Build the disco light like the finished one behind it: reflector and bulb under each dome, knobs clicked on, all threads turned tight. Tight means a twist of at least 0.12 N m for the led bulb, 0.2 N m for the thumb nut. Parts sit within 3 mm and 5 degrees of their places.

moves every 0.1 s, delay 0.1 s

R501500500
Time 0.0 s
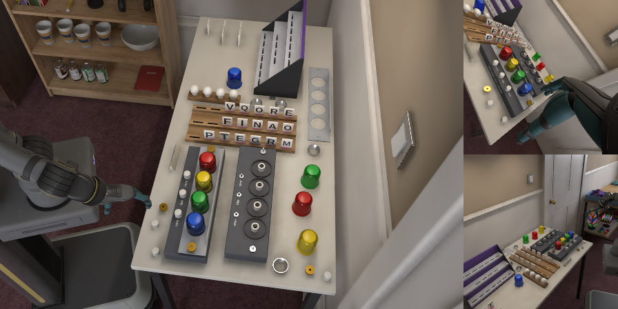C554 R436731373500600500597500525081t513490603i518589604m503590605e341673395

R501497500
R501491500e500491500
R501482500e500482500
R501474500e500475500
R501470500e500474500
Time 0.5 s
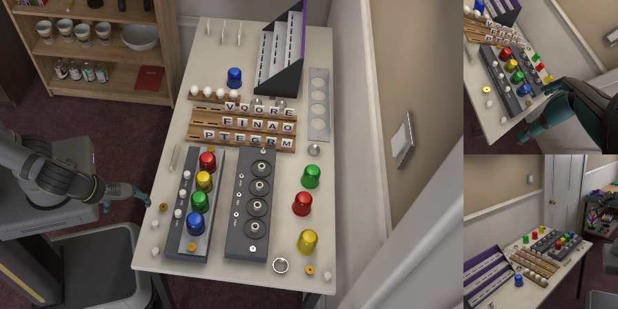C554 R436728373500600500597500525081t513490603i518589604m503590605e341671396

R501470500e500474500
R501472500e500474500
R501474500e500474500
R501475500e500474500
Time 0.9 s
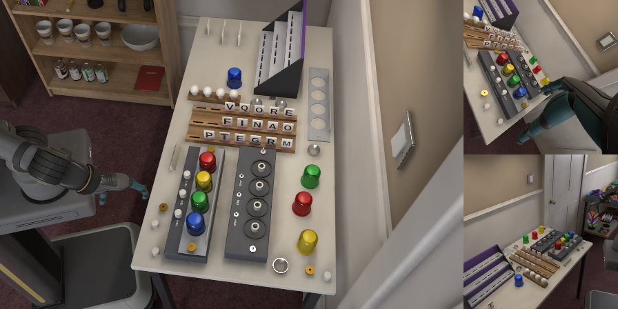C554 R436717373500600500597500525081t513490603i518589604m503590605e341661396

R501477500e500474500
R501483500e501477499
hold
R501498500
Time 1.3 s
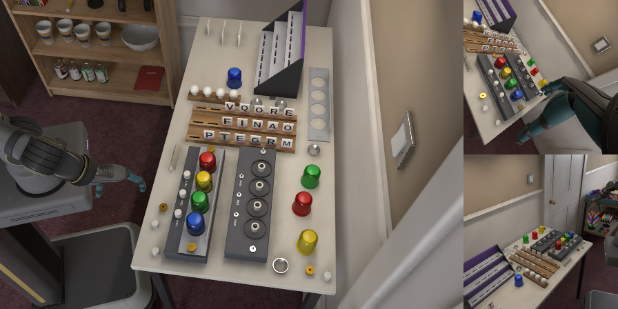C554 R436709373500600500597500525081t513490603i518589604m503590605e341652395

hold
hold
hold
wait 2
Ri501500500
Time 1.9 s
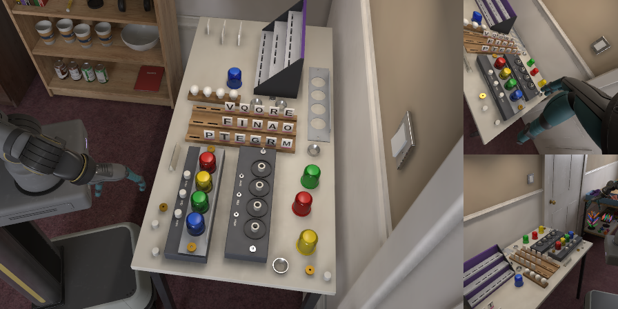C554 R436709373500600500597500525081t513490603i518589604m503590605e341651395

Ri502500500m501500500
Rm502500500
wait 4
R504497495500506500500t500501500i500496501m500498500
R507495490500513500500t500507501i500490501m500493500
R510493487500518500500t500512501i500486501m500488500
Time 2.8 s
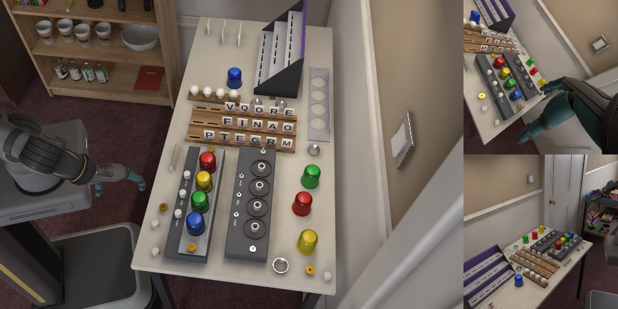C554 R437708372500600500598500522081t513491604i520586605m505588605e342651396

R510494487500518500500t500515501i500488500m500488500
R508495490500512500500t500512500i500489500m500488500
R504498495500506500500t500512500i500489500m500488500
R502499498t500506500i500496500m500488500
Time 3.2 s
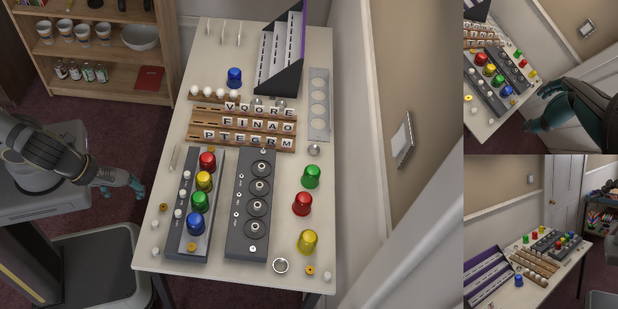C554 R440706368500600500600500503053t513506605i520570606m505573605e344649399

Rt500505500i500495500m500495500
Rt500504500m500496500
hold
Rm500498500
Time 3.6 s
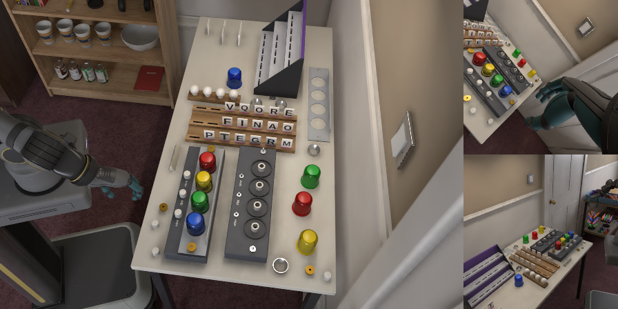C554 R440706368500600500600500503039t513513605i520564606m505565605e345649399

Rt500506499i500496499m500496499
Rt500501500i501500500m500499500
Ri500501500m500501500
hold
Rm500501500
hold
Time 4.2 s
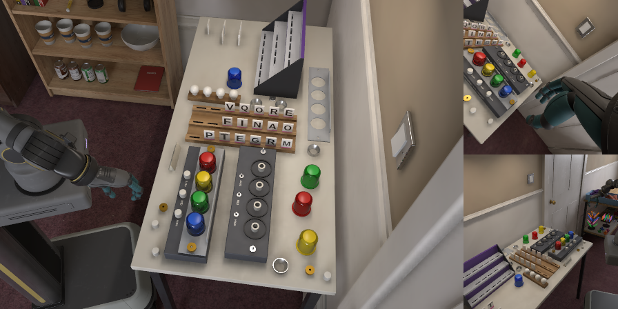C554 R440706368500600500600500503036t513515605i520564605m505564605e345649399

hold
B501503498
B504511491
B508522481
B513535471
B517545463
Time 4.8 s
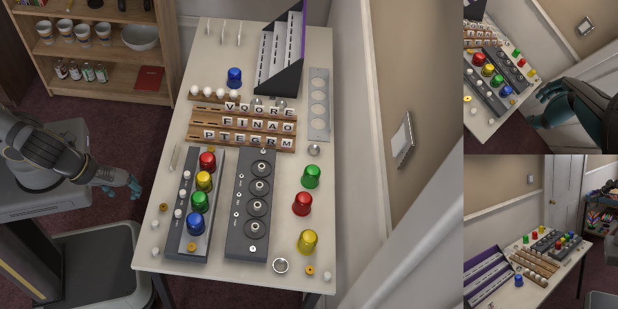C554 R439706369500600501600500500036t513515605i520564605m505564605e345649404

R502500503 B521553456
B523558451
B525562448
B525563447
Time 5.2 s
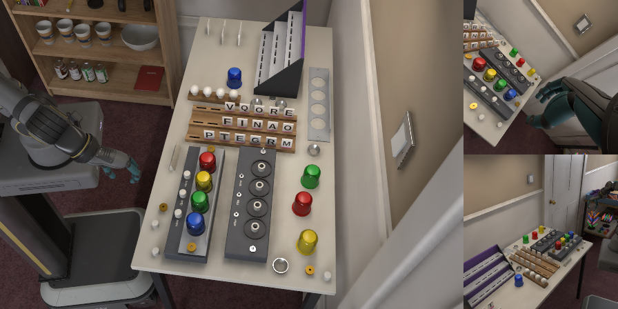C554 R438706382500600500599500488036t513515605i520564605m505564605e348649427

B525561448
B523556452
B520550458
B515541465
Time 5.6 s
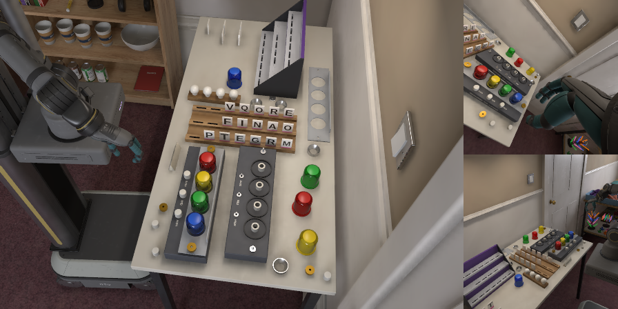C554 R438706397500600500596500474036t513515605i520564605m505564605e356649454

B511531474
B507519484
hold
R500500498
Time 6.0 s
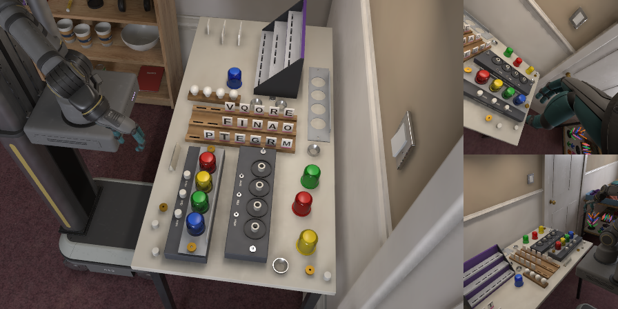C554 R438706405500600500594500466036t513515605i520564605m505564605e361649468

hold
hold
hold
hold
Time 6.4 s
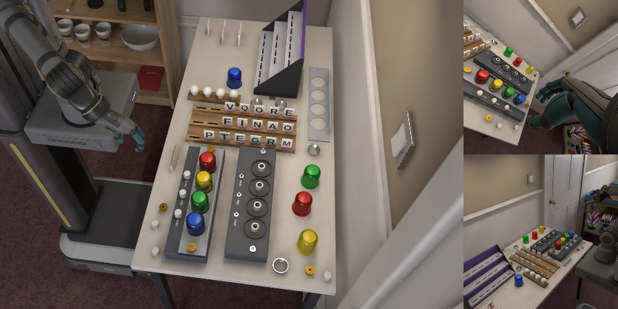C554 R438706404500600500594500466036t513515605i520564605m505564605e361649468

hold
R502509495500505500500
R503520490500511500500
R504535483500519500500
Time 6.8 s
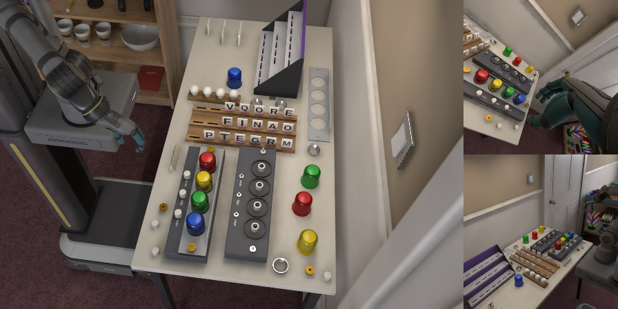C554 R438708404500600500593500463036t513515605i520564605m505564605e361649468

R506546477500525500500
R507556472500530500500
R507562469500533500500
R507565468499535500500
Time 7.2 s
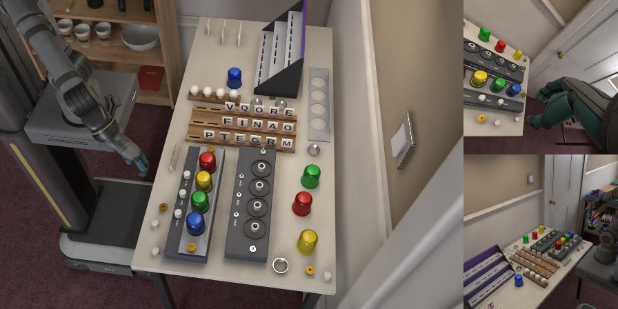C554 R440724396500600501578500437036t513515605i520564605m505564605e372646467

R507566468499535500500
R507567468499535501500
R506568468500535501500
R506568469499534500500
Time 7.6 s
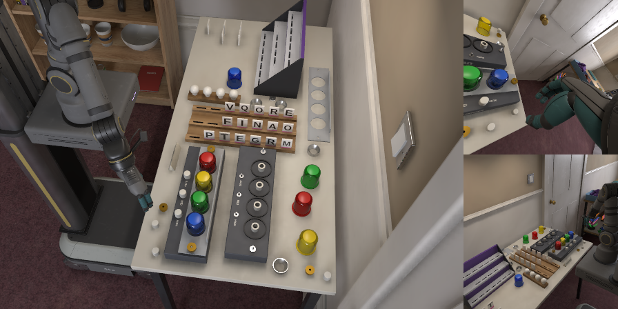C554 R443747385500600501545501411036t513515605i520564605m505564605e398646460

R506567470499534500500
R506564472499531500500
R506559475499527500500
R505549481499520500500
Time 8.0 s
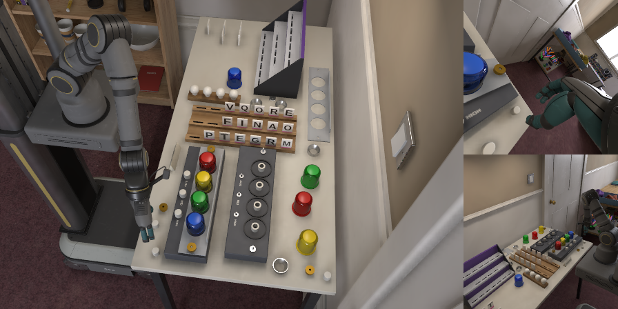C554 R445770375500600501507501400036t513515605i520564605m505564605e427662453

R504539488499514500500
R503526494
R501516497499503500500
R500508499
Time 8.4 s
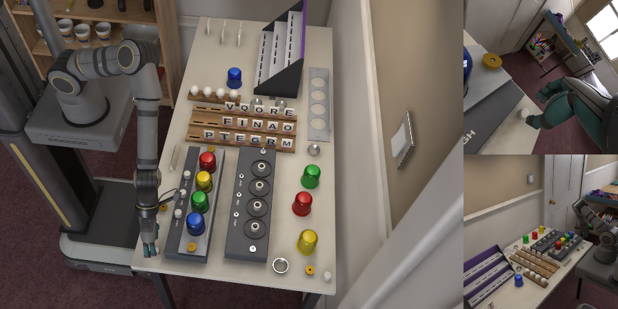C554 R446783371500600500491500400036t513515605i520564605m505564605e441680452

R500504500
R500502500
hold
hold
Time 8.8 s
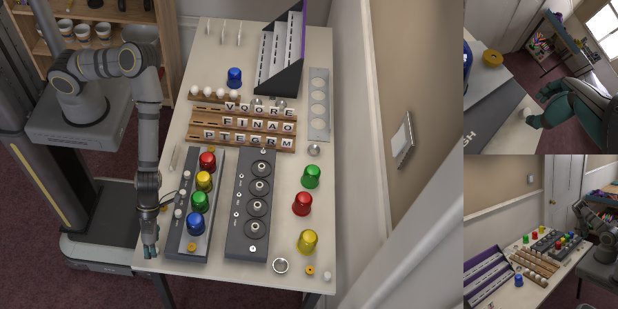C554 R446785370500600500491500400036t513515605i520564605m505564605e442681451

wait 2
R500509501
R499518502
R499523502
R499521501t500503500i500497500m500497500
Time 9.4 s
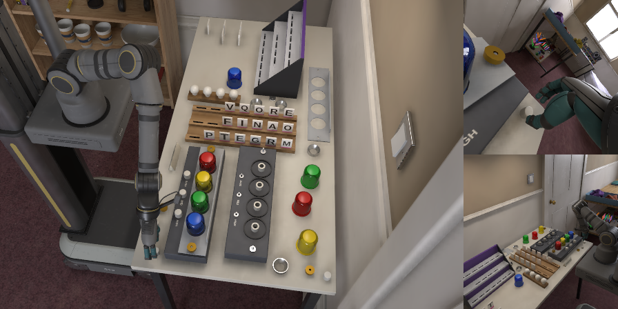C554 R446788371500600500491500400036t513515605i520564605m505564605e442683450

R500516500t500509500i500491500m500492500
R500511500t500512500i500488500m500488500
Rt500503500i500499500m500499500
Rt500507498i500497499m500497499
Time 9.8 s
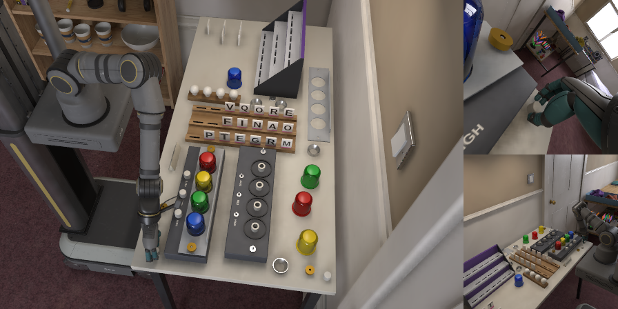C554 R445794371499600500491500400022t513522605i520556606m505557605e442686447

Rt500499500i500496500m500496500
Rt500503499i500496499m500497499
Rt501508498i499495499m500496499
Rt501514496i499495498m500496498
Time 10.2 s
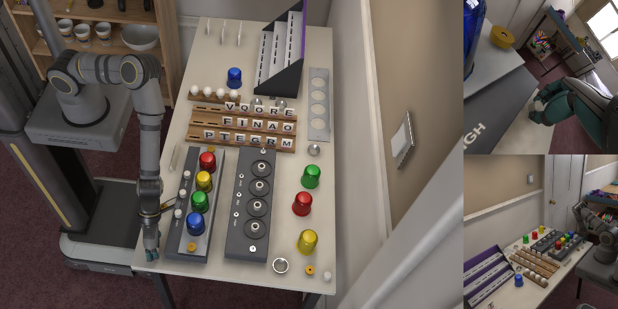C554 R445794371500600500491500400017t513524604i520553605m505554605e442687447

hold
R500498500t501508498i500496499
R500488500
R501475501
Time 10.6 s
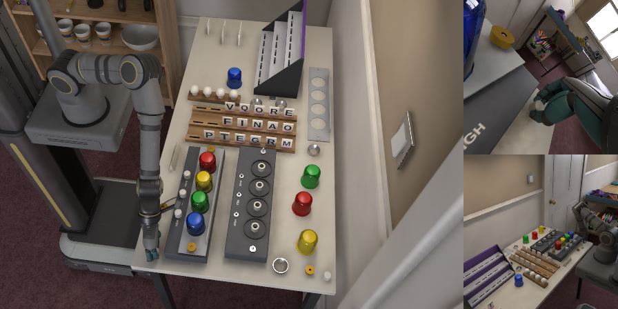C554 R445794371500600500491500400015t513526604i520553605m505554605e442686447

R505456503500499500500
R511443508500497500500
R522436515500493500500
R532438522500490500500t501509498i499495499
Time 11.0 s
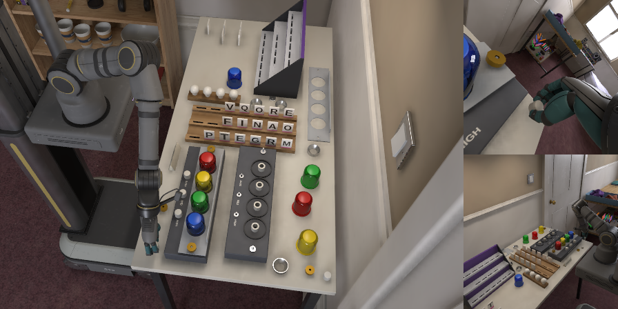C554 R447781372500600500492500400015t513526604i520553605m505554605e441679454

R543446529501486500500t501511497m500495498
R551456535501484500500t501512496i499494498m500494498
R557468539500482500500
R561479542500481500500t501512496i499493498m499493498
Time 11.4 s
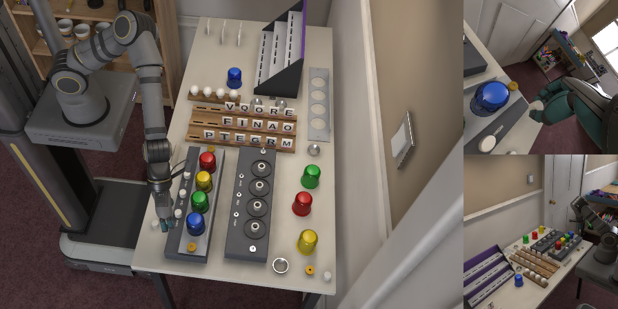C554 R460762382500600500507500400015t513526604i520553605m506554605e438670470

R564489543500479500500t501510497i499494499m499494498
R564498544500479500500t501508498i499496499m500495498
R564506543500479500500
R562514543500480500500
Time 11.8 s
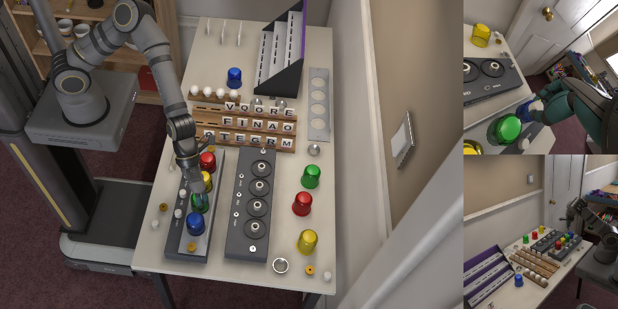C554 R482756397500600500531500405015t513526604i520553605m505554605e436670479

R558525540501481500500t501510497i499495498
R551534535501484500500t501512496i499494498m499494498
R535540523500489499500t501513496
R520539512500494499500
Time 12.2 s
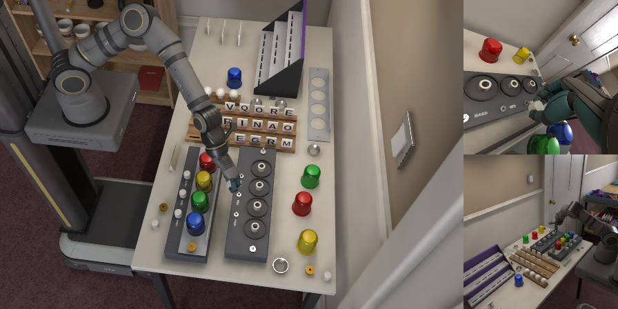C554 R502764412499600500552501415015t513526604i520552605m506553605e440676481

R507531504
R502521501
R500512500t501509498i499496499m500496499
R499507499
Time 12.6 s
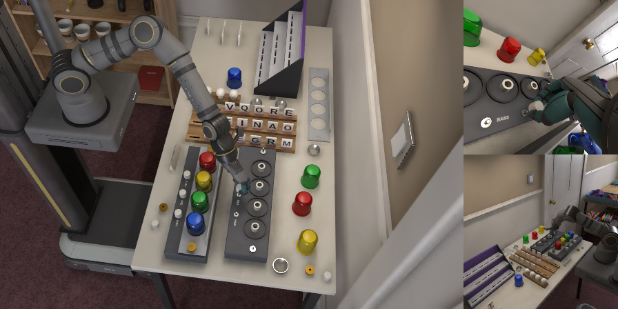C554 R507775415500600500557500418014t513526604i520552605m505553605e444683480

Rm500495498
hold
hold
hold
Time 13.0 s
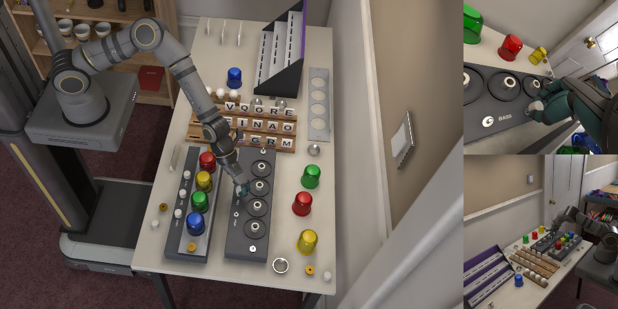C554 R507777415500600500556500417015t513526604i520553605m505553605e445684479

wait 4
R499499499
hold
hold
R500500500
hold
R500501500
R500505500500499501500
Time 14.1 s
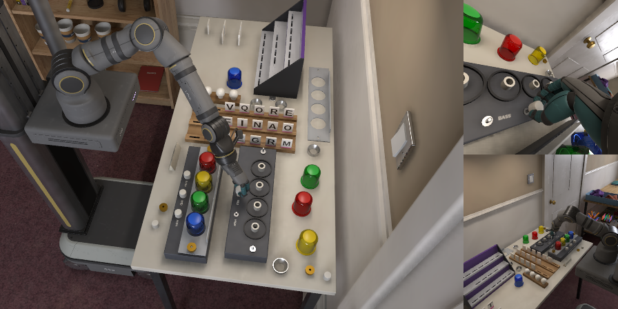C554 R507777415500600500556500417015t513526604i520553605m505553605e445684479

R500510500501499501500
R500511500501500501500
R500510499
R500508500
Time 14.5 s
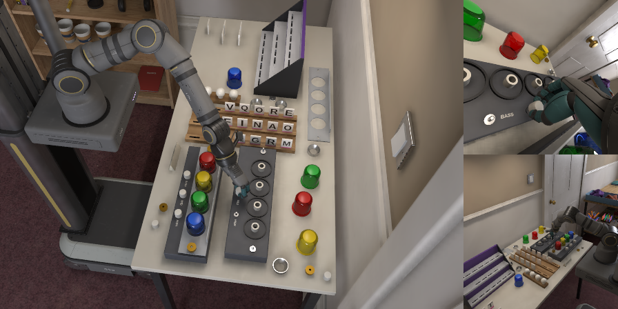C554 R507780415499600501557501418015t513526604i520553605m505553605e445685478

R500506500
R500504500
hold
hold
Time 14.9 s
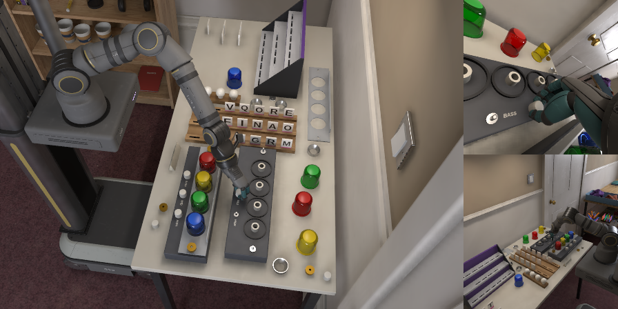C554 R507782415499600501557501418015t513526604i520553605m505553605e446687478

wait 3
Rt500507498i500497499m500497499
Rt500502500i500499500m500499500
Rt500499500i500501500m500501500
Rt500499500i500501500m500501500
Rt500498500i500502500m500502500
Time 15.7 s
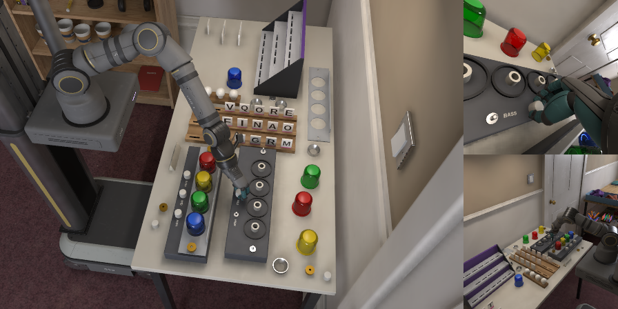C554 R507782415499600501557501418018t513524605i520554605m505555605e446687478

Rt500498500i500503500m500503500
Rt500494500i500506500m500506500
Rt500495500
Rm500503500
hold
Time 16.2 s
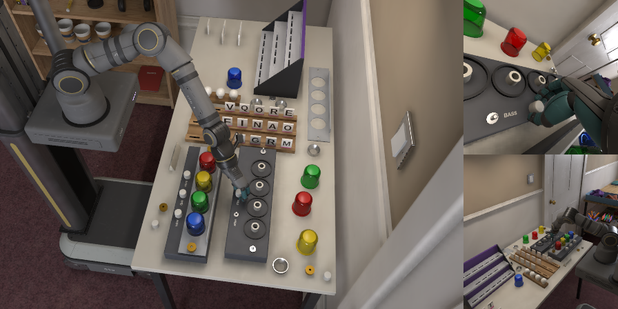C554 R507782415499600501557501418028t513519605i520559605m505560605e446687478

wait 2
R500498499
R500492499499500500500
R500485498498500499500
R502480496496500497500
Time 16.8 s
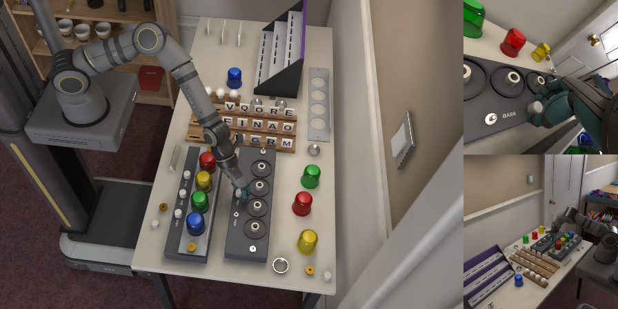C554 R507781415499600500557501418030t512518605i520560605m505561605e446687478

R504480492493500495500
R505487490490500493500
R506495489489499492500
R505504492492500494500
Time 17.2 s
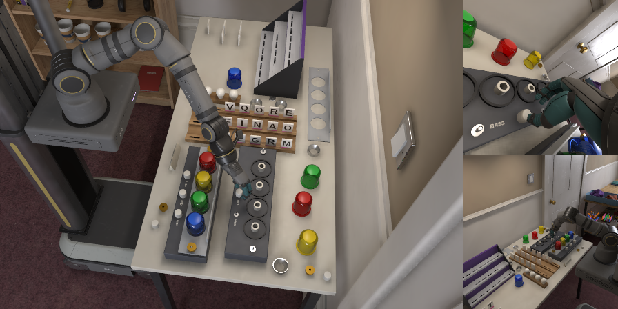C554 R509775412505599492556490418030t512518605i520560605m505561605e445685481

R502510495495500497500
R501513498
R500513499
R500514500
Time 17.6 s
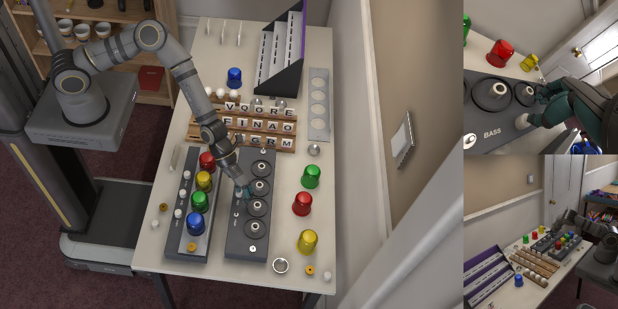C554 R510777410510598486556483419030t512519604i520560605m505561605e446688483

R500517499
R500517499
Rt501498501
Rt502497501
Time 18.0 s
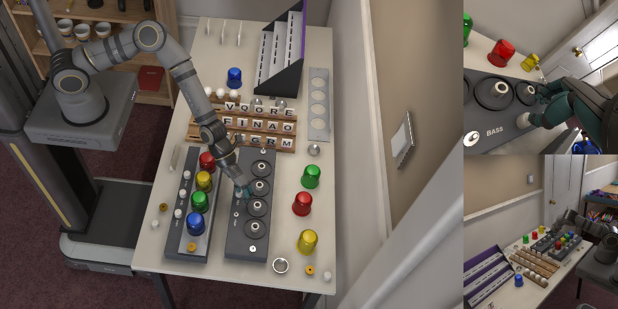C554 R509778411510599486556483419028t511520603i520560605m505561605e446688482

hold
Rt502496502
R500516498499500500500t503496502
hold
R500516498t503495503
hold
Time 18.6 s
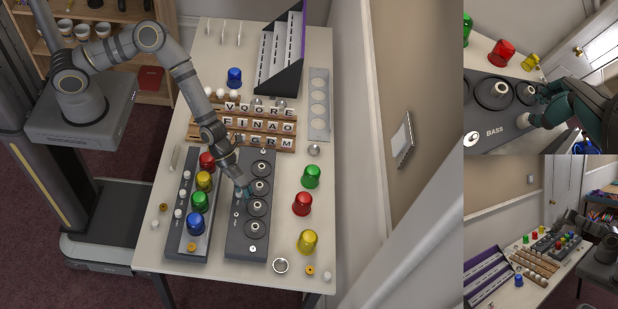C554 R509778411510599487556484419029t512520603i520560605m505561605e446688481

R501515498t503495503
R500507499t503495502
R498496498499501500500t503492501i500503500m500502500
R487482496499505501500t503491501m500503500
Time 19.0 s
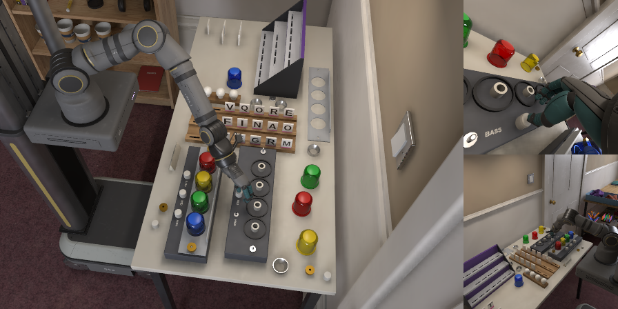C554 R509777411510599487556484419029t512519605i520560605m505561605e446688481

R473468493500511501500t503490500
R456460490502517501500t499499499
R445462486503521501500t498503499e484483526
R437467484504523502500e485486524
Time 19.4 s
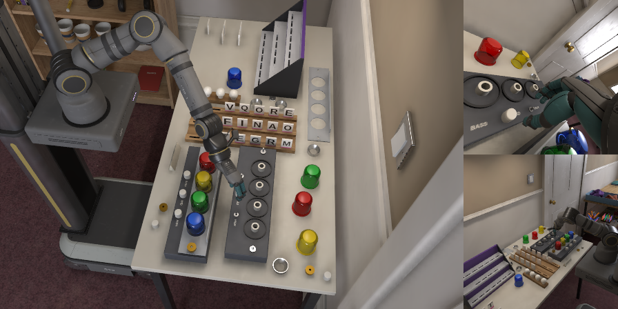C554 R502769408507599487548485413040t515511606i520563605m505563605e442683486

R434472483505525502500
R431478483505526502500
R430485483505527501500
R429495483505527501500
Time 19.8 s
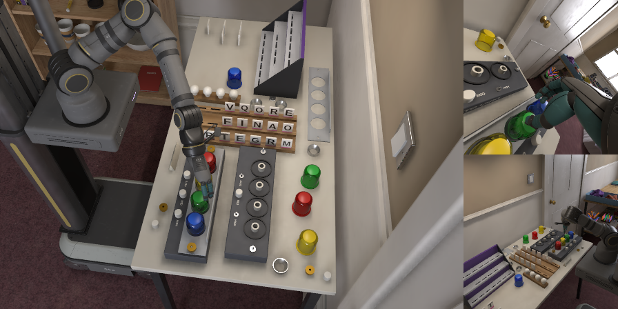C554 R479758403503600491521490403037t513514605i520563605m505564605e437678493

R430505483506527501500
R434521483506525501500
R443536485505522500500
R457549489503516500500
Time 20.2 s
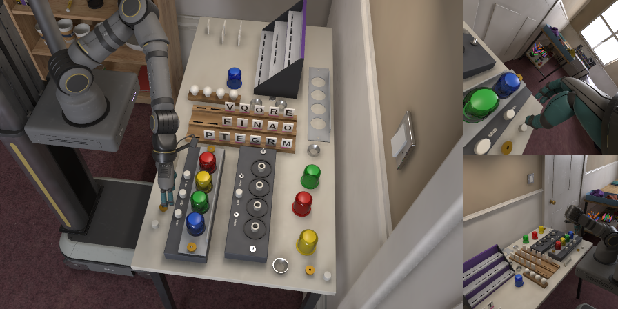C554 R455759397500600497490497401037t513514605i520563605m505564605e437677492

R471553493502511500500
R484549496
R493540498
R498527499
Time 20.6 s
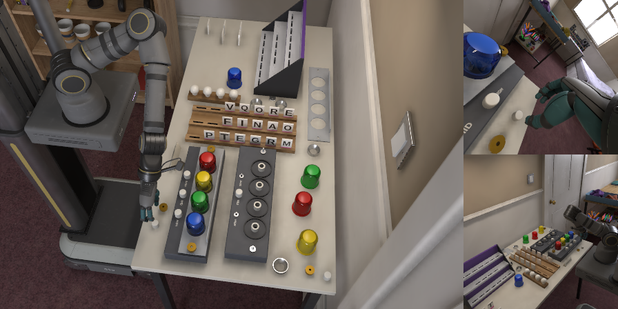C554 R443776394500600500474500403037t513514605i520563605m505564605e443681481

R500517500
R500509500
hold
hold
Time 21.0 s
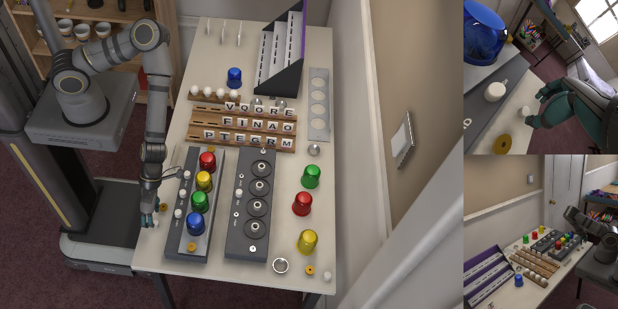C554 R442784393500600500474500403037t513514605i520563605m505564605e445684477

hold
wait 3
R500510500
R500518500
R500524500
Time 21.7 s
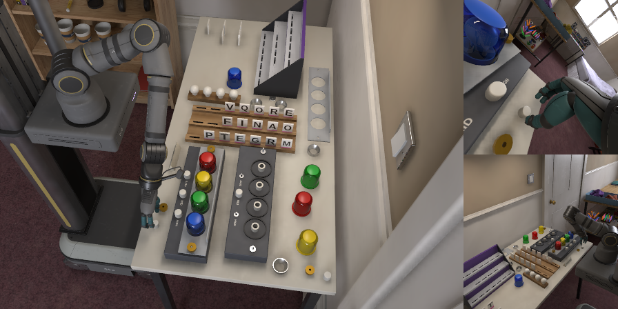C554 R442785393500600500474500403037t513514605i520563605m505564605e445685477

R501522499t499504499i500497500m500497500
R501516499t499510499i500491500m500491500
R500510499t500513500i500488500m500488500
R500505500t500503500i500499500m500499500
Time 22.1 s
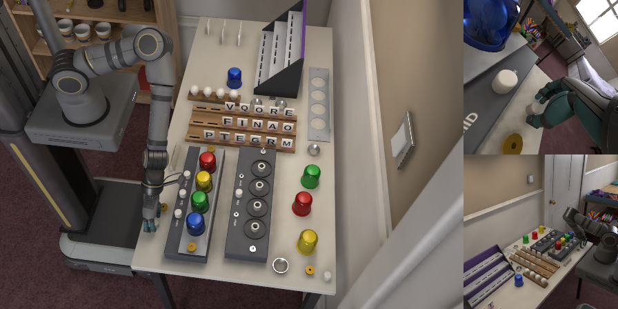C554 R443793393500600500474500404030t513518604i520560605m505560605e447689473

Rt501508499i499496499m500497499
Rt501512496i499495498m500495497
Rt501514496i499492498m500492498
Rm500493498
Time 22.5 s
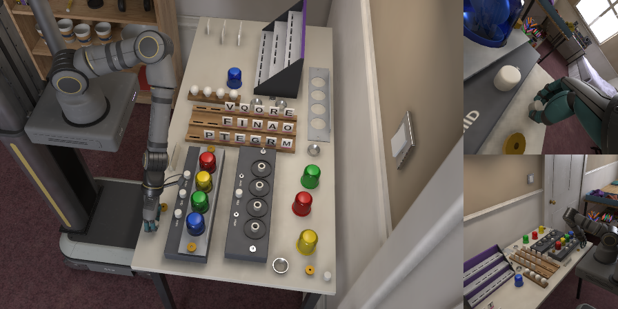C554 R443794393500600500474500403016t513526604i520554605m505555605e448690472

R500500500
hold
R500498500
R500488500
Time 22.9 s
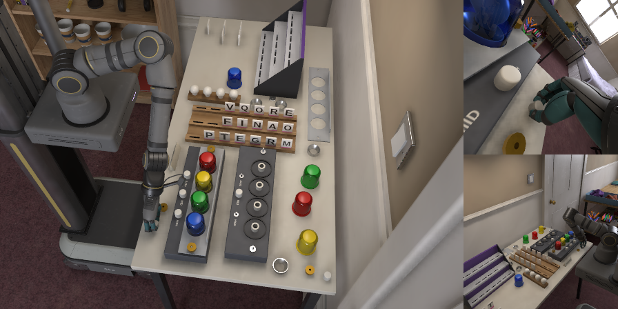C554 R443794393500600500474500403015t513526604i520553605m506554605e448690472

R502474500
R506456503500498500500
R512443507500495500500e484475536
R523437513500490500500e479473542
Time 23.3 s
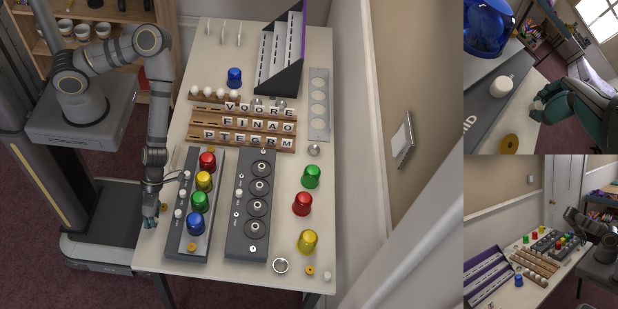C554 R443787394500600500474500403015t513526604i520553605m506554605e446686476

R534438519500485500500e475475542
R547446526500479500500e474477538
R555456531500475500500
R562468534500472500500
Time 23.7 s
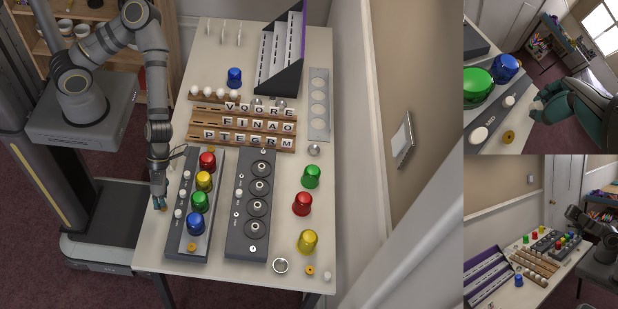C554 R454765400500600500490500400015t513526604i520553605m506554605e437676490

R565479536500471500500
R568489537500470500500
R569497538500469500500
R568506537500469500500
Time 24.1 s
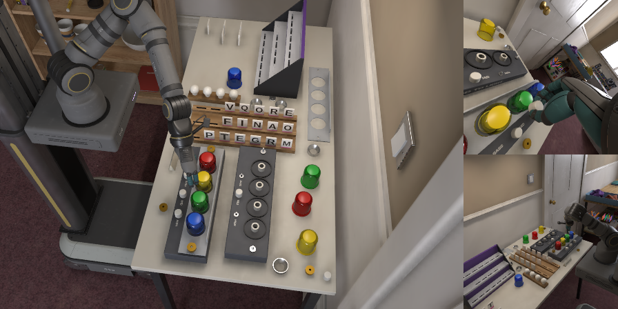C554 R476756413500600500525500403015t513526604i520553605m506554605e431671496

R567514537501470500500
R562525534501472500500
R555534530501475499500
R538540521500483499500
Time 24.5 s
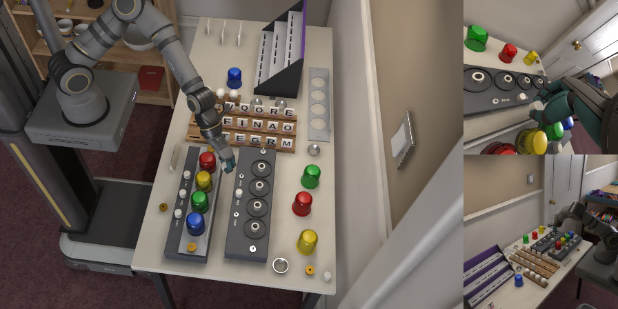C554 R499760426499600500558501418015t513526604i520553605m506554605e434672492

R522540512500490499500
R508532504
R502522501
R500513499
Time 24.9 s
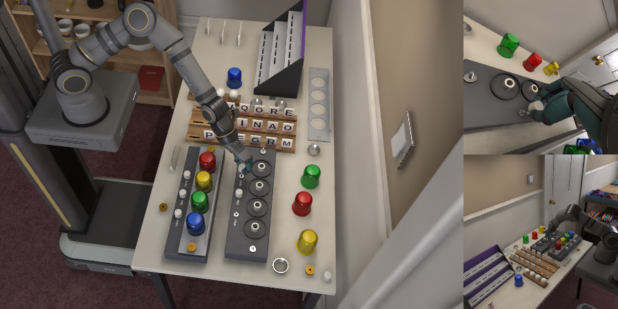C554 R509773432499600500570500429015t513526604i520553605m506554605e440678487

hold
R500503499
hold
hold
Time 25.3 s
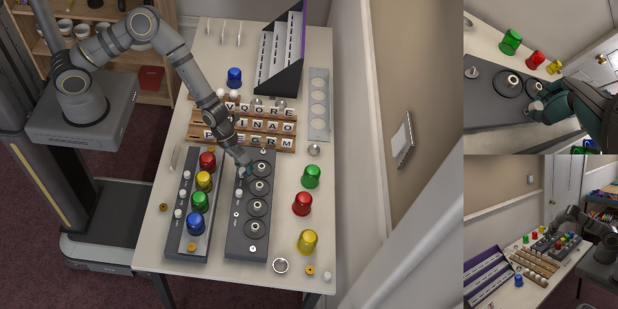C554 R509777432500600500570500429015t513526604i520553605m506554605e441679486

hold
hold
R499502500501500500500
R499504500502500501500
R499507500
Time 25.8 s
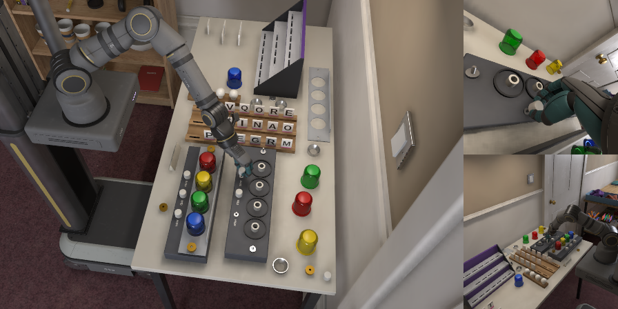C554 R509777432500600500570501429015t513526604i520553605m506554605e441680485

R500509499
R500509499
R500508500
R500506500
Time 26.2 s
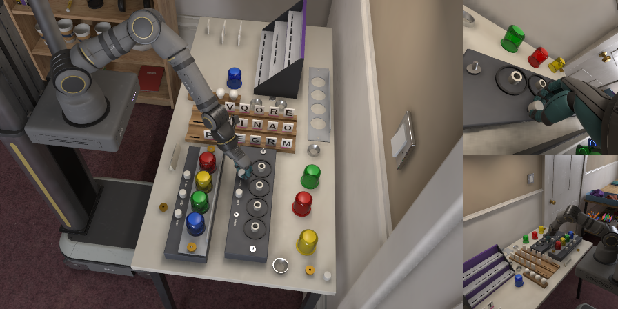C554 R509781432499600502570502429015t513526604i520553605m506554605e442681484

R500505499
R500503499
R500502499
hold
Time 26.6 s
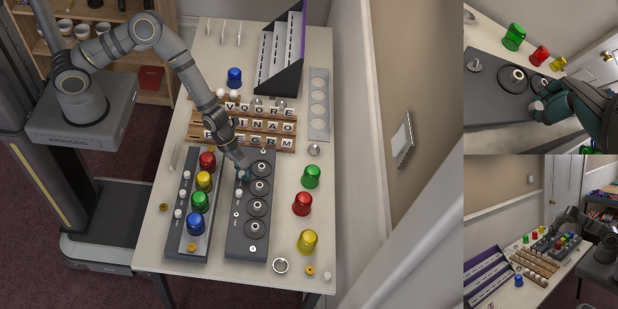C554 R509782433499600501570502429015t513526604i520553605m506554605e443682484

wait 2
Rt501506498i500497499m500497499
Rt500501500i500500501m500499500
Rt500499500i500501500m500501500
Rt500499500i500502500m500502500
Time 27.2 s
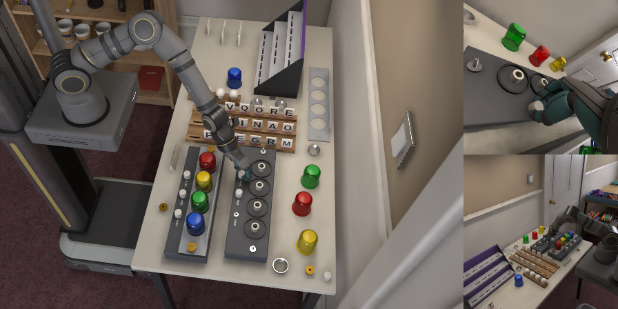C554 R509782432499600501570502429016t513525604i520553605m506554605e443682484

Rt500498500i500502500m500503500
Rt500498500i500503500m500503500
Rt500495500i500505500m500505500
Rt500495500
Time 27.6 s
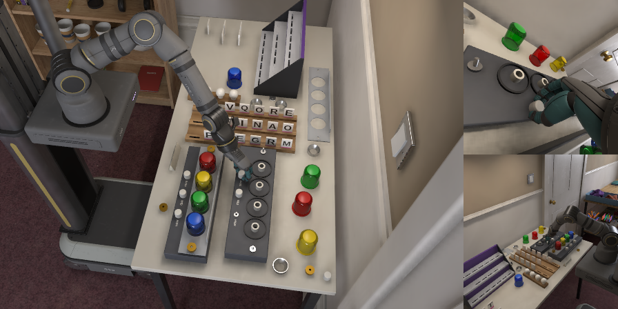C554 R509782432499600501570502429021t513523604i520556605m506557605e443682483

Ri500503500
hold
R500499500i500501500
hold
R500495499
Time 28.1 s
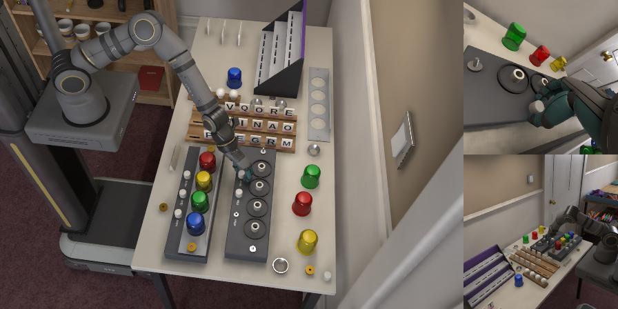C554 R509782433499600502570502429030t513519604i520560605m506561605e443682483

R501489498499500499500
R502482497497500497500
R504479494494500495500
R506483493492500493500
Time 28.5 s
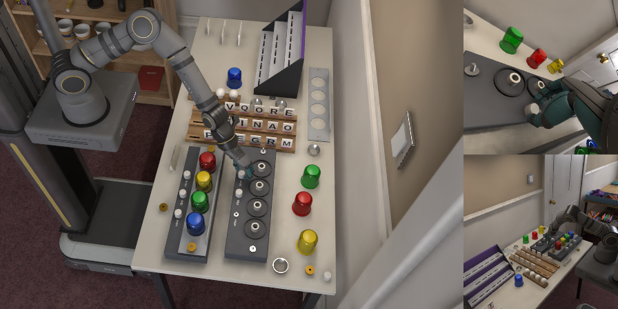C554 R509778432501600499570499429030t513518604i520561605m506561605e442680484

R508491490490500491500
R507501492491500492500
R504508494494500494500
R502512497
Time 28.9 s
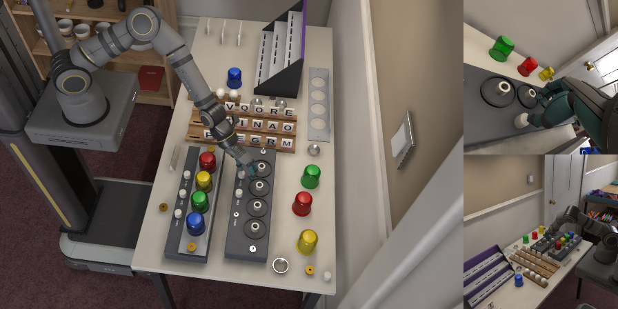C554 R512776429510599489569485430030t513518604i520561605m506561605e441680487

R500513498
R500513499
R500516499
R500517499t499499501
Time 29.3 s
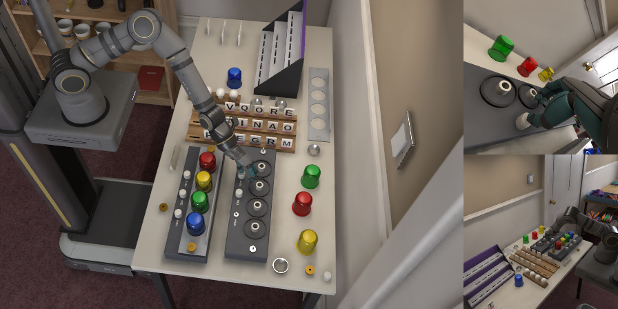C554 R512778429513598488569483430030t513519604i520561605m506561605e442682486

hold
hold
R501516498
Rt499497502
hold
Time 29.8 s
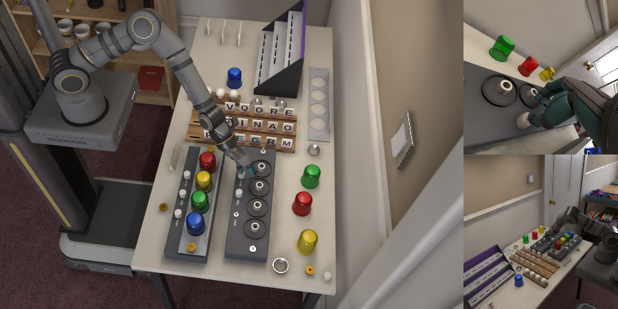C554 R512778429512599489569484430029t513520603i520561605m506561605e443682485

Rt500496502
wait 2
R500506498t500496502
R501495501t500492502i500504500m500503500
R503486518499496501500t500484501i500509500m500509500
R505479539500491501500t500478499i500513500m500513500
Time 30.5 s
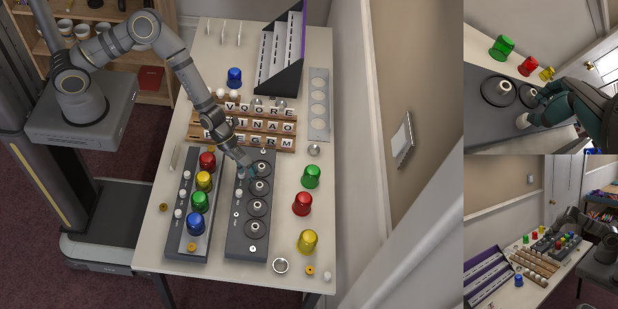C554 R512777429511599489569484430031t513518605i520561605m506561605e442682486

R507478558501487502500t500488499
R509485568502485502500t500498499
R511490573502484503500
R511494575503483503500t500503500
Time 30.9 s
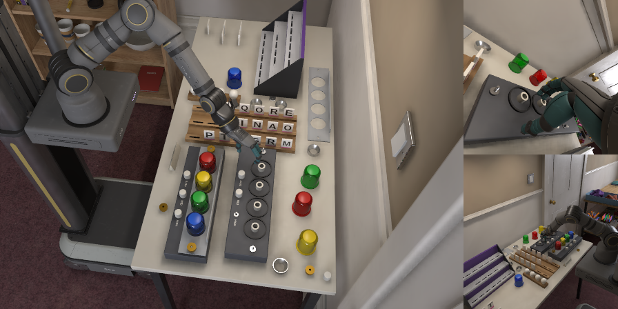C554 R514771446511599491578486439060t513501605i520574605m506574605e436677494

R511496575502483504500
R511498575502483504500
R511500575502483504500
R511502575502483504500e491512522
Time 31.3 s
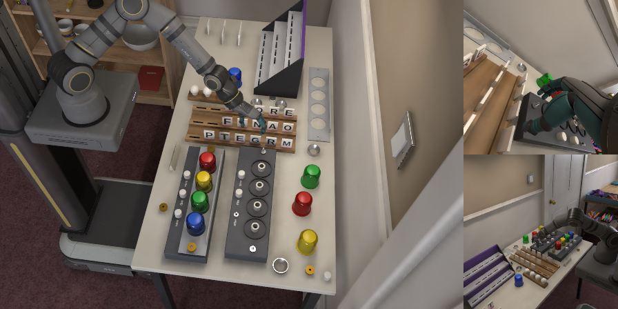C554 R518769472508600495589491456058t513504605i520574605m506574605e431677504

R511506575502484504500e493517521
R511509575502484504500e496521520
R510514571502484503500e501524515
R509518564502485503500
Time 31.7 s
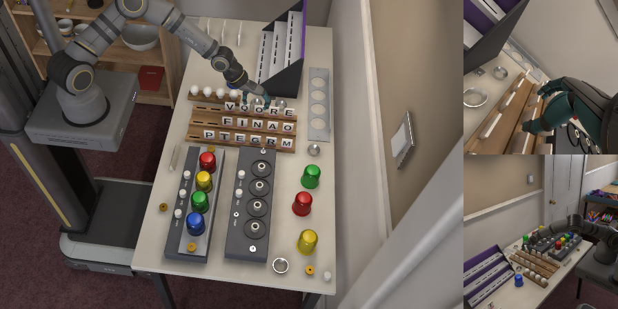C554 R521771499503600498597496475058t513504605i520574605m506574605e428683511

R507524549501489503500
R505526532501493502500
R502523516
R501517505
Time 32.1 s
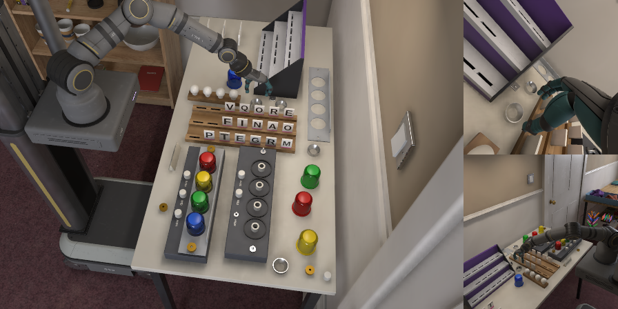C554 R523778519500600499599500489058t513504605i520574605m506574605e429692515

R500509500
R500505499
hold
hold
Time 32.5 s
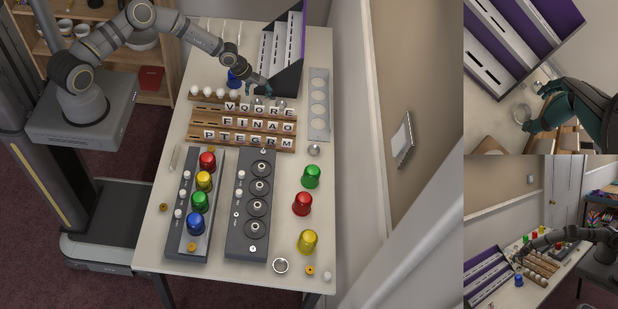C554 R523783520500600500600500490058t513504605i520574605m506574605e430695515

R500500499
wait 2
R500510499
R499519499
R499526499
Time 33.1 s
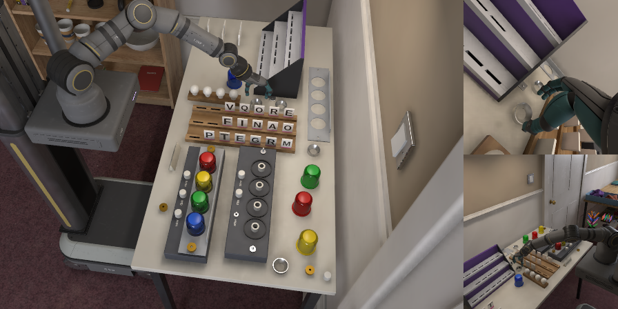C554 R523784520500600500600500490058t513504605i520574605m506574605e430696515

R500525499t500502500i500497500m500497500
R500519499t500507500i500491500m500492500
R500513499t500511500i500488500m500488500
Rt500511500i500490500m500489500
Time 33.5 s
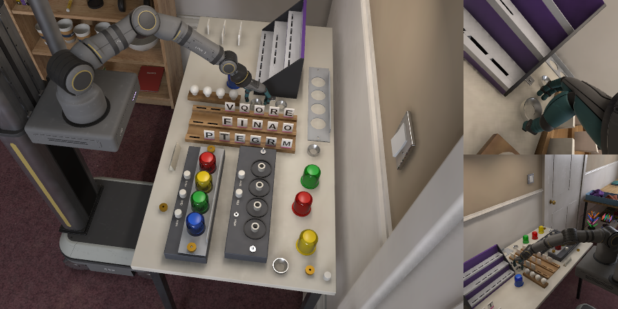C554 R523793520500600500600500490052t513506605i520571605m506571605e432702515

R500502499t500505500m500495500
R500501499500499500500t500501500i499499500m499500500
Rt500507499i499497499m500498499
Rt501513498i499495499m500495498
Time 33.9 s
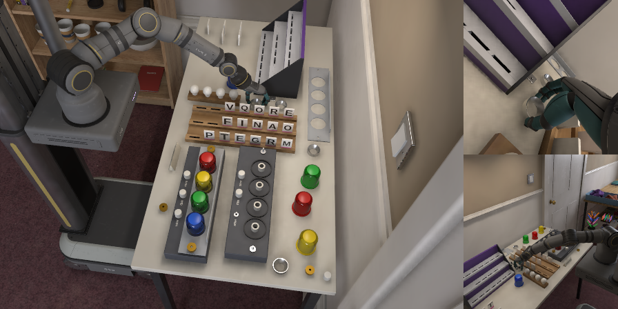C554 R523794520500600500600500490041t513511605i520564606m506564606e433703515

Rt501514498i499494499m500494498
Rt501515498i499492499m500493499
R500498499
R500489499
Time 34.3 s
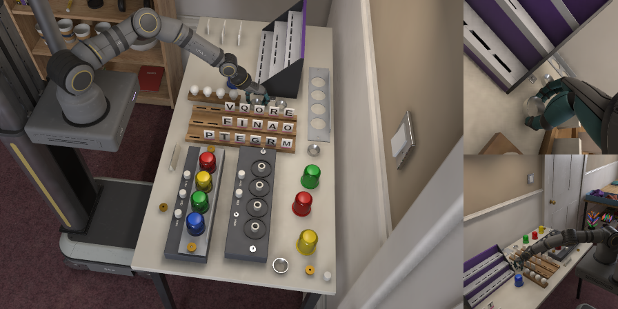C554 R523794520500600500600500491039t513513605i520563605m505564605e433703514

R500476499m500493498
R500458496
R500446489
R500442473500499500500
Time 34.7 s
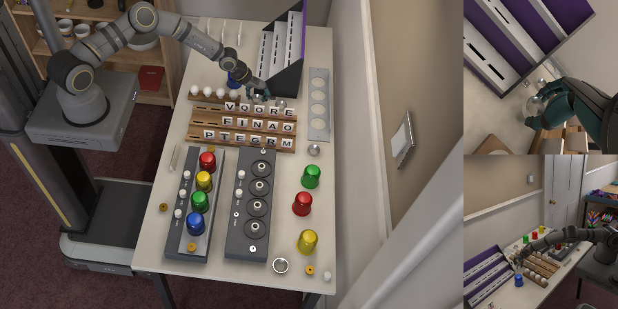C554 R523785520500600500600500491039t513512605i520563605m506563605e432698514

R500447455500498500500
R500458439500496500500
R500469430500495501500
R500480426500495501500
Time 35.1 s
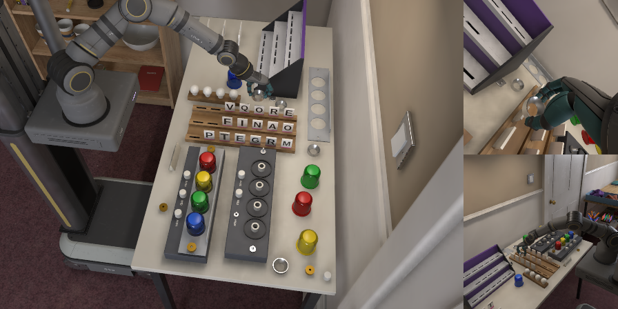C554 R524768504500600500600500494039t513512605i520563605m506563605e431680506

R500487424500495500500
R501493423500495500500e509484437
R501496422500495500500
R501501422500495500500
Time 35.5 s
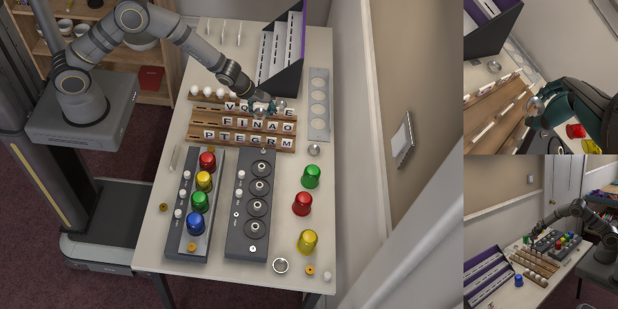C554 R524763478500600500600500500039t513512605i520563605m506563605e435670483

R500505422500496500500
R500510424500496500500
R500515429500496500500
R500522447
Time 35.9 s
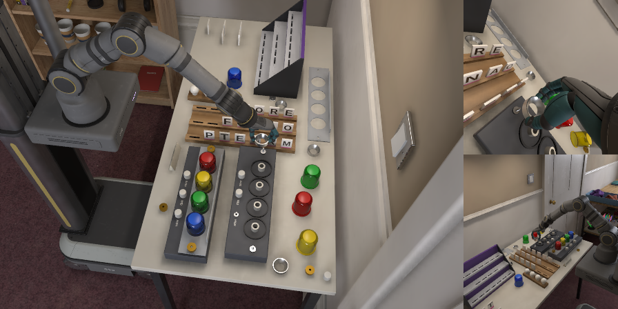C554 R525765451500600500600500506039t513512605i520563605m506563605e438671462

R500526467500498500500
R500524486
R500518495
R499511499
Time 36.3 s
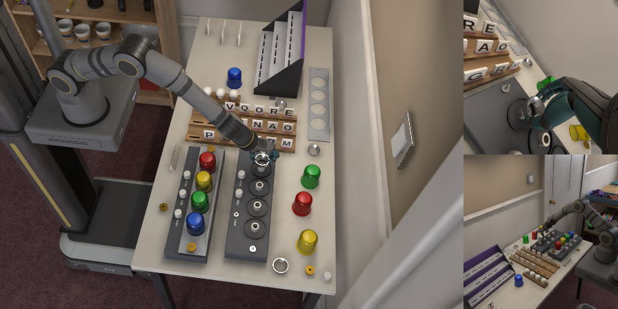C554 R525774440499600500600501508039t513512605i520563605m506563605e440678451

R500506500
Rt500515498i500493499
hold
hold
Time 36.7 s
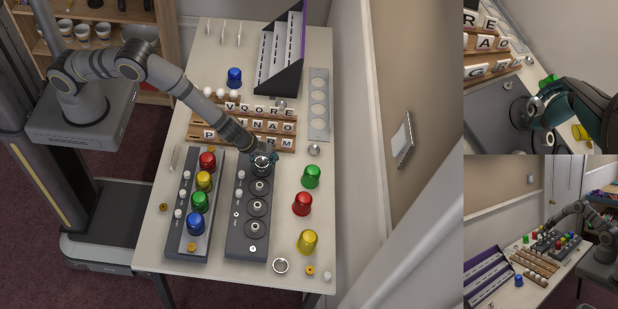C554 R525776440500600500600500508039t513512605i520563605m506563605e440680450

hold
hold
R500506500
R501512500501500500500
R501514500
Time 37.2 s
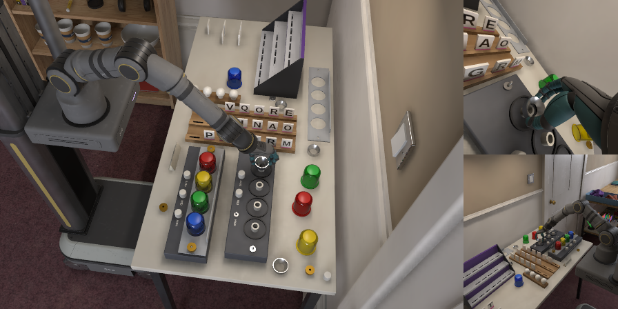C554 R525777440500600500600500508039t512512605i521563605m506564605e440680449

R500512500
R500508500
R500507500
R500504500
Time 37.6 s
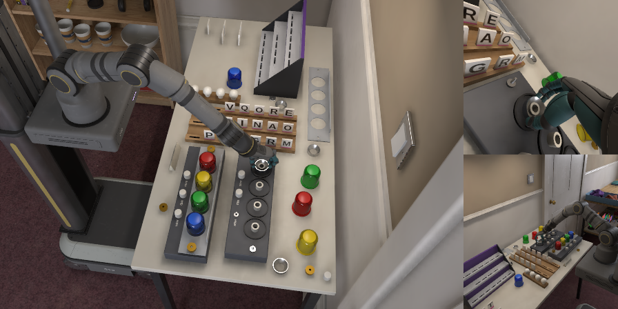C554 R525781440500600501600500508039t512512605i521563605m506564605e441683448

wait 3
R500500499
hold
Rt502514498
hold
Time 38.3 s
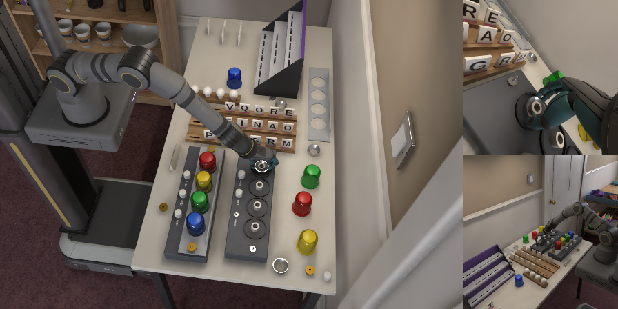C554 R525782440500600501600500508039t512512605i521563605m506564605e442684447

hold
Rt501507499i499496499m500496499
Rt499500500i500499500m500500501
Rt499499500i500501500m500501500
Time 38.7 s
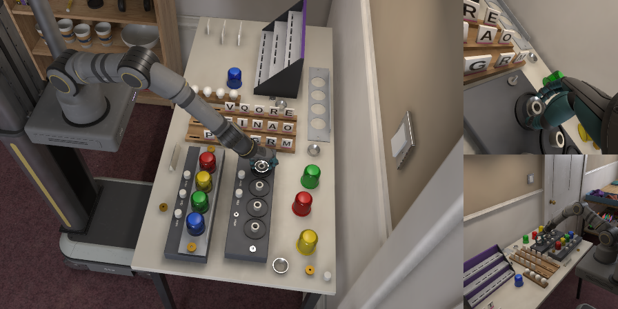C554 R525782440500600501600500508039t513512605i521563605m506563605e442684447

Rt499499500i500502500m500502500
Rt500499500i500503500m500502499
Rt500498500i500503500m500503500
Rt500497500i500504500m500504500
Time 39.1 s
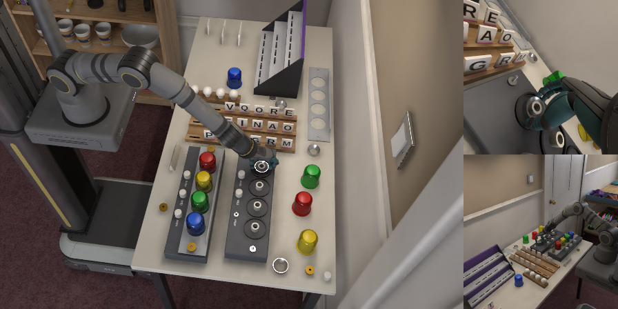C554 R525782440500600501600500508043t512510605i521565605m506566605e442684447

Rt500498500
Rt501500500
hold
Rt500501500
R500499500
R499493501i499501500
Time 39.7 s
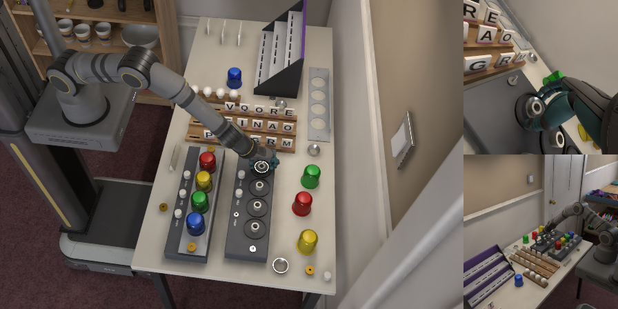C554 R525782440500600501600500508048t513508605i521569605m506569605e442684447

R499483501
R493473510500496501500
R484469525500491503500
R473471542499486505500
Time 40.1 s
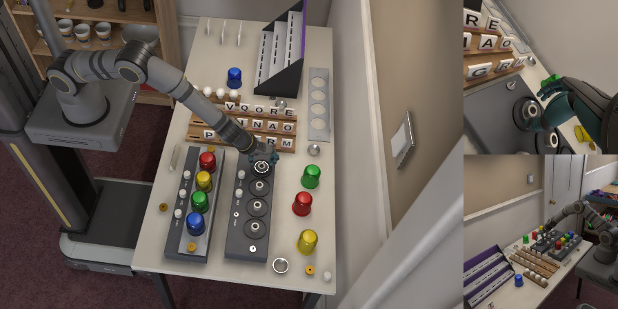C554 R524776442499600501599501510049t512509605i520570605m506569605e440681449

R466476555499483507500e483465526
R462483561498480507500e483468528
R460488564498479508500
R459492565497478507500
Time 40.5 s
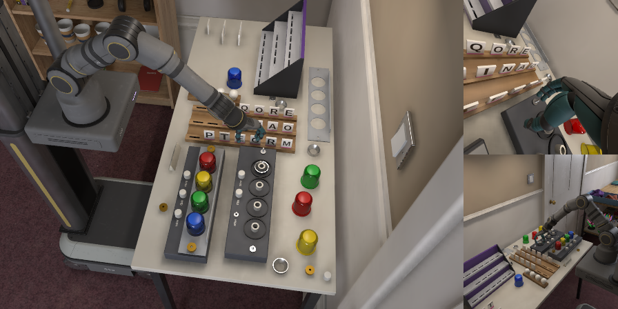C554 R512768460492600498595508531049t512509605i520570605m506569605e434669456

R458495565497478508500
R458497566497478507500
R458499565497479507500
R459501565496479506500
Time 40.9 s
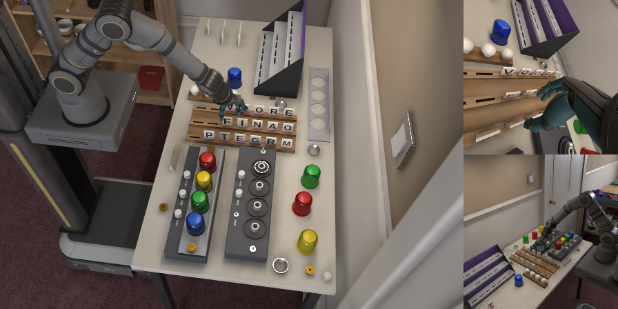C554 R497767483486599490583517554049t512509605i520570605m506569605e429661465

R459502565495479506500
R459503565495479506500
R458505565495479506500
R459507564495479505500
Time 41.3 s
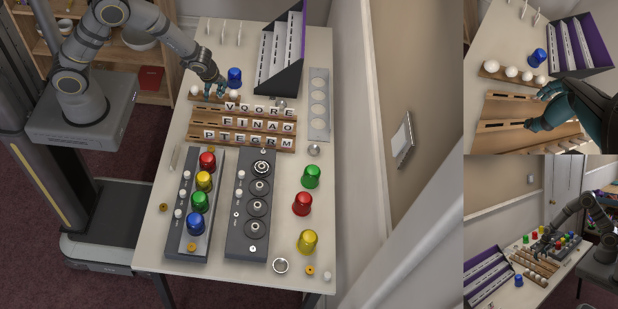C554 R482767505483597480565526571049t512509605i520570605m506569605e425658476

R461509561495480505500
R466511553495482504500
R473513542496486503500
R482514527498491501500
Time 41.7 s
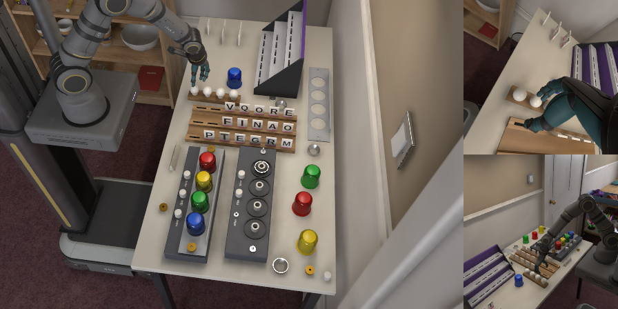C554 R468771526483594470545534582049t512509605i520570605m506569605e422659487

R491513513
R497510504
R500506500
R501503499500500500500
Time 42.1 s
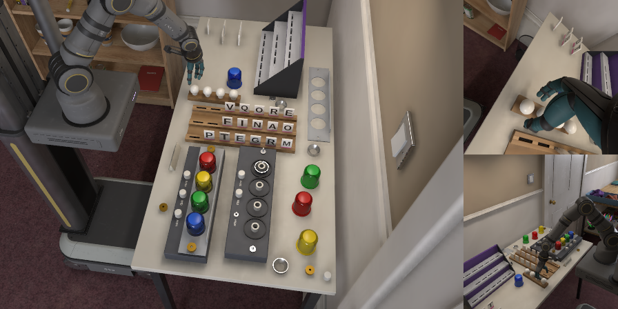C554 R465775531485593468540536584049t512509605i520570605m506569605e423662492

R501501499
hold
R500500499
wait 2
R500509499
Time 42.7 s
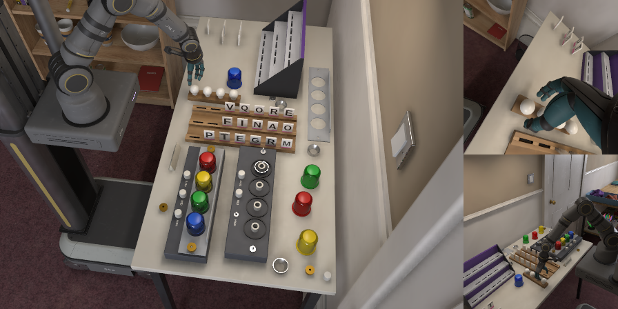C554 R465776531485593467540536584049t512509605i520570605m506569605e424662493

R500519499
R500526499
R500526499t500502500i500497500m500497500
R500520499t500508500i500492500m500492500
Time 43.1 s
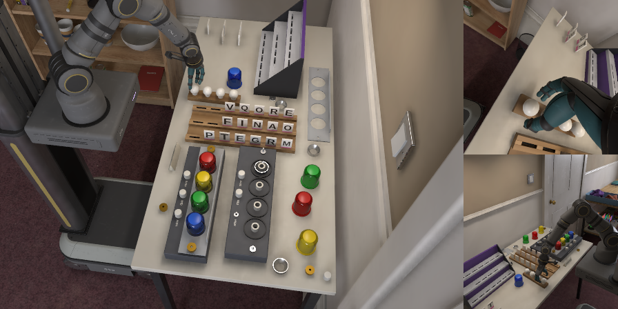C554 R465782531485593467540536584048t512509605i520570605m506569605e427665494

R500513499t500511500i500488500m500488500
R500506499t500511500i500490500m500495500
R500502499t500504500i500495500m500495500
Rt500502499m500498499
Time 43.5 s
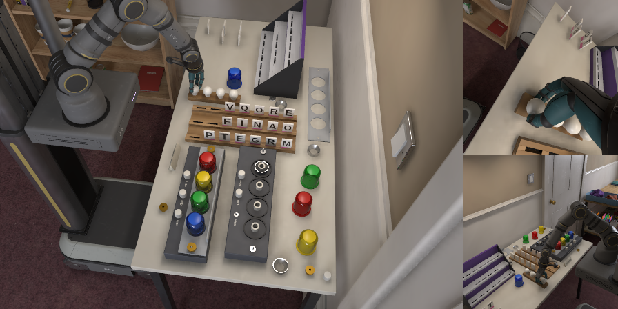C554 R465787531485593468540536584030t512517605i520559606m506559605e430669495

Rt501509498i500496499m499495499
Rt502517496i499493498m499493498
Rt502519495i499491498m499492498
Rt502520495i499490498m500491497
R500498499
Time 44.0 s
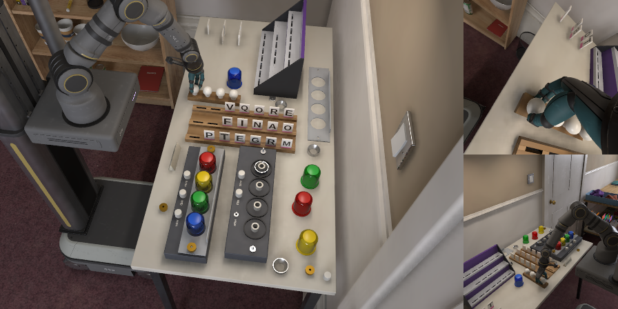C554 R465787531485593468540536584026t513519604i520558605m505558605e430669495

R500488499t501519495i499490497
R500476496500497500500
R502465484500484500500e488479480
R503461468500469501500e491478466
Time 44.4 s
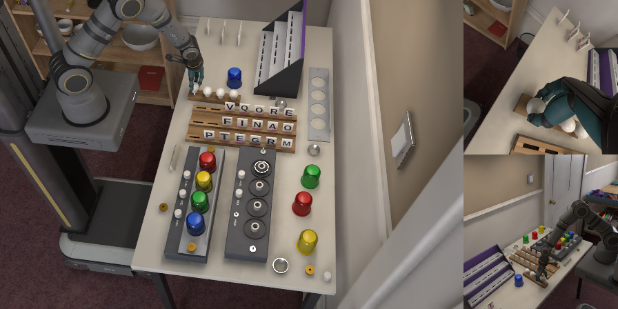C554 R465782530486593467538536585026t512519604i520558605m505558605e428667494

R504460451500452501500
R505463440500442500500
R505467437500439500500
R505472440500442500500
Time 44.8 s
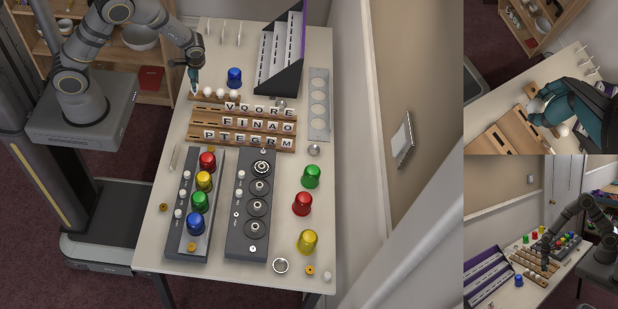C554 R467769514506593465487536592026t512519604i520558605m505558605e426659480

R504479451500453501500
R503485462499464501500
R502492478499479501500
R501496489
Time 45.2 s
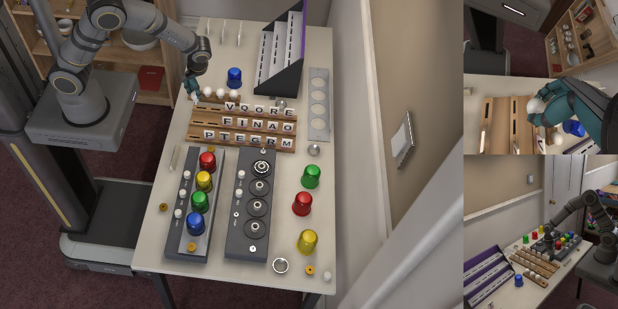C554 R469762498523593473440536572026t512519604i520558605m505558605e423657470

hold
hold
R500500500500500500500
B501500500
B507498500
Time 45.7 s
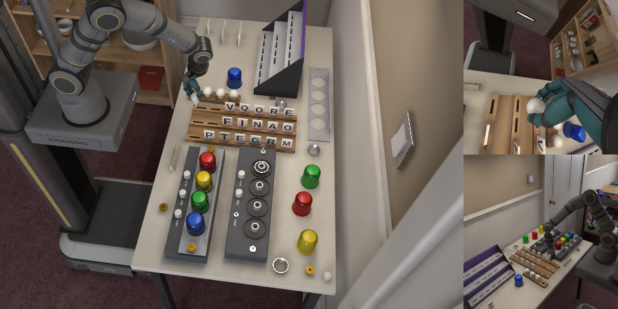C554 R469761496524593473437536569026t512519604i520558605m505558605e423657469

B519494500
R502500498 B533490500
B545486500
B554483500
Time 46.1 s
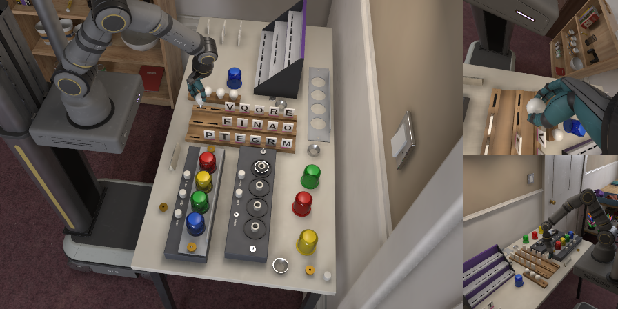C554 R475761494524593473437536569026t512519604i520558605m505558605e430657466

B559481500
B562481500
B560482500
B555483500
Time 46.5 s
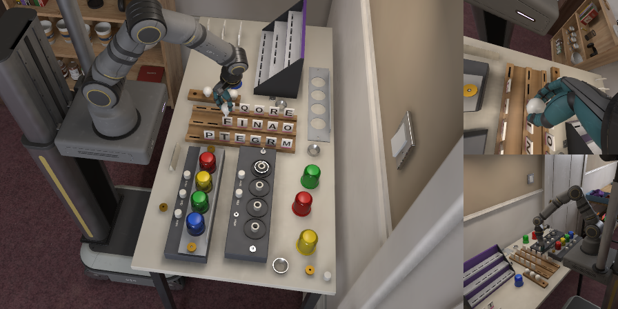C554 R499761483524593473437536569026t512519604i520558605m505558605e452657456

B547485500
B536489500
Rt503519494i498490497 B523493500
hold
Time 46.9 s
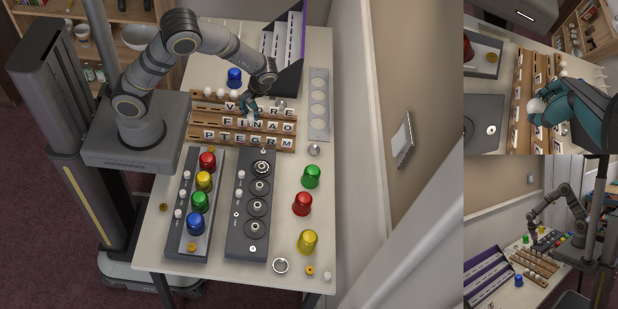C554 R518762474524593473437536569026t512519604i520558605m505558605e472657447

hold
hold
hold
hold
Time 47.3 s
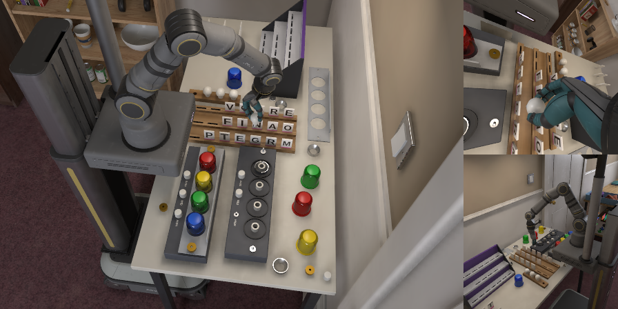C554 R520761474524593473437536569026t513519604i520558605m505558605e474657446

R501499490500492500500
R502497481500482500500
R503496466500469500500
R505496455500458500500t501519495
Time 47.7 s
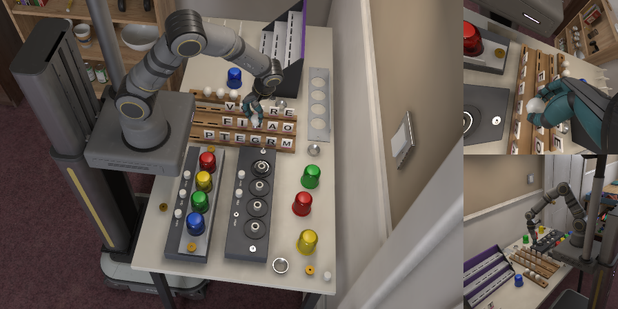C554 R520761471526593475431536563026t513519604i520558605m505558605e474657445

R506497444500448500500
R508498440500444500500
R507502444500448501500e499504477
R505506452500455501500e501512457
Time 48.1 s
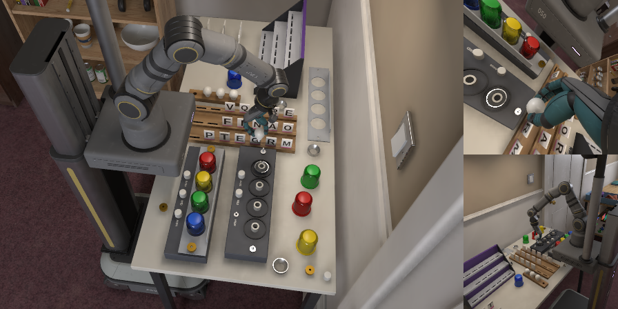C554 R523760455536593494408536516026t513519604i520558605m505558605e473657440

R504510462500464501500e501521441
R505516474500475499500e504524447
R505521485500486498500e507522467
R502521494
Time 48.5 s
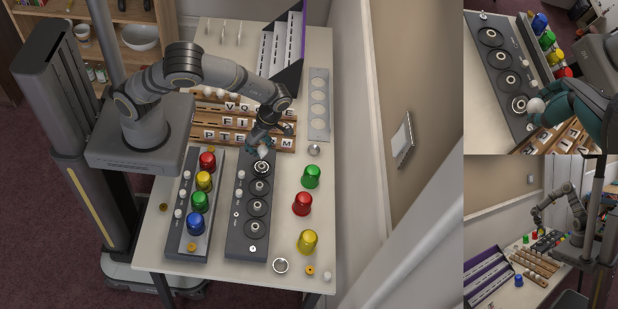C554 R525763441533594511410535473026t513519604i520558605m505558605e474663423

R500516498
R500509499
R500505499500500500500
hold
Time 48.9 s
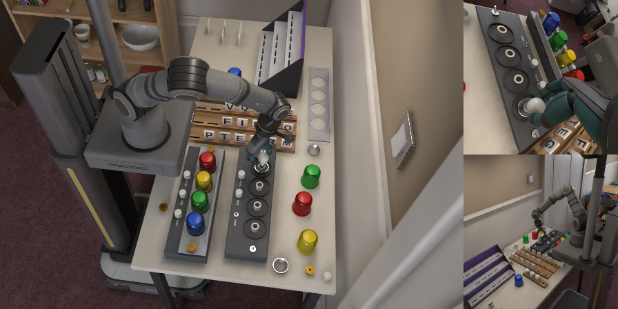C554 R525770439534593513412536468026t513519604i520558605m505558605e477667420

hold
hold
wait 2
R500502501500500501500t500519495
R499504503500500502500
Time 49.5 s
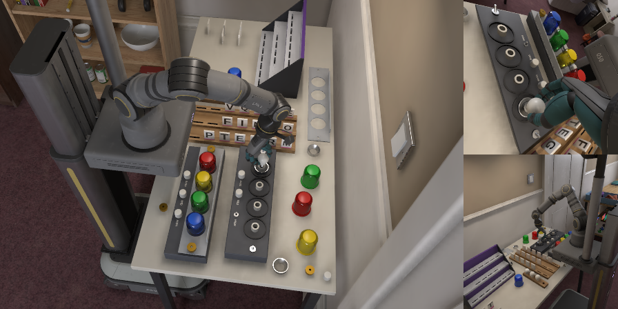C554 R525770439534593513412536468026t513519604i520558605m505558605e477667420

R499506503
R499507501
R500507500
R500507500
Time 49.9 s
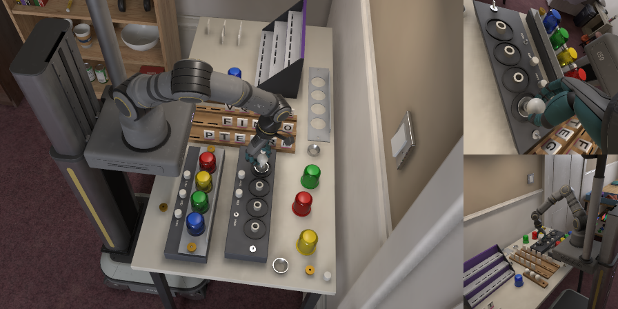C554 R525772440532594512412534468026t512519604i520558605m505558605e478668420

hold
hold
R500501500
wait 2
R500500501500517499500
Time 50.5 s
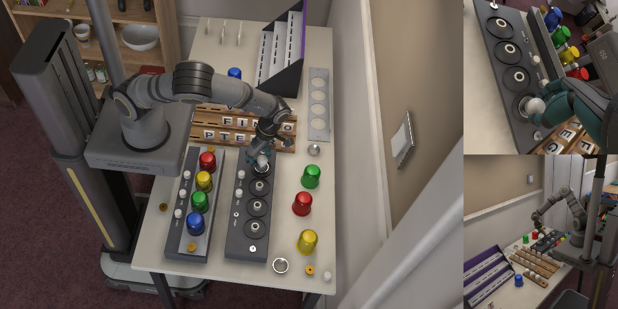C554 R525774440532594513412535468026t512519604i520558605m505558605e479669419

R500499502500535499500
R500500503500555499500t503519495
R501500503500565500500
R501500504500571500500
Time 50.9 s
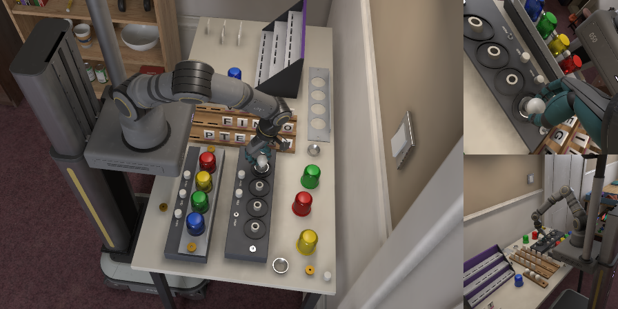C554 R525774440536593501407536499026t511519604i520558605m505558605e479669420

R502500503500572500500
R503500503500573500500
R503500502500573500500
R504500501500573500500
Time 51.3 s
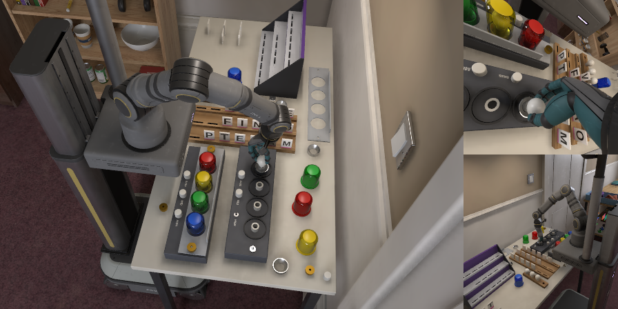C554 R525774440524593473439536570026t512519604i520558605m505558605e477667420

R504500500501572500500
R504500499501572500500
R504500499501572500500
R503500498500573500500
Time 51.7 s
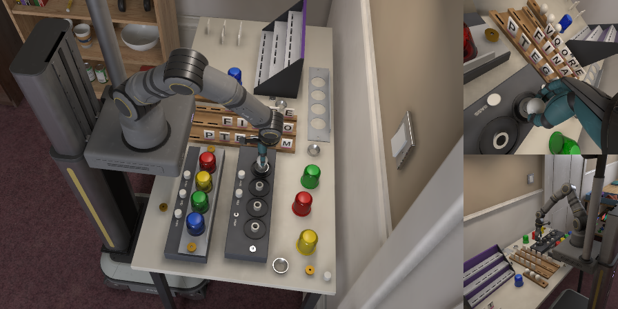C554 R525774440494593465516536592026t512519604i520558605m505558605e475663423

R503500497500573500500
R502500497500573500500
R501500496500572500500
R500500496500572500500
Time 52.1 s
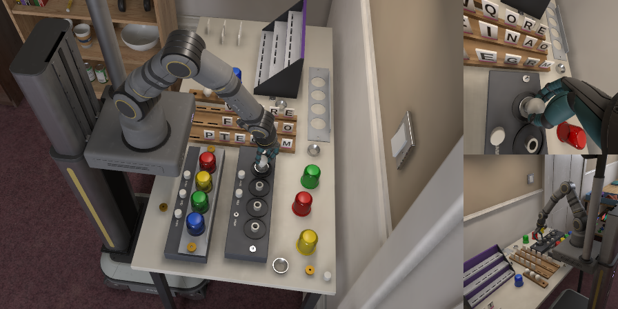C554 R526774440469593482581536546026t512519604i520558605m505558605e473658433

R499500496500573500500
R499500496500573500500
R498500497500573500500
R497500497499573501500
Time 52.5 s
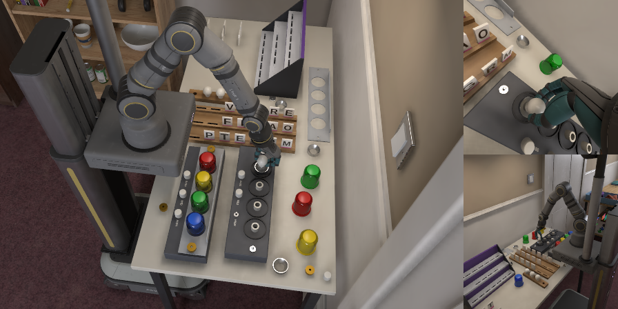C554 R526774440467593513587536467026t512519604i520558605m505558605e474657451

R497500498499573501500
R496500498499572501500
R496500499499572501500
R496500500499573501500
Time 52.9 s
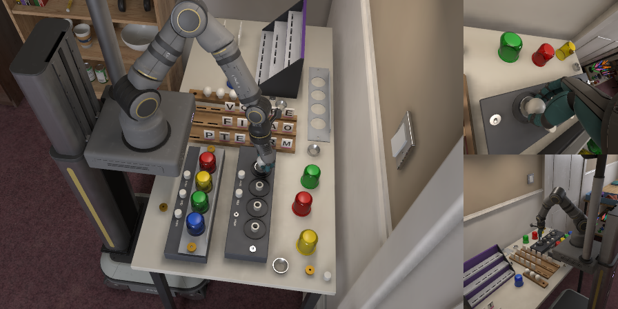C554 R525774440489593535529536412026t512519604i520558605m505558605e474663471

R496500501499573501500
R496500502500573500500
R497500502500573500500e511524514
R498500503500573501500
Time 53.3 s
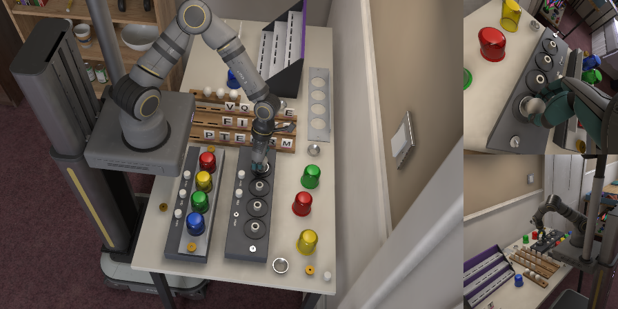C554 R525774440520593530450536421026t512520604i520558605m505558605e476672482

R498500503500572501500
R499500503501572501500t504518495i498489497m500490497
R500500503501571500500
R500500503500563500500
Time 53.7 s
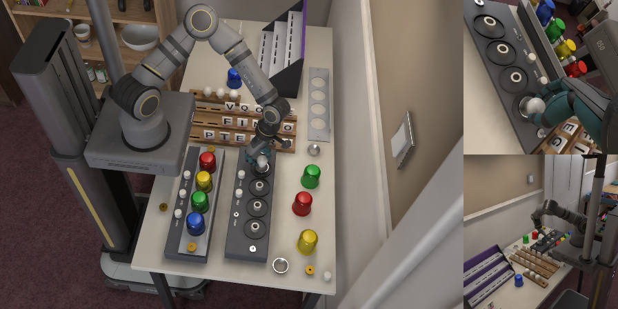C554 R525774440536593504407536488026t512520604i520558605m505558605e480678483

R501500502500552500500t502514497i499491498m500493498
R501500501500534501500t500505499i500497499m500498499e504505499
R500500500500519500500t499500500i500501500m500501500
R500500499500507500500t499499500m500502500
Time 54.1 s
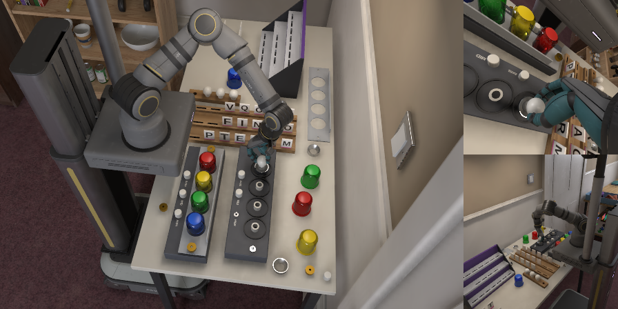C554 R525774440531593482420536548027t513519605i520558605m506558605e483680482

Rt500499500i500502500m500502500
Rt500498500i500503500m500502500
Rt500495500i500505500m500505500
hold
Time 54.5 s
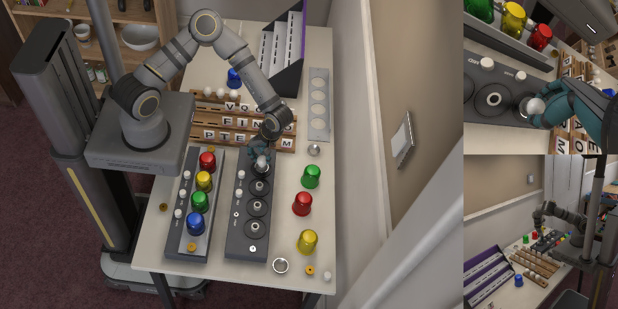C554 R525774440530593480423536553032t512517605i520561605m506561605e483680482

Rt500498500
R500499499500497500500
R499499499500484500500
R499500498500467500500
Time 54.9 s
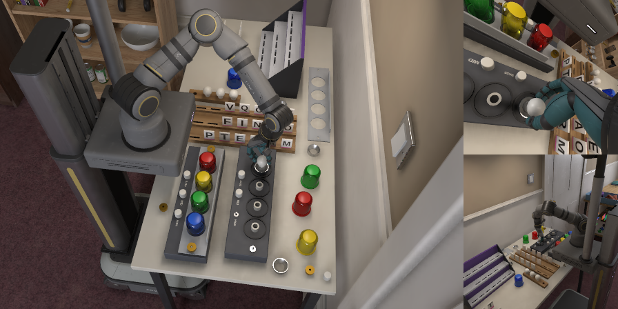C554 R525774440530593480423536553039t512513605i520565605m506565605e483680482

R499500497500449500500
R500500496500437500500
R500499496500432500500e490492505
R501499496500430500500e489491505
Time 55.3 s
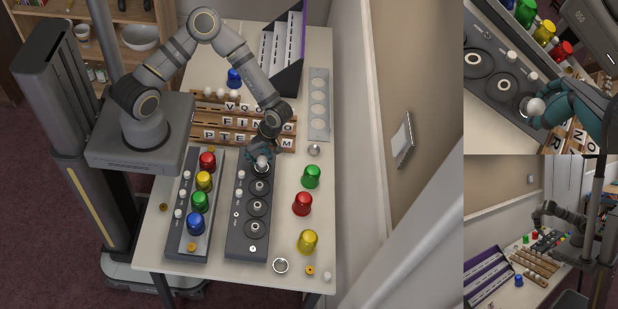C554 R525774440536593497407536507039t512513605i520565605m506565605e481679483

R501500496500430501500
R502500496500429500500
R503500497500430500500
R504499498500430500500
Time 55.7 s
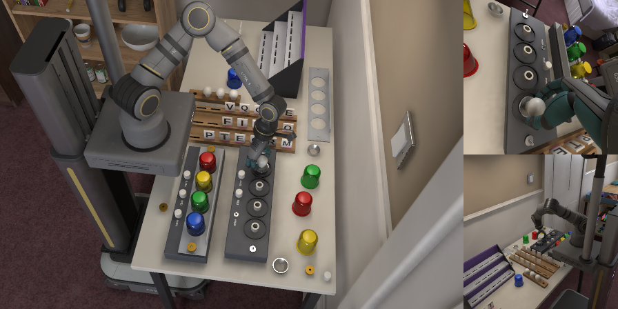C554 R525774440525593525433536435039t512513605i520565605m506565605e477674483

R504500498500430500500
R504500499500429500500
R503500499500429500500
R503499501500430500500
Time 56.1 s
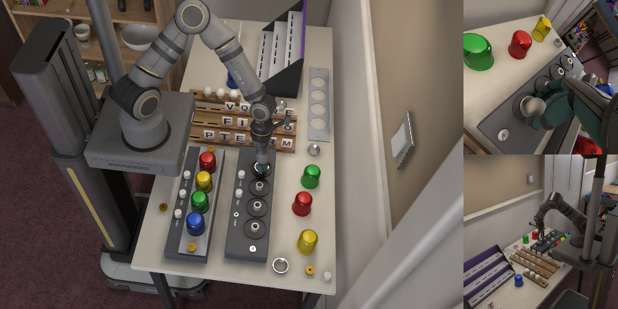C554 R525775440497593536505536407039t512513605i520565605m506565605e475666477

R503499501500430500500
R503499502500430500500
R503499502500430499500
R502499503501430499500
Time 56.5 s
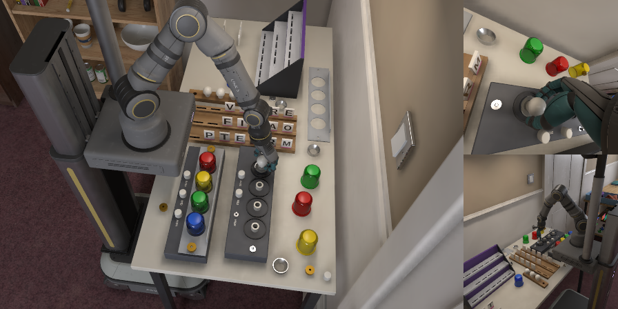C554 R525775440471593521574536443039t512513605i520565605m506565605e474659460

R501499503501429500500
R500499503501429500500
R499499503501429500500
R499499503501430500500
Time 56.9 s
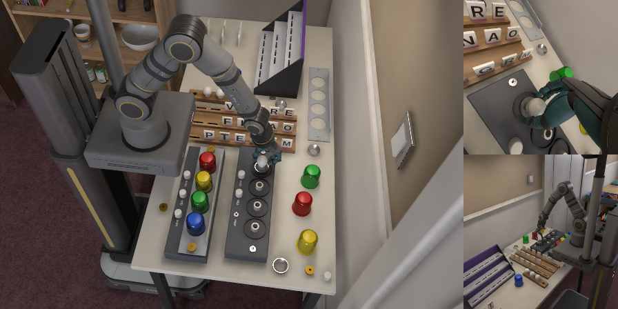C554 R525775440465593492591536518039t512513605i520565605m506565605e474657439

R498500502501430500500
R497500502501430501500
R496500501501430501500e506515478
R496500501500430500500
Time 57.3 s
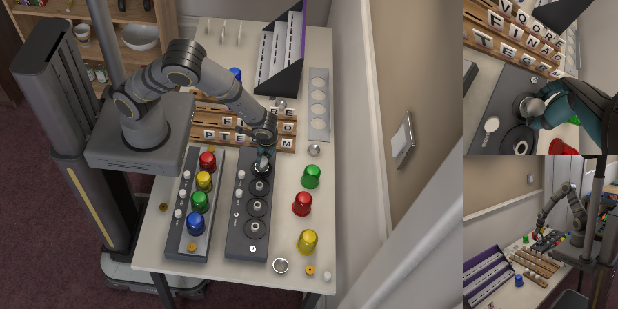C554 R525774440483593469546536581039t512513605i520565605m506565605e474661425

R496500500500430500500
R496500499500429500500
R497500497500429501500
R498500497500431500500t500504500i500498500m500497500
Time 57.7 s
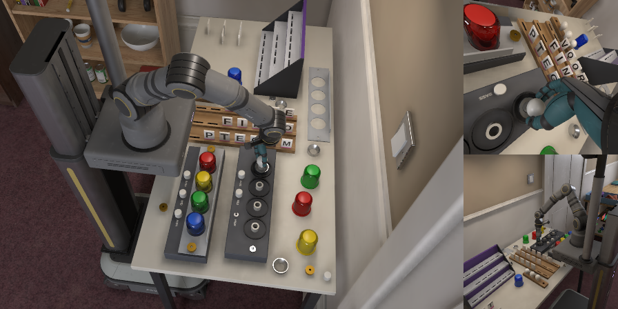C554 R525774441512593466469536588039t512513605i520565605m506565605e477666420

R498500497500440500500t500506500i500496500m500495500
R498500498500452500500t500506500i500496500m500495500
R499500499500472500500t500505500i500496500m500495500
R500500500500491500500t501500500i500496500m500496500
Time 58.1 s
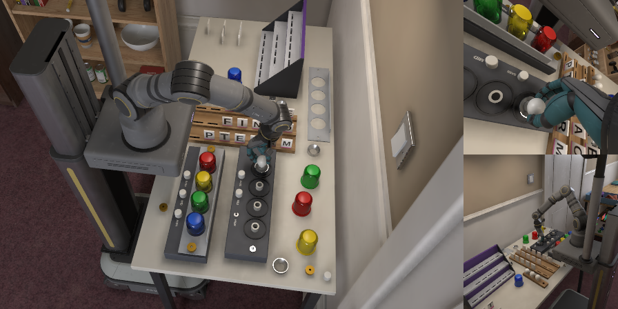C554 R525774440532593484417536543031t512518605i520562605m506561605e479669419

R500500501500515500500t500503499i500499500m500498499
R501500502500535500500t500511497i499497499m500496498
R502500502500552500500t501519495i499494499m499493497
R503500502500562500500t502520494i499493498m499492497
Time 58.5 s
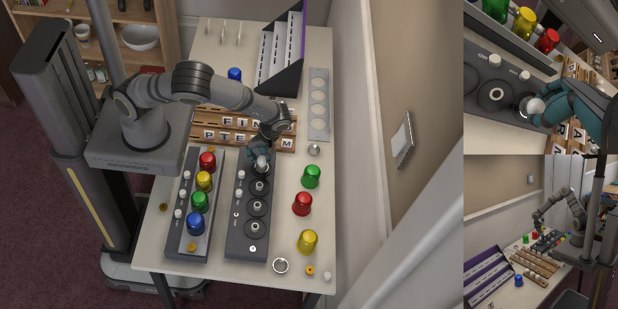C554 R525775440531593482420536548028t512518604i520559605m506559605e479669419

R503500502500567500500m499491498
R503500502500569500500t502519495i499492498m500491497
R503499501501569500500
R503500500501570500500
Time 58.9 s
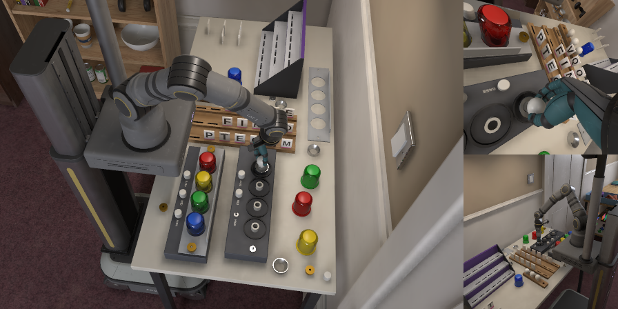C554 R525775440509593465477536590026t512520604i520559605m505558605e477666421

R503500499501569500500
R503500498500569500500
R503500498500569500500
R502500497500570500500
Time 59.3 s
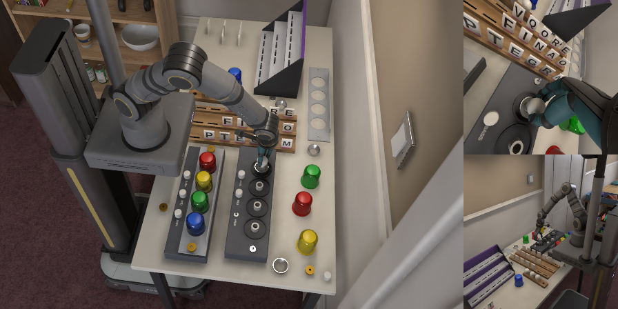C554 R525775440480593470552536578026t511520604i520558605m505558605e474661426

R502500497500570500500
R501500496499569500500
R500500496499569500500
R499500496499569500500
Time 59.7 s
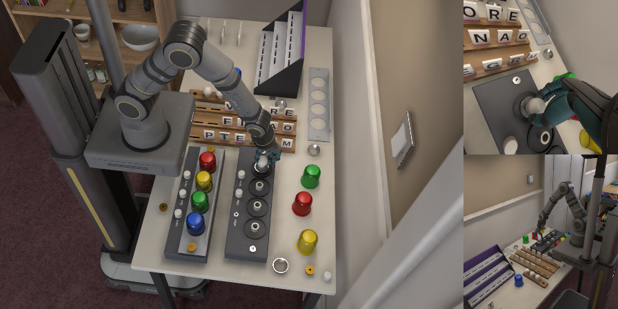C554 R525775440464593496592536513026t511520604i520558605m505558605e474657440

R499500496499570500500
R498500497499569500500
R497500497499569500500
R497500498499569500500
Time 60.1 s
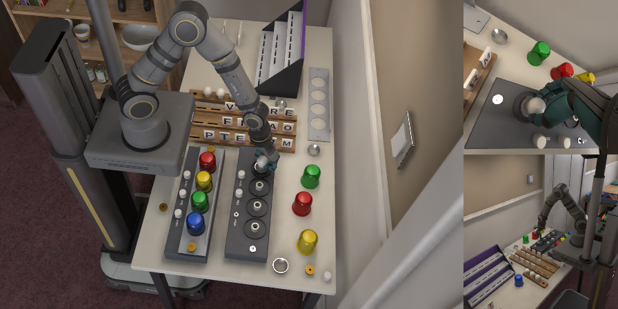C554 R525775440472593524571537439026t511520604i520559605m505558605e475659460

R497500498499570500500
R497500499499570500500e503529543
R497500500499569500500t504519495
R497500500499569500500
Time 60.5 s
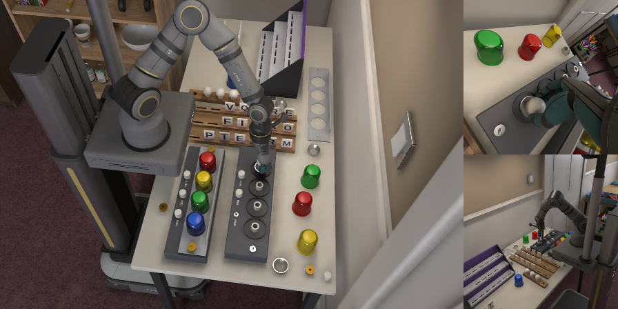C554 R525775440499593536502536407026t512520604i520559605m505558605e475667477

R497500501500569500500
R497500502500570500500
R498500502500570501500
R498500502500569501500
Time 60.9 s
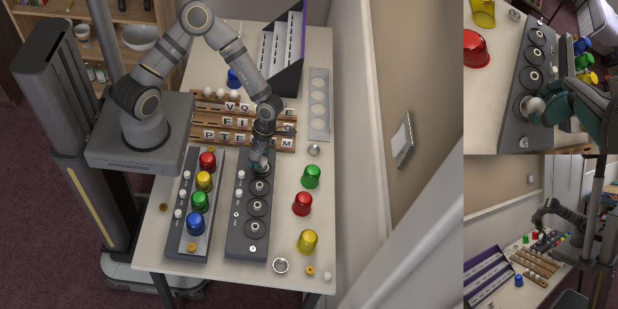C554 R525775440527593524432536437026t513520604i520559605m505559605e477675484

R499500502500569500500
R499500502500568500500
R500500502501560500500e508508496
R500500502501549500500t501514496i499494499m500493498
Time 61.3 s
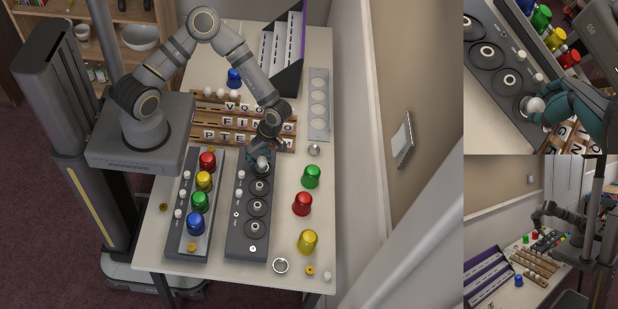C554 R525775440536593496407536508026t513520604i520559605m505558605e481680483

R500500501500532500500t500505499i500498499m500498499
R500500500500518500500t500499500i500501500m500501500
Rt500499500i500502500m500502500
Rt501499500i500502500m500502500
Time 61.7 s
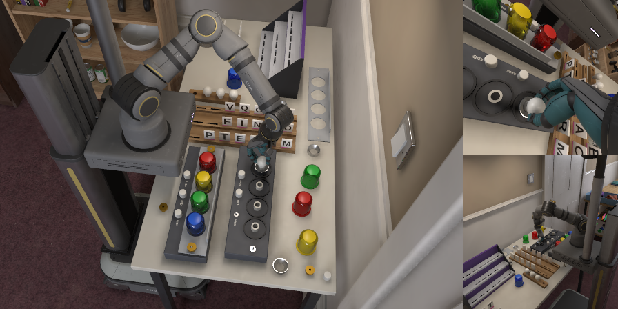C554 R525775440530593481421536550029t512518604i520559605m505559605e483681482

Rt501499500i500503500m500502500
Rt501495500i500504500m500504500
Rm500504500
Rt500497500
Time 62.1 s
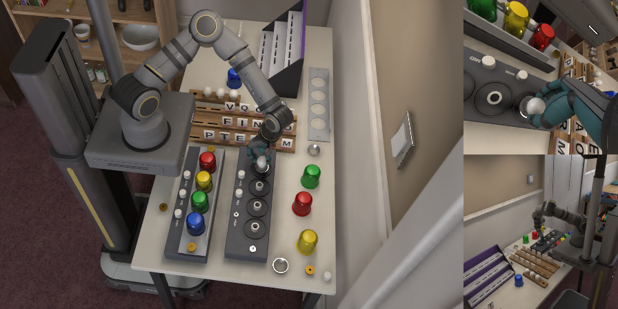C554 R525775440530593480422536551034t513516605i520563605m505562605e483681482

R500499499500498500500
R499499499500483500500
R499499498500466500500
R499500497500447500500
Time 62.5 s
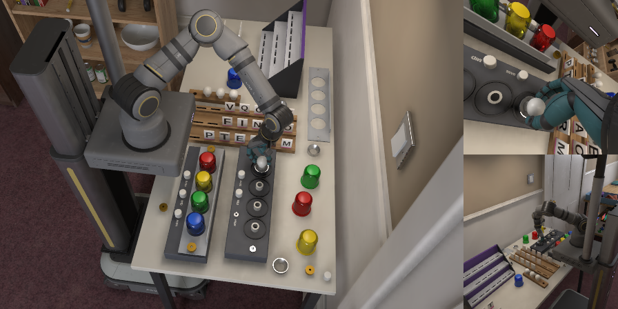C554 R525775440531593482419536547039t513513605i520565605m505565605e483681482

R500500495500436500500e492494506
R500500495500430500500e490492506
R501500496500428500500e488489505
R502499497500428500500
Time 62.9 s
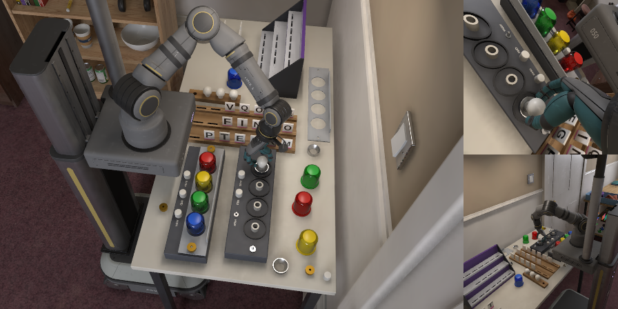C554 R525775440535593506408536484039t513513605i520565605m505565605e480679484

R502499497500428500500
R503499497500428500500
R503500498499427500500
R504500498499427500500
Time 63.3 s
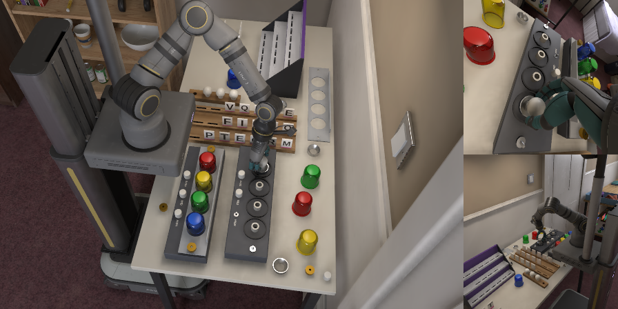C554 R525775440518593532454536419039t513513605i520565605m505565605e476673483

R504500499500428500500
R504500500500428500500
R503500501500428500500
R503499502500428500500
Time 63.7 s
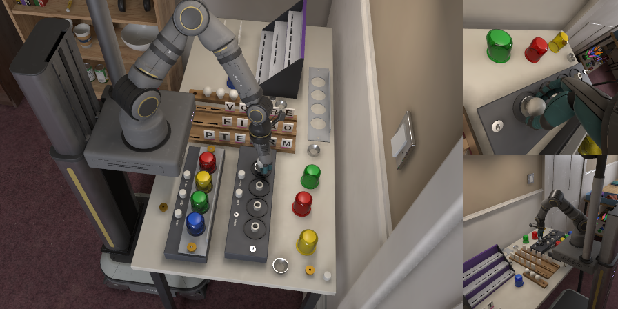C554 R525775440487593534533536413039t513513605i520565605m505565605e475664472

R502499502500428500500
R502499502500428500500
R502499502500427500500
R501499503501427500500
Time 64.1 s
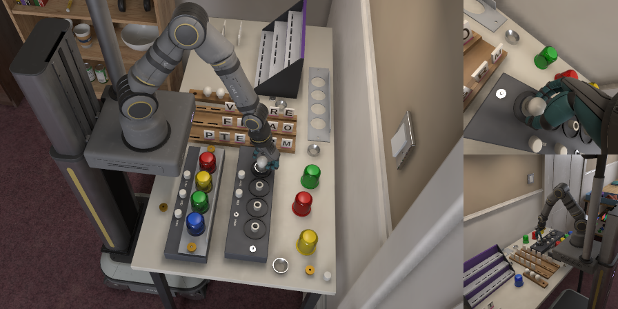C554 R525775440466593511588536470039t513513605i520565605m505565605e475658452

R500499503501428500500
R499499503501428500500
R498499503501428501500
R497499503501427501500e503515467
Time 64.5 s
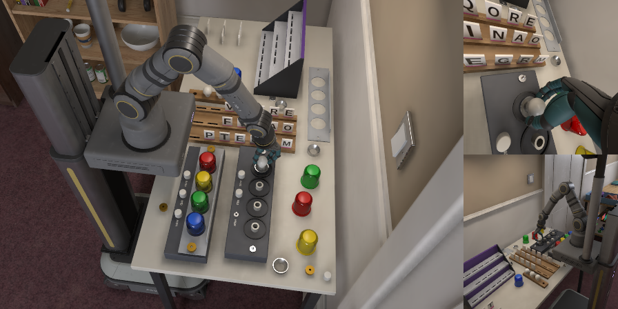C554 R525775440470593480580536548039t513513605i520565605m505565605e474659432

R497500502501428501500
R496500501501428500500
R496500499501428500500
R496500498501428500500
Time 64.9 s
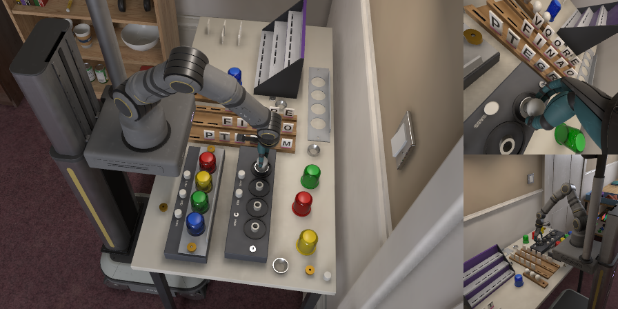C554 R525775441495593464513536592039t513513605i520565605m505565605e475664422

R497500498500429500500t500504500i500498500m500498500
R498500498500438500500t500506500i500493500m500492500
R498500498500450500500i500491500m500495500
R499500498500471500500t499505500i500496500m500495500
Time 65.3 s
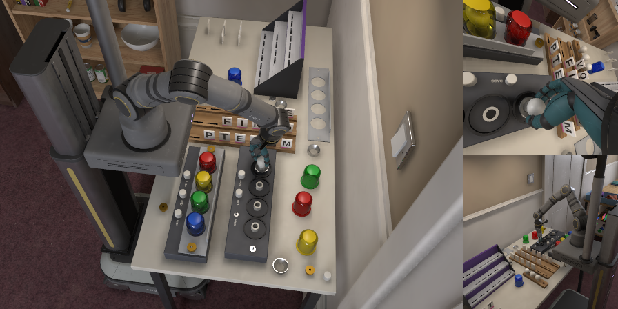C554 R525775440524593473439536571034t513516605i520562605m505562605e478669418

R500500499500491500500t499500500i500501500m500499500
R501500501500516500500t500508498i499498499m500496499
R501500501500536500500t501516496i499493499m500493498
R502500502500553500500i499493499
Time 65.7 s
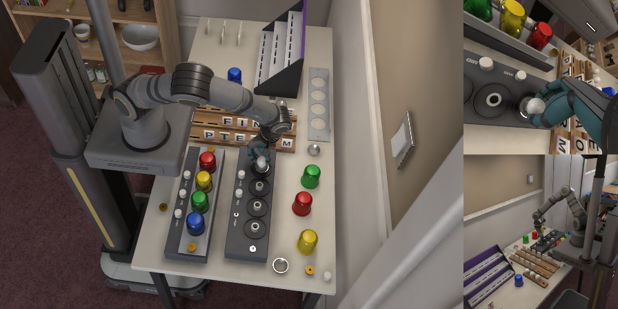C554 R525775440529593479426536558029t513518605i520560605m505559605e478669418

R503500502500564500500i499492499m500492498
R504500501500570500500
R504500500500572500500t502516496
R504500499500572500500t502519495i499492498m499492497
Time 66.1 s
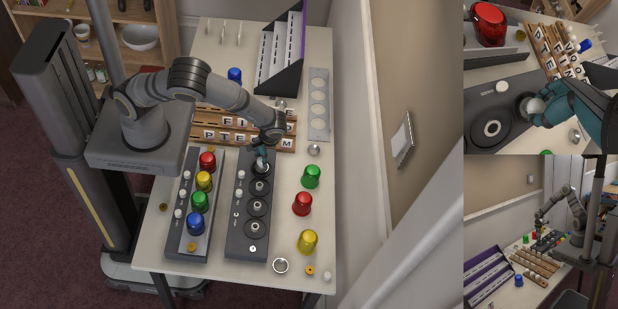C554 R525775440507593465482536592027t512519604i520558605m506558605e476666420

R503500498500572500500t503521494i499491497m499491496
R503500498500571500500t503519495i499492498m499492497
R503500497500571500500t503516496i499493498m500493498
R502500497500572500500t503518495i499492498m500492497
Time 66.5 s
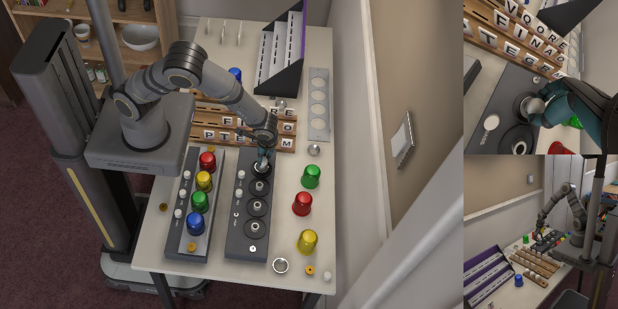C554 R525775440478593472558536573026t512519604i520558605m505558605e474661427

R501500496500572500500t503521494i499491498m500491497
R500500496500572499500i498490498m500490497
R499500496500571500500
R499500496500572500500i498490497
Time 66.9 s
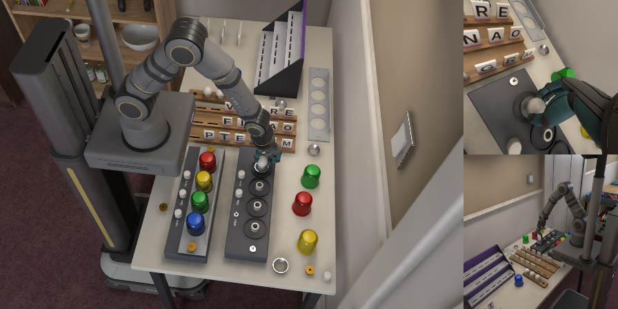C554 R525775440464593499593536502026t512520604i520558605m505558605e474657442

R498501497499572500500e503513569
R497500497499572500500
R497500498499571501500
R496500498499571501500
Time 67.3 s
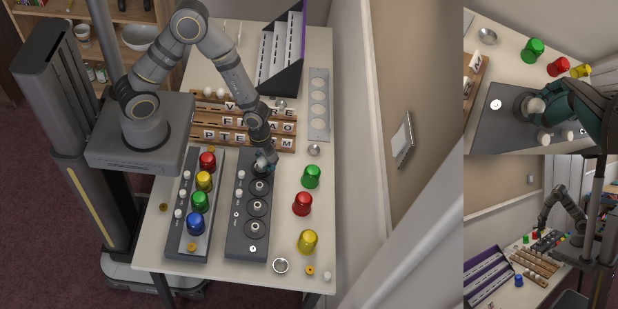C554 R525775440477593527562536430026t512520604i520558605m505558605e475660464

R496500499499572501500
R496500500499572501500
R496500501500572500500
R496500502500572500500t504521493m499490496e508527519
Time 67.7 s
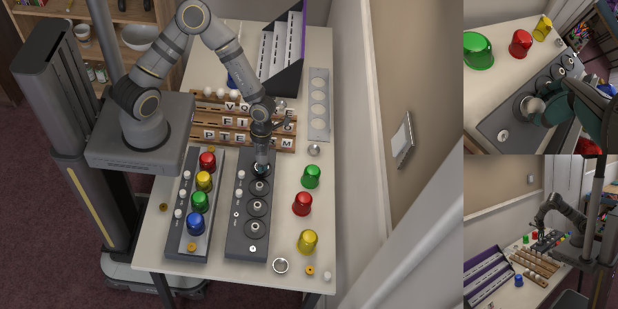C554 R525776440505593536486536408026t513520604i520558605m505558605e475669480

R497500502500572500500
R498500503500572501500
R498500503500572501500
R499500503500572500500t502518495i499490498m500491497
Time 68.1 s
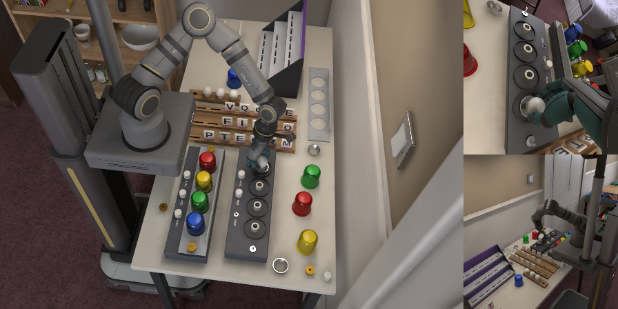C554 R525776440531593519420536452026t513520604i520559605m505558605e478678485

R499500503500570500500t505520494i499489497m500490496
R500500502500561500500i498489497
R500500501500548500500t509520494m500491497e507505495
R500499498500531500500t512520494m500493498
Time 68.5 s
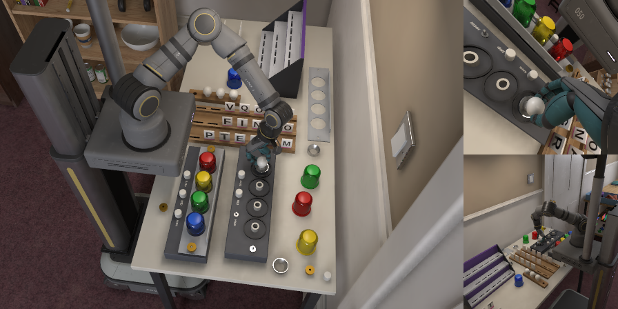C554 R525776441534593490410536526024t507521603i521558605m505556604e482681483

R500499497500516500500
R499500495500507500500
R498500495t515518495i498488497
hold
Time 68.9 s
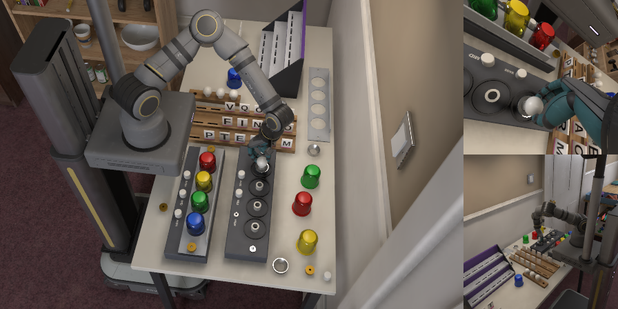C554 R525776441530593481421536550021t506523603i520558605m505554604e483682483

Rt517518494
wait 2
Rt509509498i498494498m500497499
Rt499500500i500499500m500499500
Rt500499500i500501500m500501500
Rt501499500i500502500m500502500
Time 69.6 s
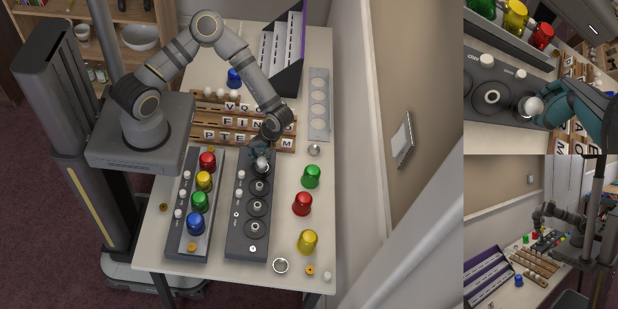C554 R525776441530594481421535551023t504522603i521559605m505555604e483682483

Rt502498500i500502500m500502500
Rt502498500i500503500m500502500
Rt505492501i500507500m500508500
Rt508491501i500505500m501510500
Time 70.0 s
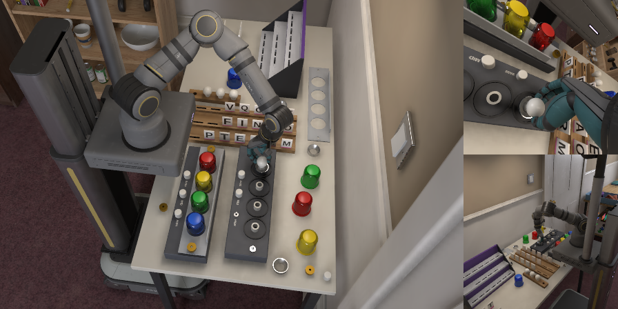C554 R525776440530593481422536551029t505518603i521562605m505559604e483682482

Rt508493501
Rt504498501m501503501
hold
R500499500i499500500m500499500
R500493500t500501500m500499500
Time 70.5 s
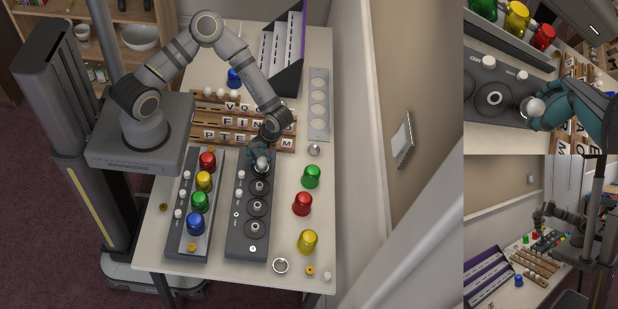C554 R525776440530593481422536551043t512511605i521566605m506567605e483682482

R500482500
R502472506501490501500t500495500i500506500m500505500
R505467517502474502500t500492500i500508500m500508500
R509471530502456504500t500493500e483491512
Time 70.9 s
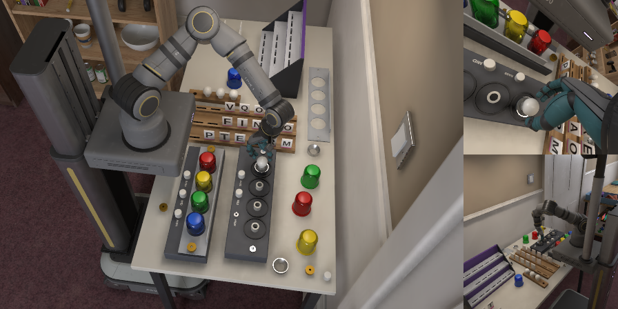C554 R525769442531594483419535546047t512510605i520569605m506569605e481679483

R513478539501444506500
R514487543500438507500
R515493545499435507500
R516497546498435506500
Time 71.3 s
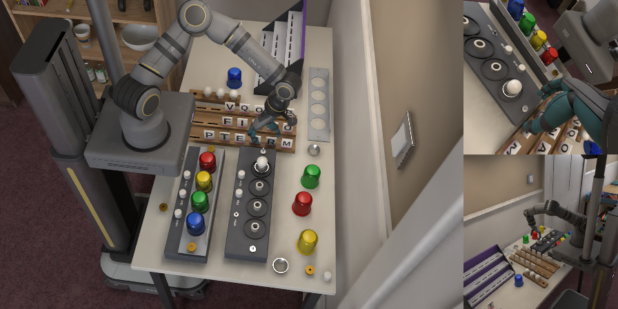C554 R529762456528596504405528485057t512505605i520574605m506574605e475676487

R516499547497434506500
R516501548496435505500
R516503548495435504500e482508520
R516505549494435503500
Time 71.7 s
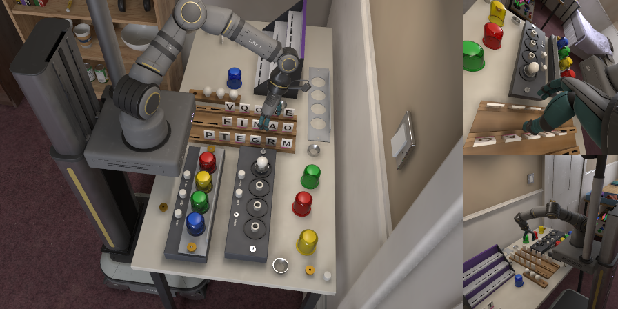C554 R534762473512598517444521420057t512505605i520574605m506574605e470678492

R516507549494434501500
R515509549494434500500
R515511549494435499500
R514513549494435497500
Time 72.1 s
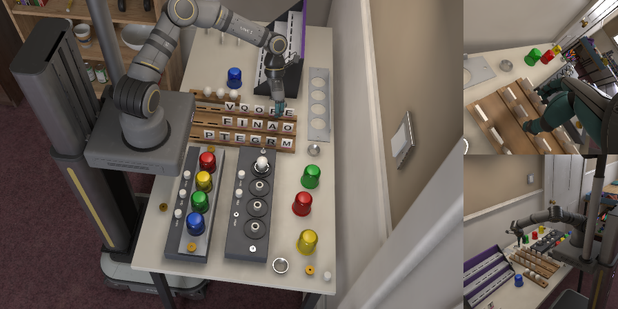C554 R538765491497599512519513403057t512505605i520574605m506574605e463680498

R514515549495435496500
R513518548496435495500
R513522546497437495500
R511527539498446495500
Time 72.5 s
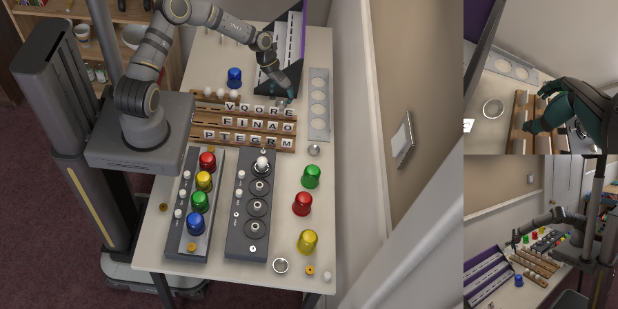C554 R543770508495600502583505445057t512505605i520574605m506574605e458680501

R509529529499459495500
R505527517500475497500
R503522507501488498500
R501515501
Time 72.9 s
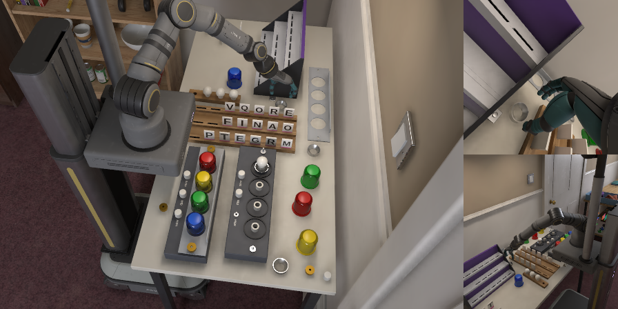C554 R545780518500600499599500489057t512505605i520574605m506574605e461682501

R501508499
R501504499
hold
hold
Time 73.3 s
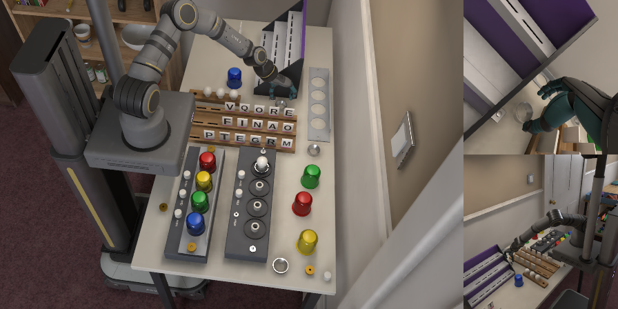C554 R546783519501600499600499491057t512505605i520574605m506574605e462685501

hold
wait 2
R501509498
R502519498
R502526498
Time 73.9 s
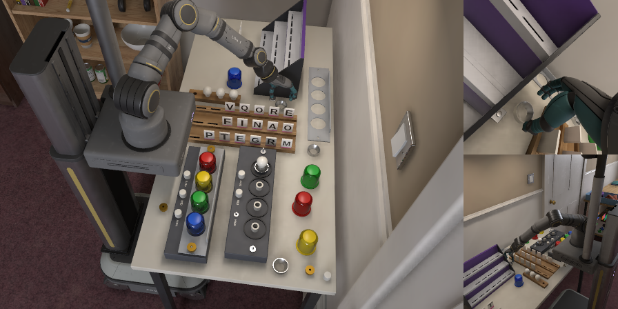C554 R546785519501600500600499490057t512505605i520574605m506574605e463685502

R502525499t500503500i500497500m500497500
R501519499t500508500i500491500m500492500
R501513499t500512500i500488500m500488500
Rt500503500i500496500m500495500
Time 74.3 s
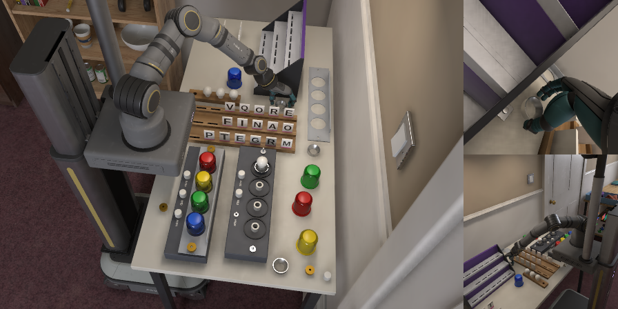C554 R546793518500600499600500490047t513509605i520568605m506569605e464692503

Rt500504500i500498500m500498500
Rt501509499i500497500m500498499
Rt501514498i500494499m500495499
R500500499
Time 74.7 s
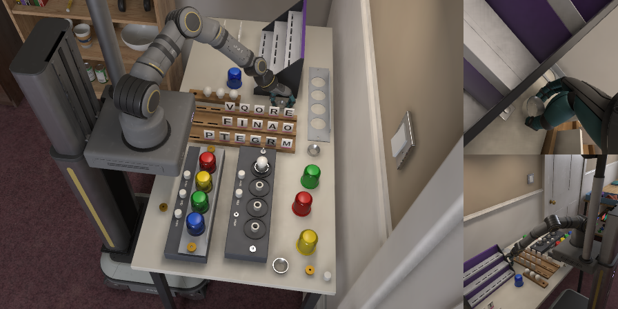C554 R547794519501600500600499490040t513513605i520565605m506565605e465694504

Rt501514498i499491499m500493499
hold
R500498499
R500489499
R500476498
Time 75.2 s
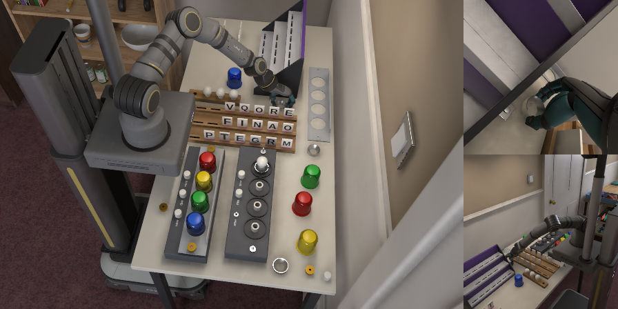C554 R547794518501600500600499490038t513514605i520564605m506565605e465694504

R499458495500501500500
R498445489500503500500
R494440475500509500500
R490443460500515501500
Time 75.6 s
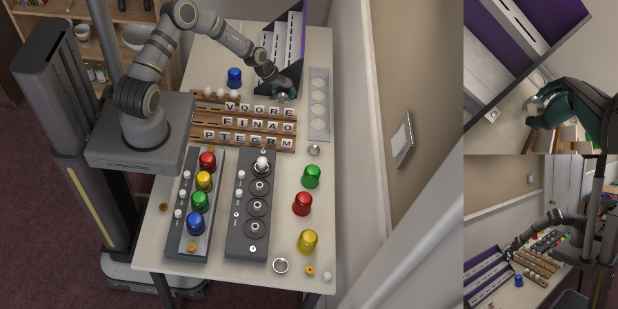C554 R546779516501600500599499488038t513514605i520564605m506564605e462684501

R486451446500520501500
R484459438500523501500
R482467432500525500500
R482473429500526500500
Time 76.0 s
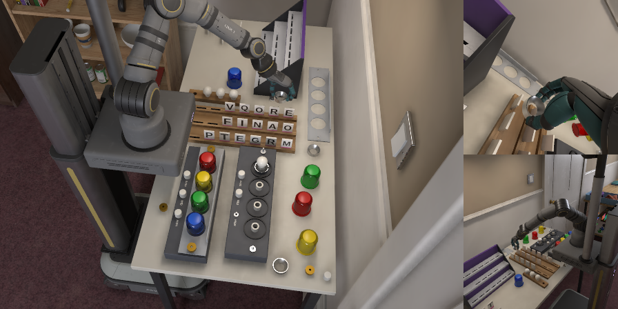C554 R542763498500600500594500465038t513514605i520564605m506564605e455670495

R481478427499527500500
R481482426499527500500
R481487424499527500500
R481491423500528500500
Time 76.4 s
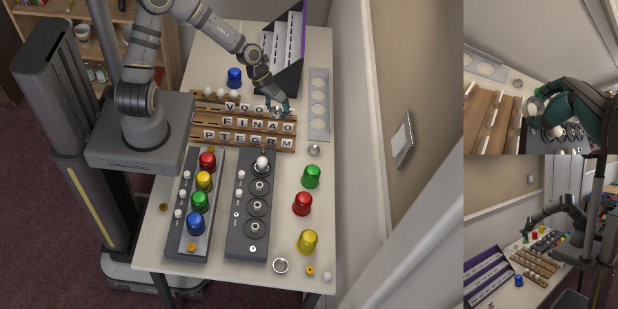C554 R535755473500600500578500438038t513514605i520564605m506564605e450663491

R481496423500528501500
R481501424500528501500
R481508425499527501500
R481516428499526500500
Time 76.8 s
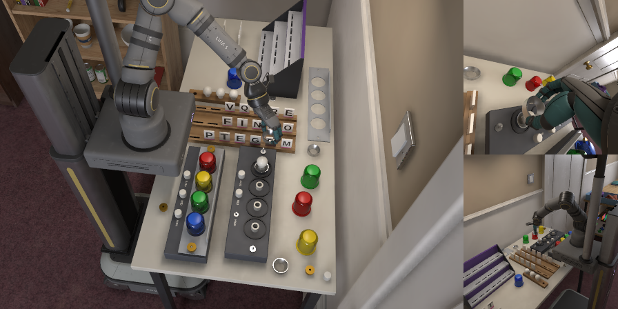C554 R529754446500600501553501415038t513514605i520564605m506564605e452661487

R483529436499524500500
R486539447499519500500
R491543465499512500500
R496541482500506500500
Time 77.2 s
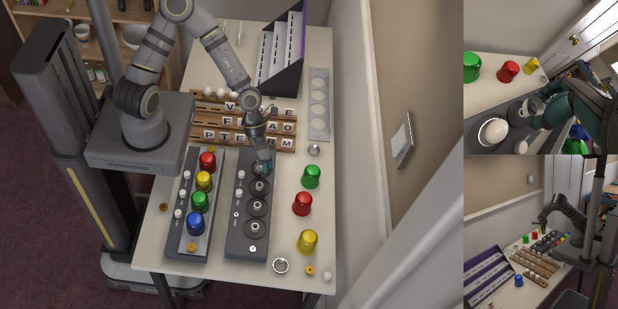C554 R524764425500600500529500404038t513514605i520564605m506564605e464666486

R499531494
R500521498
R500511500
R500506500
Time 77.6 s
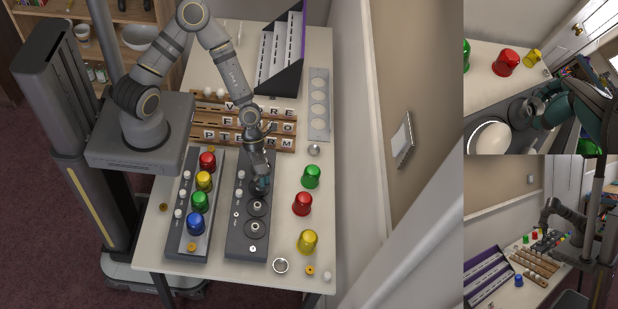C554 R523775422500600500525500403038t513514605i520564605m506564605e473673486

hold
hold
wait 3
R500506499
R500512499499500500500
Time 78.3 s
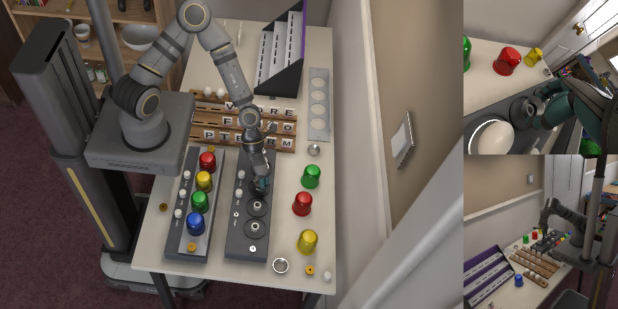C554 R523776422500600500526500403038t513514605i520564605m506564605e474674486

R501514499
R500512500
R500509499
R500507499
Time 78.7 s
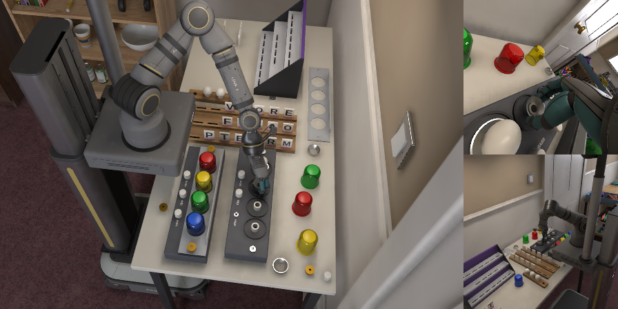C554 R523780422500600499526499403038t513514605i520564605m506564605e476677487

hold
R500502500
hold
hold
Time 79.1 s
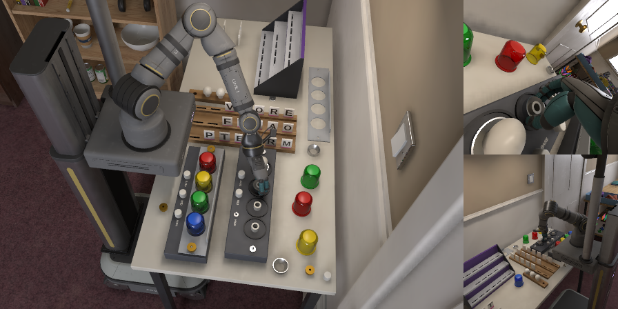C554 R523782422500600499525499403038t513514605i520564605m506564605e477679487

R500500499
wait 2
Rt501507499i499496499m500497499
Rt500499500i500499500m500499500
Ri500501500m500501500
Rt500499500i500502500m500502500
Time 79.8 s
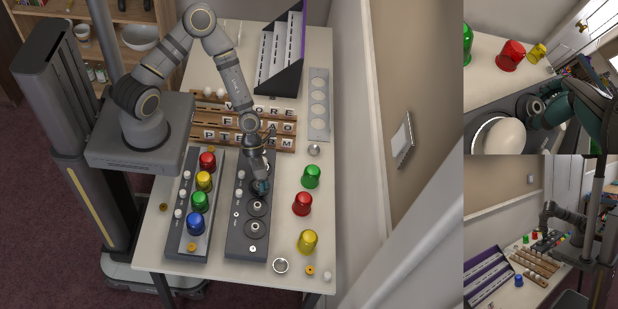C554 R523782422500600499526499403040t513513605i520565605m506565605e477679487

Rt500499500i500503500m500503500
Rt500498500i500503500m500503500
Rt500497500i500503500m500503500
hold
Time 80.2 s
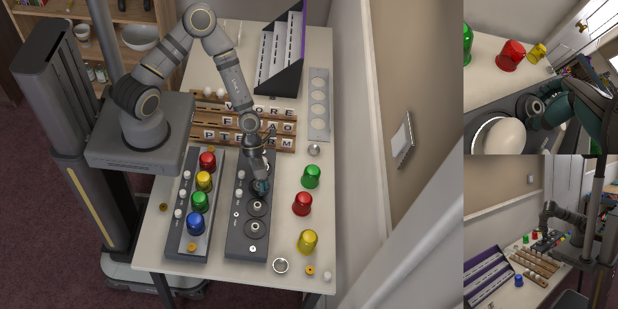C554 R523782422500600499526499403044t512511605i520568605m506568605e477679487

Rt500499500
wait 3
R500494499
R500484499
R502469501t500496500i500505500m500505500
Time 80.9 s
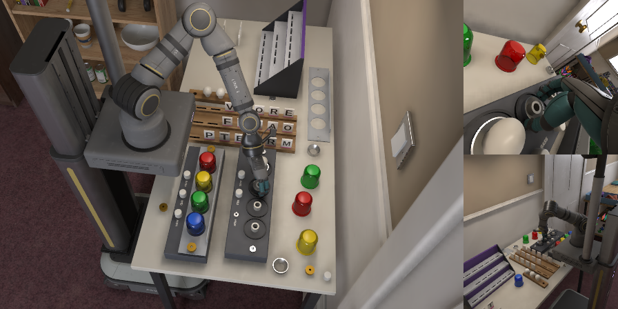C554 R523781422500600499525499403048t512509605i520569605m506569605e477678487

R506455504500498500500
R516452514500492500500
R532460527501484500500
R546474539501477500500
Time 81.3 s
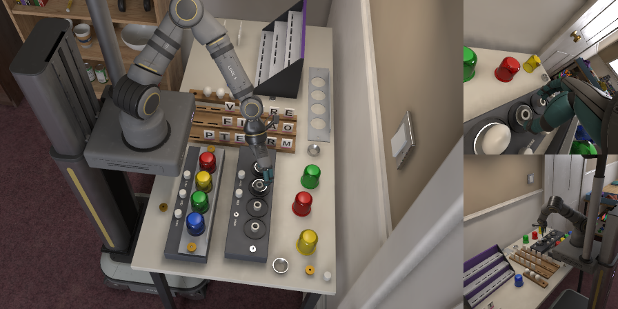C554 R526767425500600499531499405056t512505605i520574605m506574605e470670486

R555487545500473500500
R557498548500471500500
R557506549500471500500
R557513548501472500500
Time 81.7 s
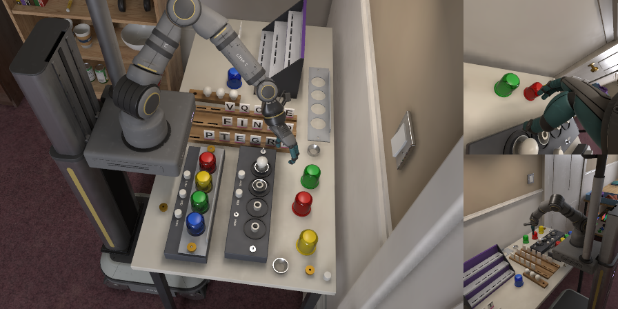C554 R544762441500600499559499419057t512505605i520574605m506574605e468668485

R556518547501472500500
R553524545501473500500
R548530541501475499500
R538535533501481499500
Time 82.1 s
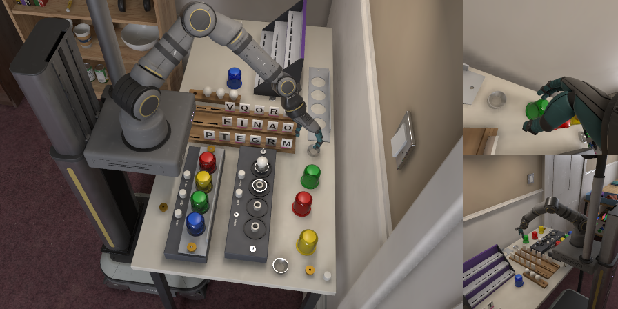C554 R563769458499600499582500443057t512505605i520574605m506574605e477674483

R526536522501487499500
R514531511501493500500
R506523504
R502514500
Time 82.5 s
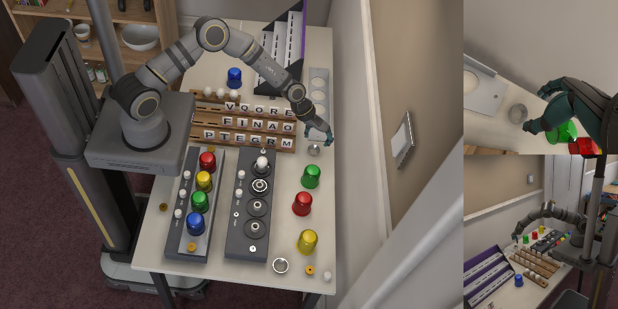C554 R572780466499600499590500457057t512505605i520574605m506574605e485684481

R500507499
R500503499
hold
hold
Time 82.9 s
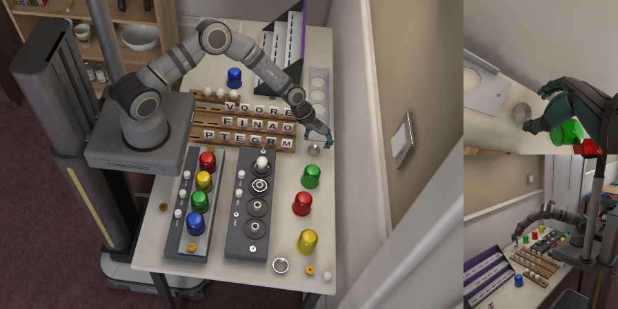C554 R572783466500600500590500457057t512505605i520574605m506574605e487687481

R500500499
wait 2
R499510499
R499519499
R499526499
R500526499t500502500i500498500m500497500
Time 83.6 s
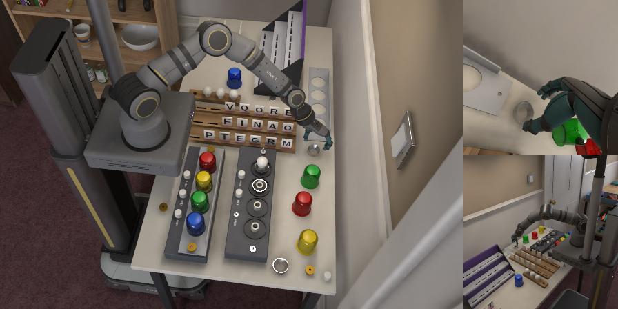C554 R572786466500600500590500457057t512505605i520574605m506574605e488689481

R500520500t500508500i500492500m500492500
R500513500t500511500i500488500m500488500
R500506499t500507500i500492500m500492500
R500502499t501504500i500499500m500498500
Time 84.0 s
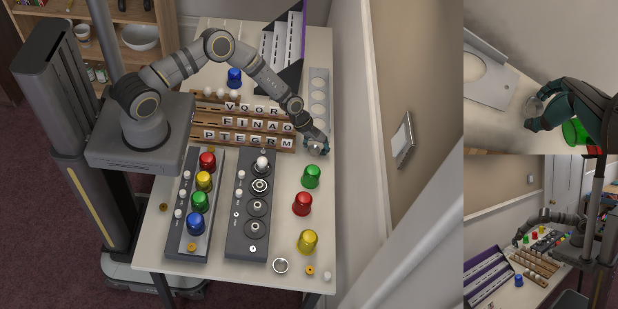C554 R572794466499600500590500457044t512511605i520567606m506567605e489695482

Rt501509499i499499500m499498499
Rt501514497i499496499m499495498
Rt501512498i499495499
Rt500513498i500492499m500492499
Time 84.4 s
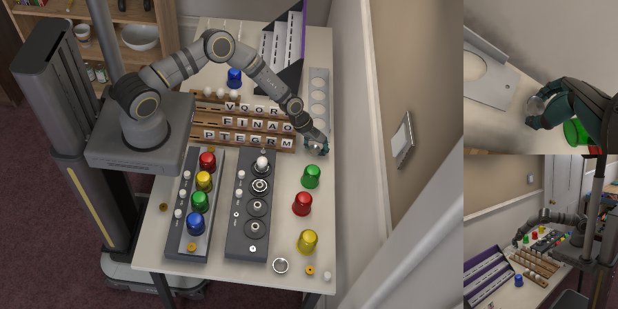C554 R572794466500600500590500457039t513514604i520566606m505566605e489695482

Rm500492499
R500498499
R499489499
R498477497
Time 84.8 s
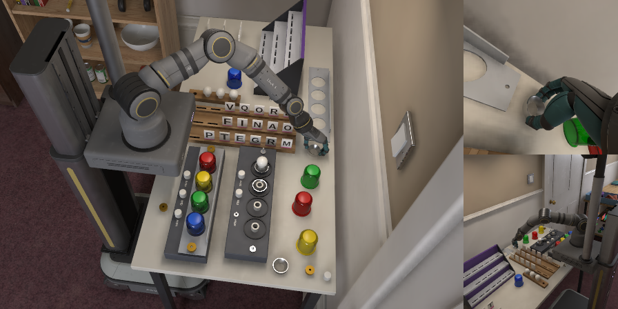C554 R572794466500600500590500457038t512514604i520565605m505565605e489695482

R492462490500503500500
R484454481500507500500
R474453469500512500500
R466457459500517500500
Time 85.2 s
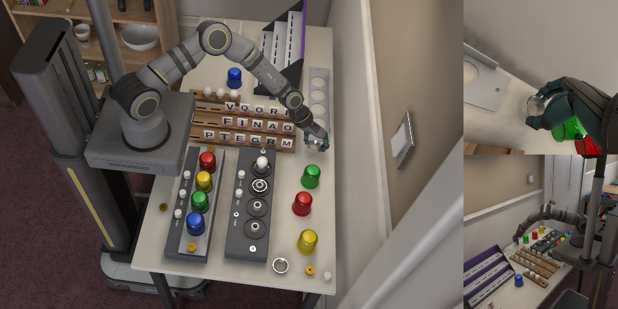C554 R570784464500600500589500454038t512514604i520565605m505564605e486686482

R459466451500520500500
R455473448500522500500
R454480445500522500500
R453484444500523501500
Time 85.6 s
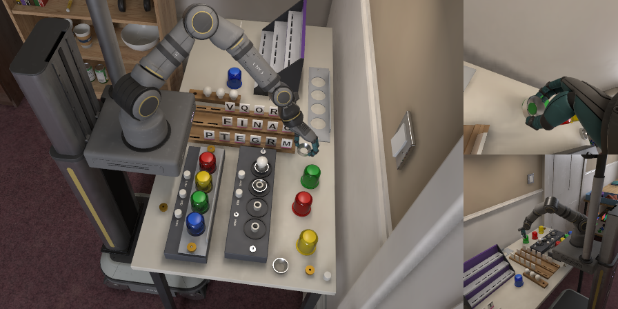C554 R557771448501600500577500436038t512514604i520565605m505564605e478673481

R452489443500523501500
R452493443500523501500
R452497443500523500500
R453500443499523500500
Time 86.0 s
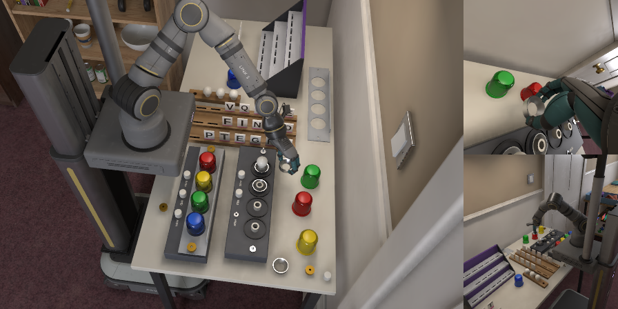C554 R541766428500600501556500417038t512514604i520565605m505564605e474667479

R454505446499522501500
R459510451499520501500
R471518465500515501500
R484523480500509500500
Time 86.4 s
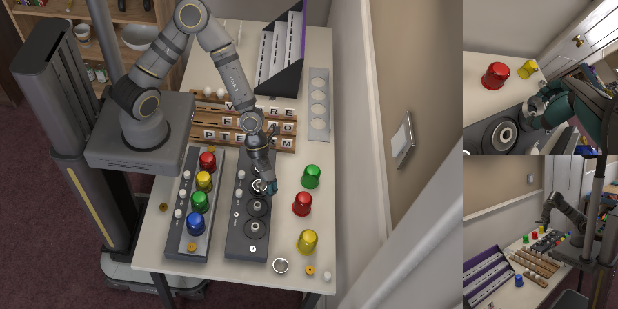C554 R525767409500600500533500405038t512514604i520565605m505564605e476667476

R493522492
R498516497
R500510499
hold
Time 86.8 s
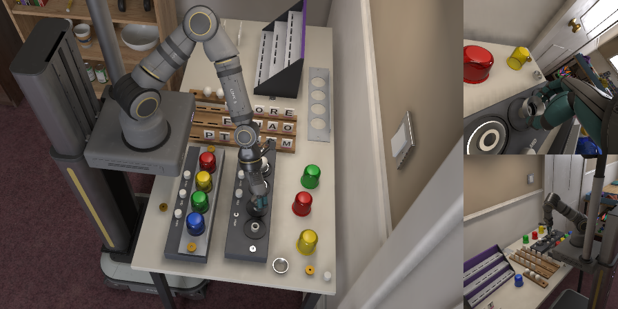C554 R521775404500600500525500403038t512514604i520565605m505564605e481671474

R501502500
hold
hold
R500500499
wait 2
R500507499500500501500
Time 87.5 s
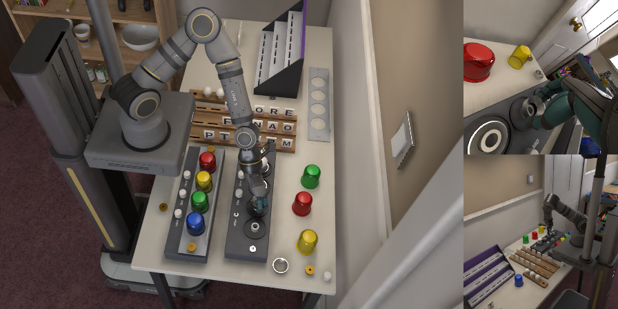C554 R521776404500600500525500403038t512514604i520565605m505564605e482672474

R500513499499500502500
R500515500
R500512500
R500509500
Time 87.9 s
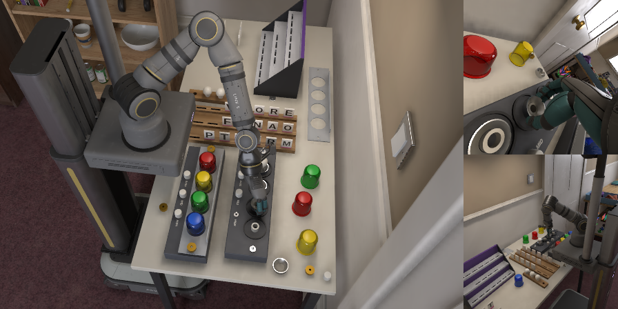C554 R521780404498600499525500403038t512514604i520565605m505564605e484675474

R500507499
R500505499
R500502499
hold
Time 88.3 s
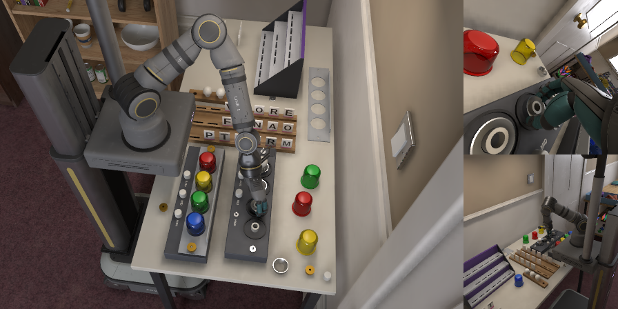C554 R521782404498600499525500403038t512514604i520565605m505564605e486677474

hold
Rt499514498i498493499m501493498
hold
hold
Rt501507499i500497499m500497499
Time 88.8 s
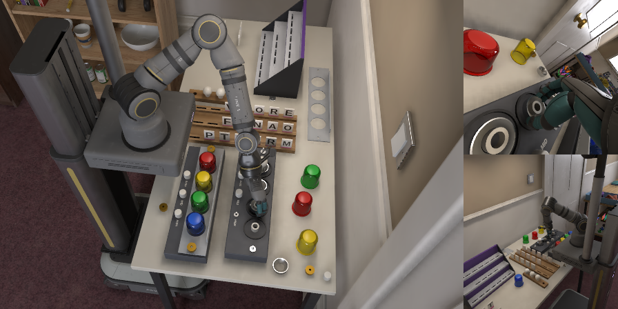C554 R521782404498600499525499403038t511514605i520564605m506564605e486677474

Rt501500500i501500500m499500500
Rt501499500i501501500m499501500
Rt501499500i500502500m500501500
Rt500498500i500503500m500502500
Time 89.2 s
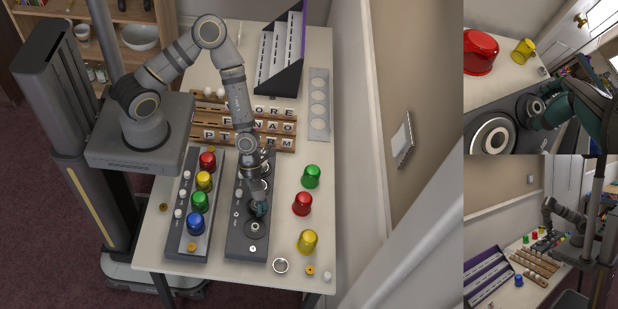C554 R521782404498600499525499403041t511512605i520565605m505565605e486677474

Rt500498500i500503500m500503500
Rt500497500i500503500m500503500
hold
Rt501499500
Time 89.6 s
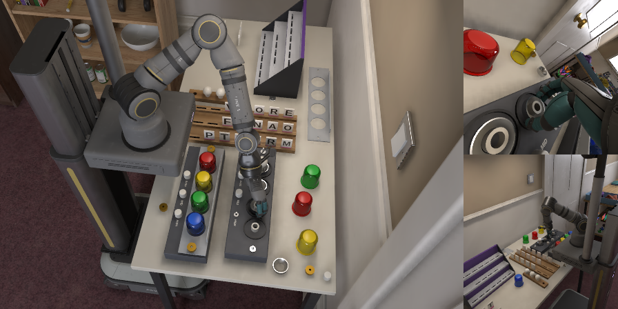C554 R521782404498600499525499403047t512510605i520569605m505569605e486677474

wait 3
R500494499
R500485498
R504477488500501500500t500495500i500504500m500505500
R511473472501503500500
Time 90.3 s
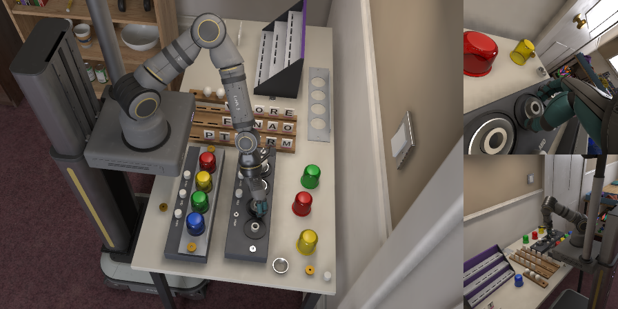C554 R521781404498600499525499403048t512509605i520570605m505569605e485676474

R517475454501505500500t500496500
R521480441500507500500
R523488435500507499500i500501500
R524495433500508499500
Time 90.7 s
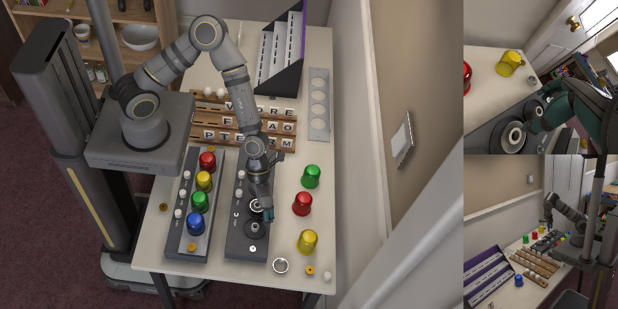C554 R526772391498600500520500402057t512505605i520573605m505574605e486672464

R523505435500507499500
R521515441500507499500
R516524455500505499500
R510529471
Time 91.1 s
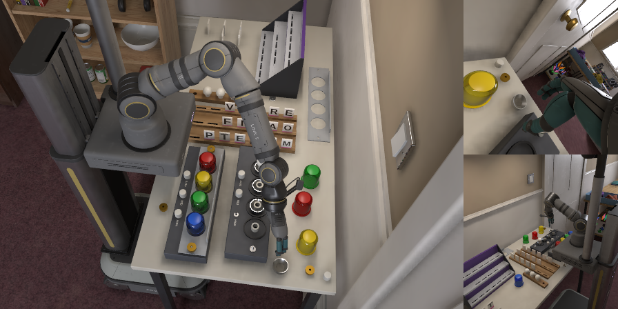C554 R534772369499600500511500401057t512504605i520574605m505574605e494680447

R505526486
R502520495
R501512499
R500507500500501499500
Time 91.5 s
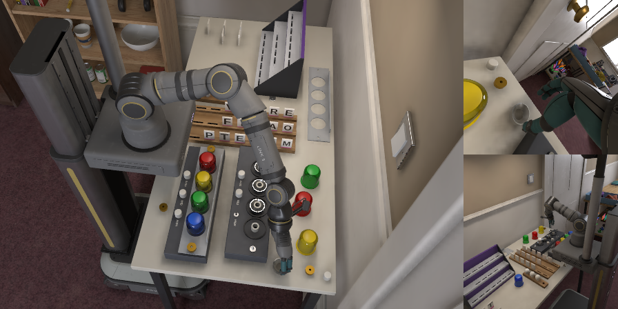C554 R537781361499600500509500400057t512504605i520574605m505574605e498689440

hold
hold
hold
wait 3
R500510500
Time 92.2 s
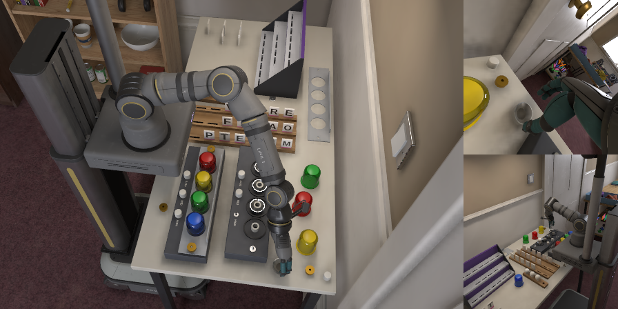C554 R537783361500600500508500400057t512504605i520574605m505574605e498690440

R500520500
R500527500
R499526500t500502500i500497500m500497500
R500519500t500508500i500491500m500492500
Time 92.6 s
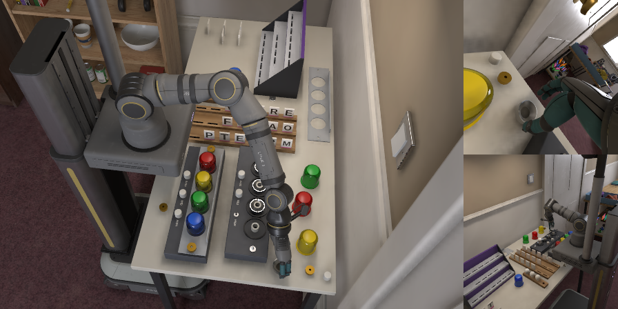C554 R537789361500600500508500400057t512504605i520574605m505574605e499694439

R499513500t500511500i500488500m500488500
R500506500t500511500i500493500m500490500
Rt500503500i500495500m500495500
Ri499499500m500499500
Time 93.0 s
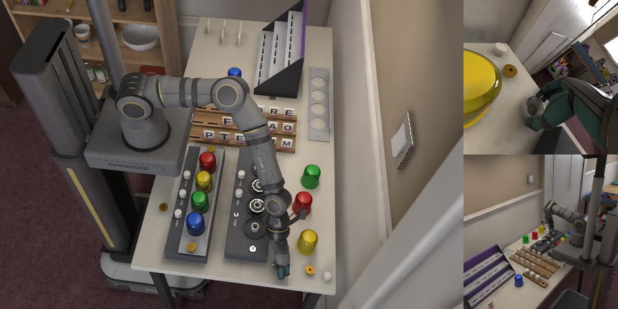C554 R537794361500600500508500400040t512512605i520565605m505564606e500698439

R500501500t501507499i499496500m500497499
Rt501513498i499494499m500495498
Rt501514498
Rt501515498i499492499m500493499
R500498500m500493499
R500489500
R500475500m500493498
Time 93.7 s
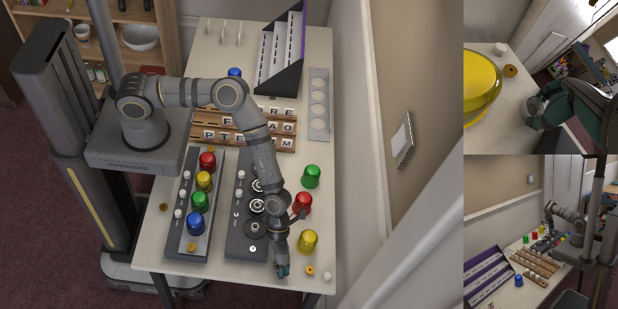C554 R537794361500600500508500400038t512513605i520564606m505563605e500698439

R497456503
R492444510
R482442525
R471450541
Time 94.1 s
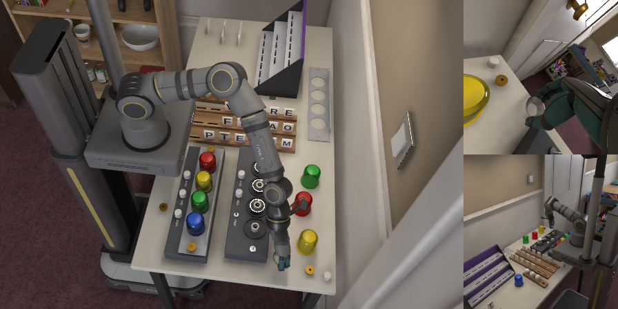C554 R536779363500600500508500400038t512513605i520563606m505563605e497688441

R462466553
R459483557
R466504546500500501500
R478519531
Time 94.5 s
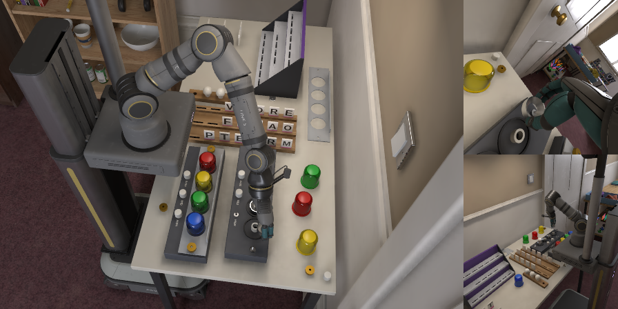C554 R523768381501600500508500400038t512513605i520563606m505563605e488672457

R489524515
R496520505
R499512501
R500507499
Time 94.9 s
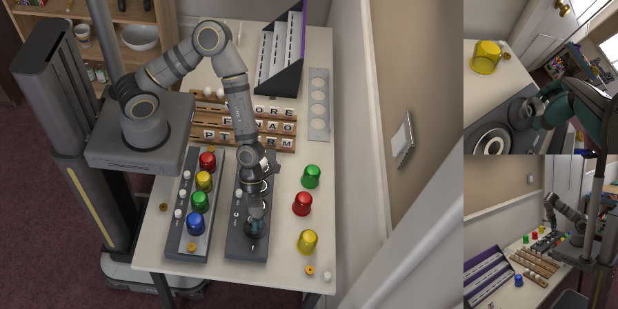C554 R519775386500600500508500400038t512513605i520563606m505563605e488673463

hold
hold
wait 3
R500502499500500499500
R500504499
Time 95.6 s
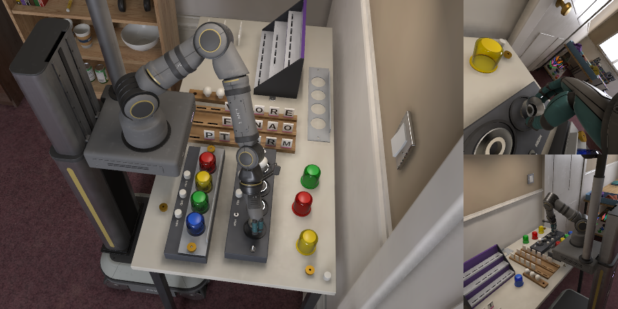C554 R519776386500600500508500400038t512513605i520563606m505563605e489674462

R500508499
R500511499
R500512499501500500500
R500510499
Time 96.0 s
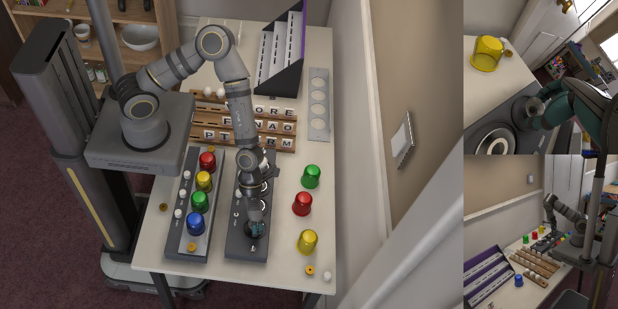C554 R519779386501600500508500400038t512513605i520563606m505563605e490676462

R500507499
R500506500
R500504500
hold
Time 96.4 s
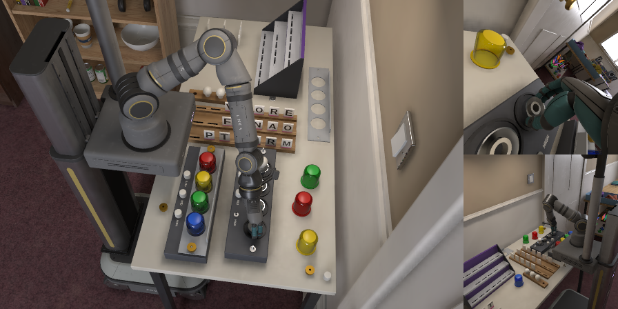C554 R519782386501600501508501400038t512513605i520563606m505563605e491678460

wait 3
Rt500507499i500496499m500497499
Rt500499500i500499500m500499500
Ri500501500m500501500
Rt500499500i500502500m500502500
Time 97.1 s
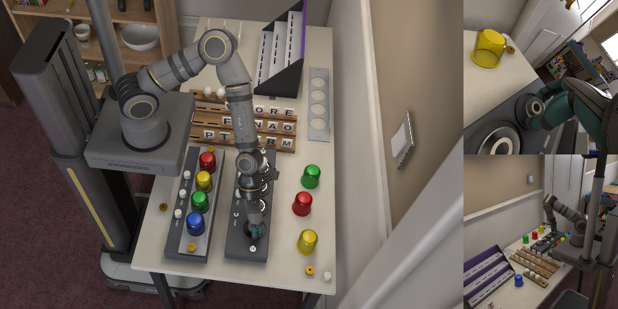C554 R519782386501600501508501400041t512511605i520564606m505564605e491678460

Rt500499500i500503500m500503500
Rt500498500i500503500m500503500
Rt500496500i500504500m500504500
Rt501499500
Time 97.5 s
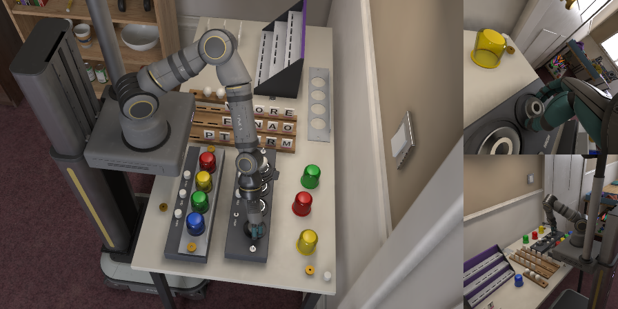C554 R519782386501600501508501400045t512509605i520567606m505567605e491678460

hold
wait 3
R501494499
R502485498
R511478492500497499500t500505500i500495500m500495500
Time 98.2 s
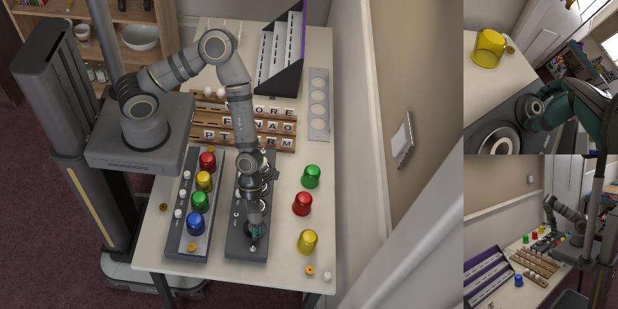C554 R519782386501600501508501400049t513508605i520569606m505569605e491678460

R526476483500492498500
R541479472500487496500t500505500i500495500m500495500
R552483465500484495500i500498500m500498500
R558488461501483495500t500507499i499496499m500497499
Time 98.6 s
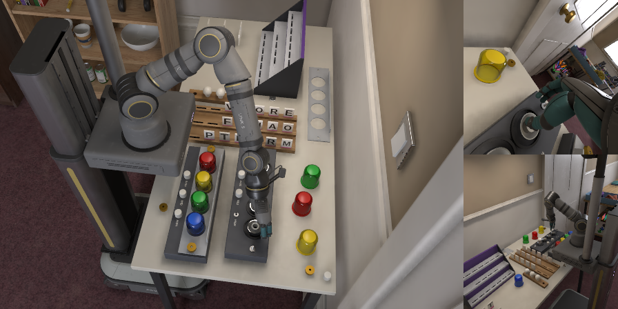C554 R526774381503600501516501401040t513513605i520565606m505565605e490673455

R561493460501482495500t500501500i500499500m500499500
R561498460502482495500m500501500
R561503460502482494500m500501500
R558510461502482494500t500499500i500501500
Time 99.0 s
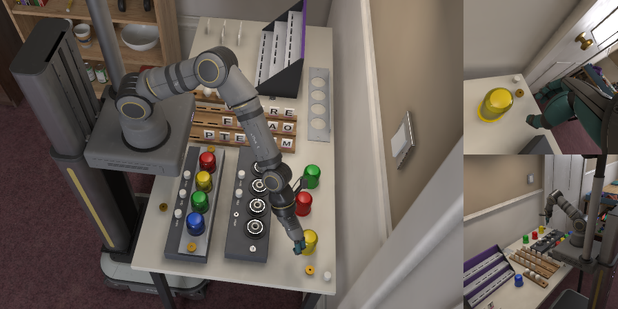C554 R547772368507600504536501407035t513516604i520563605m505563605e491676436

R554518464502484495500
R542524472502487496500
R527528481501492497500
R513526490501496497500
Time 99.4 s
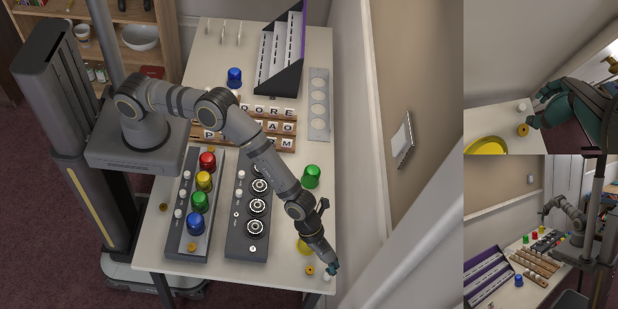C554 R567776356511599508554501416037t513515605i520564605m505564605e492693417

R506520497
R502513500
R501507501
hold
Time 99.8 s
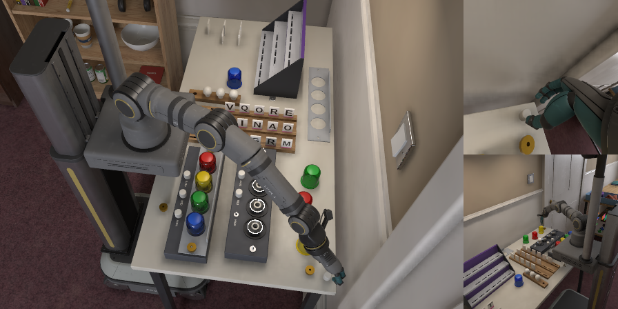C554 R570784354513599509557500418037t513515605i520564605m505564605e491703413

R500501500
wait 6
R500500501
hold
hold
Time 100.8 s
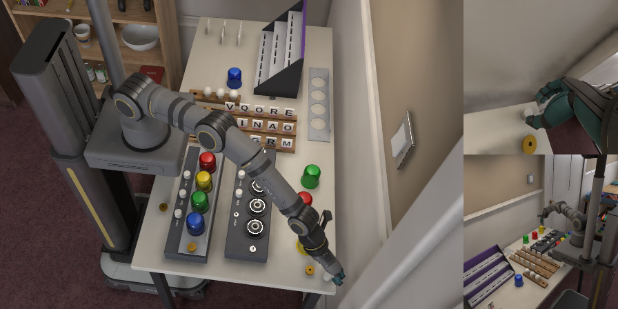C554 R570785354513599509557500418037t513515605i520564605m505564605e491704413

hold
R500508501
R500517501
R500523501
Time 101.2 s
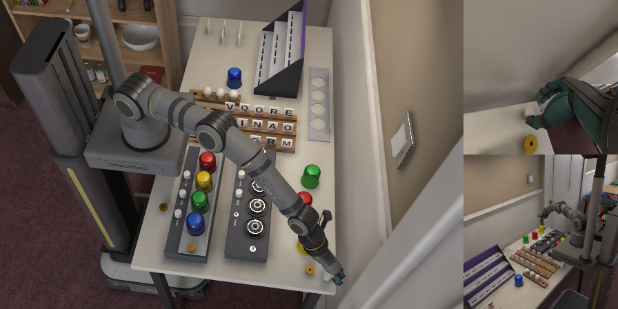C554 R570786354513599509557500418037t513515605i520564605m505564605e492704413

R500522500t500503500i500497500m500498500
R500516500t500509500i500491500m500492500
R500510500t500512500i500488500m500488500
R500505500t500504500i500496500m500496500
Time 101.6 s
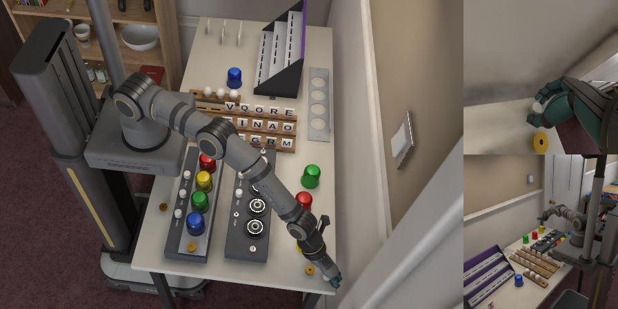C554 R570793354513599509557500418027t513520605i520558606m505559605e492711412

Rt500505499i500497499m500498499
Rt501509497i499496498m500497498
Rt501514496i499493498m500494498
hold
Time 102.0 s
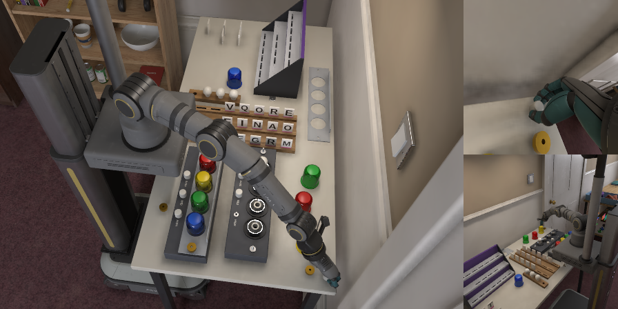C554 R570794354513599509557500418016t513526604i520553605m505555604e492712412

Rt501510497
Rm499494498
R500498500
R499487501500499500500
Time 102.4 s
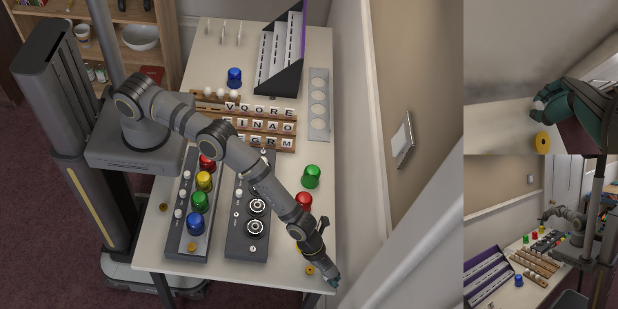C554 R570794354513599509557500418014t513527604i520553605m505554605e492712412

R497474502500498500500
R487459508500493500500
R475451516500487500500
R460451526500479500500
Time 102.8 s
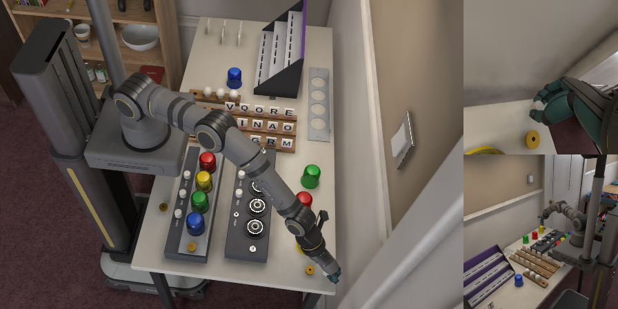C554 R568785356513599510560500420014t513527604i520553605m505554604e491703412

R449457535500473501500
R441467541501468501500
R438474545501465501500
R436481545501463500500
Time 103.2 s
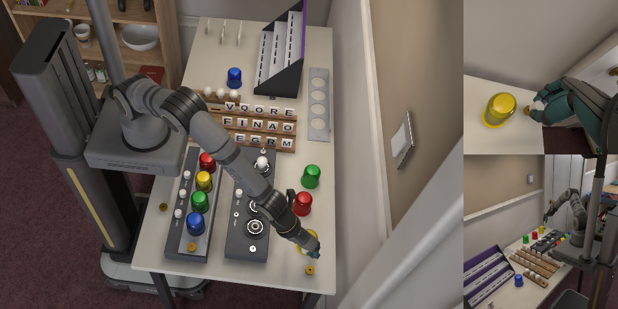C554 R550771367508599513582500443014t513527604i520553605m505554604e474677405

R436485546500463500500e411493472
R435491545501463500500e414504477
R435495544501463500500t500510497e420511484
R436501543501464499500
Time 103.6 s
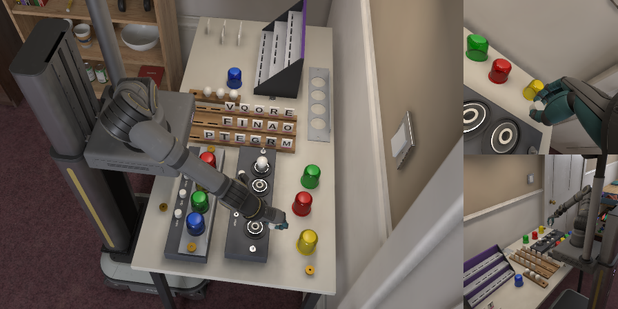C554 R527767383502599515599501483014t513527604i520553605m505554604e445671395

R441507541501466499500
R454516532501474500500
R470523521501483500500
R485524511501491501500
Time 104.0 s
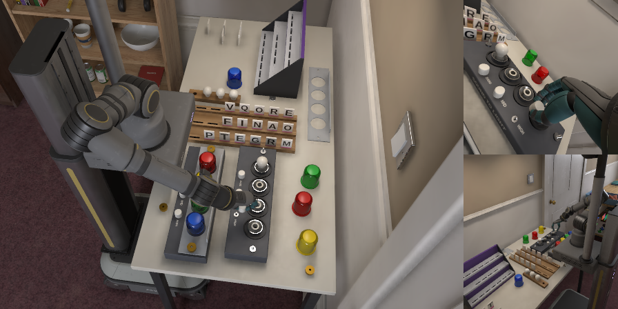C554 R507770396497599514598500520014t513527604i520553605m505554604e423676392

R495520505
R499512501
R501507500
hold
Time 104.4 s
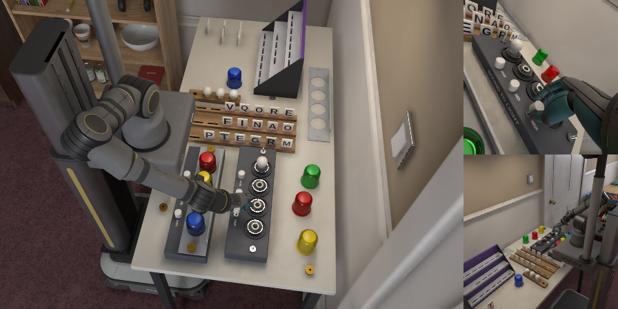C554 R505776398496599515597500526014t513527604i520553605m505554604e422681390

hold
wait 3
R500502500498500499500
R500504501496500498500
R500507501
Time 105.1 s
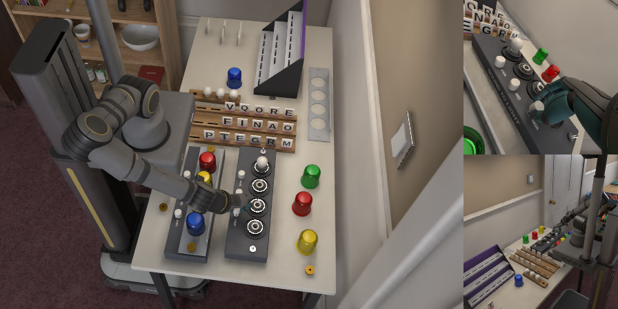C554 R504777398496599514597500525014t513527604i520553605m505554604e422682389

R500509501
R500510500
R500508500
R501506500
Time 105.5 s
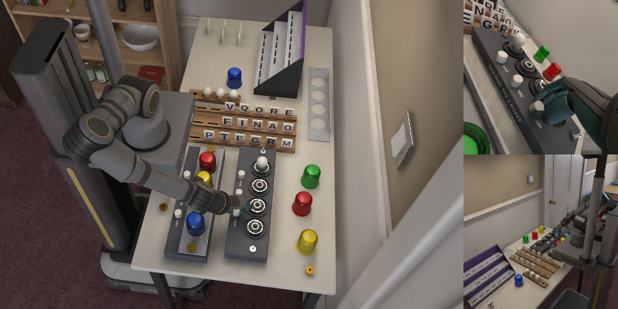C554 R504780398498599512597499525014t513527604i520553605m505554604e423682389

R501505500
R501504500
hold
hold
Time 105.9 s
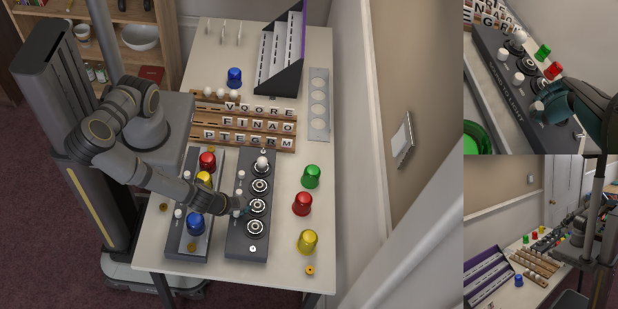C554 R504782398498599511597499525014t513527604i520552605m505554604e423684388

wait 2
Rt500505499i500497499m500497499
Rt500501500i500499500m500499500
Rt500499500i500501500m500501500
Rt500499500i500502500m500502500
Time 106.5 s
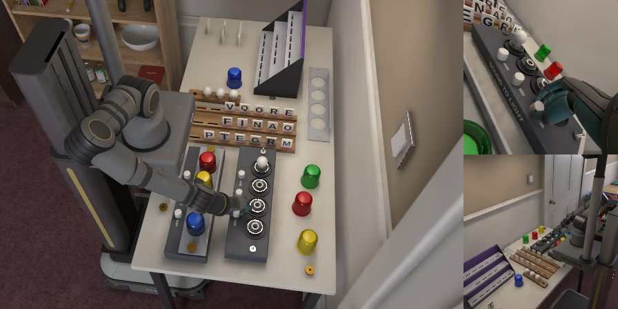C554 R504782398498599511597499525015t512526604i520552605m505554605e423684388

Rt500498500i500503500m500503500
Rt500498500i500503500m500503500
Rt500496500i500504500m500503500
Rt500496500i500504500
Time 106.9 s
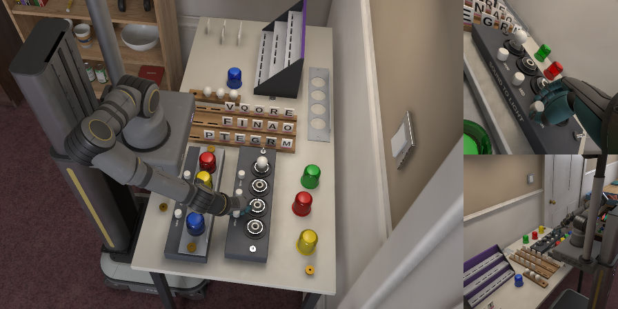C554 R504782398498599511597499525021t512523604i520555605m505557605e423684388

Rt500496500m500502500
Ri500502500
hold
hold
R501496500
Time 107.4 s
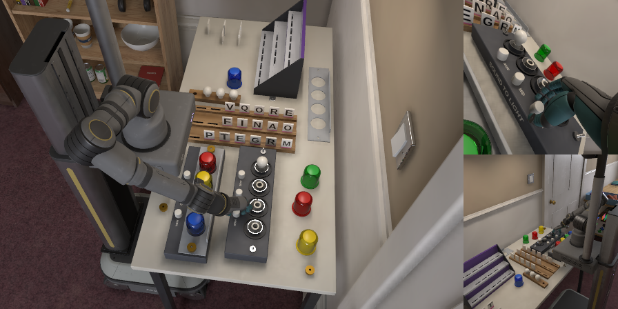C554 R504782398498599511597499525029t512519604i520560605m505560605e423684388

R501489500499500499500i500501500
R504482500498500496500
R507479501497500492500
R510483502496501489500
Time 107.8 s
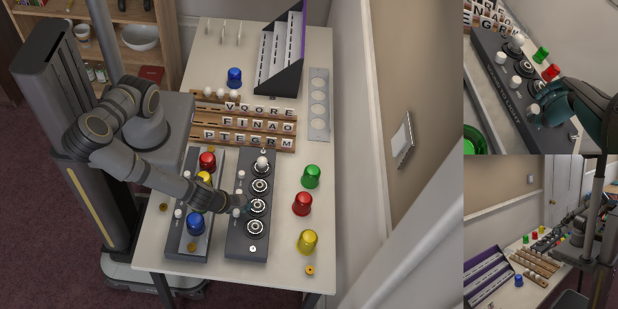C554 R505778398500600510597497526029t512519604i520561605m505560605e422682389

R512491503495501487500
R511500503496501488500
R508507502497500492500
R504511501499500496500
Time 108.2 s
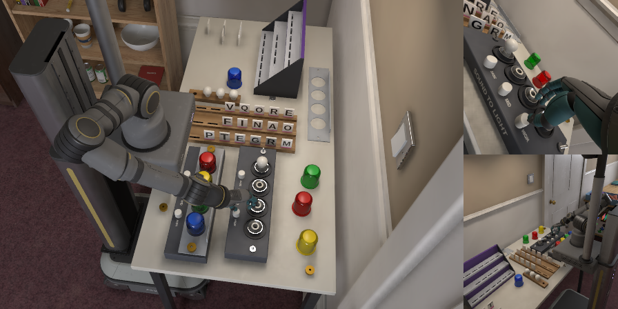C554 R509775399515599505596485525029t512519604i520561605m505560605e417684390

R502513500
R501513500
R500515500t500497501m501501501
R501515500
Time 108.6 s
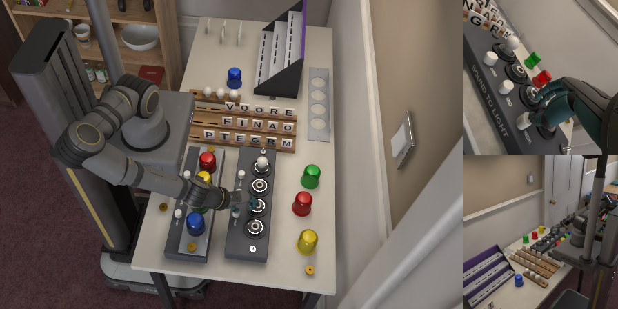C554 R510778399517599504595483525026t513522603i520561605m505560605e417687388

R502515500t500493502
Rt500492503
Rt500490504
Rt500489504
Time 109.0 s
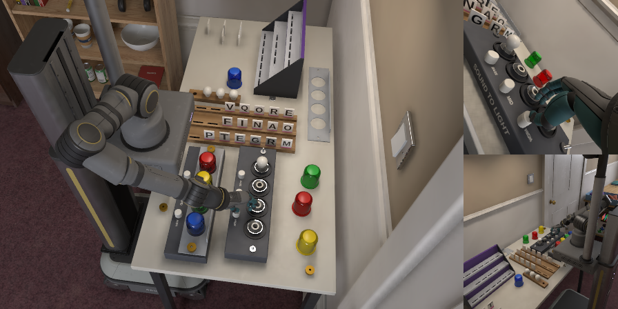C554 R509778398516599504595484525025t513524602i520561605m506561606e418687388

Rt500488504
Rt499486503
Rt499485503
Rt499484503
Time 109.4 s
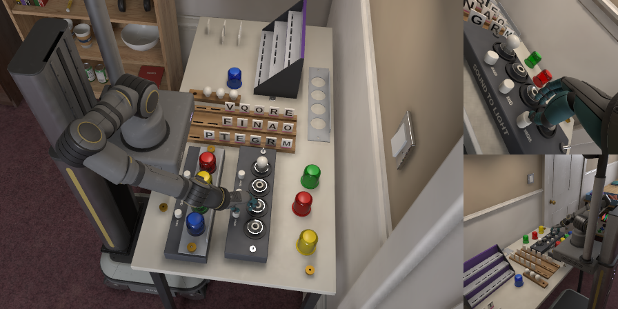C554 R509778398515599504596484525026t513523603i520561605m506561606e419686388

Rt499484503
Rt499484502
R501513500t499483502
R501507500t499482501
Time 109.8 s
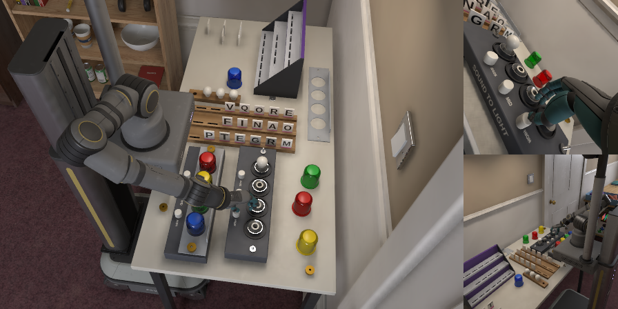C554 R510778399515599504596485525027t513522604i520561605m506561606e419686388

R501501500
R500497500t499482501
R499497500t500483501
R499501499t500488500
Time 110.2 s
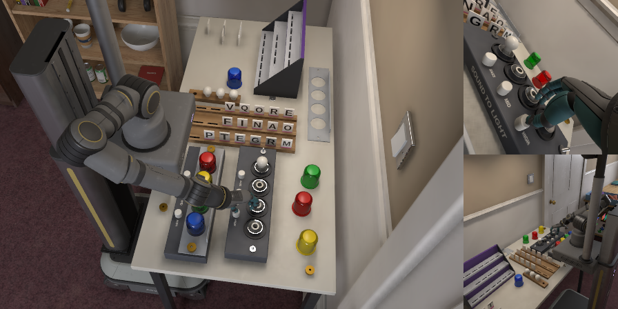C554 R510777399516599504595484525038t512511606i520561605m506561606e418686389

R501506499t500503500
R501510499t500512499
R501512500t500513499
R501513500t500515498
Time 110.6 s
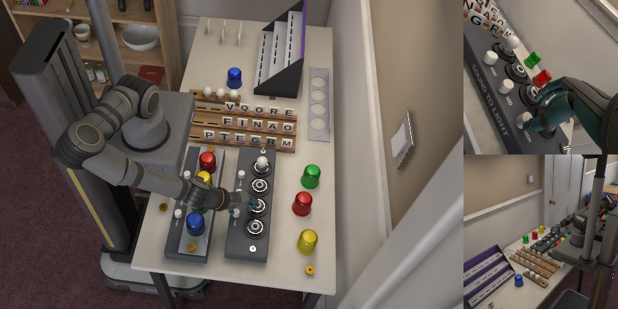C554 R509778398516599504595483525043t512506605i520561605m506561606e417687388

R503511501t501516498
Rt503518498
R503503502500500499500t504519498
R503502502t505520498
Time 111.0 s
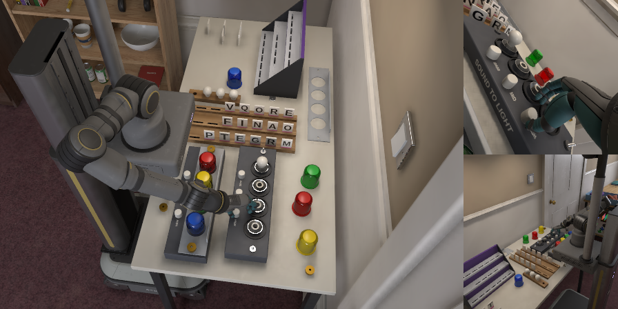C554 R509781398516599504595483525040t510509604i520561605m506561606e417689387

Rt505521497
Rt506522497
Rt506524496
Rt506525496
Rt507526496
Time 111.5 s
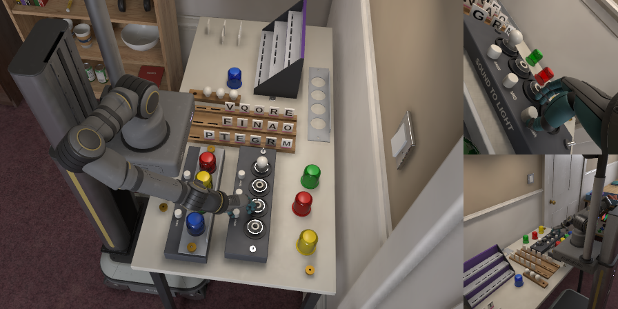C554 R509781398517599504595483525038t510511604i520561605m506561606e417690387

Rt507527495
R504501503t507520497i500507501m500507500
R501501503
R498499502t508519496
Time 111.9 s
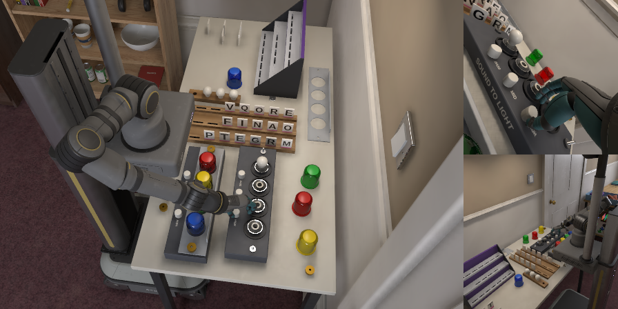C554 R508781397516599504595483525040t511512605i520564605m506564606e417690387

R495498502t508519497
R497492502t507515497i500503499m500502499
R500482503t507511498
R512471509500499500500t507509498i500502500
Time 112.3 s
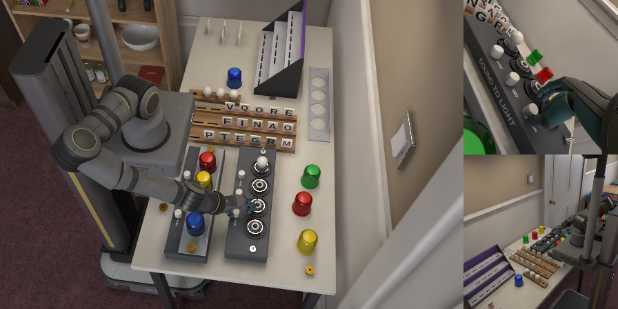C554 R507780397517598504595482525039t513517604i520569605m506569605e414690388

R528466517500498501500t505507498
R539466530500495503500t498493501
R542468543499491504500t495486502
R536472557498487505500t495486502
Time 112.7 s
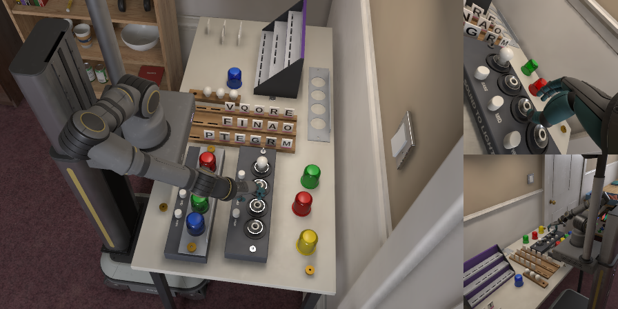C554 R516769404515599505595484529037t517521603i520570606m506569605e421681390

R528478566498485506500
R519484571497483507500
R512489574497482507500
R506492575496481507500
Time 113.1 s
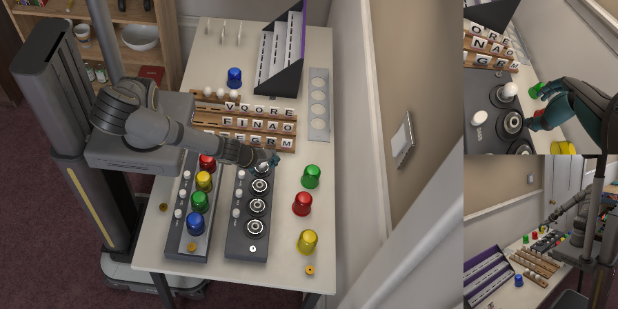C554 R524761427507600503588493546048t513510605i520570606m506569605e439668397

R501496576496481507500
R497499576495480507500
R494501576495480507500
R491502576494480506500
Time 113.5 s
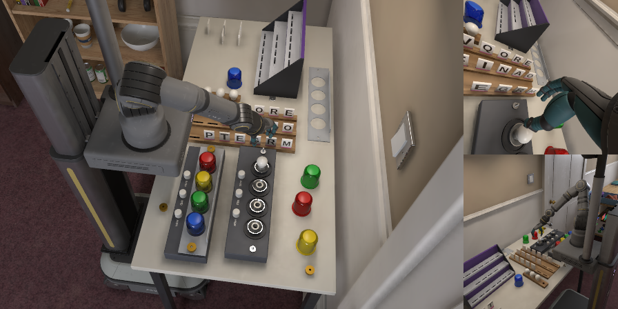C554 R524760454498600498575503566048t513510605i520570606m506569605e454660408

R487503575494481506500
R483505575494480506500
R481506574494480505500
R478508573493480505500
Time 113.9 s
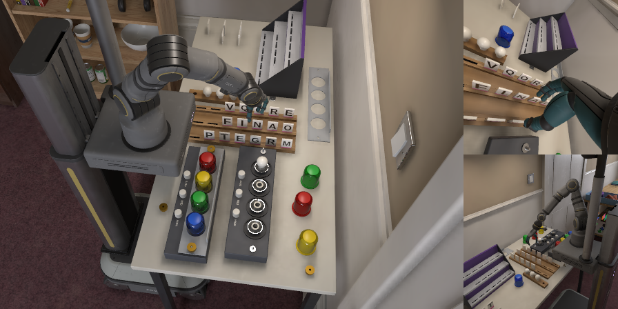C554 R519761480492599488557514581048t513509605i520570606m506569605e466656424

R474509572493480504500
R470510570493481504500
R466511568493481503500
R461512565493481502500
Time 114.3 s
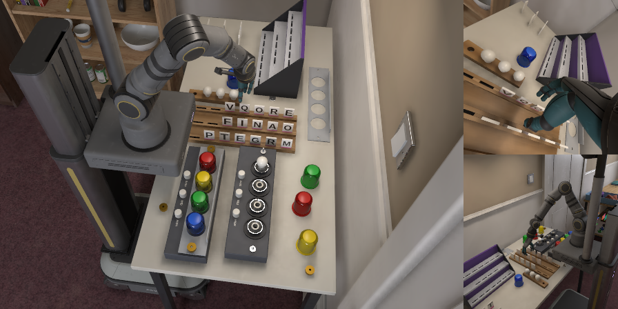C554 R509765504491597477536524590048t513509605i520570606m506569605e474657442

R455514561493482502500
R449514553494484502500
R444515542495487501500
R446513527496490501500
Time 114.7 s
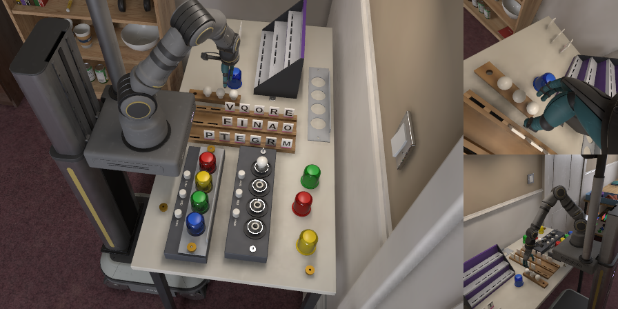C554 R493770524494594467516533593048t513509605i520570606m506569605e477660461

R453510513498494500500
R467508503499497500500
R483509499
R494508499
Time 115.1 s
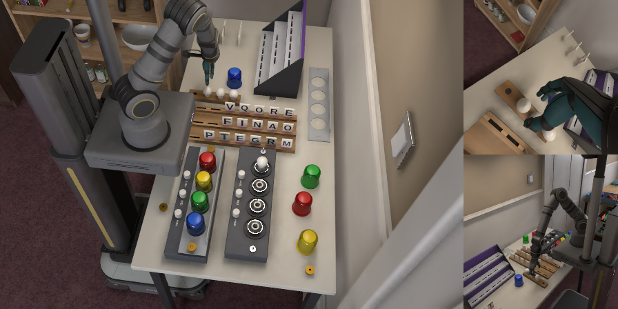C554 R478774529497593464509536593048t513509605i520570606m506569605e471660471

R499506499
R501503499
hold
hold
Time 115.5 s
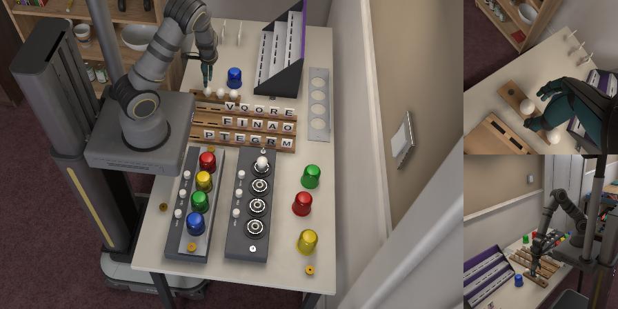C554 R477776529497593464509536593048t513509605i520570606m506569605e471661473

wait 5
R500499498
hold
hold
hold
R500510498
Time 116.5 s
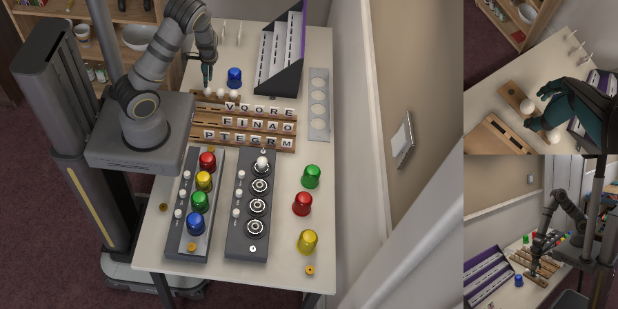C554 R477776529497593464509536593048t513509605i520570606m506569605e471661473

R500520498
R500526498
R501525499t499504500i500498500m500498501
R501519499t499509500i500492500m500492501
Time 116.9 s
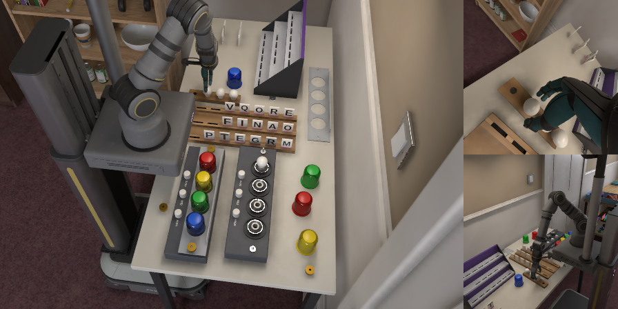C554 R477782529497593464509536593048t513510605i520570606m506569605e472664476

R500513499t500512500i500488500m500488501
R500506499t500501500i500497500m500497500
Rt501507498i499497499m499497498
Rt501514497i499494499m499494498
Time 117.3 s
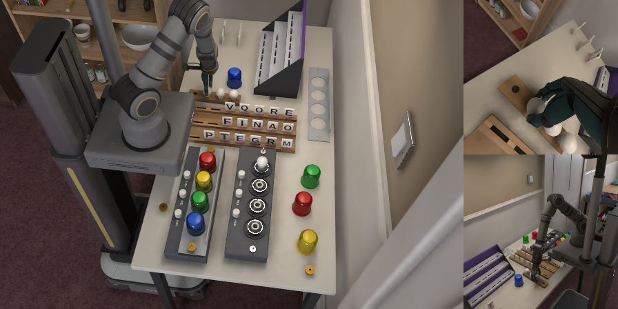C554 R477787529497593464509536593032t513517605i520562606m506561606e472667480

Rt502521495i499490498m499490497
Rt501518495i499490498
Ri499490498m500491497
hold
R500498499
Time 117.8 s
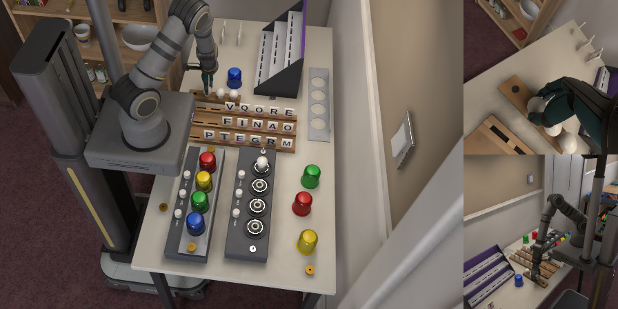C554 R477787529497593464509536593026t513521604i520560605m505559605e472667480

R501488499
R502475498
R509458496500498500500e505483464
R517447491500495500500e507481452
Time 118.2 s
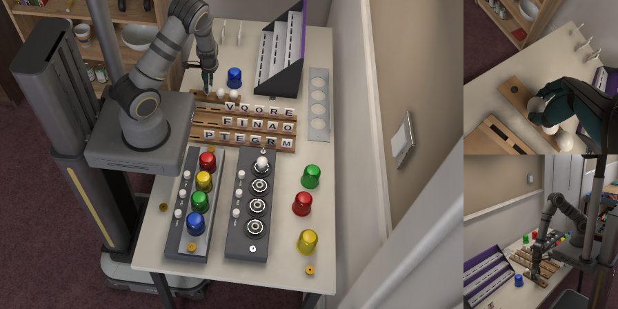C554 R477784529497593464509536593026t513521604i520560605m505559605e472665478

R526442479500490500500e506482441
R531445465500485501500e501483437
R532453450500480501500e498488435
R533462441500477501500e496493436
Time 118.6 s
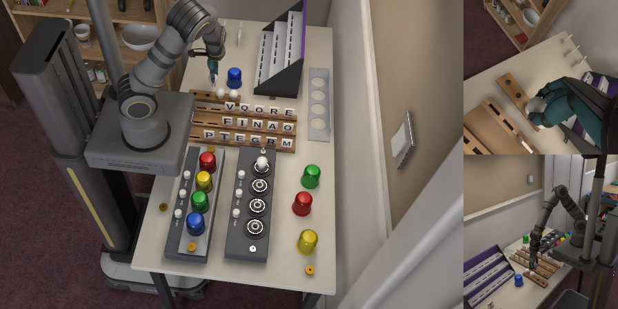C554 R485765523501593464500536593026t513521604i520560605m505559605e474658459

R532472434500474501500e495498438
R531479431500473500500e494503441
R529485428500473500500
R528490427499473500500
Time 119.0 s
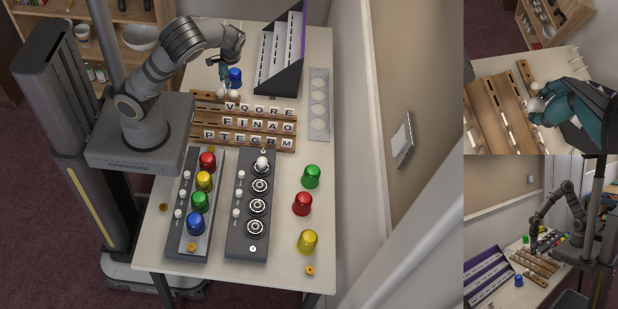C554 R497754502511594466473535589026t513521604i520560605m505559605e472656437

R527494425499472500500
R526497425499472501500
R524501424500472501500
R523503424500472500500
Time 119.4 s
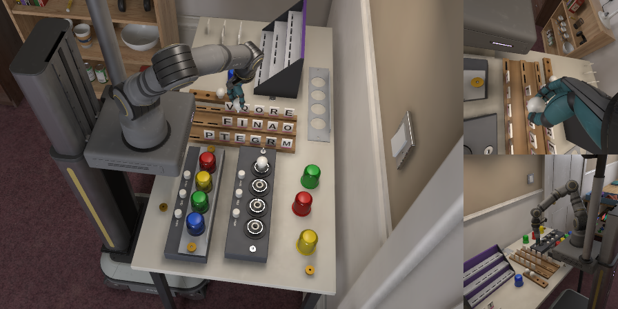C554 R507751477521593471445536576026t513521604i520560605m505559605e469661420

R522506424500472500500
R521507423499472500500
R519510423499472500500
R518512422499472500500
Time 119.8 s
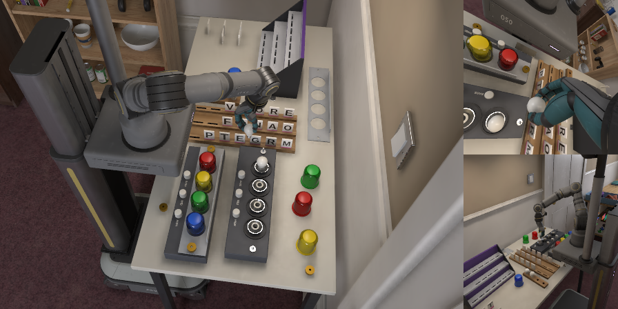C554 R515752451530594481423535553026t513521604i520560605m505559605e466667407

R515514423499472500500
R513516423499473500500e493522479
R507519425499475500500
R501522431499477500500
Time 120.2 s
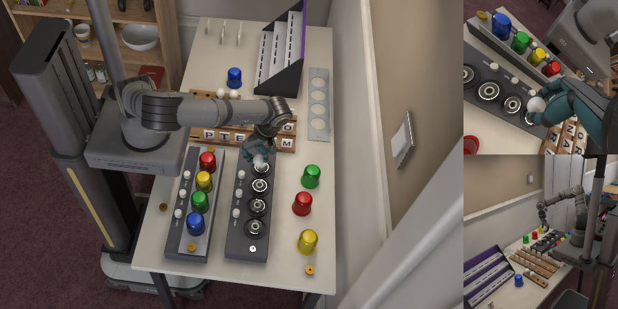C554 R522756425535593491410536525026t513521604i520560605m505559605e463673400

R495525448499483500500
R491527468499490500500
R493524485
R496519495500498500500
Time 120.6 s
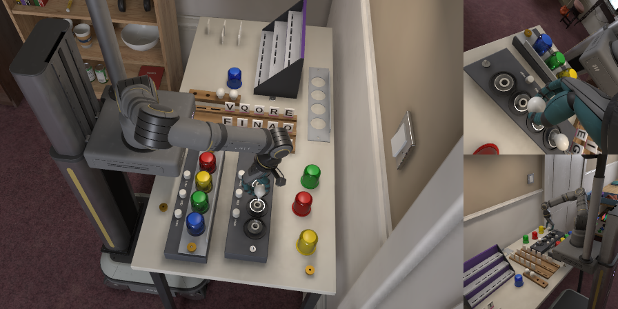C554 R521765405536593498407536505026t513521604i520560605m505559605e460679394

R499511499
R500507500
hold
hold
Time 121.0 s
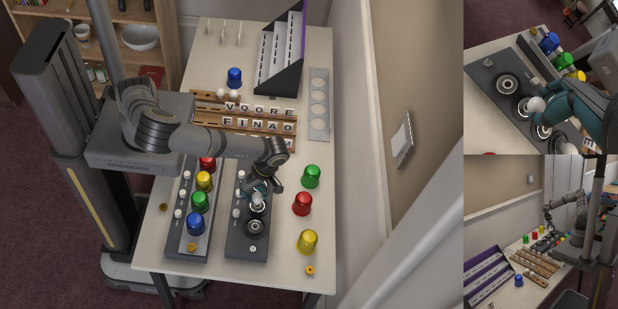C554 R520770404536593499407536503026t513521604i520560605m505559605e460681393

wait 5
R500500501
hold
hold
hold
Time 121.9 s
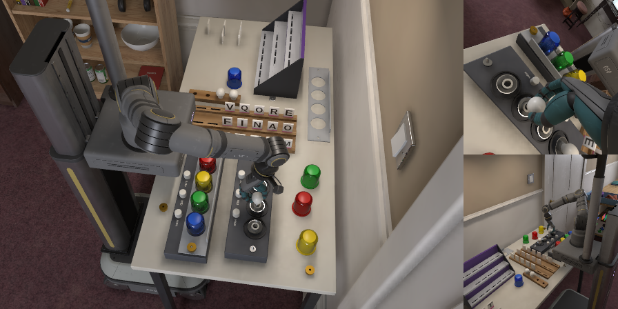C554 R520770404536593499407536503026t513521604i520560605m505559605e460681393

R502502501499501501500
R503504502499501502500
R503506502
R502507501
R501508500
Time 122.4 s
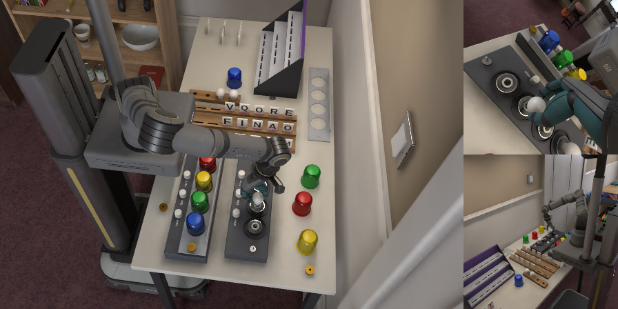C554 R521771405534594498406534504026t513521604i520560605m505559605e462682394

R500507500
hold
R500502501
hold
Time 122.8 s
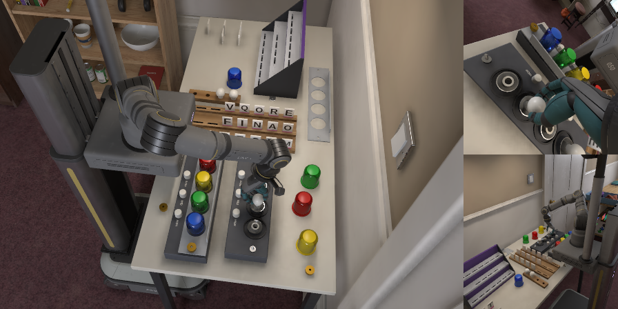C554 R521774405534594498406534504026t513521604i520560605m505559605e463683394

R500501500500500501500
hold
hold
hold
R499500501500517499500e496502497
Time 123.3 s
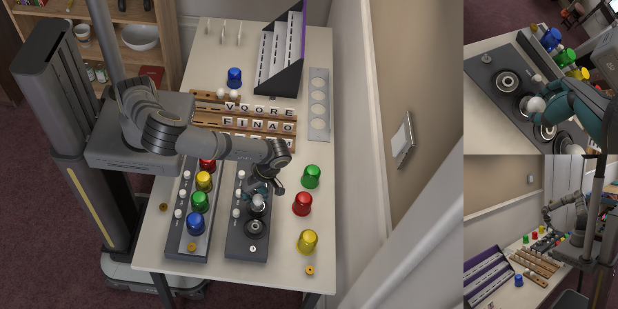C554 R521774405534594498406534504026t513521604i520560605m505559605e463683394

R499500502500535498500
R499500503500554498500
R500500503500565498500
R501500503500571499500
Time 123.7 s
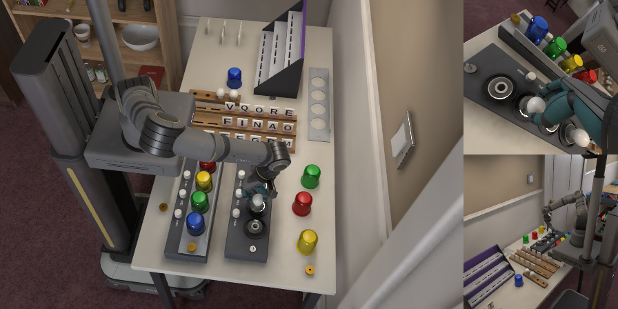C554 R521774405533593486413536534026t512520604i520559605m505559605e462683393

R502500503501573500500e491494499
R503500502501573500500t502519495m501493498
R504500502501573500500
R504500501500573500500
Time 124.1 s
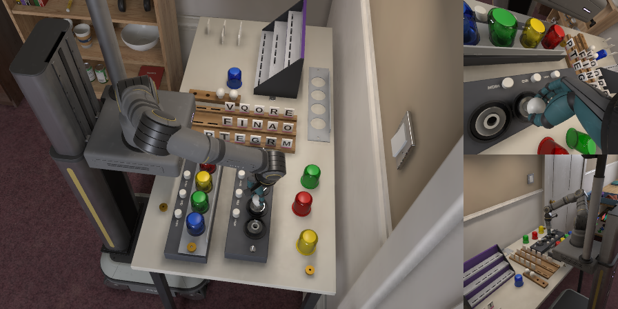C554 R521774405511593466470536588026t512520604i520559605m505558605e459681393

R504500500500573500500
R503500499500573500500
R503500499500574499500t504520494
R503500498500574499500
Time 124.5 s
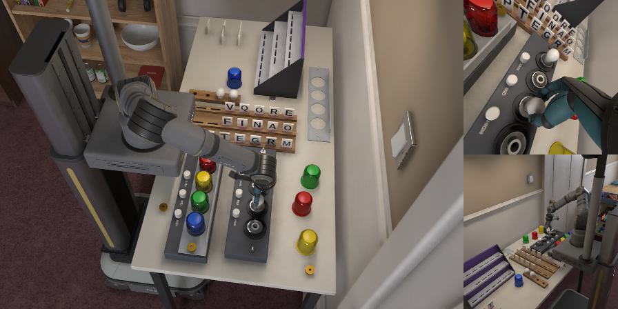C554 R521774404481593469549536579026t510520604i520558605m506558605e458673397

R502500498500573499500
R501500497500573500500t506520495i498492498m499493498
R500500497500573500500
R500500497500574500500
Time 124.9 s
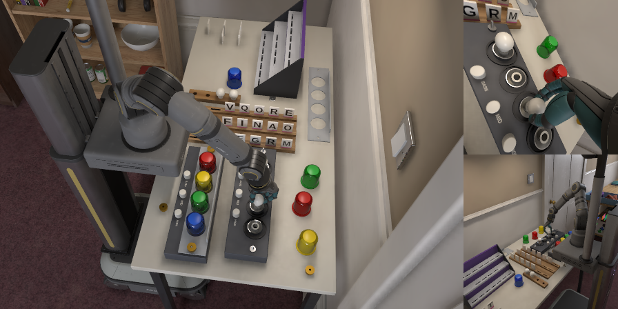C554 R521774404464593495592536512026t510520604i520558605m506559605e462663409

R499500497499573500500
R498500498499573500500e526494551
R498500498499573500500
R497500499499573500500
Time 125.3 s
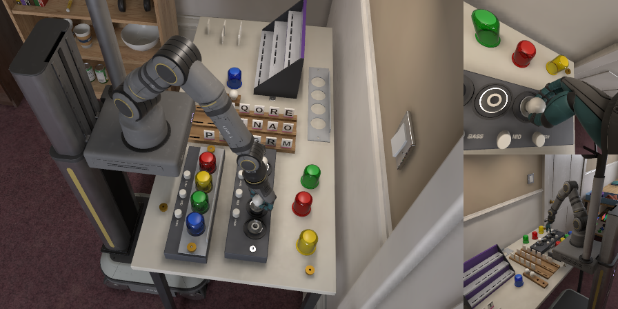C554 R521774404473593525568537436026t512520604i519559605m505559605e471658427

R497500499499573500500
R497500500499573501500
R497500501499574501500
R497500501499574501500e515513516
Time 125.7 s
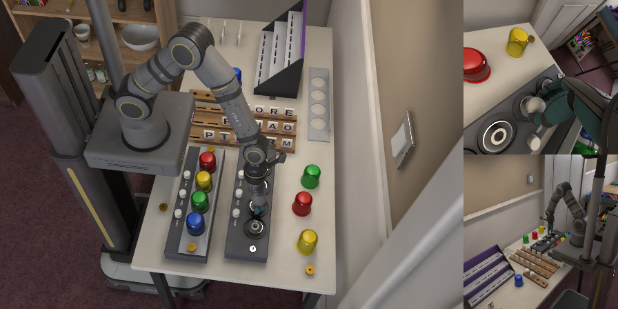C554 R521774404503593537494537407026t513521604i519559605m505559605e478660440

R497500502499573500500
R498500503500573500500
R498500503500573500500
R499500503500573501500
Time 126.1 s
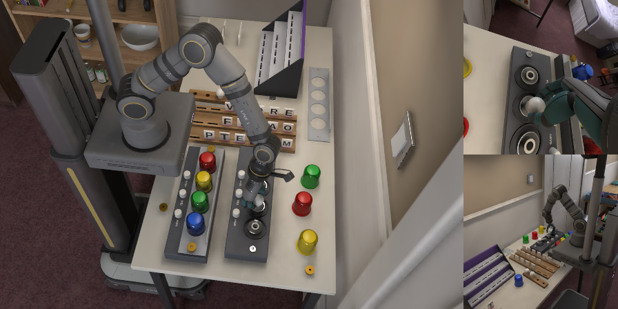C554 R521774404530593520424536446026t513521605i519560605m505559605e483664445

R499500503500572501500
R500500503500572500500
R500500503500571500500
R500501503501563501500e514517514
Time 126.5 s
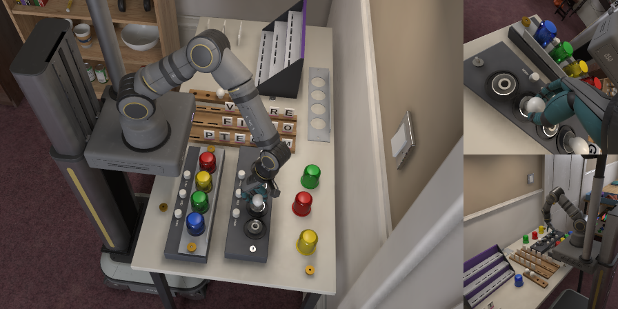C554 R521774405535593490410536525026t514520605i519560605m505559605e487669445

R499501502501552501500t502515496i499493498m500495498e521532536
R500500502500533500500t501506499i500498500m500499500e521536542
R501499501500518499500t501501500i500502500m500501500e513528531
Rt501500500i500503500m500502500
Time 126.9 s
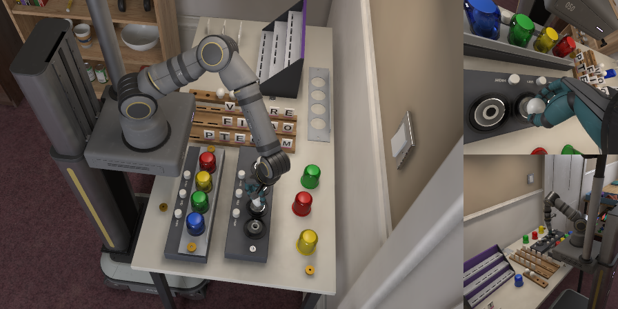C554 R521775405520594471445535575027t512518605i519558605m505558605e492677454

Rt501500500i500503500m500503500
R499500500500500500500t501499500i500503500m500503500
Rt501495499i500505500m500506500
Ri500503500m500504500
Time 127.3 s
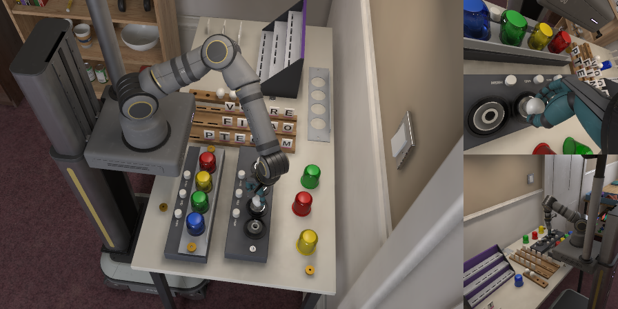C554 R521774405519593470449535579032t513517605i519562605m505561605e494681457

R500500499
R500500499500497500500t500499500
R500500498500483500500t499501500
R499500498500466500500
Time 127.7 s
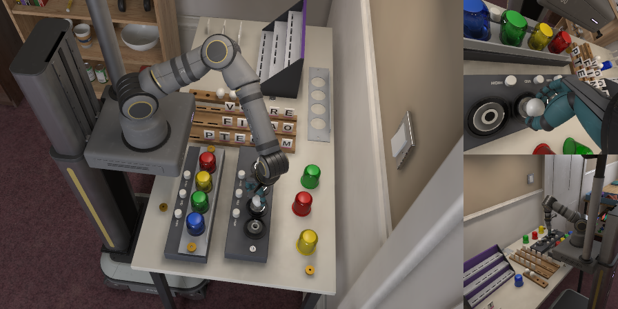C554 R521775405520593470449536578040t513513604i519565605m505565605e494681457

R498499497500449500500
R498499497500438500500
R498500497500432500500e494493511
R500500497500430500500
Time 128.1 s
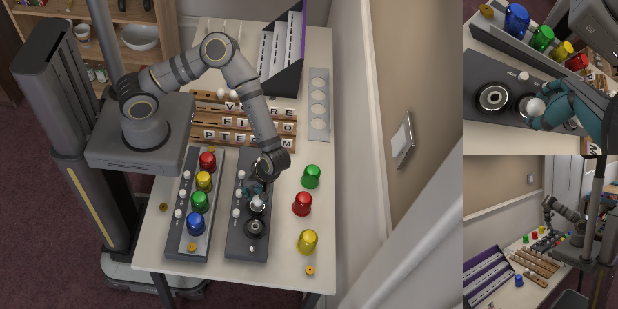C554 R521774405532593484417536542039t513513604i519565605m505565605e492679459

R500500496500430500500
R501499496500430500500
R501500496500430500500
R502500497500429500500
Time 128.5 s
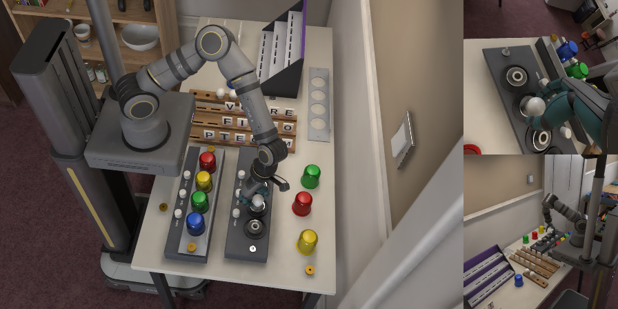C554 R521774404533593514413536465039t513514604i519565605m505565605e489675461

R503500497500429500500
R504499498500430500500
R504499499500430500500
R504500500500430500500
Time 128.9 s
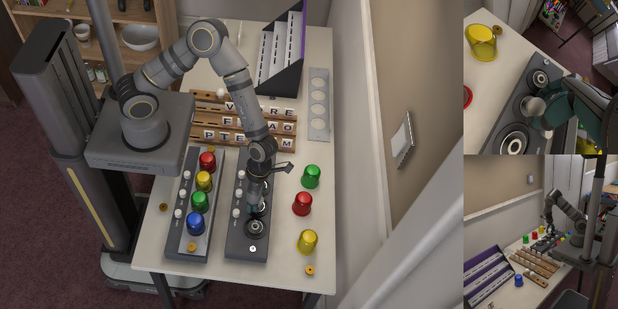C554 R521775404511593534470536412039t513514604i519565605m505565605e485667456

R503500500500430500500
R503500500500430499500
R503499501500430499500
R503499502500429499500
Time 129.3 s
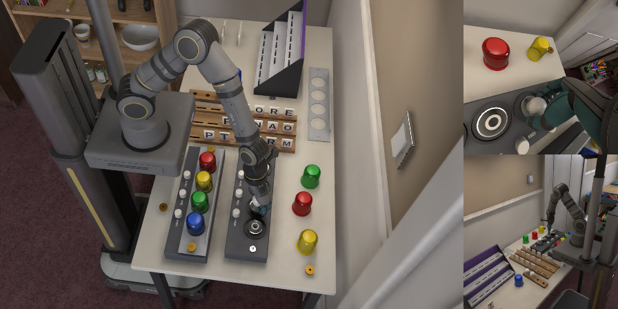C554 R521775404482593531546536419039t513514604i519565605m505565605e479661442

R502499503500429500500
R502499503501429500500
R501499503501430500500
R500499503501430500500
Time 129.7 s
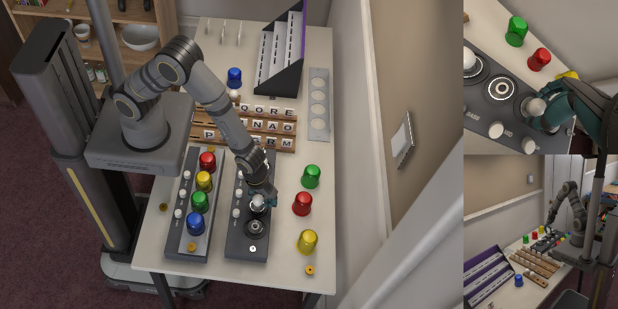C554 R521775405465593506592536482039t513514604i519565605m505565605e470659424

R499500503501430500500
R498500503501429500500
R498500503501430500500
R497500502500430500500
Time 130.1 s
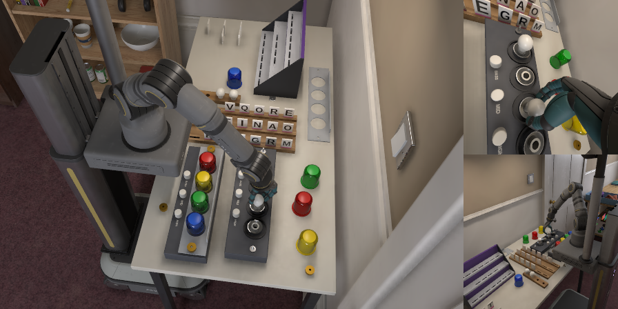C554 R521774405472593478573536558039t513514604i519565605m505565605e465664411

R497500501500430500500
R496500501500430500500
R496500500500430500500
R497500499500432500500t500502500i501497500m500498500
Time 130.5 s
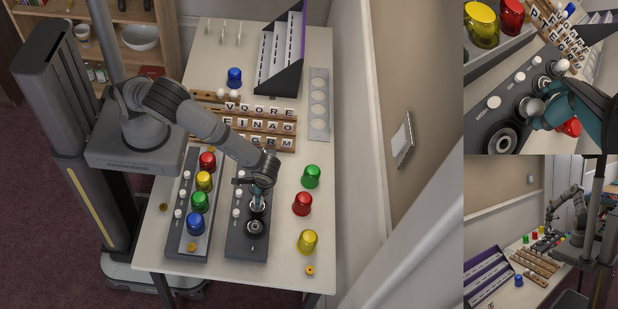C554 R521774405499593464505536593039t513514604i519565605m505565605e465670405

R498500498500439501500t500504500i501495500m500495500
R498500499500451501500t500504500
R499500499500471500500t500504500i500495500m500495500
R500500500500491500500t500504500i500496500m500496500
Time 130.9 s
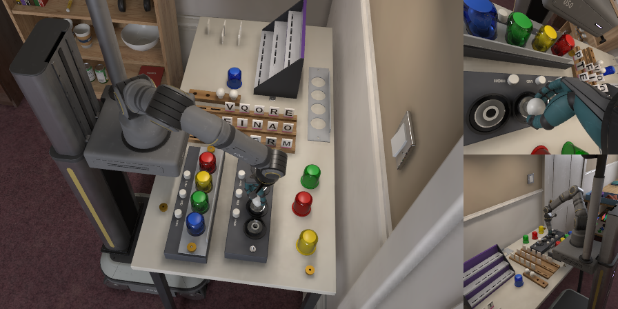C554 R521774405523593473439536571032t513516604i520561605m505561605e467673403

R501500501500515500500t500502500i499499500m500499500
R502500501500535500500t501509499i499496499m500497499
R503500501500552500500t501516496i499493498m500494497
R503500501500562500500t502518495i499492497m500493497
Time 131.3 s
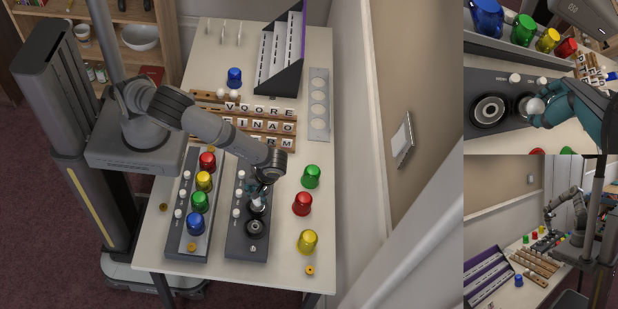C554 R521775405522593471444536575029t512518604i520559605m505559605e467672403

R503500501500567500500t503519495i499490498m500491498
R503500501500569500500
R503500500500570500500
R503500499501570500500
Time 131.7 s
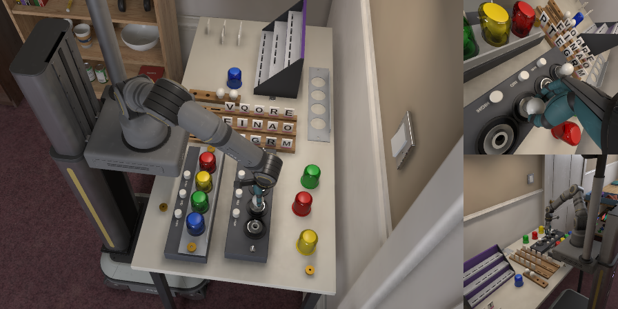C554 R521775405495593464513536592026t511519604i520558605m506557605e466669405

R502500498500569500500
R502500498500569500500
R501500498500569500500
R500500497500570500500
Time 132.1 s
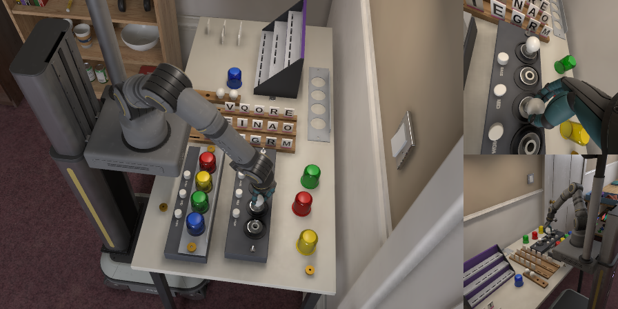C554 R521775404470593480577536552026t511519604i520557605m506557605e466664412

R499500497500570500500t506519495m499492497
R499500498500570500500
R498500498499569500500
R498500499499569500500
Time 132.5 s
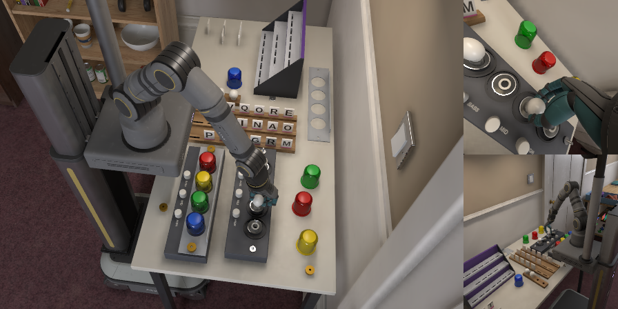C554 R521775404465593510590536476026t511519604i520558605m505557605e471659424

R497500499499569500500
R497500500499569500500
R497500500499569501500
R497500501499569501500
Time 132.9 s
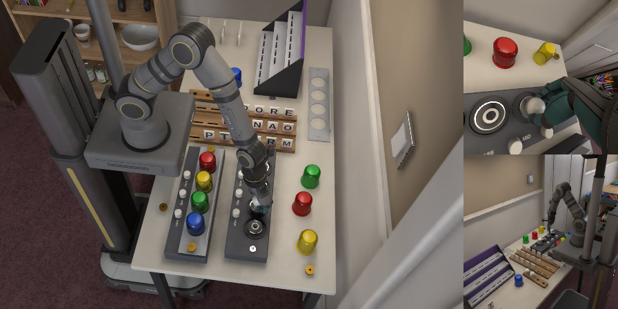C554 R521775404484593532543536417026t512519604i520558606m505557605e478660442

R497500501499570501500
R497500502500570500500
R498500502500570500500
R498500503500569500500
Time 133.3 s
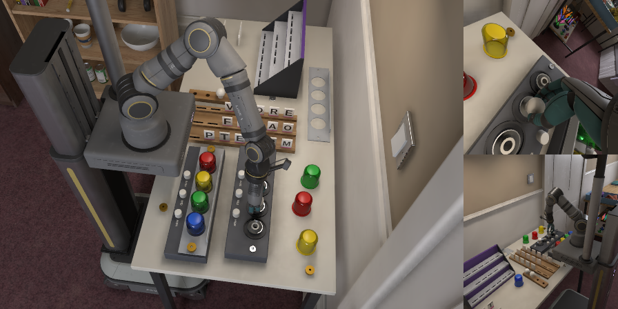C554 R520775404513593533466536413026t513519604i520558606m505557605e485668457

R499500503500569501500
R499500504500569501500
R500500504501569501500
R501500504501569500500
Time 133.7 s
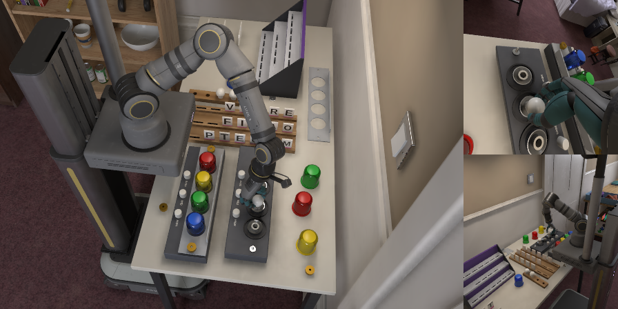C554 R520775404534593512413536467026t513519604i520558606m505557605e490675461

R501500503501570500500
R501500503500568500500e508513494
R502500502501560501500
R501500502501549500500t502514497i498492498m500494498
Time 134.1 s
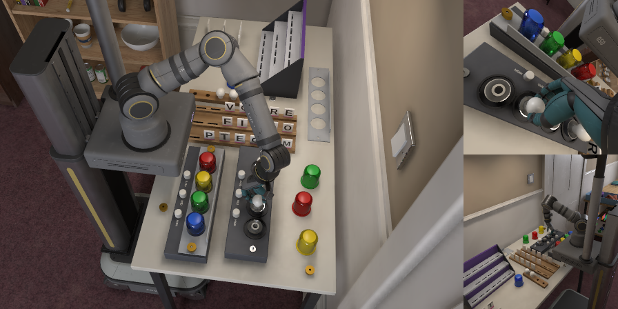C554 R521775405532593483417536543026t513519604i521558606m505557605e493680459

R501500501501533500500t500505499i499497499m500498499
R500500500500518500500t500499500i500501500m500501500
R500500500500507500500i501502500m500502500
Rt501499500i500502500m500502500
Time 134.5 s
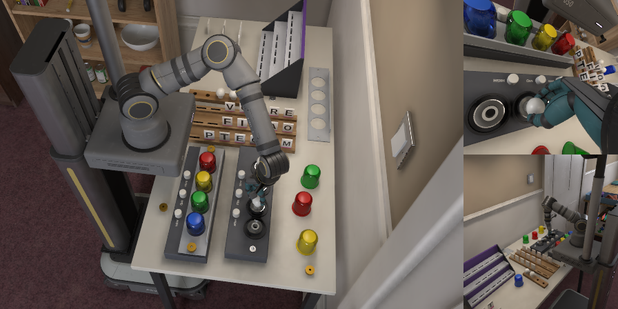C554 R521775405521593471446536576028t513518604i520559605m505558605e494682458

Rt501498500i500503500m500502500
Rt501495500i500506500m500506500
Rt500495500i500505500
Rt500498500i500503500
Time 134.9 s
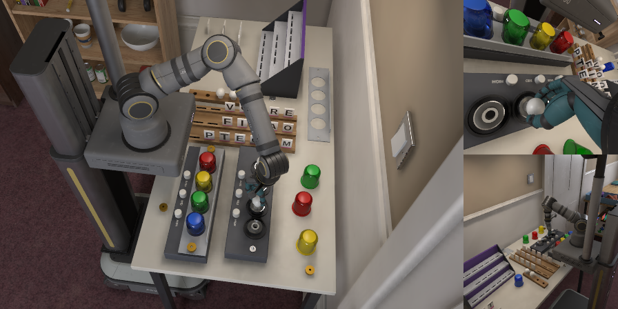C554 R521775405520593470447536577034t513515604i521563606m505561605e494681458

R500500499500497500500m501502500
R499500499500483500500
R498500498500465500500
R498499498500447500500i499500500
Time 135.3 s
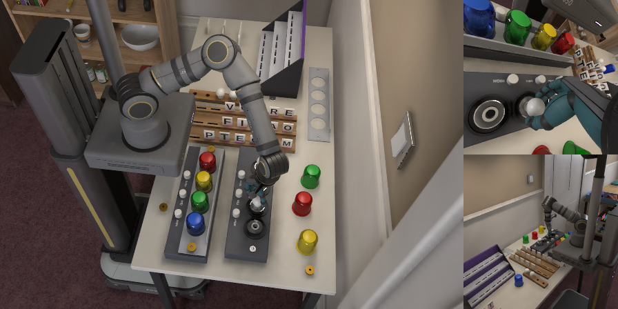C554 R521775405522593471443536574040t513513604i521566606m505565605e494681458

R498499497500436500500t499500500
R499499496500430500500e494492510
R500500496500428501500
R501500496500428501500
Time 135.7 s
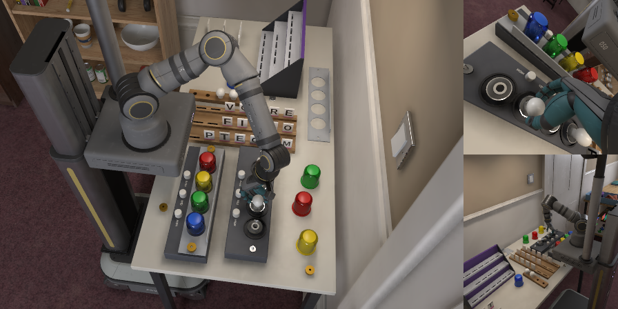C554 R521775405536593493409536519040t513513604i520566606m506565605e492679460

R501500496500428500500
R502499496500428500500
R502499497500428500500
R503500498500428500500
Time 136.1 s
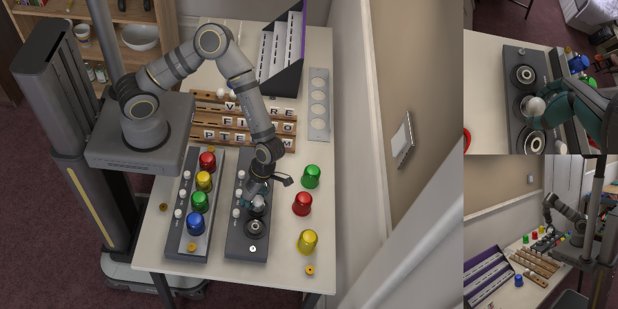C554 R521775404528593522427536442040t512513604i520566606m506565605e488673461

R504500498500428500500
R504500499500428500500
R504500500500428500500
R504499501500427500500
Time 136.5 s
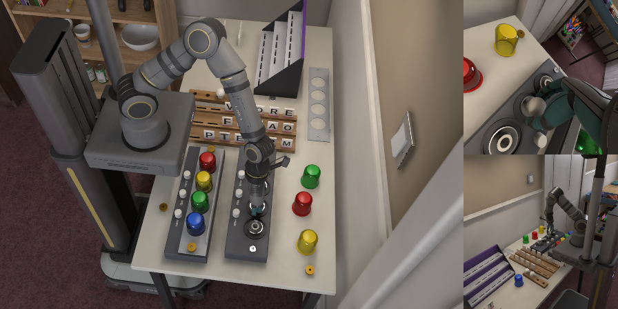C554 R521775404501593536497536407040t512513604i520566606m506565605e483665453

R503499501500427500500
R503499501500428499500
R502499502501428499500
R502499503501428500500
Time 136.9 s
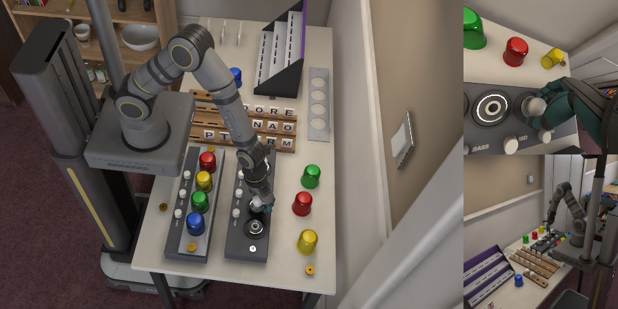C554 R521776405472593523570536439040t512513604i520566606m506565605e476659435

R501499503501428500500
R501499503501428500500
R500499503501428500500
R499500504501427500500
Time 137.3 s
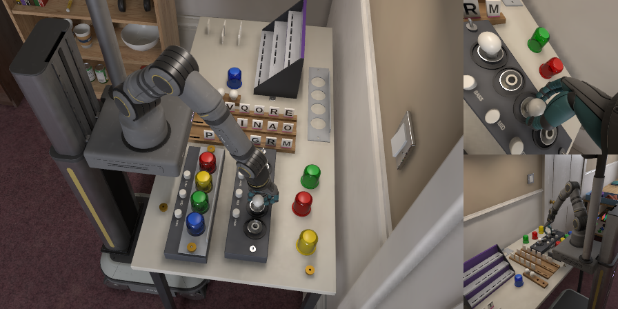C554 R521775405464593494592536515040t512513604i520566606m506565605e468661418

R497500503501427500500
R497500502501427500500
R496500501501428500500
R496500501500428500500
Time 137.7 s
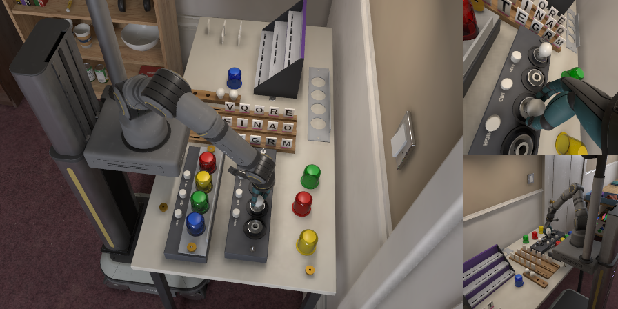C554 R521775405482593469547536581040t512513604i520566606m506565605e465667407

R496500500500430500500t500503500i500497500m500497500
R497500500500438500500t500509500i500491500m500492500
R498500499500450500500t500503500i500499500m500499500
R499500500500470500500t501510498i500495499m500496499
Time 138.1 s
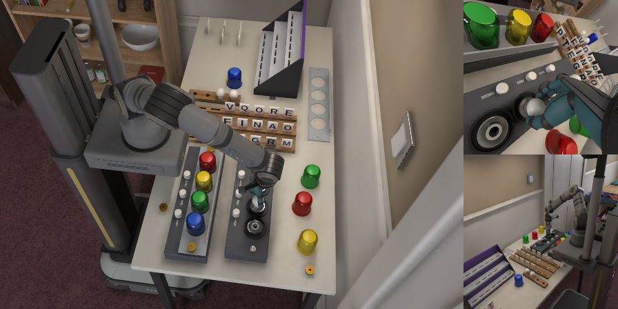C554 R521775405511593466471536589034t512516605i520562606m506562605e466672403

R500500500500491500500t501516496i500493498m500494498
R501500501500516501500t502521494i499490498m499490497
R502500502500536501500
R503500502500554500500t502521494i499490498m499491498
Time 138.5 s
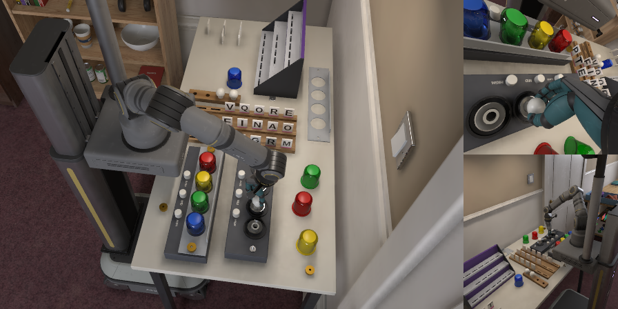C554 R521775405518593469453536581027t513519604i520559605m505559604e467673403

R504500502500565500500
R504500501500571500500m500493498
R504500500500572500500t502522494
R504500499500573499500
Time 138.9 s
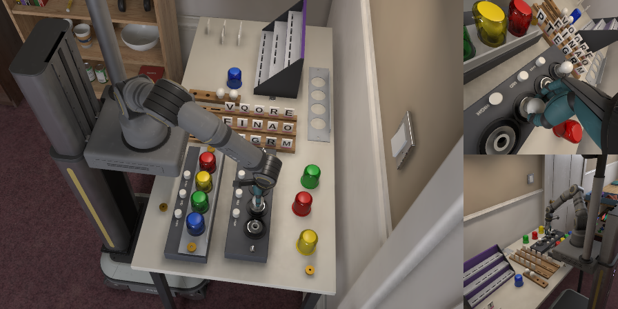C554 R521775405493593465517536592026t513519604i520558605m505558605e466669405

R503501498500573499500
R503501497500573499500
R502501497500573500500
R501501496500573500500
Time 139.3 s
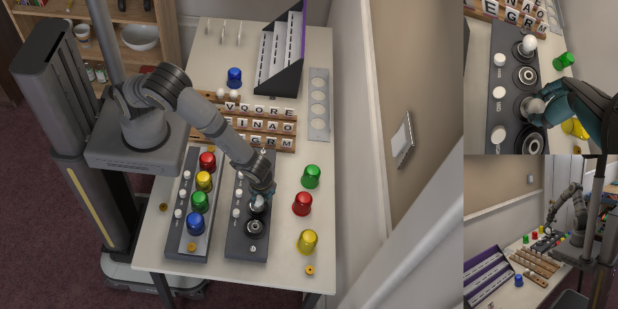C554 R521775405469593482581536546026t512519604i520557605m505558605e466664412

R500500496500573500500
R499500496500572500500
R499501497499572500500
R498501497499573500500t505521494m500491497
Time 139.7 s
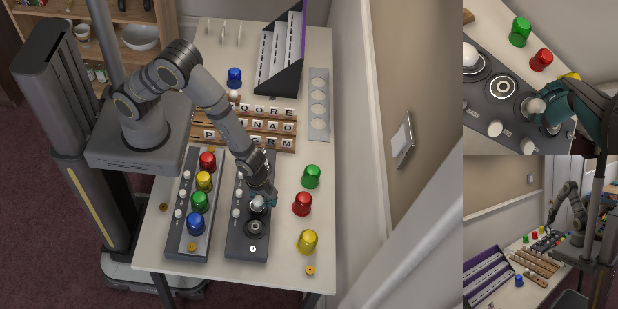C554 R521775404466593513587537468026t511520604i520558605m505559605e472659426

R497501498499573500500
R496501498499573500500
R496501499499573500500
R496500500499573500500
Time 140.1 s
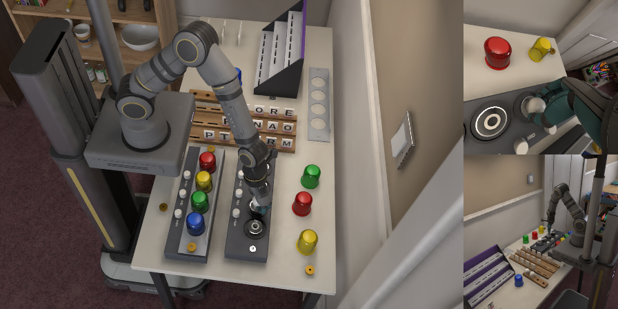C554 R521775404488593535531537412026t513520604i521559605m505559605e480662445

R497500501499573500500
R497501502499572501500
R497501502500572501500
R497501503500572501500
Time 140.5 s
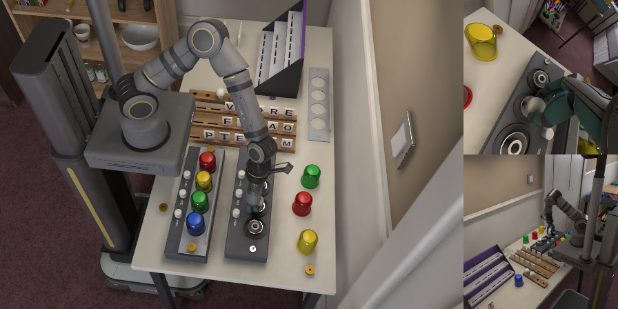C554 R521776404519593531452536420026t514520604i521559605m505559605e486670458

R498501503500572500500
R499501504500572500500
R500500504500572500500
R500500504501572500500e510516495
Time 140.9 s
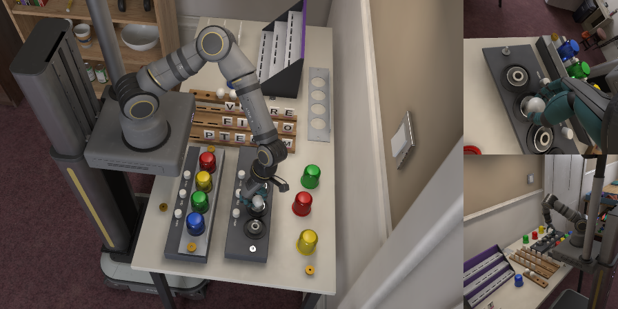C554 R521776404536593505408536485026t513520604i521559605m505559605e491677461

R501500504501571500500i497489497e508513493
R501500503501561500500
R501500501501549500500t510520494
R500500499501531500500
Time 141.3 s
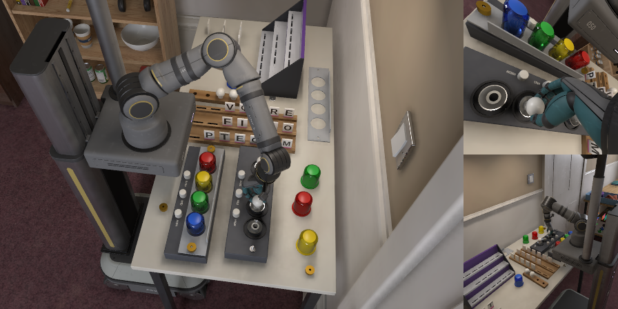C554 R521776405528593477427536558024t507522604i520559605m505557604e494682459

R499500498500517500500t514520494m500496499
hold
hold
R496501497500501500500t515518494i498488496
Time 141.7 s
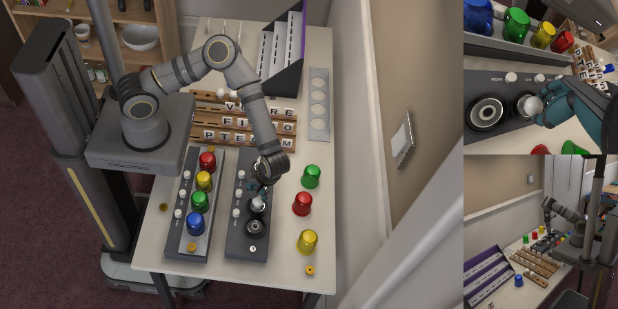C554 R522776406521593471446536576021t506523603i520558605m505554604e494682458

hold
Rt517519494
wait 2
R496500497t509510498i499494499m500499500
Rt499500500i500500501m500501500
Rt500499500i500501500
Rt501499500i500502500m500502500
Rt503498500i500502499m500502500
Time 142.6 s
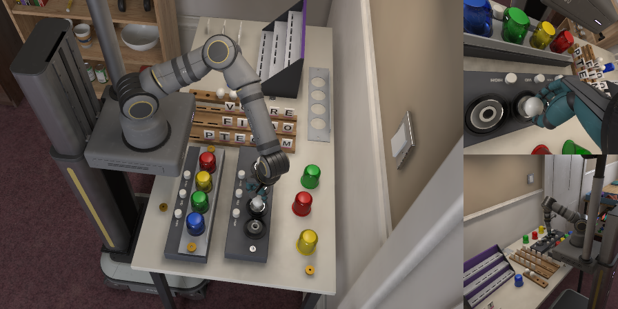C554 R521776405521593471447536577023t503521603i520559606m505555604e494682458

Rt503498500i500503500m500502500
Rt506492501i500507500m500508501
Rt508491501i500505500m500510501
Rt509492501i500503500m500507501
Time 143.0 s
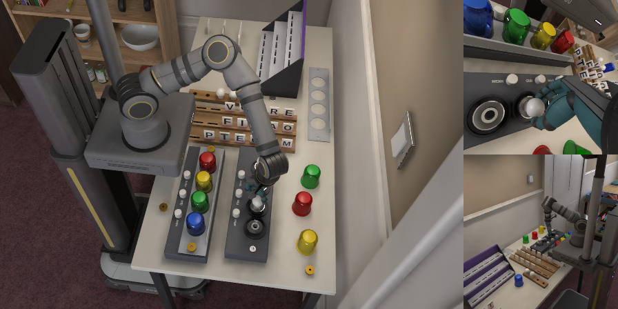C554 R521776405521593471447536577032t506517603i520563605m505559604e494682458

Rt504498500
Rt501501500
hold
R500493500
R500483501500499500500
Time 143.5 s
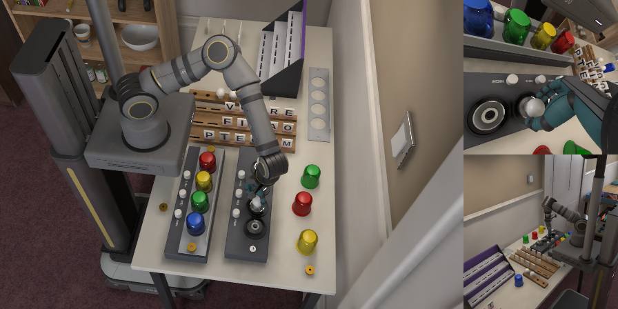C554 R521776405521593471447536577042t513512604i520566605m505566605e494682458

R498476511500491500500t500497500i500504500m500503500
R496476528500478500500
R492481547500464501500i500503500
R490485562500452501500
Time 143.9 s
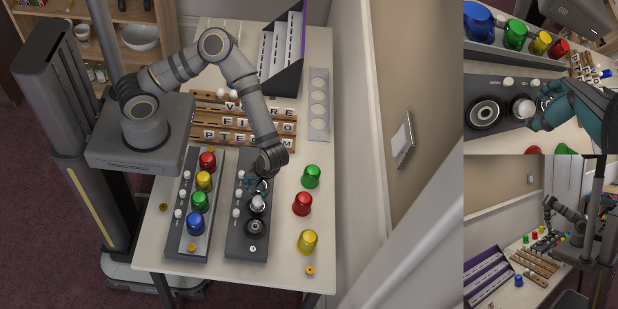C554 R520769409524593473439536571046t513510604i520569605m505568605e490677462

R488489570500446501500e457474544
R488491573500443500500e453475540
R488493574500442500500
R489494574500442501500
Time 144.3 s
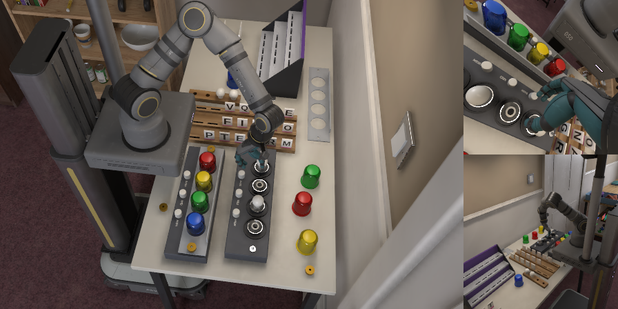C554 R516765432535593491410536522048t513509604i520569605m505569605e476667476

R490496574500442501500
R491497574501442501500
R491498574501442500500
R491499575501442500500
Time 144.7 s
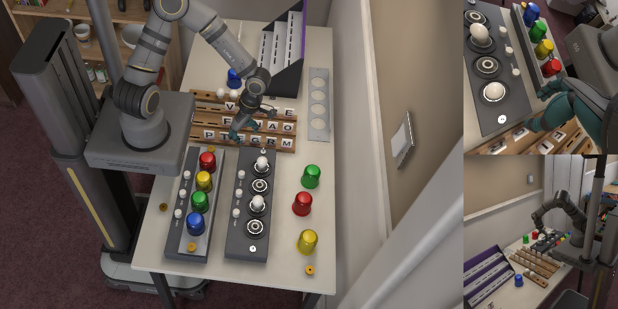C554 R512763459532593516417536458048t513509604i520569605m505569605e459661483

R491500575500442500500
R492502575500442501500
R493504576500442500500
R493507576501442500500
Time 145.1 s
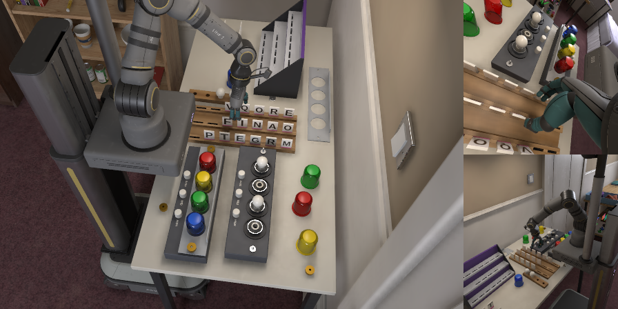C554 R508763487514594532465535413048t513509604i520569605m505569605e449659486

R492510573501444500500
R493514568501448501500
R494518556501457500500
R496522542501469500500
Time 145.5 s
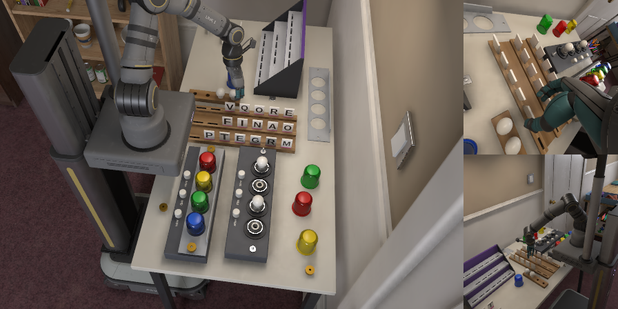C554 R504766513489594533528535411048t513509604i520569605m505569605e446663491

R497522525501481500500
R499519511
R501513502
R501507499
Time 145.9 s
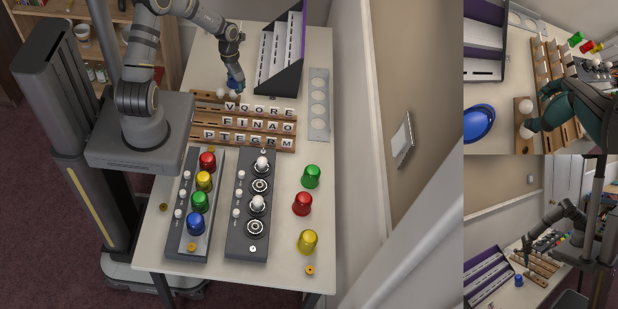C554 R502774524480594529553535423048t513509604i520569605m505569605e447668496

R501503499
hold
hold
hold
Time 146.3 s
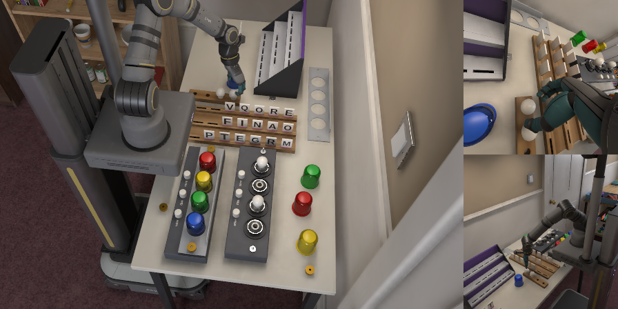C554 R502776525480593529553536423048t513509604i520569605m505569605e447669497

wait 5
R501499498
hold
hold
R500500499
hold
R500501499
R500509499
R500519499
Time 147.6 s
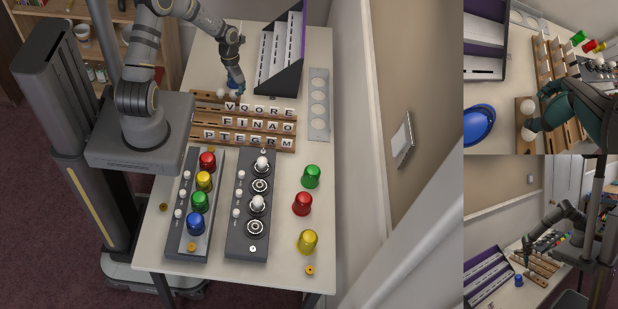C554 R502776524480593529553536423048t513509604i520569605m505569605e447669497

R500526499
R500525499t500504500i500497500m500497500
R500519499t500509500i500492500m500492500
R500513499t500512500i500488500m500488500
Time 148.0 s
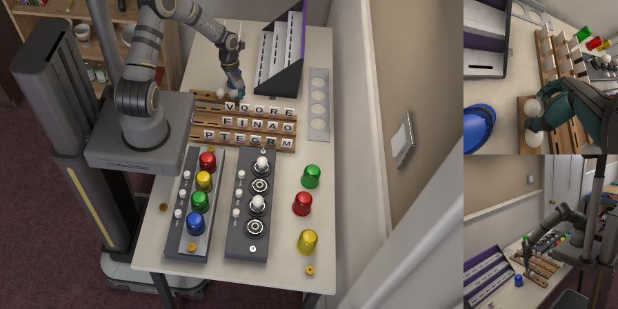C554 R502784524480593529553536423047t513510604i520569605m505569605e449674500

Rt500503500i500499500m500499500
Rt501508499i500497500m500497499
R500500499t500498500i500496500m500496500
Rt500504499i500496499m500496499
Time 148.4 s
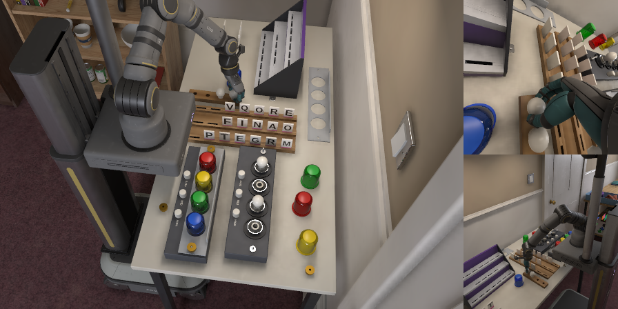C554 R502787524480593529553536423031t513518604i520562605m505562605e450676501

Rt501511498i499494499m500494499
Rt502519495i499494498m500493497
hold
R501497499t501518495i499491498m500491497
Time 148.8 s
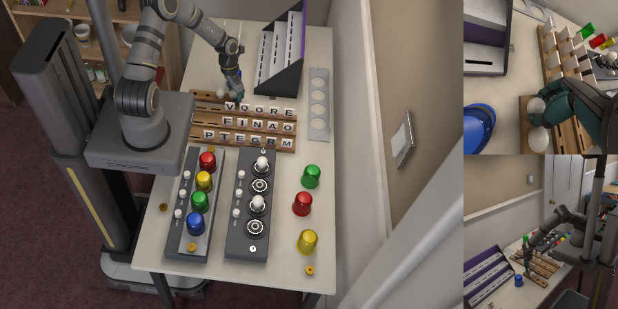C554 R502787524480593529553536423027t513520604i520559605m505559605e450676501

R502488499
R506477499500499500500
R523467499500494500500
R543463497500487500500e515491488
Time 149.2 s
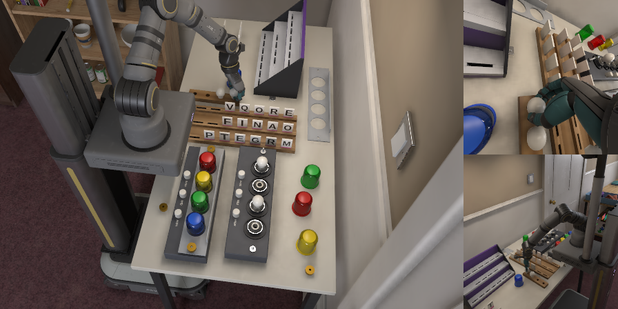C554 R502784524480593529553536423026t513520604i520559605m505559605e449674500

R558462488500474500500
R563464477500461500500
R559467465500448500500
R553472458500439500500
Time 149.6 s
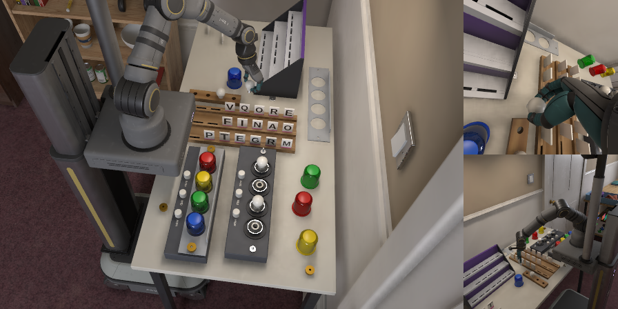C554 R519771521472593523571536440026t513520604i520559605m505559605e457670494

R543478453500435500500
R536483451501433500500
R529486450501433500500
R524488449501433499500
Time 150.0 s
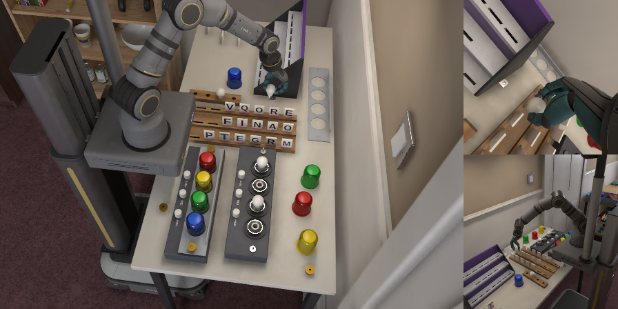C554 R535763506464593498593537505026t513520604i520559605m505559605e470663477

R519490447500433499500
R516493446500433500500
R512495445500433500500
R509496444501433500500
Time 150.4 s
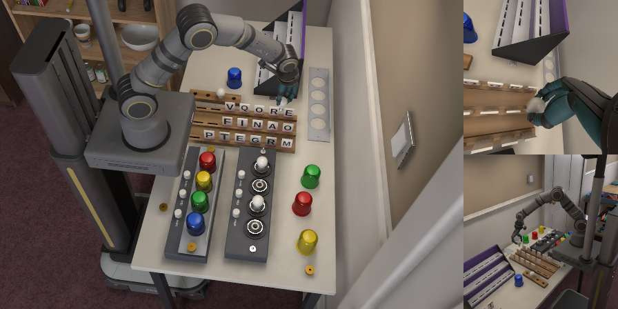C554 R543759488477593472561536571026t513520604i520559605m505559605e480662457

R505497443501433500500
R501498442500433500500
R498500441500433500500e506511473
R494501440500433500500
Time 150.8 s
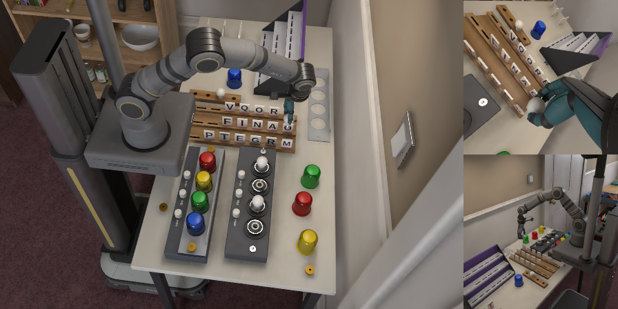C554 R547758468504593465490536593026t513520604i520559605m505559605e485667442

R490503438500434500500
R484504437499434500500
R476506435499434500500
R467507436499436501500
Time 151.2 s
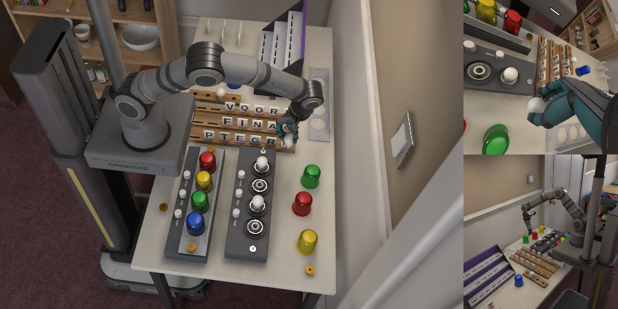C554 R545759447529593479427536558026t513520604i520559605m505559605e485669433

R457509443499446501500e472487468
R450511453500457501500e463494450
R455514468500472500500e465501449
R465516480500485500500e475504463
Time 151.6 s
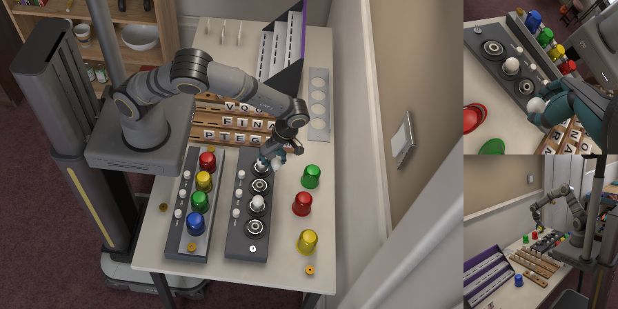C554 R532762427535594501406535498026t513520604i520559605m505559605e476665422

R480517491
R490517497
R497512499
R500507500
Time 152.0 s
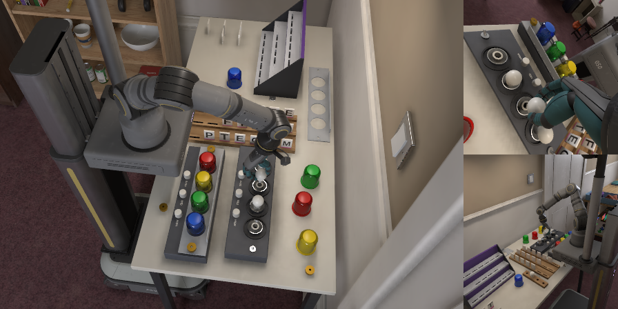C554 R523768422535593506408536485026t513520604i520559605m505559605e471667412

R500503500
hold
hold
hold
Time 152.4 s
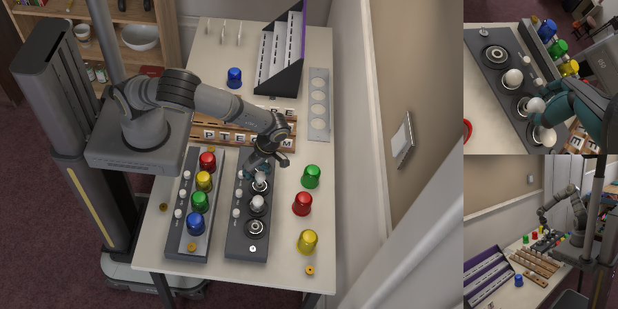C554 R523770422535594506408535486026t513520604i520559605m505559605e471668411

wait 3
R500500500
hold
hold
R501502500
R502504500500499501500
R502506500
R501507499500500501500
R500508499
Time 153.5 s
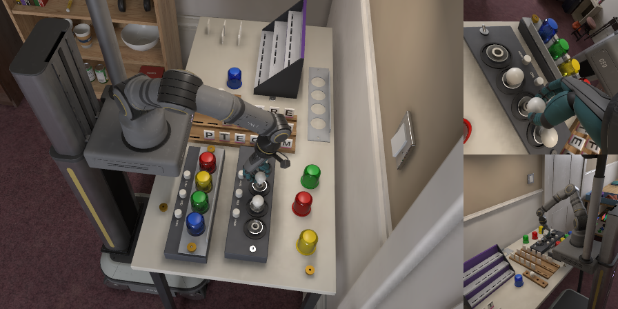C554 R523771422534594506407535485026t513520604i520559605m505559605e472669411

R500507499
R500505500
hold
hold
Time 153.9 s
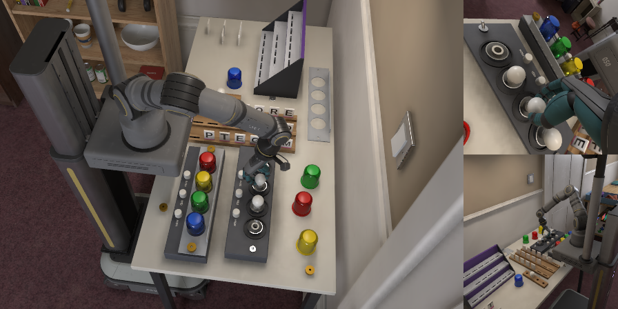C554 R523774422534594506407534486026t513520604i520559605m505559605e474670411

hold
hold
R500500501500517499500
R499500502500536498500
R500500502499555498500
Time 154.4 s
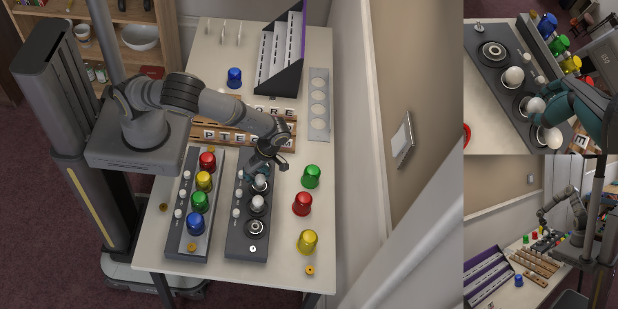C554 R523774422535594502406535495026t513520604i520559605m505559605e474670411

R500500503500565499500
R502500503500570500500
R502500503501572500500
R503500503500573500500
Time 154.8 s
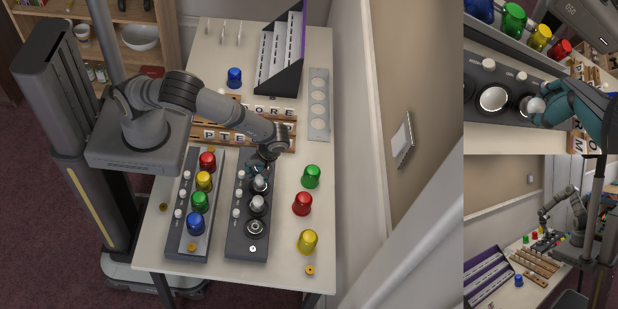C554 R523774422527593476430536561026t512520604i520559605m505559605e473669411

R503500502500573500500
R504500501500573500500
R504500500501572500500
R504500499501572500500
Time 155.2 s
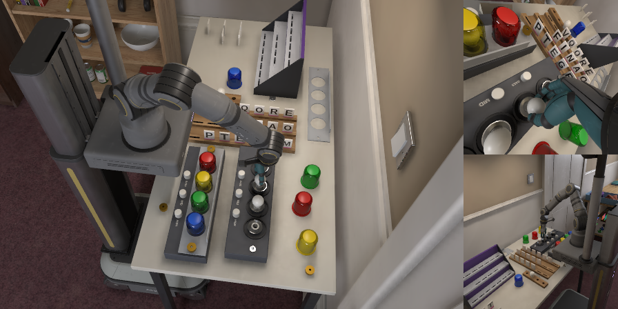C554 R523774422499593464504536593026t512520604i520558605m505558605e471666413

R504500499500573500500
R503500498500573500500
R503500497500573500500
R502500497500572500500
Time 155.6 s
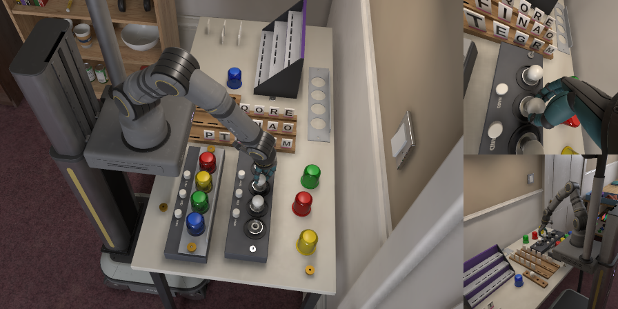C554 R523774422471593478574536556026t512520604i520558605m505558605e470661419

R501500497500572500500
R500500496499573500500
R499500496499573500500
R499500497499573500500t504518495
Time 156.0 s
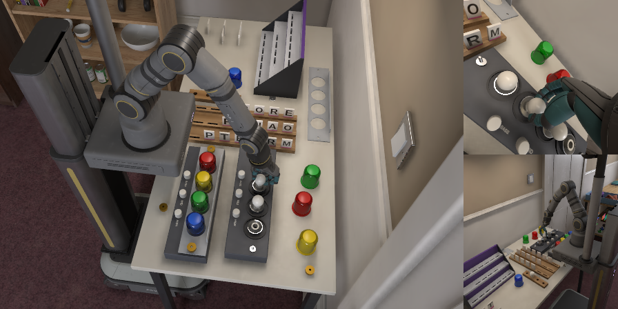C554 R523774422465593509591536478026t512520604i520558605m505558605e472657433

R498500497499572500500
R497500497499572500500
R497500498499572500500
R497500499499573501500
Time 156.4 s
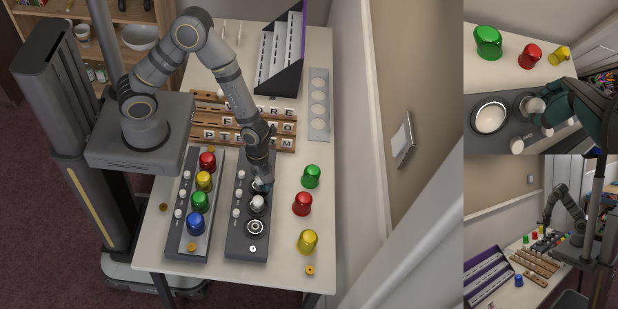C554 R523774422485593533541536416026t512520604i520558605m505558605e477659454

R497500500500573501500
R497500501500573501500
R497500501500573501500
R497500502500573501500
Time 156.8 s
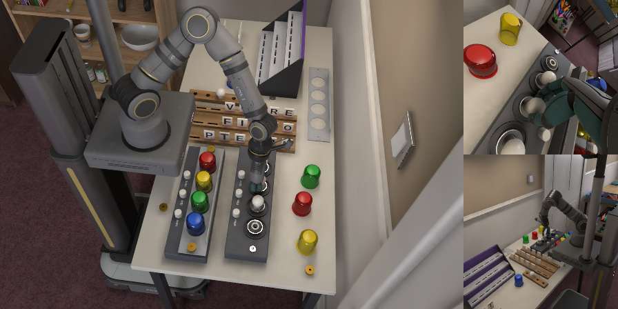C554 R523774422516593533461537415026t512520604i520558605m505558605e481667469

R498500503500573501500
R498500503500572501500
R499500503500572501500
R500500503501573501500
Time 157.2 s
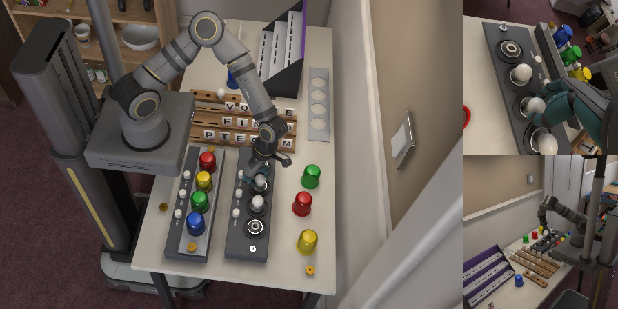C554 R523774422536593509410537476026t512520604i520559605m505559605e485675473

R500500503501572501500
R501500503501563501500e508510495
R501500502501551501500t503513497i499493499m500493498
R500500501501533500500t501505499i500498499m500498499
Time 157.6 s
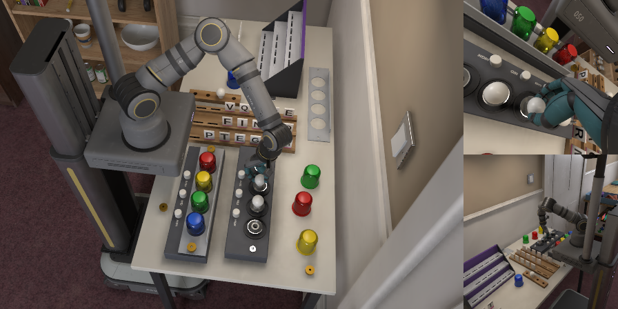C554 R523774422530593480421536550026t513520604i520559605m505559605e488679471

R500500501501519500500t499500500i500501500m500501500
Rt499499500i500501500m500501500
Rt500499500i500502500m500502500
Rt500498500i500503500m500503500
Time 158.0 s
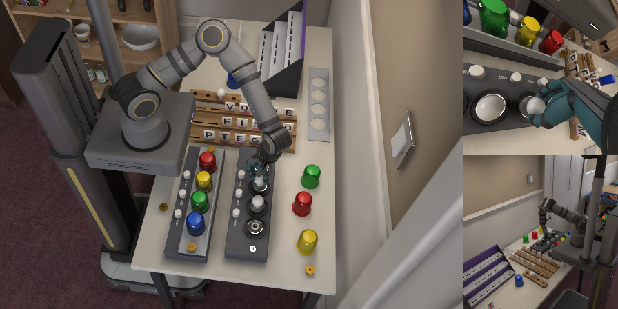C554 R523774423525593474435536567030t512518604i520561605m505560605e489680471

Rt500496500i500504500m500504500
Rt500495500
R500500499500497500500t500497500m500502500
R499500498500483500500
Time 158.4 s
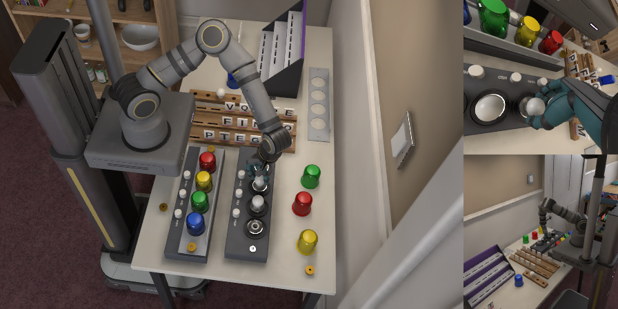C554 R523774423525593474435536567038t512514604i520564605m505564605e489680471

R499500498500466500500m500501500
R498500497500449500500
R498499496500438500500e493495508
R499499496500432500500
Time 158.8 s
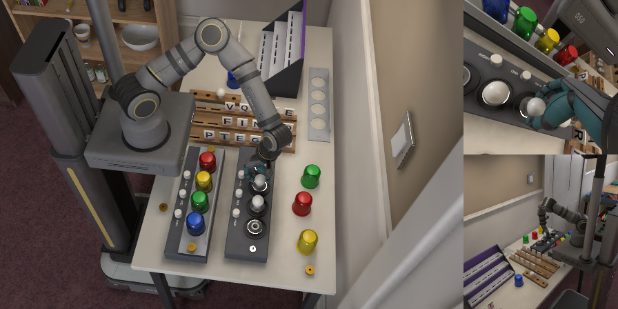C554 R523775422534593487413536534039t512513604i520565605m505565605e488679471

R500499496500430500500
R501500496500430500500
R502500496500430500500
R503500497500430500500
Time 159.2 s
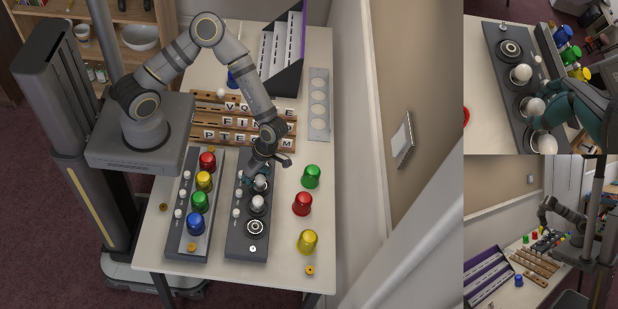C554 R523775422532593516417536458039t512513604i520565605m505565605e485675473

R503500498500429500500
R503499498500429500500
R503499498500430500500
R504500499500430500500
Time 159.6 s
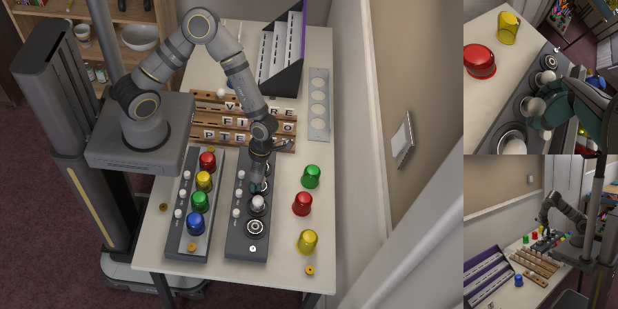C554 R523775422509593535478536410039t512513604i520565605m505565605e481668469

R504500500500430500500
R504500501500430500500
R503499501500430499500
R503499502500430499500
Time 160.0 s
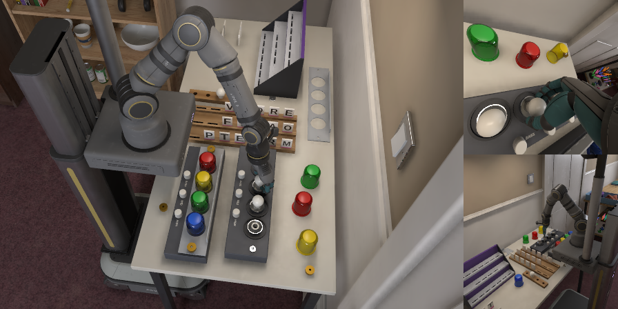C554 R523775422479593530553536424039t512513604i520565605m505565605e478660456

R502498502500429499500
R502499503500429500500
R501499503501429500500
R500499503501430500500
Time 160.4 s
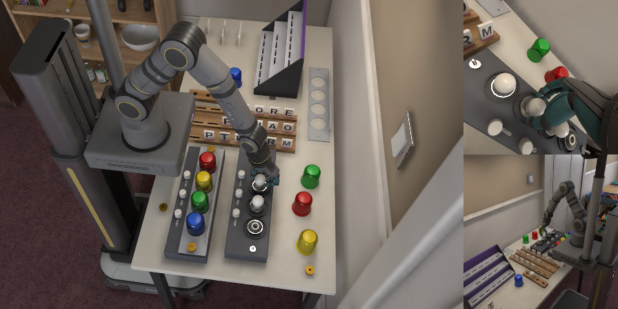C554 R523775422464593503593536490039t512513604i520565605m505565605e473657436

R499499503501430500500
R498500503501430500500
R498500503501430501500
R497500502501430501500
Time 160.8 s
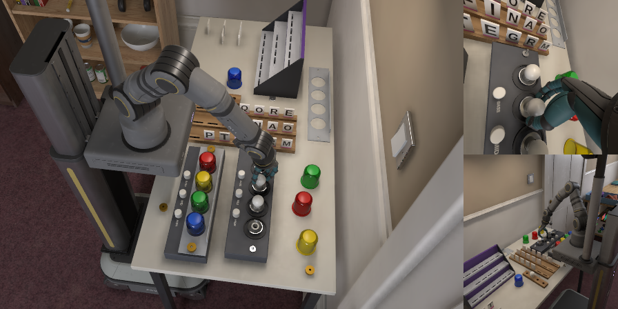C554 R523774423474593475568536563039t512513604i520565605m505565605e470661420

R497500501500429500500
R496500500500429500500e506514487
R496500500500430500500
R497500499500431500500
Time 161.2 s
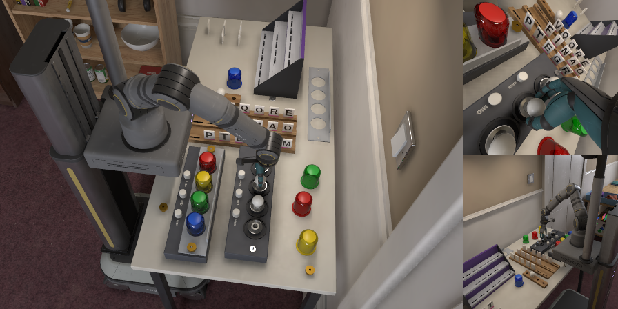C554 R523774422502593464496536593039t512513604i520565605m505565605e470666412

R497500498500432500500t500503500i499497500m500497500
R498500498500439501500t500505500i499495500m500495500
R498500498500451501500i500495500
R499500499500471501500t500505500i500495500m500495500
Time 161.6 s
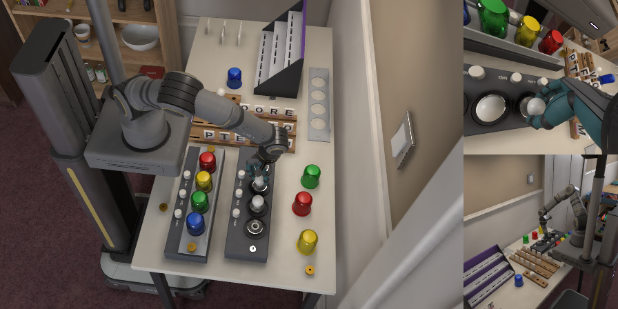C554 R523774422527593476431536563033t512516604i520561605m505562605e472669411

R500500500500492500500t500504500m500496500
R501500501500516500500t500503500i500499500m500499500
R502500501500535500500t501510498i499496499m500497499
R502500502500551500500t501517495i499492498m500493497
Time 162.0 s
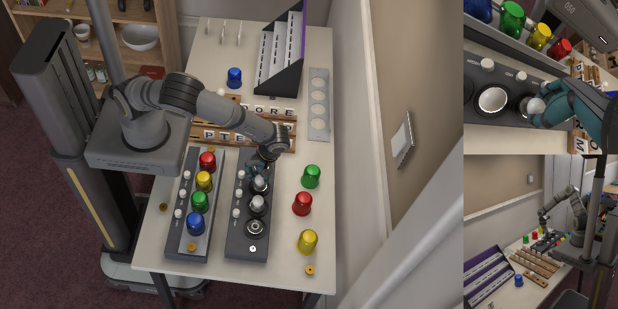C554 R523775422528593477427536559029t512518605i520559605m505559605e473670411

R503500501500562500500t502518495i499491498m500492497
R503500501500567500500t503519495i499489498m500490497
R504500501500569500500m500491497
R504500500500569500500
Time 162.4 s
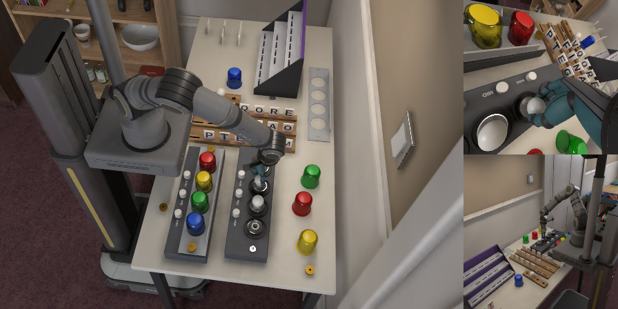C554 R523775422505593464485536592026t511519604i520558605m505558605e472668412

R504500499500569500500i498491497
R503500498500569499500
R503500498500570499500
R502500497500570500500
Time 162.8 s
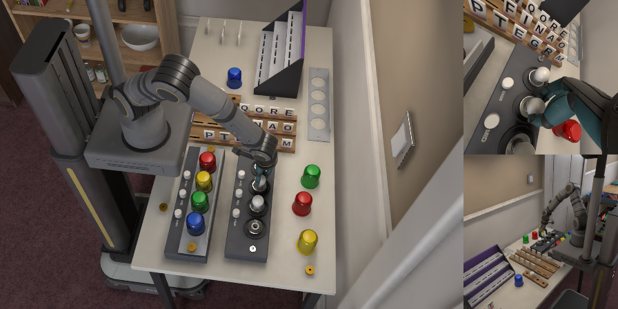C554 R523775422477593472559536572026t512519604i520558605m506558605e470663416

R502500497500569500500
R501500497500569500500
R500500497500569500500
R499500497500569500500
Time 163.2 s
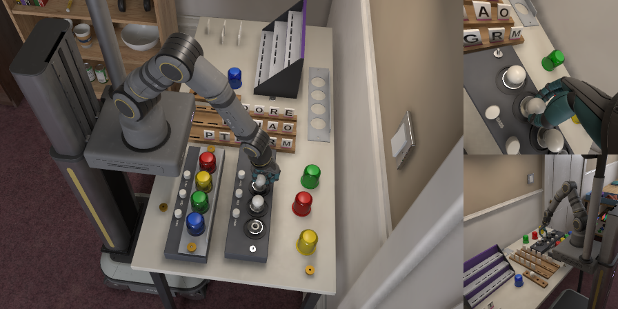C554 R523775422464593499593536504026t511519604i520558605m506558605e471659428

R499500497499569500500
R498500497499569500500t505520495
R497500498499569500500
R497500498499569500500
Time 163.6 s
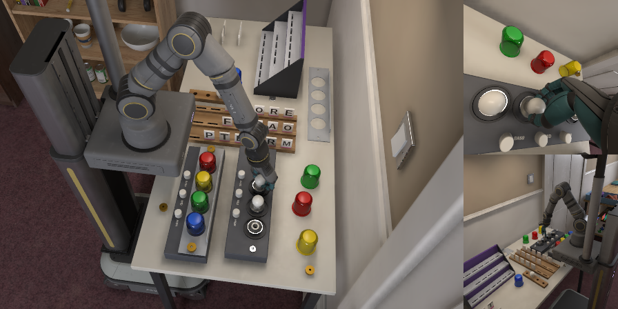C554 R523775422475593526565536433026t512519604i520558605m506558605e476658446

R497500499499569501500
R497500500499570501500
R497500500500570501500
R497500501500570501500
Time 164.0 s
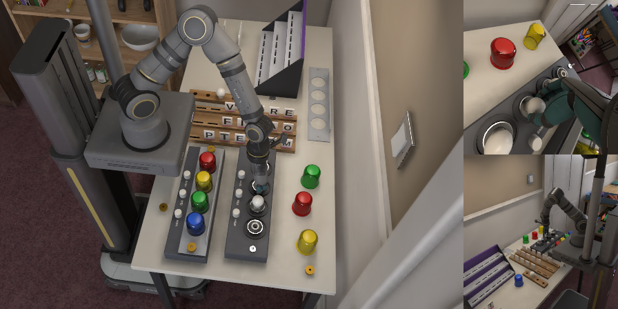C554 R523775422503593536493536407026t513520604i520558605m506558605e479664464

R498500501500569501500
R498500502500569501500
R498500502500569501500
R499500503500569501500
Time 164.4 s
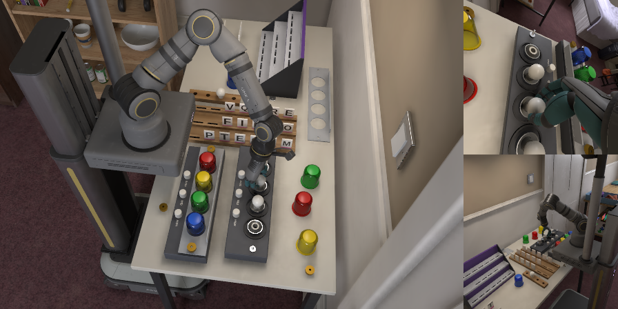C554 R523775422529593522426537443026t512520604i520559605m505558605e483673472

R499500503500569501500
R500500503501569501500e511515497
R500500503501568501500
R501500502501560501500
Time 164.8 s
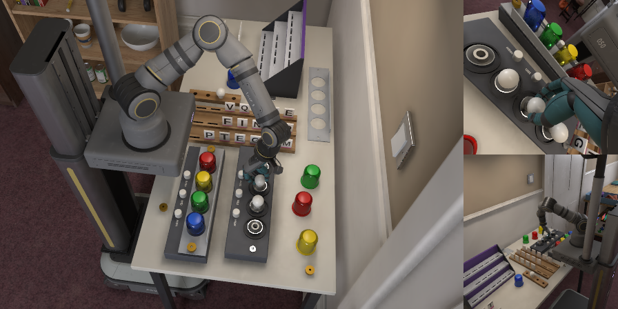C554 R523775422536593493409537517026t513520604i520559605m505558605e487678473

R501500502501549501500t502514496i499492498m499493498
R500500501501532501500t500505499i500497499m500498499
R500500500501518500500t500499500i500501500m500501500
Rt500499500
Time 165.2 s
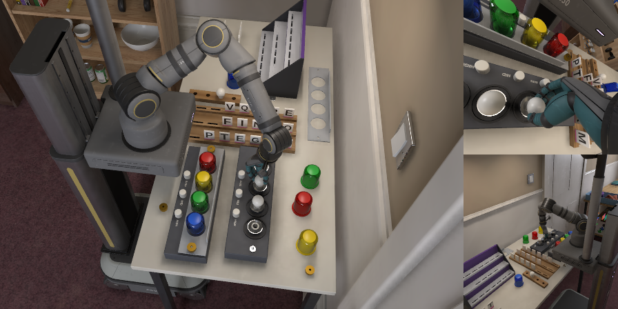C554 R523775422527593476431536563028t513519604i520559605m505559605e489680471

Rt500499500i500502500m500502500
Rt501498500i500502500m500502500
R499500500500500501500t501495500i500505500m500505500
Ri500504500m500504500
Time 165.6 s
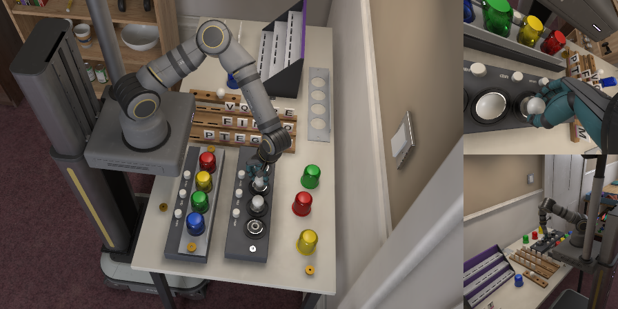C554 R523775422526593475434536565032t513517605i520562605m505562605e489680471

Rt500497500i500502500
R500500499500497500500
R500500499500483500500
R499499498500466500500e497499505
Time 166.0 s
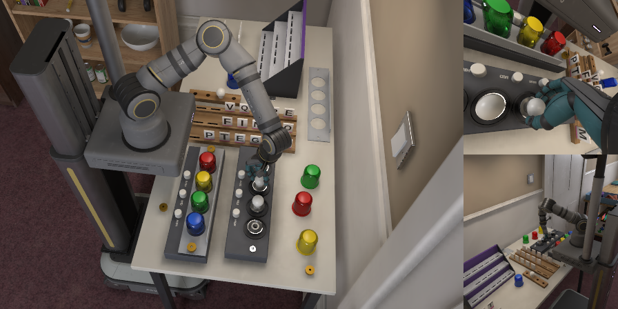C554 R523775422526593475432536564039t513513605i520565605m505565605e489681471

R499499497500447500500
R498499496500436500500
R500500496500430500500
R500500496500428500500
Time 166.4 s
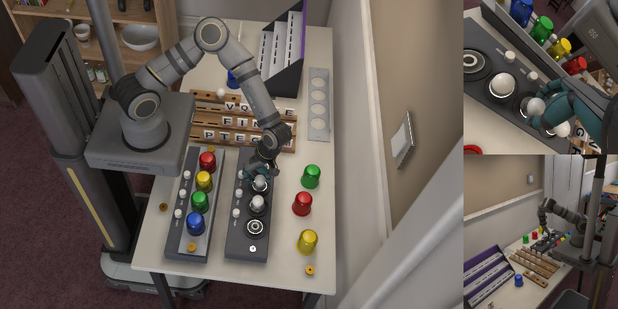C554 R523775422536593495407536512039t513513605i520565605m505565605e488679473

R501500496500428500500e489486504
R502499496500428500500
R503499496500428500500
R503500497500427500500
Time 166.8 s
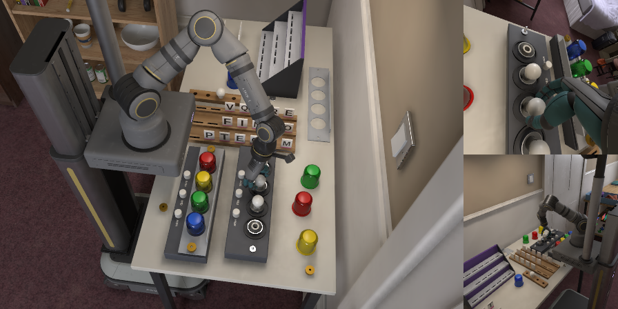C554 R523775422527593524432536437039t513513605i520565605m505565605e484674473

R503500498500428500500
R504500499500428500500
R504500500500428500500
R504499500500428500500
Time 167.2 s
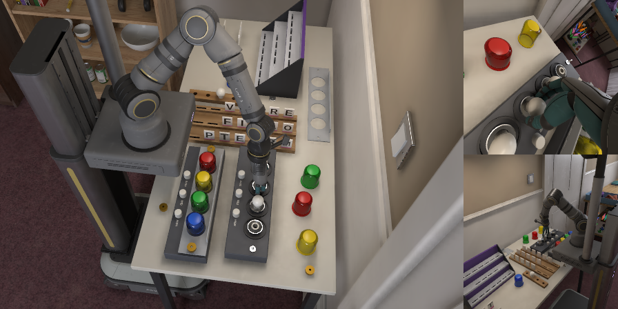C554 R523775422498593536505536407039t513513605i520565605m505565605e480666466

R503499501500428500500
R503499502500428500500
R503499502500427500500
R503499502500427499500
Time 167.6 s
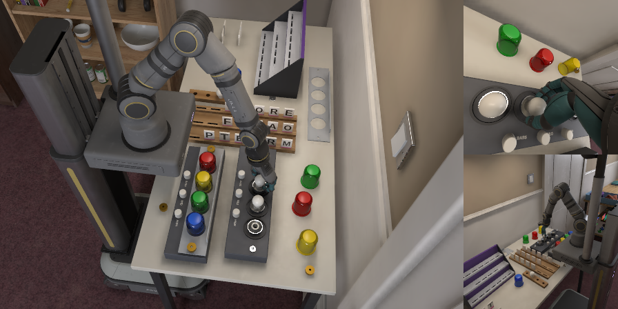C554 R523776422470593521575536444039t513513605i520565605m505565605e477659449

R502499503501427499500
R500499503501428500500
R499499504501428500500
R498500503501428500500
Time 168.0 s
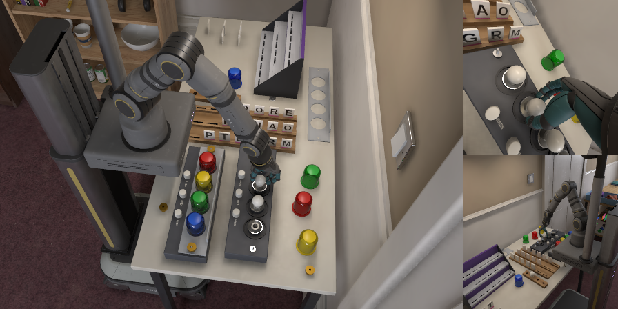C554 R523775422465593490590536522039t513513605i520565605m505565605e472658429

R498500503501428500500
R498500502501428500500
R497500502501428501500
R496500501500428501500
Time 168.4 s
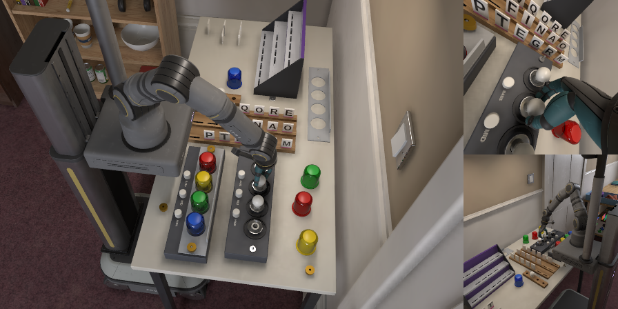C554 R523775423485593467541536584039t513513605i520565605m505565605e470663416

R496500499500428500500
R497500499500429500500t500504500i500498500m500497500
R497500499500437500500t500506500i500492500m500495500
R498500499500449500500i500495500
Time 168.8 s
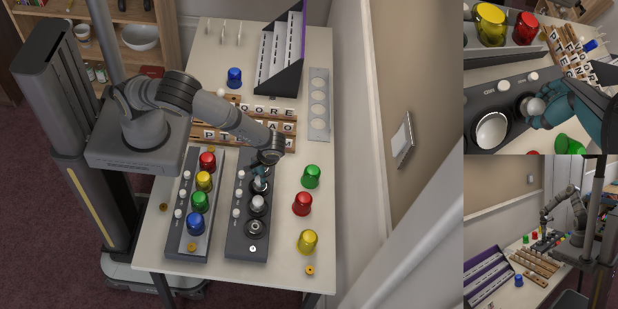C554 R523775422515593467462536585036t513515605i520564605m505563605e471669410

R499500499500471500500t500505500i500495500m500495500
R500500500500492500500t499500500i499500500m500495500
R501500501500516500500t500503500i499498500m500499500
R502500501500536500500t500512497i499495499m500496498
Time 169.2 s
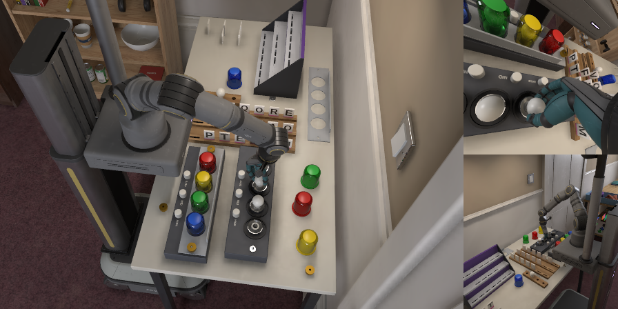C554 R523775423525593474437536569030t513517605i520560605m505559606e472670410

R503500501500553500500t501517495i499492498m500494497
R503500501500564500500t502516496
R503500501500570500500t502516496i499491498m500493498
R504500500500572500500t503518495i499491498m500492498
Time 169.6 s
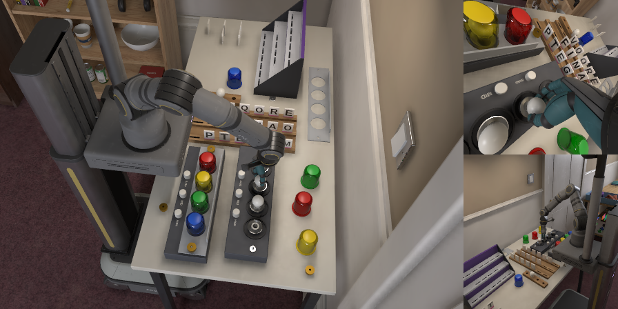C554 R523775422504593464490536593027t512519604i520559605m505558605e471668411

R504500499500572500500t503521495i499490498
R503499498500572500500t504523493i499489497m500491497
R503500497500572500500
R502500497500572500500
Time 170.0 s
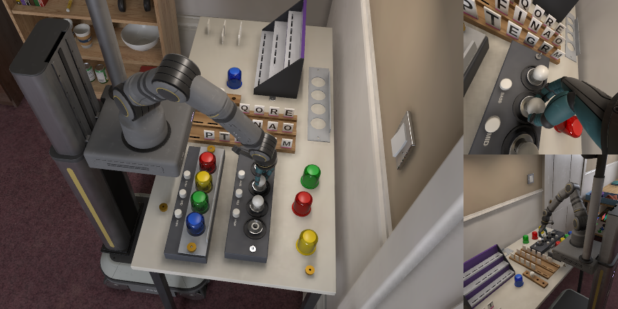C554 R523775422475593474564537567026t512519604i520558605m505558605e470663417

R501500497500571499500
R500500497500571499500
R500500497500572500500
R499500497500572500500
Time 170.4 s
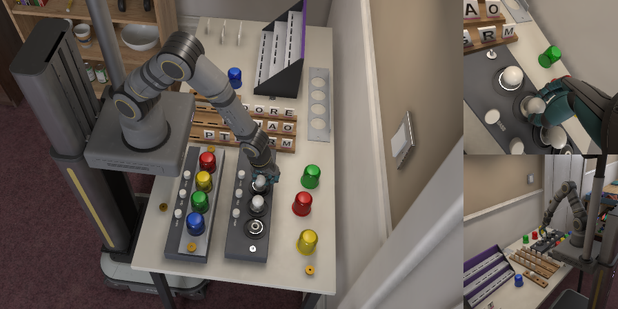C554 R523776422464593503593536494026t512520604i521558605m506558605e472658429

R499500497499572500500
R498500498499572500500
R498500498499572501500
R497500499499572501500t505522493m499490497e513523560
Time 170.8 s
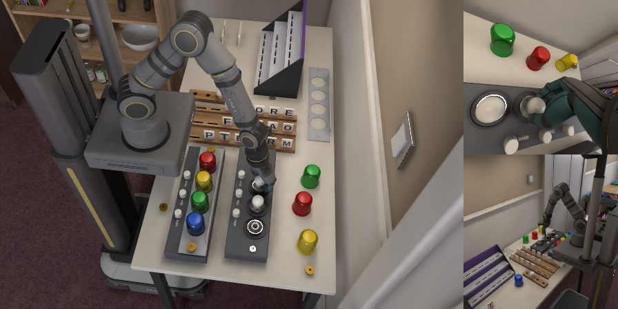C554 R523776422479593530555537425026t512520604i521558605m506558605e477659449

R497500499499571501500
R497500500499571500500
R497500501499572500500
R498500501499572501500
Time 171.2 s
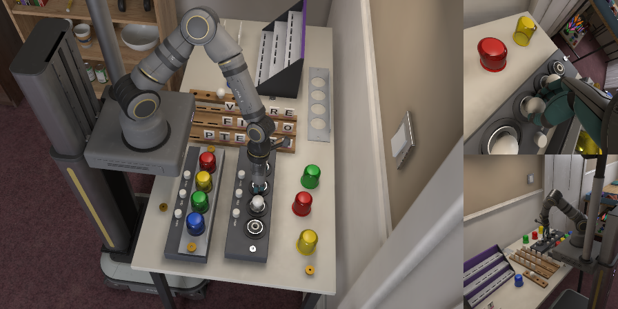C554 R523776422509593536478537409026t513520604i520558605m505558605e481667467

R498500502500572501500
R498500502500572501500
R499500503500572500500
R499500503500572501500
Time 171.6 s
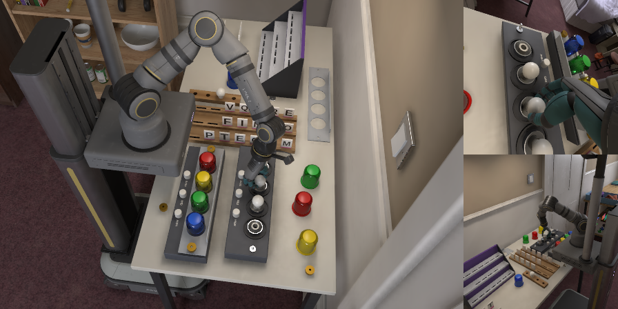C554 R523776422533593516417536459026t513520604i520558605m505558605e484675474

R500500503501572501500
R501500503501570500500
R501499503501561500500t509521494m500490496e508509495
R501499502501548500500
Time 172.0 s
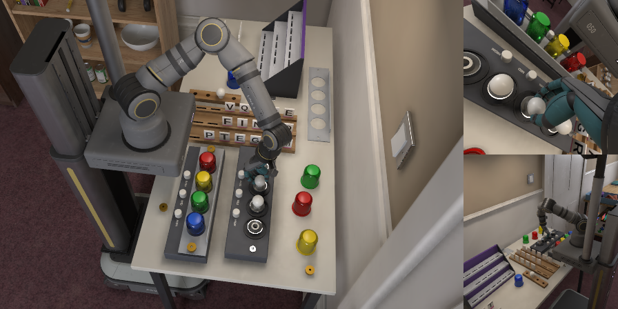C554 R523776422533593486414536536025t508521604i521558605m505558605e488680473

R500499500501531500500t513521494i497488497
R499500499500517500500
R498500497
Rt515520494i497486496m500493498
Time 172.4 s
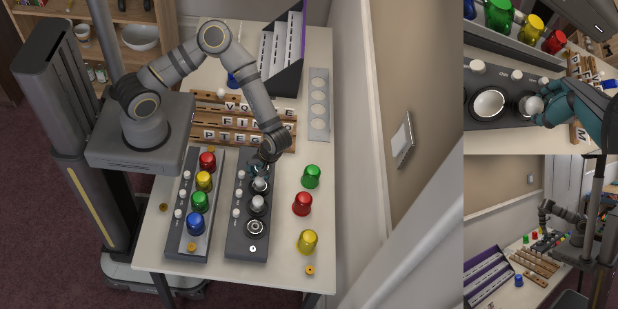C554 R524776423526593475432536564022t507522604i521559605m505555604e489681472

hold
Rt516520493
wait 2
Rt509510498i498493498m500497499
Rt500499500i500499500m500499500
Ri500501500m500501500
Rt501499500i500502500m500502500
Rt502499500i500502500m500502500
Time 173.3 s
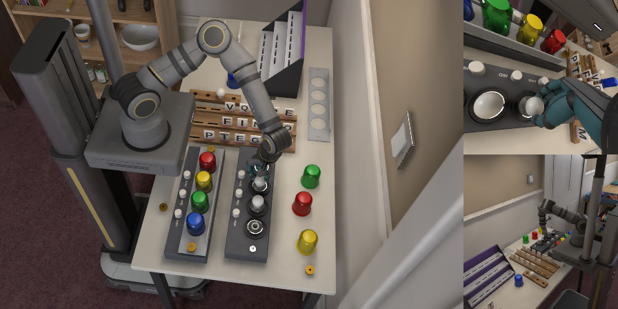C554 R523776423526593475433536565025t505521603i521559605m505556605e489682472

Rt502498500i500503500m500502500
Rt504491500i500507500m500508500
Rt506491501i499505500m500509500
Rt505494501
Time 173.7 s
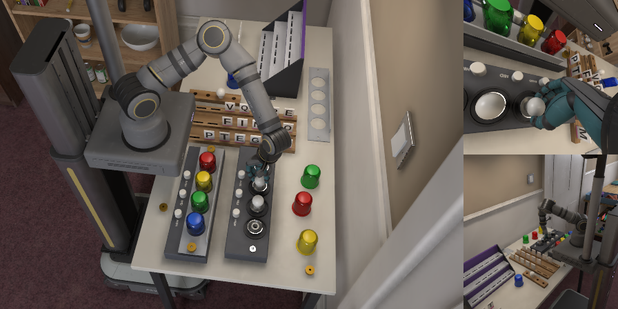C554 R523776423526593475433536565033t507517604i521564605m505561605e489682472

Rt503499501i499500500m500502501
R500499500m500499500
hold
R500493500
R500483500
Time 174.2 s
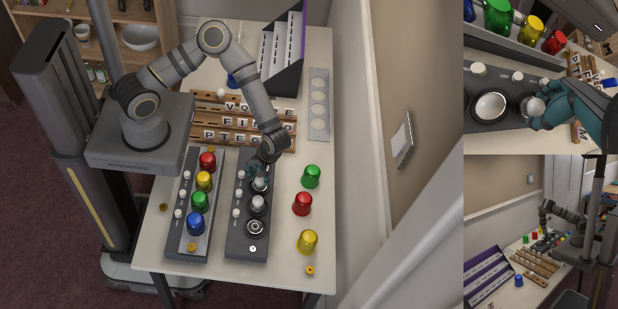C554 R523776423526593475433536565042t512512605i520566605m505566605e489681472

R500473508501493500500t501497500i500504500m500504500
R499469522501479500500
R495472539500463500500i500503500
R490479553500449500500
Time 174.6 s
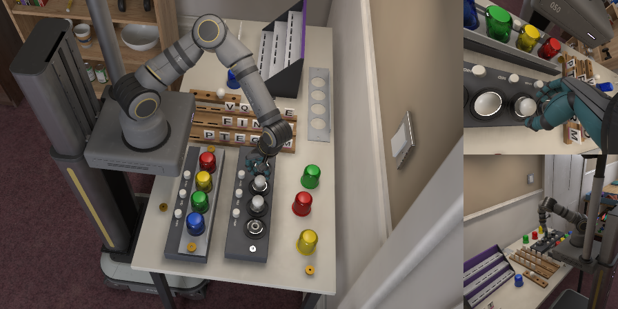C554 R523768425528593478428536559046t513510605i520569605m505569605e485677474

R486486561500441500500
R483493564500437501500e450479528
R482497565500436501500
R482499565500435501500
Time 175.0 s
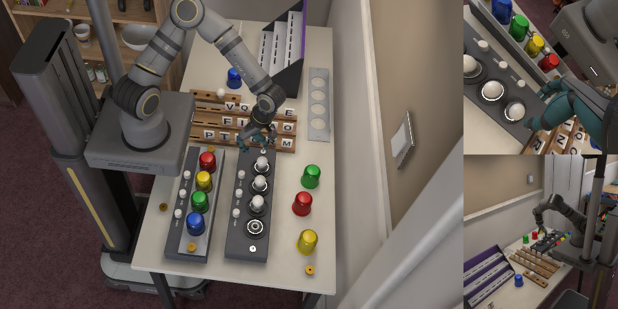C554 R519762446536593500407536501048t513509605i520570605m505570605e470667484

R483501565500435500500
R483502564500436500500
R483504564500436500500
R483505565500436501500
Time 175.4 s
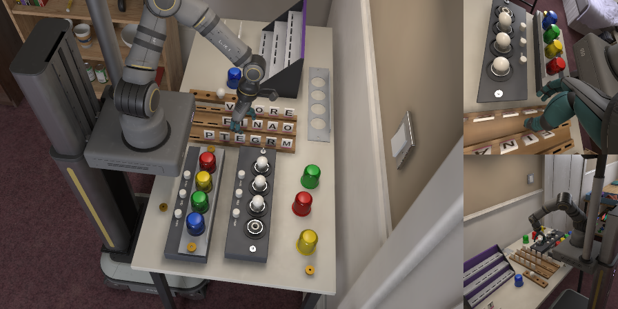C554 R512762470526593525434536434048t513509605i520570605m505570605e453662488

R482507565500436501500
R482508566501436500500
R481509566501437500500
R480510566501436500500
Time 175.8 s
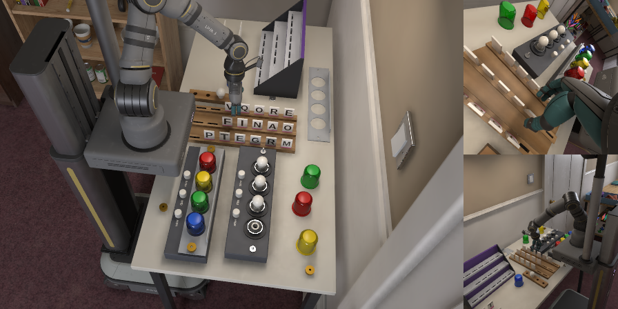C554 R504765493500594535500535406048t513509605i520570605m505570605e444660488

R480511564501438500500
R480512560501442500500
R481514551500451500500e495509511
R482515538500462500500e496509511
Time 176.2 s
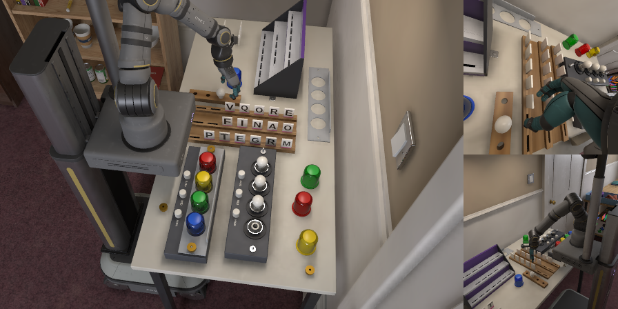C554 R496769516476593526564536432048t513509605i520570605m505570605e440661490

R487514524501475500500e498508509
R493513511
R498510503
R500507499
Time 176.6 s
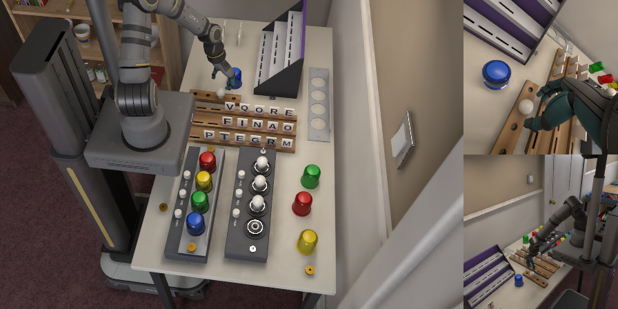C554 R490774527468594515584535460048t513509605i520570605m505570605e439664493

hold
hold
R501500499
R501500499
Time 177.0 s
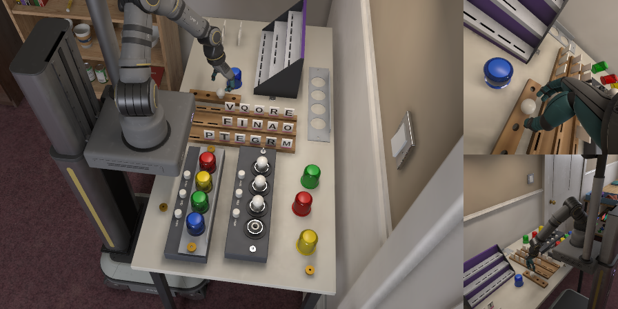C554 R490776527468593516584536460048t513509605i520570605m505570605e439665494

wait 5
R501500498
hold
hold
R500499499
hold
hold
R501509499
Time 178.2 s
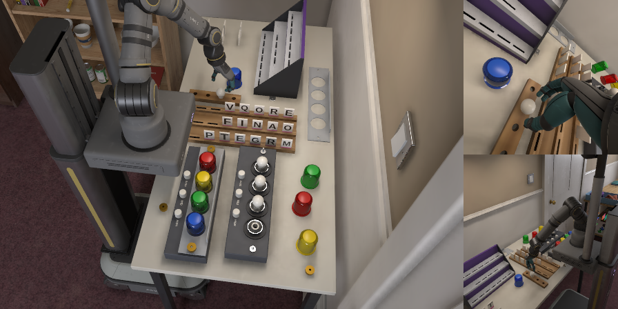C554 R490776526468593516584536460048t513509605i520570605m505570605e439665494

R501519499
R501527498
R500526499t500503500i500497500m500498500
R500520499t500509500i500492500m500492500
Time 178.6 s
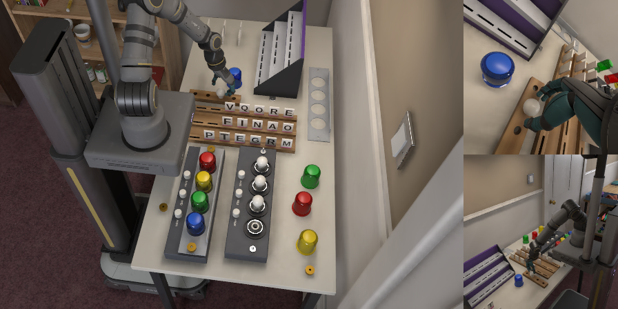C554 R490783526468593515584536460048t513509605i520570605m505570605e441668497

R500512499t500512500i500488500m500488500
R501506499t500504500i500495500m500494501
Rt500506499i500497500m500498500
Rt501512497i499495499m500496499
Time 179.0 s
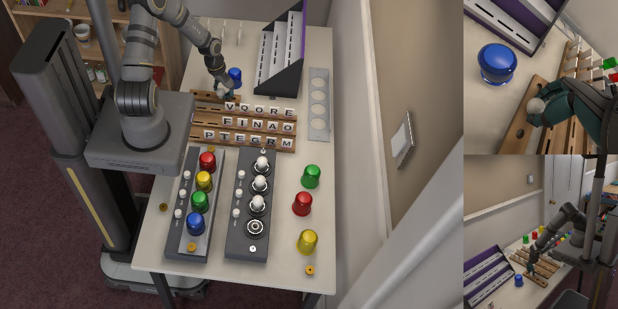C554 R490787526468593516584536460031t513517605i520561606m505561606e442671500

Rt501519495i499491498m500492497
Ri499491497
Rt501518495i499489497m500491497
hold
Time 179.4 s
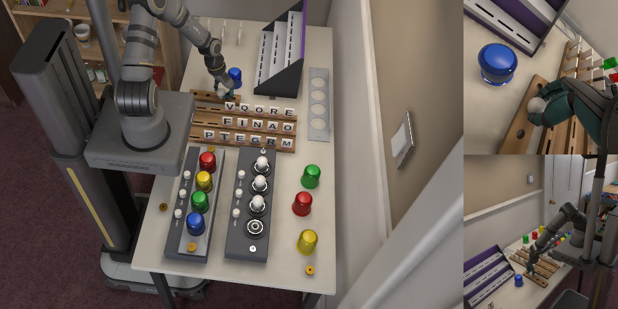C554 R490787526468593516584536460027t513521604i520559605m505560605e442672500

R501498499t502518495
R501488499
R505478499500499500500
R522470500500497500500
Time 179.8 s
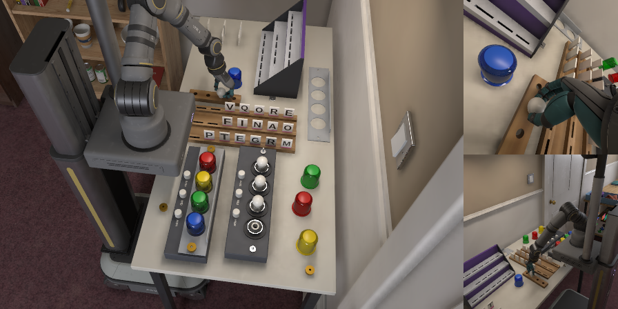C554 R490785526468593516584536460026t512520604i521559605m505559605e442671499

R542469499500494500500
R559469493500489500500
R566470484500482500500
R565472472500474500500
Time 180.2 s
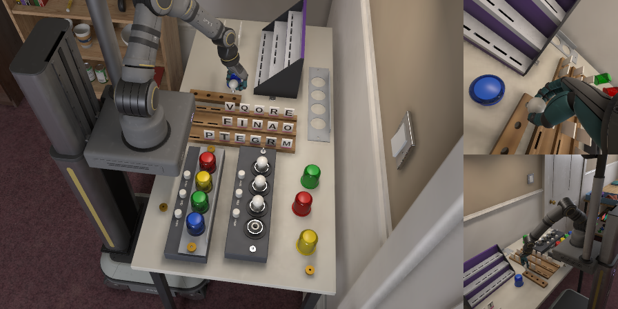C554 R504775526467593513588536468026t512520604i521559605m505559605e447667495

R562474463500467500500
R556477454500462500500
R552479448500458500500
R545483441500454500500
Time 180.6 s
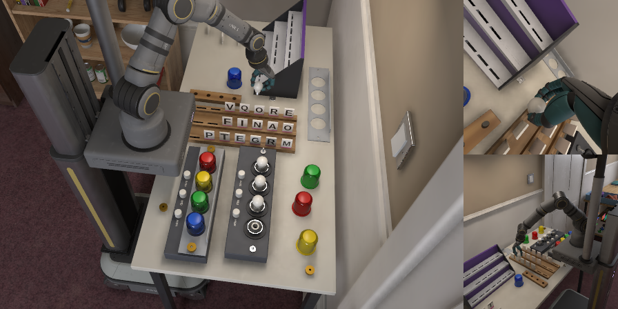C554 R526766513464593498593536504026t512520604i521559605m505559605e463663484

R541485437500452500500
R535488432500450500500
R531489430501449500500
R525491427501448500500
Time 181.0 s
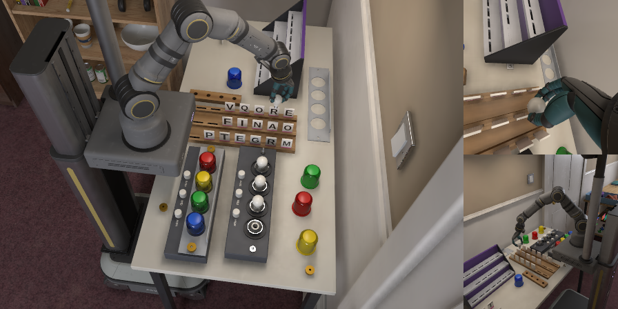C554 R540761491471593478575536555026t512520604i521559605m505559605e475661465

R521493426501448500500e517510452
R516495424500448500500
R512496423500447500500t503519495i498490498
R508497422500447500500
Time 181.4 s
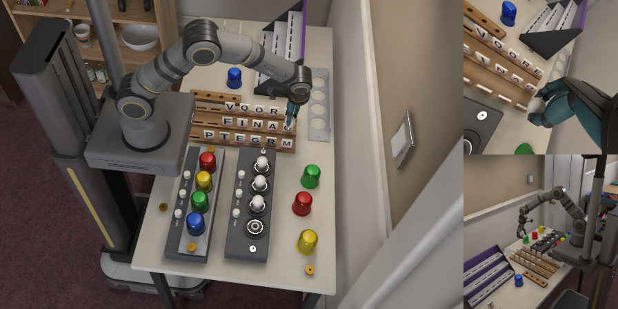C554 R548759465489593466529536589026t512520604i521559605m505559605e483664447

R504499421500447500500
R499500422500448500500
R494501422500448500500
R488502422500450500500
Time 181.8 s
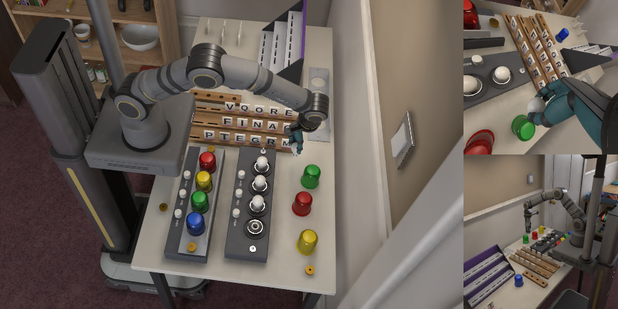C554 R551758438511593466470535589026t514521604i520560605m505559605e486670434

R483503423500451500500
R477505425499453500500
R471505429499456499500
R463507436499462500500e479494474
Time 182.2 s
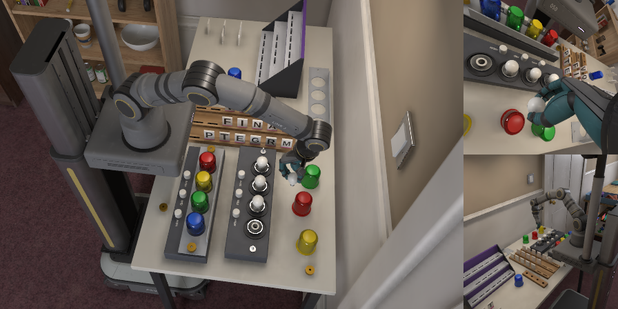C554 R545760411528593478426536557026t514521604i520560605m505559605e485673423

R457508444500468501500e465498456
R450508453500475501500e451503444
R446507460500481500500e440507442
R452509472499488499500e448506458
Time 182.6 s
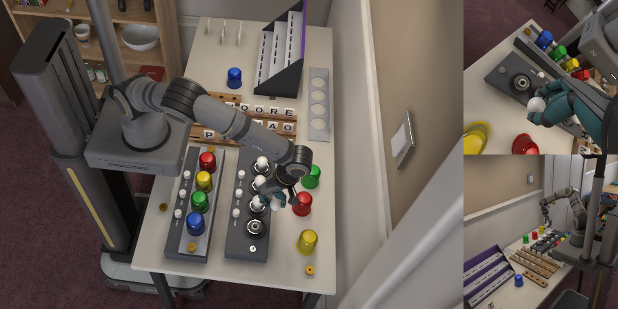C554 R530763392534594491410535526026t514521604i520560605m505559605e474673409

R465514484e466506476
R481517493
R492516497500500500500
R497511499
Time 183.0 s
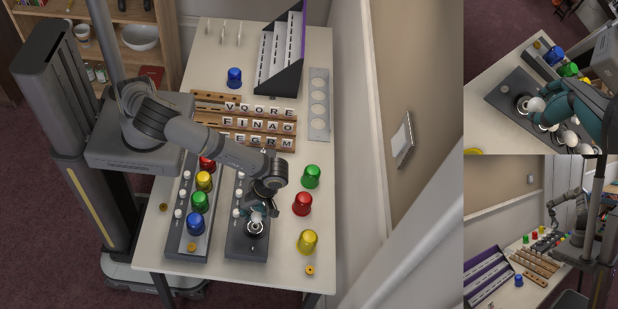C554 R519768386535593493409536518026t514521604i520560605m505559605e460675397

R499507500
hold
Rt501518495m500492498
R501500500
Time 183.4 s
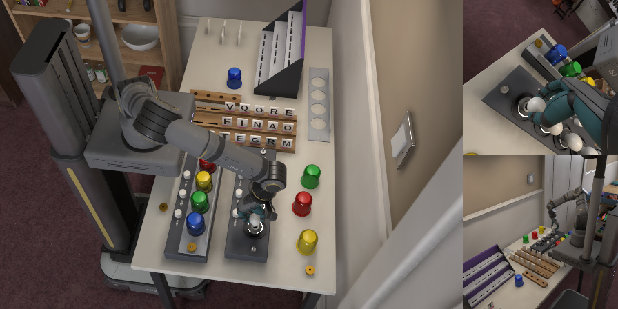C554 R518770386535593493409536519026t514521604i520560605m505559605e461676397

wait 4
R500500500
R500500501
hold
hold
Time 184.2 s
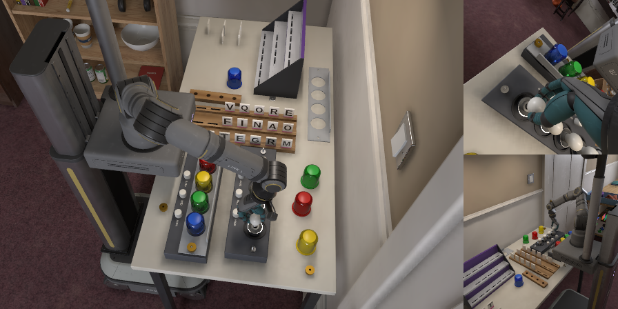C554 R518770386535593493409536519026t513521604i520560605m505559605e461676397

hold
R501502500500500501500
R502504501
R502506501500500502500
R501507500500500501500
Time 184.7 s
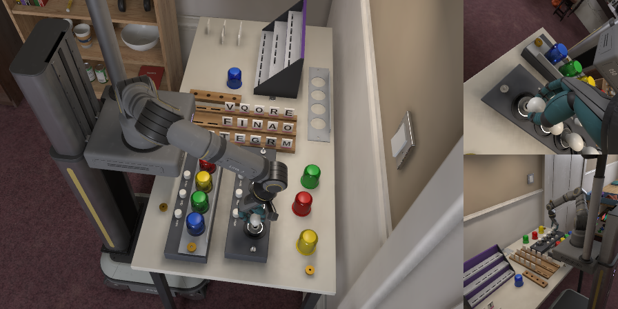C554 R519771387534594493408535519026t513521604i520560605m505559605e461677397

R500507500
R500507500
R500505500
Rt500518494
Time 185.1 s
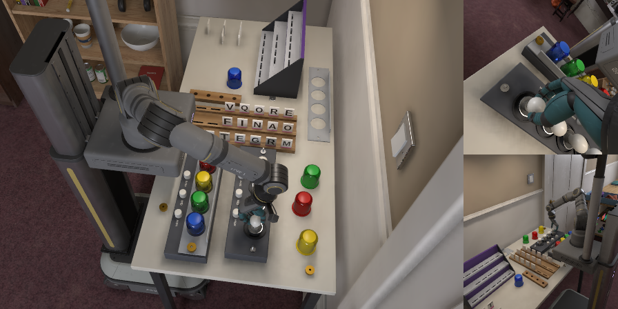C554 R519774387534594493408535519026t514521604i520560605m505559605e463678396

hold
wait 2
R500500501500517499500
R500499503500535498500
R500499504500554498500
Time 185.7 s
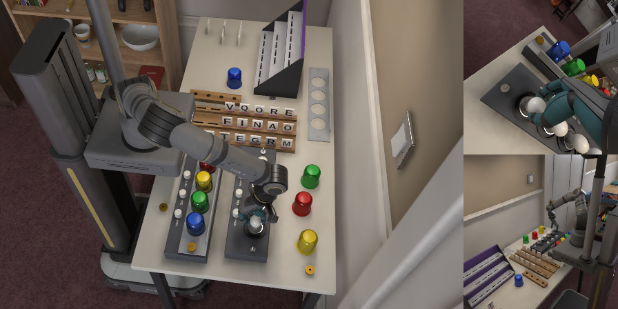C554 R519774386534594491409535522026t513520604i520559605m505559605e463678396

R501500504500563499500
R502500504500569500500
R503500503501572500500
R504499502501573500500
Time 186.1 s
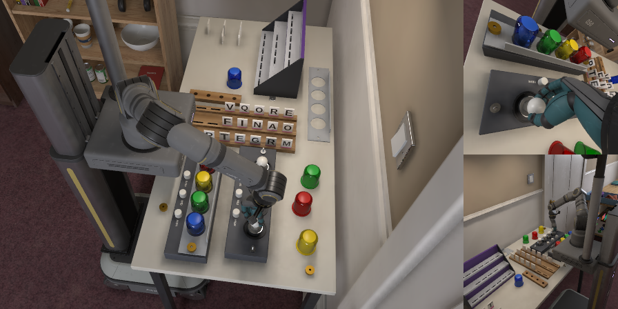C554 R519774387521593470446536576026t512520604i520558605m505558605e462678396

R504499502500573500500
R504499501500572500500
R504499500500572500500
R504499499500572499500
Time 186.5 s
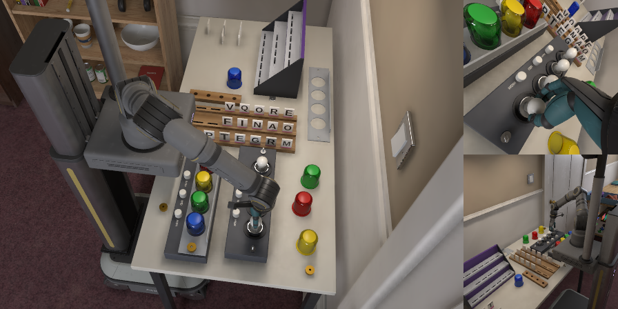C554 R519774387490593465524536590026t511519604i520558605m505558605e461674398

R504500498500572499500t504520495i499492498m500493498
R503500498500572500500
R502500497500572500500
R501500497500572500500
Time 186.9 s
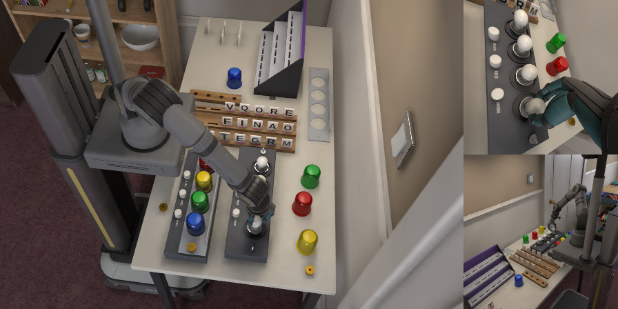C554 R519774387467593485584536540026t511519604i520558605m505558605e461668404

R500500497499572500500
R499500497499572500500
R499500497499572500500
R498500497499572500500
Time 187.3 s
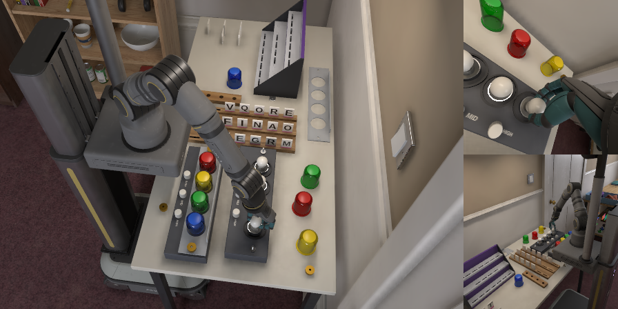C554 R519774386467593515585536461026t511520604i520558605m505559605e469662417

R497500498499572500500
R496500499499572501500
R496500499500572501500e527514538
R496500500500572501500t504519494i498490497m500492497e525517532
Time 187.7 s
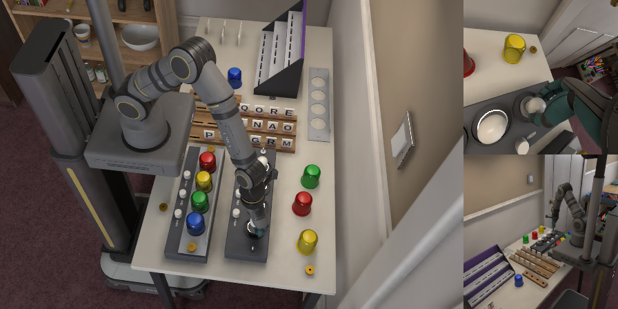C554 R519774386491593535524536410026t512520604i521559605m505559605e479663433

R496500501499572501500e522519526
R497500502499572501500
R497500502499572501500
R498500503500572500500
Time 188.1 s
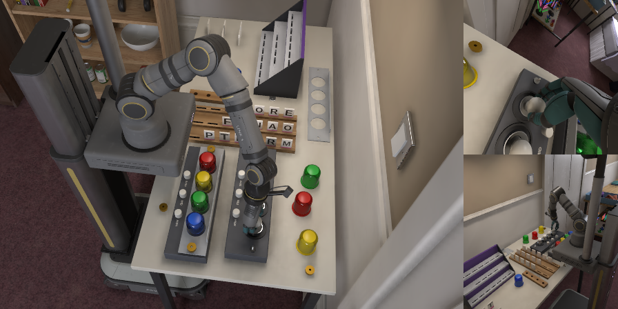C554 R519774386520593530446536424026t514520604i520559605m505559605e487669443

R498500503500572500500
R499500504500572500500
R499500504500571501500
R500500504500571500500
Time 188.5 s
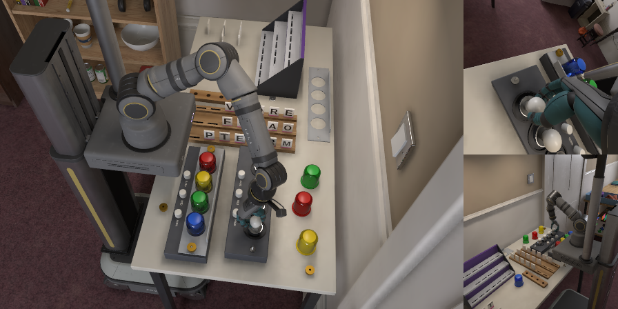C554 R519774387536593503407536492026t514520604i520559605m505559605e492676444

R501500504500570500500
R501499503500562500500
R501500503501551500500t501514496i499493498m500495498
R500500502501534500500t500505499i500498500m500499500e503505499
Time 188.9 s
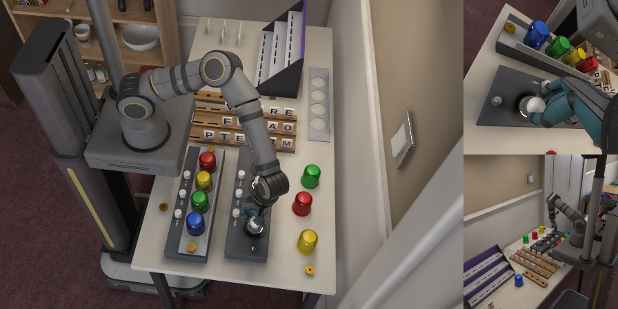C554 R519775387526593475432536564026t514520604i520559605m505558605e494680442

R500499501500519500500t500499500i500501500m500501500e504507504
Ri500502500m500502500
R500499500500502500500t501500500i500503500m500502500
Rt501499500i500503500m500503500
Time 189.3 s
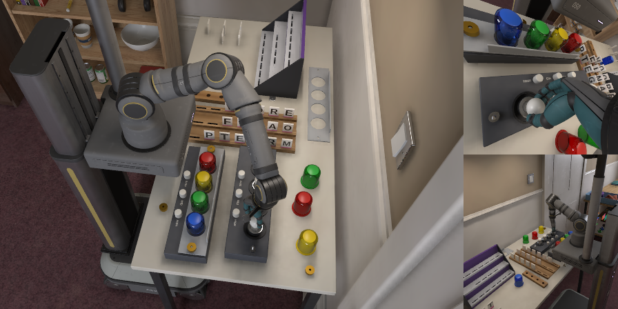C554 R519774387517593469455536582030t514517605i520560605m505559605e495682442

Rt500496500i500505500m500505500
Ri500503500
Rt499497500
R500500500500497500500t499499500
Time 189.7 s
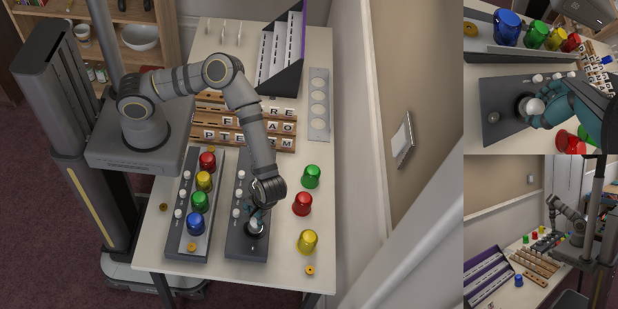C554 R519774387517593469455535582038t514514605i520564605m505564605e495682442

R499500499500483500500t499500500
R498500499500466500500i500501500
R498500498500448500500
R498500497500437500500
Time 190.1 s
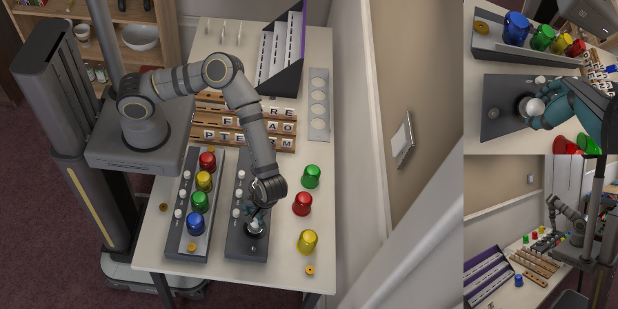C554 R518774387522593472442536573039t513513605i520565605m505565605e495682443

R499499496500431500500
R499499496500429500500
R500499496500429500500
R501500496500429500500
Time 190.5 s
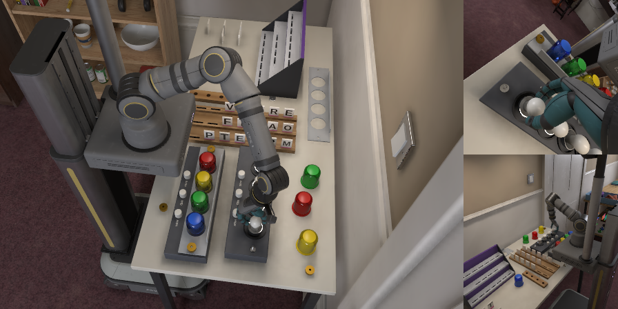C554 R518774387536593497407536510040t513513605i520565605m505565605e493679445

R502500497500429500500
R502500497500429500500
R502500498500429500500
R503500498500429500500
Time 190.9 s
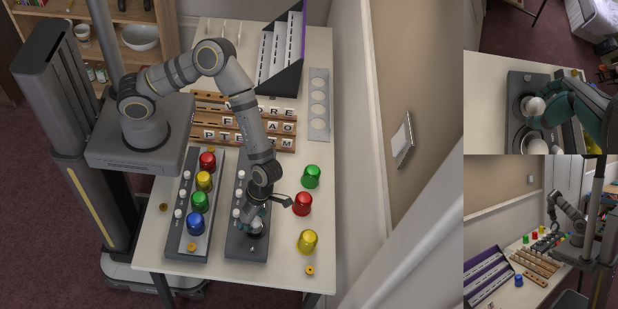C554 R519774386526593525433536436040t513513605i520565605m505565605e489672445

R504500499500428500500
R504499499500428500500
R504499500500429500500
R503499501500429500500
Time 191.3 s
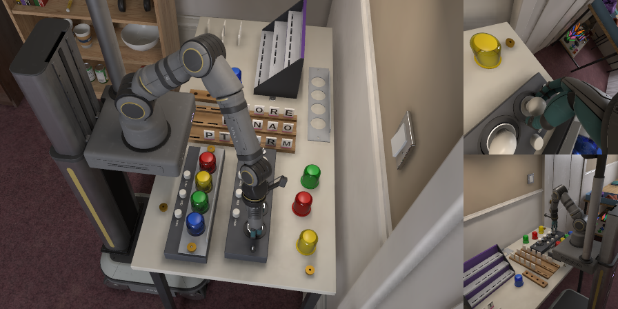C554 R519775386497593536506536407040t513513605i520565605m505565605e482665437

R503499502500429500500
R503499502500429500500
R502499502501429499500
R502500503501428499500
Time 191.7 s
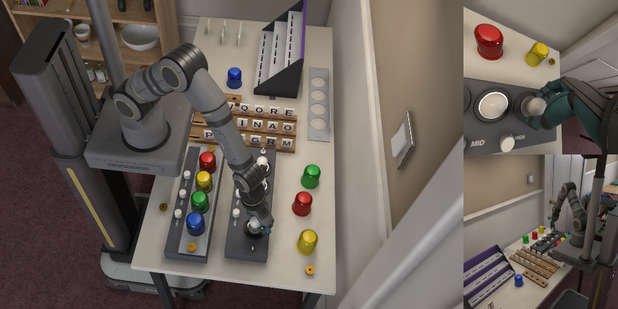C554 R519775387470593521574536444040t513513605i520565605m505565605e472662422

R500500503501428500500
R500500504501429500500
R499499503501429500500
R499500503501429500500
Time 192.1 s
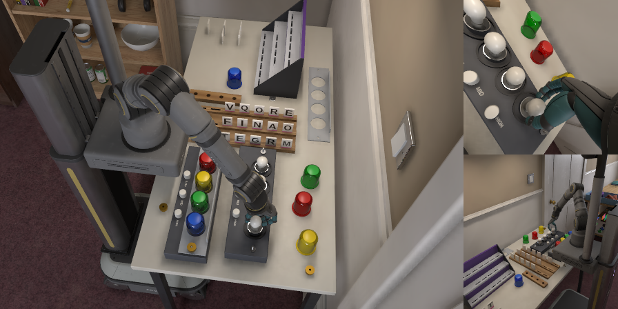C554 R519774387465593491591536520040t513513605i520565605m505565605e463666407

R498500502500428500500
R497500502500429500500
R496500502500429500500
R496500501501429500500
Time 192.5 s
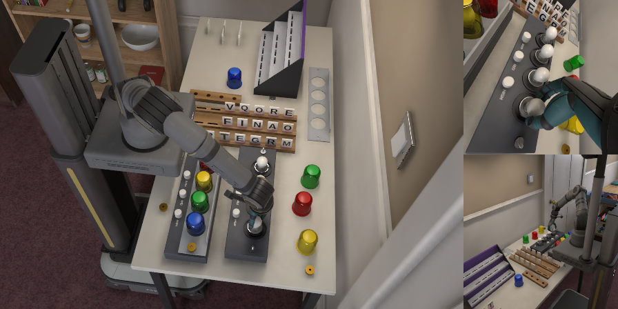C554 R519774387484593468543536583040t513513605i520565605m505565605e461672400

R497500500500429500500
R497500499500430500500t500503500i500498500m500498500
R498500499500438500500t500505500i500495500m500496500
R498500499500450501500t500505500m500496500
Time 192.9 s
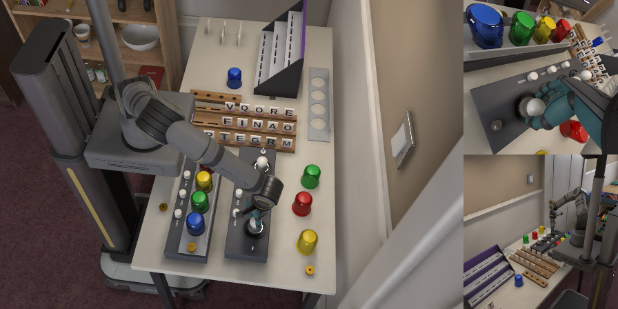C554 R519774387514593467465536587039t513514605i520565605m505564605e462676397

R499499499500471501500t500505500i500495500m500496500
R500500500500492500500t499500500i500496500m500496500
R501500501500516500500t500503499i499500500m500499500
R502500501500535500500t500510498i499497499m500498499
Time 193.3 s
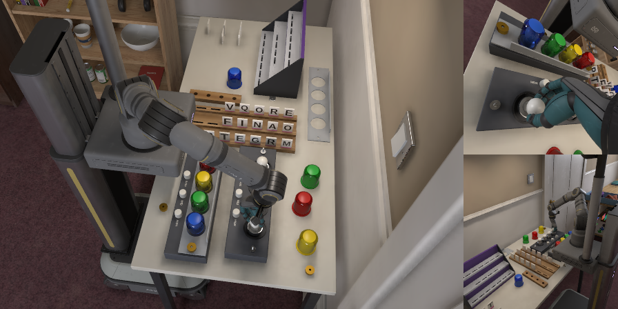C554 R518774387526593476432536564030t513517605i520559605m505559605e463677397

R503500501500552500500t501518496i499494499m500495498
R503500501500562500500t502519495i499493498m500493497
R503500501500568500500t503519495i499491498m500492498
R503500501500570500500m500492498
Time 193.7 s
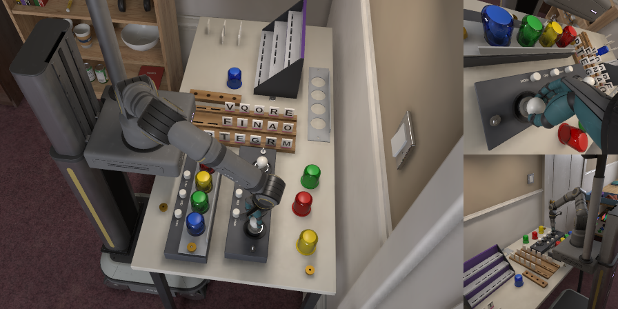C554 R519775387511593466473536589027t511520604i520559605m505559604e463676398

R503500500500570500500t504519495i499491498
R503500500500570500500
R503500499500570500500t505519495
R502500499500570500500
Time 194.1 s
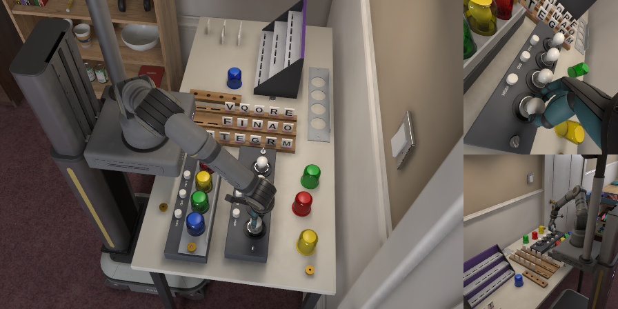C554 R519775387481593469549536579026t511519604i520558605m506558605e462672400

R502500498500570499500
R501500498500570499500
R500500498500570500500
R499500498500570500500
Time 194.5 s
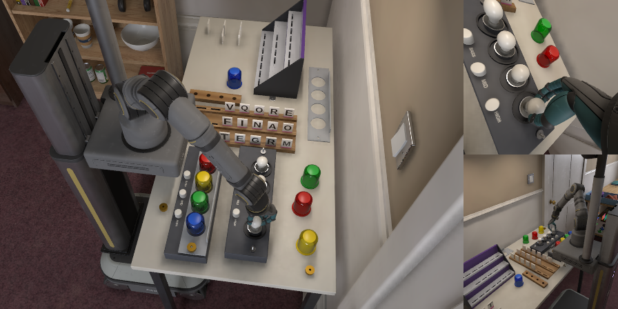C554 R519775386464593494592536515026t511519604i520558605m506558605e464666408

R499500498500570500500
R498500499499570500500
R498500499499570500500t506519495m499492497
R497500500499570500500
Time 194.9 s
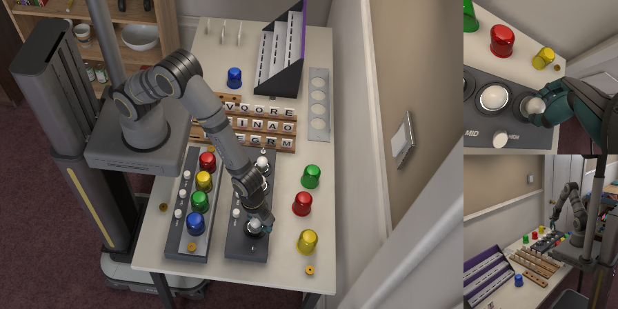C554 R519775386472593523572536441026t511520604i520558605m506558605e472662421

R497500500499570500500
R497500500500570501500
R498500501500570501500
R498500502499570501500
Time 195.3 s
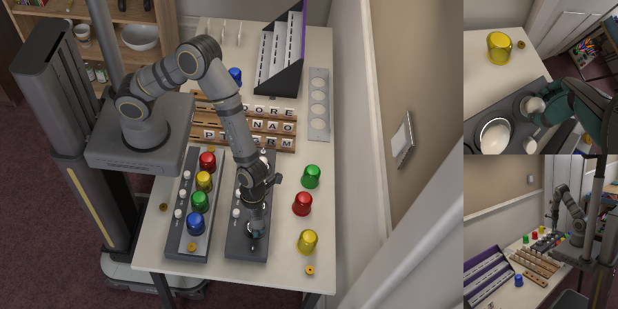C554 R518775386499593537504537407026t513520604i520559605m505558604e483665437

R498500502499570501500
R498500503499570501500
R499500503500570500500
R499500503500570500500
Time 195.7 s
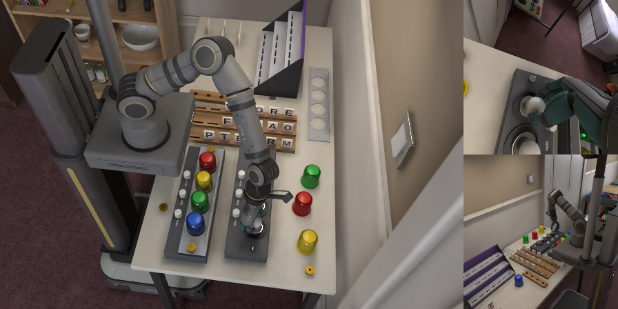C554 R518775386526593525432536436026t513520604i520559605m505558604e490673446

R499500503500570500500
R500500503501570501500
R500500503501570501500
R501500503501568500500
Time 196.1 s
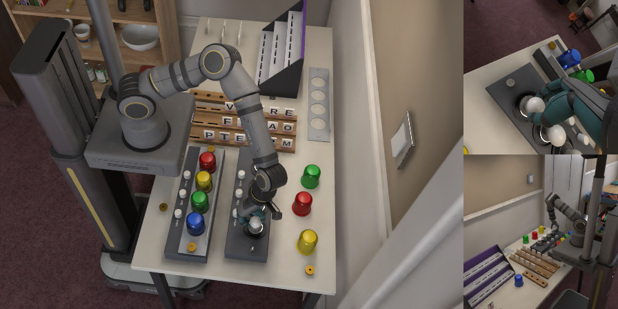C554 R519775387536593496407537508026t514520604i520559605m505558604e494679446

R501500503500560500500
R501500502501550500500t502514496i499492498m500494498
R500500501501533500500t501505499i500497499m500498499
R499500501501518500500t500499500i500501500m500501500
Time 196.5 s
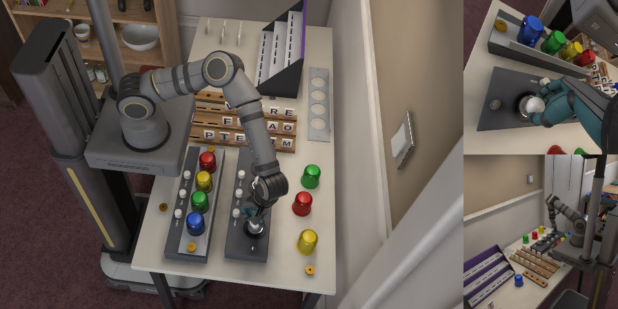C554 R519775387525593473438537569026t514520605i520559605m505558604e495682444

R499500500500507500500t500499500i500502500m500502500
Rt501499500i500503500m500502500
Rt501499500i500503500m500503500
Rt501496500i500504500m500505500
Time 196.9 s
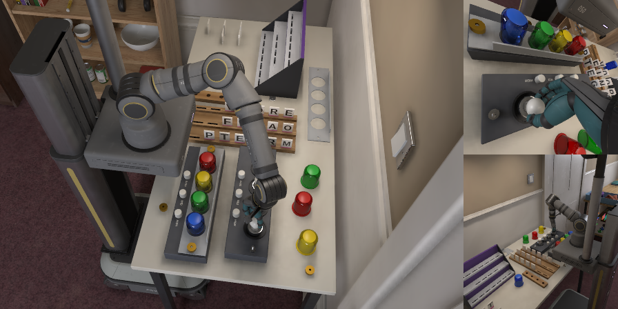C554 R519775387520593470450536578031t513517605i521561605m505559604e495683443

Rt500496499
Rt499497500
R500500500500497500500t499499500m501501501
R499500500500483500500
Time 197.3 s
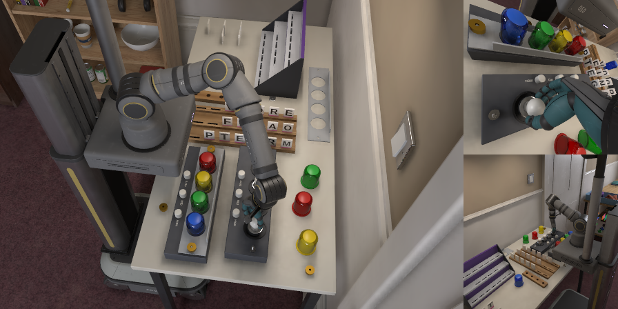C554 R519775387520593470450536578039t513513604i521565605m505564605e495683443

R499499499500466500500i499500500m501501500
R498499498500447500500
R498499496500436501500
R499500496500430501500e496491511
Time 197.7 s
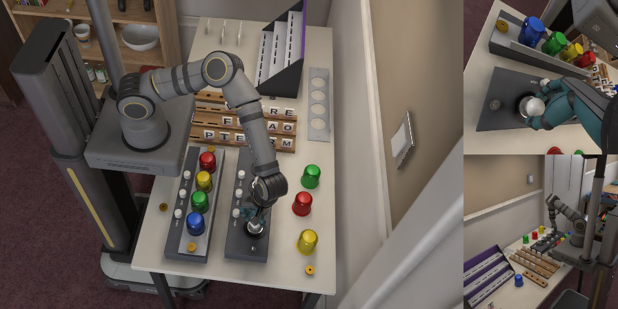C554 R518775387529593478426536557039t513513604i520565605m506565605e495682444

R500500496500428501500e495489510
R501500496500428500500e492485507
R501500496500428500500e489482503
R502499496500428500500
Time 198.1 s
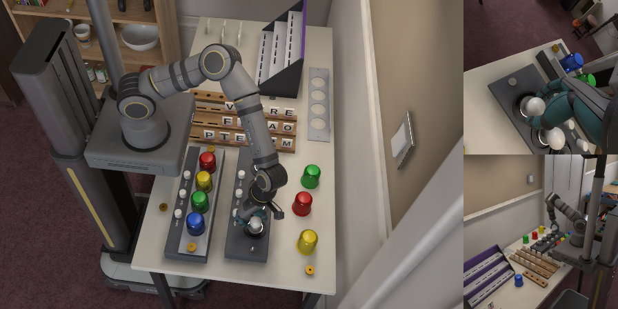C554 R519775387535593507409536481040t513513604i520565605m506565605e493678447

R502499497500428500500
R503499498500428500500
R503500499500428500500
R504500500500427500500
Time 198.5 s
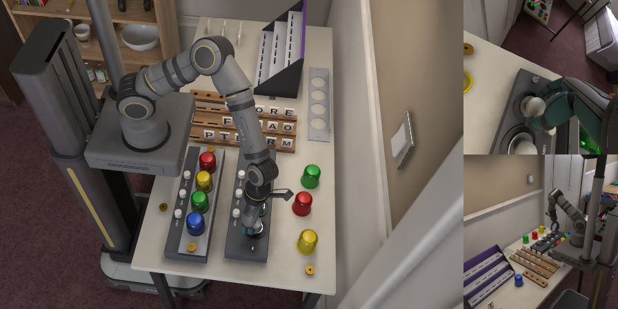C554 R519775386517593532456536418040t513513604i520565605m506565605e488670444

R504500500500427500500
R504499500500428500500
R503499501500428500500
R503499502500428500500
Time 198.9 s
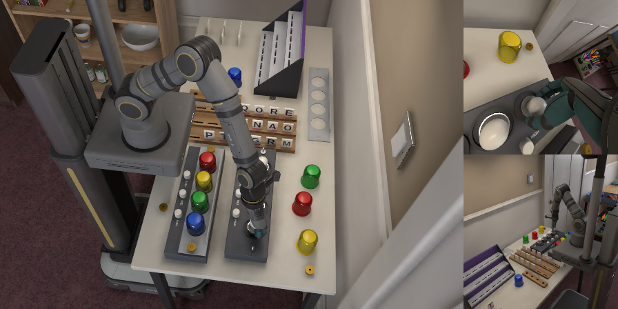C554 R519775387486593533535536414040t513513604i520565605m506565605e480664432

R503499503500427500500
R502499503501428499500
R501499503501428500500
R500500503501428500500
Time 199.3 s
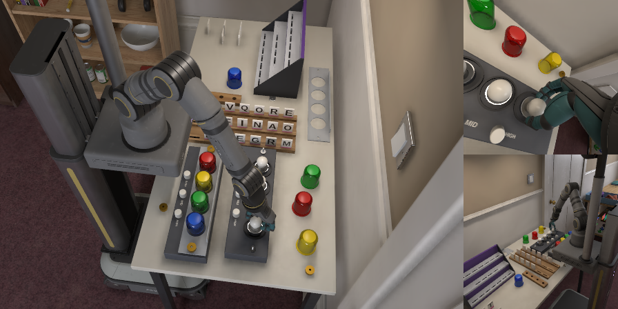C554 R519775387465593510589536472040t513513604i520565605m506565605e469663416

R499500504501427500500
R498500504501427500500
R498500503501428500500
R497500502501428500500
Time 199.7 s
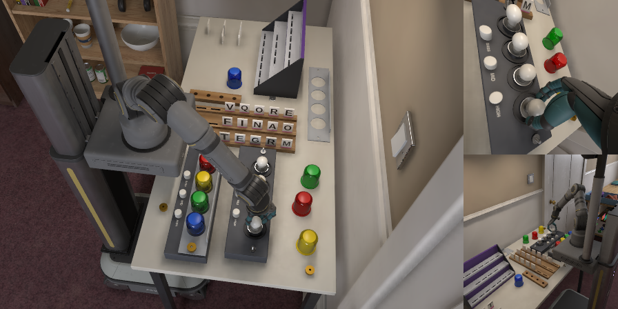C554 R519775387470593480578536551040t513513604i520565605m506565605e462668404

R497500501500428500500
R496500500500428500500
R497500500500429500500t500503500i500498500m500498500
R497500500500438500500t500509500i500492500m500492500
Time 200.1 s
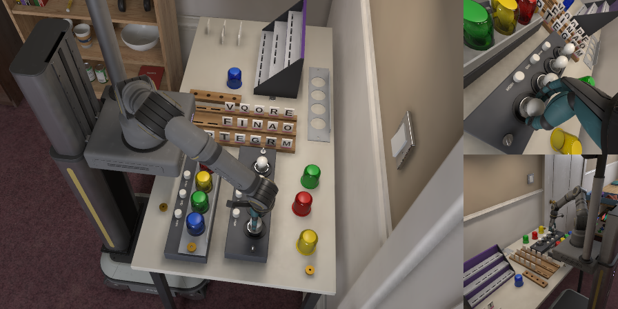C554 R519775387496593464511536593040t513513604i520565605m506565605e462674398

R498500500500450500500t500503500i500500501m500499500
R499500500500471501500t500509498i500497499m499496499
R500500501500491501500t501516496i499494498m499494498
R501500501500516500500t501521494i499490498m499491498
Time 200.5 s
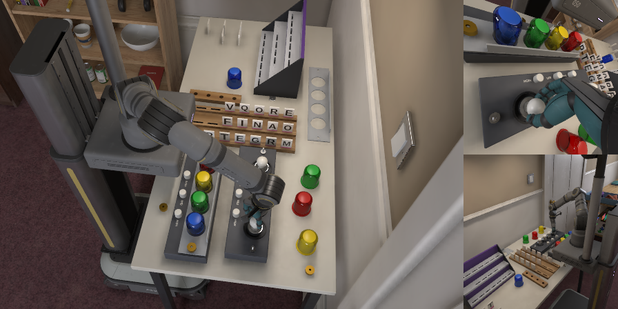C554 R519775387518593469453536581031t513518604i520561605m506561605e463677397

R502500502500536500500
R503500502500554500500t501521494i499491499m500492498
R504500502500565500500t502521494
R504500501500571500500i499492498
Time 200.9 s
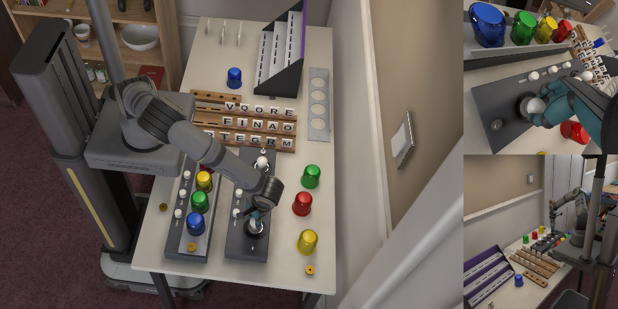C554 R519775387507593465481536591026t513520604i520559605m505558604e463676398

R504501500500573500500
R504500499500573500500
R504500498500573500500
R503500497500573500500
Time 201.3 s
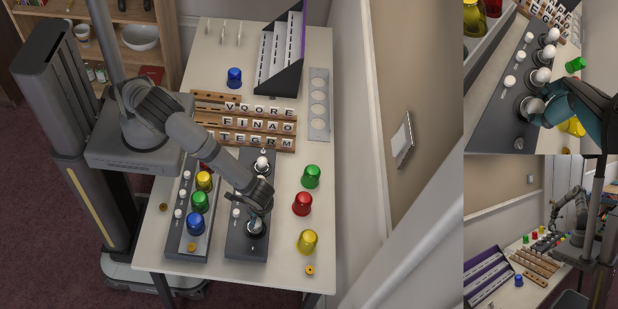C554 R519775387478593471557536574026t512519604i519558605m505558604e462671401

R502500497500573499500
R501501496499573499500
R500501496499572500500
R499501496500572500500
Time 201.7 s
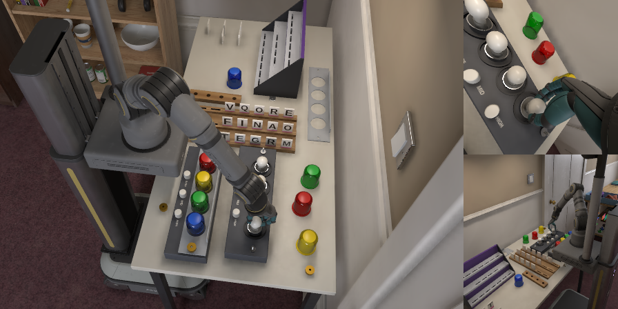C554 R519775387464593499593536503026t512520604i520558605m505559604e465665410

R498500497500572500500
R497500497500573500500t505521494
R497501498499573501500
R496501499499573501500
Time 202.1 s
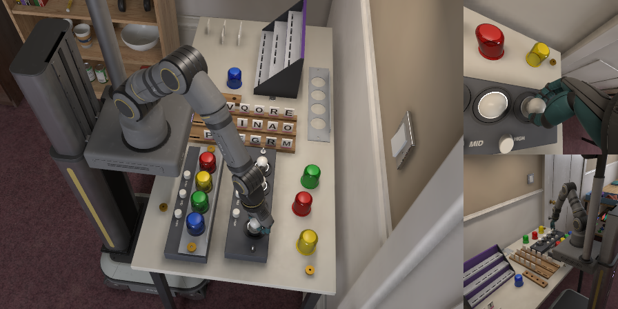C554 R519775386476593528562536431026t512520604i520559605m505559605e475662425

R496501500499573501500
R496500500499573501500
R496501501499573501500
R497501502499572501500
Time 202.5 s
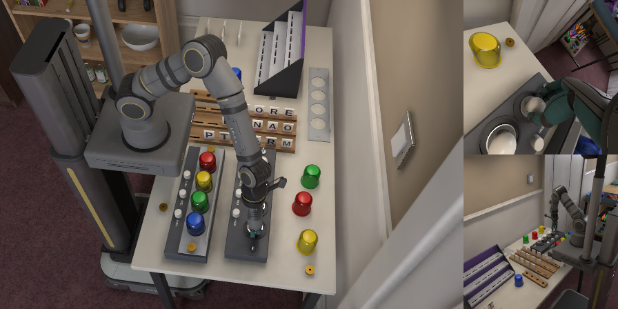C554 R519775386506593536485537408026t514521604i520559605m505559605e485667440

R497501503500572501500
R498501503500572500500t501520494i499490498m500491497
R498501503500573500500
R499500504500573500500
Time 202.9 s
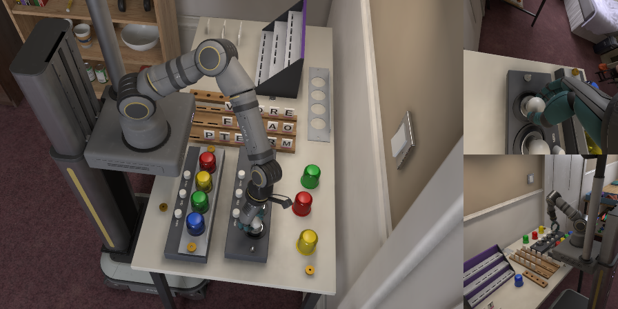C554 R519776386531593518420536452026t515521604i520559605m505559605e492676447

R499500504501572501500
R500500504501572500500
R501500504501571500500
R501500504500562500500
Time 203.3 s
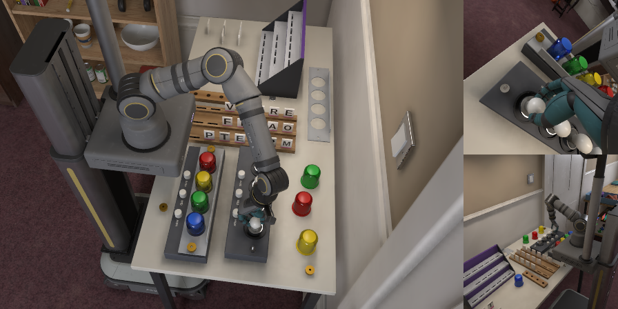C554 R519776387534593488412536531026t510521604i521558605m505559604e495682446

R501500502501549500500t509520494
R500500500500531500500t512520494m500494498
R498500498500516500500
R497500498500506500500t514519494i498490497m500497499
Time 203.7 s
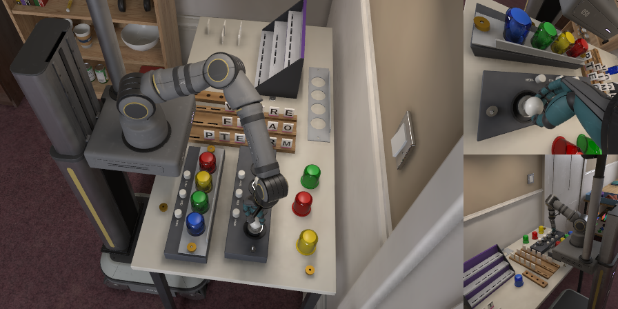C554 R519776388521593470448536577022t506523603i520558605m505555603e496683443

hold
R496500497500501500500t516518494
hold
hold
Rt509509499i499494499m500498500
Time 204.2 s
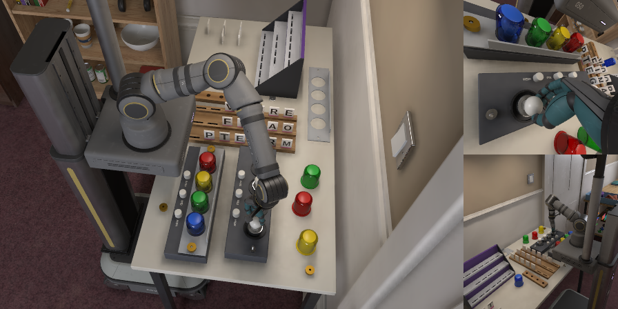C554 R520776388519593469452536580021t506523603i520558605m505554603e496684443

Rt499500500i500499500m500499500
Rt500499500i500501500m500501500
Rt501499500i500502500m500502500
Rt503499500i500503500m500503500
R498500498500500500500t503498500i500503500m500503500
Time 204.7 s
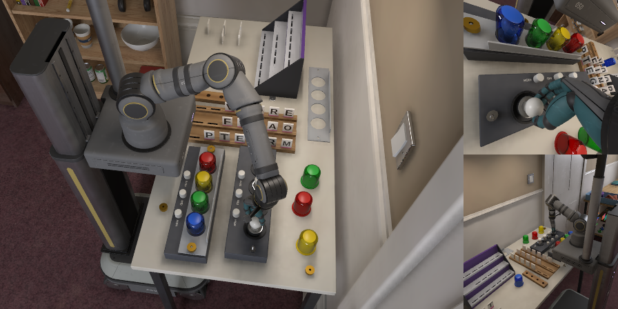C554 R519776387519593469452536580025t503521603i520560605m505556604e496684443

Rt506492501i500507500m500508501
Rt508492501i500504500m500510501
Rt509492501i500503500m500506501
Rt504498500
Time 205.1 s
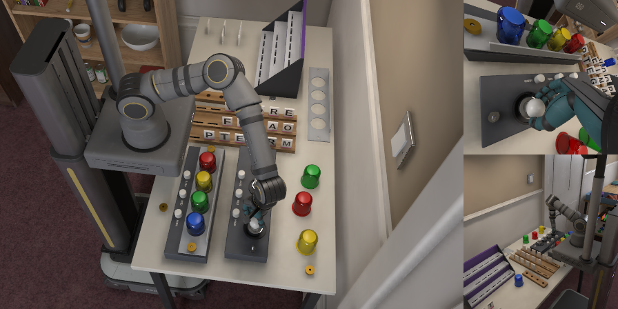C554 R518776387518593469453536580038t509514604i520565605m505564605e496684443

hold
Rt499502500
R501493500
R501482500
R504470502501490501500t500494500i500506500m500506500
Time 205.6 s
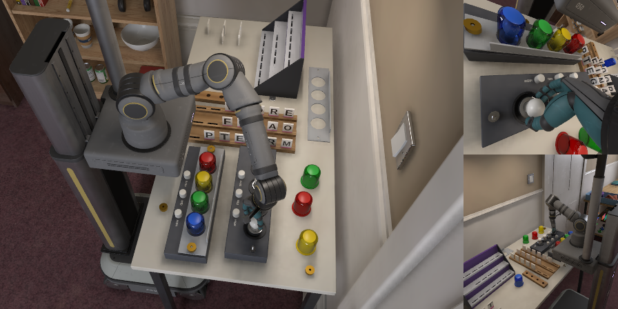C554 R519775387519593469452536580041t513512604i520566605m505566605e495683443

R511463506503474502500t500489500i500511500m500511500
R520464510504457504500t500486500i500513500m500513500
R526472513504444506500
R529481514504437508500t500495500m500505500
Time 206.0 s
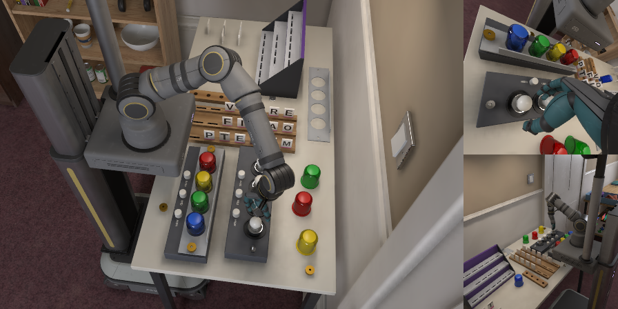C554 R522764389524594477433533567060t512503604i520576605m505576605e493679445

R531488515503435508500
R532493515501434509500
R532496516500434508500e503507522
R533499517498434508500
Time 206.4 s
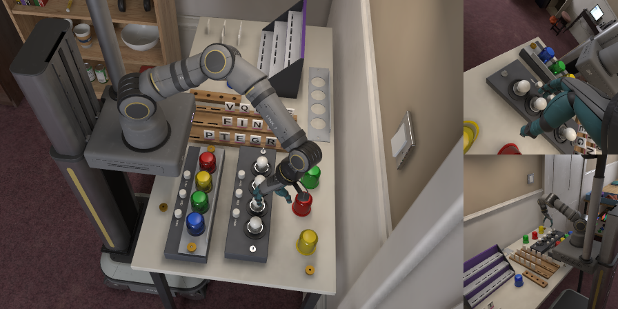C554 R532759395523597500403523500070t512498604i520580605m505581605e494680449

R533502518496434508500
R533505518494434507500
R532508518493434505500
R532512518493435504500
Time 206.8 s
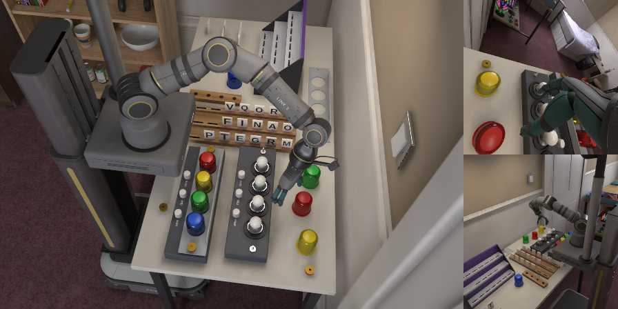C554 R543759402509599509431513428070t512498604i520580605m505581605e494681458

R531518518492436502500
R527524516493444501500
R520529513495456500500
R512528508497472499500
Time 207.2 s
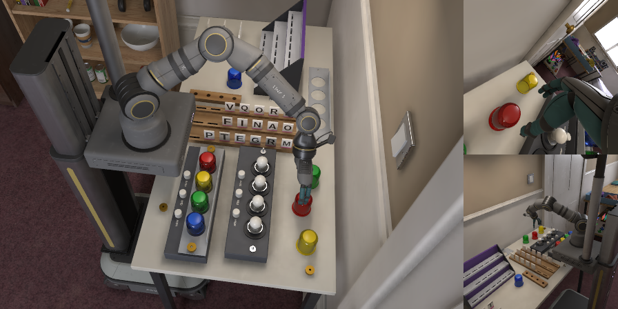C554 R554765408499600503501503400070t512498604i520580605m505581605e491679466

R505523503
R501515500
R500509499
R500505499500500500500
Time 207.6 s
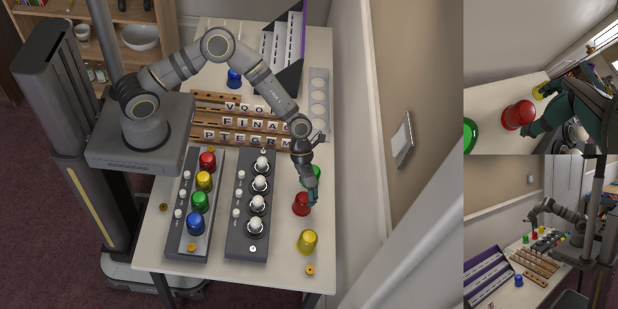C554 R557773410500600500526500403070t512498604i520580605m505581605e491682467

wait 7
R499500499
hold
hold
hold
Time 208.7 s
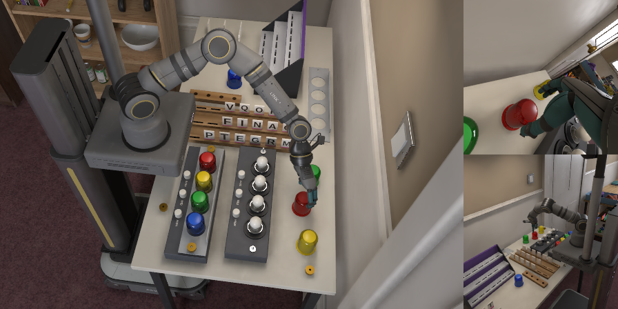C554 R557775410500600500526500403070t512498604i520580605m505581605e492683467

R500509499
R499519499
R499526500
R500526500t500503500i500497500m500497500
R500520499t500509500i500492500m500492500
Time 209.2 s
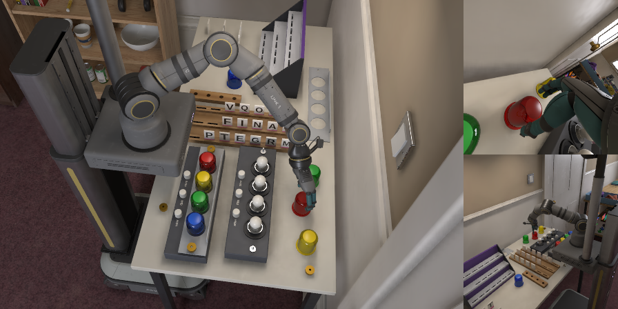C554 R557780410500600500526500403070t512498604i520580605m505581605e493686467

R500513499t500512500i500488500m500488500
R500506499t500502500i500499500m500499500
Rt500506500i499497500m500497500
Rt500504500i499500500m500496500
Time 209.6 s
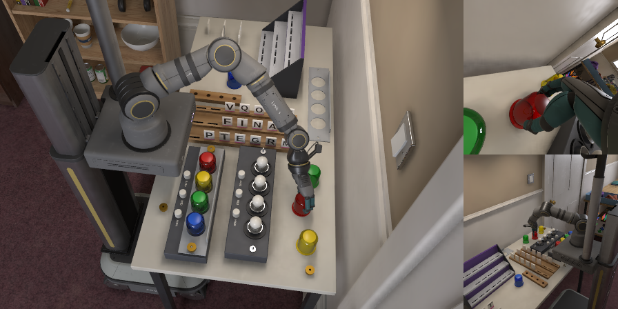C554 R557785410500600500525500403052t512507604i520571605m505572605e495690467

Ri500501500m500495500
Rt500501500i500499500m500499500
Rt500506500i500496500m500498500
Rt501512499i500494500m500495499
R500498500t501514499i500493500m500494499
R499489500
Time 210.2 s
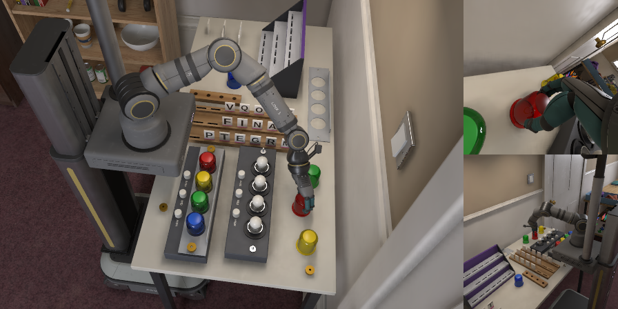C554 R557786410500600500525500403049t513509605i520571605m505571605e495690467

R498477502t501514498i499492499m500492498
R492463508500499500500
R484453515500498500500
R474448525500496500500
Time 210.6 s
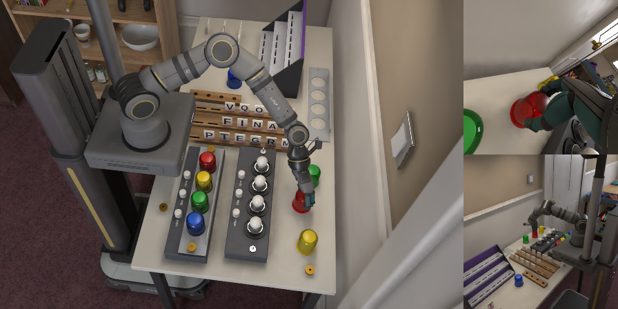C554 R556779411500600500526500403048t513510605i520570605m505570605e493685468

R467448532500495500500
R461453538500494500500
R457458541500493501500
R453467544500492501500
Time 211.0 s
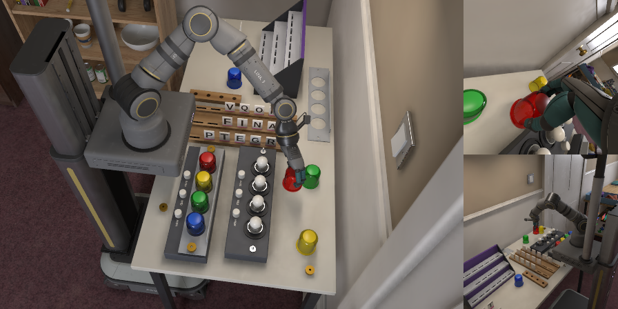C554 R546761421501600500531500405048t513510604i520570605m505570605e478669475

R453479545500493501500
R460504539500494501500
R471527528500496501500
R484540515
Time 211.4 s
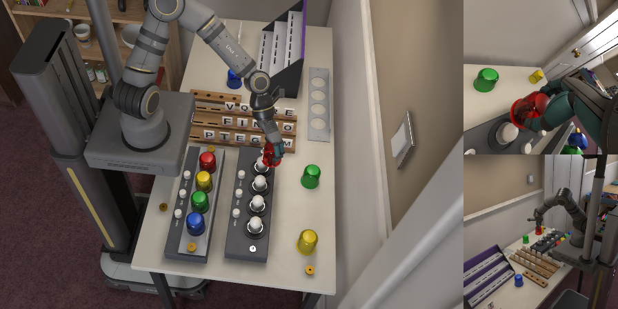C554 R529753436501600500540500408048t513510604i520570605m505569605e458658480

R493540506
R498530501
R500520499
R501511499
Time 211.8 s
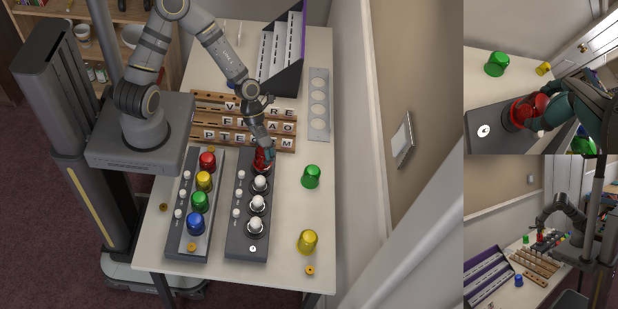C554 R525767440500600499541500409048t513510604i520570605m505569605e461665487

R500506499
hold
hold
R500500499
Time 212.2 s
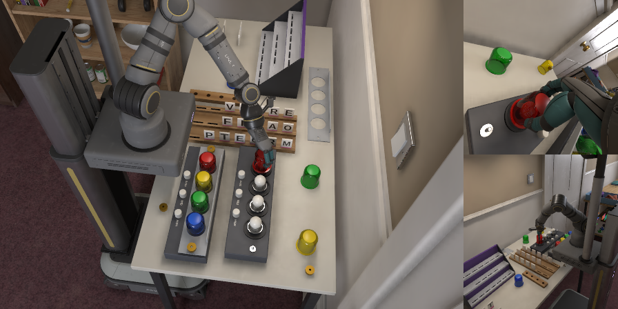C554 R525770440500600500541500409048t513510604i520570605m505569605e463667488

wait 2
R498503502495499497500
R496506505489499493500
R496507506488499493500
R498505504491500494500
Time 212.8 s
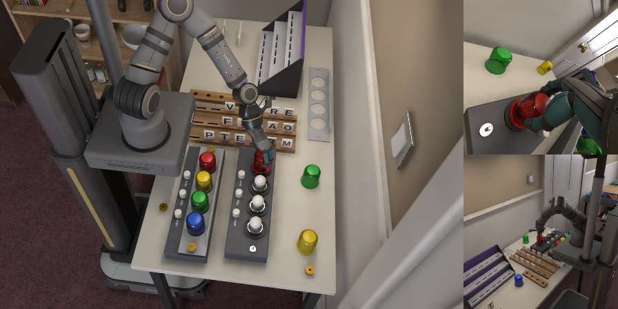C554 R524771441503600495542494409048t513510604i520570605m505569605e461670492

R498504502
R498503503t500515499m500494500
R499502501502500502500
R501503499505500503500
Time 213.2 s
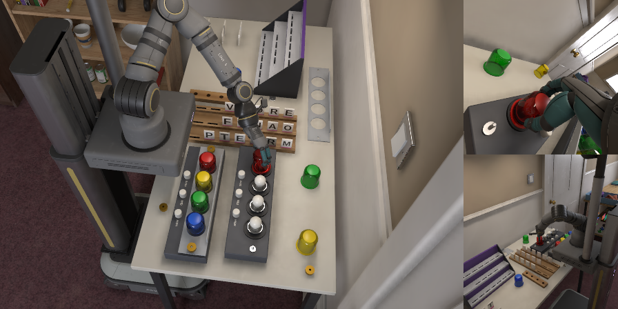C554 R524772442508599487541485410048t513510604i520570605m505570605e457677499

R503504495509500504500
R503505493510500504500t501513498m500492499
R503503492509500504500
R503502494507500503500
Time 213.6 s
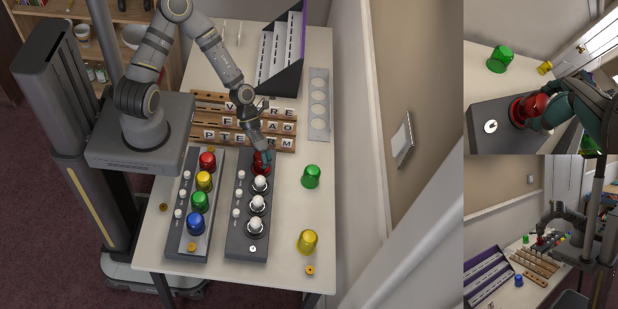C554 R524774441504600494541493409048t512511605i520571605m505571606e462673494

R502501496
hold
R500500498501500500500
hold
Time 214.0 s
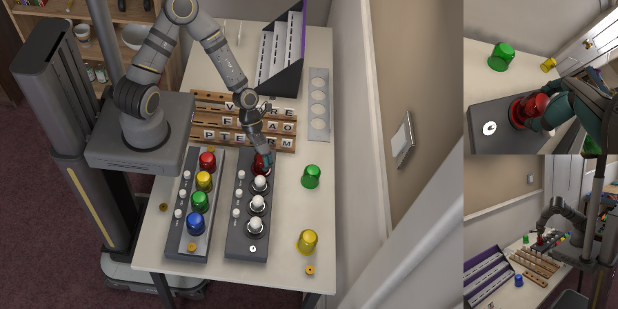C554 R525774440501600500542500409048t512510605i520570605m505570606e465670489

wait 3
Rt500507499i499496500m500496499
Rt501500500i500499500m500499500
Rt500499500i500501500m500501500
Rt500499500i500502500m500502500
Rt500499500i500503500m500503500
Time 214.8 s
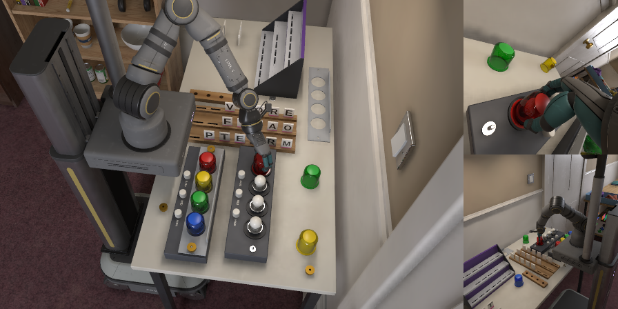C554 R525774440501600501542500409051t512508604i520572605m505571605e465669489

Rt500498500i500503500m500503500
Rt500493500i500506500m500506500
Ri500504500
hold
hold
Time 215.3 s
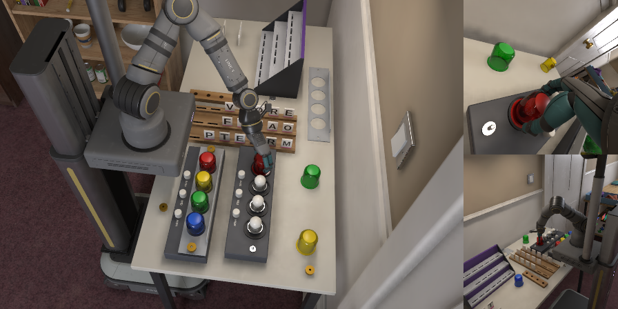C554 R525774440501600501542500409064t512501604i520577605m505578605e465669489

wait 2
R501493499
R501482499
R498470509500498500500t500497500i500503500m500503500
R495463526500495500500
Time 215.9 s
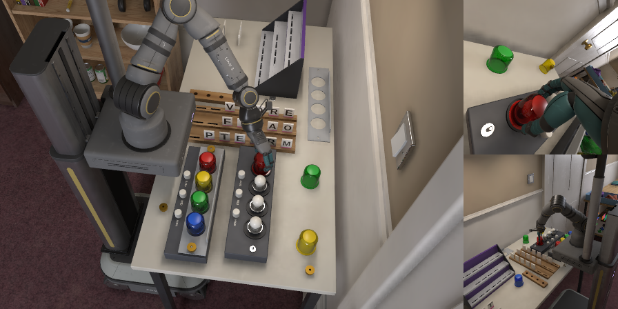C554 R525771440501600501542500409065t512501604i520577605m505578605e464668488

R491465546500491501500
R488472562500488501500
R486481572500487501500
R485488577500486500500e464495503
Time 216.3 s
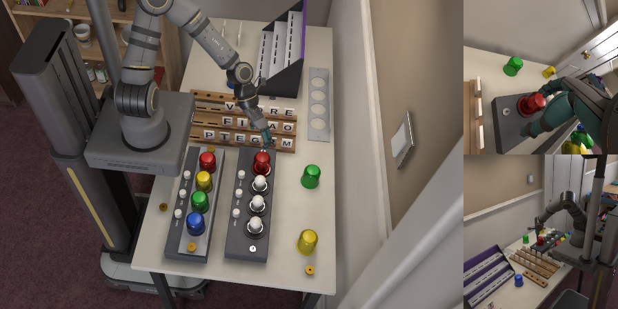C554 R521759457501600501551501414070t512498604i520580605m505581605e450660487

R486493578500486500500e471499504
R486496578500485500500
R486499578500485501500
R485501578500485501500
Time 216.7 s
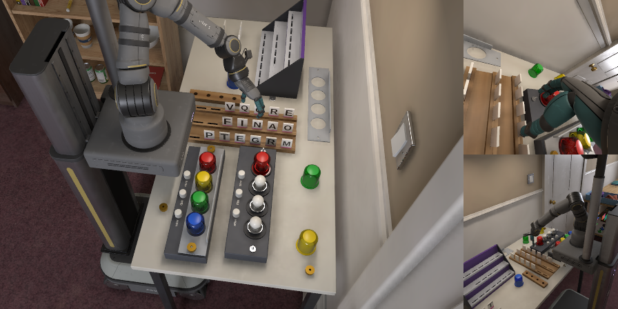C554 R516757484501600501566500424070t512498604i520580605m505581605e438659488

R485504578500486501500
R486506578500486500500
R486509578500486500500
R486511577501485500500
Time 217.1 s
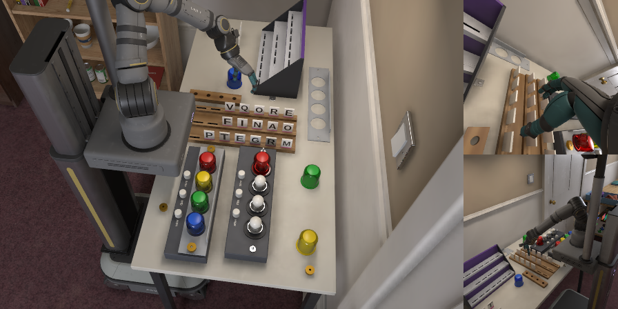C554 R510758512500600500578499437070t512498604i520580605m505581605e434664493

R486515575501485501500
R487519572501486501500
R489524562500488501500
R492528546500491500500
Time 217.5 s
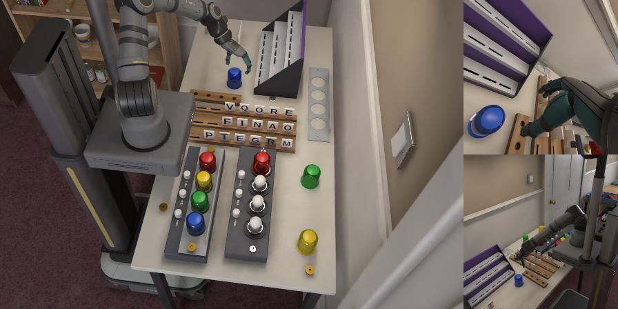C554 R504764538500600499587500451070t512498604i520580605m505581605e433673501

R495527528501495500500
R498522513
R501514504501499500500
R501508500
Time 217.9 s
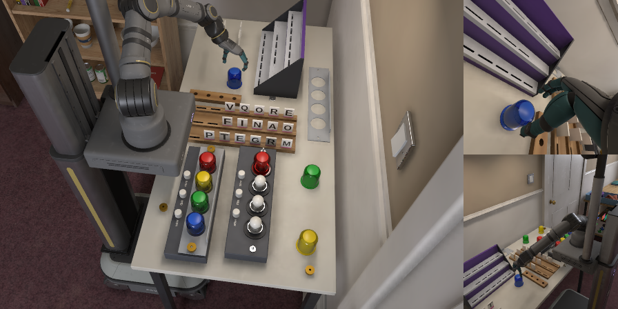C554 R502773549500600500590500457070t512498604i520580605m505581605e434683507

R501504498
hold
hold
R501499499
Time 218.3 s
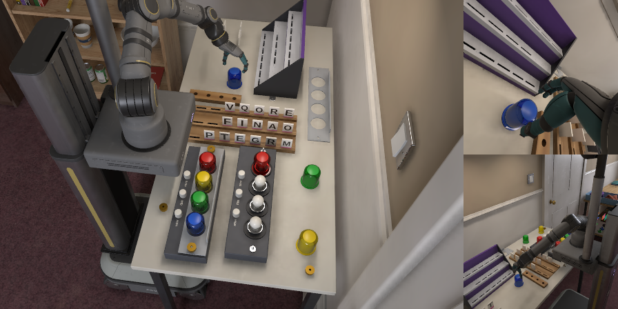C554 R502775549500600500590500457070t512498604i520580605m505581605e435685507

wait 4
R501499499
hold
hold
R501510499
R500519499
R500526499
R500525499t501503500i500496500m500497500
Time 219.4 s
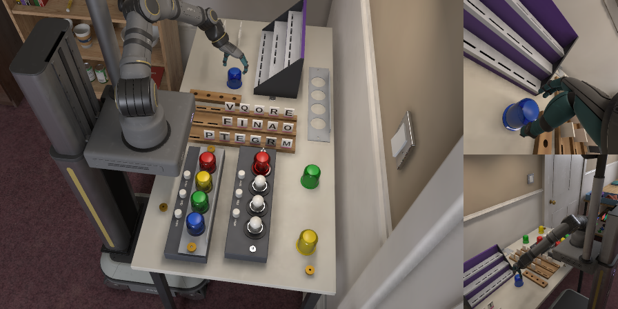C554 R503777549500600500590500457070t512498604i520580605m505581605e435686508

R500520499t501509500i500491500m500492500
R500513499t500512500i500488500m500488500
Rt500502500i500499500m500499500
R501502499t500506500i500497500m500497499
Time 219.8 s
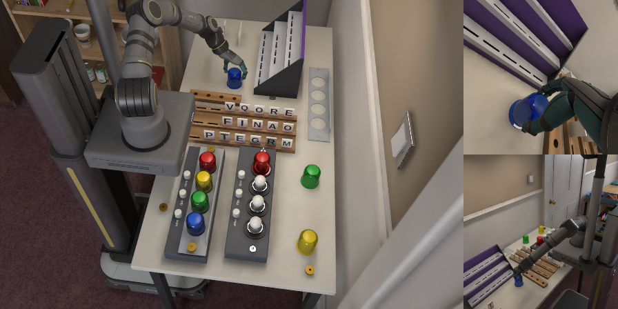C554 R502785549500600499590500457055t513505605i520572605m505573605e436691510

Rt500511499i499494500m500495499
Rt501515499i499491500m500492499
hold
Rt501514498i499491499m500493499
hold
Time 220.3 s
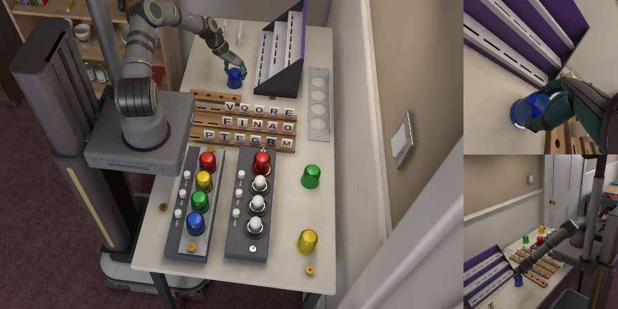C554 R502786549500600500590500457048t513509604i520570605m505570605e436692510

R501498499
R501488498
R503476494500502500500
R506464481500506500500
R509457466500510500500
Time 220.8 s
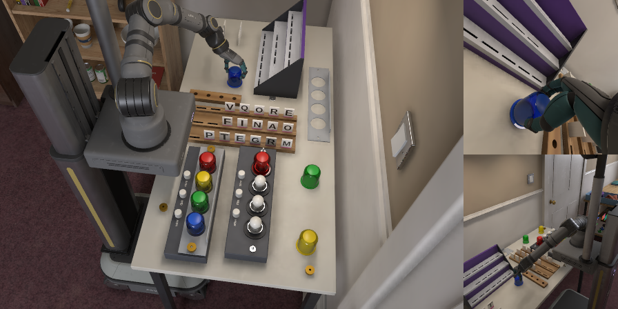C554 R503782548500600500590500457048t513509604i520569605m505569605e436689509

R511457449500515500500
R511462438500519500500
R510469431500521500500
R510473428500522500500
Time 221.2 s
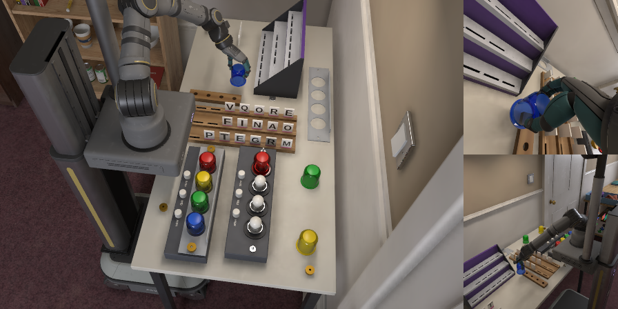C554 R506768533500600500582500443048t513509604i520569605m505569605e435676503

R509477426499523500500
R509479424499524500500
R508482424499524500500
R508483424500524500500
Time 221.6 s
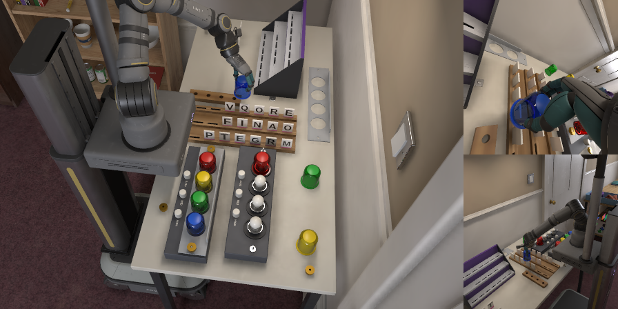C554 R510759508500600500564500423048t513509604i520569605m505569605e435666496

R508486423500523500500e509486485
R508487423499523500500
R507489423499523500500
R507490423499524501500
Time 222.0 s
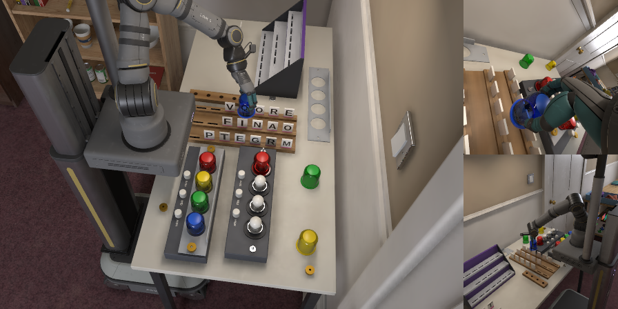C554 R513754482500600501540501408048t513509604i520569605m505569605e439660489

R506491423500524500500
R506492423500524500500
R506493423500523500500
R506494423499523500500
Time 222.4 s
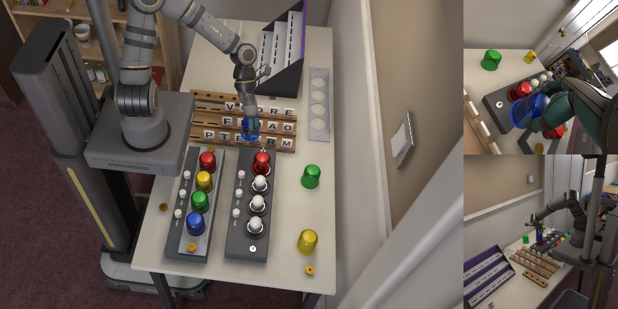C554 R516751455500600501512501401048t513509604i520569605m505569605e446658486

R506496422499524500500
R505497422499524500500
R504499422500524500500
R504501422500523500500
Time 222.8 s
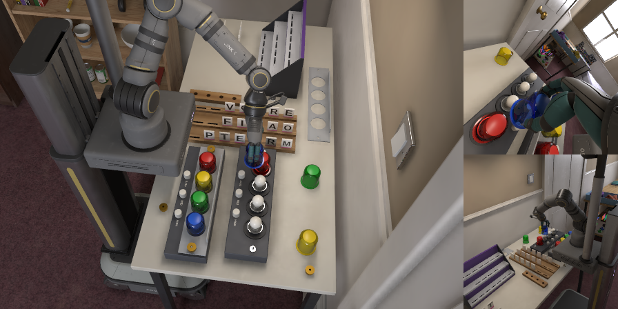C554 R518749428500600500483500402048t513509604i520569605m505569605e460660482

R503505423500523500500
R502509424499523500500
R498520432499521500500
R496531443499517499500
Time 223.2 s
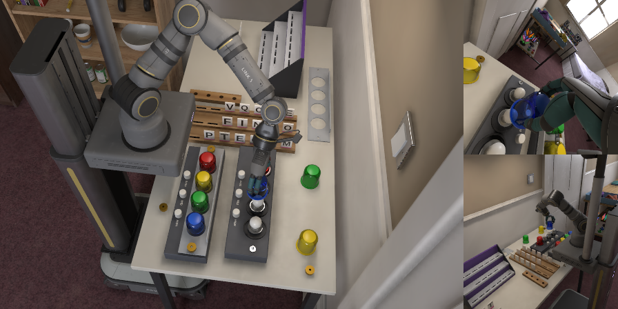C554 R520751401499600501456500410048t513509604i520569605m505569605e478666472

R496539464500510499500
R497540483
R499532496
R500523500
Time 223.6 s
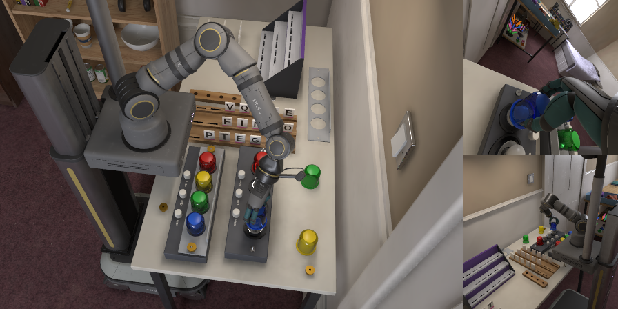C554 R519763386500600501442500418048t513509604i520569605m505569605e490676462

R500512500
R500507500
hold
hold
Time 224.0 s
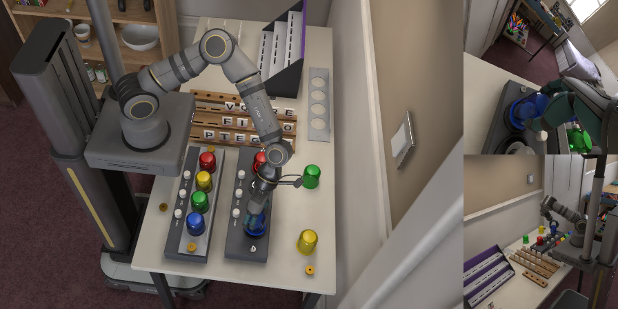C554 R519769386500600500442500418048t513509604i520569605m505569605e492680462

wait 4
R500500500
hold
hold
R501503502494500504500
R503507505489500508500
R504508506489500509500
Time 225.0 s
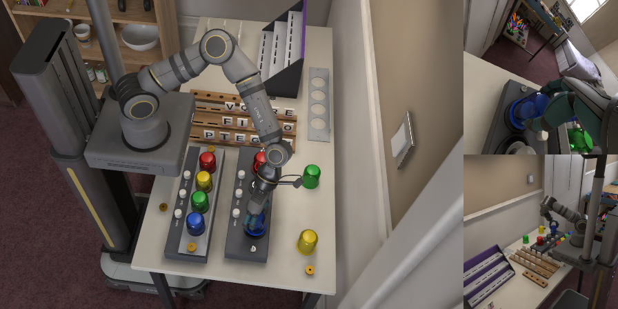C554 R519770386499600499442499418048t513509604i520569605m505569605e492681462

R503507504492500506500
R502505503
R503503503
R502502502502500499500
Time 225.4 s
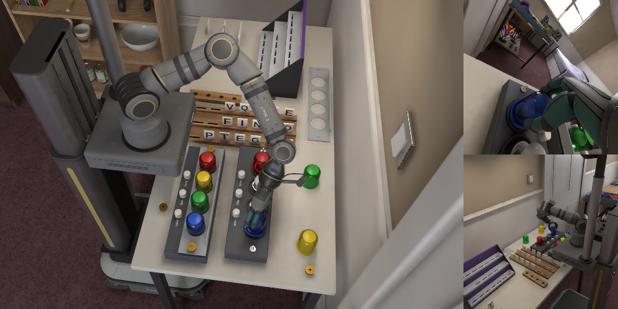C554 R520772388491599488443485419048t513509604i520569605m505569605e494688468

R500502499505500497500
R497504496508500495500
R496505494509500493500
R496504494508500494500
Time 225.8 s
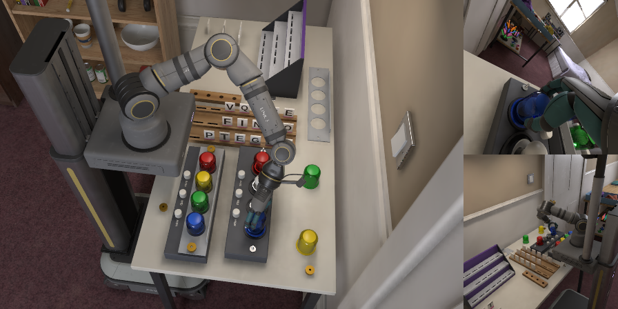C554 R520773388494599492443490419048t513510604i520570605m505570605e494687466

R497503495506500495500
R498502497
R499502498502500499500
hold
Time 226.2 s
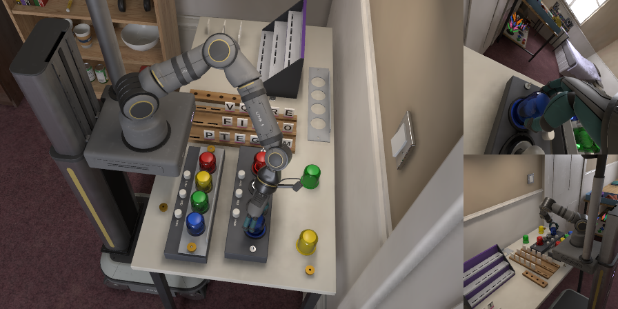C554 R519775387500600500442500418048t513510604i520570605m505570605e494683462

R499501499
hold
hold
hold
Rt500510500i500494500m500496500
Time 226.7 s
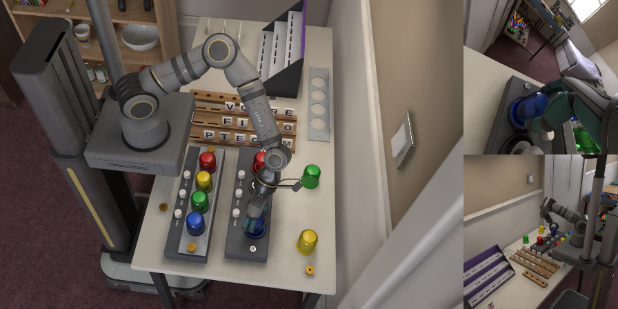C554 R519775386500600500442500418048t513509604i520569605m505570605e494683461

R500501499t500503500i500498500m500498500
Rt500499500i500501500m500501500
Ri500502500
Rt500499500i500502500m500502500
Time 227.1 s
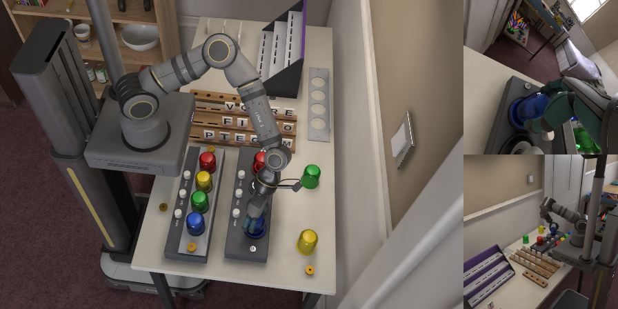C554 R519775386500600501442500418051t512507604i520570605m505570605e494683461

Rt500498500i500503500m500503500
Rt500494500i500505500m500506500
Rt500494500i500506500m500506500
Ri500504500
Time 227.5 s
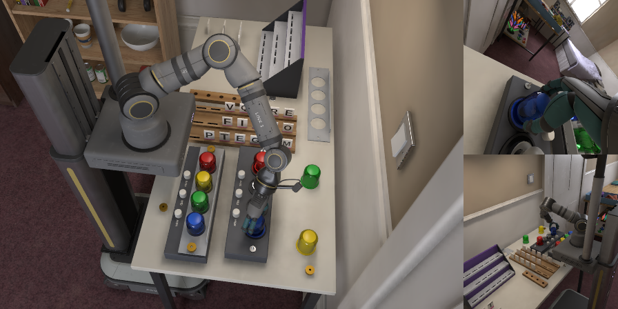C554 R519775386500600501442500418059t512504604i520575605m505575605e494683461

hold
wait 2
R500498500
R500489500
R502479499500498500500t500498500i500502500m500502500
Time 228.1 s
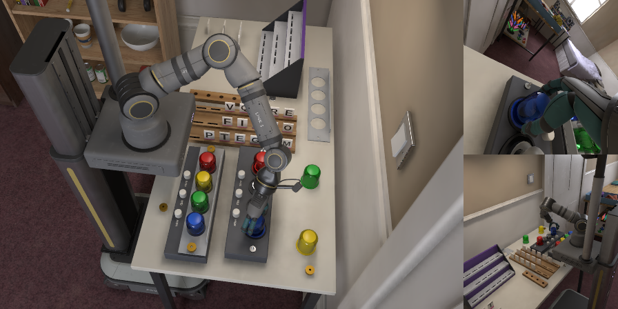C554 R519775386500600501442500418064t512501604i520578605m505578605e494683461

R512471496500489500500t500497500i500503500m500503500
R525469493500477500500
R543473490500462500500
R556480487500450500500
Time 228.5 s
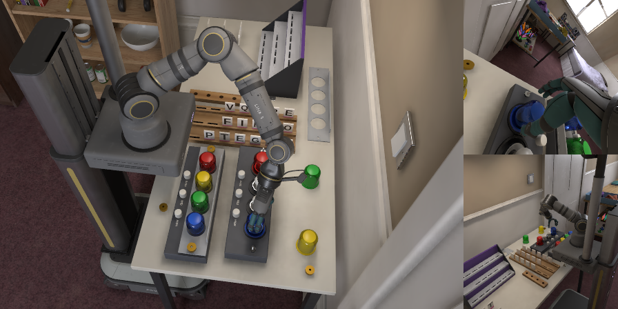C554 R524765385500600501457500410070t512498604i520580605m505580605e491678462

R564491485500443500500
R565500484500441499500
R559511485500446499500
R550519487500454499500
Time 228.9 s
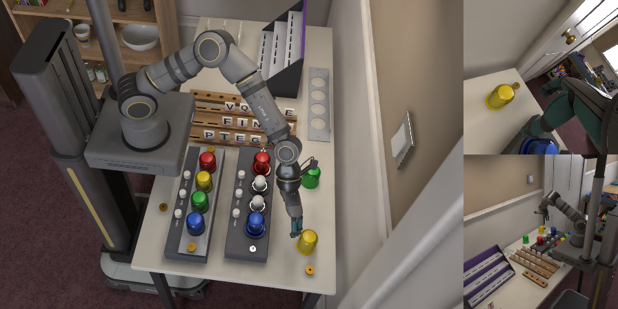C554 R545762381499600501522501402070t512498604i520580605m505580605e490673453

R535526491500468498500
R521528495500481498500
R509524498
R503517500
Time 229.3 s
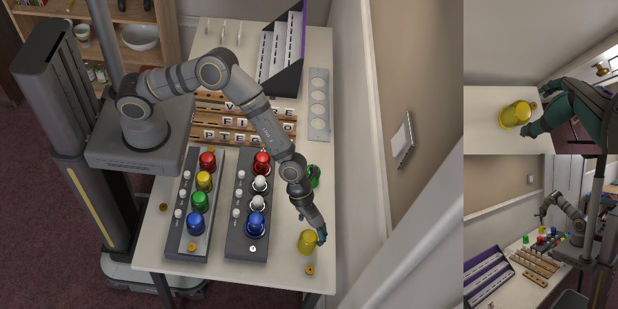C554 R557771378499600500556500417070t512498604i520580605m505580605e492676439

R500510500
R500505500
hold
R500501499
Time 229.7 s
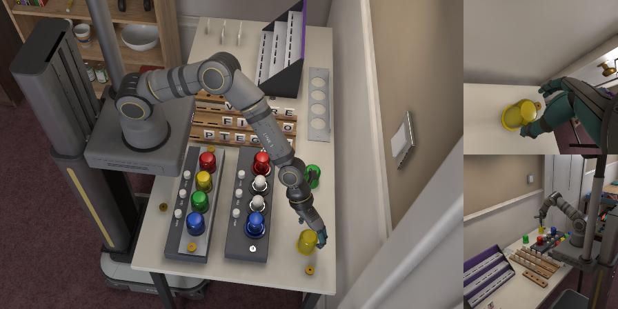C554 R558774378500600500557500418070t512498604i520580605m505580605e493679438

hold
hold
R500500500
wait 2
R500509500
R500519500
R500526500
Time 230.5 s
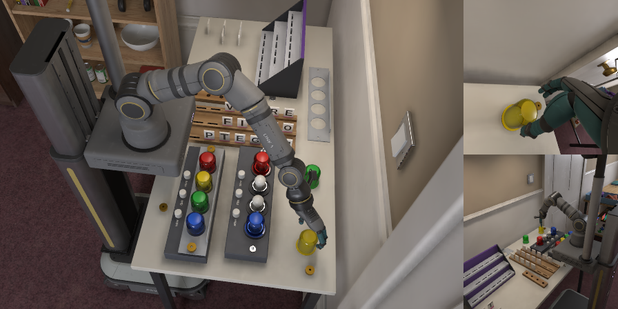C554 R558775378500600500557500418070t512498604i520580605m505580605e493680438

R500526500t500504500i500497500m500496500
R499520500t500510500i500491500m500491500
R500513500t500513500i500487500m500487500
R500506500t500505500i500498500m500498500
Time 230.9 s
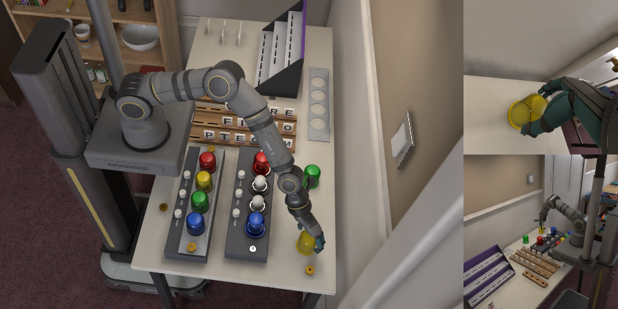C554 R558784378500600500557500418062t512502604i520577605m505577605e496686437

Ri500499500m500499500
Rt500503500i500498500m500499500
Rt501509500i499494500m500495500
Rt501514499i499492499m500493499
Rt501514499i499493500m500493499
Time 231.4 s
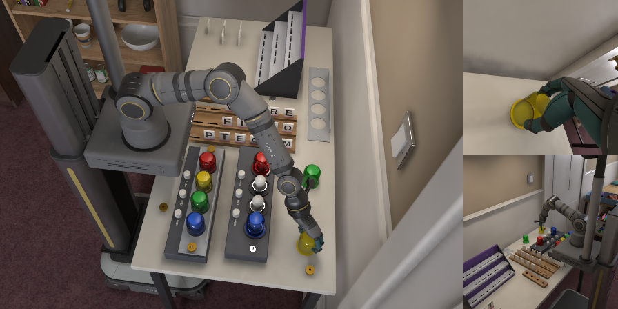C554 R558786378500600500557500418049t513509604i520570605m505571605e497687437

Rt501514498i500492499m500492499
R500498499
R498490499500499500500
R496480498500497500500i499493500
R488468495500493500500
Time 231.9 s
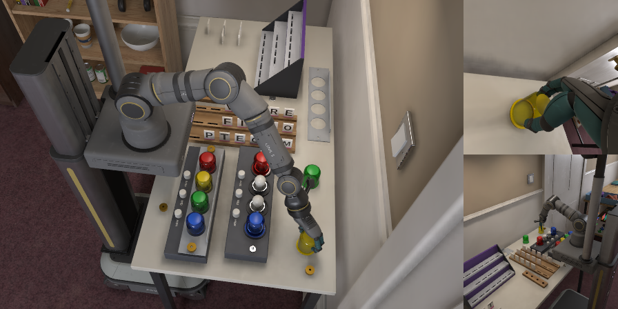C554 R558785378500600500557500418048t513509604i521569605m505569605e496686437

R480459490500488500500
R470452486501483500500
R465448484501480500500
R464448483500479500500
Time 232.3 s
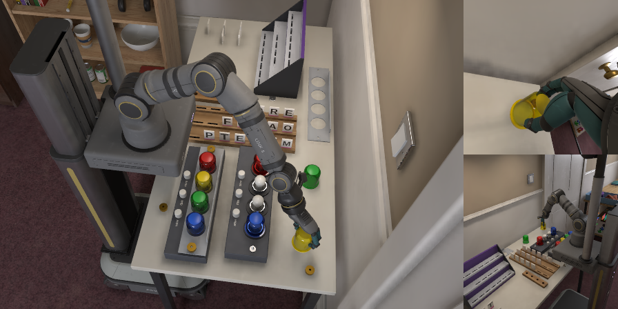C554 R552772375500600500566500425048t513509604i520569605m505570605e487673431

R466451484500479500500
R472460487500482500500
R478469489500486500500
R487481494500492500500
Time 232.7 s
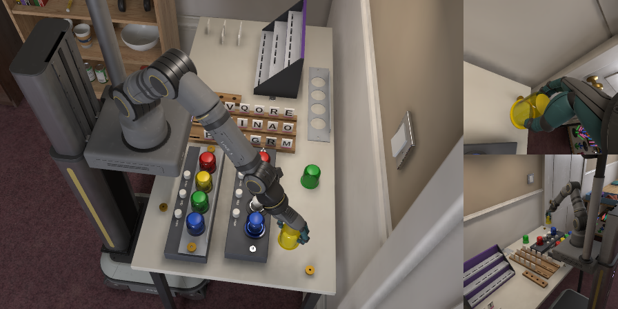C554 R540756370500600500582500443048t513509604i520569605m505570605e466660416

hold
hold
Rt500514499
R501500499
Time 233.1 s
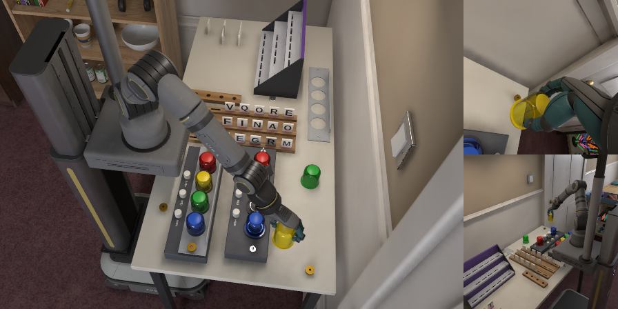C554 R536751368500600500586500449048t513509604i520569605m505570605e459659413

hold
B500501500
B500507500
B500518500
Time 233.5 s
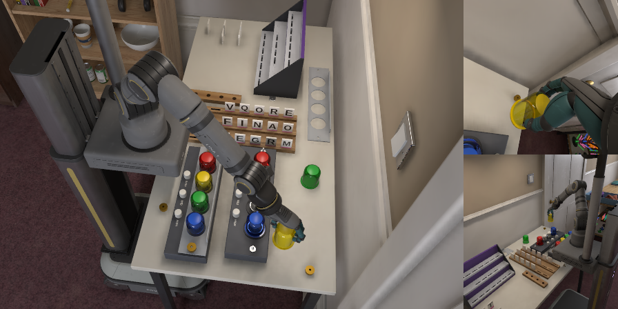C554 R537751368500600500586500449048t512509604i520569605m505570605e459659413

B500531500
B500544500
B500554500
B500561501
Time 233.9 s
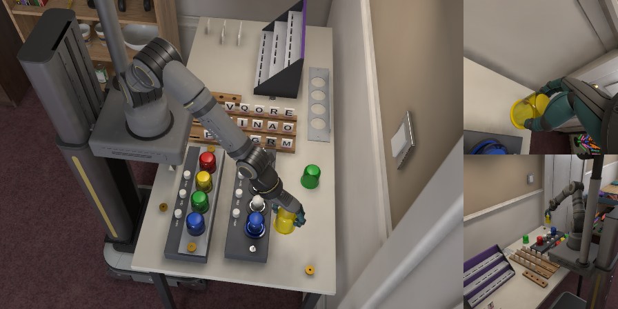C554 R538751382500600500586500449048t512509604i520569605m505570605e460659425

B500565501
B500567500
B500565500
B500561500
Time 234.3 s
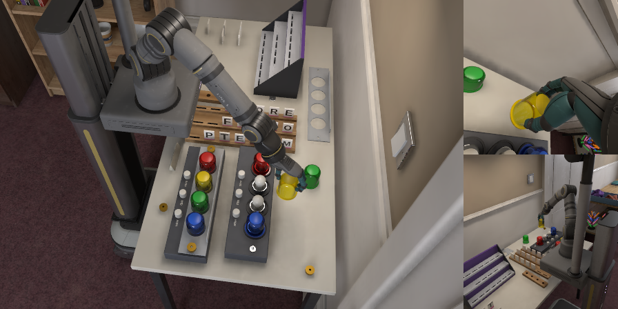C554 R542751409500600500586500449048t512509604i520569605m505570605e463659451

B501554501
B501544500
B500532500
B500519500
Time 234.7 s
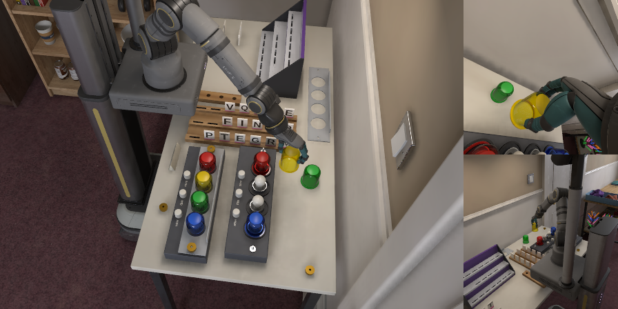C554 R545751430500600500586500449048t512509604i520569605m505570605e466659473

hold
hold
hold
hold
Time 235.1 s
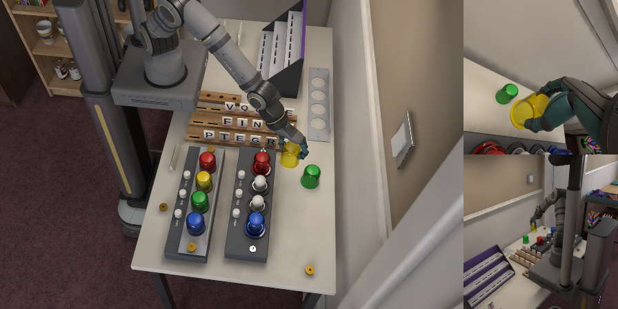C554 R545751433500600500586500449048t512509604i520569605m505570605e467659478

hold
R494492497500496500500
R485487492500491500500
R468492484500482500500
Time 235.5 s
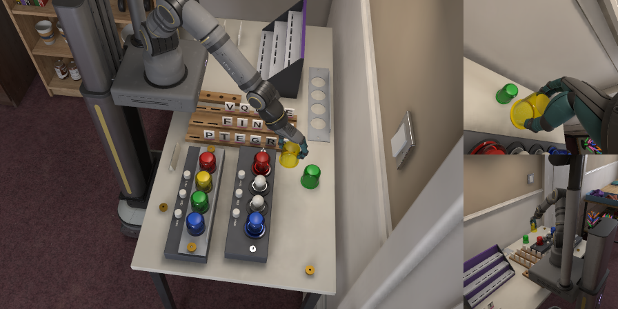C554 R544750432500600500587500452048t512509604i520569605m505570605e466659478

R455505478500474500500e444518462
R449522475500471500500e441532455
R454534477500473499500e449541458
R470543485500482499500
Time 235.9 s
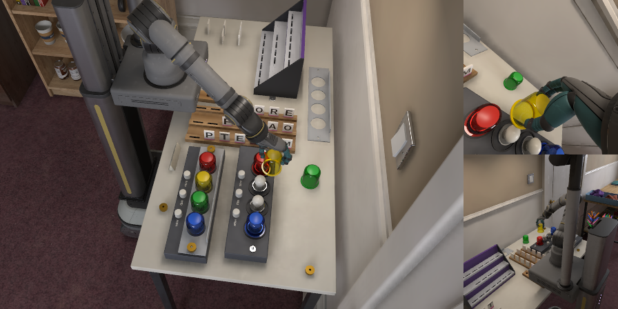C554 R529753425500600500598500479048t512509604i520569605m505570605e449663466

R485544493
R497536499500497500500
R500525501
R501514500
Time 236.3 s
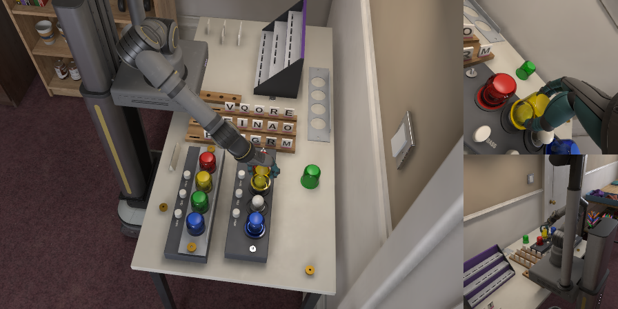C554 R523767422501600500600499491048t512509604i520569605m505570605e442675456

R500507500
R501503500
hold
hold
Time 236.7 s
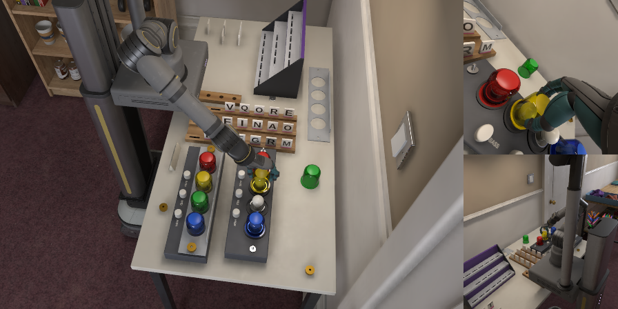C554 R523770422500600500600499491048t512509604i520569605m505570605e442678455

R500500500
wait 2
R496503501500500494500
R493506501500500488500
R492507501499500487500
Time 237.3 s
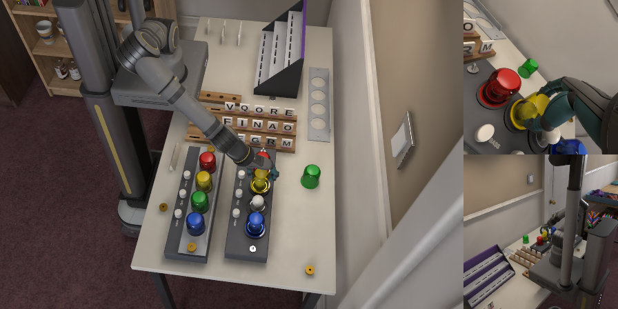C554 R523770422504600500599496491048t512509604i520569605m505570605e441678454

R495506500499500490500
R496504501
R496503501
R498503501501500502500
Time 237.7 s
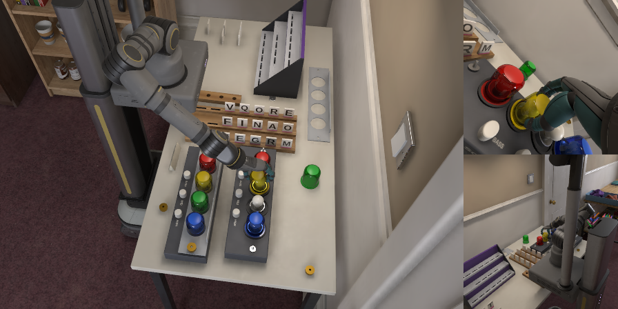C554 R521772422515599499598485491048t512509604i520569605m505570605e431686452

R502503500501500505500
R505505499501500509500
R507505499501500511500
R507504500501500510500
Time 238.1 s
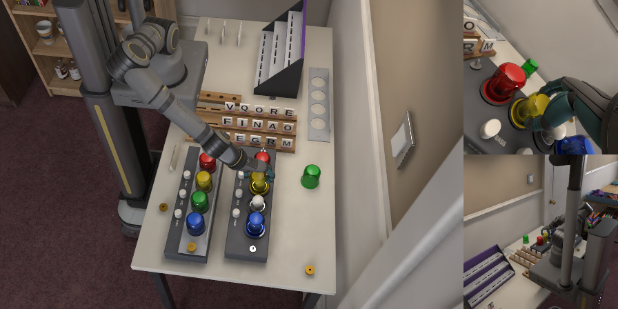C554 R521774422509600500599491491048t512510605i520569606m505570605e434684452

R506503499501500508500
R504502499
hold
R502501500500500501500
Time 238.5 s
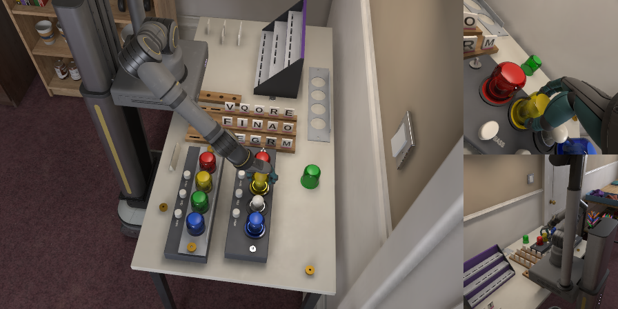C554 R523774422500600501600500491048t512509605i520569606m505570605e442681453

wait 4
Rt500507500i500496500m500496500
Rt499500500i500499500m500499500
Rt500499500i500501500m500501500
Rt500499500i500502500m500502500
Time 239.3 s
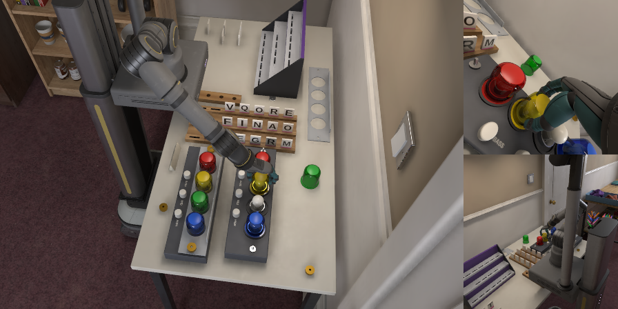C554 R523774422500600501600501491050t512508605i520569606m505570605e443681453

Rt500499500i500503500m500503500
Rt500498500i500503500m500503500
Rt500493500i500506500m500506500
Rt500494500
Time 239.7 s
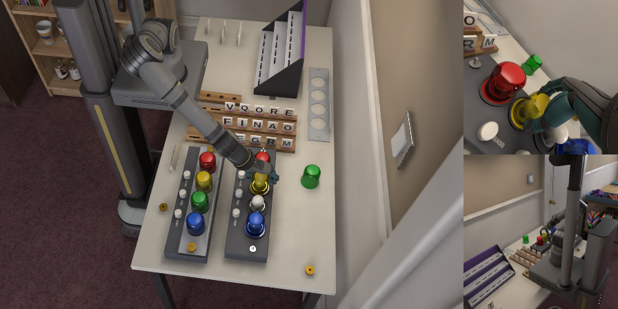C554 R523775422499600501600501491055t512506605i521573606m505573605e443681453

hold
hold
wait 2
R500494501
R500484501
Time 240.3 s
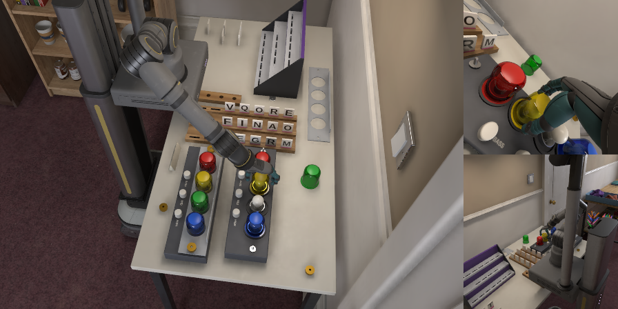C554 R523775422500600501600501491064t512501605i521577606m505578605e443681453

R506472502500501500500t501497500i499504500m500503500
R517462505500502500500
R534464510500504500500
R551475515500506500500
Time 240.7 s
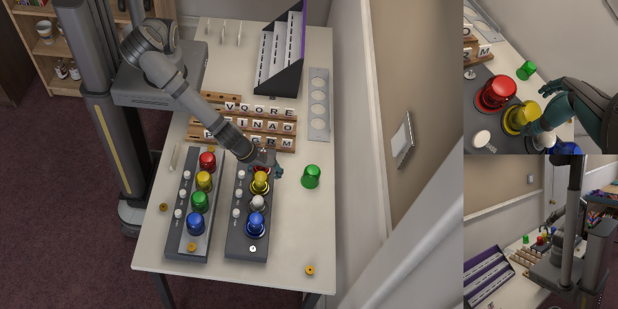C554 R526765423500600501599500489070t513498605i520580606m505580605e444676456

R564492519500507500500
R569505520499508500500
R568514520499508500500
R563520519499507500500
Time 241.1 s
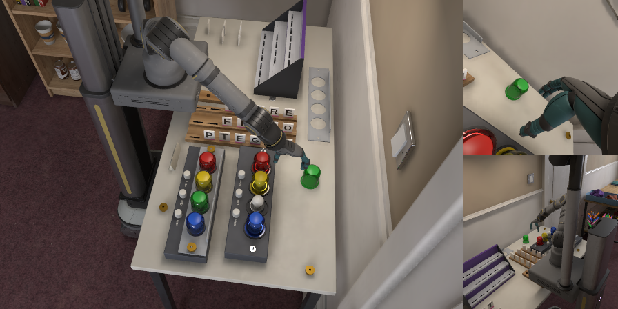C554 R547762430499600501598501481071t513498605i520581606m505580605e460672461

R552524515499506500500
R538526511499504500500
R522523506
R510518503
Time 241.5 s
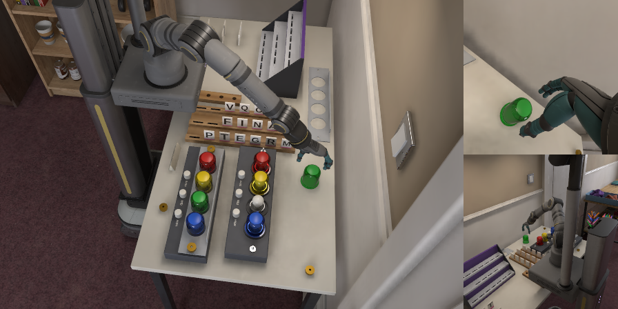C554 R565770435499600500597501474071t513498605i520581606m505580605e479679466

R503511500500501499500
R500507500
hold
hold
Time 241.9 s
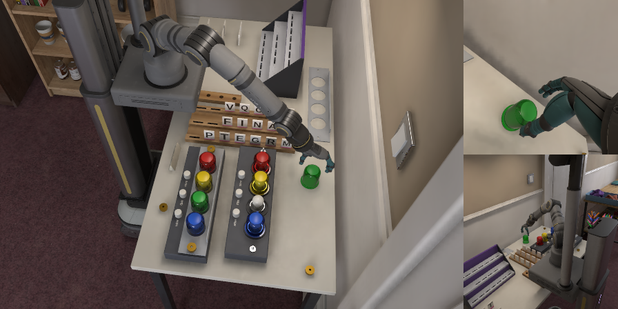C554 R566774435500600501596500473071t513498605i520581606m505580605e482682466

R500500500
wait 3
R500510501
R499519501
R499526501
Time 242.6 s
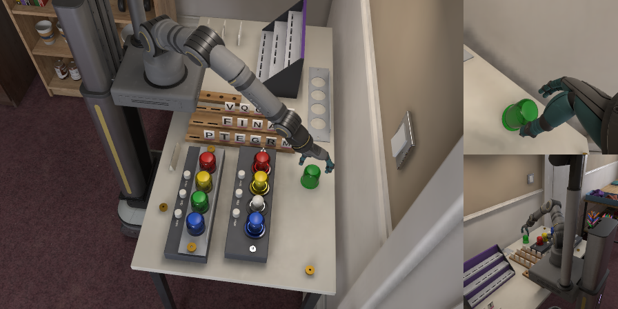C554 R566776436500600500596500473071t513498605i520581606m505580605e482683466

R499524500t500502500i500498500m500497500
R500519500t500508500i500493500m500491500
R500512500t500511500i500489500m500488500
Rt500511500i500490500m500493500
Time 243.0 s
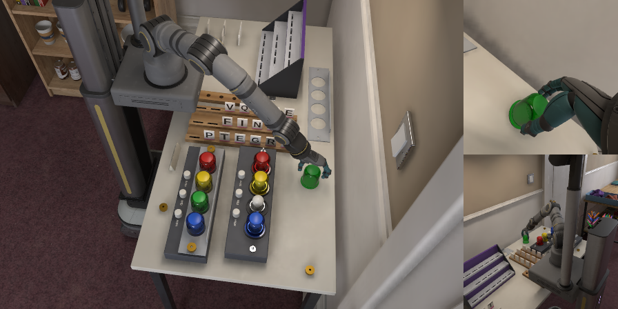C554 R566784436500600501596500473061t513502605i520576606m505575605e484688465

R500502500t500503500i500497500m500495500
Rt500498500i500496500m501500500
Rt500504500i500499500m500497500
Rt500510499i500497499m500495499
Rt500515499i500496500m500493499
Ri500495500
R500498500t500514499i500493500m500492499
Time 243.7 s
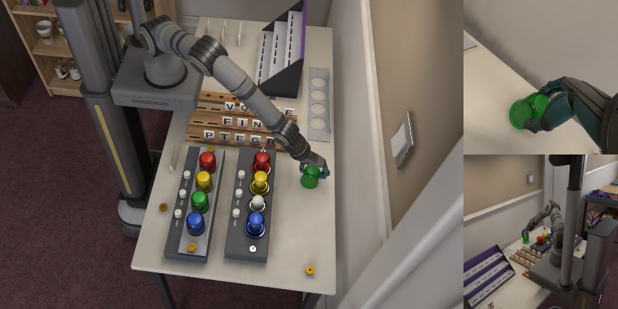C554 R566785436500600500596500473049t513508605i520570605m505569605e484689464

R499489500
R498477499i499493499
R493460495t501514498
R486449490500501500500
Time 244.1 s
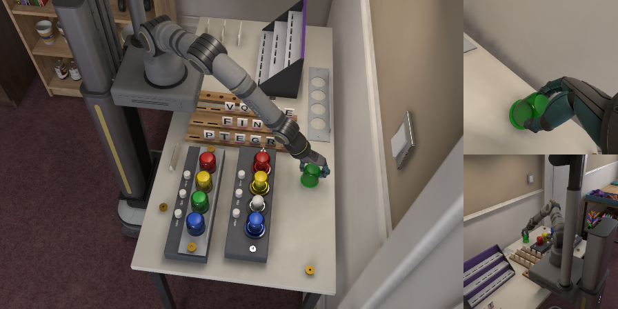C554 R566782436500600500596500473048t513509605i520569606m505569605e483687465

R475444483500503500500
R465446477500504501500
R456452471500505501500
R450459466500505501500
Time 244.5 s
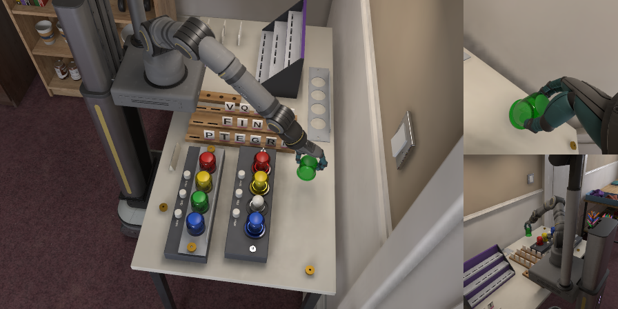C554 R558764430500600500596500471048t513508604i520569605m505569605e474674466

R445468463500506500500
R443476461500506500500
R441487460501507500500
R442499461501507500500
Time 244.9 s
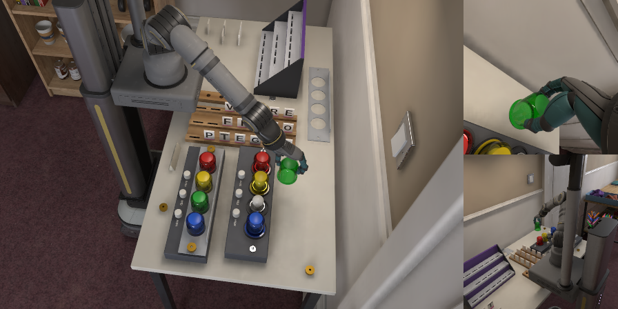C554 R540751418500600500593500464048t513509604i520569605m505569605e460667465

R452519468
R466537477500504500500
R482545488
R493542495
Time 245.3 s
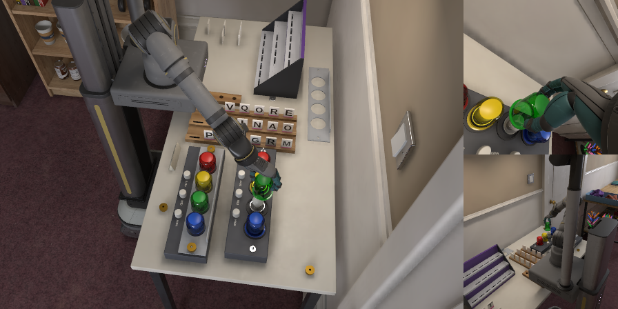C554 R523756406500600501591500458048t513509604i520569605m505569605e449669461

R498531499
R500520500
R501511500
R501506501
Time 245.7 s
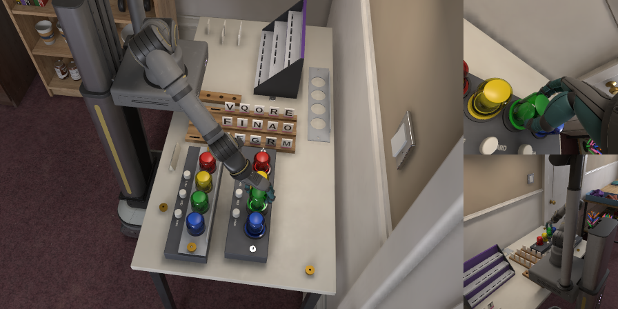C554 R521768404500600501590500457048t513509604i520569605m505569605e449676456

hold
hold
R500500500t502515499
hold
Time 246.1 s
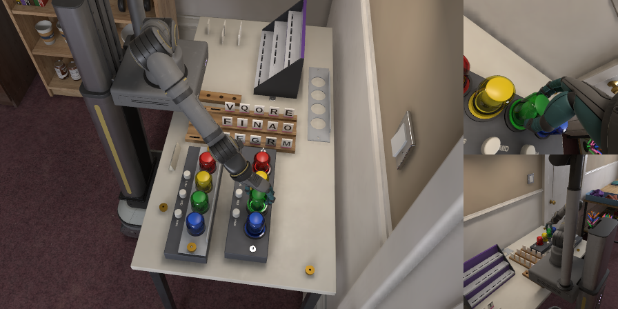C554 R521770404500600500590500457048t513509604i520569605m505569605e450677456

hold
R498503501496500495500
R496505503493500490500
R495506503492500489500
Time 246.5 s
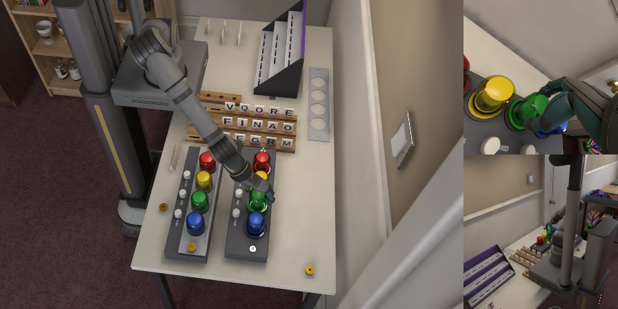C554 R521770404501600499590499457048t514509605i520569605m505569605e449677455

R496504502494500491500
R497503502
R497503503
R499502502502500502500
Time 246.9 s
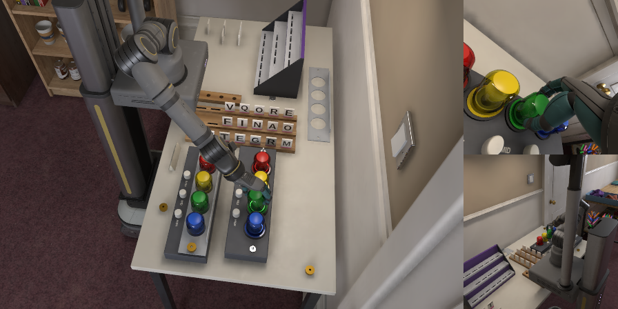C554 R519772405513599492589485458048t514509605i520569605m505569605e439681453

R502503500503500505500
R505504498504500508500t500514498m500492498
R506505496505500510500
R507504497504500509500
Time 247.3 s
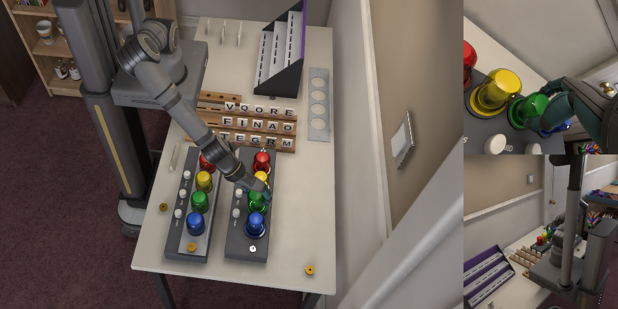C554 R519773405508599494590490457048t514509605i520569605m505569605e443680454

R506503498503500507500
R504502499
R502501499501500502500
hold
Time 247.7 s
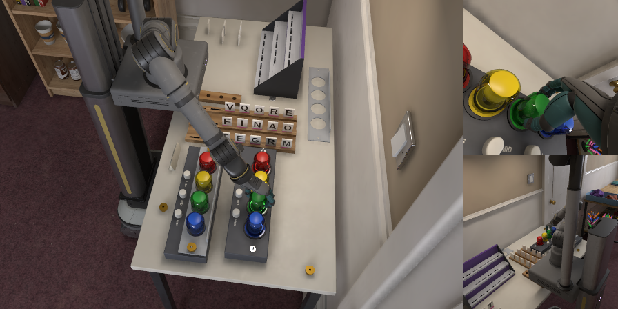C554 R521774404499600498590500457048t514509604i520569605m505569605e451679455

hold
hold
Rt499514499
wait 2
Rt500507500i499497500m500496500
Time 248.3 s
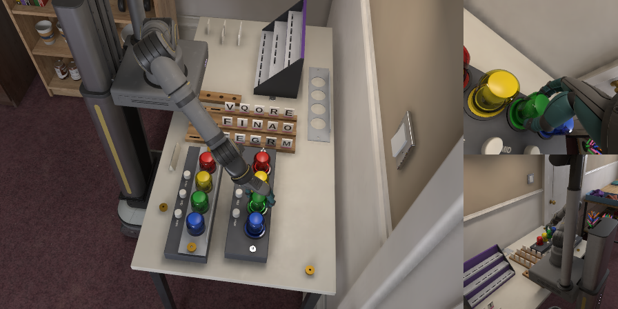C554 R521774404499600499590501457048t514508604i520569605m505569605e452679455

Rt501500500i500501500m500500501
Rt501499500m500501500
Rt500499500i500502500m500502500
Rt500498500i500502500m500502500
Rt500498500i500503500m500503500
Rt500494500i500507500m500506500
Rt499495500i500506500m500506500
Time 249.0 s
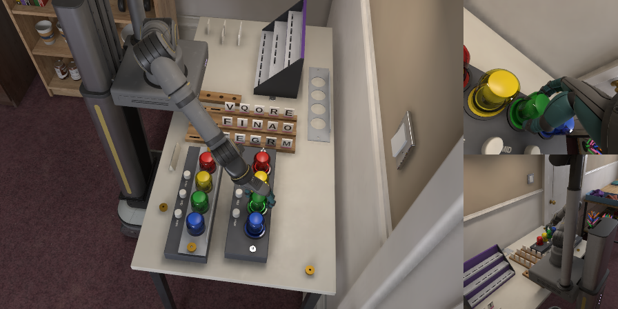C554 R521774404499600499590501457054t514506604i520572605m505572605e452679455

hold
Rt499499500i500501500
hold
hold
R501493501
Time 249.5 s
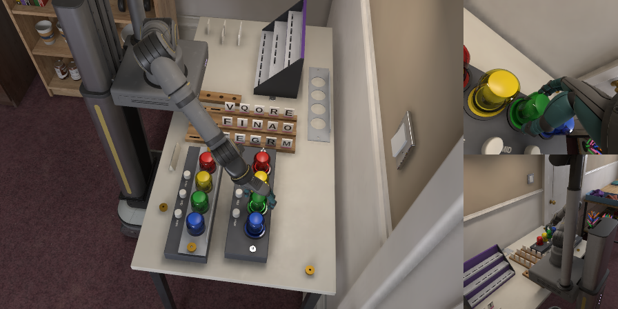C554 R521774404499600499590501457064t513501605i520578605m505577605e452679455

R501482501
R506472509t500506500i500494500m500494500
R514465523500498501500t500511500i500488500m500489500
R526468542501497502500t500502500i500499500m500498500
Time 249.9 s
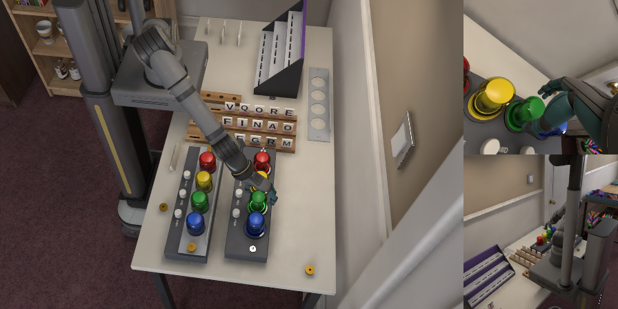C554 R522768405499600499590501457059t513504605i520574605m505574605e451676457

R534475557502495503500t500513499i499494500m500494499
R539485565502495504500t500501500i500497500m500498500
R541491568502494504500t500504500i500495500m500495500
R541496568502495504500t500511498i500494499m500494499
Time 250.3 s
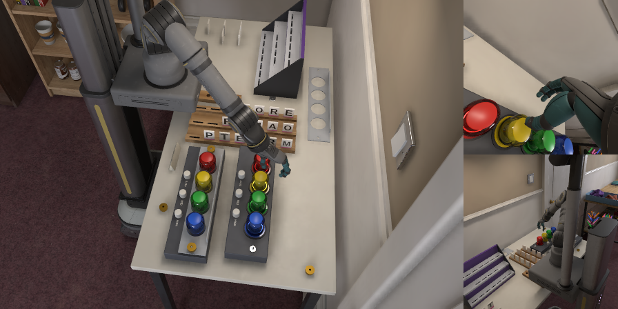C554 R533760425495600500593505462044t513512604i520568605m505568605e458665467

R541498568502495504500t502529493i499486498m500486497
R541500568502494504500t500504500i500497500m500498500
R541501569502494504500t499490502i500504501m500504502
R541504569502494504500m500507502
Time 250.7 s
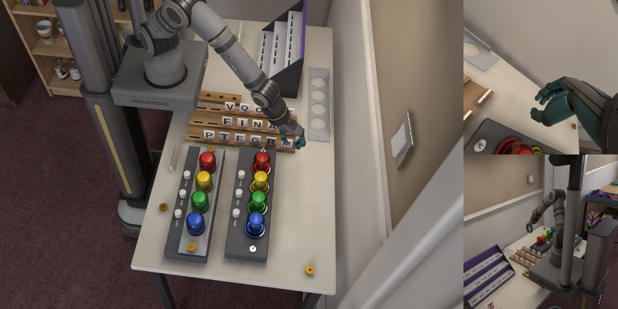C554 R547759449490599502594510469021t513526603i519560605m505560604e470660479

R541505569501495503500
R541506569501495503500
R541508569501494503500
R541509568501494504500
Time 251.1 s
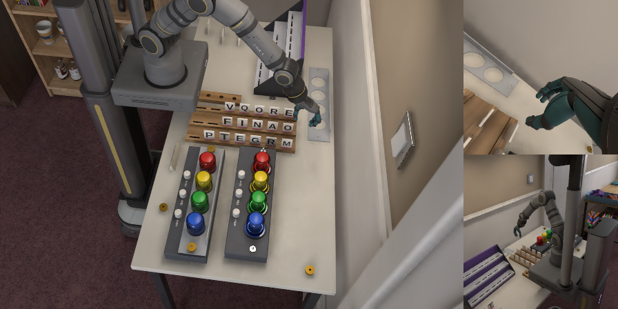C554 R561761474486599503596514475040t512514605i520565605m505566606e482661492

R540511568501494504500
R540513568501495504500
R540515568501494503500
R539518566501495503500
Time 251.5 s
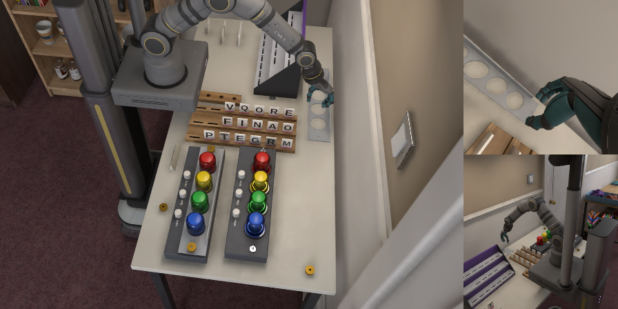C554 R574765498480598502596520482040t512513605i520565605m505566606e493667503

R537522563501495503500
R532526554501496503500
R524528541501496502500
R515526525
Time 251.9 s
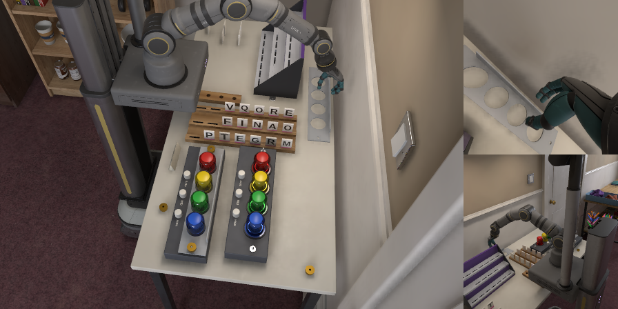C554 R586773519476597502596524487040t512513605i520565605m505566606e503681514

R507520512
R502513504
R501507500
R500503499
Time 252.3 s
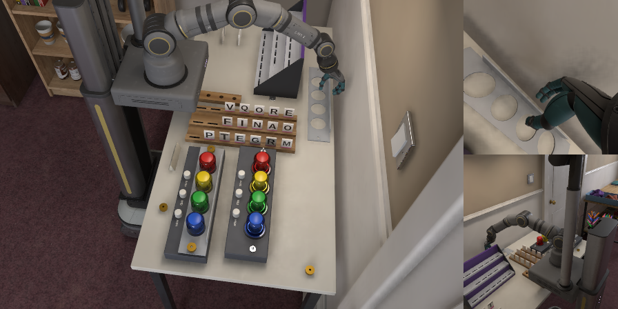C554 R589780524475597502596525489040t512513605i520565605m505566606e506690517

R500501499
hold
R500500499
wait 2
R501509499
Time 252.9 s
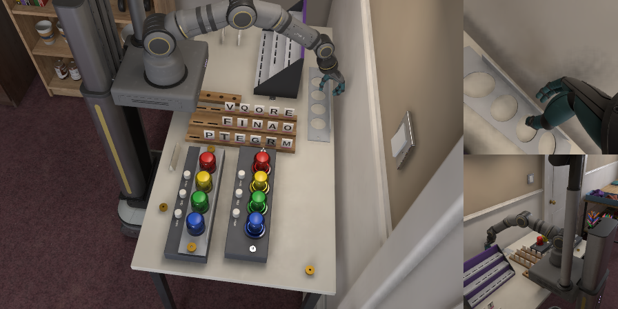C554 R589781524476597502596524489040t512513605i520565605m505566606e506691517

R503519498
R503527498
R502526499t501505500i500497500m500497500
R501520500t501508500i500495500m500494500
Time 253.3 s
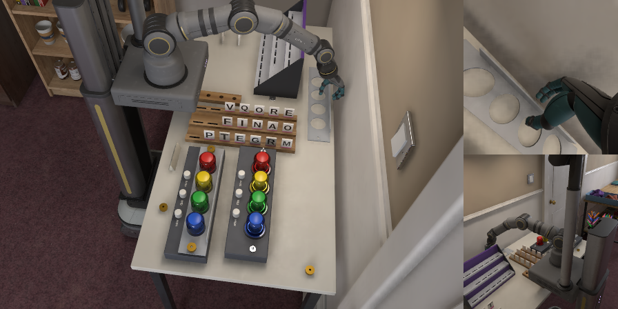C554 R590787524476597502596525489040t512513605i520565605m505566606e508696517

R500513500i500495500
Rt500506500i500495500m500494500
R500502499t500505500i500495500m500494500
Rt500505500i500494500m500499500
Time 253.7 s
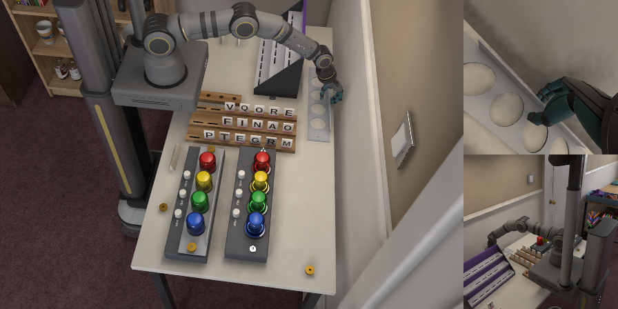C554 R590792524476597502596524489025t513522605i520559606m505559606e508700517

Rt500505500i500494500
Rt500505500i500496500
Rt500505500i500500499
Rt500506500
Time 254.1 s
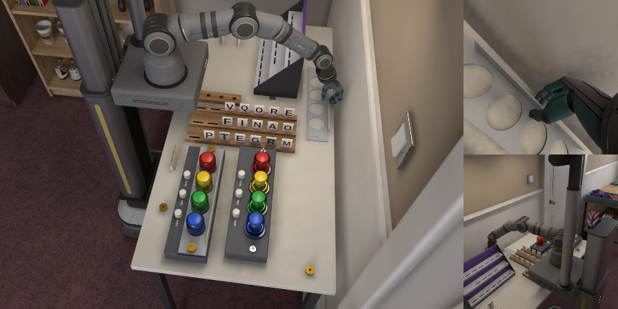C554 R590792524476597502596524489017t513527605i520554606m505559606e508700517

Rt500506500
Rt499506499i500501500
Rm500499499
Rt501512495i500495499m500492498
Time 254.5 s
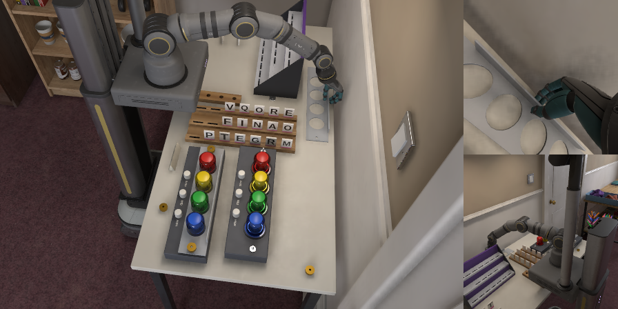C554 R590792524476597502596524489011t513534605i520555605m505559606e508700517

Rt500502500i500499500m500497500
Ri500497501m500496501
Rt500496501i500501500m500501500
R500500499500500499500t500500499m500500499
R501500499500500498500t500502499i500501499
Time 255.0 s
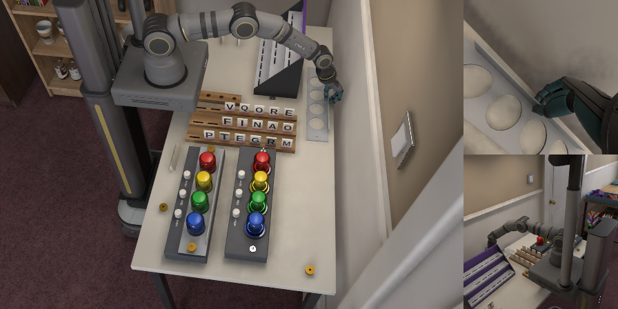C554 R590792524476597502596524489005t513537604i520554605m505554605e508700517

R502499499500500497500t500498500i500502500m500502500
R503499499500500496500t500492500i500505500m500506500
Rt500487500i500507500m500507500
R501500499500500498500t500488500i500504500m500504500
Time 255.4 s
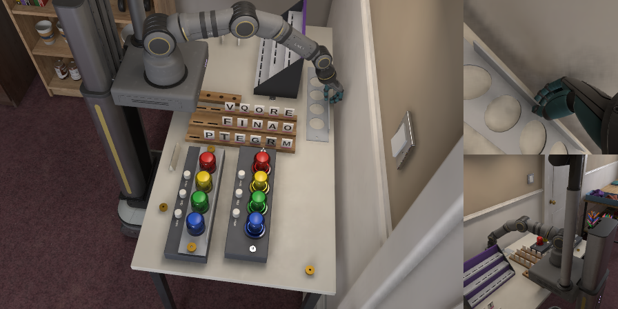C554 R591792524479598502597521489010t513534604i520556605m506557605e508700517

Rt500491501i500501501m500500501
Ri500498501m500497501
Ri500497500
Rt500505500i500497500m500497500
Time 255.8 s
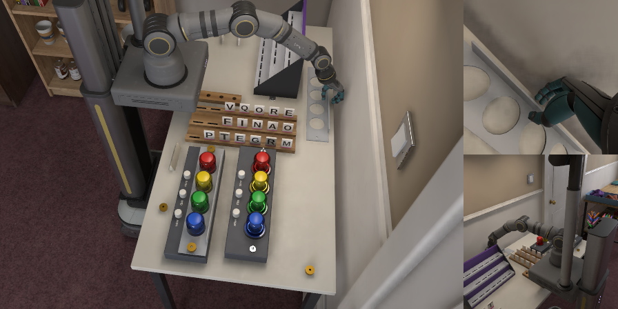C554 R591792524481598502597520489025t513522604i520560606m506560605e508699517

Rt500505500i500494500m500494500
Rt500505500
Rt500504500i500494500m500494500
Rt500504500i500494500m500494500
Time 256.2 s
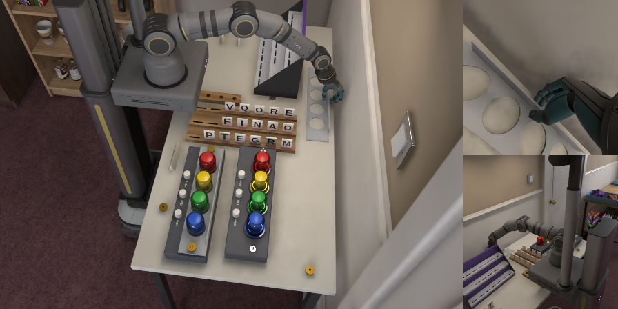C554 R591792524481598502597520489016t513526604i520554606m506554606e508699517

Rt500504500i500494500m500494500
Rt500504500i500494500m500494500
Rt500505500i500494500m500499500
Rt500505500i500494499m500501499
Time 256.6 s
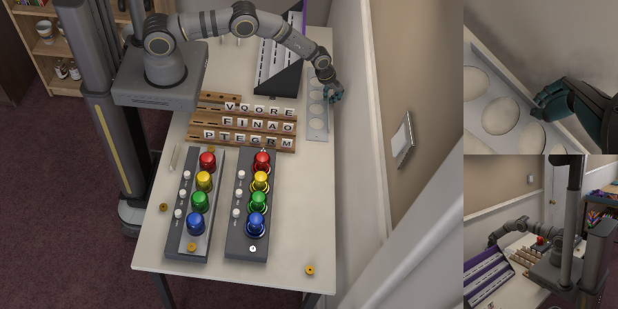C554 R591792524481598502597520489005t513531605i520548606m506547606e508699517

Rt500505498i499496498m500496498
Rt502521490i497488494m499487494
Rt505535478i495481490m498481490
Rt507540472i494478488m497480488
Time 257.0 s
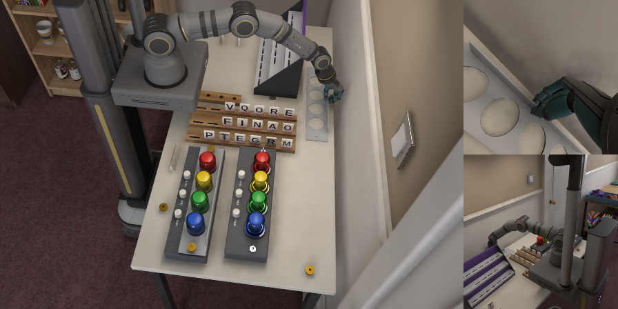C554 R591792524480598502597520489000t513533604i520545605m506545605e508699517

Ri494479488
Rt507539472m497480487
hold
hold
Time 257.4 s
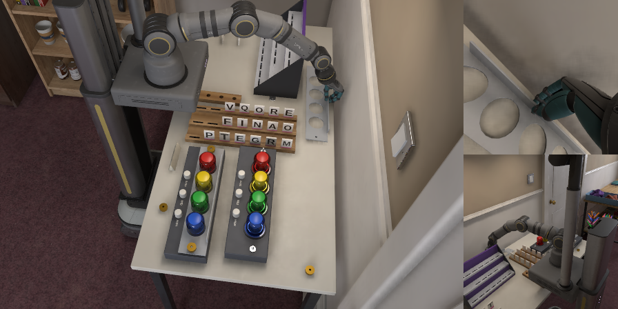C554 R591792524481598502597519489000t513534604i520544605m506544605e508699517

R499488499
R498475497
R495459491
R493450483500500499500
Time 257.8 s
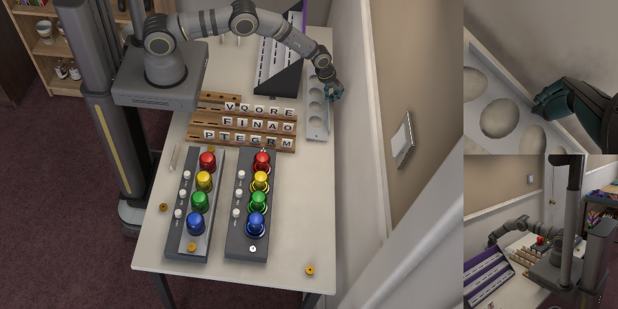C554 R591789524481598502597519489000t513534604i520544605m506544605e508696517

R491448472
R490452463e484462475
R490459453500500500500e485470470
R491466447e485477468
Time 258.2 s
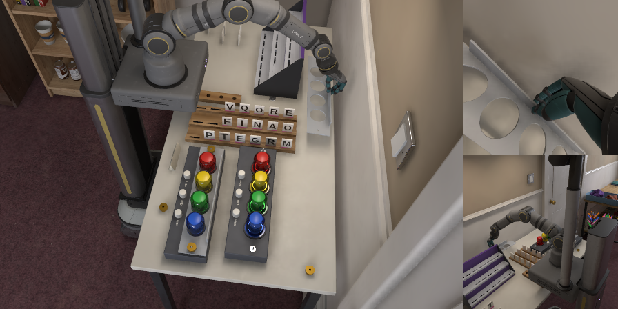C554 R589773516482598502598518489000t513534604i520544605m506544605e503682512

R491472444500500499500e486483468
R490478442
R489482440500501499500
R488486439
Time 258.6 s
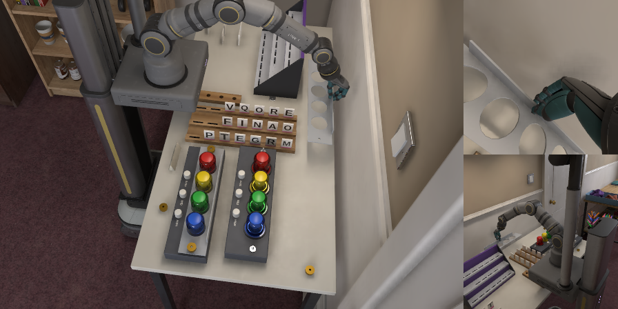C554 R586762497483599502598517489000t513534604i520544605m506544605e498675501

R486488439
R484490440500500499500
R480492441
R477494442
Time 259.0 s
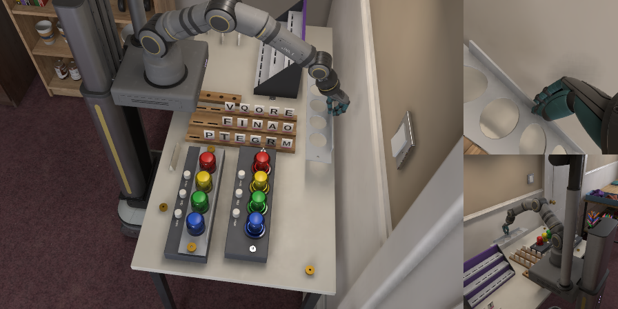C554 R581758475484599502598516488000t513534604i520544605m506544605e494674490

R474495443
R472496444
R469497446500501500500
R466498447500501499500
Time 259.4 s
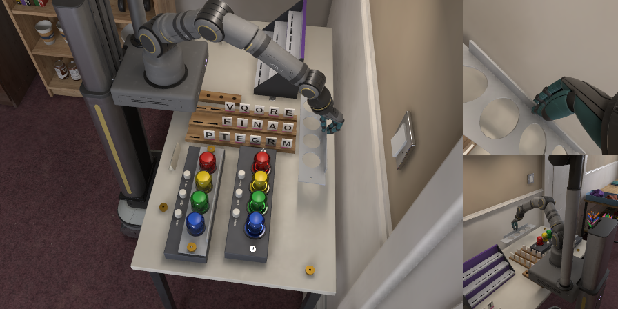C554 R573756455485599502598515489000t513534604i520544605m506544605e488673479

R463498450m497479486
R460499451
R458499454
R456501456500500499500
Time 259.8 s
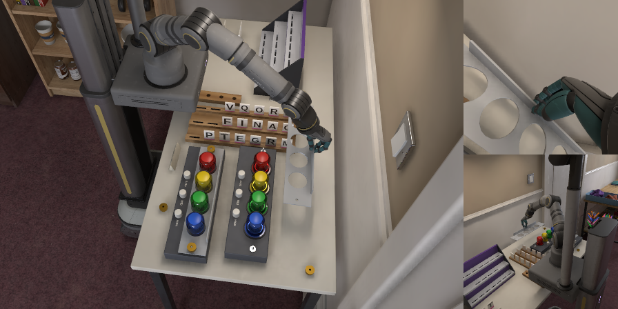C554 R561756437486599502598514488000t513534604i520544605m506544605e479673471

R453502459
R452503461
R455506466
R460509472500500500500
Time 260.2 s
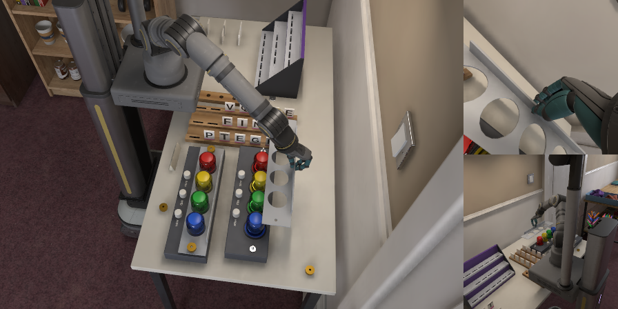C554 R545757421487599502598513488000t513534604i520544605m506544605e469673464

R470510480
R480508488
R489505493
R494502497
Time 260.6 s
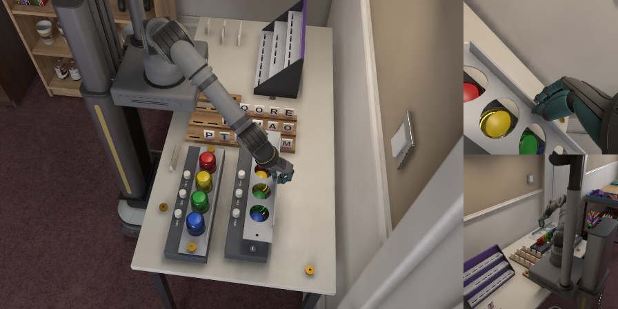C554 R534760413488599502598513488000t513534604i520544605m506544605e463675460

hold
R499500500
hold
hold
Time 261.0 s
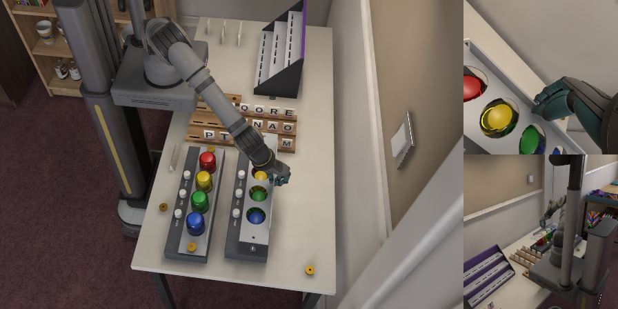C554 R532761412487599502598513488000t513534604i520544605m506544605e462675459

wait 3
R500501500499500497500
R500503500498500495500
R500507500498500495500
R500510500
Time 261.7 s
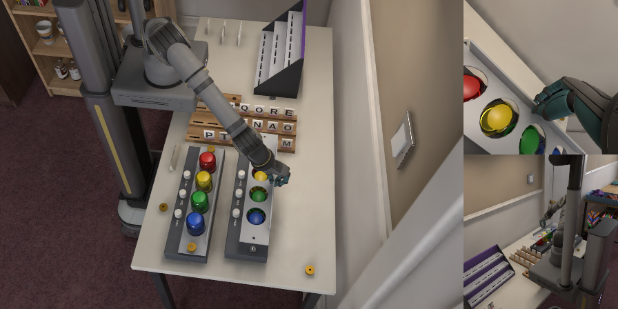C554 R532762412490600501599510488000t513534604i520544605m506544605e460675459

R500515501
R500518501
R500520500i495480489m497479485
R500521500
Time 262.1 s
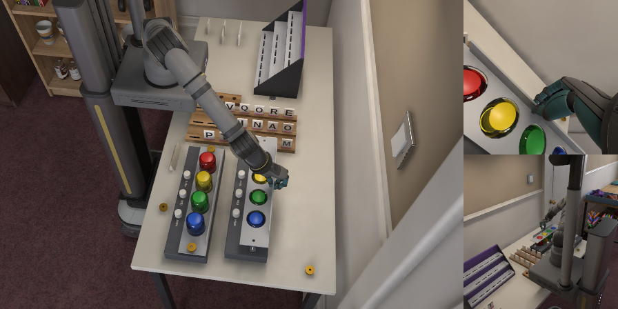C554 R532766412493600500599507488000t513534604i520544605m506544605e460677457

R500517500
R500513501
hold
R500503501
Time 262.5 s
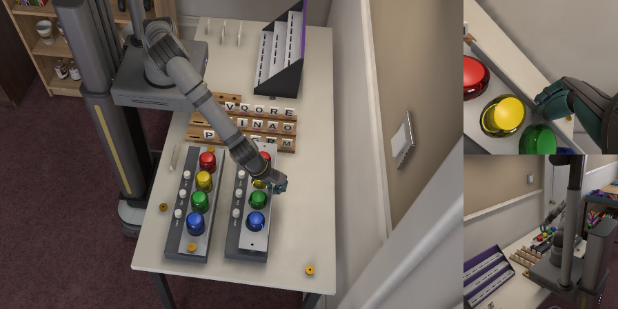C554 R532773412493600500599507488000t513534604i519544605m506544605e460681455

R501500500
hold
hold
R500499500
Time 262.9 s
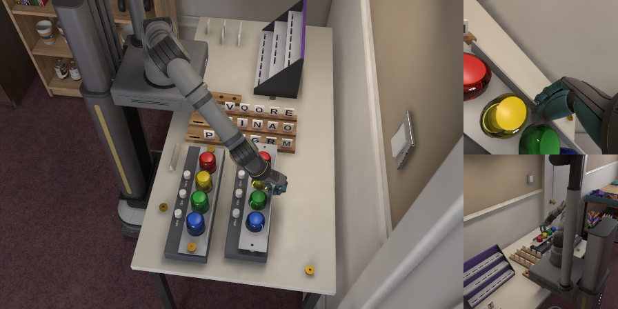C554 R532774412493600500599507488000t513534604i519544605m506544605e461682455

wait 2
R500499501499499499500
R499499501499499498500
R499500501500499498500
R500503501
R500505500
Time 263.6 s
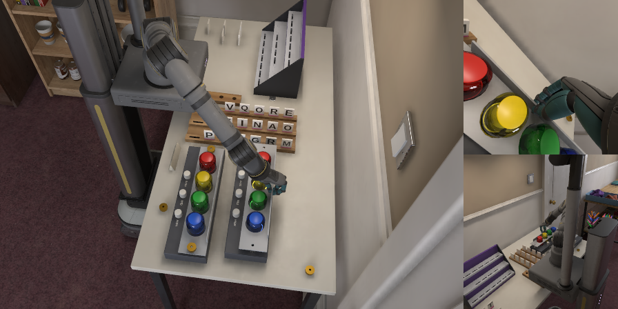C554 R532774412495600499599505488000t513534604i519544605m506544605e459682455

R500506500
R500507500
R500508500
R501508500t507538473m497478484
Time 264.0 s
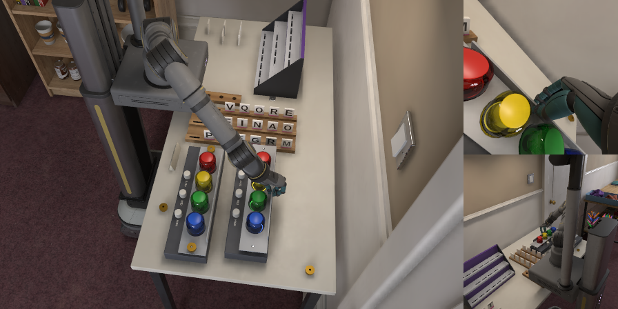C554 R532776412495600500599505489000t513534604i519544605m506544605e459683454

R500507501
R500504501
R500502500
hold
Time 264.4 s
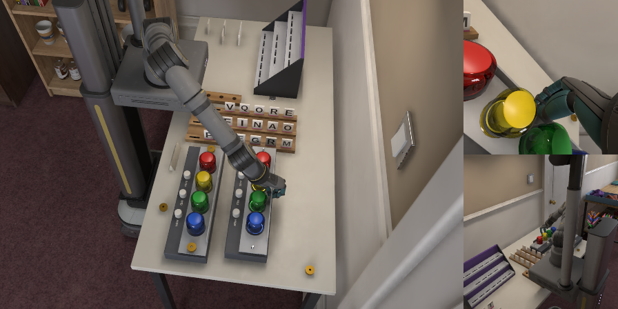C554 R532779412495600500599505489000t513534604i519544605m506544605e459685453

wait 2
Rt505531482i496484492m498483488
Rt501511496i499495498m499494497
Rt500499500i500501500m500501500
Rt500499500
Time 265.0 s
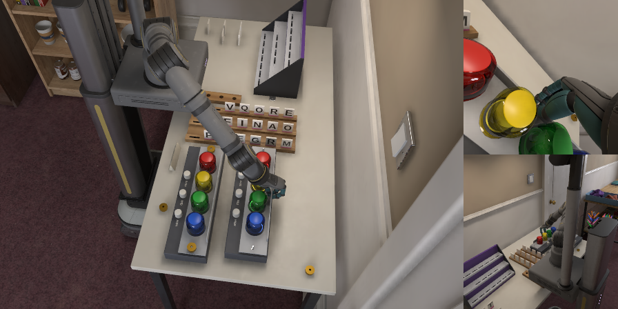C554 R532779412495600500599505489000t513533604i520545605m505544605e460685453

Rt500499500i499502500m500502500
Rt500499500i499502500m500502500
Rt500496500i500505500m500505500
Rt500495500
Rt500497500
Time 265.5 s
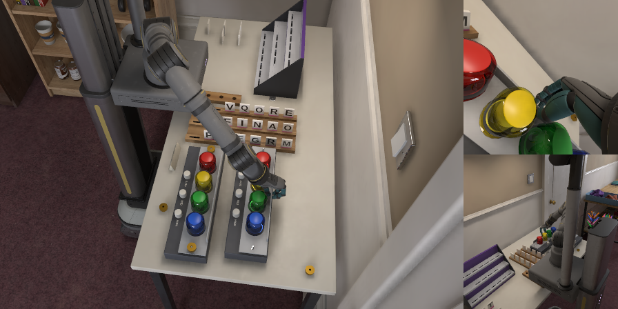C554 R532779412495600500599505489006t513530604i519548605m505548605e460685453

hold
Rm500501500
hold
R500498501
R500489501
R499478500t500497500i500503500m500503500
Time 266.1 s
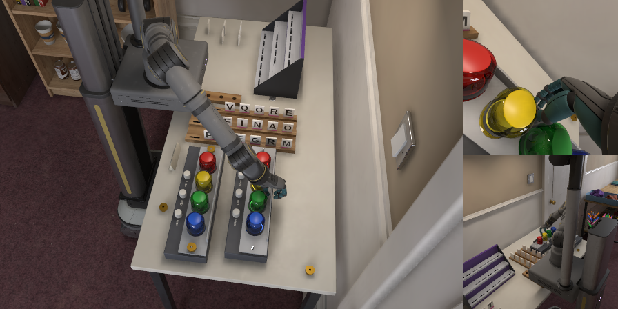C554 R532779412495600500599505489012t513527604i520551606m505552605e460685453

R493464500500503499500t500492500i500509500m500508500
R482455500500507499500t500487500i500513500m500512500
R463455499500515499500t500490500m500510500
R446462499500522500500
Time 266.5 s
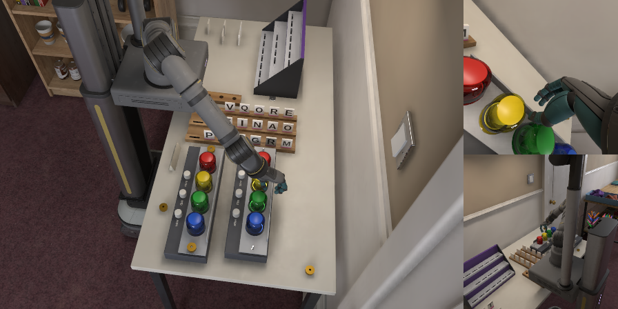C554 R529769412496600500599504485026t512520605i520559606m506559605e456678456

R433471498500527499500
R428477498500530499500
R425482498500530499500
R425487498500531500500
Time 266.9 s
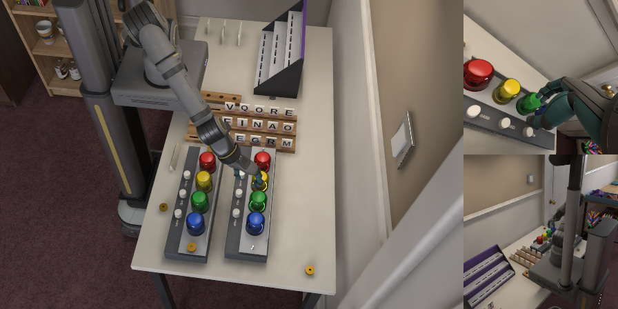C554 R508757411497600501590503457038t512514604i520565606m506565605e444662467

R425492498500531500500
R425497498500531500500
R425505498500531500500
R426513498499530500500
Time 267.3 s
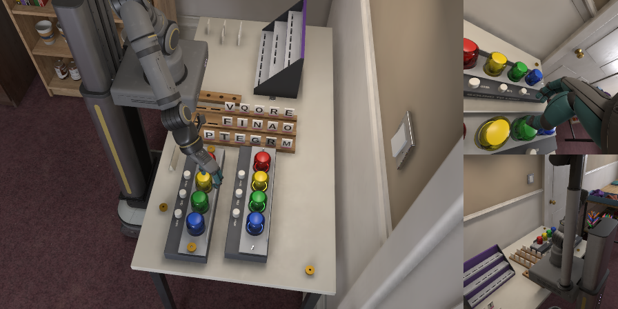C554 R482754410499600501568502427038t512514604i520565606m506565605e436654478

R431526499499528500500
R438537499499525500500
R451549499499520500500
R465555499500515500500
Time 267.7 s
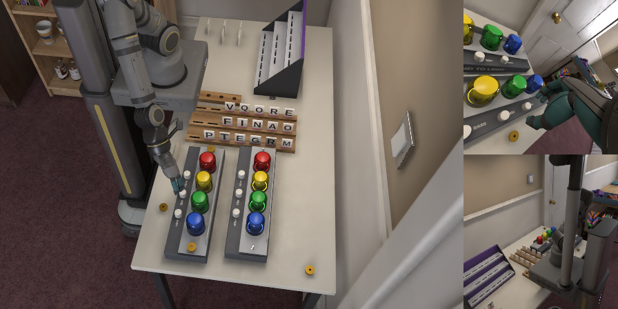C554 R457761409500600500539500408038t512514604i520565606m506565605e427655480

R480552499500509500500
R491543500
R497530500
R500519501
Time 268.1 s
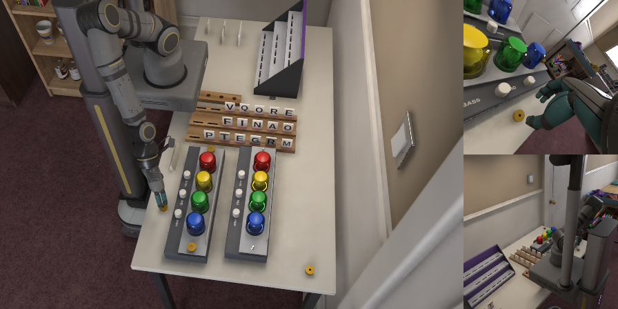C554 R447779408500600500525500403038t512514604i520565606m506565605e416667471

R501510500
R501505500
hold
hold
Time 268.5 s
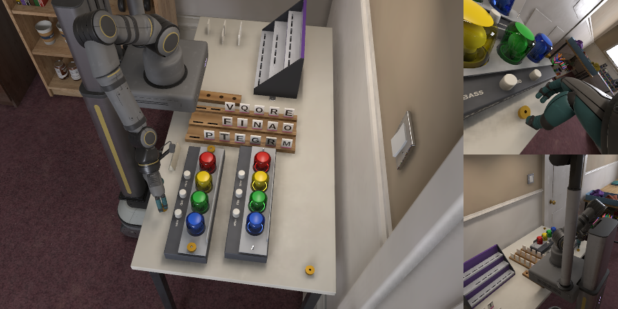C554 R447784408500600500526500403038t512514604i520565606m506565605e414672468

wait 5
R502500500
hold
hold
hold
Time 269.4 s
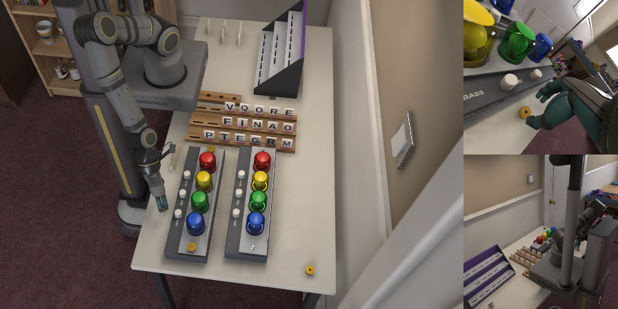C554 R447785408500600500526500403038t512514604i520565606m506565605e414672468

R501509500
R501518500
R501524500
R501523500t500503500i500497500m500497500
R501517500t500509500i500491500m500492500
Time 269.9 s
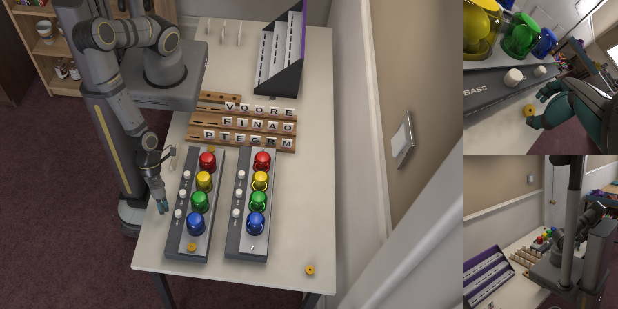C554 R447790408500600500526500403038t512514604i520565606m506565605e412676465

R501511501t500507500i500493500m500493500
R501505500t501506499i500497499m500498499
Rt500501500i500497500m500498500
R501501500t500503500i500495500m500496500
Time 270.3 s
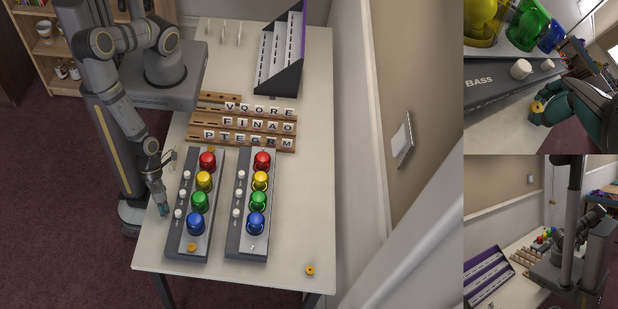C554 R447794408500600500526500403024t513521604i520558605m505558605e411681463

hold
Rt500501500i500499500m499500500
Rt501507498i500498499m500498499
Rt501513496i499495498m500496498
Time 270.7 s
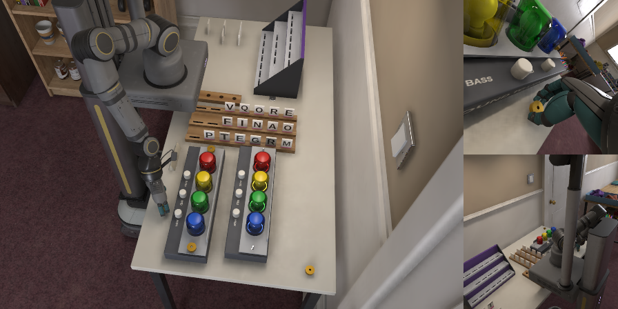C554 R447795408500600500526500403021t513522605i520554606m505556605e411681463

R501498500t501516495i499493497m500493497
R501487500t501514496i499493498
R502473501500499500500t501514496i499492498m500492497
R507455504500493500500
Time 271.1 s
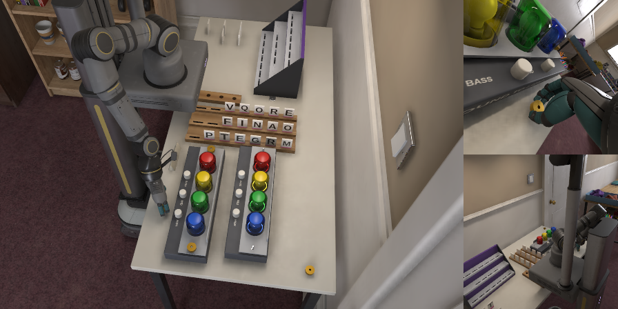C554 R447794408500600500526500403019t513524604i520554605m505556605e411680464

R515442508500484500500
R528437515500470500500
R538439522500457500500
R547448528500445500500
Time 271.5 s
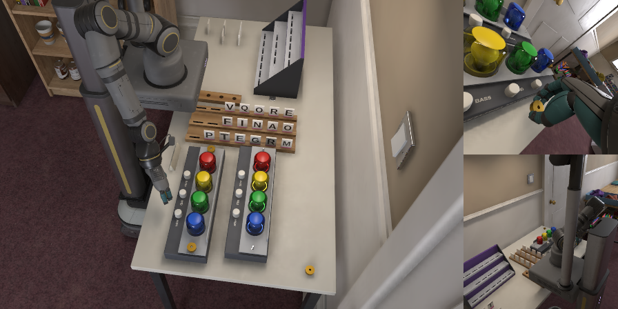C554 R452776411500600500541500409018t513524604i520553605m506556605e415666473

R552457531500438501500e485499515
R556467532500434500500e489509498
R558474532500433500500
R558481532500433499500
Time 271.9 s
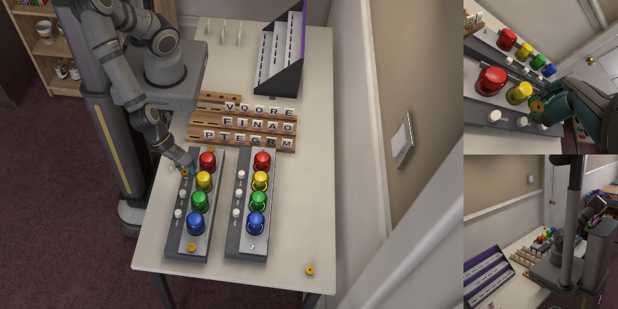C554 R469760421499600500590501457018t513524604i520553605m506556605e411663480

R558486532500433499500
R558492533501433499500
R558496533501434500500
R558500533501434500500
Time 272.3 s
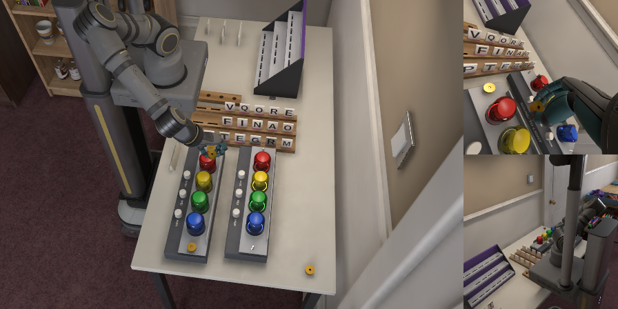C554 R488754433500600499593500536018t513524604i520553605m506556605e415670468

R557504533500434500500
R557509533500434500500
R557513534500435500500
R554520532500438500500
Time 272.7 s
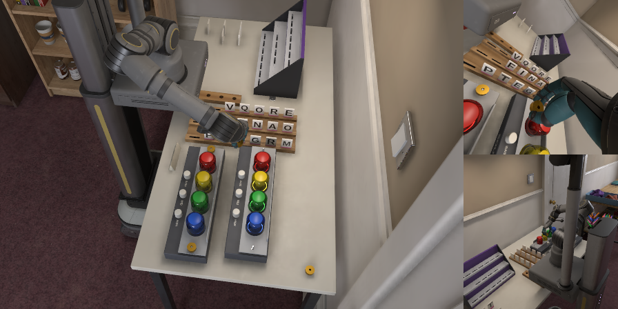C554 R508755445500600500538500592018t513524604i520553605m506556605e436681453

R549526530500444500500
R535533522500460500500t502515496m499493498
R521535514500476500500e539528504
R509530506499490500500e518522501
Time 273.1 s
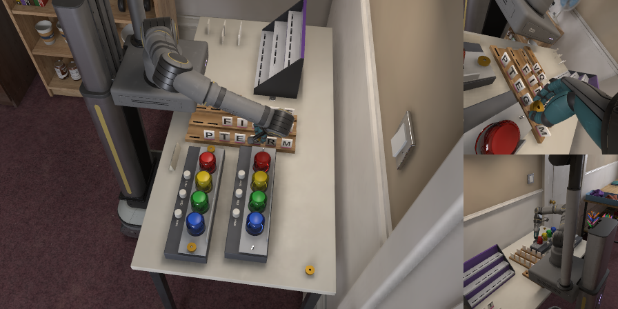C554 R525764455500600501471500596018t513524604i520553605m506556605e464693452

R503521502e508513500
R501512500e502508499
R500506500e501504499
Re500502499
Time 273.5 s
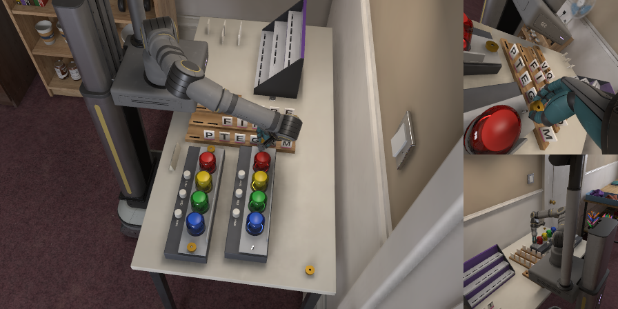C554 R527773457500600500463500593018t513524604i520554605m505556605e469699452

hold
R500500500500500500500
hold
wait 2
R499501499501500498500
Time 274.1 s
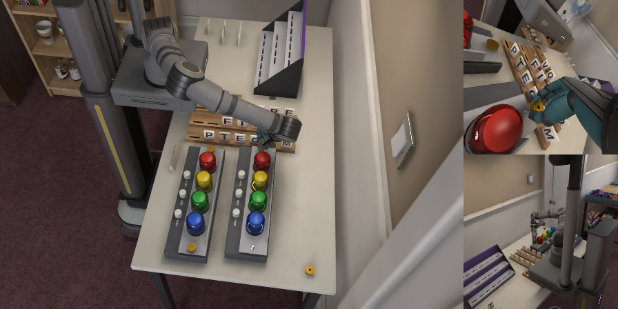C554 R527773457500600500463500593018t513524604i520554605m505556605e469700452

R498504499501500497500
R498509499
R499513500
R500514500
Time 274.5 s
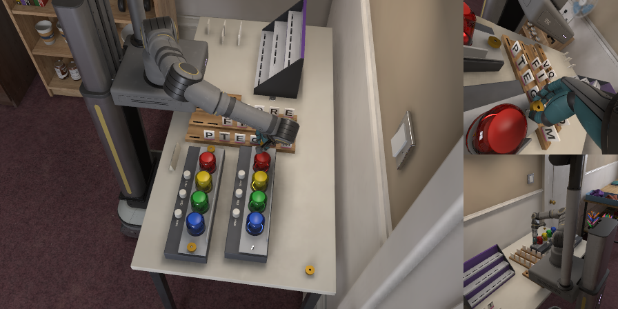C554 R527775456503600501463500593018t513524604i520554605m505556605e468700451

R501511500
R500508500
R500506500
R500504500
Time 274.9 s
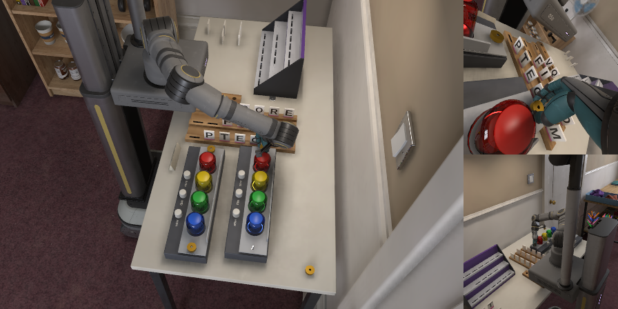C554 R527779456503600501463500593018t513524604i520554605m505556605e468703451

hold
R501501500
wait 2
R501500502496517501500
R502500503492535502500
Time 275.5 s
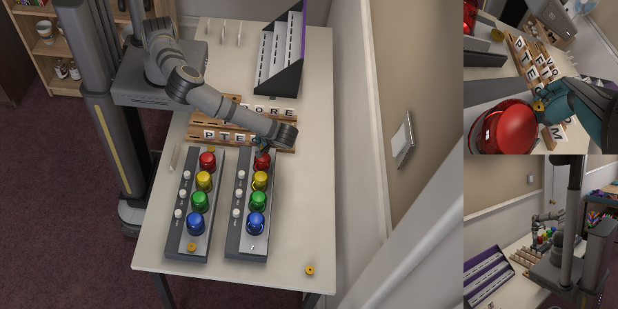C554 R527780456503600501463500593018t513524604i520554605m505556605e469703451

R502500503493553501500
R502500502496563499500
R502500501499569496500
R502500500500571495500
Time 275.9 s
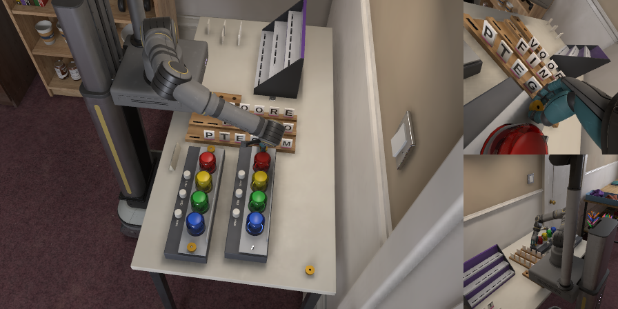C554 R527780457500600493515507599018t514524604i521553605m505555605e459696449

R502500500500571494500
R502500500500571495500
R502501501500571495500
R502501501499570495500
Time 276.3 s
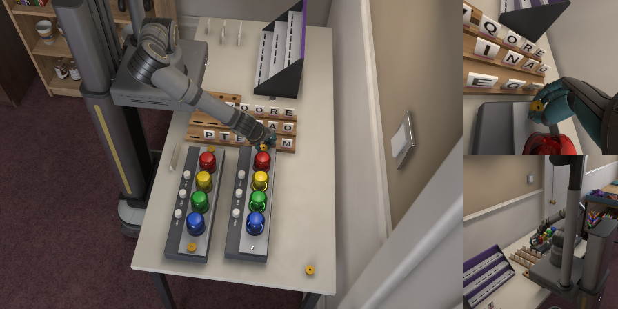C554 R527780457499600493585505553018t514523605i520553605m505555605e447682452

R502500500499570494500
R502499498498571494500e564466555
R502499497498571495500
R502499497498571496500e551495541
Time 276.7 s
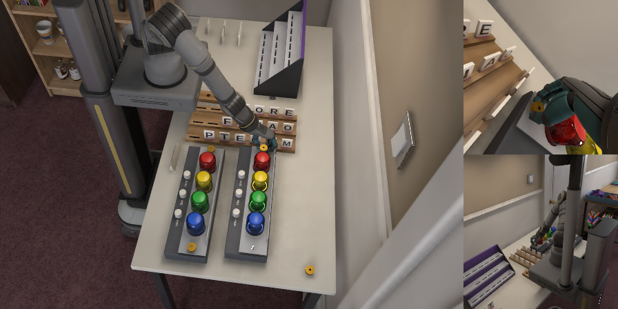C554 R527780457500600494596499471018t511524604i520552605m505556605e464665469

R502499497498571496500
R501500498498571496500e535513517
R501500499499571496500
R500501499499571496500
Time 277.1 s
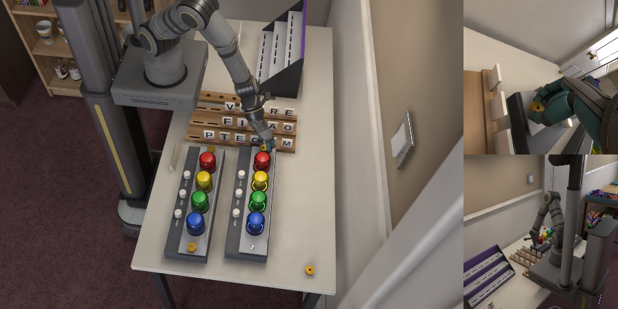C554 R527780457500600493540494409018t513523605i520552605m505554605e480665481

R500501500500571496500
R500501500500571496500
R500501500500571495500
R500501500500571495500t500517495i498495499
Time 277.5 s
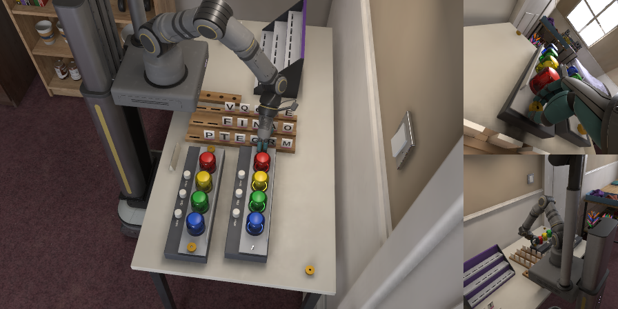C554 R527780456499600493457493410018t514523605i520552605m505554605e488673481

R500501500500571495500
R500501500500571495500
R501501501500571495500e497529478
R501501501500571494500e487529468
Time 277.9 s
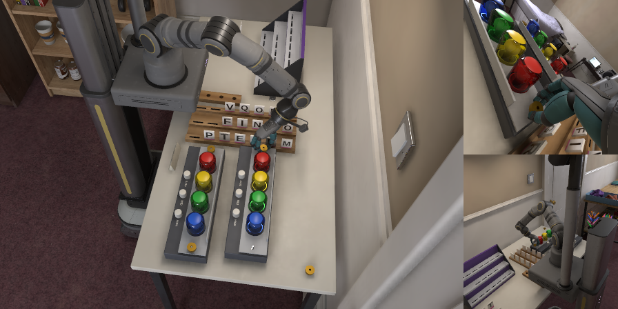C554 R527780456499600493403497475018t513523605i519553605m505554605e492684476

R501501501500571494500e472529458
R501501501500569494500e461528454
R501501501500561495500e458521461
R501501501500550496500t500513496i500496498m500496498e462516470
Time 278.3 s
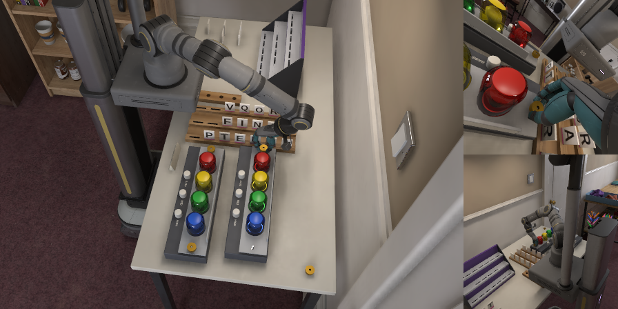C554 R527780456499600493417503556018t513523605i519553605m505555605e485694463

R502501501500534497500t500504499i500499500m500499500
R502500500500519498500t500499500i500501500m500501500
R502500500t500499500i499502500m500501500
Rt500499500i499502500m500502500
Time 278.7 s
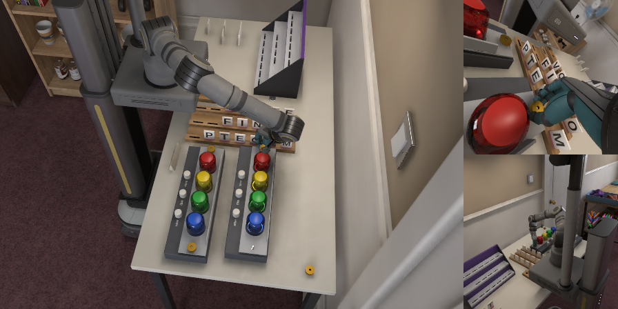C554 R527780457499600493453505588021t513522605i520554606m505556605e475697455

Rt500498500i500502500m500502500
Rt500495500i500507500m500505500
Ri500508500
Ri500505500
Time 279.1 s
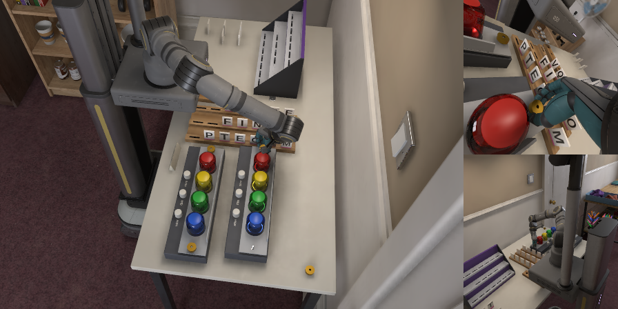C554 R527780457499600493454506589029t513518605i520560606m505560605e475697455

R500500500500498500500
R500500500500483501500i500499500m500501501
R500500500500466502500
R501500500500447504500
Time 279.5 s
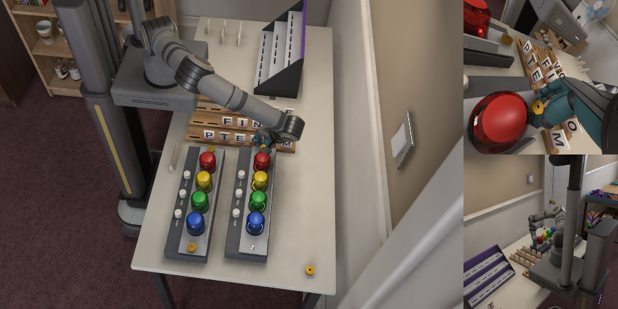C554 R527780456500600493445506584034t513516605i519563606m505562605e475697456

R501500500500436505500
R501500501501430506500
R501499500501428506500
R501499500500428505500e507482511
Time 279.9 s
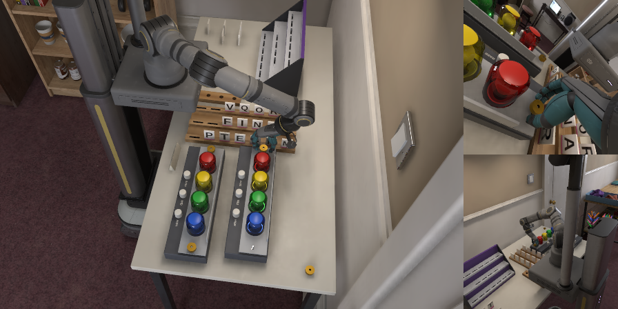C554 R527780457500600494403501523034t513516605i519562606m505563606e484698462

R500499500500428505500
R500499501500428505500
R501499500500428505500
R501500500501428505500e484470502
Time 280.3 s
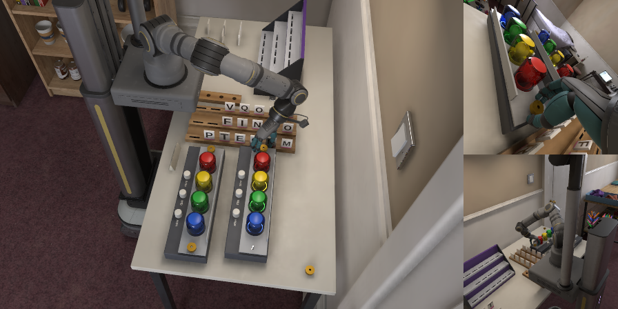C554 R527780456499600493421495439034t513516605i519562606m505563606e485690465

R500500500501428505500
R500500501501429505500e472470498
R500499501500429505500
R501499500500428505500e464472498
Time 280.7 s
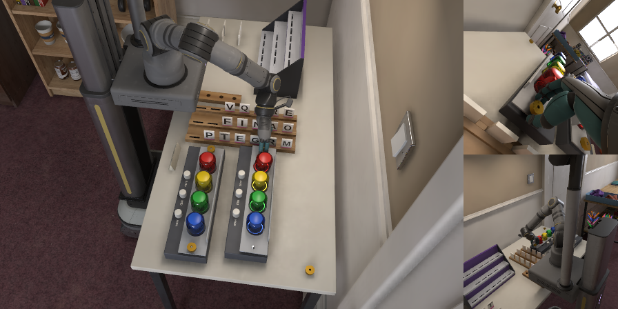C554 R527780457499600493496493400033t513516605i519562606m504560605e479679466

R501500498501428505500
R499500500501428505500m501502500e459481495
R499500501501428505500
R499500500501428505500
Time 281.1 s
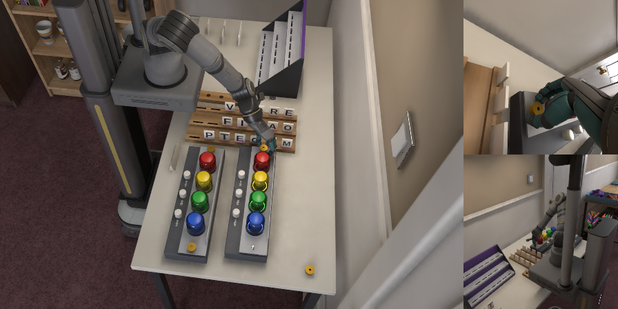C554 R528780457499600492574495433034t513516605i519562606m505562606e466670465

R499500499501428505500
R499500498501428505500
R499500497501428505500e479528477
R499500496501428505500
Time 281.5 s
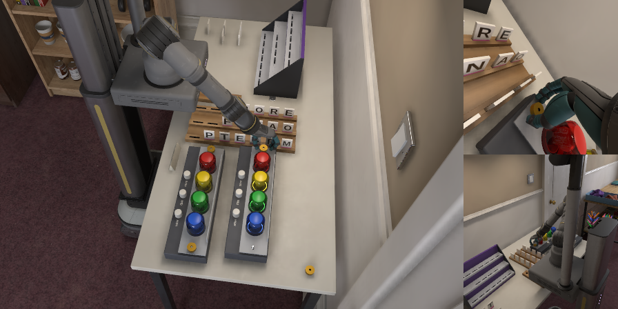C554 R527780458499600492599502515034t513516605i519562606m506563606e454671460

R500499497501428505500
R501499498501429505500
R501500498501430505500t500504500i501496500m500497500
R500500498501438505500t500506500i501494500m500494500
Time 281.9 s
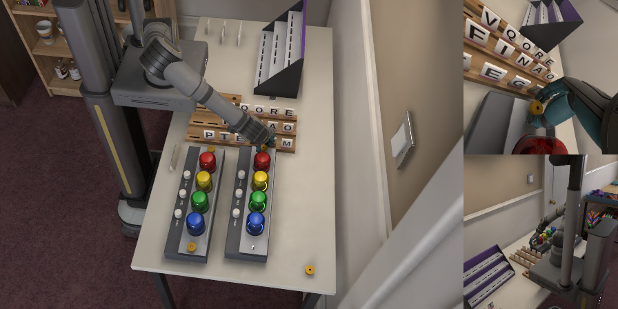C554 R527780457500600492551507585034t513516605i519562606m506563605e455682454

R501500499501450504500i500494500
R501499500501471503500t500505500i500494500m500494500
R501499501500492501500t500505500m500495500
R500500501500516499500t500504499i500497499m500498499
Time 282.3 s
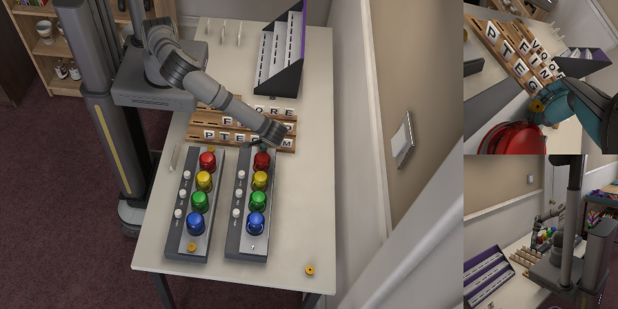C554 R527780457500600493499507600022t513521605i520556606m506556606e467691453

R500500500500536498500t501510497i499495498m499497498
R500500500500553497500t501512496i499494498m499496498
R501499501500563496500
R501499501499568495500t502513496i499493498m500495498
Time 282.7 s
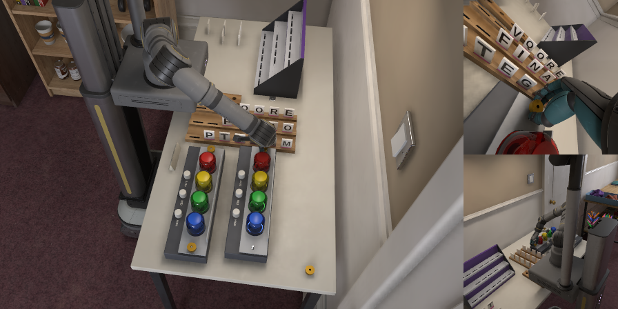C554 R527780457499600493542507591020t512522604i520555605m505555605e461687453

R501499501499570495500t502514496m500495498
R501499501499571495500t503516496i498493498m500495498
R501499501500571494500t503518495i498492498m500494498
R502499501499571494500
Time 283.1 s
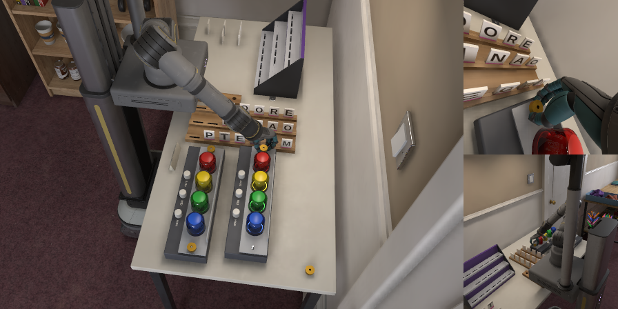C554 R527780457499600493596503528020t512522604i520554605m505554605e452675457

R502499500499570495500t504518495e530482520
R502499499499570495500
R502499499499570496500e539502513
R501499499498571496500
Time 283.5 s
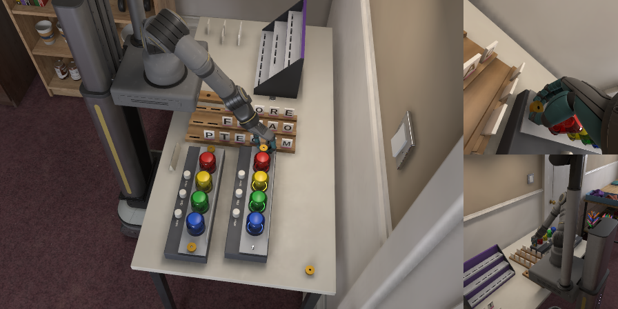C554 R527780457500600494584497446019t512522604i520553605m505555605e460669464

R501499499498571496500e540518506
R501499499498571496500
R502499500499571495500e535529500
R502500500499571495500
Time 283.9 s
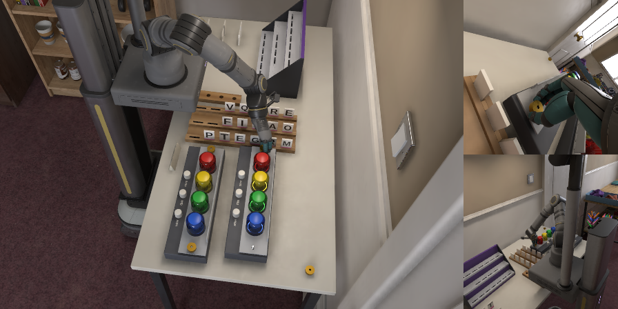C554 R527780457499600493514493401019t513522604i520553605m505554605e474673466

R501500500499571495500
R501500500499570496500e521533498
R501500500500570495500
R501500500500570495500
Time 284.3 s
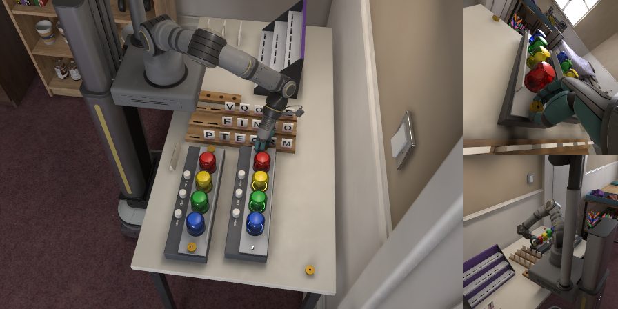C554 R527780457499600493434494425019t513523604i520553605m505555605e484684466

R501500500499571495500
R501500500499570495500
R500500500499570495500
R500500500500570495500
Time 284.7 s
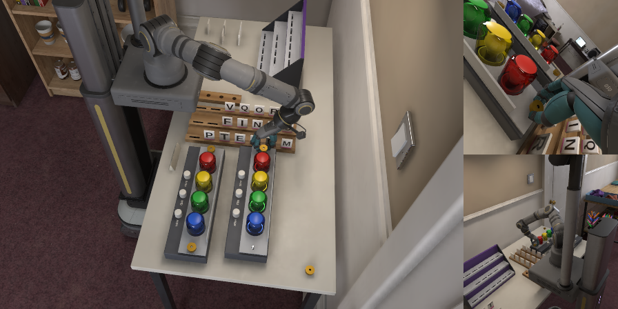C554 R527780456499600493400499501019t513523604i520554606m505555605e487694465

R500500500500569495500t502514496
R500500500500561496500t502513497i499493498m500494498
R500499500500550497500t501508498i499496499m500496499
R501499500500532498500t501503500i500499500m500499500
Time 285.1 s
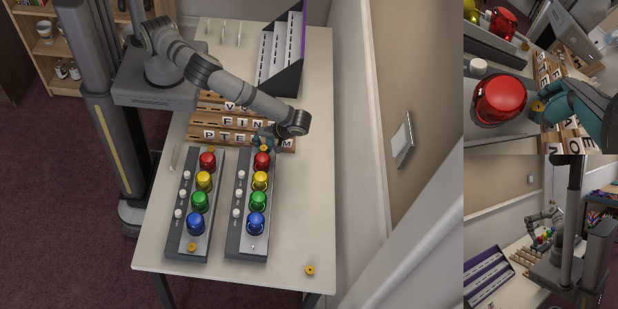C554 R527781457499600493431504572019t513523604i520554606m505555605e481698459

R501500500500518498500t500500499i500501500m500501500
Rt500499500i500501500m500501500
Rt500499500i500502500m500502500
Rt500498500i500502500m500502500
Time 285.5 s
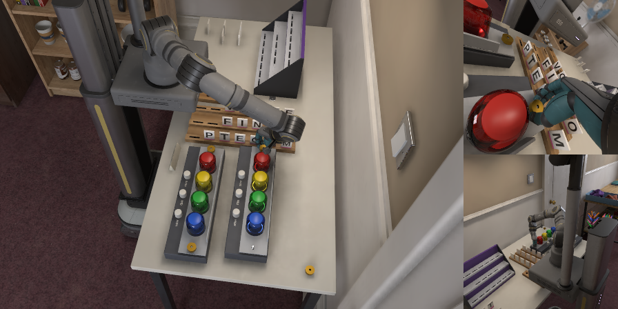C554 R527780457500600494449505586023t513521604i520556606m506557605e476697456

Rt500495500i499507500m500505500
Ri499506499
Rt500497500
Ri500501500
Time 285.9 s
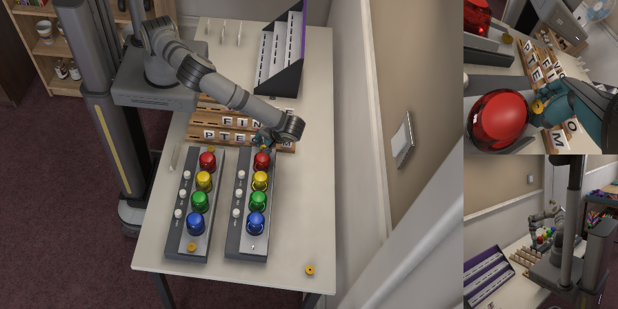C554 R527781457500600494449505586032t513517604i520562605m506562605e476697456

R499500500
hold
hold
hold
R499499500500484502500
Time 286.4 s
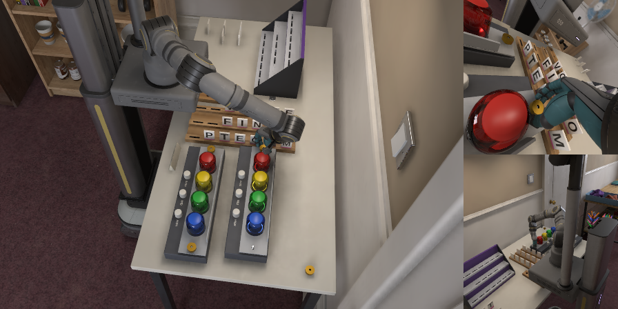C554 R527781457500600494449505586033t513517604i520562606m506562605e476697456

R499499500500466503500
R500500500500447504500
R501500500500438504500e523500516
R501499500500432505500
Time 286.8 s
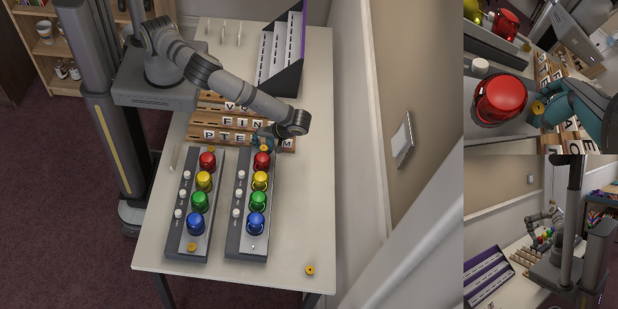C554 R527781456500600494418503557033t513517604i520562606m506562605e481697459

R501499500500431505500
R501499500500430505500
R501499501500430505500
R501499501500430505500e494474506
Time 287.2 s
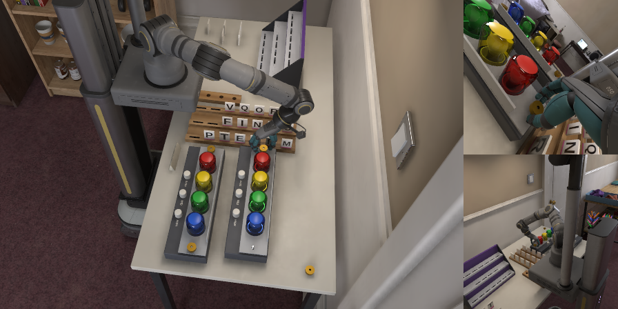C554 R527781456499600493403498477033t513517604i520562606m506562605e486694464

R500499500500430505500
R500500500501431505500
R500500500501431505500
R500500501501431505500e474469500
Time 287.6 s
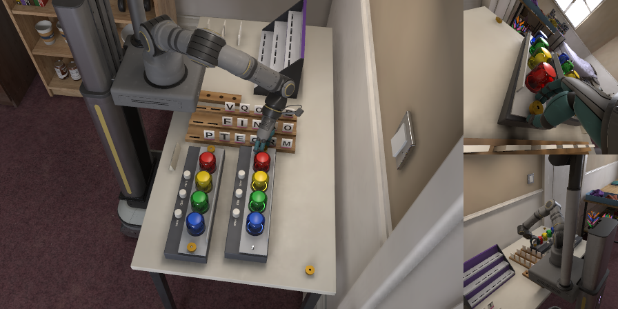C554 R527780456499600493454494412033t513517604i520562606m506562605e483684466

R500499501501430505500
R501499500500430505500
R501500498501430505500m501503500e463476497
R500500499501430505500m500503500
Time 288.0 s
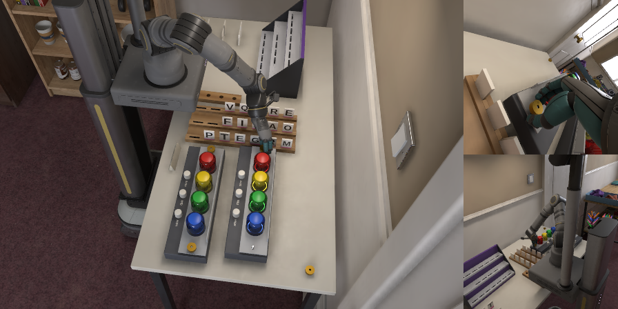C554 R527780457499600492536493407033t513517604i520562606m505561605e474673467

R499500500502430505500m500501500
R499500501501430505500e460498487
R499500500501430505500
R499500498501431504500
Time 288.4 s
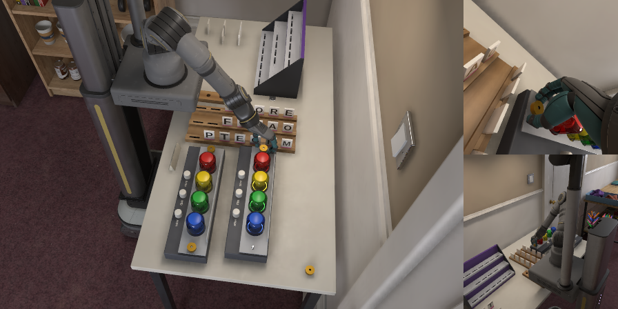C554 R527781458498600493594499466034t513517604i520562606m505563605e461668464

R500499497501431504500
R500500496501431504500
R500499496501430505500e502536479
R500500496501431505500e518536484
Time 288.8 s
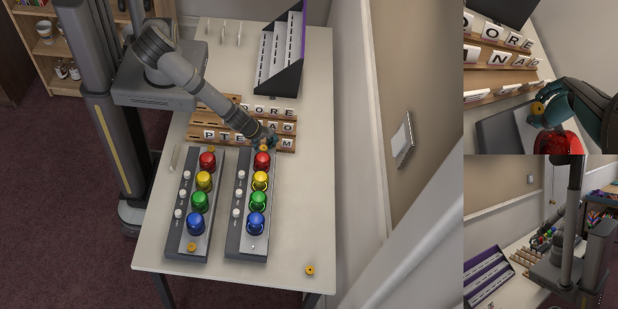C554 R527781458499600492587504549034t513517604i520562606m505563605e451676456

R500499498501432505500t500503500i500496500m500497500
R500500500502440505500t500505500i500494500m500495500
R500500500501452504500t500505500i500494500m500495500
R501500501501472503500t500504500i500494500m500495500
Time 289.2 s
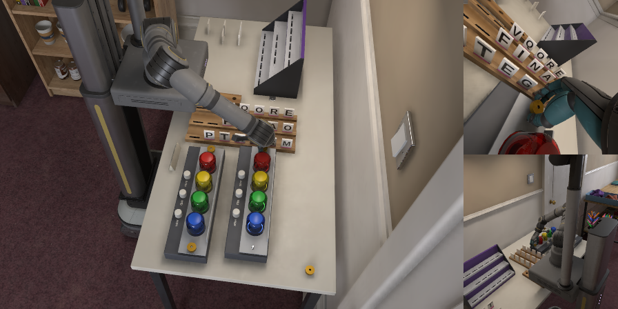C554 R527781457500600493527507596027t513520604i520558606m505559605e459687452

R501499500500492501500t500504500i500495500m500495500
R500499501500516499500t500501500i500498500m500499500
R500499500499535498500t500506499i500497499m500498499
R500500500500552497500t501511497i499494498m500496498
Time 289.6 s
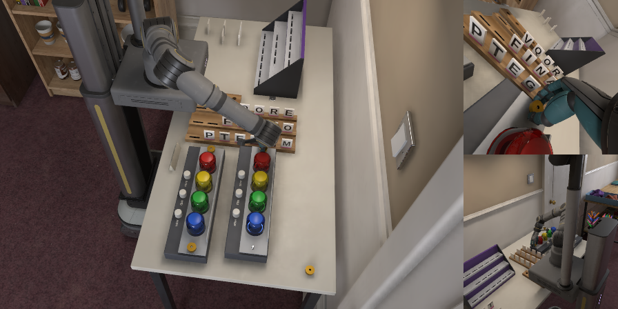C554 R527781457499600493521507598022t513521605i520555606m506556606e463690452

R501500500500562496500t501515495i499493497m500494497
R501500500500568495500m499493497
R501499500499569495500t501516495i499491497m499491497
R501499500499569495500i499492498
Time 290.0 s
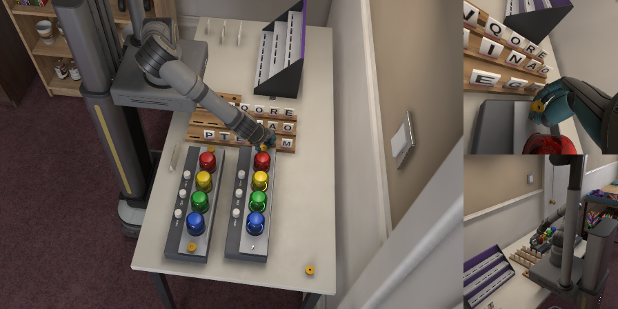C554 R527781457499600494582505558019t513523604i520553605m505556605e453681454

R501499500499569495500
R501499499499570495500t502516495e528475524
R501499499498570495500
R501499498498570495500e539494519
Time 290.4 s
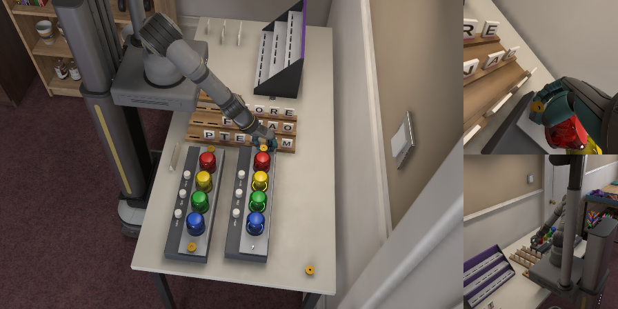C554 R527781457499600494597500477018t512524604i521552605m505556605e456670461

R501499498498570495500
R500499498498570496500e538513508
R500499498499570496500t503516496
R499499498499570496500
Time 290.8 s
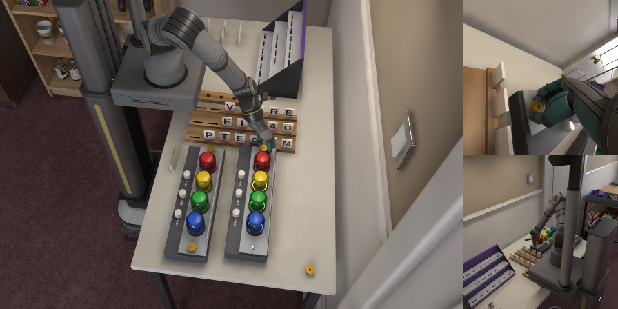C554 R527781457500600494547494412018t513524604i521553605m505555605e469670467

R499500499499570496500e532529500
R499500499499570496500
R499500499499569496500
R499500500499569496500
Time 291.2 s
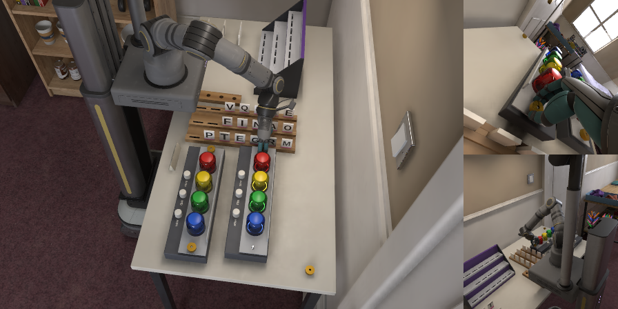C554 R527781457500600493464494407018t513523604i521553605m505555605e481679468

R499500500499569496500e514532495
R499500500500570496500
R499500500500570495500
R499500501500569495500
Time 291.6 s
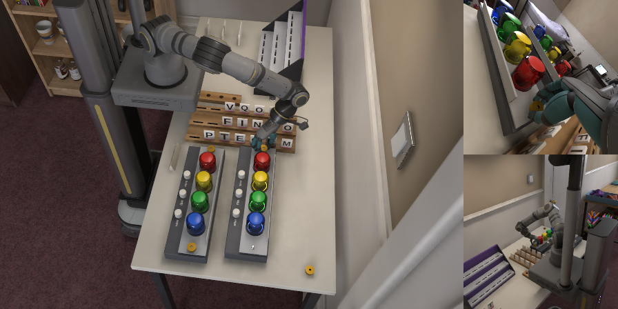C554 R527781456499600493406497466018t514523604i521553605m505555605e487690466

R499500501499569495500
R499500501499569496500
R499500501500568496500
R500500500500560496500
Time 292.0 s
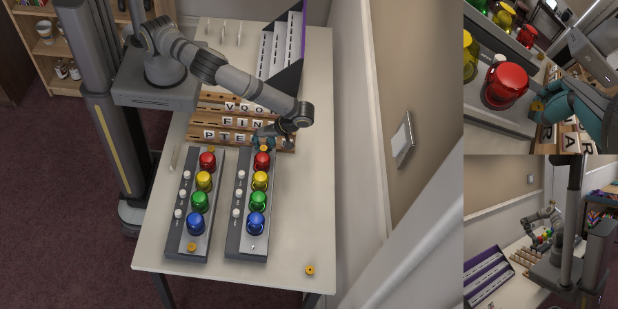C554 R527781456499600493412503547018t514523605i521553605m505555605e485696462

R500500500500549496500t500513496i498494498m500495498e471504480
R500500500500532498500t500504499i499498499m500498499
R500500500500518499500t500499500i500501500m500501500
Rt501499500i501501500m500501500
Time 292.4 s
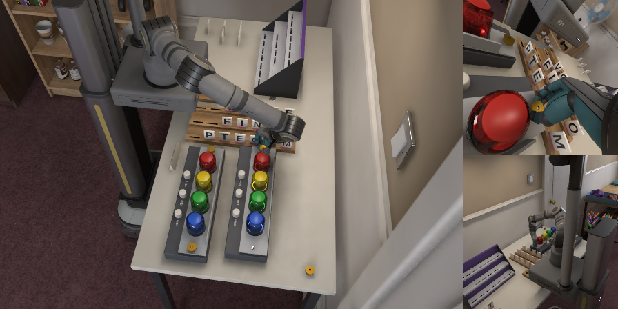C554 R527781457499600494450505587020t513522605i520553605m505555605e476698456

Rt501498500i500502500m500502500
Rt501498500i500503500m500502500
Rt500495500i500508500m500505500
Ri500507500
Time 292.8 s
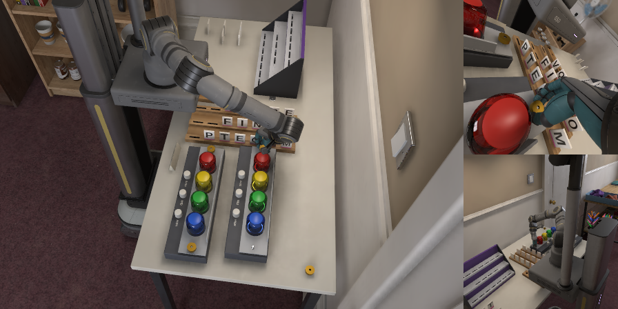C554 R527781457499600493453505588025t514520605i521556605m505558605e475698455

Rt499497500
R500499500500497500500i499502500
R500499500500484501500
R501499500500467502500
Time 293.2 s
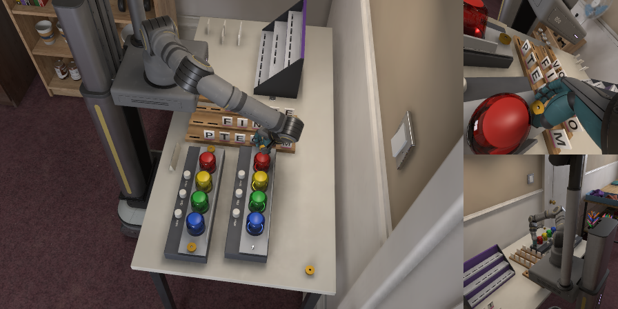C554 R527781456499600493451505587033t513516605i520562605m505562605e475698455

R501500501500449503500
R501500501500438504500
R501500501500432505500
R501499500500430505500
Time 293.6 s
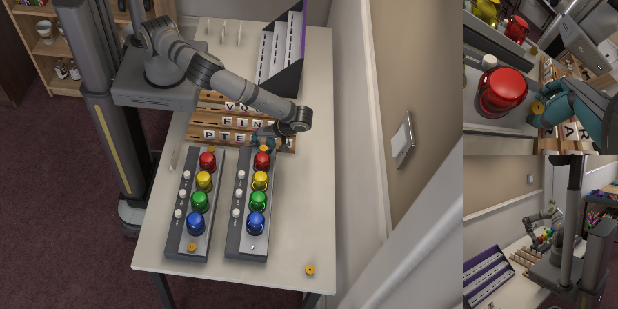C554 R527781457500600493410503544033t513516605i520562605m505562605e482698460

R501499500500430505500e508484511
R500499500500430505500
R501500500500430505500
R501499500500430505500
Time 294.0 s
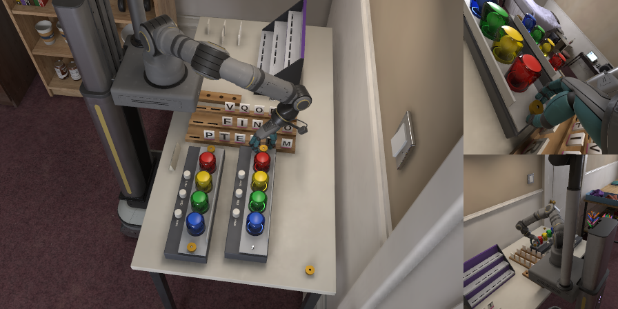C554 R527781457500600493408497461033t513516605i520562605m505562605e486693464

R501499500501431505500e486472502
R500499500501431505500
R500500500501431505500
R500500501500430505500e471470500
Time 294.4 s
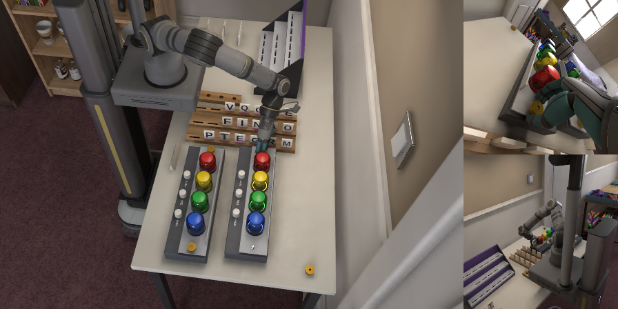C554 R527781456500600494469494405033t513516605i520562605m505562605e481683465

R500500500500430505500
R502500498501430505500m501504500e463475497
R500500499501430505500m502504500
R499499500501430505500m501502500e460485494
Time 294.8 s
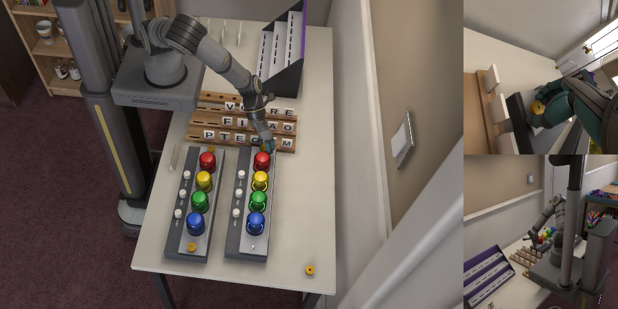C554 R528781457499600493551494414033t513516605i520562605m505562605e471673465

R499500500501430505500
R499500499501430505500m500499500
R499500498501430505500
R499500498501431505500
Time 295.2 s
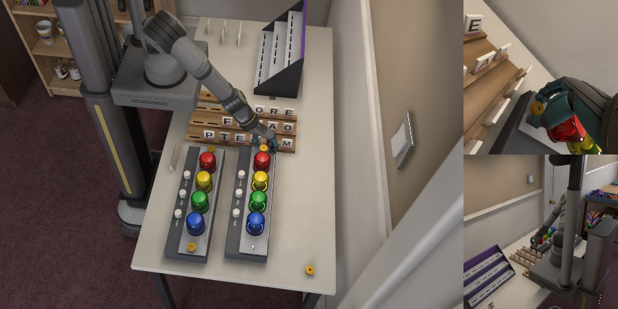C554 R527781458499600492598500483034t513516605i520562605m506562605e458669463

R500500497501431505500e485530477
R500500496501431505500
R500499497502431505500
R500499498502432505500t500503500i500498500m500498500
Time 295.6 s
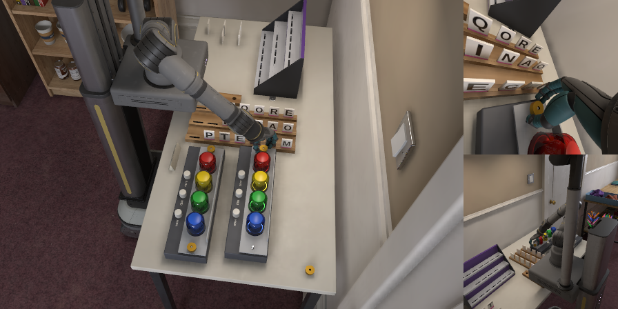C554 R527781457499600492578506562034t513516605i520562605m506562605e452678455

R500500499501440504500t500506500i500492500m500496500
R500500499501451504500i500495500m500496500
Rt500505500i500495500m500496500
R500499501500492501500t500505500i500496500m500496500
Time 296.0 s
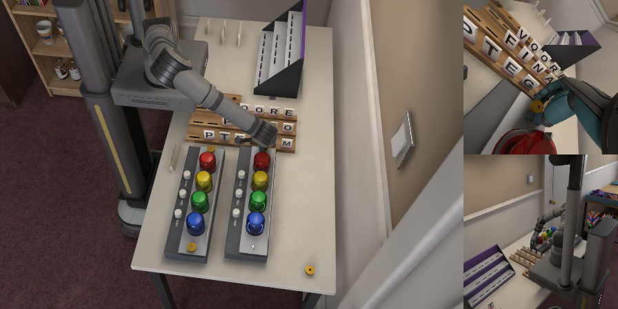C554 R527781457500600493519507598024t513521605i520557605m506558605e461689452

R500499501500516499500t499500500m500496500
R500500501500534498500t500503499i500499500m500499500
R500500500500551497500t501510497i499497499m499497499
R501500500500561496500t502516495i499495498m499495497
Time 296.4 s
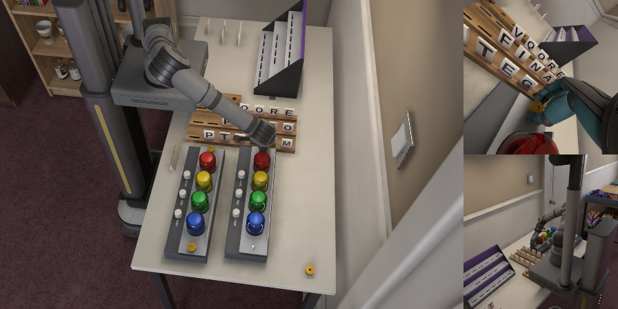C554 R527781457499600493538507592022t512522605i520555606m506556605e460688452

R501499500499566495500t502517495i499493498m499493497
R501499501499568495500i499492498m500492497
R502499501499568495500
R502499500499568495500i499493498
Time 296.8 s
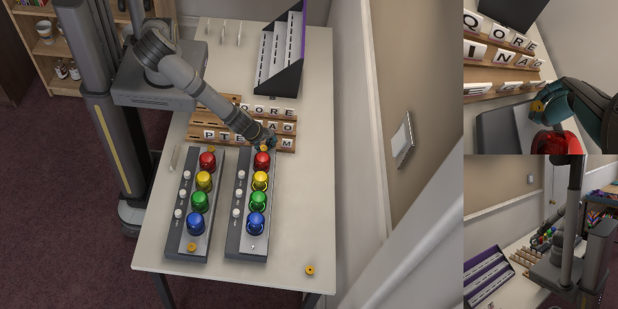C554 R527781457499600493593504537019t513524604i520554605m505556605e452677455

R502499500499568495500e526479521
R502499499499569495500
R501499499499569495500
R501499498498569496500e538505511
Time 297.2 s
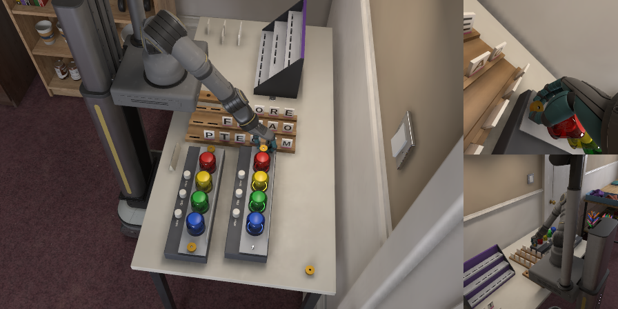C554 R527781457499600494590498456019t512523604i520553605m506556605e459669463

R500499499498568496500
R500499499498568496500
R500500499499568496500e535525502
R500500499499568496500
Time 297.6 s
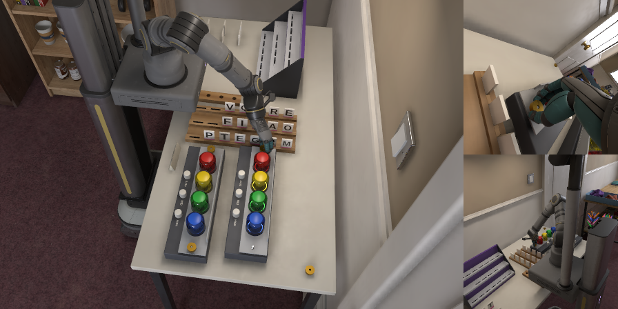C554 R527781457500600494528494404019t513524604i520554605m506556605e472672466

R500500499499568496500
R499500499499569496500e524532498
R499500500499569496500
R499500500499568496500
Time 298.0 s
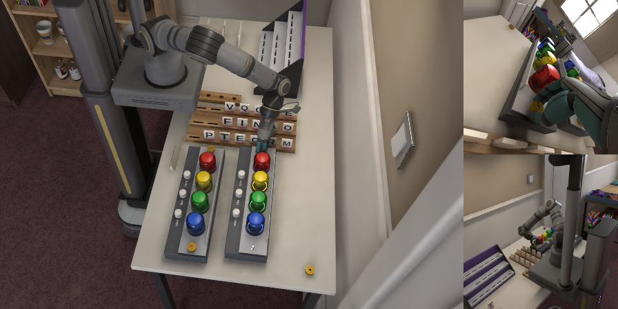C554 R527781457500600493447494415018t513524604i520554605m506556605e482682467

R499500500499568496500
R499500500499568495500
R499500500500568495500
R499500500500568495500e491521486
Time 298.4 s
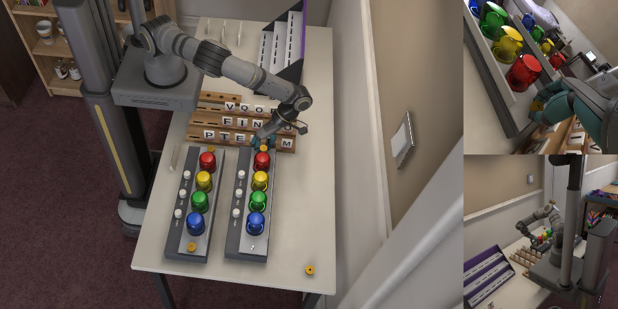C554 R527781456499600493402498482018t513524604i520554605m506555605e487692466

R499500501500568495500
R499500501499566495500
R500500501499558496500
R500499501500548497500t501512496i499495498m499495498
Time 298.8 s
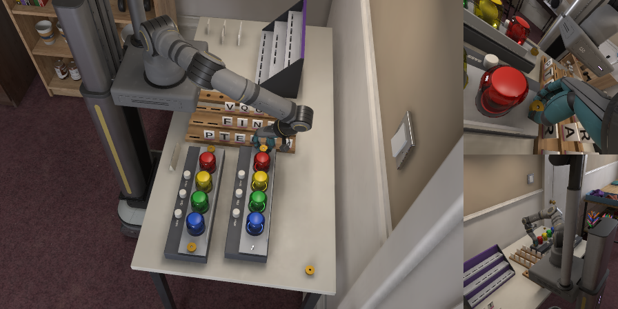C554 R527781456500600493420504559018t514523604i520553605m506555605e483698460

R500499500500532498500t500504499i500498499m500498499
R500499500500518499500t500499500i500501500m500501500
Ri500502500m500502500
Rt500499500i500502500m500502500
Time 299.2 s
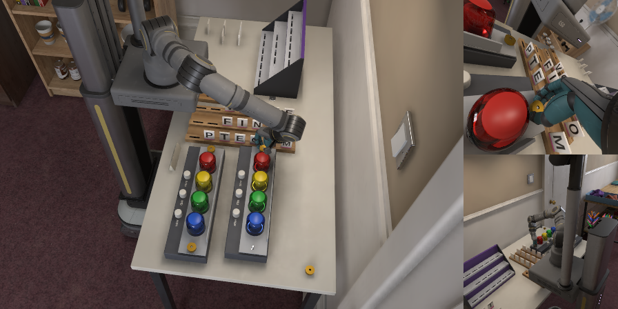C554 R527781457499600493447505585021t513522605i521554605m506556605e477697456

Rt500498500i500503500m500502500
R500500500t500495500i500506500m500505500
hold
hold
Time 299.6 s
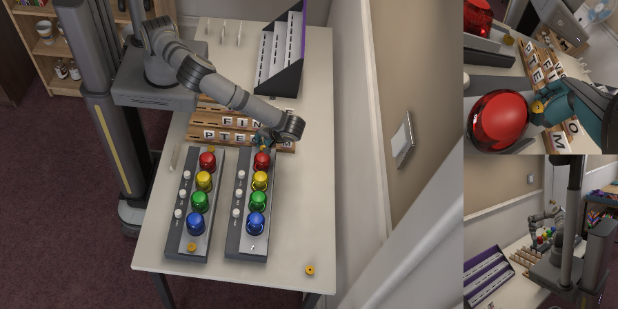C554 R527781457499600493448505585029t513518605i521559605m505560605e476697456

R500500500500484501500m500501501
R501500500500466502500
R501500501501448503500i500501500
R501500500501439504500
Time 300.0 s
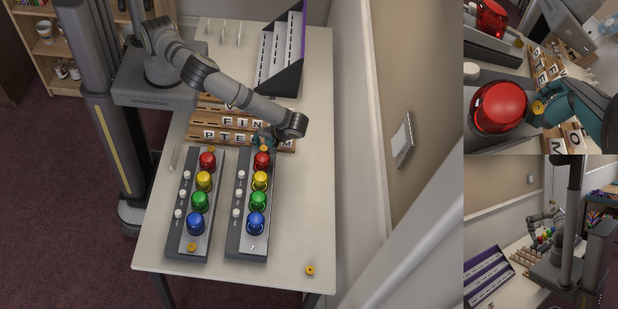C554 R527781456500600493429505570033t513516605i521561605m505562605e479698458

R501499500500434505500
R501499500500432505500
R501499500500431505500
R500500500500431505500
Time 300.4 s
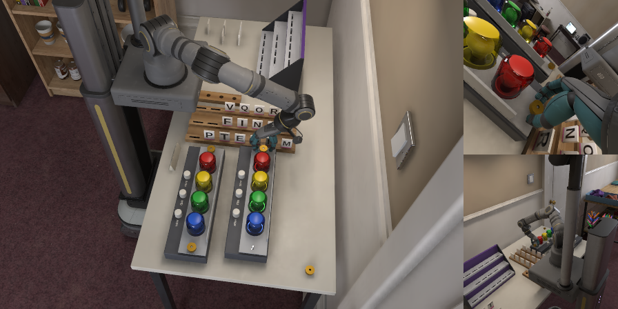C554 R527781457500600493400500498033t513516605i521562605m505562606e486696464

R500499500500432505500e495475506
R500499501500432505500
R501499501501432505500
R500500501501432505500e480470501
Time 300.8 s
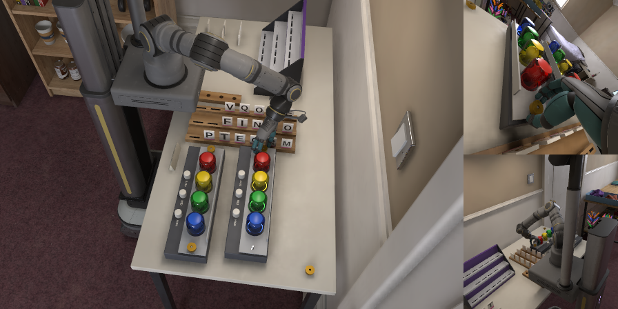C554 R527781457499600493435494425033t513516605i521562605m505562606e485687466

R500500500501432505500
R500500500500432505500
R501499499500431504500e468472499
R501500498501431505500m501504500
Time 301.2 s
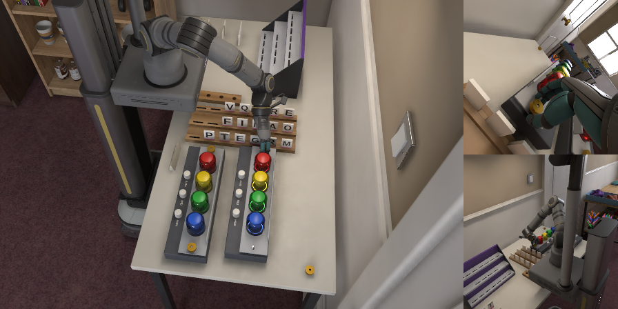C554 R527781457499600492512493401032t513516605i521562605m505558605e478676467

R500500499502431505500m501504500e461481494
R500500501501432505500m500501500
R500500500501432504500
R499500500501432505500
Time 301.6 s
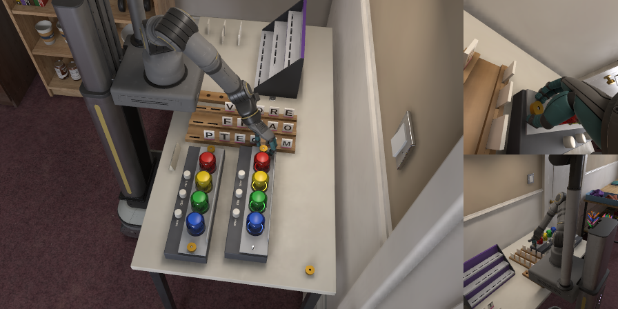C554 R528781457499600492582497443034t513516605i521562605m506563605e466669465

R499500498501432505500
R498500497501432505500
R499499496501432504500e478533474
R499499496501433504500t499503500i499498500m500497500
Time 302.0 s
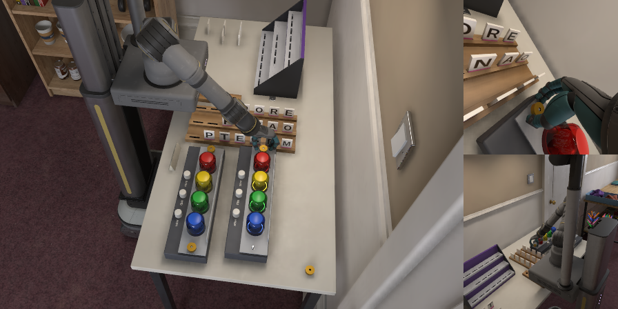C554 R527781458499600492597503523034t513516605i521562605m505563605e454672459

R501499497501441504500t499509500i499493500m500491500
R501500498501452503500t500512500i500489501m500488500
R500500499501472502500t500506500i500494501m500497500
R501500500501492501500t500506498i500500499m500499498
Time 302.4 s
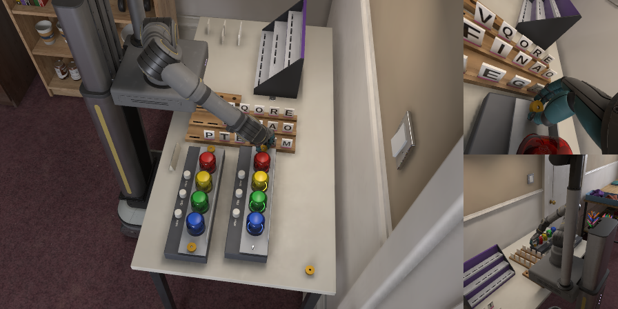C554 R527781457500600492561506579021t513522605i520555606m505555606e454683453

R501500500500516500500t500515494i499497497m500494496
R501500501500535498500t501523491i498492496m499489495
R501499501500552496500t501522492m499490496
R502499501500563495500t501522492i499491498m499488496
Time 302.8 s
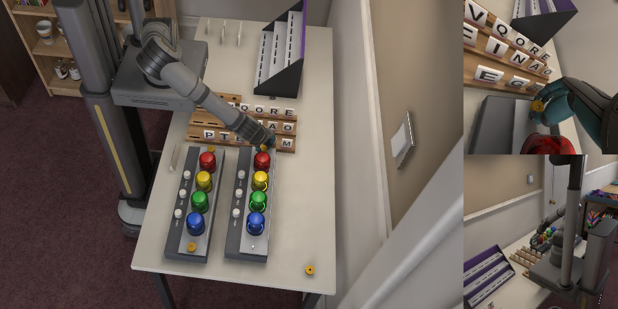C554 R527781457499600493575506566019t513524604i520555604m505555605e453682453

R502499501499569495500
R502499500499570495500i499492498m500489496
R502499499499570495500t502523492i499493498e533477525
R502499499499571495500
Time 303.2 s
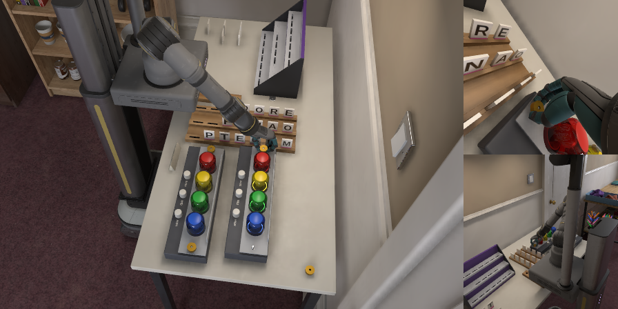C554 R527781457499600493600500491018t512524604i520553604m505555605e455671460

R501499498499571495500e540498518
R501499498498571496500
R500499498499571496500e537516506
R500499498499571496500
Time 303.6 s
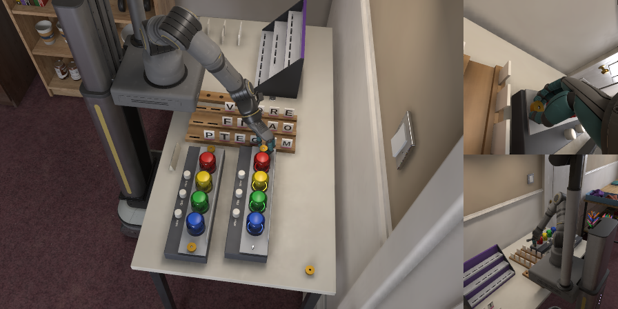C554 R527781457500600494559495419018t512524604i520553605m505555605e468669467

R499499498499571496500
R499499499498571496500e531530500
R499499499498571496500
R498500499499570496500
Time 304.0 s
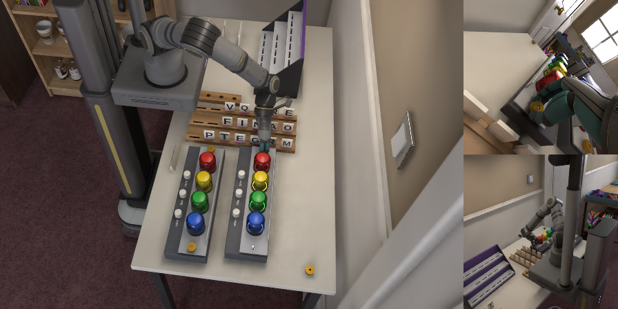C554 R528781457500600493478494403018t512524604i520554605m505556606e480677468

R498500500499564496500
R498499500499557497500t504522492m500487494
R498499500499551497500e507523495
R498499501500547497500
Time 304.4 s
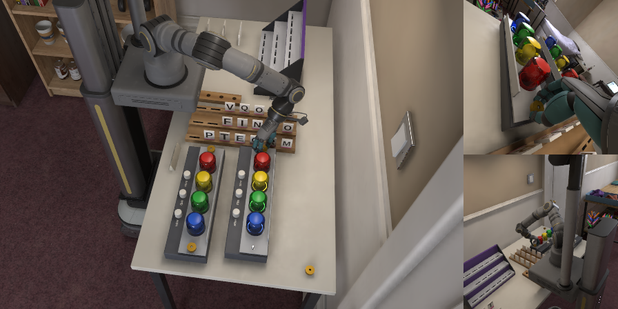C554 R527781456499600493417495445018t512524604i520554605m506556606e486687467

R499499501500545497500
R499499501500543497500
R499499501500538498500
R499499501500530498500
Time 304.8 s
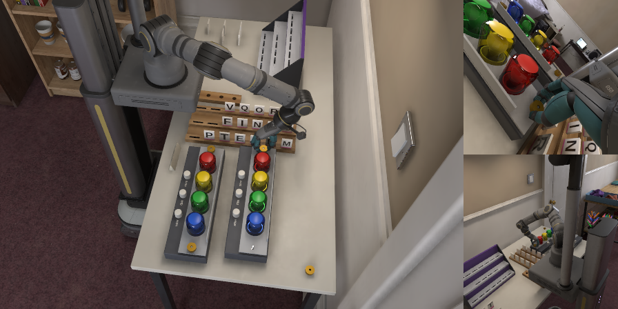C554 R527781456499600493400499495018t512524604i520554605m506556605e487694465

R499499501500519499500
R499499502500510499500
Rt507522492
R500499502
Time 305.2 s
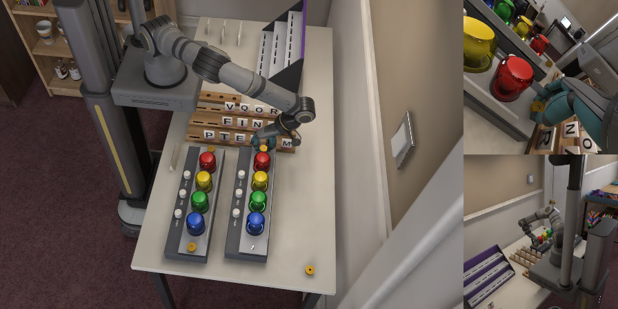C554 R527781456499600493401500517018t510524604i520553605m506556605e486696464

R500499502500501500500
hold
hold
R500499502500507499500
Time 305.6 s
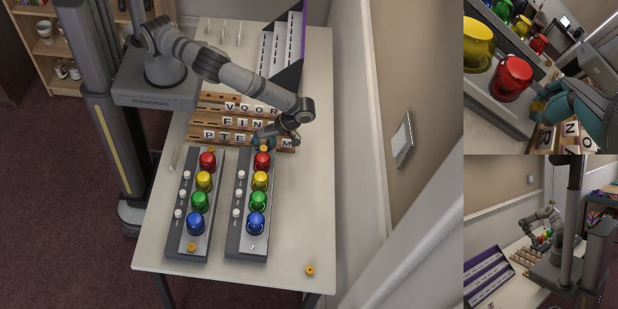C554 R527781456499600493402500518018t512524604i520553605m506555605e486696464

R500499502500515499500
R500499502500523498500
R500500502500526498500t507523491
R500500502500525498500
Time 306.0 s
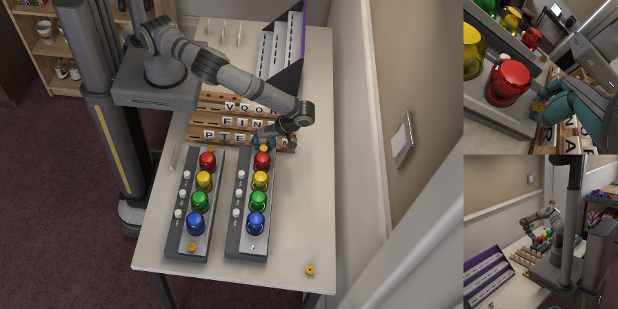C554 R527781456499600493406501535018t511524604i520553605m506556605e486697463

R500499502500520498500
R500499502500513499500
R501499502500507499500
hold
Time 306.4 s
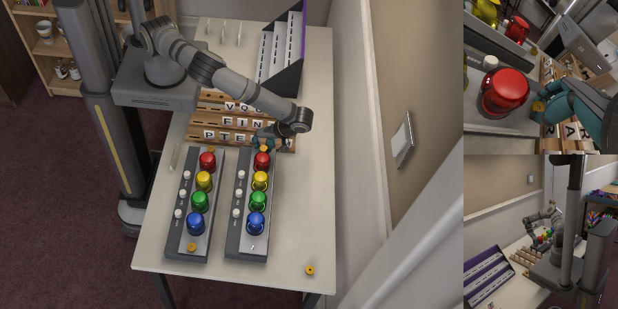C554 R527781456499600493416503554018t511524604i520552604m506556605e483697461

hold
hold
R501500503500509499500
R501500503500517498500
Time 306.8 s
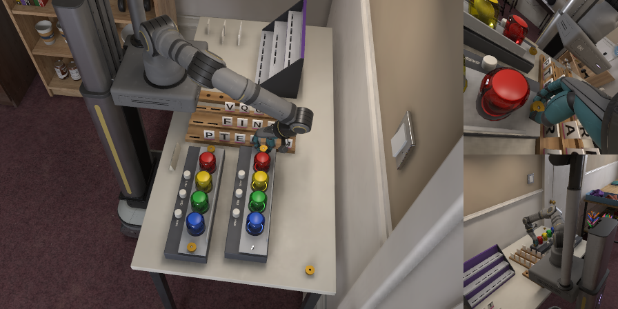C554 R527781456499600493417503555018t511524604i520552604m507556605e483697461

R501499503500522498500t509523491i498495498m498486493
R501499503500521498500
R501499503500515499500
R502499503500509499500
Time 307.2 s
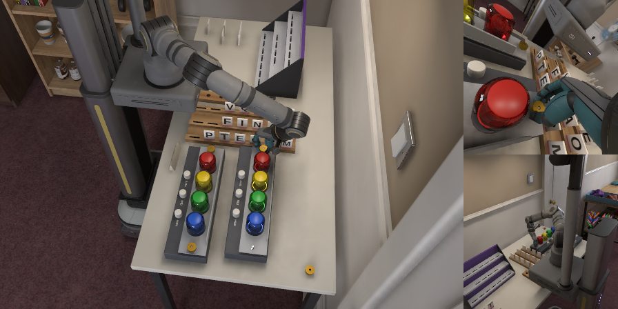C554 R526781456499600493432504573018t511524604i520552604m506557605e481697459

hold
hold
hold
hold
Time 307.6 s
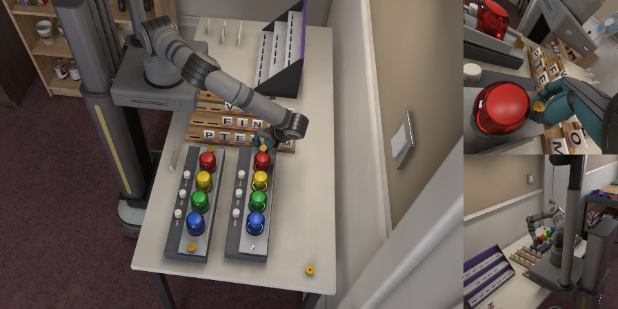C554 R526781456499600493435505576018t511524604i520552604m506557605e480697458

Rt505512496i499498499m499492497
Rt499500500i500499500m500500501
Rt500499500i500501500m500501500
Rt500499500i500501500m500502500
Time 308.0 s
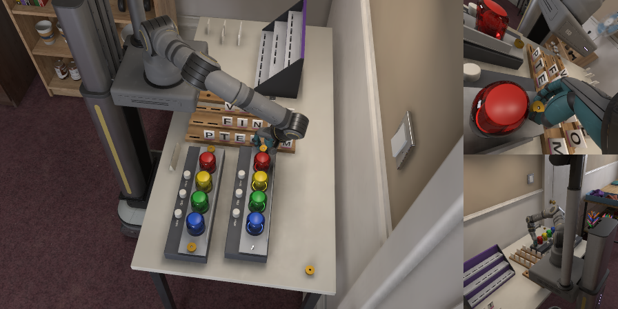C554 R527781456499600493435505576021t511522604i520553604m506557606e480697458

Rt500499500i500502500m500502500
R501500501t500498500i499502500m500503500
Rt500494500i499506500m500504500
Rt501495500i499508501m500503500
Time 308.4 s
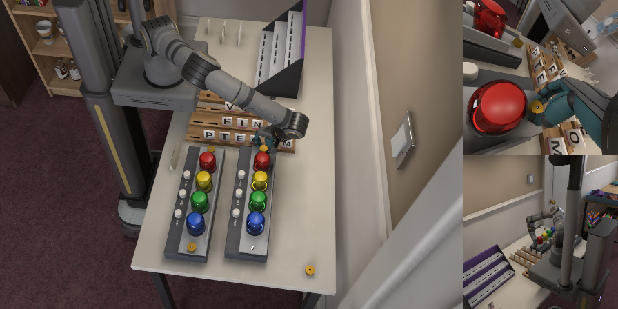C554 R527781457499600493435505576026t511520604i520557605m506560605e480697458

Rt501497500i500505501
Rm499500500
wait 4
R500499500500494501500
R500500500500482501500
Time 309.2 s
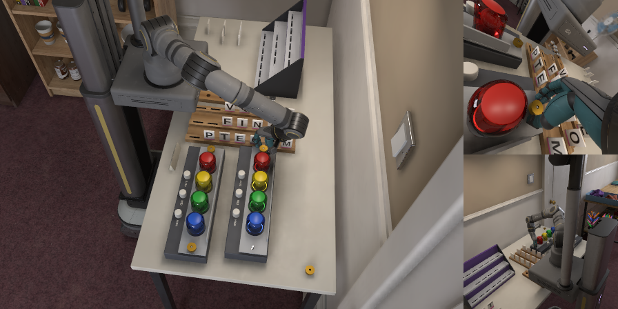C554 R527781457499600493435505576034t512516604i520563606m505562605e480697458

R500500500500468502500
R501500500500457503500
R501500500500451504500
R501500500500449504500
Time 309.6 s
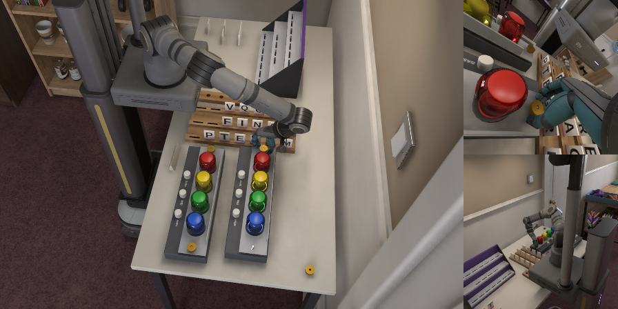C554 R527781457500600493415503552034t512516604i520563606m505562605e483697461

R500499500501452504500t500506500i500493500m500494500
R500499500500459503500t500512500i500488500m500488500
R500499500500472502500t500512500i500488500
R500500500500487501500t501506499i500497499m500498499
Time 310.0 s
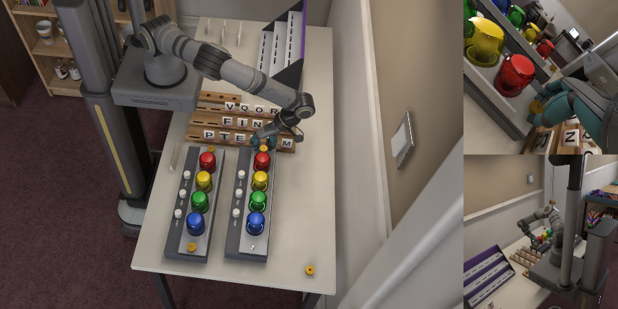C554 R527781457499600494400499497024t512521605i520557606m505557606e487694465

R501500500500502500500t501514495i499495497m500495496
R501500500500513499500t501520492i498492496m500492495
R500499500500522498500t500515495i499493498m500493497e498509494
R499499500500529498500t501516496i499491498m500490497
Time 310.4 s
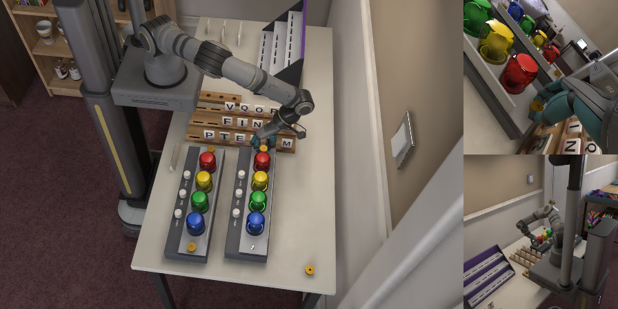C554 R527781457499600493400499491019t513524604i520555605m505556605e487693466

R499499500500533498500t503517495m500489496
R499499501500535498500t505520494i498490497m499488496
R500499501500532498500t507523492i497490496m499488495
R500499500499527498500t508524491i497489496
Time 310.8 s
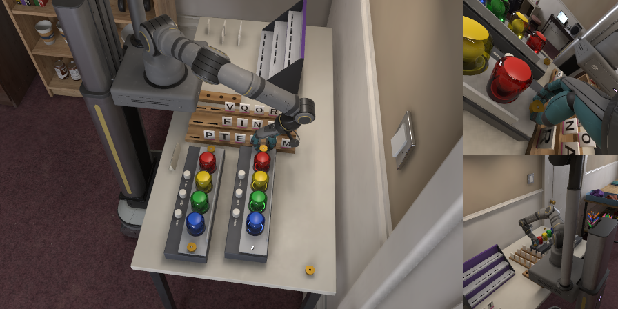C554 R527781457499600493404501527018t509524604i521554605m506555605e486696463

R500499500500519499500
R500499500500511499500t511523491
hold
R500499500500502499500t513523491i498489496m499489495
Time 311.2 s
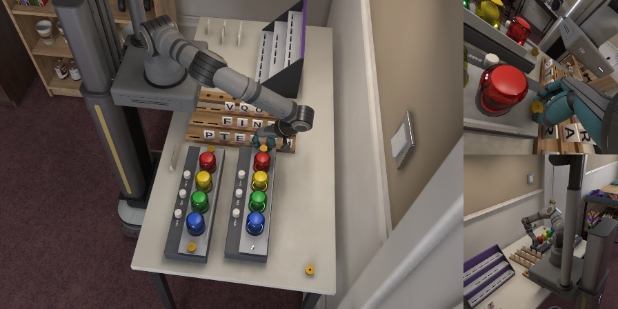C554 R527781457499600493414502551017t506525604i520553605m505554605e484697461

hold
hold
Rt514523491
hold
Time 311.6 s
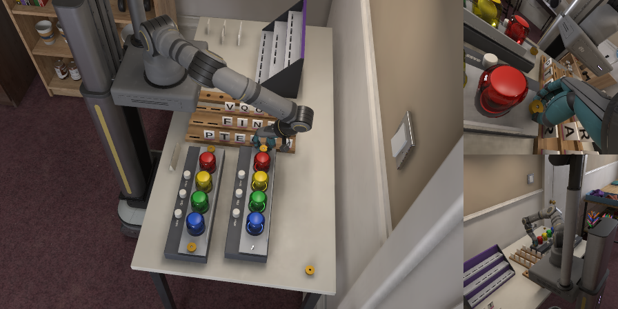C554 R527781457499600494415503552016t506525603i521553605m505554605e483697461

Rt515523491i497488496
hold
hold
R499498499t508512497i498494498m500494498
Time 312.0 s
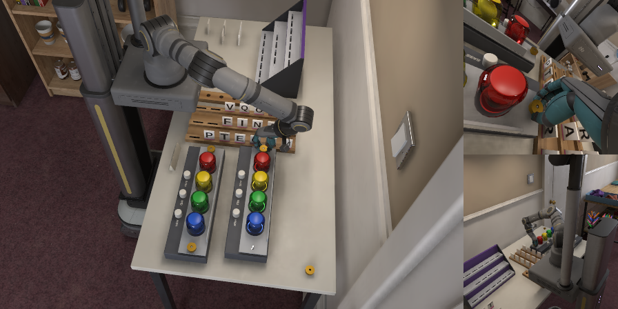C554 R527781457500600494415503552017t508525604i521553605m505554605e484697461

Rt499500500i500499500m500499500
Rt500499500i500501500m500501500
Rt501499500i500502500m500502500
Rt501499500i500502500m500502500
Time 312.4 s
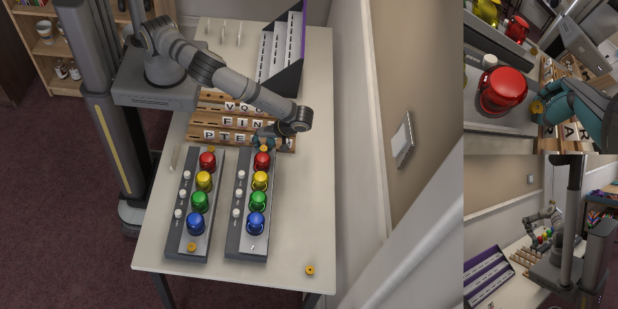C554 R527781457500600493415503552020t506523604i521554605m505555605e483697461

Rt501498500i500503500m500502500
Rt504493500i500506500m500506500
Rt506493500
Rt505496500m501503500
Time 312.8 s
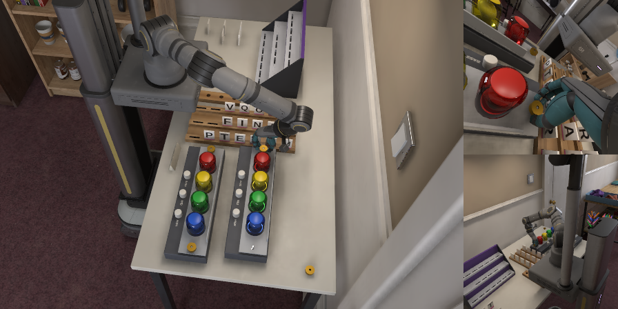C554 R527781456500600493415503553029t508518604i521559605m505560605e483697461

Ri499502500
Rt501501500
hold
R500495500
R500488500
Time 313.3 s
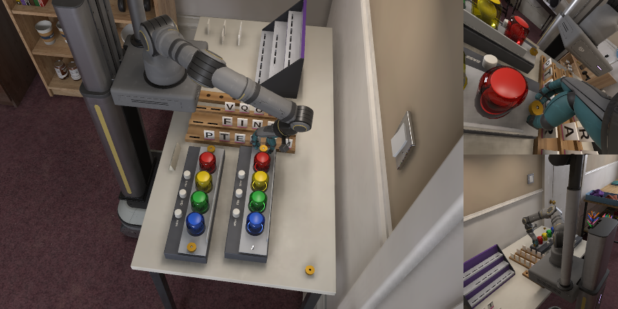C554 R527781457500600493415503553033t512516604i520562605m506562605e483697461

R502477499500497500500t501498501i500502500m500503500
R505467496500491500500
R508461492500485500500i500502500
R510459489500479500500t500499500
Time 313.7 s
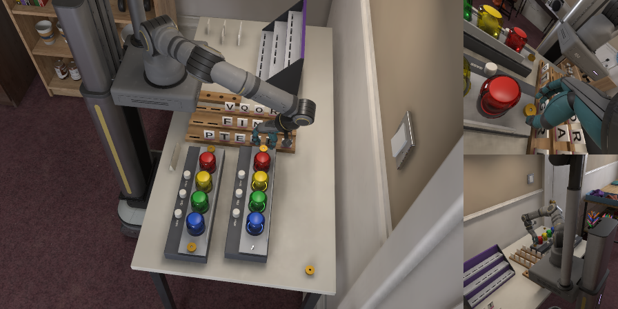C554 R528772456500600493412503547037t513515605i520564605m506564605e483693461

R510463489501478501500
R510469491501480501500
R507479493500486501500
R504489496
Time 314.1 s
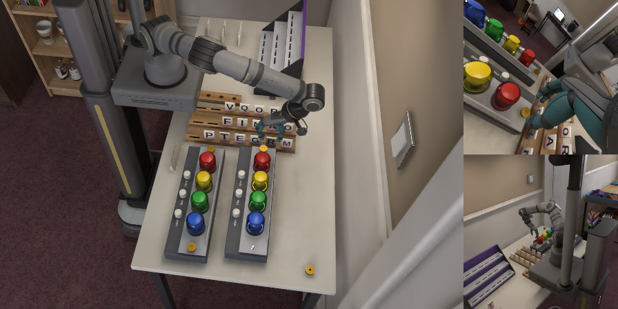C554 R531760452501600495403502524038t513514605i520564605m506565605e484688465

hold
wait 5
R500501500
hold
hold
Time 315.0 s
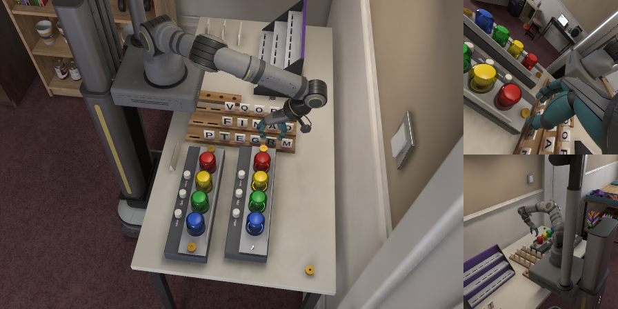C554 R532758452501600494402502521038t513514605i520564605m506565605e485688466

hold
B500499500
B501493500
B502482500
R500500499 B503469500
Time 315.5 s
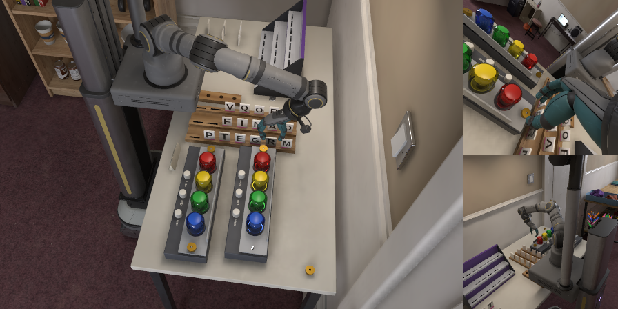C554 R532759451501600494402502521038t513514605i520564605m506565605e485688465

B504457500
B505446500
B506439500
B506435500
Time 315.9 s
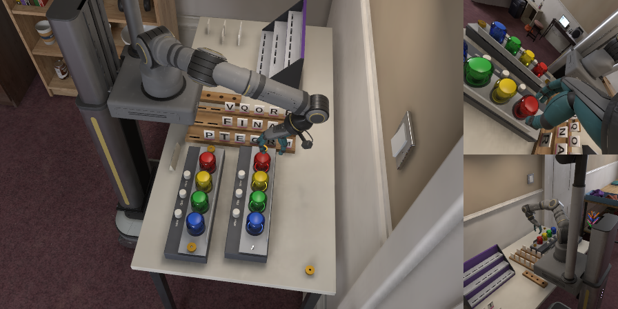C554 R532759435501600494402502521038t513514605i520564605m506565605e484688448

B506434499
B506435499
B506439500
B505447500
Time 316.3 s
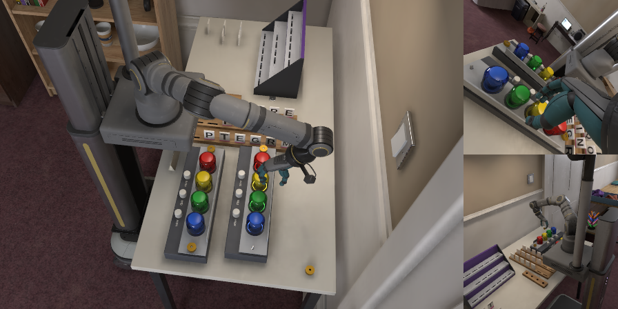C554 R531759407501600494402502521038t513514605i520564605m506565605e484688421

B504456500
B503468500
B502481500
hold
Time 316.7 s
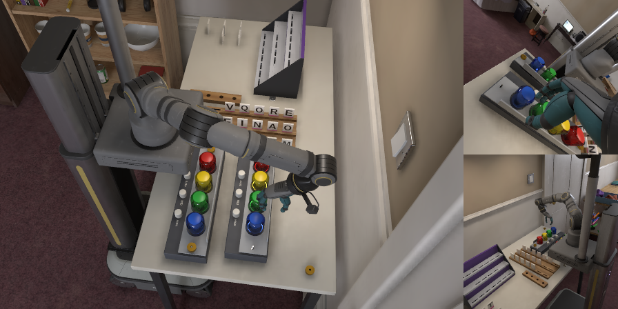C554 R530759388501600494402502521038t513514605i520564605m506565605e483688402

hold
R500499501
hold
hold
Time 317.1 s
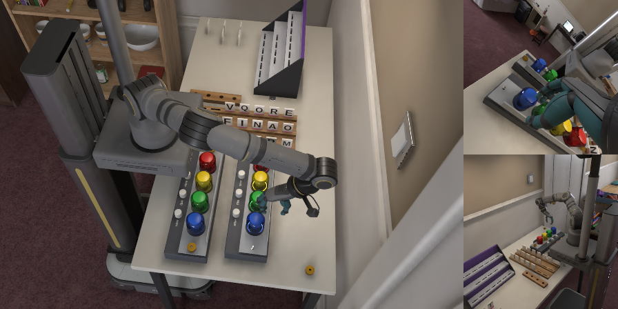C554 R530759387501600494402502521038t513514605i520564605m506565605e483688400

hold
hold
R505501495500490500500
R510502489501479500500
R517505482501464500500
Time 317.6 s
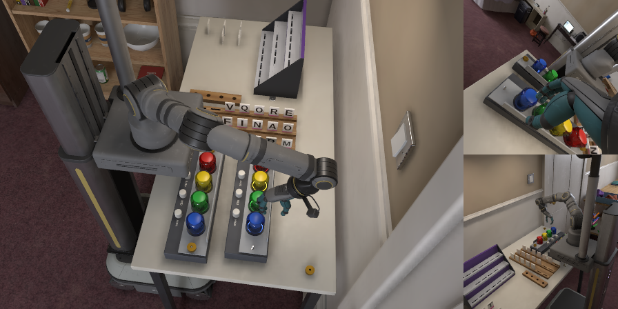C554 R531759386501600494402502518038t513514605i520564605m506565605e483688401

R522507476501454501500
R526509472501445501500
R529511469501441501500
R530513469501438501500
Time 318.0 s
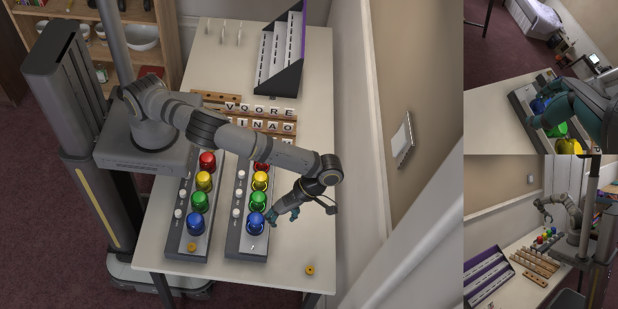C554 R538761379503600497405502469038t513514605i520564605m506565605e487690403

R530515469500438501500
R530518468500437501500
R530522469499438501500
R528528471499442501500
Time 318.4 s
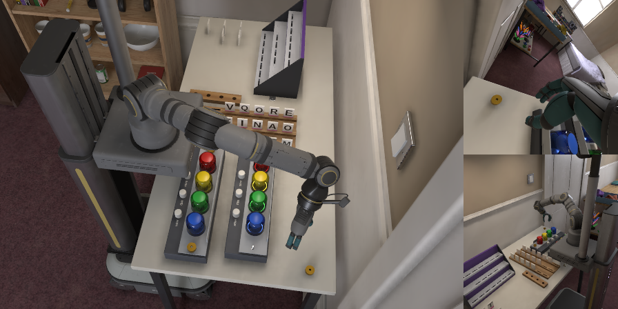C554 R548766368502600500451501413038t513514605i520564605m506565605e486689402

R525532475499448501500
R518534481500462500500
R512532488500476500500
R505525494500488499500
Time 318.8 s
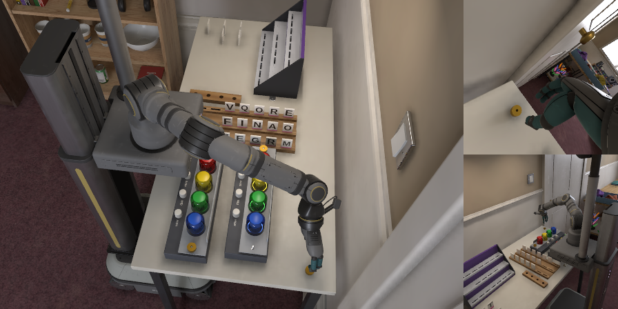C554 R557777359499600500512500401038t513514605i520564605m506565605e483693398

R502517498
R501509500
R500505500
R500502500
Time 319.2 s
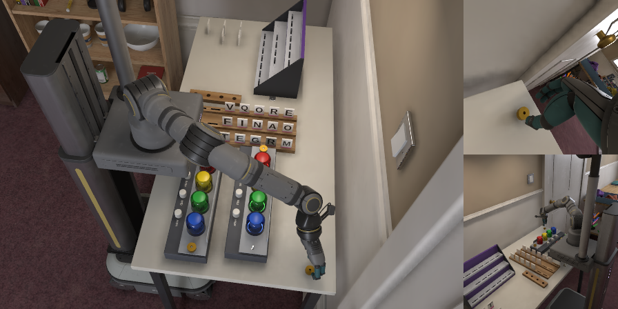C554 R559784358500600500523500403038t513514605i520564605m506565605e484698397

hold
R500500500
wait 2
R500509501
R499518501
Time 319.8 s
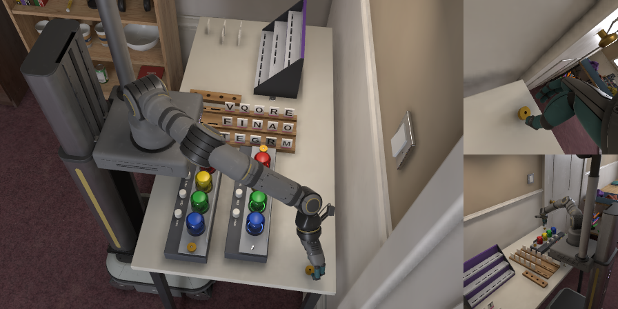C554 R559785358500600500523500403038t513514605i520564605m506565605e484698397

R499524502
R499523501t500503500i500497500m500497500
R500517501t500509500i500492500m500491500
R500512500t500505500i500495500m500496500
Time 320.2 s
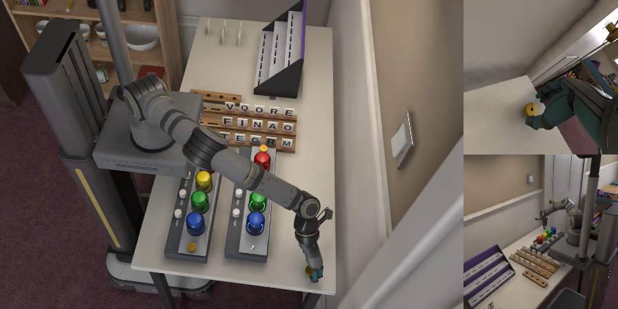C554 R558791358500600500523500403037t513514605i520564605m506564605e485702398

Rt500506499m500497499
Rt500501500i500498500m500498500
R500500500t500504500i500495500m500495500
hold
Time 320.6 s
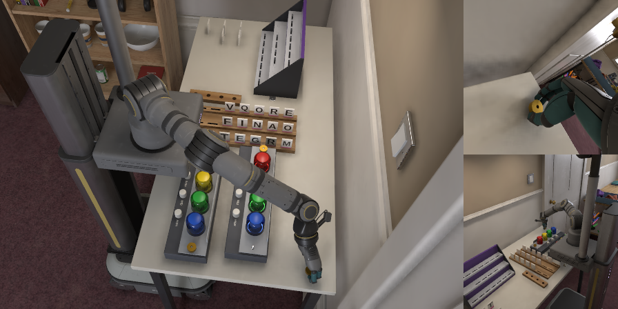C554 R558795358500600500523500403025t513521604i520558605m506558605e486704398

Rt500501500i500497500m500498500
Rt500507498i500498499m500498499
Rt501513496i499496498m499495498
R500498500t501517495i499494498m499493497
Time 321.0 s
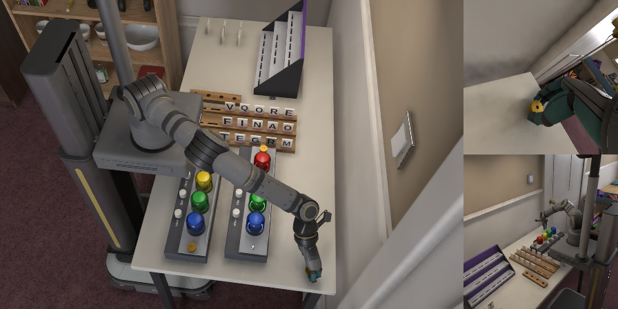C554 R558795358500600500523500403022t513522605i520555606m506556605e486704398

R499489501i499493498e495493497
R497477501500499500500i499492498m500492497e490483495
R487463504500494500500e479465491
R475453507500489500500e466449490
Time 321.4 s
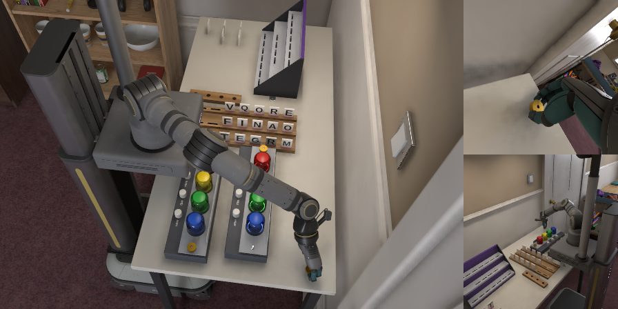C554 R558792358500600500523500403019t513524604i520555605m505556605e485702397

R459451511500482500500
R448453515500478500500
R439460518500474501500
R435467520500472501500e438443515
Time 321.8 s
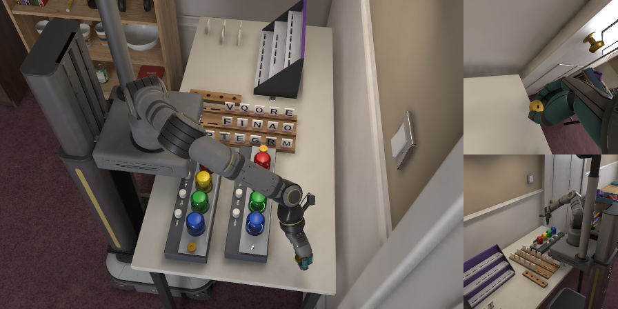C554 R546775361501600500540499408019t513524604i520555605m505556605e470682394

R434477520501472501500e441453520
R438488519501473501500e448465520
R454504515501480501500e462486508
R472518510501488501500
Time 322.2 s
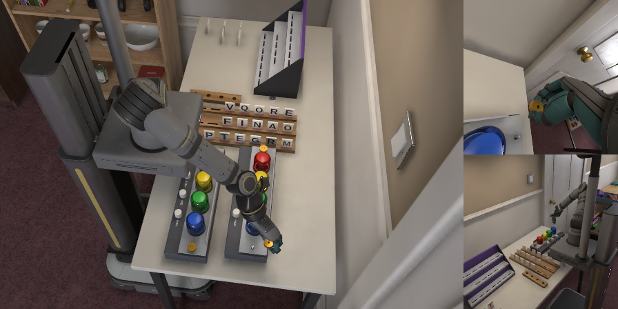C554 R524766367500600499568499426019t513524604i520555605m505556605e450665400

R489522505
R497518502
R500510500
R500505500
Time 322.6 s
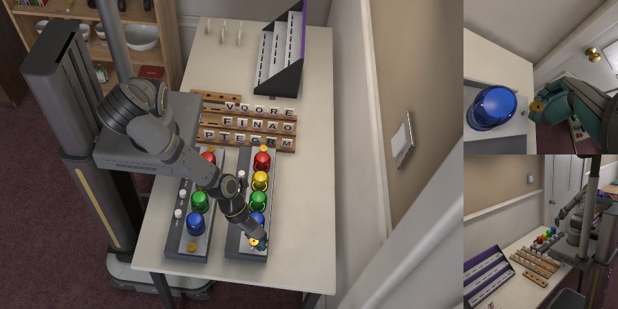C554 R517772370500600500575500434019t513524604i520555605m505556605e443667397

hold
R500501500
hold
hold
hold
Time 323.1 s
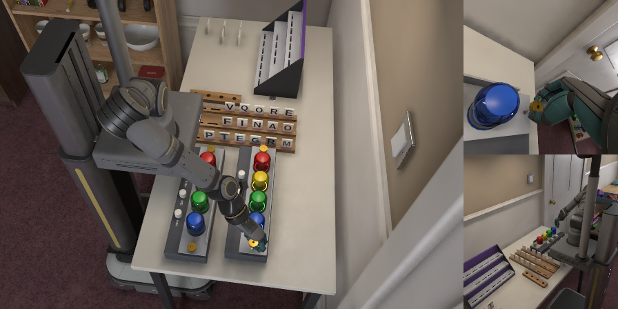C554 R517773370500600500575500434019t513524604i520555605m505556605e443669396

R501507501499500500500
R501513501498500499500
R501516501
R500513500
R500510500
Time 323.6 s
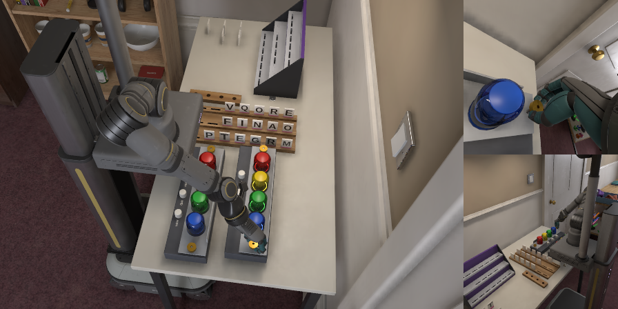C554 R517777370500600498575499434019t513524604i520555605m505556605e443673393

R500508501
R501505500
Re499504498
hold
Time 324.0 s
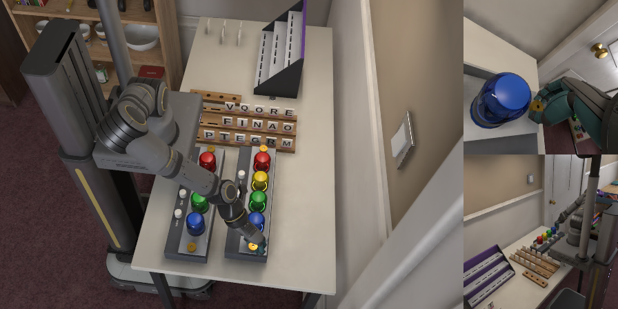C554 R517780370501600498575498434019t513524604i520555605m505556605e442676391

hold
hold
R500500499505514501500e507499500
R501500498509531500500
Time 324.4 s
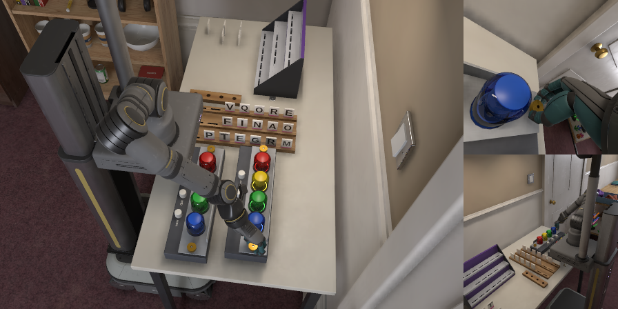C554 R517780370501600498575498434019t513524604i520555605m505556605e442676390

R501500497509548501500t499515496i499493498m500492497
R501500498505558502500e532508498
R500500499502564504500
R500500499501566505500t501517495i499495499e539520497
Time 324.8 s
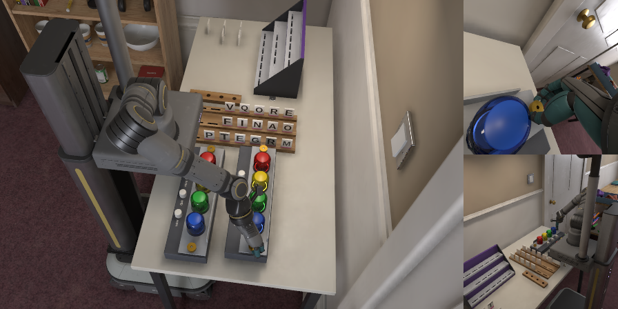C554 R517780370501600507536506407019t512522605i520553605m505555605e449676391

R500500500501566505500
R499500500501565506500
R499500500501565506500e535530499
R500500500501565506500
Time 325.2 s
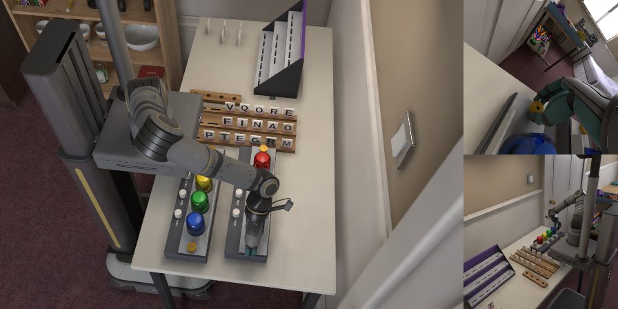C554 R517780369502600507458507410019t511522605i520553605m506555605e463684390

R500500500500566505500t503517495
R499500500500566505500
R499500500500565505500e517537500
R500500500501565504500
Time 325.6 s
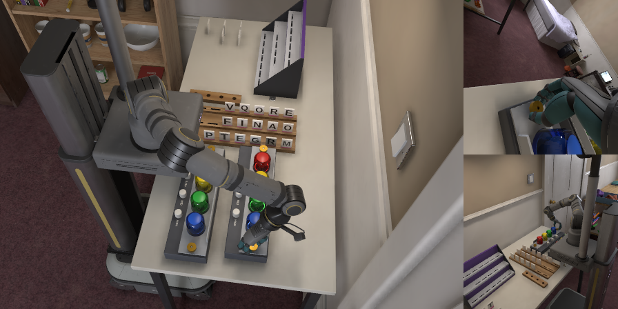C554 R517780369501600507405503468019t511523604i520553605m506555605e473695390

R500500500501565504500
R500500500501566504500
R500500500501565505500
R500500500501564505500
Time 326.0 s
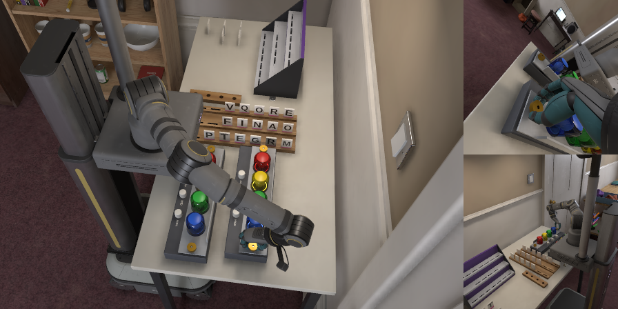C554 R517780369501600507411498545019t512523604i520554605m506556605e476707390

R500500500500556504500
R500500501500546503500t502512497i499495499m500493498
R500500501500531502500t501504499i500498499m500498499
R500500500501518501500t500499500i500501500m500500499
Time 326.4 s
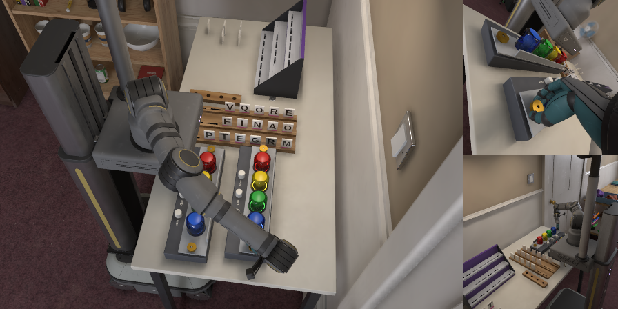C554 R517780369501600507461494592019t512524604i520555605m506556605e470710387

Rt500499500m500501500
Rt500498500i500502500m500502500
Rt500498500i500502500m500502500
Rt500494500i500506500m500505500
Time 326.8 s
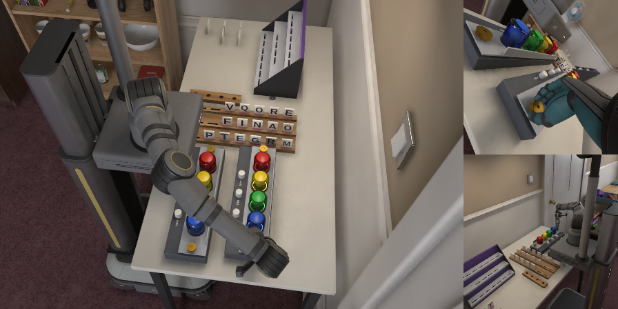C554 R517780369501600507476493597023t512522604i520556605m506558606e466709385

Rt501495500m499505500
hold
R500500501500497500500
R501500502499484499500
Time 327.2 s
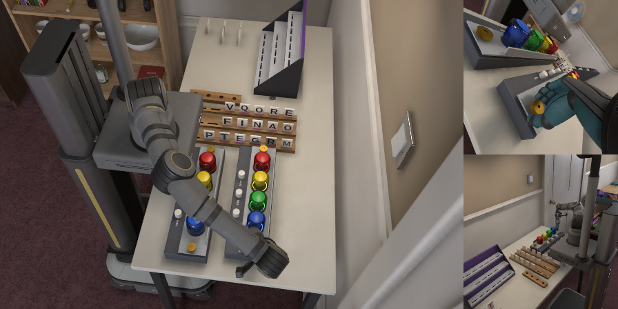C554 R516780369501600507476493597032t512517604i520562606m506562605e466710385

R501500502499467498500
R501499501499449497500m500502500
R501499500499438497500
R501499500499433496500m500499500
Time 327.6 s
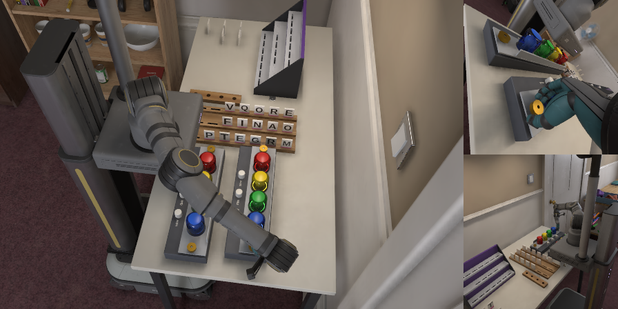C554 R517780370501600507446495584034t513516604i520562606m505564605e472710388

R501499500499431496500
R501499500499431495500m500498500
R501499500499431495500
R500499500499431495500
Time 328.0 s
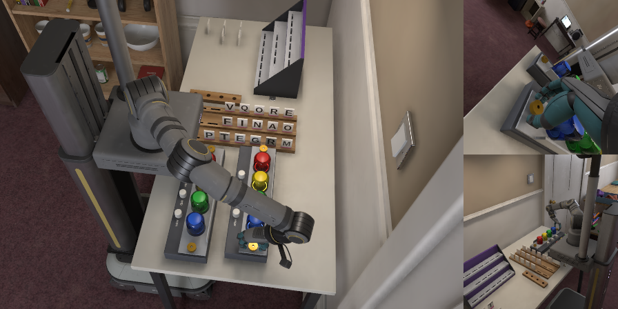C554 R517780369501600507402500518034t513516604i520562606m505563605e476703390

R500499500499431496500
R500499501499431496500e474467498
R500500501499431496500
R500500501500431495500
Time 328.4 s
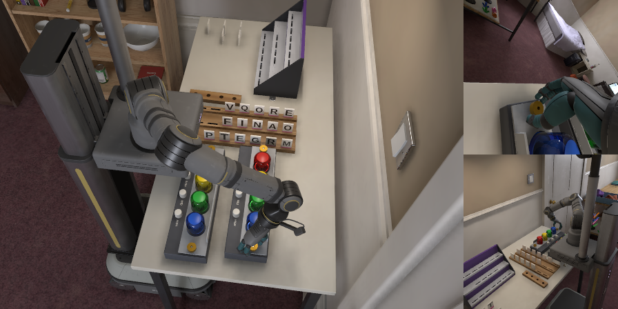C554 R517780369501600506422505438033t513516604i520562606m505562605e470690390

R500500501500431495500
R500500502500431496500e459474502
R500500502499431496500
R500500502499431495500e457485502
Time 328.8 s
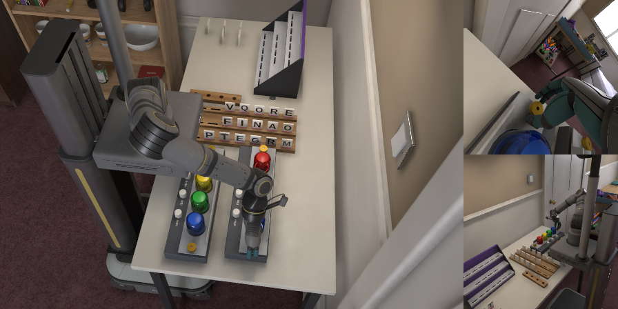C554 R517780369501600507494507400033t513516604i520562606m505562605e457680390

R500500501500431495500
R500500501500431495500
R500500500500431495500
R500499499500431494500
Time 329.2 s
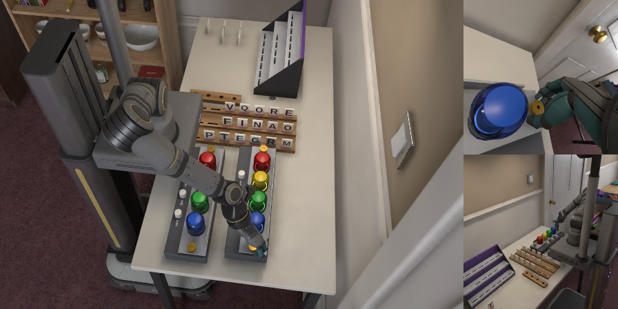C554 R517780370500600507571505430033t513516604i520562606m505562605e445674391

R500499499500431494500e517505498
R500499498500431495500
R500500499500431495500
R500500499500431496500
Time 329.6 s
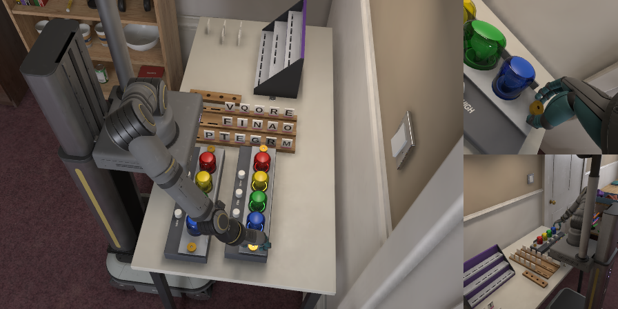C554 R517780370501600506600498506033t513516604i520562606m505562605e448675391

R499500500500431496500
R499500500500431496500
R499500501500431496500
R500500500499432496500
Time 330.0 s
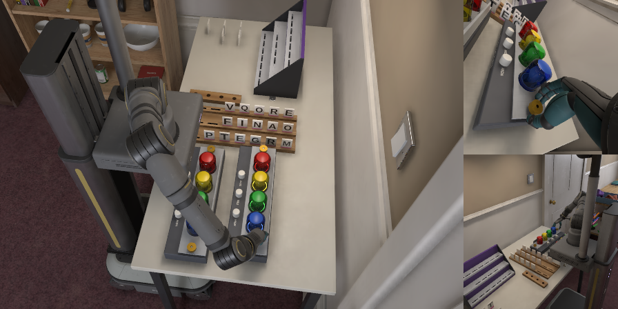C554 R517780369501600507561494579033t513516604i520562606m505562605e458688387

R501500501499433496500t500502500i500496500m500497500
R501499501500441497500t500508500i500494500m500495500
R500500503500452498500t500505500i500494500
R500499502500472499500t500504500i500494500m501501500
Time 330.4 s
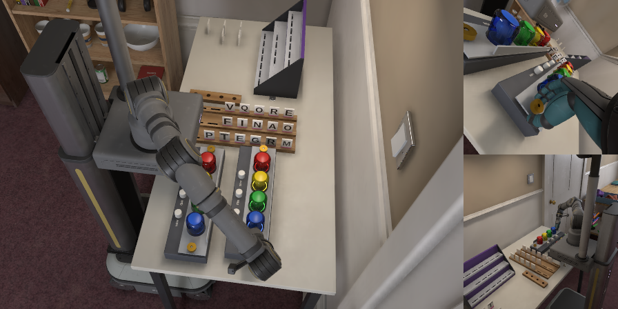C554 R517780369501600507485493599028t513519604i520559606m505558605e472701389

R500500501499491499500t500504500i499500500
R501500500500516501500t500499500i499499500m500499500
R501500501500536502500t500504499i499496499m500496499
R501499501501554504500t500506498m500495498
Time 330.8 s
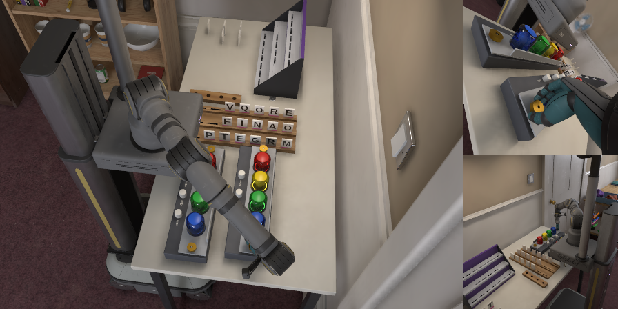C554 R517780369501600507467494594023t513522605i520557606m505558606e475703390

R501499501501565504500t501507498i500495498
R502499502501571505500t502508498i499494498m499495498
R502499501501573505500t502510497m499495498
R501499501501573505500
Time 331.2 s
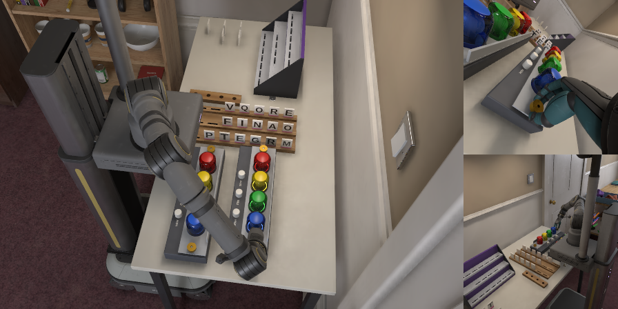C554 R517780370501600507537493593021t512522604i520555605m506556605e463693387

R501499501501573505500t502512497
R501499501500573505500t502514496i499494498
R501499500500573505500t502516496i499493498m500496499
R501499500500572505500
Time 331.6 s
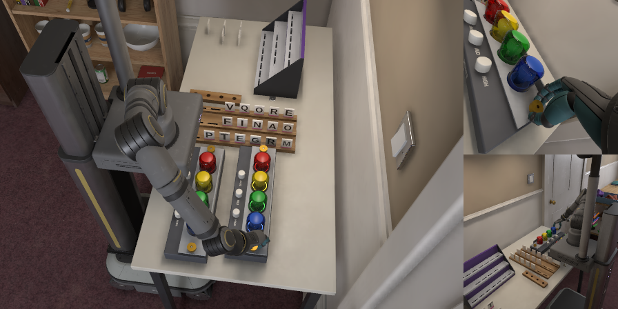C554 R517780370501600507596497529020t512522604i520554605m505554604e450678390

R501499500501572505500t503517495
R501499500501572505500e486506496
R501499500501572505500
R501499500500572505500e521513493
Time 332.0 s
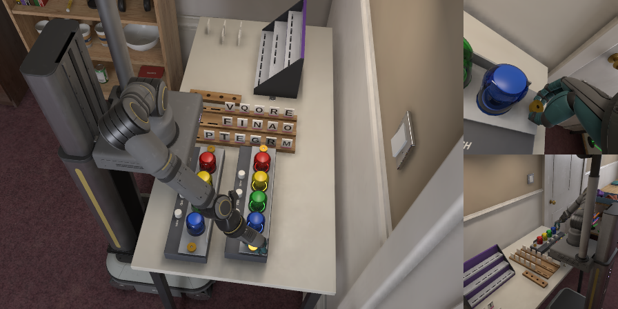C554 R517780370501600508583503445020t512522604i520554605m505554604e443674392

R502499500500572506500e536515494
R502499499500573506500
R502499499500573506500e546524496
R502499499500573505500
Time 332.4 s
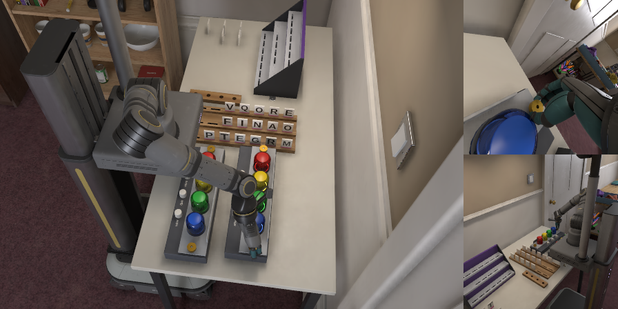C554 R517780370501600507510507401020t513522604i520554605m505554604e453679390

R502500499501572505500
R501500499501572505500e537536500
R501500499501572505500
R501500499501573506500
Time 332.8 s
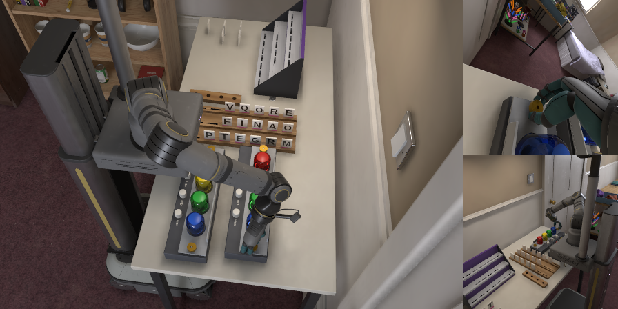C554 R517780370502600507430506429020t512522604i520554605m505554604e467689389

R501500499501573505500
R501500499501573505500
R500500499500573505500
R500500499501572505500
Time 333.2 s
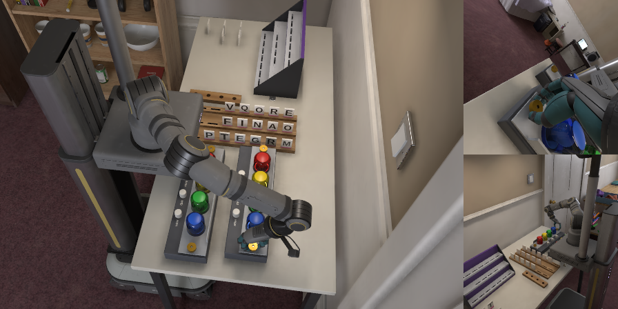C554 R517780370501600507400500510019t512523604i520554605m505555605e475702390

R499500500501571505500
R499500500501563504500
R499500500500552504500t502511497i499494499m500497499
R500500500500534503500t501504499i500498499m500499499
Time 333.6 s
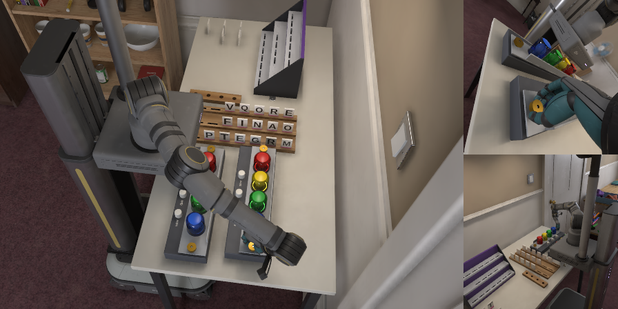C554 R517780370501600507442495581019t512523604i520555605m505555605e473710389

R500500500500519501500t500499500i500501500m500501500
R500500500i500502500m500501500
Rt501499500i500502500m500502500
Rt501498500i500503500m500503500
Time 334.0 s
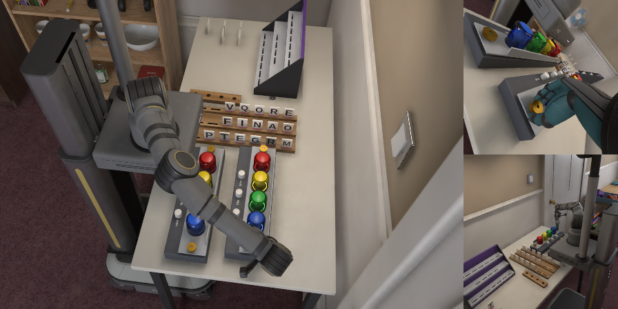C554 R517780370501600507470494595023t511521604i520556605m505556605e468710386

R500500500t501495500i500505500m500505500
Rm500505500
Rm500505500
Rt500499500m500504500
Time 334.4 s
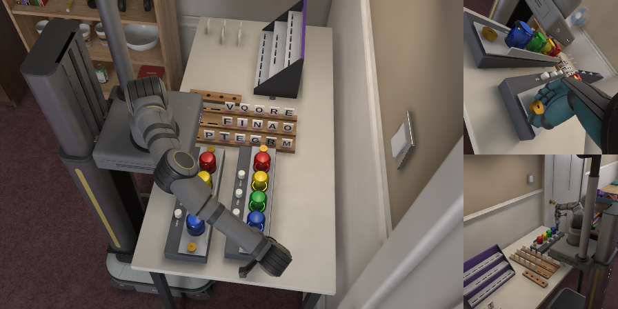C554 R517780369501600507470494595031t512517604i520561605m505560605e468710386

R501500501500497500500i500501500
R501500501500483499500m500503500
R501500501499466498500
R501500500499448497500
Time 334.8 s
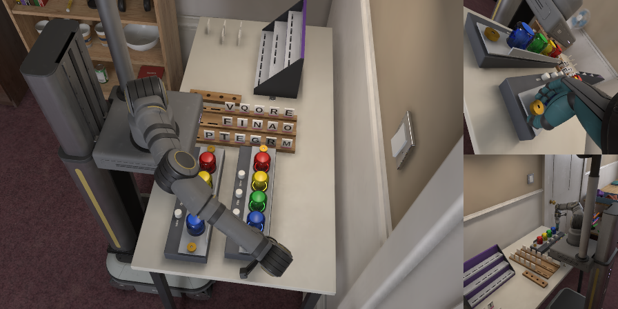C554 R517781369501600507465494593034t512516604i520562605m506563605e469710387

R501499500499437496500m500499500
R501499500499431496500m500498500
R500499500499429495500e500475501
R500499500499429495500
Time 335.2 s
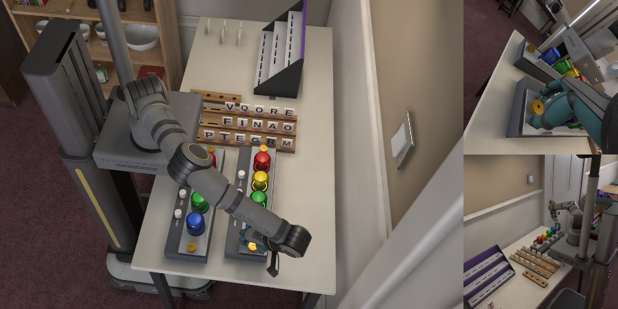C554 R517781369501600507413498549034t512516604i520562605m506564605e476707390

R501499500499429495500m500499500
R501499500499429496500
R501499501499429496500e476465498
R500499501500429496500
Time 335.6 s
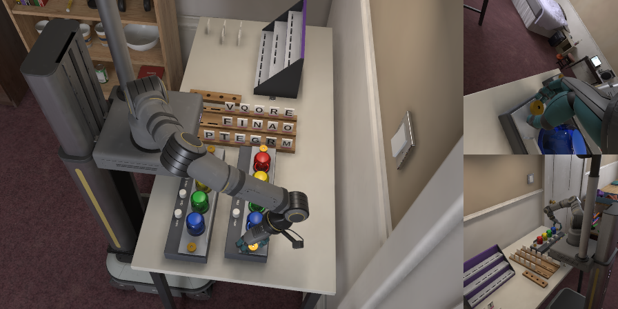C554 R517781369501600506406503466034t512516604i520562605m506562605e472696390

R500499501500430495500
R500500501500430495500e461468500
R500500502499429495500
R500500502499429495500e455477502
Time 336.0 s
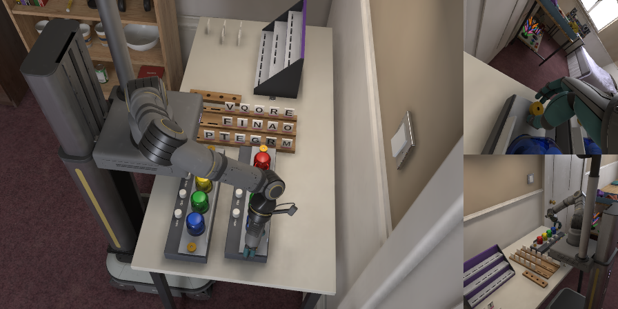C554 R517780369501600507465507407034t512516604i520562605m506562605e461684389

R500500502499429495500
R499500501500429495500e458488504
R499500501500429495500
R500500501500429495500
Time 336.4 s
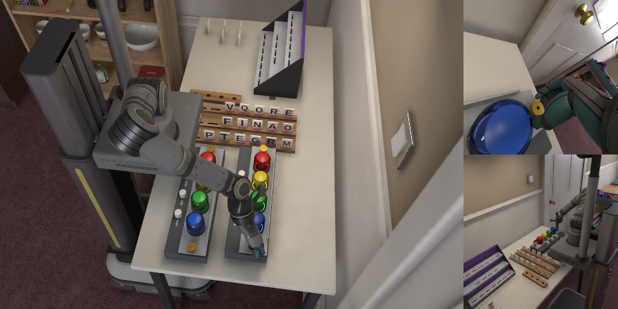C554 R517780370501600507549505413034t512516604i520562605m506562605e446677390

R500500499499430494500
R501499498499430494500
R500499498500429495500
R500499499500429496500
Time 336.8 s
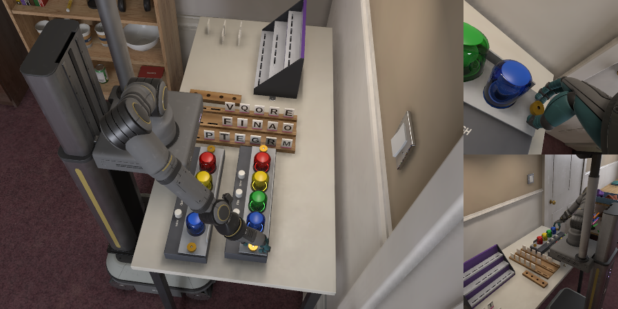C554 R517781370501600506598500481034t512516604i520562605m506562605e445674392

R499500500500429496500
R499500500500429496500e532538487
R498501500500429496500
R499500501500429496500
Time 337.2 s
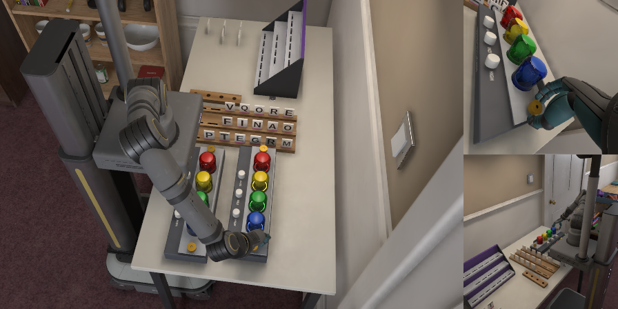C554 R517780369501600506578495563034t512516604i520562605m506562605e455684388

R500500501500431496500t501502500i500497500m500498500
R501499501500439497500t501507500i500495500m500492500
R501500501500451497500t500509500i500495500m500496500
R500500502500471499500t500504500i500495500m500502500
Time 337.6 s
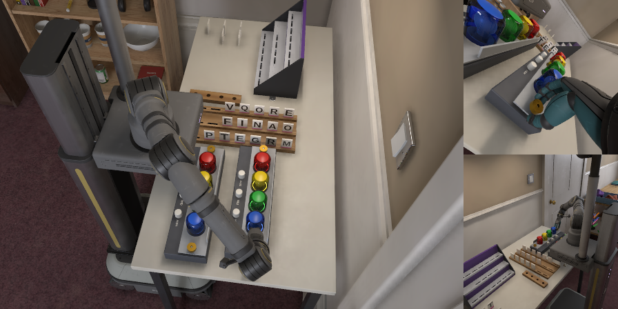C554 R517780369501600507506493600028t513518604i520560605m505558605e469698388

R500500502500492500500t500503501i500501500
R500500502500516501500t500501500i500499500m500498500
R501500503500535502500t501507498i499496499m500494499
R501500503500553503500t501513496i499492498m500492497
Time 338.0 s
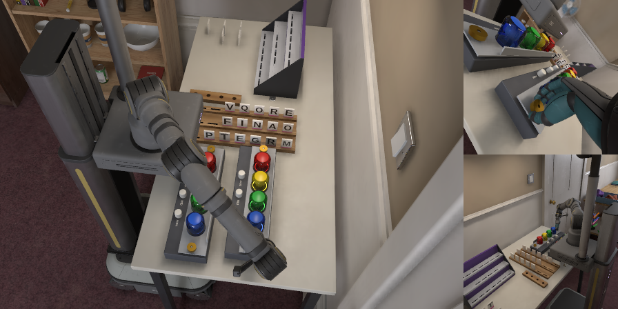C554 R516781369500600507486493599022t513523605i520558605m505558605e473701389

R502499502500564504500t501514496i499493498m500492497
R502499501501570505500t501515495i499493498m500491497
R502499501501571505500
R502499500501571505500m499492498
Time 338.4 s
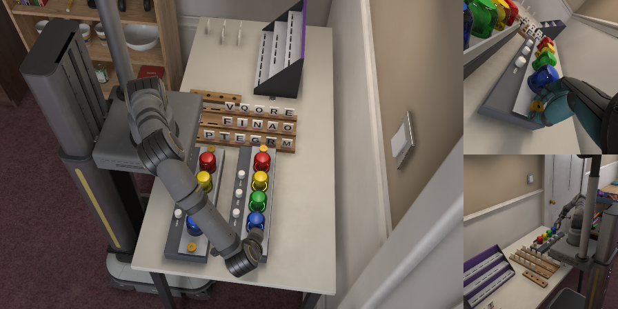C554 R516781370501600507554494584019t513524604i520554605m506556605e460689387

R502499500501571505500t500516495i499495499m499493498
R502499500500571505500
R501499499500571505500
R501500499500571505500
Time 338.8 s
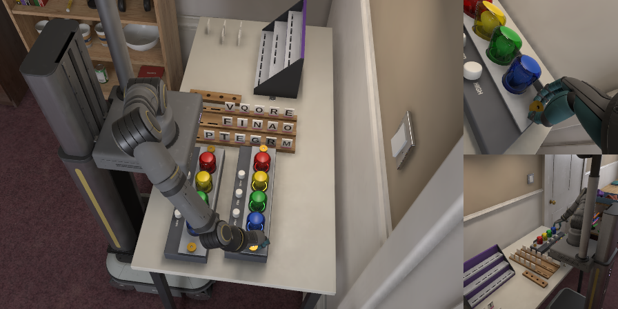C554 R517781370501600508599498514019t514523604i520553605m505554605e449676391

R501500499501571505500e477508495
R500499499501571505500
R500499499500571506500e513515491
R500499499500571506500
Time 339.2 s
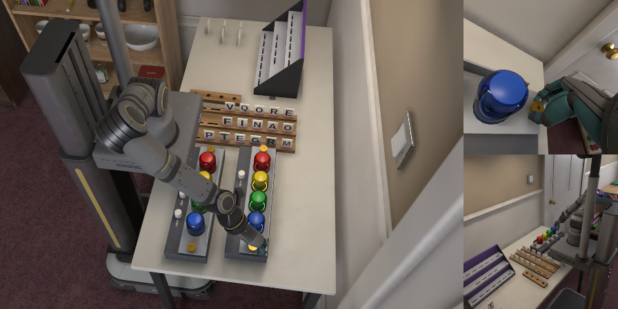C554 R517781370501600508574504433019t513523604i520553605m505555605e442676390

R500500499500571506500e542516495
R500500499500571505500
R500499499500571506500e544525498
R499499499501571506500
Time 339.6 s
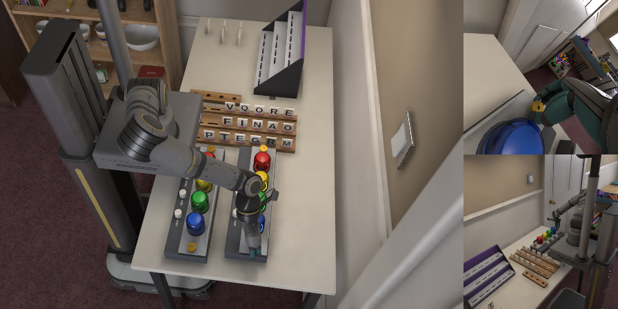C554 R517781370502600507497507400019t513523604i520553605m505555605e454682389

R499500500501571506500e537533500
R499500500501571505500
R499500500501571505500
R499500501501571505500
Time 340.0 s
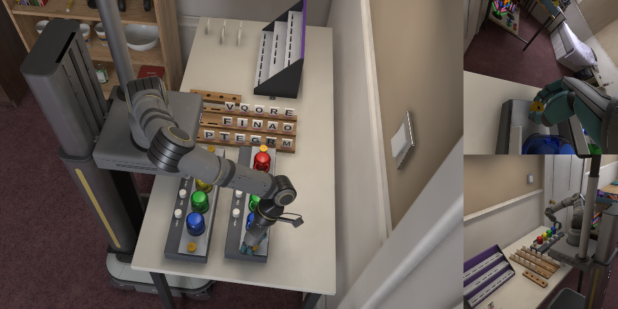C554 R517781369501600507422505438019t513523604i520553605m505555605e468692389

R500500501501570505500
R500499501501570505500
R500499501501570505500
R500500501501571505500
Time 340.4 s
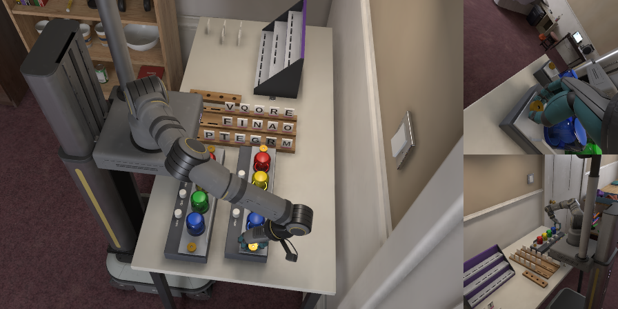C554 R517781369501600507402500519019t513524604i520554605m505555605e475704390

R500500501501569505500
R500500501501562504500
R500499501500550503500t500512497i500496499m500494498e471503486
R501499501500533502500t500504499i500499500m500498499
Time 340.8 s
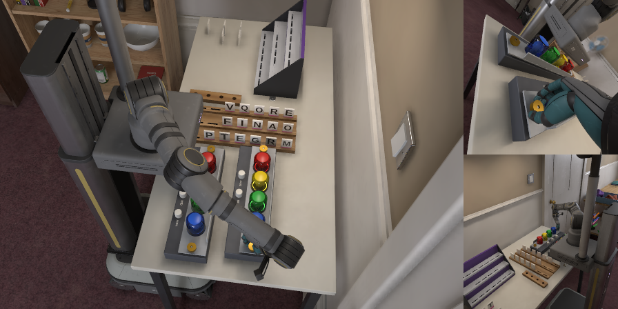C554 R517781369500600507448494585019t513524604i520554605m505555605e472711388

R501499501500518501500t500499500i500501500m500501500
R501499500500508500500t500499500i500502500m500501500
Rt500499500i500502500m500502500
Rt500498500i500503500m500503500
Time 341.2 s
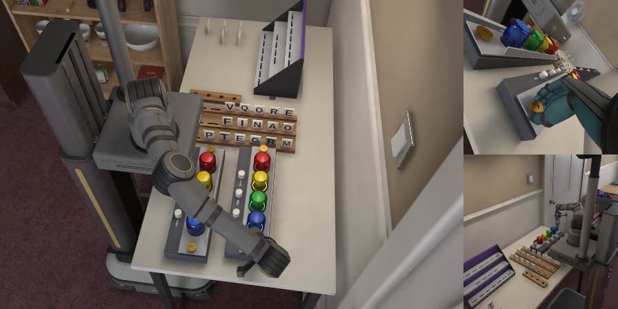C554 R517781370500600507476493597022t513521604i520555605m505556606e466711385

Rt500495500i499505500m500506500
Ri500505500m500506500
Rm500506499
R501500501500497500500i500502500m499505499
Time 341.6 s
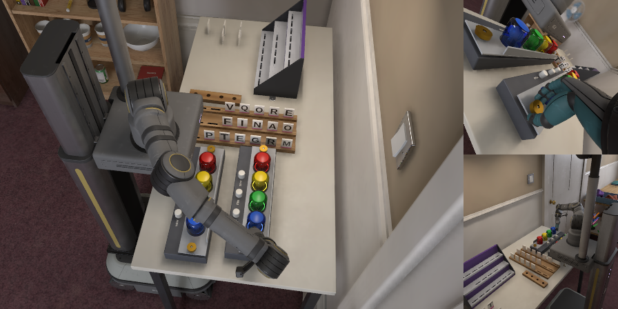C554 R517781369501600507477493597030t513518604i520560605m506560605e466711385

R501500502499483499500m499505500
R501500502499465497500
R501500502499448496500
R501499500499437496500
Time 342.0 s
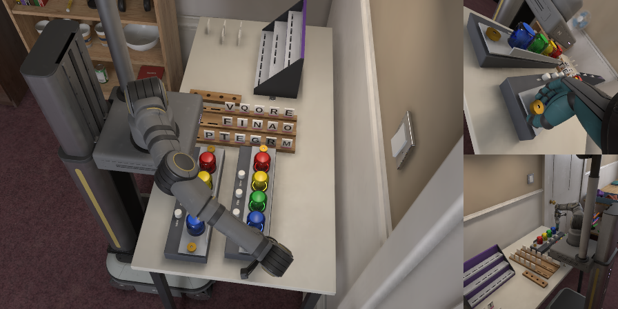C554 R517781369501600507461494592034t513517604i520562605m505564605e469711387

R501499500499431496500m500498500
R501499500499429496500
R501499500499429495500m501497500
R500499499499429495500
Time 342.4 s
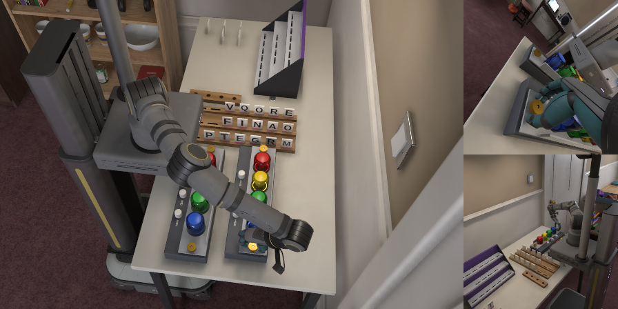C554 R517781370501600507407498536034t513516604i520562605m505564605e476707390

R500499500499429495500e481466496
R500500500499429495500
R501500501499429495500
R501500501499429496500e467467498
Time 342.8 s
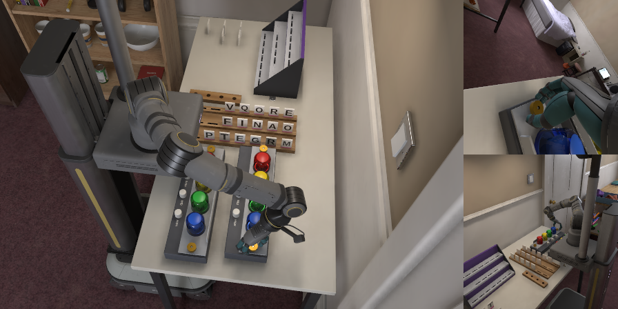C554 R517781369501600507412504452033t513516604i520562605m506562605e470695389

R500499502499429496500
R500499502500429496500
R500500502500429495500e455475502
R500500502500429495500
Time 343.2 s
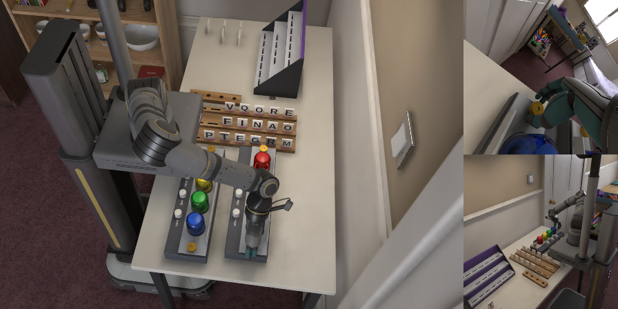C554 R517781369501600507480507402033t513516604i520562605m506562605e458684389

R499500501500429495500e455486503
R499500501500429495500
R500500500500430495500
R500500500499430494500
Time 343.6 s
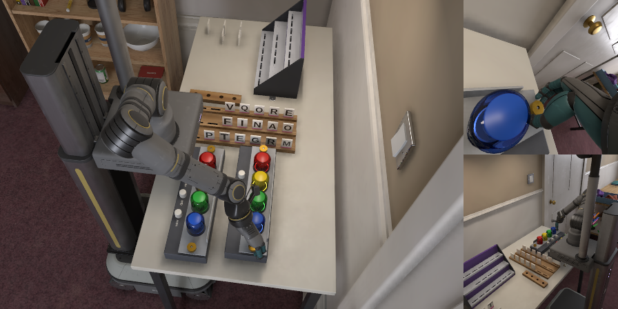C554 R517781370500600507562506422033t513516604i520562605m506562605e443677390

R501499499499430494500
R501498498500429494500
R500499499500429495500
R499500500500429496500
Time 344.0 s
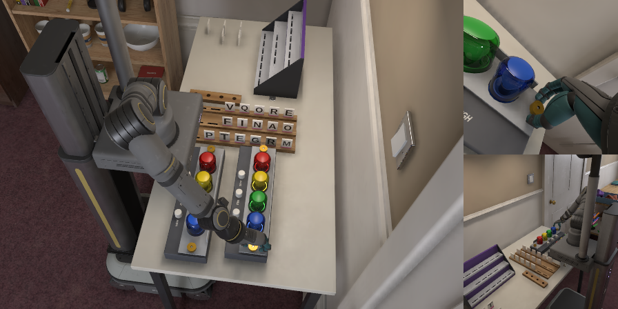C554 R517781370501600506600499496033t513516604i520562605m506562605e448674392

R499501500500429496500
R499500500500429496500
R499500500500429496500
R499500501500431496500t500502500i500497500m500497500
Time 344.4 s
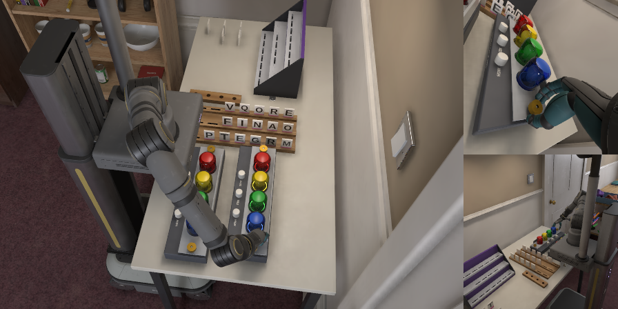C554 R517781370502600506567494574033t513516604i520562605m506562605e458686388

R500499501500439497500t500505500i500495500m500495500
R501499501500451498500i500495500
R500499502500471499500t499504500i500495500m500498500
R500500502500491500500t499504500i500499500m500502500
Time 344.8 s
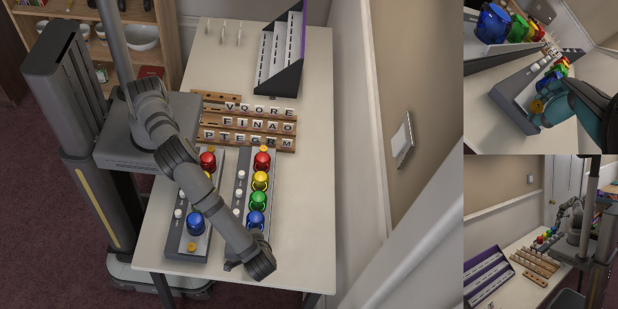C554 R517781369501600507498493600025t513520604i520558605m505557605e471699388

R499500502500515501500t500504500i500501500m500502500
R500500502500535502500t500502500i500499500m501500500
R500500502500552503500t501504499i499495499m500496499
R501499502500563504500t502511497i499492498m500493498
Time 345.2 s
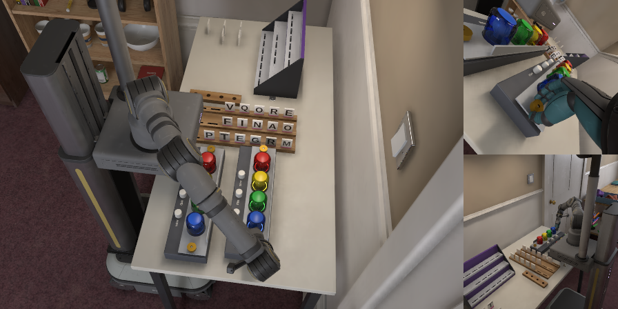C554 R517781369501600507504493600023t512523605i520558606m505557605e470699388

R501499502501569505500t503516495i499491498m499491497
R501498501501571505500t502513496i499494499m500493498
R502498501501571505500t502515495m500493497
R502498501501570504500t502516495i499494498
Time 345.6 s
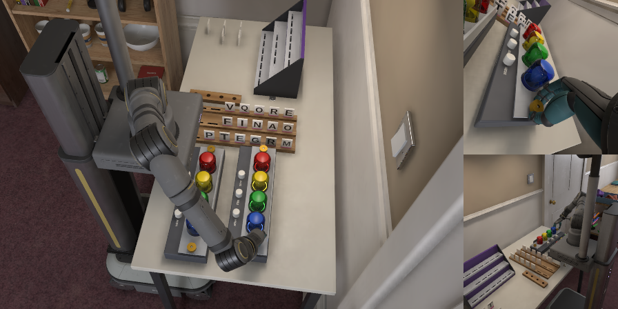C554 R517781370501600507573495568020t513523604i520554605m505555605e457685388

R501499500501570504500
R501499500501570504500i500496498
R501499500501570505500
R501499500501569506500
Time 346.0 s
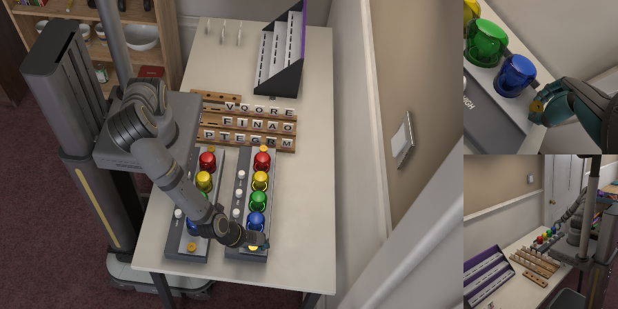C554 R517781370502600507599499489020t512522604i520553605m506554604e447675391

R501499500501569506500e490519489
R501498500500569505500
R501498499500570505500e527519491
R502499499500570505500
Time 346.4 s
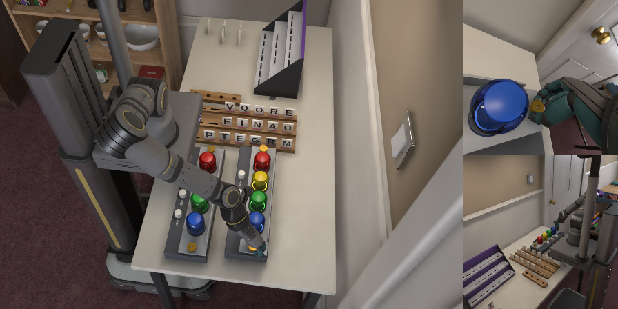C554 R517781370501600508558506419019t512523604i520554604m506555605e442679389

R501499499500570505500
R501499499500570505500e546524498
R501499499500570505500
R501499499501569505500
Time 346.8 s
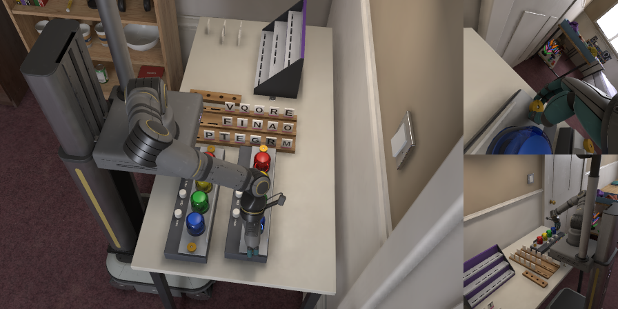C554 R517781370502600507477507403019t513523604i520554604m506555604e457685388

R501499499501569505500e534534502
R501499499501569505500
R500499500501570505500
R500499500501569505500
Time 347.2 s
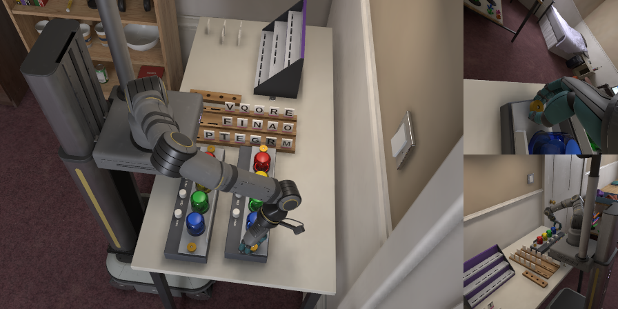C554 R517781369502600507412505453019t512523604i520554604m506555605e469697388

R500499500501569505500
R500499500501569505500
R500499500501569505500
R500499500501568505500
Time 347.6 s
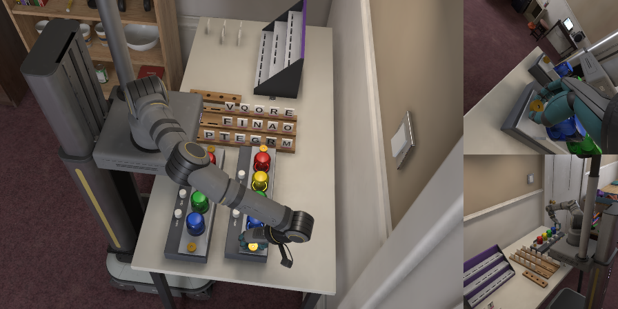C554 R517781369501600507406499535019t513524604i521554604m506556605e475707390

R499499501501560505500t503512496i499496499
R500499501500549504500t502507499i499498500m499495499
R500499501500532502500t500502500i500499500m500498500
R500499501500518501500t499500500i500500499m500501500
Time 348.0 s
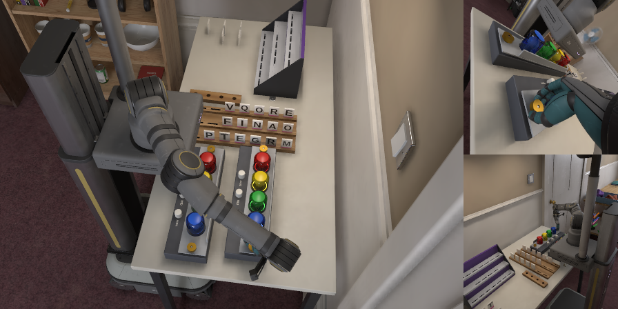C554 R517781369501600507455494589020t514523604i520555605m506556605e470712387

Rt499499500i500501500m500502500
Rt500499500i500502500
R500500500t500498499i500503500m500503499
Rt500496499i500505500m500505499
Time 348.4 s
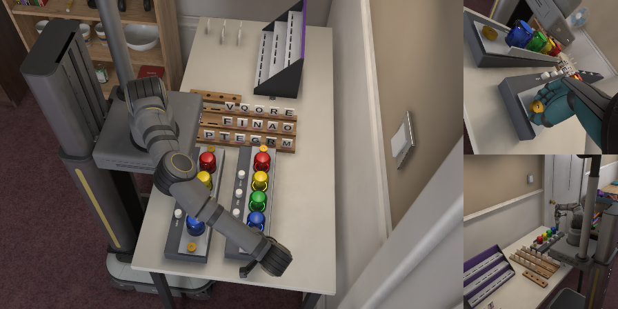C554 R517781370501600507470494595024t513521604i521556605m506557606e467712386

Rt500496500m500506500
hold
R500500501500497500500
R500499501500484499500m499503500
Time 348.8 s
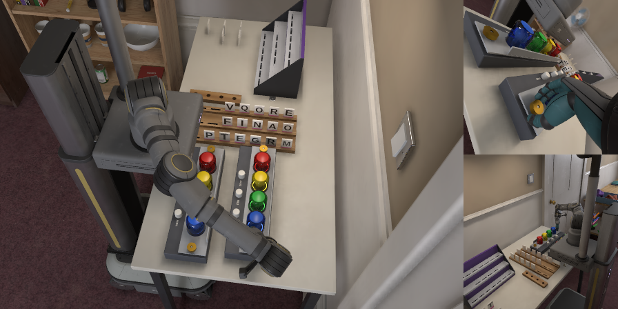C554 R517781369501600507470494595032t512517604i521561605m506562605e467712386

R500499501499467498500
R501499500499450497500
R502500500499439496500m500499500
R501500500499433496500m500498500
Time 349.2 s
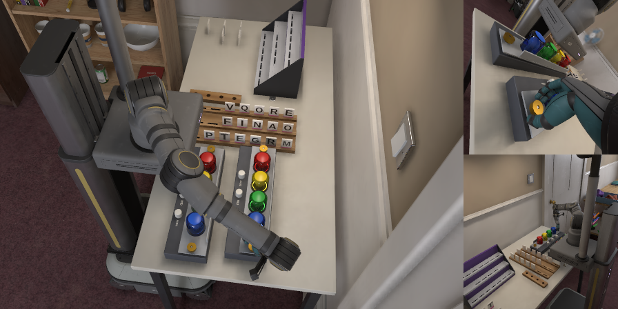C554 R517781370501600507441495581034t512517604i521561605m505564605e472712388

R501499500499431495500e500479500
R500499500499431495500
R501499500500432495500
R501499500499432496500
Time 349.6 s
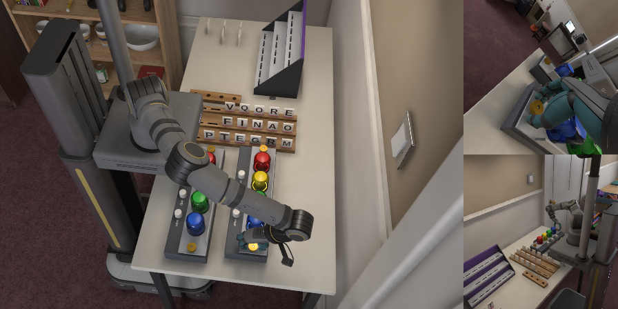C554 R517781369501600507401501511033t512517604i521561605m505563605e474705389

R501499500499431496500
R500499501499431496500e471466497
R499500501500431496500
R500500502500432496500e461471498
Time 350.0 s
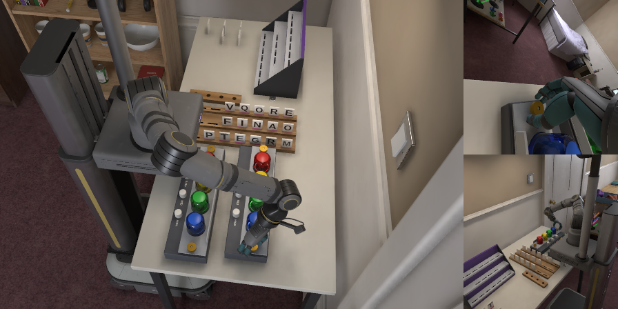C554 R517781369501600506425505434033t512517604i521561605m505563605e467693388

R500500502500432495500
R500500502499432495500e455477501
R500500501499431495500
R500500501500431495500e456485504
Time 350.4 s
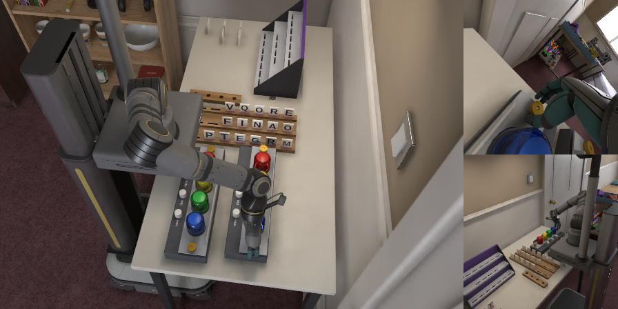C554 R517781369501600507499507400033t512517604i521561605m505563605e453683388

R500500501500431495500
R499500501500432495500
R500500500500432495500
R501499499499432494500
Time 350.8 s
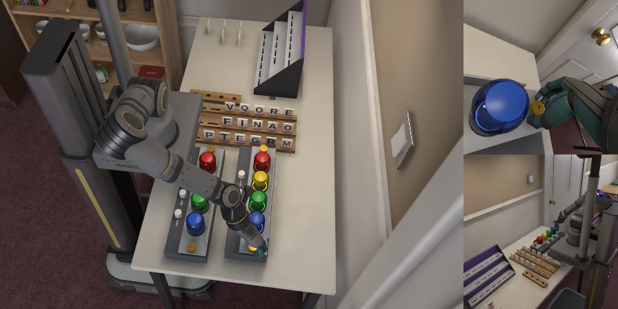C554 R517781370500600507574505433033t512517604i521561605m505563605e441678389

R502498498499431494500
R501498499500431495500
R499499500500431496500
R498500501501431496500
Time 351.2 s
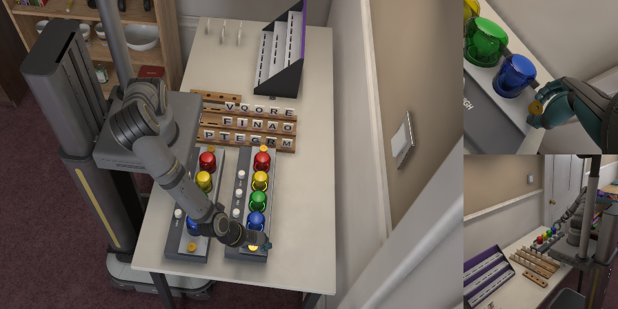C554 R517781370502600506599498510033t512517604i521561605m505562605e450675392

R499501501500433496500t500502500i499499500m500498500
R499500500500441497500t500508500i499493500m500492500
R500500501500453498500t500511500i500489500m500488500
R500499501500472499500t500506500i500494501m500494500
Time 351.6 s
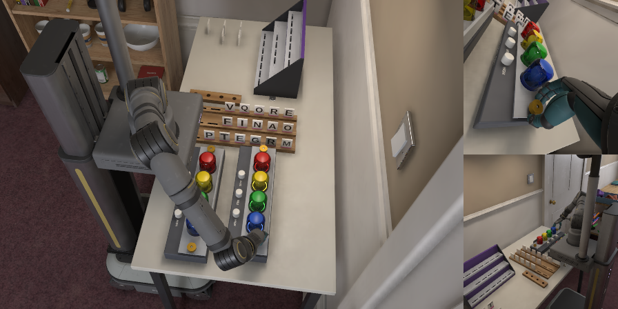C554 R517781370502600506561494579028t513519604i520559605m505560605e460687388

R500500501500492500500t501505499i499500500m500499499
R500500500500516501500t501515495i499497498m500496497
R500500500501535502500t502523491i498492496m500491495e484478503
R501499501501552503500t502521492
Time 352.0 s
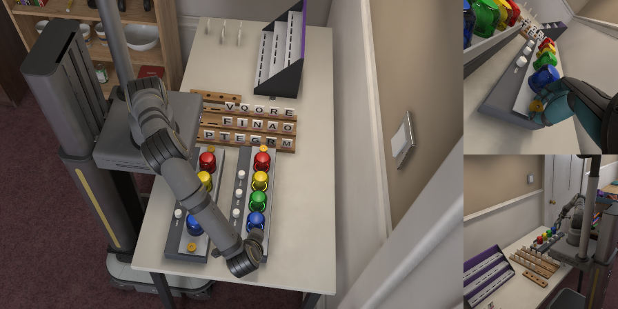C554 R517781370501600507545494589020t513523604i520556605m505556605e463691387

R502499501501562504500t502522492i499489497m500488496
R502498501501568505500
R502499501501570505500
R502499500501570505500t501524491i498491497
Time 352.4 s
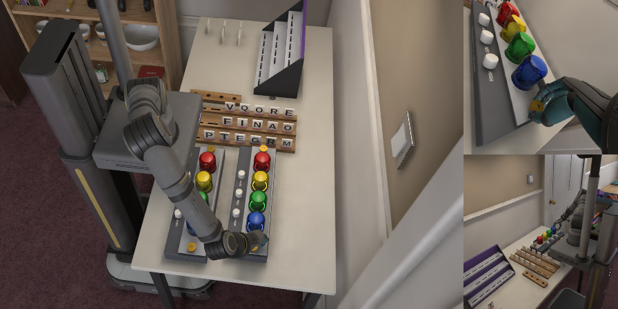C554 R517781370501600507592496540018t513524604i520554605m506555605e454679390

R501500500501570505500
R501500501501569505500
R500499500501569505500
R501499499501570505500
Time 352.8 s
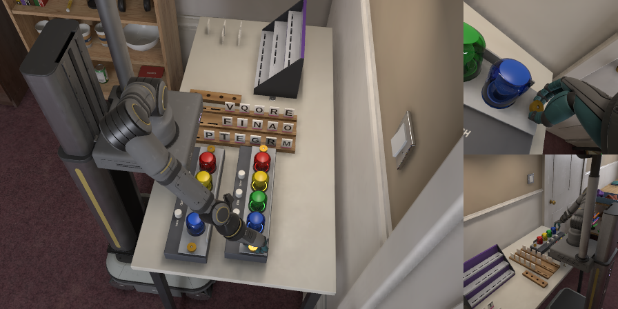C554 R517781370501600507591502458018t512523604i520553604m506554605e442676391

R501499499500570505500
R501499499500570505500e540517493
R501499499500570505500
R501499499500570505500e546523497
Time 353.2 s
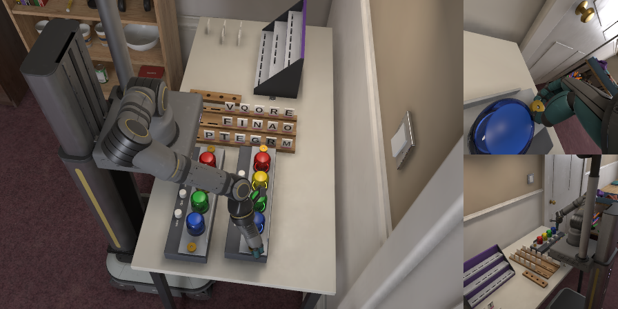C554 R517781370501600507528507404018t512523604i520553604m506555605e446683387

R500499499500570505500t504524491i499492498
R500499499501570505500e541529501
R500499500501569505500
R500499500501563505500
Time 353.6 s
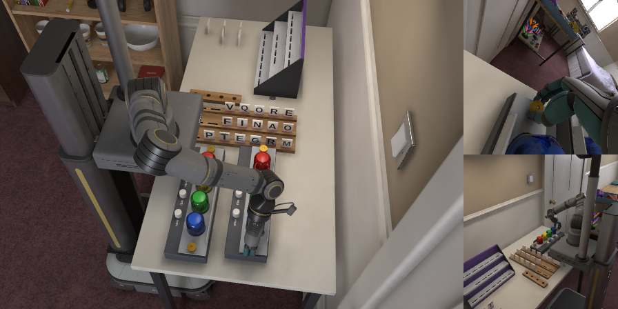C554 R517781369501600507446506416018t512523604i520553604m506555605e461692386

R500499500501556504500e524529503
R500499500501550504500
R500499500501546503500
R500499500500544503500
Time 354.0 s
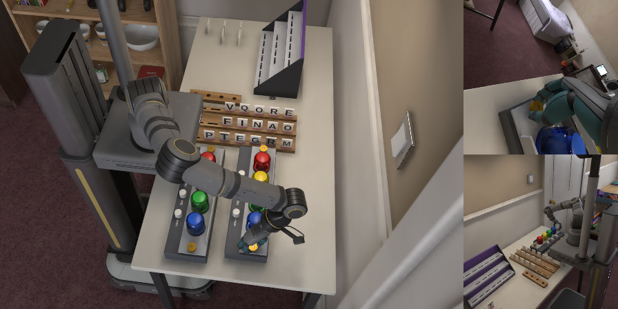C554 R517781370501600507404503473018t513524604i520554605m506555605e470702388

R500499500500542503500
R500499500500536502500
R500499500500529502500
R500499500500518501500
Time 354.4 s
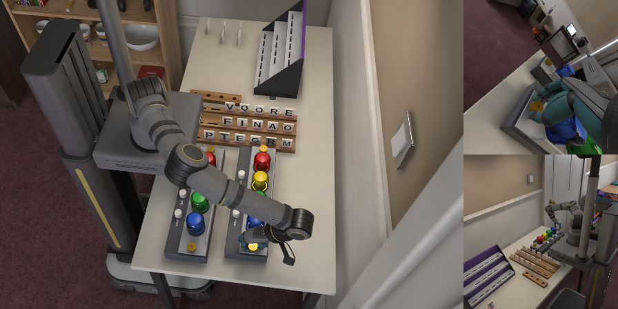C554 R517781369501600507403499523018t512524604i521554605m506555605e474708389

hold
R500499500500503500500
hold
hold
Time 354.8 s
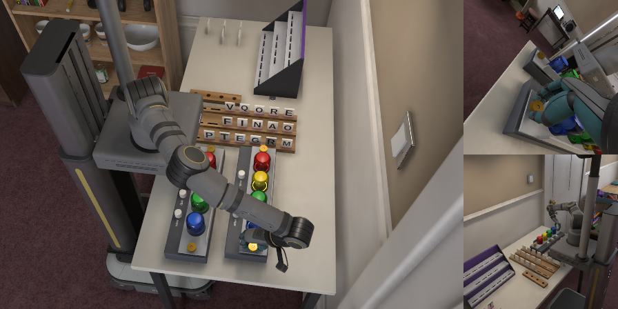C554 R517781369501600507408498539018t512524604i521554605m506556605e475710389

hold
Rt505523491m499488494
hold
R500498501
hold
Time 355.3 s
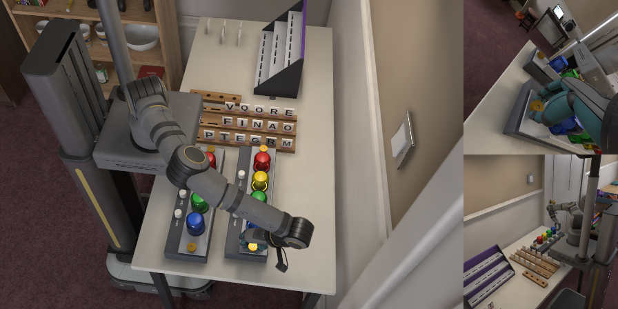C554 R517781369501600507408498539018t513524604i521554605m506556605e475710389

hold
hold
R500498500500511500500
R500498500501521501500
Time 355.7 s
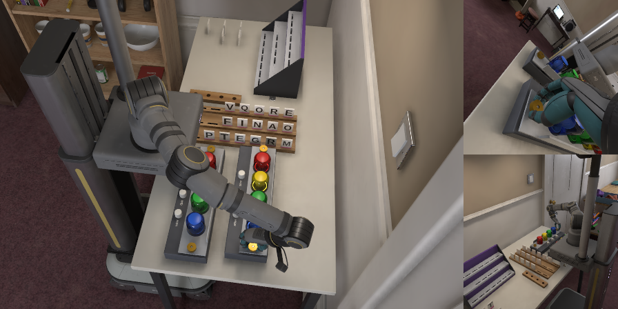C554 R517781369501600507408498539018t513524604i521554605m506555605e475710389

R500498500501527502500
R500498501501525502500
R500498501500517501500
R500498501500510500500
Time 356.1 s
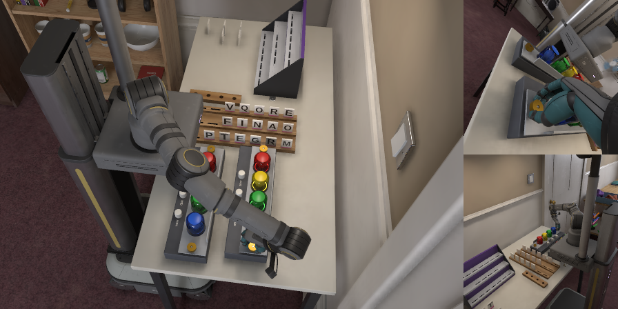C554 R517781369501600507423496564018t513524604i521554605m506556605e474712389

hold
hold
hold
R500498501500511501500
R500498501500521502500
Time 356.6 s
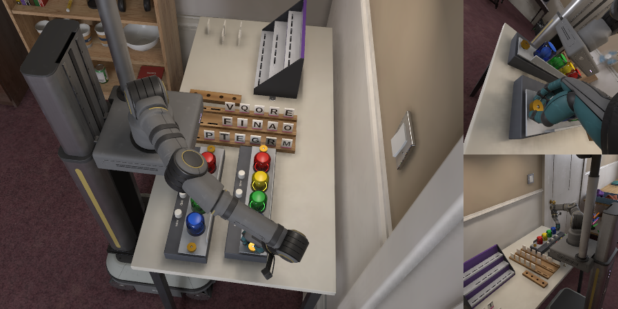C554 R517781369501600507427496568018t513524604i521554605m506556605e473713389

R500498501500526502500
R500498501501524502500
R500498501501517501500
R500498501500510500500
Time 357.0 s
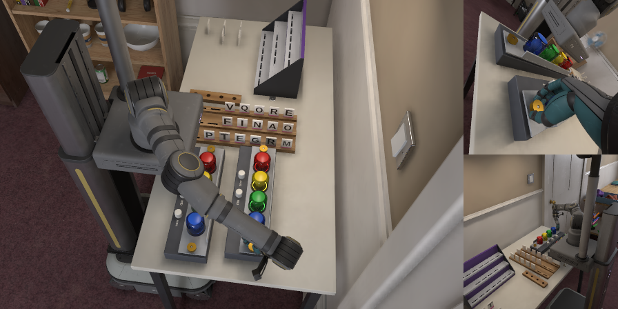C554 R517781369501600507447495584018t512524604i521554605m506556605e471713388

R500498501500504500500t507523491m499487495
R501498501500502500500
hold
hold
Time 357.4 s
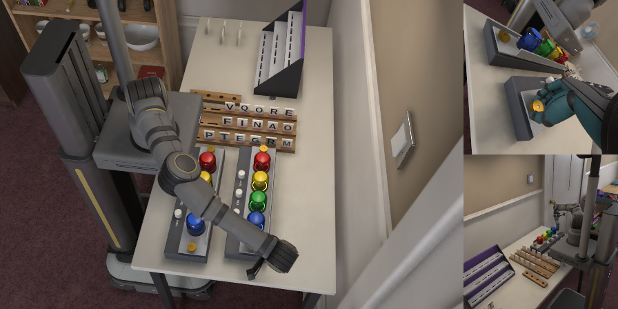C554 R517781369501600507455494589018t511524604i521554605m506556605e470714387

hold
R500498501500510501500
R500498501500520501500
R500498501500526502500
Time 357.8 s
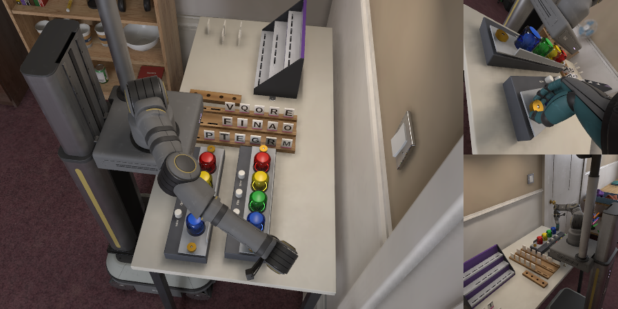C554 R517781369500600507460494591018t512524604i521554605m506556605e469714387

R500498501500525501500
R501498501500518501500t509523491i497491497
hold
R501499501500504500500
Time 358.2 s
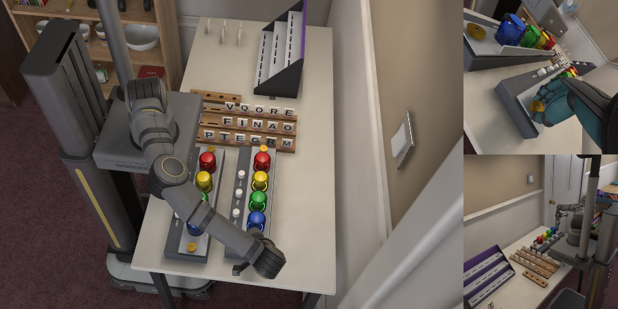C554 R516781369501600507486494599018t511524604i521554605m506556606e463713384

hold
hold
R501499501500501500500
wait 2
R501499501500511501500t511523491
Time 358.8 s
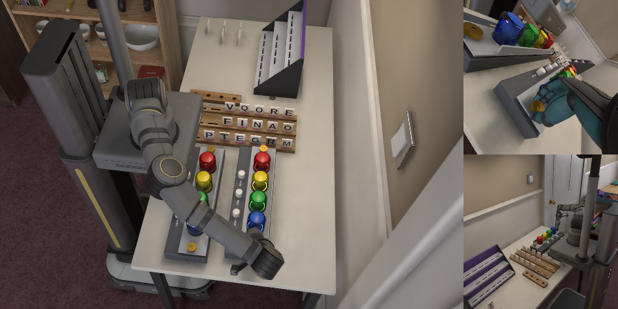C554 R516781369501600507487493599018t511524604i521554605m506556606e462713384

R501499501500521502500
R502499502500527502500e473500494
R502499502500526502500
R502499501500518501500
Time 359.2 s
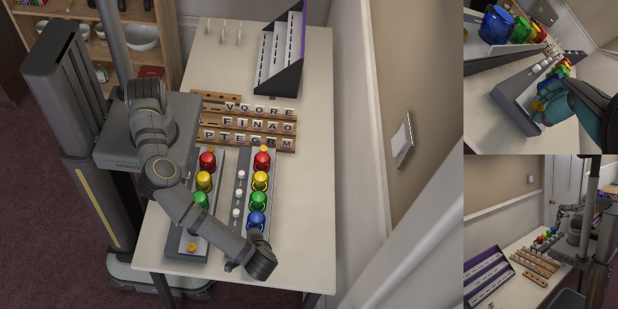C554 R516781369501600507506493600018t512524604i521554605m506556606e457712383

R501499501500510501500
R500499501500504500500
hold
hold
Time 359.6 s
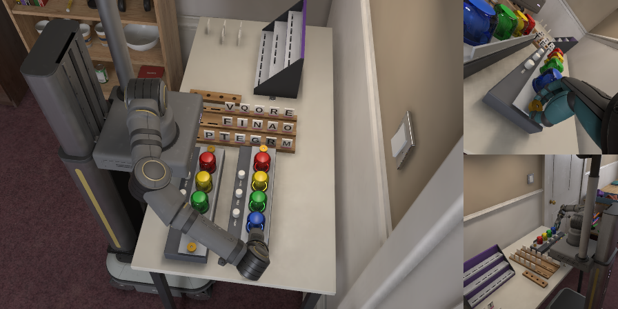C554 R517781369501600507522493597018t512524604i520555605m506554605e452712382

R499499501500511501500
R499499501500521502500
R499499501501527502500
R499499501501525502500
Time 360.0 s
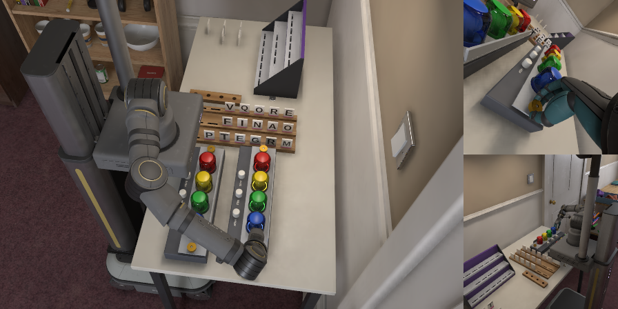C554 R517781369501600507532493595018t511524604i520555605m506554605e449712381

R499499501500518501500t513524490i498489496m499489495
hold
R499499501500505500500
Rt516525490
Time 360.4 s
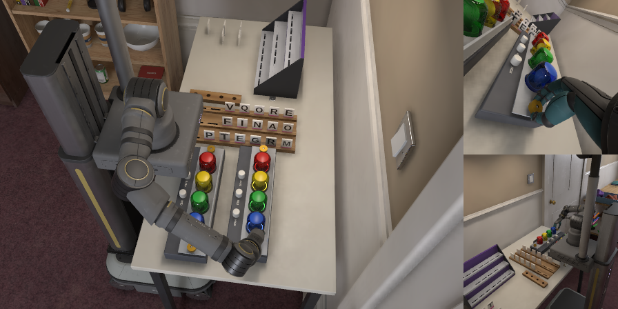C554 R517781369501600507553494585018t509524604i520554605m506555605e443710381

hold
hold
R500499501500510501500t515531485i497486495m499485493
R501499500500519501500t505530486m499484492
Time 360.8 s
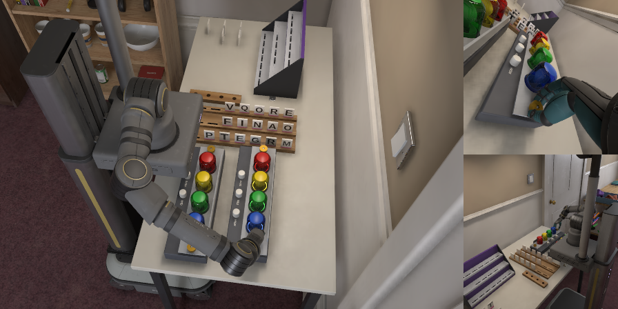C554 R516781370501600508554493584017t519525604i520554605m505555605e442710381

R501499500500524502500t500529487i498485495m499482492e478493502
R501499497499523502500t491516493m499485494e479497502
R499499495499516501500t492507498i499488496m499486494
R499499495499509500500t492507497
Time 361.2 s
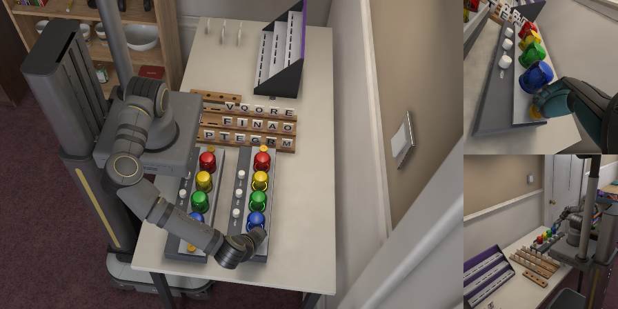C554 R517781371500600508572494569000t525548595i518548604m505550604e436708381

R499500495499504500500i499487495m500485493
Rt491481508i501501501m502500501
hold
Rt490482508
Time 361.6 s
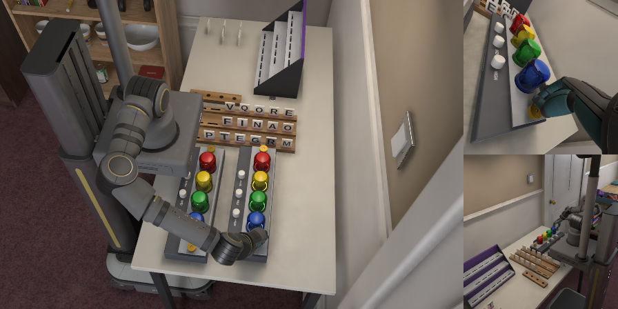C554 R518781371501600507578495563000t525546597i519549605m505549605e434708382

R497502496t489480508i501499500m501499500
Rt488477508
R500501499500500500500t486474508
Rt483471507m500498499
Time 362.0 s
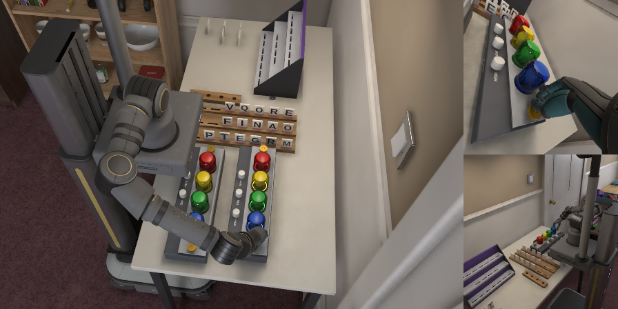C554 R517780371501600508578494563000t523544599i520551606m506551606e433707382

R500502497t481469506
Rt479469504
Rt478468503m499500500
R498502491t478464501i500503500m499503500
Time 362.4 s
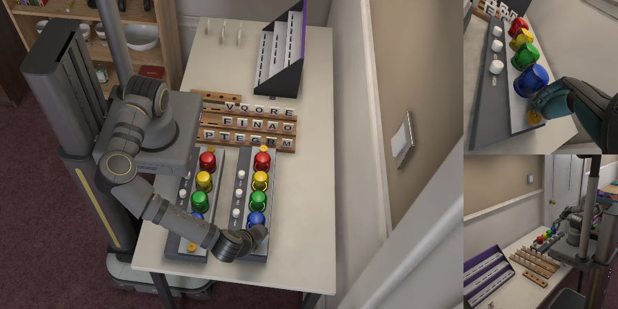C554 R518779373501600509578494563000t519539602i520550606m506550605e433707382

R498500489t477462500i500503500
R497496486t476461499
R497492482t476463498
R497487487t489480497
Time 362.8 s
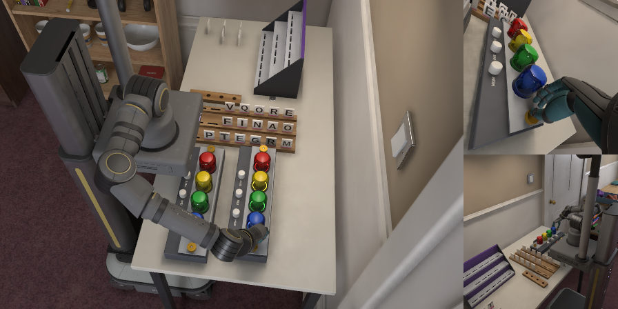C554 R518777371501600508578494562018t507522605i520552605m505552605e433706382

R499476494t511513501
R500467502500495500500t516498503i500508500m500509500
R502458513500485500500t514494501i500511500m500511500
R505454527500471500500t507496500
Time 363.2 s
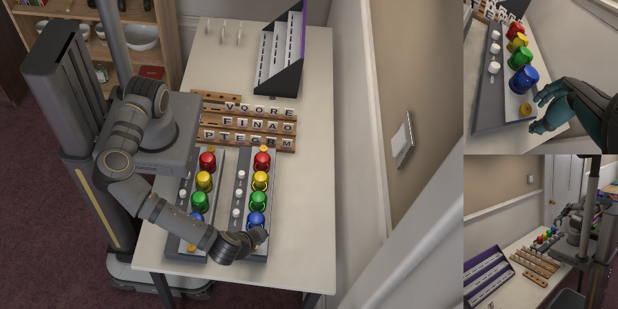C554 R517771368501600508577494563033t505509605i520554606m505554605e433703382

R507456542500456500500t503506499
R509464553500446500500t501509500
R509473558500439500500t501510500
R509480560500437501500i499496499m500496499
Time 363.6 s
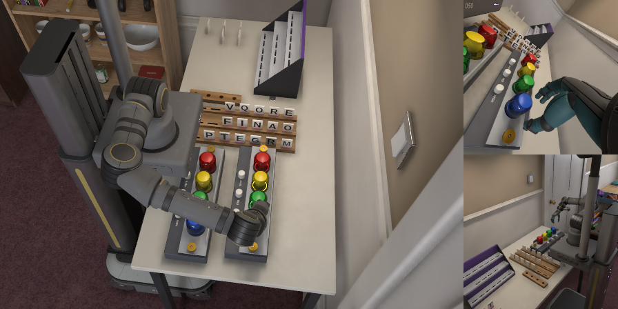C554 R518756381498600507542494591043t512508605i520563605m505563605e440697382

R509486561500436501500t500502500i499500500m500501500e554498507
R509491561500437500500t500502500i500501500m500501500e554501510
R509495561500437500500e553503514
R509499560500438500500e555499520
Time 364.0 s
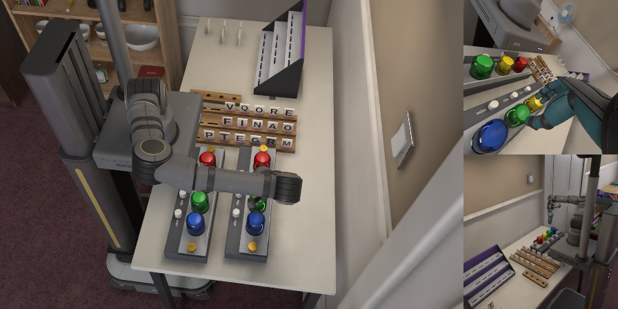C554 R521750402494600503467495594037t513513605i519563605m505563605e458696384

R509502560500438500500e554490527
R509506560500438500500e554481536
R508509561500437500500e551475544
R508515561500437500500e548472553
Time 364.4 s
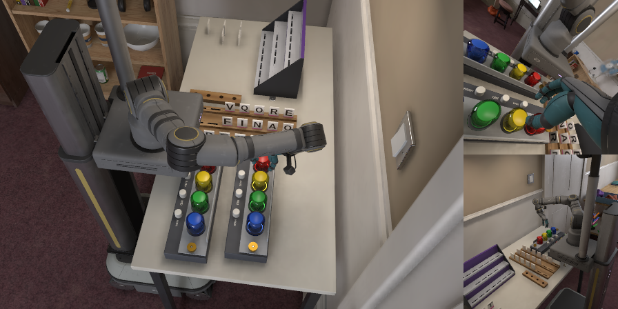C554 R524750423494600498411495545037t513514605i520564605m505563605e477693393

R507520560500438500500e544477557
R507527556501441500500e538483558
R506535549501448500500e532497550
R505539538501459500500e525509538
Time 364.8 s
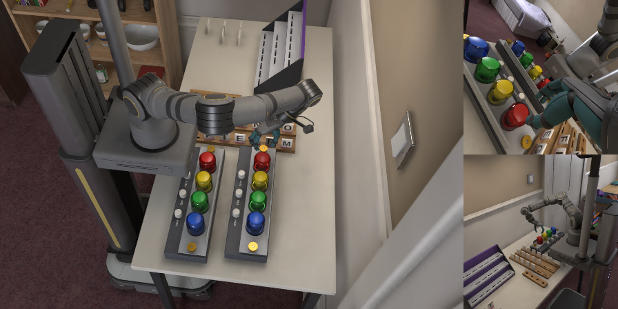C554 R526757444496600494404495472037t513514605i520564605m505563605e493685413

R503538525501474499500e518517523
R501532513501486499500
R500523505
R500515501
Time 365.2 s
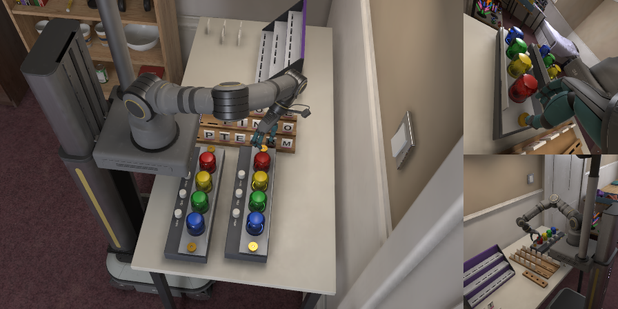C554 R527770454499600494422495437037t513514605i520564605m505563605e500690424

R501508499
hold
R500501499
hold
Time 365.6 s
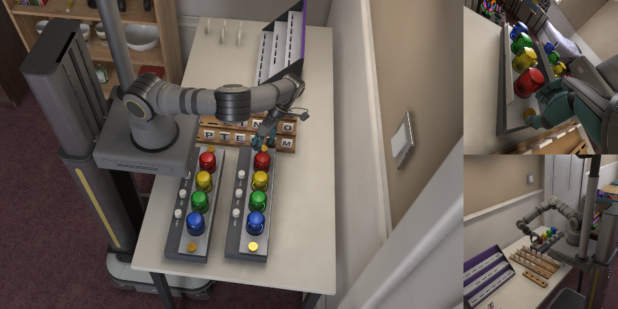C554 R527774455499600494423496436037t513514605i520564605m505563605e501692424

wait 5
R500500499
hold
hold
R500508501499500500500
R499516504t500504500i500497500m500497500
R499519505t500510500i500492500m500492500
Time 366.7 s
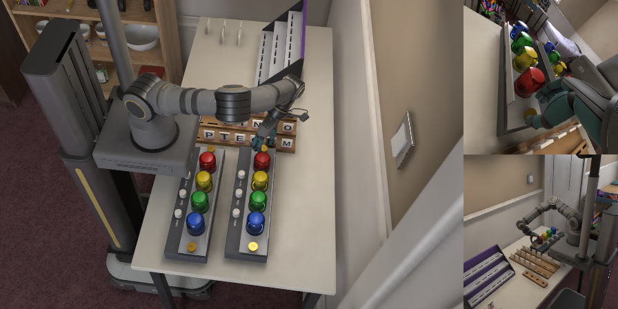C554 R527776455499600494423495436037t513514605i520564605m505563605e501692424

R500515505t500513500i500488500m500488500
R500508502t500507499i500493500m500494500
R500504501500500501500t500505498i500500499m500501499
R500501500500502500500t501514495i499499498m500497497
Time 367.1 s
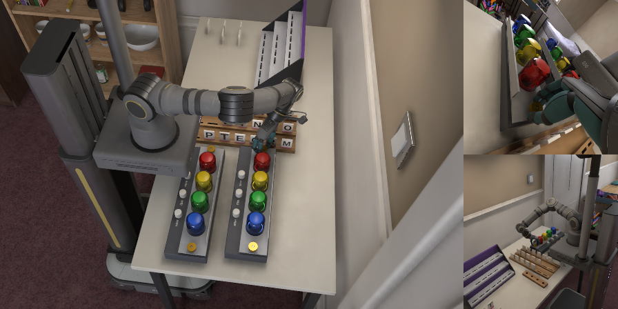C554 R527781456499600493423495436022t513521605i520555606m505556606e503696427

R500501500500505500500t502522492i498494497m500492496
R499500499500512499500i499492498
R498500499500520499500t502521492i499489497m500489496
R498499498500528498500
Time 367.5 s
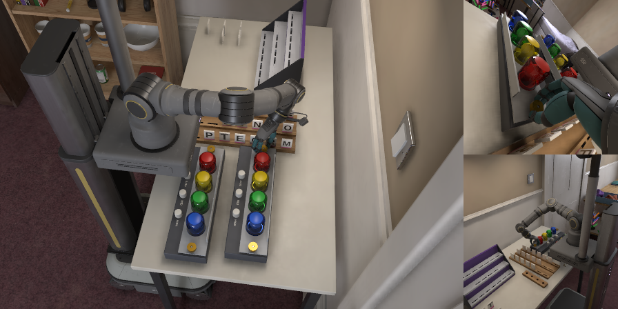C554 R527781457499600493418495443019t512524604i520555604m505556604e503696427

R499500499500534498500
R499500499500537498500t505522493i498492498
R499500499500537498500e493504482
R499499499500532498500t510522493
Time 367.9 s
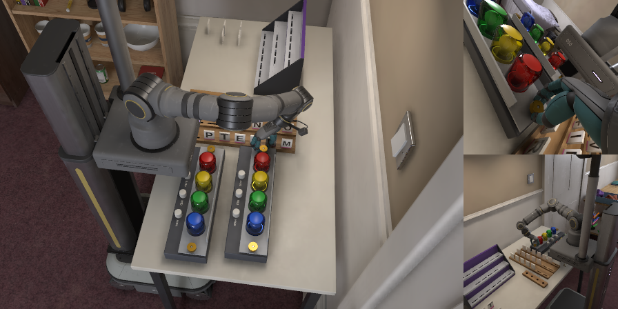C554 R527781456499600493402498479018t507524603i520553604m506555604e502697423

R499499499500526498500
R499499500500517499500t514522492
hold
R499500501500504500500
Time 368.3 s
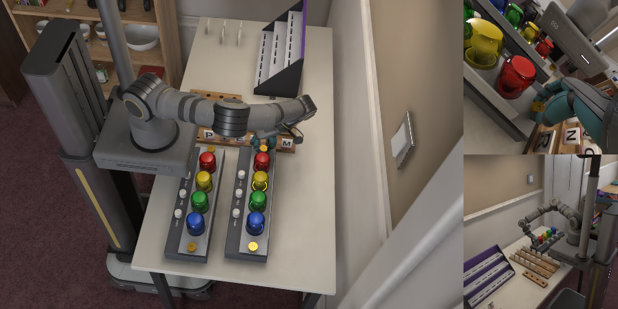C554 R527781456499600493400500507018t510524604i520552604m506556604e500698418

Rm498488496
hold
hold
R499499502500510499500
R499499502500519499500
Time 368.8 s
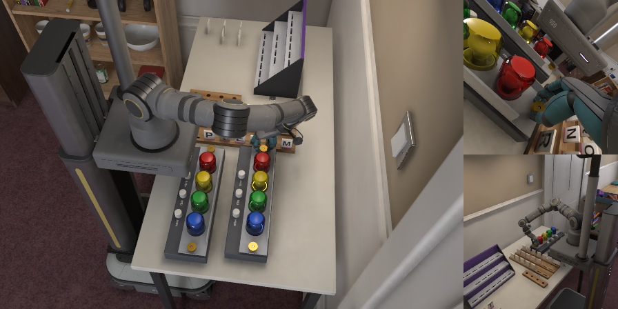C554 R527781456499600493400500509018t511524604i520552604m505557605e500698417

R499499502500524498500
R499500502500523498500
R499500502500516499500t511522492m499487494
R499500502501510500500
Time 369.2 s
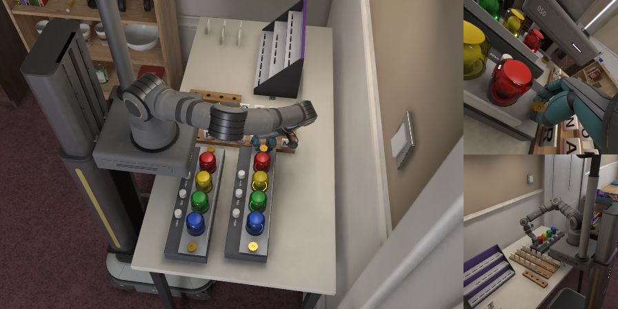C554 R527781456499600493405502531018t510524604i521552604m505557605e498697414

Rt505522492i498493498m500485494
R501499503t500520493
R502499503500501499500t494516493i499494498m501488496
Rt493513494i499494498m501488496
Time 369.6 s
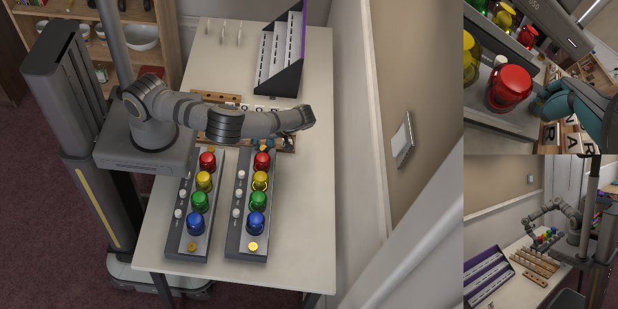C554 R526781455498600493408501539004t523535601i519548603m504555604e497697412

Rm500487496
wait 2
Rt496513495
Rt494506498i499499500m500491497
Rt492492502i500508501m501500499
Rt491482503i501513502m501506500
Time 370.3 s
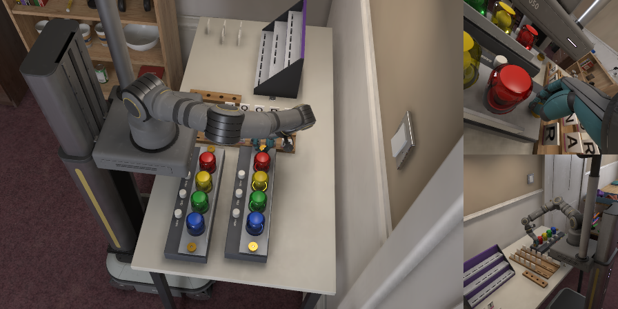C554 R526781455498600493408501540004t523535602i520548604m504555605e497697412

Rt490481502i501514501m501507499
Rt488482501m501507500
R500499501t493491500i500503500m500503500
Rt499498500
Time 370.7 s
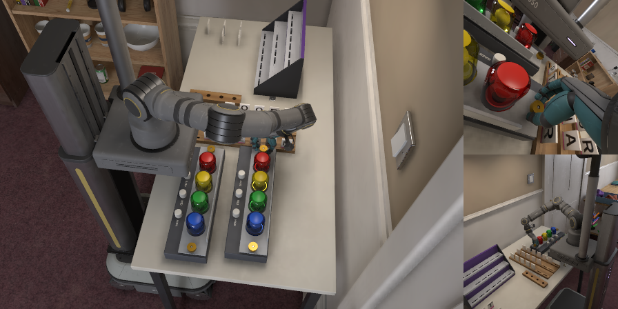C554 R527781456499600493408502540033t513517604i521562605m505562605e497697412

Rt501502500m500499500
Rt502503500
R500498499
R500490499
R500480499500498500500t500497500i499503500m500503500
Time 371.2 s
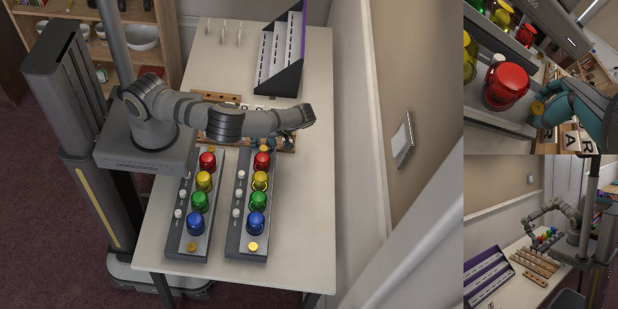C554 R527781456499600493408502540034t512516604i521562605m505562605e497696412

R500468500501491500500t500491500i499509500m500509500
R500458500502482500500t500487500i500513500m500513500
R500447500503472500500e496479506
R500441499503465501500
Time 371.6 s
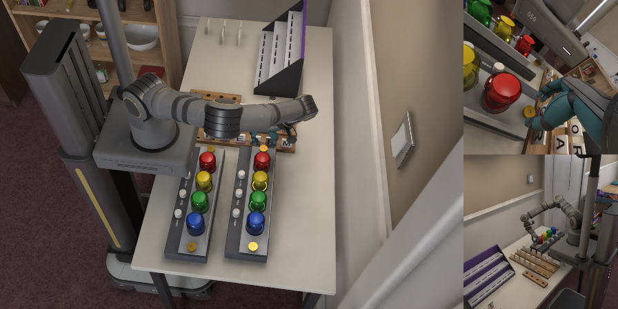C554 R527771456500600494405502531049t513509604i520570605m505570605e495691413

R500441499503464501500
R500446499503466502500
R500457499503472501500
R500468499502479501500
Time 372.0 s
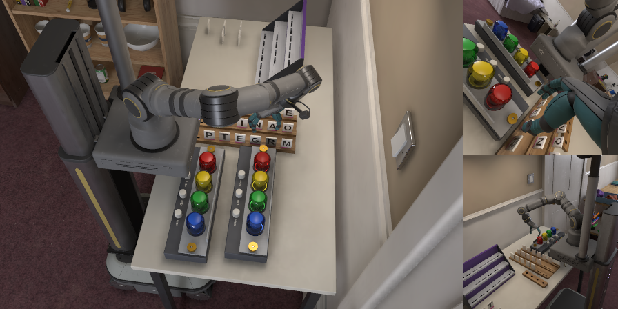C554 R527751456501600498400501490060t513503604i520576605m506576605e494683416

R500481500501488501500
R500491500
hold
hold
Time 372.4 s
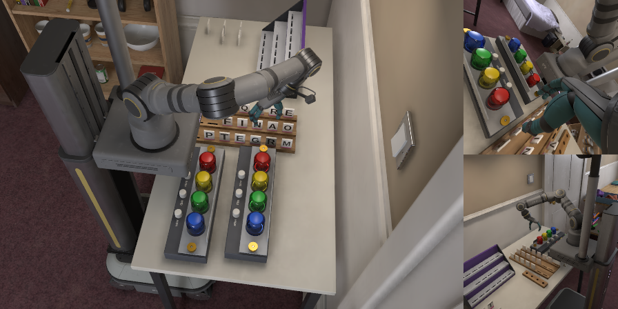C554 R527743456500600500404500472060t513503604i520576605m506576605e493680418

hold
hold
hold
hold
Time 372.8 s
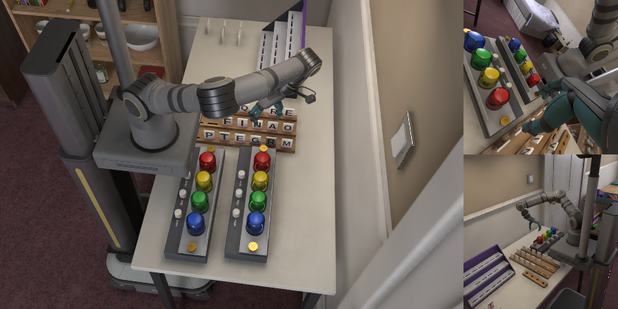C554 R527743456500600500404500472060t513503604i520576605m506576605e493680418

hold
hold
hold
hold
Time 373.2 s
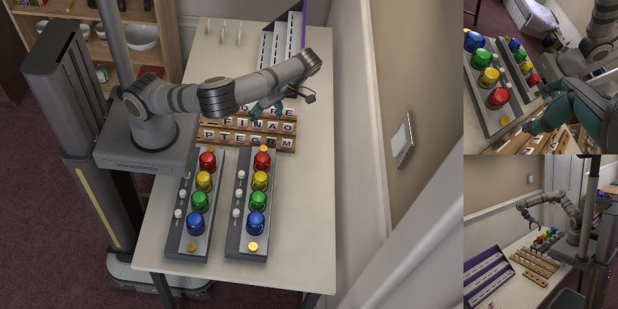C554 R527743456500600500404500472060t513503604i520576605m506576605e493680418

done
